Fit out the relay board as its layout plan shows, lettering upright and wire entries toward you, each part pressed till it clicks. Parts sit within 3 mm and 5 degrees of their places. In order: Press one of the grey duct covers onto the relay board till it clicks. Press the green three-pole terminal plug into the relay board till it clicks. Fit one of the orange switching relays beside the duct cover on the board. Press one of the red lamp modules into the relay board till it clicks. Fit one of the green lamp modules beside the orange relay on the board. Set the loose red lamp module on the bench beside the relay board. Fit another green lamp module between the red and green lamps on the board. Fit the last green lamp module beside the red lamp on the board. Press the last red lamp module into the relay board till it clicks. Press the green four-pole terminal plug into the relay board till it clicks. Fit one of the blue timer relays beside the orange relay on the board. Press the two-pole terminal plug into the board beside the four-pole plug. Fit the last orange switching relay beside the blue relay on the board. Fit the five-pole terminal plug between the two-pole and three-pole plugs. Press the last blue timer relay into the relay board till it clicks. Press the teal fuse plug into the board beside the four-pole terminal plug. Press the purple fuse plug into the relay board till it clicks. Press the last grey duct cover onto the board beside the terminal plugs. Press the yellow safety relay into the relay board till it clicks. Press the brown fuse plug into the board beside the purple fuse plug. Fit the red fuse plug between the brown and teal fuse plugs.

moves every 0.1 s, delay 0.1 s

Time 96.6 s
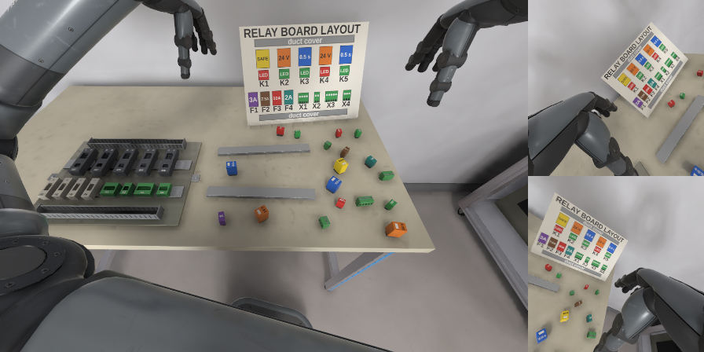C553 R568545331500600500523500597096t517487622i529606624m506607625r482607621e618541254 L460549362500600501478501402096t517513622i529394623m506393625r482393621e391551295

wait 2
Lr501511502
Lr504542495
Lr505564468
Lr504553450
Lr501526455
hold
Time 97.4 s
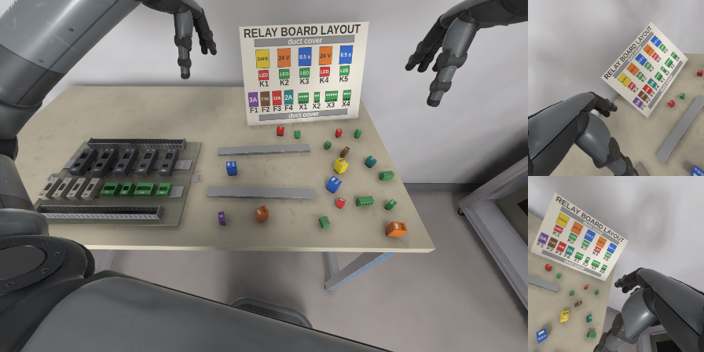C553 R568545331500600500523500597096t517487622i529606624m506607625r482607621e618541254 L460549362500600501478501402096t517513622i529394623m506393625r487459584e391551295

Lr500501493
Lr500500495
Lr500499496
Rr501490501
Rr504458495
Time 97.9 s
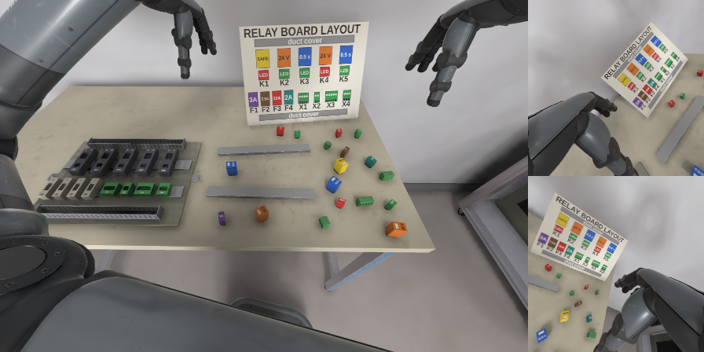C553 R568545331500600500523500597096t517487622i529606624m506607625r482607621e618541254 L460549362500600501478501402096t517513622i529394623m506393625r487460567e391551295

Rr505436468
Rr504447448
Rr501474453
hold
Rr500500492
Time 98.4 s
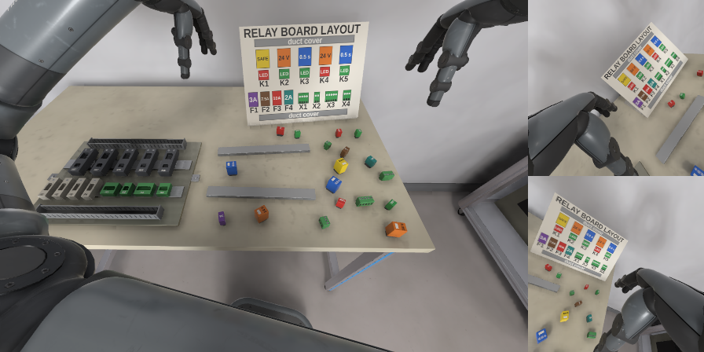C553 R568545331500600500523500597096t517487622i529606624m506607625r487540572e618541254 L460549362500600501478501402096t517513622i529394623m506393625r487460567e391551295

Rr500500497
R500498500 L500498500
R500494500e500494500 L500494500e500494500
R500488500e500488500 L500488500e500488500
R500483499e500483500 L500483499e500483500
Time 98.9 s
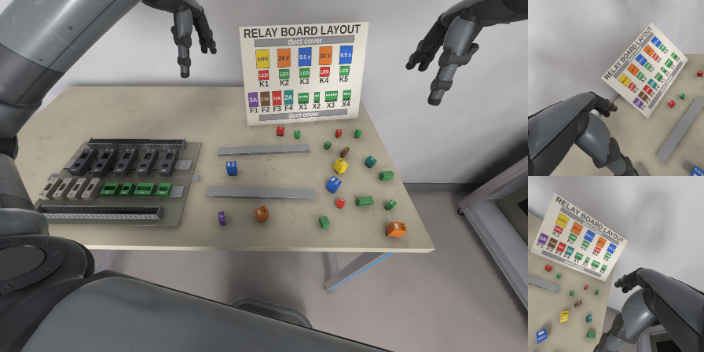C553 R568545331500600500523500597096t517487622i529606624m506607625r487540567e618540254 L460549362500600501478501402096t517513622i529394623m506393625r487460567e391550295

R500478499e500480500 L500479499e500480500
R500475500e499478501 L500476500e501478501
R500479500e499481501 L500479500e501481501
R500485500e500485500 L500484500e500485500
R500486500e500485500 L500485500e500486500
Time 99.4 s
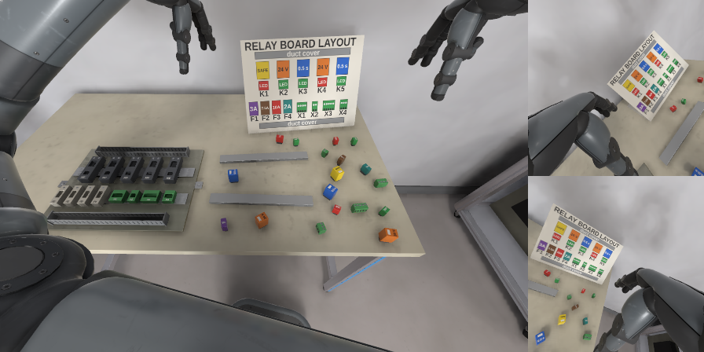C553 R568543331500600500523500597096t517487622i529606624m506607625r487540567e618539254 L460547362500600501478501402096t517513622i529394623m506393625r487460567e391549295

R500484500e500484500 L500484500e500485500
R500484499e500485500 L500484500e500484500
R500485499e500486500 L500485499e499485500
R500486500e500486500 L500486499e500486500
R500486500e500485500 L500486500e500486500
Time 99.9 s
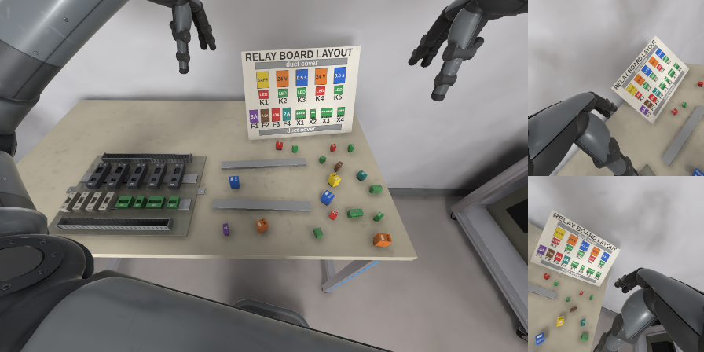C553 R568543331500600500523500597096t517487622i529606624m506607625r487540567e618540254 L460547362500600501478501402096t517513622i529394623m506393625r487460567e391549295

R500484500e500484500 L500484500e500484500
R500484500e500484500 L500484500e500484500
R500484500e500484500 L500484500e500484500
R500484500e500484500 L500484500e500484500
R500485500e500484500 L500484500e500484500
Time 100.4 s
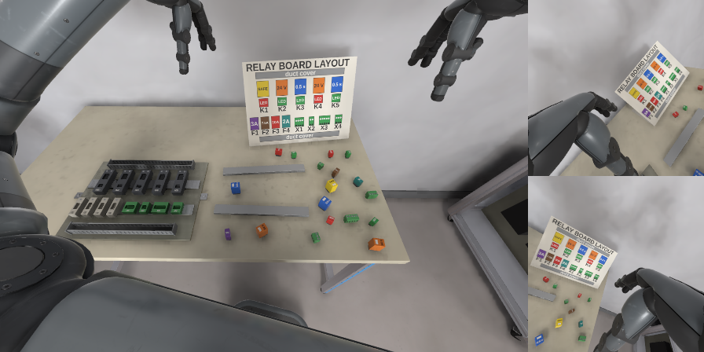C553 R568543331500600500523500597096t517487622i529606624m506607625r487540567e618539254 L460547362500600501478501402096t517513622i529394623m506393625r487460567e391549296

R500484500e500484500 L500483500e500484500
R500483499e500484500 L500484500e500484500
R500483499e500484500 L500484500e500484500
R500484500e500484500 L500484499e500484500
R500485500e500484500 L500485499e500485499
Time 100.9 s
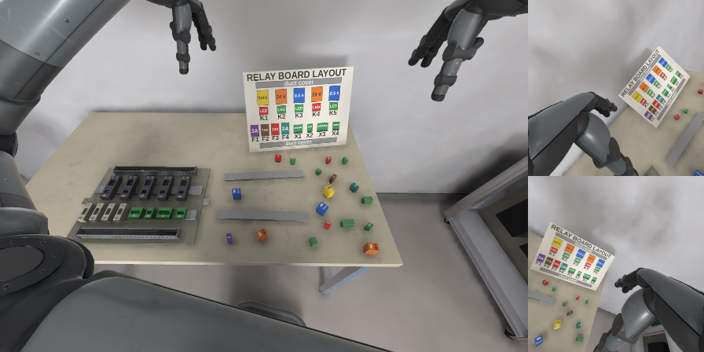C553 R568543331500600500523500597096t517487622i529606624m506607625r487540567e618540254 L460547362500600501478501402096t517513622i529394623m506393625r487460567e391550296

R500484500e500483500 L500484500e500483499
R500484500e501483499 L500484500e499483499
R500488500e501485499 L500488500e499484498
Re501490498 L500494500
hold
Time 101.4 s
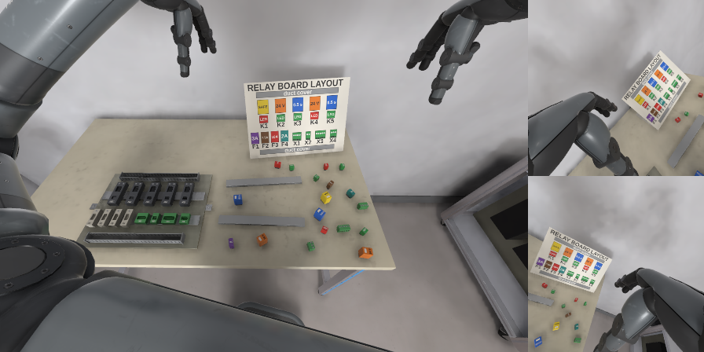C553 R568546331500600500523500597096t517487622i529606623m506607625r487540567e618541253 L460550362500600501478501402096t517513622i529394623m506393625r487460567e391551295

R500499500
hold
hold
hold
R499500499
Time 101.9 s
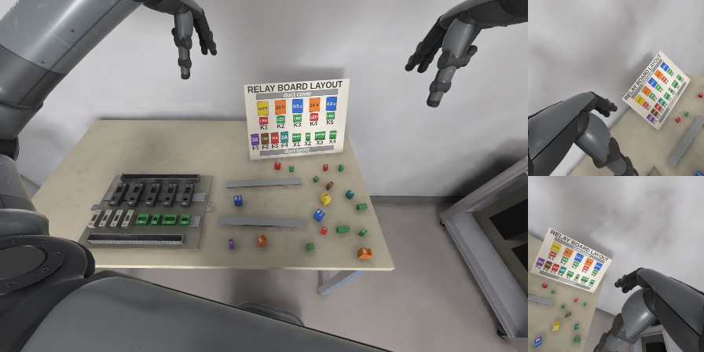C553 R568545331500600500523500597096t517487622i529606623m506607625r487540567e618541253 L460550362500600501478501402096t517513622i529394623m506393625r487460567e391551295

R497500500501500503500
R493501502501501506500
R488501502501502510500e501503499
R483500502502503515500e502502496
R480499502502504519500e502504496
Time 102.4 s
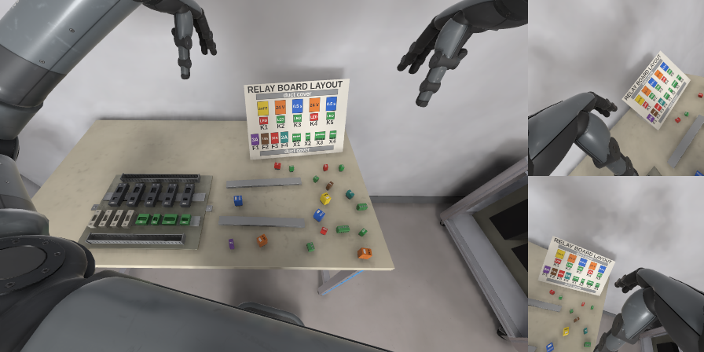C553 R562546332485599502526502597096t517487622i529606623m506607625r487540567e618542253 L460550362500600501478501402096t517513622i529394623m506393625r487460567e391551295

R476498502502504523500e503508495
R472495501501506528500e504508493
R470491501499508532500e504508493
R469486500497509537500e504509492
R470481499495510541500e504511491
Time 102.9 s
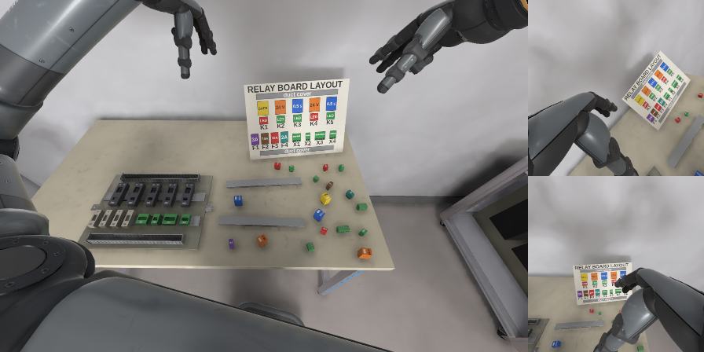C553 R545541333436576508533518593096t517487622i529606623m506607625r487540567e620546250 L460549362500600501478501402096t517513622i529394623m506393625r487460567e391551295

R473475499492511545500e504511490
R478468500488513549500e504511490
R486463502484514552500e504510489
R496460505480514555500e504510488
R506459508477514558500e503512489
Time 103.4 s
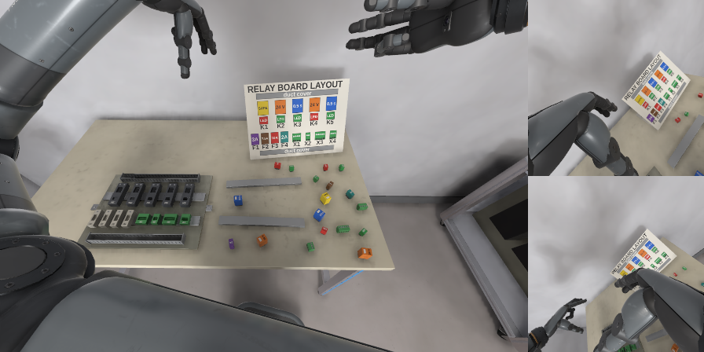C553 R534520335402498521515565574096t517487622i529606623m506607625r487540567e622551245 L460549362500600501478501402096t517513622i529394623m506393625r487460567e391551295

R517461511473513560500e503512488
R522467511469510561500e503510487
R519478509465505560500e502509490
R512491506460500559500e501508493
R507504507456498558500e502507491
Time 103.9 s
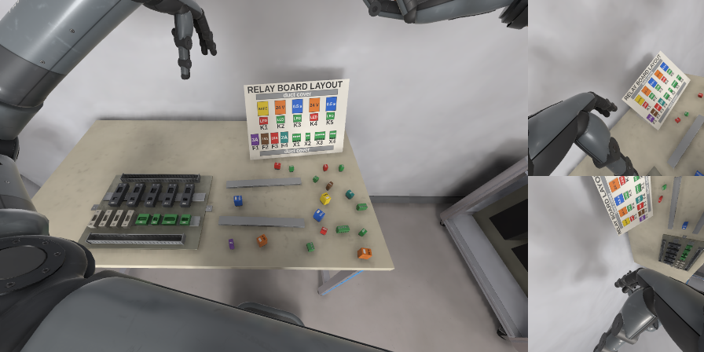C553 R545504341453436560436572527096t517487622i529606623m506607625r487540567e623556239 L460550362500600501478501402096t517513622i529394623m506393625r487460567e391551295

R509513510455498558500e501506493
R518519515457502557500
R530525520459508555500
R538532521462512553500
R540538518465515551500e501502491
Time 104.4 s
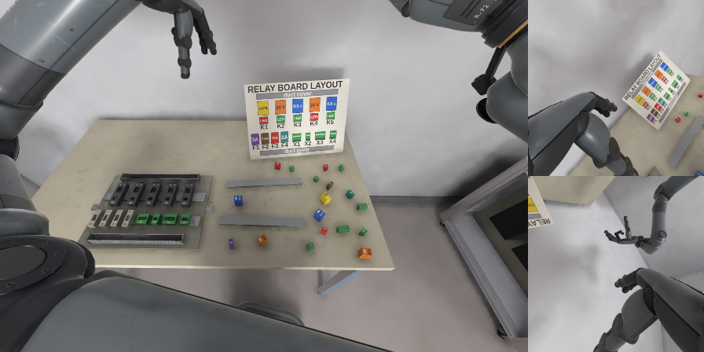C553 R559517352512484598402485509096t517487622i529606623m506607625r487540567e624558234 L460549362500600501478501402096t517513622i529394623m506393625r487460567e391551295

R538543513467516549500e501500491
R534546508470517546500e501500491
R531548503473519542500e501498492
R527547498476520538500e501497493
R524546494479519534500e501500491
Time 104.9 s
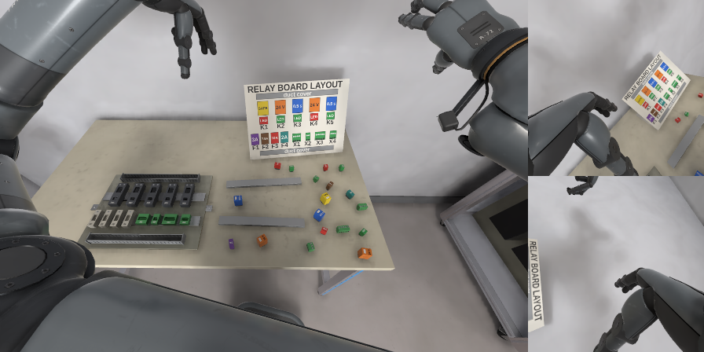C553 R577542355527549583446436555096t517487622i529606623m506607625r487540567e625557230 L460549362500600501478501402096t517513622i529394623m506393625r487460567e391551295

R520543491481519530500e501499492
R517538490484518526500e500498496
R514533489486517521500e500500497
R511528489488515517500e500499498
R508523490491512513500e500498498
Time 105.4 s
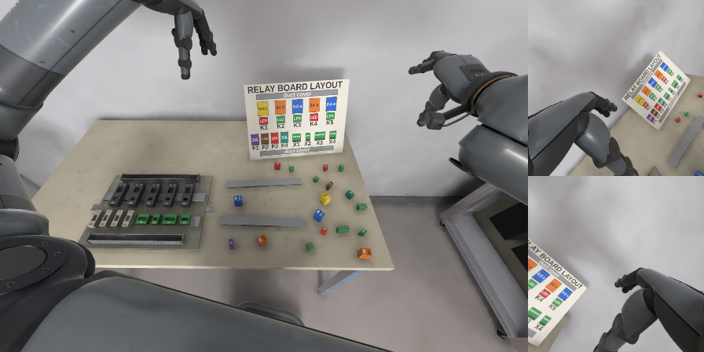C553 R587567348514584553506446584096t517487622i529606623m506607625r487540567e625558226 L460550362500600501478501402096t517513622i529394623m506393625r487460567e391551295

R506517492494509509500e500497499
R504511494495506506500
R502505497497503503500
hold
hold
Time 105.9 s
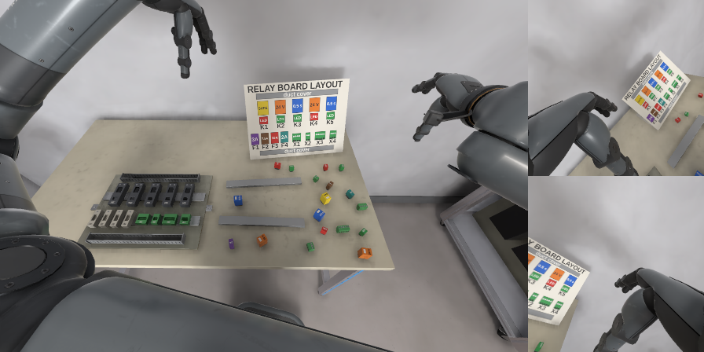C553 R589572345510588546520453586096t517487622i529606623m506607625r487540567e625557225 L460549362500600501478501402096t517513622i529394623m506393625r487460567e391551295

hold
B493500500
B478500500
B463500500
B454500500
B453500500
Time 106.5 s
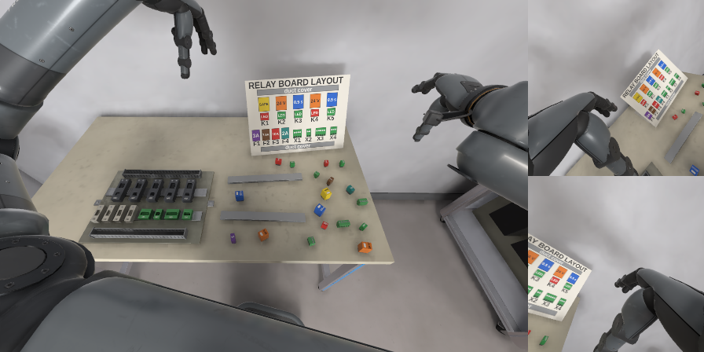C554 R588573345510589545520454587096t517487622i529606623m506607625r487540567e624556220 L460550361500600500478500402096t517513622i529394623m506393625r487460567e390551290

B460500500
B475500500
hold
hold
hold
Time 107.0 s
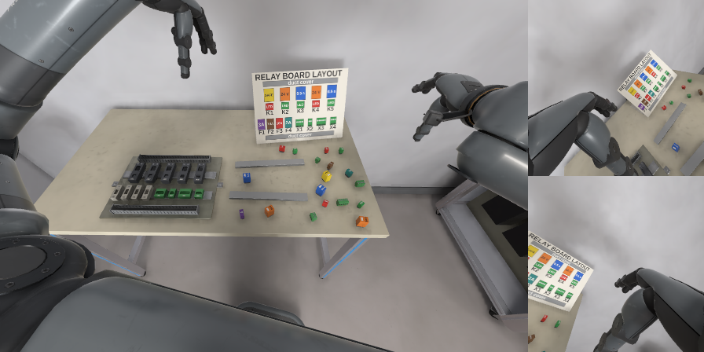C553 R589571346511588546519453586096t517487622i529606623m506607625r487540567e625557226 L460549362500600501478501402096t517513622i529394623m506393625r487460567e391551296

hold
hold
hold
hold
hold
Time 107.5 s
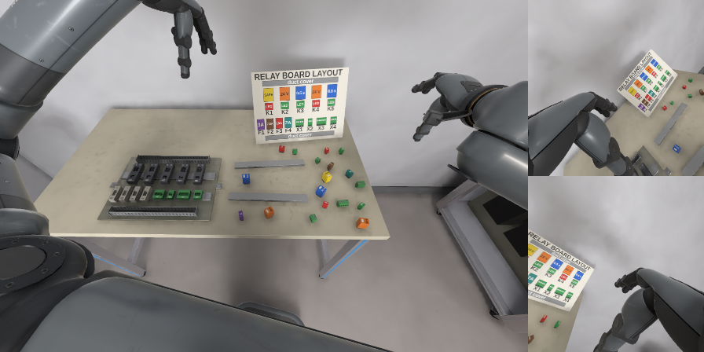C553 R589571346511588546519453586096t517487622i529606623m506607625r487540567e625557226 L460549362500600501478501402096t517513622i529394623m506393625r487460567e391551296

hold
hold
L504509495t500496501i500504501m500504500
L509521493t500490502i499509501m500510500
L515534493500499500500t500489502i499511501m500512500
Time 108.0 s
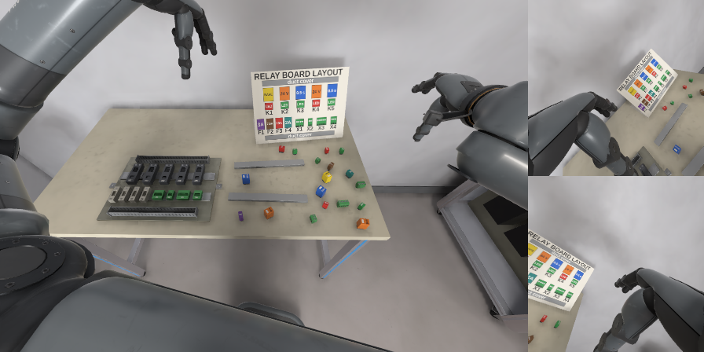C553 R589572345510588546519453586096t517487622i529606623m506607625r487540567e625557225 L462552361500600501478501402096t517511622i529397624m506395625r487460567e390553295

L519544494t500489501i499512500m500512500
L521549493500498500500t500489500i499512500m500512500
L521549492500497500500t500491500i499512500m500512500
L521548490500497500500t500490500i499510500m500512500
L521548490500497500500t500491500i500505500m500505500
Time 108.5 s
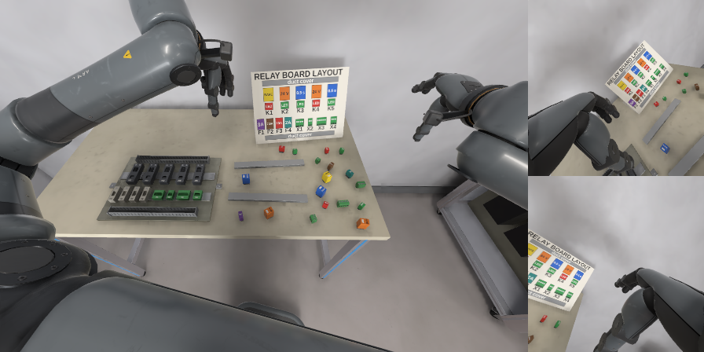C553 R589572345510588545519453586096t517487622i529606623m506607625r487540567e625557225 L472577357500600500482500402063t517494624i527416625m506414625r487460567e391563294

L521548491500497499500t500497500i500503500m500504500
L521549492500497499500t500498500i500502500
L521549491500497500500t500501500i500501500m500501500
L521549491500497500500t500491499i500505499m500505499r500500499
L521548491500497500500t500499500i500501500m500501500r500501500
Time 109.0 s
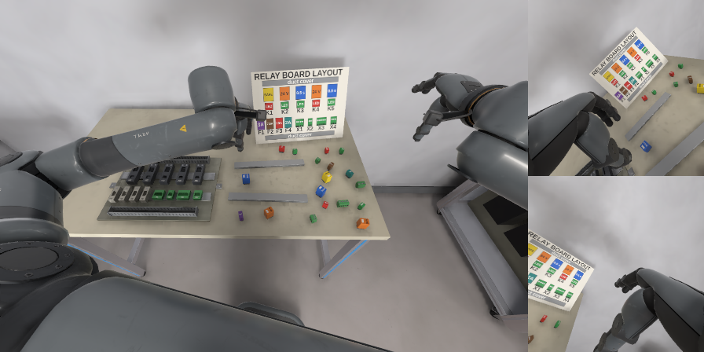C553 R589572345511588546519453586096t517487622i529606623m506607625r487540567e625557225 L484604352500600500488500401052t517488624i527420625m506420625r487460567e398577295

L521548491500497500500t500496500i500502500m500503500r500500499e516523501
L521549491500497500500t500502500i500498500m500498500r500500501e517523500
L521549492500497500500e518524499
L519550492500497499500m500498500e518524497
L517550493500497499500
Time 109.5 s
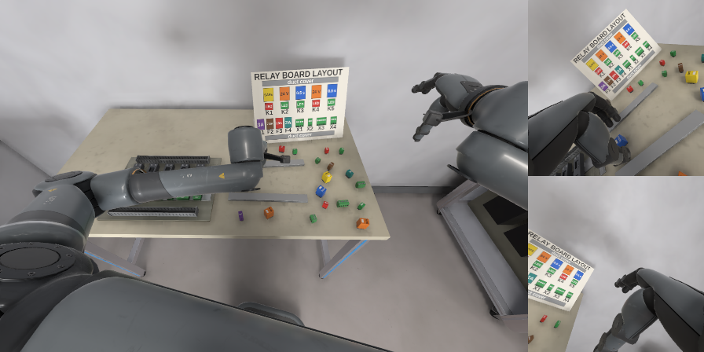C553 R589572345510588546520453586096t517487622i529606623m506607625r487540567e625557225 L495631348500600500493500400048t517486624i526421624m506421624r487460567e407590295

L513550494500497500500
L508547496501497500500r500500499
L504538498
L501527499e504506496
L500514500
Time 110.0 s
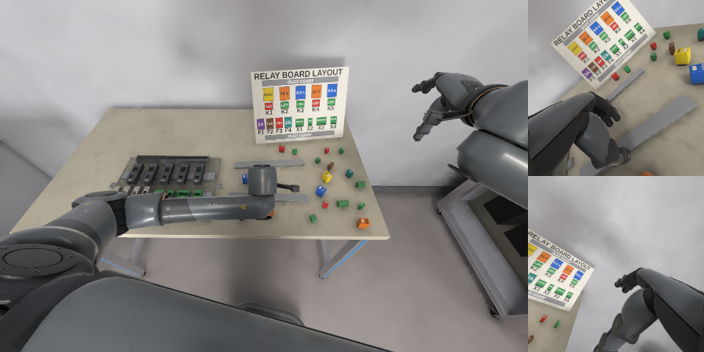C553 R589572345510588546519453586096t517487622i529606623m506607625r487540567e625557225 L500654346500600500497500400049t517486624i527421624m506420624r487460567e414599292

hold
hold
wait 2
L499501500
L499507500499501500500
L499514500
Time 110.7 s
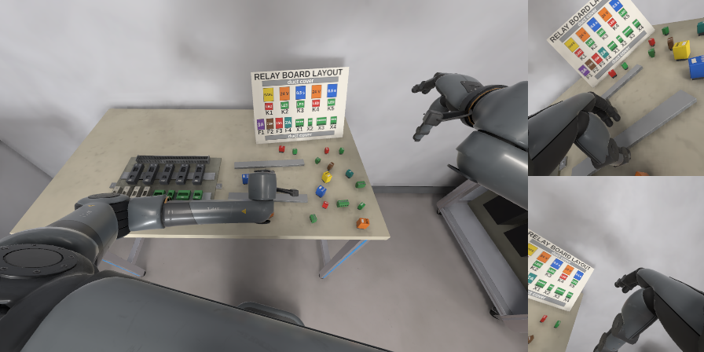C553 R589572345510588546519453586096t517487622i529606623m506607625r487540567e625557225 L500657346500600500497500400049t517486624i527421624m506420624r487460566e414599291

L499516499
L499515499
L500510500
L500505500
L500503499
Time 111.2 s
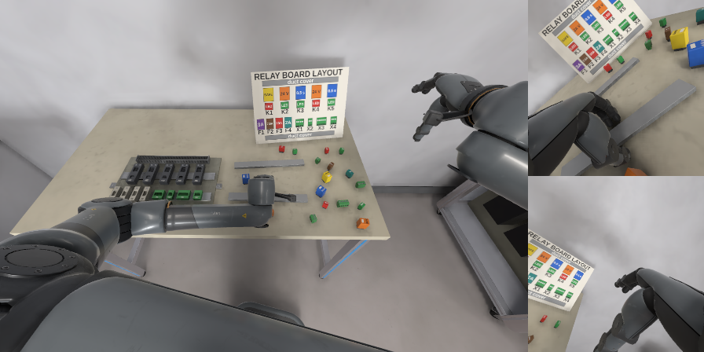C553 R589572345510588546519453586096t517487622i529606623m506607625r487540567e625557225 L500664346500600500497500400048t517486624i526421624m506421624r487460566e415601290

Li500499501
hold
L500503500
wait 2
L500502499t500497500i500503500m500502500
L500501499t500495500i500505500m500505500
L501500500
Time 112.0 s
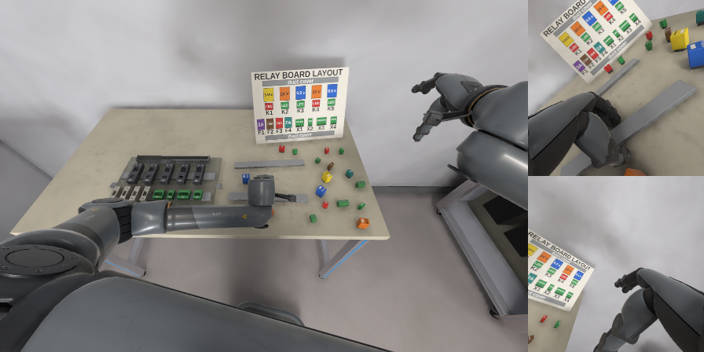C553 R589572345510588546519453586096t517487622i529606623m506607625r487540567e625557225 L500664346500600500497501400047t517485624i526421625m506421624r487460566e415601290

Lt500496500i499506500m500505500
L500500499499501501500t500496500i499506500m500505500
Lt500496500i499506500m500505500
L499500500499500500500t500496500i499506500m500505500
Lt500496500i499506500m500505500
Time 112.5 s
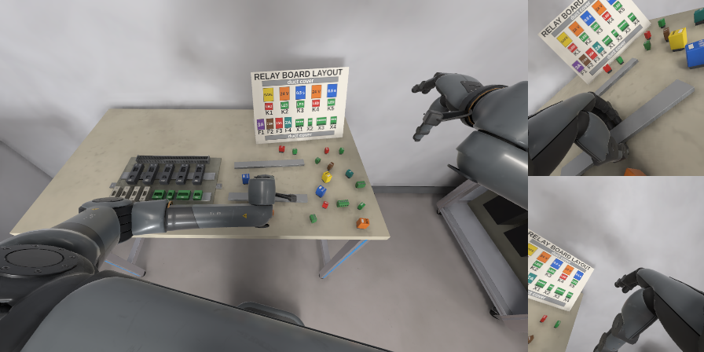C553 R589572345510588546519453586096t517487622i529606623m506607625r487540567e625557225 L500664346500600499496499400033t517478624i526429625m506429624r487460566e415601290

Lt500496500i499507500m500505500
Lt500501500i500502499m500505500
Lt500491498i500506498m500503499
Lt502474492i499512496m500509496r500500498
Lt504460484i498519494m500515493r500500497
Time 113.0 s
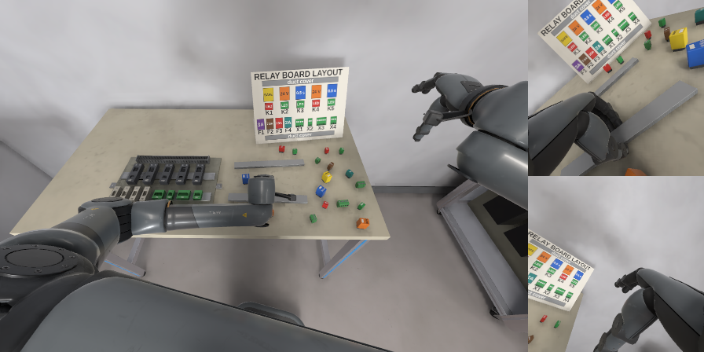C553 R589572345510588546519453586096t517487622i529606623m506607625r487540567e625557225 L500664346500600499496499400027t517478624i525434625m506434625r487460566e414601290

Lt505458482i498521493m500517492
L500498500i498522492m500519491r500500497
L500489500r500500497
L499476501t507460482
L493464503r500500497
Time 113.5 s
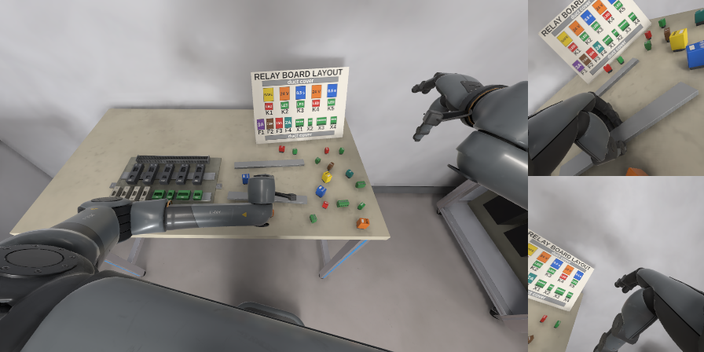C553 R589572345510588546519453586096t517487622i529606623m506607625r487540567e625557225 L500661346500600499496499400024t515475623i525434625m506434624r487460562e413600291

L485457507e483481506
L472463513e475477503
L460475518i498523491r500499498e470476496
L453488520500499500500e468477490
L451495522e470477488
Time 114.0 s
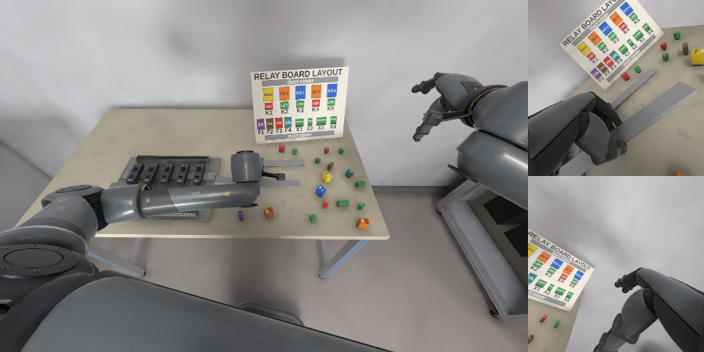C553 R589572345510588546519453586096t517487622i529606623m506607625r487540567e625557225 L486643352500600499496499400024t516475623i525434625m506434624r487459559e400588290

L451499522r500499498e473477488
L451500522e476476488
L451500522
L451500522500499500500
L451500522
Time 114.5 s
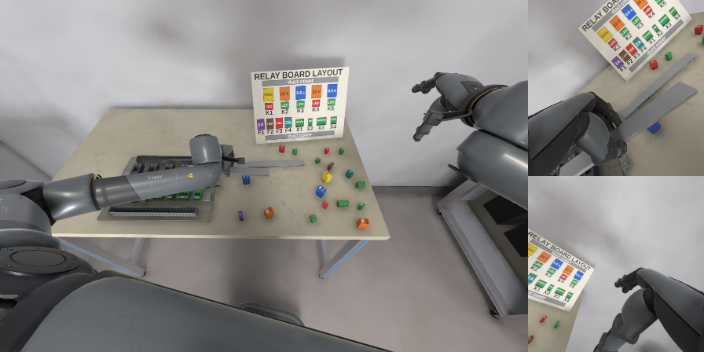C553 R589572345510588546519453586096t517487622i529606623m506607625r487540567e625557225 L461643363500600499497499400024t516475623i525434625m506434624r487458556e389578284

L450500522
L450500522
L451500522e493482497
L451499522501499500500
L451499522
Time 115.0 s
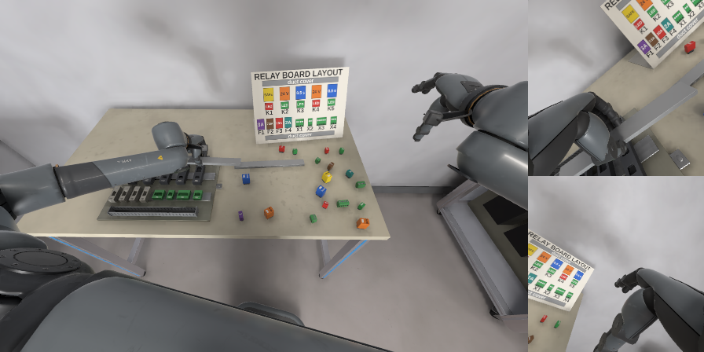C553 R589572345510588546519453586096t517487622i529606623m506607625r487540567e625557225 L432643376500600499498499400024t516475623i525434625m506434624r486458556e382566280

L451500522
L451501522500499501500
L453506521
L458512519t508460482r500499500
L472519512
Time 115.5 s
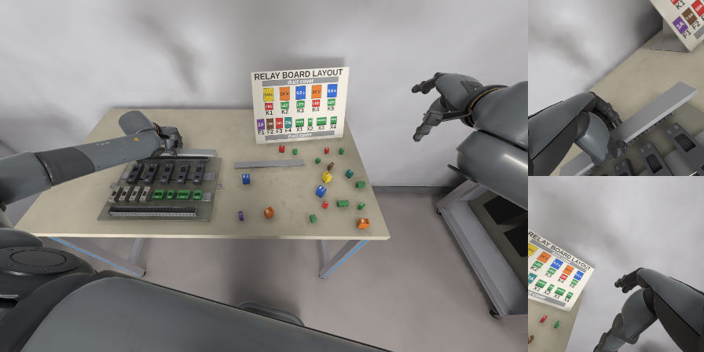C553 R589572345510588546519453586096t517487622i529606623m506607625r487540567e625557225 L405644388500600499499499400024t516475623i525434625m506434624r486458556e384566282

L487520506
L496515502
L499507500
hold
hold
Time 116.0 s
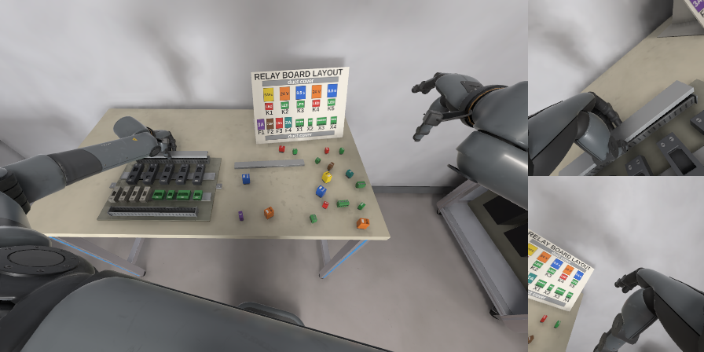C553 R589572345510588546519453586096t517487622i529606623m506607625r487540567e625557225 L399652391499600499499499400024t518475623i525434625m506434624r486457556e386570284

hold
hold
L499502500500501500500
L498505500501503501500
L498508500502503502500
L498511500t504460482
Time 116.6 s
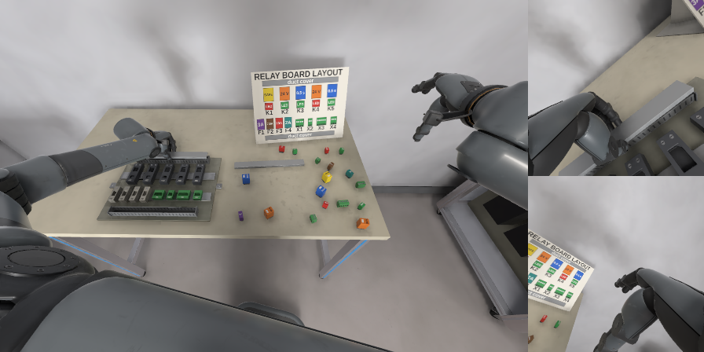C553 R589572345510588546519453586096t517487622i529606623m506607625r487540567e625557225 L399653391498600500497500400024t518475623i525434625m506434624r486457556e386571284

L501511500
L504507500
L503505500
L503507499500500499500
L501508500500500498500
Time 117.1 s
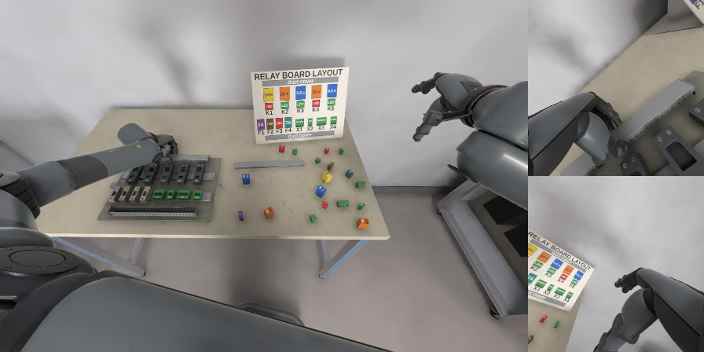C553 R589572345510588546519453586096t517487622i529606623m506607625r487540567e625557225 L399657391497600501496501400024t517475623i525434625m506434624r486457556e387574285

L500510499499501497500
L500513499
L500515499499500498500
L499516499499500498500
L499517499
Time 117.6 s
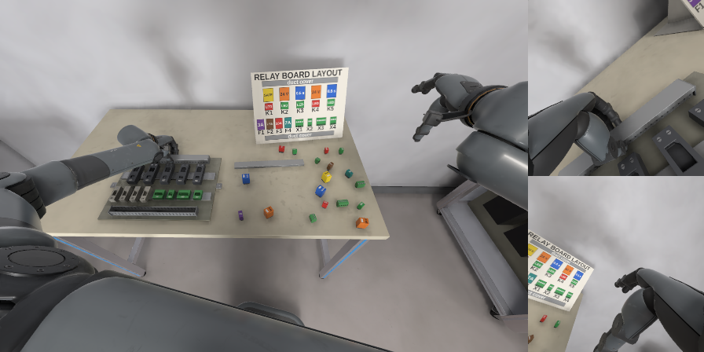C553 R588572346510588546520453586096t517487622i529606623m506607625r487540567e625557226 L399658392502600502496502400024t517475623i525434624m506435623r486457556e387574287

L499518498
hold
L500517498
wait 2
L500512498t502478494i499511497m500509497
L500508498t500499500i500501500m500501500
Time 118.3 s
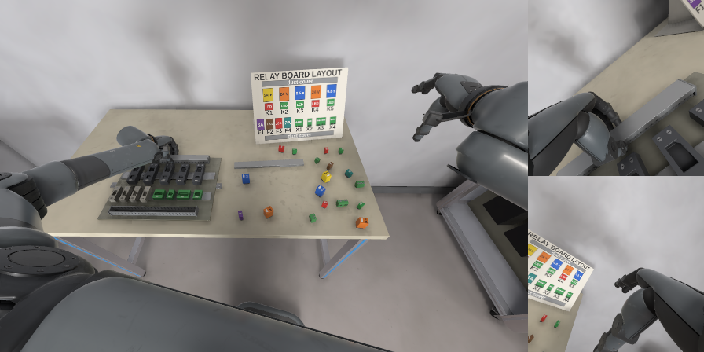C553 R588572346510588546520453586096t517487622i529606623m506607625r487540567e625557226 L398658393502600502496502400024t517476623i525435624m506435623r486457556e387574287

L500506499t500501500i500499500m500499500
L500505498t500501500i500498500m500498500
L500501498t500501500i500498500m500498500
L500495499t500502500i500498500m500498500
L501485499t500507500i501492500m500491501r500502504
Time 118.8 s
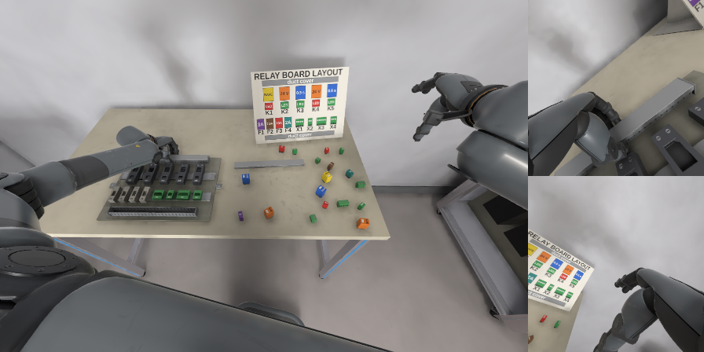C553 R589572345510588546519453586096t517487622i529606623m506607625r487540567e625557225 L399659391502600501496501400030t517478623i525431625m506432623r486457556e387573284

L502475500t500506500i501490500m500489501r500503506
L509466499500502500500t500504500i501493500m500492501r500502507
L519461497500504500500t500501500i500498500m500498500r500501506
L534468495500507500500t500499500m500501500r500500504
L546482493500510500500r500500503
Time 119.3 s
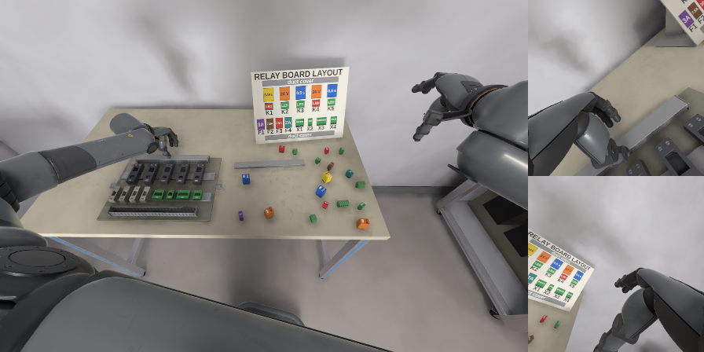C553 R589572345511588546519453586096t517487622i529606623m506607625r487540567e625557225 L405643390502600501492501400045t516484623i526423625m506422624r487460564e383564282

L551493493500512500500
L552498493499512500500
L553500492499513500500e507505509
L553500492500513500500e508505510
L553501492500513500500
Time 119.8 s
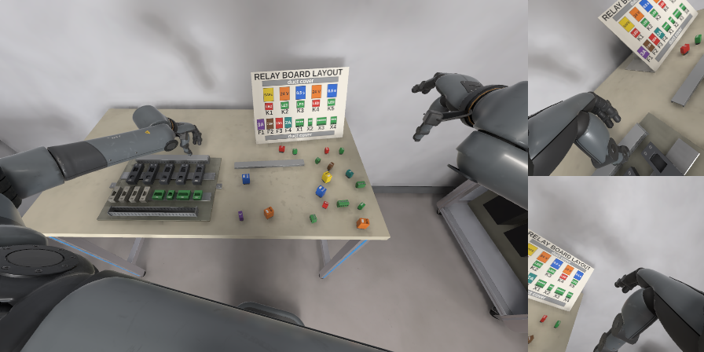C553 R589572345511588546519453586096t517487622i529606623m506607625r487540567e625557225 L433640386501600500470501405043t517483623i526423625m506423624r487460566e386567286

L552500492500513500500
L552500492500512500500
L552500492500512499500
L552500491500513499500
L552500489500513500500
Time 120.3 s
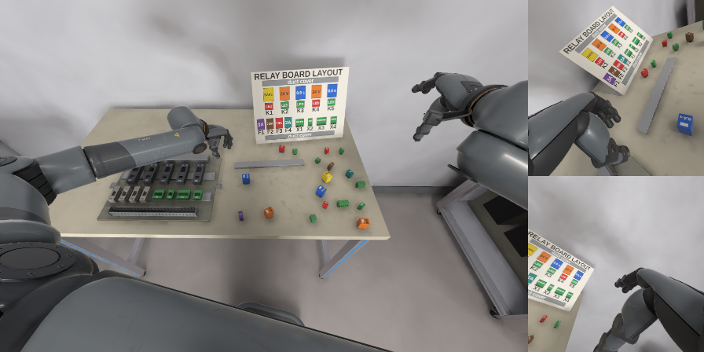C553 R589572345511588546519453586096t517487622i529606623m506607625r487540567e625557225 L462640382501600500448501415043t517483623i526423625m506423624r487460566e394573293

L550500484500513500500
L548500479500513500500e515506511
L545499474501512500500e512505508
L542500469501512500500
L540500465500513500500
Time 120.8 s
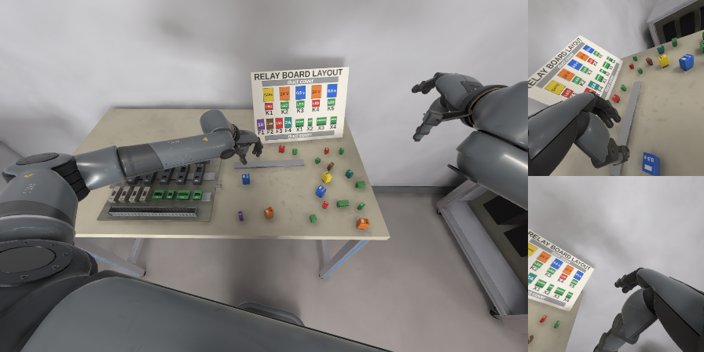C553 R589572345510588546520453586096t517487622i529606623m506607625r487540567e625557225 L488640371501600500429501430043t517483623i526423625m506423624r487460566e402577298

L538500463499513500500
L538500463500513500500
L538500463500513500500
L538500463499512500500
L538500463500512500500
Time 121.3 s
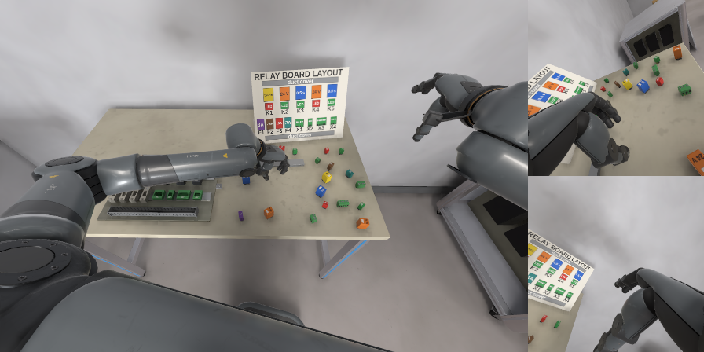C553 R589572345510588546519453586096t517487622i529606623m506607625r487540567e625557225 L510641351500600500414500449043t517483623i526423625m506423624r487460566e409582301

L538499463500513500500e519506509
L538499463500513500500e522506509
L538501464500512499500e524507508
L537506465499511499500e526510506
L531517469499509500500
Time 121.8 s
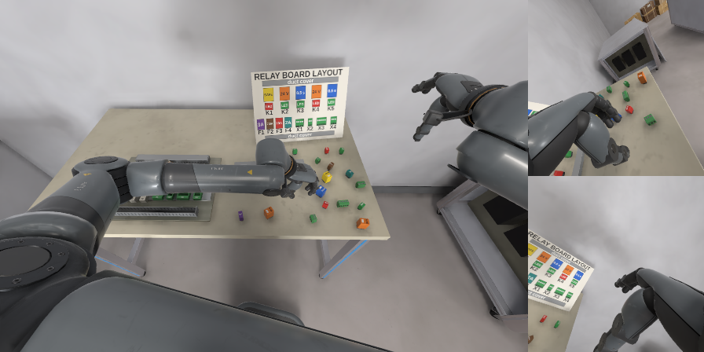C553 R589572345511588546519453586096t517487622i529606623m506607625r487540567e625557225 L531641331500600500405500470043t517483623i526423625m506423624r487460566e421586306

L524527476500506500500
L513529487500503500500
L504524496
L500513500
L499504500
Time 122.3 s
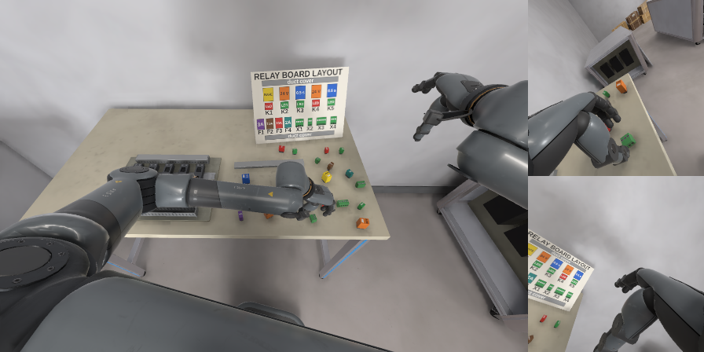C553 R589572345510588546520453586096t517487622i529606623m506607625r487540567e625557225 L539653322499600499402499478043t517483623i526423625m506423624r487460566e428593304

hold
hold
L500506501t500498500i500503500m500502500
L500513501501500499500t500495500i500505500m500505500
L501517500
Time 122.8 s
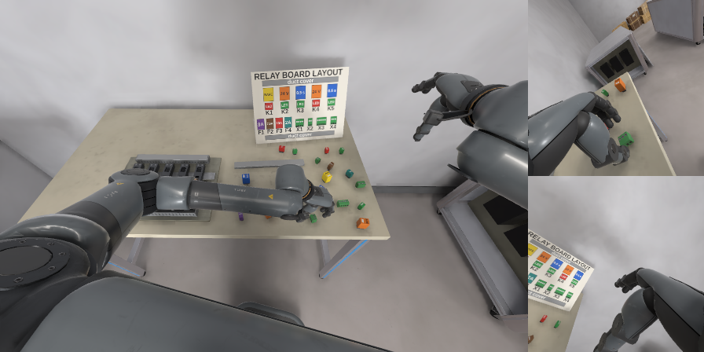C553 R589572345510588546519453586096t517487622i529606623m506607625r487540567e625557225 L539656323500600500402500478041t517482623i526425625m506424624r487460566e428594303

L500518500t500496500i500505500m500505500
L500512499t500496500i500505500m500505500
L500504500i500505500
Lt500496500i500505500m500505500
Lt500496500i500505500m500505500
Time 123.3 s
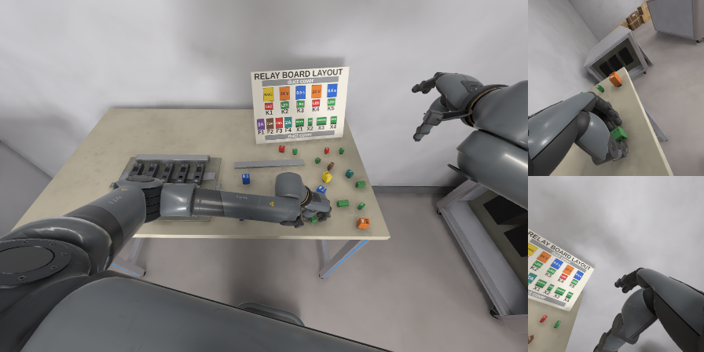C553 R589572345510588546519453586096t517487622i529606623m506607625r487540567e625557225 L540662323500600500402500478028t517476623i525432625m506432624r487460566e429596301

Lt500496500i500505500
Lt500496500i499505500m500505500
Lt500496500i499505500m500505500
Lt500496500i499506500m500505500
Lt500501500i500504500m500505500
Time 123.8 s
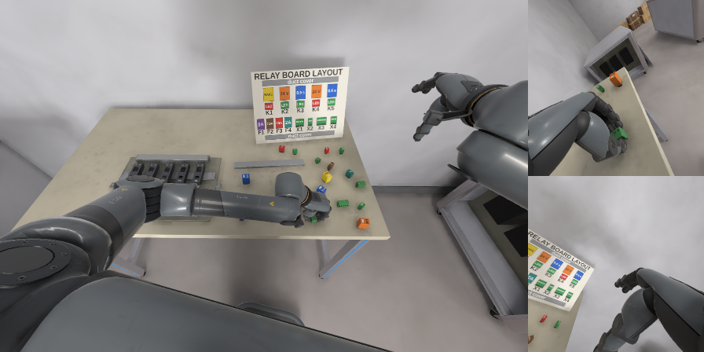C553 R589572345510588546519453586096t517487622i529606623m506607625r487540567e625557225 L540662323501600500402501478016t517471624i525439625m506439625r487460566e429596301

Lt502485496i499507497m500506497r500500499
L499499500t504469488i499514494m500512493r500500497
L500490500t506458479i498519491m500516490
L500478500t505460480r500500497
L498465499500497500500i498521490m500518490r500500497
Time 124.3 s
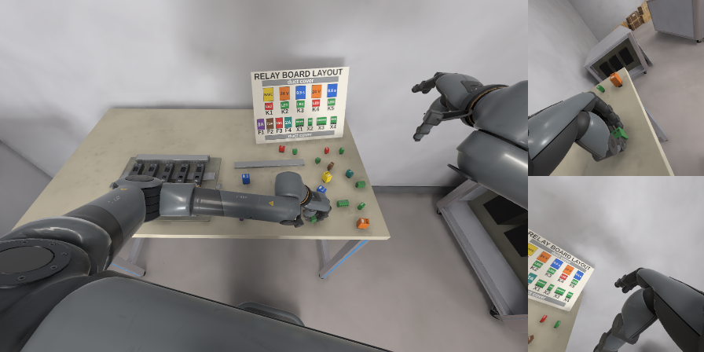C553 R589572345510588546519453586096t517487622i529606623m506607625r487540567e625557225 L540659323501600500402501478011t517469623i525441625m506441624r487460564e428595302

L495457498500493500500
L484457497500489500500i498522490r500500497
L472464494500486501500
L460478491499484501500r500500497
L453490489499484500500e458496479
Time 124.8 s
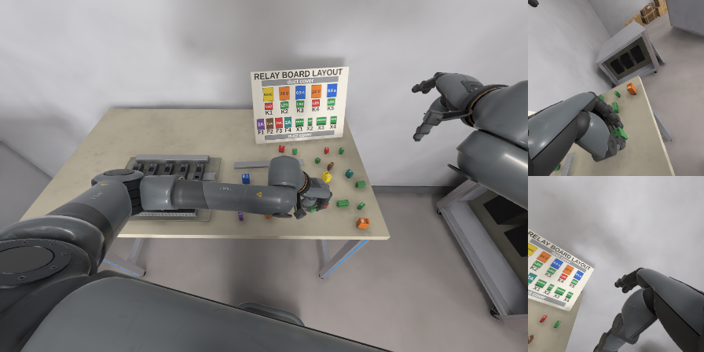C553 R589572345510588546519453586096t517487622i529606623m506607625r487540567e625557225 L531638321501600501408501460011t516468623i525441625m506440624r487460560e416592299

L450497488500484500500
L449500488500484501500r500499499
L449502488500484501500
L452502489500485501500
L465501492499488501500r500499499
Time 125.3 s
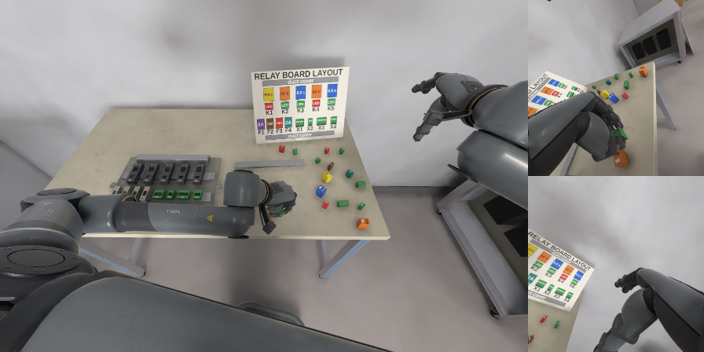C553 R589572345510588546519453586096t517487622i529606623m506607625r487540567e625557225 L504637314501600501424501435011t516468623i525441625m506440624r487459558e393588282

L478501496499493501500
L484502498500495501500
L490500497501496500500e495514475
L489500497500496500500e506545446
L486499498500496500500e522564422
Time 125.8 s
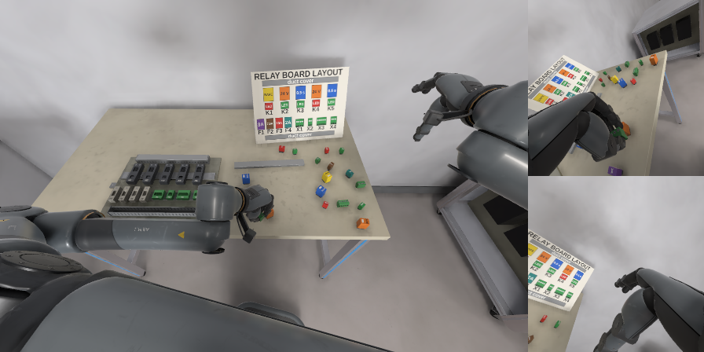C553 R589572345510588545519453586096t517487622i529606623m506607625r487540567e625557225 L493637312501600501433501426011t516468623i525441625m506440624r487458557e389594267

L478500500500493501500e539564409
L469502505500490501500e558553404
L462503508500488501500e572538411
L458503513500486502500e567521438
L456502521500484502500e539509474
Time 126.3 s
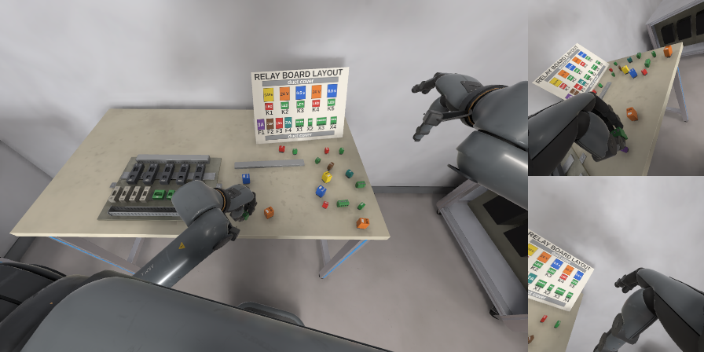C553 R589572345510588546520453586096t517487622i529606623m506607625r487540567e625557225 L478637314502600500446501416011t516468623i525441625m506440624r487458557e418618223

L457502527500484502500e515505499
L457502530500484501500
L458500532501483500500
L460500531501483501500t507461480r500499500
L461501530500484501500
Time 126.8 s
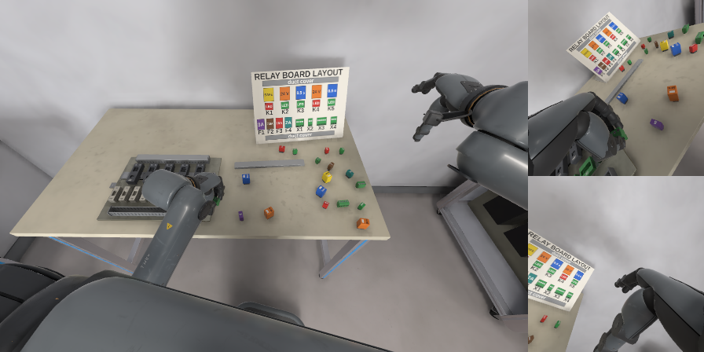C553 R589572345511588546519453586096t517487622i529606623m506607625r487540567e625557225 L455637329501600500474500403011t516468623i525441625m506440624r487458557e424620227

L461503531500484501500
L464511529501486501500
L469523524501490500500
L479528515500494500500
L492526506
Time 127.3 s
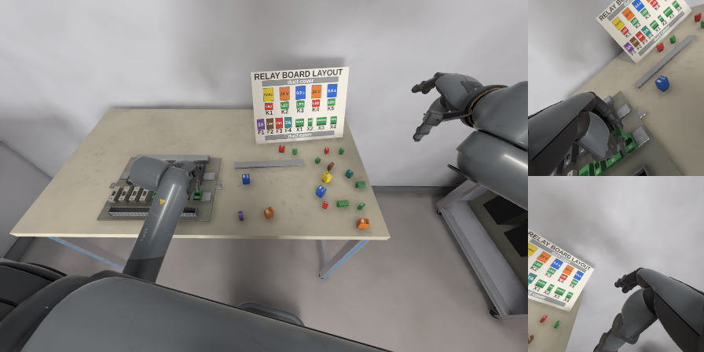C553 R589572345510588546519453586096t517487622i529606623m506607625r487540567e625557225 L436644344501600500498500400011t516468623i525441625m506440624r486457557e424622234

L499519501501500501500
L501511500
hold
hold
hold
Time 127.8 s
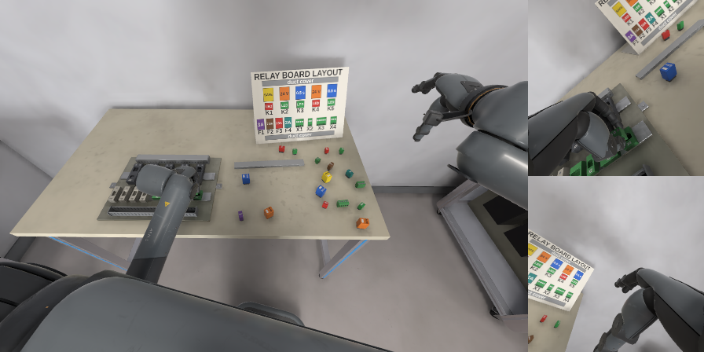C553 R589572345510588546519453586096t517487622i529606623m506607625r487540567e625557225 L435651345500600500499500400011t516468623i525441625m506440624r486457557e424622233

L500503500501500499500
L501507501
L502509502501500498500
L503509503
L501510502501500499500
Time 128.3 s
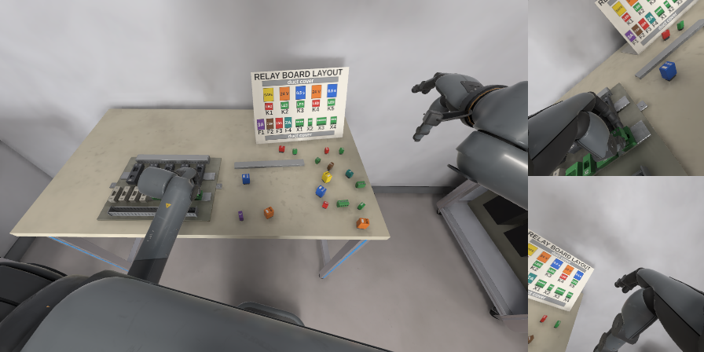C553 R589572345510588546519453586096t517487622i529606623m506607625r487540567e625557225 L435654346502600502499502400011t516468623i525441625m506440624r486457557e425622233

L501510500
L500511500
L500512501
L500513501
L499512500
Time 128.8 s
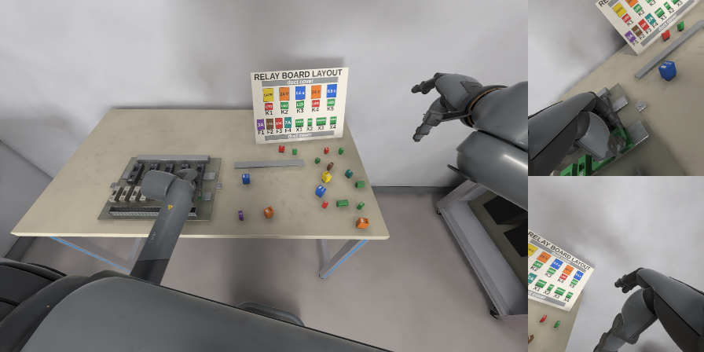C553 R589572345510588546520453586096t517487622i529606623m506607625r487540567e625557226 L436656347502600503499503400011t516469623i525441625m506441623r486457557e425622233

L500512500
L500513500
L500514500
hold
L500515500
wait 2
L500509501t504471488i499515494m500513494
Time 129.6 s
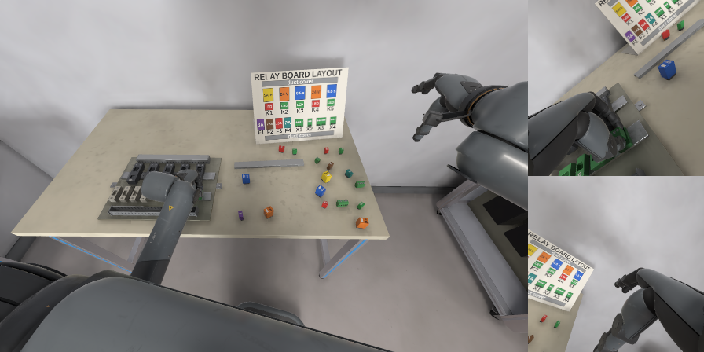C553 R589572346510588546520453586096t517487622i529606623m506607625r487540567e625557226 L436657347502600504499504400011t516469623i525441624m506441623r486457557e425622233

L500505500t501491498i500505499m500504499
L500503500t500501500i500499500m500499500
L500501500t500501500
L500500500t500501500i500498500m500498500
L500496500t500501500i500498500m500498500
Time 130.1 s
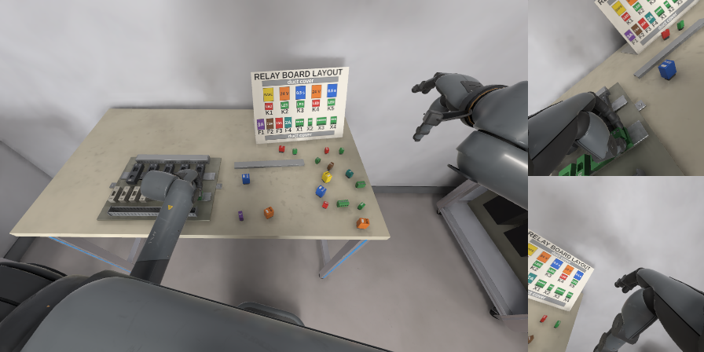C553 R589572345510588546519453586096t517487622i529606623m506607625r487540567e625557225 L436656346502600502499502400016t516471623i525439625m506439624r486457557e425622232

L501486500t500505500i501492500m500493500r500501502
L504477499500499499500t501511500i501487500m500488501r500501505
L518472495500496500500t501511500i501487500m500487501r500501505e499500504
L533473491499493500500r500501505e502501504
L544482488499490500500t500503500r500501505e505502504
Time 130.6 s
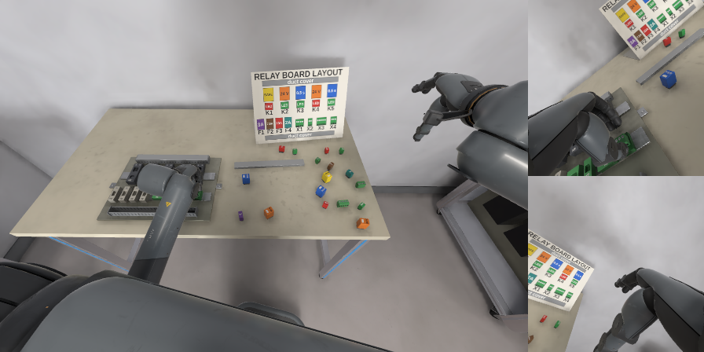C553 R589572345511588546519453586096t517487622i529606623m506607625r487540567e625557225 L441646344503600503503503400039t517482623i526426625m506426625r487458561e426622234

L550492486499488501500r500501504e508502505
L552497485499488501500r500501503e507502509
L552500485499488500500e506503515
L552501485499488500500e510504519
L552501485498488500500e512503525
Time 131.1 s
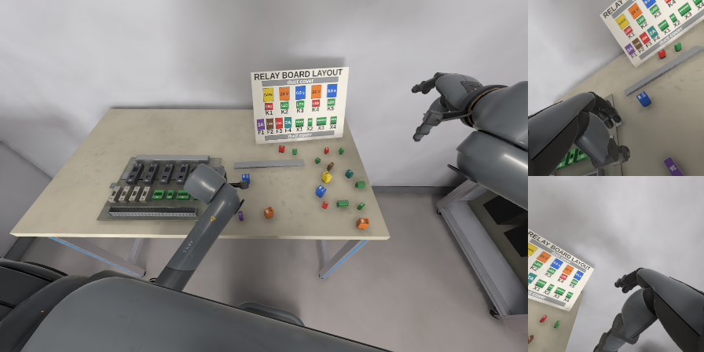C553 R589572345510588546520453586096t517487622i529606623m506607625r487540567e625557225 L468642337501600502525502403043t517483623i526424625m506424625r487460566e430624240

L553501485498488500500e514501531
L551502486499488500500e525502525
L549506486499489500500e536503514
L544511487499490500500e537501507
L529516491499494500500
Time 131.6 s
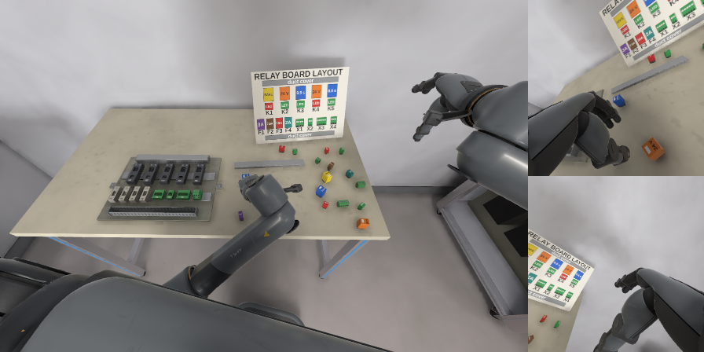C553 R589572345511588546520453586096t517487622i529606623m506607625r487540567e625557225 L496644328500600501546501411043t517483623i526424625m506424625r487460566e444625250

L514518496499498500500
L504512499
hold
hold
hold
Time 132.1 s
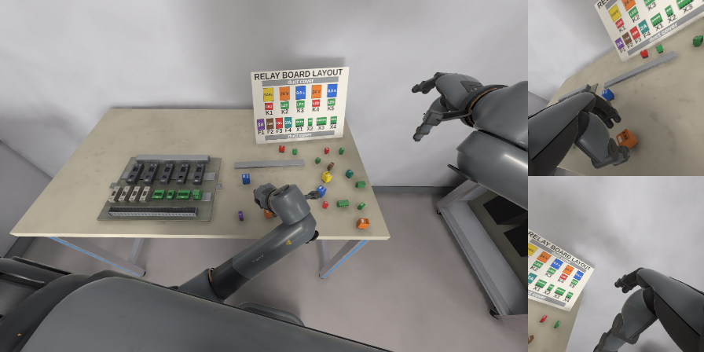C553 R589572345511588546519453586096t517487622i529606623m506607625r487540567e625557225 L502650327500600500550500413043t517483623i526424625m506424625r487460566e447625249

L499506500500499500500t500497500i500503500m500503500
L497513501t500495500i500505500m500505500
L497518501500499500500i500505500m500505500
L498518500t500496500i499505500m500505500
L499512500t500496500i499505500m500505500
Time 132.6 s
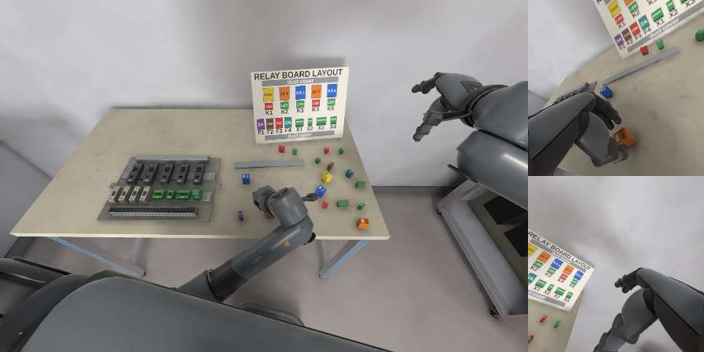C553 R589572345510588546519453586096t517487622i529606623m506607625r487540567e625557225 L501656327500600500551500414034t517479623i526429625m506429625r487460566e445625248

Li499505500m500505500
Lt500496500i499506500m500505500
Lt500496500i499506500m500505500
Lt500496500i499506500m500505500
Lt500496500i499506500m500506500
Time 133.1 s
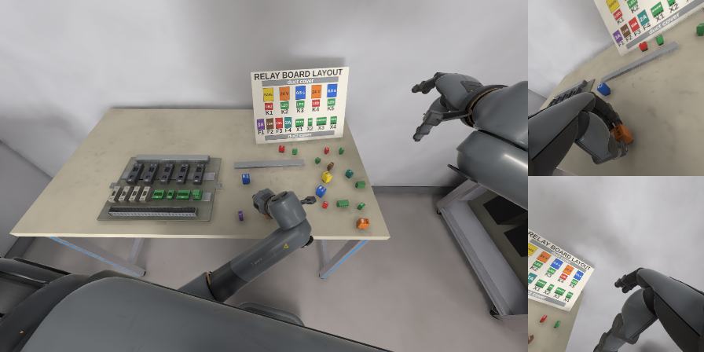C553 R589572345510588546519453586096t517487622i529606623m506607625r487540567e625557225 L501658327500600500551500414021t517474624i525437625m506436625r487460566e445625248

Lt500501500i500501500m500506500
Lt501492498i500505498m500504498
L501498500t502475492i499512495m500509494r500500498
L500489500t504461483i498519492m500515491r500500497
L499478500500502500500t505459481i498520491m500517490
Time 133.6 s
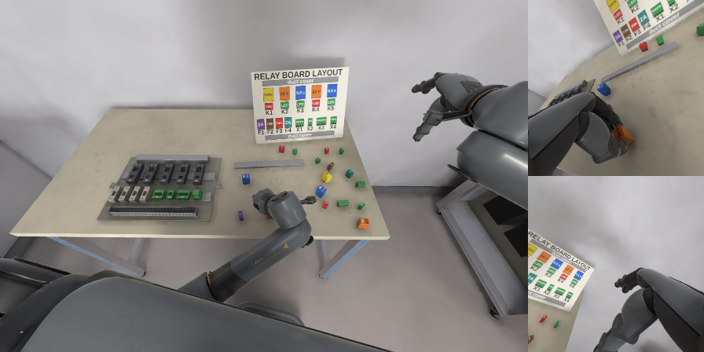C553 R589572345510588546519453586096t517487622i529606623m506607625r487540567e625557225 L501657327500600500551500414017t517473623i525440625m506439624r487460565e446625248

L496469500500507500500i498521491m500518491r500500497e494500506
L493464502500512500500m500519491r500500497e487499508
L489467503500516500500e482499507
L486474504500518500500m500519490r500500497e474498509
L483479504500518500500e470497508
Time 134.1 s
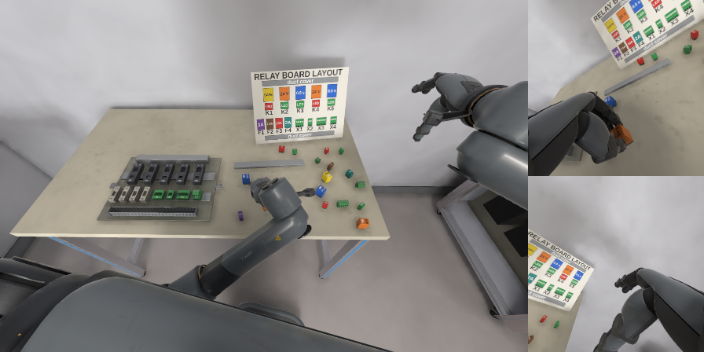C553 R589572345510588546519453586096t517487622i529606623m506607625r487540567e625557225 L497641328500600500533500405015t516471623i525439625m506439624r487460561e437624252

L481481505500518500500e471495504
L479485505500518500500r500499498e471494499
L477488505500518500500e470494497
L475490506500518499500e469493496
L475491506500518499500t507461482r500499499
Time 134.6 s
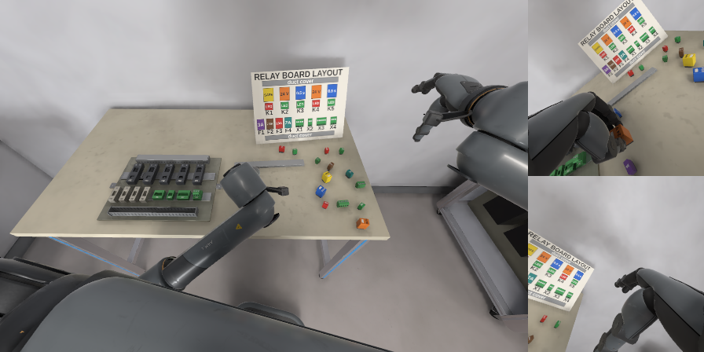C553 R589572345510588546519453586096t517487622i529606623m506607625r487540567e625557225 L486632331500600500498500400015t516471623i525439625m506439624r487459558e421621252

L475492506500518500500
L475493506500518500500
L475493506500518500500
L475493506501518500500
L475492506501517500500
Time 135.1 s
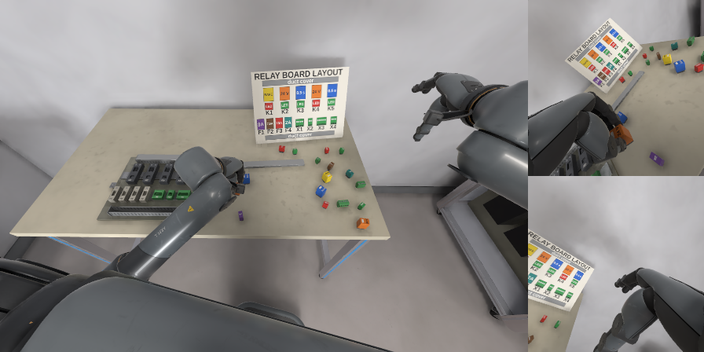C553 R589572345510588546519453586096t517487622i529606623m506607625r487540567e625557225 L472628334500600500464500407015t516471623i525439625m506439624r487458557e407614250

L475492506500517500500
L476492506500518500500
L475493506500518500500
L475493506500518499500
L475493506499518500500
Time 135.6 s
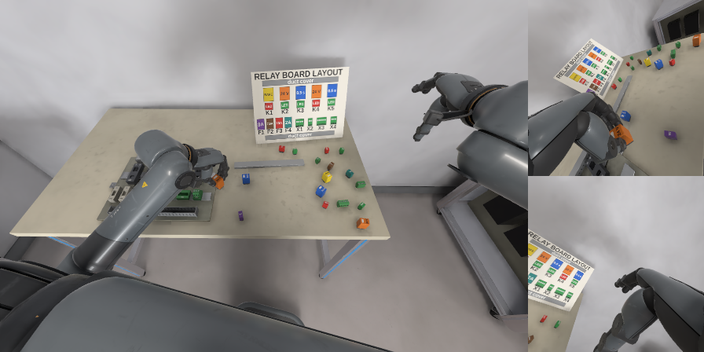C553 R589572345510588546519453586096t517487622i529606623m506607625r487540567e625557225 L459624337500600501435500424015t516471623i525439625m506439624r487458557e396607249

L475493506499518500500
L476493506500518500500
L476493506500518500500
L475492507500518500500
L475492506500518500500
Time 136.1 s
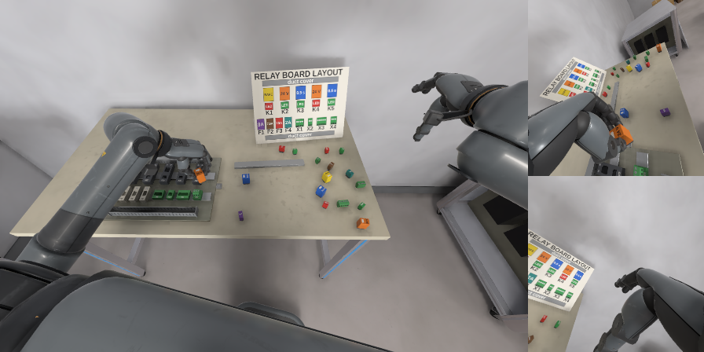C553 R589572345510588546519453586096t517487622i529606623m506607625r487540567e625557225 L445620341500600500413500450015t516471623i525439625m506439624r487458557e390600254

L476493506500518500500
L476493506500518500500
L475493507499518500500e491482516
L475493507499518500500e491480517
L476492507500518500500
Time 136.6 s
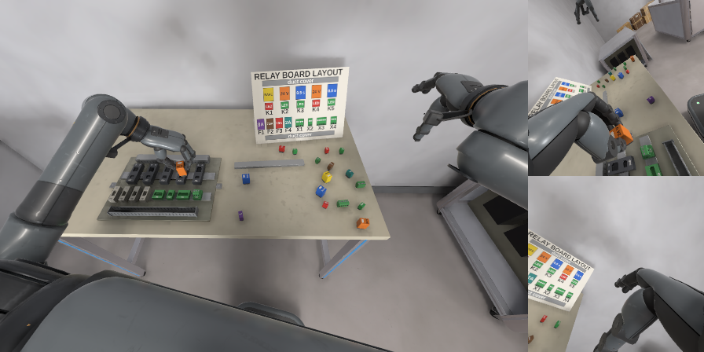C553 R589572345510588546519453586096t517487622i529606623m506607625r487540567e625557225 L431616344500600500402500483015t516471623i525439625m506439624r487458557e386592262

L476493506500518500500
L474493506500518500500
L470491508500517500500e493476518
L466489510500515500500e489466516
L468490508500509501500e490469511
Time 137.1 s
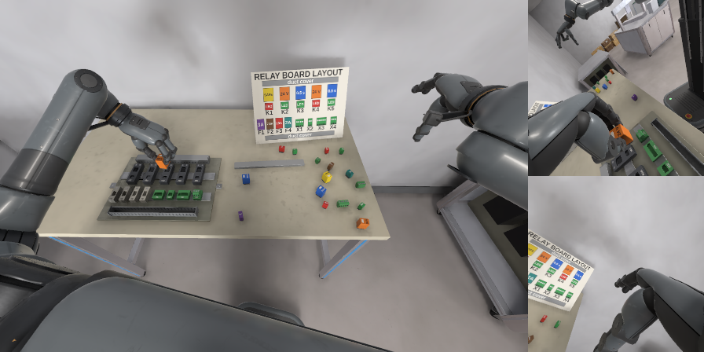C553 R589572345510588546520453586096t517487622i529606623m506607625r487540567e625557225 L416612348501600500401501516015t516471623i525439625m506439624r487458557e383581271

L476493506e493477507
L487497503e496487503
L496498501e498494501
L500500500500500500500
hold
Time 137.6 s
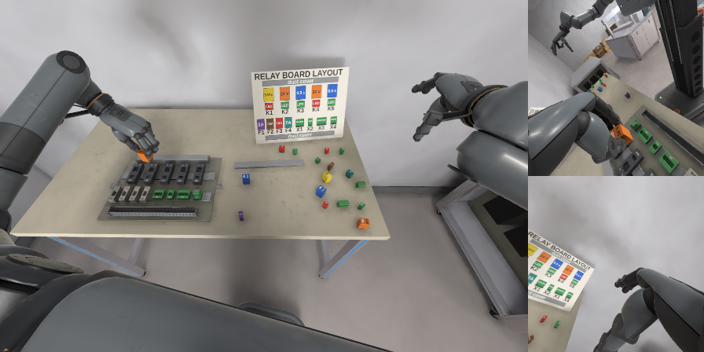C553 R589572345510588546519453586096t517487622i529606623m506607625r487540567e625557225 L408609351500600500402500521015t516471623i525439625m506439624r487458557e381574273

B501500501
B509500507
B524500520
R500502504 L500501503 B539501533
R500504509 L500503507 B548502541
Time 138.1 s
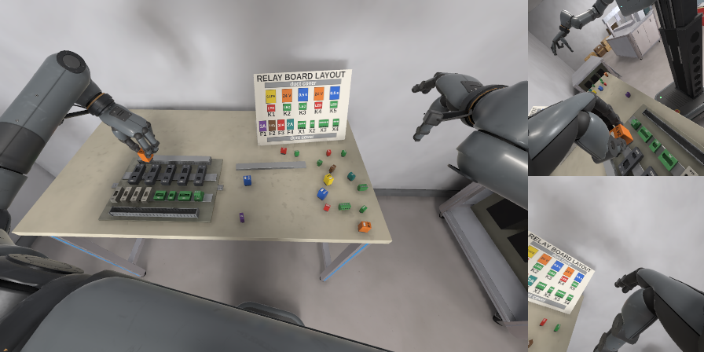C553 R589571346510588546519452586096t517487622i529606623m506607625r487540567e626557232 L408609351500600501402500521015t516471623i525439625m506439624r487458557e381575276

B551502543
B548502538
B538501529
B522501516
R501497492 B510500504
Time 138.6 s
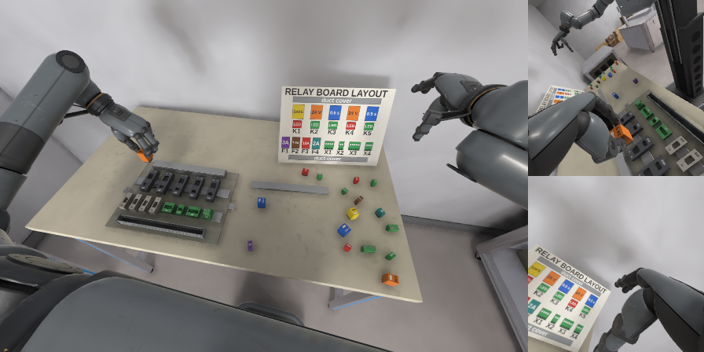C553 R588572345511589545519454587096t517487622i529606623m506607625r487540567e625557224 L407610350500600499402500521015t516471623i525439625m506439624r487458557e381574271

R501497492 B514500499
B526500499
L502502505 B532500500
B526500500
hold
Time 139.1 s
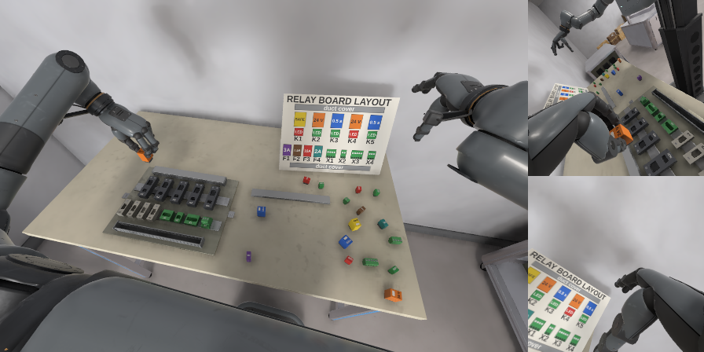C553 R588572345510588546520453586096t517487622i529606623m506607625r487540567e625557226 L407609350500600500402500521015t517471623i525439625m506439624r487458557e381574274

hold
hold
hold
hold
hold
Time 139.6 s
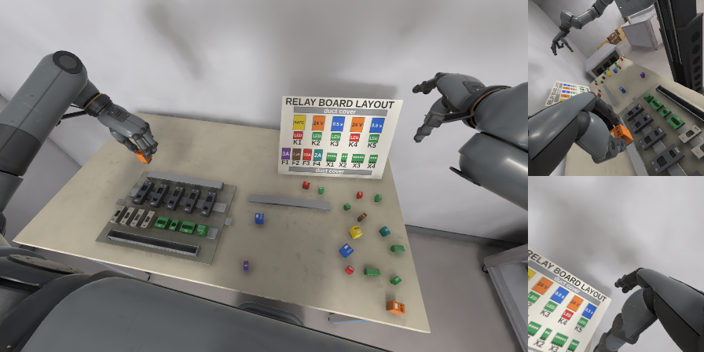C553 R588570345511588546519452586096t517487622i529606623m506607625r487540567e626557227 L407608351500600501402500521015t517471623i525439625m506439624r487458557e381575275

hold
hold
hold
hold
R499498495 L499498496
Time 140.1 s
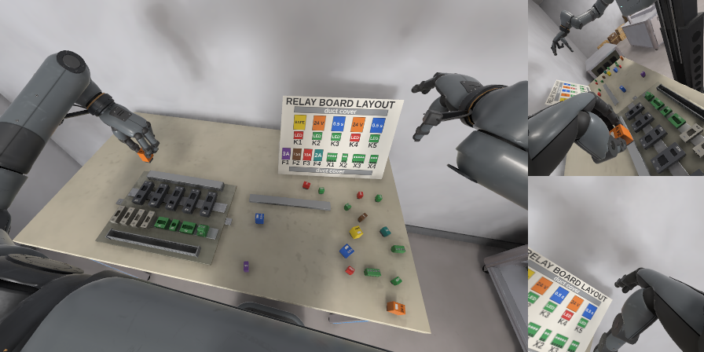C553 R588572345510589545520453586096t517487622i529606623m506607625r487540567e625557224 L408609350500600500402500521015t517471623i525439625m506439624r487458557e381574272

R500506501e500506500 L500506501e500506500
R501516505e500514500 L501515504e500514500
R501522503e500520500 L501522502e500520500
R500525499e500523499 L500525500e500522500
R500525497e500524499 L500526498t507461482i498523490r500499499e501524500
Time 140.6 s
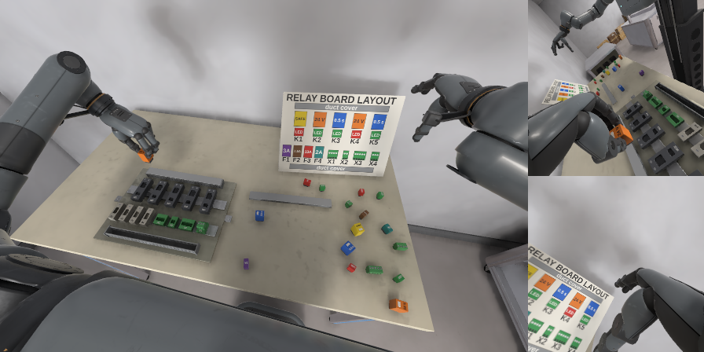C553 R589573345510589545520453586096t517487622i529606623m506607625r487540567e625558224 L408610350500600500402500521015t517471623i525439625m506439624r487458557e381576272

R500522498e500522500 L500522498e500522500
R500521501e500521501 L500520500e500521500
R500520501e500520501 L500519501e500520500
R500515500e500517501 L500514500e499518501
Re500510501 L500506499
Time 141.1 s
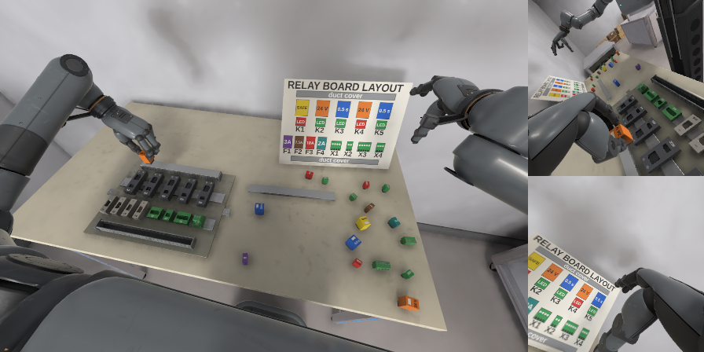C553 R589573345510588545520453586096t517487622i529606623m506607625r487540567e625558225 L408611350500600500402500521015t517471623i525439625m506439624r486457556e381576272

R500500499 L500500499
hold
hold
hold
R500510500t500503501i500498501m500497500 L494507499
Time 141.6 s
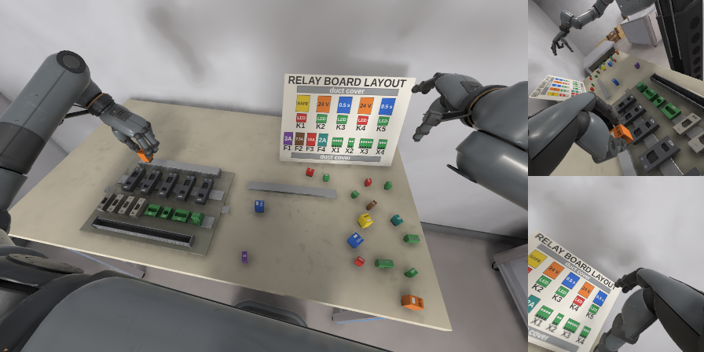C553 R589572345510588546519453586096t517487622i529606623m506607625r487540567e625557225 L408609351500600500402500521015t517471623i525439625m506439624r486457556e381574273

R500522500499500500500t500508502i499492501m500492500 L487515496
R500533501496502502500t500512502i499489501m500488500 L485525495500498500500
R500541502493505504500t500510501i499489500m500488500 L486531496500497500500
R500546503490507505500t500511500i499489500m500488500 L491529498
R501548503488507506500t500510500i499488500m500488500e495518514 L497523499
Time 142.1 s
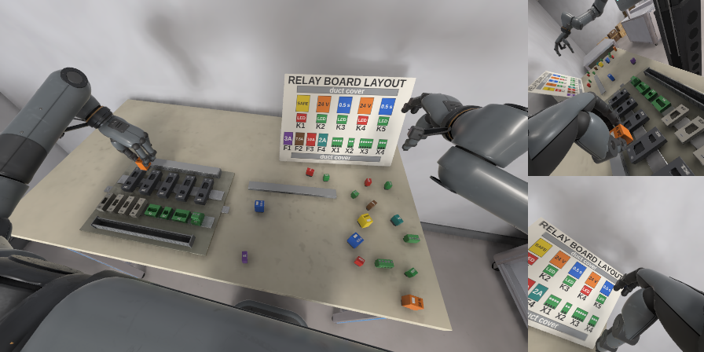C553 R589588346509592538525461588078t517499624i528593625m506594625r487540567e624567228 L401621349500600500402501518015t517471623i525439625m506439624r486457556e381578270

R501548503487507506500t500510500i499488500m500488500e494517516 L499514500
R501549502487508505500t500511500i499488500m500488500e492519518 L500506500
R500548502487509505500t500510500i499489500m500488500
R500548503487508504500t500509500i500495500m500495500
R500546503488507503500t500503500i500499500 L500500500
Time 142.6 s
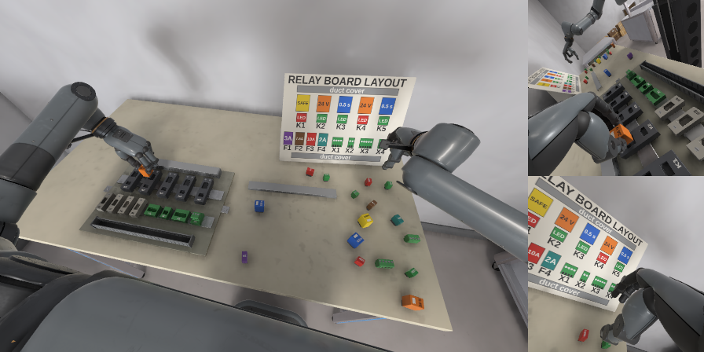C553 R589612346503599516540484590048t517513624i526577625m506578625r487540567e620574236 L401626349500600500402500518015t517471623i525439625m506439624r486457556e382580270

R500543502489507503500t500508499i500494499m500495499r500501499
R500533501493505502500t500500499i500498500m500497500r500501500
R500522501t500504500i500498500
R500511500t501517497i499492499m500492498r500500498
R500503499t500501500i500501500m500501500r500499500
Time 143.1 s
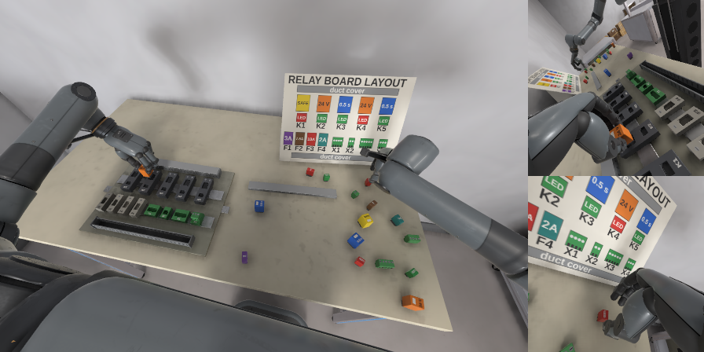C553 R588633346500600500549500587036t517519623i526572625m506572624r487541567e615583242 L401626349500600500402500518015t517471623i525439625m506439624r486457556e382580269

R500500499500500500500
Rr500500501
L501501500
L503506501499500502500
L504510502497501504500
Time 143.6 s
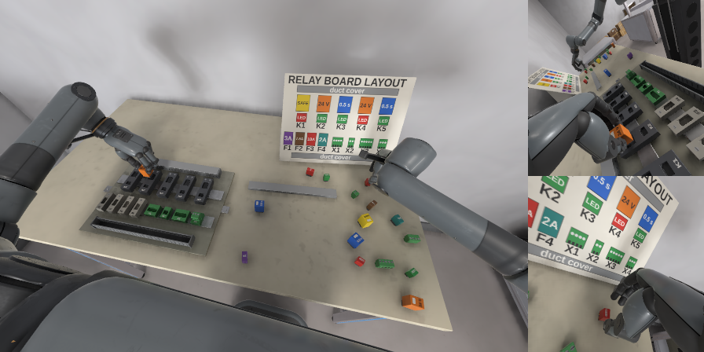C553 R588633346500600500550500587036t517521623i526573625m506573624r487540567e615583242 L401627349500600500402500518015t517471623i525439625m506439624r486457556e382580270

L503510502498501503500
L501509501
L501509499
L500511499
L500511500
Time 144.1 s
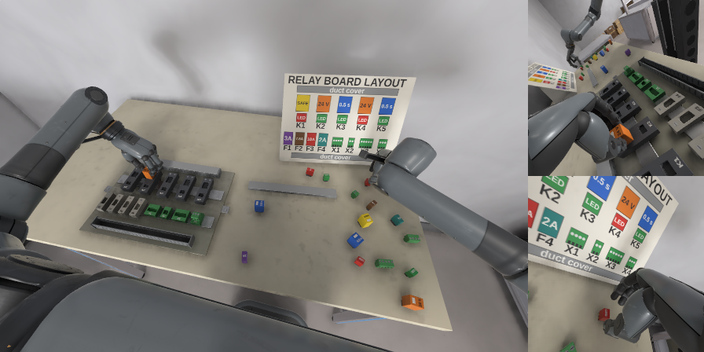C553 R588633347500600500549500587036t517521623i526573625m506573624r487540567e615583242 L402630350496600498402496519015t517471623i525440625m506440624r486457556e383581272

L500511500
L500511500
L500511499
L500512499t505461482i498522491
L500513500
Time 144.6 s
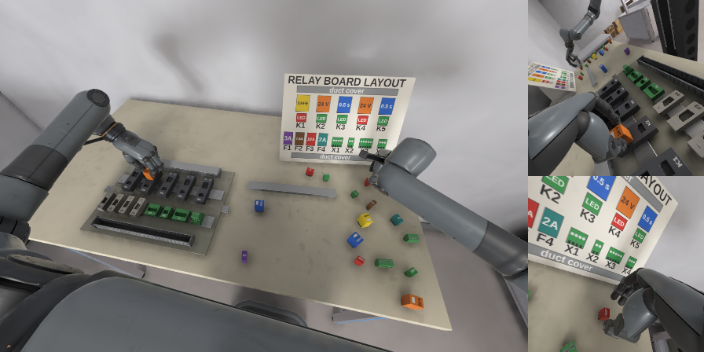C553 R588633347500600500549500587036t517521623i526573625m506573624r487540567e614583243 L402631350496600498402496519015t517472623i525440625m506440624r486457556e383581272

hold
hold
R500503504500498500500t500505500i500496500m500495500 L501508500t502478493i499511496m500509496
R501506505500496499500 L501503500t501500500i500501500m500501500
R502512504499496499500i500495500e501498500 L501502500t500501500i500499500m500499500
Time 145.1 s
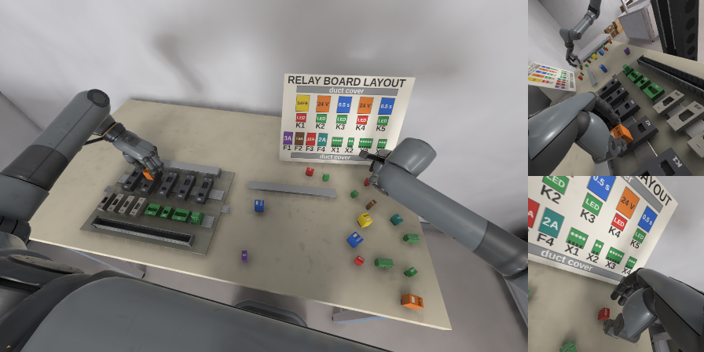C553 R589634347500600500548500588032t517522623i526571625m506571624r487540567e615583242 L402631350496600498402496519016t517473623i525440625m506440624r486457556e383581272

R502515503499496500500t500504500i500496500m500495500 L500500500t500501500i500498500m500498500
R501516501i500496500m500495500 L500498500t500500499i500497500m500497500
R500515500t500503500i500495500m500495500 L500496500t500501500i500497500m500497500
R500509500t500503500i500495500m500495500 Lt500506500i501490500m500491501r500501504
Rt500503500i500495500m500495500 Lt500512500i501486500m500486501r500503506
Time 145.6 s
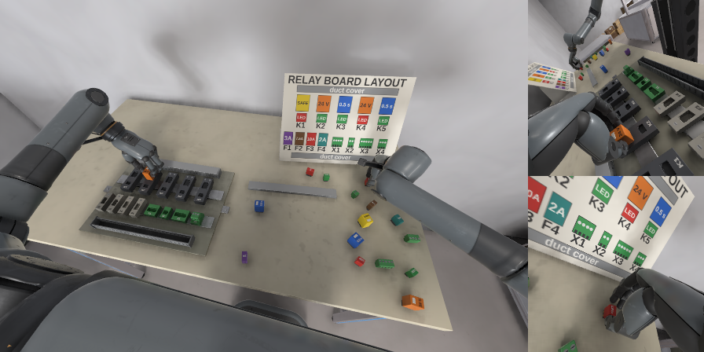C553 R589642348500600499544501590020t517528623i525565625m506564624r487540567e614585242 L402630349496600497402497519023t517476623i525436625m506436624r486457556e383581271

Rt500504500i500495500m500495500 Lt500509500r500502507
Rt500504500i500495500m500495500 Lt500504500r500501506
Rt500499500i500500499m500495500 Lm500497500r500500504
Ri500501500m500495500 Li500499500r500500503
Rm500495500
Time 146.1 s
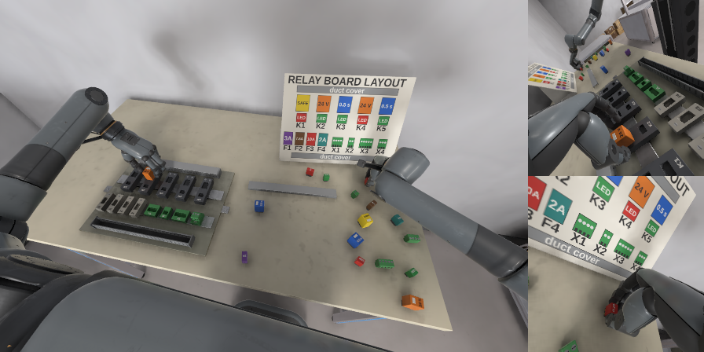C553 R589642348500600499544500590013t517529624i525561625m506556625r487540567e614585242 L402630349496600497402497519045t517485623i526423625m506423625r487459565e383581271

Rt500508498i500496499m500498498
Rt502524492i499488496m500492495r500500498
Rt504537483i498481492m500486490r500500497
R500498500t506538481i498478490m500485491 L500498500
R500490500t507535482i498475489m500488493r500500497 L501490502
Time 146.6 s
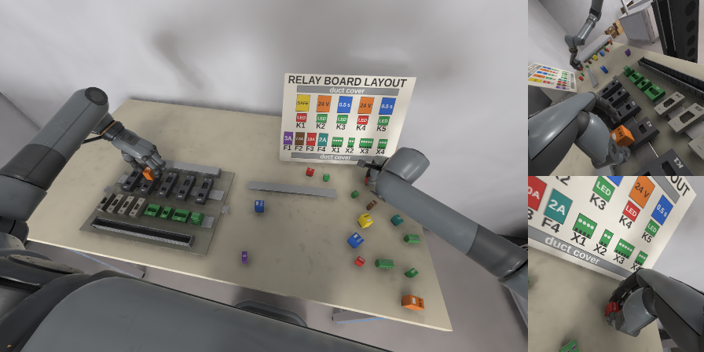C553 R589642348500600499544501590003t516536622i525562625m506549621r487540564e614585242 L402630349496600497402497519045t517484623i526423625m506422625r487459566e383581271

R500478499500499500500t505528488i498477491m500492496r500500497 L503480506500499500500
R496466499500497500500t504522491i498479492m500496498 L509474517501495500500
R489459499500495500500r500500497 L514473529501490500500
R476462498500492500500t505524489i498478491m500495497 L518477538501487499500
R463471497500489500500r500501497e501490509 L520481542501486498500
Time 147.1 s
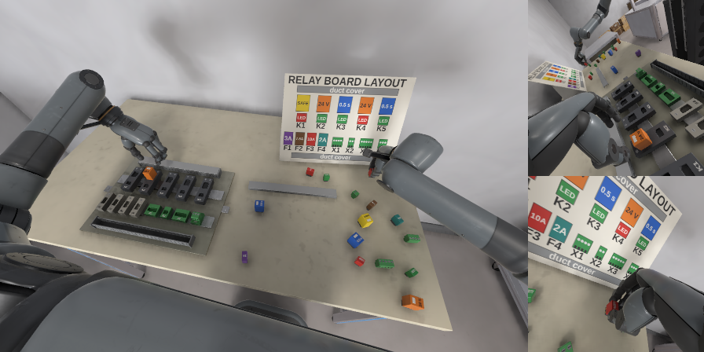C553 R586626347500600500539500592003t516536622i525563625m506548621r487541560e616579243 L406618359497600498400497509045t517484623i526423625m506422625r487459566e386578280

R454484496500486500500t505523490r500501497 L519483541502485498500
R451493496500485500500t504522491m500496498 L518484538502486499500
R449498495499485500500r500501498 L515488530501491499500
R449499495500486500500 L511492521501496500500
R449500496500486500500r500501499 L505496511
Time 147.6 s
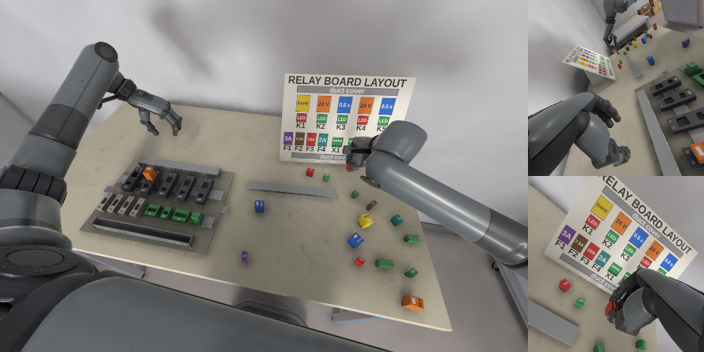C553 R560620345501600500513500599003t517536622i525563625m506548621r487542557e612581250 L416610378500600499401500487045t517484623i526423625m506422625r487459566e395576293

R449500496500485500500r500501500
R449500495500485500500e486504520
R449500494500485501500
R450500495500485501500t505525489i498477491 L500500500
R450501496500485501500t505523490i498478491
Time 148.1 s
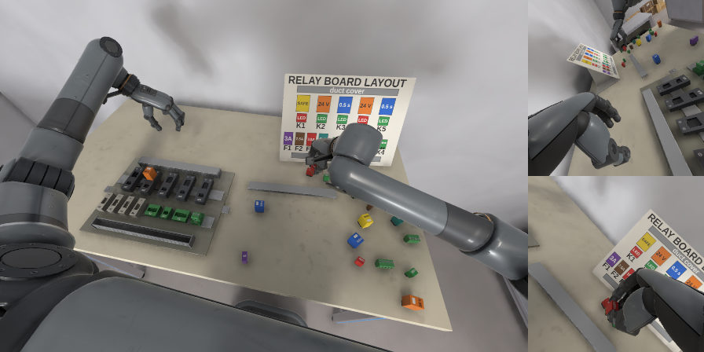C553 R532620343501600500485500599003t517536622i525563625m506548621r486543556e604584262 L416610380499600500401499487045t517484623i526423625m506422625r487459566e396575294

R449500496500486500500
R449499496500486500500m500497498
R449500495500485501500e476500522
R450500495500485501500t505525489i498477491m500496498e475499521
R450500495500486500500t505528487i498475490m500494497e472499521
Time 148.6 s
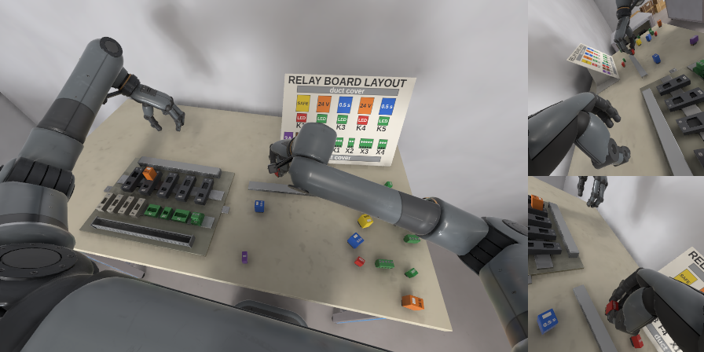C553 R504620340501600500459501591003t517536622i525563625m506548621r486543556e590585274 L416610380499600500401499487045t517484623i526423625m506422625r487459566e396575294

R450500496501486500500t506532484i498473488m500493496e470498520
R449500496501485501500t506533482i498472487m500492495e469497518
R449499495500485501500t507535482i498470487m500490495
R449500495500486501500
R449500496500486501500
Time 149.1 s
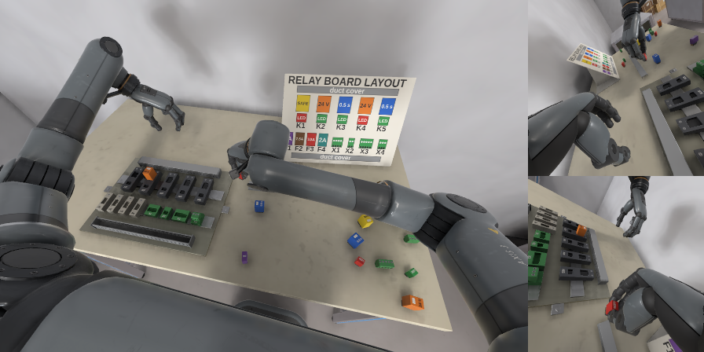C553 R476620338501600500435501576002t516537622i525563625m506547621r486543556e572583284 L416610380499600500401499487045t517484623i526423625m506422625r487459566e395575294

R450500496500485501500
R450500496501485500500
R449500495501486500500
R450501495500488501500i498469485m500493495
R452508496500491501500e459485504
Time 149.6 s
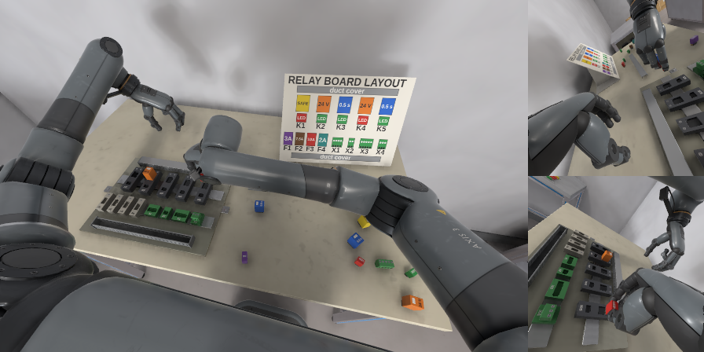C553 R448621336501600500417501556001t517537622i525563626m506546621r486543556e549579289 L416610380499600500401499487045t517484623i526423625m506422625r487459566e395576294

R458515496500494501500e463478505
R473519498e476482503
R489520500501499501500e489491501
R498515501e497495501
R501507500t506532484i498470486m500495497e499495502
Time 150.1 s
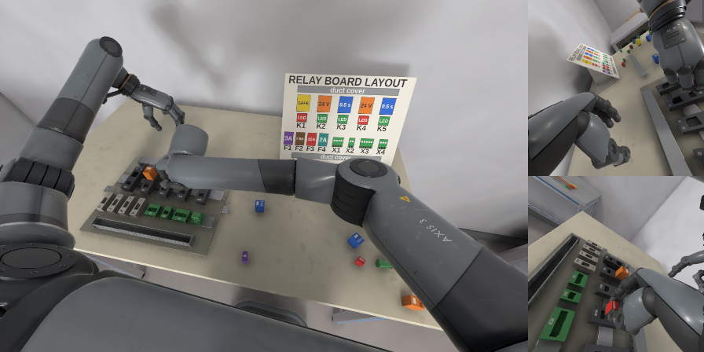C553 R432629335501600501413501549001t517537622i525563626m506546621r486543556e537571290 L417610380499600500401499487045t517484623i526423625m506422625r487459566e396575294

Rt505526489i498473488m500498499r500500499
R501500500t505524490i498474489m500499500
hold
hold
hold
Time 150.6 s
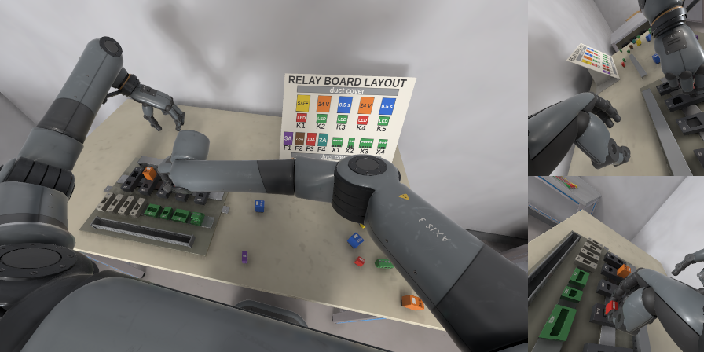C553 R432630335500600501413500549002t517536622i525563626m506547622r486543555e537570291 L416610380499600500401499487045t517484623i526423625m506422625r487459566e396575294

hold
R501501500499500502500
R502503501499500505500
R502504502499500507500
R503506501499500508500
R502506501500500507500
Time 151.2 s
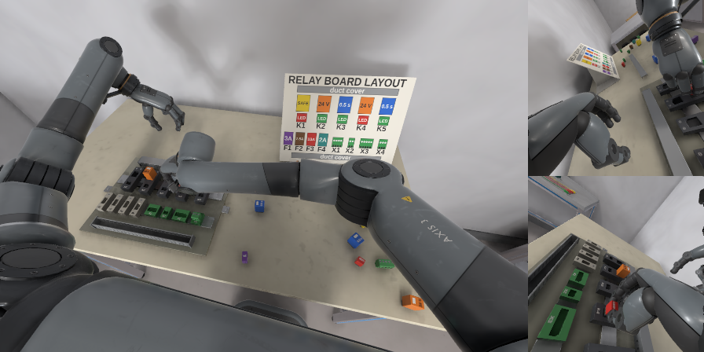C553 R433632335493600499413494549002t517536622i525563626m506547622r486543555e541574290 L416610380499600500401499487045t517484623i526423625m506422625r487459566e395575294

R501507500
R501509500t506526489i498473488m500498499r500500501
R500511500t506530486i498471487m500496498
R500512500t507533483i498469485m500494497
R500512500t507535482
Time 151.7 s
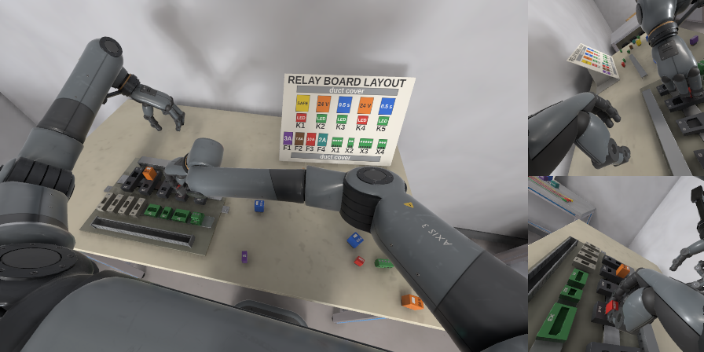C553 R433634336487599500413489549002t517536622i525563626m506546621r486543556e542576290 L416609380499600500401499487045t517484623i526423625m506422625r487459566e395576294

R500512500i497468484
R500511500
R500513501t506536480i498474489m500489492
hold
R500513501
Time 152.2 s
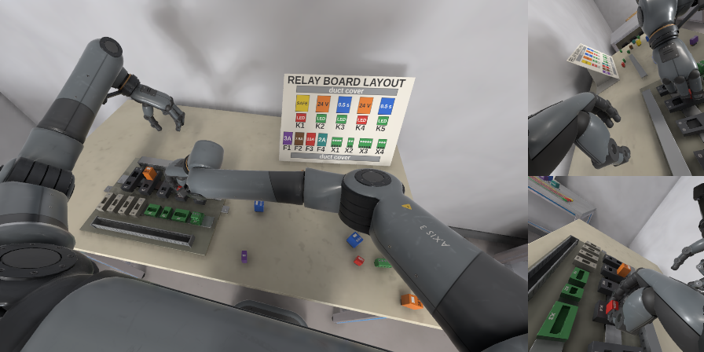C553 R432635336487599500413489549000t517537622i525563626m506544620r486543556e541577290 L416609380499600500401499487045t517484623i526423625m506422625r487459566e395576295

hold
hold
R500508501t502519493i499486496m500496497 Lt499495500i500504500m500504500
R500505501t500499500i500499500m500499500e499493503 Lt500490499i500505499m500505499r500500499
R499503501i500501500m500501500e499489504 Lt500498500i500502500m500502500r500500501
R500502500t500499500m500502500e498490504 Lt500494499i500504499m500504499r500501500
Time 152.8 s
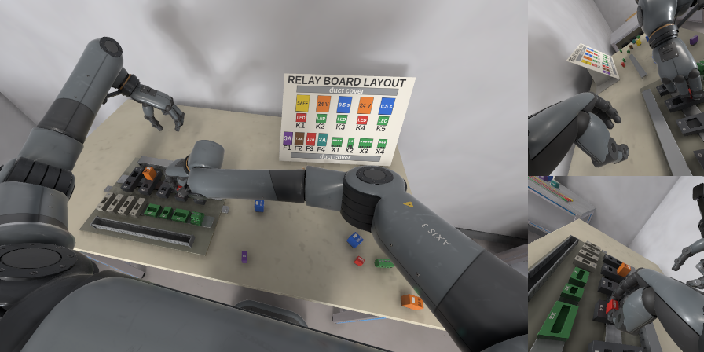C553 R433635336488599500413489549002t517536622i525565626m506544620r486543556e542574290 L416610380499600500401499487035t517478623i526427624m506426624r487459566e395575294

R500499500t500499500i500502500m500503500e499497501 Lt501483496i499510498m500510497r500500498
R500494500t500498500i500502500m500504501e500502499 Lt500497500i500502500m500502500r500500499
R501485499t500491501i501506499m500518503r500499504 Lt500505501i500497501m500497501r500500501
R505477500t500483501i501510499m500524503r500497506 Lm500494502
R520474502t500482501i501512499m500533502r500497507 Lr500500501
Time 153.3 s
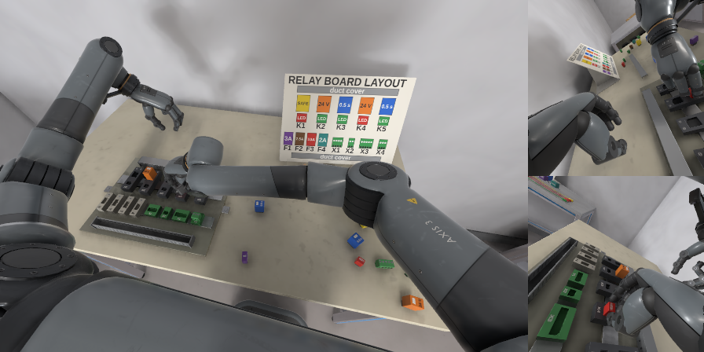C553 R434630335488599500413490549022t517527623i526571625m506559622r487542560e544572291 L416610380499600500401499487033t517477623i526428625m506428624r487460567e396575294

R536474503t500489500i501507499m500519502r500499506
R548481504500500499500t500495500i500502499m500509501r500500504
R553490505i500499500m500500501r500500503 L503500499
R554495505499500498500 L511501497
R553496505499501498500e544489493 L522502495
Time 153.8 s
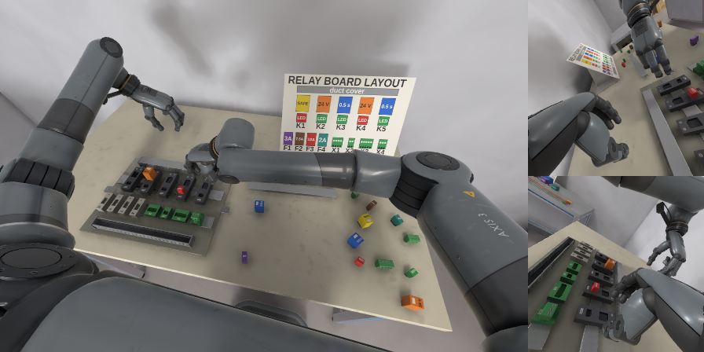C553 R455622338489599500413490549046t517516623i526578625m506578624r487540566e563569292 L417610380499600500401499487036t517479623i526427625m506427625r487460567e395576294

R553496505 L534503493
R554496505499500498500 L544504491500499499500
R554497505499500498500 L549505490500498499500
R554497505499501498500 L550505490500498500500
R554496505 L550505489500498500500e505509499
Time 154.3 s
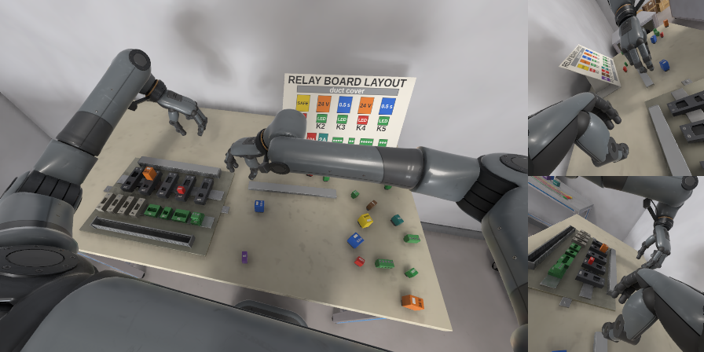C553 R487619341492600500414493551045t517516623i526577625m506578624r487540567e590563284 L442612375500600500401500485036t517479623i526427625m506427625r487460567e397583291

R553496505500501498500 L550505489500498500500
R553497505e530485479 L550505489500498499500
R553497505 L550504490500498499500
R553495506499501498500 L550504490500498499500
R553496506 L550505490501498500500
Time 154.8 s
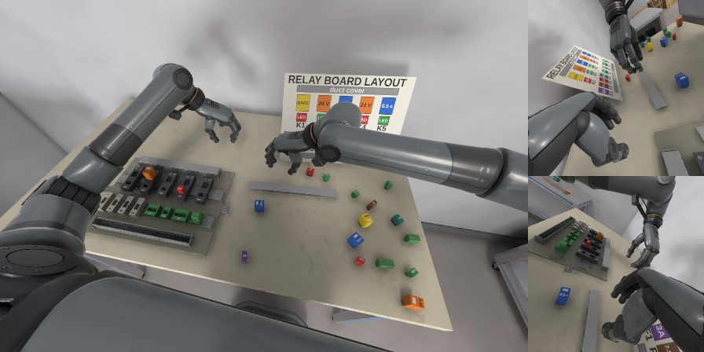C553 R517616343494600500415495552045t517516623i526577625m506578624r487540567e606556272 L469615370500600499402500481036t517479623i526427625m506427625r487460567e403588293

R553496505 L550506490501498500500
R553496505500501498500 L550505489500498499500
R553496506e515490479 L550505489500498499500
R553496505 L550504490500498500500
R553496505499501498500 L549505490500498500500
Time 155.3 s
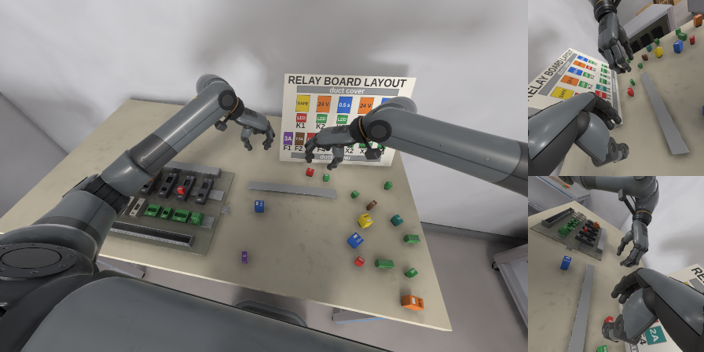C553 R546615346496600500415496553045t517516623i526577625m506578624r487540567e615553260 L497618364500600499403500477036t517479623i526427625m506427625r487460567e414592298

R553497505 L550506489501498499500
R553496506500501498500 L550505489501498499500
R552496506 L550505490500498500500
R552496505e504496492 L550504490500497500500
R553496505500501499500e502497495 L550505489
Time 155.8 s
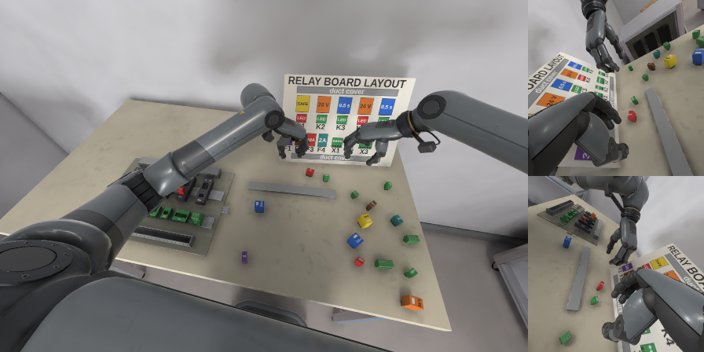C553 R575613349498600500416498554045t517516623i526577625m506578624r487540567e619551253 L524621359500600499404500473036t517479623i526427625m506427625r487460567e431595303

R552496505500501498500e502498496 L550506489501498499500
R548497504 L548509490500498499500
R538497504 L543516491500498500500
R526498503 L535523493
R513499501 L521525496
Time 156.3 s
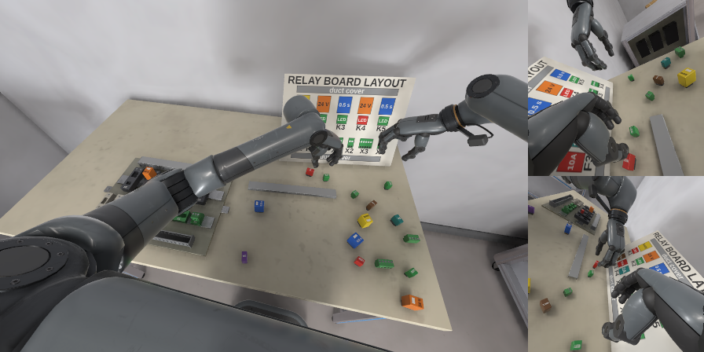C553 R598611351499600500416499555045t517516623i526577625m506578624r487540567e618551253 L549628354500600500405499470036t517479623i526427625m506427625r487460567e449595304

L507522498
L499513499
hold
hold
hold
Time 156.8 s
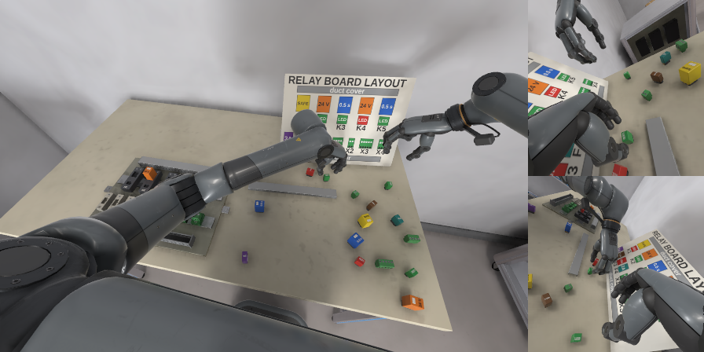C553 R599610351500600500416500555045t517516623i526577625m506578624r487540567e619551253 L551634353500600500405500470036t517479623i526427625m506427625r487460567e451597303

hold
hold
L501506500500497500500t500495500i500505500m500505500
L503512500500495500500
L503516499500496500500i499505500m500505500
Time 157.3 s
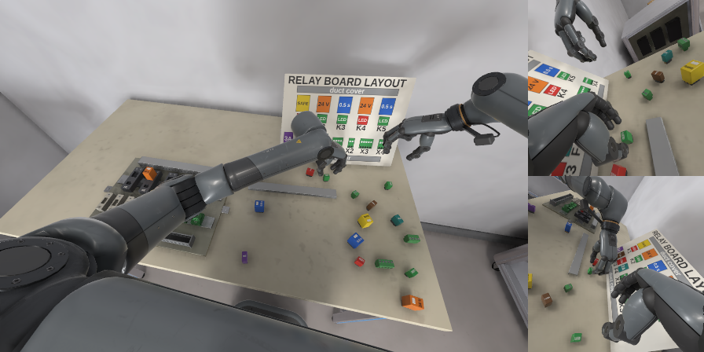C553 R599610351500600500416500555045t517516623i526577625m506578624r487540567e619551253 L552637353500600500406500466029t517476623i526430625m506430625r487460567e452598302

L501517500t500496500i499505500m500505500
L500511500i499505500m500505500
Lt500497500i499506500m500505500
R500500500 Lt500497500i499506500m500505500
R500500500 Lt500497500i499506500m500505500
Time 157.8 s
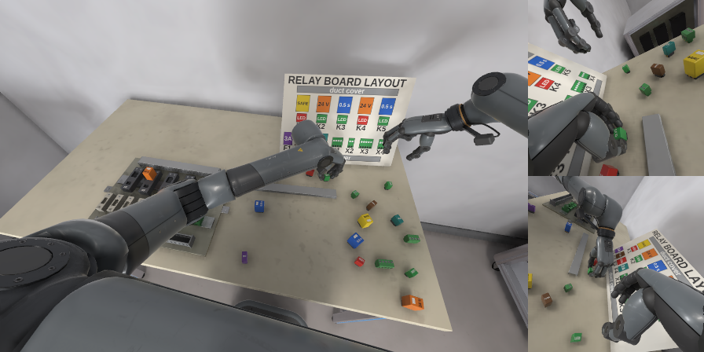C553 R599610351500600500416500555045t517516623i526577625m506578624r487540567e619551253 L552641353500600500406500465018t517472623i525438625m506437625r487460567e452599300

Lt500496500i499506500m500505500
Lt500501500i500501500m500505500
Lm500506500
L500500500500499500500i500500499m500506500
Lt500499500i500503499m500503500
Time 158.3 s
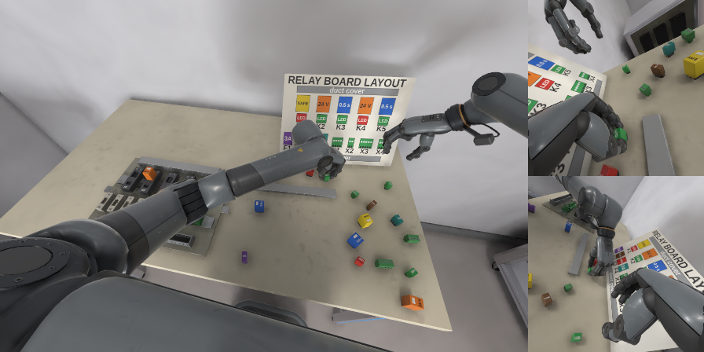C553 R599611351500600500416500555045t517516623i526577625m506578624r487540567e619551253 L552641353500600500407500464013t517472624i525440625m506446625r487460567e452599300

Lt501483496i499510497m500506496r500500499
Lt503468488i499517493m500511492r500500497
Lt506459480i498522490m500516489
L499498500t506463481i498524489m500512492r500500497
L499488500t506470486i498524490m500509495r500500497
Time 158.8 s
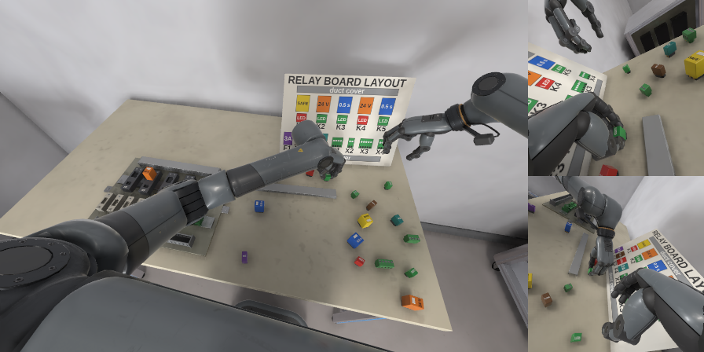C553 R599611351500600500416500555045t517516623i526577625m506578624r487540567e619551253 L552641353500600500407500464003t516465622i525439625m506452621r487460564e452599300

L498477500500499500500t504476490i498523491m500505498r500500497
L493465499500495500500r500500497
L486459499500490500500r500500497
L478464499500485500500t504474489i498525490m500506497
L471476497500482500500t505470487i498526488m500507496r500499497
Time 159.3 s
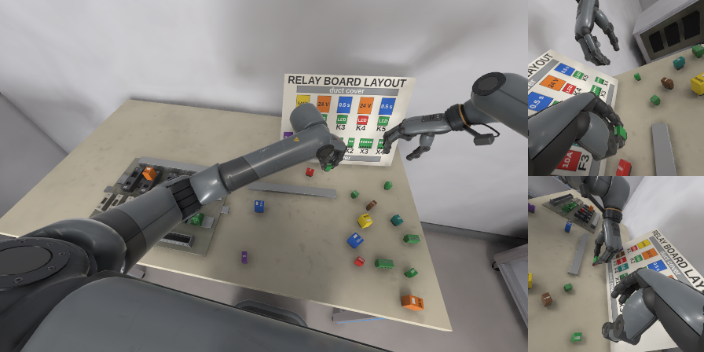C553 R599611351500600500416500555045t517516623i526577625m506578624r487540567e619551253 L546624353501600500413501451004t516466622i525439626m506452622r487460559e447598302

L468486497500481500500t506467484i498528487m500509495
L467494498499481501500t506465482i498529486m500510494
L467498498499481501500m500509494r500499499
L467500497500481501500m500509495r500498499
L466501497500481501500
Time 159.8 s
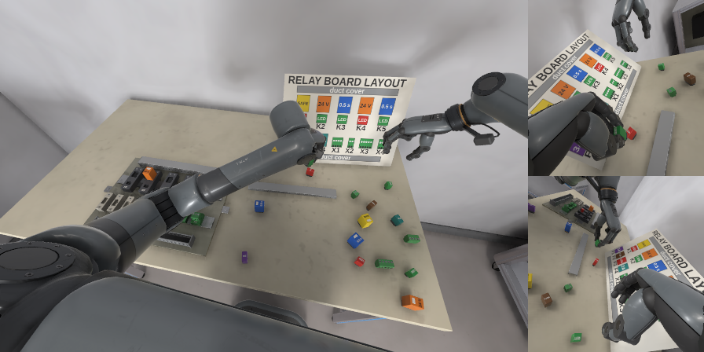C553 R599611351500600500416500555045t517516623i526577625m506578624r487540567e619551253 L529620351501600501435501424003t516465622i525439626m506452622r487458557e436604295

L466501497500481501500
L466501497499481501500
L467501497499481501500
L467501497500481501500
L467501497500481501500
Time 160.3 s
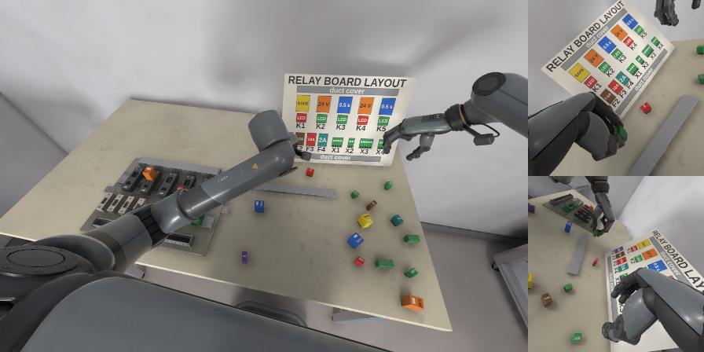C553 R599611351500600500416500555045t517516623i526577625m506578624r487540567e619551253 L511620350501600501466501406003t516465622i525439626m506452622r486457556e428609287

L467501497500481501500t507465482i498530485m500508495
L466501497499481501500
L466501497499481501500e489504489
L467500497500481501500e489503490
L467500497500481501500
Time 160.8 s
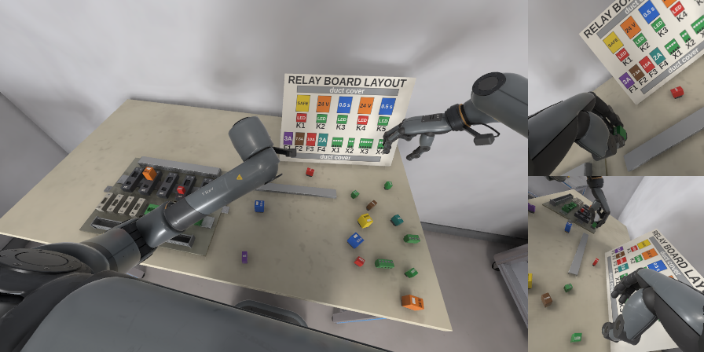C553 R599610351500600500416500555045t517516623i526577625m506578624r487540567e619551253 L494619348500600501497501400003t516465622i525439626m506452622r486457556e424611282

L467501497499481501500m500507496
L467501497500481500500
L467501497500481500500
L467501496499481501500
L467500497499481501500
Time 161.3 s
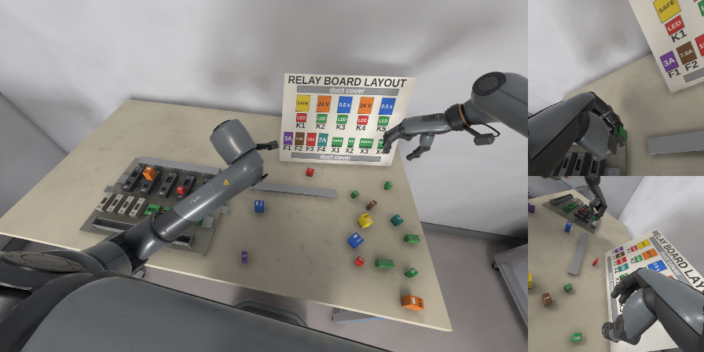C553 R599610351500600500416500555045t517516623i526577625m506578624r487540567e619551253 L474620346500600500536500407003t516465622i525439626m506452622r486457556e419614274

L467500497500481501500
L468500497500482501500
L468499498500482501500i498531484m500506497e526517479
L467500498500481500500e548524472
L467502496499481501500e546518476
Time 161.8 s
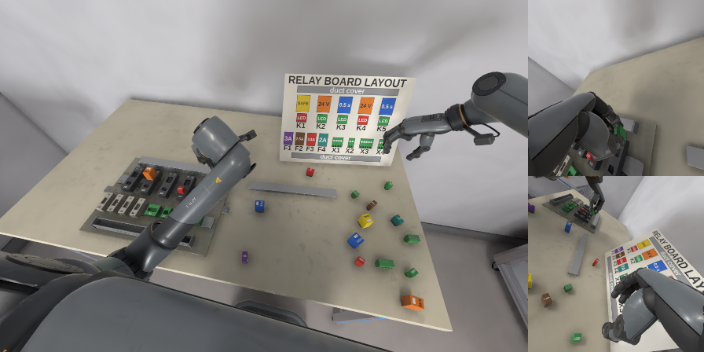C553 R599610351500600500416500555045t517516623i526577625m506578624r487540567e619551253 L457619345501600501566500425003t516465622i525439626m506452622r486457556e429620264

L467501496499481502500e536510485
L467501497500481501500e529506491
L467501497500481501500e524503495
L467501497500481501500e521501499
L468500497500481501500e518499502
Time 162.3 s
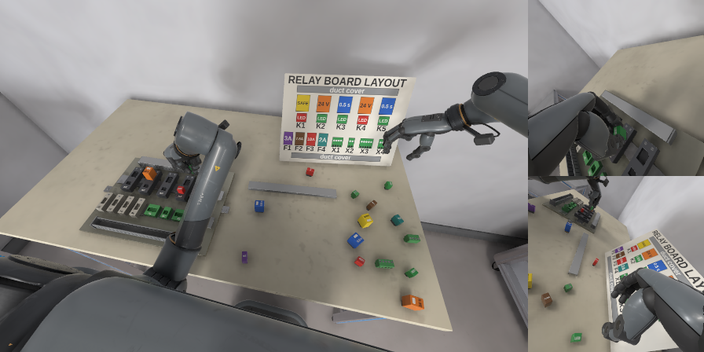C553 R599610351500600500416500555045t517516623i526577625m506578624r487540567e619551253 L438619343501600500588500453003t516465622i525439626m506452622r486457556e444623260

L468500497500482501500e516498505
L468500497500482501500m500505498e514498507
L467501497499481501500e512497510
L467500497500481501500e510496512
L466500497500481501500e507496513
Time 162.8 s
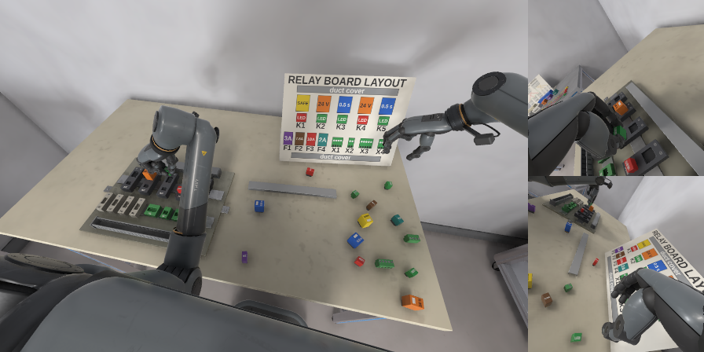C553 R599610351500600500416500555045t517516623i526577625m506578624r487540567e619551253 L420619341500600500599500487003t516465622i525439626m506452622r486457556e451622264

L463502497500482501500e501496513
L459508496500485501500t507469486i498530485m500503499e491498509
L458514496500488501500t507470486m500502499e486500503
L471519497500493500500t506476491i498527488m500499501e490501497
L487521498t506472488i498528486m500501500
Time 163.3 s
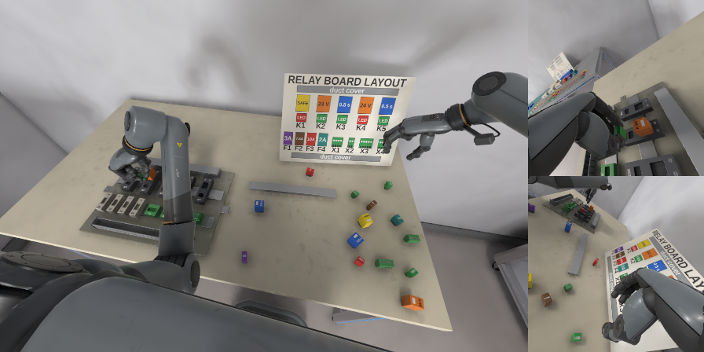C553 R599610351500600500416500555045t517516623i526577625m506578624r487540567e619551253 L401625339500600500599500512004t517466622i525439626m506452623r486457556e448621267

L497515499t506470486i498529485m500502499
L500506500500500501500
Lm500501499
L500501500
hold
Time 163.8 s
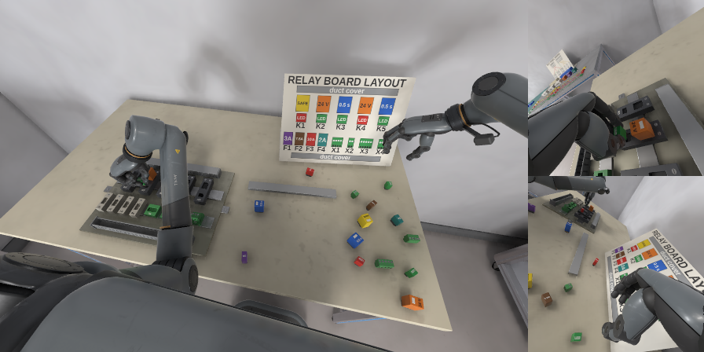C553 R599610351500600500416500555045t517516623i526577625m506578624r487540567e619551253 L399629339500600500599500513004t517466623i525440626m506452622r486457556e448622265

hold
L500500500501500501500
L501502500502500503500
L501505500503500506500
L500506500503500507500
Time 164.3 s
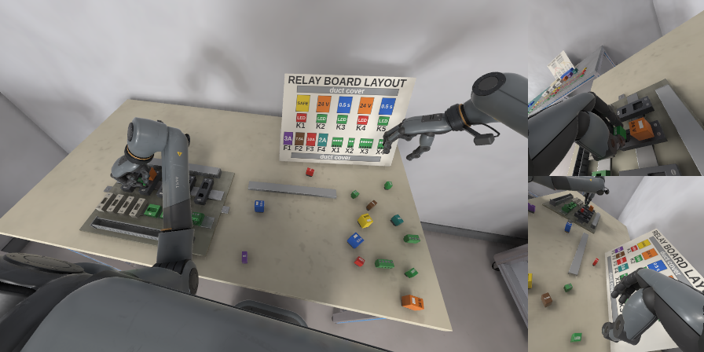C553 R599610351500600500416500555045t517516623i526577625m506578624r487540567e619551253 L399631339495600502599505513004t517466622i525440626m506452622r486457556e448622263

L500507500503501507500
L501508500i498530485m500500501
L501508500501500501500
L499511500t508466484i498531484m500502500
L498512500t508465483i497532483m500503499
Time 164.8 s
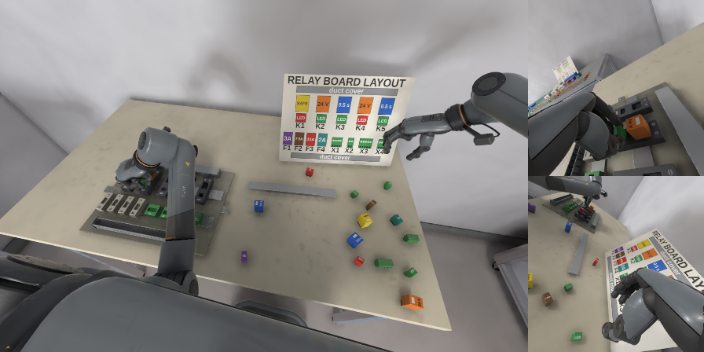C553 R599611351500600500416500555045t517516623i526577625m506578624r487540567e618551253 L399633340488599506599511512003t516466622i525440625m506452623r486457556e448623259

L498512500
L498512500t508465482
L499511500
L499513500
L498514500t506464481i498525489m500512491
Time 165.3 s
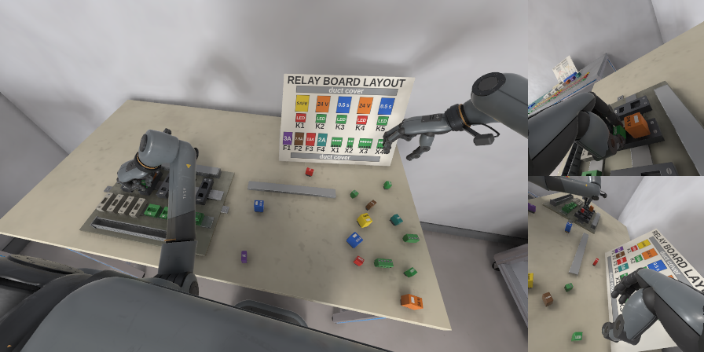C553 R599611351500600500416500555045t517516623i526577625m506578624r487540567e618551254 L399634340488599507599512512003t517465622i525439626m506452623r486457556e448624259

hold
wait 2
L497509500t503481493i499514495m500506496
L498505500t500501500i500501500m500501500e493501499
L497503500i500499500m500499500e489501499
L497502500t500502500i500499500m500498500e490501499
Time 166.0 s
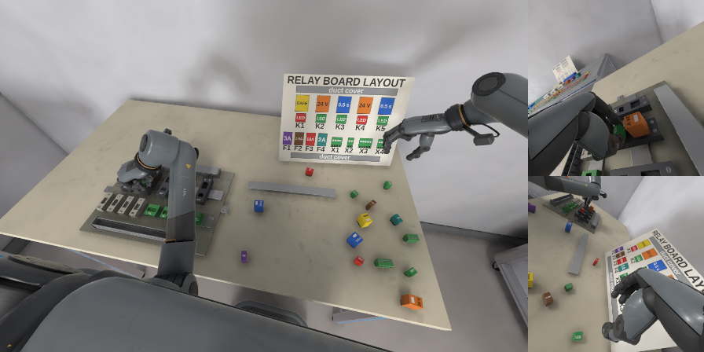C553 R599611351500600500416500555045t517516623i526577625m506578624r487540567e618551253 L399634340488599506599511512005t516466622i525438626m506453622r486457556e446624258

L499499500t500501499i500498499m500497500e494500500
L499495500i500497500m500496501
L499486500t501507501i501494500m500483502r500502504
L499477500500502500500t501515501i501490499m500478502r500503506
L498470501499507500500t501516501i501492499m500481502r500502507
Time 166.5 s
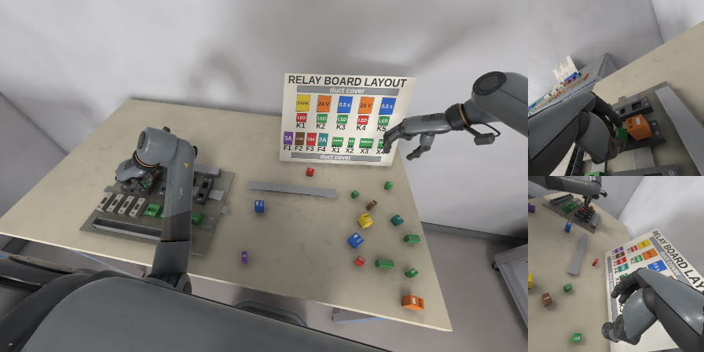C553 R599610351500600500416500555045t517516623i526577625m506578624r487540567e619551253 L399630339489599505599511512018t516472622i525433626m506443623r487458558e445623260

L496468501499512500500t500507501m500489501r500501506
L495477500498516501500t500499501r500500505
L495490499498518501500
L496497500498519501500t500497500
L499499501498519501500
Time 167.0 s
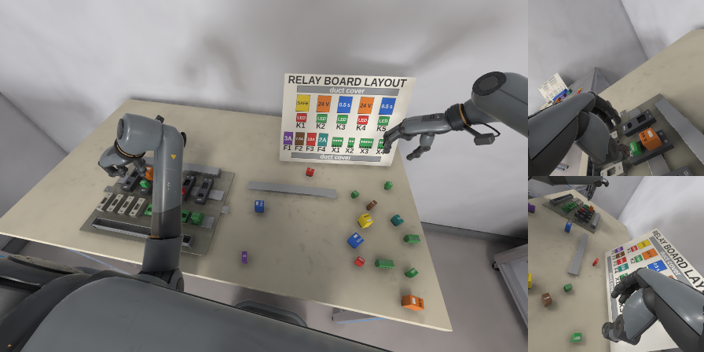C553 R599610351500600500416500555045t517516623i526577625m506578624r487540567e619551253 L397619340489599505598512485037t517480624i526426625m506427624r487460566e439624258

L504500503498518501500i500501500e489501486
L509500504498518501500e482500485
L515500505499519501500e475499485
L522500507499519500500e473497488
L529500508498519500500e482497494
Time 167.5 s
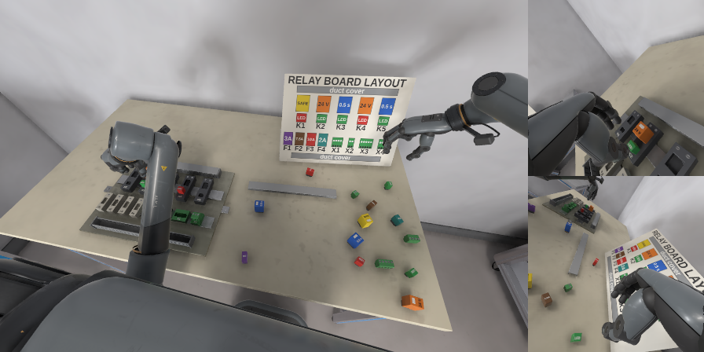C553 R599610351500600500416500555045t517516623i526577625m506578624r487540567e619551253 L402619342488599506586513451036t517480624i526427625m506427624r487460566e429623251

L533500509498518500500e494498499
L536501510498518499500
L537500510497519498500
L538500509497519498500
L538500507498518497500
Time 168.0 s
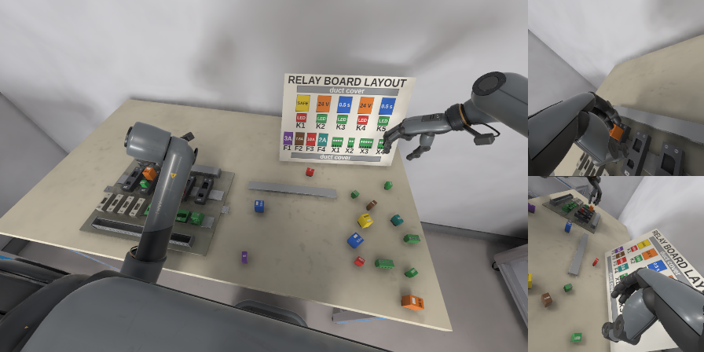C553 R599610351500600500416500555045t517516623i526577625m506578624r487540567e619551253 L421619347491599504564509423036t517480624i526427625m506427624r487460566e428623252

L538500505498518497500
L538500502497518497500
L537500499498519497500
L537500496498519497500e500500500
L536500494498518497500
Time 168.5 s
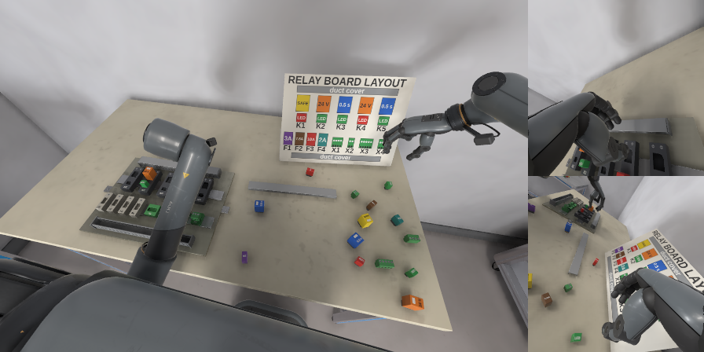C553 R599610351500600500416500555045t517516623i526577625m506578624r487540567e619551253 L442619348496600502533503406036t517480624i526427625m506427624r487460566e430623253

L535500493499518497500
L536500492499519498500
L536500492499519498500
L537499493500519498500
L537500493500519499500
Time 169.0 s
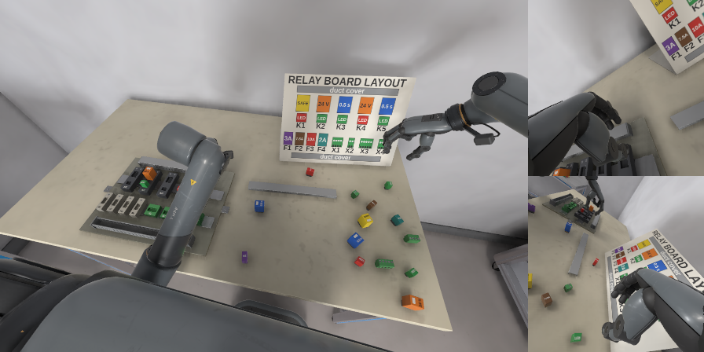C553 R599610351500600500416500555045t517516623i526577625m506578624r487540567e619551253 L462619344500600500499500400036t517480624i526427625m506427624r487460566e431623253

L537500495500518500500
L537500497500518499500
L538500499500519499500
L539501501500519499500
L539500502500519499500
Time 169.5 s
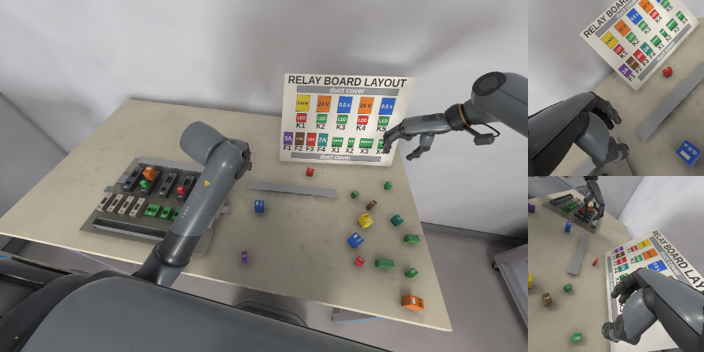C553 R599610351500600500416500555045t517516623i526577625m506578624r487540567e619551253 L483619342500600500464500407036t517480624i526427625m506427624r487460566e434623260

L539500502500519500500
L538500500500518500500
L538500498500518499500
L537499495500519499500e505494518
L536499493500519499500e497491523
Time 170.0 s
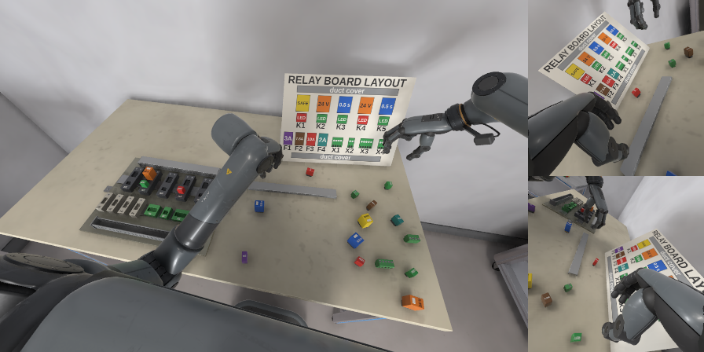C553 R599610351500600500416500555045t517516623i526577625m506578624r487540567e619551253 L505620342500600500434500425036t517480624i526427625m506427624r487460566e438620270

L535500489500519499500e499492520
L534501485500519499500
L534500480500518499500
L533499475500518499500
L531499471500519500500
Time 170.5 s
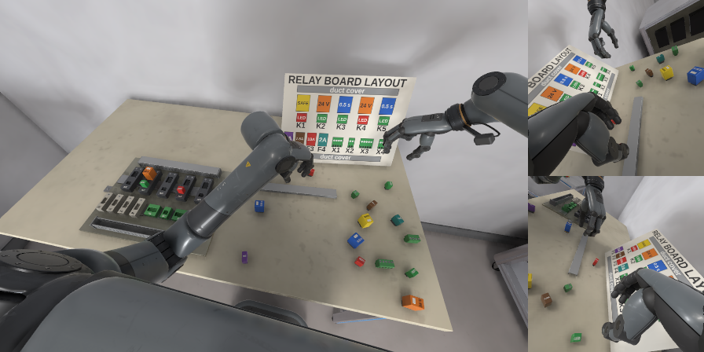C553 R599610351500600500416500555045t517516623i526577625m506578624r487540567e619551253 L524620334500600500412500453036t517480624i526427625m506427624r487460566e441617278

L530499467500519500500e505495510
L530499464499519499500e501493513
L529500461499519499500
L528500458500518499500
L528499456500518499500e507492512
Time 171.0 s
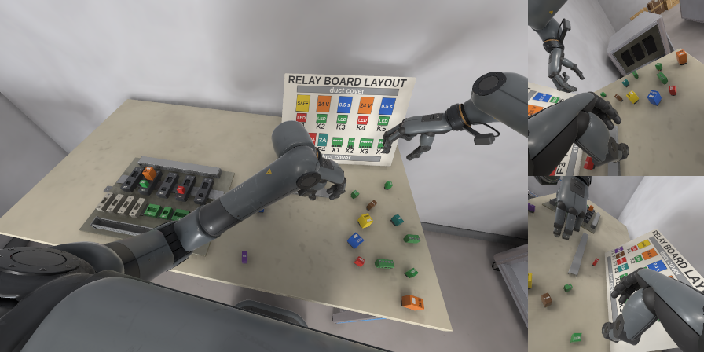C553 R599610351500600500416500555045t517516623i526577625m506578624r487540567e619551253 L540620314500600500401500488036t517480624i526427625m506427624r487460566e446615282

L528499456500519500500e508488518
L527500457499519500500e511486520
L527502456499519499500e513484522
L526506458500518499500e514482521
L522519465499515500500e510484517
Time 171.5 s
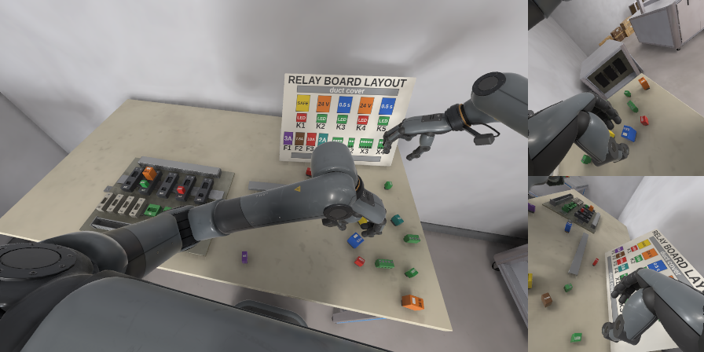C553 R599610351500600500416500555045t517516623i526577625m506578624r487540567e619551253 L555620290500600500403500523036t517480624i526427625m506427624r487460566e452606293

L516529475499511500500e506493507
L507521488e502500500
L502507496
L499501500500500499500
hold
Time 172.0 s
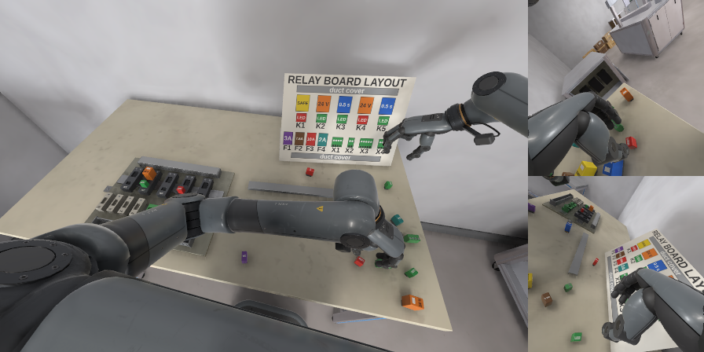C553 R599610351500600500416500555045t517516623i526577625m506578624r487540567e619551253 L561629282499600500407499536036t517480624i526427625m506427624r487460566e454604295

L500501500
L501509500
L501517500
L500513500
hold
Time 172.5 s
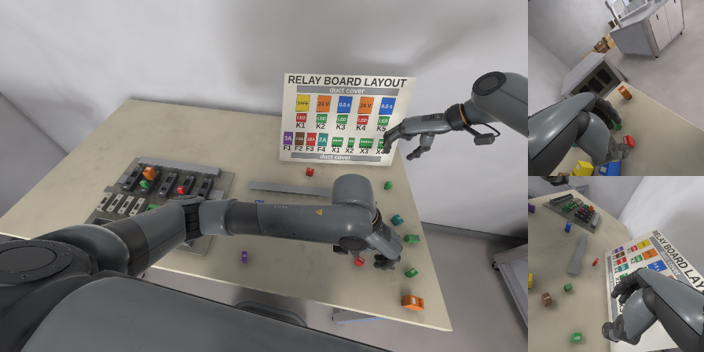C553 R599610351500600500416500555045t517516623i526577625m506578624r487540567e619551253 L561634282500600500407500536036t517480624i526427625m506427624r487460566e453606294

hold
hold
L500507500t500495500i500505500m500505500
L500515501500499500500
L500520501t500495500i500505500m500505500
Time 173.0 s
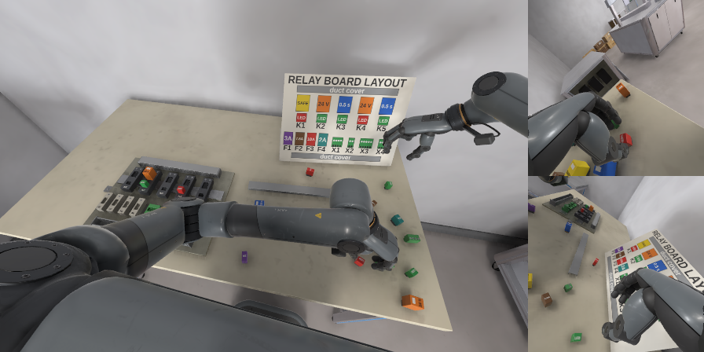C553 R599610351500600500416500555045t517516623i526577625m506578624r487540567e619551253 L561636282500600500407500536032t517478624i526430625m506429624r487460566e453606294

L500520501500499500500t500496500i500505500m500505500
L500513500t500496500i500505500m500505500
Lt500496500i500505500m500505500
Lt500496500i500505500m500505500
Lt500496500i500505500m500505500
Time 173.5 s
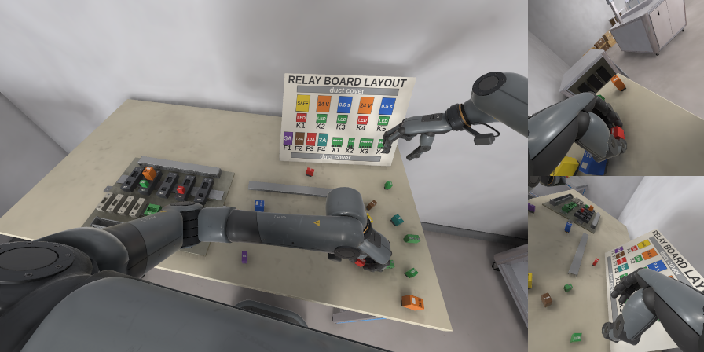C553 R599610351500600500416500555045t517516623i526577625m506578624r487540567e619551253 L561643282500600500406500535018t517471624i525437625m506437624r487460566e451608292

Lt500495500i500505500m500505500
Lt499500500i500500499m500505500
Lm500505500
Lm500505500
Lt500500499i500499500m500506499
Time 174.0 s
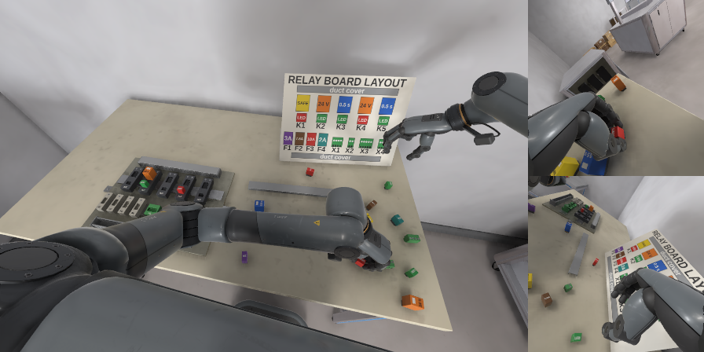C553 R599610351500600500416500555045t517516623i526577625m506578624r487540567e619551253 L561643282500600500406500535013t516471624i525438624m506444625r487460566e451608292

Lt501490498i500502500m500503498
Lt502480494i499508498m500506496r500500497
Lt502479493i499509497m500506496
L500498500t503477491i499514495m500508495r500500497
L500488500t504475489i499517493m500509495r500500497
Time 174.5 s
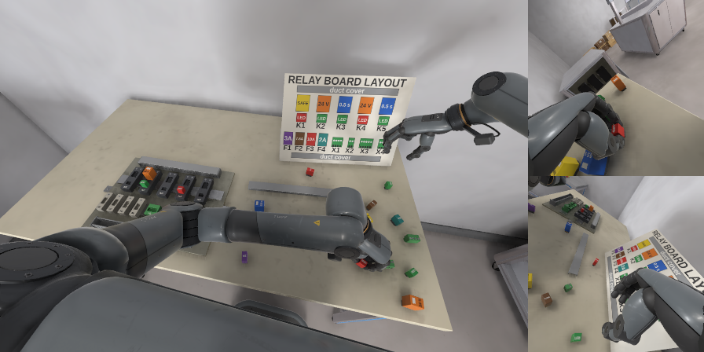C553 R599610351500600500416500555045t517516623i526577625m506578624r487540567e619551253 L561643282500600500406500535004t516464622i525437625m506450622r487460564e451608292

L499476500i498518493r500500497
L498463501t504474489i498520493
L496454503500499500500i498520492r500500497
L488454509500497500500t505471487i498522492m500508496
L478461516500495500500t506468484i498524490m500510494r500499497
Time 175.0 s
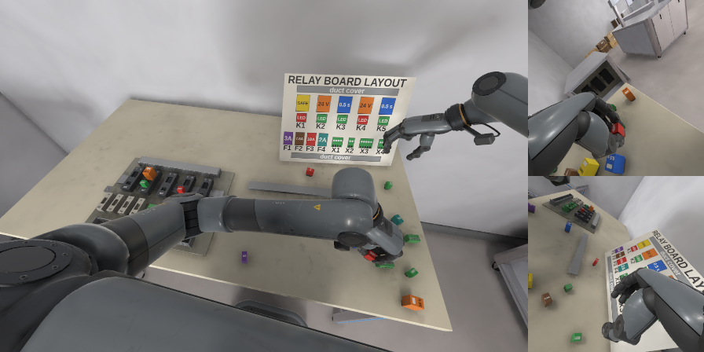C553 R599610351500600500416500555045t517516623i526577625m506578624r487540567e618551253 L559623284500600500405500532003t516463622i525437625m506451622r487459559e452603297

L468476525499493500500t506466482i498526489m500512493
L462491532500490500500t506465482i498527488m500512493r500499498
L462499537500487501500i498528488r500499499
L465500540500485501500m500511494r500499499e467502493
L467500543500483501500
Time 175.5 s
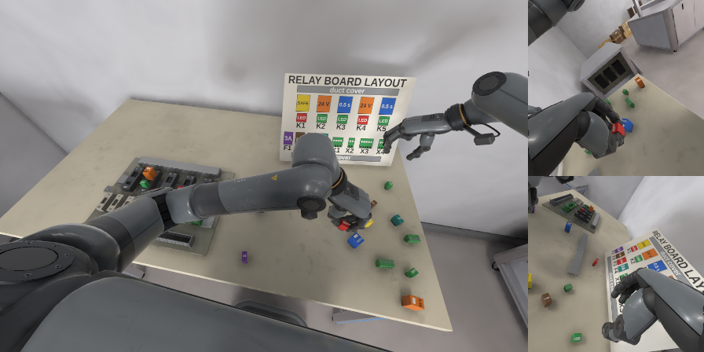C553 R599610351500600500416500555045t517516623i526577625m506578624r487540567e619551253 L540616301501600500401501512002t516462622i525436625m506452622r487458557e435603296

L469501543500482501500
L468501543500482501500
L465500541500483500500
L462500538500484500500
L459500534500484501500
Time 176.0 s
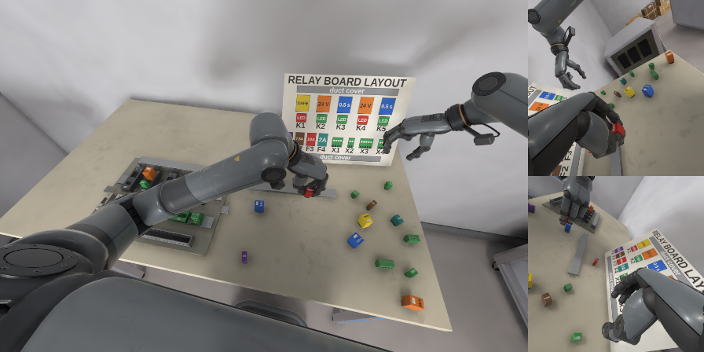C553 R599610351500600500416500555045t517516623i526577625m506578624r487540567e619551253 L521616324501600499402501479002t516463622i525436625m506452622r486458557e419602292

L456500529500484501500
L454500524500485500500
L451500519501485500500i498529487m500509494e471498477
L449500515501484501500e471498474
L450500513500483501500e474497473
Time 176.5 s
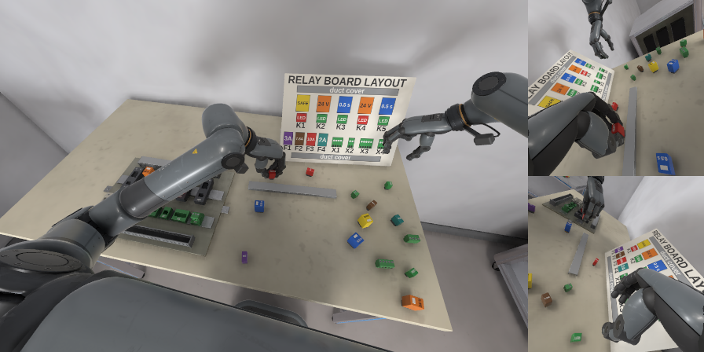C553 R599610351500600500416500555045t517516623i526577625m506578624r487540567e619551253 L495616337501600500413501451002t516463622i525436625m506452622r486458557e403600280

L452500512500482501500
L455500511500482501500
L458500510500481501500
L460500510500481501500
L461500509500481501500t507465482m500509496
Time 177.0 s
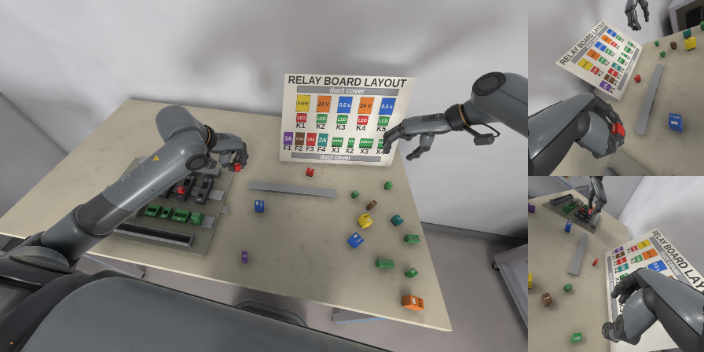C553 R599610351500600500416500555045t517516623i526577625m506578624r487540567e619551253 L471616343501600500435501424002t516463622i525436625m506452622r486458557e393599266

L462500509500481500500
L463500509500481500500
L464500509500481501500
L464500509500481501500
L464500509500481501500
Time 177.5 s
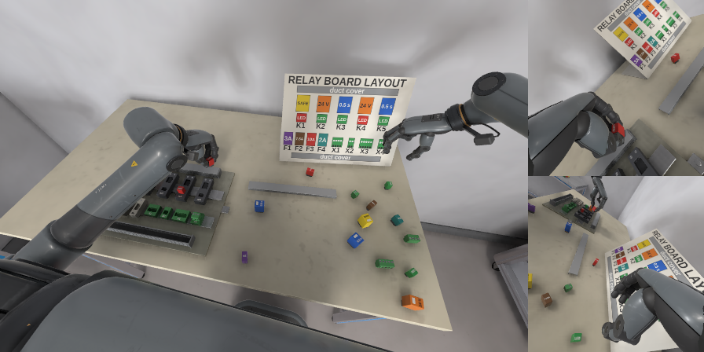C553 R599610351500600500416500555045t517516623i526577625m506578624r487540567e619551253 L451616348501600501466501406002t516463622i525436625m506453623r486458557e390599257

L465500508499481501500
L467500507500481500500
L469500507500481500500
L473499507500481501500
L476499506500481501500i498530486m500507495
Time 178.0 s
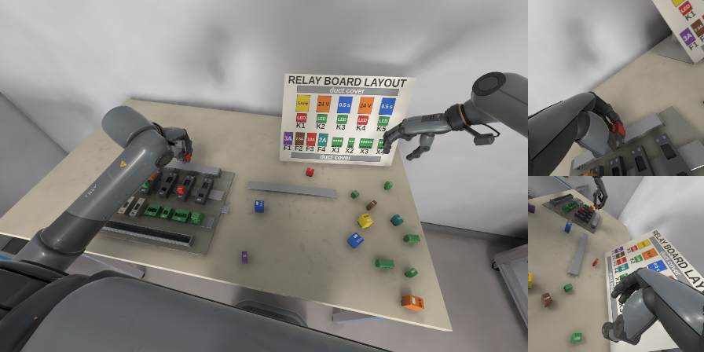C553 R599610351500600500416500555045t517516623i526577625m506578624r487540567e619551253 L433616352501600500501500400002t516463622i525436625m506453623r486458557e390600254

L479500505500481501500
L480500504500481501500
L480500503500482500500
L480500501500482500500
L480499499500481501500
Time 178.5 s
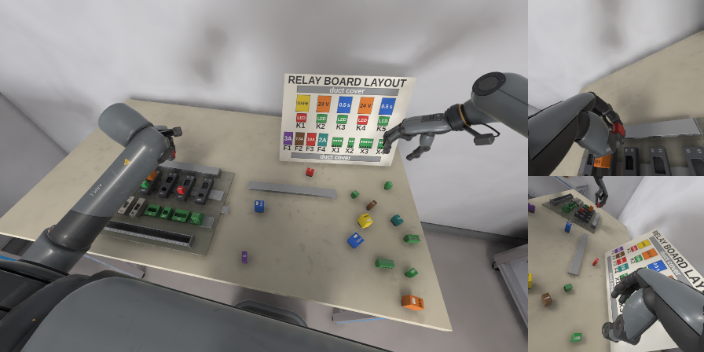C553 R599610351500600500416500555045t517516623i526577625m506578624r487540567e619551253 L421616354501600500536500407002t516462622i525436625m506452622r486458557e392602255

L479499498500481501500
L476500495500481501500
L472500491500481500500m500507497
L467500487499481500500
L463500484499481501500
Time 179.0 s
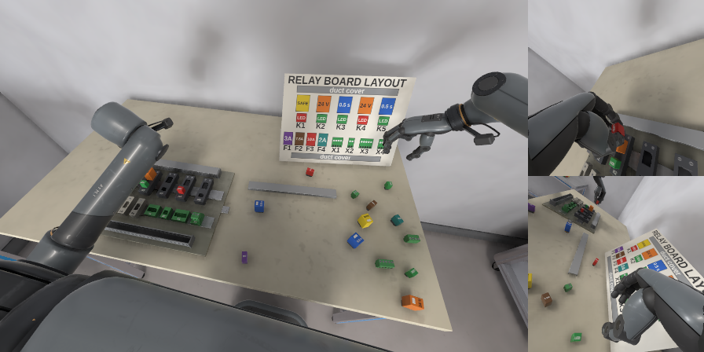C553 R599610351500600500416500555045t517516623i526577625m506578624r487540567e619551253 L409615351501600501564500423002t516462622i525436625m506452623r486458557e393603254

L465500483500481501500
L469500485500481500500e498500491
L475500489499482500500
L480500492499482501500
L485500495500481501500
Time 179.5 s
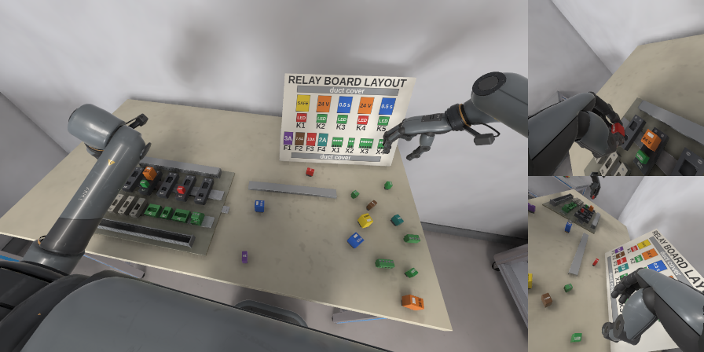C553 R599610351500600500416500555045t517516623i526577625m506578624r487540567e619551253 L391615343500600500589500454002t516463622i525436625m506452623r486458557e393604250

L488500497500481501500
L491500499499483500500e501499513
L493500500500484500500e480477508
L494501501500484500500t507466482i498531485m500506497e460453504
L493504499499483500500e461445506
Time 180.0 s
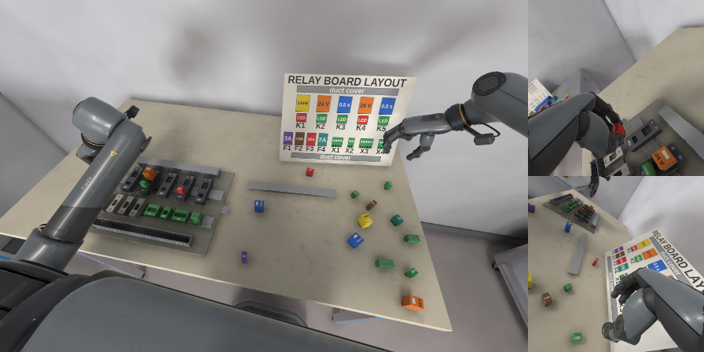C553 R599610351500600500416500555045t517516623i526577625m506578624r487540567e619551253 L386616342500600501598500482002t516463622i525436625m506452623r486458557e391601254

L493510499499482500500e476458509
L494518500500482500500e490478510
L496524500500486500500e496490506
L498526500500493500500e497493503
L499520500e498494502
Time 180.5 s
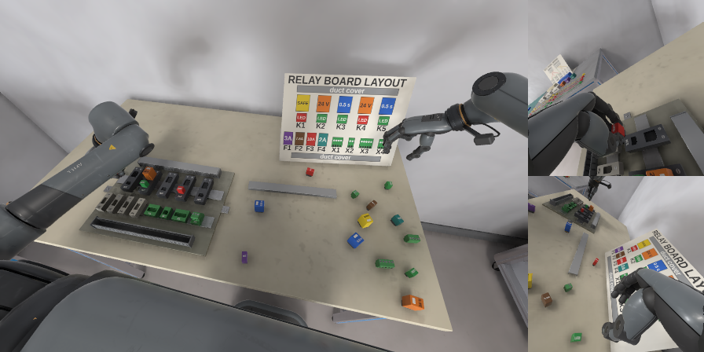C553 R599610351500600500416500555045t517516623i526577625m506578624r487540567e619551253 L383626342499600500599501512002t516463622i525436625m506452623r486458557e379582258

Le499497500
hold
hold
L501500500
hold
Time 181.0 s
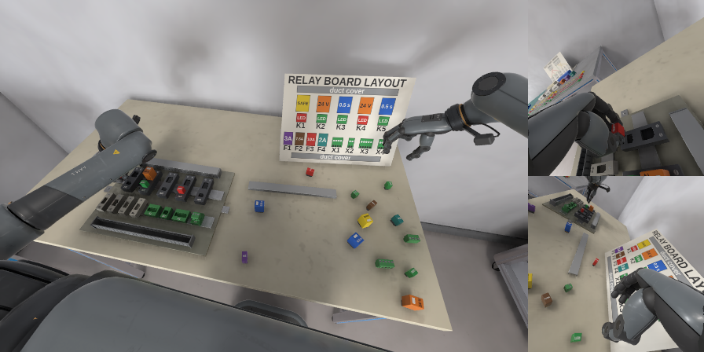C553 R599610351500600500416500555045t517516623i526577625m506578624r487540567e619551253 L383628342500600500599500512002t516463622i525436625m506452623r486458557e379582258

Lm500505497
L500501500e498496500
L500502500e497493501
L500502500
hold
hold
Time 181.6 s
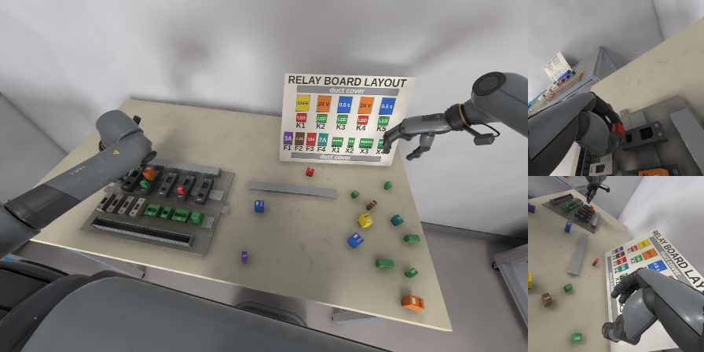C553 R599610351500600500416500555045t517516623i526577625m506578624r487540567e619551253 L383629342500600500599500512002t516463622i525436625m506452623r486458557e378580259

hold
L500489500m500504498e496489501
L498477499e492477501
L490470495501500501500e488465495
L479470489e486457486
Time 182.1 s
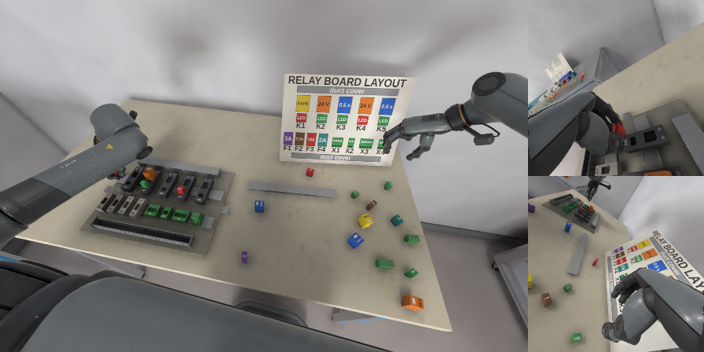C553 R599611351500600500416500555045t517516623i526577625m506578624r487540567e619551253 L381621341499600501599501512002t516463622i525436625m506452623r486458557e375571258

L467481483501500502500e488458478
L459493479501500503500e492472472
L455499478501500504500e496492468
L454500478502499504500e498502465
L454500477502499504500e500507467
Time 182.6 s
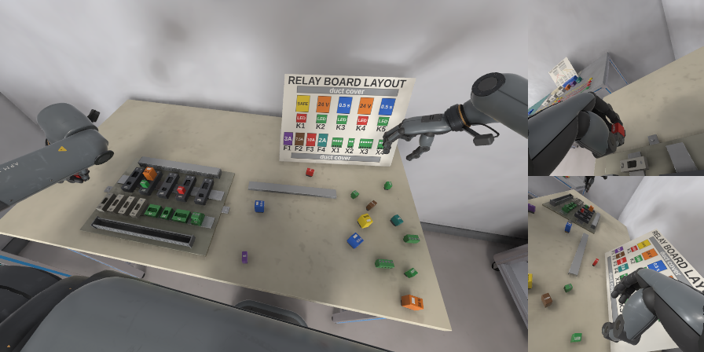C553 R599611351500600500416500555045t517516623i526577625m506578624r487540567e619551253 L360617330494600503599505512002t516463622i525436625m506452623r486458557e371560242

L456503478502500504500e502512469
L466517483501500504500e503511479
L478534489e502508492
L490544495e502509499
L497546499501500501500m500503499e502512505
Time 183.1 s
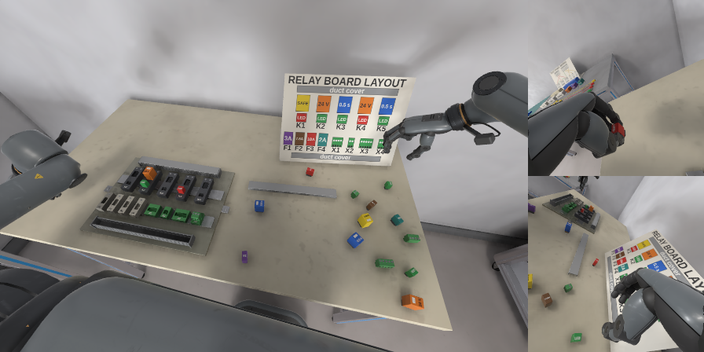C553 R599610351500600500416500555045t517516623i526577625m506578624r487540567e619551253 L344629323490599505599510513002t516463622i525436625m506452623r486458557e372565234

L501538500e501508508
L501528499
L501514499
hold
hold
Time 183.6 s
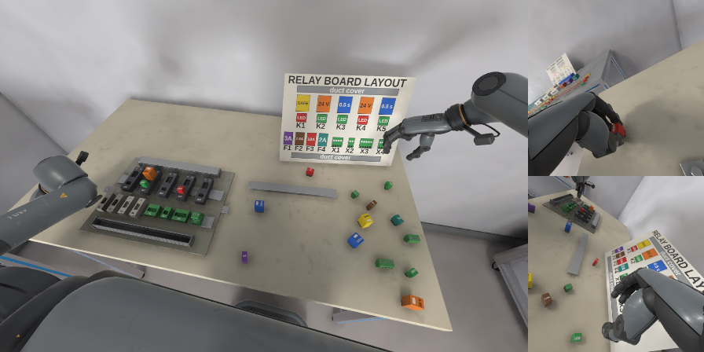C553 R599610351500600500416500555045t517516623i526577625m506578624r487540567e619551253 L344641323489599506599510513002t516462622i525436625m506452623r486458557e373568236

L500500500
hold
L500501500
L500502500
hold
L500501500
L500502500
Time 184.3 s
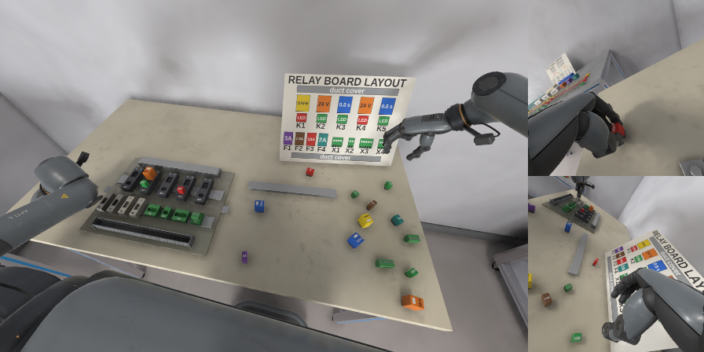C553 R599610351500600500416500555045t517516623i526577625m506578624r487540567e619551253 L344642323489599506599510513002t516462622i525436625m506452623r486458557e373569236

hold
L500501500
L500502500
hold
L500500500
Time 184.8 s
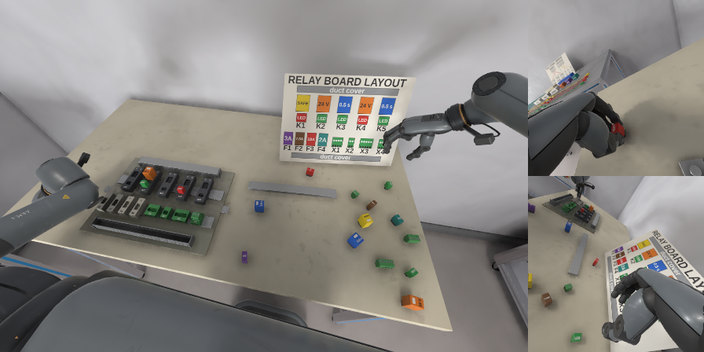C553 R599610351500600500416500555045t517516623i526577625m506578624r487540567e619551253 L344643323489599506599510513002t516462622i525436625m506452623r486458557e373569236

hold
hold
hold
hold
hold
Lt506468484i498527488
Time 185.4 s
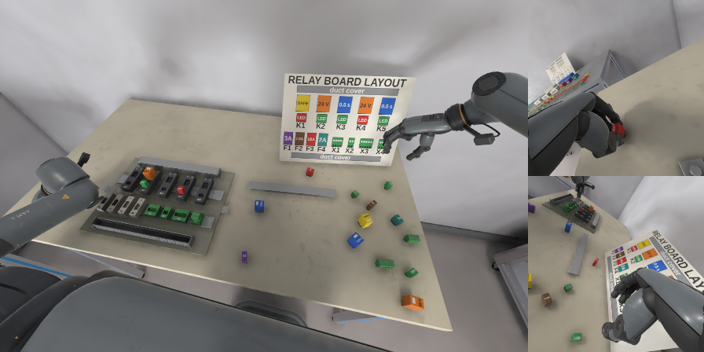C553 R599610351500600500416500555045t517516623i526577625m506578624r487540567e619551253 L344643323489599506599510513002t516462622i525436625m506452623r486458557e373569236

Lt503484494i499515495m500501500
Lt500501500i500501500m500499500
Li500499500
Lt500501500i500498500m500498500
Lt500501499i500498499m500497500
Lt500503500i500498500m500495501
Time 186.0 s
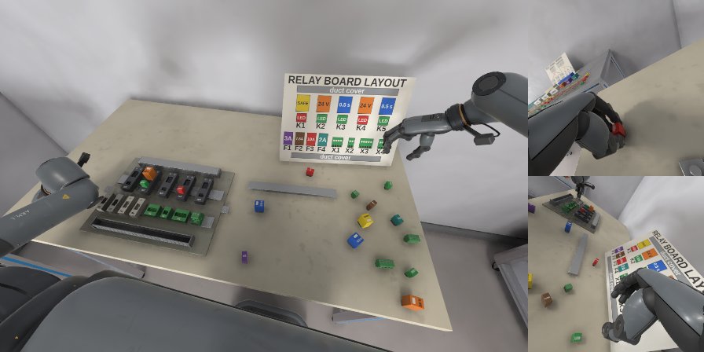C553 R599610351500600500416500555045t517516623i526577625m506578624r487540567e619551253 L344643323489599506599510513006t516465623i525433626m506451623r486458557e373569236

Lt500509500i501493499m500482501r500501504
L500498500t500514501i501488499m500478501r500501505
L500492500i501490500m500481501r500501505
L500483500499500500500t500508501i500496500r500501506
L500473500499500499500i500502500r500501505
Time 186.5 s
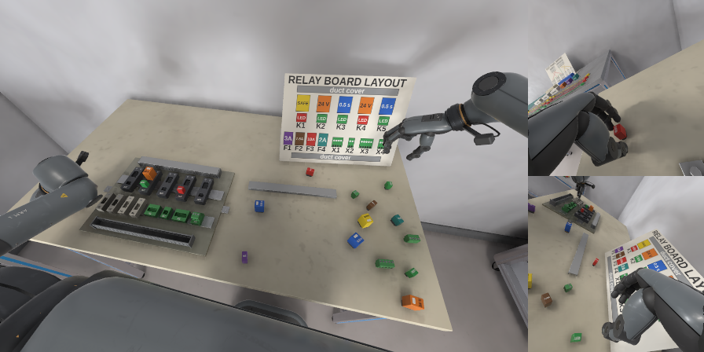C553 R599610351500600500416500555045t517516623i526577625m506578624r487540567e619551253 L344639323489599505599510513038t516479623i526422625m506427624r487459562e373568235

L500466500499500497500i500504500
L499464499497500495500r500500502e498489496
L499466500496500494500e498490500
L499474501497500494500e499495502
L499482501498500495500e499495502
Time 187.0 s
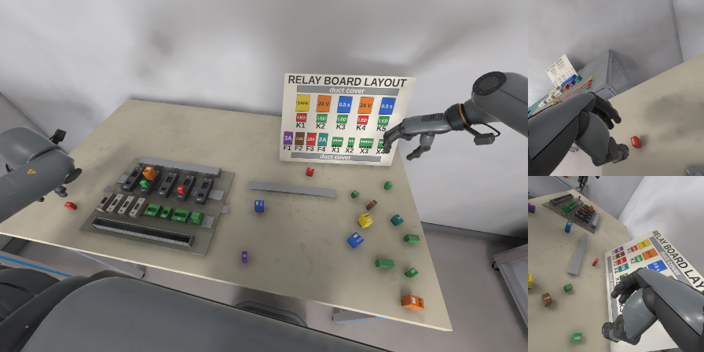C553 R599610351500600500416500555045t517516623i526577625m506578624r487540567e619551253 L344622323498600501599502512038t516481624i526426625m506426625r487460567e372564234

L499491501e499497503
L500497500
hold
hold
Le501505501
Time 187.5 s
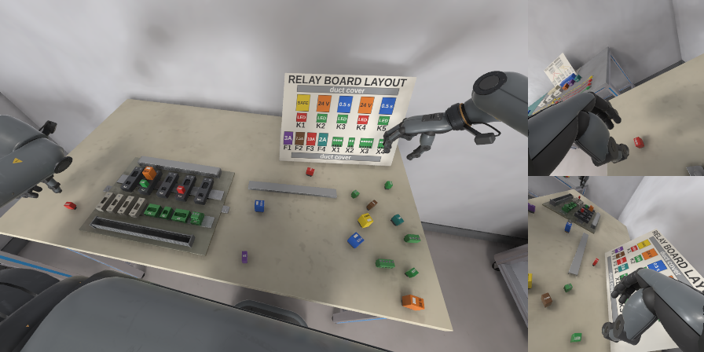C553 R599610351500600500416500555045t517516623i526577625m506578624r487540567e619551253 L344619323500600500599500512038t516481624i526426625m506426625r487460567e372563234

Le504520500
L499500500e509538500
Le514547503
Le518548506
Le520545509
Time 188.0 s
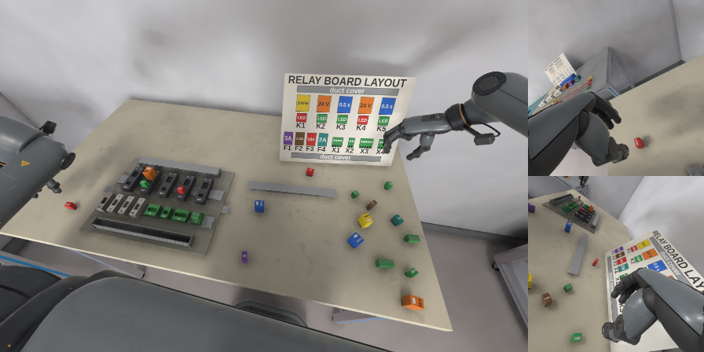C553 R599610351500600500416500555045t517516623i526577625m506578624r487540567e619551253 L344619323500600500599500512038t516481624i526426625m506426625r487460567e378582235

Le523542512
Le525539515
Le527536518
Le528533520
L501501500e523524517
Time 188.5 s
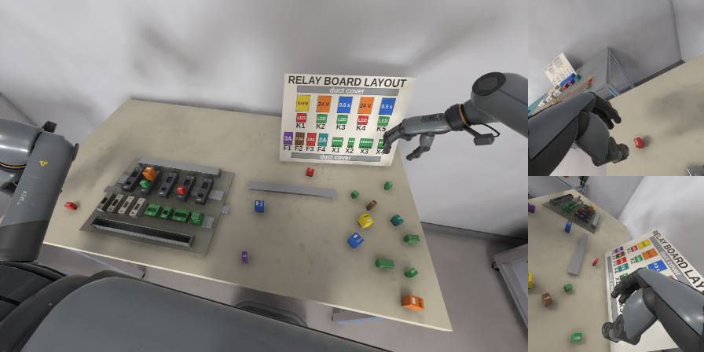C553 R599610351500600500416500555045t517516623i526577625m506578624r487540567e619551253 L344619323500600500599500512038t516481624i526426625m506426625r487460567e392603243

Le511511509
hold
hold
L511500499t500497500i500502500m500502500
L524500500500501500500t501495499
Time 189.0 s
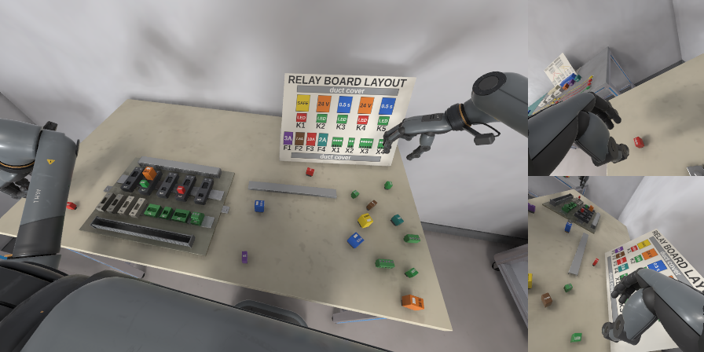C553 R599610351500600500416500555045t517516623i526577625m506578624r487540567e619551253 L346619323500600500599500512037t516480624i526426625m506426625r487460567e395606245

L535500500500506500500t501488498i500506499m500505499r500500498
L540500500500513500500t500499500i500501500m500501500r500501500
L536500500499517499500
L528500499499518499500r500500501e501500481
L523501500500519499500t500503500
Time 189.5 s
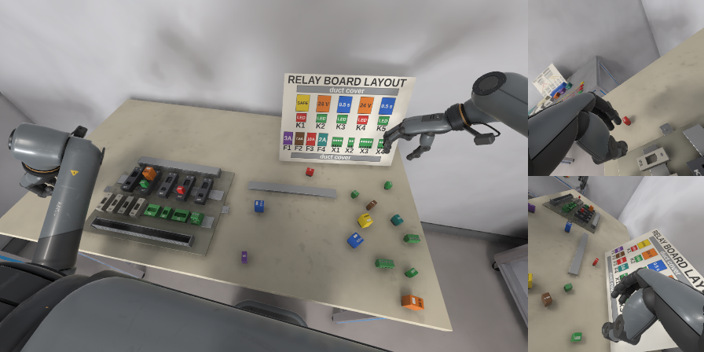C553 R599610351500600500416500555045t517516623i526577625m506578624r487540567e619551253 L364619323500600500599500489031t517477624i526429625m506429624r487460566e399609238

L521500500500519499500
L521500500500519499500
L521500500500519500500
L520500500500519500500
L520500500500519500500
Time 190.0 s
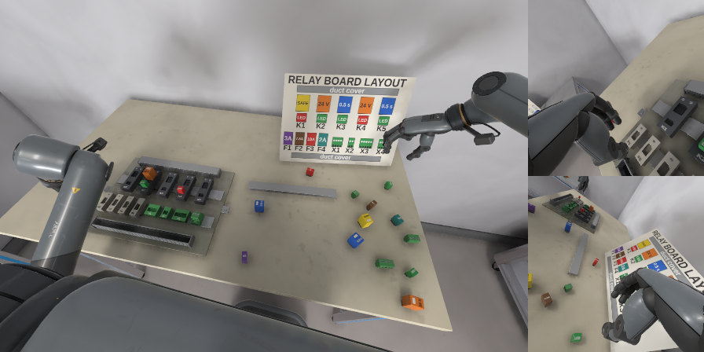C553 R599610351500600500416500555045t517516623i526577625m506578624r487540567e619551253 L375620323499600499589500454033t517478623i526428625m506429624r487460567e399608228

L520500500501519499500e499494483
L520500500501519499500
L520500500500519500500
L521500500500519500500
L520500500500519499500
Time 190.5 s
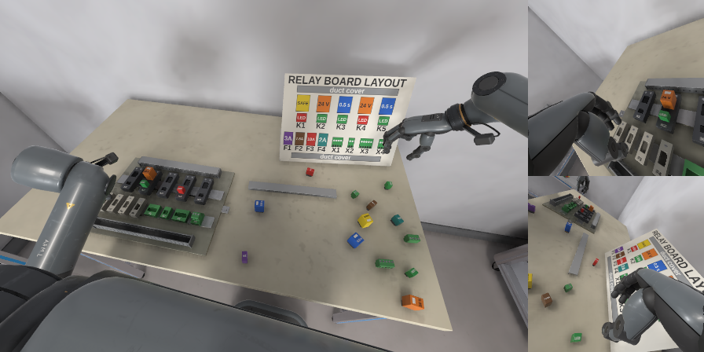C553 R599610351500600500416500555045t517516623i526577625m506578624r487540567e619551253 L387620323499600500566500425033t517478623i526428625m506429624r487460567e399605220

L520500500500519499500
L520500500500519500500
L520500500500519500500
L520500500500519499500
L519500500500518499500e501498495
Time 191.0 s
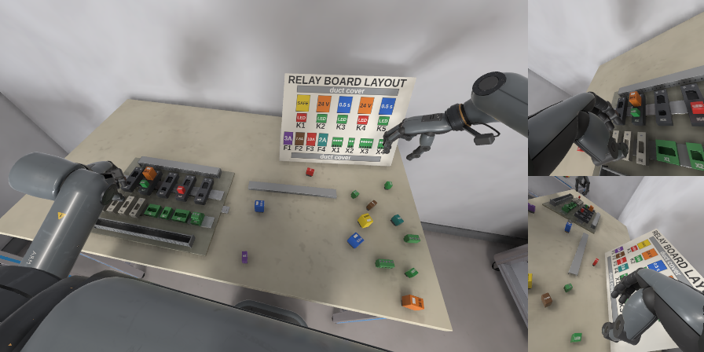C553 R599610351500600500416500555045t517516623i526577625m506578624r487540567e619551253 L398620323499600499535500406033t517478623i526428625m506429624r487460567e398602215

L516500500501516500500e532528508
L514500500501514500500e572557529
L515500500500513499500e587555544
L519501501499515500500e584536549
L521502500499518500500e572520547
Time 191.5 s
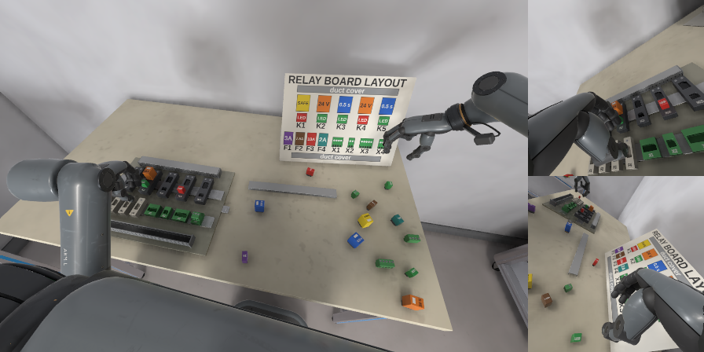C553 R599610351500600500416500555045t517516623i526577625m506578624r487540567e619551253 L407620323500600501507501400033t517478623i526428625m506429624r487460567e431623230

L521501499499519500500e554508539
L520500499499519500500e536502529
L520500500499519500500e521499519
L521501500499520500500e509499511
L521500500500519500500e499500504
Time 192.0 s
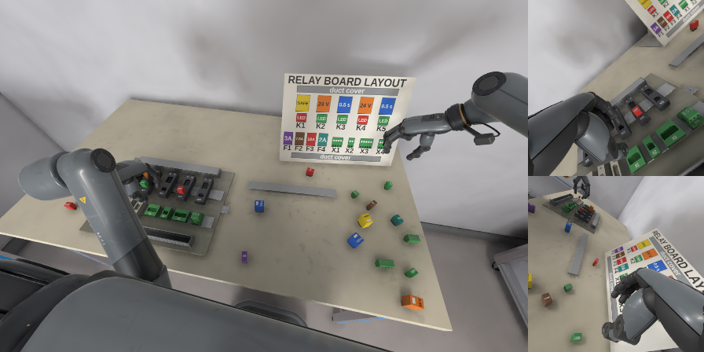C553 R599610351500600500416500555045t517516623i526577625m506578624r487540567e619551253 L418620323500600500471500404033t517478623i526428625m506429624r487460567e450625244

L520500500500519500500e489501498
L519500500500519500500e478501493
L519500500500519500500e471500490
L520500500500519499500e468498490
L520500500500519499500e467496492
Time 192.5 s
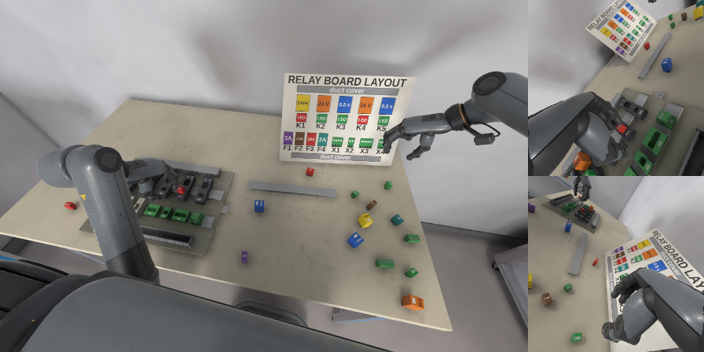C553 R599610351500600500416500555045t517516623i526577625m506578624r487540567e619551253 L430620323499600500439500421033t517478623i526428625m506429624r487460567e438625240

L520500500500519499500e466495494
L521501500500519499500e465493497
L521501500500519499500e464491500
L520500500500519499500e464489503
L520500501500518499500e465487506
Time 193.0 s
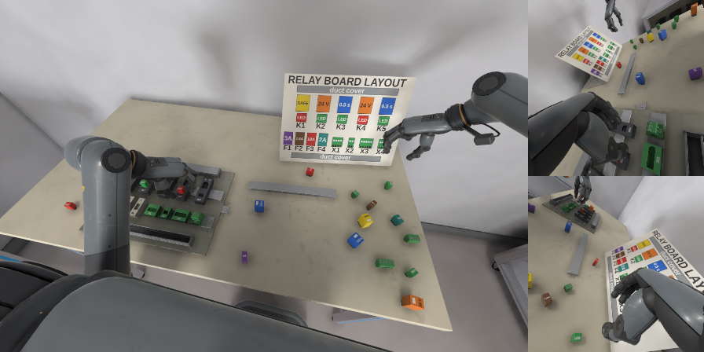C553 R599610351500600500416500555045t517516623i526577625m506578624r487540567e619551253 L441620323499600500414499448033t517478623i526428625m506429624r487460567e419621239

L521500501500518499500e466485509
L521500500500519499500e467483512
L521500500500519499500e468481516
L520500500500519499500e475483519
L520500500500519499500e488490522
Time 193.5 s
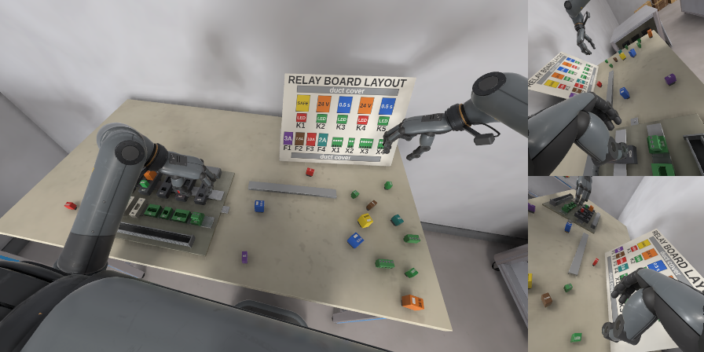C553 R599610351500600500416500555045t517516623i526577625m506578624r487540567e619551253 L452621323499600500402499482033t517478623i526428625m506429624r487460567e402612247

L521500501500519499500e493492523
L521500501500519499500e489487525
L520500500500519500500e492488525
L520500499500518500500e499493525
L521500498500518499500e497489526
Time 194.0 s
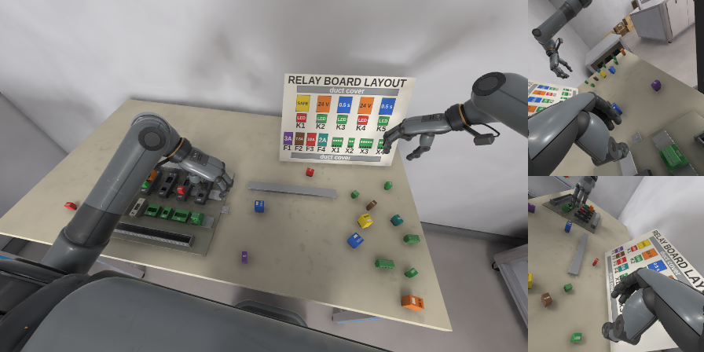C553 R599610351500600500416500555045t517516623i526577625m506578624r487540567e619551253 L463621323499600500402499518033t517478623i526428625m506429624r487460567e399607261

L521500497500519499500e497487526
L520499497500519499500e501488527
L520500497500519500500e501486528
L521500496500519500500e505489527
L524500495500519499500e508490527
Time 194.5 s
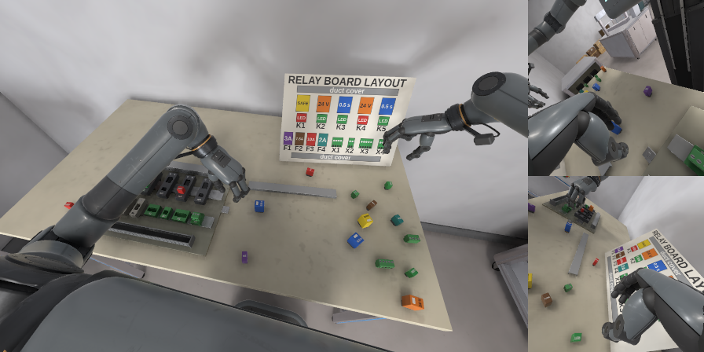C553 R599610351500600500416500555045t517516623i526577625m506578624r487540567e619551253 L475621322499600500414499552033t517478623i526428625m506429624r487460567e399600276

L531499491500518499500e511490528
L537499487500516500500
L544500483500510500500
L545500482500504499500
L528499488
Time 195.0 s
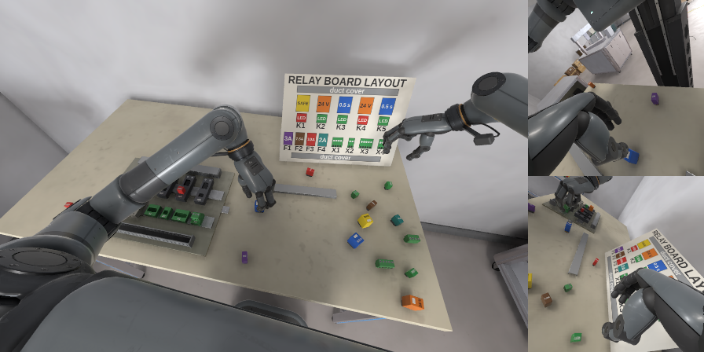C553 R599610351500600500416500555045t517516623i526577625m506578624r487540567e619551253 L493621315499600500429499570033t517478623i526428625m506429624r487460567e407598287

L509499496
hold
hold
hold
hold
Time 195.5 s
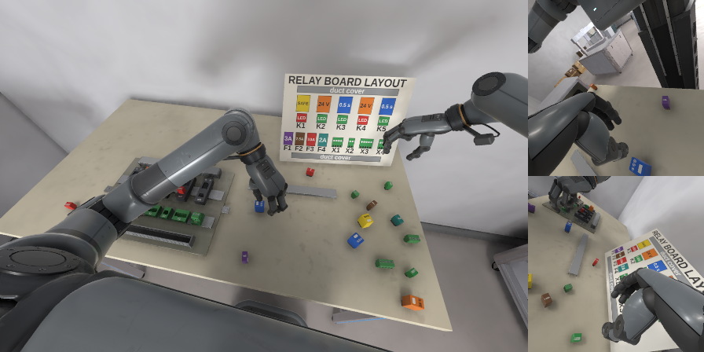C553 R599610351500600500416500555045t517516623i526577625m506578624r487540567e619551253 L498621313500600500429500570033t517478623i526428625m506429624r487460567e412599289

L522500491
L542500482
L551499479
L552499479
L551499479
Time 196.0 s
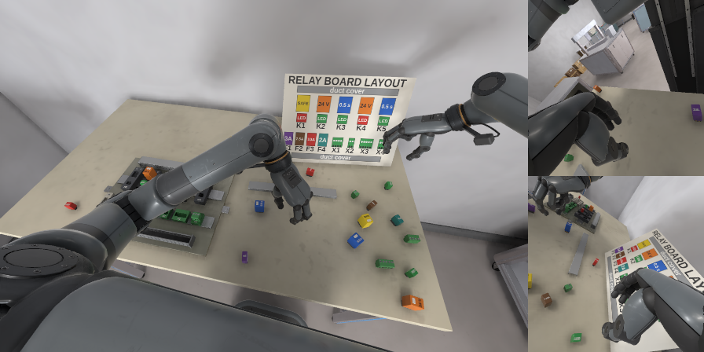C553 R599611351500600500416500555045t517516623i526577625m506578624r487540567e619551253 L518621305499600500429500570033t517478623i526428625m506429624r487460567e425602295

L550499479
L550499479e542503506
L550499479e544501504
L551499479e543498503
L551499479e543493503
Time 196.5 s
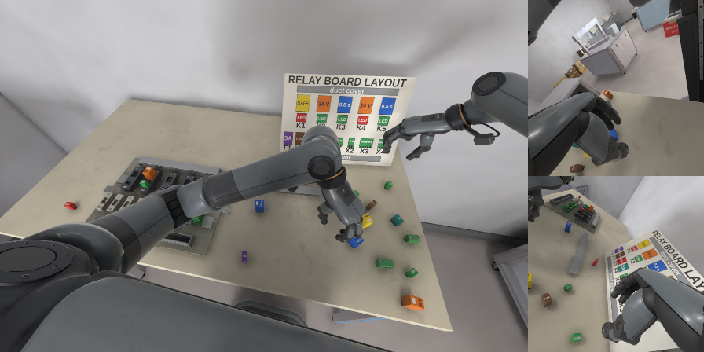C553 R599610351500600500416500555045t517516623i526577625m506578624r487540567e619551253 L545621294499600500429499570033t517478623i526428625m506429624r487460567e448602299

L550499478e539482510
L550499478500500499500e537472515
L550500479e541476507
L550500480
L550501478500500499500e544482492
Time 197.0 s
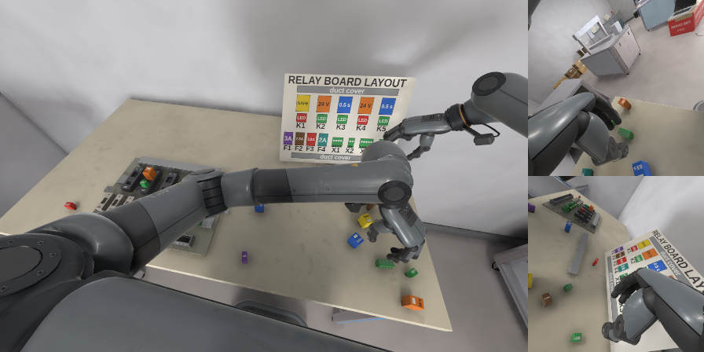C553 R599610351500600500416500555045t517516623i526577625m506578624r487540567e619551253 L573621283499600500429499571033t517478623i526428625m506429624r487460567e471591301

L549504478e542471496
L543516481e536468497
L533527486e529474494
L519528493e517485495
L507524498e506492499
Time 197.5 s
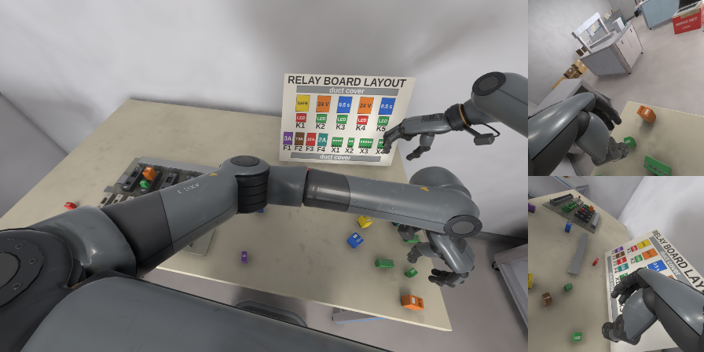C553 R599610351500600500416500555045t517516623i526577625m506578624r487540567e618551253 L592631275499600500429499571033t517478623i526428625m506429624r487460567e489577299

L500514500
hold
L500500500
hold
hold
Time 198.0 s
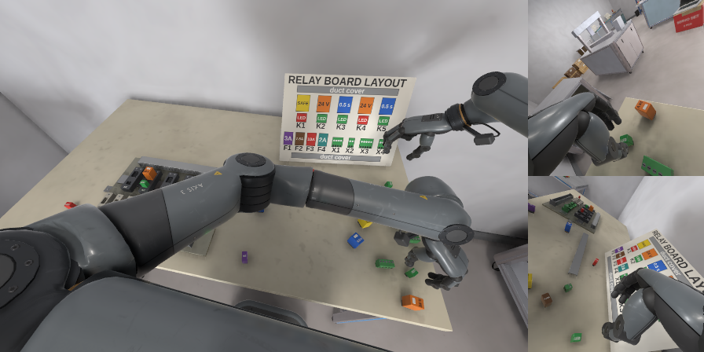C553 R599610351500600500416500555045t517516623i526577625m506578624r487540567e619551253 L593634275500600500429500571033t517478623i526428625m506429624r487460567e490577299

L501506501500498500500t500497500i500503500m500503500e501496501
L502512502500496500500t500495500i499505500m500505500e502493502
L502516502i499505500e502492501
L501516500499498500500t500496500i499506500m500505500e504496499
L500510500t500496500i499506500m500505500e503495500
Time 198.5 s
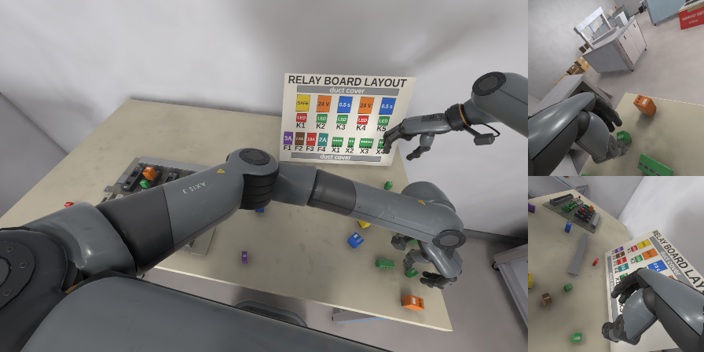C553 R599610351500600500416500555045t517516623i526577625m506578624r487540567e619551253 L594641275500600500426500567023t517473623i525434625m506434625r487460567e491574299

L500503500i499506500m500505500e503494501
Lt500496500i499506500m500505500e502493502
Lt500496500i499506500m500505500
Lt500496500i499506500m500505500
Lt500501500i500502499m500505500
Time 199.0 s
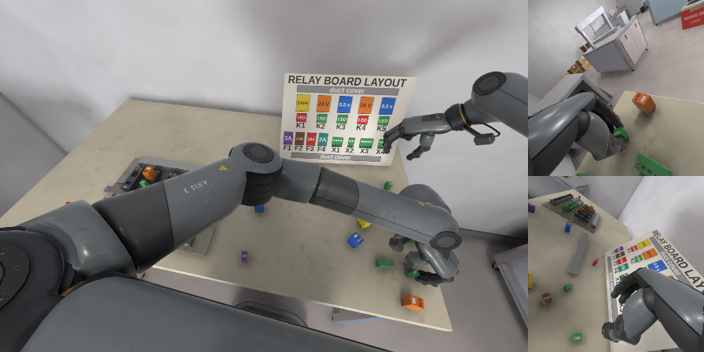C553 R599610351500600500416500555045t517516623i526577625m506578624r487540567e619551253 L594641276500600500426500567011t517469624i525441626m506441625r487460567e492572299

Lm500505500
Li500500499m500505500
Lt501491498i500505499m500503499
Lt503475492i499512496m500508495r500500498
Lt505463483i498520492m500514490r500500497
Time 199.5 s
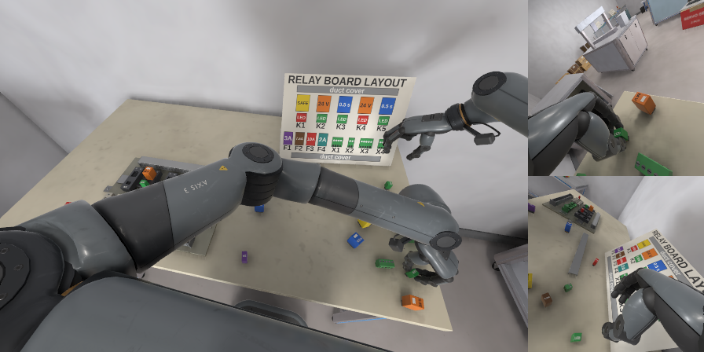C553 R599610351500600500416500555045t517516623i526577625m506578624r487540567e619551253 L594641276500600500426500567006t516467623i524442625m506448623r487460566e492572299

Lt506461480i498524489m500515490
Lt506466483m500511493r500500497
Lt504474489i498523490m500507497r500500497
Lt504476490i498522491m500505498e497510497
L500499500r500500497e496515496
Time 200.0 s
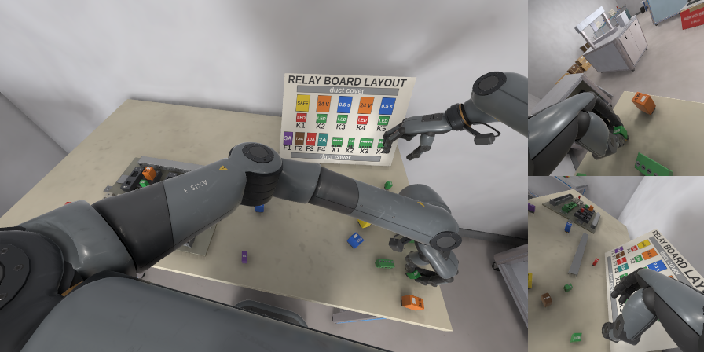C553 R599610351500600500416500555045t517516623i526577625m506578624r487540567e619551253 L594642276500600500426500567001t516464622i525441626m506452622r487460561e491573299

L500490500e497502501
L499478500e497493506
L497465502501498500500i498522490r500499497e493488512
L494456505501495500500
L484458512500491500500t504473488i498524489
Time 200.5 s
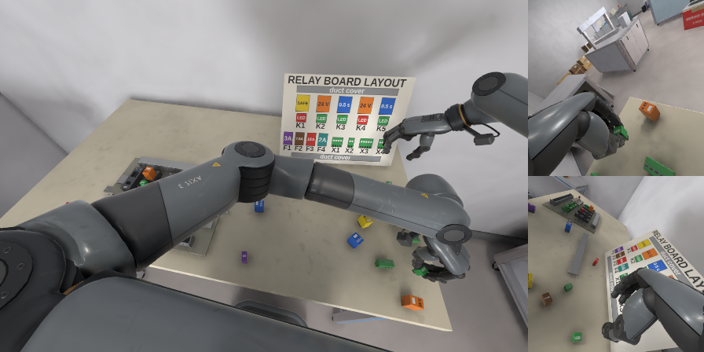C553 R599610351500600500416500555045t517516623i526577625m506578624r487540567e619551253 L593630276500600500424500566002t516464622i525441626m506452622r487459558e489572301

L472467519499487500500t505469485i498525488m500507496r500499499
L463481525499484500500t506466483i498527487m500508495r500498499
L459492527500482501500t506464481i498528486m500509494
L458498528500482501500t506463481i498530486m500510495
L459500527500482501500
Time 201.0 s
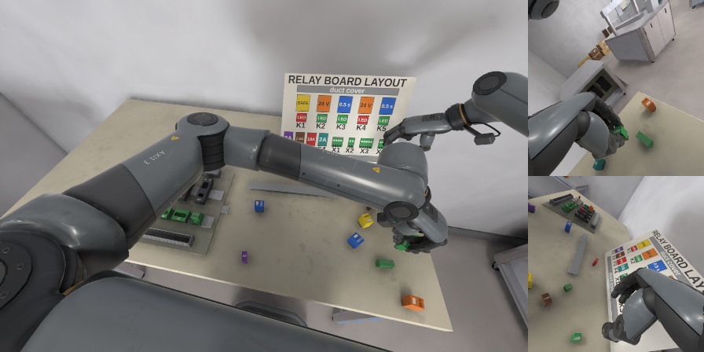C553 R599610351500600500416500555045t517516623i526577625m506578624r487540567e619551253 L573617289501600500408501539001t516464622i525441626m506452622r486457556e464567316

L459501527500482501500
L459501528500482501500e453500504
L459500528500481500500e453498501
L459500527500481500500e454500497
L459500527499482501500
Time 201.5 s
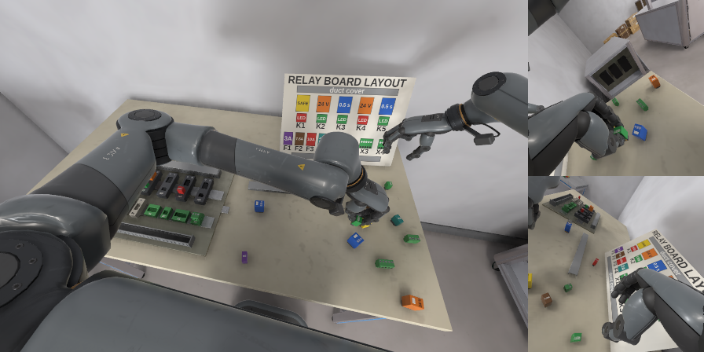C553 R599610351500600500416500555045t517516623i526577625m506578624r487540567e619551253 L551618304501600500400501504001t516464622i525441626m506452622r486457556e437568317

L459500528500482501500t507464481i497531484
L459501528500482501500
L459500527500482501500
L459500528500482501500
L458500527500482501500
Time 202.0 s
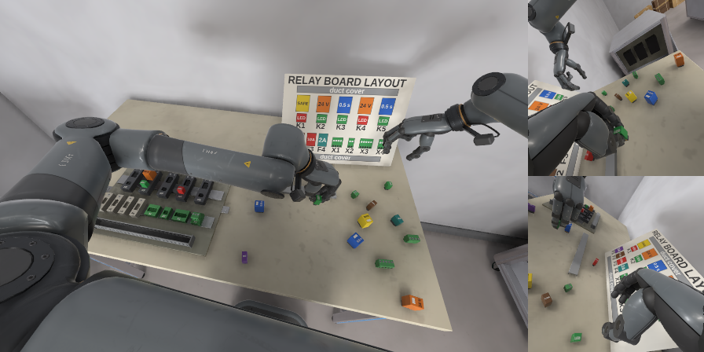C553 R599611351500600500416500555045t517516623i526577625m506578624r487540567e619551253 L528618319500600500405500470001t516464622i525441626m506452622r486457556e414567310

L457500524500482501500
L456500521500481500500e465489479
L454500517500481500500
L453500513500482501500t506466483m500508496
L452500508500482501500
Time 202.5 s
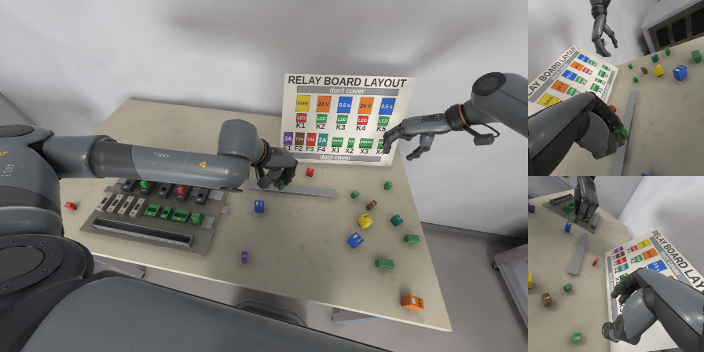C553 R599610351500600500416500555045t517516623i526577625m506578624r487540567e619551253 L503617330501600500421500439001t516464622i525441626m506452622r486457556e394561298

L453500505500482501500t507464481m500508495
L465500503500487501500e478489475
L480500501500493500500i497532483e488506482
L489500500500495500500t507466483i498531484m500507496e493536481
L488500501500495501500t505472488i498527487m500503499e497557475
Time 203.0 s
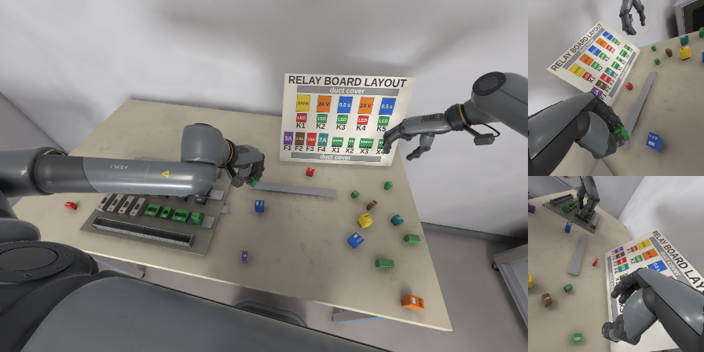C553 R599610351500600500416500555045t517516623i526577625m506578624r487540567e619551253 L487617331501600500436501423001t516464623i525441626m506452622r486457556e384563284

L484500502500494501500t506471487i498528486m500504498e501559471
L484500502500494500500t506467484i498530485m500506497e507555471
L485500502500495500500t507463481i497532484m500508496e513554470
L480500503501493501500e526565461
L472500503501489501500e541573452
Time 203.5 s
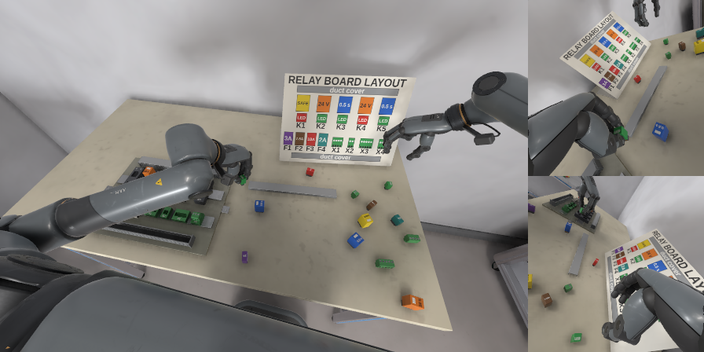C553 R599610351500600500416500555045t517516623i526577625m506578624r487540567e619551253 L478617333501600500445501417001t516464623i525441626m506452623r486457556e390595266

L467501502500487501500i497532483e551565453
L462500502500486501500e558552457
L456500502500484501500e557538463
L452501502499482501500e546524472
L451501503499481502500e527511482
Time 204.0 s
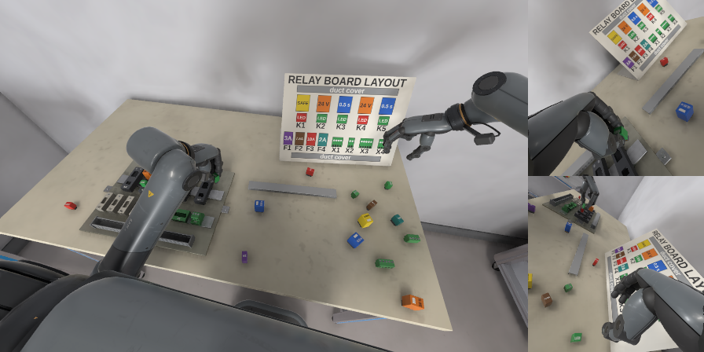C553 R599610351500600500416500555045t517516623i526577625m506578624r487540567e619551253 L458617334501600500468501405001t516464623i524441626m506453623r486457556e412618247

L451501503500481502500e510503488
L451500503500482501500
L450500504500483501500
L450502504500484501500
L453509503500488500500m500506496
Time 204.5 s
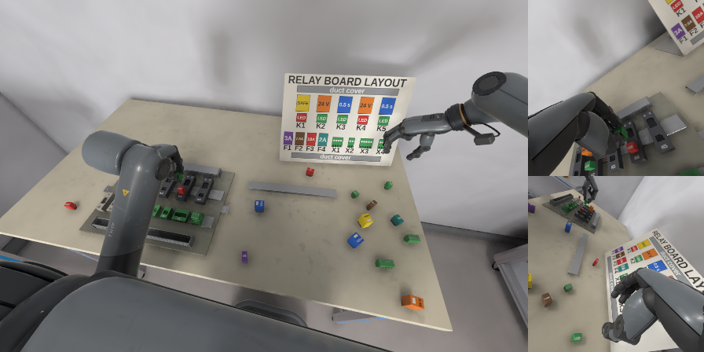C553 R599610351500600500416500555045t517516623i526577625m506578624r487540567e619551253 L428617335500600500504500400001t516464623i524441626m506453623r486457556e418620239

L459519503500492500500
L472525502500495501500
L487525500
L498518500t507464482m500506497
L501509500t506470487i498529485m500502499
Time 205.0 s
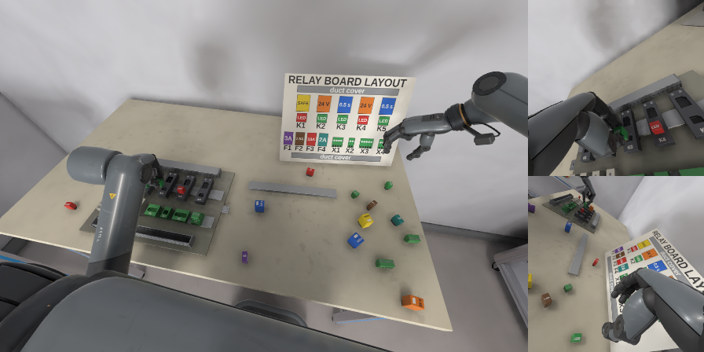C553 R599610351500600500416500555045t517516623i526577625m506578624r487540567e619551253 L415628336500600500512500401001t516464623i524441626m506452623r486457556e419620232

L501503500t505474489i498527486m500500501
L500501500
Lt506473489i498527487
hold
L500500500501500500500
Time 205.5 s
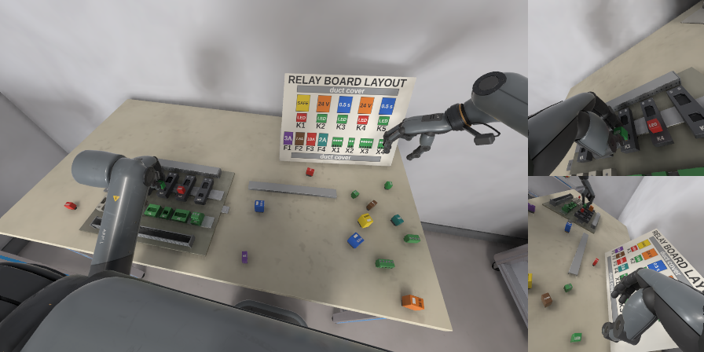C553 R599610351500600500416500555045t517516623i526577625m506578624r487540567e619551253 L415629336500600500512500401002t516465623i524442626m506452623r486457556e419620232

L500502500504500499500
L499504500508499498500
L497505499511498498500
L497506499511498498500
L498507499508498498500t506470487i498528486m500502499
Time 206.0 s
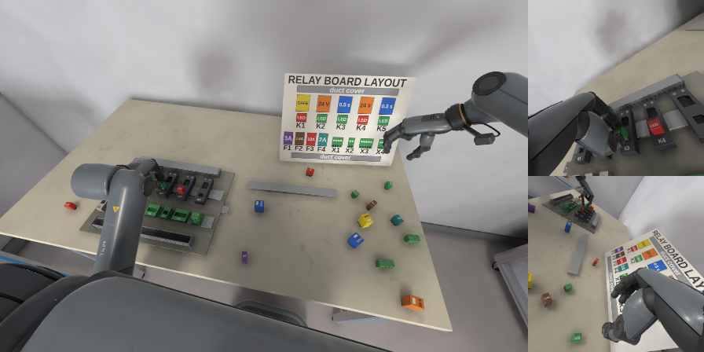C553 R599610351500600500416500555045t517516623i526577625m506578624r487540567e619551253 L414631337503599514515514402002t516465623i524442626m506452623r486457556e424620223

L499508500t506473489i498527487m500500499
L500510500t506472488m500501499
L500512500t507468485i498529485m500502499
L500513500t507465482i498531483m500504498
L500513501t508463481i497533482m500506497
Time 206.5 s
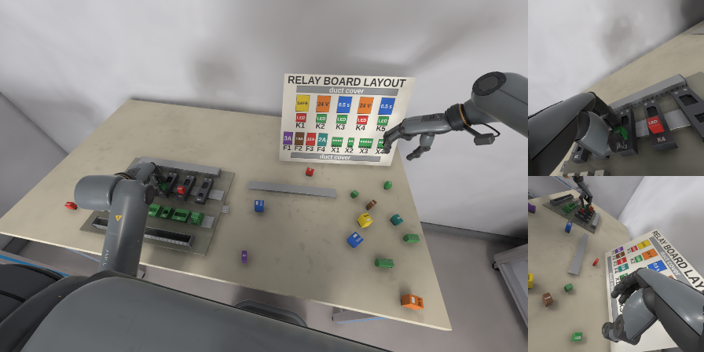C553 R599610351500600500416500555045t517516623i526577625m506578624r487540567e618551254 L414634337503598518516518403001t516464623i524442626m506452623r486457556e426620221

L500512501
L500512500m500505498
L500514500
Lt507462479i498526488m500513490
L500515501
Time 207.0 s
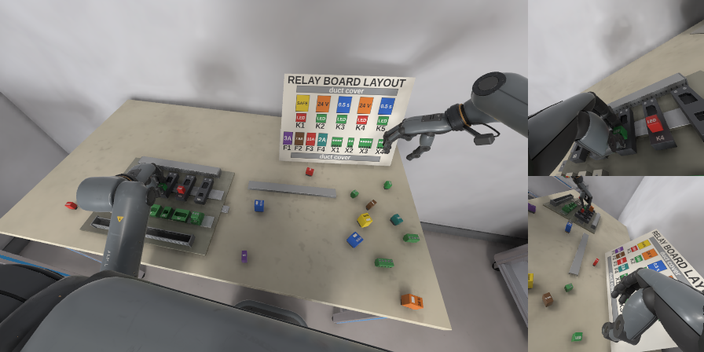C553 R599610351500600500416500555045t517516623i526577625m506578624r487540567e618551254 L414634337503598519516518403001t516464623i525441626m506452622r486457556e427620221

hold
L500514501
hold
Rt500501500i500498500m500499500 Lt506467484i498524490m500512493
R501506500t500505500i499494500m500495500 L499511501t502484494i499511496m500506497
R504513497 L499506501t500501500i500499500m500499500e492497499
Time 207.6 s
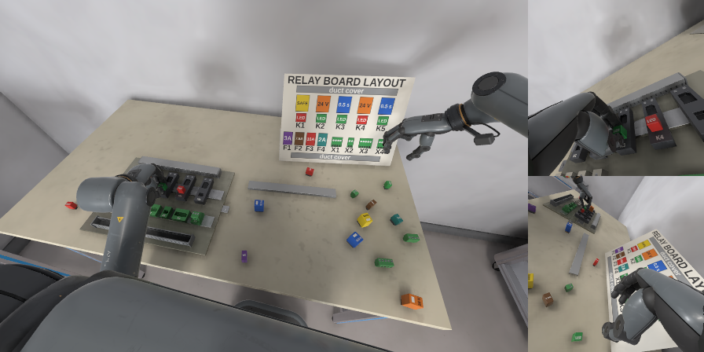C553 R599611351500600500416500555043t517517623i526575625m506576624r487540567e618552253 L414635337503598519516518403001t516463622i525440626m506452622r486457556e427620221

R507522493500499500500t500505500m500495500 L500504501e487496498
R509530490500497500500t500501500m500499500 L500503501t500501500i500499500m500498500e488496498
R509535490500495500500t501510499i500494499m500496499r500500498 L500500501t500501500i500498500m500497501e492497499
R507536493500494500500t500501500i500500499m500499500r500501500 L501498501t500503500i500497500m500495501
R504531496i500501500 L501491501t501510500i501492498m500483501r500502504
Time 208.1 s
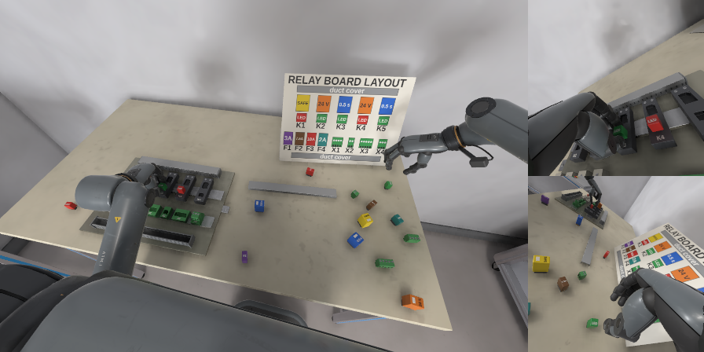C553 R604627345500600500413500549027t517525623i525568624m506570624r487540566e619558252 L414634337504598517516516403008t516467623i525437626m506448622r486457556e422618220

R502523499500498499500m500501501r500500501 L501481501498500500500t501517500i501489498m500475501r500501505
R501512500 L500471501494500501500t501518501i501486499m500473501r500501505e491504525
L500465501489501503500t500511501i501491500m500486501r500501506e485504541
R500500500 L501467501488501503500t500504500m500496501r500501505
L501475501491500502500r500501504
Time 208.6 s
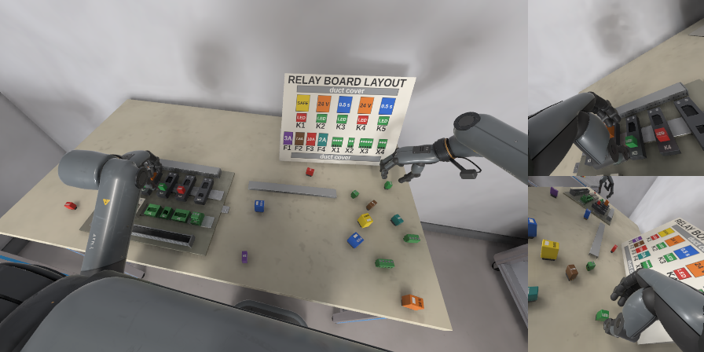C553 R605633345501600500412501548033t517522623i526572625m506572625r487540567e618561252 L414620337501600504515504401047t516485624i526423625m506421624r487459564e416619234

L500485500t500499500r500501502
R500500499 L500494500
Lr500500501
hold
L500500500
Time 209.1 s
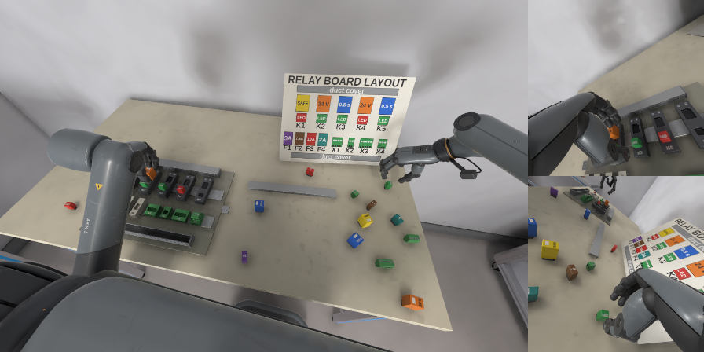C553 R605633345501600500412501548033t517522623i526572625m506572625r487540567e618561252 L414616337500600501515501401045t517484623i526423625m506422624r487460567e414618238

hold
R500502500500499501500t500504500i500496500m500496500
R500507499500496501500t500505500i500495500m500495500
R500513499500494500500i500495500m500495500
R499518499500496500500t500504500i499495500m500494500
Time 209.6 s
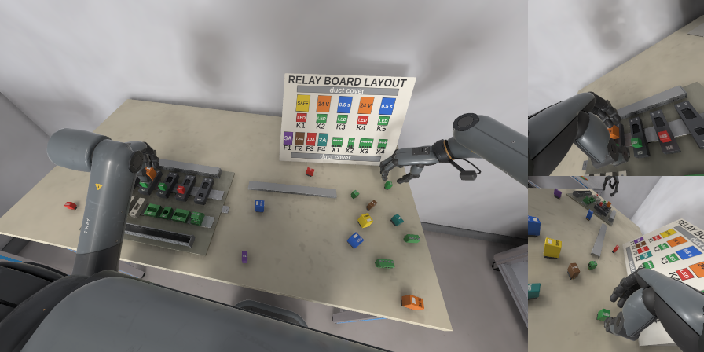C553 R604636345500600500410500543025t517526623i525567625m506567625r487540567e617563254 L414615337500600501515501401045t517484624i526423625m506422624r487460567e414618238

R500518499500498500500t500503500i499495500m500495500
R500510500t500503500i499495500m500494500
R500502500t500503500i499494500m500494500
Rt500504500i499494500m500494500
Rt500504500i499494500m500494500
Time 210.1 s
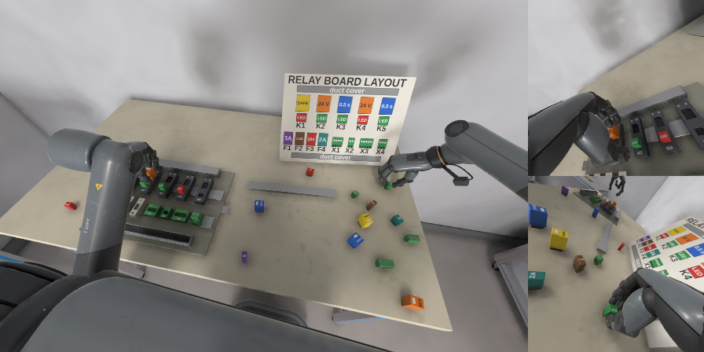C553 R604641344500600500409500541012t517530623i525560625m506558625r487540567e616565255 L414616337500600501515501401045t517484624i526423625m506422624r487460567e414618238

Rt500502500m500494500
Ri500497499m500496499
Rt502518494i499490496m500493496r500500498
Rt504532487i499484493m500488492r500500497
Rm500490493
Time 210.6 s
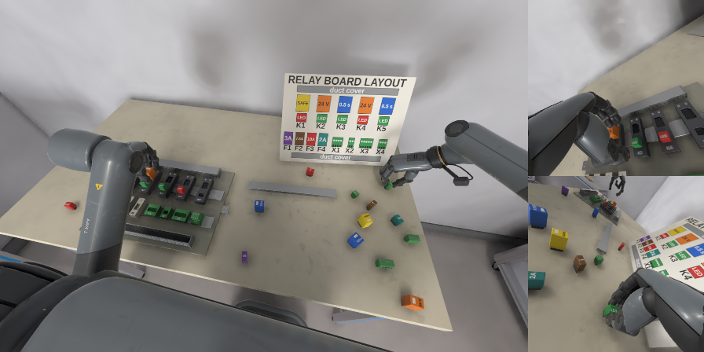C553 R604641344500600500409500541005t516534623i524558625m506551623r487540565e616565255 L414616337500600501515501401045t517484624i526423625m506422624r487460567e414618238

Ri498481492m500492495r500500497
Rt504527489m500492496r500500497
hold
R500497500r500500497 L499498501
R500487500 L495490503
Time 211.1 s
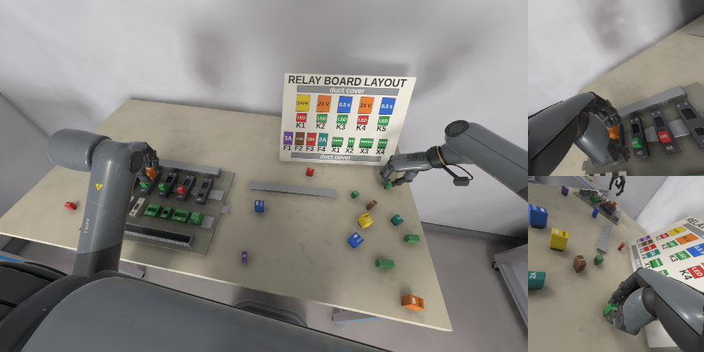C553 R604641344500600500409500541003t516535623i525559625m506551623r487540561e616565255 L414615337500600501515501401045t517484624i526423625m506422624r487460567e414618239

R500475500500501500500e505486496 L490481505
R499462500500503500500i498479491r500501498e508477492 L484471507499500500500
R499455499500504500500 L480465509
R499451500500504500500t505527488i498478491m500492496r500501498 L480463510
R500454500499503500500t505529486i498477490r500501498 L482465510
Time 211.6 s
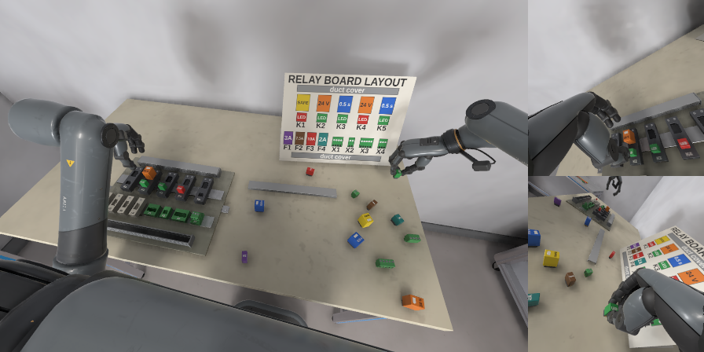C553 R604620345500600500411500546003t516535623i525559625m506551623r487541558e620554250 L406599341500600500515500401045t517484624i526423625m506422624r487460567e407614253

R501465501 L486473507e488486522
R501477501t505531485i498476489m500491495r500501499 L491482505e487487510
R500488501t505526489i498478491m500493497 L496492502e491492503
Rr500501500 L499498500e497497500
hold
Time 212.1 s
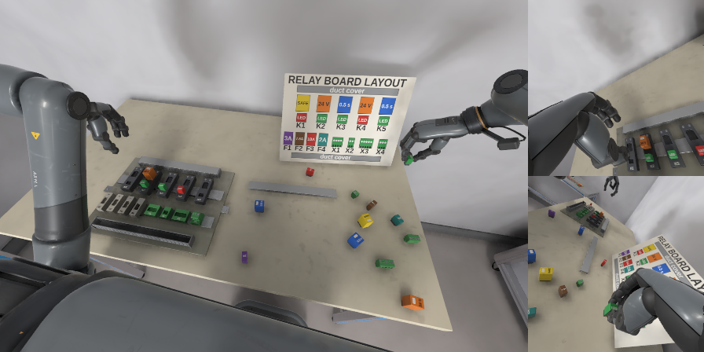C553 R604609345500600500412500547003t516536623i525559626m506551623r486543556e620550249 L401591343500600500515500401045t517484624i526423625m506422624r487460567e402610259

Ri498478490 L500500500500500500500
L500500500
hold
B501500495
B504500482
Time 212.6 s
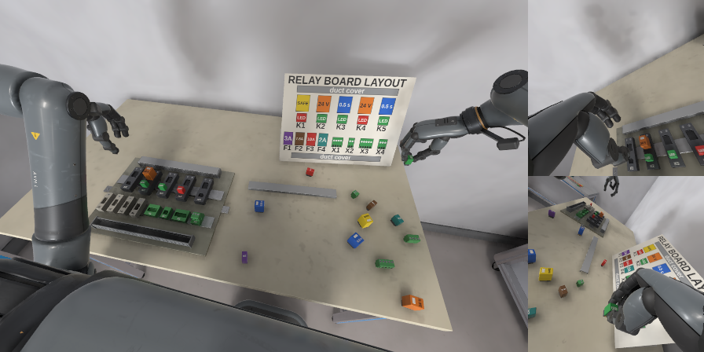C553 R604609345500600500412500547003t516535623i525559626m506550623r486543556e620550250 L401591343500600500515500401045t517484624i526423625m506422624r487460567e402610260

R501500500 L501500501 B507500465
R503501500500501500500 B509500450
Ri498478490m500495497 L504500501 B511499439
L503499500 B513499432
R501500499 B514499430
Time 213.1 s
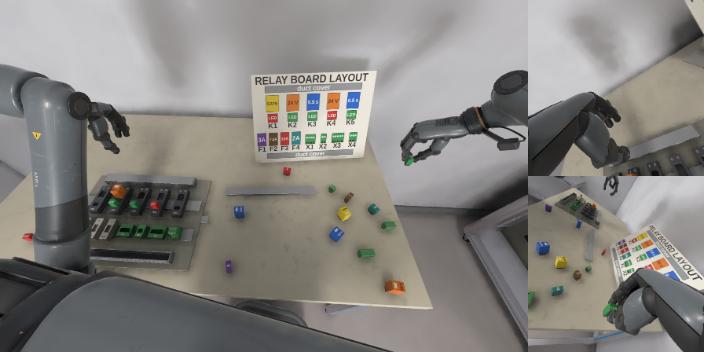C553 R605609345500600500412500548003t516535623i525559626m506551623r486543556e620550249 L402591343500600500515500401045t517484624i526423625m506422624r487460567e402610260

B513499431
B512499436
B511499445
B509500458
L499500499 B506500473
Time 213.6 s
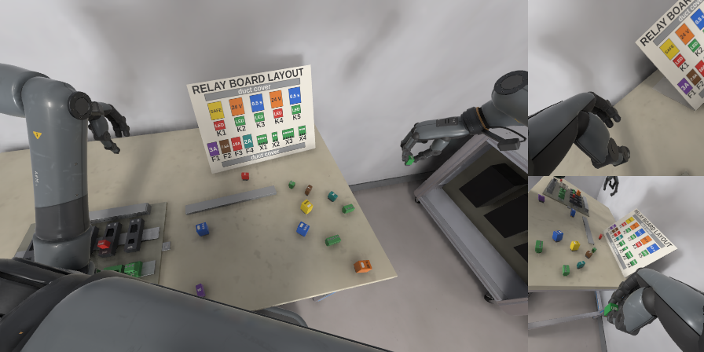C553 R605609345500600500412500548003t516535623i525559626m506551623r486543556e620550249 L402591343500600500515500401045t517484624i526423625m506422624r487460567e402610260

R498499500 L497500499 B502500488
R496498500 L496500498 B496500495
R497498500 B486500493
Ri498477490m500496498 B475500484
B465501475
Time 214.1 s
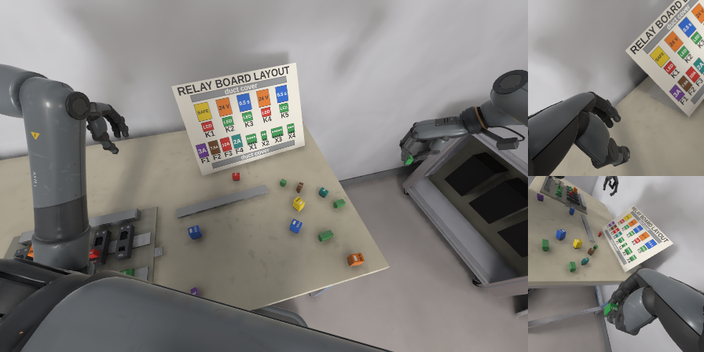C553 R604609344500600499412501548003t516535623i525559626m506551623r486543556e620550248 L401592343500600499515499401045t517484624i526423625m506422624r487460567e402610258

R502498495 L502497496 B456501468
B448502464
B442502461
B437502458
R499499498 L499500499 B434502457
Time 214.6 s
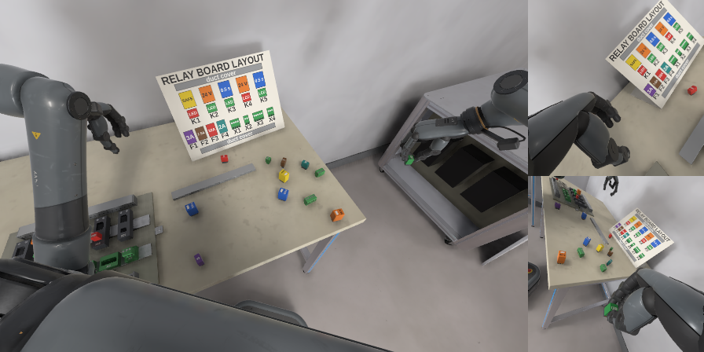C553 R604609345500600499412500548003t516535623i525559626m506551623r486543556e620550249 L402591343500600500515500401045t517484624i526423625m506422624r487460567e402610259

B433503455
B434503454
B437503457
B442502462
B448502466
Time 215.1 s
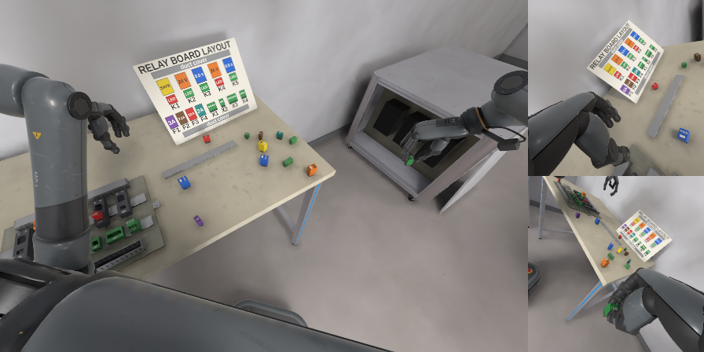C553 R605609345500600500412500548003t516535623i525559626m506551623r486543556e620550250 L402591344500600500515500401045t517484624i526423625m506422624r487460567e402610260

Ri498476489m500497499 B455501471
R499500502 B464501476
L500501501 B474501483
R500501504 L499501502 B484500490
R500502504 B494500499
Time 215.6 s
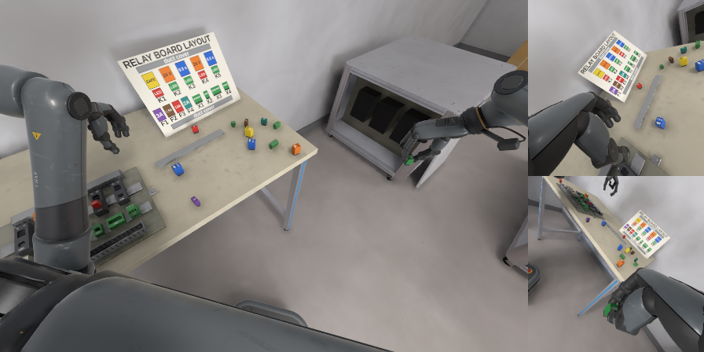C553 R604609345500600500412500548003t516535623i525559626m506551624r486543556e620550250 L401591343500600500515500401045t517484624i526423625m506422624r487460567e402610261

B500500508
B501500517
B501500528
R498499499500499500500 L499500498 B500500538
L498500498 B500500547
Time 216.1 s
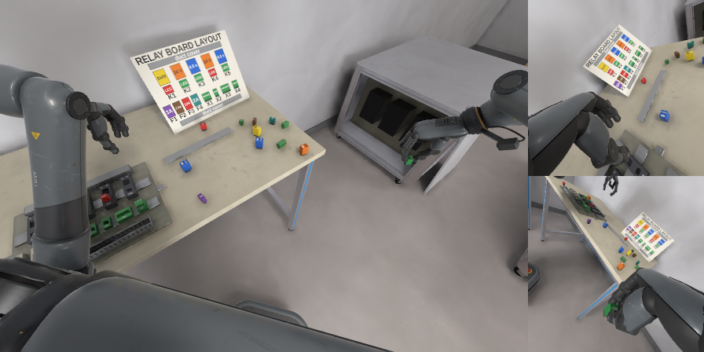C553 R604609345500600500412500548003t516535623i525559626m506551624r486543556e620550247 L401591343500600500515500401045t517484624i526423625m506422624r487460567e402610261

L498500499 B500500555
R499500501 B500500562
R499500501 B500500569
L499500499 B500500574
B500500578
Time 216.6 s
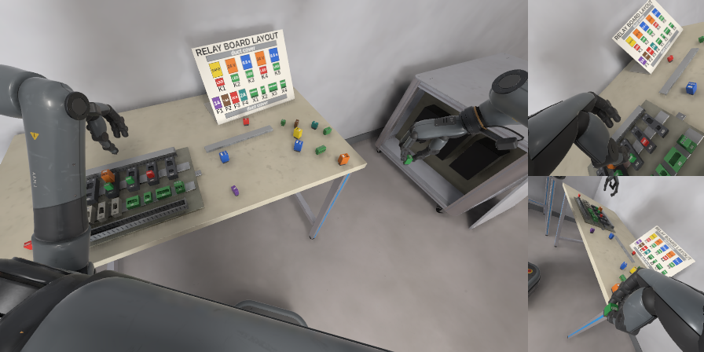C553 R604609345500600500412500547003t516535623i525559626m506551624r486543556e620551250 L401591343500600500515500401045t517484624i526423625m506422624r487460567e402610259

Rt506526489m500497499 B500500579
B500500580
R500500500 B500500579
B500500577
B500500573
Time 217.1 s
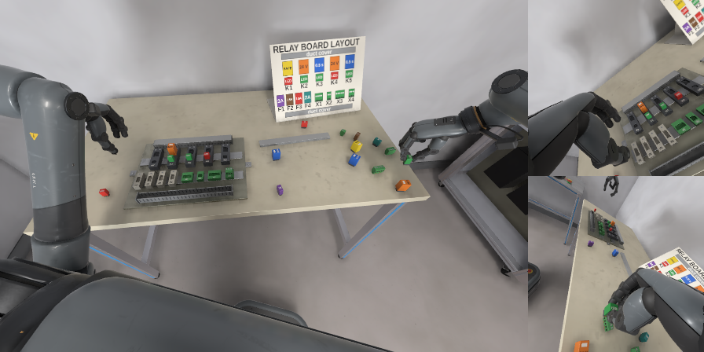C553 R604609345500600499412500547003t517535623i525559626m506551624r486543556e620551250 L401591343500600500515500401045t517484624i526423625m506422624r487460567e402610259

B500500569
B500500562
Ri498475488m500498499 B500500554
R501500499 B500500545
R502500499 B500500536
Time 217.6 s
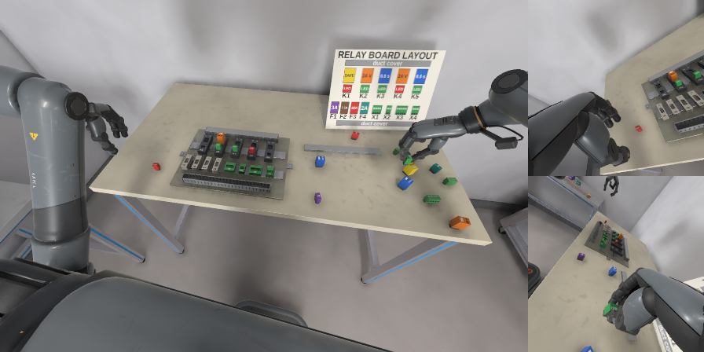C553 R604609345500600499412500547003t517535623i525559626m506551624r486543556e620551250 L401591343500600500515500401045t517484624i526423625m506422624r487460567e402610259

L502500500 B500500526
R501500499 B500500515
R502500499 L502499501 B501500506
R502500499 B511500500
B526500499
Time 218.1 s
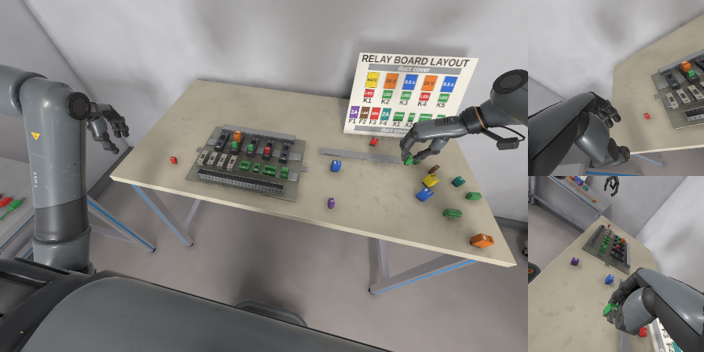C553 R604609345500600500412500547003t517535623i525559626m506551624r486543556e621551251 L402591344500600500515500401045t517484624i526423625m506422624r487460567e403610261

B540500499
B547500500
B546500500
B536500500
B520500500
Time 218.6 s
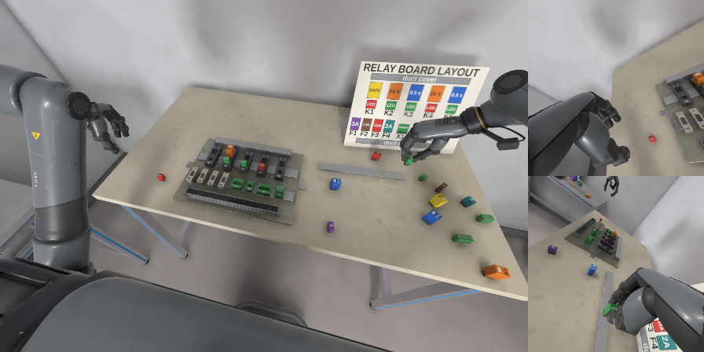C553 R604610344500600499412500547003t517535623i525559626m506551624r486543556e620550247 L401592343500600499515499401045t517484624i526423625m506422624r487460567e402610257

hold
hold
R499497495501501500500t506526489m500499500
R500501501 L500501501
hold
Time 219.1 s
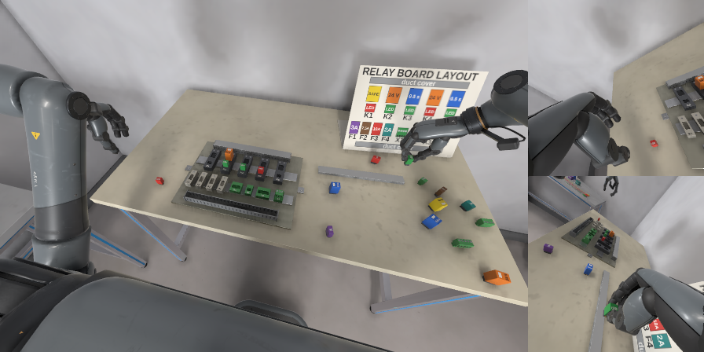C553 R604609345500600500412500548003t517535623i525559626m506551624r486543556e621551250 L402591343500600500515500401045t517484624i526423625m506422624r487460567e402610260

hold
hold
hold
hold
R498501501 L500502501i500501500
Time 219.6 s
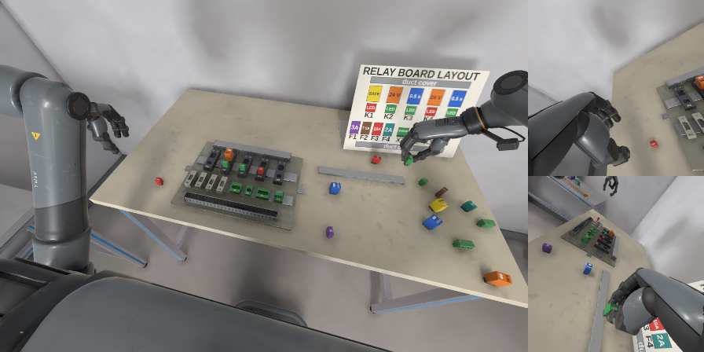C553 R604609345500600500412500548003t517535623i525559626m506551624r486543556e620551250 L401591343500600500515500401045t517484624i526423625m506422624r487460567e402610260

R489501501 L502511503t500495500i500505500m500505500
R478500501500502500500 L503522503
R467500501500507500500 L503534504500499500500i500505500m500505500
R460500501500512500500 L503544506500498500500t500496500m500502500
R460500501500516500500 L504549507500498500500t501485497i499508498m500507498r500500498
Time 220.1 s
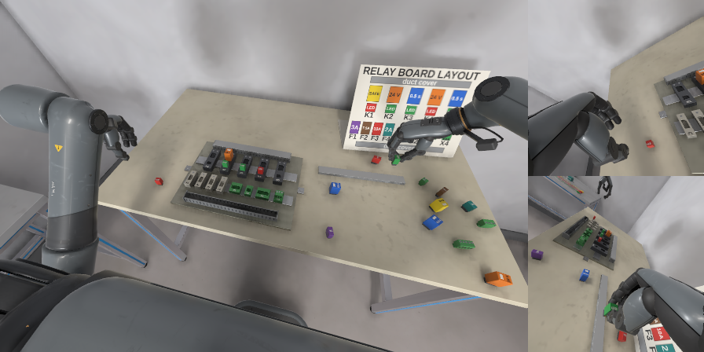C553 R591610346500600499417500556003t517535623i525559626m506551624r486543556e621550248 L403606345500600499517499401035t517479624i526428625m506428624r487460567e406614252

R463500502500518500500t506529486i498473486m500497499 L505550507501497500500t500498500i500502500m500502500r500501500
R465501502500518500500t507533484i498471485m500495498e501492497 L505548505501497500500t500502500i500499500m500499500r500500501
R465501501500518500500t508536481i498469483m500493497e500491499 L504545503500498500500m500497501r500500501
R465500501501518500500m500494497e499497503 L502536501
R465501501500519500500e498503506 L500526500501499500500
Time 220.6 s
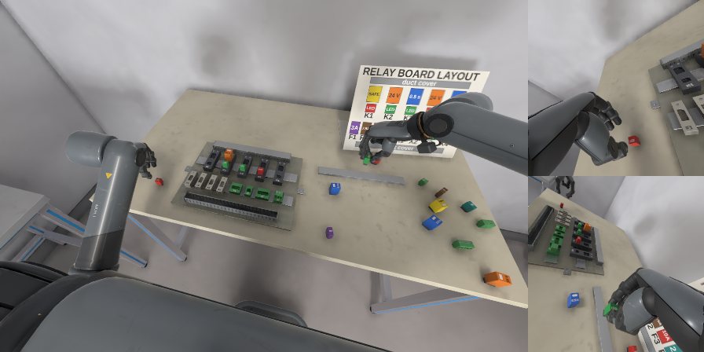C553 R571610347501600500441501581002t517536623i525559625m506550624r486543556e621547247 L405630348500600499521499402032t517477623i526429624m506429624r487460567e412618242

R465500501500519501500m500495498 L500512501
R465501501500518501500 L500504500
R465500502501518500500
R466500502501519500500
R466500502500519500500
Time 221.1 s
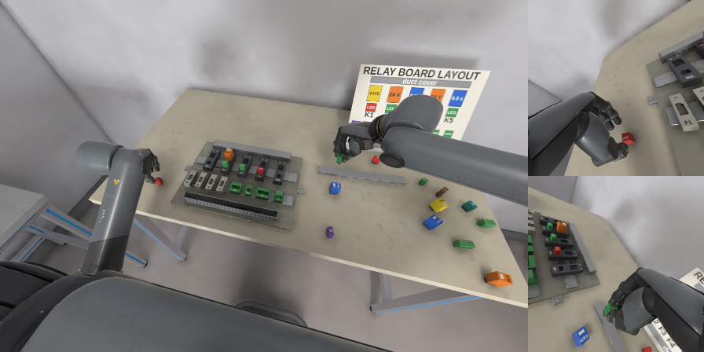C553 R552610348500600500472500596002t517536623i525559625m506550624r486543556e618552255 L405633348500600500521500402033t517478623i526429624m506428624r487460567e413618240

R465500502500519500500
R465501502500519500500
R466501502500518500500e477511530
R466500502500518500500e474507531
R466500502501518500500
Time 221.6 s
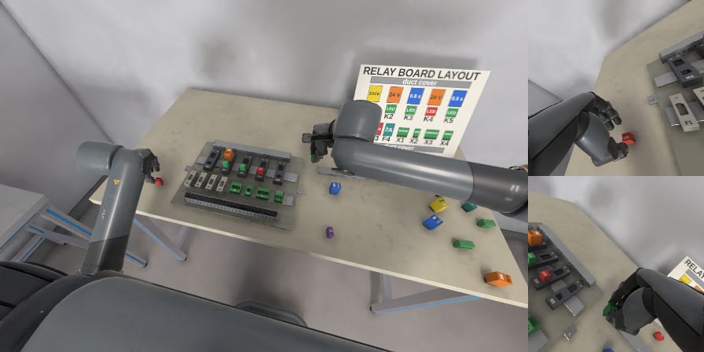C553 R535610349500600500504500600002t517536623i525559625m506550624r486543556e609558267 L405633348500600500521500402033t517478623i526429624m506428624r487460567e413618240

R465501502500518500500
R466503502500519500500
R467507502500519499500
R470514502500518499500
R477526501500516500500
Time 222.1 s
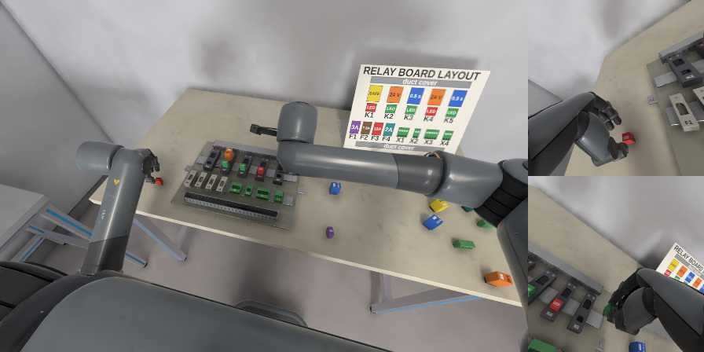C553 R515614350500600500541500591002t517536623i525559625m506550624r486543556e587565285 L405633348500600500521500402033t517478623i526429624m506428624r487460567e413618240

R485536501500513500500e474516508
R493534500500508500500
R498526500
R500516499t507533484i498470484m500497499
R501507500t506527488i498473487m500501500r500500499
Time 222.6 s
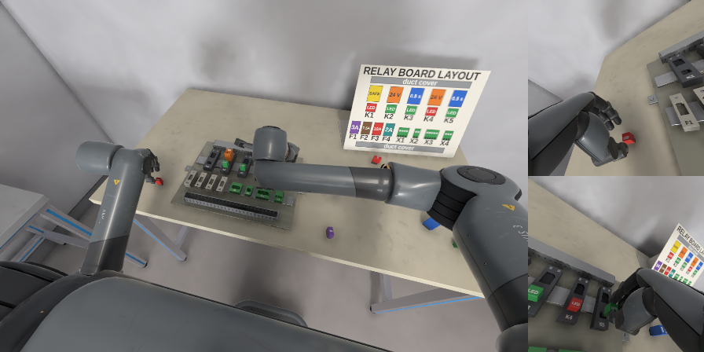C553 R511629350500600500553500585002t517536623i525559625m506550624r486543556e578572287 L405633348500600500521500402033t517478623i526429624m506428624r487460567e413618240

Rt506525489i498474487
Ri498475488
Rm500499500
hold
R500500499501501500500
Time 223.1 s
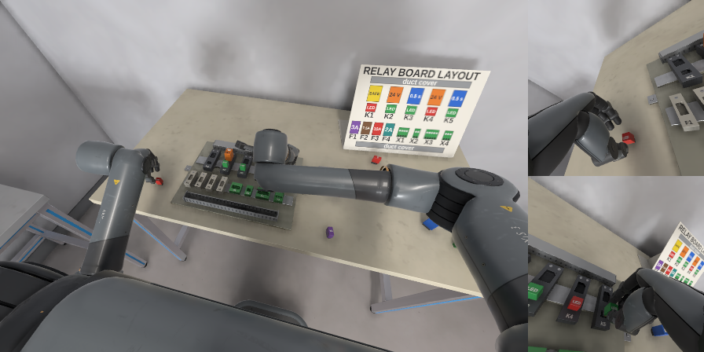C553 R511629350500600500553500585003t517535623i525559626m506551624r486543555e579573287 L405633348500600500521500402033t517478623i526429624m506428624r487460567e413618240

R500502499503501499500
R500504498506501498500
R500506498507501497500
R500507498507501497500
R500508499505501498500
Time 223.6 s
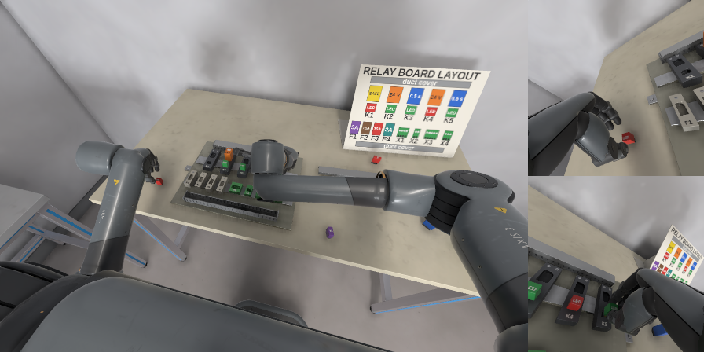C553 R511632350504599510554489583003t517535623i525559626m506551624r486543555e578574286 L405633348500600500521500402033t517478623i526429624m506428624r487460567e413618240

R499508500
R500510500t506528487i498472486m500497499r500500501
R500511500t507532485i498470485m500495498
R500512500t507535482i498468483m500493497
R501512500m500494497
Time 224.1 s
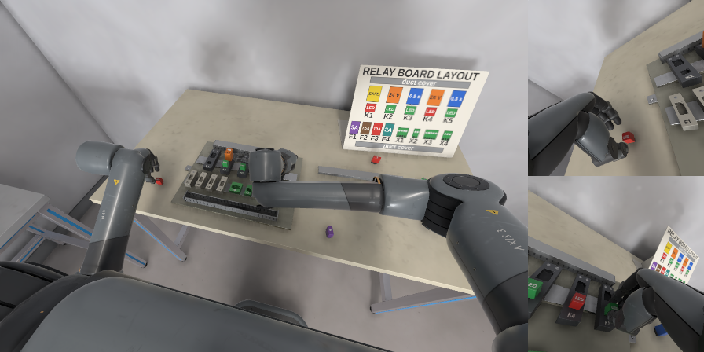C553 R511634350505599513555487583002t517536622i525559626m506551624r486543556e577576287 L405633348500600501521501402033t517478623i526429624m506428624r487460567e413618241

R500511500
R500512500
R500513500t506536481i498475489m500485489
R500514500
hold
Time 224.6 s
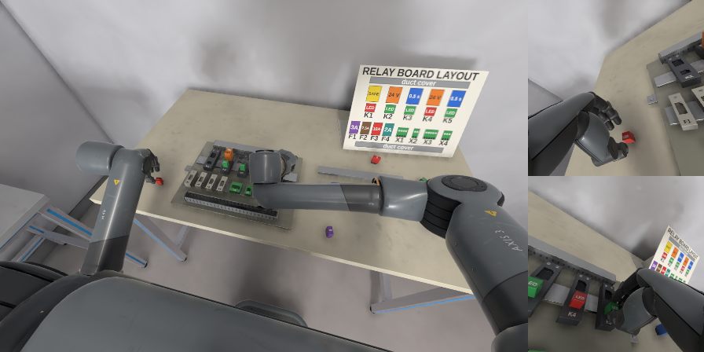C553 R511635351505599514555486583002t516537622i525559626m506550623r486543556e577577287 L405633348500600501521501402033t517478623i526429624m506428624r487460567e413618241

hold
R501509500t503519492i499487495m500492495 L500508504499501500500t500495500i500504500m500505500
R501505500t500499500i500499500m500499500 L500515505
R500503501i500501500m500501500 L499518504i500504500m500505500
R500501500t500498500i500501500m500502500 L500518502499500500500t500496500i500504500m500505500
R500499500t500499500i500502500m500503500 L501512501i500504500m500505500
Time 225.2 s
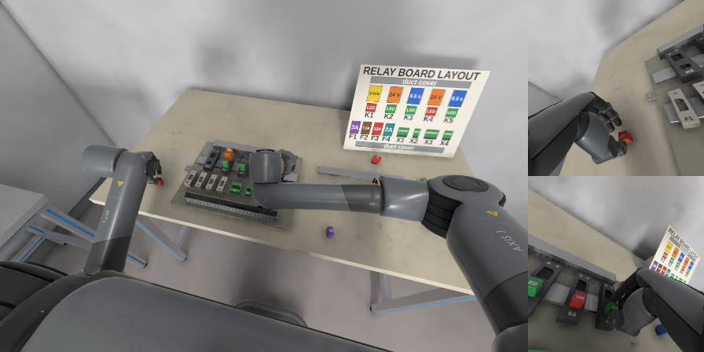C553 R511634350505599512555487583005t516534622i525561626m506551623r486543556e577576286 L405639349500600499520499402023t517473623i525433624m506434624r487460567e414619240

R500497500t500498499i500502499m500503500 Lt500497500i500504500m500505500
Rt500491501i501507499m500514501r500499504 Lt500497500i500504500m500505500
Rt501486501i501511499m500521501r500497506 Lt500497500i500504500m500505500
Rt501482501i501514499m500527500r500497507 Lt500496500i500504500m500505500
Rt501486501i501512500m500517501r500499506 Lt500496500i500505500m500505500
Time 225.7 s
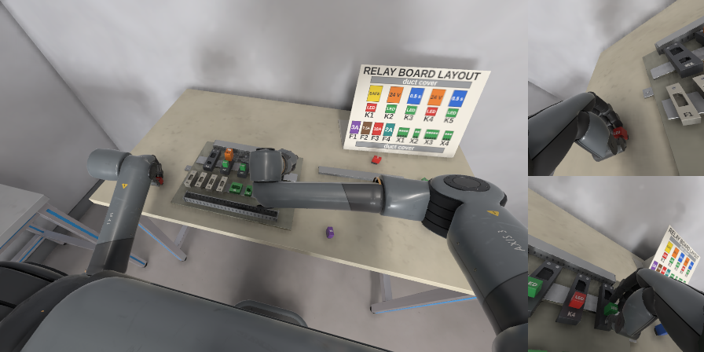C553 R511634350505599512555488583028t516524623i526570625m506568624r487541561e577576286 L405641349500600499520499402012t517469623i525439625m506441625r487460567e414619240

Rt500493501i501507500m500507501r500500504 Lt500496500i500505500m500505500
Rt500498500r500500503 Lt500501500i500499500m500505500
Rm500499500 Lt501492497i500504498m500503498
Lt503476491i499512495m500509494r500500497
Lt505464483i498519492m500513491
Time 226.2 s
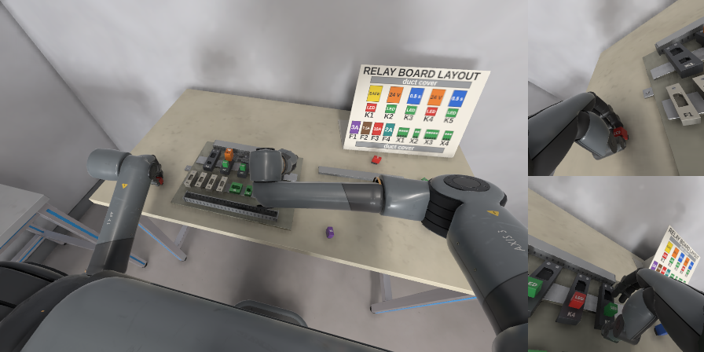C553 R511634350505599512555488583048t517515623i527579625m506579625r487540566e577576286 L405641349500600499520499402006t517467623i525440625m506448624r487460567e414619240

Lt504473489i499516494m500509495r500500497
R500498500 L500498499i498518493m500506497r500500497
R501489500 L500489499i498519492r500500497
R503478498 L501478500r500500497
R513471491e517486498 L505466502500502500500r500500497
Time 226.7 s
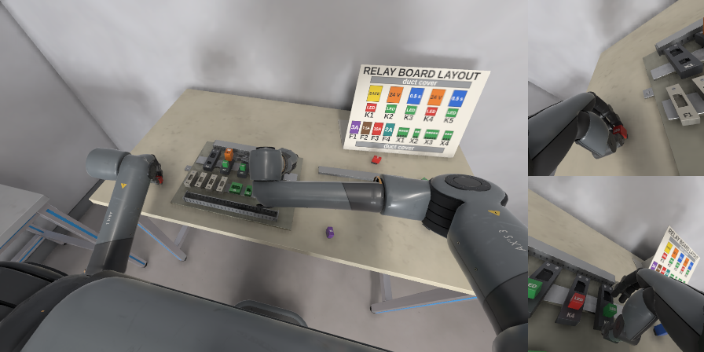C553 R511630350505599512555488583048t517515623i527579625m506579625r487540567e579575286 L405638349500600499520499402002t516463622i525439625m506451622r487460562e414618241

R525470484 L512459505500503500500
R536480478 L524462509500503500500r500499497
R542492473 L536472513500503500500
R545498471e543493470 L543484517500503500500
R545500471e541489467 L546494519499504500500t505474488i498521491r500499499
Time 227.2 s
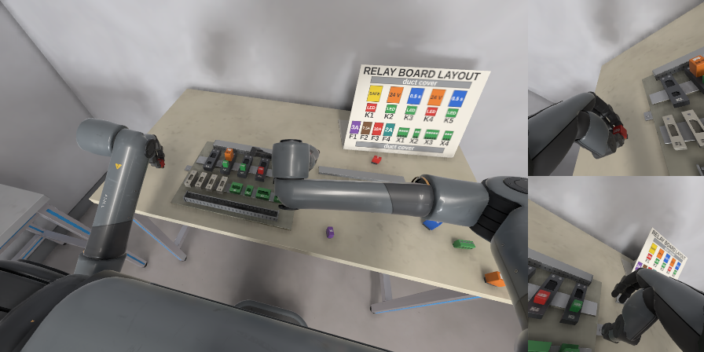C553 R528620339504599512554487583048t517515623i527579625m506579625r487540567e599569275 L417620354500600500515500401002t516463622i525439625m506451622r487459558e413617254

R544501471e539489463 L547500519500504500500t506470485i498523490m500508496
R544501472e535488460 L547502518500503500500t505471486m500507496r500499499
R544500472e535483455 L544508517500503499500t505474488i498521491m500505497r500499499
R542500472 L539513515500503499500t505470485i498523490m500507496
R531500479 L524513509501502500500t506467482i498525488m500509495
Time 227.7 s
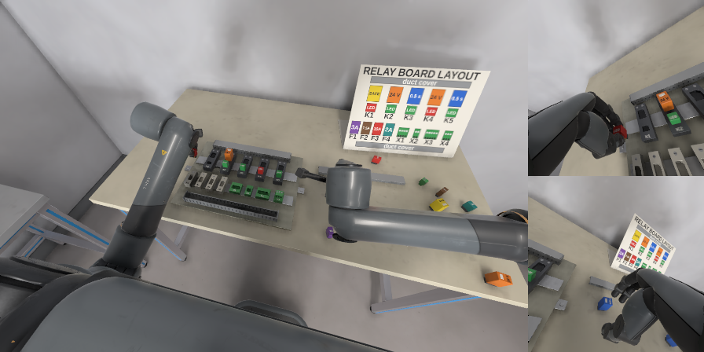C553 R552620323504599512554487583048t517515623i527579625m506579625r487540567e618561252 L442622363500600499509499400001t516463622i525439625m506451622r486457556e421618265

R520500487 L509510503t506468484i498525489m500508496
R513500491 L501509500t506472486i498523490m500506497
R511500492e506518474 L500508500t505476489i498521491m500504498
R512500492500499500500e502543463 L501508501
R516500490e496554456 L502507500
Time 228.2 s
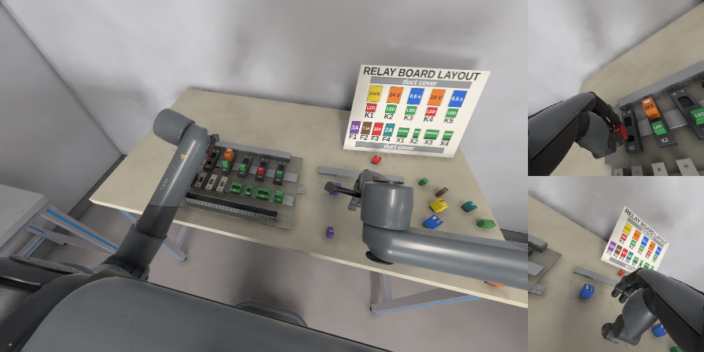C553 R562620316505599511554488583048t517515623i527579625m506579625r487540567e622567237 L447627365500600499508499400001t516463622i525439625m506451622r486457556e422618264

R520499489e488557451 L501505499
R523500488501501500500e479558447
R524500487e471555448 L499502500
R528500487500503499500e466549452
R537500486500508500500e472530460 Lt505476490m500503499
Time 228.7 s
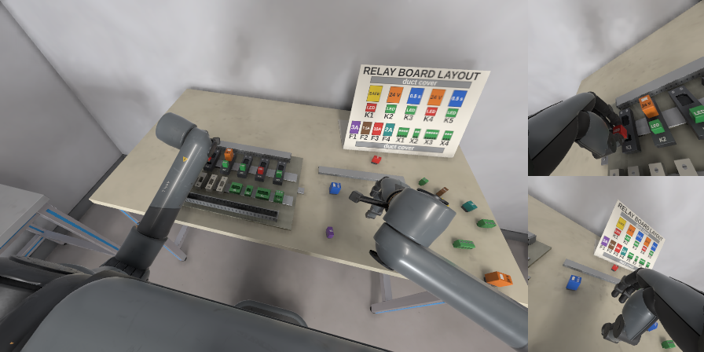C553 R573620310503599511554489583048t517515623i527579625m506579625r487540567e610596210 L447629365500600499508499400001t516463622i525439625m506451622r486457556e422619263

R545501487500513501500
R545501491499517501500
R543501496499518502500
R542501500499519502500
R541500502499519502500
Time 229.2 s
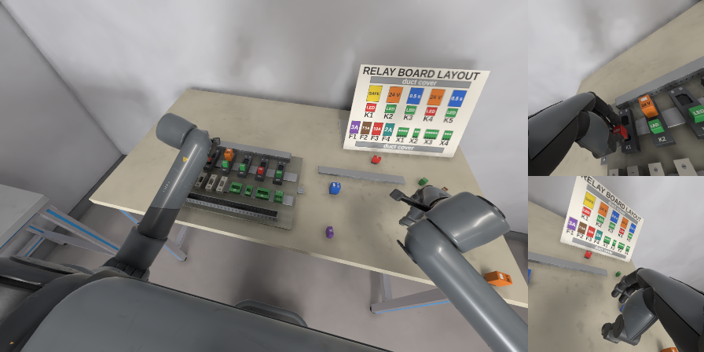C553 R597620305503600509575492566048t517515623i527579625m506579625r487540567e606599201 L447629365500600500508500400002t516463622i525439625m506450623r486457556e422619263

R541500502499519501500e501502510
R542500502499519501500e504498511
R542500502499518502500e507495512
R541500502499518502500e507496513
R542500502499518501500
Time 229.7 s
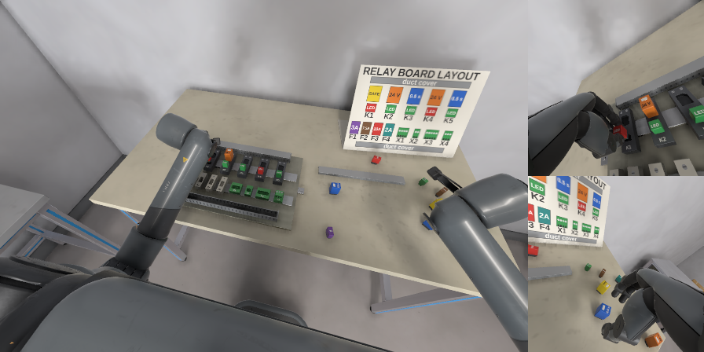C553 R619620306502600506593496536048t517515623i527579625m506579625r487540567e608598207 L447630365500600500508500400002t516463622i525439625m506450623r486457556e422619263

R542500502498518501500
R541500502498519501500
R541500502499519500500
R541500502499518500500 Li498522490m500502499
R541500502499518501500e506493522
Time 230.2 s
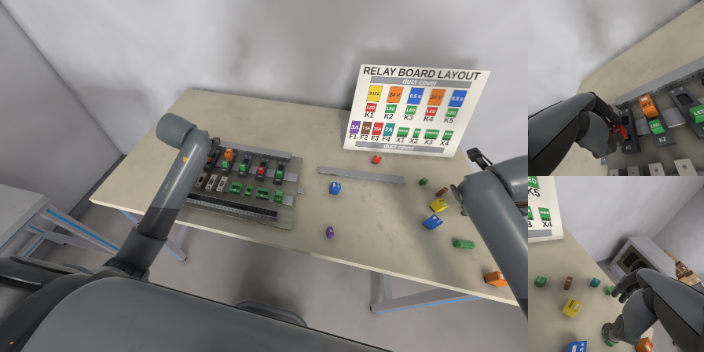C553 R642620306501600503600499501048t517515623i527579625m506579625r487540567e609598218 L447629365500600500508500400002t516463622i525439625m506450623r486457556e422619263

R541503502499518501500e506491523
R540508502498518500500
R535519501498517500500
R527527501499514500500
R514528501500508499500
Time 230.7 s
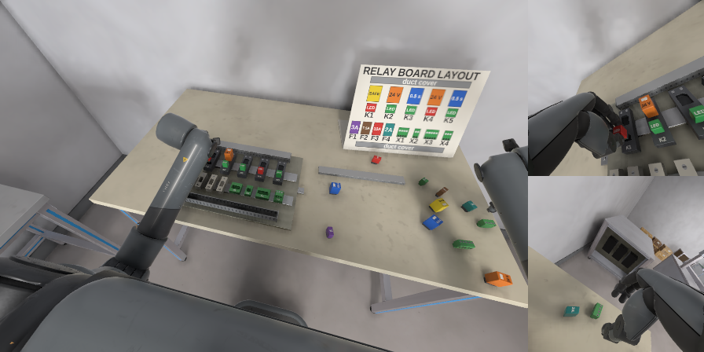C553 R663626307499600500595501469048t517515623i527579625m506579625r487540567e610595231 L447630365500600500508500400002t516463622i525439625m506450623r486457556e422619263

R504523500 L500500500
R500512500
hold
R499500500500500500500 Lt506475489m500501500
hold
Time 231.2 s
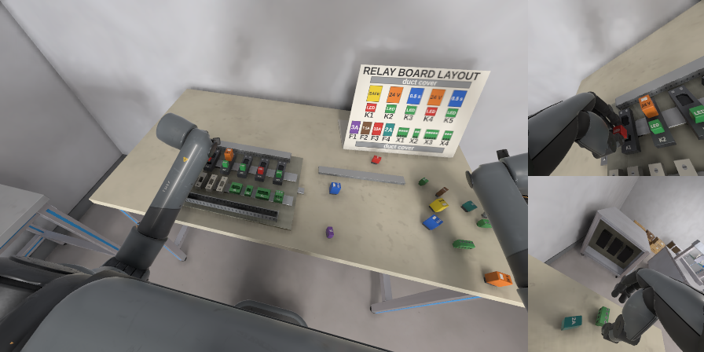C553 R665634307500600500593500464048t517515623i527579625m506579625r487540567e609597232 L447630365500600500508500400002t516463622i525439625m506450623r486457556e422619264

hold
R500500500 L499502498504499499500
L499504497507498497500
L499506497509498497500t506474488i498524489m500502499
L498507497508499498500
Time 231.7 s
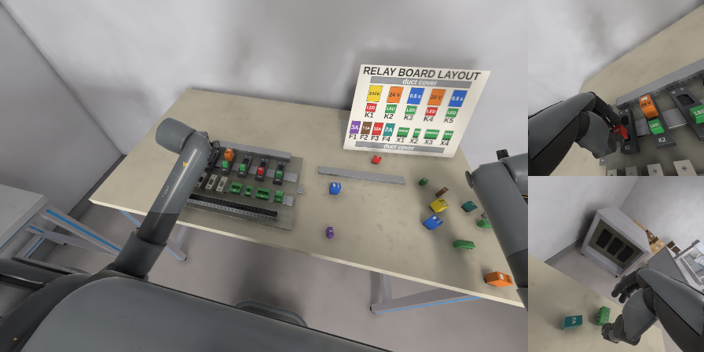C553 R665634307500600500593500464048t517515623i527579625m506579625r487540567e609597232 L447631365502600506510506401002t517463622i525439625m506450623r486457556e422620257

L499507498505499499500t506472487i498525489m500503499
L500508500
L500511500t506471487i498527488m500505499
L500512500t507468484i498528487m500506498
L500513500t508464481i498531485m500508496
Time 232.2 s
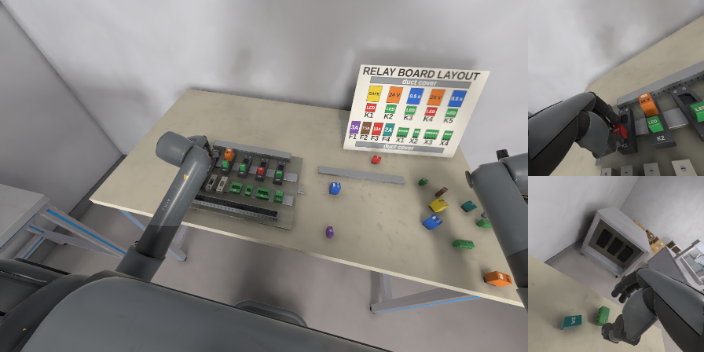C553 R665634307500600500593500464048t517515623i527579625m506579625r487540567e609597232 L446634365504599514511513401001t516462622i525439625m506451623r486457556e422621254

L500514500
L500514500m500507496
L500514500t508465481m500506497
Lt506464480i498525489m500514490
L500515500
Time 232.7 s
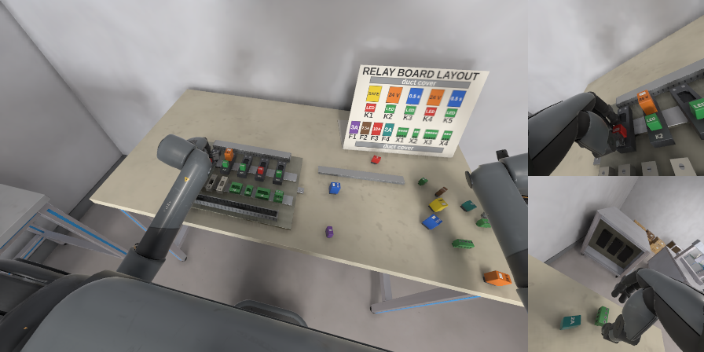C553 R665634308500600500593500464048t517515623i527579625m506579625r487540567e609597233 L446635365504599515511514402000t516462622i525439625m506451623r486457556e422621254

hold
hold
R499507503t500503500i500497500m500496500 L500511501t504474488i498519493m500510493
R499514504499501500500t500505500i500495500m500495500 L500507501t501492497i500506498m500503498
R499519504i499495500m500495500 L500505501t500501500i500499500m500499500
R499519503t500504500i499494500m500495500 L500504501t500502500i500499500m500499500
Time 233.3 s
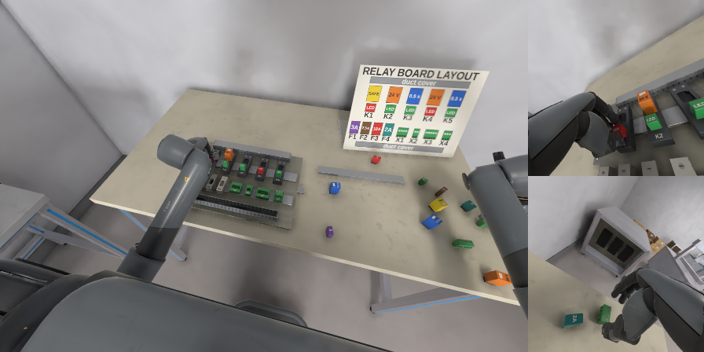C553 R665637308500600500593500464044t517517623i526577625m506576625r487540567e608597233 L446635365504599514511514402000t516461622i525438625m506451623r486457556e422621253

R500513501t500503500i499494500m500495500 L500501500i500498500m500498500
R500504500t500503500i499494500m500495500 L500500500t500502500i500498500m500497500
Rt500503500i499494500m500495500 L500499501t500506500i500495499m500490500r500501502
Rt500504500i499494500m500495500 Lt501515501i501491499m500480501r500502506
Rt500504500i499494500m500495500 Lt501519501i501487499m500472501r500502507
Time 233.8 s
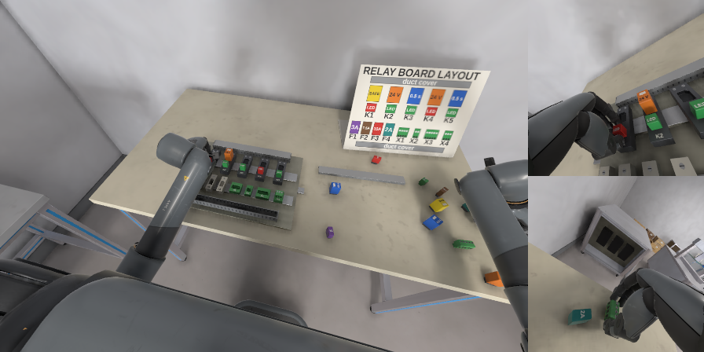C553 R665642308500600499593500463029t517522623i525568625m506568625r487540567e607599233 L446634364504599513511512401011t516467622i525433625m506444622r487458557e422621253

Rt500499500i500499500m500495500 Li501489500m500480502r500502506
Rm500495500 Lt500511501i500495500m500491501r500501505
Rm500494500 Lt500504501
Rm500494499 Lt500501500
Rm500494499 Lt500499500r500500501
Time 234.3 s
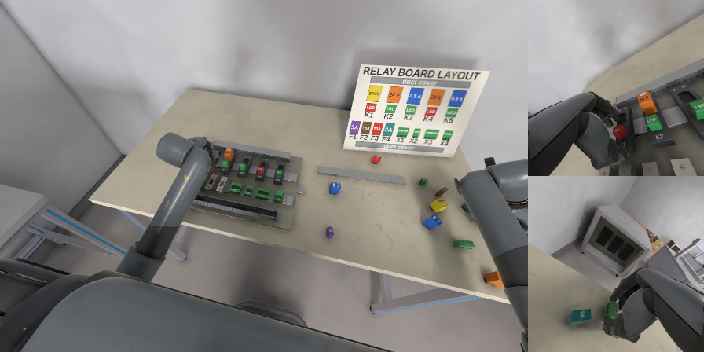C553 R665642308500600499593500463027t517521624i525566625m506562625r487540567e607599233 L446634365504599513511512401046t517485624i526422625m506422624r487460565e422621253

Rm500494500
hold
Rm500495500
Rt500508499i500495499m500497498
R500498500t501519496i499490497m500493496r500500498 L500499499
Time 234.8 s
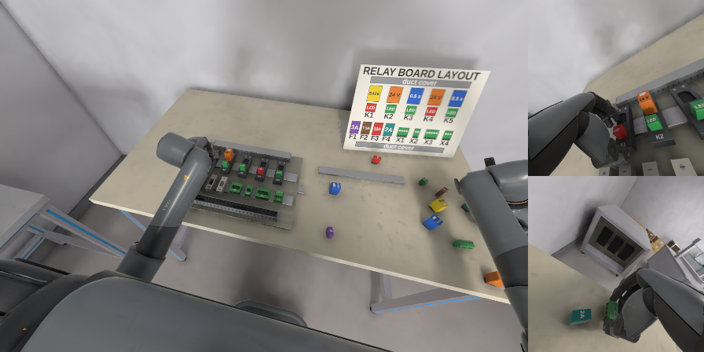C553 R665642308500600499593500463023t517521624i525566625m506554625r487540567e607599233 L446634365503599513511512401045t517484624i526422625m506422624r487460566e422621253

R500489500t502524494i499487496m500492495r500500497 L500491499
R499476500500499500500t503525493i499485495m500491495e506493497 L499482500
R493464501500496500500t503528491i499482494m500491495r500500497e508491494 L495471501497500500500
R485457502500492500500r500500497e508492492 L491464501493500501500
R473462504500488500500t504532489i498478493m500489495 L487462501492500502500
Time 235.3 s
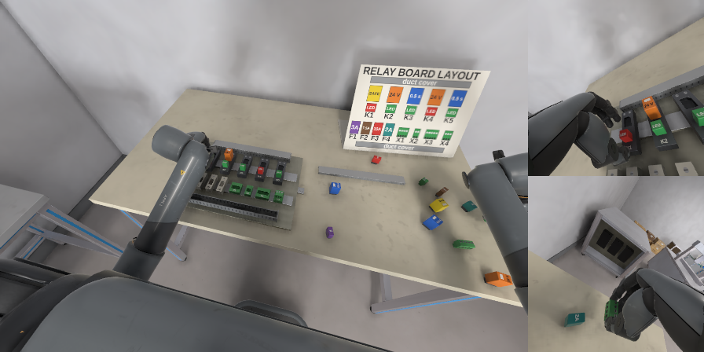C553 R663630308500600500595500468016t516526623i525566625m506550623r487540563e610596231 L445625364503599510511509401045t517484624i526422625m506422624r487460566e421619261

R463473506500484500500t505535486i498476491m500488493r500500497 L483466501492500503500
R459486507500481500500t505538484i498473490m500486492 L484474501495500502500
R459495507500481500500t505539483i498472489r500500497 L488483500497500501500
R460500506499481501500r500501498e498503488 L494491500
R460501506499481501500i498471488r500501498e499502489
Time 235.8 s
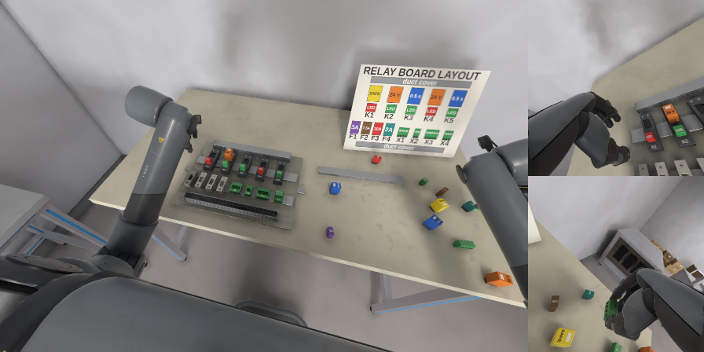C553 R643620312501600500600499499014t517527623i525567626m506549622r487540559e610597224 L438611364500600500511500401045t517484624i526422625m506422624r487460566e419615270

R460500507500481501500e499502490
R460500507500481501500
R460500507500481500500m500488493r500501499
R460500507500481500500
R461500507500481501500
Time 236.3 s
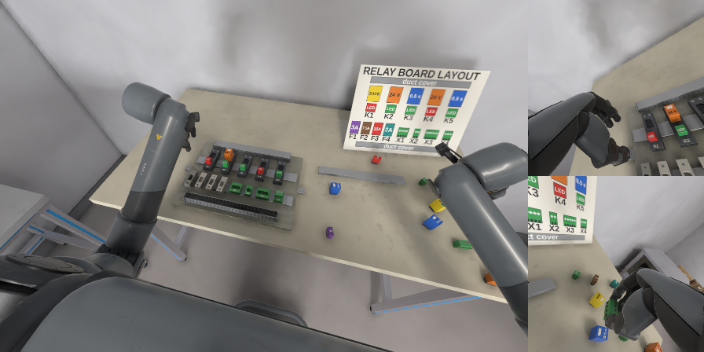C553 R621620315501600500594499535014t517527623i525566626m506549623r487542557e609599220 L437611364500600500511500401045t517484624i526422625m506422624r487460566e419615271

R461500506500481501500
R460500506500481501500e501499498
R460500507501481500500
R461500507501481500500
R461500507500481501500
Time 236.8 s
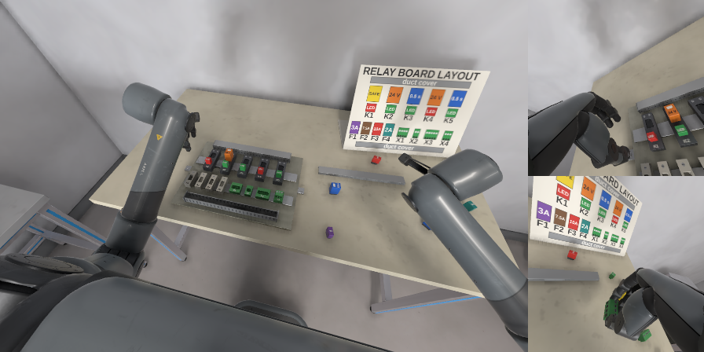C553 R599620319501600500575499566014t517527623i525566626m506548623r487542557e608599220 L437611364500600500511500401045t517484624i526422625m506422624r487460566e419615271

R460500507500481501500m500489494r500501500
R460500506500481500500
R460500506500481500500
R461499507500481501500
R461500507500480501500e500499513
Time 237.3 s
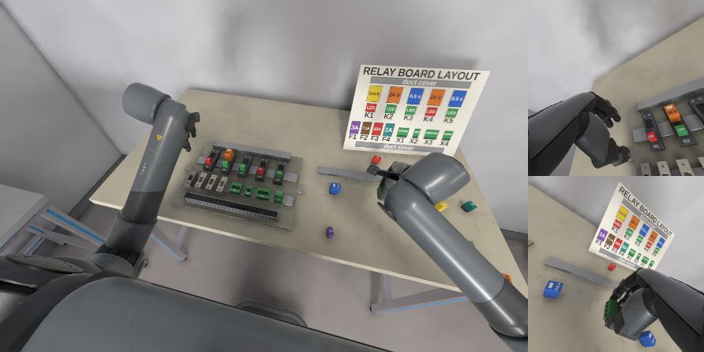C553 R578621323501600500547500588014t517527623i525566626m506548623r486543557e607600226 L438611364500600500511500401045t517484624i526422625m506422624r487460566e419615270

R461500506500481500500e500498514
R461500506500481500500
R460499507500481501500
R460500507500481501500t506538482m500490494
R461500507500481501500
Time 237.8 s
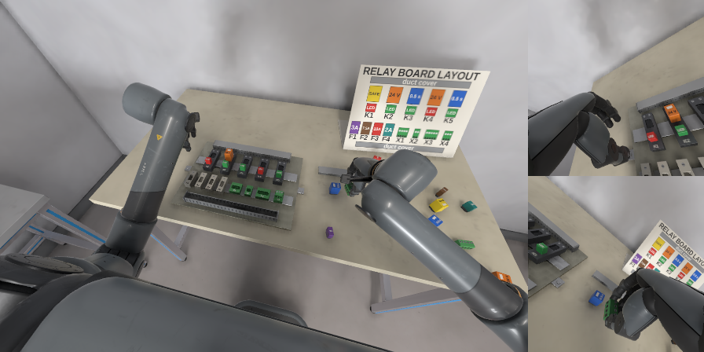C553 R556620327501600500512500599014t517527623i525566626m506548623r486543557e605600235 L437611364500600500511500401045t517484624i526422625m506422624r487460566e419615271

R461500507500481501500
R461500506501481500500
R460500506501481500500t505538483i497470487m500491495
R461499507500481501500
R461499507500481501500
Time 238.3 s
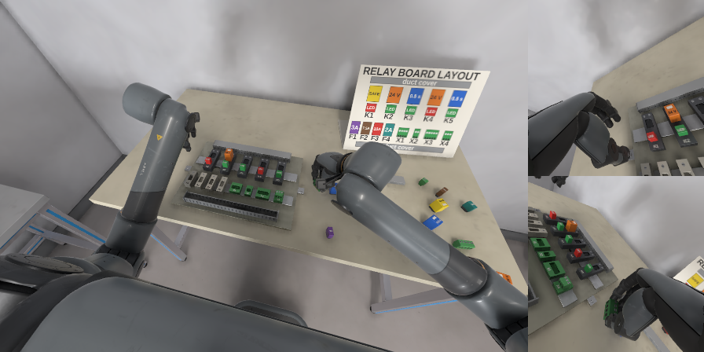C553 R534621331501600500476500597013t517528623i525567626m506548623r486543557e600600247 L437611364500600500511500401045t517484624i526422625m506422624r487460566e419615270

R461500506500481501500
R461500506500481500500
R461500507500481500500
R461500507500481501500
R461499507500481501500
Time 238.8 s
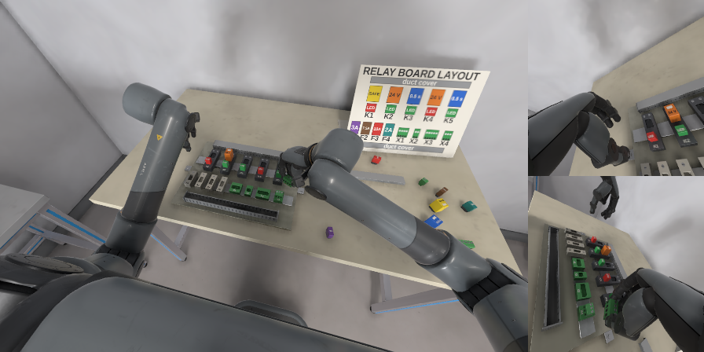C553 R512621335501600500443501582013t517528623i525567626m506548623r486543557e592598261 L438611364500600500511500401045t517484624i526422625m506422624r487460566e419615270

R461499506501481501500
R460500506501481501500
R458501507500482500500
R454502508500483500500i497469487m500492496
R453509509500486501500
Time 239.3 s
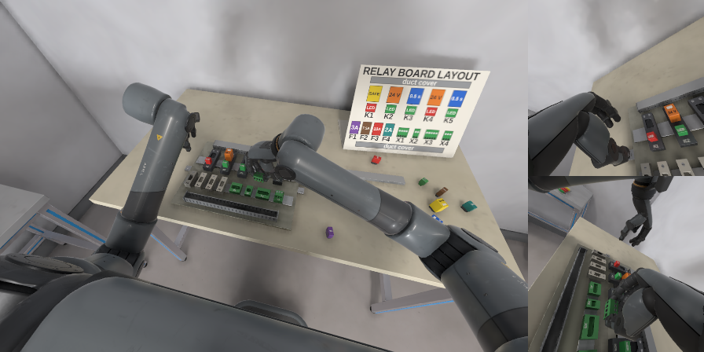C553 R490621338501600500418501557013t517528623i525567626m506548623r486543557e578593275 L437611364500600500511500401045t517484624i526422625m506422624r487460566e419615270

R458518508500490501500
R473523504
R489523501501499501500
R499516500 L501499499
R501507500
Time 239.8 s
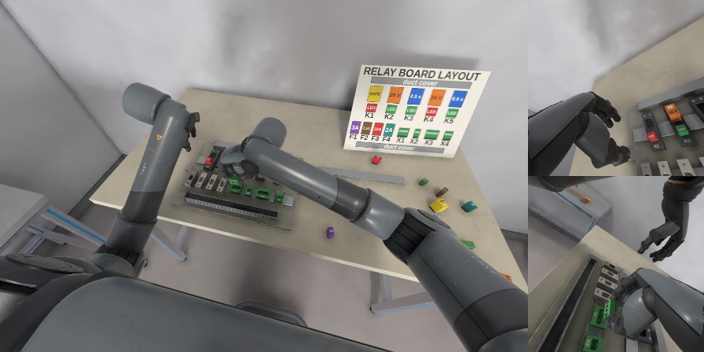C553 R475631341500600500411500546013t517528623i525567626m506548623r486543557e568594278 L438611364500600500511500401045t517484624i526422625m506422624r487460566e419615270

hold
R500501500
hold
hold
hold
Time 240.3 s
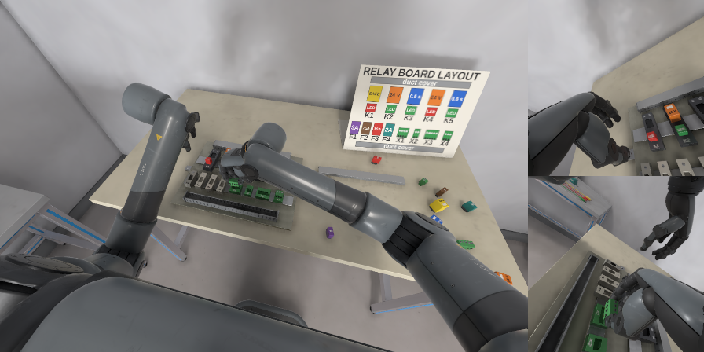C553 R474632341500600500411500546013t517528623i525567626m506548623r486543557e568595278 L438611364500600500511500401045t517484624i526422625m506422624r487460566e419615270

Ri497469486m500493496
R501502500500501501500
R502507500499503505500
R503509499499504506500
R502509500
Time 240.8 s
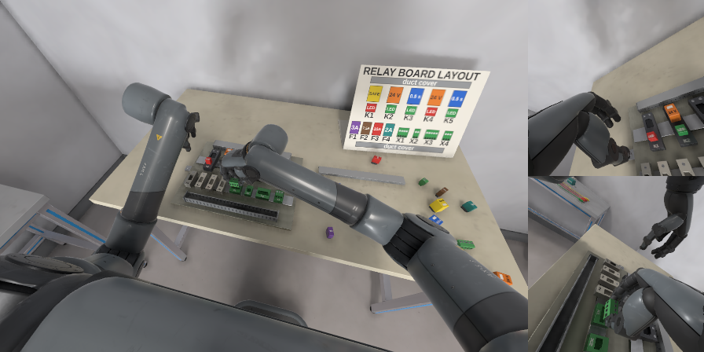C553 R475634341495600499413496549013t517528623i525567626m506548623r486543557e569597275 L438611364500600500511500401045t517484624i526422625m506422624r487460566e419615270

R500508500
R500510500
R500512500m500494497
R500513500
R500513501
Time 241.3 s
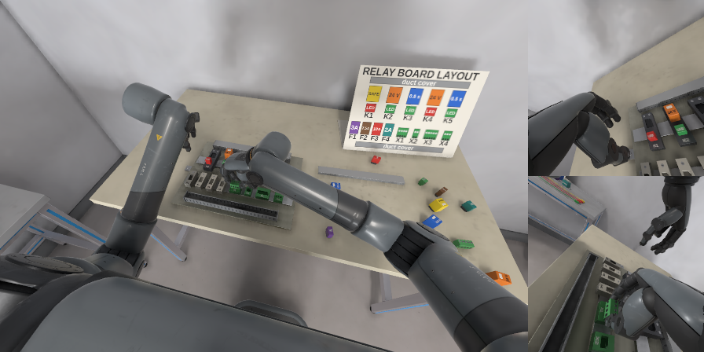C553 R475637341493600500413494550013t517528623i525567625m506548623r486543557e569598275 L437611365500600500511500401045t517484624i526422625m506422624r487460566e419615271

R500514501t505538482i498474490m500486490
R501513501
R501513501
R500513501
hold
hold
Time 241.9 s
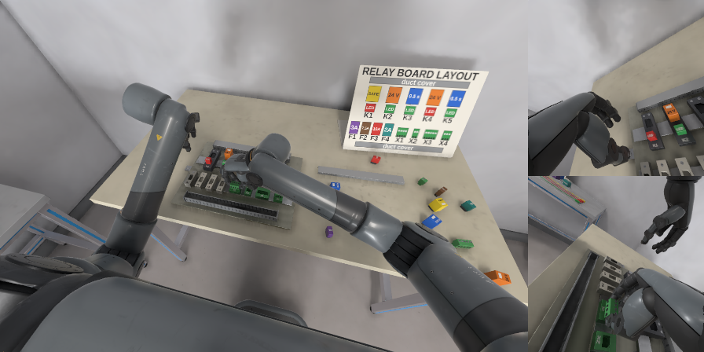C553 R475638342493600500413494549013t517528622i525567626m506547622r486543557e568599275 L437610365500600500511500401045t517484624i526422625m506422624r487460566e418615271

R500509501t502520494i499486496m500493496 Lt500498500i500501500m500501500
R501505501t500500501i500499500m500499500 Lt501493499i500504499m500503499r500500499
R500503501t500499500i500501500m500501500 Lt500497500i500501500m500501500r500499500
R500502500t500499500i500501500m500502500 Lt500501500
R501499499t500499499i500502500m500503500 Lr500500501
R501495499t500498499i500502499m500504500
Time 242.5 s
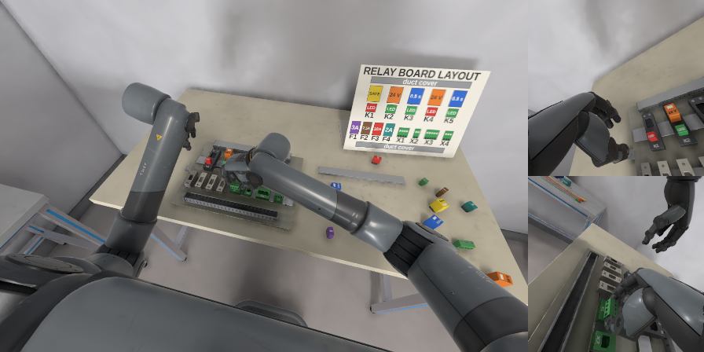C553 R475638341494600499413495550017t517525623i526569626m506548622r486543557e569598274 L437611364500600500511500401041t517481623i526424625m506424624r487459566e419615270

R500486500t500493500i501506499m500516501r500499504
R503477500t500489501i501512499m500526501r500499505 L502500500
R515471501i501511499m500526501r500499505 L511501498
R529469502t500496501i500504500m500516502r500499505 L523502495
R541476503499500499500i500497500m500506501r500499505 L537503492500501500500
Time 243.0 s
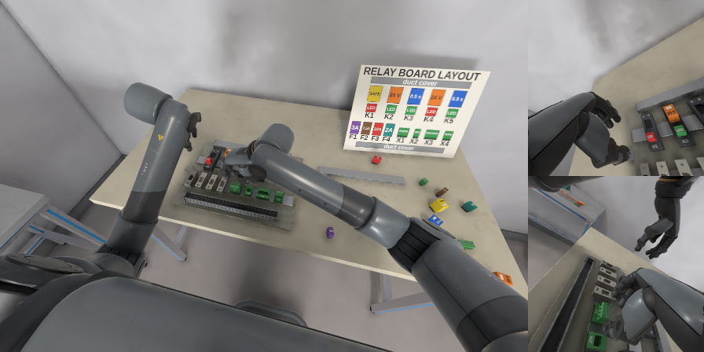C553 R480627341494600500413495550047t517515623i527581625m506575623r487542562e575595275 L441611364500600500511500401043t517483623i526423625m506424624r487460567e421616271

R548485503r500499504 L546504490
R550492504500501499500t500501500 L550506490500502500500
R551495504 L551506490500503500500
R551495504 L552505489500503500500
R551495504499501499500 L552505489500503499500
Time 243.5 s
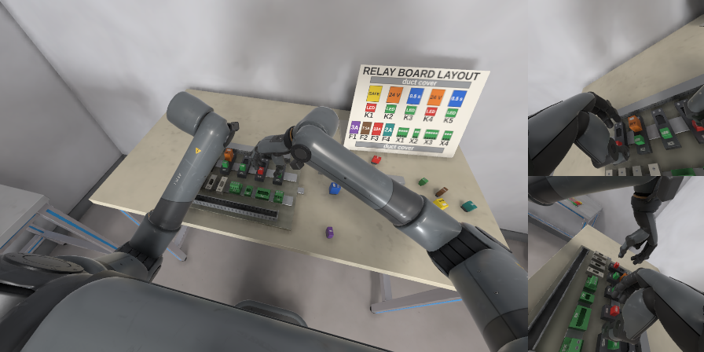C553 R506620343495600500414496551046t517516624i526578625m506578624r487541566e591592268 L466614359500600500507500400043t517483623i526423625m506424624r487460567e430618272

R551496504499501498500 L552506489499503499500
R551495504500501498500 L551506489499503500500e520500508
R550495504 L551505490500503500500e520499508
R550495504 L551505490500503499500e516496512
R551495504500501499500 L552505489500503499500e513493515
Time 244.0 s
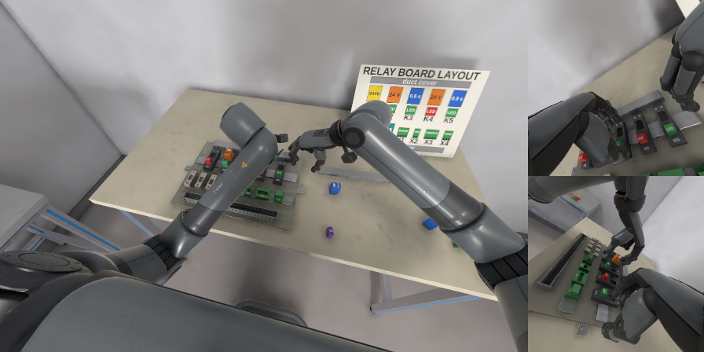C553 R534617345496600500415497552046t517516624i526578625m506578624r487541566e603587259 L495616353500600500502500400043t517483623i526423625m506424624r487460567e441617277

R551496504499501498500 L551506489500503500500e513491518
R550495504 L551505489500503500500e514489520
R550495505500501499500 L552505489500503499500e514485523
R551495504 L552505489500504499500e513481527
R551495504500501499500 L551505489500504499500e515477529
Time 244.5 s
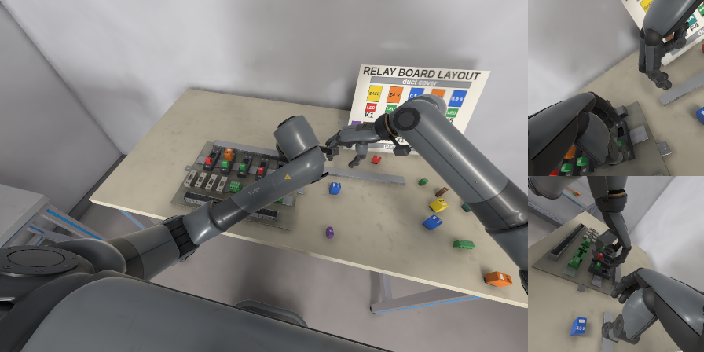C553 R562614348498600500415499553046t517516624i526578625m506578624r487541566e611582253 L523620347500600500497500400043t517483623i526423625m506424624r487460567e449610289

R551495504500501498500 L551505489500503499500e519474529
R550495504 L551506489499503499500e523471527
R549495504500501499500 L549511490499503499500e525471523
R546496504 L543515491500502499500e524473517
R536496503 L528518494e516485507
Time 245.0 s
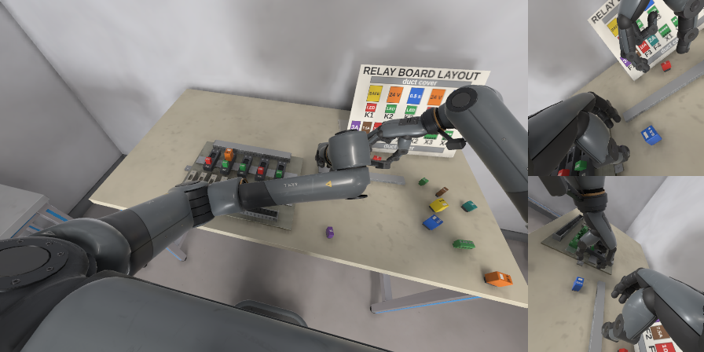C553 R590612350500600500416500555046t517516624i526578625m506578624r487541566e614576252 L550624341499600500491500400043t517483623i526423625m506424624r487460567e462595302

R524497502 L513518497
R511499501 L504512498
R502499501
hold
hold
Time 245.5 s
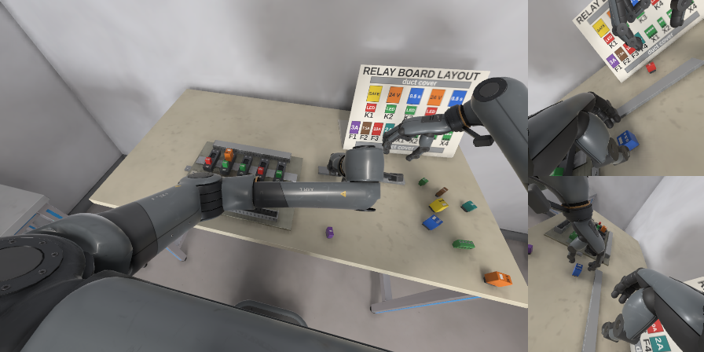C553 R599611350500600500416500555046t517516624i526578625m506578624r487541566e614575253 L556631340500600500491500400043t517483623i526423625m506424624r487460567e464594302

L500506499500501500500t500497500i500503500m500502500
L499513499500502500500t500495500i500505500m500504500
L499517499t500495500m500504500
L499517500500501500500t500496500i500505500m500504500
L500511500t500496500i500505500m500504500
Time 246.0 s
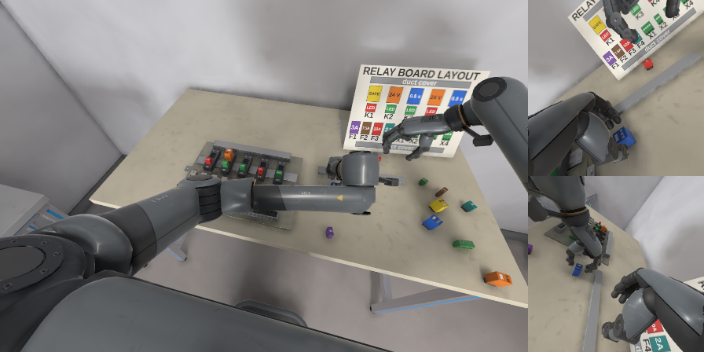C553 R598611350500600500416500555046t517516624i526578625m506578624r487541566e614575253 L556636340500600500489500401035t517479624i526428625m506427624r487460567e463596301

Lt500496500i500505500m500504500
Lt500496500i500505500m500504500
Lt500496500i500505500m500504500
Lt500496500i500505500m500504500
Lt500496500i500505500m500504500
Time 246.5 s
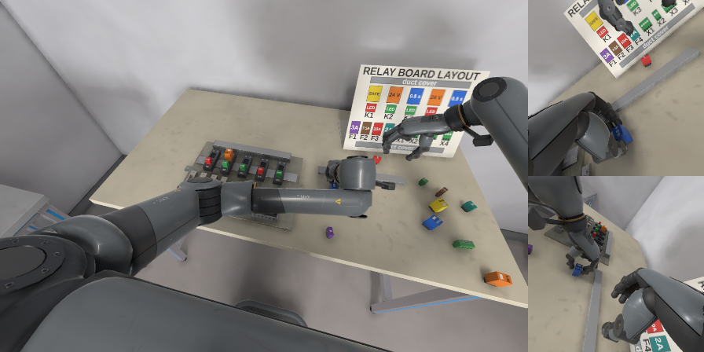C553 R598611350500600500416500555046t517516624i526578625m506578624r487541566e614575253 L556638340500600500488500401023t517473624i525435625m506433624r487460567e463597300

Lt500499500i500503500m500504500
Lt500501500i500500499m500504500
R502500500t500502500i500497500m500498500 L500498500t501492498i500505498m500502499
R510503499t500505500i500496500m500495500 L500489500t502476492i499512496m500508496r500500497
R518506498500501500500i500496500 L499477500500502500500t504462483i498519493m500515492
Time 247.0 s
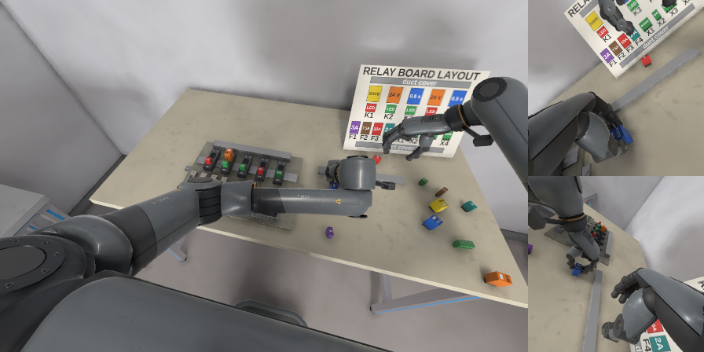C553 R599611350500600500416500555045t517516624i526577625m506578624r487541566e614575253 L556638340500600500488500401020t517473624i525437624m506437625r487460567e463597300

R526508498500506500500t500509498i500495499m500496499 L495467501500508500500t505460481i498522492m500518491r500500497e491490511
R530509498500512500500t500501500i500499500m500499500 L491462503500513500500i498522491r500500497e483487515
R530509498500515500500t500508499i500495499m500496499 L485467505500516500500r500500497
R528509497500516500500t500497501i500501501m500500501 L480475507500518500500r500500497
R528508498500517499500 L476482509500519500500t507462482r500500497
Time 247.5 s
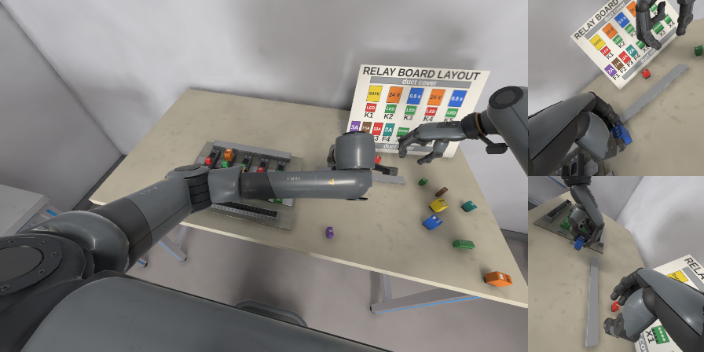C553 R614616349500600500428500569030t517524623i526571624m506571624r487541566e616575248 L551620342500600500468500405015t515470623i525438625m506437624r487460562e452591307

R527508498500517499500 L472488510500519500500
R527510498500517500500i500501500 L470494511500519500500r500499497
R527511498500517500500 L470497511500519500500
R526513498500517500500 L470499511499518500500
R523516498501517500500 L470499511499518500500r500499499
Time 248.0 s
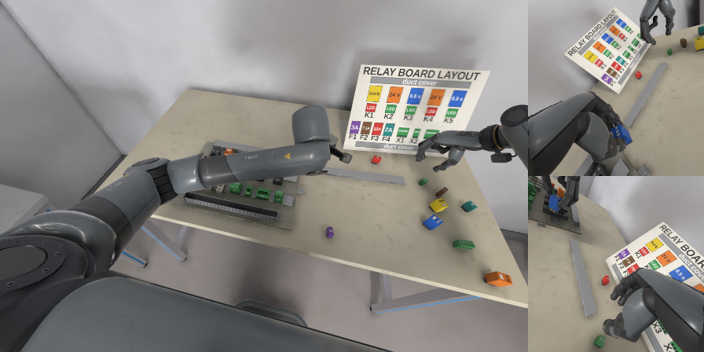C553 R629621348500600499453501589035t517521624i526573625m506573625r487541566e617577243 L536616347500600500437500423015t516470623i525438625m506437624r487459558e432589307

R519520498500517500500 L469500511500519500500e465488497
R515521499500515499500 L469500510500519500500e467486497
R508521500500510499500 L469499511500518500500
R502519500500505500500 L470499511500519499500
R500512500 L470499511500519499500
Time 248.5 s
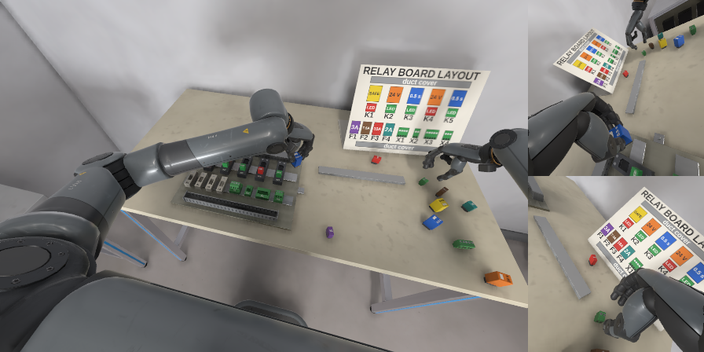C553 R637631348500600499476501597036t517521624i526573625m506573625r487541566e617580241 L520616352499600500416500446015t516470623i525438625m506437624r487458557e418583306

L470500511500518500500
L470500511500519500500
L470500510499519500500t508462481r500499499
L470499511499519501500
L470499511500519501500
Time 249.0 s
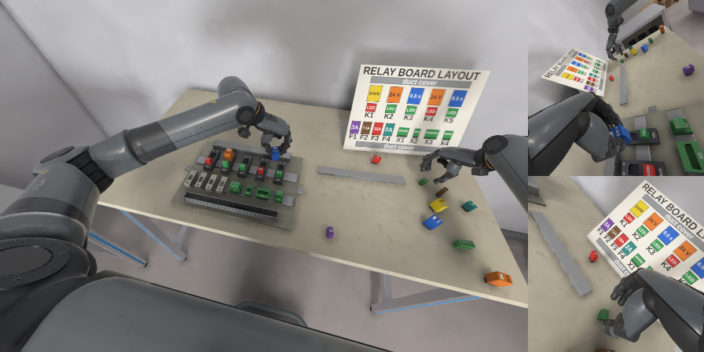C553 R637634348500600499478501598036t517521624i526573625m506573625r487541566e616581241 L502616359500600500402500483015t516470623i525438625m506437624r486458557e407576303

L470501511500519500500
L469503511500518500500
L467508512500517500500
L467514512500516500500
L477519508500510500500
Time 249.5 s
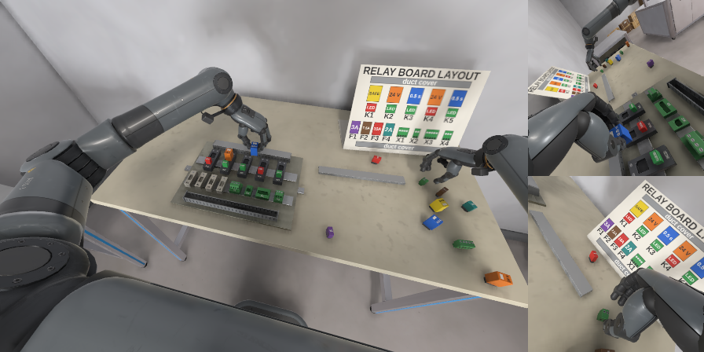C553 R637634347500600499478501598036t517521624i526573625m506573625r487541566e616581241 L485618365500600500401500517015t517469623i525438625m506437624r486457556e406575303

L489521503500504501500
L497515500
L500507500
L500502500
hold
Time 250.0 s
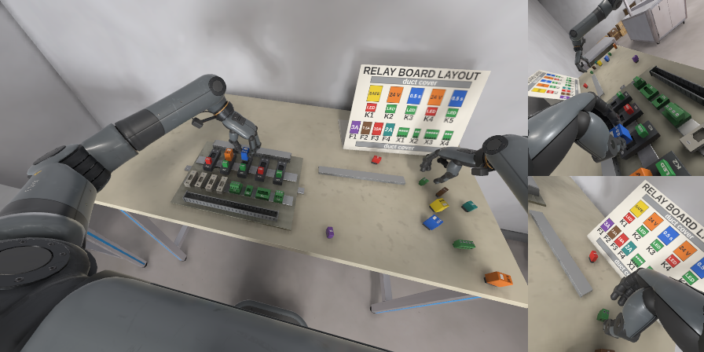C553 R637634347500600499478501598036t517521624i526573625m506573625r487541566e616581241 L480625366500600500403500523015t517469623i525438625m506437624r486457556e407577303

hold
L500503501499499500500
L500510503497498500500
L501513503
L501511501499499500500
L500509500
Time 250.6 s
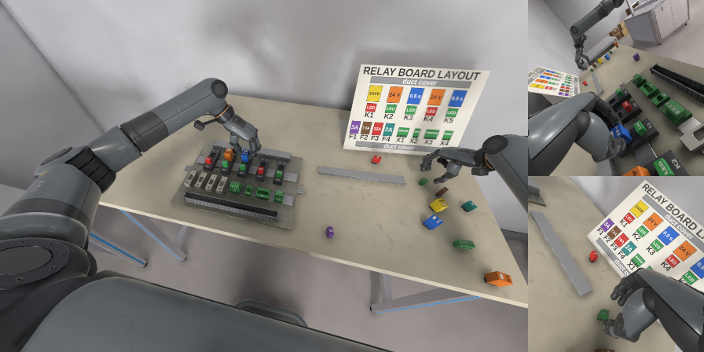C553 R637634347500600499478501598036t517521624i526573625m506573625r487541566e616581241 L480629367500600497402500521015t517469623i525438625m506437624r486457556e409578303

L500511499
L500512500
L499512500
L499513500
L500513500
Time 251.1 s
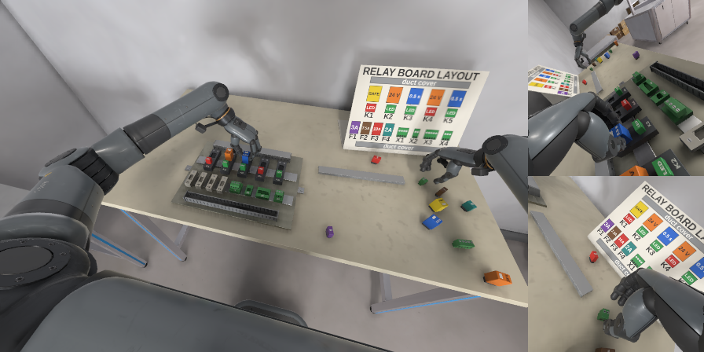C553 R637634348500600499478500598036t517521624i526573625m506573625r487541566e616581241 L480631368500600498402500521015t517469623i525438625m506437624r486457556e409579304

L500513500t505462481
hold
L500514501
hold
hold
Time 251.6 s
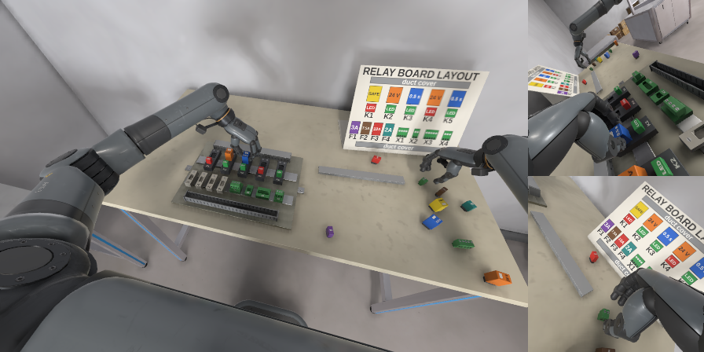C553 R637634348500600500478500598036t517521624i526573625m506573625r487541566e616581242 L481631368500600498402500521015t517470623i525438624m506438623r486457556e410579305

R501508504500503500500t500505500i499494500m500495500 L500509501t502479493i499511496m500509496
R501515505500505500500 L500504500t501500500i500501500m500501500
R500521504500504500500t500505500i499494500m500495500e498504499 L500502501t500501500i500499500m500499500
R500520502t500504500i499494500m500495500 L500501501t500501500i500498500m500498500
R500512500500501499500t500504500i499494500m500495500 L499499500t500501500i500498500m500498500
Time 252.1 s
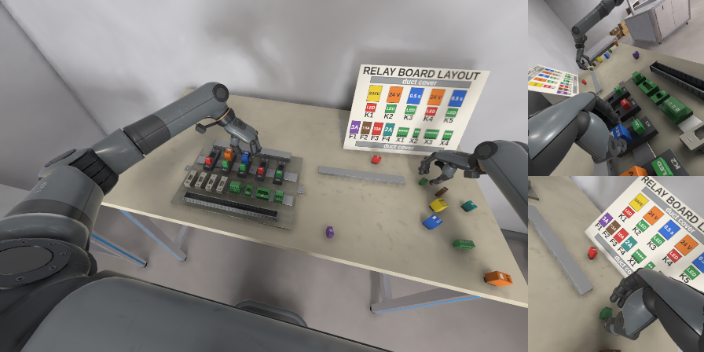C553 R637640348500600500483500599025t517526624i525567625m506568625r487541566e615583241 L480631367500600497402500521019t517473623i525437625m506437624r486457556e409579303

Rt500504500i499493500m500495500 L500497500t500501500i500497500m500497500
R500500500t500504500i499493500m500495500 L500497500t500508500i501491500m500491500r500501504
Rt500504500i499493500m500495500 Lt500511500i501487500m500487501r500503506
Rt499500500i500498499m500495500 Lm500490501r500503507
Rm500494500 Lr500501506
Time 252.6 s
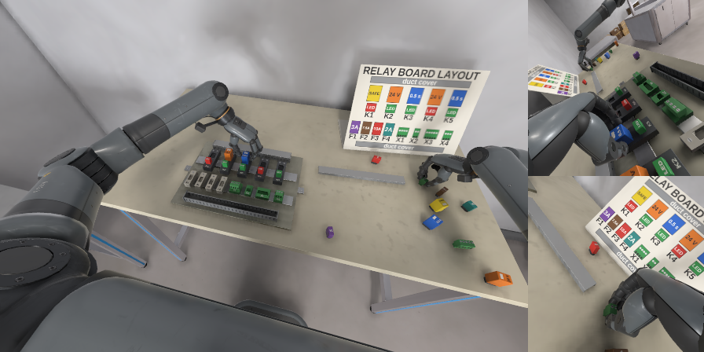C553 R637642348501600500484500599014t517529624i525559626m506560625r487541566e615583241 L480630367500600497402500521038t517481623i526426625m506426624r487459561e409579303

Rm500494500 Lr500500505
Rm500494500 Lm500499500
Rt501510498i500495499m500497498
Rt503526491i499487495m500492494r500500498
Rt505538482i498480491m500486490r500500497
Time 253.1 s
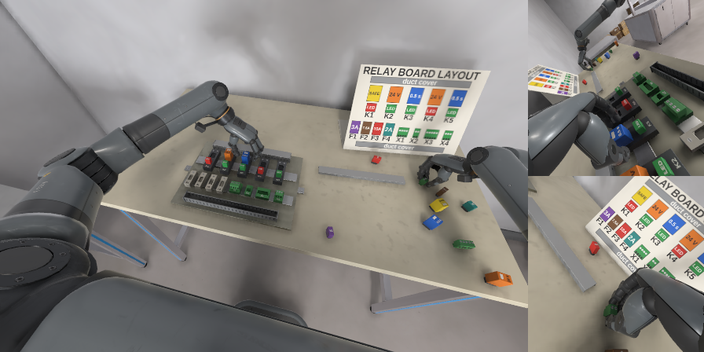C553 R637642348501600500484500599009t516530624i525560625m506552624r487541566e615583241 L480630367500600497402500521046t517484623i526422625m506422625r487460566e409579303

Rt506539481i498476489m500486491
R500498500t507536482i498473488m500489494r500500497 L500498499
R500488500t506529487i498475489m500493496r500500497 L500491499
R499476499t505523491i498477491m500495498 L500483500
R493464499500501500500r500500497 L499474500501500500500
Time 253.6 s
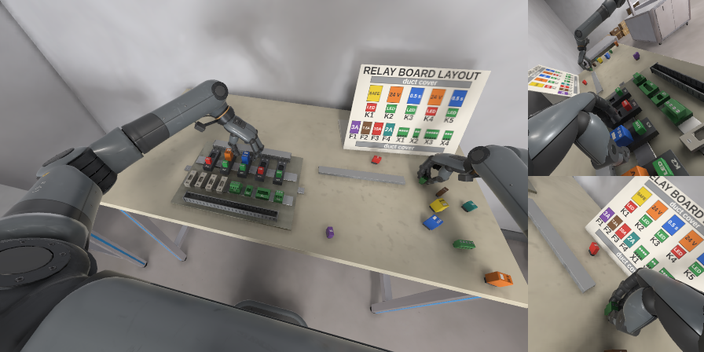C553 R637639348501600500484500599003t515535622i525562626m506548621r487541562e616581240 L480628367500600497402500521046t517485623i526422625m506422625r487460566e408577303

R485458498500503500500 L499469499502500500500
R472462497500505500500t505526489i498476490m500495497r500501497 L499473499502500500500
R459474495500506501500t506530486i498474488m500493495 L499481500
R451486496500507501500t507534483i498472487m500492494r500501498 L499491500
R448495497500507500500t507535482i498471486m500491494r500501499
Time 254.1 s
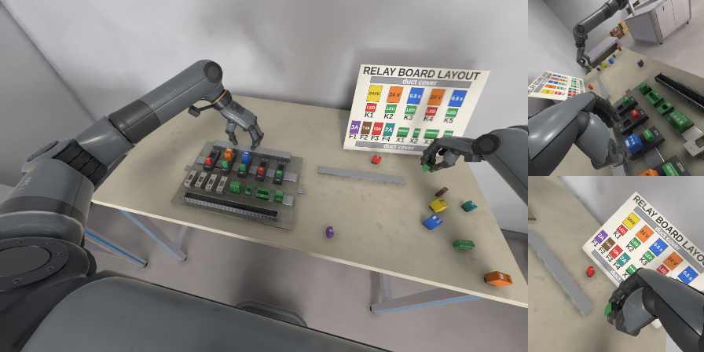C553 R623621347501600500492500600003t516535622i525561626m506547621r487541558e619578233 L480615367500600500402500521046t517485623i526422625m506422625r487460566e406573304

R447500496500507500500t507537481i497469485m500489494r500501499
R447501496500507501500
R447500496500508501500 L500499500501500499500
R446500496499508501500
R447500496499507500500 L500500500
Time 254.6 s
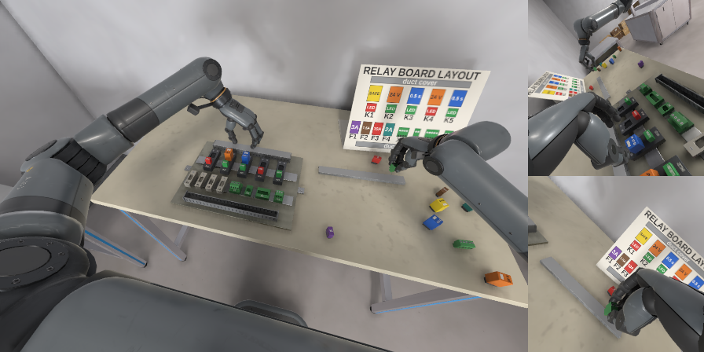C553 R594620345501600500506500600002t516535622i525561626m506546621r486543557e616585235 L480615367500600500402500521046t517485623i526422625m506422625r487460566e406574304

R448500496500507500500
R448500496500507500500
R447500496500507500500m500491494
R447500496500507501500
R447500496500508501500e477512526
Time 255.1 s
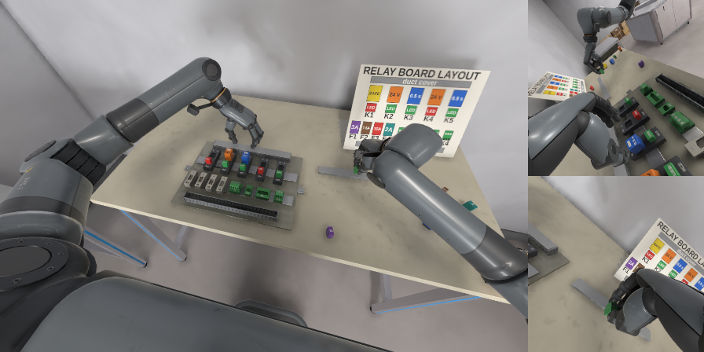C553 R565620343501600500520500598002t516535622i525561626m506546621r486543557e606594245 L480615367500600500402500521046t517485623i526422625m506422625r487460566e406574304

R447500496499507500500
R447500496499507500500
R448500496500507500500
R448500496500507500500
R448500496500507500500
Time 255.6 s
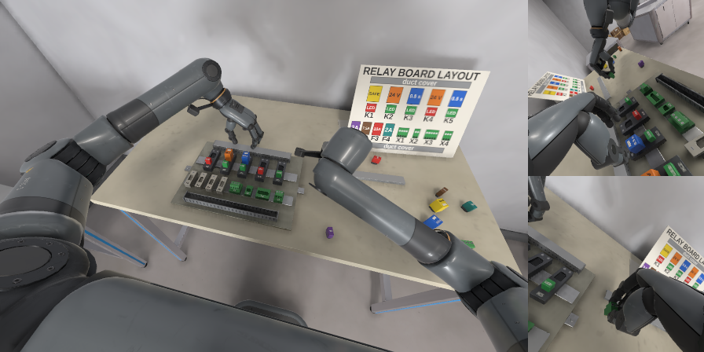C553 R536621341500600500534500594002t516535622i525561626m506546621r486543557e590601260 L480615367500600500402500521046t517485623i526422625m506422625r487460566e406574303

R447500496500507500500t508536481i497468484m500492495e460504526
R447500496500507500500e458501525
R447500497500508500500e456500522
R447501497500507501500e458493522
R448503496499506501500e465483525
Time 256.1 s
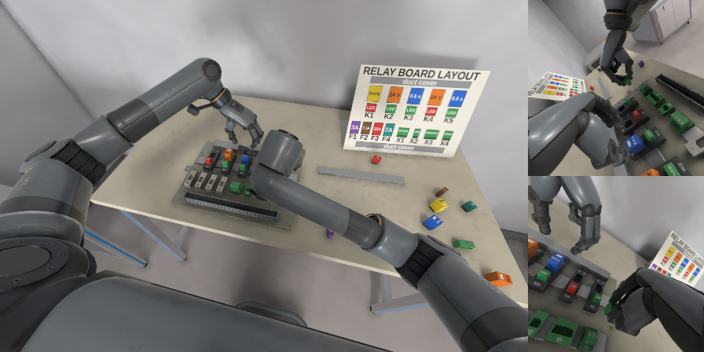C553 R507621339500600500547500588002t516535622i525561626m506546621r486543557e567600273 L480615367500600500402500521046t517485623i526422625m506422625r487460566e406574303

R452510495499505500500e472477526
R458518496500503500500e477477522
R474523498e487484513
R489523499500500501500e498490507
R498516499e503494504
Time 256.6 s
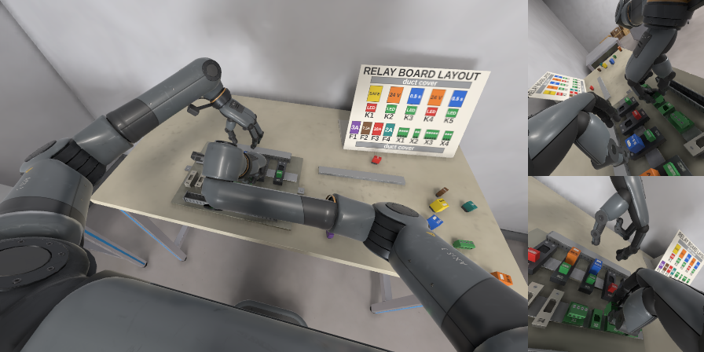C553 R486629337501600500553499585002t516535622i525561626m506546621r486543557e557591282 L480615367501600500402500521046t517485623i526422625m506422625r487460566e406574303

R501507500e503495503
R501502500t507534484i497469485m500494497e502497502
Rt506527489i498472487m500497499r500501499e501499501
Rt506525490i498473488m500498500
Rt506526490m500498499
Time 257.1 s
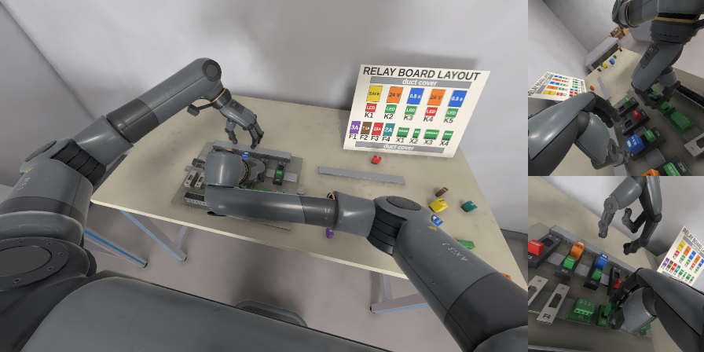C553 R486632337500600500553500585003t516535623i525561626m506546622r486543556e558589283 L480615367501600500402500521046t517485623i526422625m506422625r487460566e406574304

R500500500501501500500
R501504498505502500500
R500508495509502500500
R500509496507501500500
R500508498
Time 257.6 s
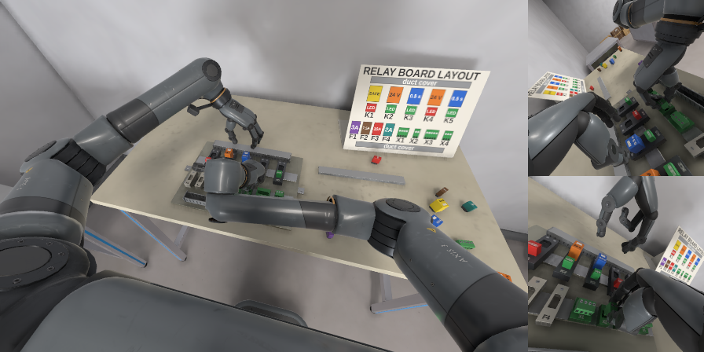C553 R486634336500600508554493584003t516534623i525561626m506546622r486543556e558591282 L480615367501600500402500521046t517485623i526422625m506422625r487460566e406574303

R500509500
R500511500t507531486i498471486m500497498
R500512500t507534484i498469485m500495498
R500512500t508537481i497467483m500494496
R500511501
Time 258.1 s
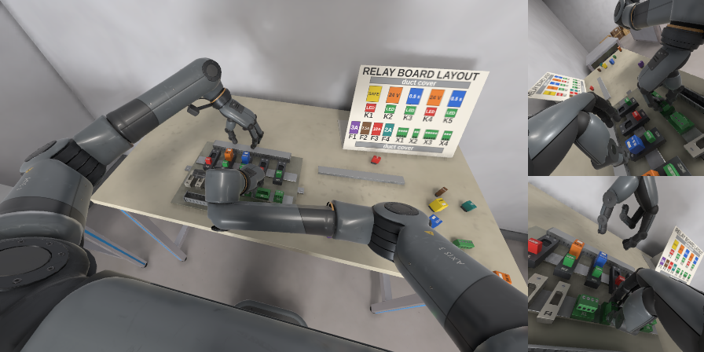C553 R486637337500599510555491583002t516535623i525561626m506546622r486543556e558592282 L480615367500600500402500521046t517485623i526422625m506422625r487460566e406574304

R500511500
R501512500m500495497
Rt506538480i498473489m500489493
hold
R501512501
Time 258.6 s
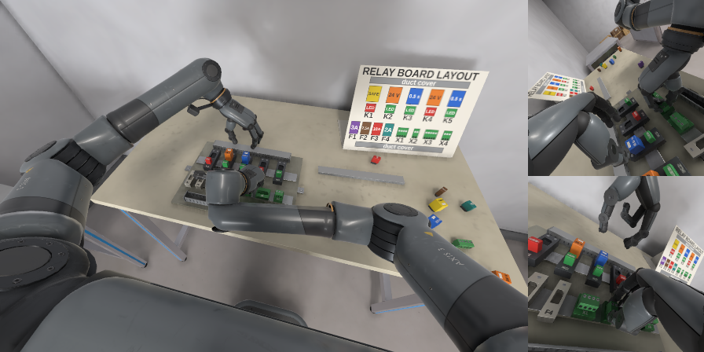C553 R486637337500599511554491583001t516536623i525562626m506546621r486543556e558592282 L480615368500600501402500521046t517485623i526422625m506422625r487460566e406574304

R501512501
hold
R501511501t505529487i498478492m500492495
R501508501t501510497i499492498m500497498
R501504501t500499500i500501500m500501500
R501502501t500499500i500501500
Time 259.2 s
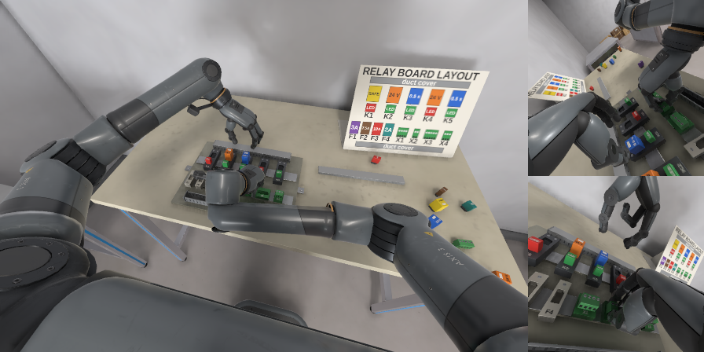C553 R486637337500599510554491583003t516535623i525563627m506546621r486543556e558592282 L480615367501600500402500521046t517485623i526422625m506422625r487460566e406574304

R501501501t500499500i500502500m500502500
R501498501t500498499i500502499m500503500
R500495500t500495500i500504499m500509501r500499502
R500486500t501489500i501507498m500522502r500498506
R500477500499500500500t501484501i501510499m500523503r500498507
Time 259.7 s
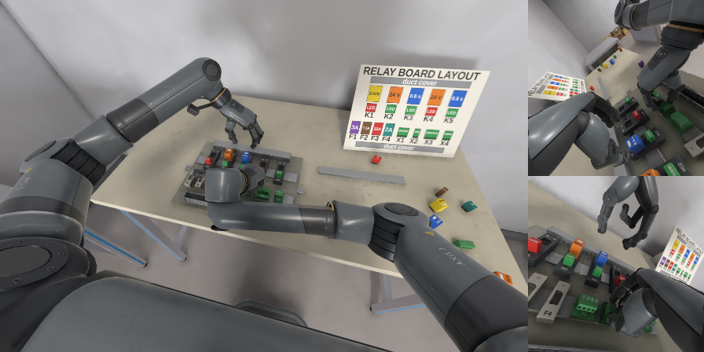C553 R486634336500600509555492583016t516529623i525567625m506556622r487542558e558592282 L480615367501600500402500521046t517485623i526422625m506422625r487460566e406574303

R500466501496500500500t501485501i501511500m500521503r500498507e500482512
R500460501493500500500t500492501i501507500r500499505e501468519
R500465500493500500500m500506501e502467518
R500475499r500500502e502475512
R500487499498500500500e500486506
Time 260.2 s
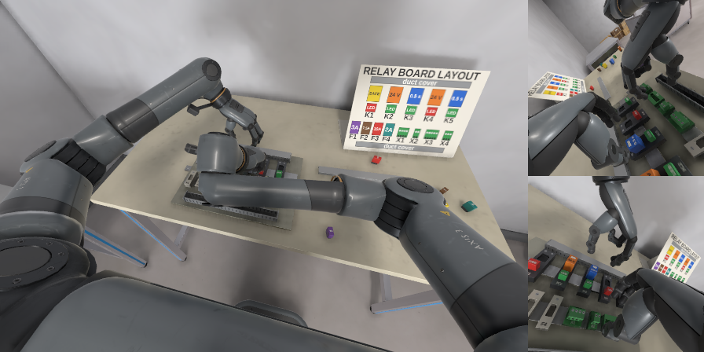C553 R486617336500600501555499584045t516515624i526577625m506577625r487540566e559579289 L480615367501600500402500521046t517485623i526422625m506422625r487460566e406574303

hold
hold
hold
R511501496t500498500i500502500m500503500e512496501
R523501490500499500500e526497498
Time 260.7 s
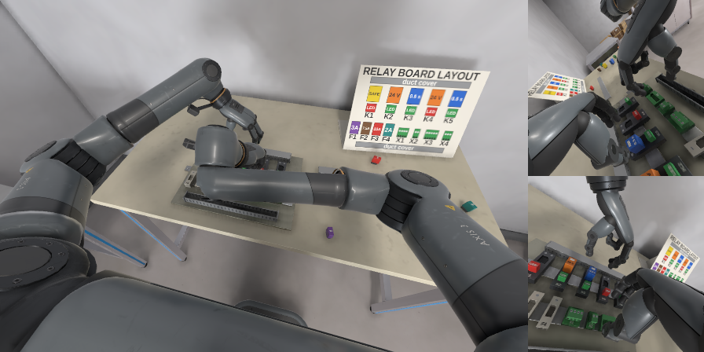C553 R488616335500600500555500584046t516515624i526578625m506578625r487541566e562577289 L480615367501600500402501521046t517485623i526422625m506422625r487460566e406574303

R533500486500493500500i500502500e539499492
R538501484500487500500e548499486
R536501485500483500500e550496483
R531501486500482500500e546493481
R528501488500481499500
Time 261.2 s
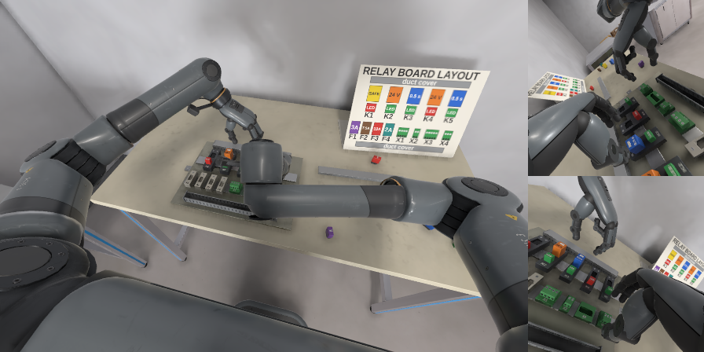C553 R505616328500600501533500594050t516514624i527580625m506580625r487541566e586575282 L480615367501600500402500521046t517485623i526422625m506422625r487460566e406574304

R527501488500481499500
R528501488499481500500
R529500488499481500500
R529500488500481500500
R528501488500481501500
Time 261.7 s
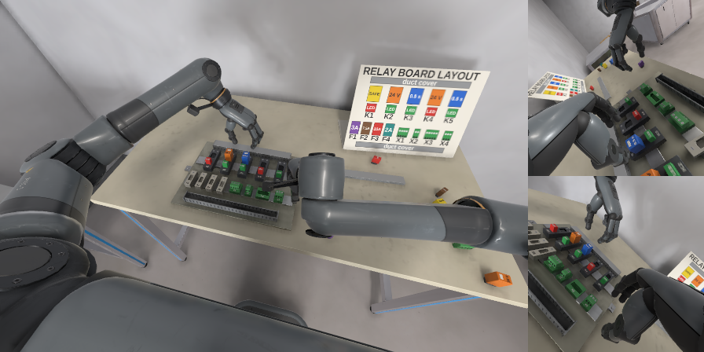C553 R521617322501600500497500600050t516514624i527580625m506580625r487541566e608569266 L480615367501600500402501521046t517485623i526422625m506422625r487460566e406574303

R527501488500481501500e530479461
R527501488500482500500e526475462
R522500490500485500500
R516500493500488500500e511505470
R513500495500490500500e504537467
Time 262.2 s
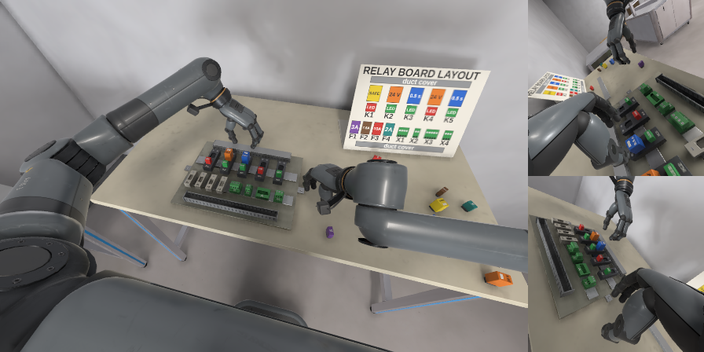C553 R534617316500600501466499594050t516514624i527580625m506580625r487541566e620561246 L480615367501600500402500521046t517485623i526422625m506422625r487460566e406574304

R516501494500490500500e497557460
R522501492500487500500e490559455
R526501491500485499500e491541457
R528501489500483499500e500509465
R528502488500481499500e509483472
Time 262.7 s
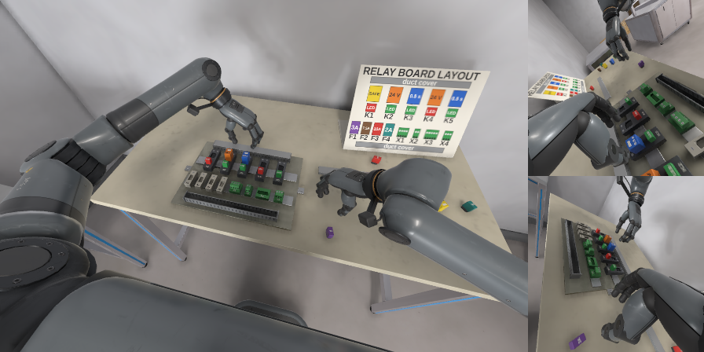C553 R546618311500600500443500582050t516514624i527580625m506580625r487541566e619582224 L480615367501600500402500521046t517485623i526422625m506422625r487460566e406574304

R528502489500481499500
R528501489500481500500
R529501488500481500500
R529501488500481500500
R529501488500480500500
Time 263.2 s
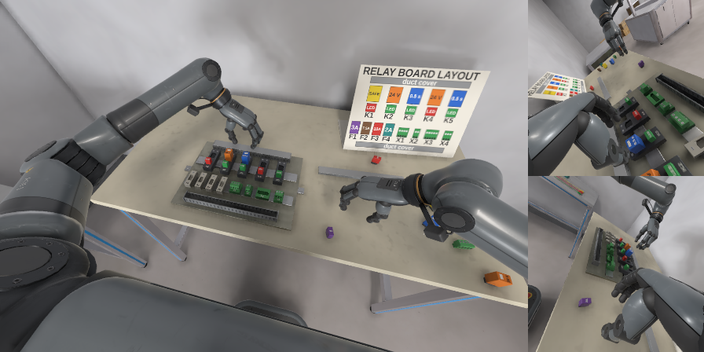C553 R561618305500600501418499557050t516514624i527580625m506580625r487541566e623567213 L480615367501600500402500521046t517485623i526422625m506422625r487460566e406574304

R531501487499481499500
R539502485499486499500
R546502481499491500500
R550502479499495500500
R551502478
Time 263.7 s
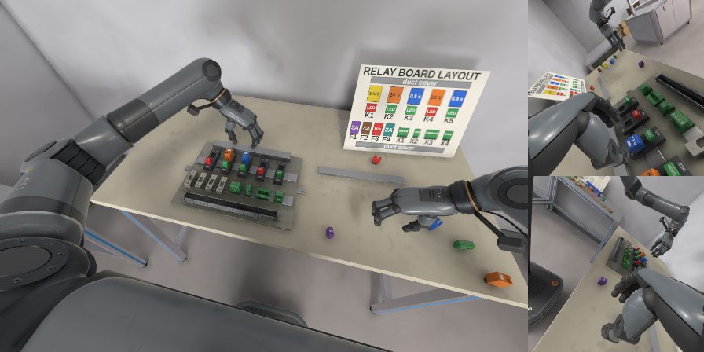C553 R583619296499600501407499536050t516514624i527580625m506580625r487541566e623559203 L480615367501600500402501521046t517485623i526422625m506422625r487460566e406574303

R551502479
R550503479
R551503479
R551503479
R551502479499500499500
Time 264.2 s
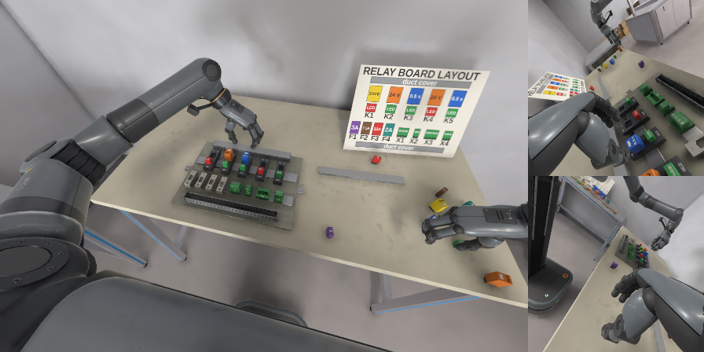C553 R611619284499600501407499536050t516514624i527580625m506580625r487541566e620562192 L480615367501600500402501521046t517485623i526422625m506422625r487460566e406574304

R551502478e498501495
R551504478e500498499
R551505479
R547511481
R542519482
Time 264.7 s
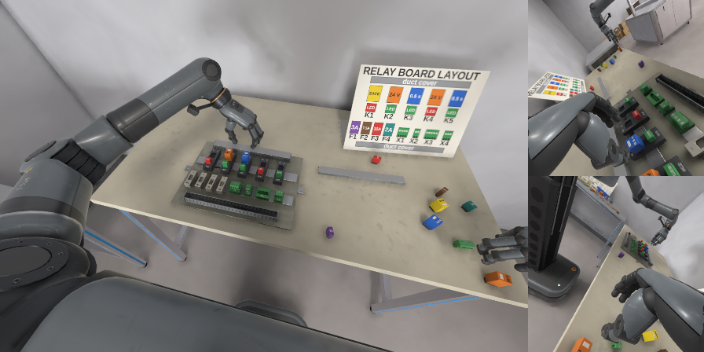C553 R637622273499600502407499536050t516514624i527580625m506580625r487541566e619563191 L480615367501600500402500521046t517485623i526422625m506422625r487460566e406574304

R527524488
R511523495
R502515498
hold
R500501500
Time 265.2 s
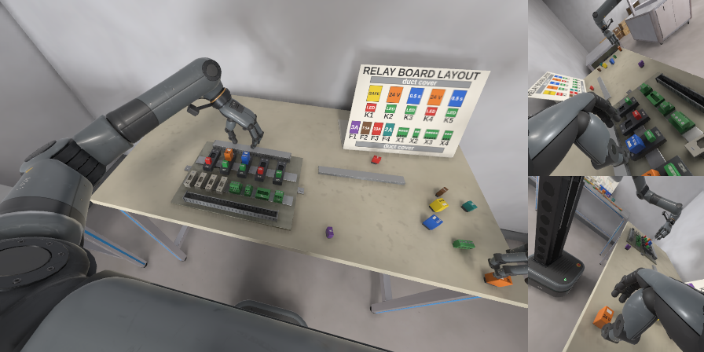C553 R644630270500600500407500536050t516514624i527580625m506580625r487541566e619567194 L480615367500600500402500521046t517485623i526422625m506422625r487460566e406574303

hold
Rt500503500i500498500m500497500
R500505500t500506500i500495500m500495500
R500511500500501500500m500495500
R500516500t500505500i500495500m500495500e500505503
R500518500500501500500t500505500i500495500m500495500e500504503
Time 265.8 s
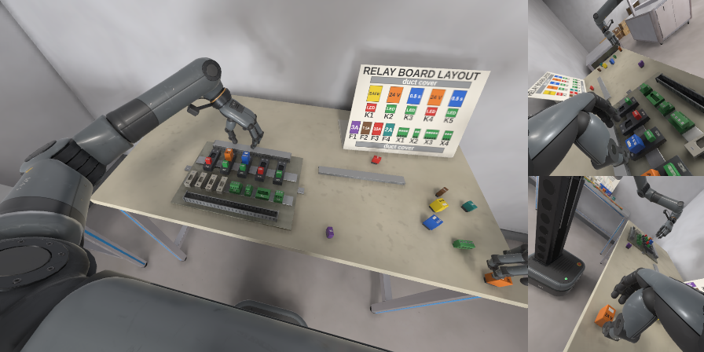C553 R645634270500600500407500537040t516519624i526575625m506575625r487541566e619568195 L480615367501600500402500521046t517485623i526422625m506422625r487460566e406574304

R500512500t500505500i500495500m500495500
R500504500t500505500i500495500m500495500
Rt500505500i500495500m500495500
Rt500506500i500495500m500495500
Rt500501500i499495500m500494500
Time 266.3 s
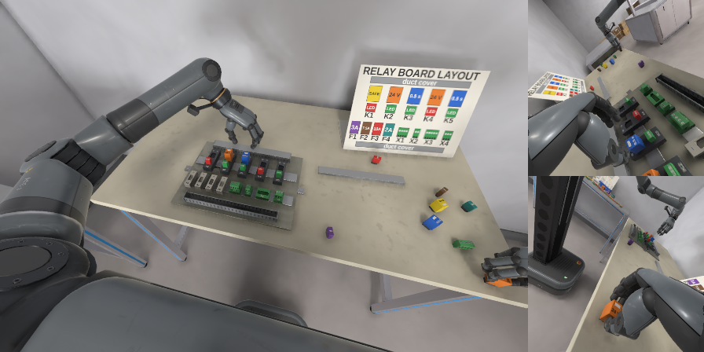C553 R645638270500600500407500537027t516525624i525568625m506568625r487541566e619569195 L480615367500600500402500521046t517485623i526422625m506422625r487460566e406574304

Rt501507498i500497499m500497499
Rt503524492i499490496m500490495r500500498
Rt505539484i499484494m500484492r500500497
R500499500t505541481i498480493m500481491 L499500501
R500489500i498479493m500480491r500500497 L494498505
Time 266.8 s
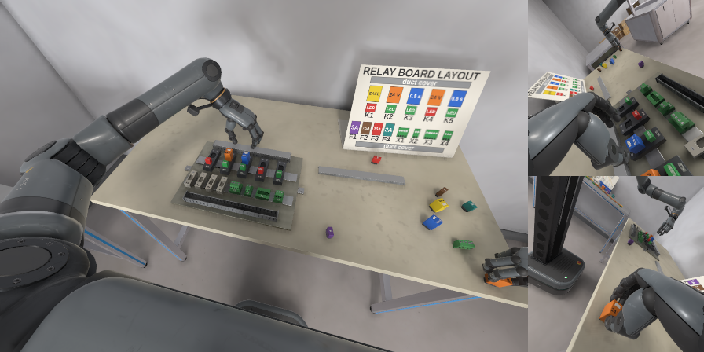C553 R645638270500600500407500537023t517527623i525567624m506566624r487541564e619569195 L480615367500600500402500521046t517485623i526422625m506422625r487460566e406574304

R500477500r500500497 L488497510500499500500
R498464502 L483496514500495500500
R494455505r500500497 L480495517500490501500
R485457515e503481500 L479495518500486501500
R476467525499500500500e505485508 L480495517500485500500
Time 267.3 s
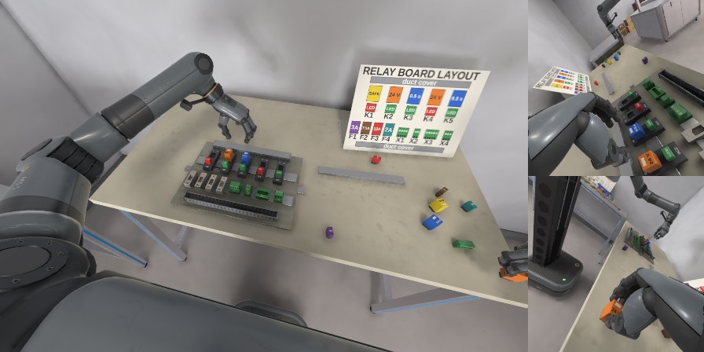C553 R643621272500600501407500537022t516528623i525567624m506567625r487541560e620562193 L472613374500600500401500510046t517485623i526422625m506422625r487460566e404572303

R470480534r500501498e506492514 L482495516500485500500e492493497
R466492539e506496519 L483496516500486500500
R464498540 L486497513500491500500
R464500540r500501499 L488497510500495500500
R464500540 L493497506
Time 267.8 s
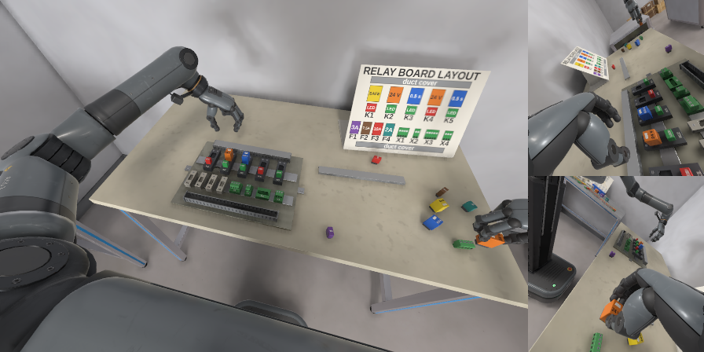C553 R626614291501600499407501537022t516528623i525567624m506567625r487542558e623559204 L463611382500600500401500487046t517485623i526422625m506422625r487460566e402569302

R464500540 L497499502
R464500541
R464500541
R464500541
R464500541
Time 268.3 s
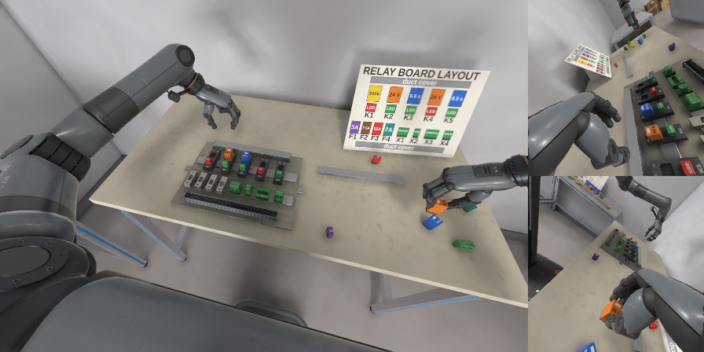C553 R606614313500600499407501537022t516528623i525567624m506567625r487542557e623568222 L462610383500600500401500486046t517485623i526422625m506422625r487460566e402569302

R463500540501501500500
R462500540501504500500
R461500536501509500500
R460500531501515500500
R459500525502518500500
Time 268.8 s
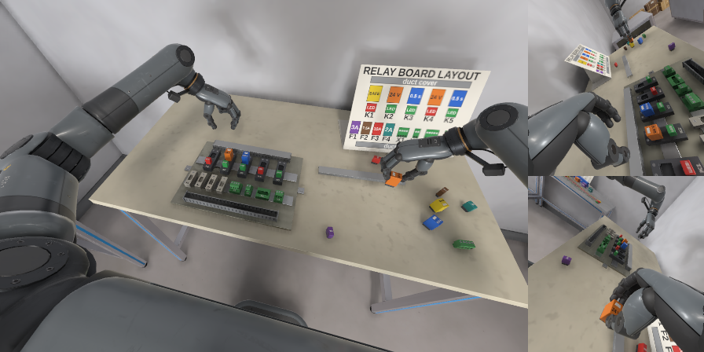C553 R586614334500600498411501546022t516528623i525567624m506567625r486542557e619575240 L462610383500600500401500486046t517485623i526422625m506422625r487460566e402569302

R458500520502519500500
R457500516501519500500
R457500514501519501500
R456500513501520501500
R455500513501520500500
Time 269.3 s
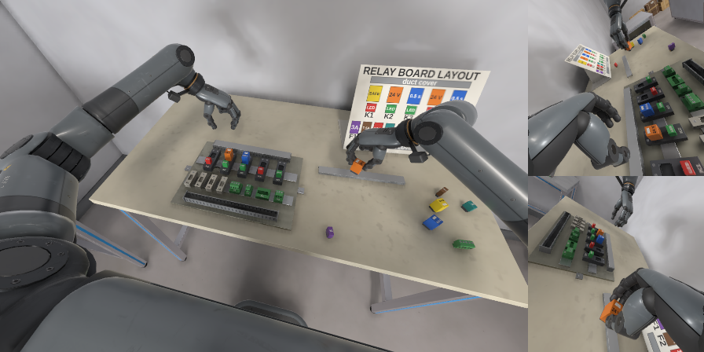C553 R566614343500600499430501572022t516528623i525567624m506567625r486542557e615579246 L462610383500600500401500486046t517485623i526422625m506422625r487460566e402569302

R455500513501519500500
R456500513501519500500
R456500513500519500500
R456500513500519500500
R456500513501519500500
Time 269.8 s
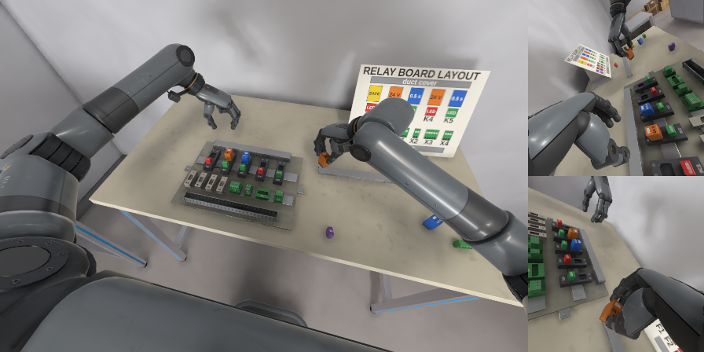C553 R542614350500600499461501592022t516528623i525567624m506567625r486542557e605586258 L462610383500600500401500486046t517485623i526422625m506422625r487460566e402569302

R456500512501519500500
R456500512500519500500
R457500513500519500500
R457500513501519500500e457497527
R457502512501519500500e455495525
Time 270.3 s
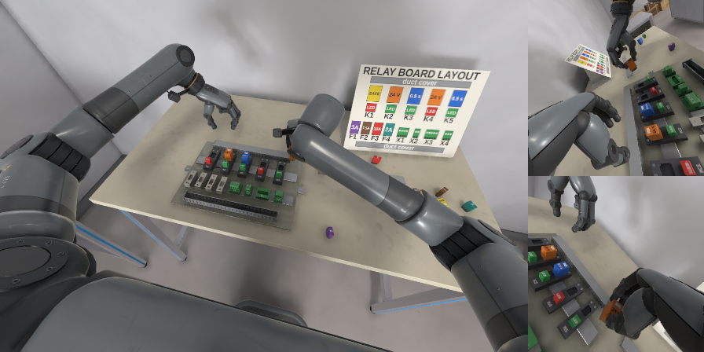C553 R516614358500600499500501600022t516528623i525567624m506567625r486542557e579590277 L462610383500600500401500486046t517485623i526422625m506422625r487460566e402569302

R458511512500517500500e454497519
R462521511500514500500e456499513
R475525507500508500500
R490525502501503500500
R499518500
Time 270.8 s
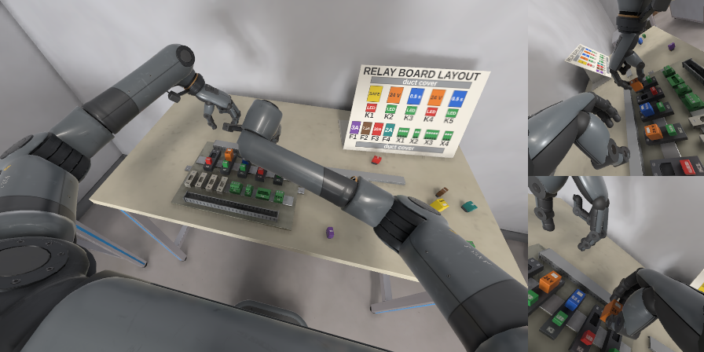C553 R498623363500600499524501597022t516528623i525567624m506567625r486542557e562590282 L462610383500600500401500486046t517485623i526422625m506422625r487460566e402569302

R501509500
Rt507539482i498478492m500479490r500501499
hold
hold
hold
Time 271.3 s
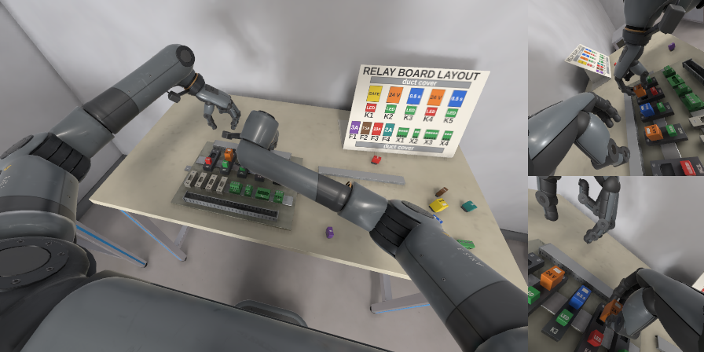C553 R497627364500600500524500597022t517528623i525567624m506567624r486543556e561591282 L462610383500600500401500486046t517485623i526422625m506422625r487460566e402569302

hold
hold
R500502499
R500506498501498499500
R500508498501497499500
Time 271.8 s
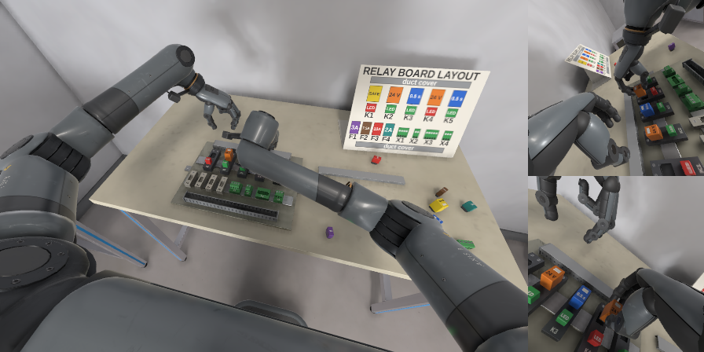C553 R497627363500600500524500597022t517528623i525567624m506567624r486543556e562591281 L462610383500600500401500486046t517485623i526422625m506422625r487460566e402569302

R500508499
R500509500
R500510499
R500511499
R501513500
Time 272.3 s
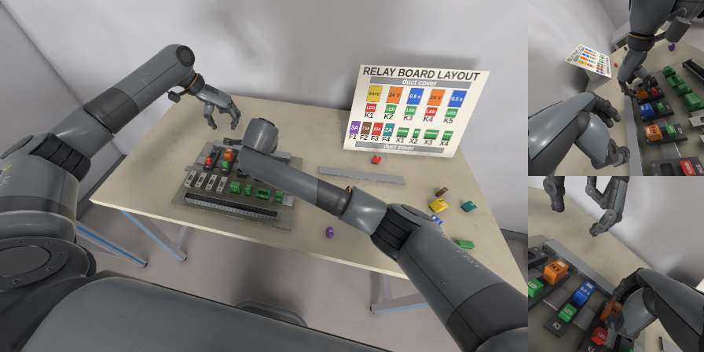C553 R497631364501600502522498598022t517528623i525567624m506566624r486543556e562593281 L462610383500600500401500486046t517485623i526422625m506422625r487460566e402569303

R501513500
R501514500
R500512500
R500513499t505540481i498479492m500481491
hold
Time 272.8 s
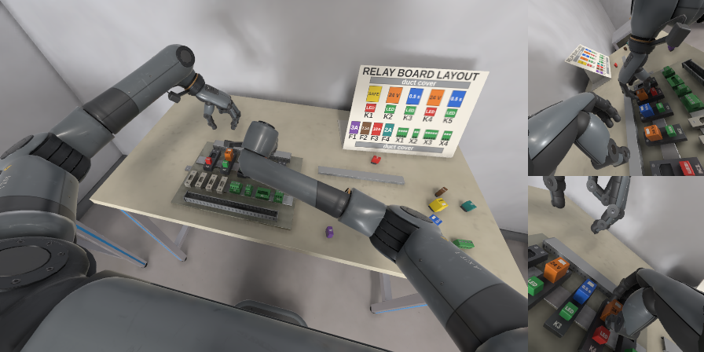C553 R497632364501600502522498598022t517528623i525567624m506566624r486543556e561593281 L462610383500600500401500486046t517485623i526422625m506422625r487460566e402569303

hold
R501509500t503523492i499488497m500489496
R501506500t500502500i500499500m500498500
R501504500t500499500i500501500m500501500
R501502499t500499500i500501500
R500500499t500499500i500502500m500502500
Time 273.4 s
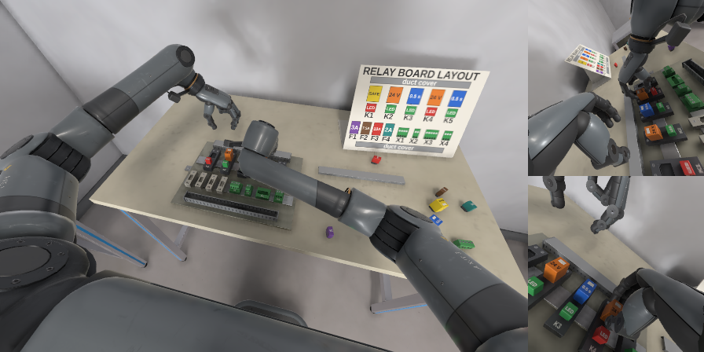C553 R497632363501600501522499598026t516526624i525569625m506568624r486543556e562593280 L462610383500600500401500486046t517485623i526422625m506422625r487460566e402569302

R500496499t500498500i500502500m500502500
R500488500t500493500i500505500m500505500r500499503
R500482500r500497506
R500487499t500497500i500502500m500502500r500498507
Ri500499500m500499500r500498507
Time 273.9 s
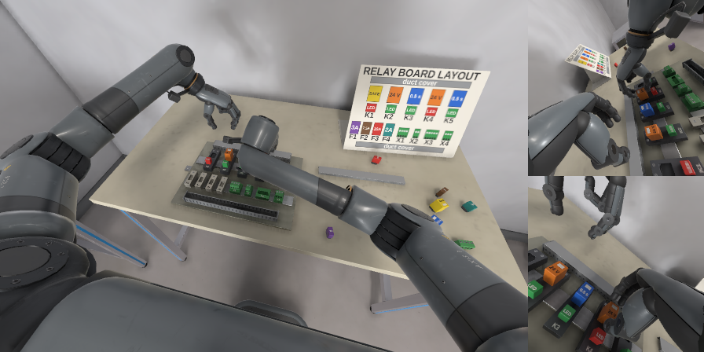C553 R497627363501600501522499598037t516520623i526574625m506573624r487541560e562592281 L462610383500600500401500486046t517485623i526422625m506422625r487460566e402569302

hold
Rt500501500r500500503
R500498500t500498500i500502500m500502500
R501489500r500500501
R504479498
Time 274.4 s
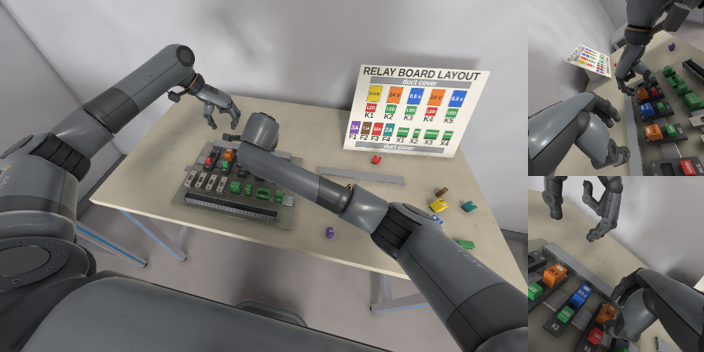C553 R497626363501600501522499598037t516520623i526573625m506573624r487540566e562591281 L462610383500600500401500486046t517485623i526422625m506422625r487460566e402569302

R516473493
R529473486e527499495
R539482481e536503488
R546493478
R548499476500499499500
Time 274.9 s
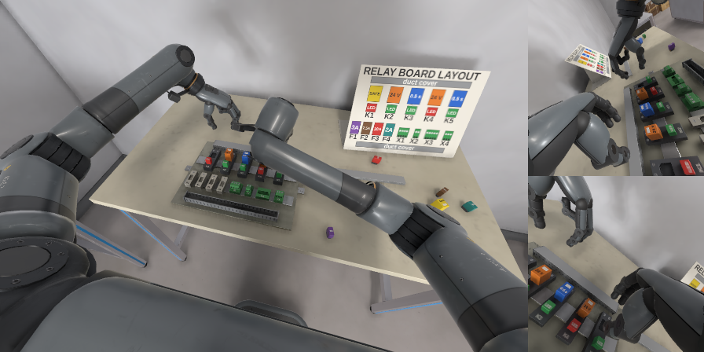C553 R511614357500600502522498598039t516519623i526575625m506574624r487540567e577592276 L462610383500600500401500486046t517485623i526422625m506422625r487460566e402569302

R548500476
R547501476499499500500
R547501476499499500500e538501467
R548501476
R548500477499499499500
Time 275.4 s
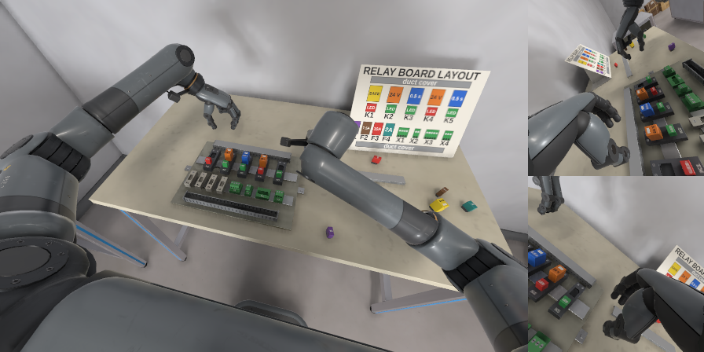C553 R536614344501600502520498598039t516519623i526575625m506574624r487540567e598595258 L462610383500600500401500486046t517485623i526422625m506422625r487460566e402569302

R547500477
R546500477499499500500
R546501477
R547501477e525484453
R547500476500499500500
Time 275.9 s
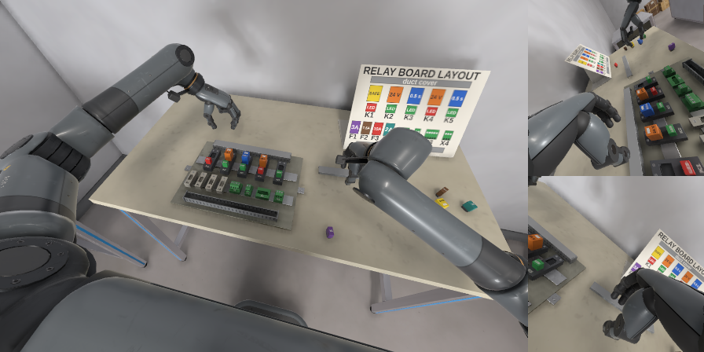C553 R562614331500600501518499598039t516519623i526575625m506574624r487540567e613590234 L462610383500600500401500486046t517485623i526422625m506422625r487460566e402569302

R547500476
R547500477
R546500477499499499500
R546501477
R546501477
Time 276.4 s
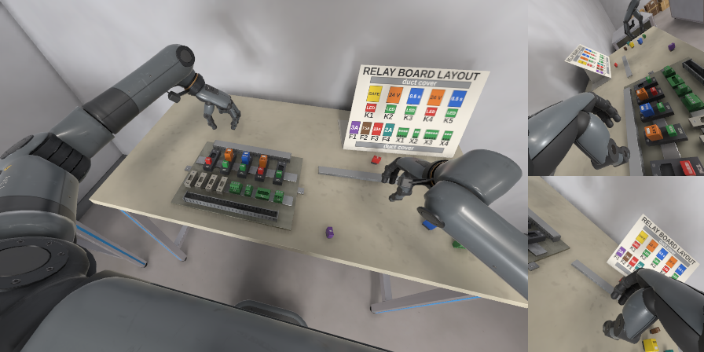C553 R588614318501600501516499599039t516519623i526575625m506574624r487540567e619579208 L462610383500600500401500486046t517485623i526422625m506422625r487460566e402569302

R547500477500500500500
R547500478500499500500
R547500478
R547500477
R547500477499500499500
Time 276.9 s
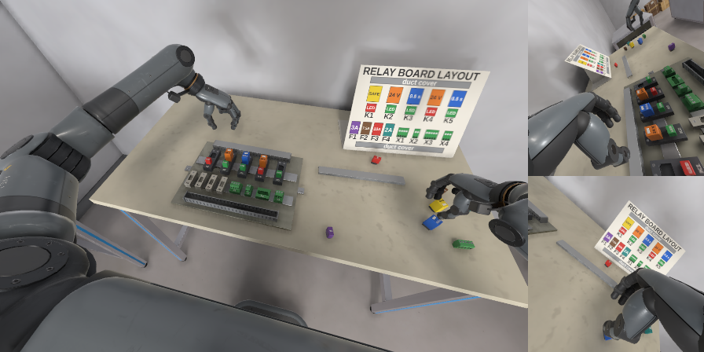C553 R614614305500600501515499599039t516519623i526575625m506574624r487540567e616574189 L462610383500600500401500486046t517485623i526422625m506422625r487460566e402569302

R546502477499499499500
R544509478499499500500
R540519481
R527532488
R513540494
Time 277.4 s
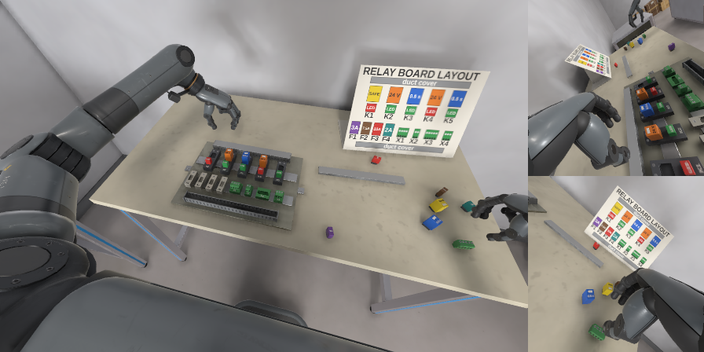C553 R637620294500600500514500599039t516519623i526575625m506574624r487540567e612576183 L462610383500600500401500486046t517485623i526422625m506422625r487460566e402569302

R504535498
R501525500
R499513500
hold
hold
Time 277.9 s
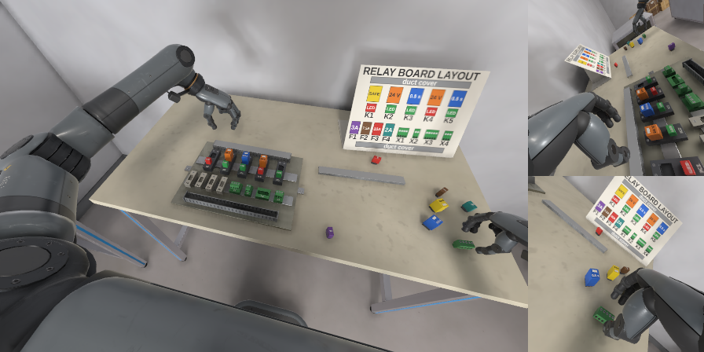C553 R639634293500600500514500599039t516519623i526575625m506574624r487540567e611579183 L462610383500600500401500486046t517485623i526422625m506422625r487460566e402569302

R500500500
R500501500500499500500t500503500i500497500m500498500
R500506499t500505500i500495500m500495500
R499511499t500505500
R499516499t500505500i500495500m500495500
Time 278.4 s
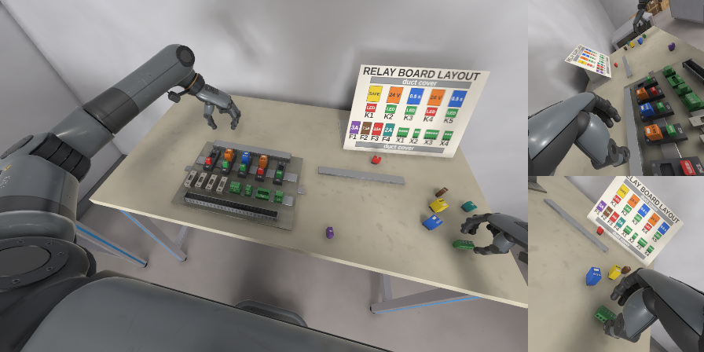C553 R639637292500600500513500599031t516523623i526571625m506570624r487540567e610580183 L462610383500600500401500486046t517485623i526422625m506422625r487460566e402569302

R500516499t500504500i500495500m500495500
R500511500t500504500i500495500
Rt500504500i500495500m500495500
Rt500504500i500495500m500495500
Rt500504500i500495500m500495500
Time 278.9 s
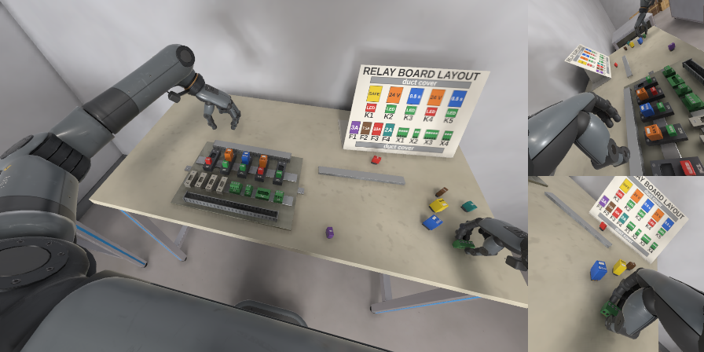C553 R639642292500600500513500599019t517528623i525564625m506564624r487540567e610582184 L462610383500600500401500486046t517485623i526422625m506422625r487460566e402569302

Rt500504500i500495500m500495500
Rt500499500m500498500
Rt502515495i499493497m500494497r500500499
Rt504530488i499486494m500488493r500500497
R500498499t506541479i499481491m500482490
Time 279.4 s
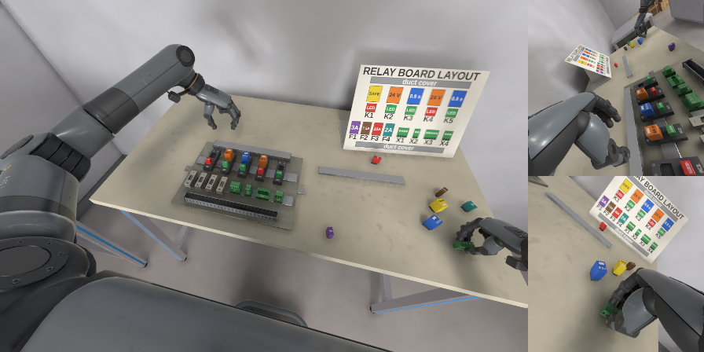C553 R639642292500600500513500599013t517531623i525560624m506560624r487540566e610582184 L462610383500600500401500486046t517485623i526422625m506422625r487460566e402569302

R500489499t505538481r500500497
R498478500t505538481i498480491m500482491r500500497
R493466502r500500497
R486459504r500500497
R474463507
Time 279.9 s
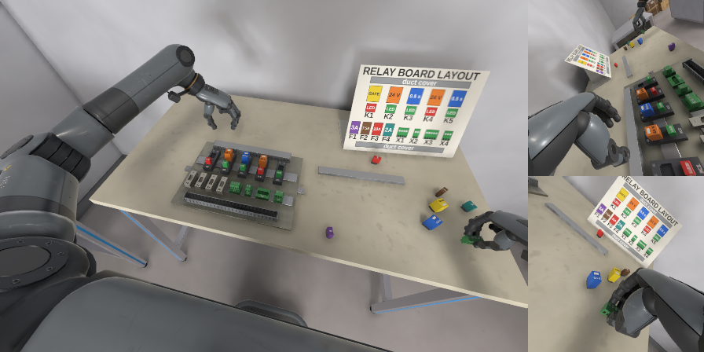C553 R636628293500600500513500599011t516532623i525560624m506560624r487540561e611578182 L462610383500600500401500486046t517485623i526422625m506422625r487460566e402569302

R462473511500501500500t506537481m500481490r500501497
R455486513
R451495515500501501500
R450499515500501501500r500501498e506502513
R450499514500501500500
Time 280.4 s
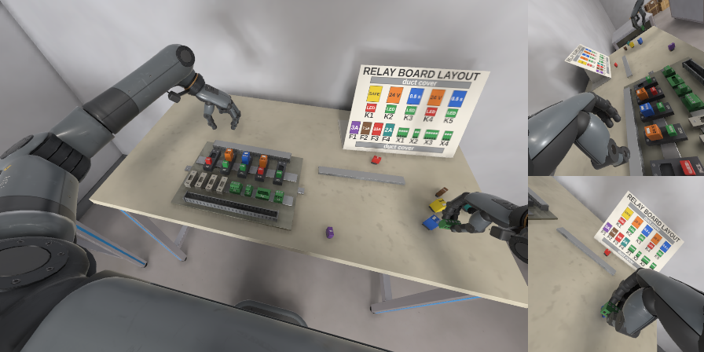C553 R612620300500600500515500599011t516532623i525560624m506560624r487541558e613578186 L462610383500600500401500486046t517485623i526422625m506422625r487460566e402569302

R450499514500501500500
R450500514
R451500514501501501500
R451500515
R451500515500501501500
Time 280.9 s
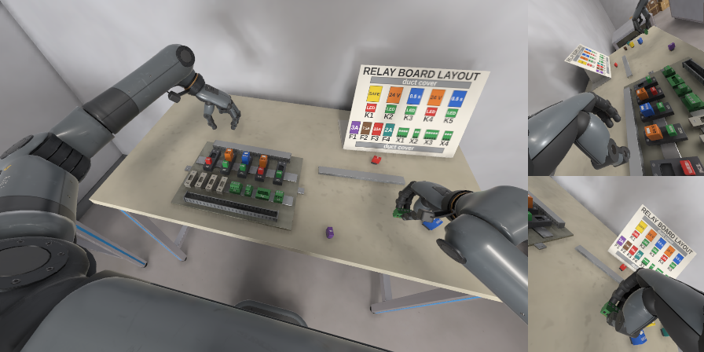C553 R584620308500600500517500599011t516532623i525560624m506560624r487542556e616583201 L462610383500600500401500486046t517485623i526422625m506422625r487460566e402569302

R450499514
R450499514500501500500
R451500515500501500500
R451500515500501501500
R451500514500501501500
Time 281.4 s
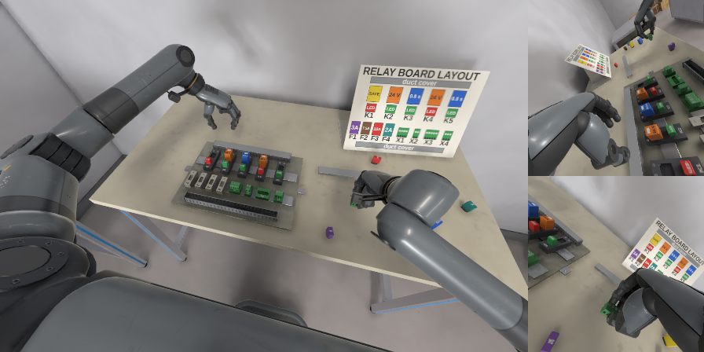C553 R557620317500600500519500598011t516532623i525560624m506560624r487542556e610596226 L462610383500600500401500486046t517485623i526422625m506422625r487460566e402569302

R451500514
R450500514500501501500
R450500515
R451499515500501500500
R451499514500501500500
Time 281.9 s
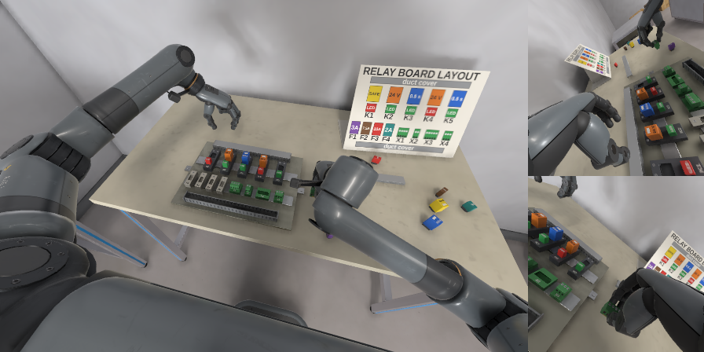C553 R530620325500600500521500598011t516532623i525560624m506560624r487542556e593604250 L462610383500600500401500486046t517485623i526422625m506422625r487460566e402569302

R451500514e464502536
R451501514500501500500e463499534
R452503514t507537482r500501500e462498529
R455511514501501501500e465498521
R461519512
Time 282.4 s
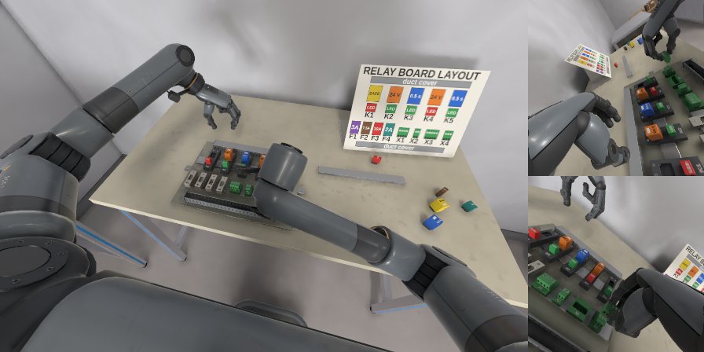C553 R503622333501600500523500597011t516532623i525560624m506560624r486543556e573604267 L462610383500600500401500486046t517485623i526422625m506422625r487460566e402569302

R476522507
R491522502
R500516500500500501500
R502508500
hold
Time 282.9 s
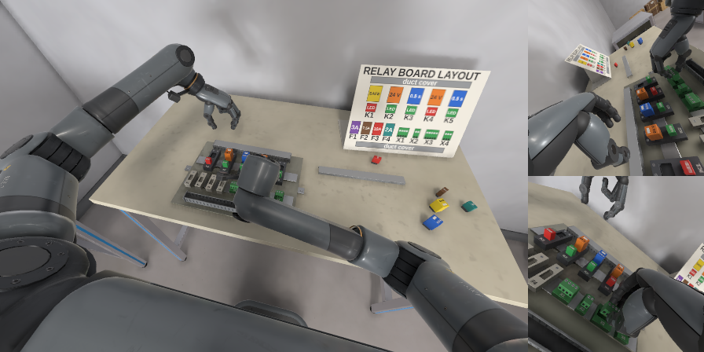C553 R497632335500600500524500597011t517532623i525560624m506560624r486543556e568606267 L462610383500600500401500486046t517485623i526422625m506422625r487460566e402569302

hold
hold
R500502500
R500507500500499499500
R500510500
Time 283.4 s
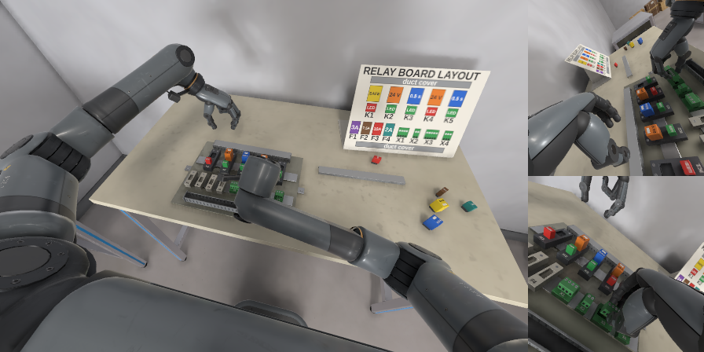C553 R497633335500600500523500597011t517532623i525560624m506560624r486543556e568606267 L462610383500600500401500486046t517485623i526422625m506422625r487460566e402569302

R501509500
R501509500
R501511500
R501512500499500500500
R502513500
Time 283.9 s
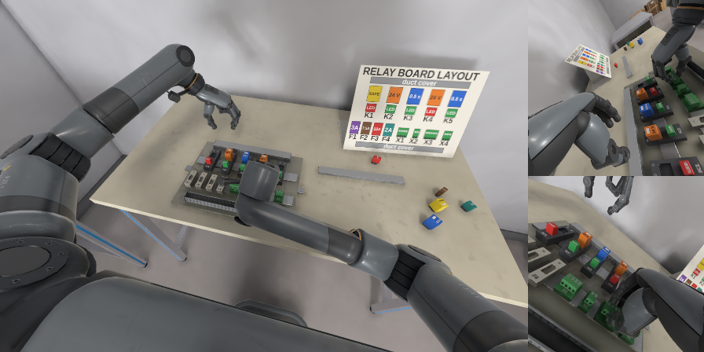C553 R497636335500600501522499597011t517532623i525560624m506560623r486543556e569606267 L462610383500600500401500486046t517485623i526422625m506422625r487460566e402569303

R502512500
R501511500
R501513500
hold
R501514500
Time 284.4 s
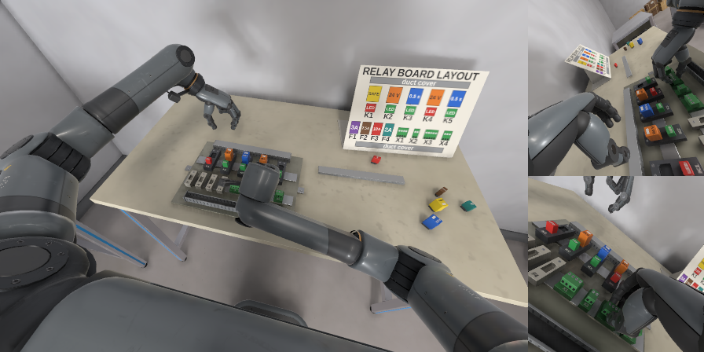C553 R496637335500600502522498597011t517532623i525560624m506560623r486543556e568607266 L462610383500600500401500486046t517485623i526422625m506422625r487460566e402569303

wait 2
R501508500t502520493i499490497m500491496
R501504500t500499500i500499500m500499500
R501502500i500501500m500501500
R501500500t500499500i500501500m500501500
R501498499t500499500i500502500m500502500
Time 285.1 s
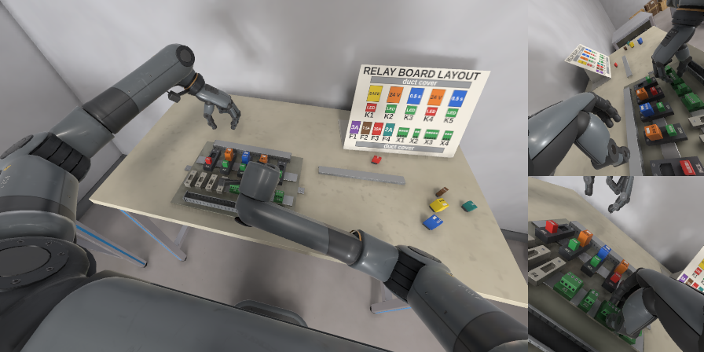C553 R497636335500600500522500597015t517529623i525561624m506561624r486543556e568607265 L462610383500600500401500486046t517485623i526422625m506422625r487460566e402569302

R501495499t500498500i500503500m500503500
R501486500t500492500i501509500m500509500r500499504
R501476500t500487500i501514500m500515500r500499505
R503465499500499500500t500486500i501515500m500515500r500499505
R507458498500497499500r500499505e504489511
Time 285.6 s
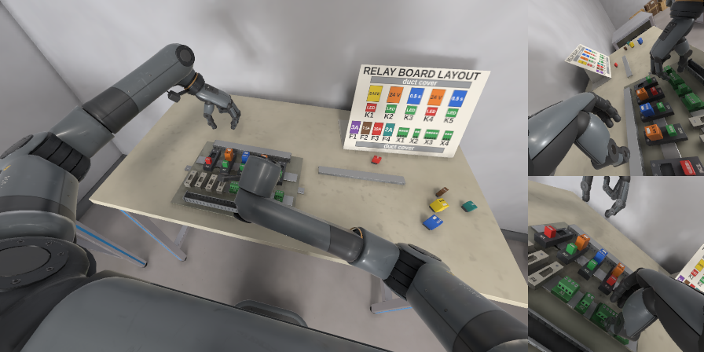C553 R497629334500600500522500597036t517520623i526573625m506573624r487542560e568605267 L462610383500600500401500486046t517485623i526422625m506422625r487460566e402569302

R522462495500495499500m500504500r500499505
R537472492500493500500r500499504
R546486490499491500500
R550495490500491500500
R551500489500491500500r500500501e545497466
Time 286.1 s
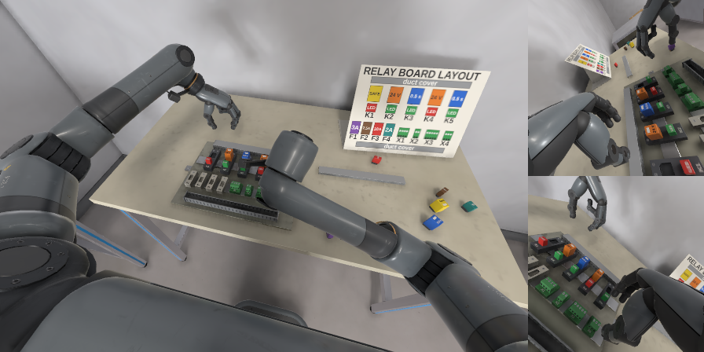C553 R514614331501600500510500600050t516513623i527580625m506579624r487541566e584603261 L462610383500600500401500486046t517485623i526422625m506422625r487460566e402569302

R550501489500491500500
R550500489500491499500
R551500489500492499500
R551500489500492500500
R550500490500491500500
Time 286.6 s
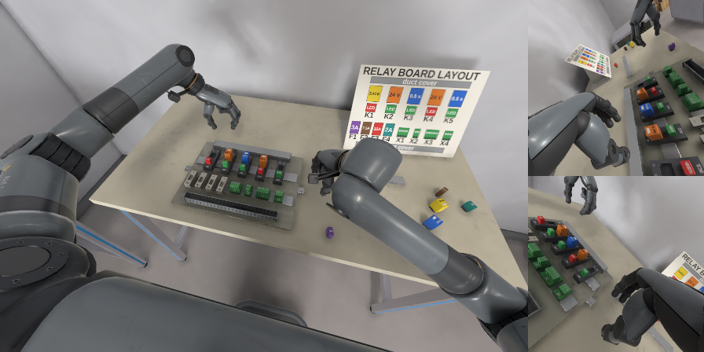C553 R542614325501600500493500600050t516513623i527580625m506579624r487541567e605599238 L462610383500600500401500486046t517485623i526422625m506422625r487460566e402569302

R550500490499491500500
R550500490499491500500
R550500489500491500500
R550501489500492499500
R551501490500492499500
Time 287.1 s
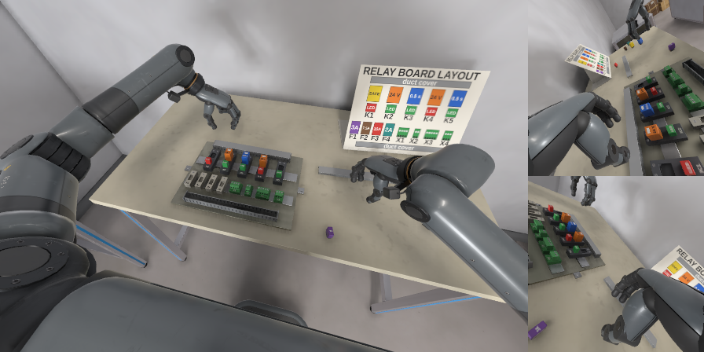C553 R570614319500600500476500597050t516513623i527580625m506579624r487541567e616588216 L462610383500600500401500486046t517485623i526422625m506422625r487460566e402569302

R551500490500491500500
R550500490500491500500
R550501490500491499500
R551501490499491499500
R551501490499491500500
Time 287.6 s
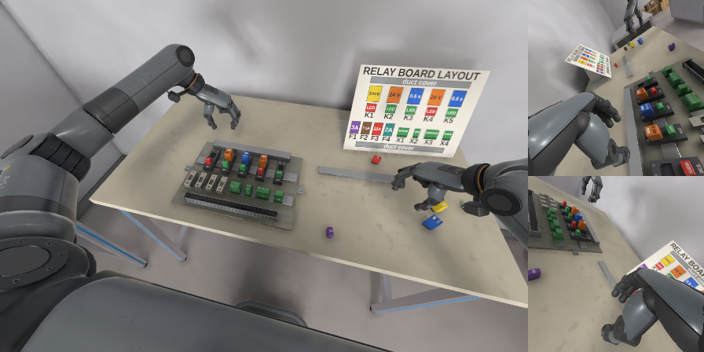C553 R598614313500600501460500592050t516513623i527580625m506579624r487541567e618580204 L462610383500600500401500486046t517485623i526422625m506422625r487460566e402569302

R550504490500491500500
R547510490500492499500
R536523493499494499500
R524534496499495500500
R511533498
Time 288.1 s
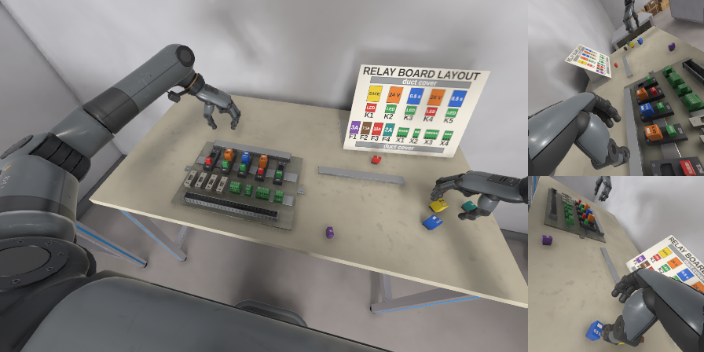C553 R621621309500600500447500585050t516513623i527580625m506579624r487541567e617581204 L462610383500600500401500486046t517485623i526422625m506422625r487460566e402569302

R503524499
R500513499500500499500
hold
hold
hold
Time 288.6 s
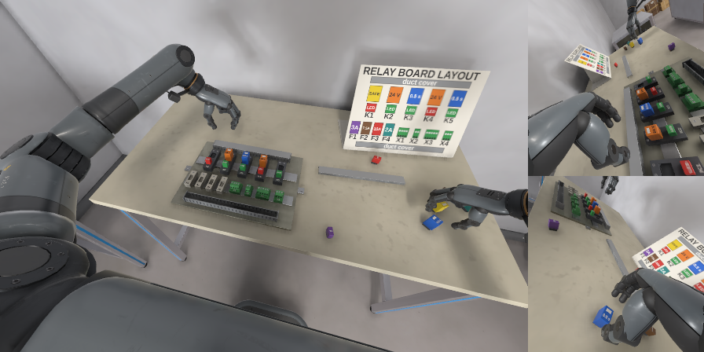C553 R623630308500600500446500584050t516513623i527580625m506579624r487541567e617584204 L462610383500600500401500486046t517485623i526422625m506422625r487460566e402569302

R500507501500501500500t500503500i500497500m500498500
R499514501500502500500t500505500i500495500m500496500
R499518501t500505500
R500519500t500505500i500495500m500496500
R500513500i500495500m500496500
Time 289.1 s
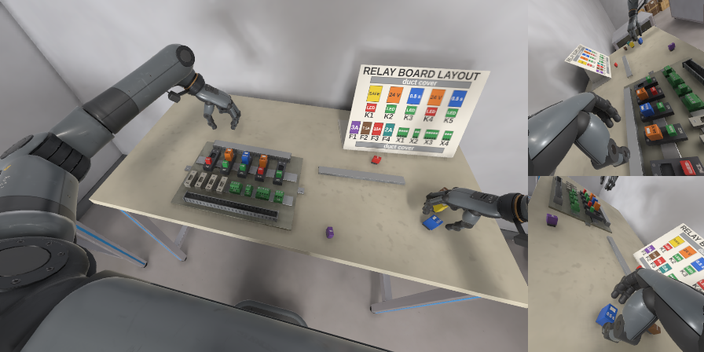C553 R623636308500600500447500585042t517517623i526576625m506576624r487541567e615586204 L462610383500600500401500486046t517485623i526422625m506422625r487460566e402569302

Rt500503500i500495500
Rt500503500i500495500m500496500
Rt500503500i500495500m500496500
Rt500503500i500495500
Rt500503500i500495500m500496500
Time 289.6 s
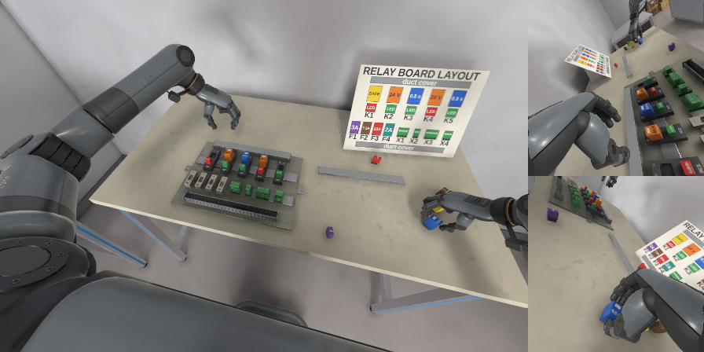C553 R623639308500600500447500585031t517522623i525568625m506570624r487541567e615587204 L462610383500600500401500486046t517485623i526422625m506422625r487460566e402569302

Rt500503501i500495500m500496501
Rt500499501i500501500
Ri500501500m500496500
Rt500502500i500498500m500499500
R500499500t502519495i499490497m500493497r500500499
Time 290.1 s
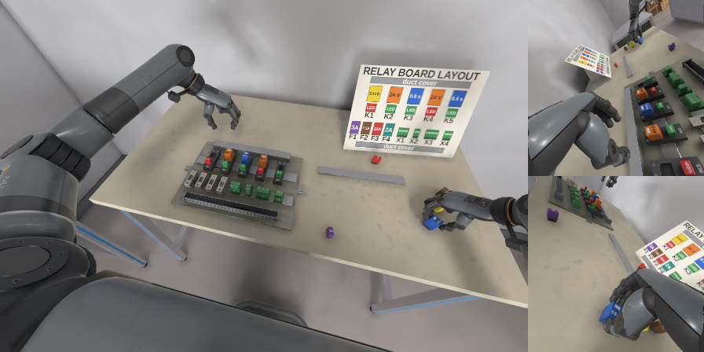C553 R623638308500600500447500585028t517522624i525566625m506566625r487541567e615587204 L462610383500600500401500486046t517485623i526422625m506422625r487460566e402569302

R500490500t503534488i499483494m500487494r500500497
R499478500500501500500t505543481i498478492m500481491
R496466502500502500500m500481491r500500497
R489459504500504500500i498478492m500480491r500500497
R478462510500507500500r500500497
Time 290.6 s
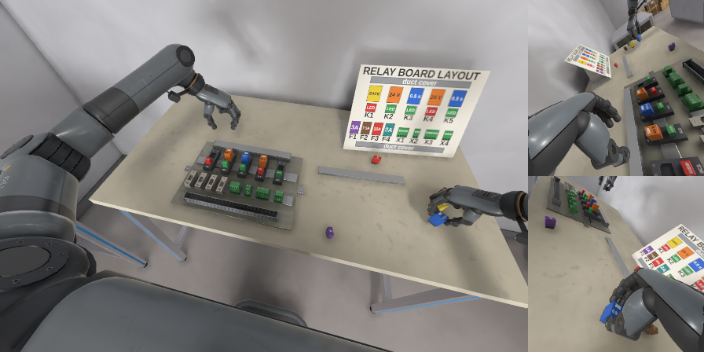C553 R622627309500600500449500586022t516526623i525564625m506565624r487541563e617582203 L462610383500600500401500486046t517485623i526422625m506422625r487460566e402569302

R467471515500508500500i498477491r500500497
R460483519500509500500
R456493520500510501500r500500497
R454498520501510501500
R454499521501509500500
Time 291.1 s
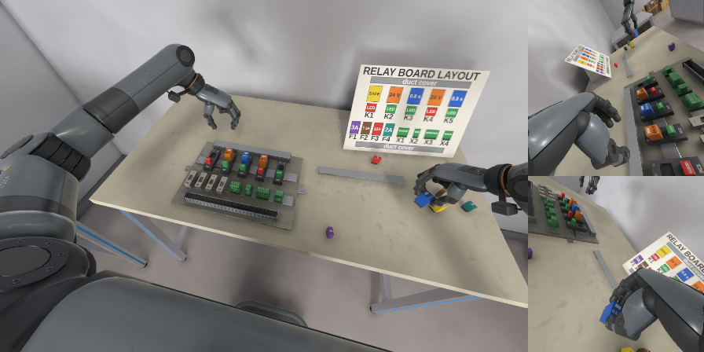C553 R602617318500600500464501593022t515526623i525565625m506565624r487541559e618582209 L462610383500600500401500486046t517485623i526422625m506422625r487460566e402569302

R454499521500509500500t507540482r500501498
R454499521500510501500
R454500521501510501500
R454500521501510500500m500480490r500502499
R454499521501510500500
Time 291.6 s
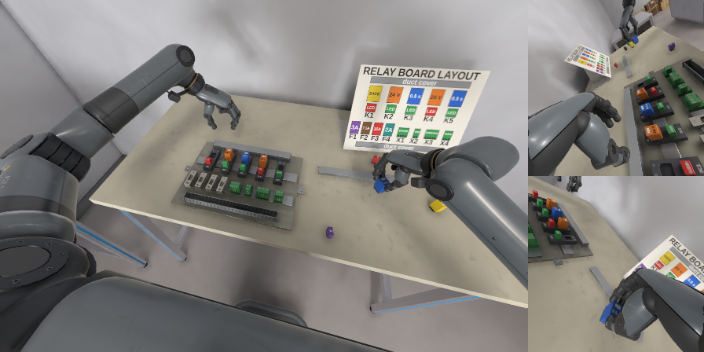C553 R576617330500600500482500598022t516526623i525565625m506565624r487542557e614590227 L462610383500600500401500486046t517485623i526422625m506422625r487460566e402569302

R455499521500509500500
R455500520500509500500
R454500521500510500500
R454500521501510501500 L500500500
R454500521501509501500
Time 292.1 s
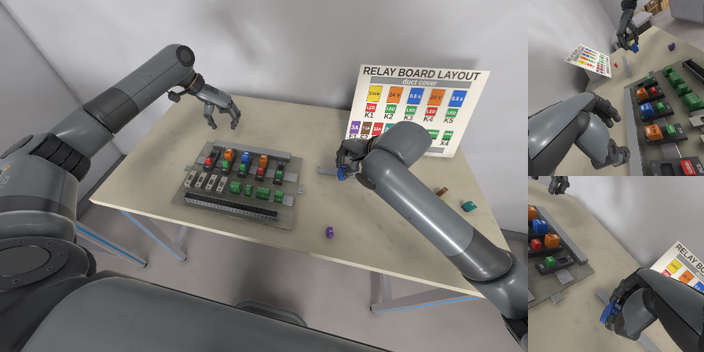C553 R551616342500600500501500600022t516526623i525565625m506565624r486543556e601598250 L462610383500600500401500486046t517485623i526422625m506422625r487460566e402569302

R455500520500509500500
R455500521500509500500
R454500521500509500500
R455502521500509500500
R457508519501507500500
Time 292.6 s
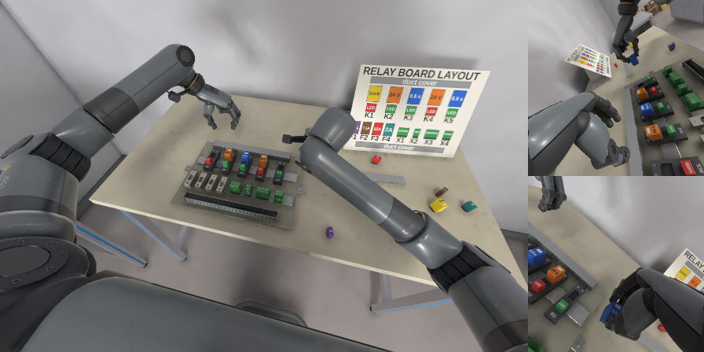C553 R526617353500600499518501598022t516526623i525565625m506565624r486543556e580598270 L462610383500600500401500486046t517485623i526422625m506422625r487460566e402569302

R462514517501505500500
R477519511
R491521505
R499515500
R501507499
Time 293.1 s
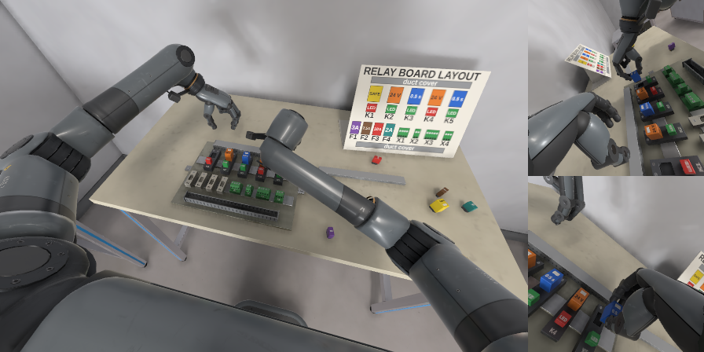C553 R513626360501600500524500597022t516526623i525565625m506565624r486543556e570599274 L462610383500600500401500486046t517485623i526422625m506422625r487460566e402569302

hold
hold
hold
R500503500501501501500
R500508501502502501500
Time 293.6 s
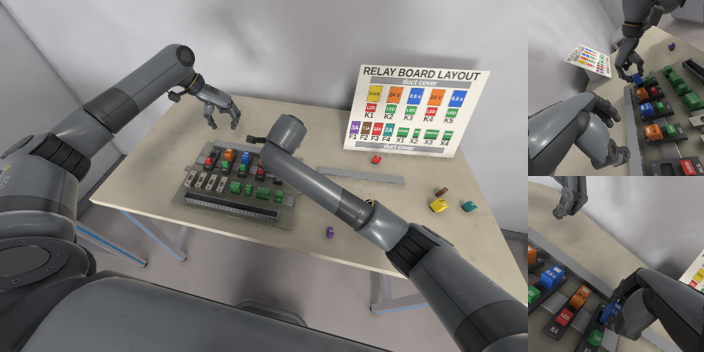C553 R513627360500600500524500597022t516526623i525565625m506565624r486543556e570599273 L462610383500600500401500486046t517485623i526422625m506422625r487460566e402569302

R500511500
R500510500500501500500
R500509500
R500510500
R501512500
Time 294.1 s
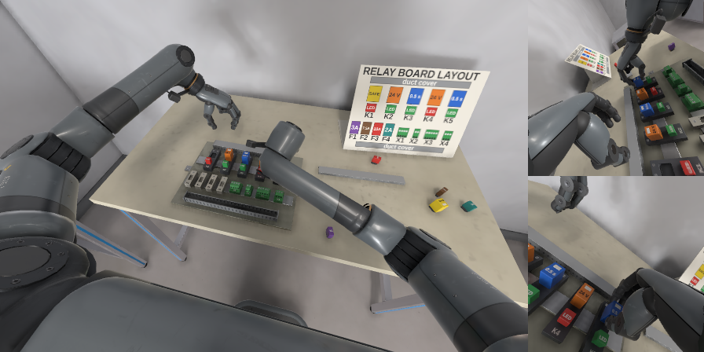C553 R512631360500600502526498596022t516526623i525564625m506565624r486543556e570601272 L462610383500600500401500486046t517485623i526422625m506422625r487460566e402569303

R501512500
R501513500
R501513500
R501513500
R501514500
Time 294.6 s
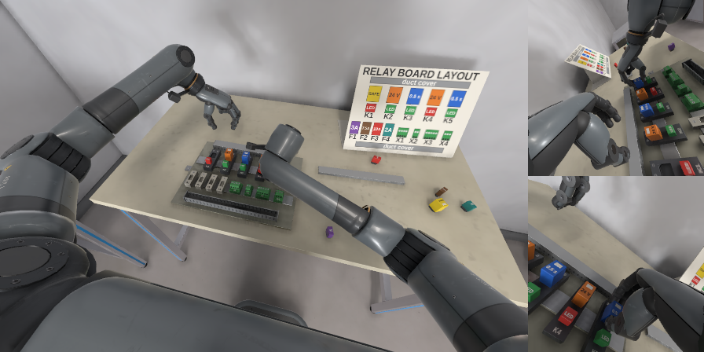C553 R512632361500600503526497596022t516526623i525564625m506565624r486543556e569601272 L462610383500600500401500486046t517485623i526422625m506422625r487460566e402569303

hold
hold
R501510500t503522493i499489496m500490496
R501506500t500501500i500500501m500499500
R501504500t500499500i500501500m500501500
R501503500t500499500i500502500m500501500
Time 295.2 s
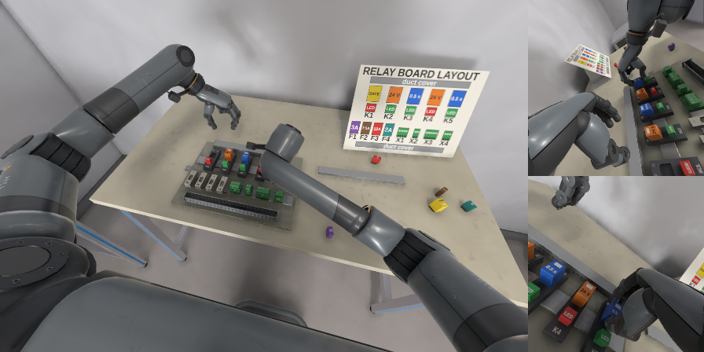C553 R512632360500600502526498596026t516524623i525566625m506566624r486543556e569601272 L462610383500600500401500486046t517485623i526422625m506422625r487460566e402569302

R501500500t500499500m500502500
R501496500t500498500i500503500m500503500
R500488500t501496500i501506500m500506500r500498504
R500482500r500499505
R500487499t501499500i500503500m500502500r500499505
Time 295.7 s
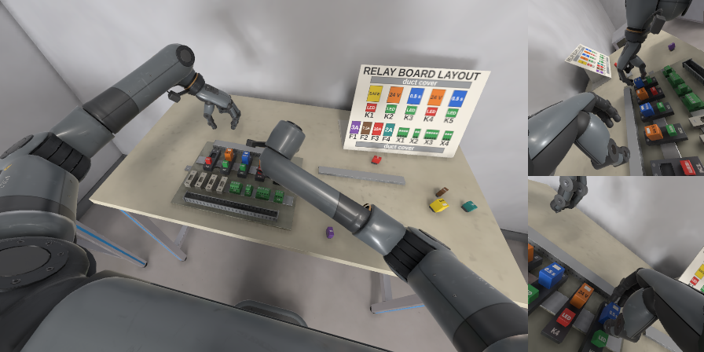C553 R512628360500600502526499596035t516520623i526571625m506572624r487542559e569600272 L462610383500600500401500486046t517485623i526422625m506422625r487460566e402569302

Rt500501500r500499506
Rt500502500
Rr500499504
R501499500m500501500r500499503
R508494498
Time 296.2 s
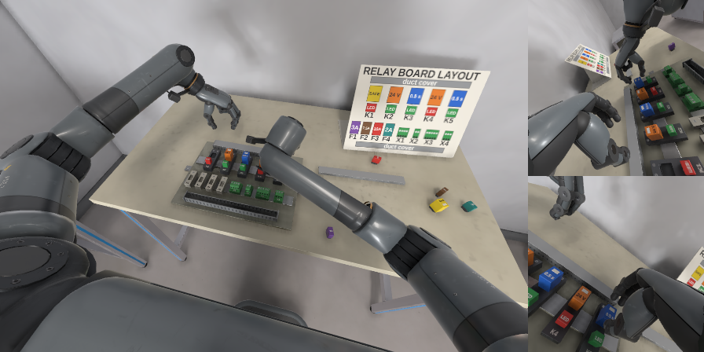C553 R513627360500600501526499596034t517521623i526572625m506572624r487541565e569600273 L462610383500600500401500486046t517485623i526422625m506422625r487460566e402569302

R517489496
R532491492500502500500
R544495488500504500500e529503483
R550498487500507500500e531504479
R551500487500509500500e527504478
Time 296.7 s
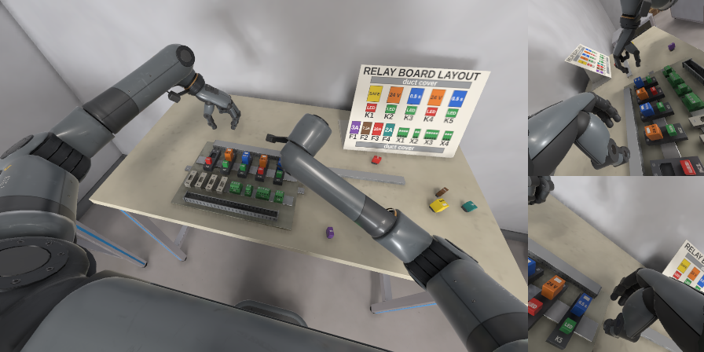C553 R531623355500600502532498595034t517521623i526572625m506573624r487540567e581601266 L462610383500600500401500486046t517485623i526422625m506422625r487460566e402569302

R551501487499511500500e524504477
R551500487499512500500e522502477
R551500487499512500500
R552500487499511500500
R552500487500511499500
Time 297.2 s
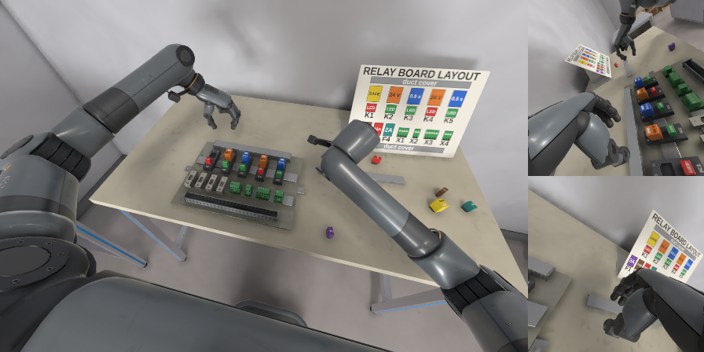C553 R559623348499600501551499586034t517521623i526572625m506573624r487540567e594603253 L462610383500600500401500486046t517485623i526422625m506422625r487460566e402569302

R551500488500512499500
R550500488499512500500e517496480
R550500487499511500500e517495480
R551500487500511499500e515495480
R552500487500512499500e512495481
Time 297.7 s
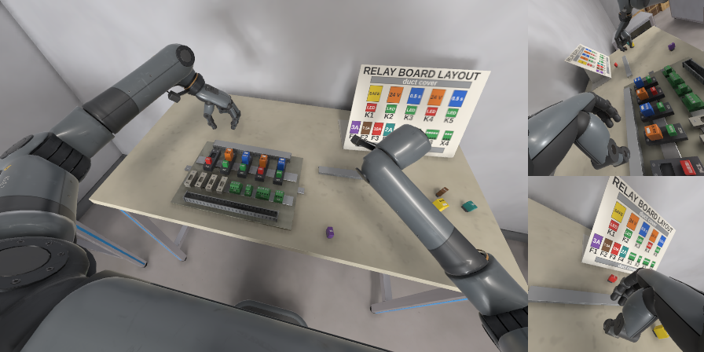C553 R587623341500600501569499573034t517521623i526572625m506573624r487540567e602601241 L462610383500600500401500486046t517485623i526422625m506422625r487460566e402569302

R551500487500512500500e511495482
R550501487499512500500e510494484
R551500487499511500500
R552500488500511499500
R551500488500512499500
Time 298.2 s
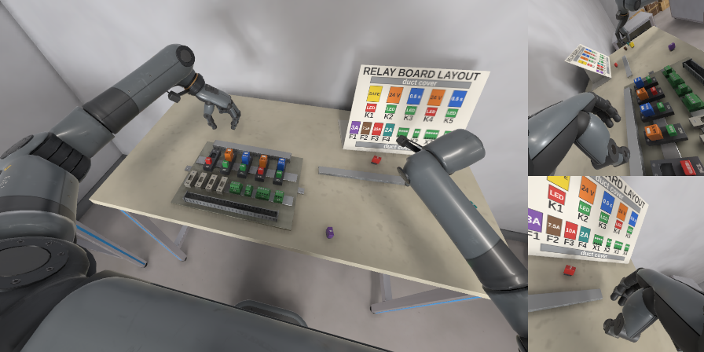C553 R616623334500600501583500556034t517521623i526572625m506573624r487540567e608598232 L462610383500600500401500486046t517485623i526422625m506422625r487460566e402569302

R551500487500512500500
R550500487500511500500e508492492
R551500487500511499500e508491495
R551501487500512499500e507492497
R550503488499511500500
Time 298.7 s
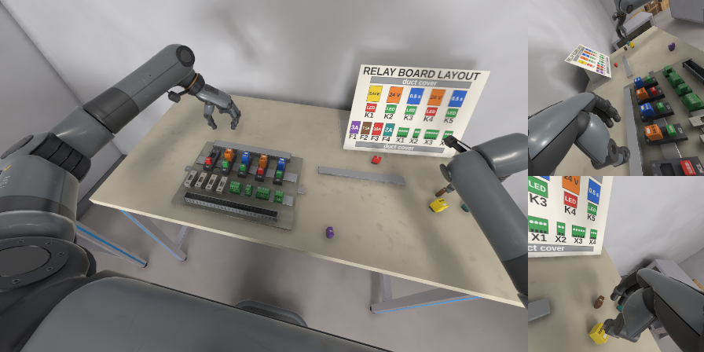C553 R644623327500600501593500536034t517521623i526572625m506573624r487540567e611594228 L462610383500600500401500486046t517485623i526422625m506422625r487460566e402569302

R546510489500508500500
R540518490500506499500
R525521493500504499500
R509520498
R501513500
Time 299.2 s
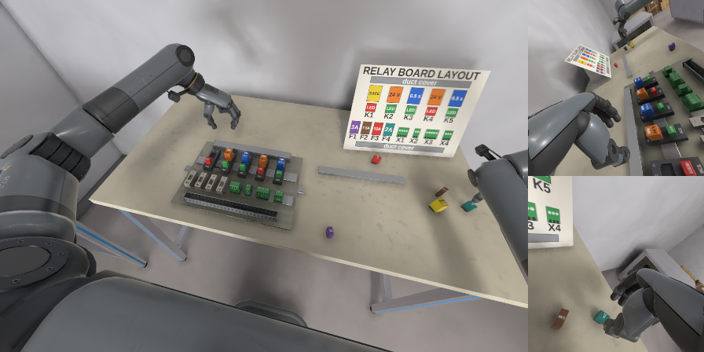C553 R661632322500600500596500527034t517521623i526572625m506573624r487540567e611594228 L462610383500600500401500486046t517485623i526422625m506422625r487460566e402569302

hold
hold
hold
R500507500t500502500i500496499m500498500
R500514500t500505500i499494499m500496500
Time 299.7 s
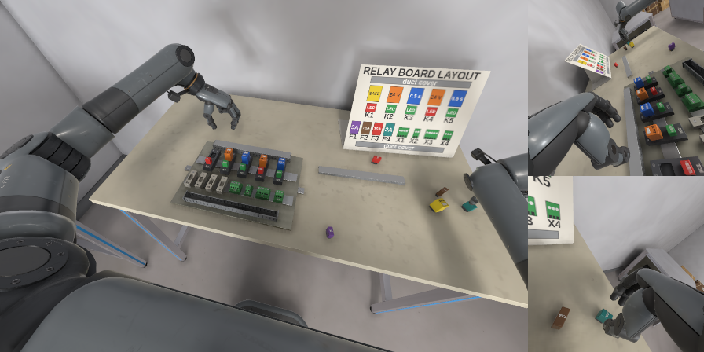C553 R661634323500600500596500527034t517522623i526571625m506572624r487540567e611594228 L462610383500600500401500486046t517485623i526422625m506422625r487460566e402569302

R500519499i499494500
R499519500t500504500m500496500
R500512500t500504500i500496500m500496500
R500503500i499495500m500496500
Rt500504500i499495500m500496500
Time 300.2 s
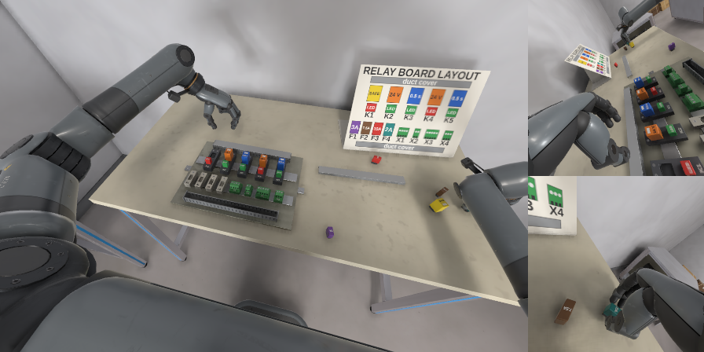C553 R661641322500600500596500527021t517528623i525564625m506567624r487540567e610596228 L462610383500600500401500486046t517485623i526422625m506422625r487460566e402569302

Rt500504500i500495500m500496500
Rt500504500i499495500m500496500
Rt500504500i499494500m500496500
Rt500499500i500499500m500496500
Rm500496500
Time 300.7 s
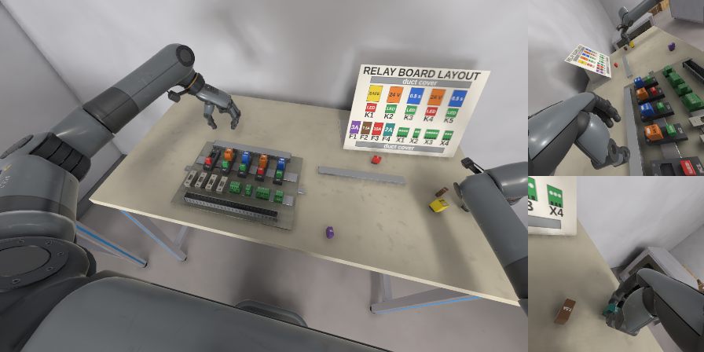C553 R661641322500600500596500527012t516531624i524558625m506560624r487540567e610596228 L462610383500600500401500486046t517485623i526422625m506422625r487460566e402569302

Rm500495500
Rt500502499i500498499m500501500
R500498500t502518495i499490497m500495497r500500498
R500489500t504533487i499483493m500488493r500500497
R499477500t506541479i498478490m500482489e506491499
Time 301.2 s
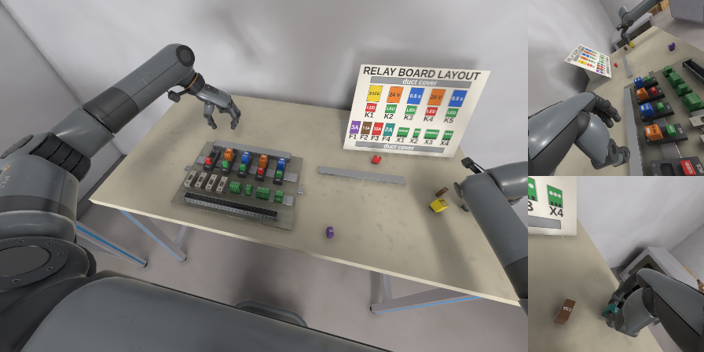C553 R661639322500600500596500527009t516533623i524557625m506558624r487540565e610596228 L462610383500600500401500486046t517485623i526422625m506422625r487460566e402569302

R493464500500497500500t506539480m500482490r500500497e509488497
R486457501500494500500m500481490r500500497
R472463502500490500500i498477489r500500497
R461472503500486500500r500500497
R455485504499483500500
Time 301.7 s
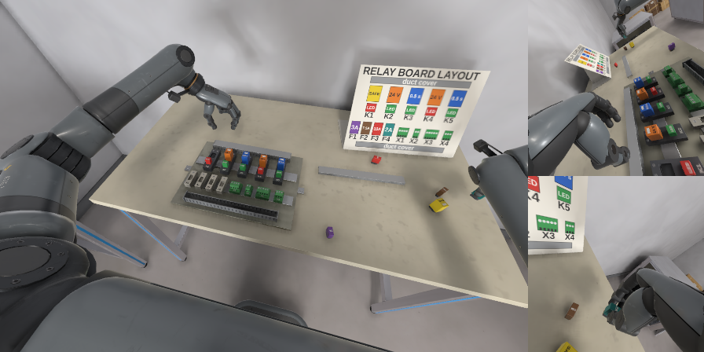C553 R649621324500600501591499541007t516534623i524557625m506558624r487540561e613592225 L462610383500600500401500486046t517485623i526422625m506422625r487460566e402569302

R454494504499481500500r500500497
R453500504500481501500e500501490
R453501504500481501500
R454500504500481500500r500501499
R453500505500481500500
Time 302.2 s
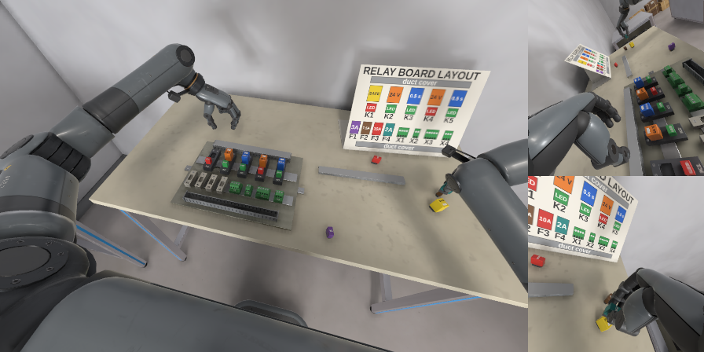C553 R624619326501600500571499570007t516534623i524557625m506558624r487540558e612593220 L462610383500600500401500486046t517485623i526422625m506422625r487460566e402569302

R453500505500482501500
R453500504500482501500r500501499
R454500504500481501500
R454500504500481500500
R454500505500481500500
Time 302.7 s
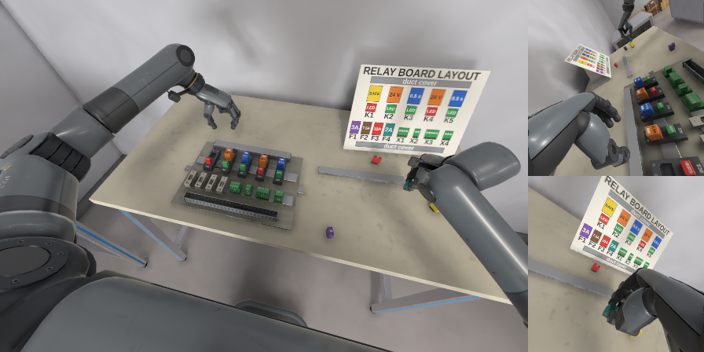C553 R598619329501600500543499590007t516534623i524557625m506558624r487542557e611595221 L462610383500600500401500486046t517485623i526422625m506422625r487460566e402569302

R453500505500481501500
R453500504500481501500e499500512
R454499504500482501500
R455500504500482500500
R454500505500481500500
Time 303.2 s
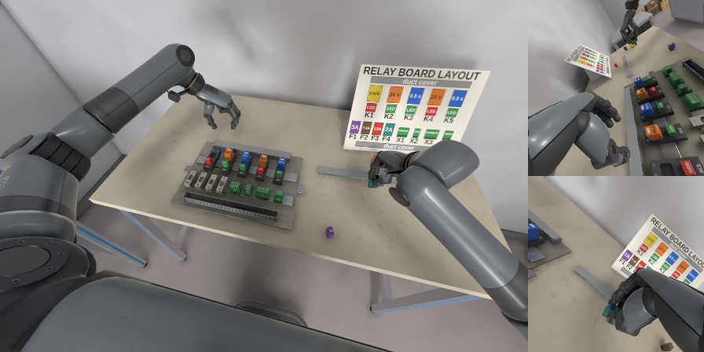C553 R573619331501600500509500600007t516534623i524557625m506558624r487542557e610596229 L462610383500600500401500486046t517485623i526422625m506422625r487460566e402569302

R454500505500481501500
R454500504500481501500
R454500504500481501500
R454499504500482500500
R454500504500482500500
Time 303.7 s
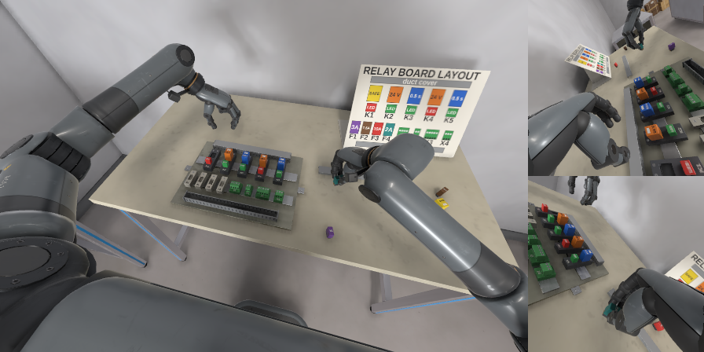C553 R547619334501600500473500596007t516534623i524557625m506558624r487542557e605598241 L462610383500600500401500486046t517485623i526422625m506422625r487460566e402569302

R454500505500481501500
R454500505500481501500
R454499504501482501500
R454499504501482500500
R454499504500481500500
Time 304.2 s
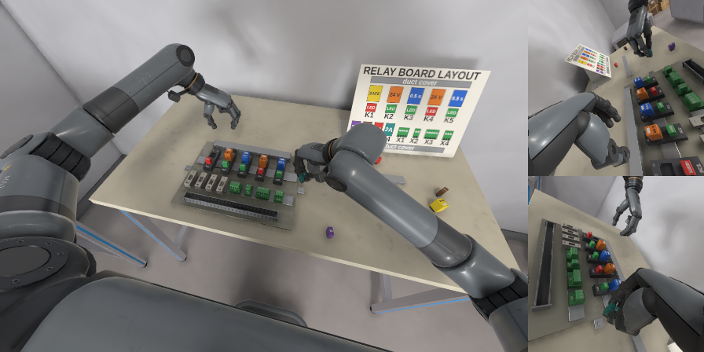C553 R522619336501600500441500581007t516534623i524557625m506558624r487542557e597598256 L462610383500600500401500486046t517485623i526422625m506422625r487460566e402569302

R454500504500481501500
R454500504500481501500
R454500505500482501500
R454499505501482501500
R454499504501482500500
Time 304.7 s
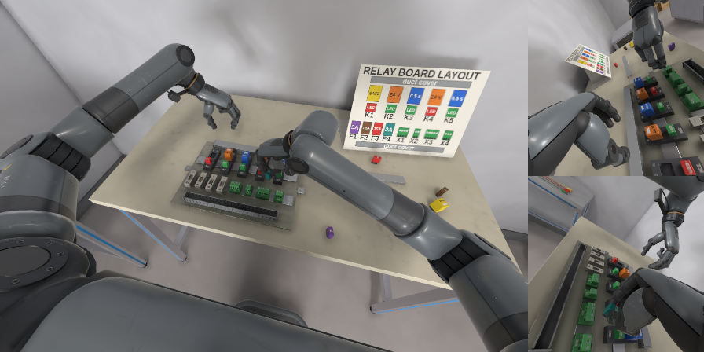C553 R496619339500600500416500555007t516534623i524557625m506558624r487542557e583594271 L462610383500600500401500486046t517485623i526422625m506422625r487460566e402569302

R454500504500482500500
R452500505500482501500
R450502505500484501500
R451508505501489500500
R456515504501493500500
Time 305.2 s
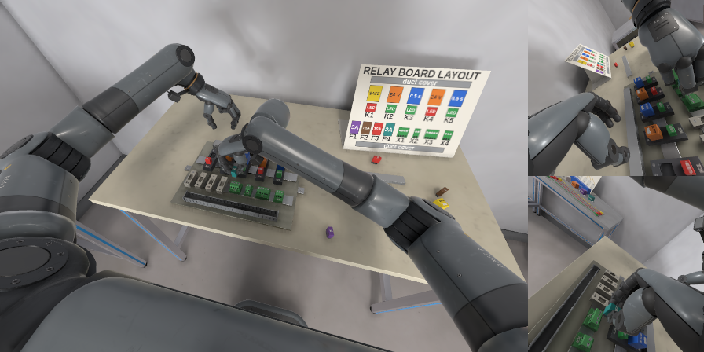C553 R470621342500600500404501527007t516534623i524557625m506558624r487542557e563588284 L462610383500600500401500486046t517485623i526422625m506422625r487460566e402569302

R473520503500496501500
R489521501t507537481i498476489r500501500
R498515500
R501507500
R501503500
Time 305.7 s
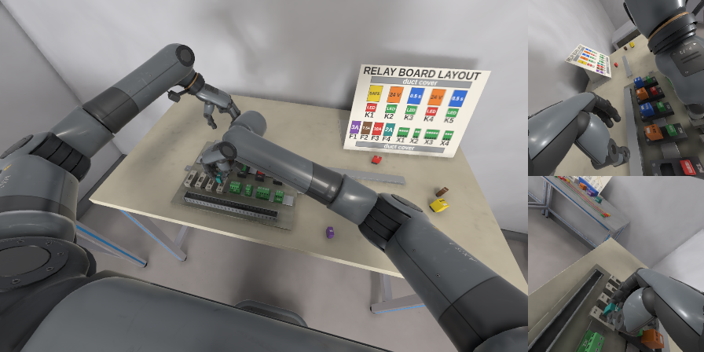C553 R462630342500600499403500524007t516534623i524557625m506558624r486543557e555589284 L462610383500600500401500486046t517485623i526422625m506422625r487460566e402569302

hold
hold
hold
hold
hold
R501502501500501501500
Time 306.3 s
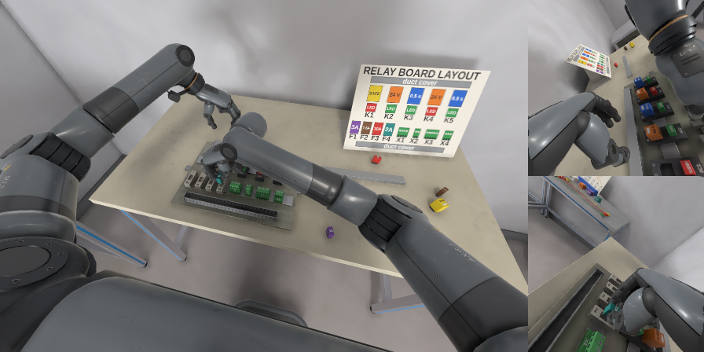C553 R462630342500600500403500524007t516534623i524557625m506558624r486543557e556589284 L462610383500600500401500486046t517485623i526422625m506422625r487460566e402569302

R501506502498503503500
R501509502497503503500
R500509501
R500508500
R500510500
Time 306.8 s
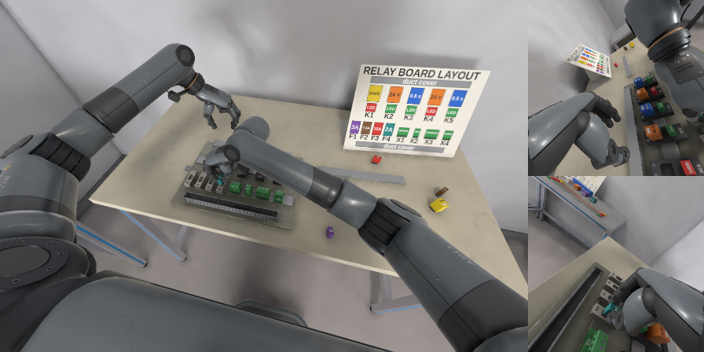C553 R462633343496600497404497527007t516534623i524557625m506558624r486543557e555591282 L462610383500600500401500486046t517485623i526422625m506422625r487460566e402569302

R501512500
R501512501
R501512501
R500512501
R501512500t506539480i498478490m500483491
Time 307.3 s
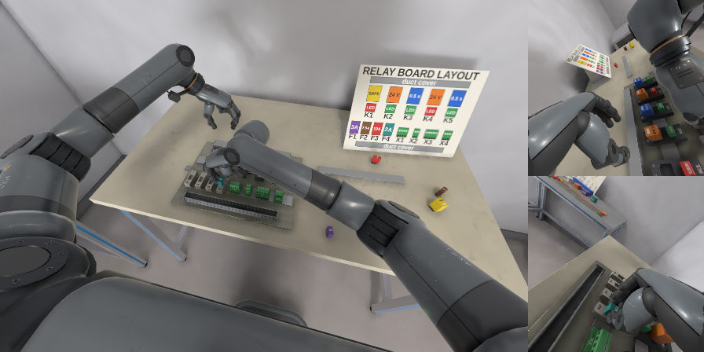C553 R462635343496600497404497527007t516533623i524557625m506557624r486543557e555592283 L462610383500600500401500486046t517485623i526422625m506422625r487460566e402569303

R501513500
hold
hold
R501508501t503521493i499489496m500491496
R501504501t501500500i500499500m500499500
R500502501t500499500i500501500m500501500
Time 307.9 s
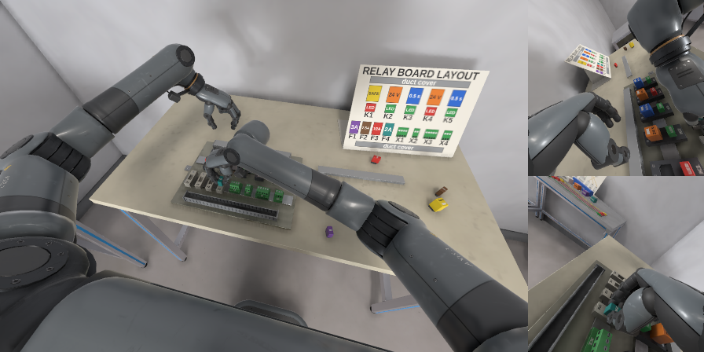C553 R462635343496600497404497527009t516532623i524557625m506558624r486543557e555591282 L462610383500600500401500486046t517485623i526422625m506422625r487460566e402569303

R501501500t500499500i500502500m500501500
R501499500t500499500i500502500m500502500
R501496500t500498500i500503500m500503500
R500488500t500496500i501507499m500506500r500499504
R500482500t500498500i501505499r500498506
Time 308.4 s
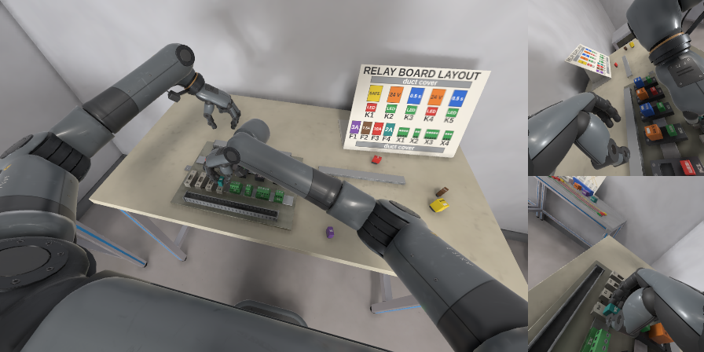C553 R462633343496600497404497527016t516529623i525561625m506562624r487542557e556591282 L462610383500600500401500486046t517485623i526422625m506422625r487460566e402569302

R500487500m500502500r500498507
Rt501501500r500499505
Rr500500504
hold
R501499499t500497500i500503500m500504500r500500502 Lt500497500i500503500m500503500
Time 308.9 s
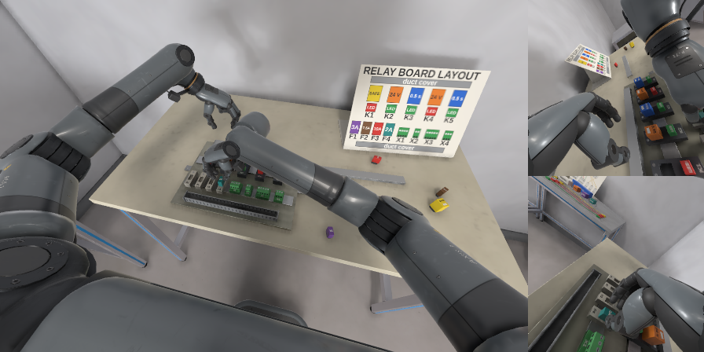C553 R462630343496600497404497527020t517528623i525565624m506564624r487541566e556590283 L462610383500600500401500486046t517485623i526422625m506422625r487460566e402569302

R504491499t500491500i501509500m500510500 Lt500495500i500505500m500505500
R511483500t500488500i501512500m500513500
R525482500500501500500 Lt501491499i500504499m500504499r500500499
R539485499e535495497 Lt500500501i500501500m500501500r500500501
R547489498499503499500e540496493 Lt500495499i500504499m500504499r500500499
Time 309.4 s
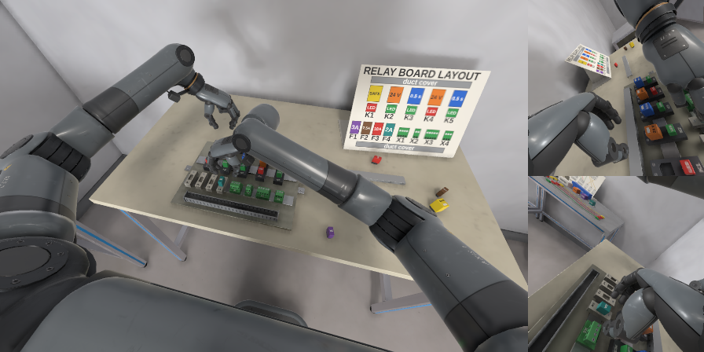C553 R473623343496600498404497528044t517517623i526577624m506577624r487540567e566589283 L462610383500600500401500486032t517477623i526428624m506428624r487460566e402569302

R550492498499505499500e539500488 L502500499t501485497i499509499m500508498r500500498
R550494499500505499500 L508501492t500501500i500499500m500499500r500500501
R550494499500504499500 L516502483r500500501
R550495498500504499500 L525503474
R550495498500505499500 L532505468m500498501
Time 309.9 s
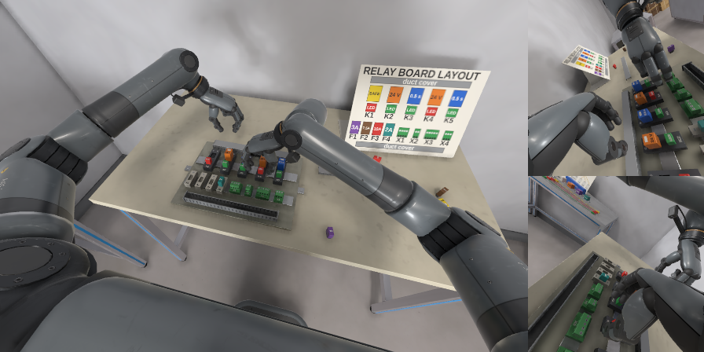C553 R500619342497600498407498537045t517516623i526577624m506578624r487540567e586589274 L469611376500600500401500486033t517478623i526428624m506428624r487460567e400570300

R550494499500505499500 L535505465500501500500
R550494499500505499500 L536505463500502500500
R550495500500505499500 L537506463500502500500e498503497
R550495499499505499500 L537506463500502500500
R549494499499505499500 L536506464500502500500
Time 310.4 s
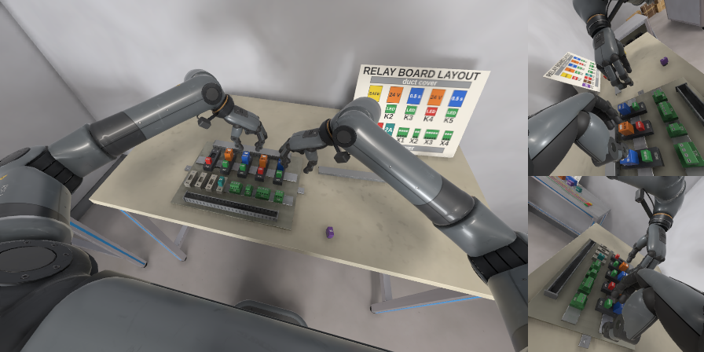C553 R527616342498600499411499546045t517516623i526577624m506578624r487540567e601587263 L489614357499600500401499489035t517479623i526427624m506427625r487460567e398573298

R549494499500505499500 L536506463499502500500
R549494499500505499500 L536506463499502500500
R549495499500504499500 L537505463500502499500
R548495499500504499500 L537505464500502499500
R544495500500503499500 L536506464500502500500
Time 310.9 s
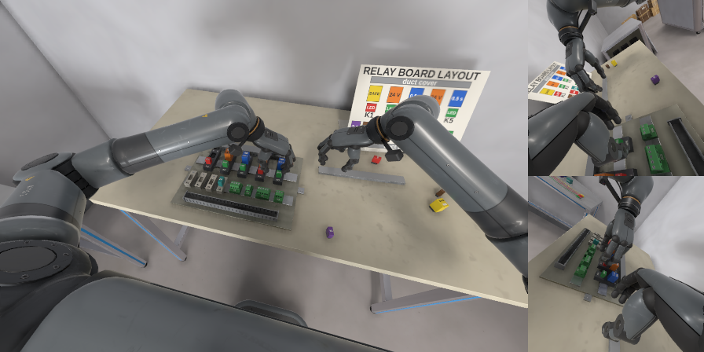C553 R554612341500600500415500553045t517516623i526577624m506578624r487540567e611583251 L509618337500600500400500493035t517479623i526427624m506427625r487460567e404579300

R534496500 L536506464500502500500
R523497500500501500500 L536505464
R512499500 L536505463500502500500
L536506463
R500500500 L537506464500502499500
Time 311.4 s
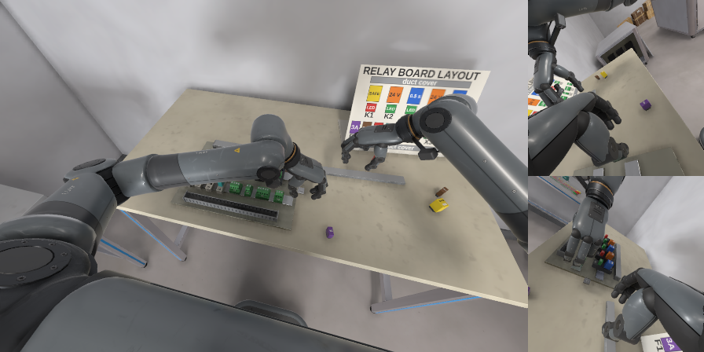C553 R565611341500600500416500555045t517516623i526577624m506578624r487540567e614581247 L529621317499600500400499496035t517479623i526427624m506427625r487460567e418587304

L536508465500502499500
L532515468
L527522473500501500500
L517524483
L506521493
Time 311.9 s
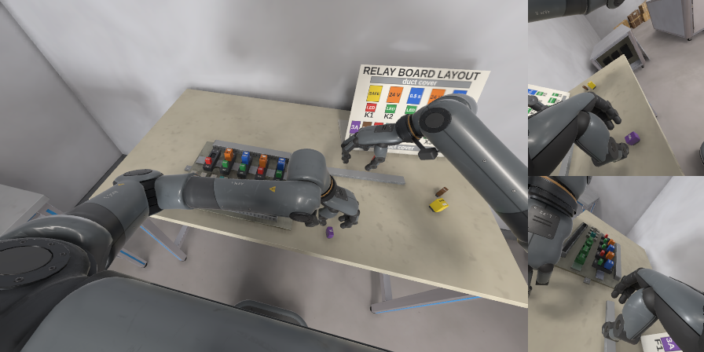C553 R565611341500600500416500555045t517516623i526577624m506578624r487540567e614581248 L545630302499600500400499498035t517479623i526427624m506427625r487460567e432595303

L500512499
hold
L500500500
hold
hold
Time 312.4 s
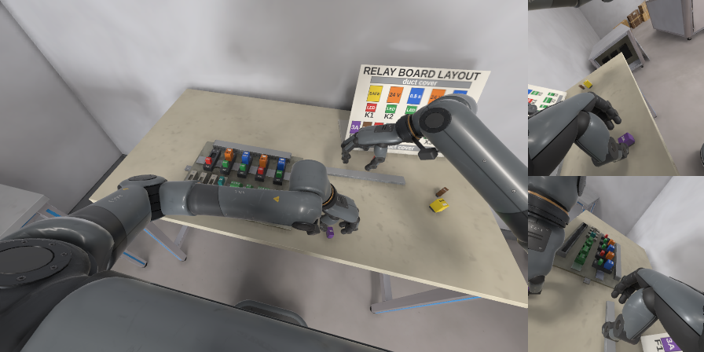C553 R565611341500600500416500555045t517516623i526577624m506578624r487540567e614581248 L545633301499600500400499498035t517479623i526427624m506427625r487460567e432596302

hold
L500506500501502499500t500495500i500504500m500505500
L500512500501503499500
L500517500t500495500m500505500
L500518500t500496500i500504500m500505500
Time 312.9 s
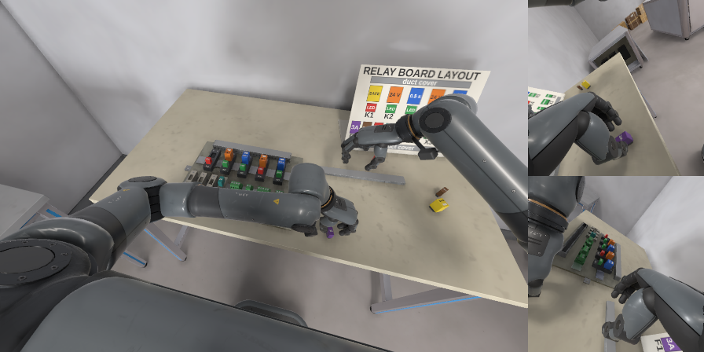C553 R565611341500600500416500555045t517516623i526577624m506578624r487540567e614581248 L545637301500600501400500501027t517475623i526431624m506432625r487460567e432597301

L500511500t500496500m500505500
Li500504500m500505500
Lt500497500i500504500m500506500
Lt500496500i500504500m500505500
Li500504500m500506500
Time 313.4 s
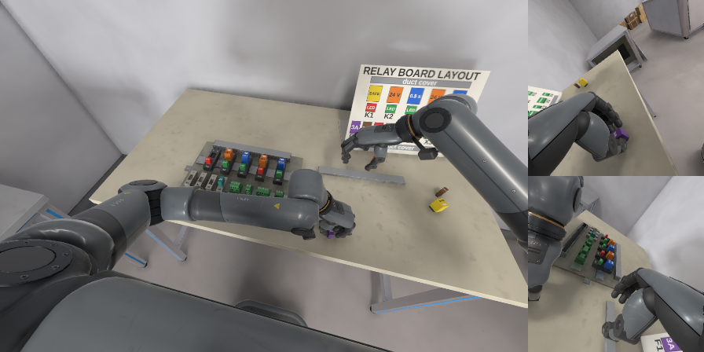C553 R565611341500600500416500555045t517516623i526577624m506578624r487540567e614581248 L545641301500600500400500501015t517470623i525437624m506440625r487460567e432598300

Lt500496500i500504500m500506500
Lt500501500i500504500m500501499
Li500504500
R501501501t500498500i500502500m500502500 L500498500t500491497i500503499m500506497
R508505506 L500489500t502474490i499509496m500514494r500500497
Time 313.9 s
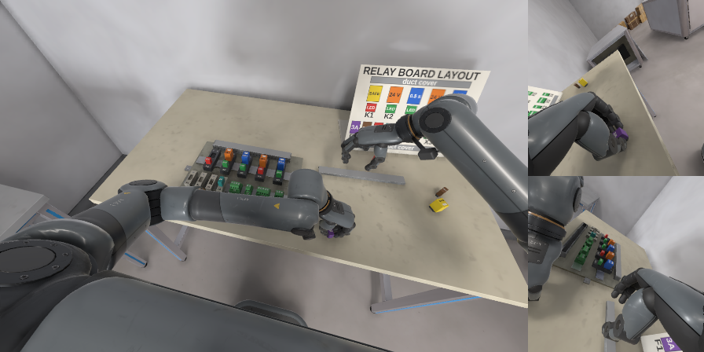C553 R565611341500600500416500555045t517516623i526578624m506578624r487540567e614581248 L545640301500600500400500501011t517470624i525441625m506443624r487460567e432598300

R515509512500502500500 L499478501500499500500t505461482i499516493m500519491
R517510513500508500500 L495467503500494500500t506460480i499518492m500520489r500500497
R515509512500515500500 L490462504500488500500m500521488r500500497
R513508510500518500500 L485467506500484500500t505462480r500500497
R512507509500518499500 L482477507500482500500r500500497
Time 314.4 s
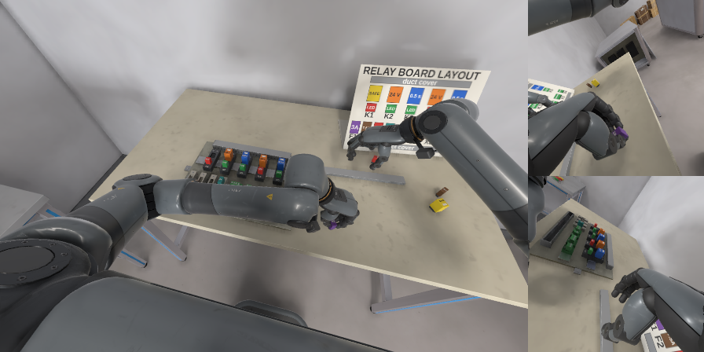C553 R573616347499600499428500569048t517514623i526579624m506580624r487540567e613582247 L541624303501600501401501485007t517466623i525441624m506444625r487460562e429596302

R511507509500519499500 L479485508500481501500r500500497
R510509509501519500500 L478490510500481501500
R510510509501518500500 L477495511500481500500r500499497
R510510508500518500500 L476497510500482500500
R510511507500519500500 L475499510500482501500
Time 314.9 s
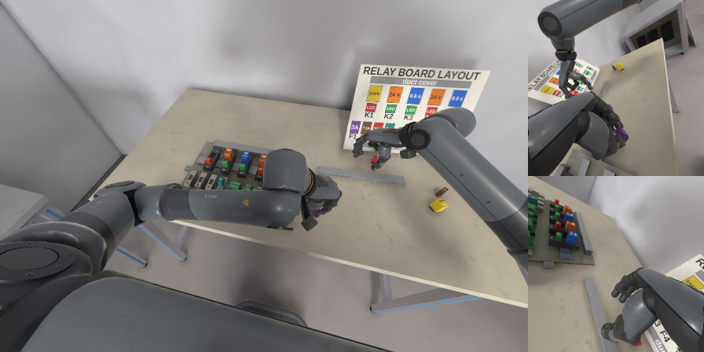C553 R580621352500600499456501590048t517514623i526579624m506580624r487540567e612585246 L529619308501600500413501452007t517466623i525441624m506443625r487459558e420598297

R509512507501519500500 L476500510500482501500r500499499
R508513507501518499500 L476500510500482501500
R508513506500518499500 L476500510500481501500
R506515505500519500500 L476500511500481500500
R505516504500519500500 L476500511500482500500
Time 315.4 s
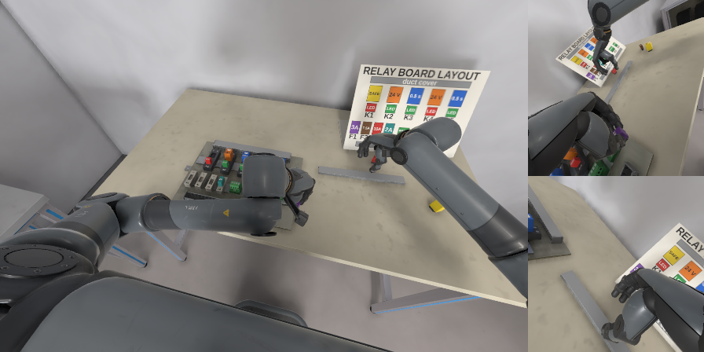C553 R584628356500600500491500600048t517514623i526579624m506580624r487540567e609590245 L516619314501600500435501424007t517466623i525441624m506443625r487458557e413600290

R503515503500518500500 L476500510500482501500
R502515502500516500500 L476500510500482501500
R501517500500512499500 L476500510500481501500e491499494
R500517500500507499500 L476500510500481501500
R500510500 L476500511500482501500
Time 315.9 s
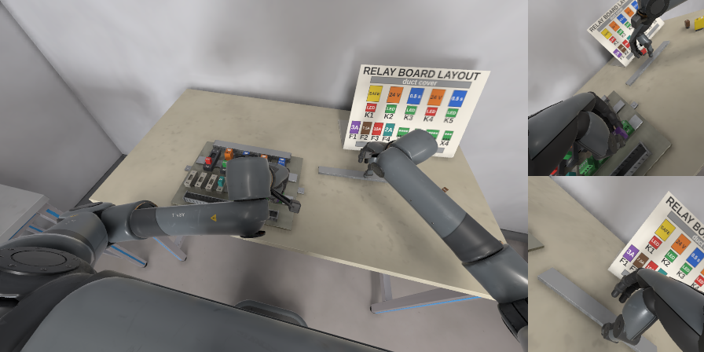C553 R585637357500600499517501599048t517514623i526579624m506580624r487540567e605596245 L502619320500600500465500406007t517466623i525441624m506443625r487458557e408600286

R500503500 L476500510500482501500t506463481m500522487r500499499
L476500510500481501500
L476500510500481500500
L476500511501482500500
L475500510500482501500
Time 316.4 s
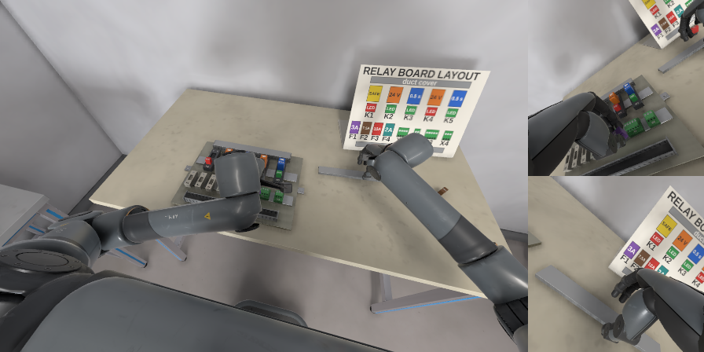C553 R585638357500600499517501599048t517514623i526579624m506580624r487540567e604596245 L489619326501600500500500400007t517466623i525441624m506444625r486457556e405602281

L475500510500482501500
L476500510500481501500
R500500500 L476500511500481501500e499501498
L476500510500482501500
L476500510500482501500e494493503
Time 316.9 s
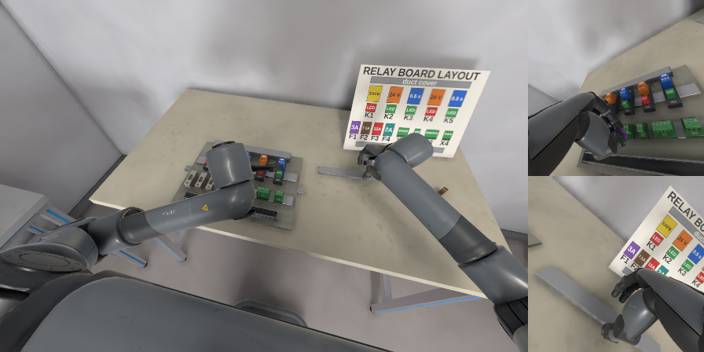C553 R585638357500600499517501599048t517514623i526579624m506580624r487540567e604596245 L475619331500600500534500406007t517466623i525441624m506444625r486457556e404603278

L477500510500482500500e482472516
L476499511500482500500e475456523
L475499511500481501500e479456520
L476499510500481501500e485462515
L477499510500482500500e488467510
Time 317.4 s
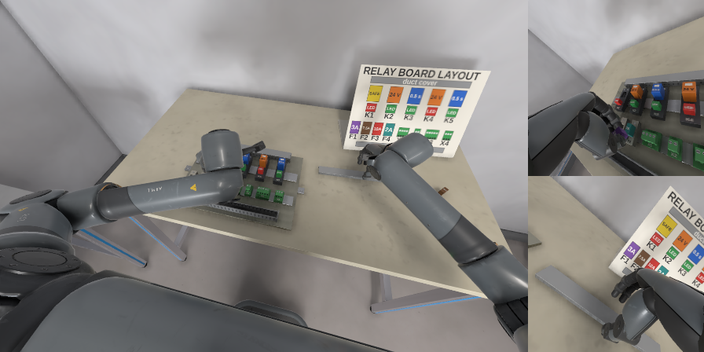C553 R585638357500600499517501599048t517514623i526579624m506580624r487540567e605596245 L462619337499600500565501424007t517466623i525441624m506444625r486457556e394584287

L476499510500482500500e490471507
L476499510499482500500e492474506
L476500510499481500500t505463481m500523486e494478505
L476500511500481500500e495481503
L476500511500482501500e496484502
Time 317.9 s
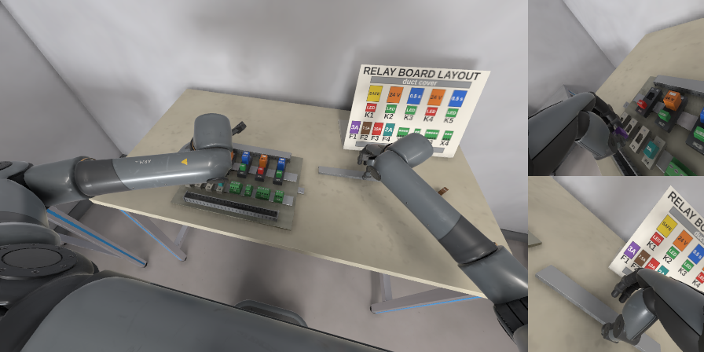C553 R585638357500600499517501599048t517514623i526579624m506580624r487540567e604596245 L449618343500600500587500451007t517466623i525441624m506444625r486457556e390570289

L474503511500482501500e496486501
L470509513500484500500e495484499
L468515514500486500500e494488496
L477520510500491500500e497497497
L489522503
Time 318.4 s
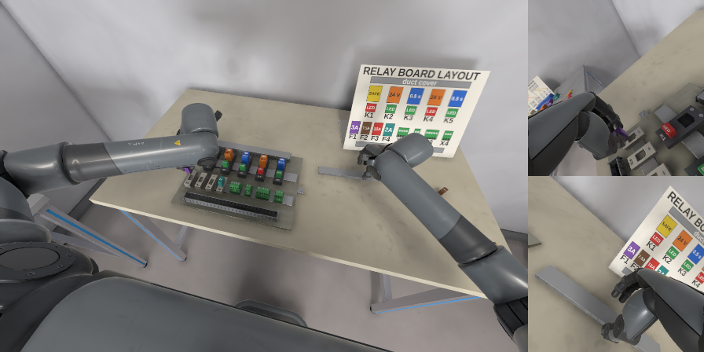C553 R585638357500600499517501599048t517514623i526579624m506580624r487540567e605596245 L434625349500600500597500477007t517466623i525441624m506444625r486457556e388564289

L497514501
L501506500
L501502500
hold
hold
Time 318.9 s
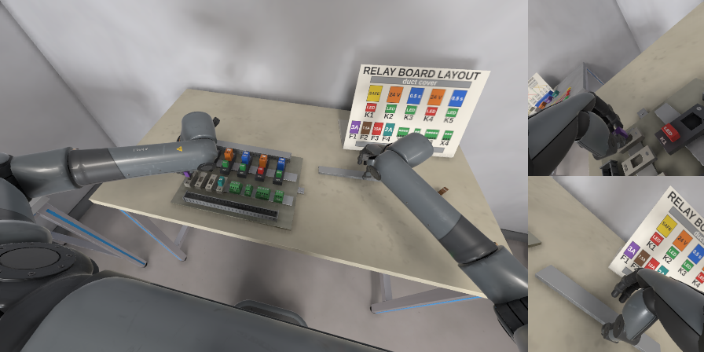C553 R585638357500600499517501599048t517514623i526579624m506580624r487540567e604596245 L433629349500600500597500477007t517466623i525441624m506444625r486457556e388566289

hold
L500501500501502500500
L500504500501506501500
L500506500502508501500
L500507501502509501500
L501507501502507501500
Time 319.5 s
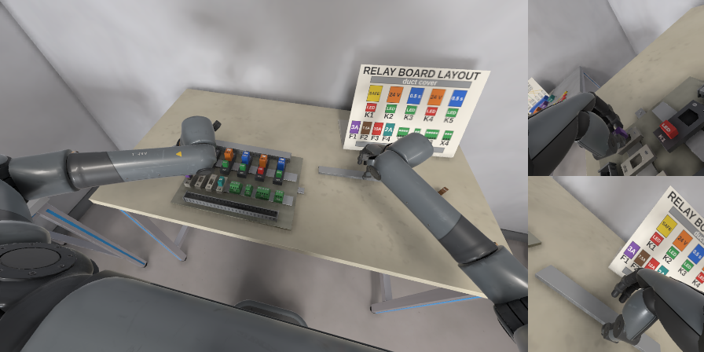C553 R585638357500600499517501599048t517514623i526579624m506580624r487540567e604596245 L433630350499600502595502470007t517466623i525441624m506444625r486457556e387566288

L501507500
L501509499500501500500
L500511499
R500501501500501500500 L500511500
L500511500
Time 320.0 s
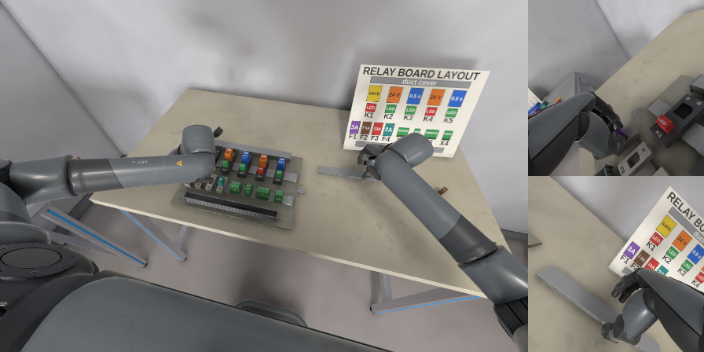C553 R585638357500600500517500599048t517514623i526579624m506580624r487540567e604597246 L433633351497600504593504464007t517466623i525441624m506444624r486457556e386567287

R499501501500500500500 L500512499
L500511499
R500500501 L500512499
L500513499t505462480m500520489
hold
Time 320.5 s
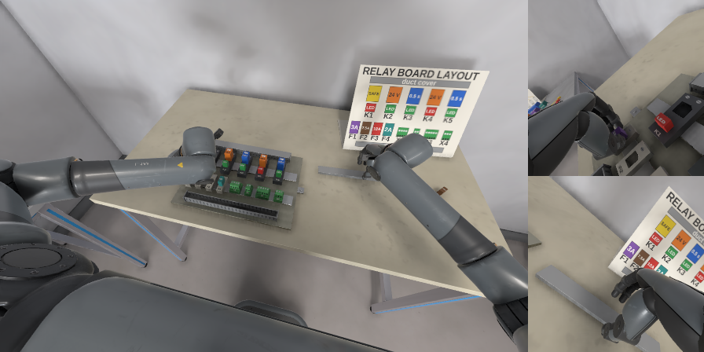C553 R585638357500600500517500598048t517514623i526579624m506580624r487540567e604597246 L433634351497600505593504464007t517466623i525441624m506444624r486457556e386567288

hold
R499505503
R498512504
R498516504
R499517504
R499514503
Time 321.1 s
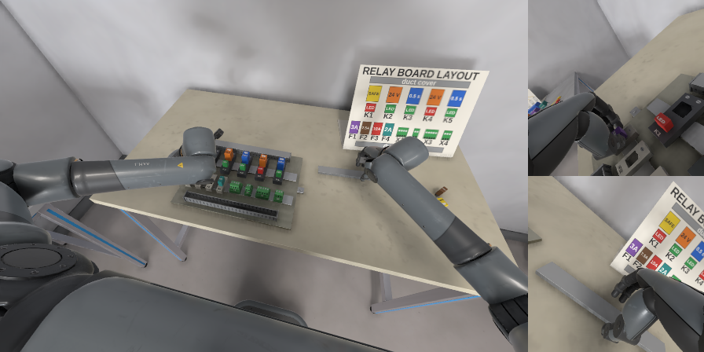C553 R585642358500600500517500599048t517514623i526579624m506580624r487540567e603598246 L433634351497600505593504464007t517466623i525441624m506444624r486457556e386567288

R499509502
R499505502
hold
L500513500
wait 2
R500504501500501500500t500505500i500495500m500496500 L500509500t502479492i499510496m500511495
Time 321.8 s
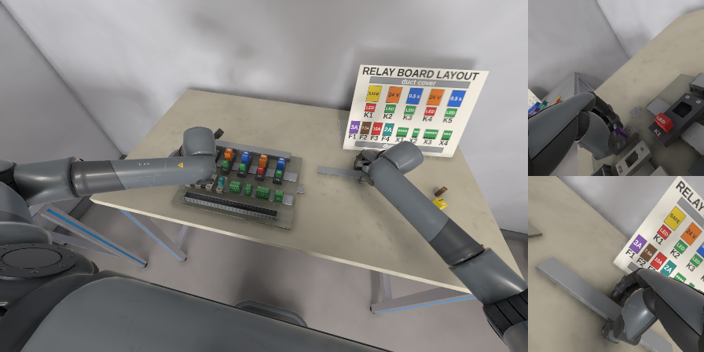C553 R585645358500600500517500599049t517514623i526579624m506580624r487540567e602599247 L433634351497600505593504464007t517466623i525441624m506444624r486457556e387568288

R500503501 L500504500t499500500i500501500m500501500
R500502501m500496500 L500503500t500501500i500499500m500499500
Rt501505500i500496500m500496500 L500501500t500501500i500499500m500499500
Rt501505500i500496500m500496500 L500499499t500501500i500498500m500498500
Ri500496500m500496500 L500498500t500502500i500497500m500498500
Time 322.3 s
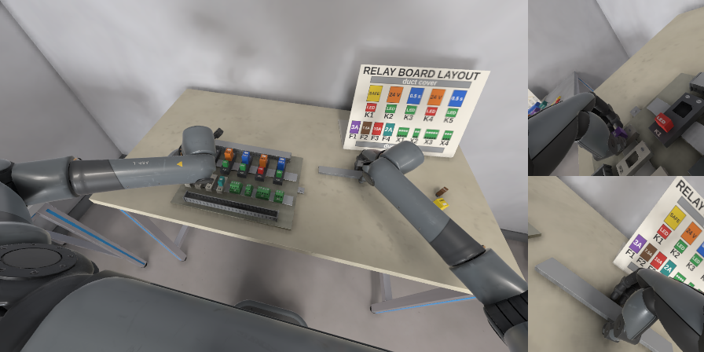C553 R585645357500600500518500598041t516516623i526573624m506574624r487540567e602599246 L433634350498600503593503464012t517469623i525439624m506442625r486457556e387567287

R500502500t501505500i500496500m500496500 L500498500t500508500i501491500m500489499r500502504
Rt500505500i500496500m500496500 Lt500514500i501486500m500484500r500503506
Rt500505500i500496500m500496500 Lt500514500i501486500m500484500r500502508
Rt500506500i500496500m500496500 Lt500509500i501492500
Rt501506500i500496500m500496500 Lr500500505
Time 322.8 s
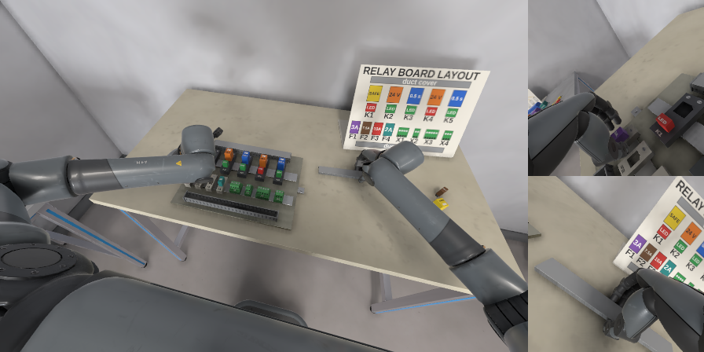C553 R585645357500600500518500598033t516519624i525568624m506569624r487540567e602599246 L433633350498600503593503464038t517480623i526426624m506427625r487460562e386567287

Rt501506500i500496500m500496500 L501500501
Rt501502499i500501500m500496500
Rt502517496i500494498m500494498r500500499
Rt504533489i499486495m500488494r500500497
Rt505544482i498480493m500482491
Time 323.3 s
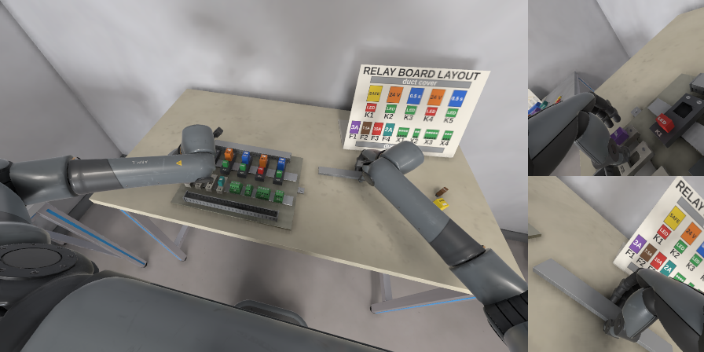C553 R585645357500600500518500598028t516521624i525565624m506565625r487540567e602599245 L433633350498600503593503464045t517484623i526423624m506423625r487460566e387567287

R500496500t505542483i498480493r500500497 L500494501
R501485500i498479492m500481491r500500497 L499484502
R497471499r500500497 L494474509
R490460496r500500497 L487467521499500500500
R478460493500501500500 L481468532499500499500
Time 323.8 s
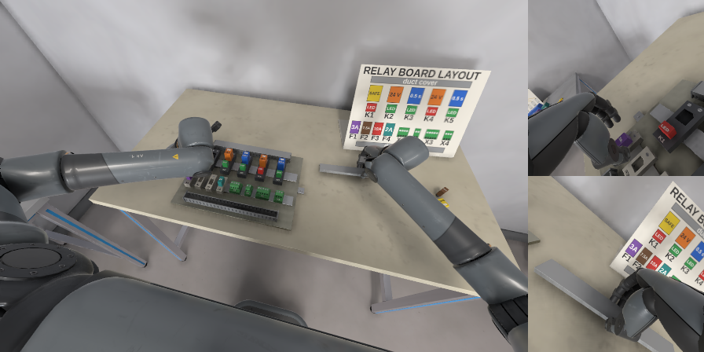C553 R583636357500600500518500598024t515524623i525565624m506565624r487541561e604597246 L431625353498600503593503464045t517485623i526423624m506423625r487460566e385562287

R465468490r500501497 L477474539499500499500
R455481487 L475480542498500499500e505489509
R451492486499501500500 L475483542e508493512
R450498485r500501498 L479485536500500499500
R449499485 L485490526500500499500
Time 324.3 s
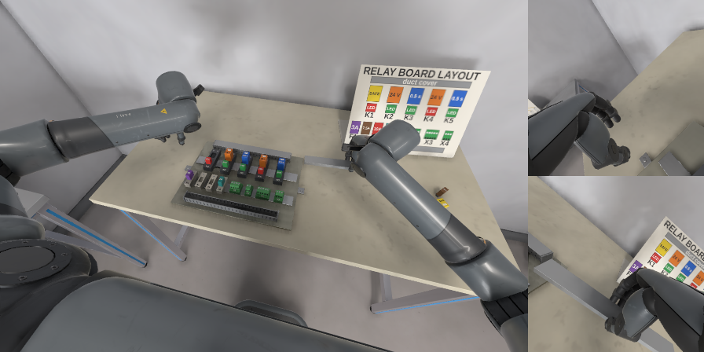C553 R562625350500600500520500598024t515524623i525565624m506565624r487542558e599600249 L419612374500600500593500464045t517484623i526423624m506423625r487460566e389558292

R449500485500501500500e483509512 L490493516
R449500485 L496497507
R449500485
R449500485499501501500
R450500485
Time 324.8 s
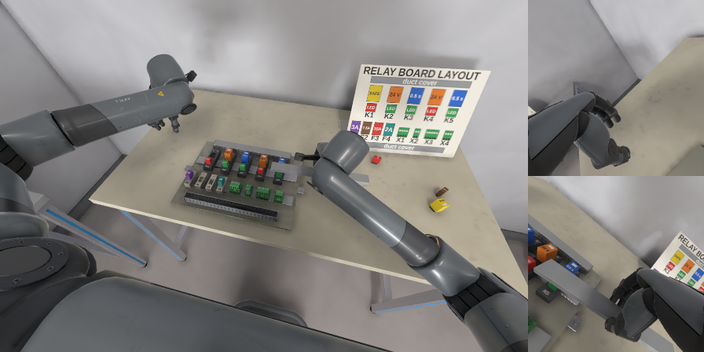C553 R534625342500600500521500598024t515524623i525565624m506565624r486542557e587605256 L415610380500600500593500464045t517484623i526423624m506423625r487460566e390558293

R450500485
R449500485e471504515
R449500485500501500500e469502516
R449500485e466502514
R449500485e469496517
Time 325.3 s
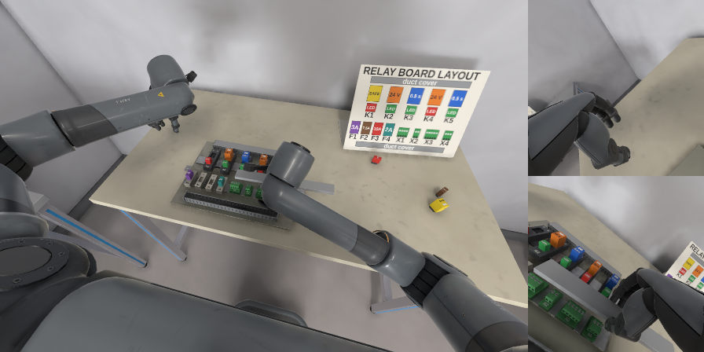C553 R506625334500600500523500597024t515524623i525565624m506565624r486542557e570607264 L415610380500600500593500464045t517484623i526423624m506423625r487460566e390558293

R449500485e476486525
R450501485499501500500e474484525
R452504486e467491515
R453509486t507541483r500501500e464497505
R463515488500500501500e472500500
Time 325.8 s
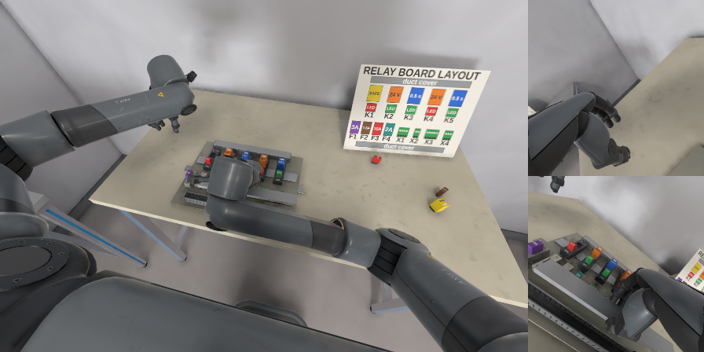C553 R479626326500600499524501597024t515524623i525565624m506565624r486542557e553602273 L415610380500600500593500464045t517484623i526423624m506423625r487460566e390558293

R479519493
R493518498
R499511500
R500504500
hold
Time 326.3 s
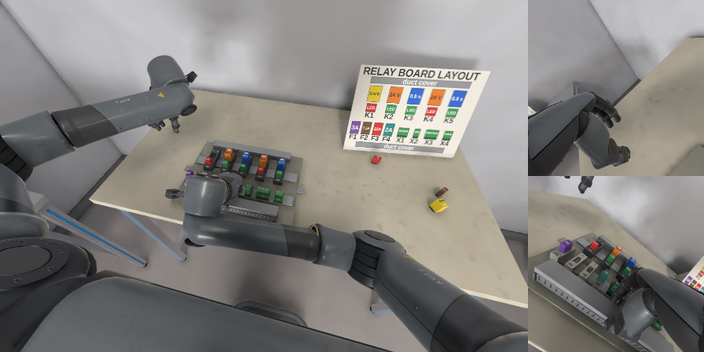C553 R470634324500600500524500597024t516524623i525565624m506565624r486543557e549603272 L415610380500600500593500464045t517484623i526423624m506423625r487460566e390558293

hold
R500502500501500501500
R500505502503501504500
R500508502504501505500
R499511501
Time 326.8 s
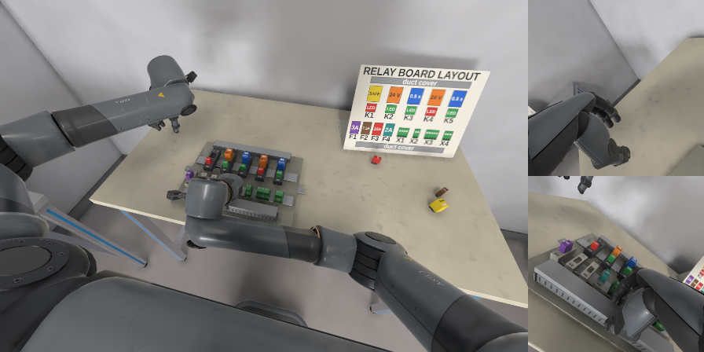C553 R470636324496600502525499597024t516524623i525565624m506565624r486543557e552604271 L415610380500600500593500464045t517484623i526423624m506423625r487460566e390558293

R500510499
R503507499
R504507499
R504509500
R503511500499500498500
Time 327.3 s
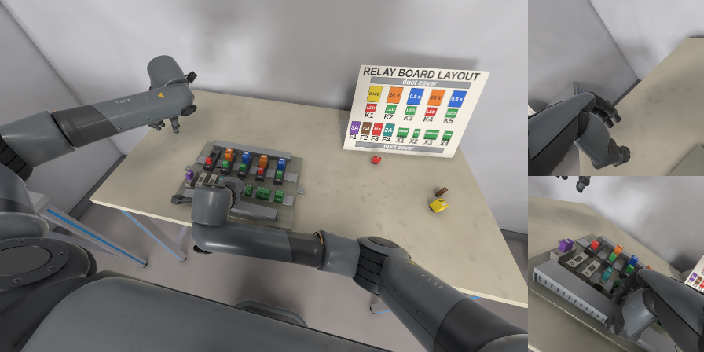C553 R470638325494600504525497597024t516524623i525565624m506565624r486543557e553605270 L416610380500600500593500464045t517484623i526423624m506423625r487460566e390558294

R503513500499500496500
R502514500498500496500
R502515500498500497500
R502515500
R502515500499501498500
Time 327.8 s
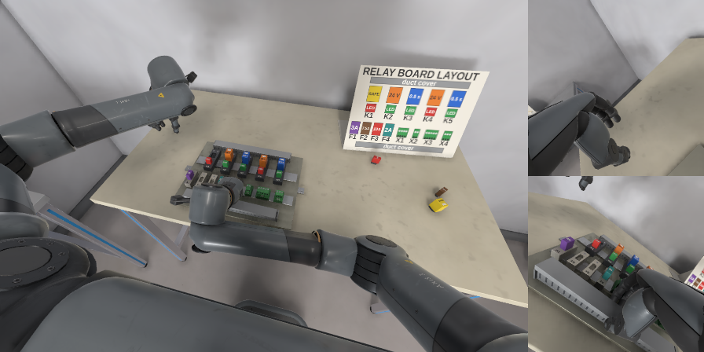C553 R470639325497600504524497597024t516524623i525564624m506564623r486543557e551605271 L415610380500600500593500464045t517484623i526423624m506423625r487460566e390558294

hold
hold
hold
hold
R503507500
R503499500
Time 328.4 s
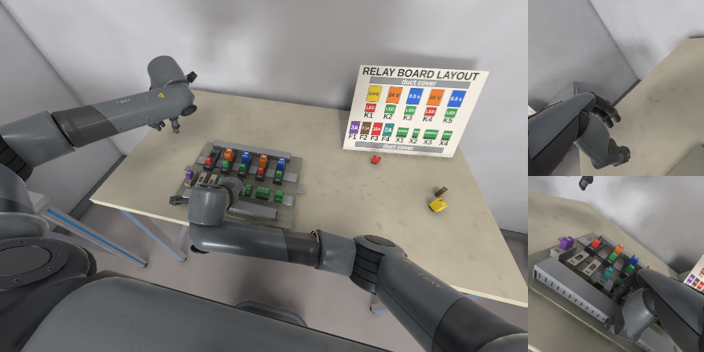C553 R470639325498600505525496597024t516524623i525564624m506564623r486543557e550605271 L415610380500600500593500464045t517484623i526423624m506423625r487460566e390558294

R502494500
R502489500
R501488500
R500493499
R499497500
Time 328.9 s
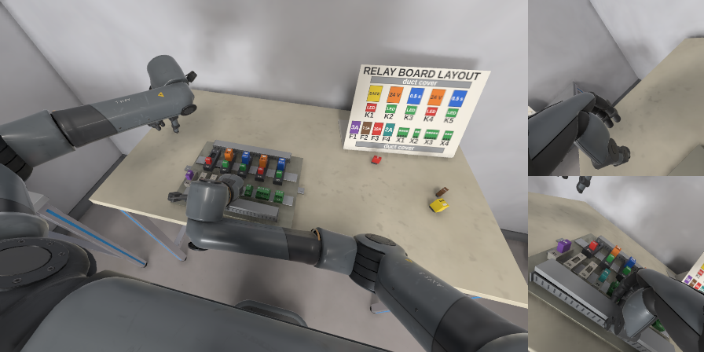C553 R471635324499600503525497597024t516524623i525564624m506564624r486543557e550604271 L415610380500600500593500464045t517484623i526423624m506423625r487460566e390558293

R500498501
R500498500
hold
hold
hold
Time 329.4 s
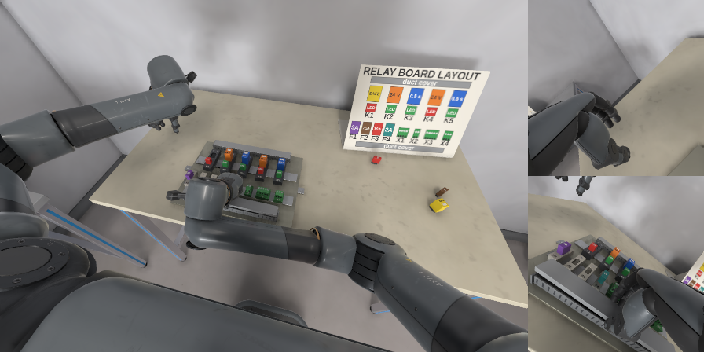C553 R471634324499600503525497597024t516524623i525564624m506564624r486543557e550604271 L415610380500600500593500464045t517484623i526423624m506423625r487460566e390558293

R500501500
R499503500501499502500
R498506500502499503500
R499509500501499503500
R500510500
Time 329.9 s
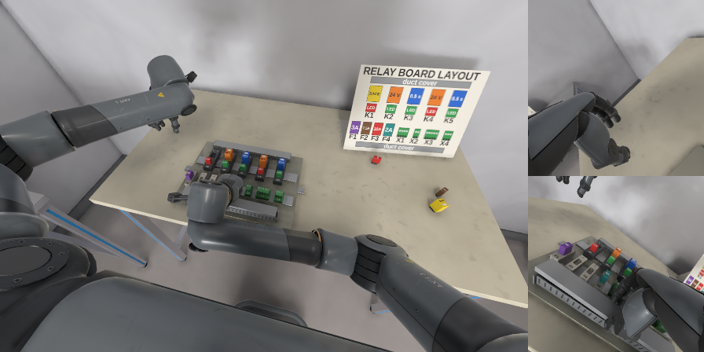C553 R470636324496600505524496597024t516524623i525564624m506564624r486543557e551605271 L415610380500600500593500464045t517484623i526423624m506423625r487460566e390558293

R502509499500500500500
R504507499
R503505500
R502507500
R502510500499500498500
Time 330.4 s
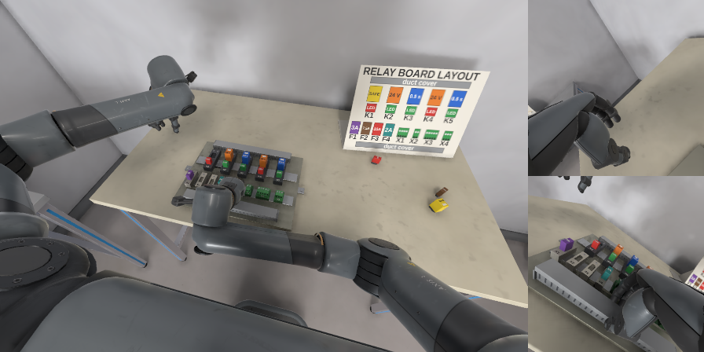C553 R470639325495600505523496597024t516524623i525564624m506564624r486543557e552606270 L415610380500600500593500464045t517484623i526423624m506423625r487460566e390558294

R501513500499500496500
R501514500
R501515500498500497500
hold
R501515500
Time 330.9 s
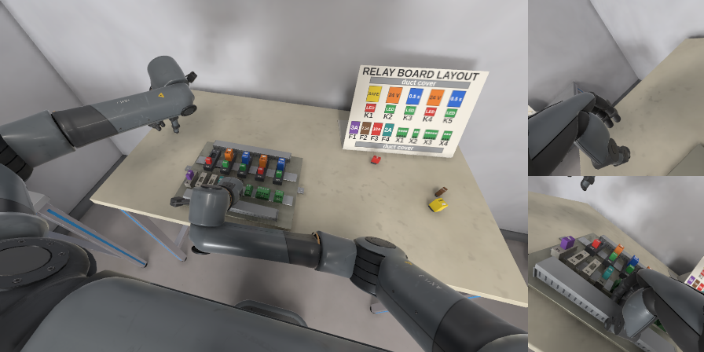C553 R470639325499600505523496597024t516524623i525564624m506564623r486543557e550605271 L415610380500600500593500464045t517484623i526423624m506423625r487460566e390558294

hold
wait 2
R501507500
R502499500
R501493500
R501488500
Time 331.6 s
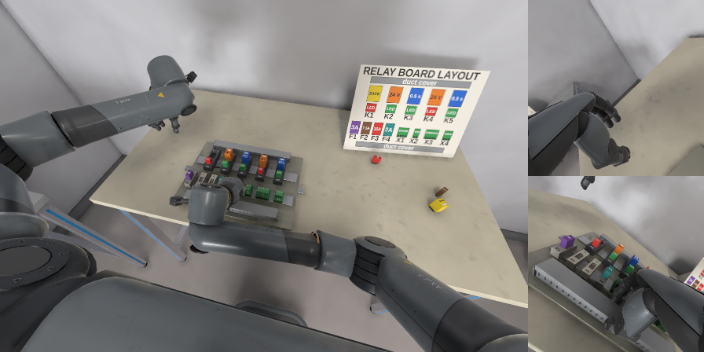C553 R471638324500600503523497597024t516523623i525564624m506564623r486543557e551605270 L416610380500600500593500464045t517484623i526423624m506423625r487460566e390558293

R500488500
R500493499
R500496500
R500498500
R500499500
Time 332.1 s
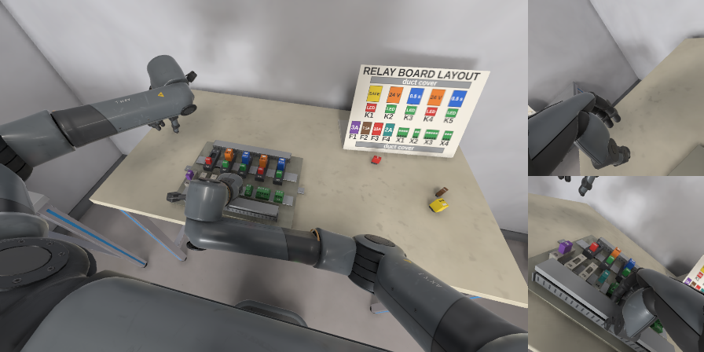C553 R471634324500600503523497597024t516523623i525564624m506564623r486543557e550605271 L415610380500600500593500464045t517484623i526423624m506423625r487460566e390558293

hold
hold
R500501501500500502500
R500504502501500504500
R500507502501500504500
R500510501
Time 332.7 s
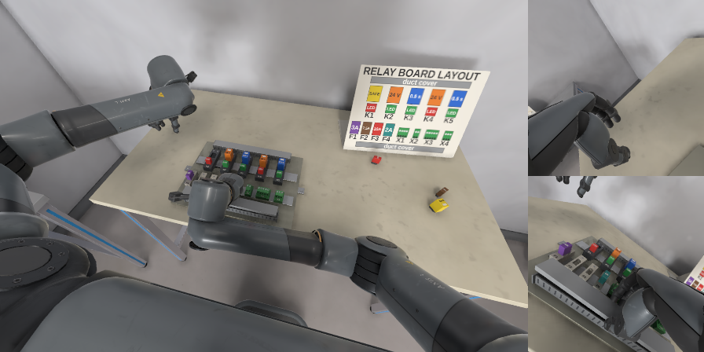C553 R470636325495600504523497597024t516523623i525564624m506564623r486543557e552605270 L415610380500600500593500464045t517484623i526423624m506423625r487460566e390558293

R501510500500500501500
R503508499
R504506498
R504508499
R502510500499500498500
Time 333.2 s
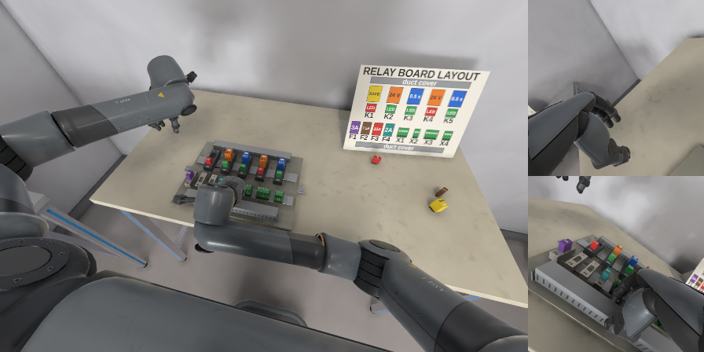C553 R471638325494600505523497597024t516524623i525565624m506564623r486543557e553606269 L415610380500600500593500464045t517484623i526423624m506423625r487460566e390558294

R501512500499500497500
R501513500499500496500
R501514500
R501514500499501498500
R501514500
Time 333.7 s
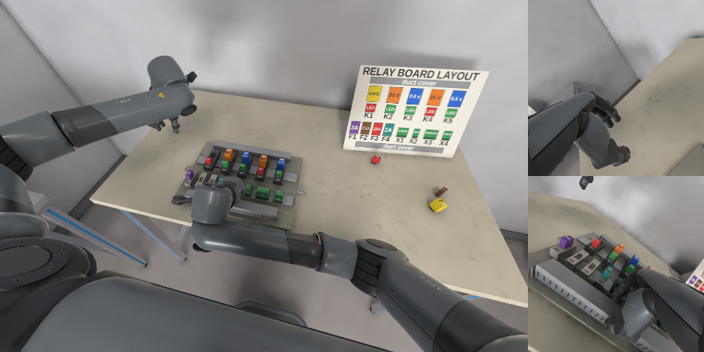C553 R471639325498600503523497597024t516524623i525565624m506565623r486543557e551606270 L415610380500600500593500464045t517484623i526423624m506423625r487460566e390558294

hold
R501514500
hold
hold
R501507500
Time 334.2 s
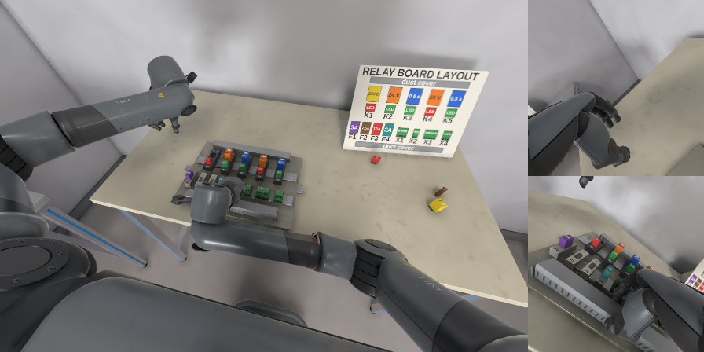C553 R471639325497600503523498597025t516524623i525565624m506565624r486543557e551606270 L415610380500600500593500464045t517484623i526423624m506423625r487460566e390558294

R502499500
R501493501
R501488500501500499500
R501487499
R501492499
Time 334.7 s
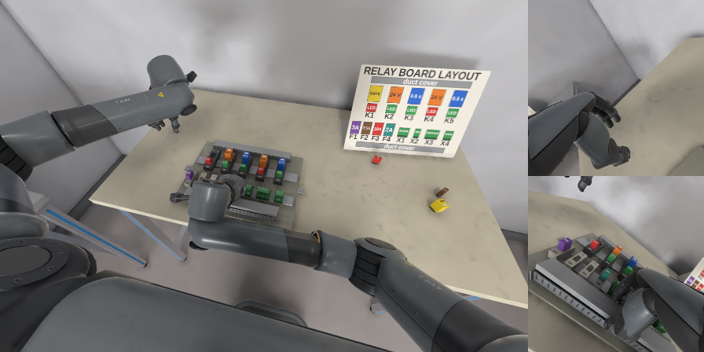C553 R471636325499600503523498597025t516524623i525565624m506565624r486543557e551606269 L416610380500600500593500464045t517484623i526423624m506423625r487460566e390558293

R500496500
R500497501
hold
hold
R500500499
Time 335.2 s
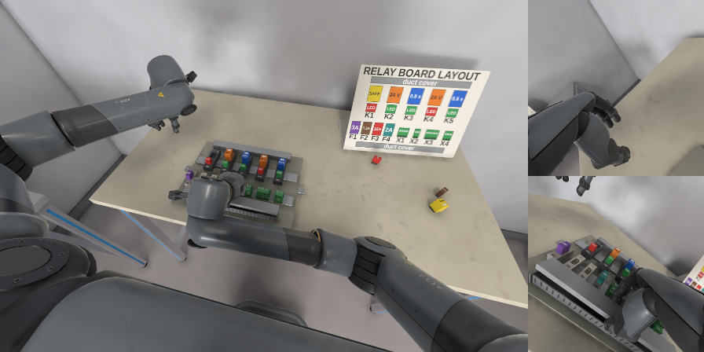C553 R471634325499600503523497597025t516524623i525565624m506565624r486543557e550605270 L415610380500600500593500464045t517484623i526423624m506423625r487460566e390558293

hold
R499501499501500500500t505542482i498480493m500482492
R498503498503500501500
R498505497505500502500
R498506497507499502500
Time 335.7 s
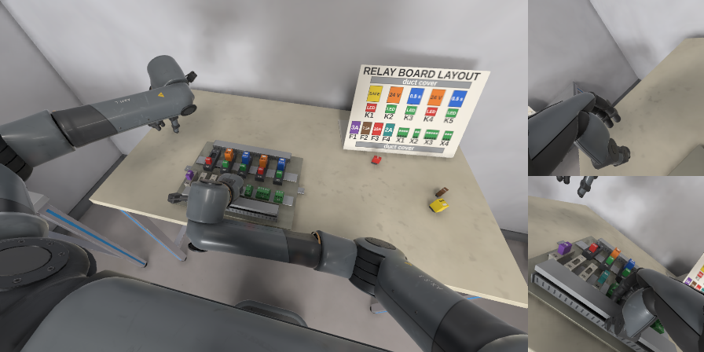C553 R471635324498600507523493597025t516524623i525565624m506565624r486543557e551606269 L416610380500600500593500464045t517484623i526423624m506423625r487460566e390558293

R497507496507499502500
R498509497
R499511499
R502510500
R504509499
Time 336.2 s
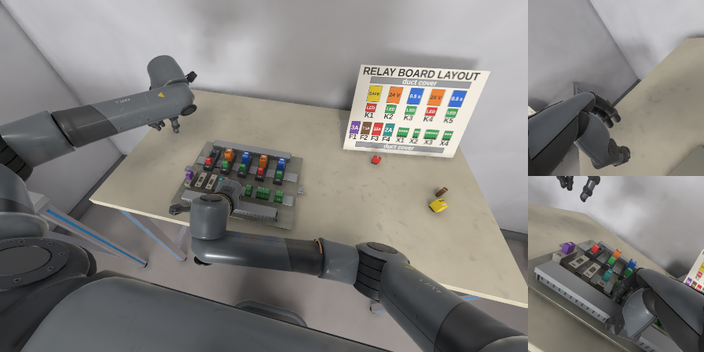C553 R470638324496599514523487597025t516524623i525565624m506565623r486543557e553607268 L415610380500600500593500464045t517484623i526423624m506423625r487460566e390558294

R504510500
R504511500 L500501501
R503512500498500497500
R503514500498501496500
R502514500498501497500
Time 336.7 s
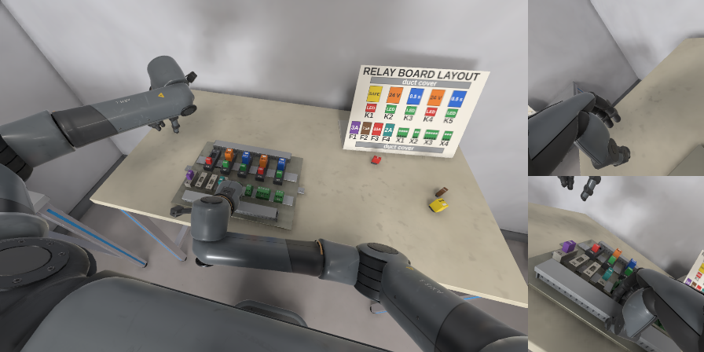C553 R470639324498599515522486596024t516524623i525565624m506565623r486543557e552607268 L415610380500600500593500464045t517484623i526423624m506423625r487460566e390558294

R502514500497500497500
R502514500497500498500
hold
R503514500
hold
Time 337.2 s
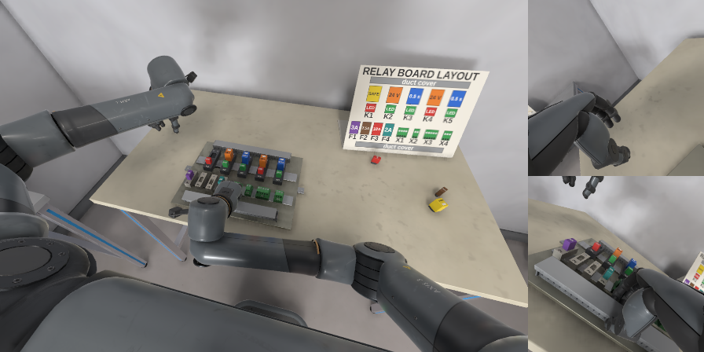C553 R470640324499599515522485596024t516524623i525564624m506565623r486543557e551607268 L415610380500600500593500464045t517484623i526423624m506423625r487460566e390558294

R503514500
hold
hold
hold
Rt506537483i498478492m500480492
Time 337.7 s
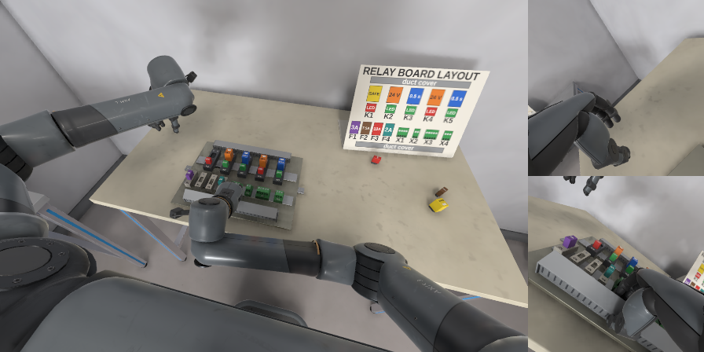C553 R470641324500599514522486597018t516529622i525564624m506564623r486543557e551607268 L415610380500600500593500464045t517484623i526423624m506423625r487460566e390558294

hold
R502505501
R502500501
R502496500
R502492500
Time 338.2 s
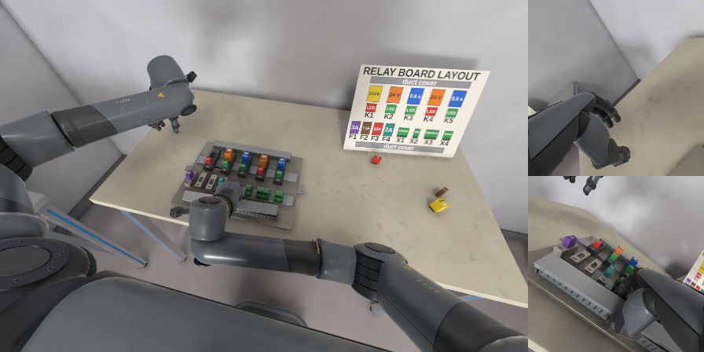C553 R470641323500599513522488597018t516529623i525564625m506563624r486543557e552607267 L415610380500600500593500464045t517484623i526423624m506423625r487460566e390558293

R502489500497500501500
R502487501493501502500
R502486502490501503500
R503485502490501503500
R503485502493501503500
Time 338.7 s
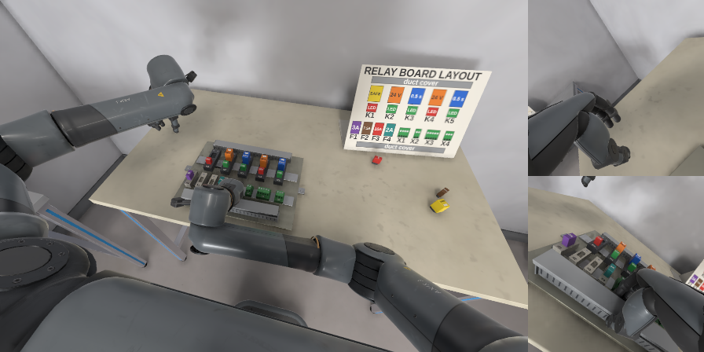C553 R471639323497600498523502597018t516528623i525563625m506563625r486543557e550607267 L416610380500600500593500464045t517484623i526423624m506423625r487460566e390558293

R502488501
Rt503528486i499484494m500492497
Rm500495499
hold
Rt502528485m500495498
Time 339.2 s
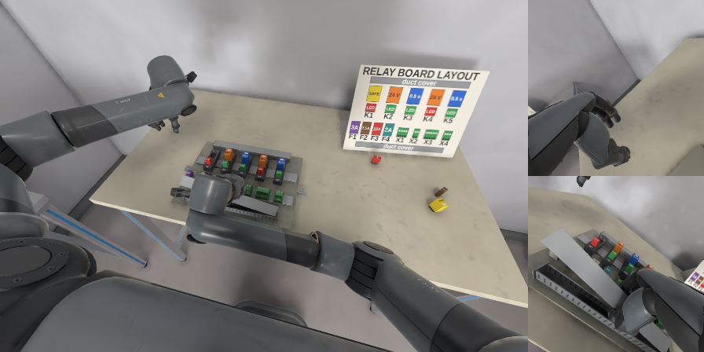C553 R471636324497600496524505597000t519540620i524555622m506549619r486543556e549607268 L415610380500600500593500464045t517484623i526423624m506423625r487460566e390558293

hold
R500492500
R500482500e503493509
R505470499e509486517
R512461498500499500500t502528485i499485494m500491495e515479522
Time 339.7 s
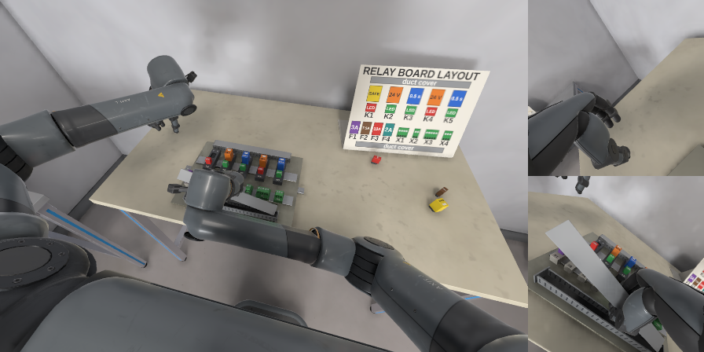C553 R472629324496600496524505597000t518542619i524553621m506550620r486543557e550603272 L415610380500600500593500464045t517484623i526423624m506423625r487460566e390558293

R526466495500499498500e528476521
R541480491500500497500e544476516
R550491490500500497500e550484505
R552496490500500496500e548494493
R552498489500500496500e545499485
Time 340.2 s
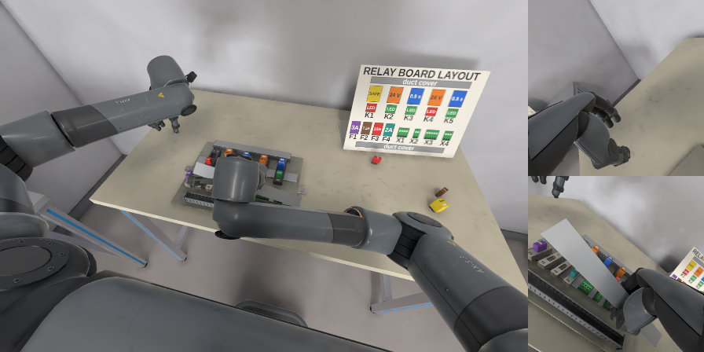C553 R490618320500600497524503597000t517542619i524552622m506550620r486543557e567595278 L415610380500600500593500464045t517484623i526423624m506423625r487460566e390558293

R552499489500500496500e544499480
R552499489500500496500e544497477
R552499490500500496500e544494474
R552500492500500497500e544491470
R552501494500500498500e542492463
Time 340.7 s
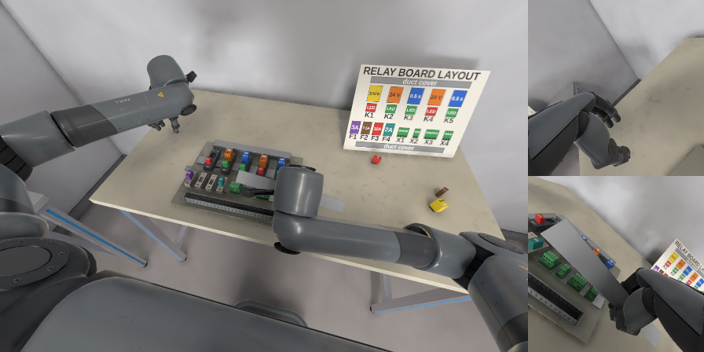C553 R521618315506600498524500597000t517542619i524552622m506550620r486543557e596592263 L415610380500600500593500464045t517484623i526423624m506423625r487460566e390558293

R552502495e539492457
R552503496
R552502497
R552502498i499487495m500489494e519501446
R552502498e505518441
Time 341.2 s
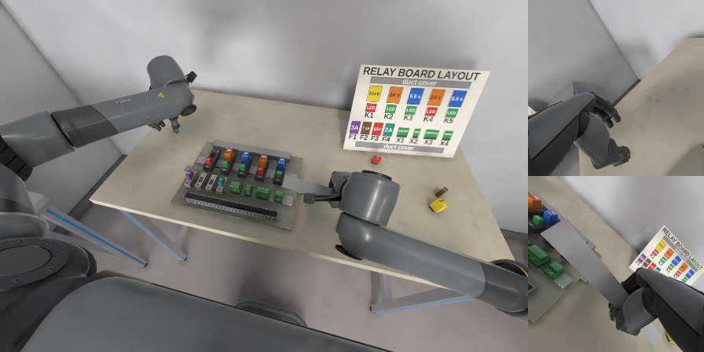C553 R550619313507600498523501597000t517542619i524552622m506550620r486543557e614587237 L415610380500600500593500464045t517484623i526423624m506423625r487460566e390558293

R552503497e504510445
R548512497501501499500
R541524498
R527536499
R512544500
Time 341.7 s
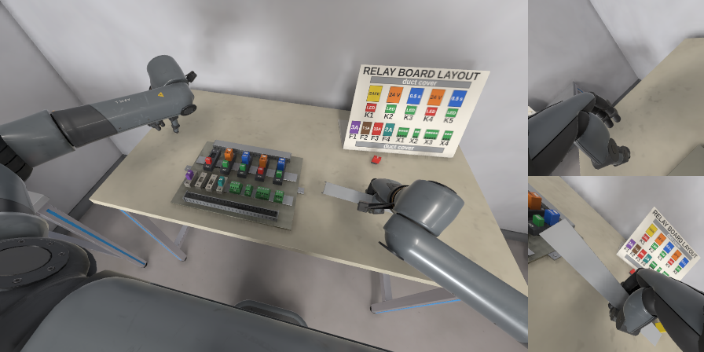C553 R573629311507600498524500597000t516542619i524552622m506550621r486543557e616587214 L415610380500600500593500464045t517484623i526423624m506423625r487460566e390558293

R502541500
R499532500
R499519500
R500509498
hold
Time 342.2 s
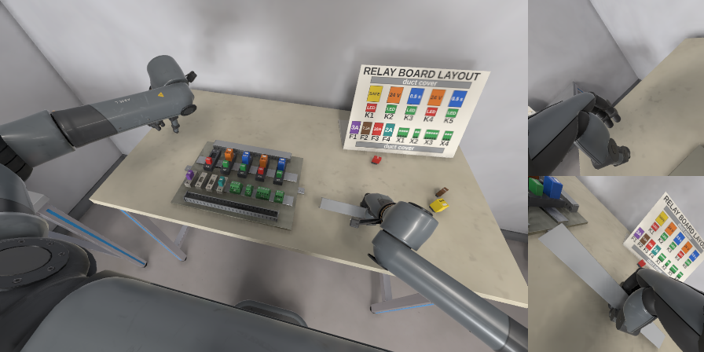C553 R574642312510600499524499597000t516541620i524553622m506549620r486543556e614592212 L416610380500600500593500464045t517484623i526423624m506423625r487460566e390558293

hold
hold
R500504500
R500505500
hold
R500505499
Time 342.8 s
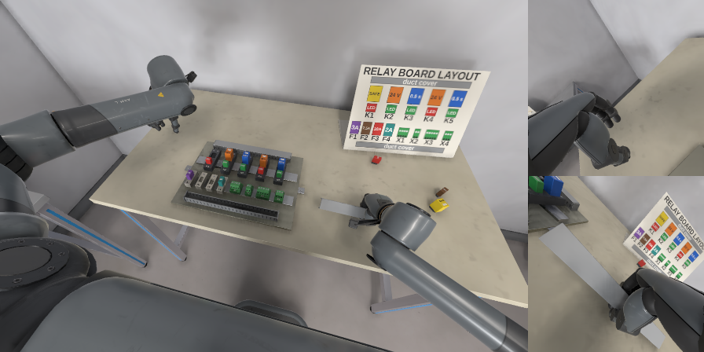C553 R574643312511599498524499597000t516541620i524553622m506549620r486543556e614592213 L416610380500600500593500464045t517484623i526423624m506423625r487460566e390558293

R500506499
R500506499
R501500500500500500500
hold
Rt505529485i499486494
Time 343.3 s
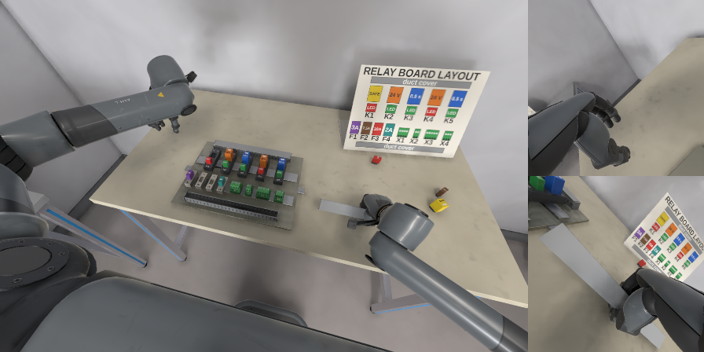C553 R574642312514599498523498597000t516541620i524552622m506549620r486543556e613592213 L415610380500600500593500464045t517484623i526423624m506423625r487460566e390558293

hold
hold
hold
Rt506529485i499490496m500494496
Ri501508500m500511502
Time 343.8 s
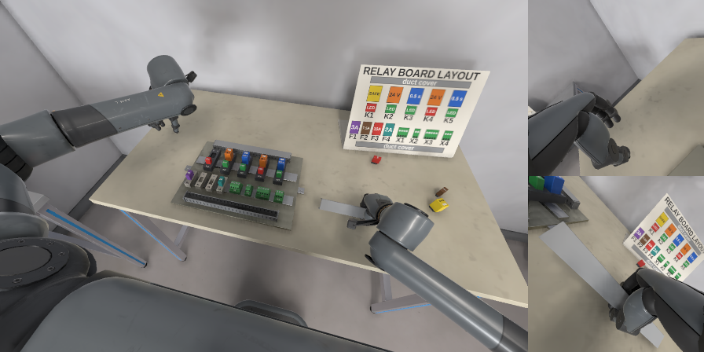C553 R574643312513599499523498597000t517541620i524552622m506549621r486543556e613592213 L415610380500600500593500464045t517484623i526423624m506423625r487460566e390558293

Rm500509500
Rt505527486i501508500m500509500
Rt504519489i501508499m500509499
Rt503516490i501508499m500511501
Rt504516489i501508498m500513502
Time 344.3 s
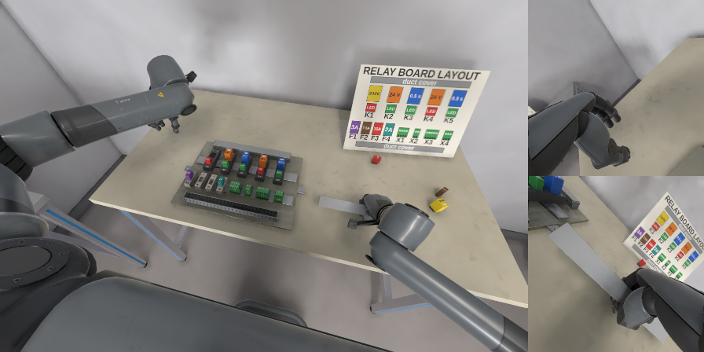C553 R574643312511599498524499597000t519556614i526573623m506566621r486543557e613592213 L415610380500600500593500464045t517484623i526423624m506423625r487460566e390558293

Rt504513491i501509499m500517504
hold
hold
R500500500
hold
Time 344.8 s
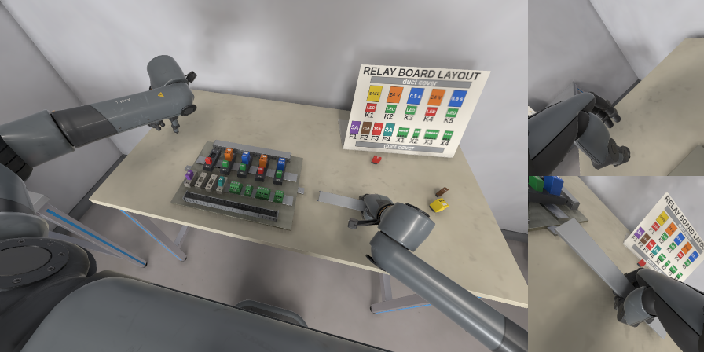C553 R574643312511599498524499597005t521562611i527584621m506582625r486543557e613592212 L415610380500600500593500464045t517484623i526423624m506423625r487460566e390558293

hold
R500501500
R500503500
R500503500
R500503500
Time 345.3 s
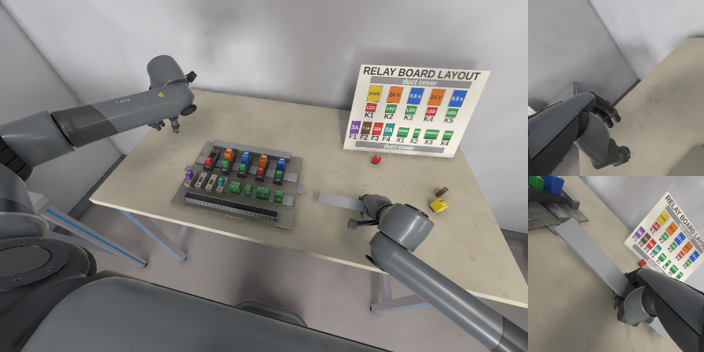C553 R574644312511599498523499597004t521562611i527584621m506583625r486543557e613592212 L415610380500600500593500464045t517484623i526423624m506423625r487460566e390558293

hold
hold
hold
Rt495480511i501510501m500516500
Rt492465513i501514499m500518500
Rt491460513i502517498m500518500
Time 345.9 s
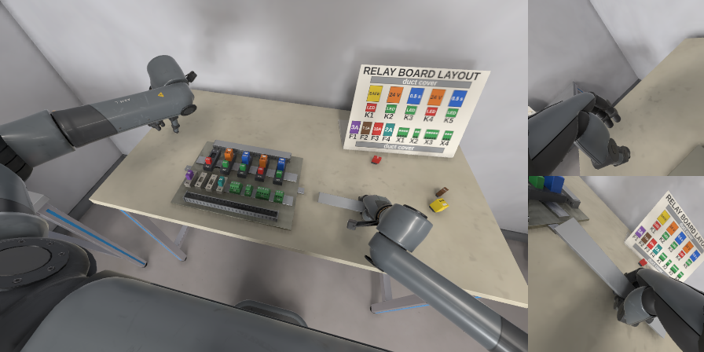C553 R574644312511599498523499597017t519556616i527589622m506590626r486543557e613593212 L415610380500600500593500464045t517484623i526423624m506423625r487460566e390558293

Rt495476505i502517496m500518497
Rt499497500i501508499m500518496
Rt502507499i500501502m500515497
Rt502508499m500509499
Ri500498502m500505499
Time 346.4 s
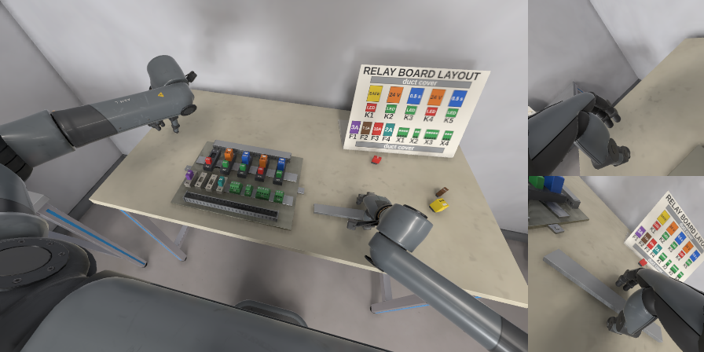C553 R574644312511599498523499597064t513531623i529605621m506617622r486543557e613593212 L415610380500600500593500464045t517484623i526423624m506423625r487460566e390558293

Ri500502501m500502500
Rt500501500i500503500
Ri500504500
Ri501505499
R500499500t502483501i499488503m500484503r500497510
R500494501500499501500t503480500i498480503m500478502
R501489503500498503500i498480503m500478502
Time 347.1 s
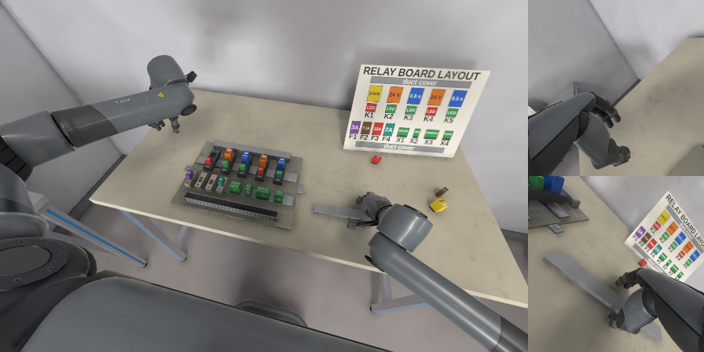C553 R574644312511599498523499597064t515527624i529603623m506612624r487541561e613592212 L415610380500600500593500464045t517484623i526423624m506423625r487460566e390558293

R502490507500497504500i499487500m500488500
R503492510501496505500i499489500m500489500
R503496510501496506500t500499500i500496500m500488500
R503499509501496506500i500495500m500488500
R502500505t500498500i500499500m500493500
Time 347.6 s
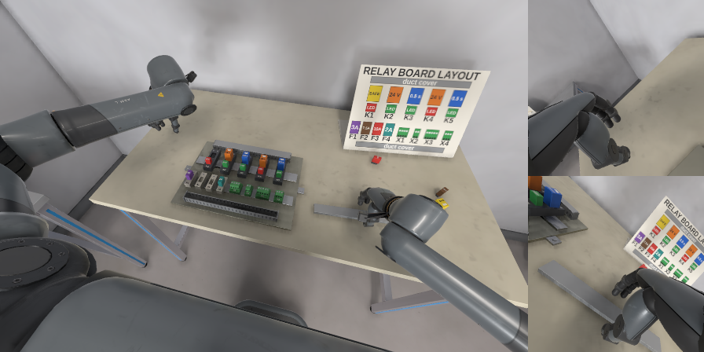C553 R575640316503600500518500598056t517514623i527582625m506590625r487540566e615589213 L415610380500600500593500464045t517484623i526423624m506423625r487460566e390558293

Rt501510499i499494499m500498499r500500499
Rt500501500i500498500m500498500r500500501
Rt500504500i500498500m500497500r500500501
R500500500t499495500i500501500m500496500r500500501
Rt500497500m500497500
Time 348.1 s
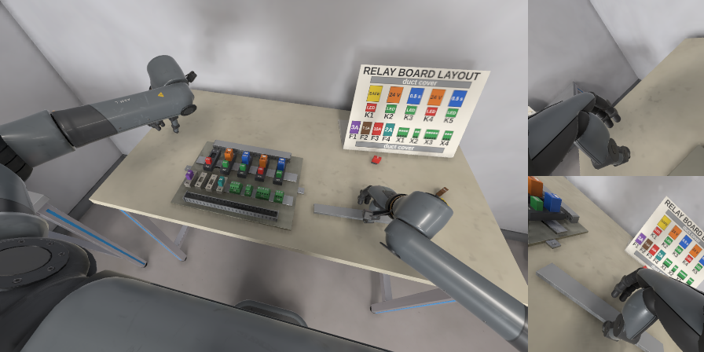C553 R575640317500600500516500599046t517517623i526579625m506582624r487540567e615588213 L415610380500600500593500464045t517484623i526423624m506423625r487460566e390558293

R500501500
R499505501
R498510501500501501500
R499512501
R500511501
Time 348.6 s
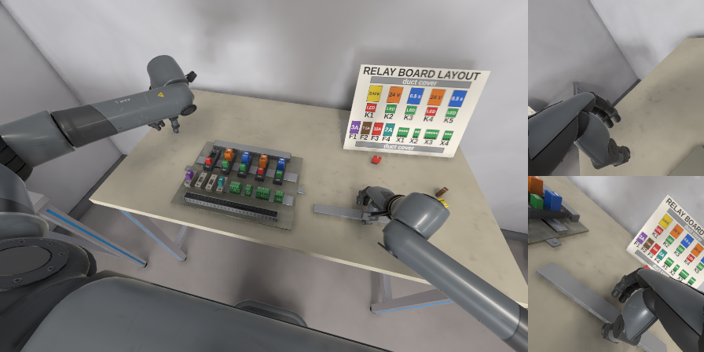C553 R575643317499600500517500599048t517515623i527579624m506580624r487540567e614591213 L415610380500600500593500464045t517484623i526423624m506423625r487460566e390558293

R500507500
R500505500
hold
R500504499
Rt500499501
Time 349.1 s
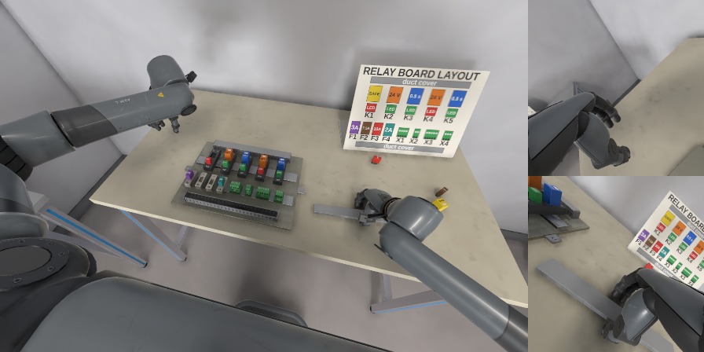C553 R575645318499600500517500599048t517514623i527579624m506579624r487540567e614592213 L415610380500600500593500464045t517484623i526423624m506423625r487460566e390558293

hold
hold
R501502499499500499500t500505500i500495500m500495500
R501501499
R501500499
Rt500504500i500496500m500496500
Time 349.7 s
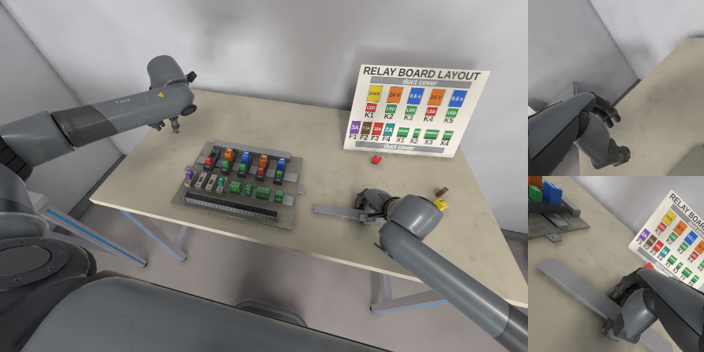C553 R575645317500600499517501599042t517517624i526575624m506575624r487540567e614591214 L415610380500600500593500464045t517484623i526423624m506423625r487460566e390558293

Rt500504500i500496500m500496500
Rt500504500i500496500m500496500
Rt500504500i500496500m500496500
R500500500t500504500i500496500m500496500
Rt500505500i500496500m500496500
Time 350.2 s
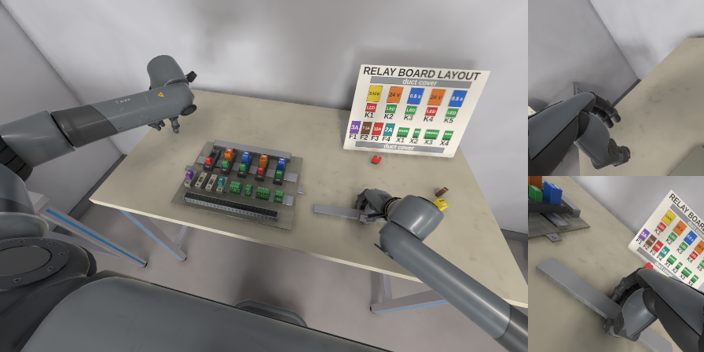C553 R575645317500600499517501599030t517522624i526569624m506569624r487540567e614591213 L415610380500600500593500464045t517484623i526423624m506423625r487460566e390558293

Rt500505500i500496500m500495500
Rt500507498i500498499m500497499r500500499
R500500500t502523493i499491497m500491496r500500497
Rt504537485i499484494m500484492
Rt505540482i498480493m500481491r500500497
R500498500t505539483m500480492r500500497
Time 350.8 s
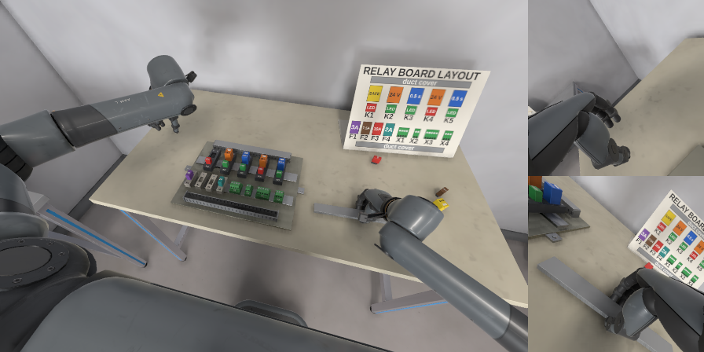C553 R575645317500600499517501599025t517526623i525568624m506567624r487540565e614591213 L415610380500600500593500464045t517484623i526423624m506423625r487460566e390558293

R500489500i498479493r500500497
R499478500r500500497
R493466500m500480491r500500497
R485459500500501500500
R472464501r500501497
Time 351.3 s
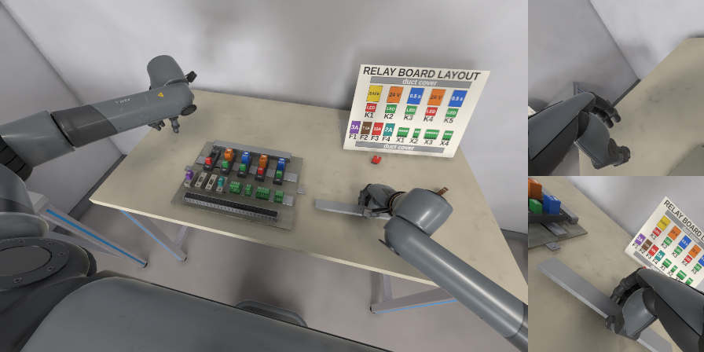C553 R573634317500600500517500599024t516526623i525567624m506567624r487540560e616588216 L415610380500600500593500464045t517484623i526423624m506423625r487460566e390558293

R460474502500501500500
R453486503
R450495504499501500500r500501499
R449499503499501500500e476520541
R448499503500501500500e473517540
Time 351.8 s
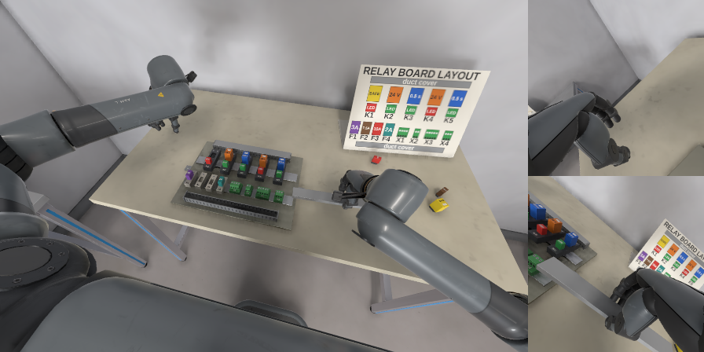C553 R549624319500600499519501598024t516526623i525567624m506567624r487542557e607598235 L415610380500600500593500464045t517484623i526423624m506423625r487460566e390558293

R449500503500501500500e469516538
R449500503e466515536
R449500503500501501500e463512534
R448500503e461509532
R448500503500501500500e460506530
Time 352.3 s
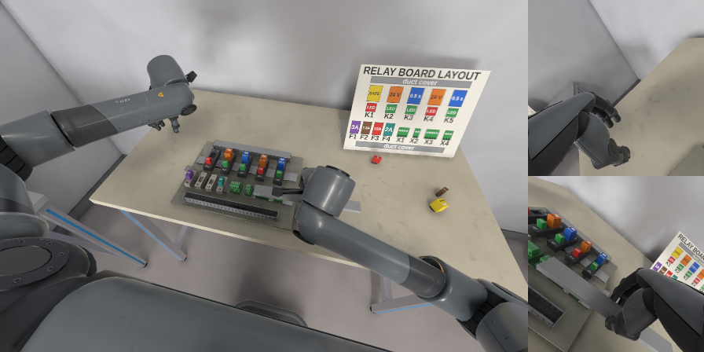C553 R521624321500600499521501598024t516526623i525567624m506567624r487542557e588606254 L415610380500600500593500464045t517484623i526423624m506423625r487460566e390558293

R449500503
R449500503500501501500
R449500502500501501500
R449500502
R449501503500501500500e457494518
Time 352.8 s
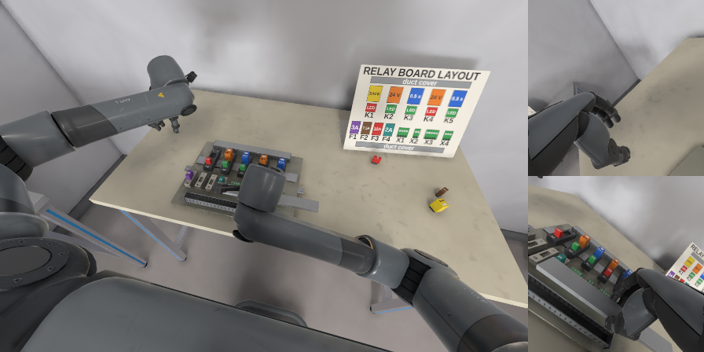C553 R493624322500600499523501597024t516526623i525567624m506567624r487542557e563607267 L415610380500600500593500464045t517484623i526423624m506423625r487460566e390558293

R451506503e460492514
R456512502e465493508
R471518501e482494506
R487520500e498494506
R498515500e504497504
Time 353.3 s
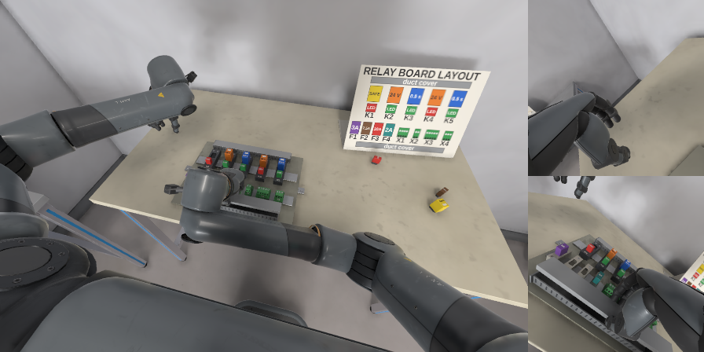C553 R471631323501600499524501597024t516526623i525567624m506567624r487542557e550603273 L416610380500600500593500464045t517484623i526423624m506423625r487460566e390558293

R501507501t507539483r500501499
R501502500
hold
hold
hold
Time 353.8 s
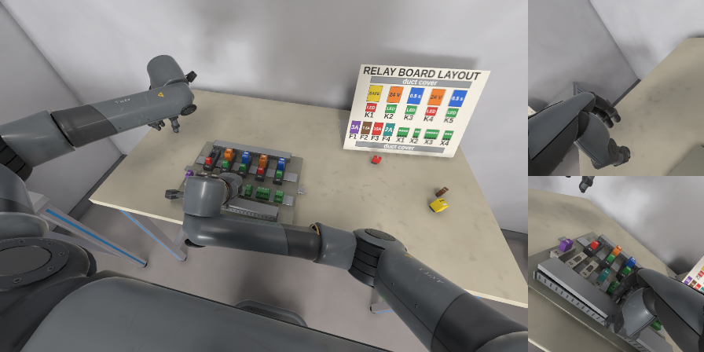C553 R471633323500600499524501597024t517526623i525567624m506567624r486543556e550602273 L415610380500600500593500464045t517484623i526423624m506423625r487460566e390558293

R500500500501500501500
R498503500503500502500
R497505500505500503500
R498508500
R500511499
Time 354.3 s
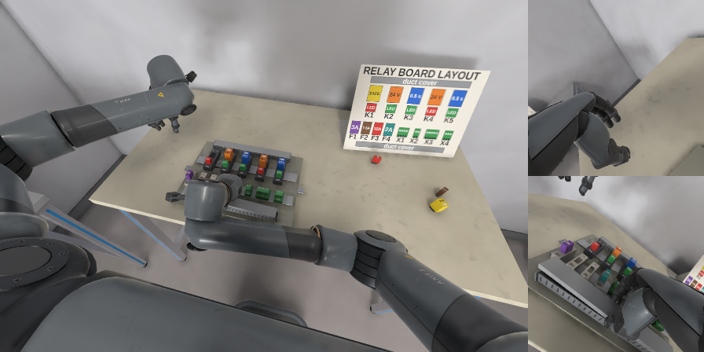C553 R470635324497600504524497597024t517526623i525567624m506567624r486543556e551604272 L415610380500600500593500464045t517484623i526423624m506423625r487460566e390558293

R502509499
R504507499
R504508499
R503510499499500499500
R503512500499500498500
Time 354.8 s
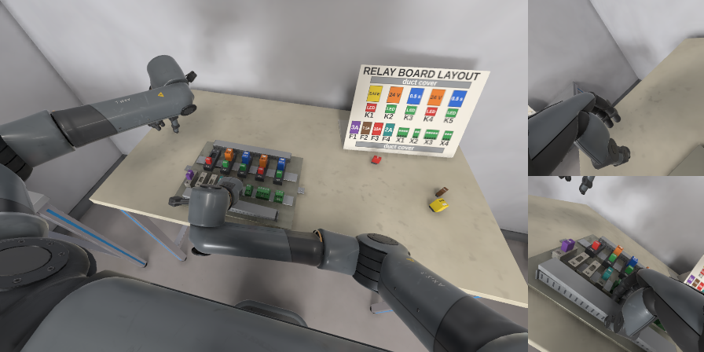C553 R470637324497600505524496597024t518526623i525567624m506567624r486543556e552604271 L415610380500600500593500464045t517484623i526423624m506423625r487460566e390558294

R502513500498500497500t504539482i498480493
R502515500498500496500
R502515500
R502515500
R502515500498501498500
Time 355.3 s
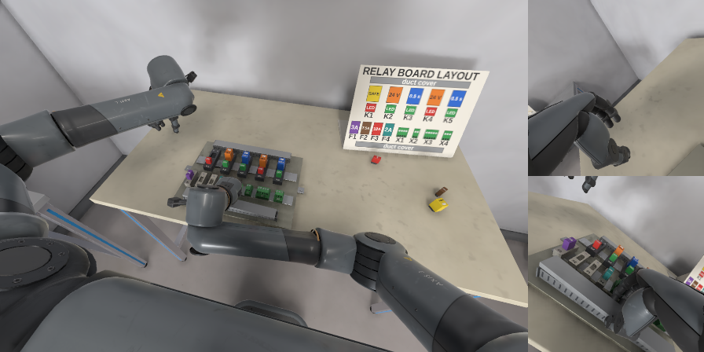C553 R470638324500600505523495597024t518527623i525567624m506567623r486543556e551604272 L415610380500600500593500464045t517484623i526423624m506423625r487460566e390558294

hold
hold
R503514500
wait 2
R502506500499500499500
R502500500
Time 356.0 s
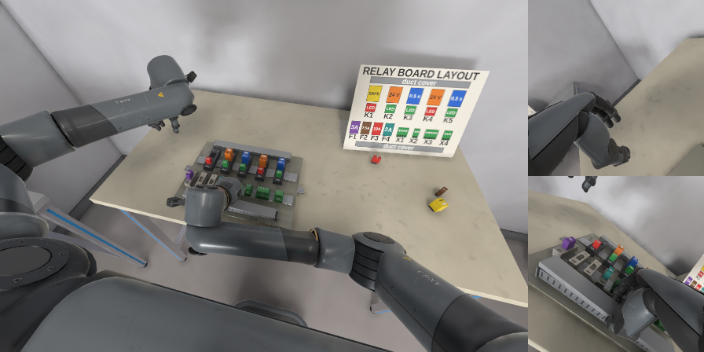C553 R470637324500600505524495597024t517526623i525567624m506567623r486543556e550604272 L415609380500600500593500464045t517484623i526423624m506423625r487460566e390558294

R502498500500498500500
R502498499501497501500
R501498499
hold
hold
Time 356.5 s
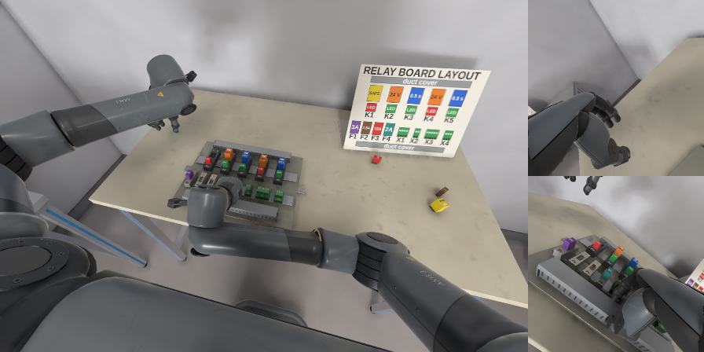C553 R470636324500600505521495598024t517526623i525567624m506567624r486543556e551604272 L415609380500600500593500464045t517484623i526423624m506423625r487460566e390558293

R500500500500500499500
hold
hold
R500499500501500501500
R499499500501501502500
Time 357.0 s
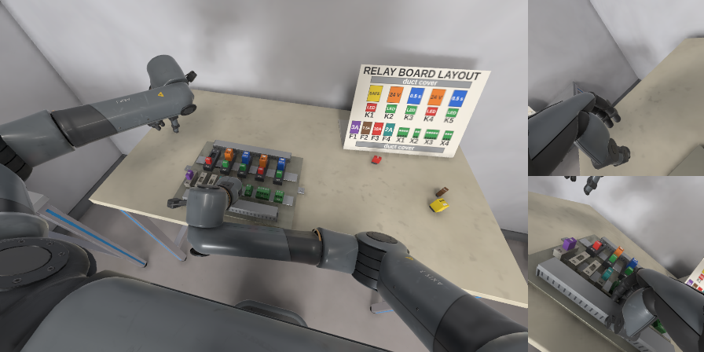C553 R470636324500600506521494598024t517526623i525567624m506567624r486543556e552604272 L415610380500600500593500464045t517484623i526423624m506423625r487460566e390558293

R500500500501501503500
R500501500
R502502500500500501500
R503502499
hold
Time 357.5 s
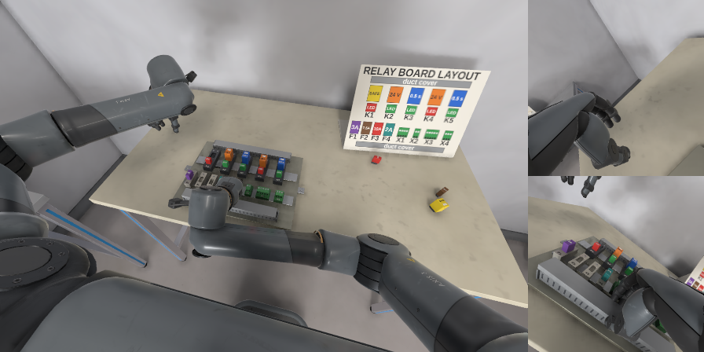C553 R470637324497600507522494597024t517526623i525567624m506567624r486543556e553604271 L415610380500600500593500464045t517484623i526423624m506423625r487460566e390558293

hold
hold
R501501500
R501503500
R501505500
R501508500500500498500
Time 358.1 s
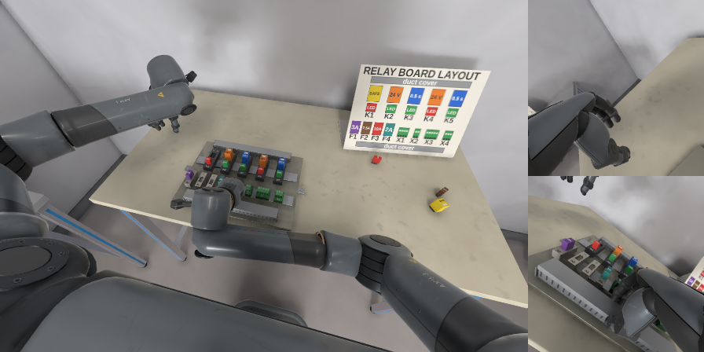C553 R471638323497600507522494597024t517526623i525567624m506567624r486543556e553605270 L415610380500600500593500464045t517484623i526423624m506423625r487460566e390558293

R501510500500500497500
R501511500
R501513500499501498500
R501514500
hold
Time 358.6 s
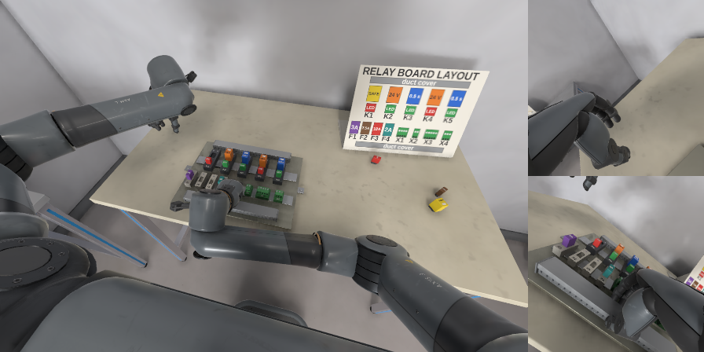C553 R470640324500600507522493597024t517527623i525567624m506567624r486543556e551605271 L415609380500600500593500464045t517484623i526423624m506423625r487460566e390558294

R502513501
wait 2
R503509500t502521494i499490498m500490497
R503504500t499500500i500499500m500499500
R502503501t500499500i500501500m500501500
R502501500t500499500i500501500m500501500
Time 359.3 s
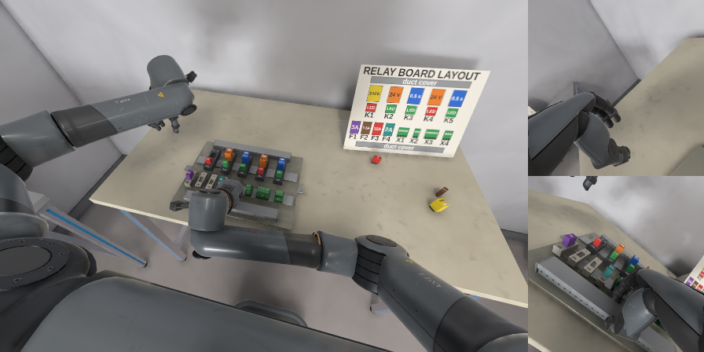C553 R471640324501600506522494597028t517524623i525568624m506568624r486543556e552605270 L415610380500600500593500464045t517484623i526423624m506423625r487460566e390558293

R502499499t500499500i500502500m500502500
R502495500t500499500i500503500m500502500
R501485500t500491500i501509500m500509500r500498504
R500475500t500490500r500497506
R499464500497500500500t500493500i500505500m500506500r500498507e495491509
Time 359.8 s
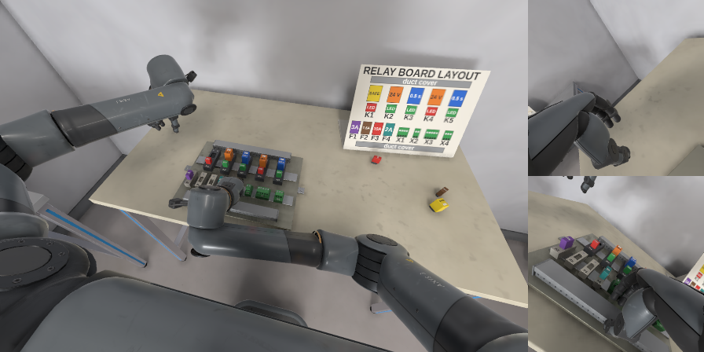C553 R471634323501600506522494597043t517517623i526576624m506576624r487541559e551604271 L415610380500600500593500464045t517484623i526423624m506423625r487460566e390558293

R499458501495500501500t500498500r500499506e492488512
R499463500496499501500t500501500r500500505e494486513
R499474500498500500500e498484513
R500486500t500501500e499489509
hold
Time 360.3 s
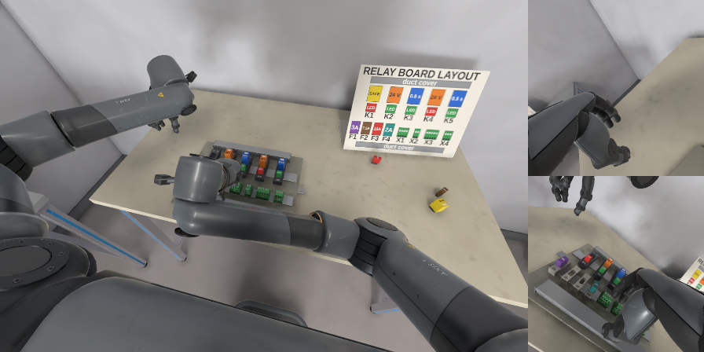C553 R471618324500600501523499597046t517515623i526578624m506578624r487540566e549598277 L415610380500600500593500464045t517484623i526423624m506423625r487460566e390558293

R500500500
hold
B500500501
B500500507
B500500519
L499500499 B500500534
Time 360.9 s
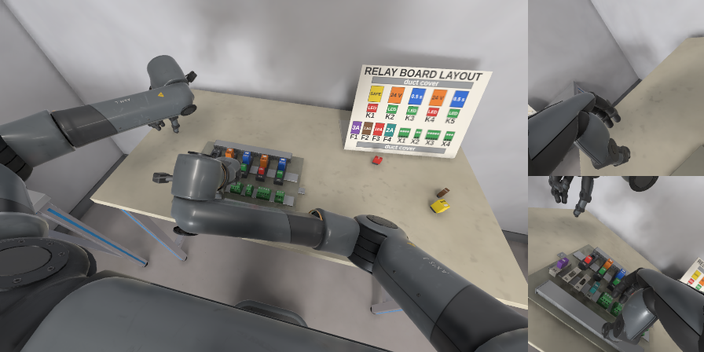C553 R470617324500600501523500597046t517516623i526578624m506578624r487540567e549597277 L415610380500600500593500464045t517484623i526423624m506423625r487460566e389558293

R498500499 B500500547
L497500499 B500500557
R498500499500499500500 L498500499 B500500564
L499500499 B500500570
B500500574
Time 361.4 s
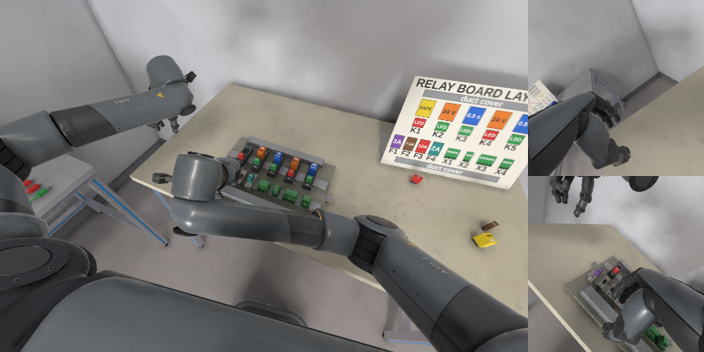C553 R470617323500600500522500598046t517516623i526578624m506578624r487540567e549597277 L415610380500600500593500464045t517484623i526423624m506423625r487460566e390558293

B500500576
B500500575
B500500571
B500500564
B501500555
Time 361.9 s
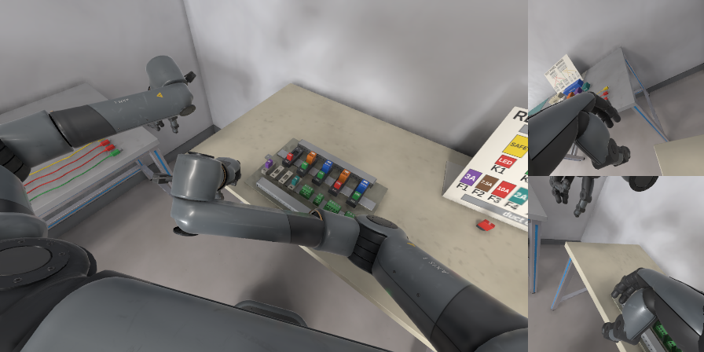C553 R470618323500600500522500598046t517516623i526578624m506578624r487540567e549597277 L415610380500600500593500464045t517484623i526423624m506423625r487460566e390558293

B501500544
L502500501 B500500532
B500500519
R502500500 L502499500
R502500500500501500500 L503499500
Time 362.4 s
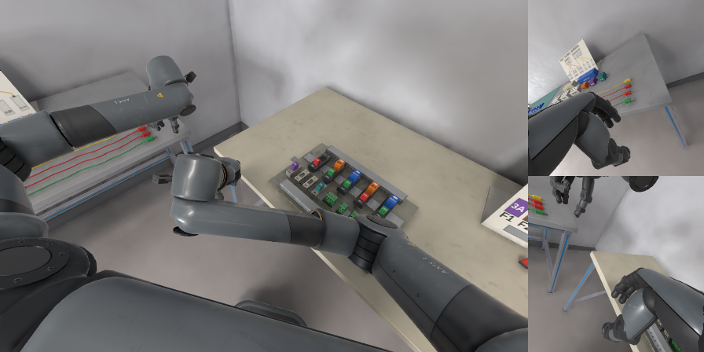C553 R470617324500600501522499598046t517516623i526578624m506578624r487540567e550597278 L415610380500600500593500464045t517484623i526423624m506423625r487460566e390558293

hold
hold
L499500500
hold
hold
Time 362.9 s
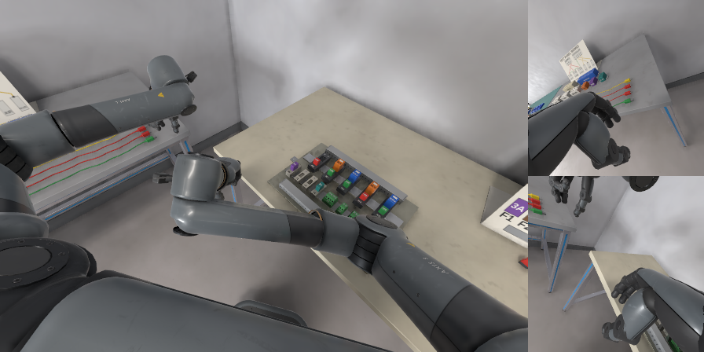C553 R470618324500600501523500597046t517516623i526578624m506578624r487540567e549597277 L415610380500600500593500464045t517484623i526423624m506423625r487460566e390558293

R501500500
hold
hold
R510500504500501500500t500501500e511497503
R523501510500502500500t500506500i500497500m500498500r500500499e521497503
R536501516500503500500t500501500i500499500m500499500r500500501e528500499
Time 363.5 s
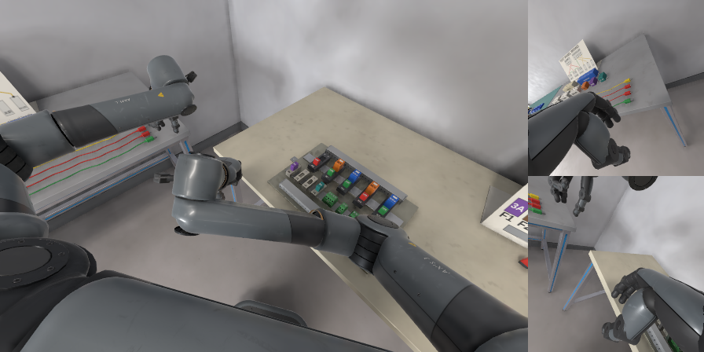C553 R474618325500600501524499597045t517516623i526577624m506578624r487540566e554597278 L416610380500600500593500464045t517484623i526423624m506423625r487460566e390558293

R544502519500504500500t500507500i500497500m500497500r500500499e533502496
R549502519500504500500t500498500i500501500m500500501r500500501e535502493
R551502517500505500500e536501490
R551501515500505500500m500501500
R552502512500504500500
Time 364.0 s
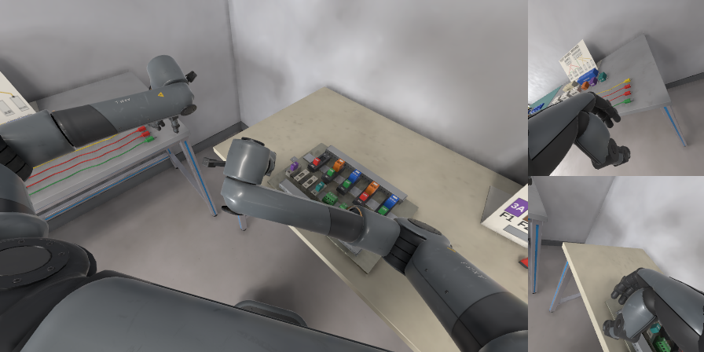C553 R499619334499600501531500595042t517518623i526576624m506576625r487540567e573598274 L415610380500600500593500464045t517484623i526423624m506423625r487460566e390558293

R553501508500504499500
R554501504500504499500
R554501500500503500500e537497478
R553501496500502500500e538495474
R553500494500502499500e535495471
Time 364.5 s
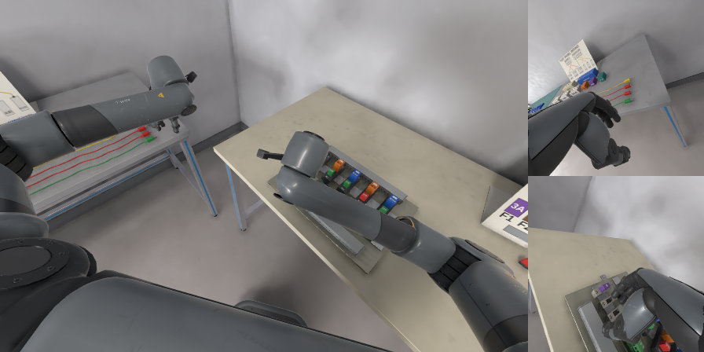C553 R528619337500600500537500593043t517517623i526577624m506576624r487540567e593597262 L415610380500600500593500464045t517484623i526423624m506423625r487460566e390558293

R553500492500502499500e533493468
R552501490499502500500e531492465
R552500489500502500500e529490463
R552500488500502500500e527487462
R552500488500503500500e524485462
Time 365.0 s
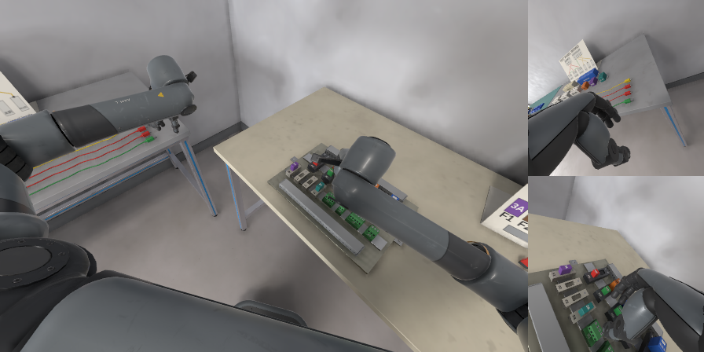C553 R557619332500600500540500592043t517517623i526577624m506576624r487540567e610592242 L415610380500600500593500464045t517484623i526423624m506423625r487460566e390558293

R552500488500504499500
R552500487500506499500
R551500486500508500500
R551500484500510500500
R551500482499513500500e510481469
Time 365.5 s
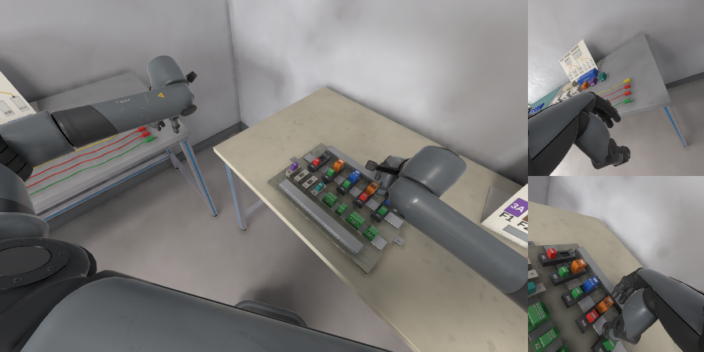C553 R586620325500600500550500587043t517517623i526577624m506576624r487540567e618583222 L415610380500600500593500464045t517484623i526423624m506423625r487460566e390558293

R550500481499515500500
R548500479500517499500
R546500476500518499500
R543500473500519499500
R540500471499519499500
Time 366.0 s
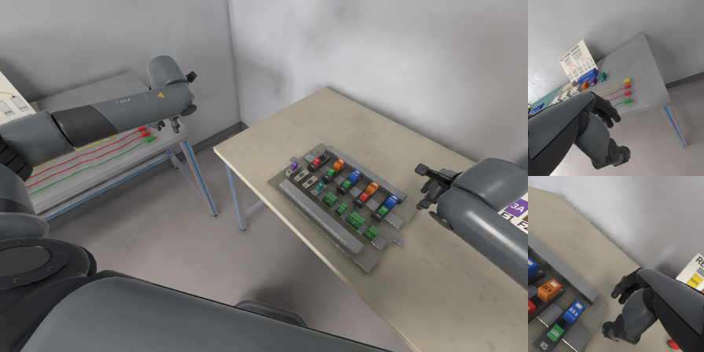C553 R612619313500600501574500568043t517517623i526577624m506576624r487540567e620576206 L415610380500600500593500464045t517484623i526423624m506423625r487460566e390558293

R537500469499520500500e497494478
R535500467500520500500e495496476
R533501465500519499500e493498475
R533501462499519499500
R532500460499520500500
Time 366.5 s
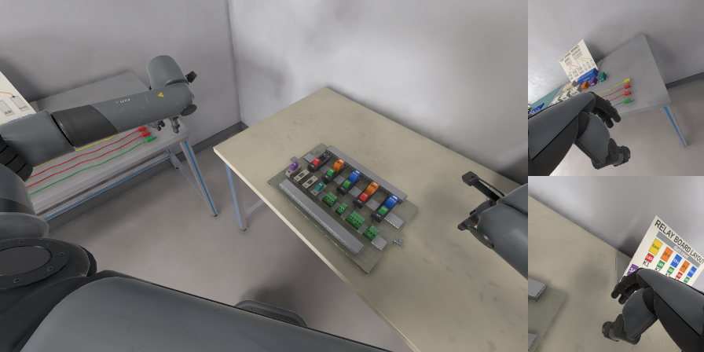C553 R632619295500600501593500537043t517517623i526577624m506576624r487540567e617574192 L415610380500600500593500464045t517484623i526423624m506423625r487460566e390558293

R532500458499520500500
R531501456499519499500
R529501455499518499500e485504475
R528501454500517500500e484503475
R527500453500516500500e483503476
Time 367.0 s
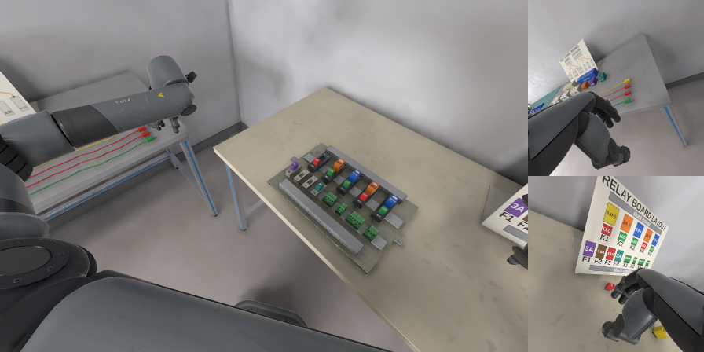C553 R649619271500600501600500503043t517517623i526577624m506576624r487540567e609577178 L415610380500600500593500464045t517484623i526423624m506423625r487460566e390558293

R526500452499515500500e482503478
R525501452499514500500e482502479
R524501452499512500500
R522500452499511499500
R522501451500510499500
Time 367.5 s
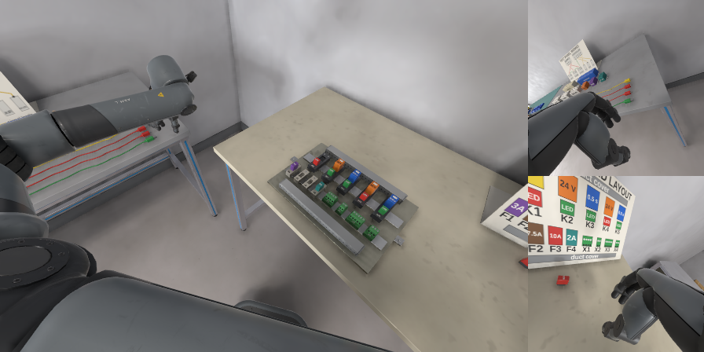C553 R662619245500600500597500477043t517517623i526577624m506576624r487540567e598578166 L415610380500600500593500464045t517484623i526423624m506423625r487460566e390558293

R521503452500509500500e482498483
R519512456499509500500e484504489
R516521463499508500500e485510494
R510525479e490509498
R504523493500501499500e495506500
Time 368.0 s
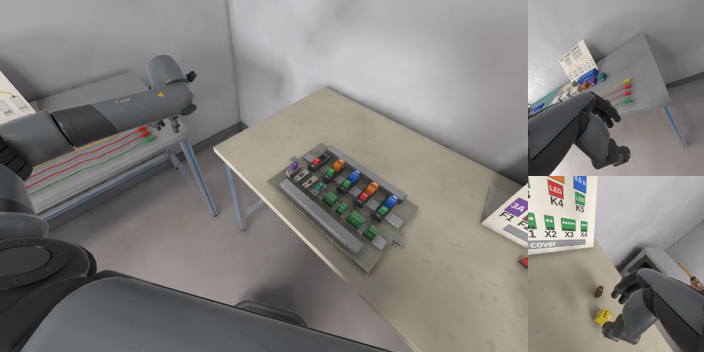C553 R672625222499600500592501462043t517517623i526577624m506576624r487540567e590581161 L415610380500600500593500464045t517484623i526423624m506423625r487460566e390558293

R501513499
hold
R499500500
hold
R500501500t500503500i500498500m500498500
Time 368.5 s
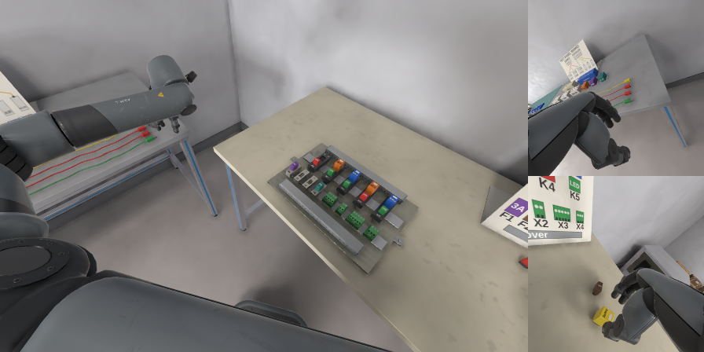C553 R673630221500600500592500462043t517517623i526577624m506576624r487540567e589582161 L415610380500600500593500464045t517484623i526423624m506423625r487460566e390558293

R500507500t500505500i500496500m500495500
R500513499i500496500
R500517499t500504500i500496500m500495500
R500519500t500504500i500496500m500495500
R500512500i500496500
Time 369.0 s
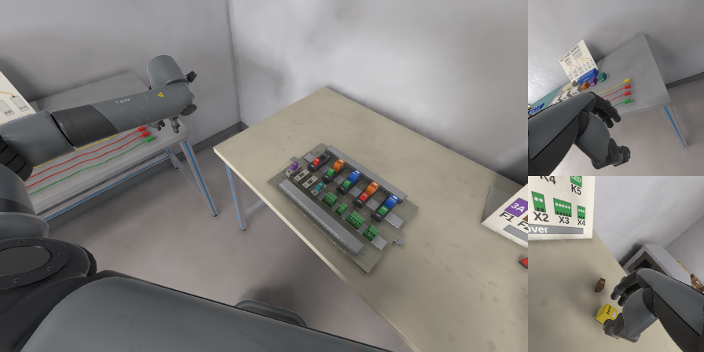C553 R673636220500600500592500462033t517522623i526572624m506571624r487540567e588585162 L415610380500600500593500464045t517484623i526423624m506423625r487460566e390558293

Rt500504500i500496500m500495500
Rt500504500i500496500m500495500
Rt500504500i500496500
Rt500504500i500496500m500495500
R501500500t500504500i500496500m500495500
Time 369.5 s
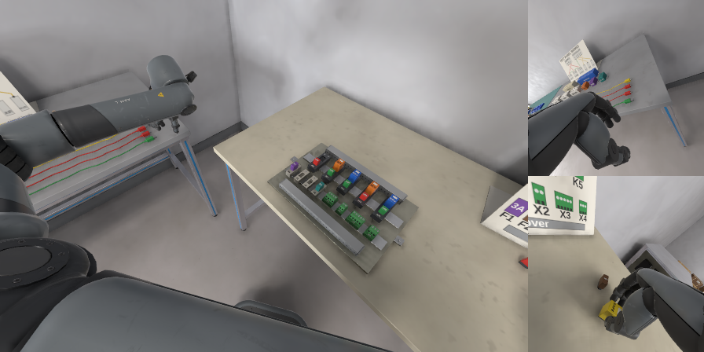C553 R673638220500600500592500462022t517527624i525566624m506564624r487540567e588585162 L415610380500600500593500464045t517484623i526423624m506423625r487460566e390558293

Rt500499500i500496500m500501500
Ri500496500m500501500
R500498500t501510498i500497499m500495498r500500499
R500489500t503527492i499490497m500487495r500500497e502494498
R499477501t505540482i499484493m500481491e503491497
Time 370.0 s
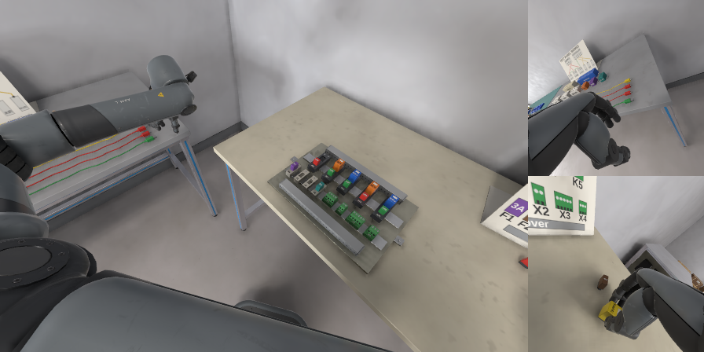C553 R673638220500600500592500462018t517528624i525563625m506562624r487540567e588584162 L415610380500600500593500464045t517484623i526423624m506423625r487460566e390558293

R495464505500497500500t505541480i498481492m500480490r500500497e502492497
R490457511500493500500i498479491m500479489r500500497e499502500
R482463521500489500500r500500497e499505502
R475473530500485500500r500500497
R472485534499482501500r500500497
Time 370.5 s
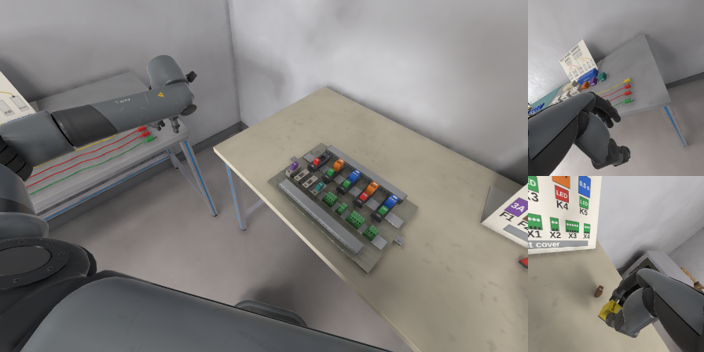C553 R667619227501600500597500474015t517531623i525563624m506562624r487540562e588583161 L415610380500600500593500464045t517484623i526423624m506423625r487460566e390558293

R472494534499481501500
R472499535500481500500r500501497e503496500
R472500535501481500500e504495501
R471500534501481501500e506496503
R471500534500481501500r500501499e508497504
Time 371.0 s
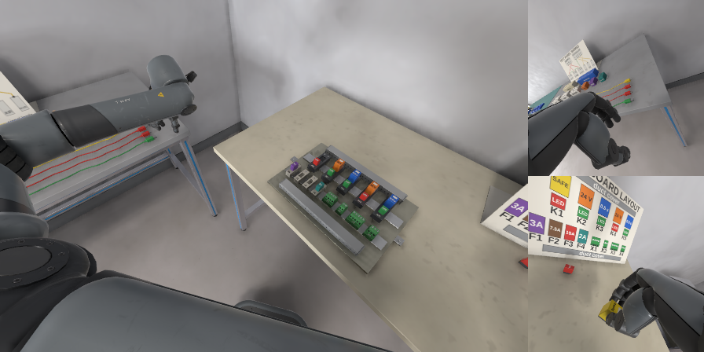C553 R653617245500600500600500506015t517531623i525563624m506562624r487541558e590581161 L415610380500600500593500464045t517484623i526423624m506423625r487460566e390558293

R472500534500482500500e510498506
R472500535501482500500e512497509
R472500535501481501500
R471499534501481501500
R471499534500481500500
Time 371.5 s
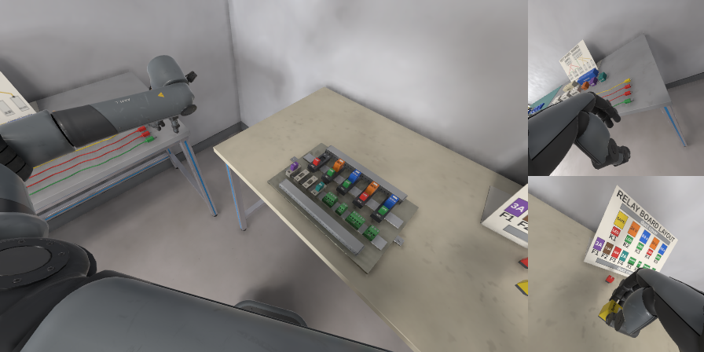C553 R636617266500600500590500543015t517531623i525563624m506562624r487542557e598580166 L415610380500600500593500464045t517484623i526423624m506423625r487460566e390558293

R472500534500481500500
R472500535501481500500e519494518
R472500535501481500500e520493520
R472500534500481501500e520493523
R472499534500481501500e520493525
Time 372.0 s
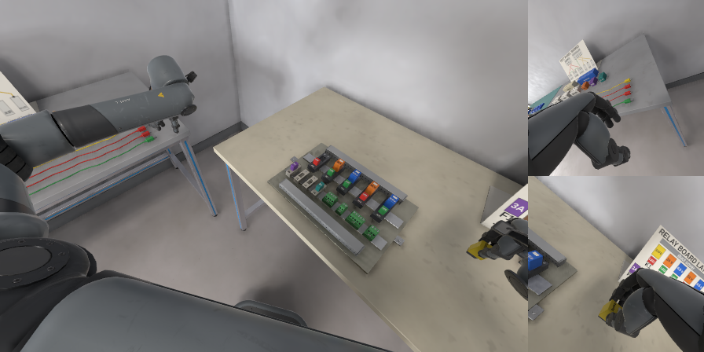C553 R621617285501600499569500572015t517531623i525563624m506562624r487542557e608576177 L415610380500600500593500464045t517484623i526423624m506423625r487460566e390558293

R472499534501481501500
R472500534501482501500
R472500534501482500500
R472500535501481500500
R472499535500481501500
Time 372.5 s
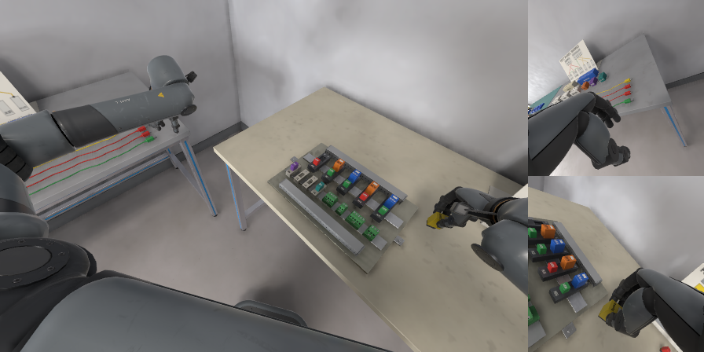C553 R605617304501600499539500592015t517531623i525563624m506562624r487542557e618572195 L415610380500600500593500464045t517484623i526423624m506423625r487460566e390558293

R472499535500481501500
R472499535501481501500
R472499535501481501500
R471499535501481501500
R471499535501481500500
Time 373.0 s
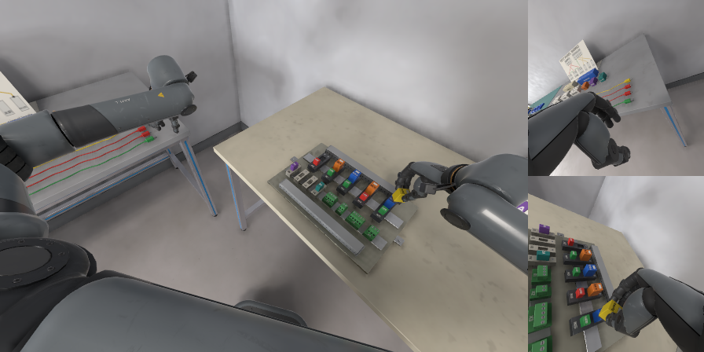C553 R590617323500600499504501600015t517531623i525563624m506562624r487542557e622574217 L415610380500600500593500464045t517484623i526423624m506423625r487460566e390558293

R472499535501481500500
R472500535501481501500
R471500535501482501500
R471499535501482501500
R472499535501481500500
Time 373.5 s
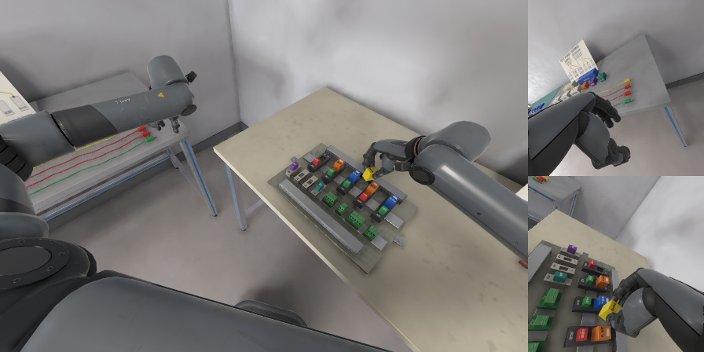C553 R574617342500600499469501595015t517531623i525563624m506562624r487542557e617580239 L415610380500600500593500464045t517484623i526423624m506423625r487460566e390558293

R471499536501481500500
R469500537501482501500
R468501538500483501500
R469507539500487500500
R471513536501492500500
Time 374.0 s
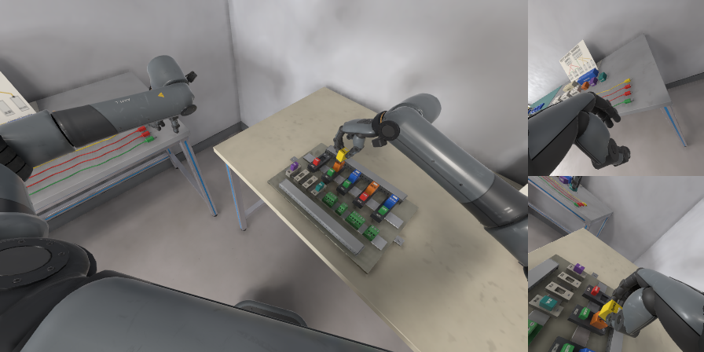C553 R558617362500600499439501580015t517531623i525563624m506562624r487542557e604580264 L415610380500600500593500464045t517484623i526423624m506423625r487460566e390558293

R480519523501496500500
R491521510
R498515502
R500507499
hold
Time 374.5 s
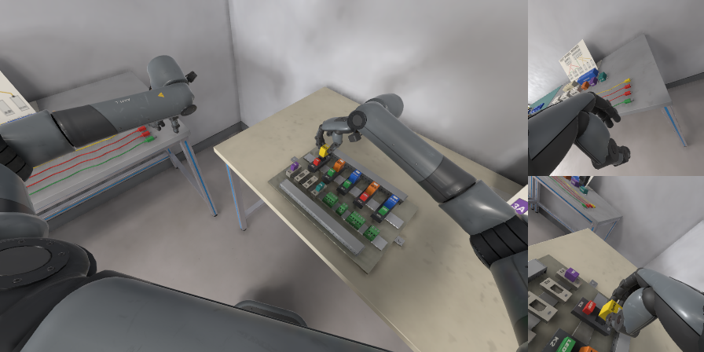C553 R551626370500600500435501576015t517531623i525563624m506562624r487542557e597582269 L415610380500600500593500464045t517484623i526423624m506423625r487460566e390558293

R500501500
hold
hold
R501500500
R502504501500497500500
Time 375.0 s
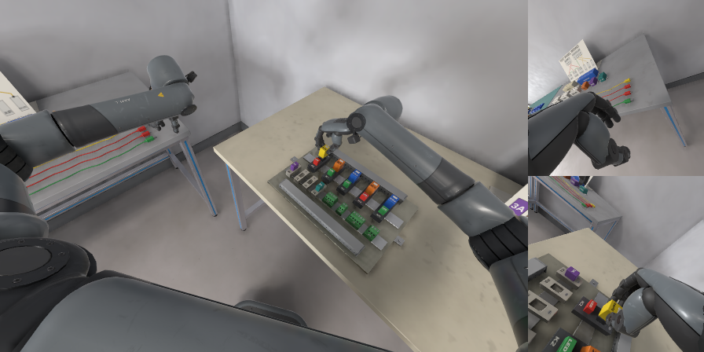C553 R551627370500600500435500576015t517531623i525563624m506562624r487542557e598583269 L415610380500600500593500464045t517484623i526423624m506423625r487460566e390558293

R502509502500494501500
R501510502
R501508500
R500509499
R500511500
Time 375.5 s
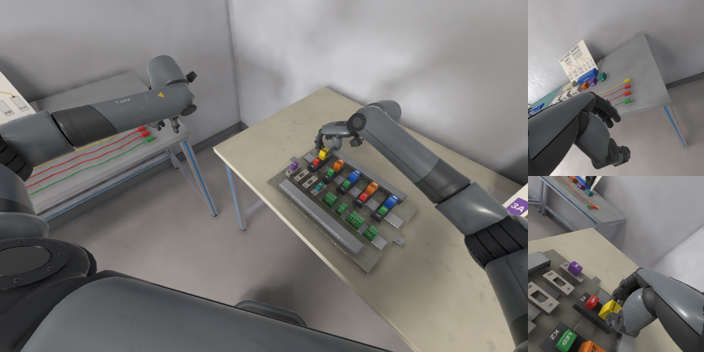C553 R552630371499600500431499573015t517531623i525563624m506562624r487542557e596584270 L415610380500600500593500464045t517484623i526423624m506423625r487460566e390558294

R500512500
R500513500
R500515500
R500515500
R501513501
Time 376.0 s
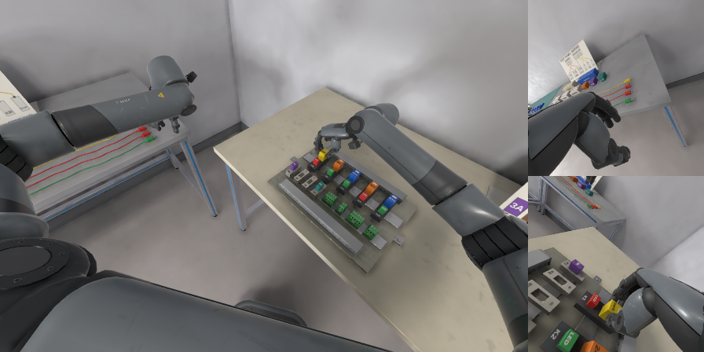C553 R552632372500600501431499573015t517530623i525562624m506562624r487542557e596584271 L415610380500600500593500464045t517484623i526423624m506423625r487460566e390558294

R501514501
hold
R501514501499500500500
hold
Ri498481492m500480490r500501499
Rt504531487i499485495m500484493
R501510501t501511497i500495499m500494498r500499500
R501507501t500499500i500501500m500501500r500499501
R500505501t500499500i500501500m500501500
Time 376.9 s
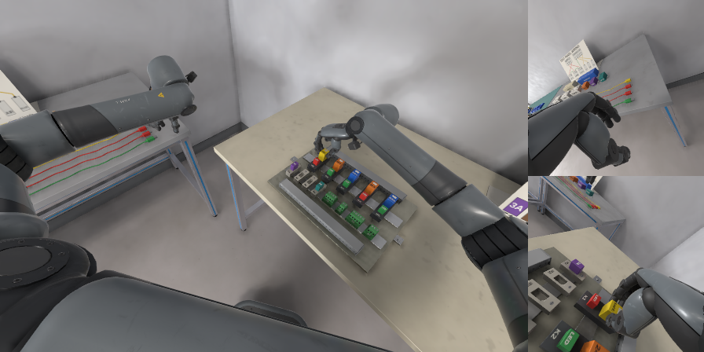C553 R552632372500600501431499573017t517529623i525562624m506562624r486542557e596584271 L415610380500600500593500464045t517484623i526423624m506423625r487460566e390558294

R501503500t500499500i500502500m500502500
R500499500t500499500i500503500m500503500
R500495500t500495500i501506500m500506500r500500501
R500488500t500489499i501512500m500511500r500499505
R501482499t500488500i501512501m500512501r500499505 L501500500
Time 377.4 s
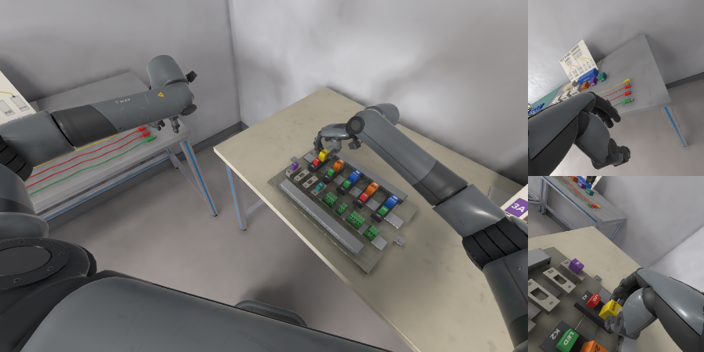C553 R552631371500600500431500573026t517524623i525567624m506567624r487542558e596584270 L415610380500600500593500464045t517484623i526423624m506423625r487460566e390558293

R500475499t500493500i501508500r500499506
R500471499i500503500r500499505
R500474499 L499500500
R500481499t500501500
R499490500r500500501
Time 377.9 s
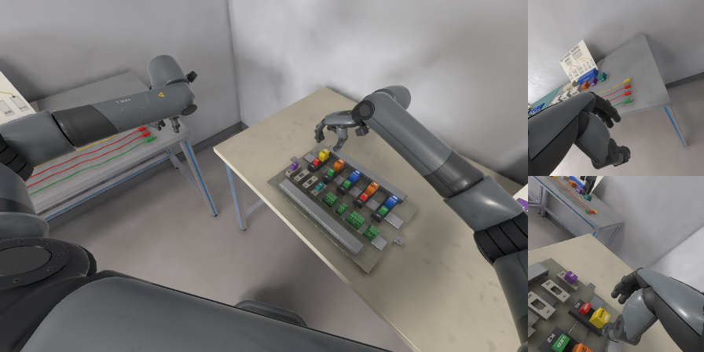C553 R552618371500600500431499573046t517515623i526577624m506577625r487540566e599579271 L415610380500600500593500464045t517484623i526423624m506423625r487460566e390558293

hold
hold
hold
R508500491 L500500499
R517500481500501500500
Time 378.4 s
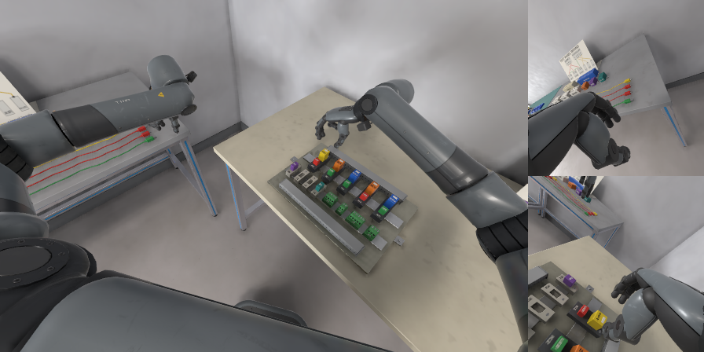C553 R553616369500600500431500573045t517516623i526577624m506577625r487540566e600579269 L415610380500600500593500464045t517484623i526423624m506423625r487460566e390558293

R525501474500507500500
R528501471500513500500
R524501474500517500500
R519501479499518500500
R516501482499519500500
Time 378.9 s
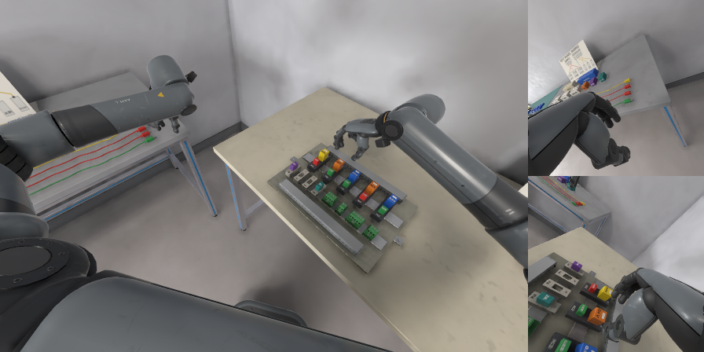C553 R564617357500600501448499585045t517516623i526577624m506577625r487540566e609581256 L415610380500600500593500464045t517484623i526423624m506423625r487460566e389558293

R516501483499519500500
R517501482500519500500
R517500482500519500500
R517501482499519500500
R516501482499519500500e507498481
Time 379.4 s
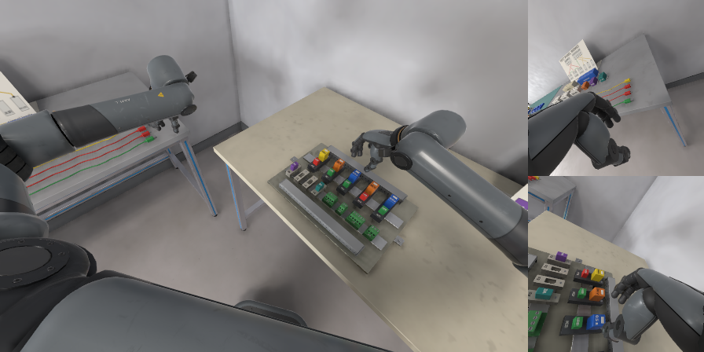C553 R575617346500600500485500599045t517516623i526577624m506577625r487540566e615583240 L415610380500600500593500464045t517484623i526423624m506423625r487460566e390558293

R516501483500519500500
R517501483500519500500
R517501482499519500500
R517500482499519500500
R516500482499519500500
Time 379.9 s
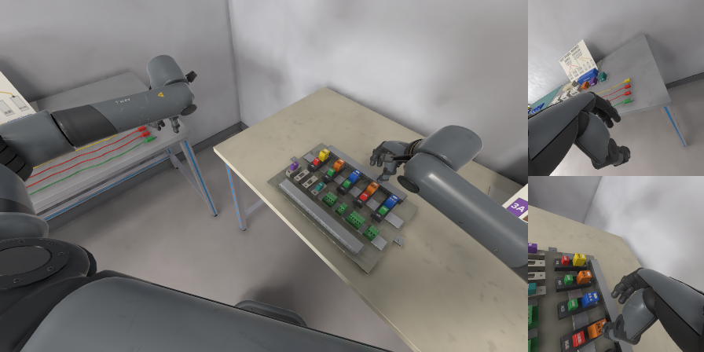C553 R584617336499600500522500598045t517516623i526577624m506577625r487540566e618583231 L415610380500600500593500464045t517484623i526423624m506423625r487460566e390558293

R516501482499519499500
R517501483500519499500
R517500483500518500500
R517501482499518500500
R517501482499519500500
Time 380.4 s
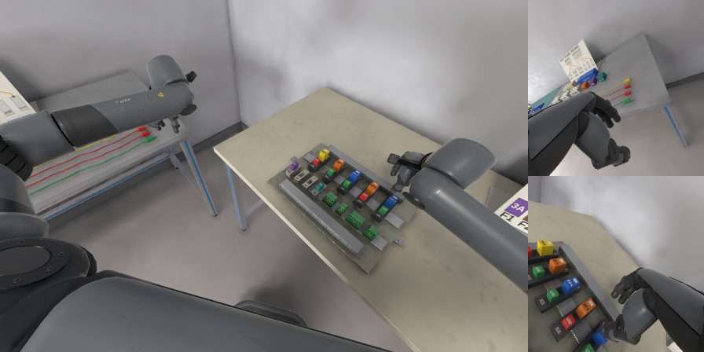C553 R593617327499600500555500584045t517516623i526577624m506577625r487540566e618583223 L415610380500600500593500464045t517484623i526423624m506423625r487460566e390558293

R517501482499519500500
R516500483500519499500
R516501483500519499500
R517501482499519500500
R517500482499519500500e499500496
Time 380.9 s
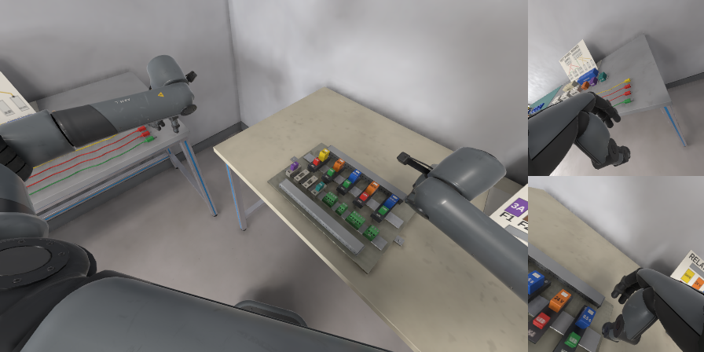C553 R603618317500600501581500559045t517516623i526577624m506577625r487540566e618585218 L415610380500600500593500464045t517484623i526423624m506423625r487460566e390558293

R517501483499519500500e500500495
R517501483499519500500
R516501482499519500500
R517500482500519499500
R517501482500519499500
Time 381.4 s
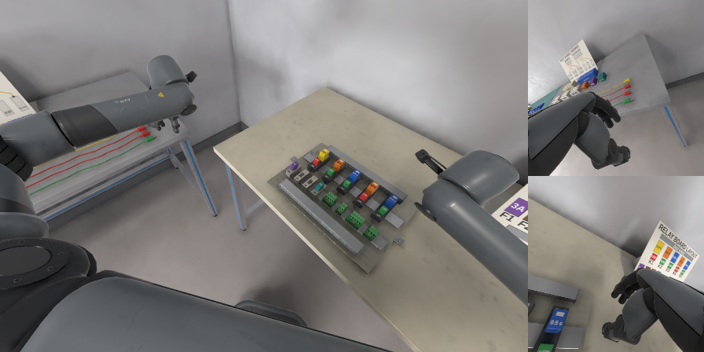C553 R612618307500600500597500526045t517516623i526577624m506577625r487540566e617586215 L415610380500600500593500464045t517484623i526423624m506423625r487460566e390558293

R517500483499519500500
R517500483499519500500
R517501482499519500500e503494496
R517501482499519500500e512476494
R519500480500519500500e514468491
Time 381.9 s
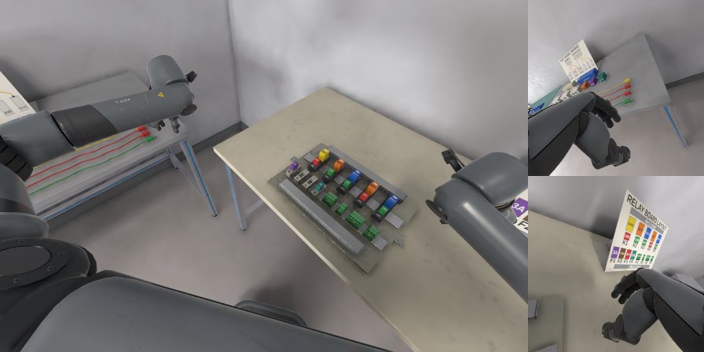C553 R621618297500600500599500490045t517516623i526577624m506577625r487540566e618584212 L415610380500600500593500464045t517484623i526423624m506423625r487460566e390558293

R523501476500518500500e511468486
R529501468499513500500e509461474
R534501462499508500500e506450464
R536501461e500451461
R535501462e492474460
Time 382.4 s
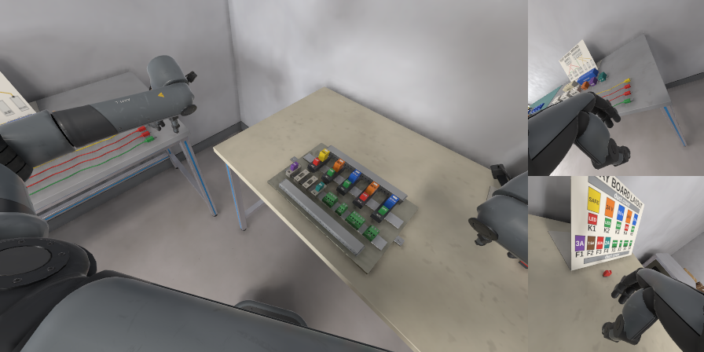C553 R638619280500600500595500469045t517516623i526577624m506577625r487540566e621562197 L415610380500600500593500464045t517484623i526423624m506423625r487460566e390558293

R535501462e486498461
R537501461e483506462
R538500460e481510465
R538501460e480514469
R538501460e481510473
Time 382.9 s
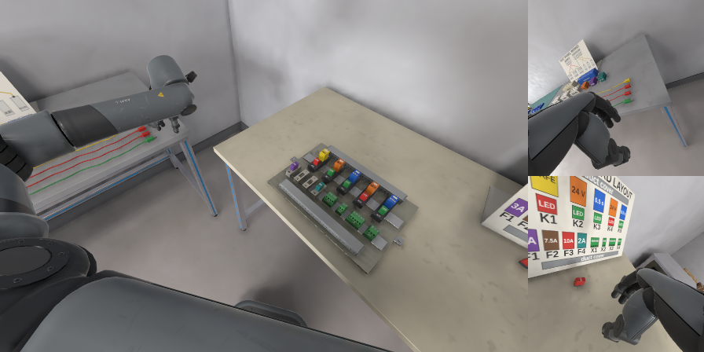C553 R658619258499600500595501469045t517516623i526577624m506577625r487540566e612565177 L415610380500600500593500464045t517484623i526423624m506423625r487460566e390558293

R537501461e484503478
R537501462500500499500e483510481
R537501461e483518486
R537503461
R536506463e489515494
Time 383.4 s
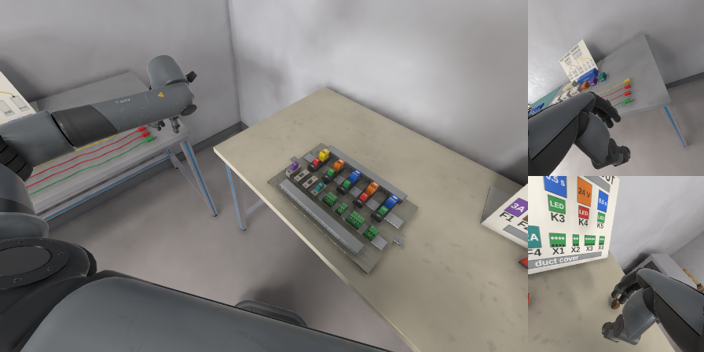C553 R678620236499600500595501469045t517516623i526577624m506577625r487540566e603570168 L415610380500600500593500464045t517484623i526423624m506423625r487460566e390558293

R531516467e491517498
R525525474e494513500
R515528485e497508501
R505524495e498506501
R500514500e499504501
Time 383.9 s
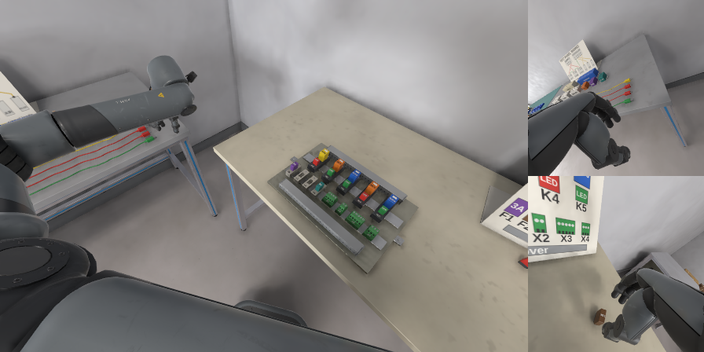C553 R689632224499600500595501469045t517516623i526577624m506577625r487540566e601576168 L415610380500600500593500464045t517484623i526423624m506423625r487460566e390558293

Re500501500
hold
hold
R500506501500502499500t500503500i500498500m500497499
R500514501501504499500t500505500i500496500m500494499
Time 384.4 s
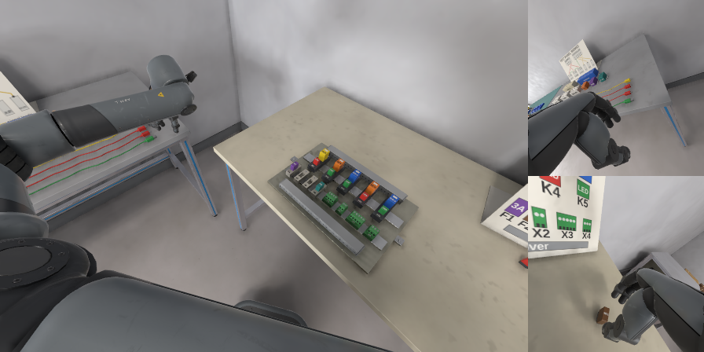C553 R689634225500600500595500468044t517516623i526577624m506577625r487540566e601577168 L415610380500600500593500464045t517484623i526423624m506423625r487460566e390558293

R499519501501503500500i500496500m500495500
R499520500t500504500i500496500m500496500
R500512500500501500500t500504500i500496500m500496500
Ri500496500m500495500
Rt500504500i500496500m500495500
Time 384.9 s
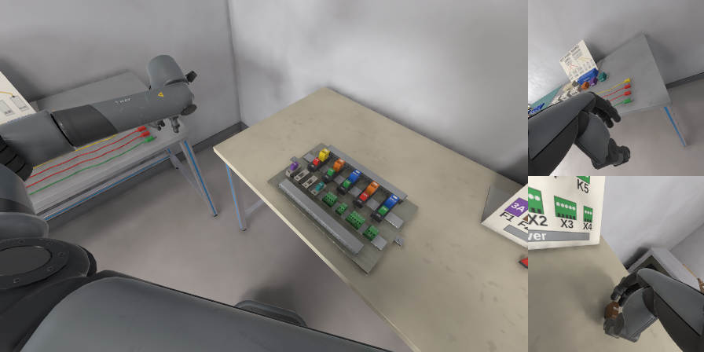C553 R689641225500600500594500465031t517523623i526571624m506569624r487540566e600580170 L415610380500600500593500464045t517484623i526423624m506423625r487460566e390558293

Rt500504500i500496500m500496500
Rt500504500i500496500m500495500
R500500500t500504500i500496500m500495500
Rt500504500i500496500m500495500
Rt500499500i500501500m500495500
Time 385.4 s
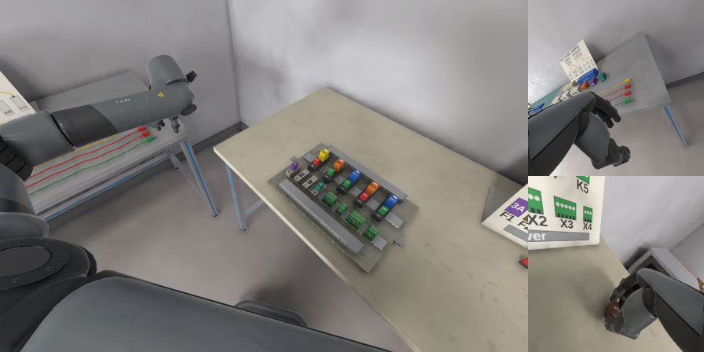C553 R689641225500600500594500465021t517527624i525566625m506562624r487540566e600580170 L415610380500600500593500464045t517484623i526423624m506423625r487460566e390558293

Rm500495500
Rm500495500
Rm500495500
Rm500495500
Rt500501500m500497500
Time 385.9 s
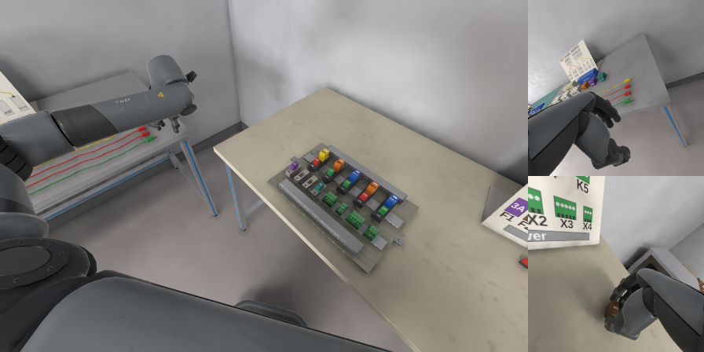C553 R689641225500600500594500465019t517526624i525567624m506555625r487540566e600580170 L415610380500600500593500464045t517484623i526423624m506423625r487460566e390558293

Rt502517496i499493498m500494496r500500499
R500498500t500503500i500498500m500498500r500500501
R500490500t500504500m500499500
R500478500500499500500t502517495i499489497m500493497r500500499e501490496
R500465500t504533486i499482494m500486492r500500497e502485494
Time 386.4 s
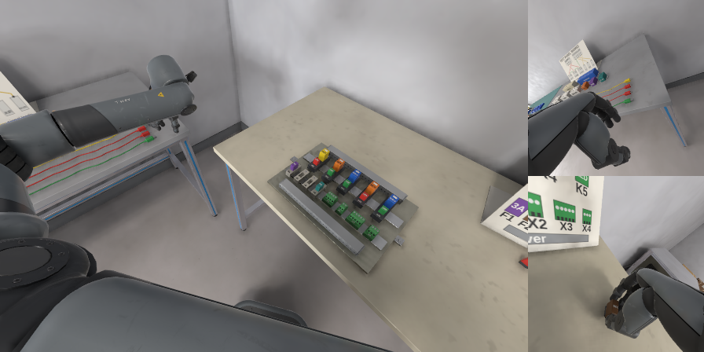C553 R689636225500600500594500465012t517530623i525567625m506550623r487540567e600579169 L415610380500600500593500464045t517484623i526423624m506423625r487460566e390558293

R499456500500498500500t504530487m500488492e501485493
R499453499500497500500t504526489m500493496r500500497e501486494
R500454499t504528487i498478492r500500497e502487496
R501463499499499500500t504531485i498475491m500493496r500500497
R501474500t504527488i498477492m500495497r500500497e502500502
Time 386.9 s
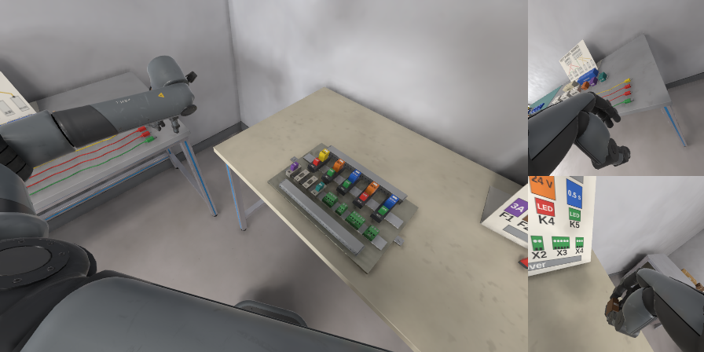C553 R689613225501600500595499468006t517534622i526569625m506545621r487540562e601572166 L415610380500600500593500464045t517484623i526423624m506423625r487460566e390558293

R500486500t504526488r500500497
Rt503521492i498480494m500498499
Rt503521491i498480493r500501497
R500500500
B500500501
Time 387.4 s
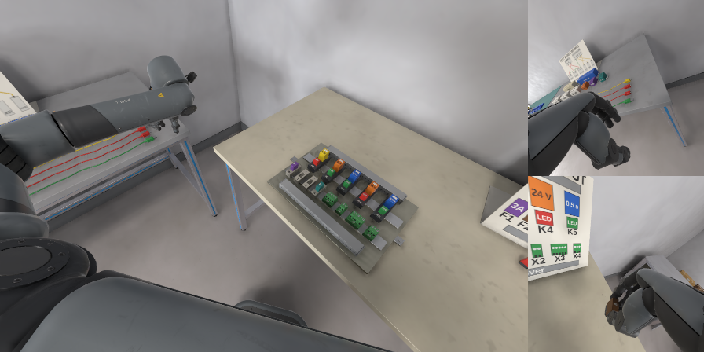C553 R689610225500600500595500469007t517534622i526569625m506545621r487541557e602572167 L415610380500600500593500464045t517484623i526423624m506423625r487460566e390558293

Rr500501499 B500500508
B500500523
R500500501 L499500500 B500500541
R499499502500499500500 L497500500 B500500555
L497501500 B500500563
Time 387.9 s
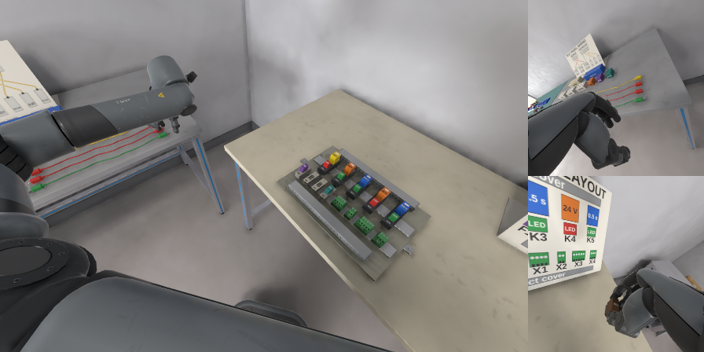C553 R689610225500600500595500469007t517534622i526569625m506545621r487542557e601572167 L415610380500600500593500464045t517484623i526423624m506423625r487460566e389558293

R499499501m500499499r500501500 L498501499 B500500568
B500500570
B500500567
R500500500 B500500559
B500500548
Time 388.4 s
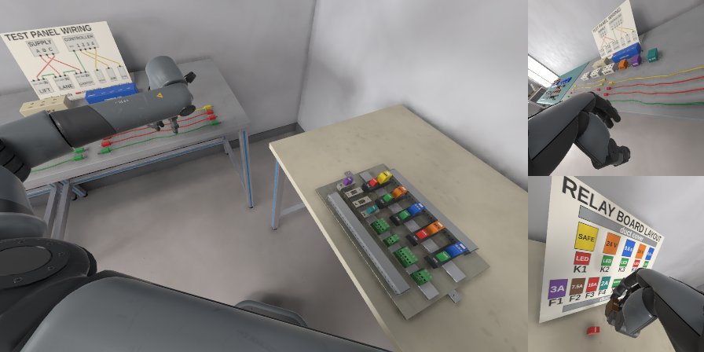C553 R689610225500600500595500469007t517534622i526569625m506546621r486543557e602572167 L415610380500600500593500464045t517484623i526423624m506423625r487460566e389558293

R500500499 L501499500 B500500534
Ri498479493m500499501 L502499500 B500500518
R501500498
R501501497 L502500501
L501500501
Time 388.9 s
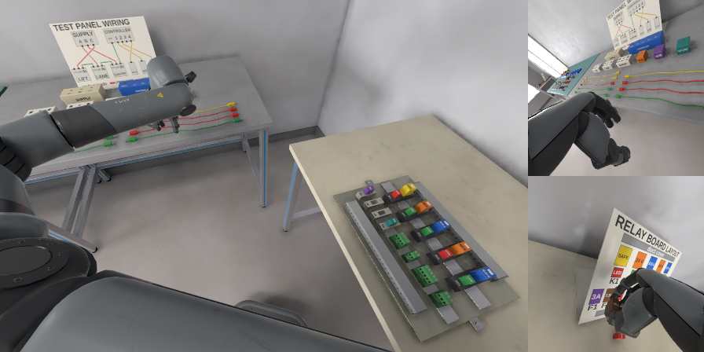C553 R689610225500600500595500469007t517534622i526569625m506545622r486543557e601572167 L415610380500600500593500464045t517484623i526423624m506423625r487460566e390558293

hold
hold
hold
hold
hold
R497501507500496500500
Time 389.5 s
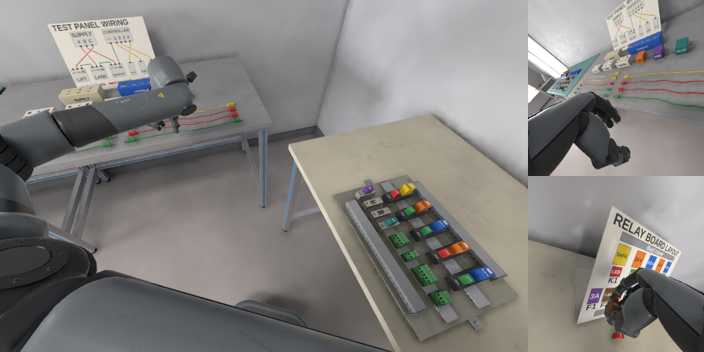C553 R689610225500600500595500469007t517534622i526569625m506545622r486543557e601572167 L415610380500600500593500464045t517484623i526423624m506423625r487460566e390558293

R493501515500491500500
R489502523500487500500
R487503529500484500500
R486503531500482500500
R486502531500481500500t503521492m500501500e503497502
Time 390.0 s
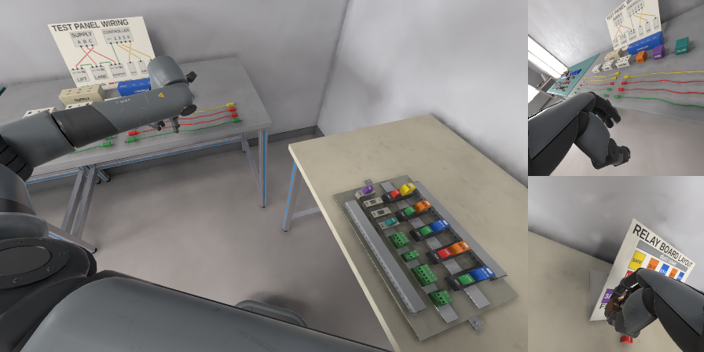C553 R684611236500600500600500491007t517534622i526569625m506545622r486543557e602573167 L415610380500600500593500464045t517484623i526423624m506423625r487460566e390558293

R486503531500481500500e503497502
R486503530501481500500e503497502
R486503528501481500500
R486503527500482500500t503525489i498476491m500498499
R487502525500482500500t504529487i498474490m500497498
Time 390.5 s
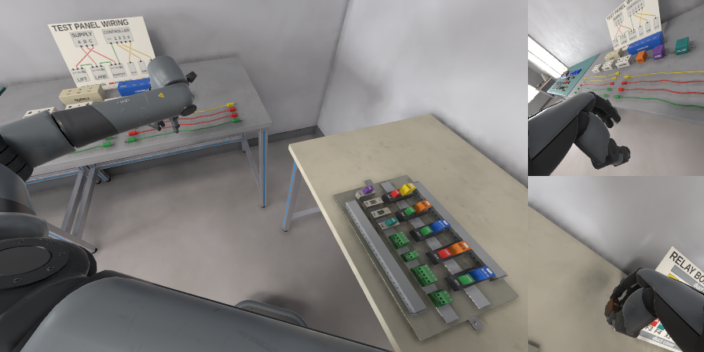C553 R676613252500600500596500527007t517534622i526569625m506546622r486543557e604571169 L415610380500600500593500464045t517484623i526423624m506423625r487460566e390558293

R487502524501481501500t503522491i498477492m500500501
R487503522501481501500t503523491
R488502521500482500500
R488502519500482500500t504527488i498475490m500498499
R489502518500481500500t503521492i498478492m500501501e505493503
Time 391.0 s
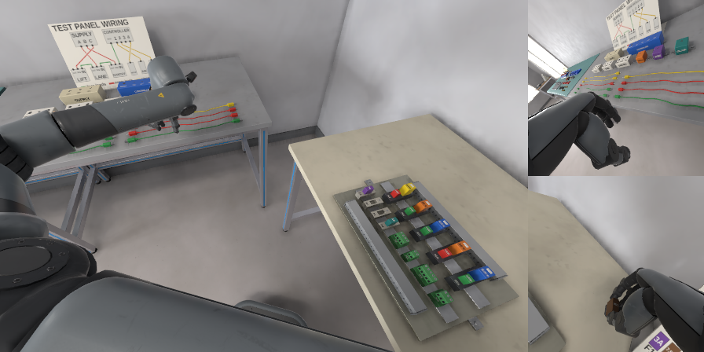C553 R670614265500600500581500558007t516534622i526569625m506546622r486543557e606570171 L415610380500600500593500464045t517484623i526423624m506423625r487460566e390558293

R489502516501481500500t504525490i498476491m500499500e505492503
R490501514501482500500t504529487i498474490m500498499
R490501512500482500500t505532484i498473489m500496497
R490501511500481500500t505530486m500498498
R490500510500481500500t504526490i498474491m500498501r500500499
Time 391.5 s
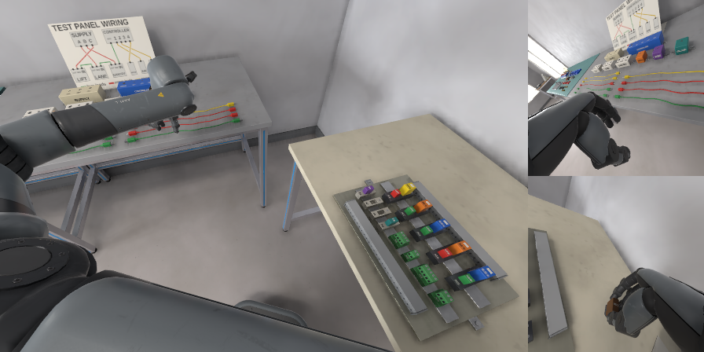C553 R664615273500600500556500583006t516534622i525569625m506545621r486543557e609566173 L415610380500600500593500464045t517484623i526423624m506423625r487460566e390558293

R490500509500482500500t504524491i498475491m500499501
R489500508500482501500m500499501
R488500508500481501500
R486500508501481500500t504527489i498474491m500499500r500500501
R485500508500481500500t504525490i498475491
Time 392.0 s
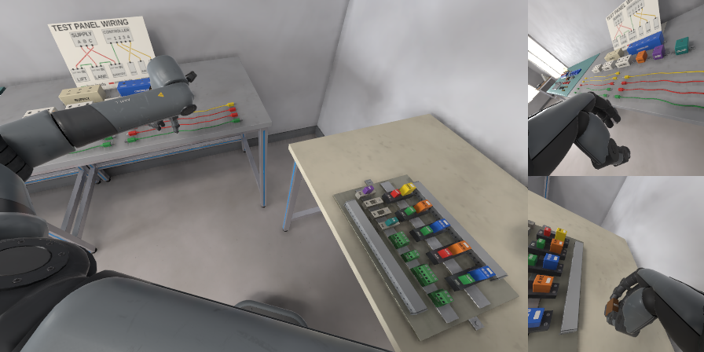C553 R658615278500600500523500597007t517533623i525568625m506545623r486543556e611566176 L415610380500600500593500464045t517484623i526423624m506423625r487460566e390558293

R483500509500481500500
R481500510500482500500
R479500510500482500500
R478500511500481500500e507496511
R476500514500481501500m500500501
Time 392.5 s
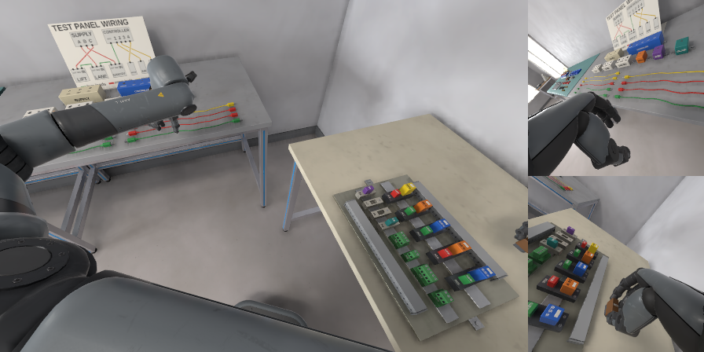C553 R647615283501600500488500599007t517533623i525568625m506545623r486543557e614565181 L415610380500600500593500464045t517484623i526423624m506423625r487460566e390558293

R474500516500482501500t504527489i498474490m500499500
R473500518500482500500t504526490i498475491
R473499520500481500500t504525490m500500499
R472499521500481500500m500501500
R471500522500482500500t504529487i498473489m500498499
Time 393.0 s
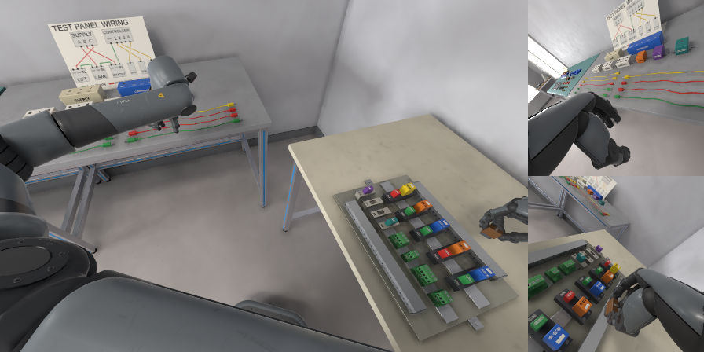C553 R633615293500600500453500588007t517533623i525568625m506545623r486543557e619564191 L415610380500600500593500464045t517484623i526423624m506423625r487460566e390558293

R470500523500482501500t505533485i498471489m500496499
R470499523500481501500t506536482i497470487m500494497e509496528
R470500523501481500500m500495497e508498531
R471500523501482500500t506537482i497468487m500494497e506505533
R471499522500482500500
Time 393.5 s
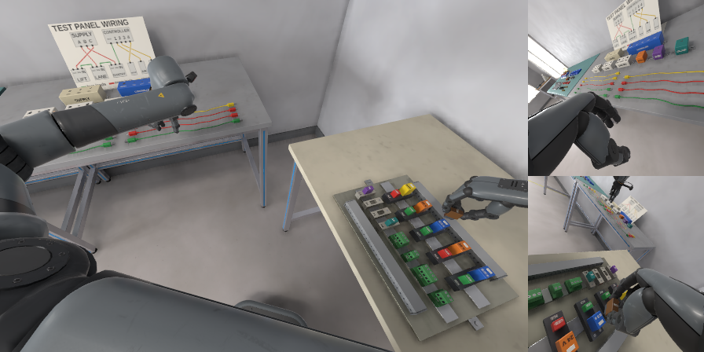C553 R616616306501600500425501567006t516534623i525568625m506544623r486543557e623563207 L415610380500600500593500464045t517484623i526423624m506423625r487460566e390558293

R471499520500482501500
R472500518501481501500
R472500517501481500500
R472499516501482500500
R472499515500482500500
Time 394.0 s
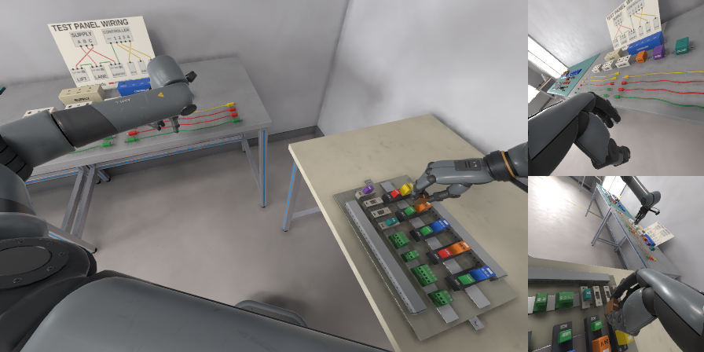C553 R601615317500600500407500536006t516534623i525568625m506544623r486543557e623571225 L415610380500600500593500464045t517484623i526423624m506423625r487460566e390558293

R472502515500482500500
R473506514500482500500
R474516513500483500500
R477525512501485500500
R486527507501491500500
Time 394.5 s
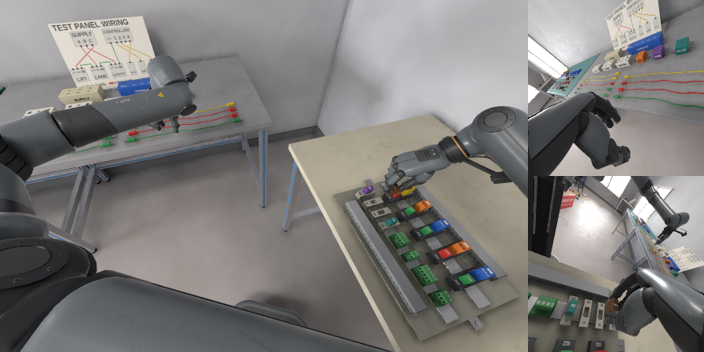C553 R586620324500600500400500503006t516534623i525568625m506544623r486543557e617579241 L415610380500600500593500464045t517484623i526423624m506423625r487460566e390558293

R495524502500497500500
R499516500500499500500t506534483m500496498
R501507500t505528488i498472489m500499500r500500499
Rt505526490i498473490m500501501
hold
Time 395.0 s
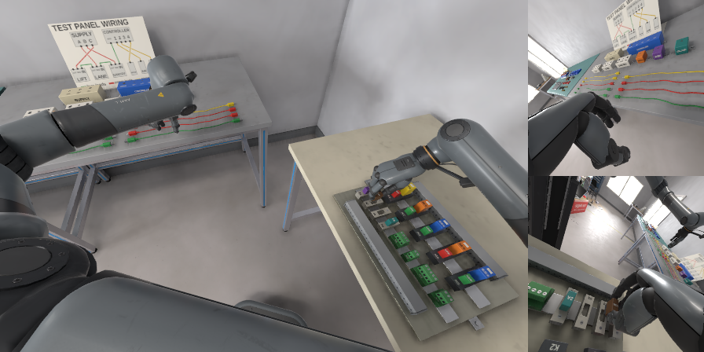C553 R584629326500600500400500497006t517534623i525568625m506544623r486543556e615582243 L415610380500600500593500464045t517484623i526423624m506423625r487460566e390558293

hold
R501503500499500501500
R504509501498500503500
R505511502498499503500
R503510501
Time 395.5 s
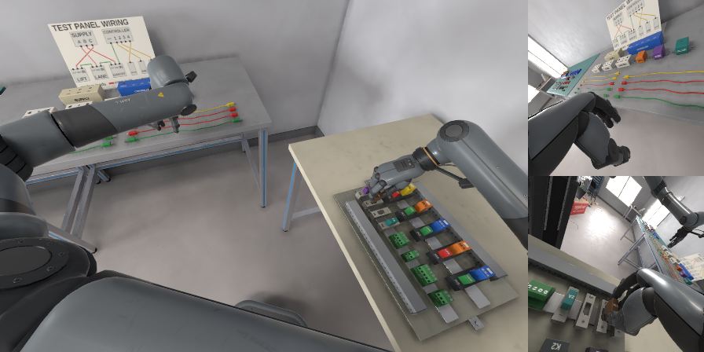C553 R585632326497600498400497497007t517533623i525568625m506545624r486543556e614583244 L415610380500600500593500464045t517484623i526423624m506423625r487460566e390558293

R500509500
R500510499t505529488i498473489m500499500r500500501
R500511499t505532485i498471488m500497499
R500512500t506536483i497469487m500495498
R501512500t506538481i497468486m500495497
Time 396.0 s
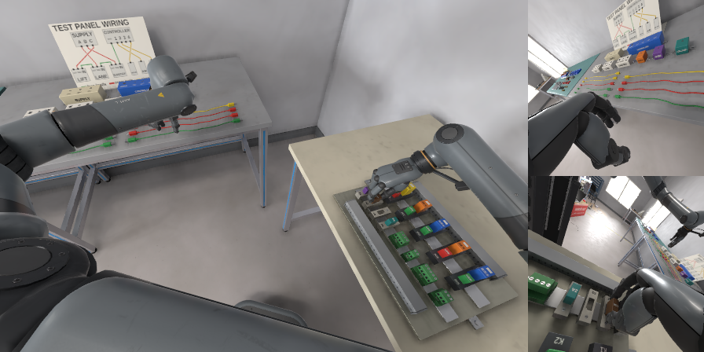C553 R585635327497600498400497496006t516533623i525568625m506544623r486543556e614584245 L415610380500600500593500464045t517484623i526423624m506423625r487460566e390558294

R501510500t506539479i498474491m500486488
R501512500
hold
R500512500
hold
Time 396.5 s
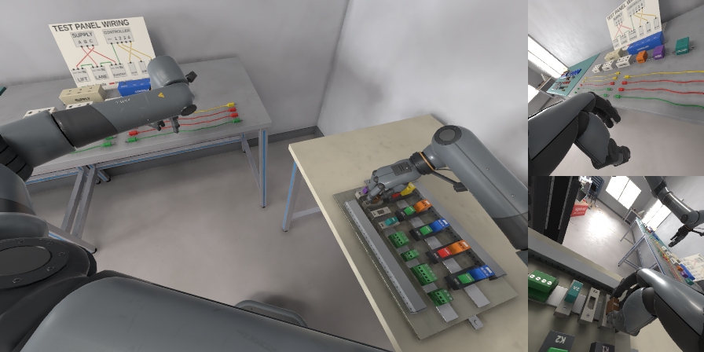C553 R585636327497600498400497496004t517535623i525569625m506542621r486543557e614584245 L415610380500600500593500464045t517484623i526423624m506423625r487460566e390558294

hold
R500507500t504529487i498479494m500491494
R500503500t501510497i499493499m500497498
R500502500t500499500i500501500m500501500
R499500499t500499500
R499498499500501500500t500499500i500501500m500502500
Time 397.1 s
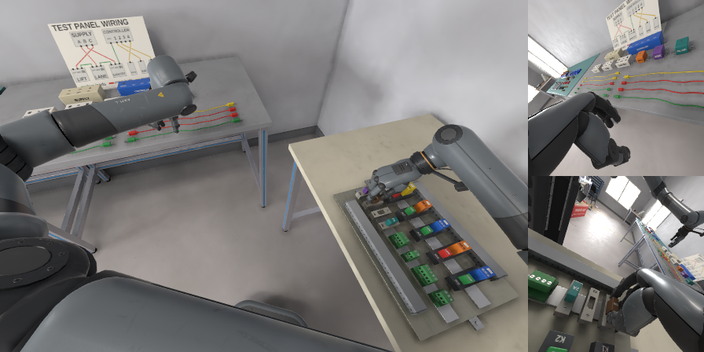C553 R585635326497600497400497496008t517532623i526571626m506543621r486543557e613584244 L415610380500600500593500464045t517484623i526423624m506423625r487460566e390558293

R500495499t500499500i500502500m500503500
R500487499t500495500i500505500m500509501r500499502
R500479499t500489500i501509499m500525503r500499505
R500470499501500498500t500484500i501512499m500532502r500498506 L501500500
R500466499502500497500t500488500r500498506 L501500500
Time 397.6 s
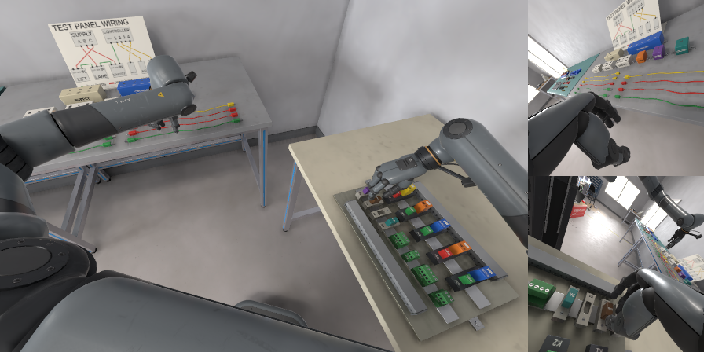C553 R585626326498600498400498497034t517522623i527580625m506565624r487542561e615581244 L416610380500600500593500464045t517484623i526423624m506423625r487460566e390558293

R500470499502499498500i500504500m500513501r500499505
R500479499501499499500i500499500
R499489501i500496500m500500501r500500502 L499500500
Ri500495500
R500500500i500495500r500500501
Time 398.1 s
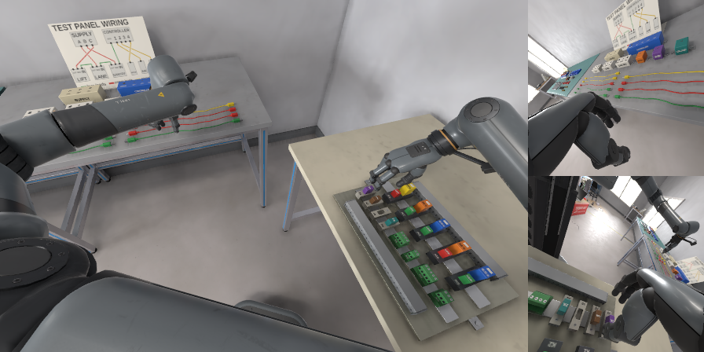C553 R585617326500600500400500496048t517515623i527582625m506578625r487540566e617578244 L415610380500600500593500464045t517484623i526423624m506423625r487460566e390558293

hold
L500500499
hold
B496500500
B483500500
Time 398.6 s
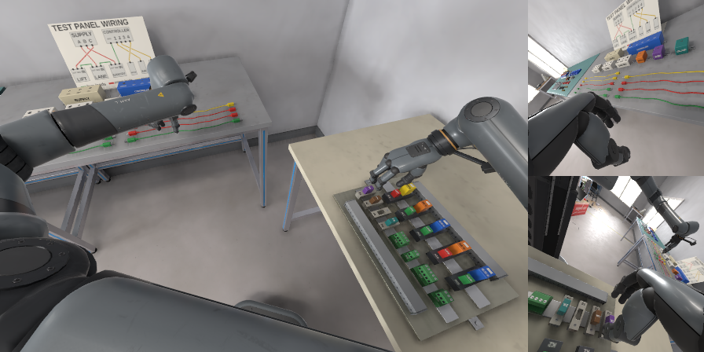C553 R585617326500600500400500496046t517515623i526578625m506577625r487540567e617578243 L415610380500600500593500464045t517484623i526423624m506423625r487460566e390558293

B467500500
B456500500
B453500500
B458500500
B470500500
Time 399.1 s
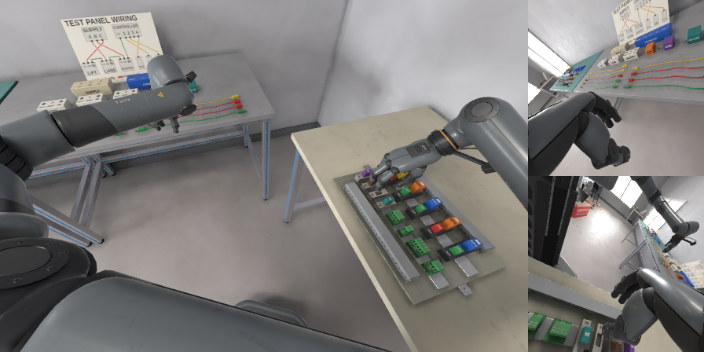C553 R585616327500600501400500496046t517515623i526578625m506577625r487540567e617578246 L416609381500600501593500464045t517484623i526423624m506423625r487460566e390558296

hold
hold
hold
hold
hold
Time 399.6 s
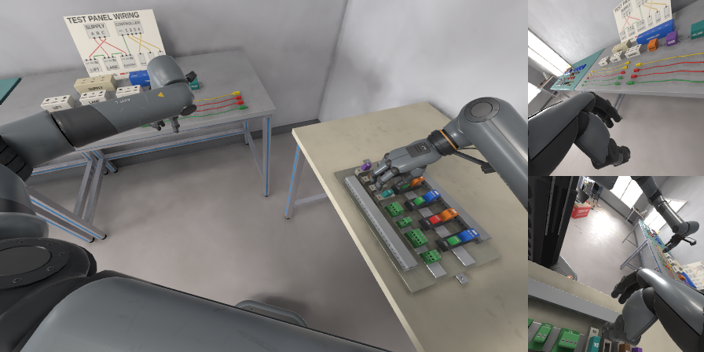C553 R585617326500600500400500496046t517515623i526578625m506577625r487540567e616578242 L415610380500600500593500464045t517484623i526423624m506423625r487460566e389558292

hold
hold
hold
hold
hold
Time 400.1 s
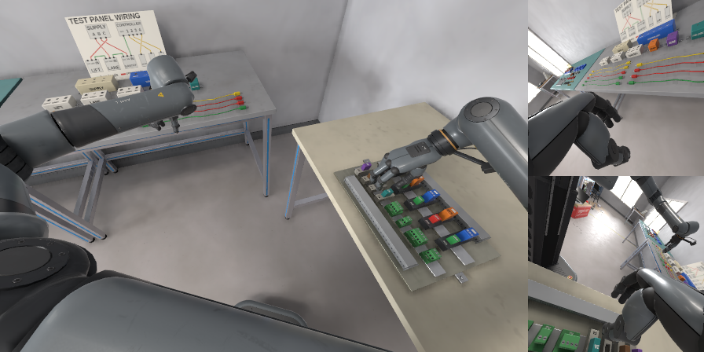C553 R585617326500600500400500496046t517515623i526578625m506577625r487540567e617578243 L415610380500600500593500464045t517484623i526423624m506423625r487460566e390558293

R498500499500504500500
R497501500500509500500t500504500i500498499m500498499r500500499
R496502501500514500500t500501501i500499500m500499500r500499500
R496502501500517500500m500501500r500500501
R496502501500518500500m500501500r500500501
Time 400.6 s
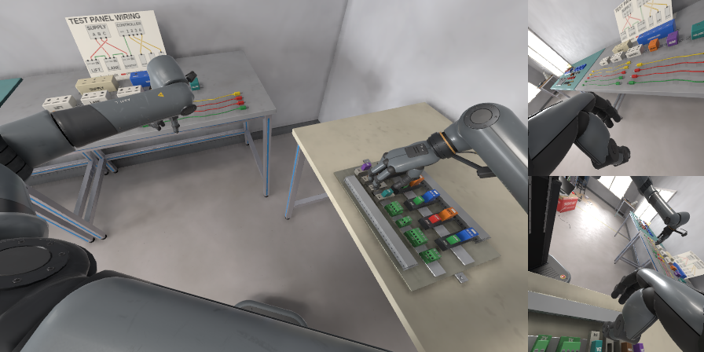C553 R583618326500600500401500515043t517517624i526577625m506576625r487540567e618578239 L415610380500600500593500464045t517484623i526423624m506423625r487460566e390558293

R496502500500519500500
R497501500501519500500
R499501500501519500500
R500502500500519501500
R500501500500518501500
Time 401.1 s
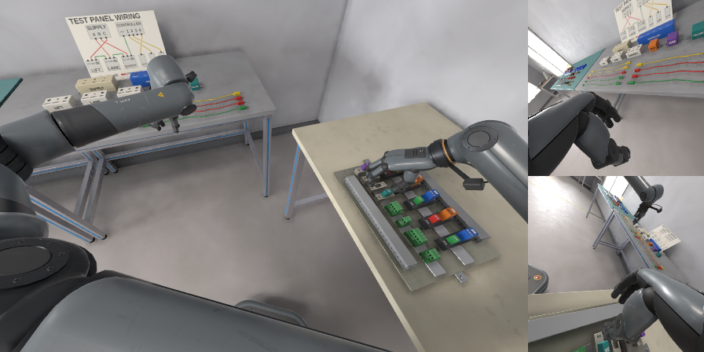C553 R582619327500600500413500550044t517516624i526577625m506577624r487540567e620579230 L415610380500600500593500464045t517484623i526423624m506423625r487460566e390558293

R499501500500518500500
R499501499500519500500
R499500499500519500500
R500500500500519500500
R500500500500519500500
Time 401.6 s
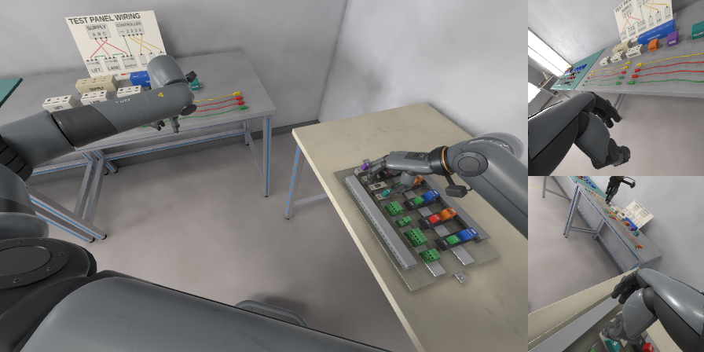C553 R582619327500600500436500577044t517516624i526577625m506577624r487540567e621578223 L415610380500600500593500464045t517484623i526423624m506423625r487460566e390558293

R500501499500519500500
R500500499500519500500
R500500500500519500500
R500500500500519500500
R500500500500518500500
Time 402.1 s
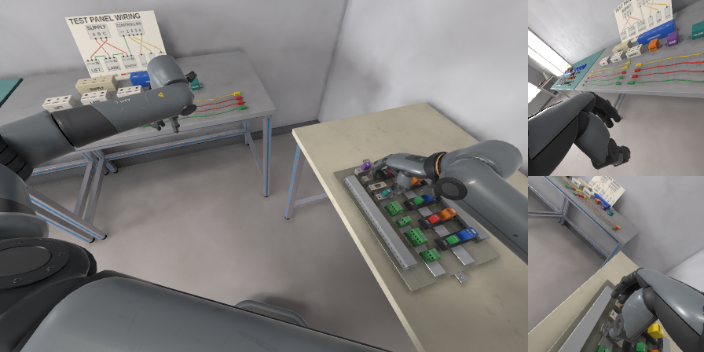C553 R582619326500600500468500595044t517516624i526577625m506577624r487540567e620579219 L415610380500600500593500464045t517484623i526423624m506423625r487460566e390558293

R501500500500518500500
R501500499500519500500
R503500499500519499500
R505500499500519499500
R509500498500519500500
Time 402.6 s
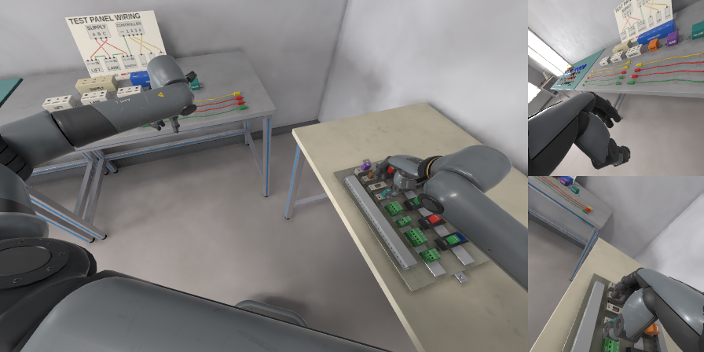C553 R584619326500600500503500600044t517516624i526577625m506577624r487540567e618584219 L415610380500600500593500464045t517484623i526423624m506423625r487460566e390558293

R513500497500519500500
R517500496500519500500
R520500495500519500500
R524500494500519500500
R527500494499519500500
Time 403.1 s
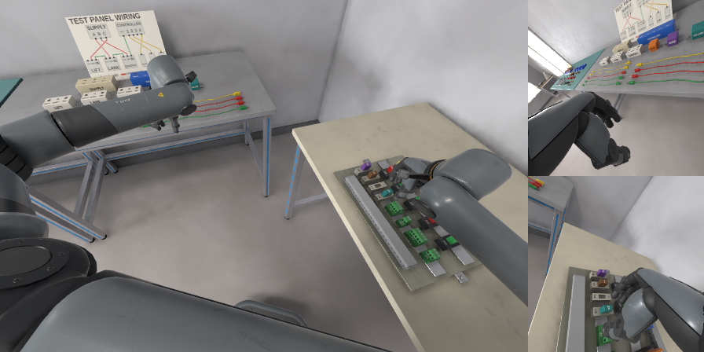C553 R594619324499600500539500592044t517516624i526577625m506577624r487540567e617587217 L415610380500600500593500464045t517484623i526423624m506423625r487460566e390558293

R531500493499518499500
R533500492500518499500
R535501490500519500500e501497493
R536500490500519500500e501496494
R536500489500519499500e500498494
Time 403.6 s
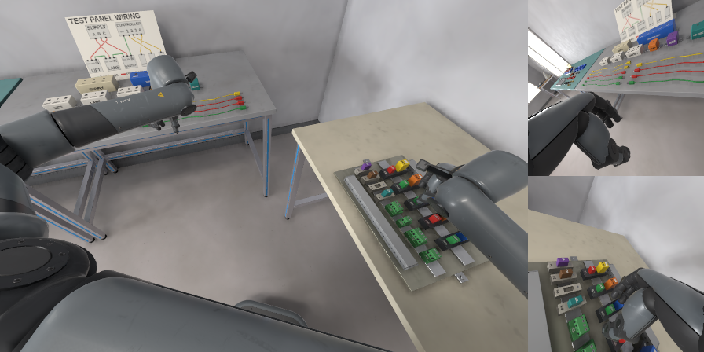C553 R612619319499600500569500573044t517516624i526577625m506577624r487540567e617586213 L415610380500600500593500464045t517484623i526423624m506423625r487460566e390558293

R535500487500519499500
R535500484499519500500
R535500481499519500500
R533500476500519500500
R532500472500519499500
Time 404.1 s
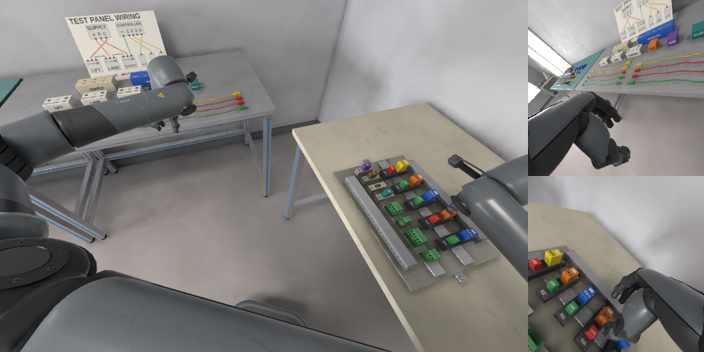C553 R629619311499600500588501547044t517516624i526577625m506577624r487540567e616586210 L415610380500600500593500464045t517484623i526423624m506423625r487460566e390558293

R531500467499519499500e498497481
R530500462499519500500
R529500460500519500500
R529500458500519499500
R529500457499519499500
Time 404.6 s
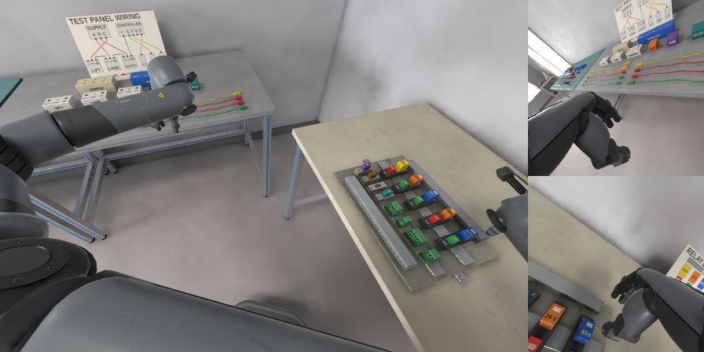C553 R648619288500600501600500509044t517516624i526577625m506577624r487540567e613587196 L415610380500600500593500464045t517484623i526423624m506423625r487460566e390558293

R529500456499519500500
R529500456499519500500e492500481
R528500455499519500500e493499482
R528500455500519500500e492500484
R528500455500519500500
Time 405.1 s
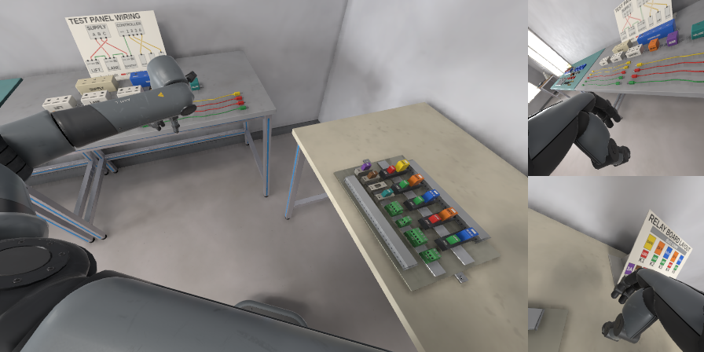C553 R663619264499600501596501473044t517516624i526577625m506577624r487540567e608587186 L415610380500600500593500464045t517484623i526423624m506423625r487460566e390558293

R528500456499518499500
R528500456499519499500
R528500457499519500500
R527500459499519500500e499498496
R525501461499519500500e501497498
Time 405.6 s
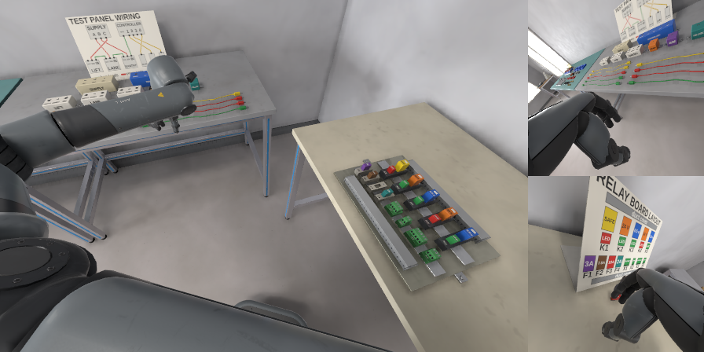C553 R678619240499600500581501441044t517516624i526577625m506577624r487540567e605588182 L415610380500600500593500464045t517484623i526423624m506423625r487460566e390558293

R523500464500519499500e502498501
R519499470500519499500
R515500478499519500500
R512500485499519500500
R509500490499517500500
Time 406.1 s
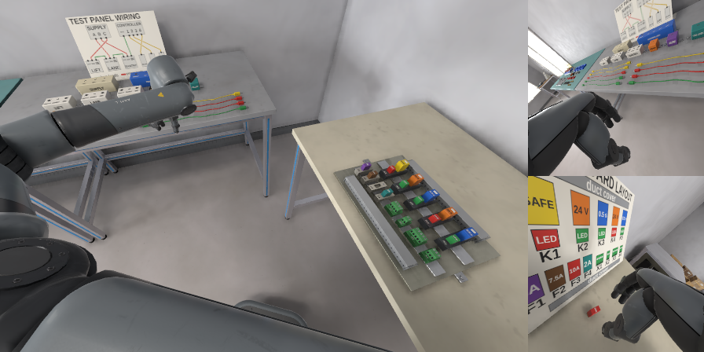C553 R688619225499600500554501416044t517516624i526577625m506577624r487540567e608588186 L415610380500600500593500464045t517484623i526423624m506423625r487460566e390558293

R504500495500511500500
hold
hold
hold
hold
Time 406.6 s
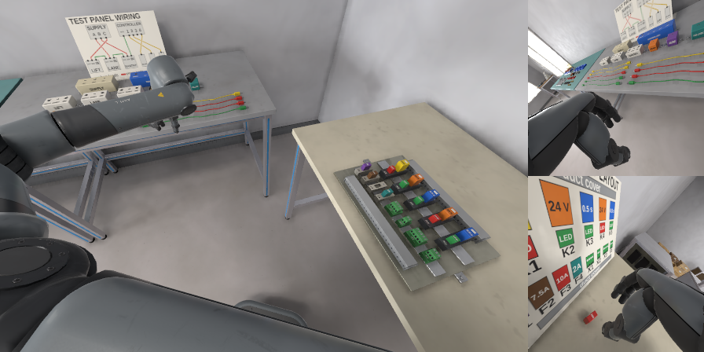C553 R689619224499600500546501411044t517516624i526577625m506577624r487540567e609588189 L415610380500600500593500464045t517484623i526423624m506423625r487460566e390558293

R503500499500508500500
R504500498500516500500e512486507
R504501500500518500500e517468500
R502501500499518500500e517464500
R501503501500519500500e515470506
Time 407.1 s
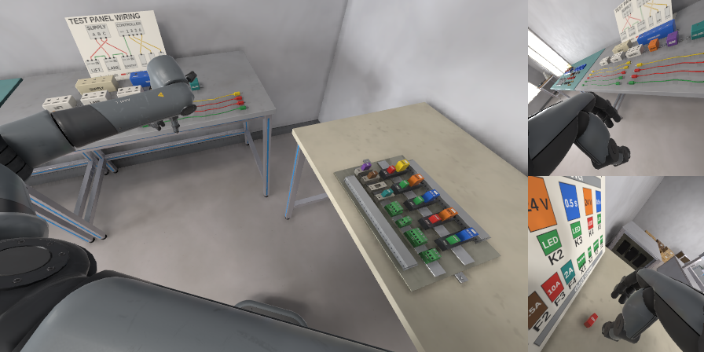C553 R690619223500600500521500402044t517516624i526577625m506577624r487540567e615578190 L415610380500600500593500464045t517484623i526423624m506423625r487460566e390558293

R502507501500519500500e512478511
R502517502500517501500e510486515
R502526501500515501500e507492515
R501527500501510500500e505498511
R501523500e502501506
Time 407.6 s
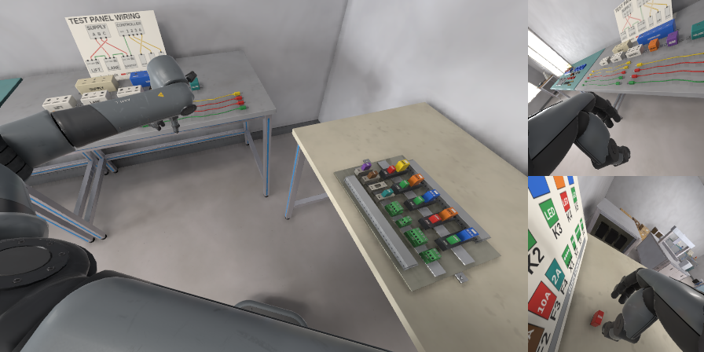C553 R691629224499600500492500400044t517516624i526577625m506577624r487540567e619571197 L415610380500600500593500464045t517484623i526423624m506423625r487460566e390558293

R500513500
hold
hold
hold
R500502500500504500500t500504500i500497500m500498501
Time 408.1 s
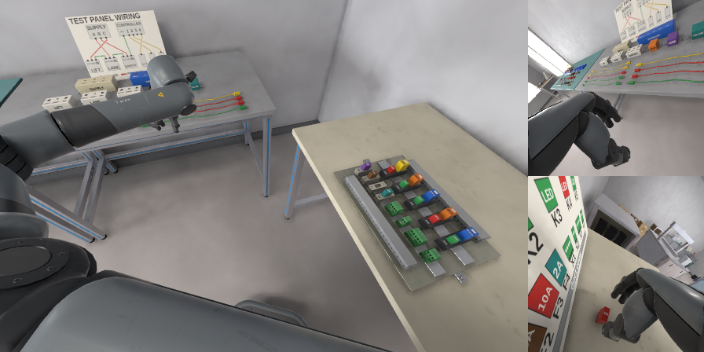C553 R691632224500600500492500400044t517516624i526577625m506577624r487540567e620571198 L415610380500600500593500464045t517484623i526423624m506423625r487460566e390558293

R499506500499508500500t500506500i500495500m500496501
R499511500499509500500i500495500m500495500
R500514500500507500500t500506500i500495500m500494500
R500515500t500505500i500495500m500494500
R500514500500501500500t500505500i500495500m500495500
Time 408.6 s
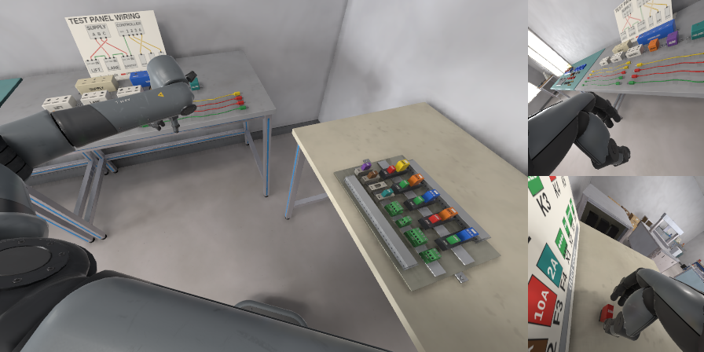C553 R691638224500600500480500402030t517524624i526570625m506570625r487540567e620575203 L415610380500600500593500464045t517484623i526423624m506423625r487460566e390558293

R500509499t500505500i500495500m500494500
R500502500t500505500i499495500m500494500
Rt500506500i499495500m500494500
Rt500501500i500500499m500494500
Ri500500499m500494499
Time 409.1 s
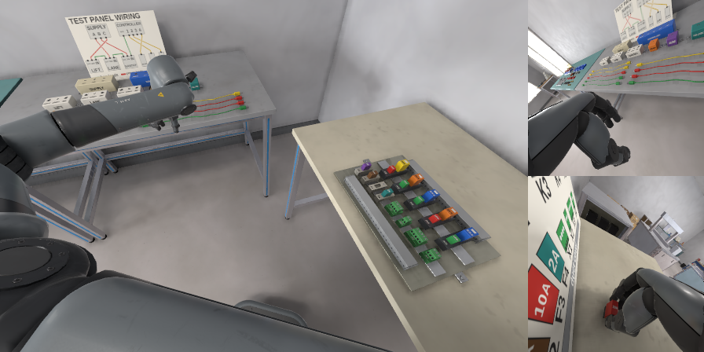C553 R691641224500600500479500402020t516528625i525566625m506562625r487540567e620576204 L415610380500600500593500464045t517484623i526423624m506423625r487460566e390558293

Rt501500499m500494499
Rm500494500
Ri500500501
Rm500495500
Rt501510498i500496499m500497498r500500499
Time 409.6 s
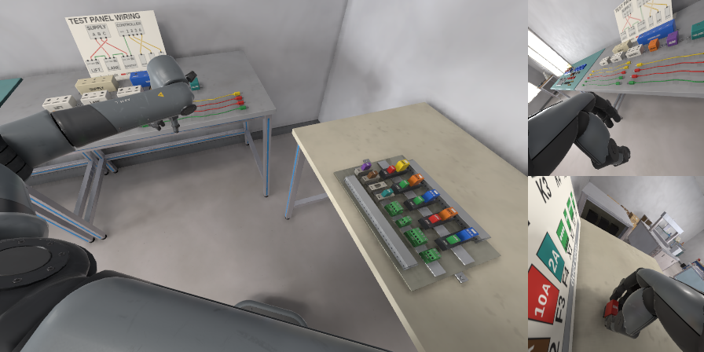C553 R691641224500600500479500402017t517527624i525568625m506554625r487540567e620576204 L415610380500600500593500464045t517484623i526423624m506423625r487460566e390558293

R500498500t502526492i499488496m500491494r500500497
R500489500t504538483i498481492m500486490
R499477500t506538481i498477491m500487491r500500497
R499463502500497500500i498473490m500490494r500500497e504476488
R497455506500494500500t505527488i498474492m500495498r500500497e506462486
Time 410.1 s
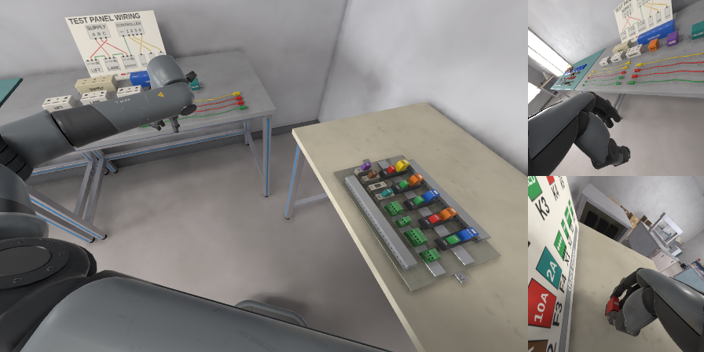C553 R691631224500600500481500402005t516536622i526570625m506546619r487540563e620571200 L415610380500600500593500464045t517484623i526423624m506423625r487460566e390558293

R491457519500490500500t504524490i498475492m500497499r500500497e506457491
R485467532500486501500t505528488i498473491m500495498r500500497e505455499
R482481543500483501500t506532484i498472489m500493496e505460508 Le500500500
R480494548500483501500t506534483i498471489r500501497e504469516
R479499549500483501500t507535482i497469488m500491495e503482517
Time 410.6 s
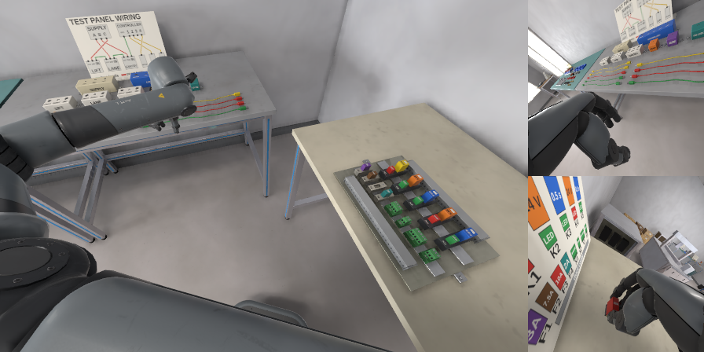C553 R684617242500600499507499400006t516536622i526570625m506545620r487541559e623550201 L415610380500600500593500464045t517484623i526423624m506423625r487460566e390558293

R480499548500483500500e503500515
R480499549501483500500t506533484i498470489m500493496r500501499e504513515
R480500549501482501500t506534483r500501499
R480500549501482500500t505529487i498473491m500496498e504515522
R480501550501483500500t505527488i498474491m500497499r500501499e502513523
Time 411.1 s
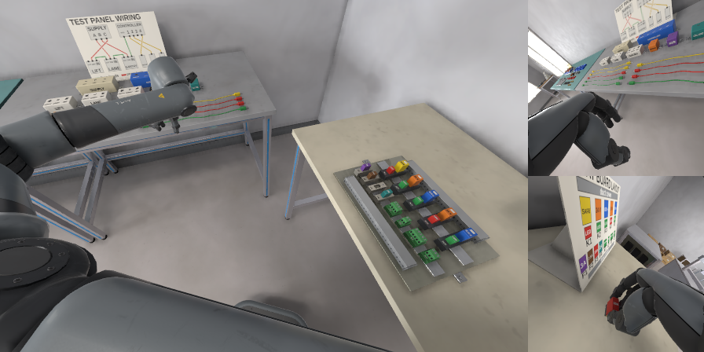C553 R672617269500600499540499408005t516535622i526570625m506545620r487542557e625555212 L415610380500600500593500464045t517484623i526423624m506423625r487460566e390558293

R480499549500483500500t505526490i498475492e501515525
R479499549501482500500m500497499e500515526
R475501546501482500500t505528488i498474491m500497498e500508526
R471500544501483500500t505527488e499504524
R466499540501483500500t505526489i498475492m500498499e498507520
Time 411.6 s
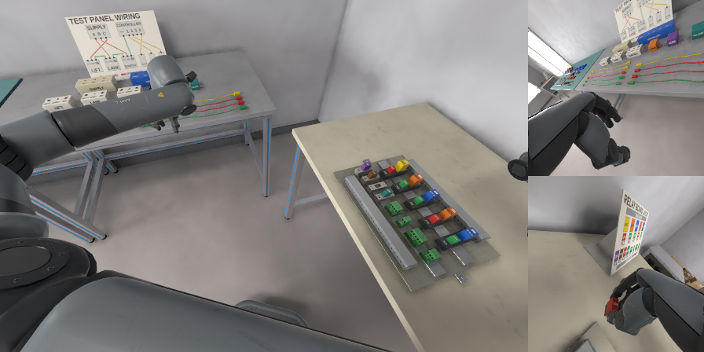C553 R659616295500600499567499426006t516535623i526570625m506545621r486543556e625560226 L415610380500600500593500464045t517484623i526423624m506423625r487460566e390558293

R462499535500483500500e498502517
R458501531500483500500e498501515
R456500529501482500500e498499515
R454500527501482501500e498498515
R455499526500483500500e496503518
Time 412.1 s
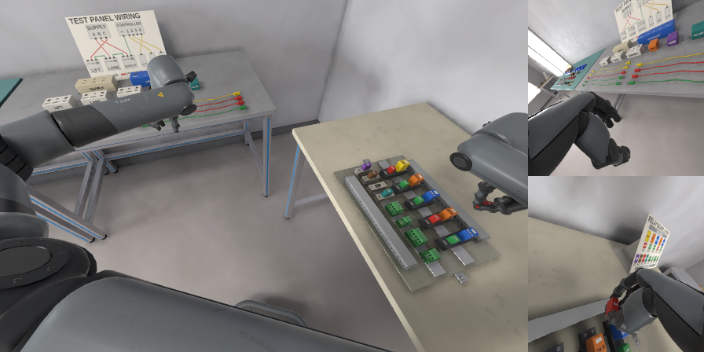C553 R636616313500600500588499452006t517535623i526570626m506545621r486543556e624561235 L415610380500600500593500464045t517484623i526423624m506423625r487460566e390558293

R455500527500483500500e495503520
R455500527500483501500e494501522
R455500527500483501500e493503522
R454500527501483500500e490508525
R455501527501483500500e489507525
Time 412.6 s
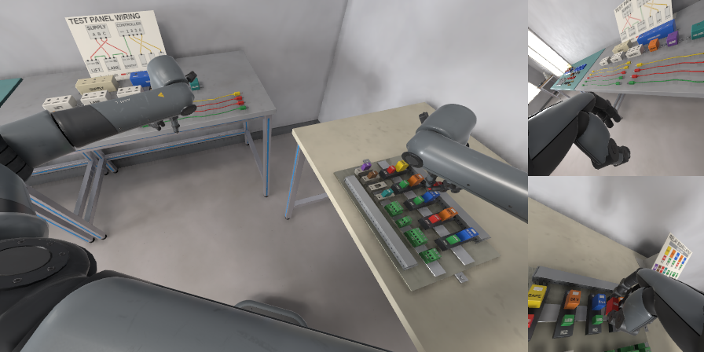C553 R614616326501600499598499480006t517535623i526570626m506545621r486543556e621563245 L415610380500600500593500464045t517484623i526423624m506423625r487460566e390558293

R456504526500485501500e488500527
R460513524500489501500e486502527
R467522520500492500500t505528488i498473491
R480526512t506530486i498472490m500497498
R492525505501499501500t506533484i498470489m500495497
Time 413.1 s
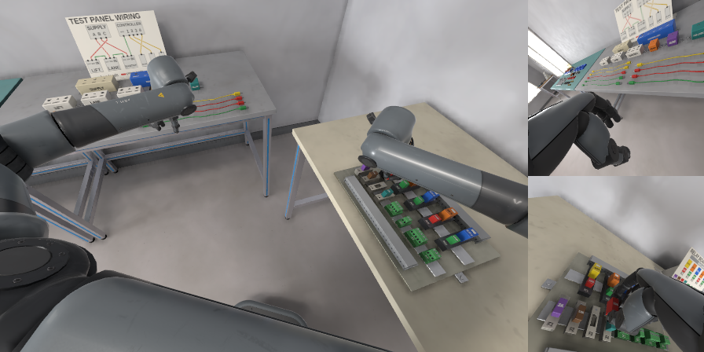C553 R593623339501600499600499502006t517535623i526570626m506545621r486543556e613566259 L415610380500600500593500464045t517484623i526423624m506423625r487460566e390558293

R499517500t507537481i497468487m500493496
R501507499
Rt507538480i497467486m500493496
hold
hold
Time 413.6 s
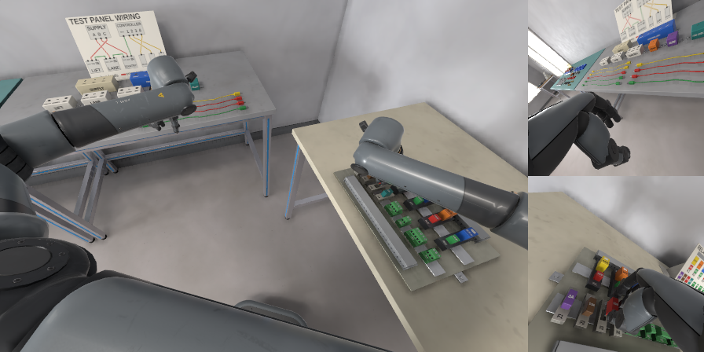C553 R592630340500600500600500502005t516535623i526570626m506544621r486543556e611570261 L415610380500600500593500464045t517484623i526423624m506423625r487460566e390558293

Rt507532485i497470489m500496499
R500501499501500499500t506527488i498473490m500499500
R498505498504499496500
R495508497506499494500
R496509498504499495500
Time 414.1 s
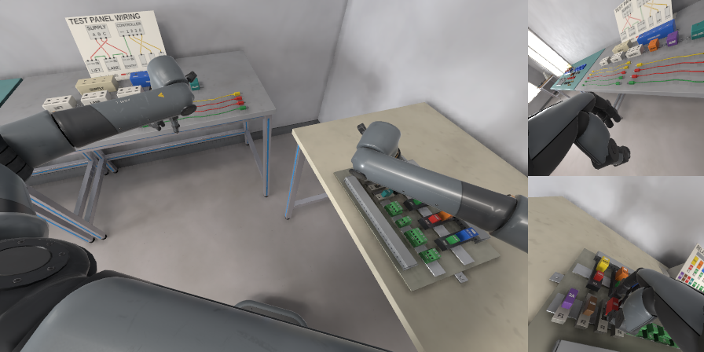C553 R592631339504600504600496503006t517535623i526570626m506545622r486543556e611571260 L415610380500600500593500464045t517484623i526423624m506423625r487460566e390558293

R498509499
R499510499501500500500
R500510500t506529487i498471490m500498499
R500512500t506533484i497469488m500496498
R500512500t507536482i497468487m500494497
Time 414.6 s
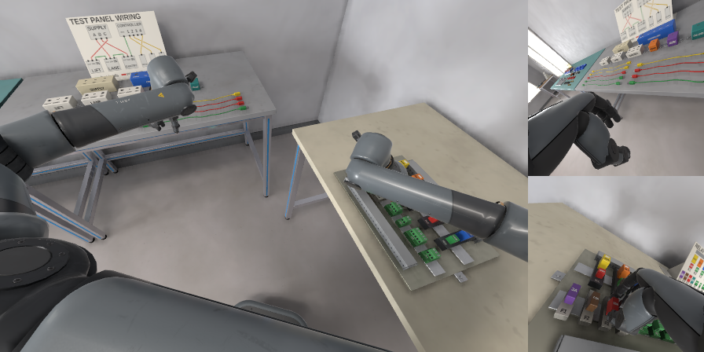C553 R591634340508599508600492503005t517535623i526570626m506544621r486543556e611573260 L415610380500600500593500464045t517484623i526423624m506423625r487460566e390558294

R500513500t507537480i497466486
R501512501
R501512500t506538479i498471490m500489491
R501513500
R501513500498500501500
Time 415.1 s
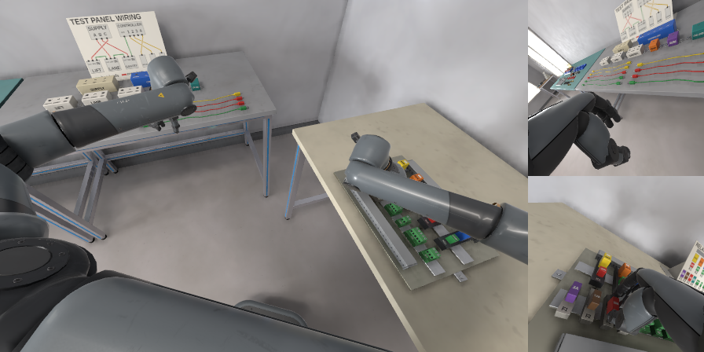C553 R591636340508599508600492503004t516537622i526571626m506543620r486543556e611574261 L416610380500600500593500464045t517484623i526423624m506423625r487460566e390558294

hold
hold
R502508500t503520492i499484496m500495497
R502505500t500499500i500499500m500499500
R502503500i500501500m500501500
R502501500t500499500i500501500m500502500
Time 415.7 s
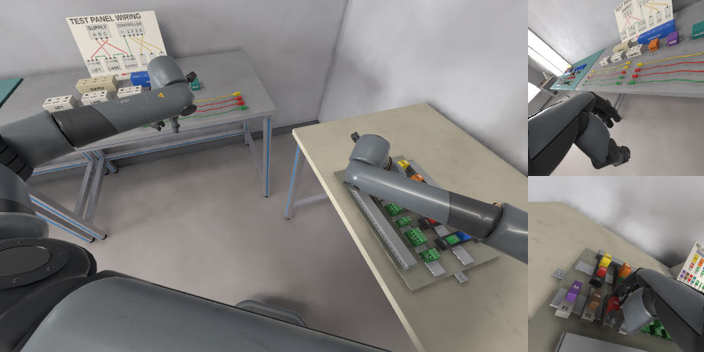C553 R591636339507599507600492503007t517534623i526572626m506543620r486543556e611574260 L415610380500600500593500464045t517484623i526423624m506423625r487460566e390558293

R501499501t500499500i500502500m500503500
R501495501t500498500i500502500m500504501
R501486501t500491500i501506499m500517503r500499504
R502475503t500484500i501509498m500532503r500497506
R504465508498500502500t500483501i501510499m500533502r500497507
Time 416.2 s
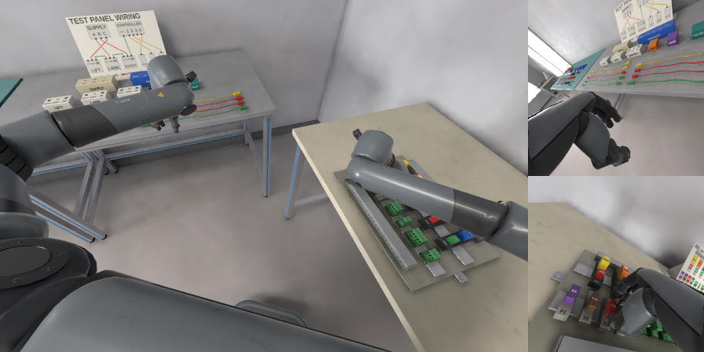C553 R591630340507600507600493503026t517526623i526578625m506559622r487542559e611572259 L415610380500600500593500464045t517484623i526423624m506423625r487460566e390558293

R508457513497500503500t500489501i500505500m500521502r500499506e501480509
R511455519496500503500i500499500m500507501r500500505e499477512
R512458521496500504500t500499500i500496500m500499501
R510468518497500503500i500495500
R507479513i500496500
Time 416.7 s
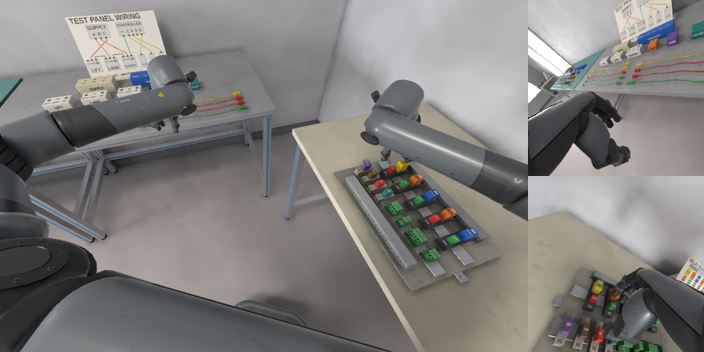C553 R596608348500600500600500503047t517516624i527580625m506578624r487540566e610562265 L415610380500600500593500464045t517484623i526423624m506423625r487460566e390558293

R504490507
hold
hold
hold
R500500500
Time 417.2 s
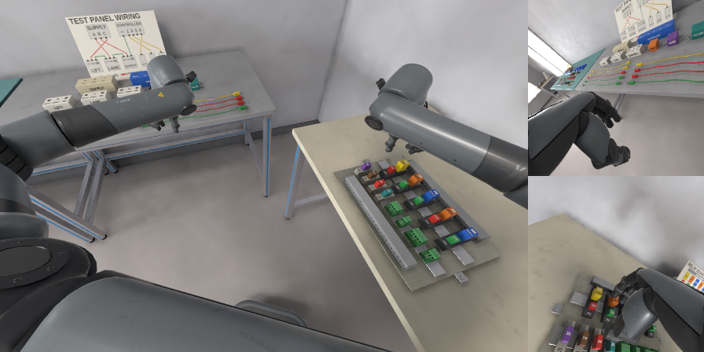C553 R597605350501600500600499503046t517516623i526578625m506577624r487540567e610561266 L415610380500600500593500464045t517484623i526423624m506423625r487460566e390558293

hold
hold
hold
hold
hold
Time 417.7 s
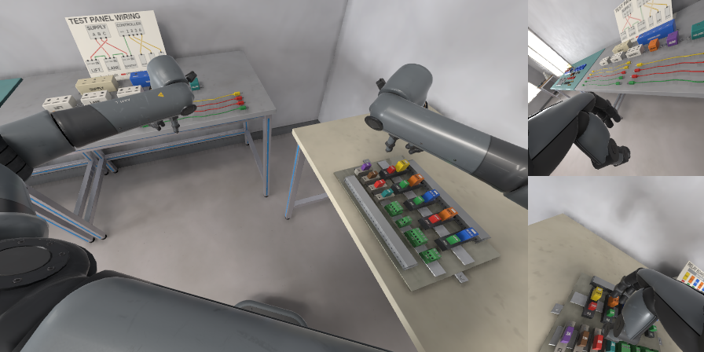C553 R597605350501600500600499503046t517516623i526578625m506577624r487540567e610561266 L415610380500600500593500464045t517484623i526423624m506423625r487460566e390558293

done
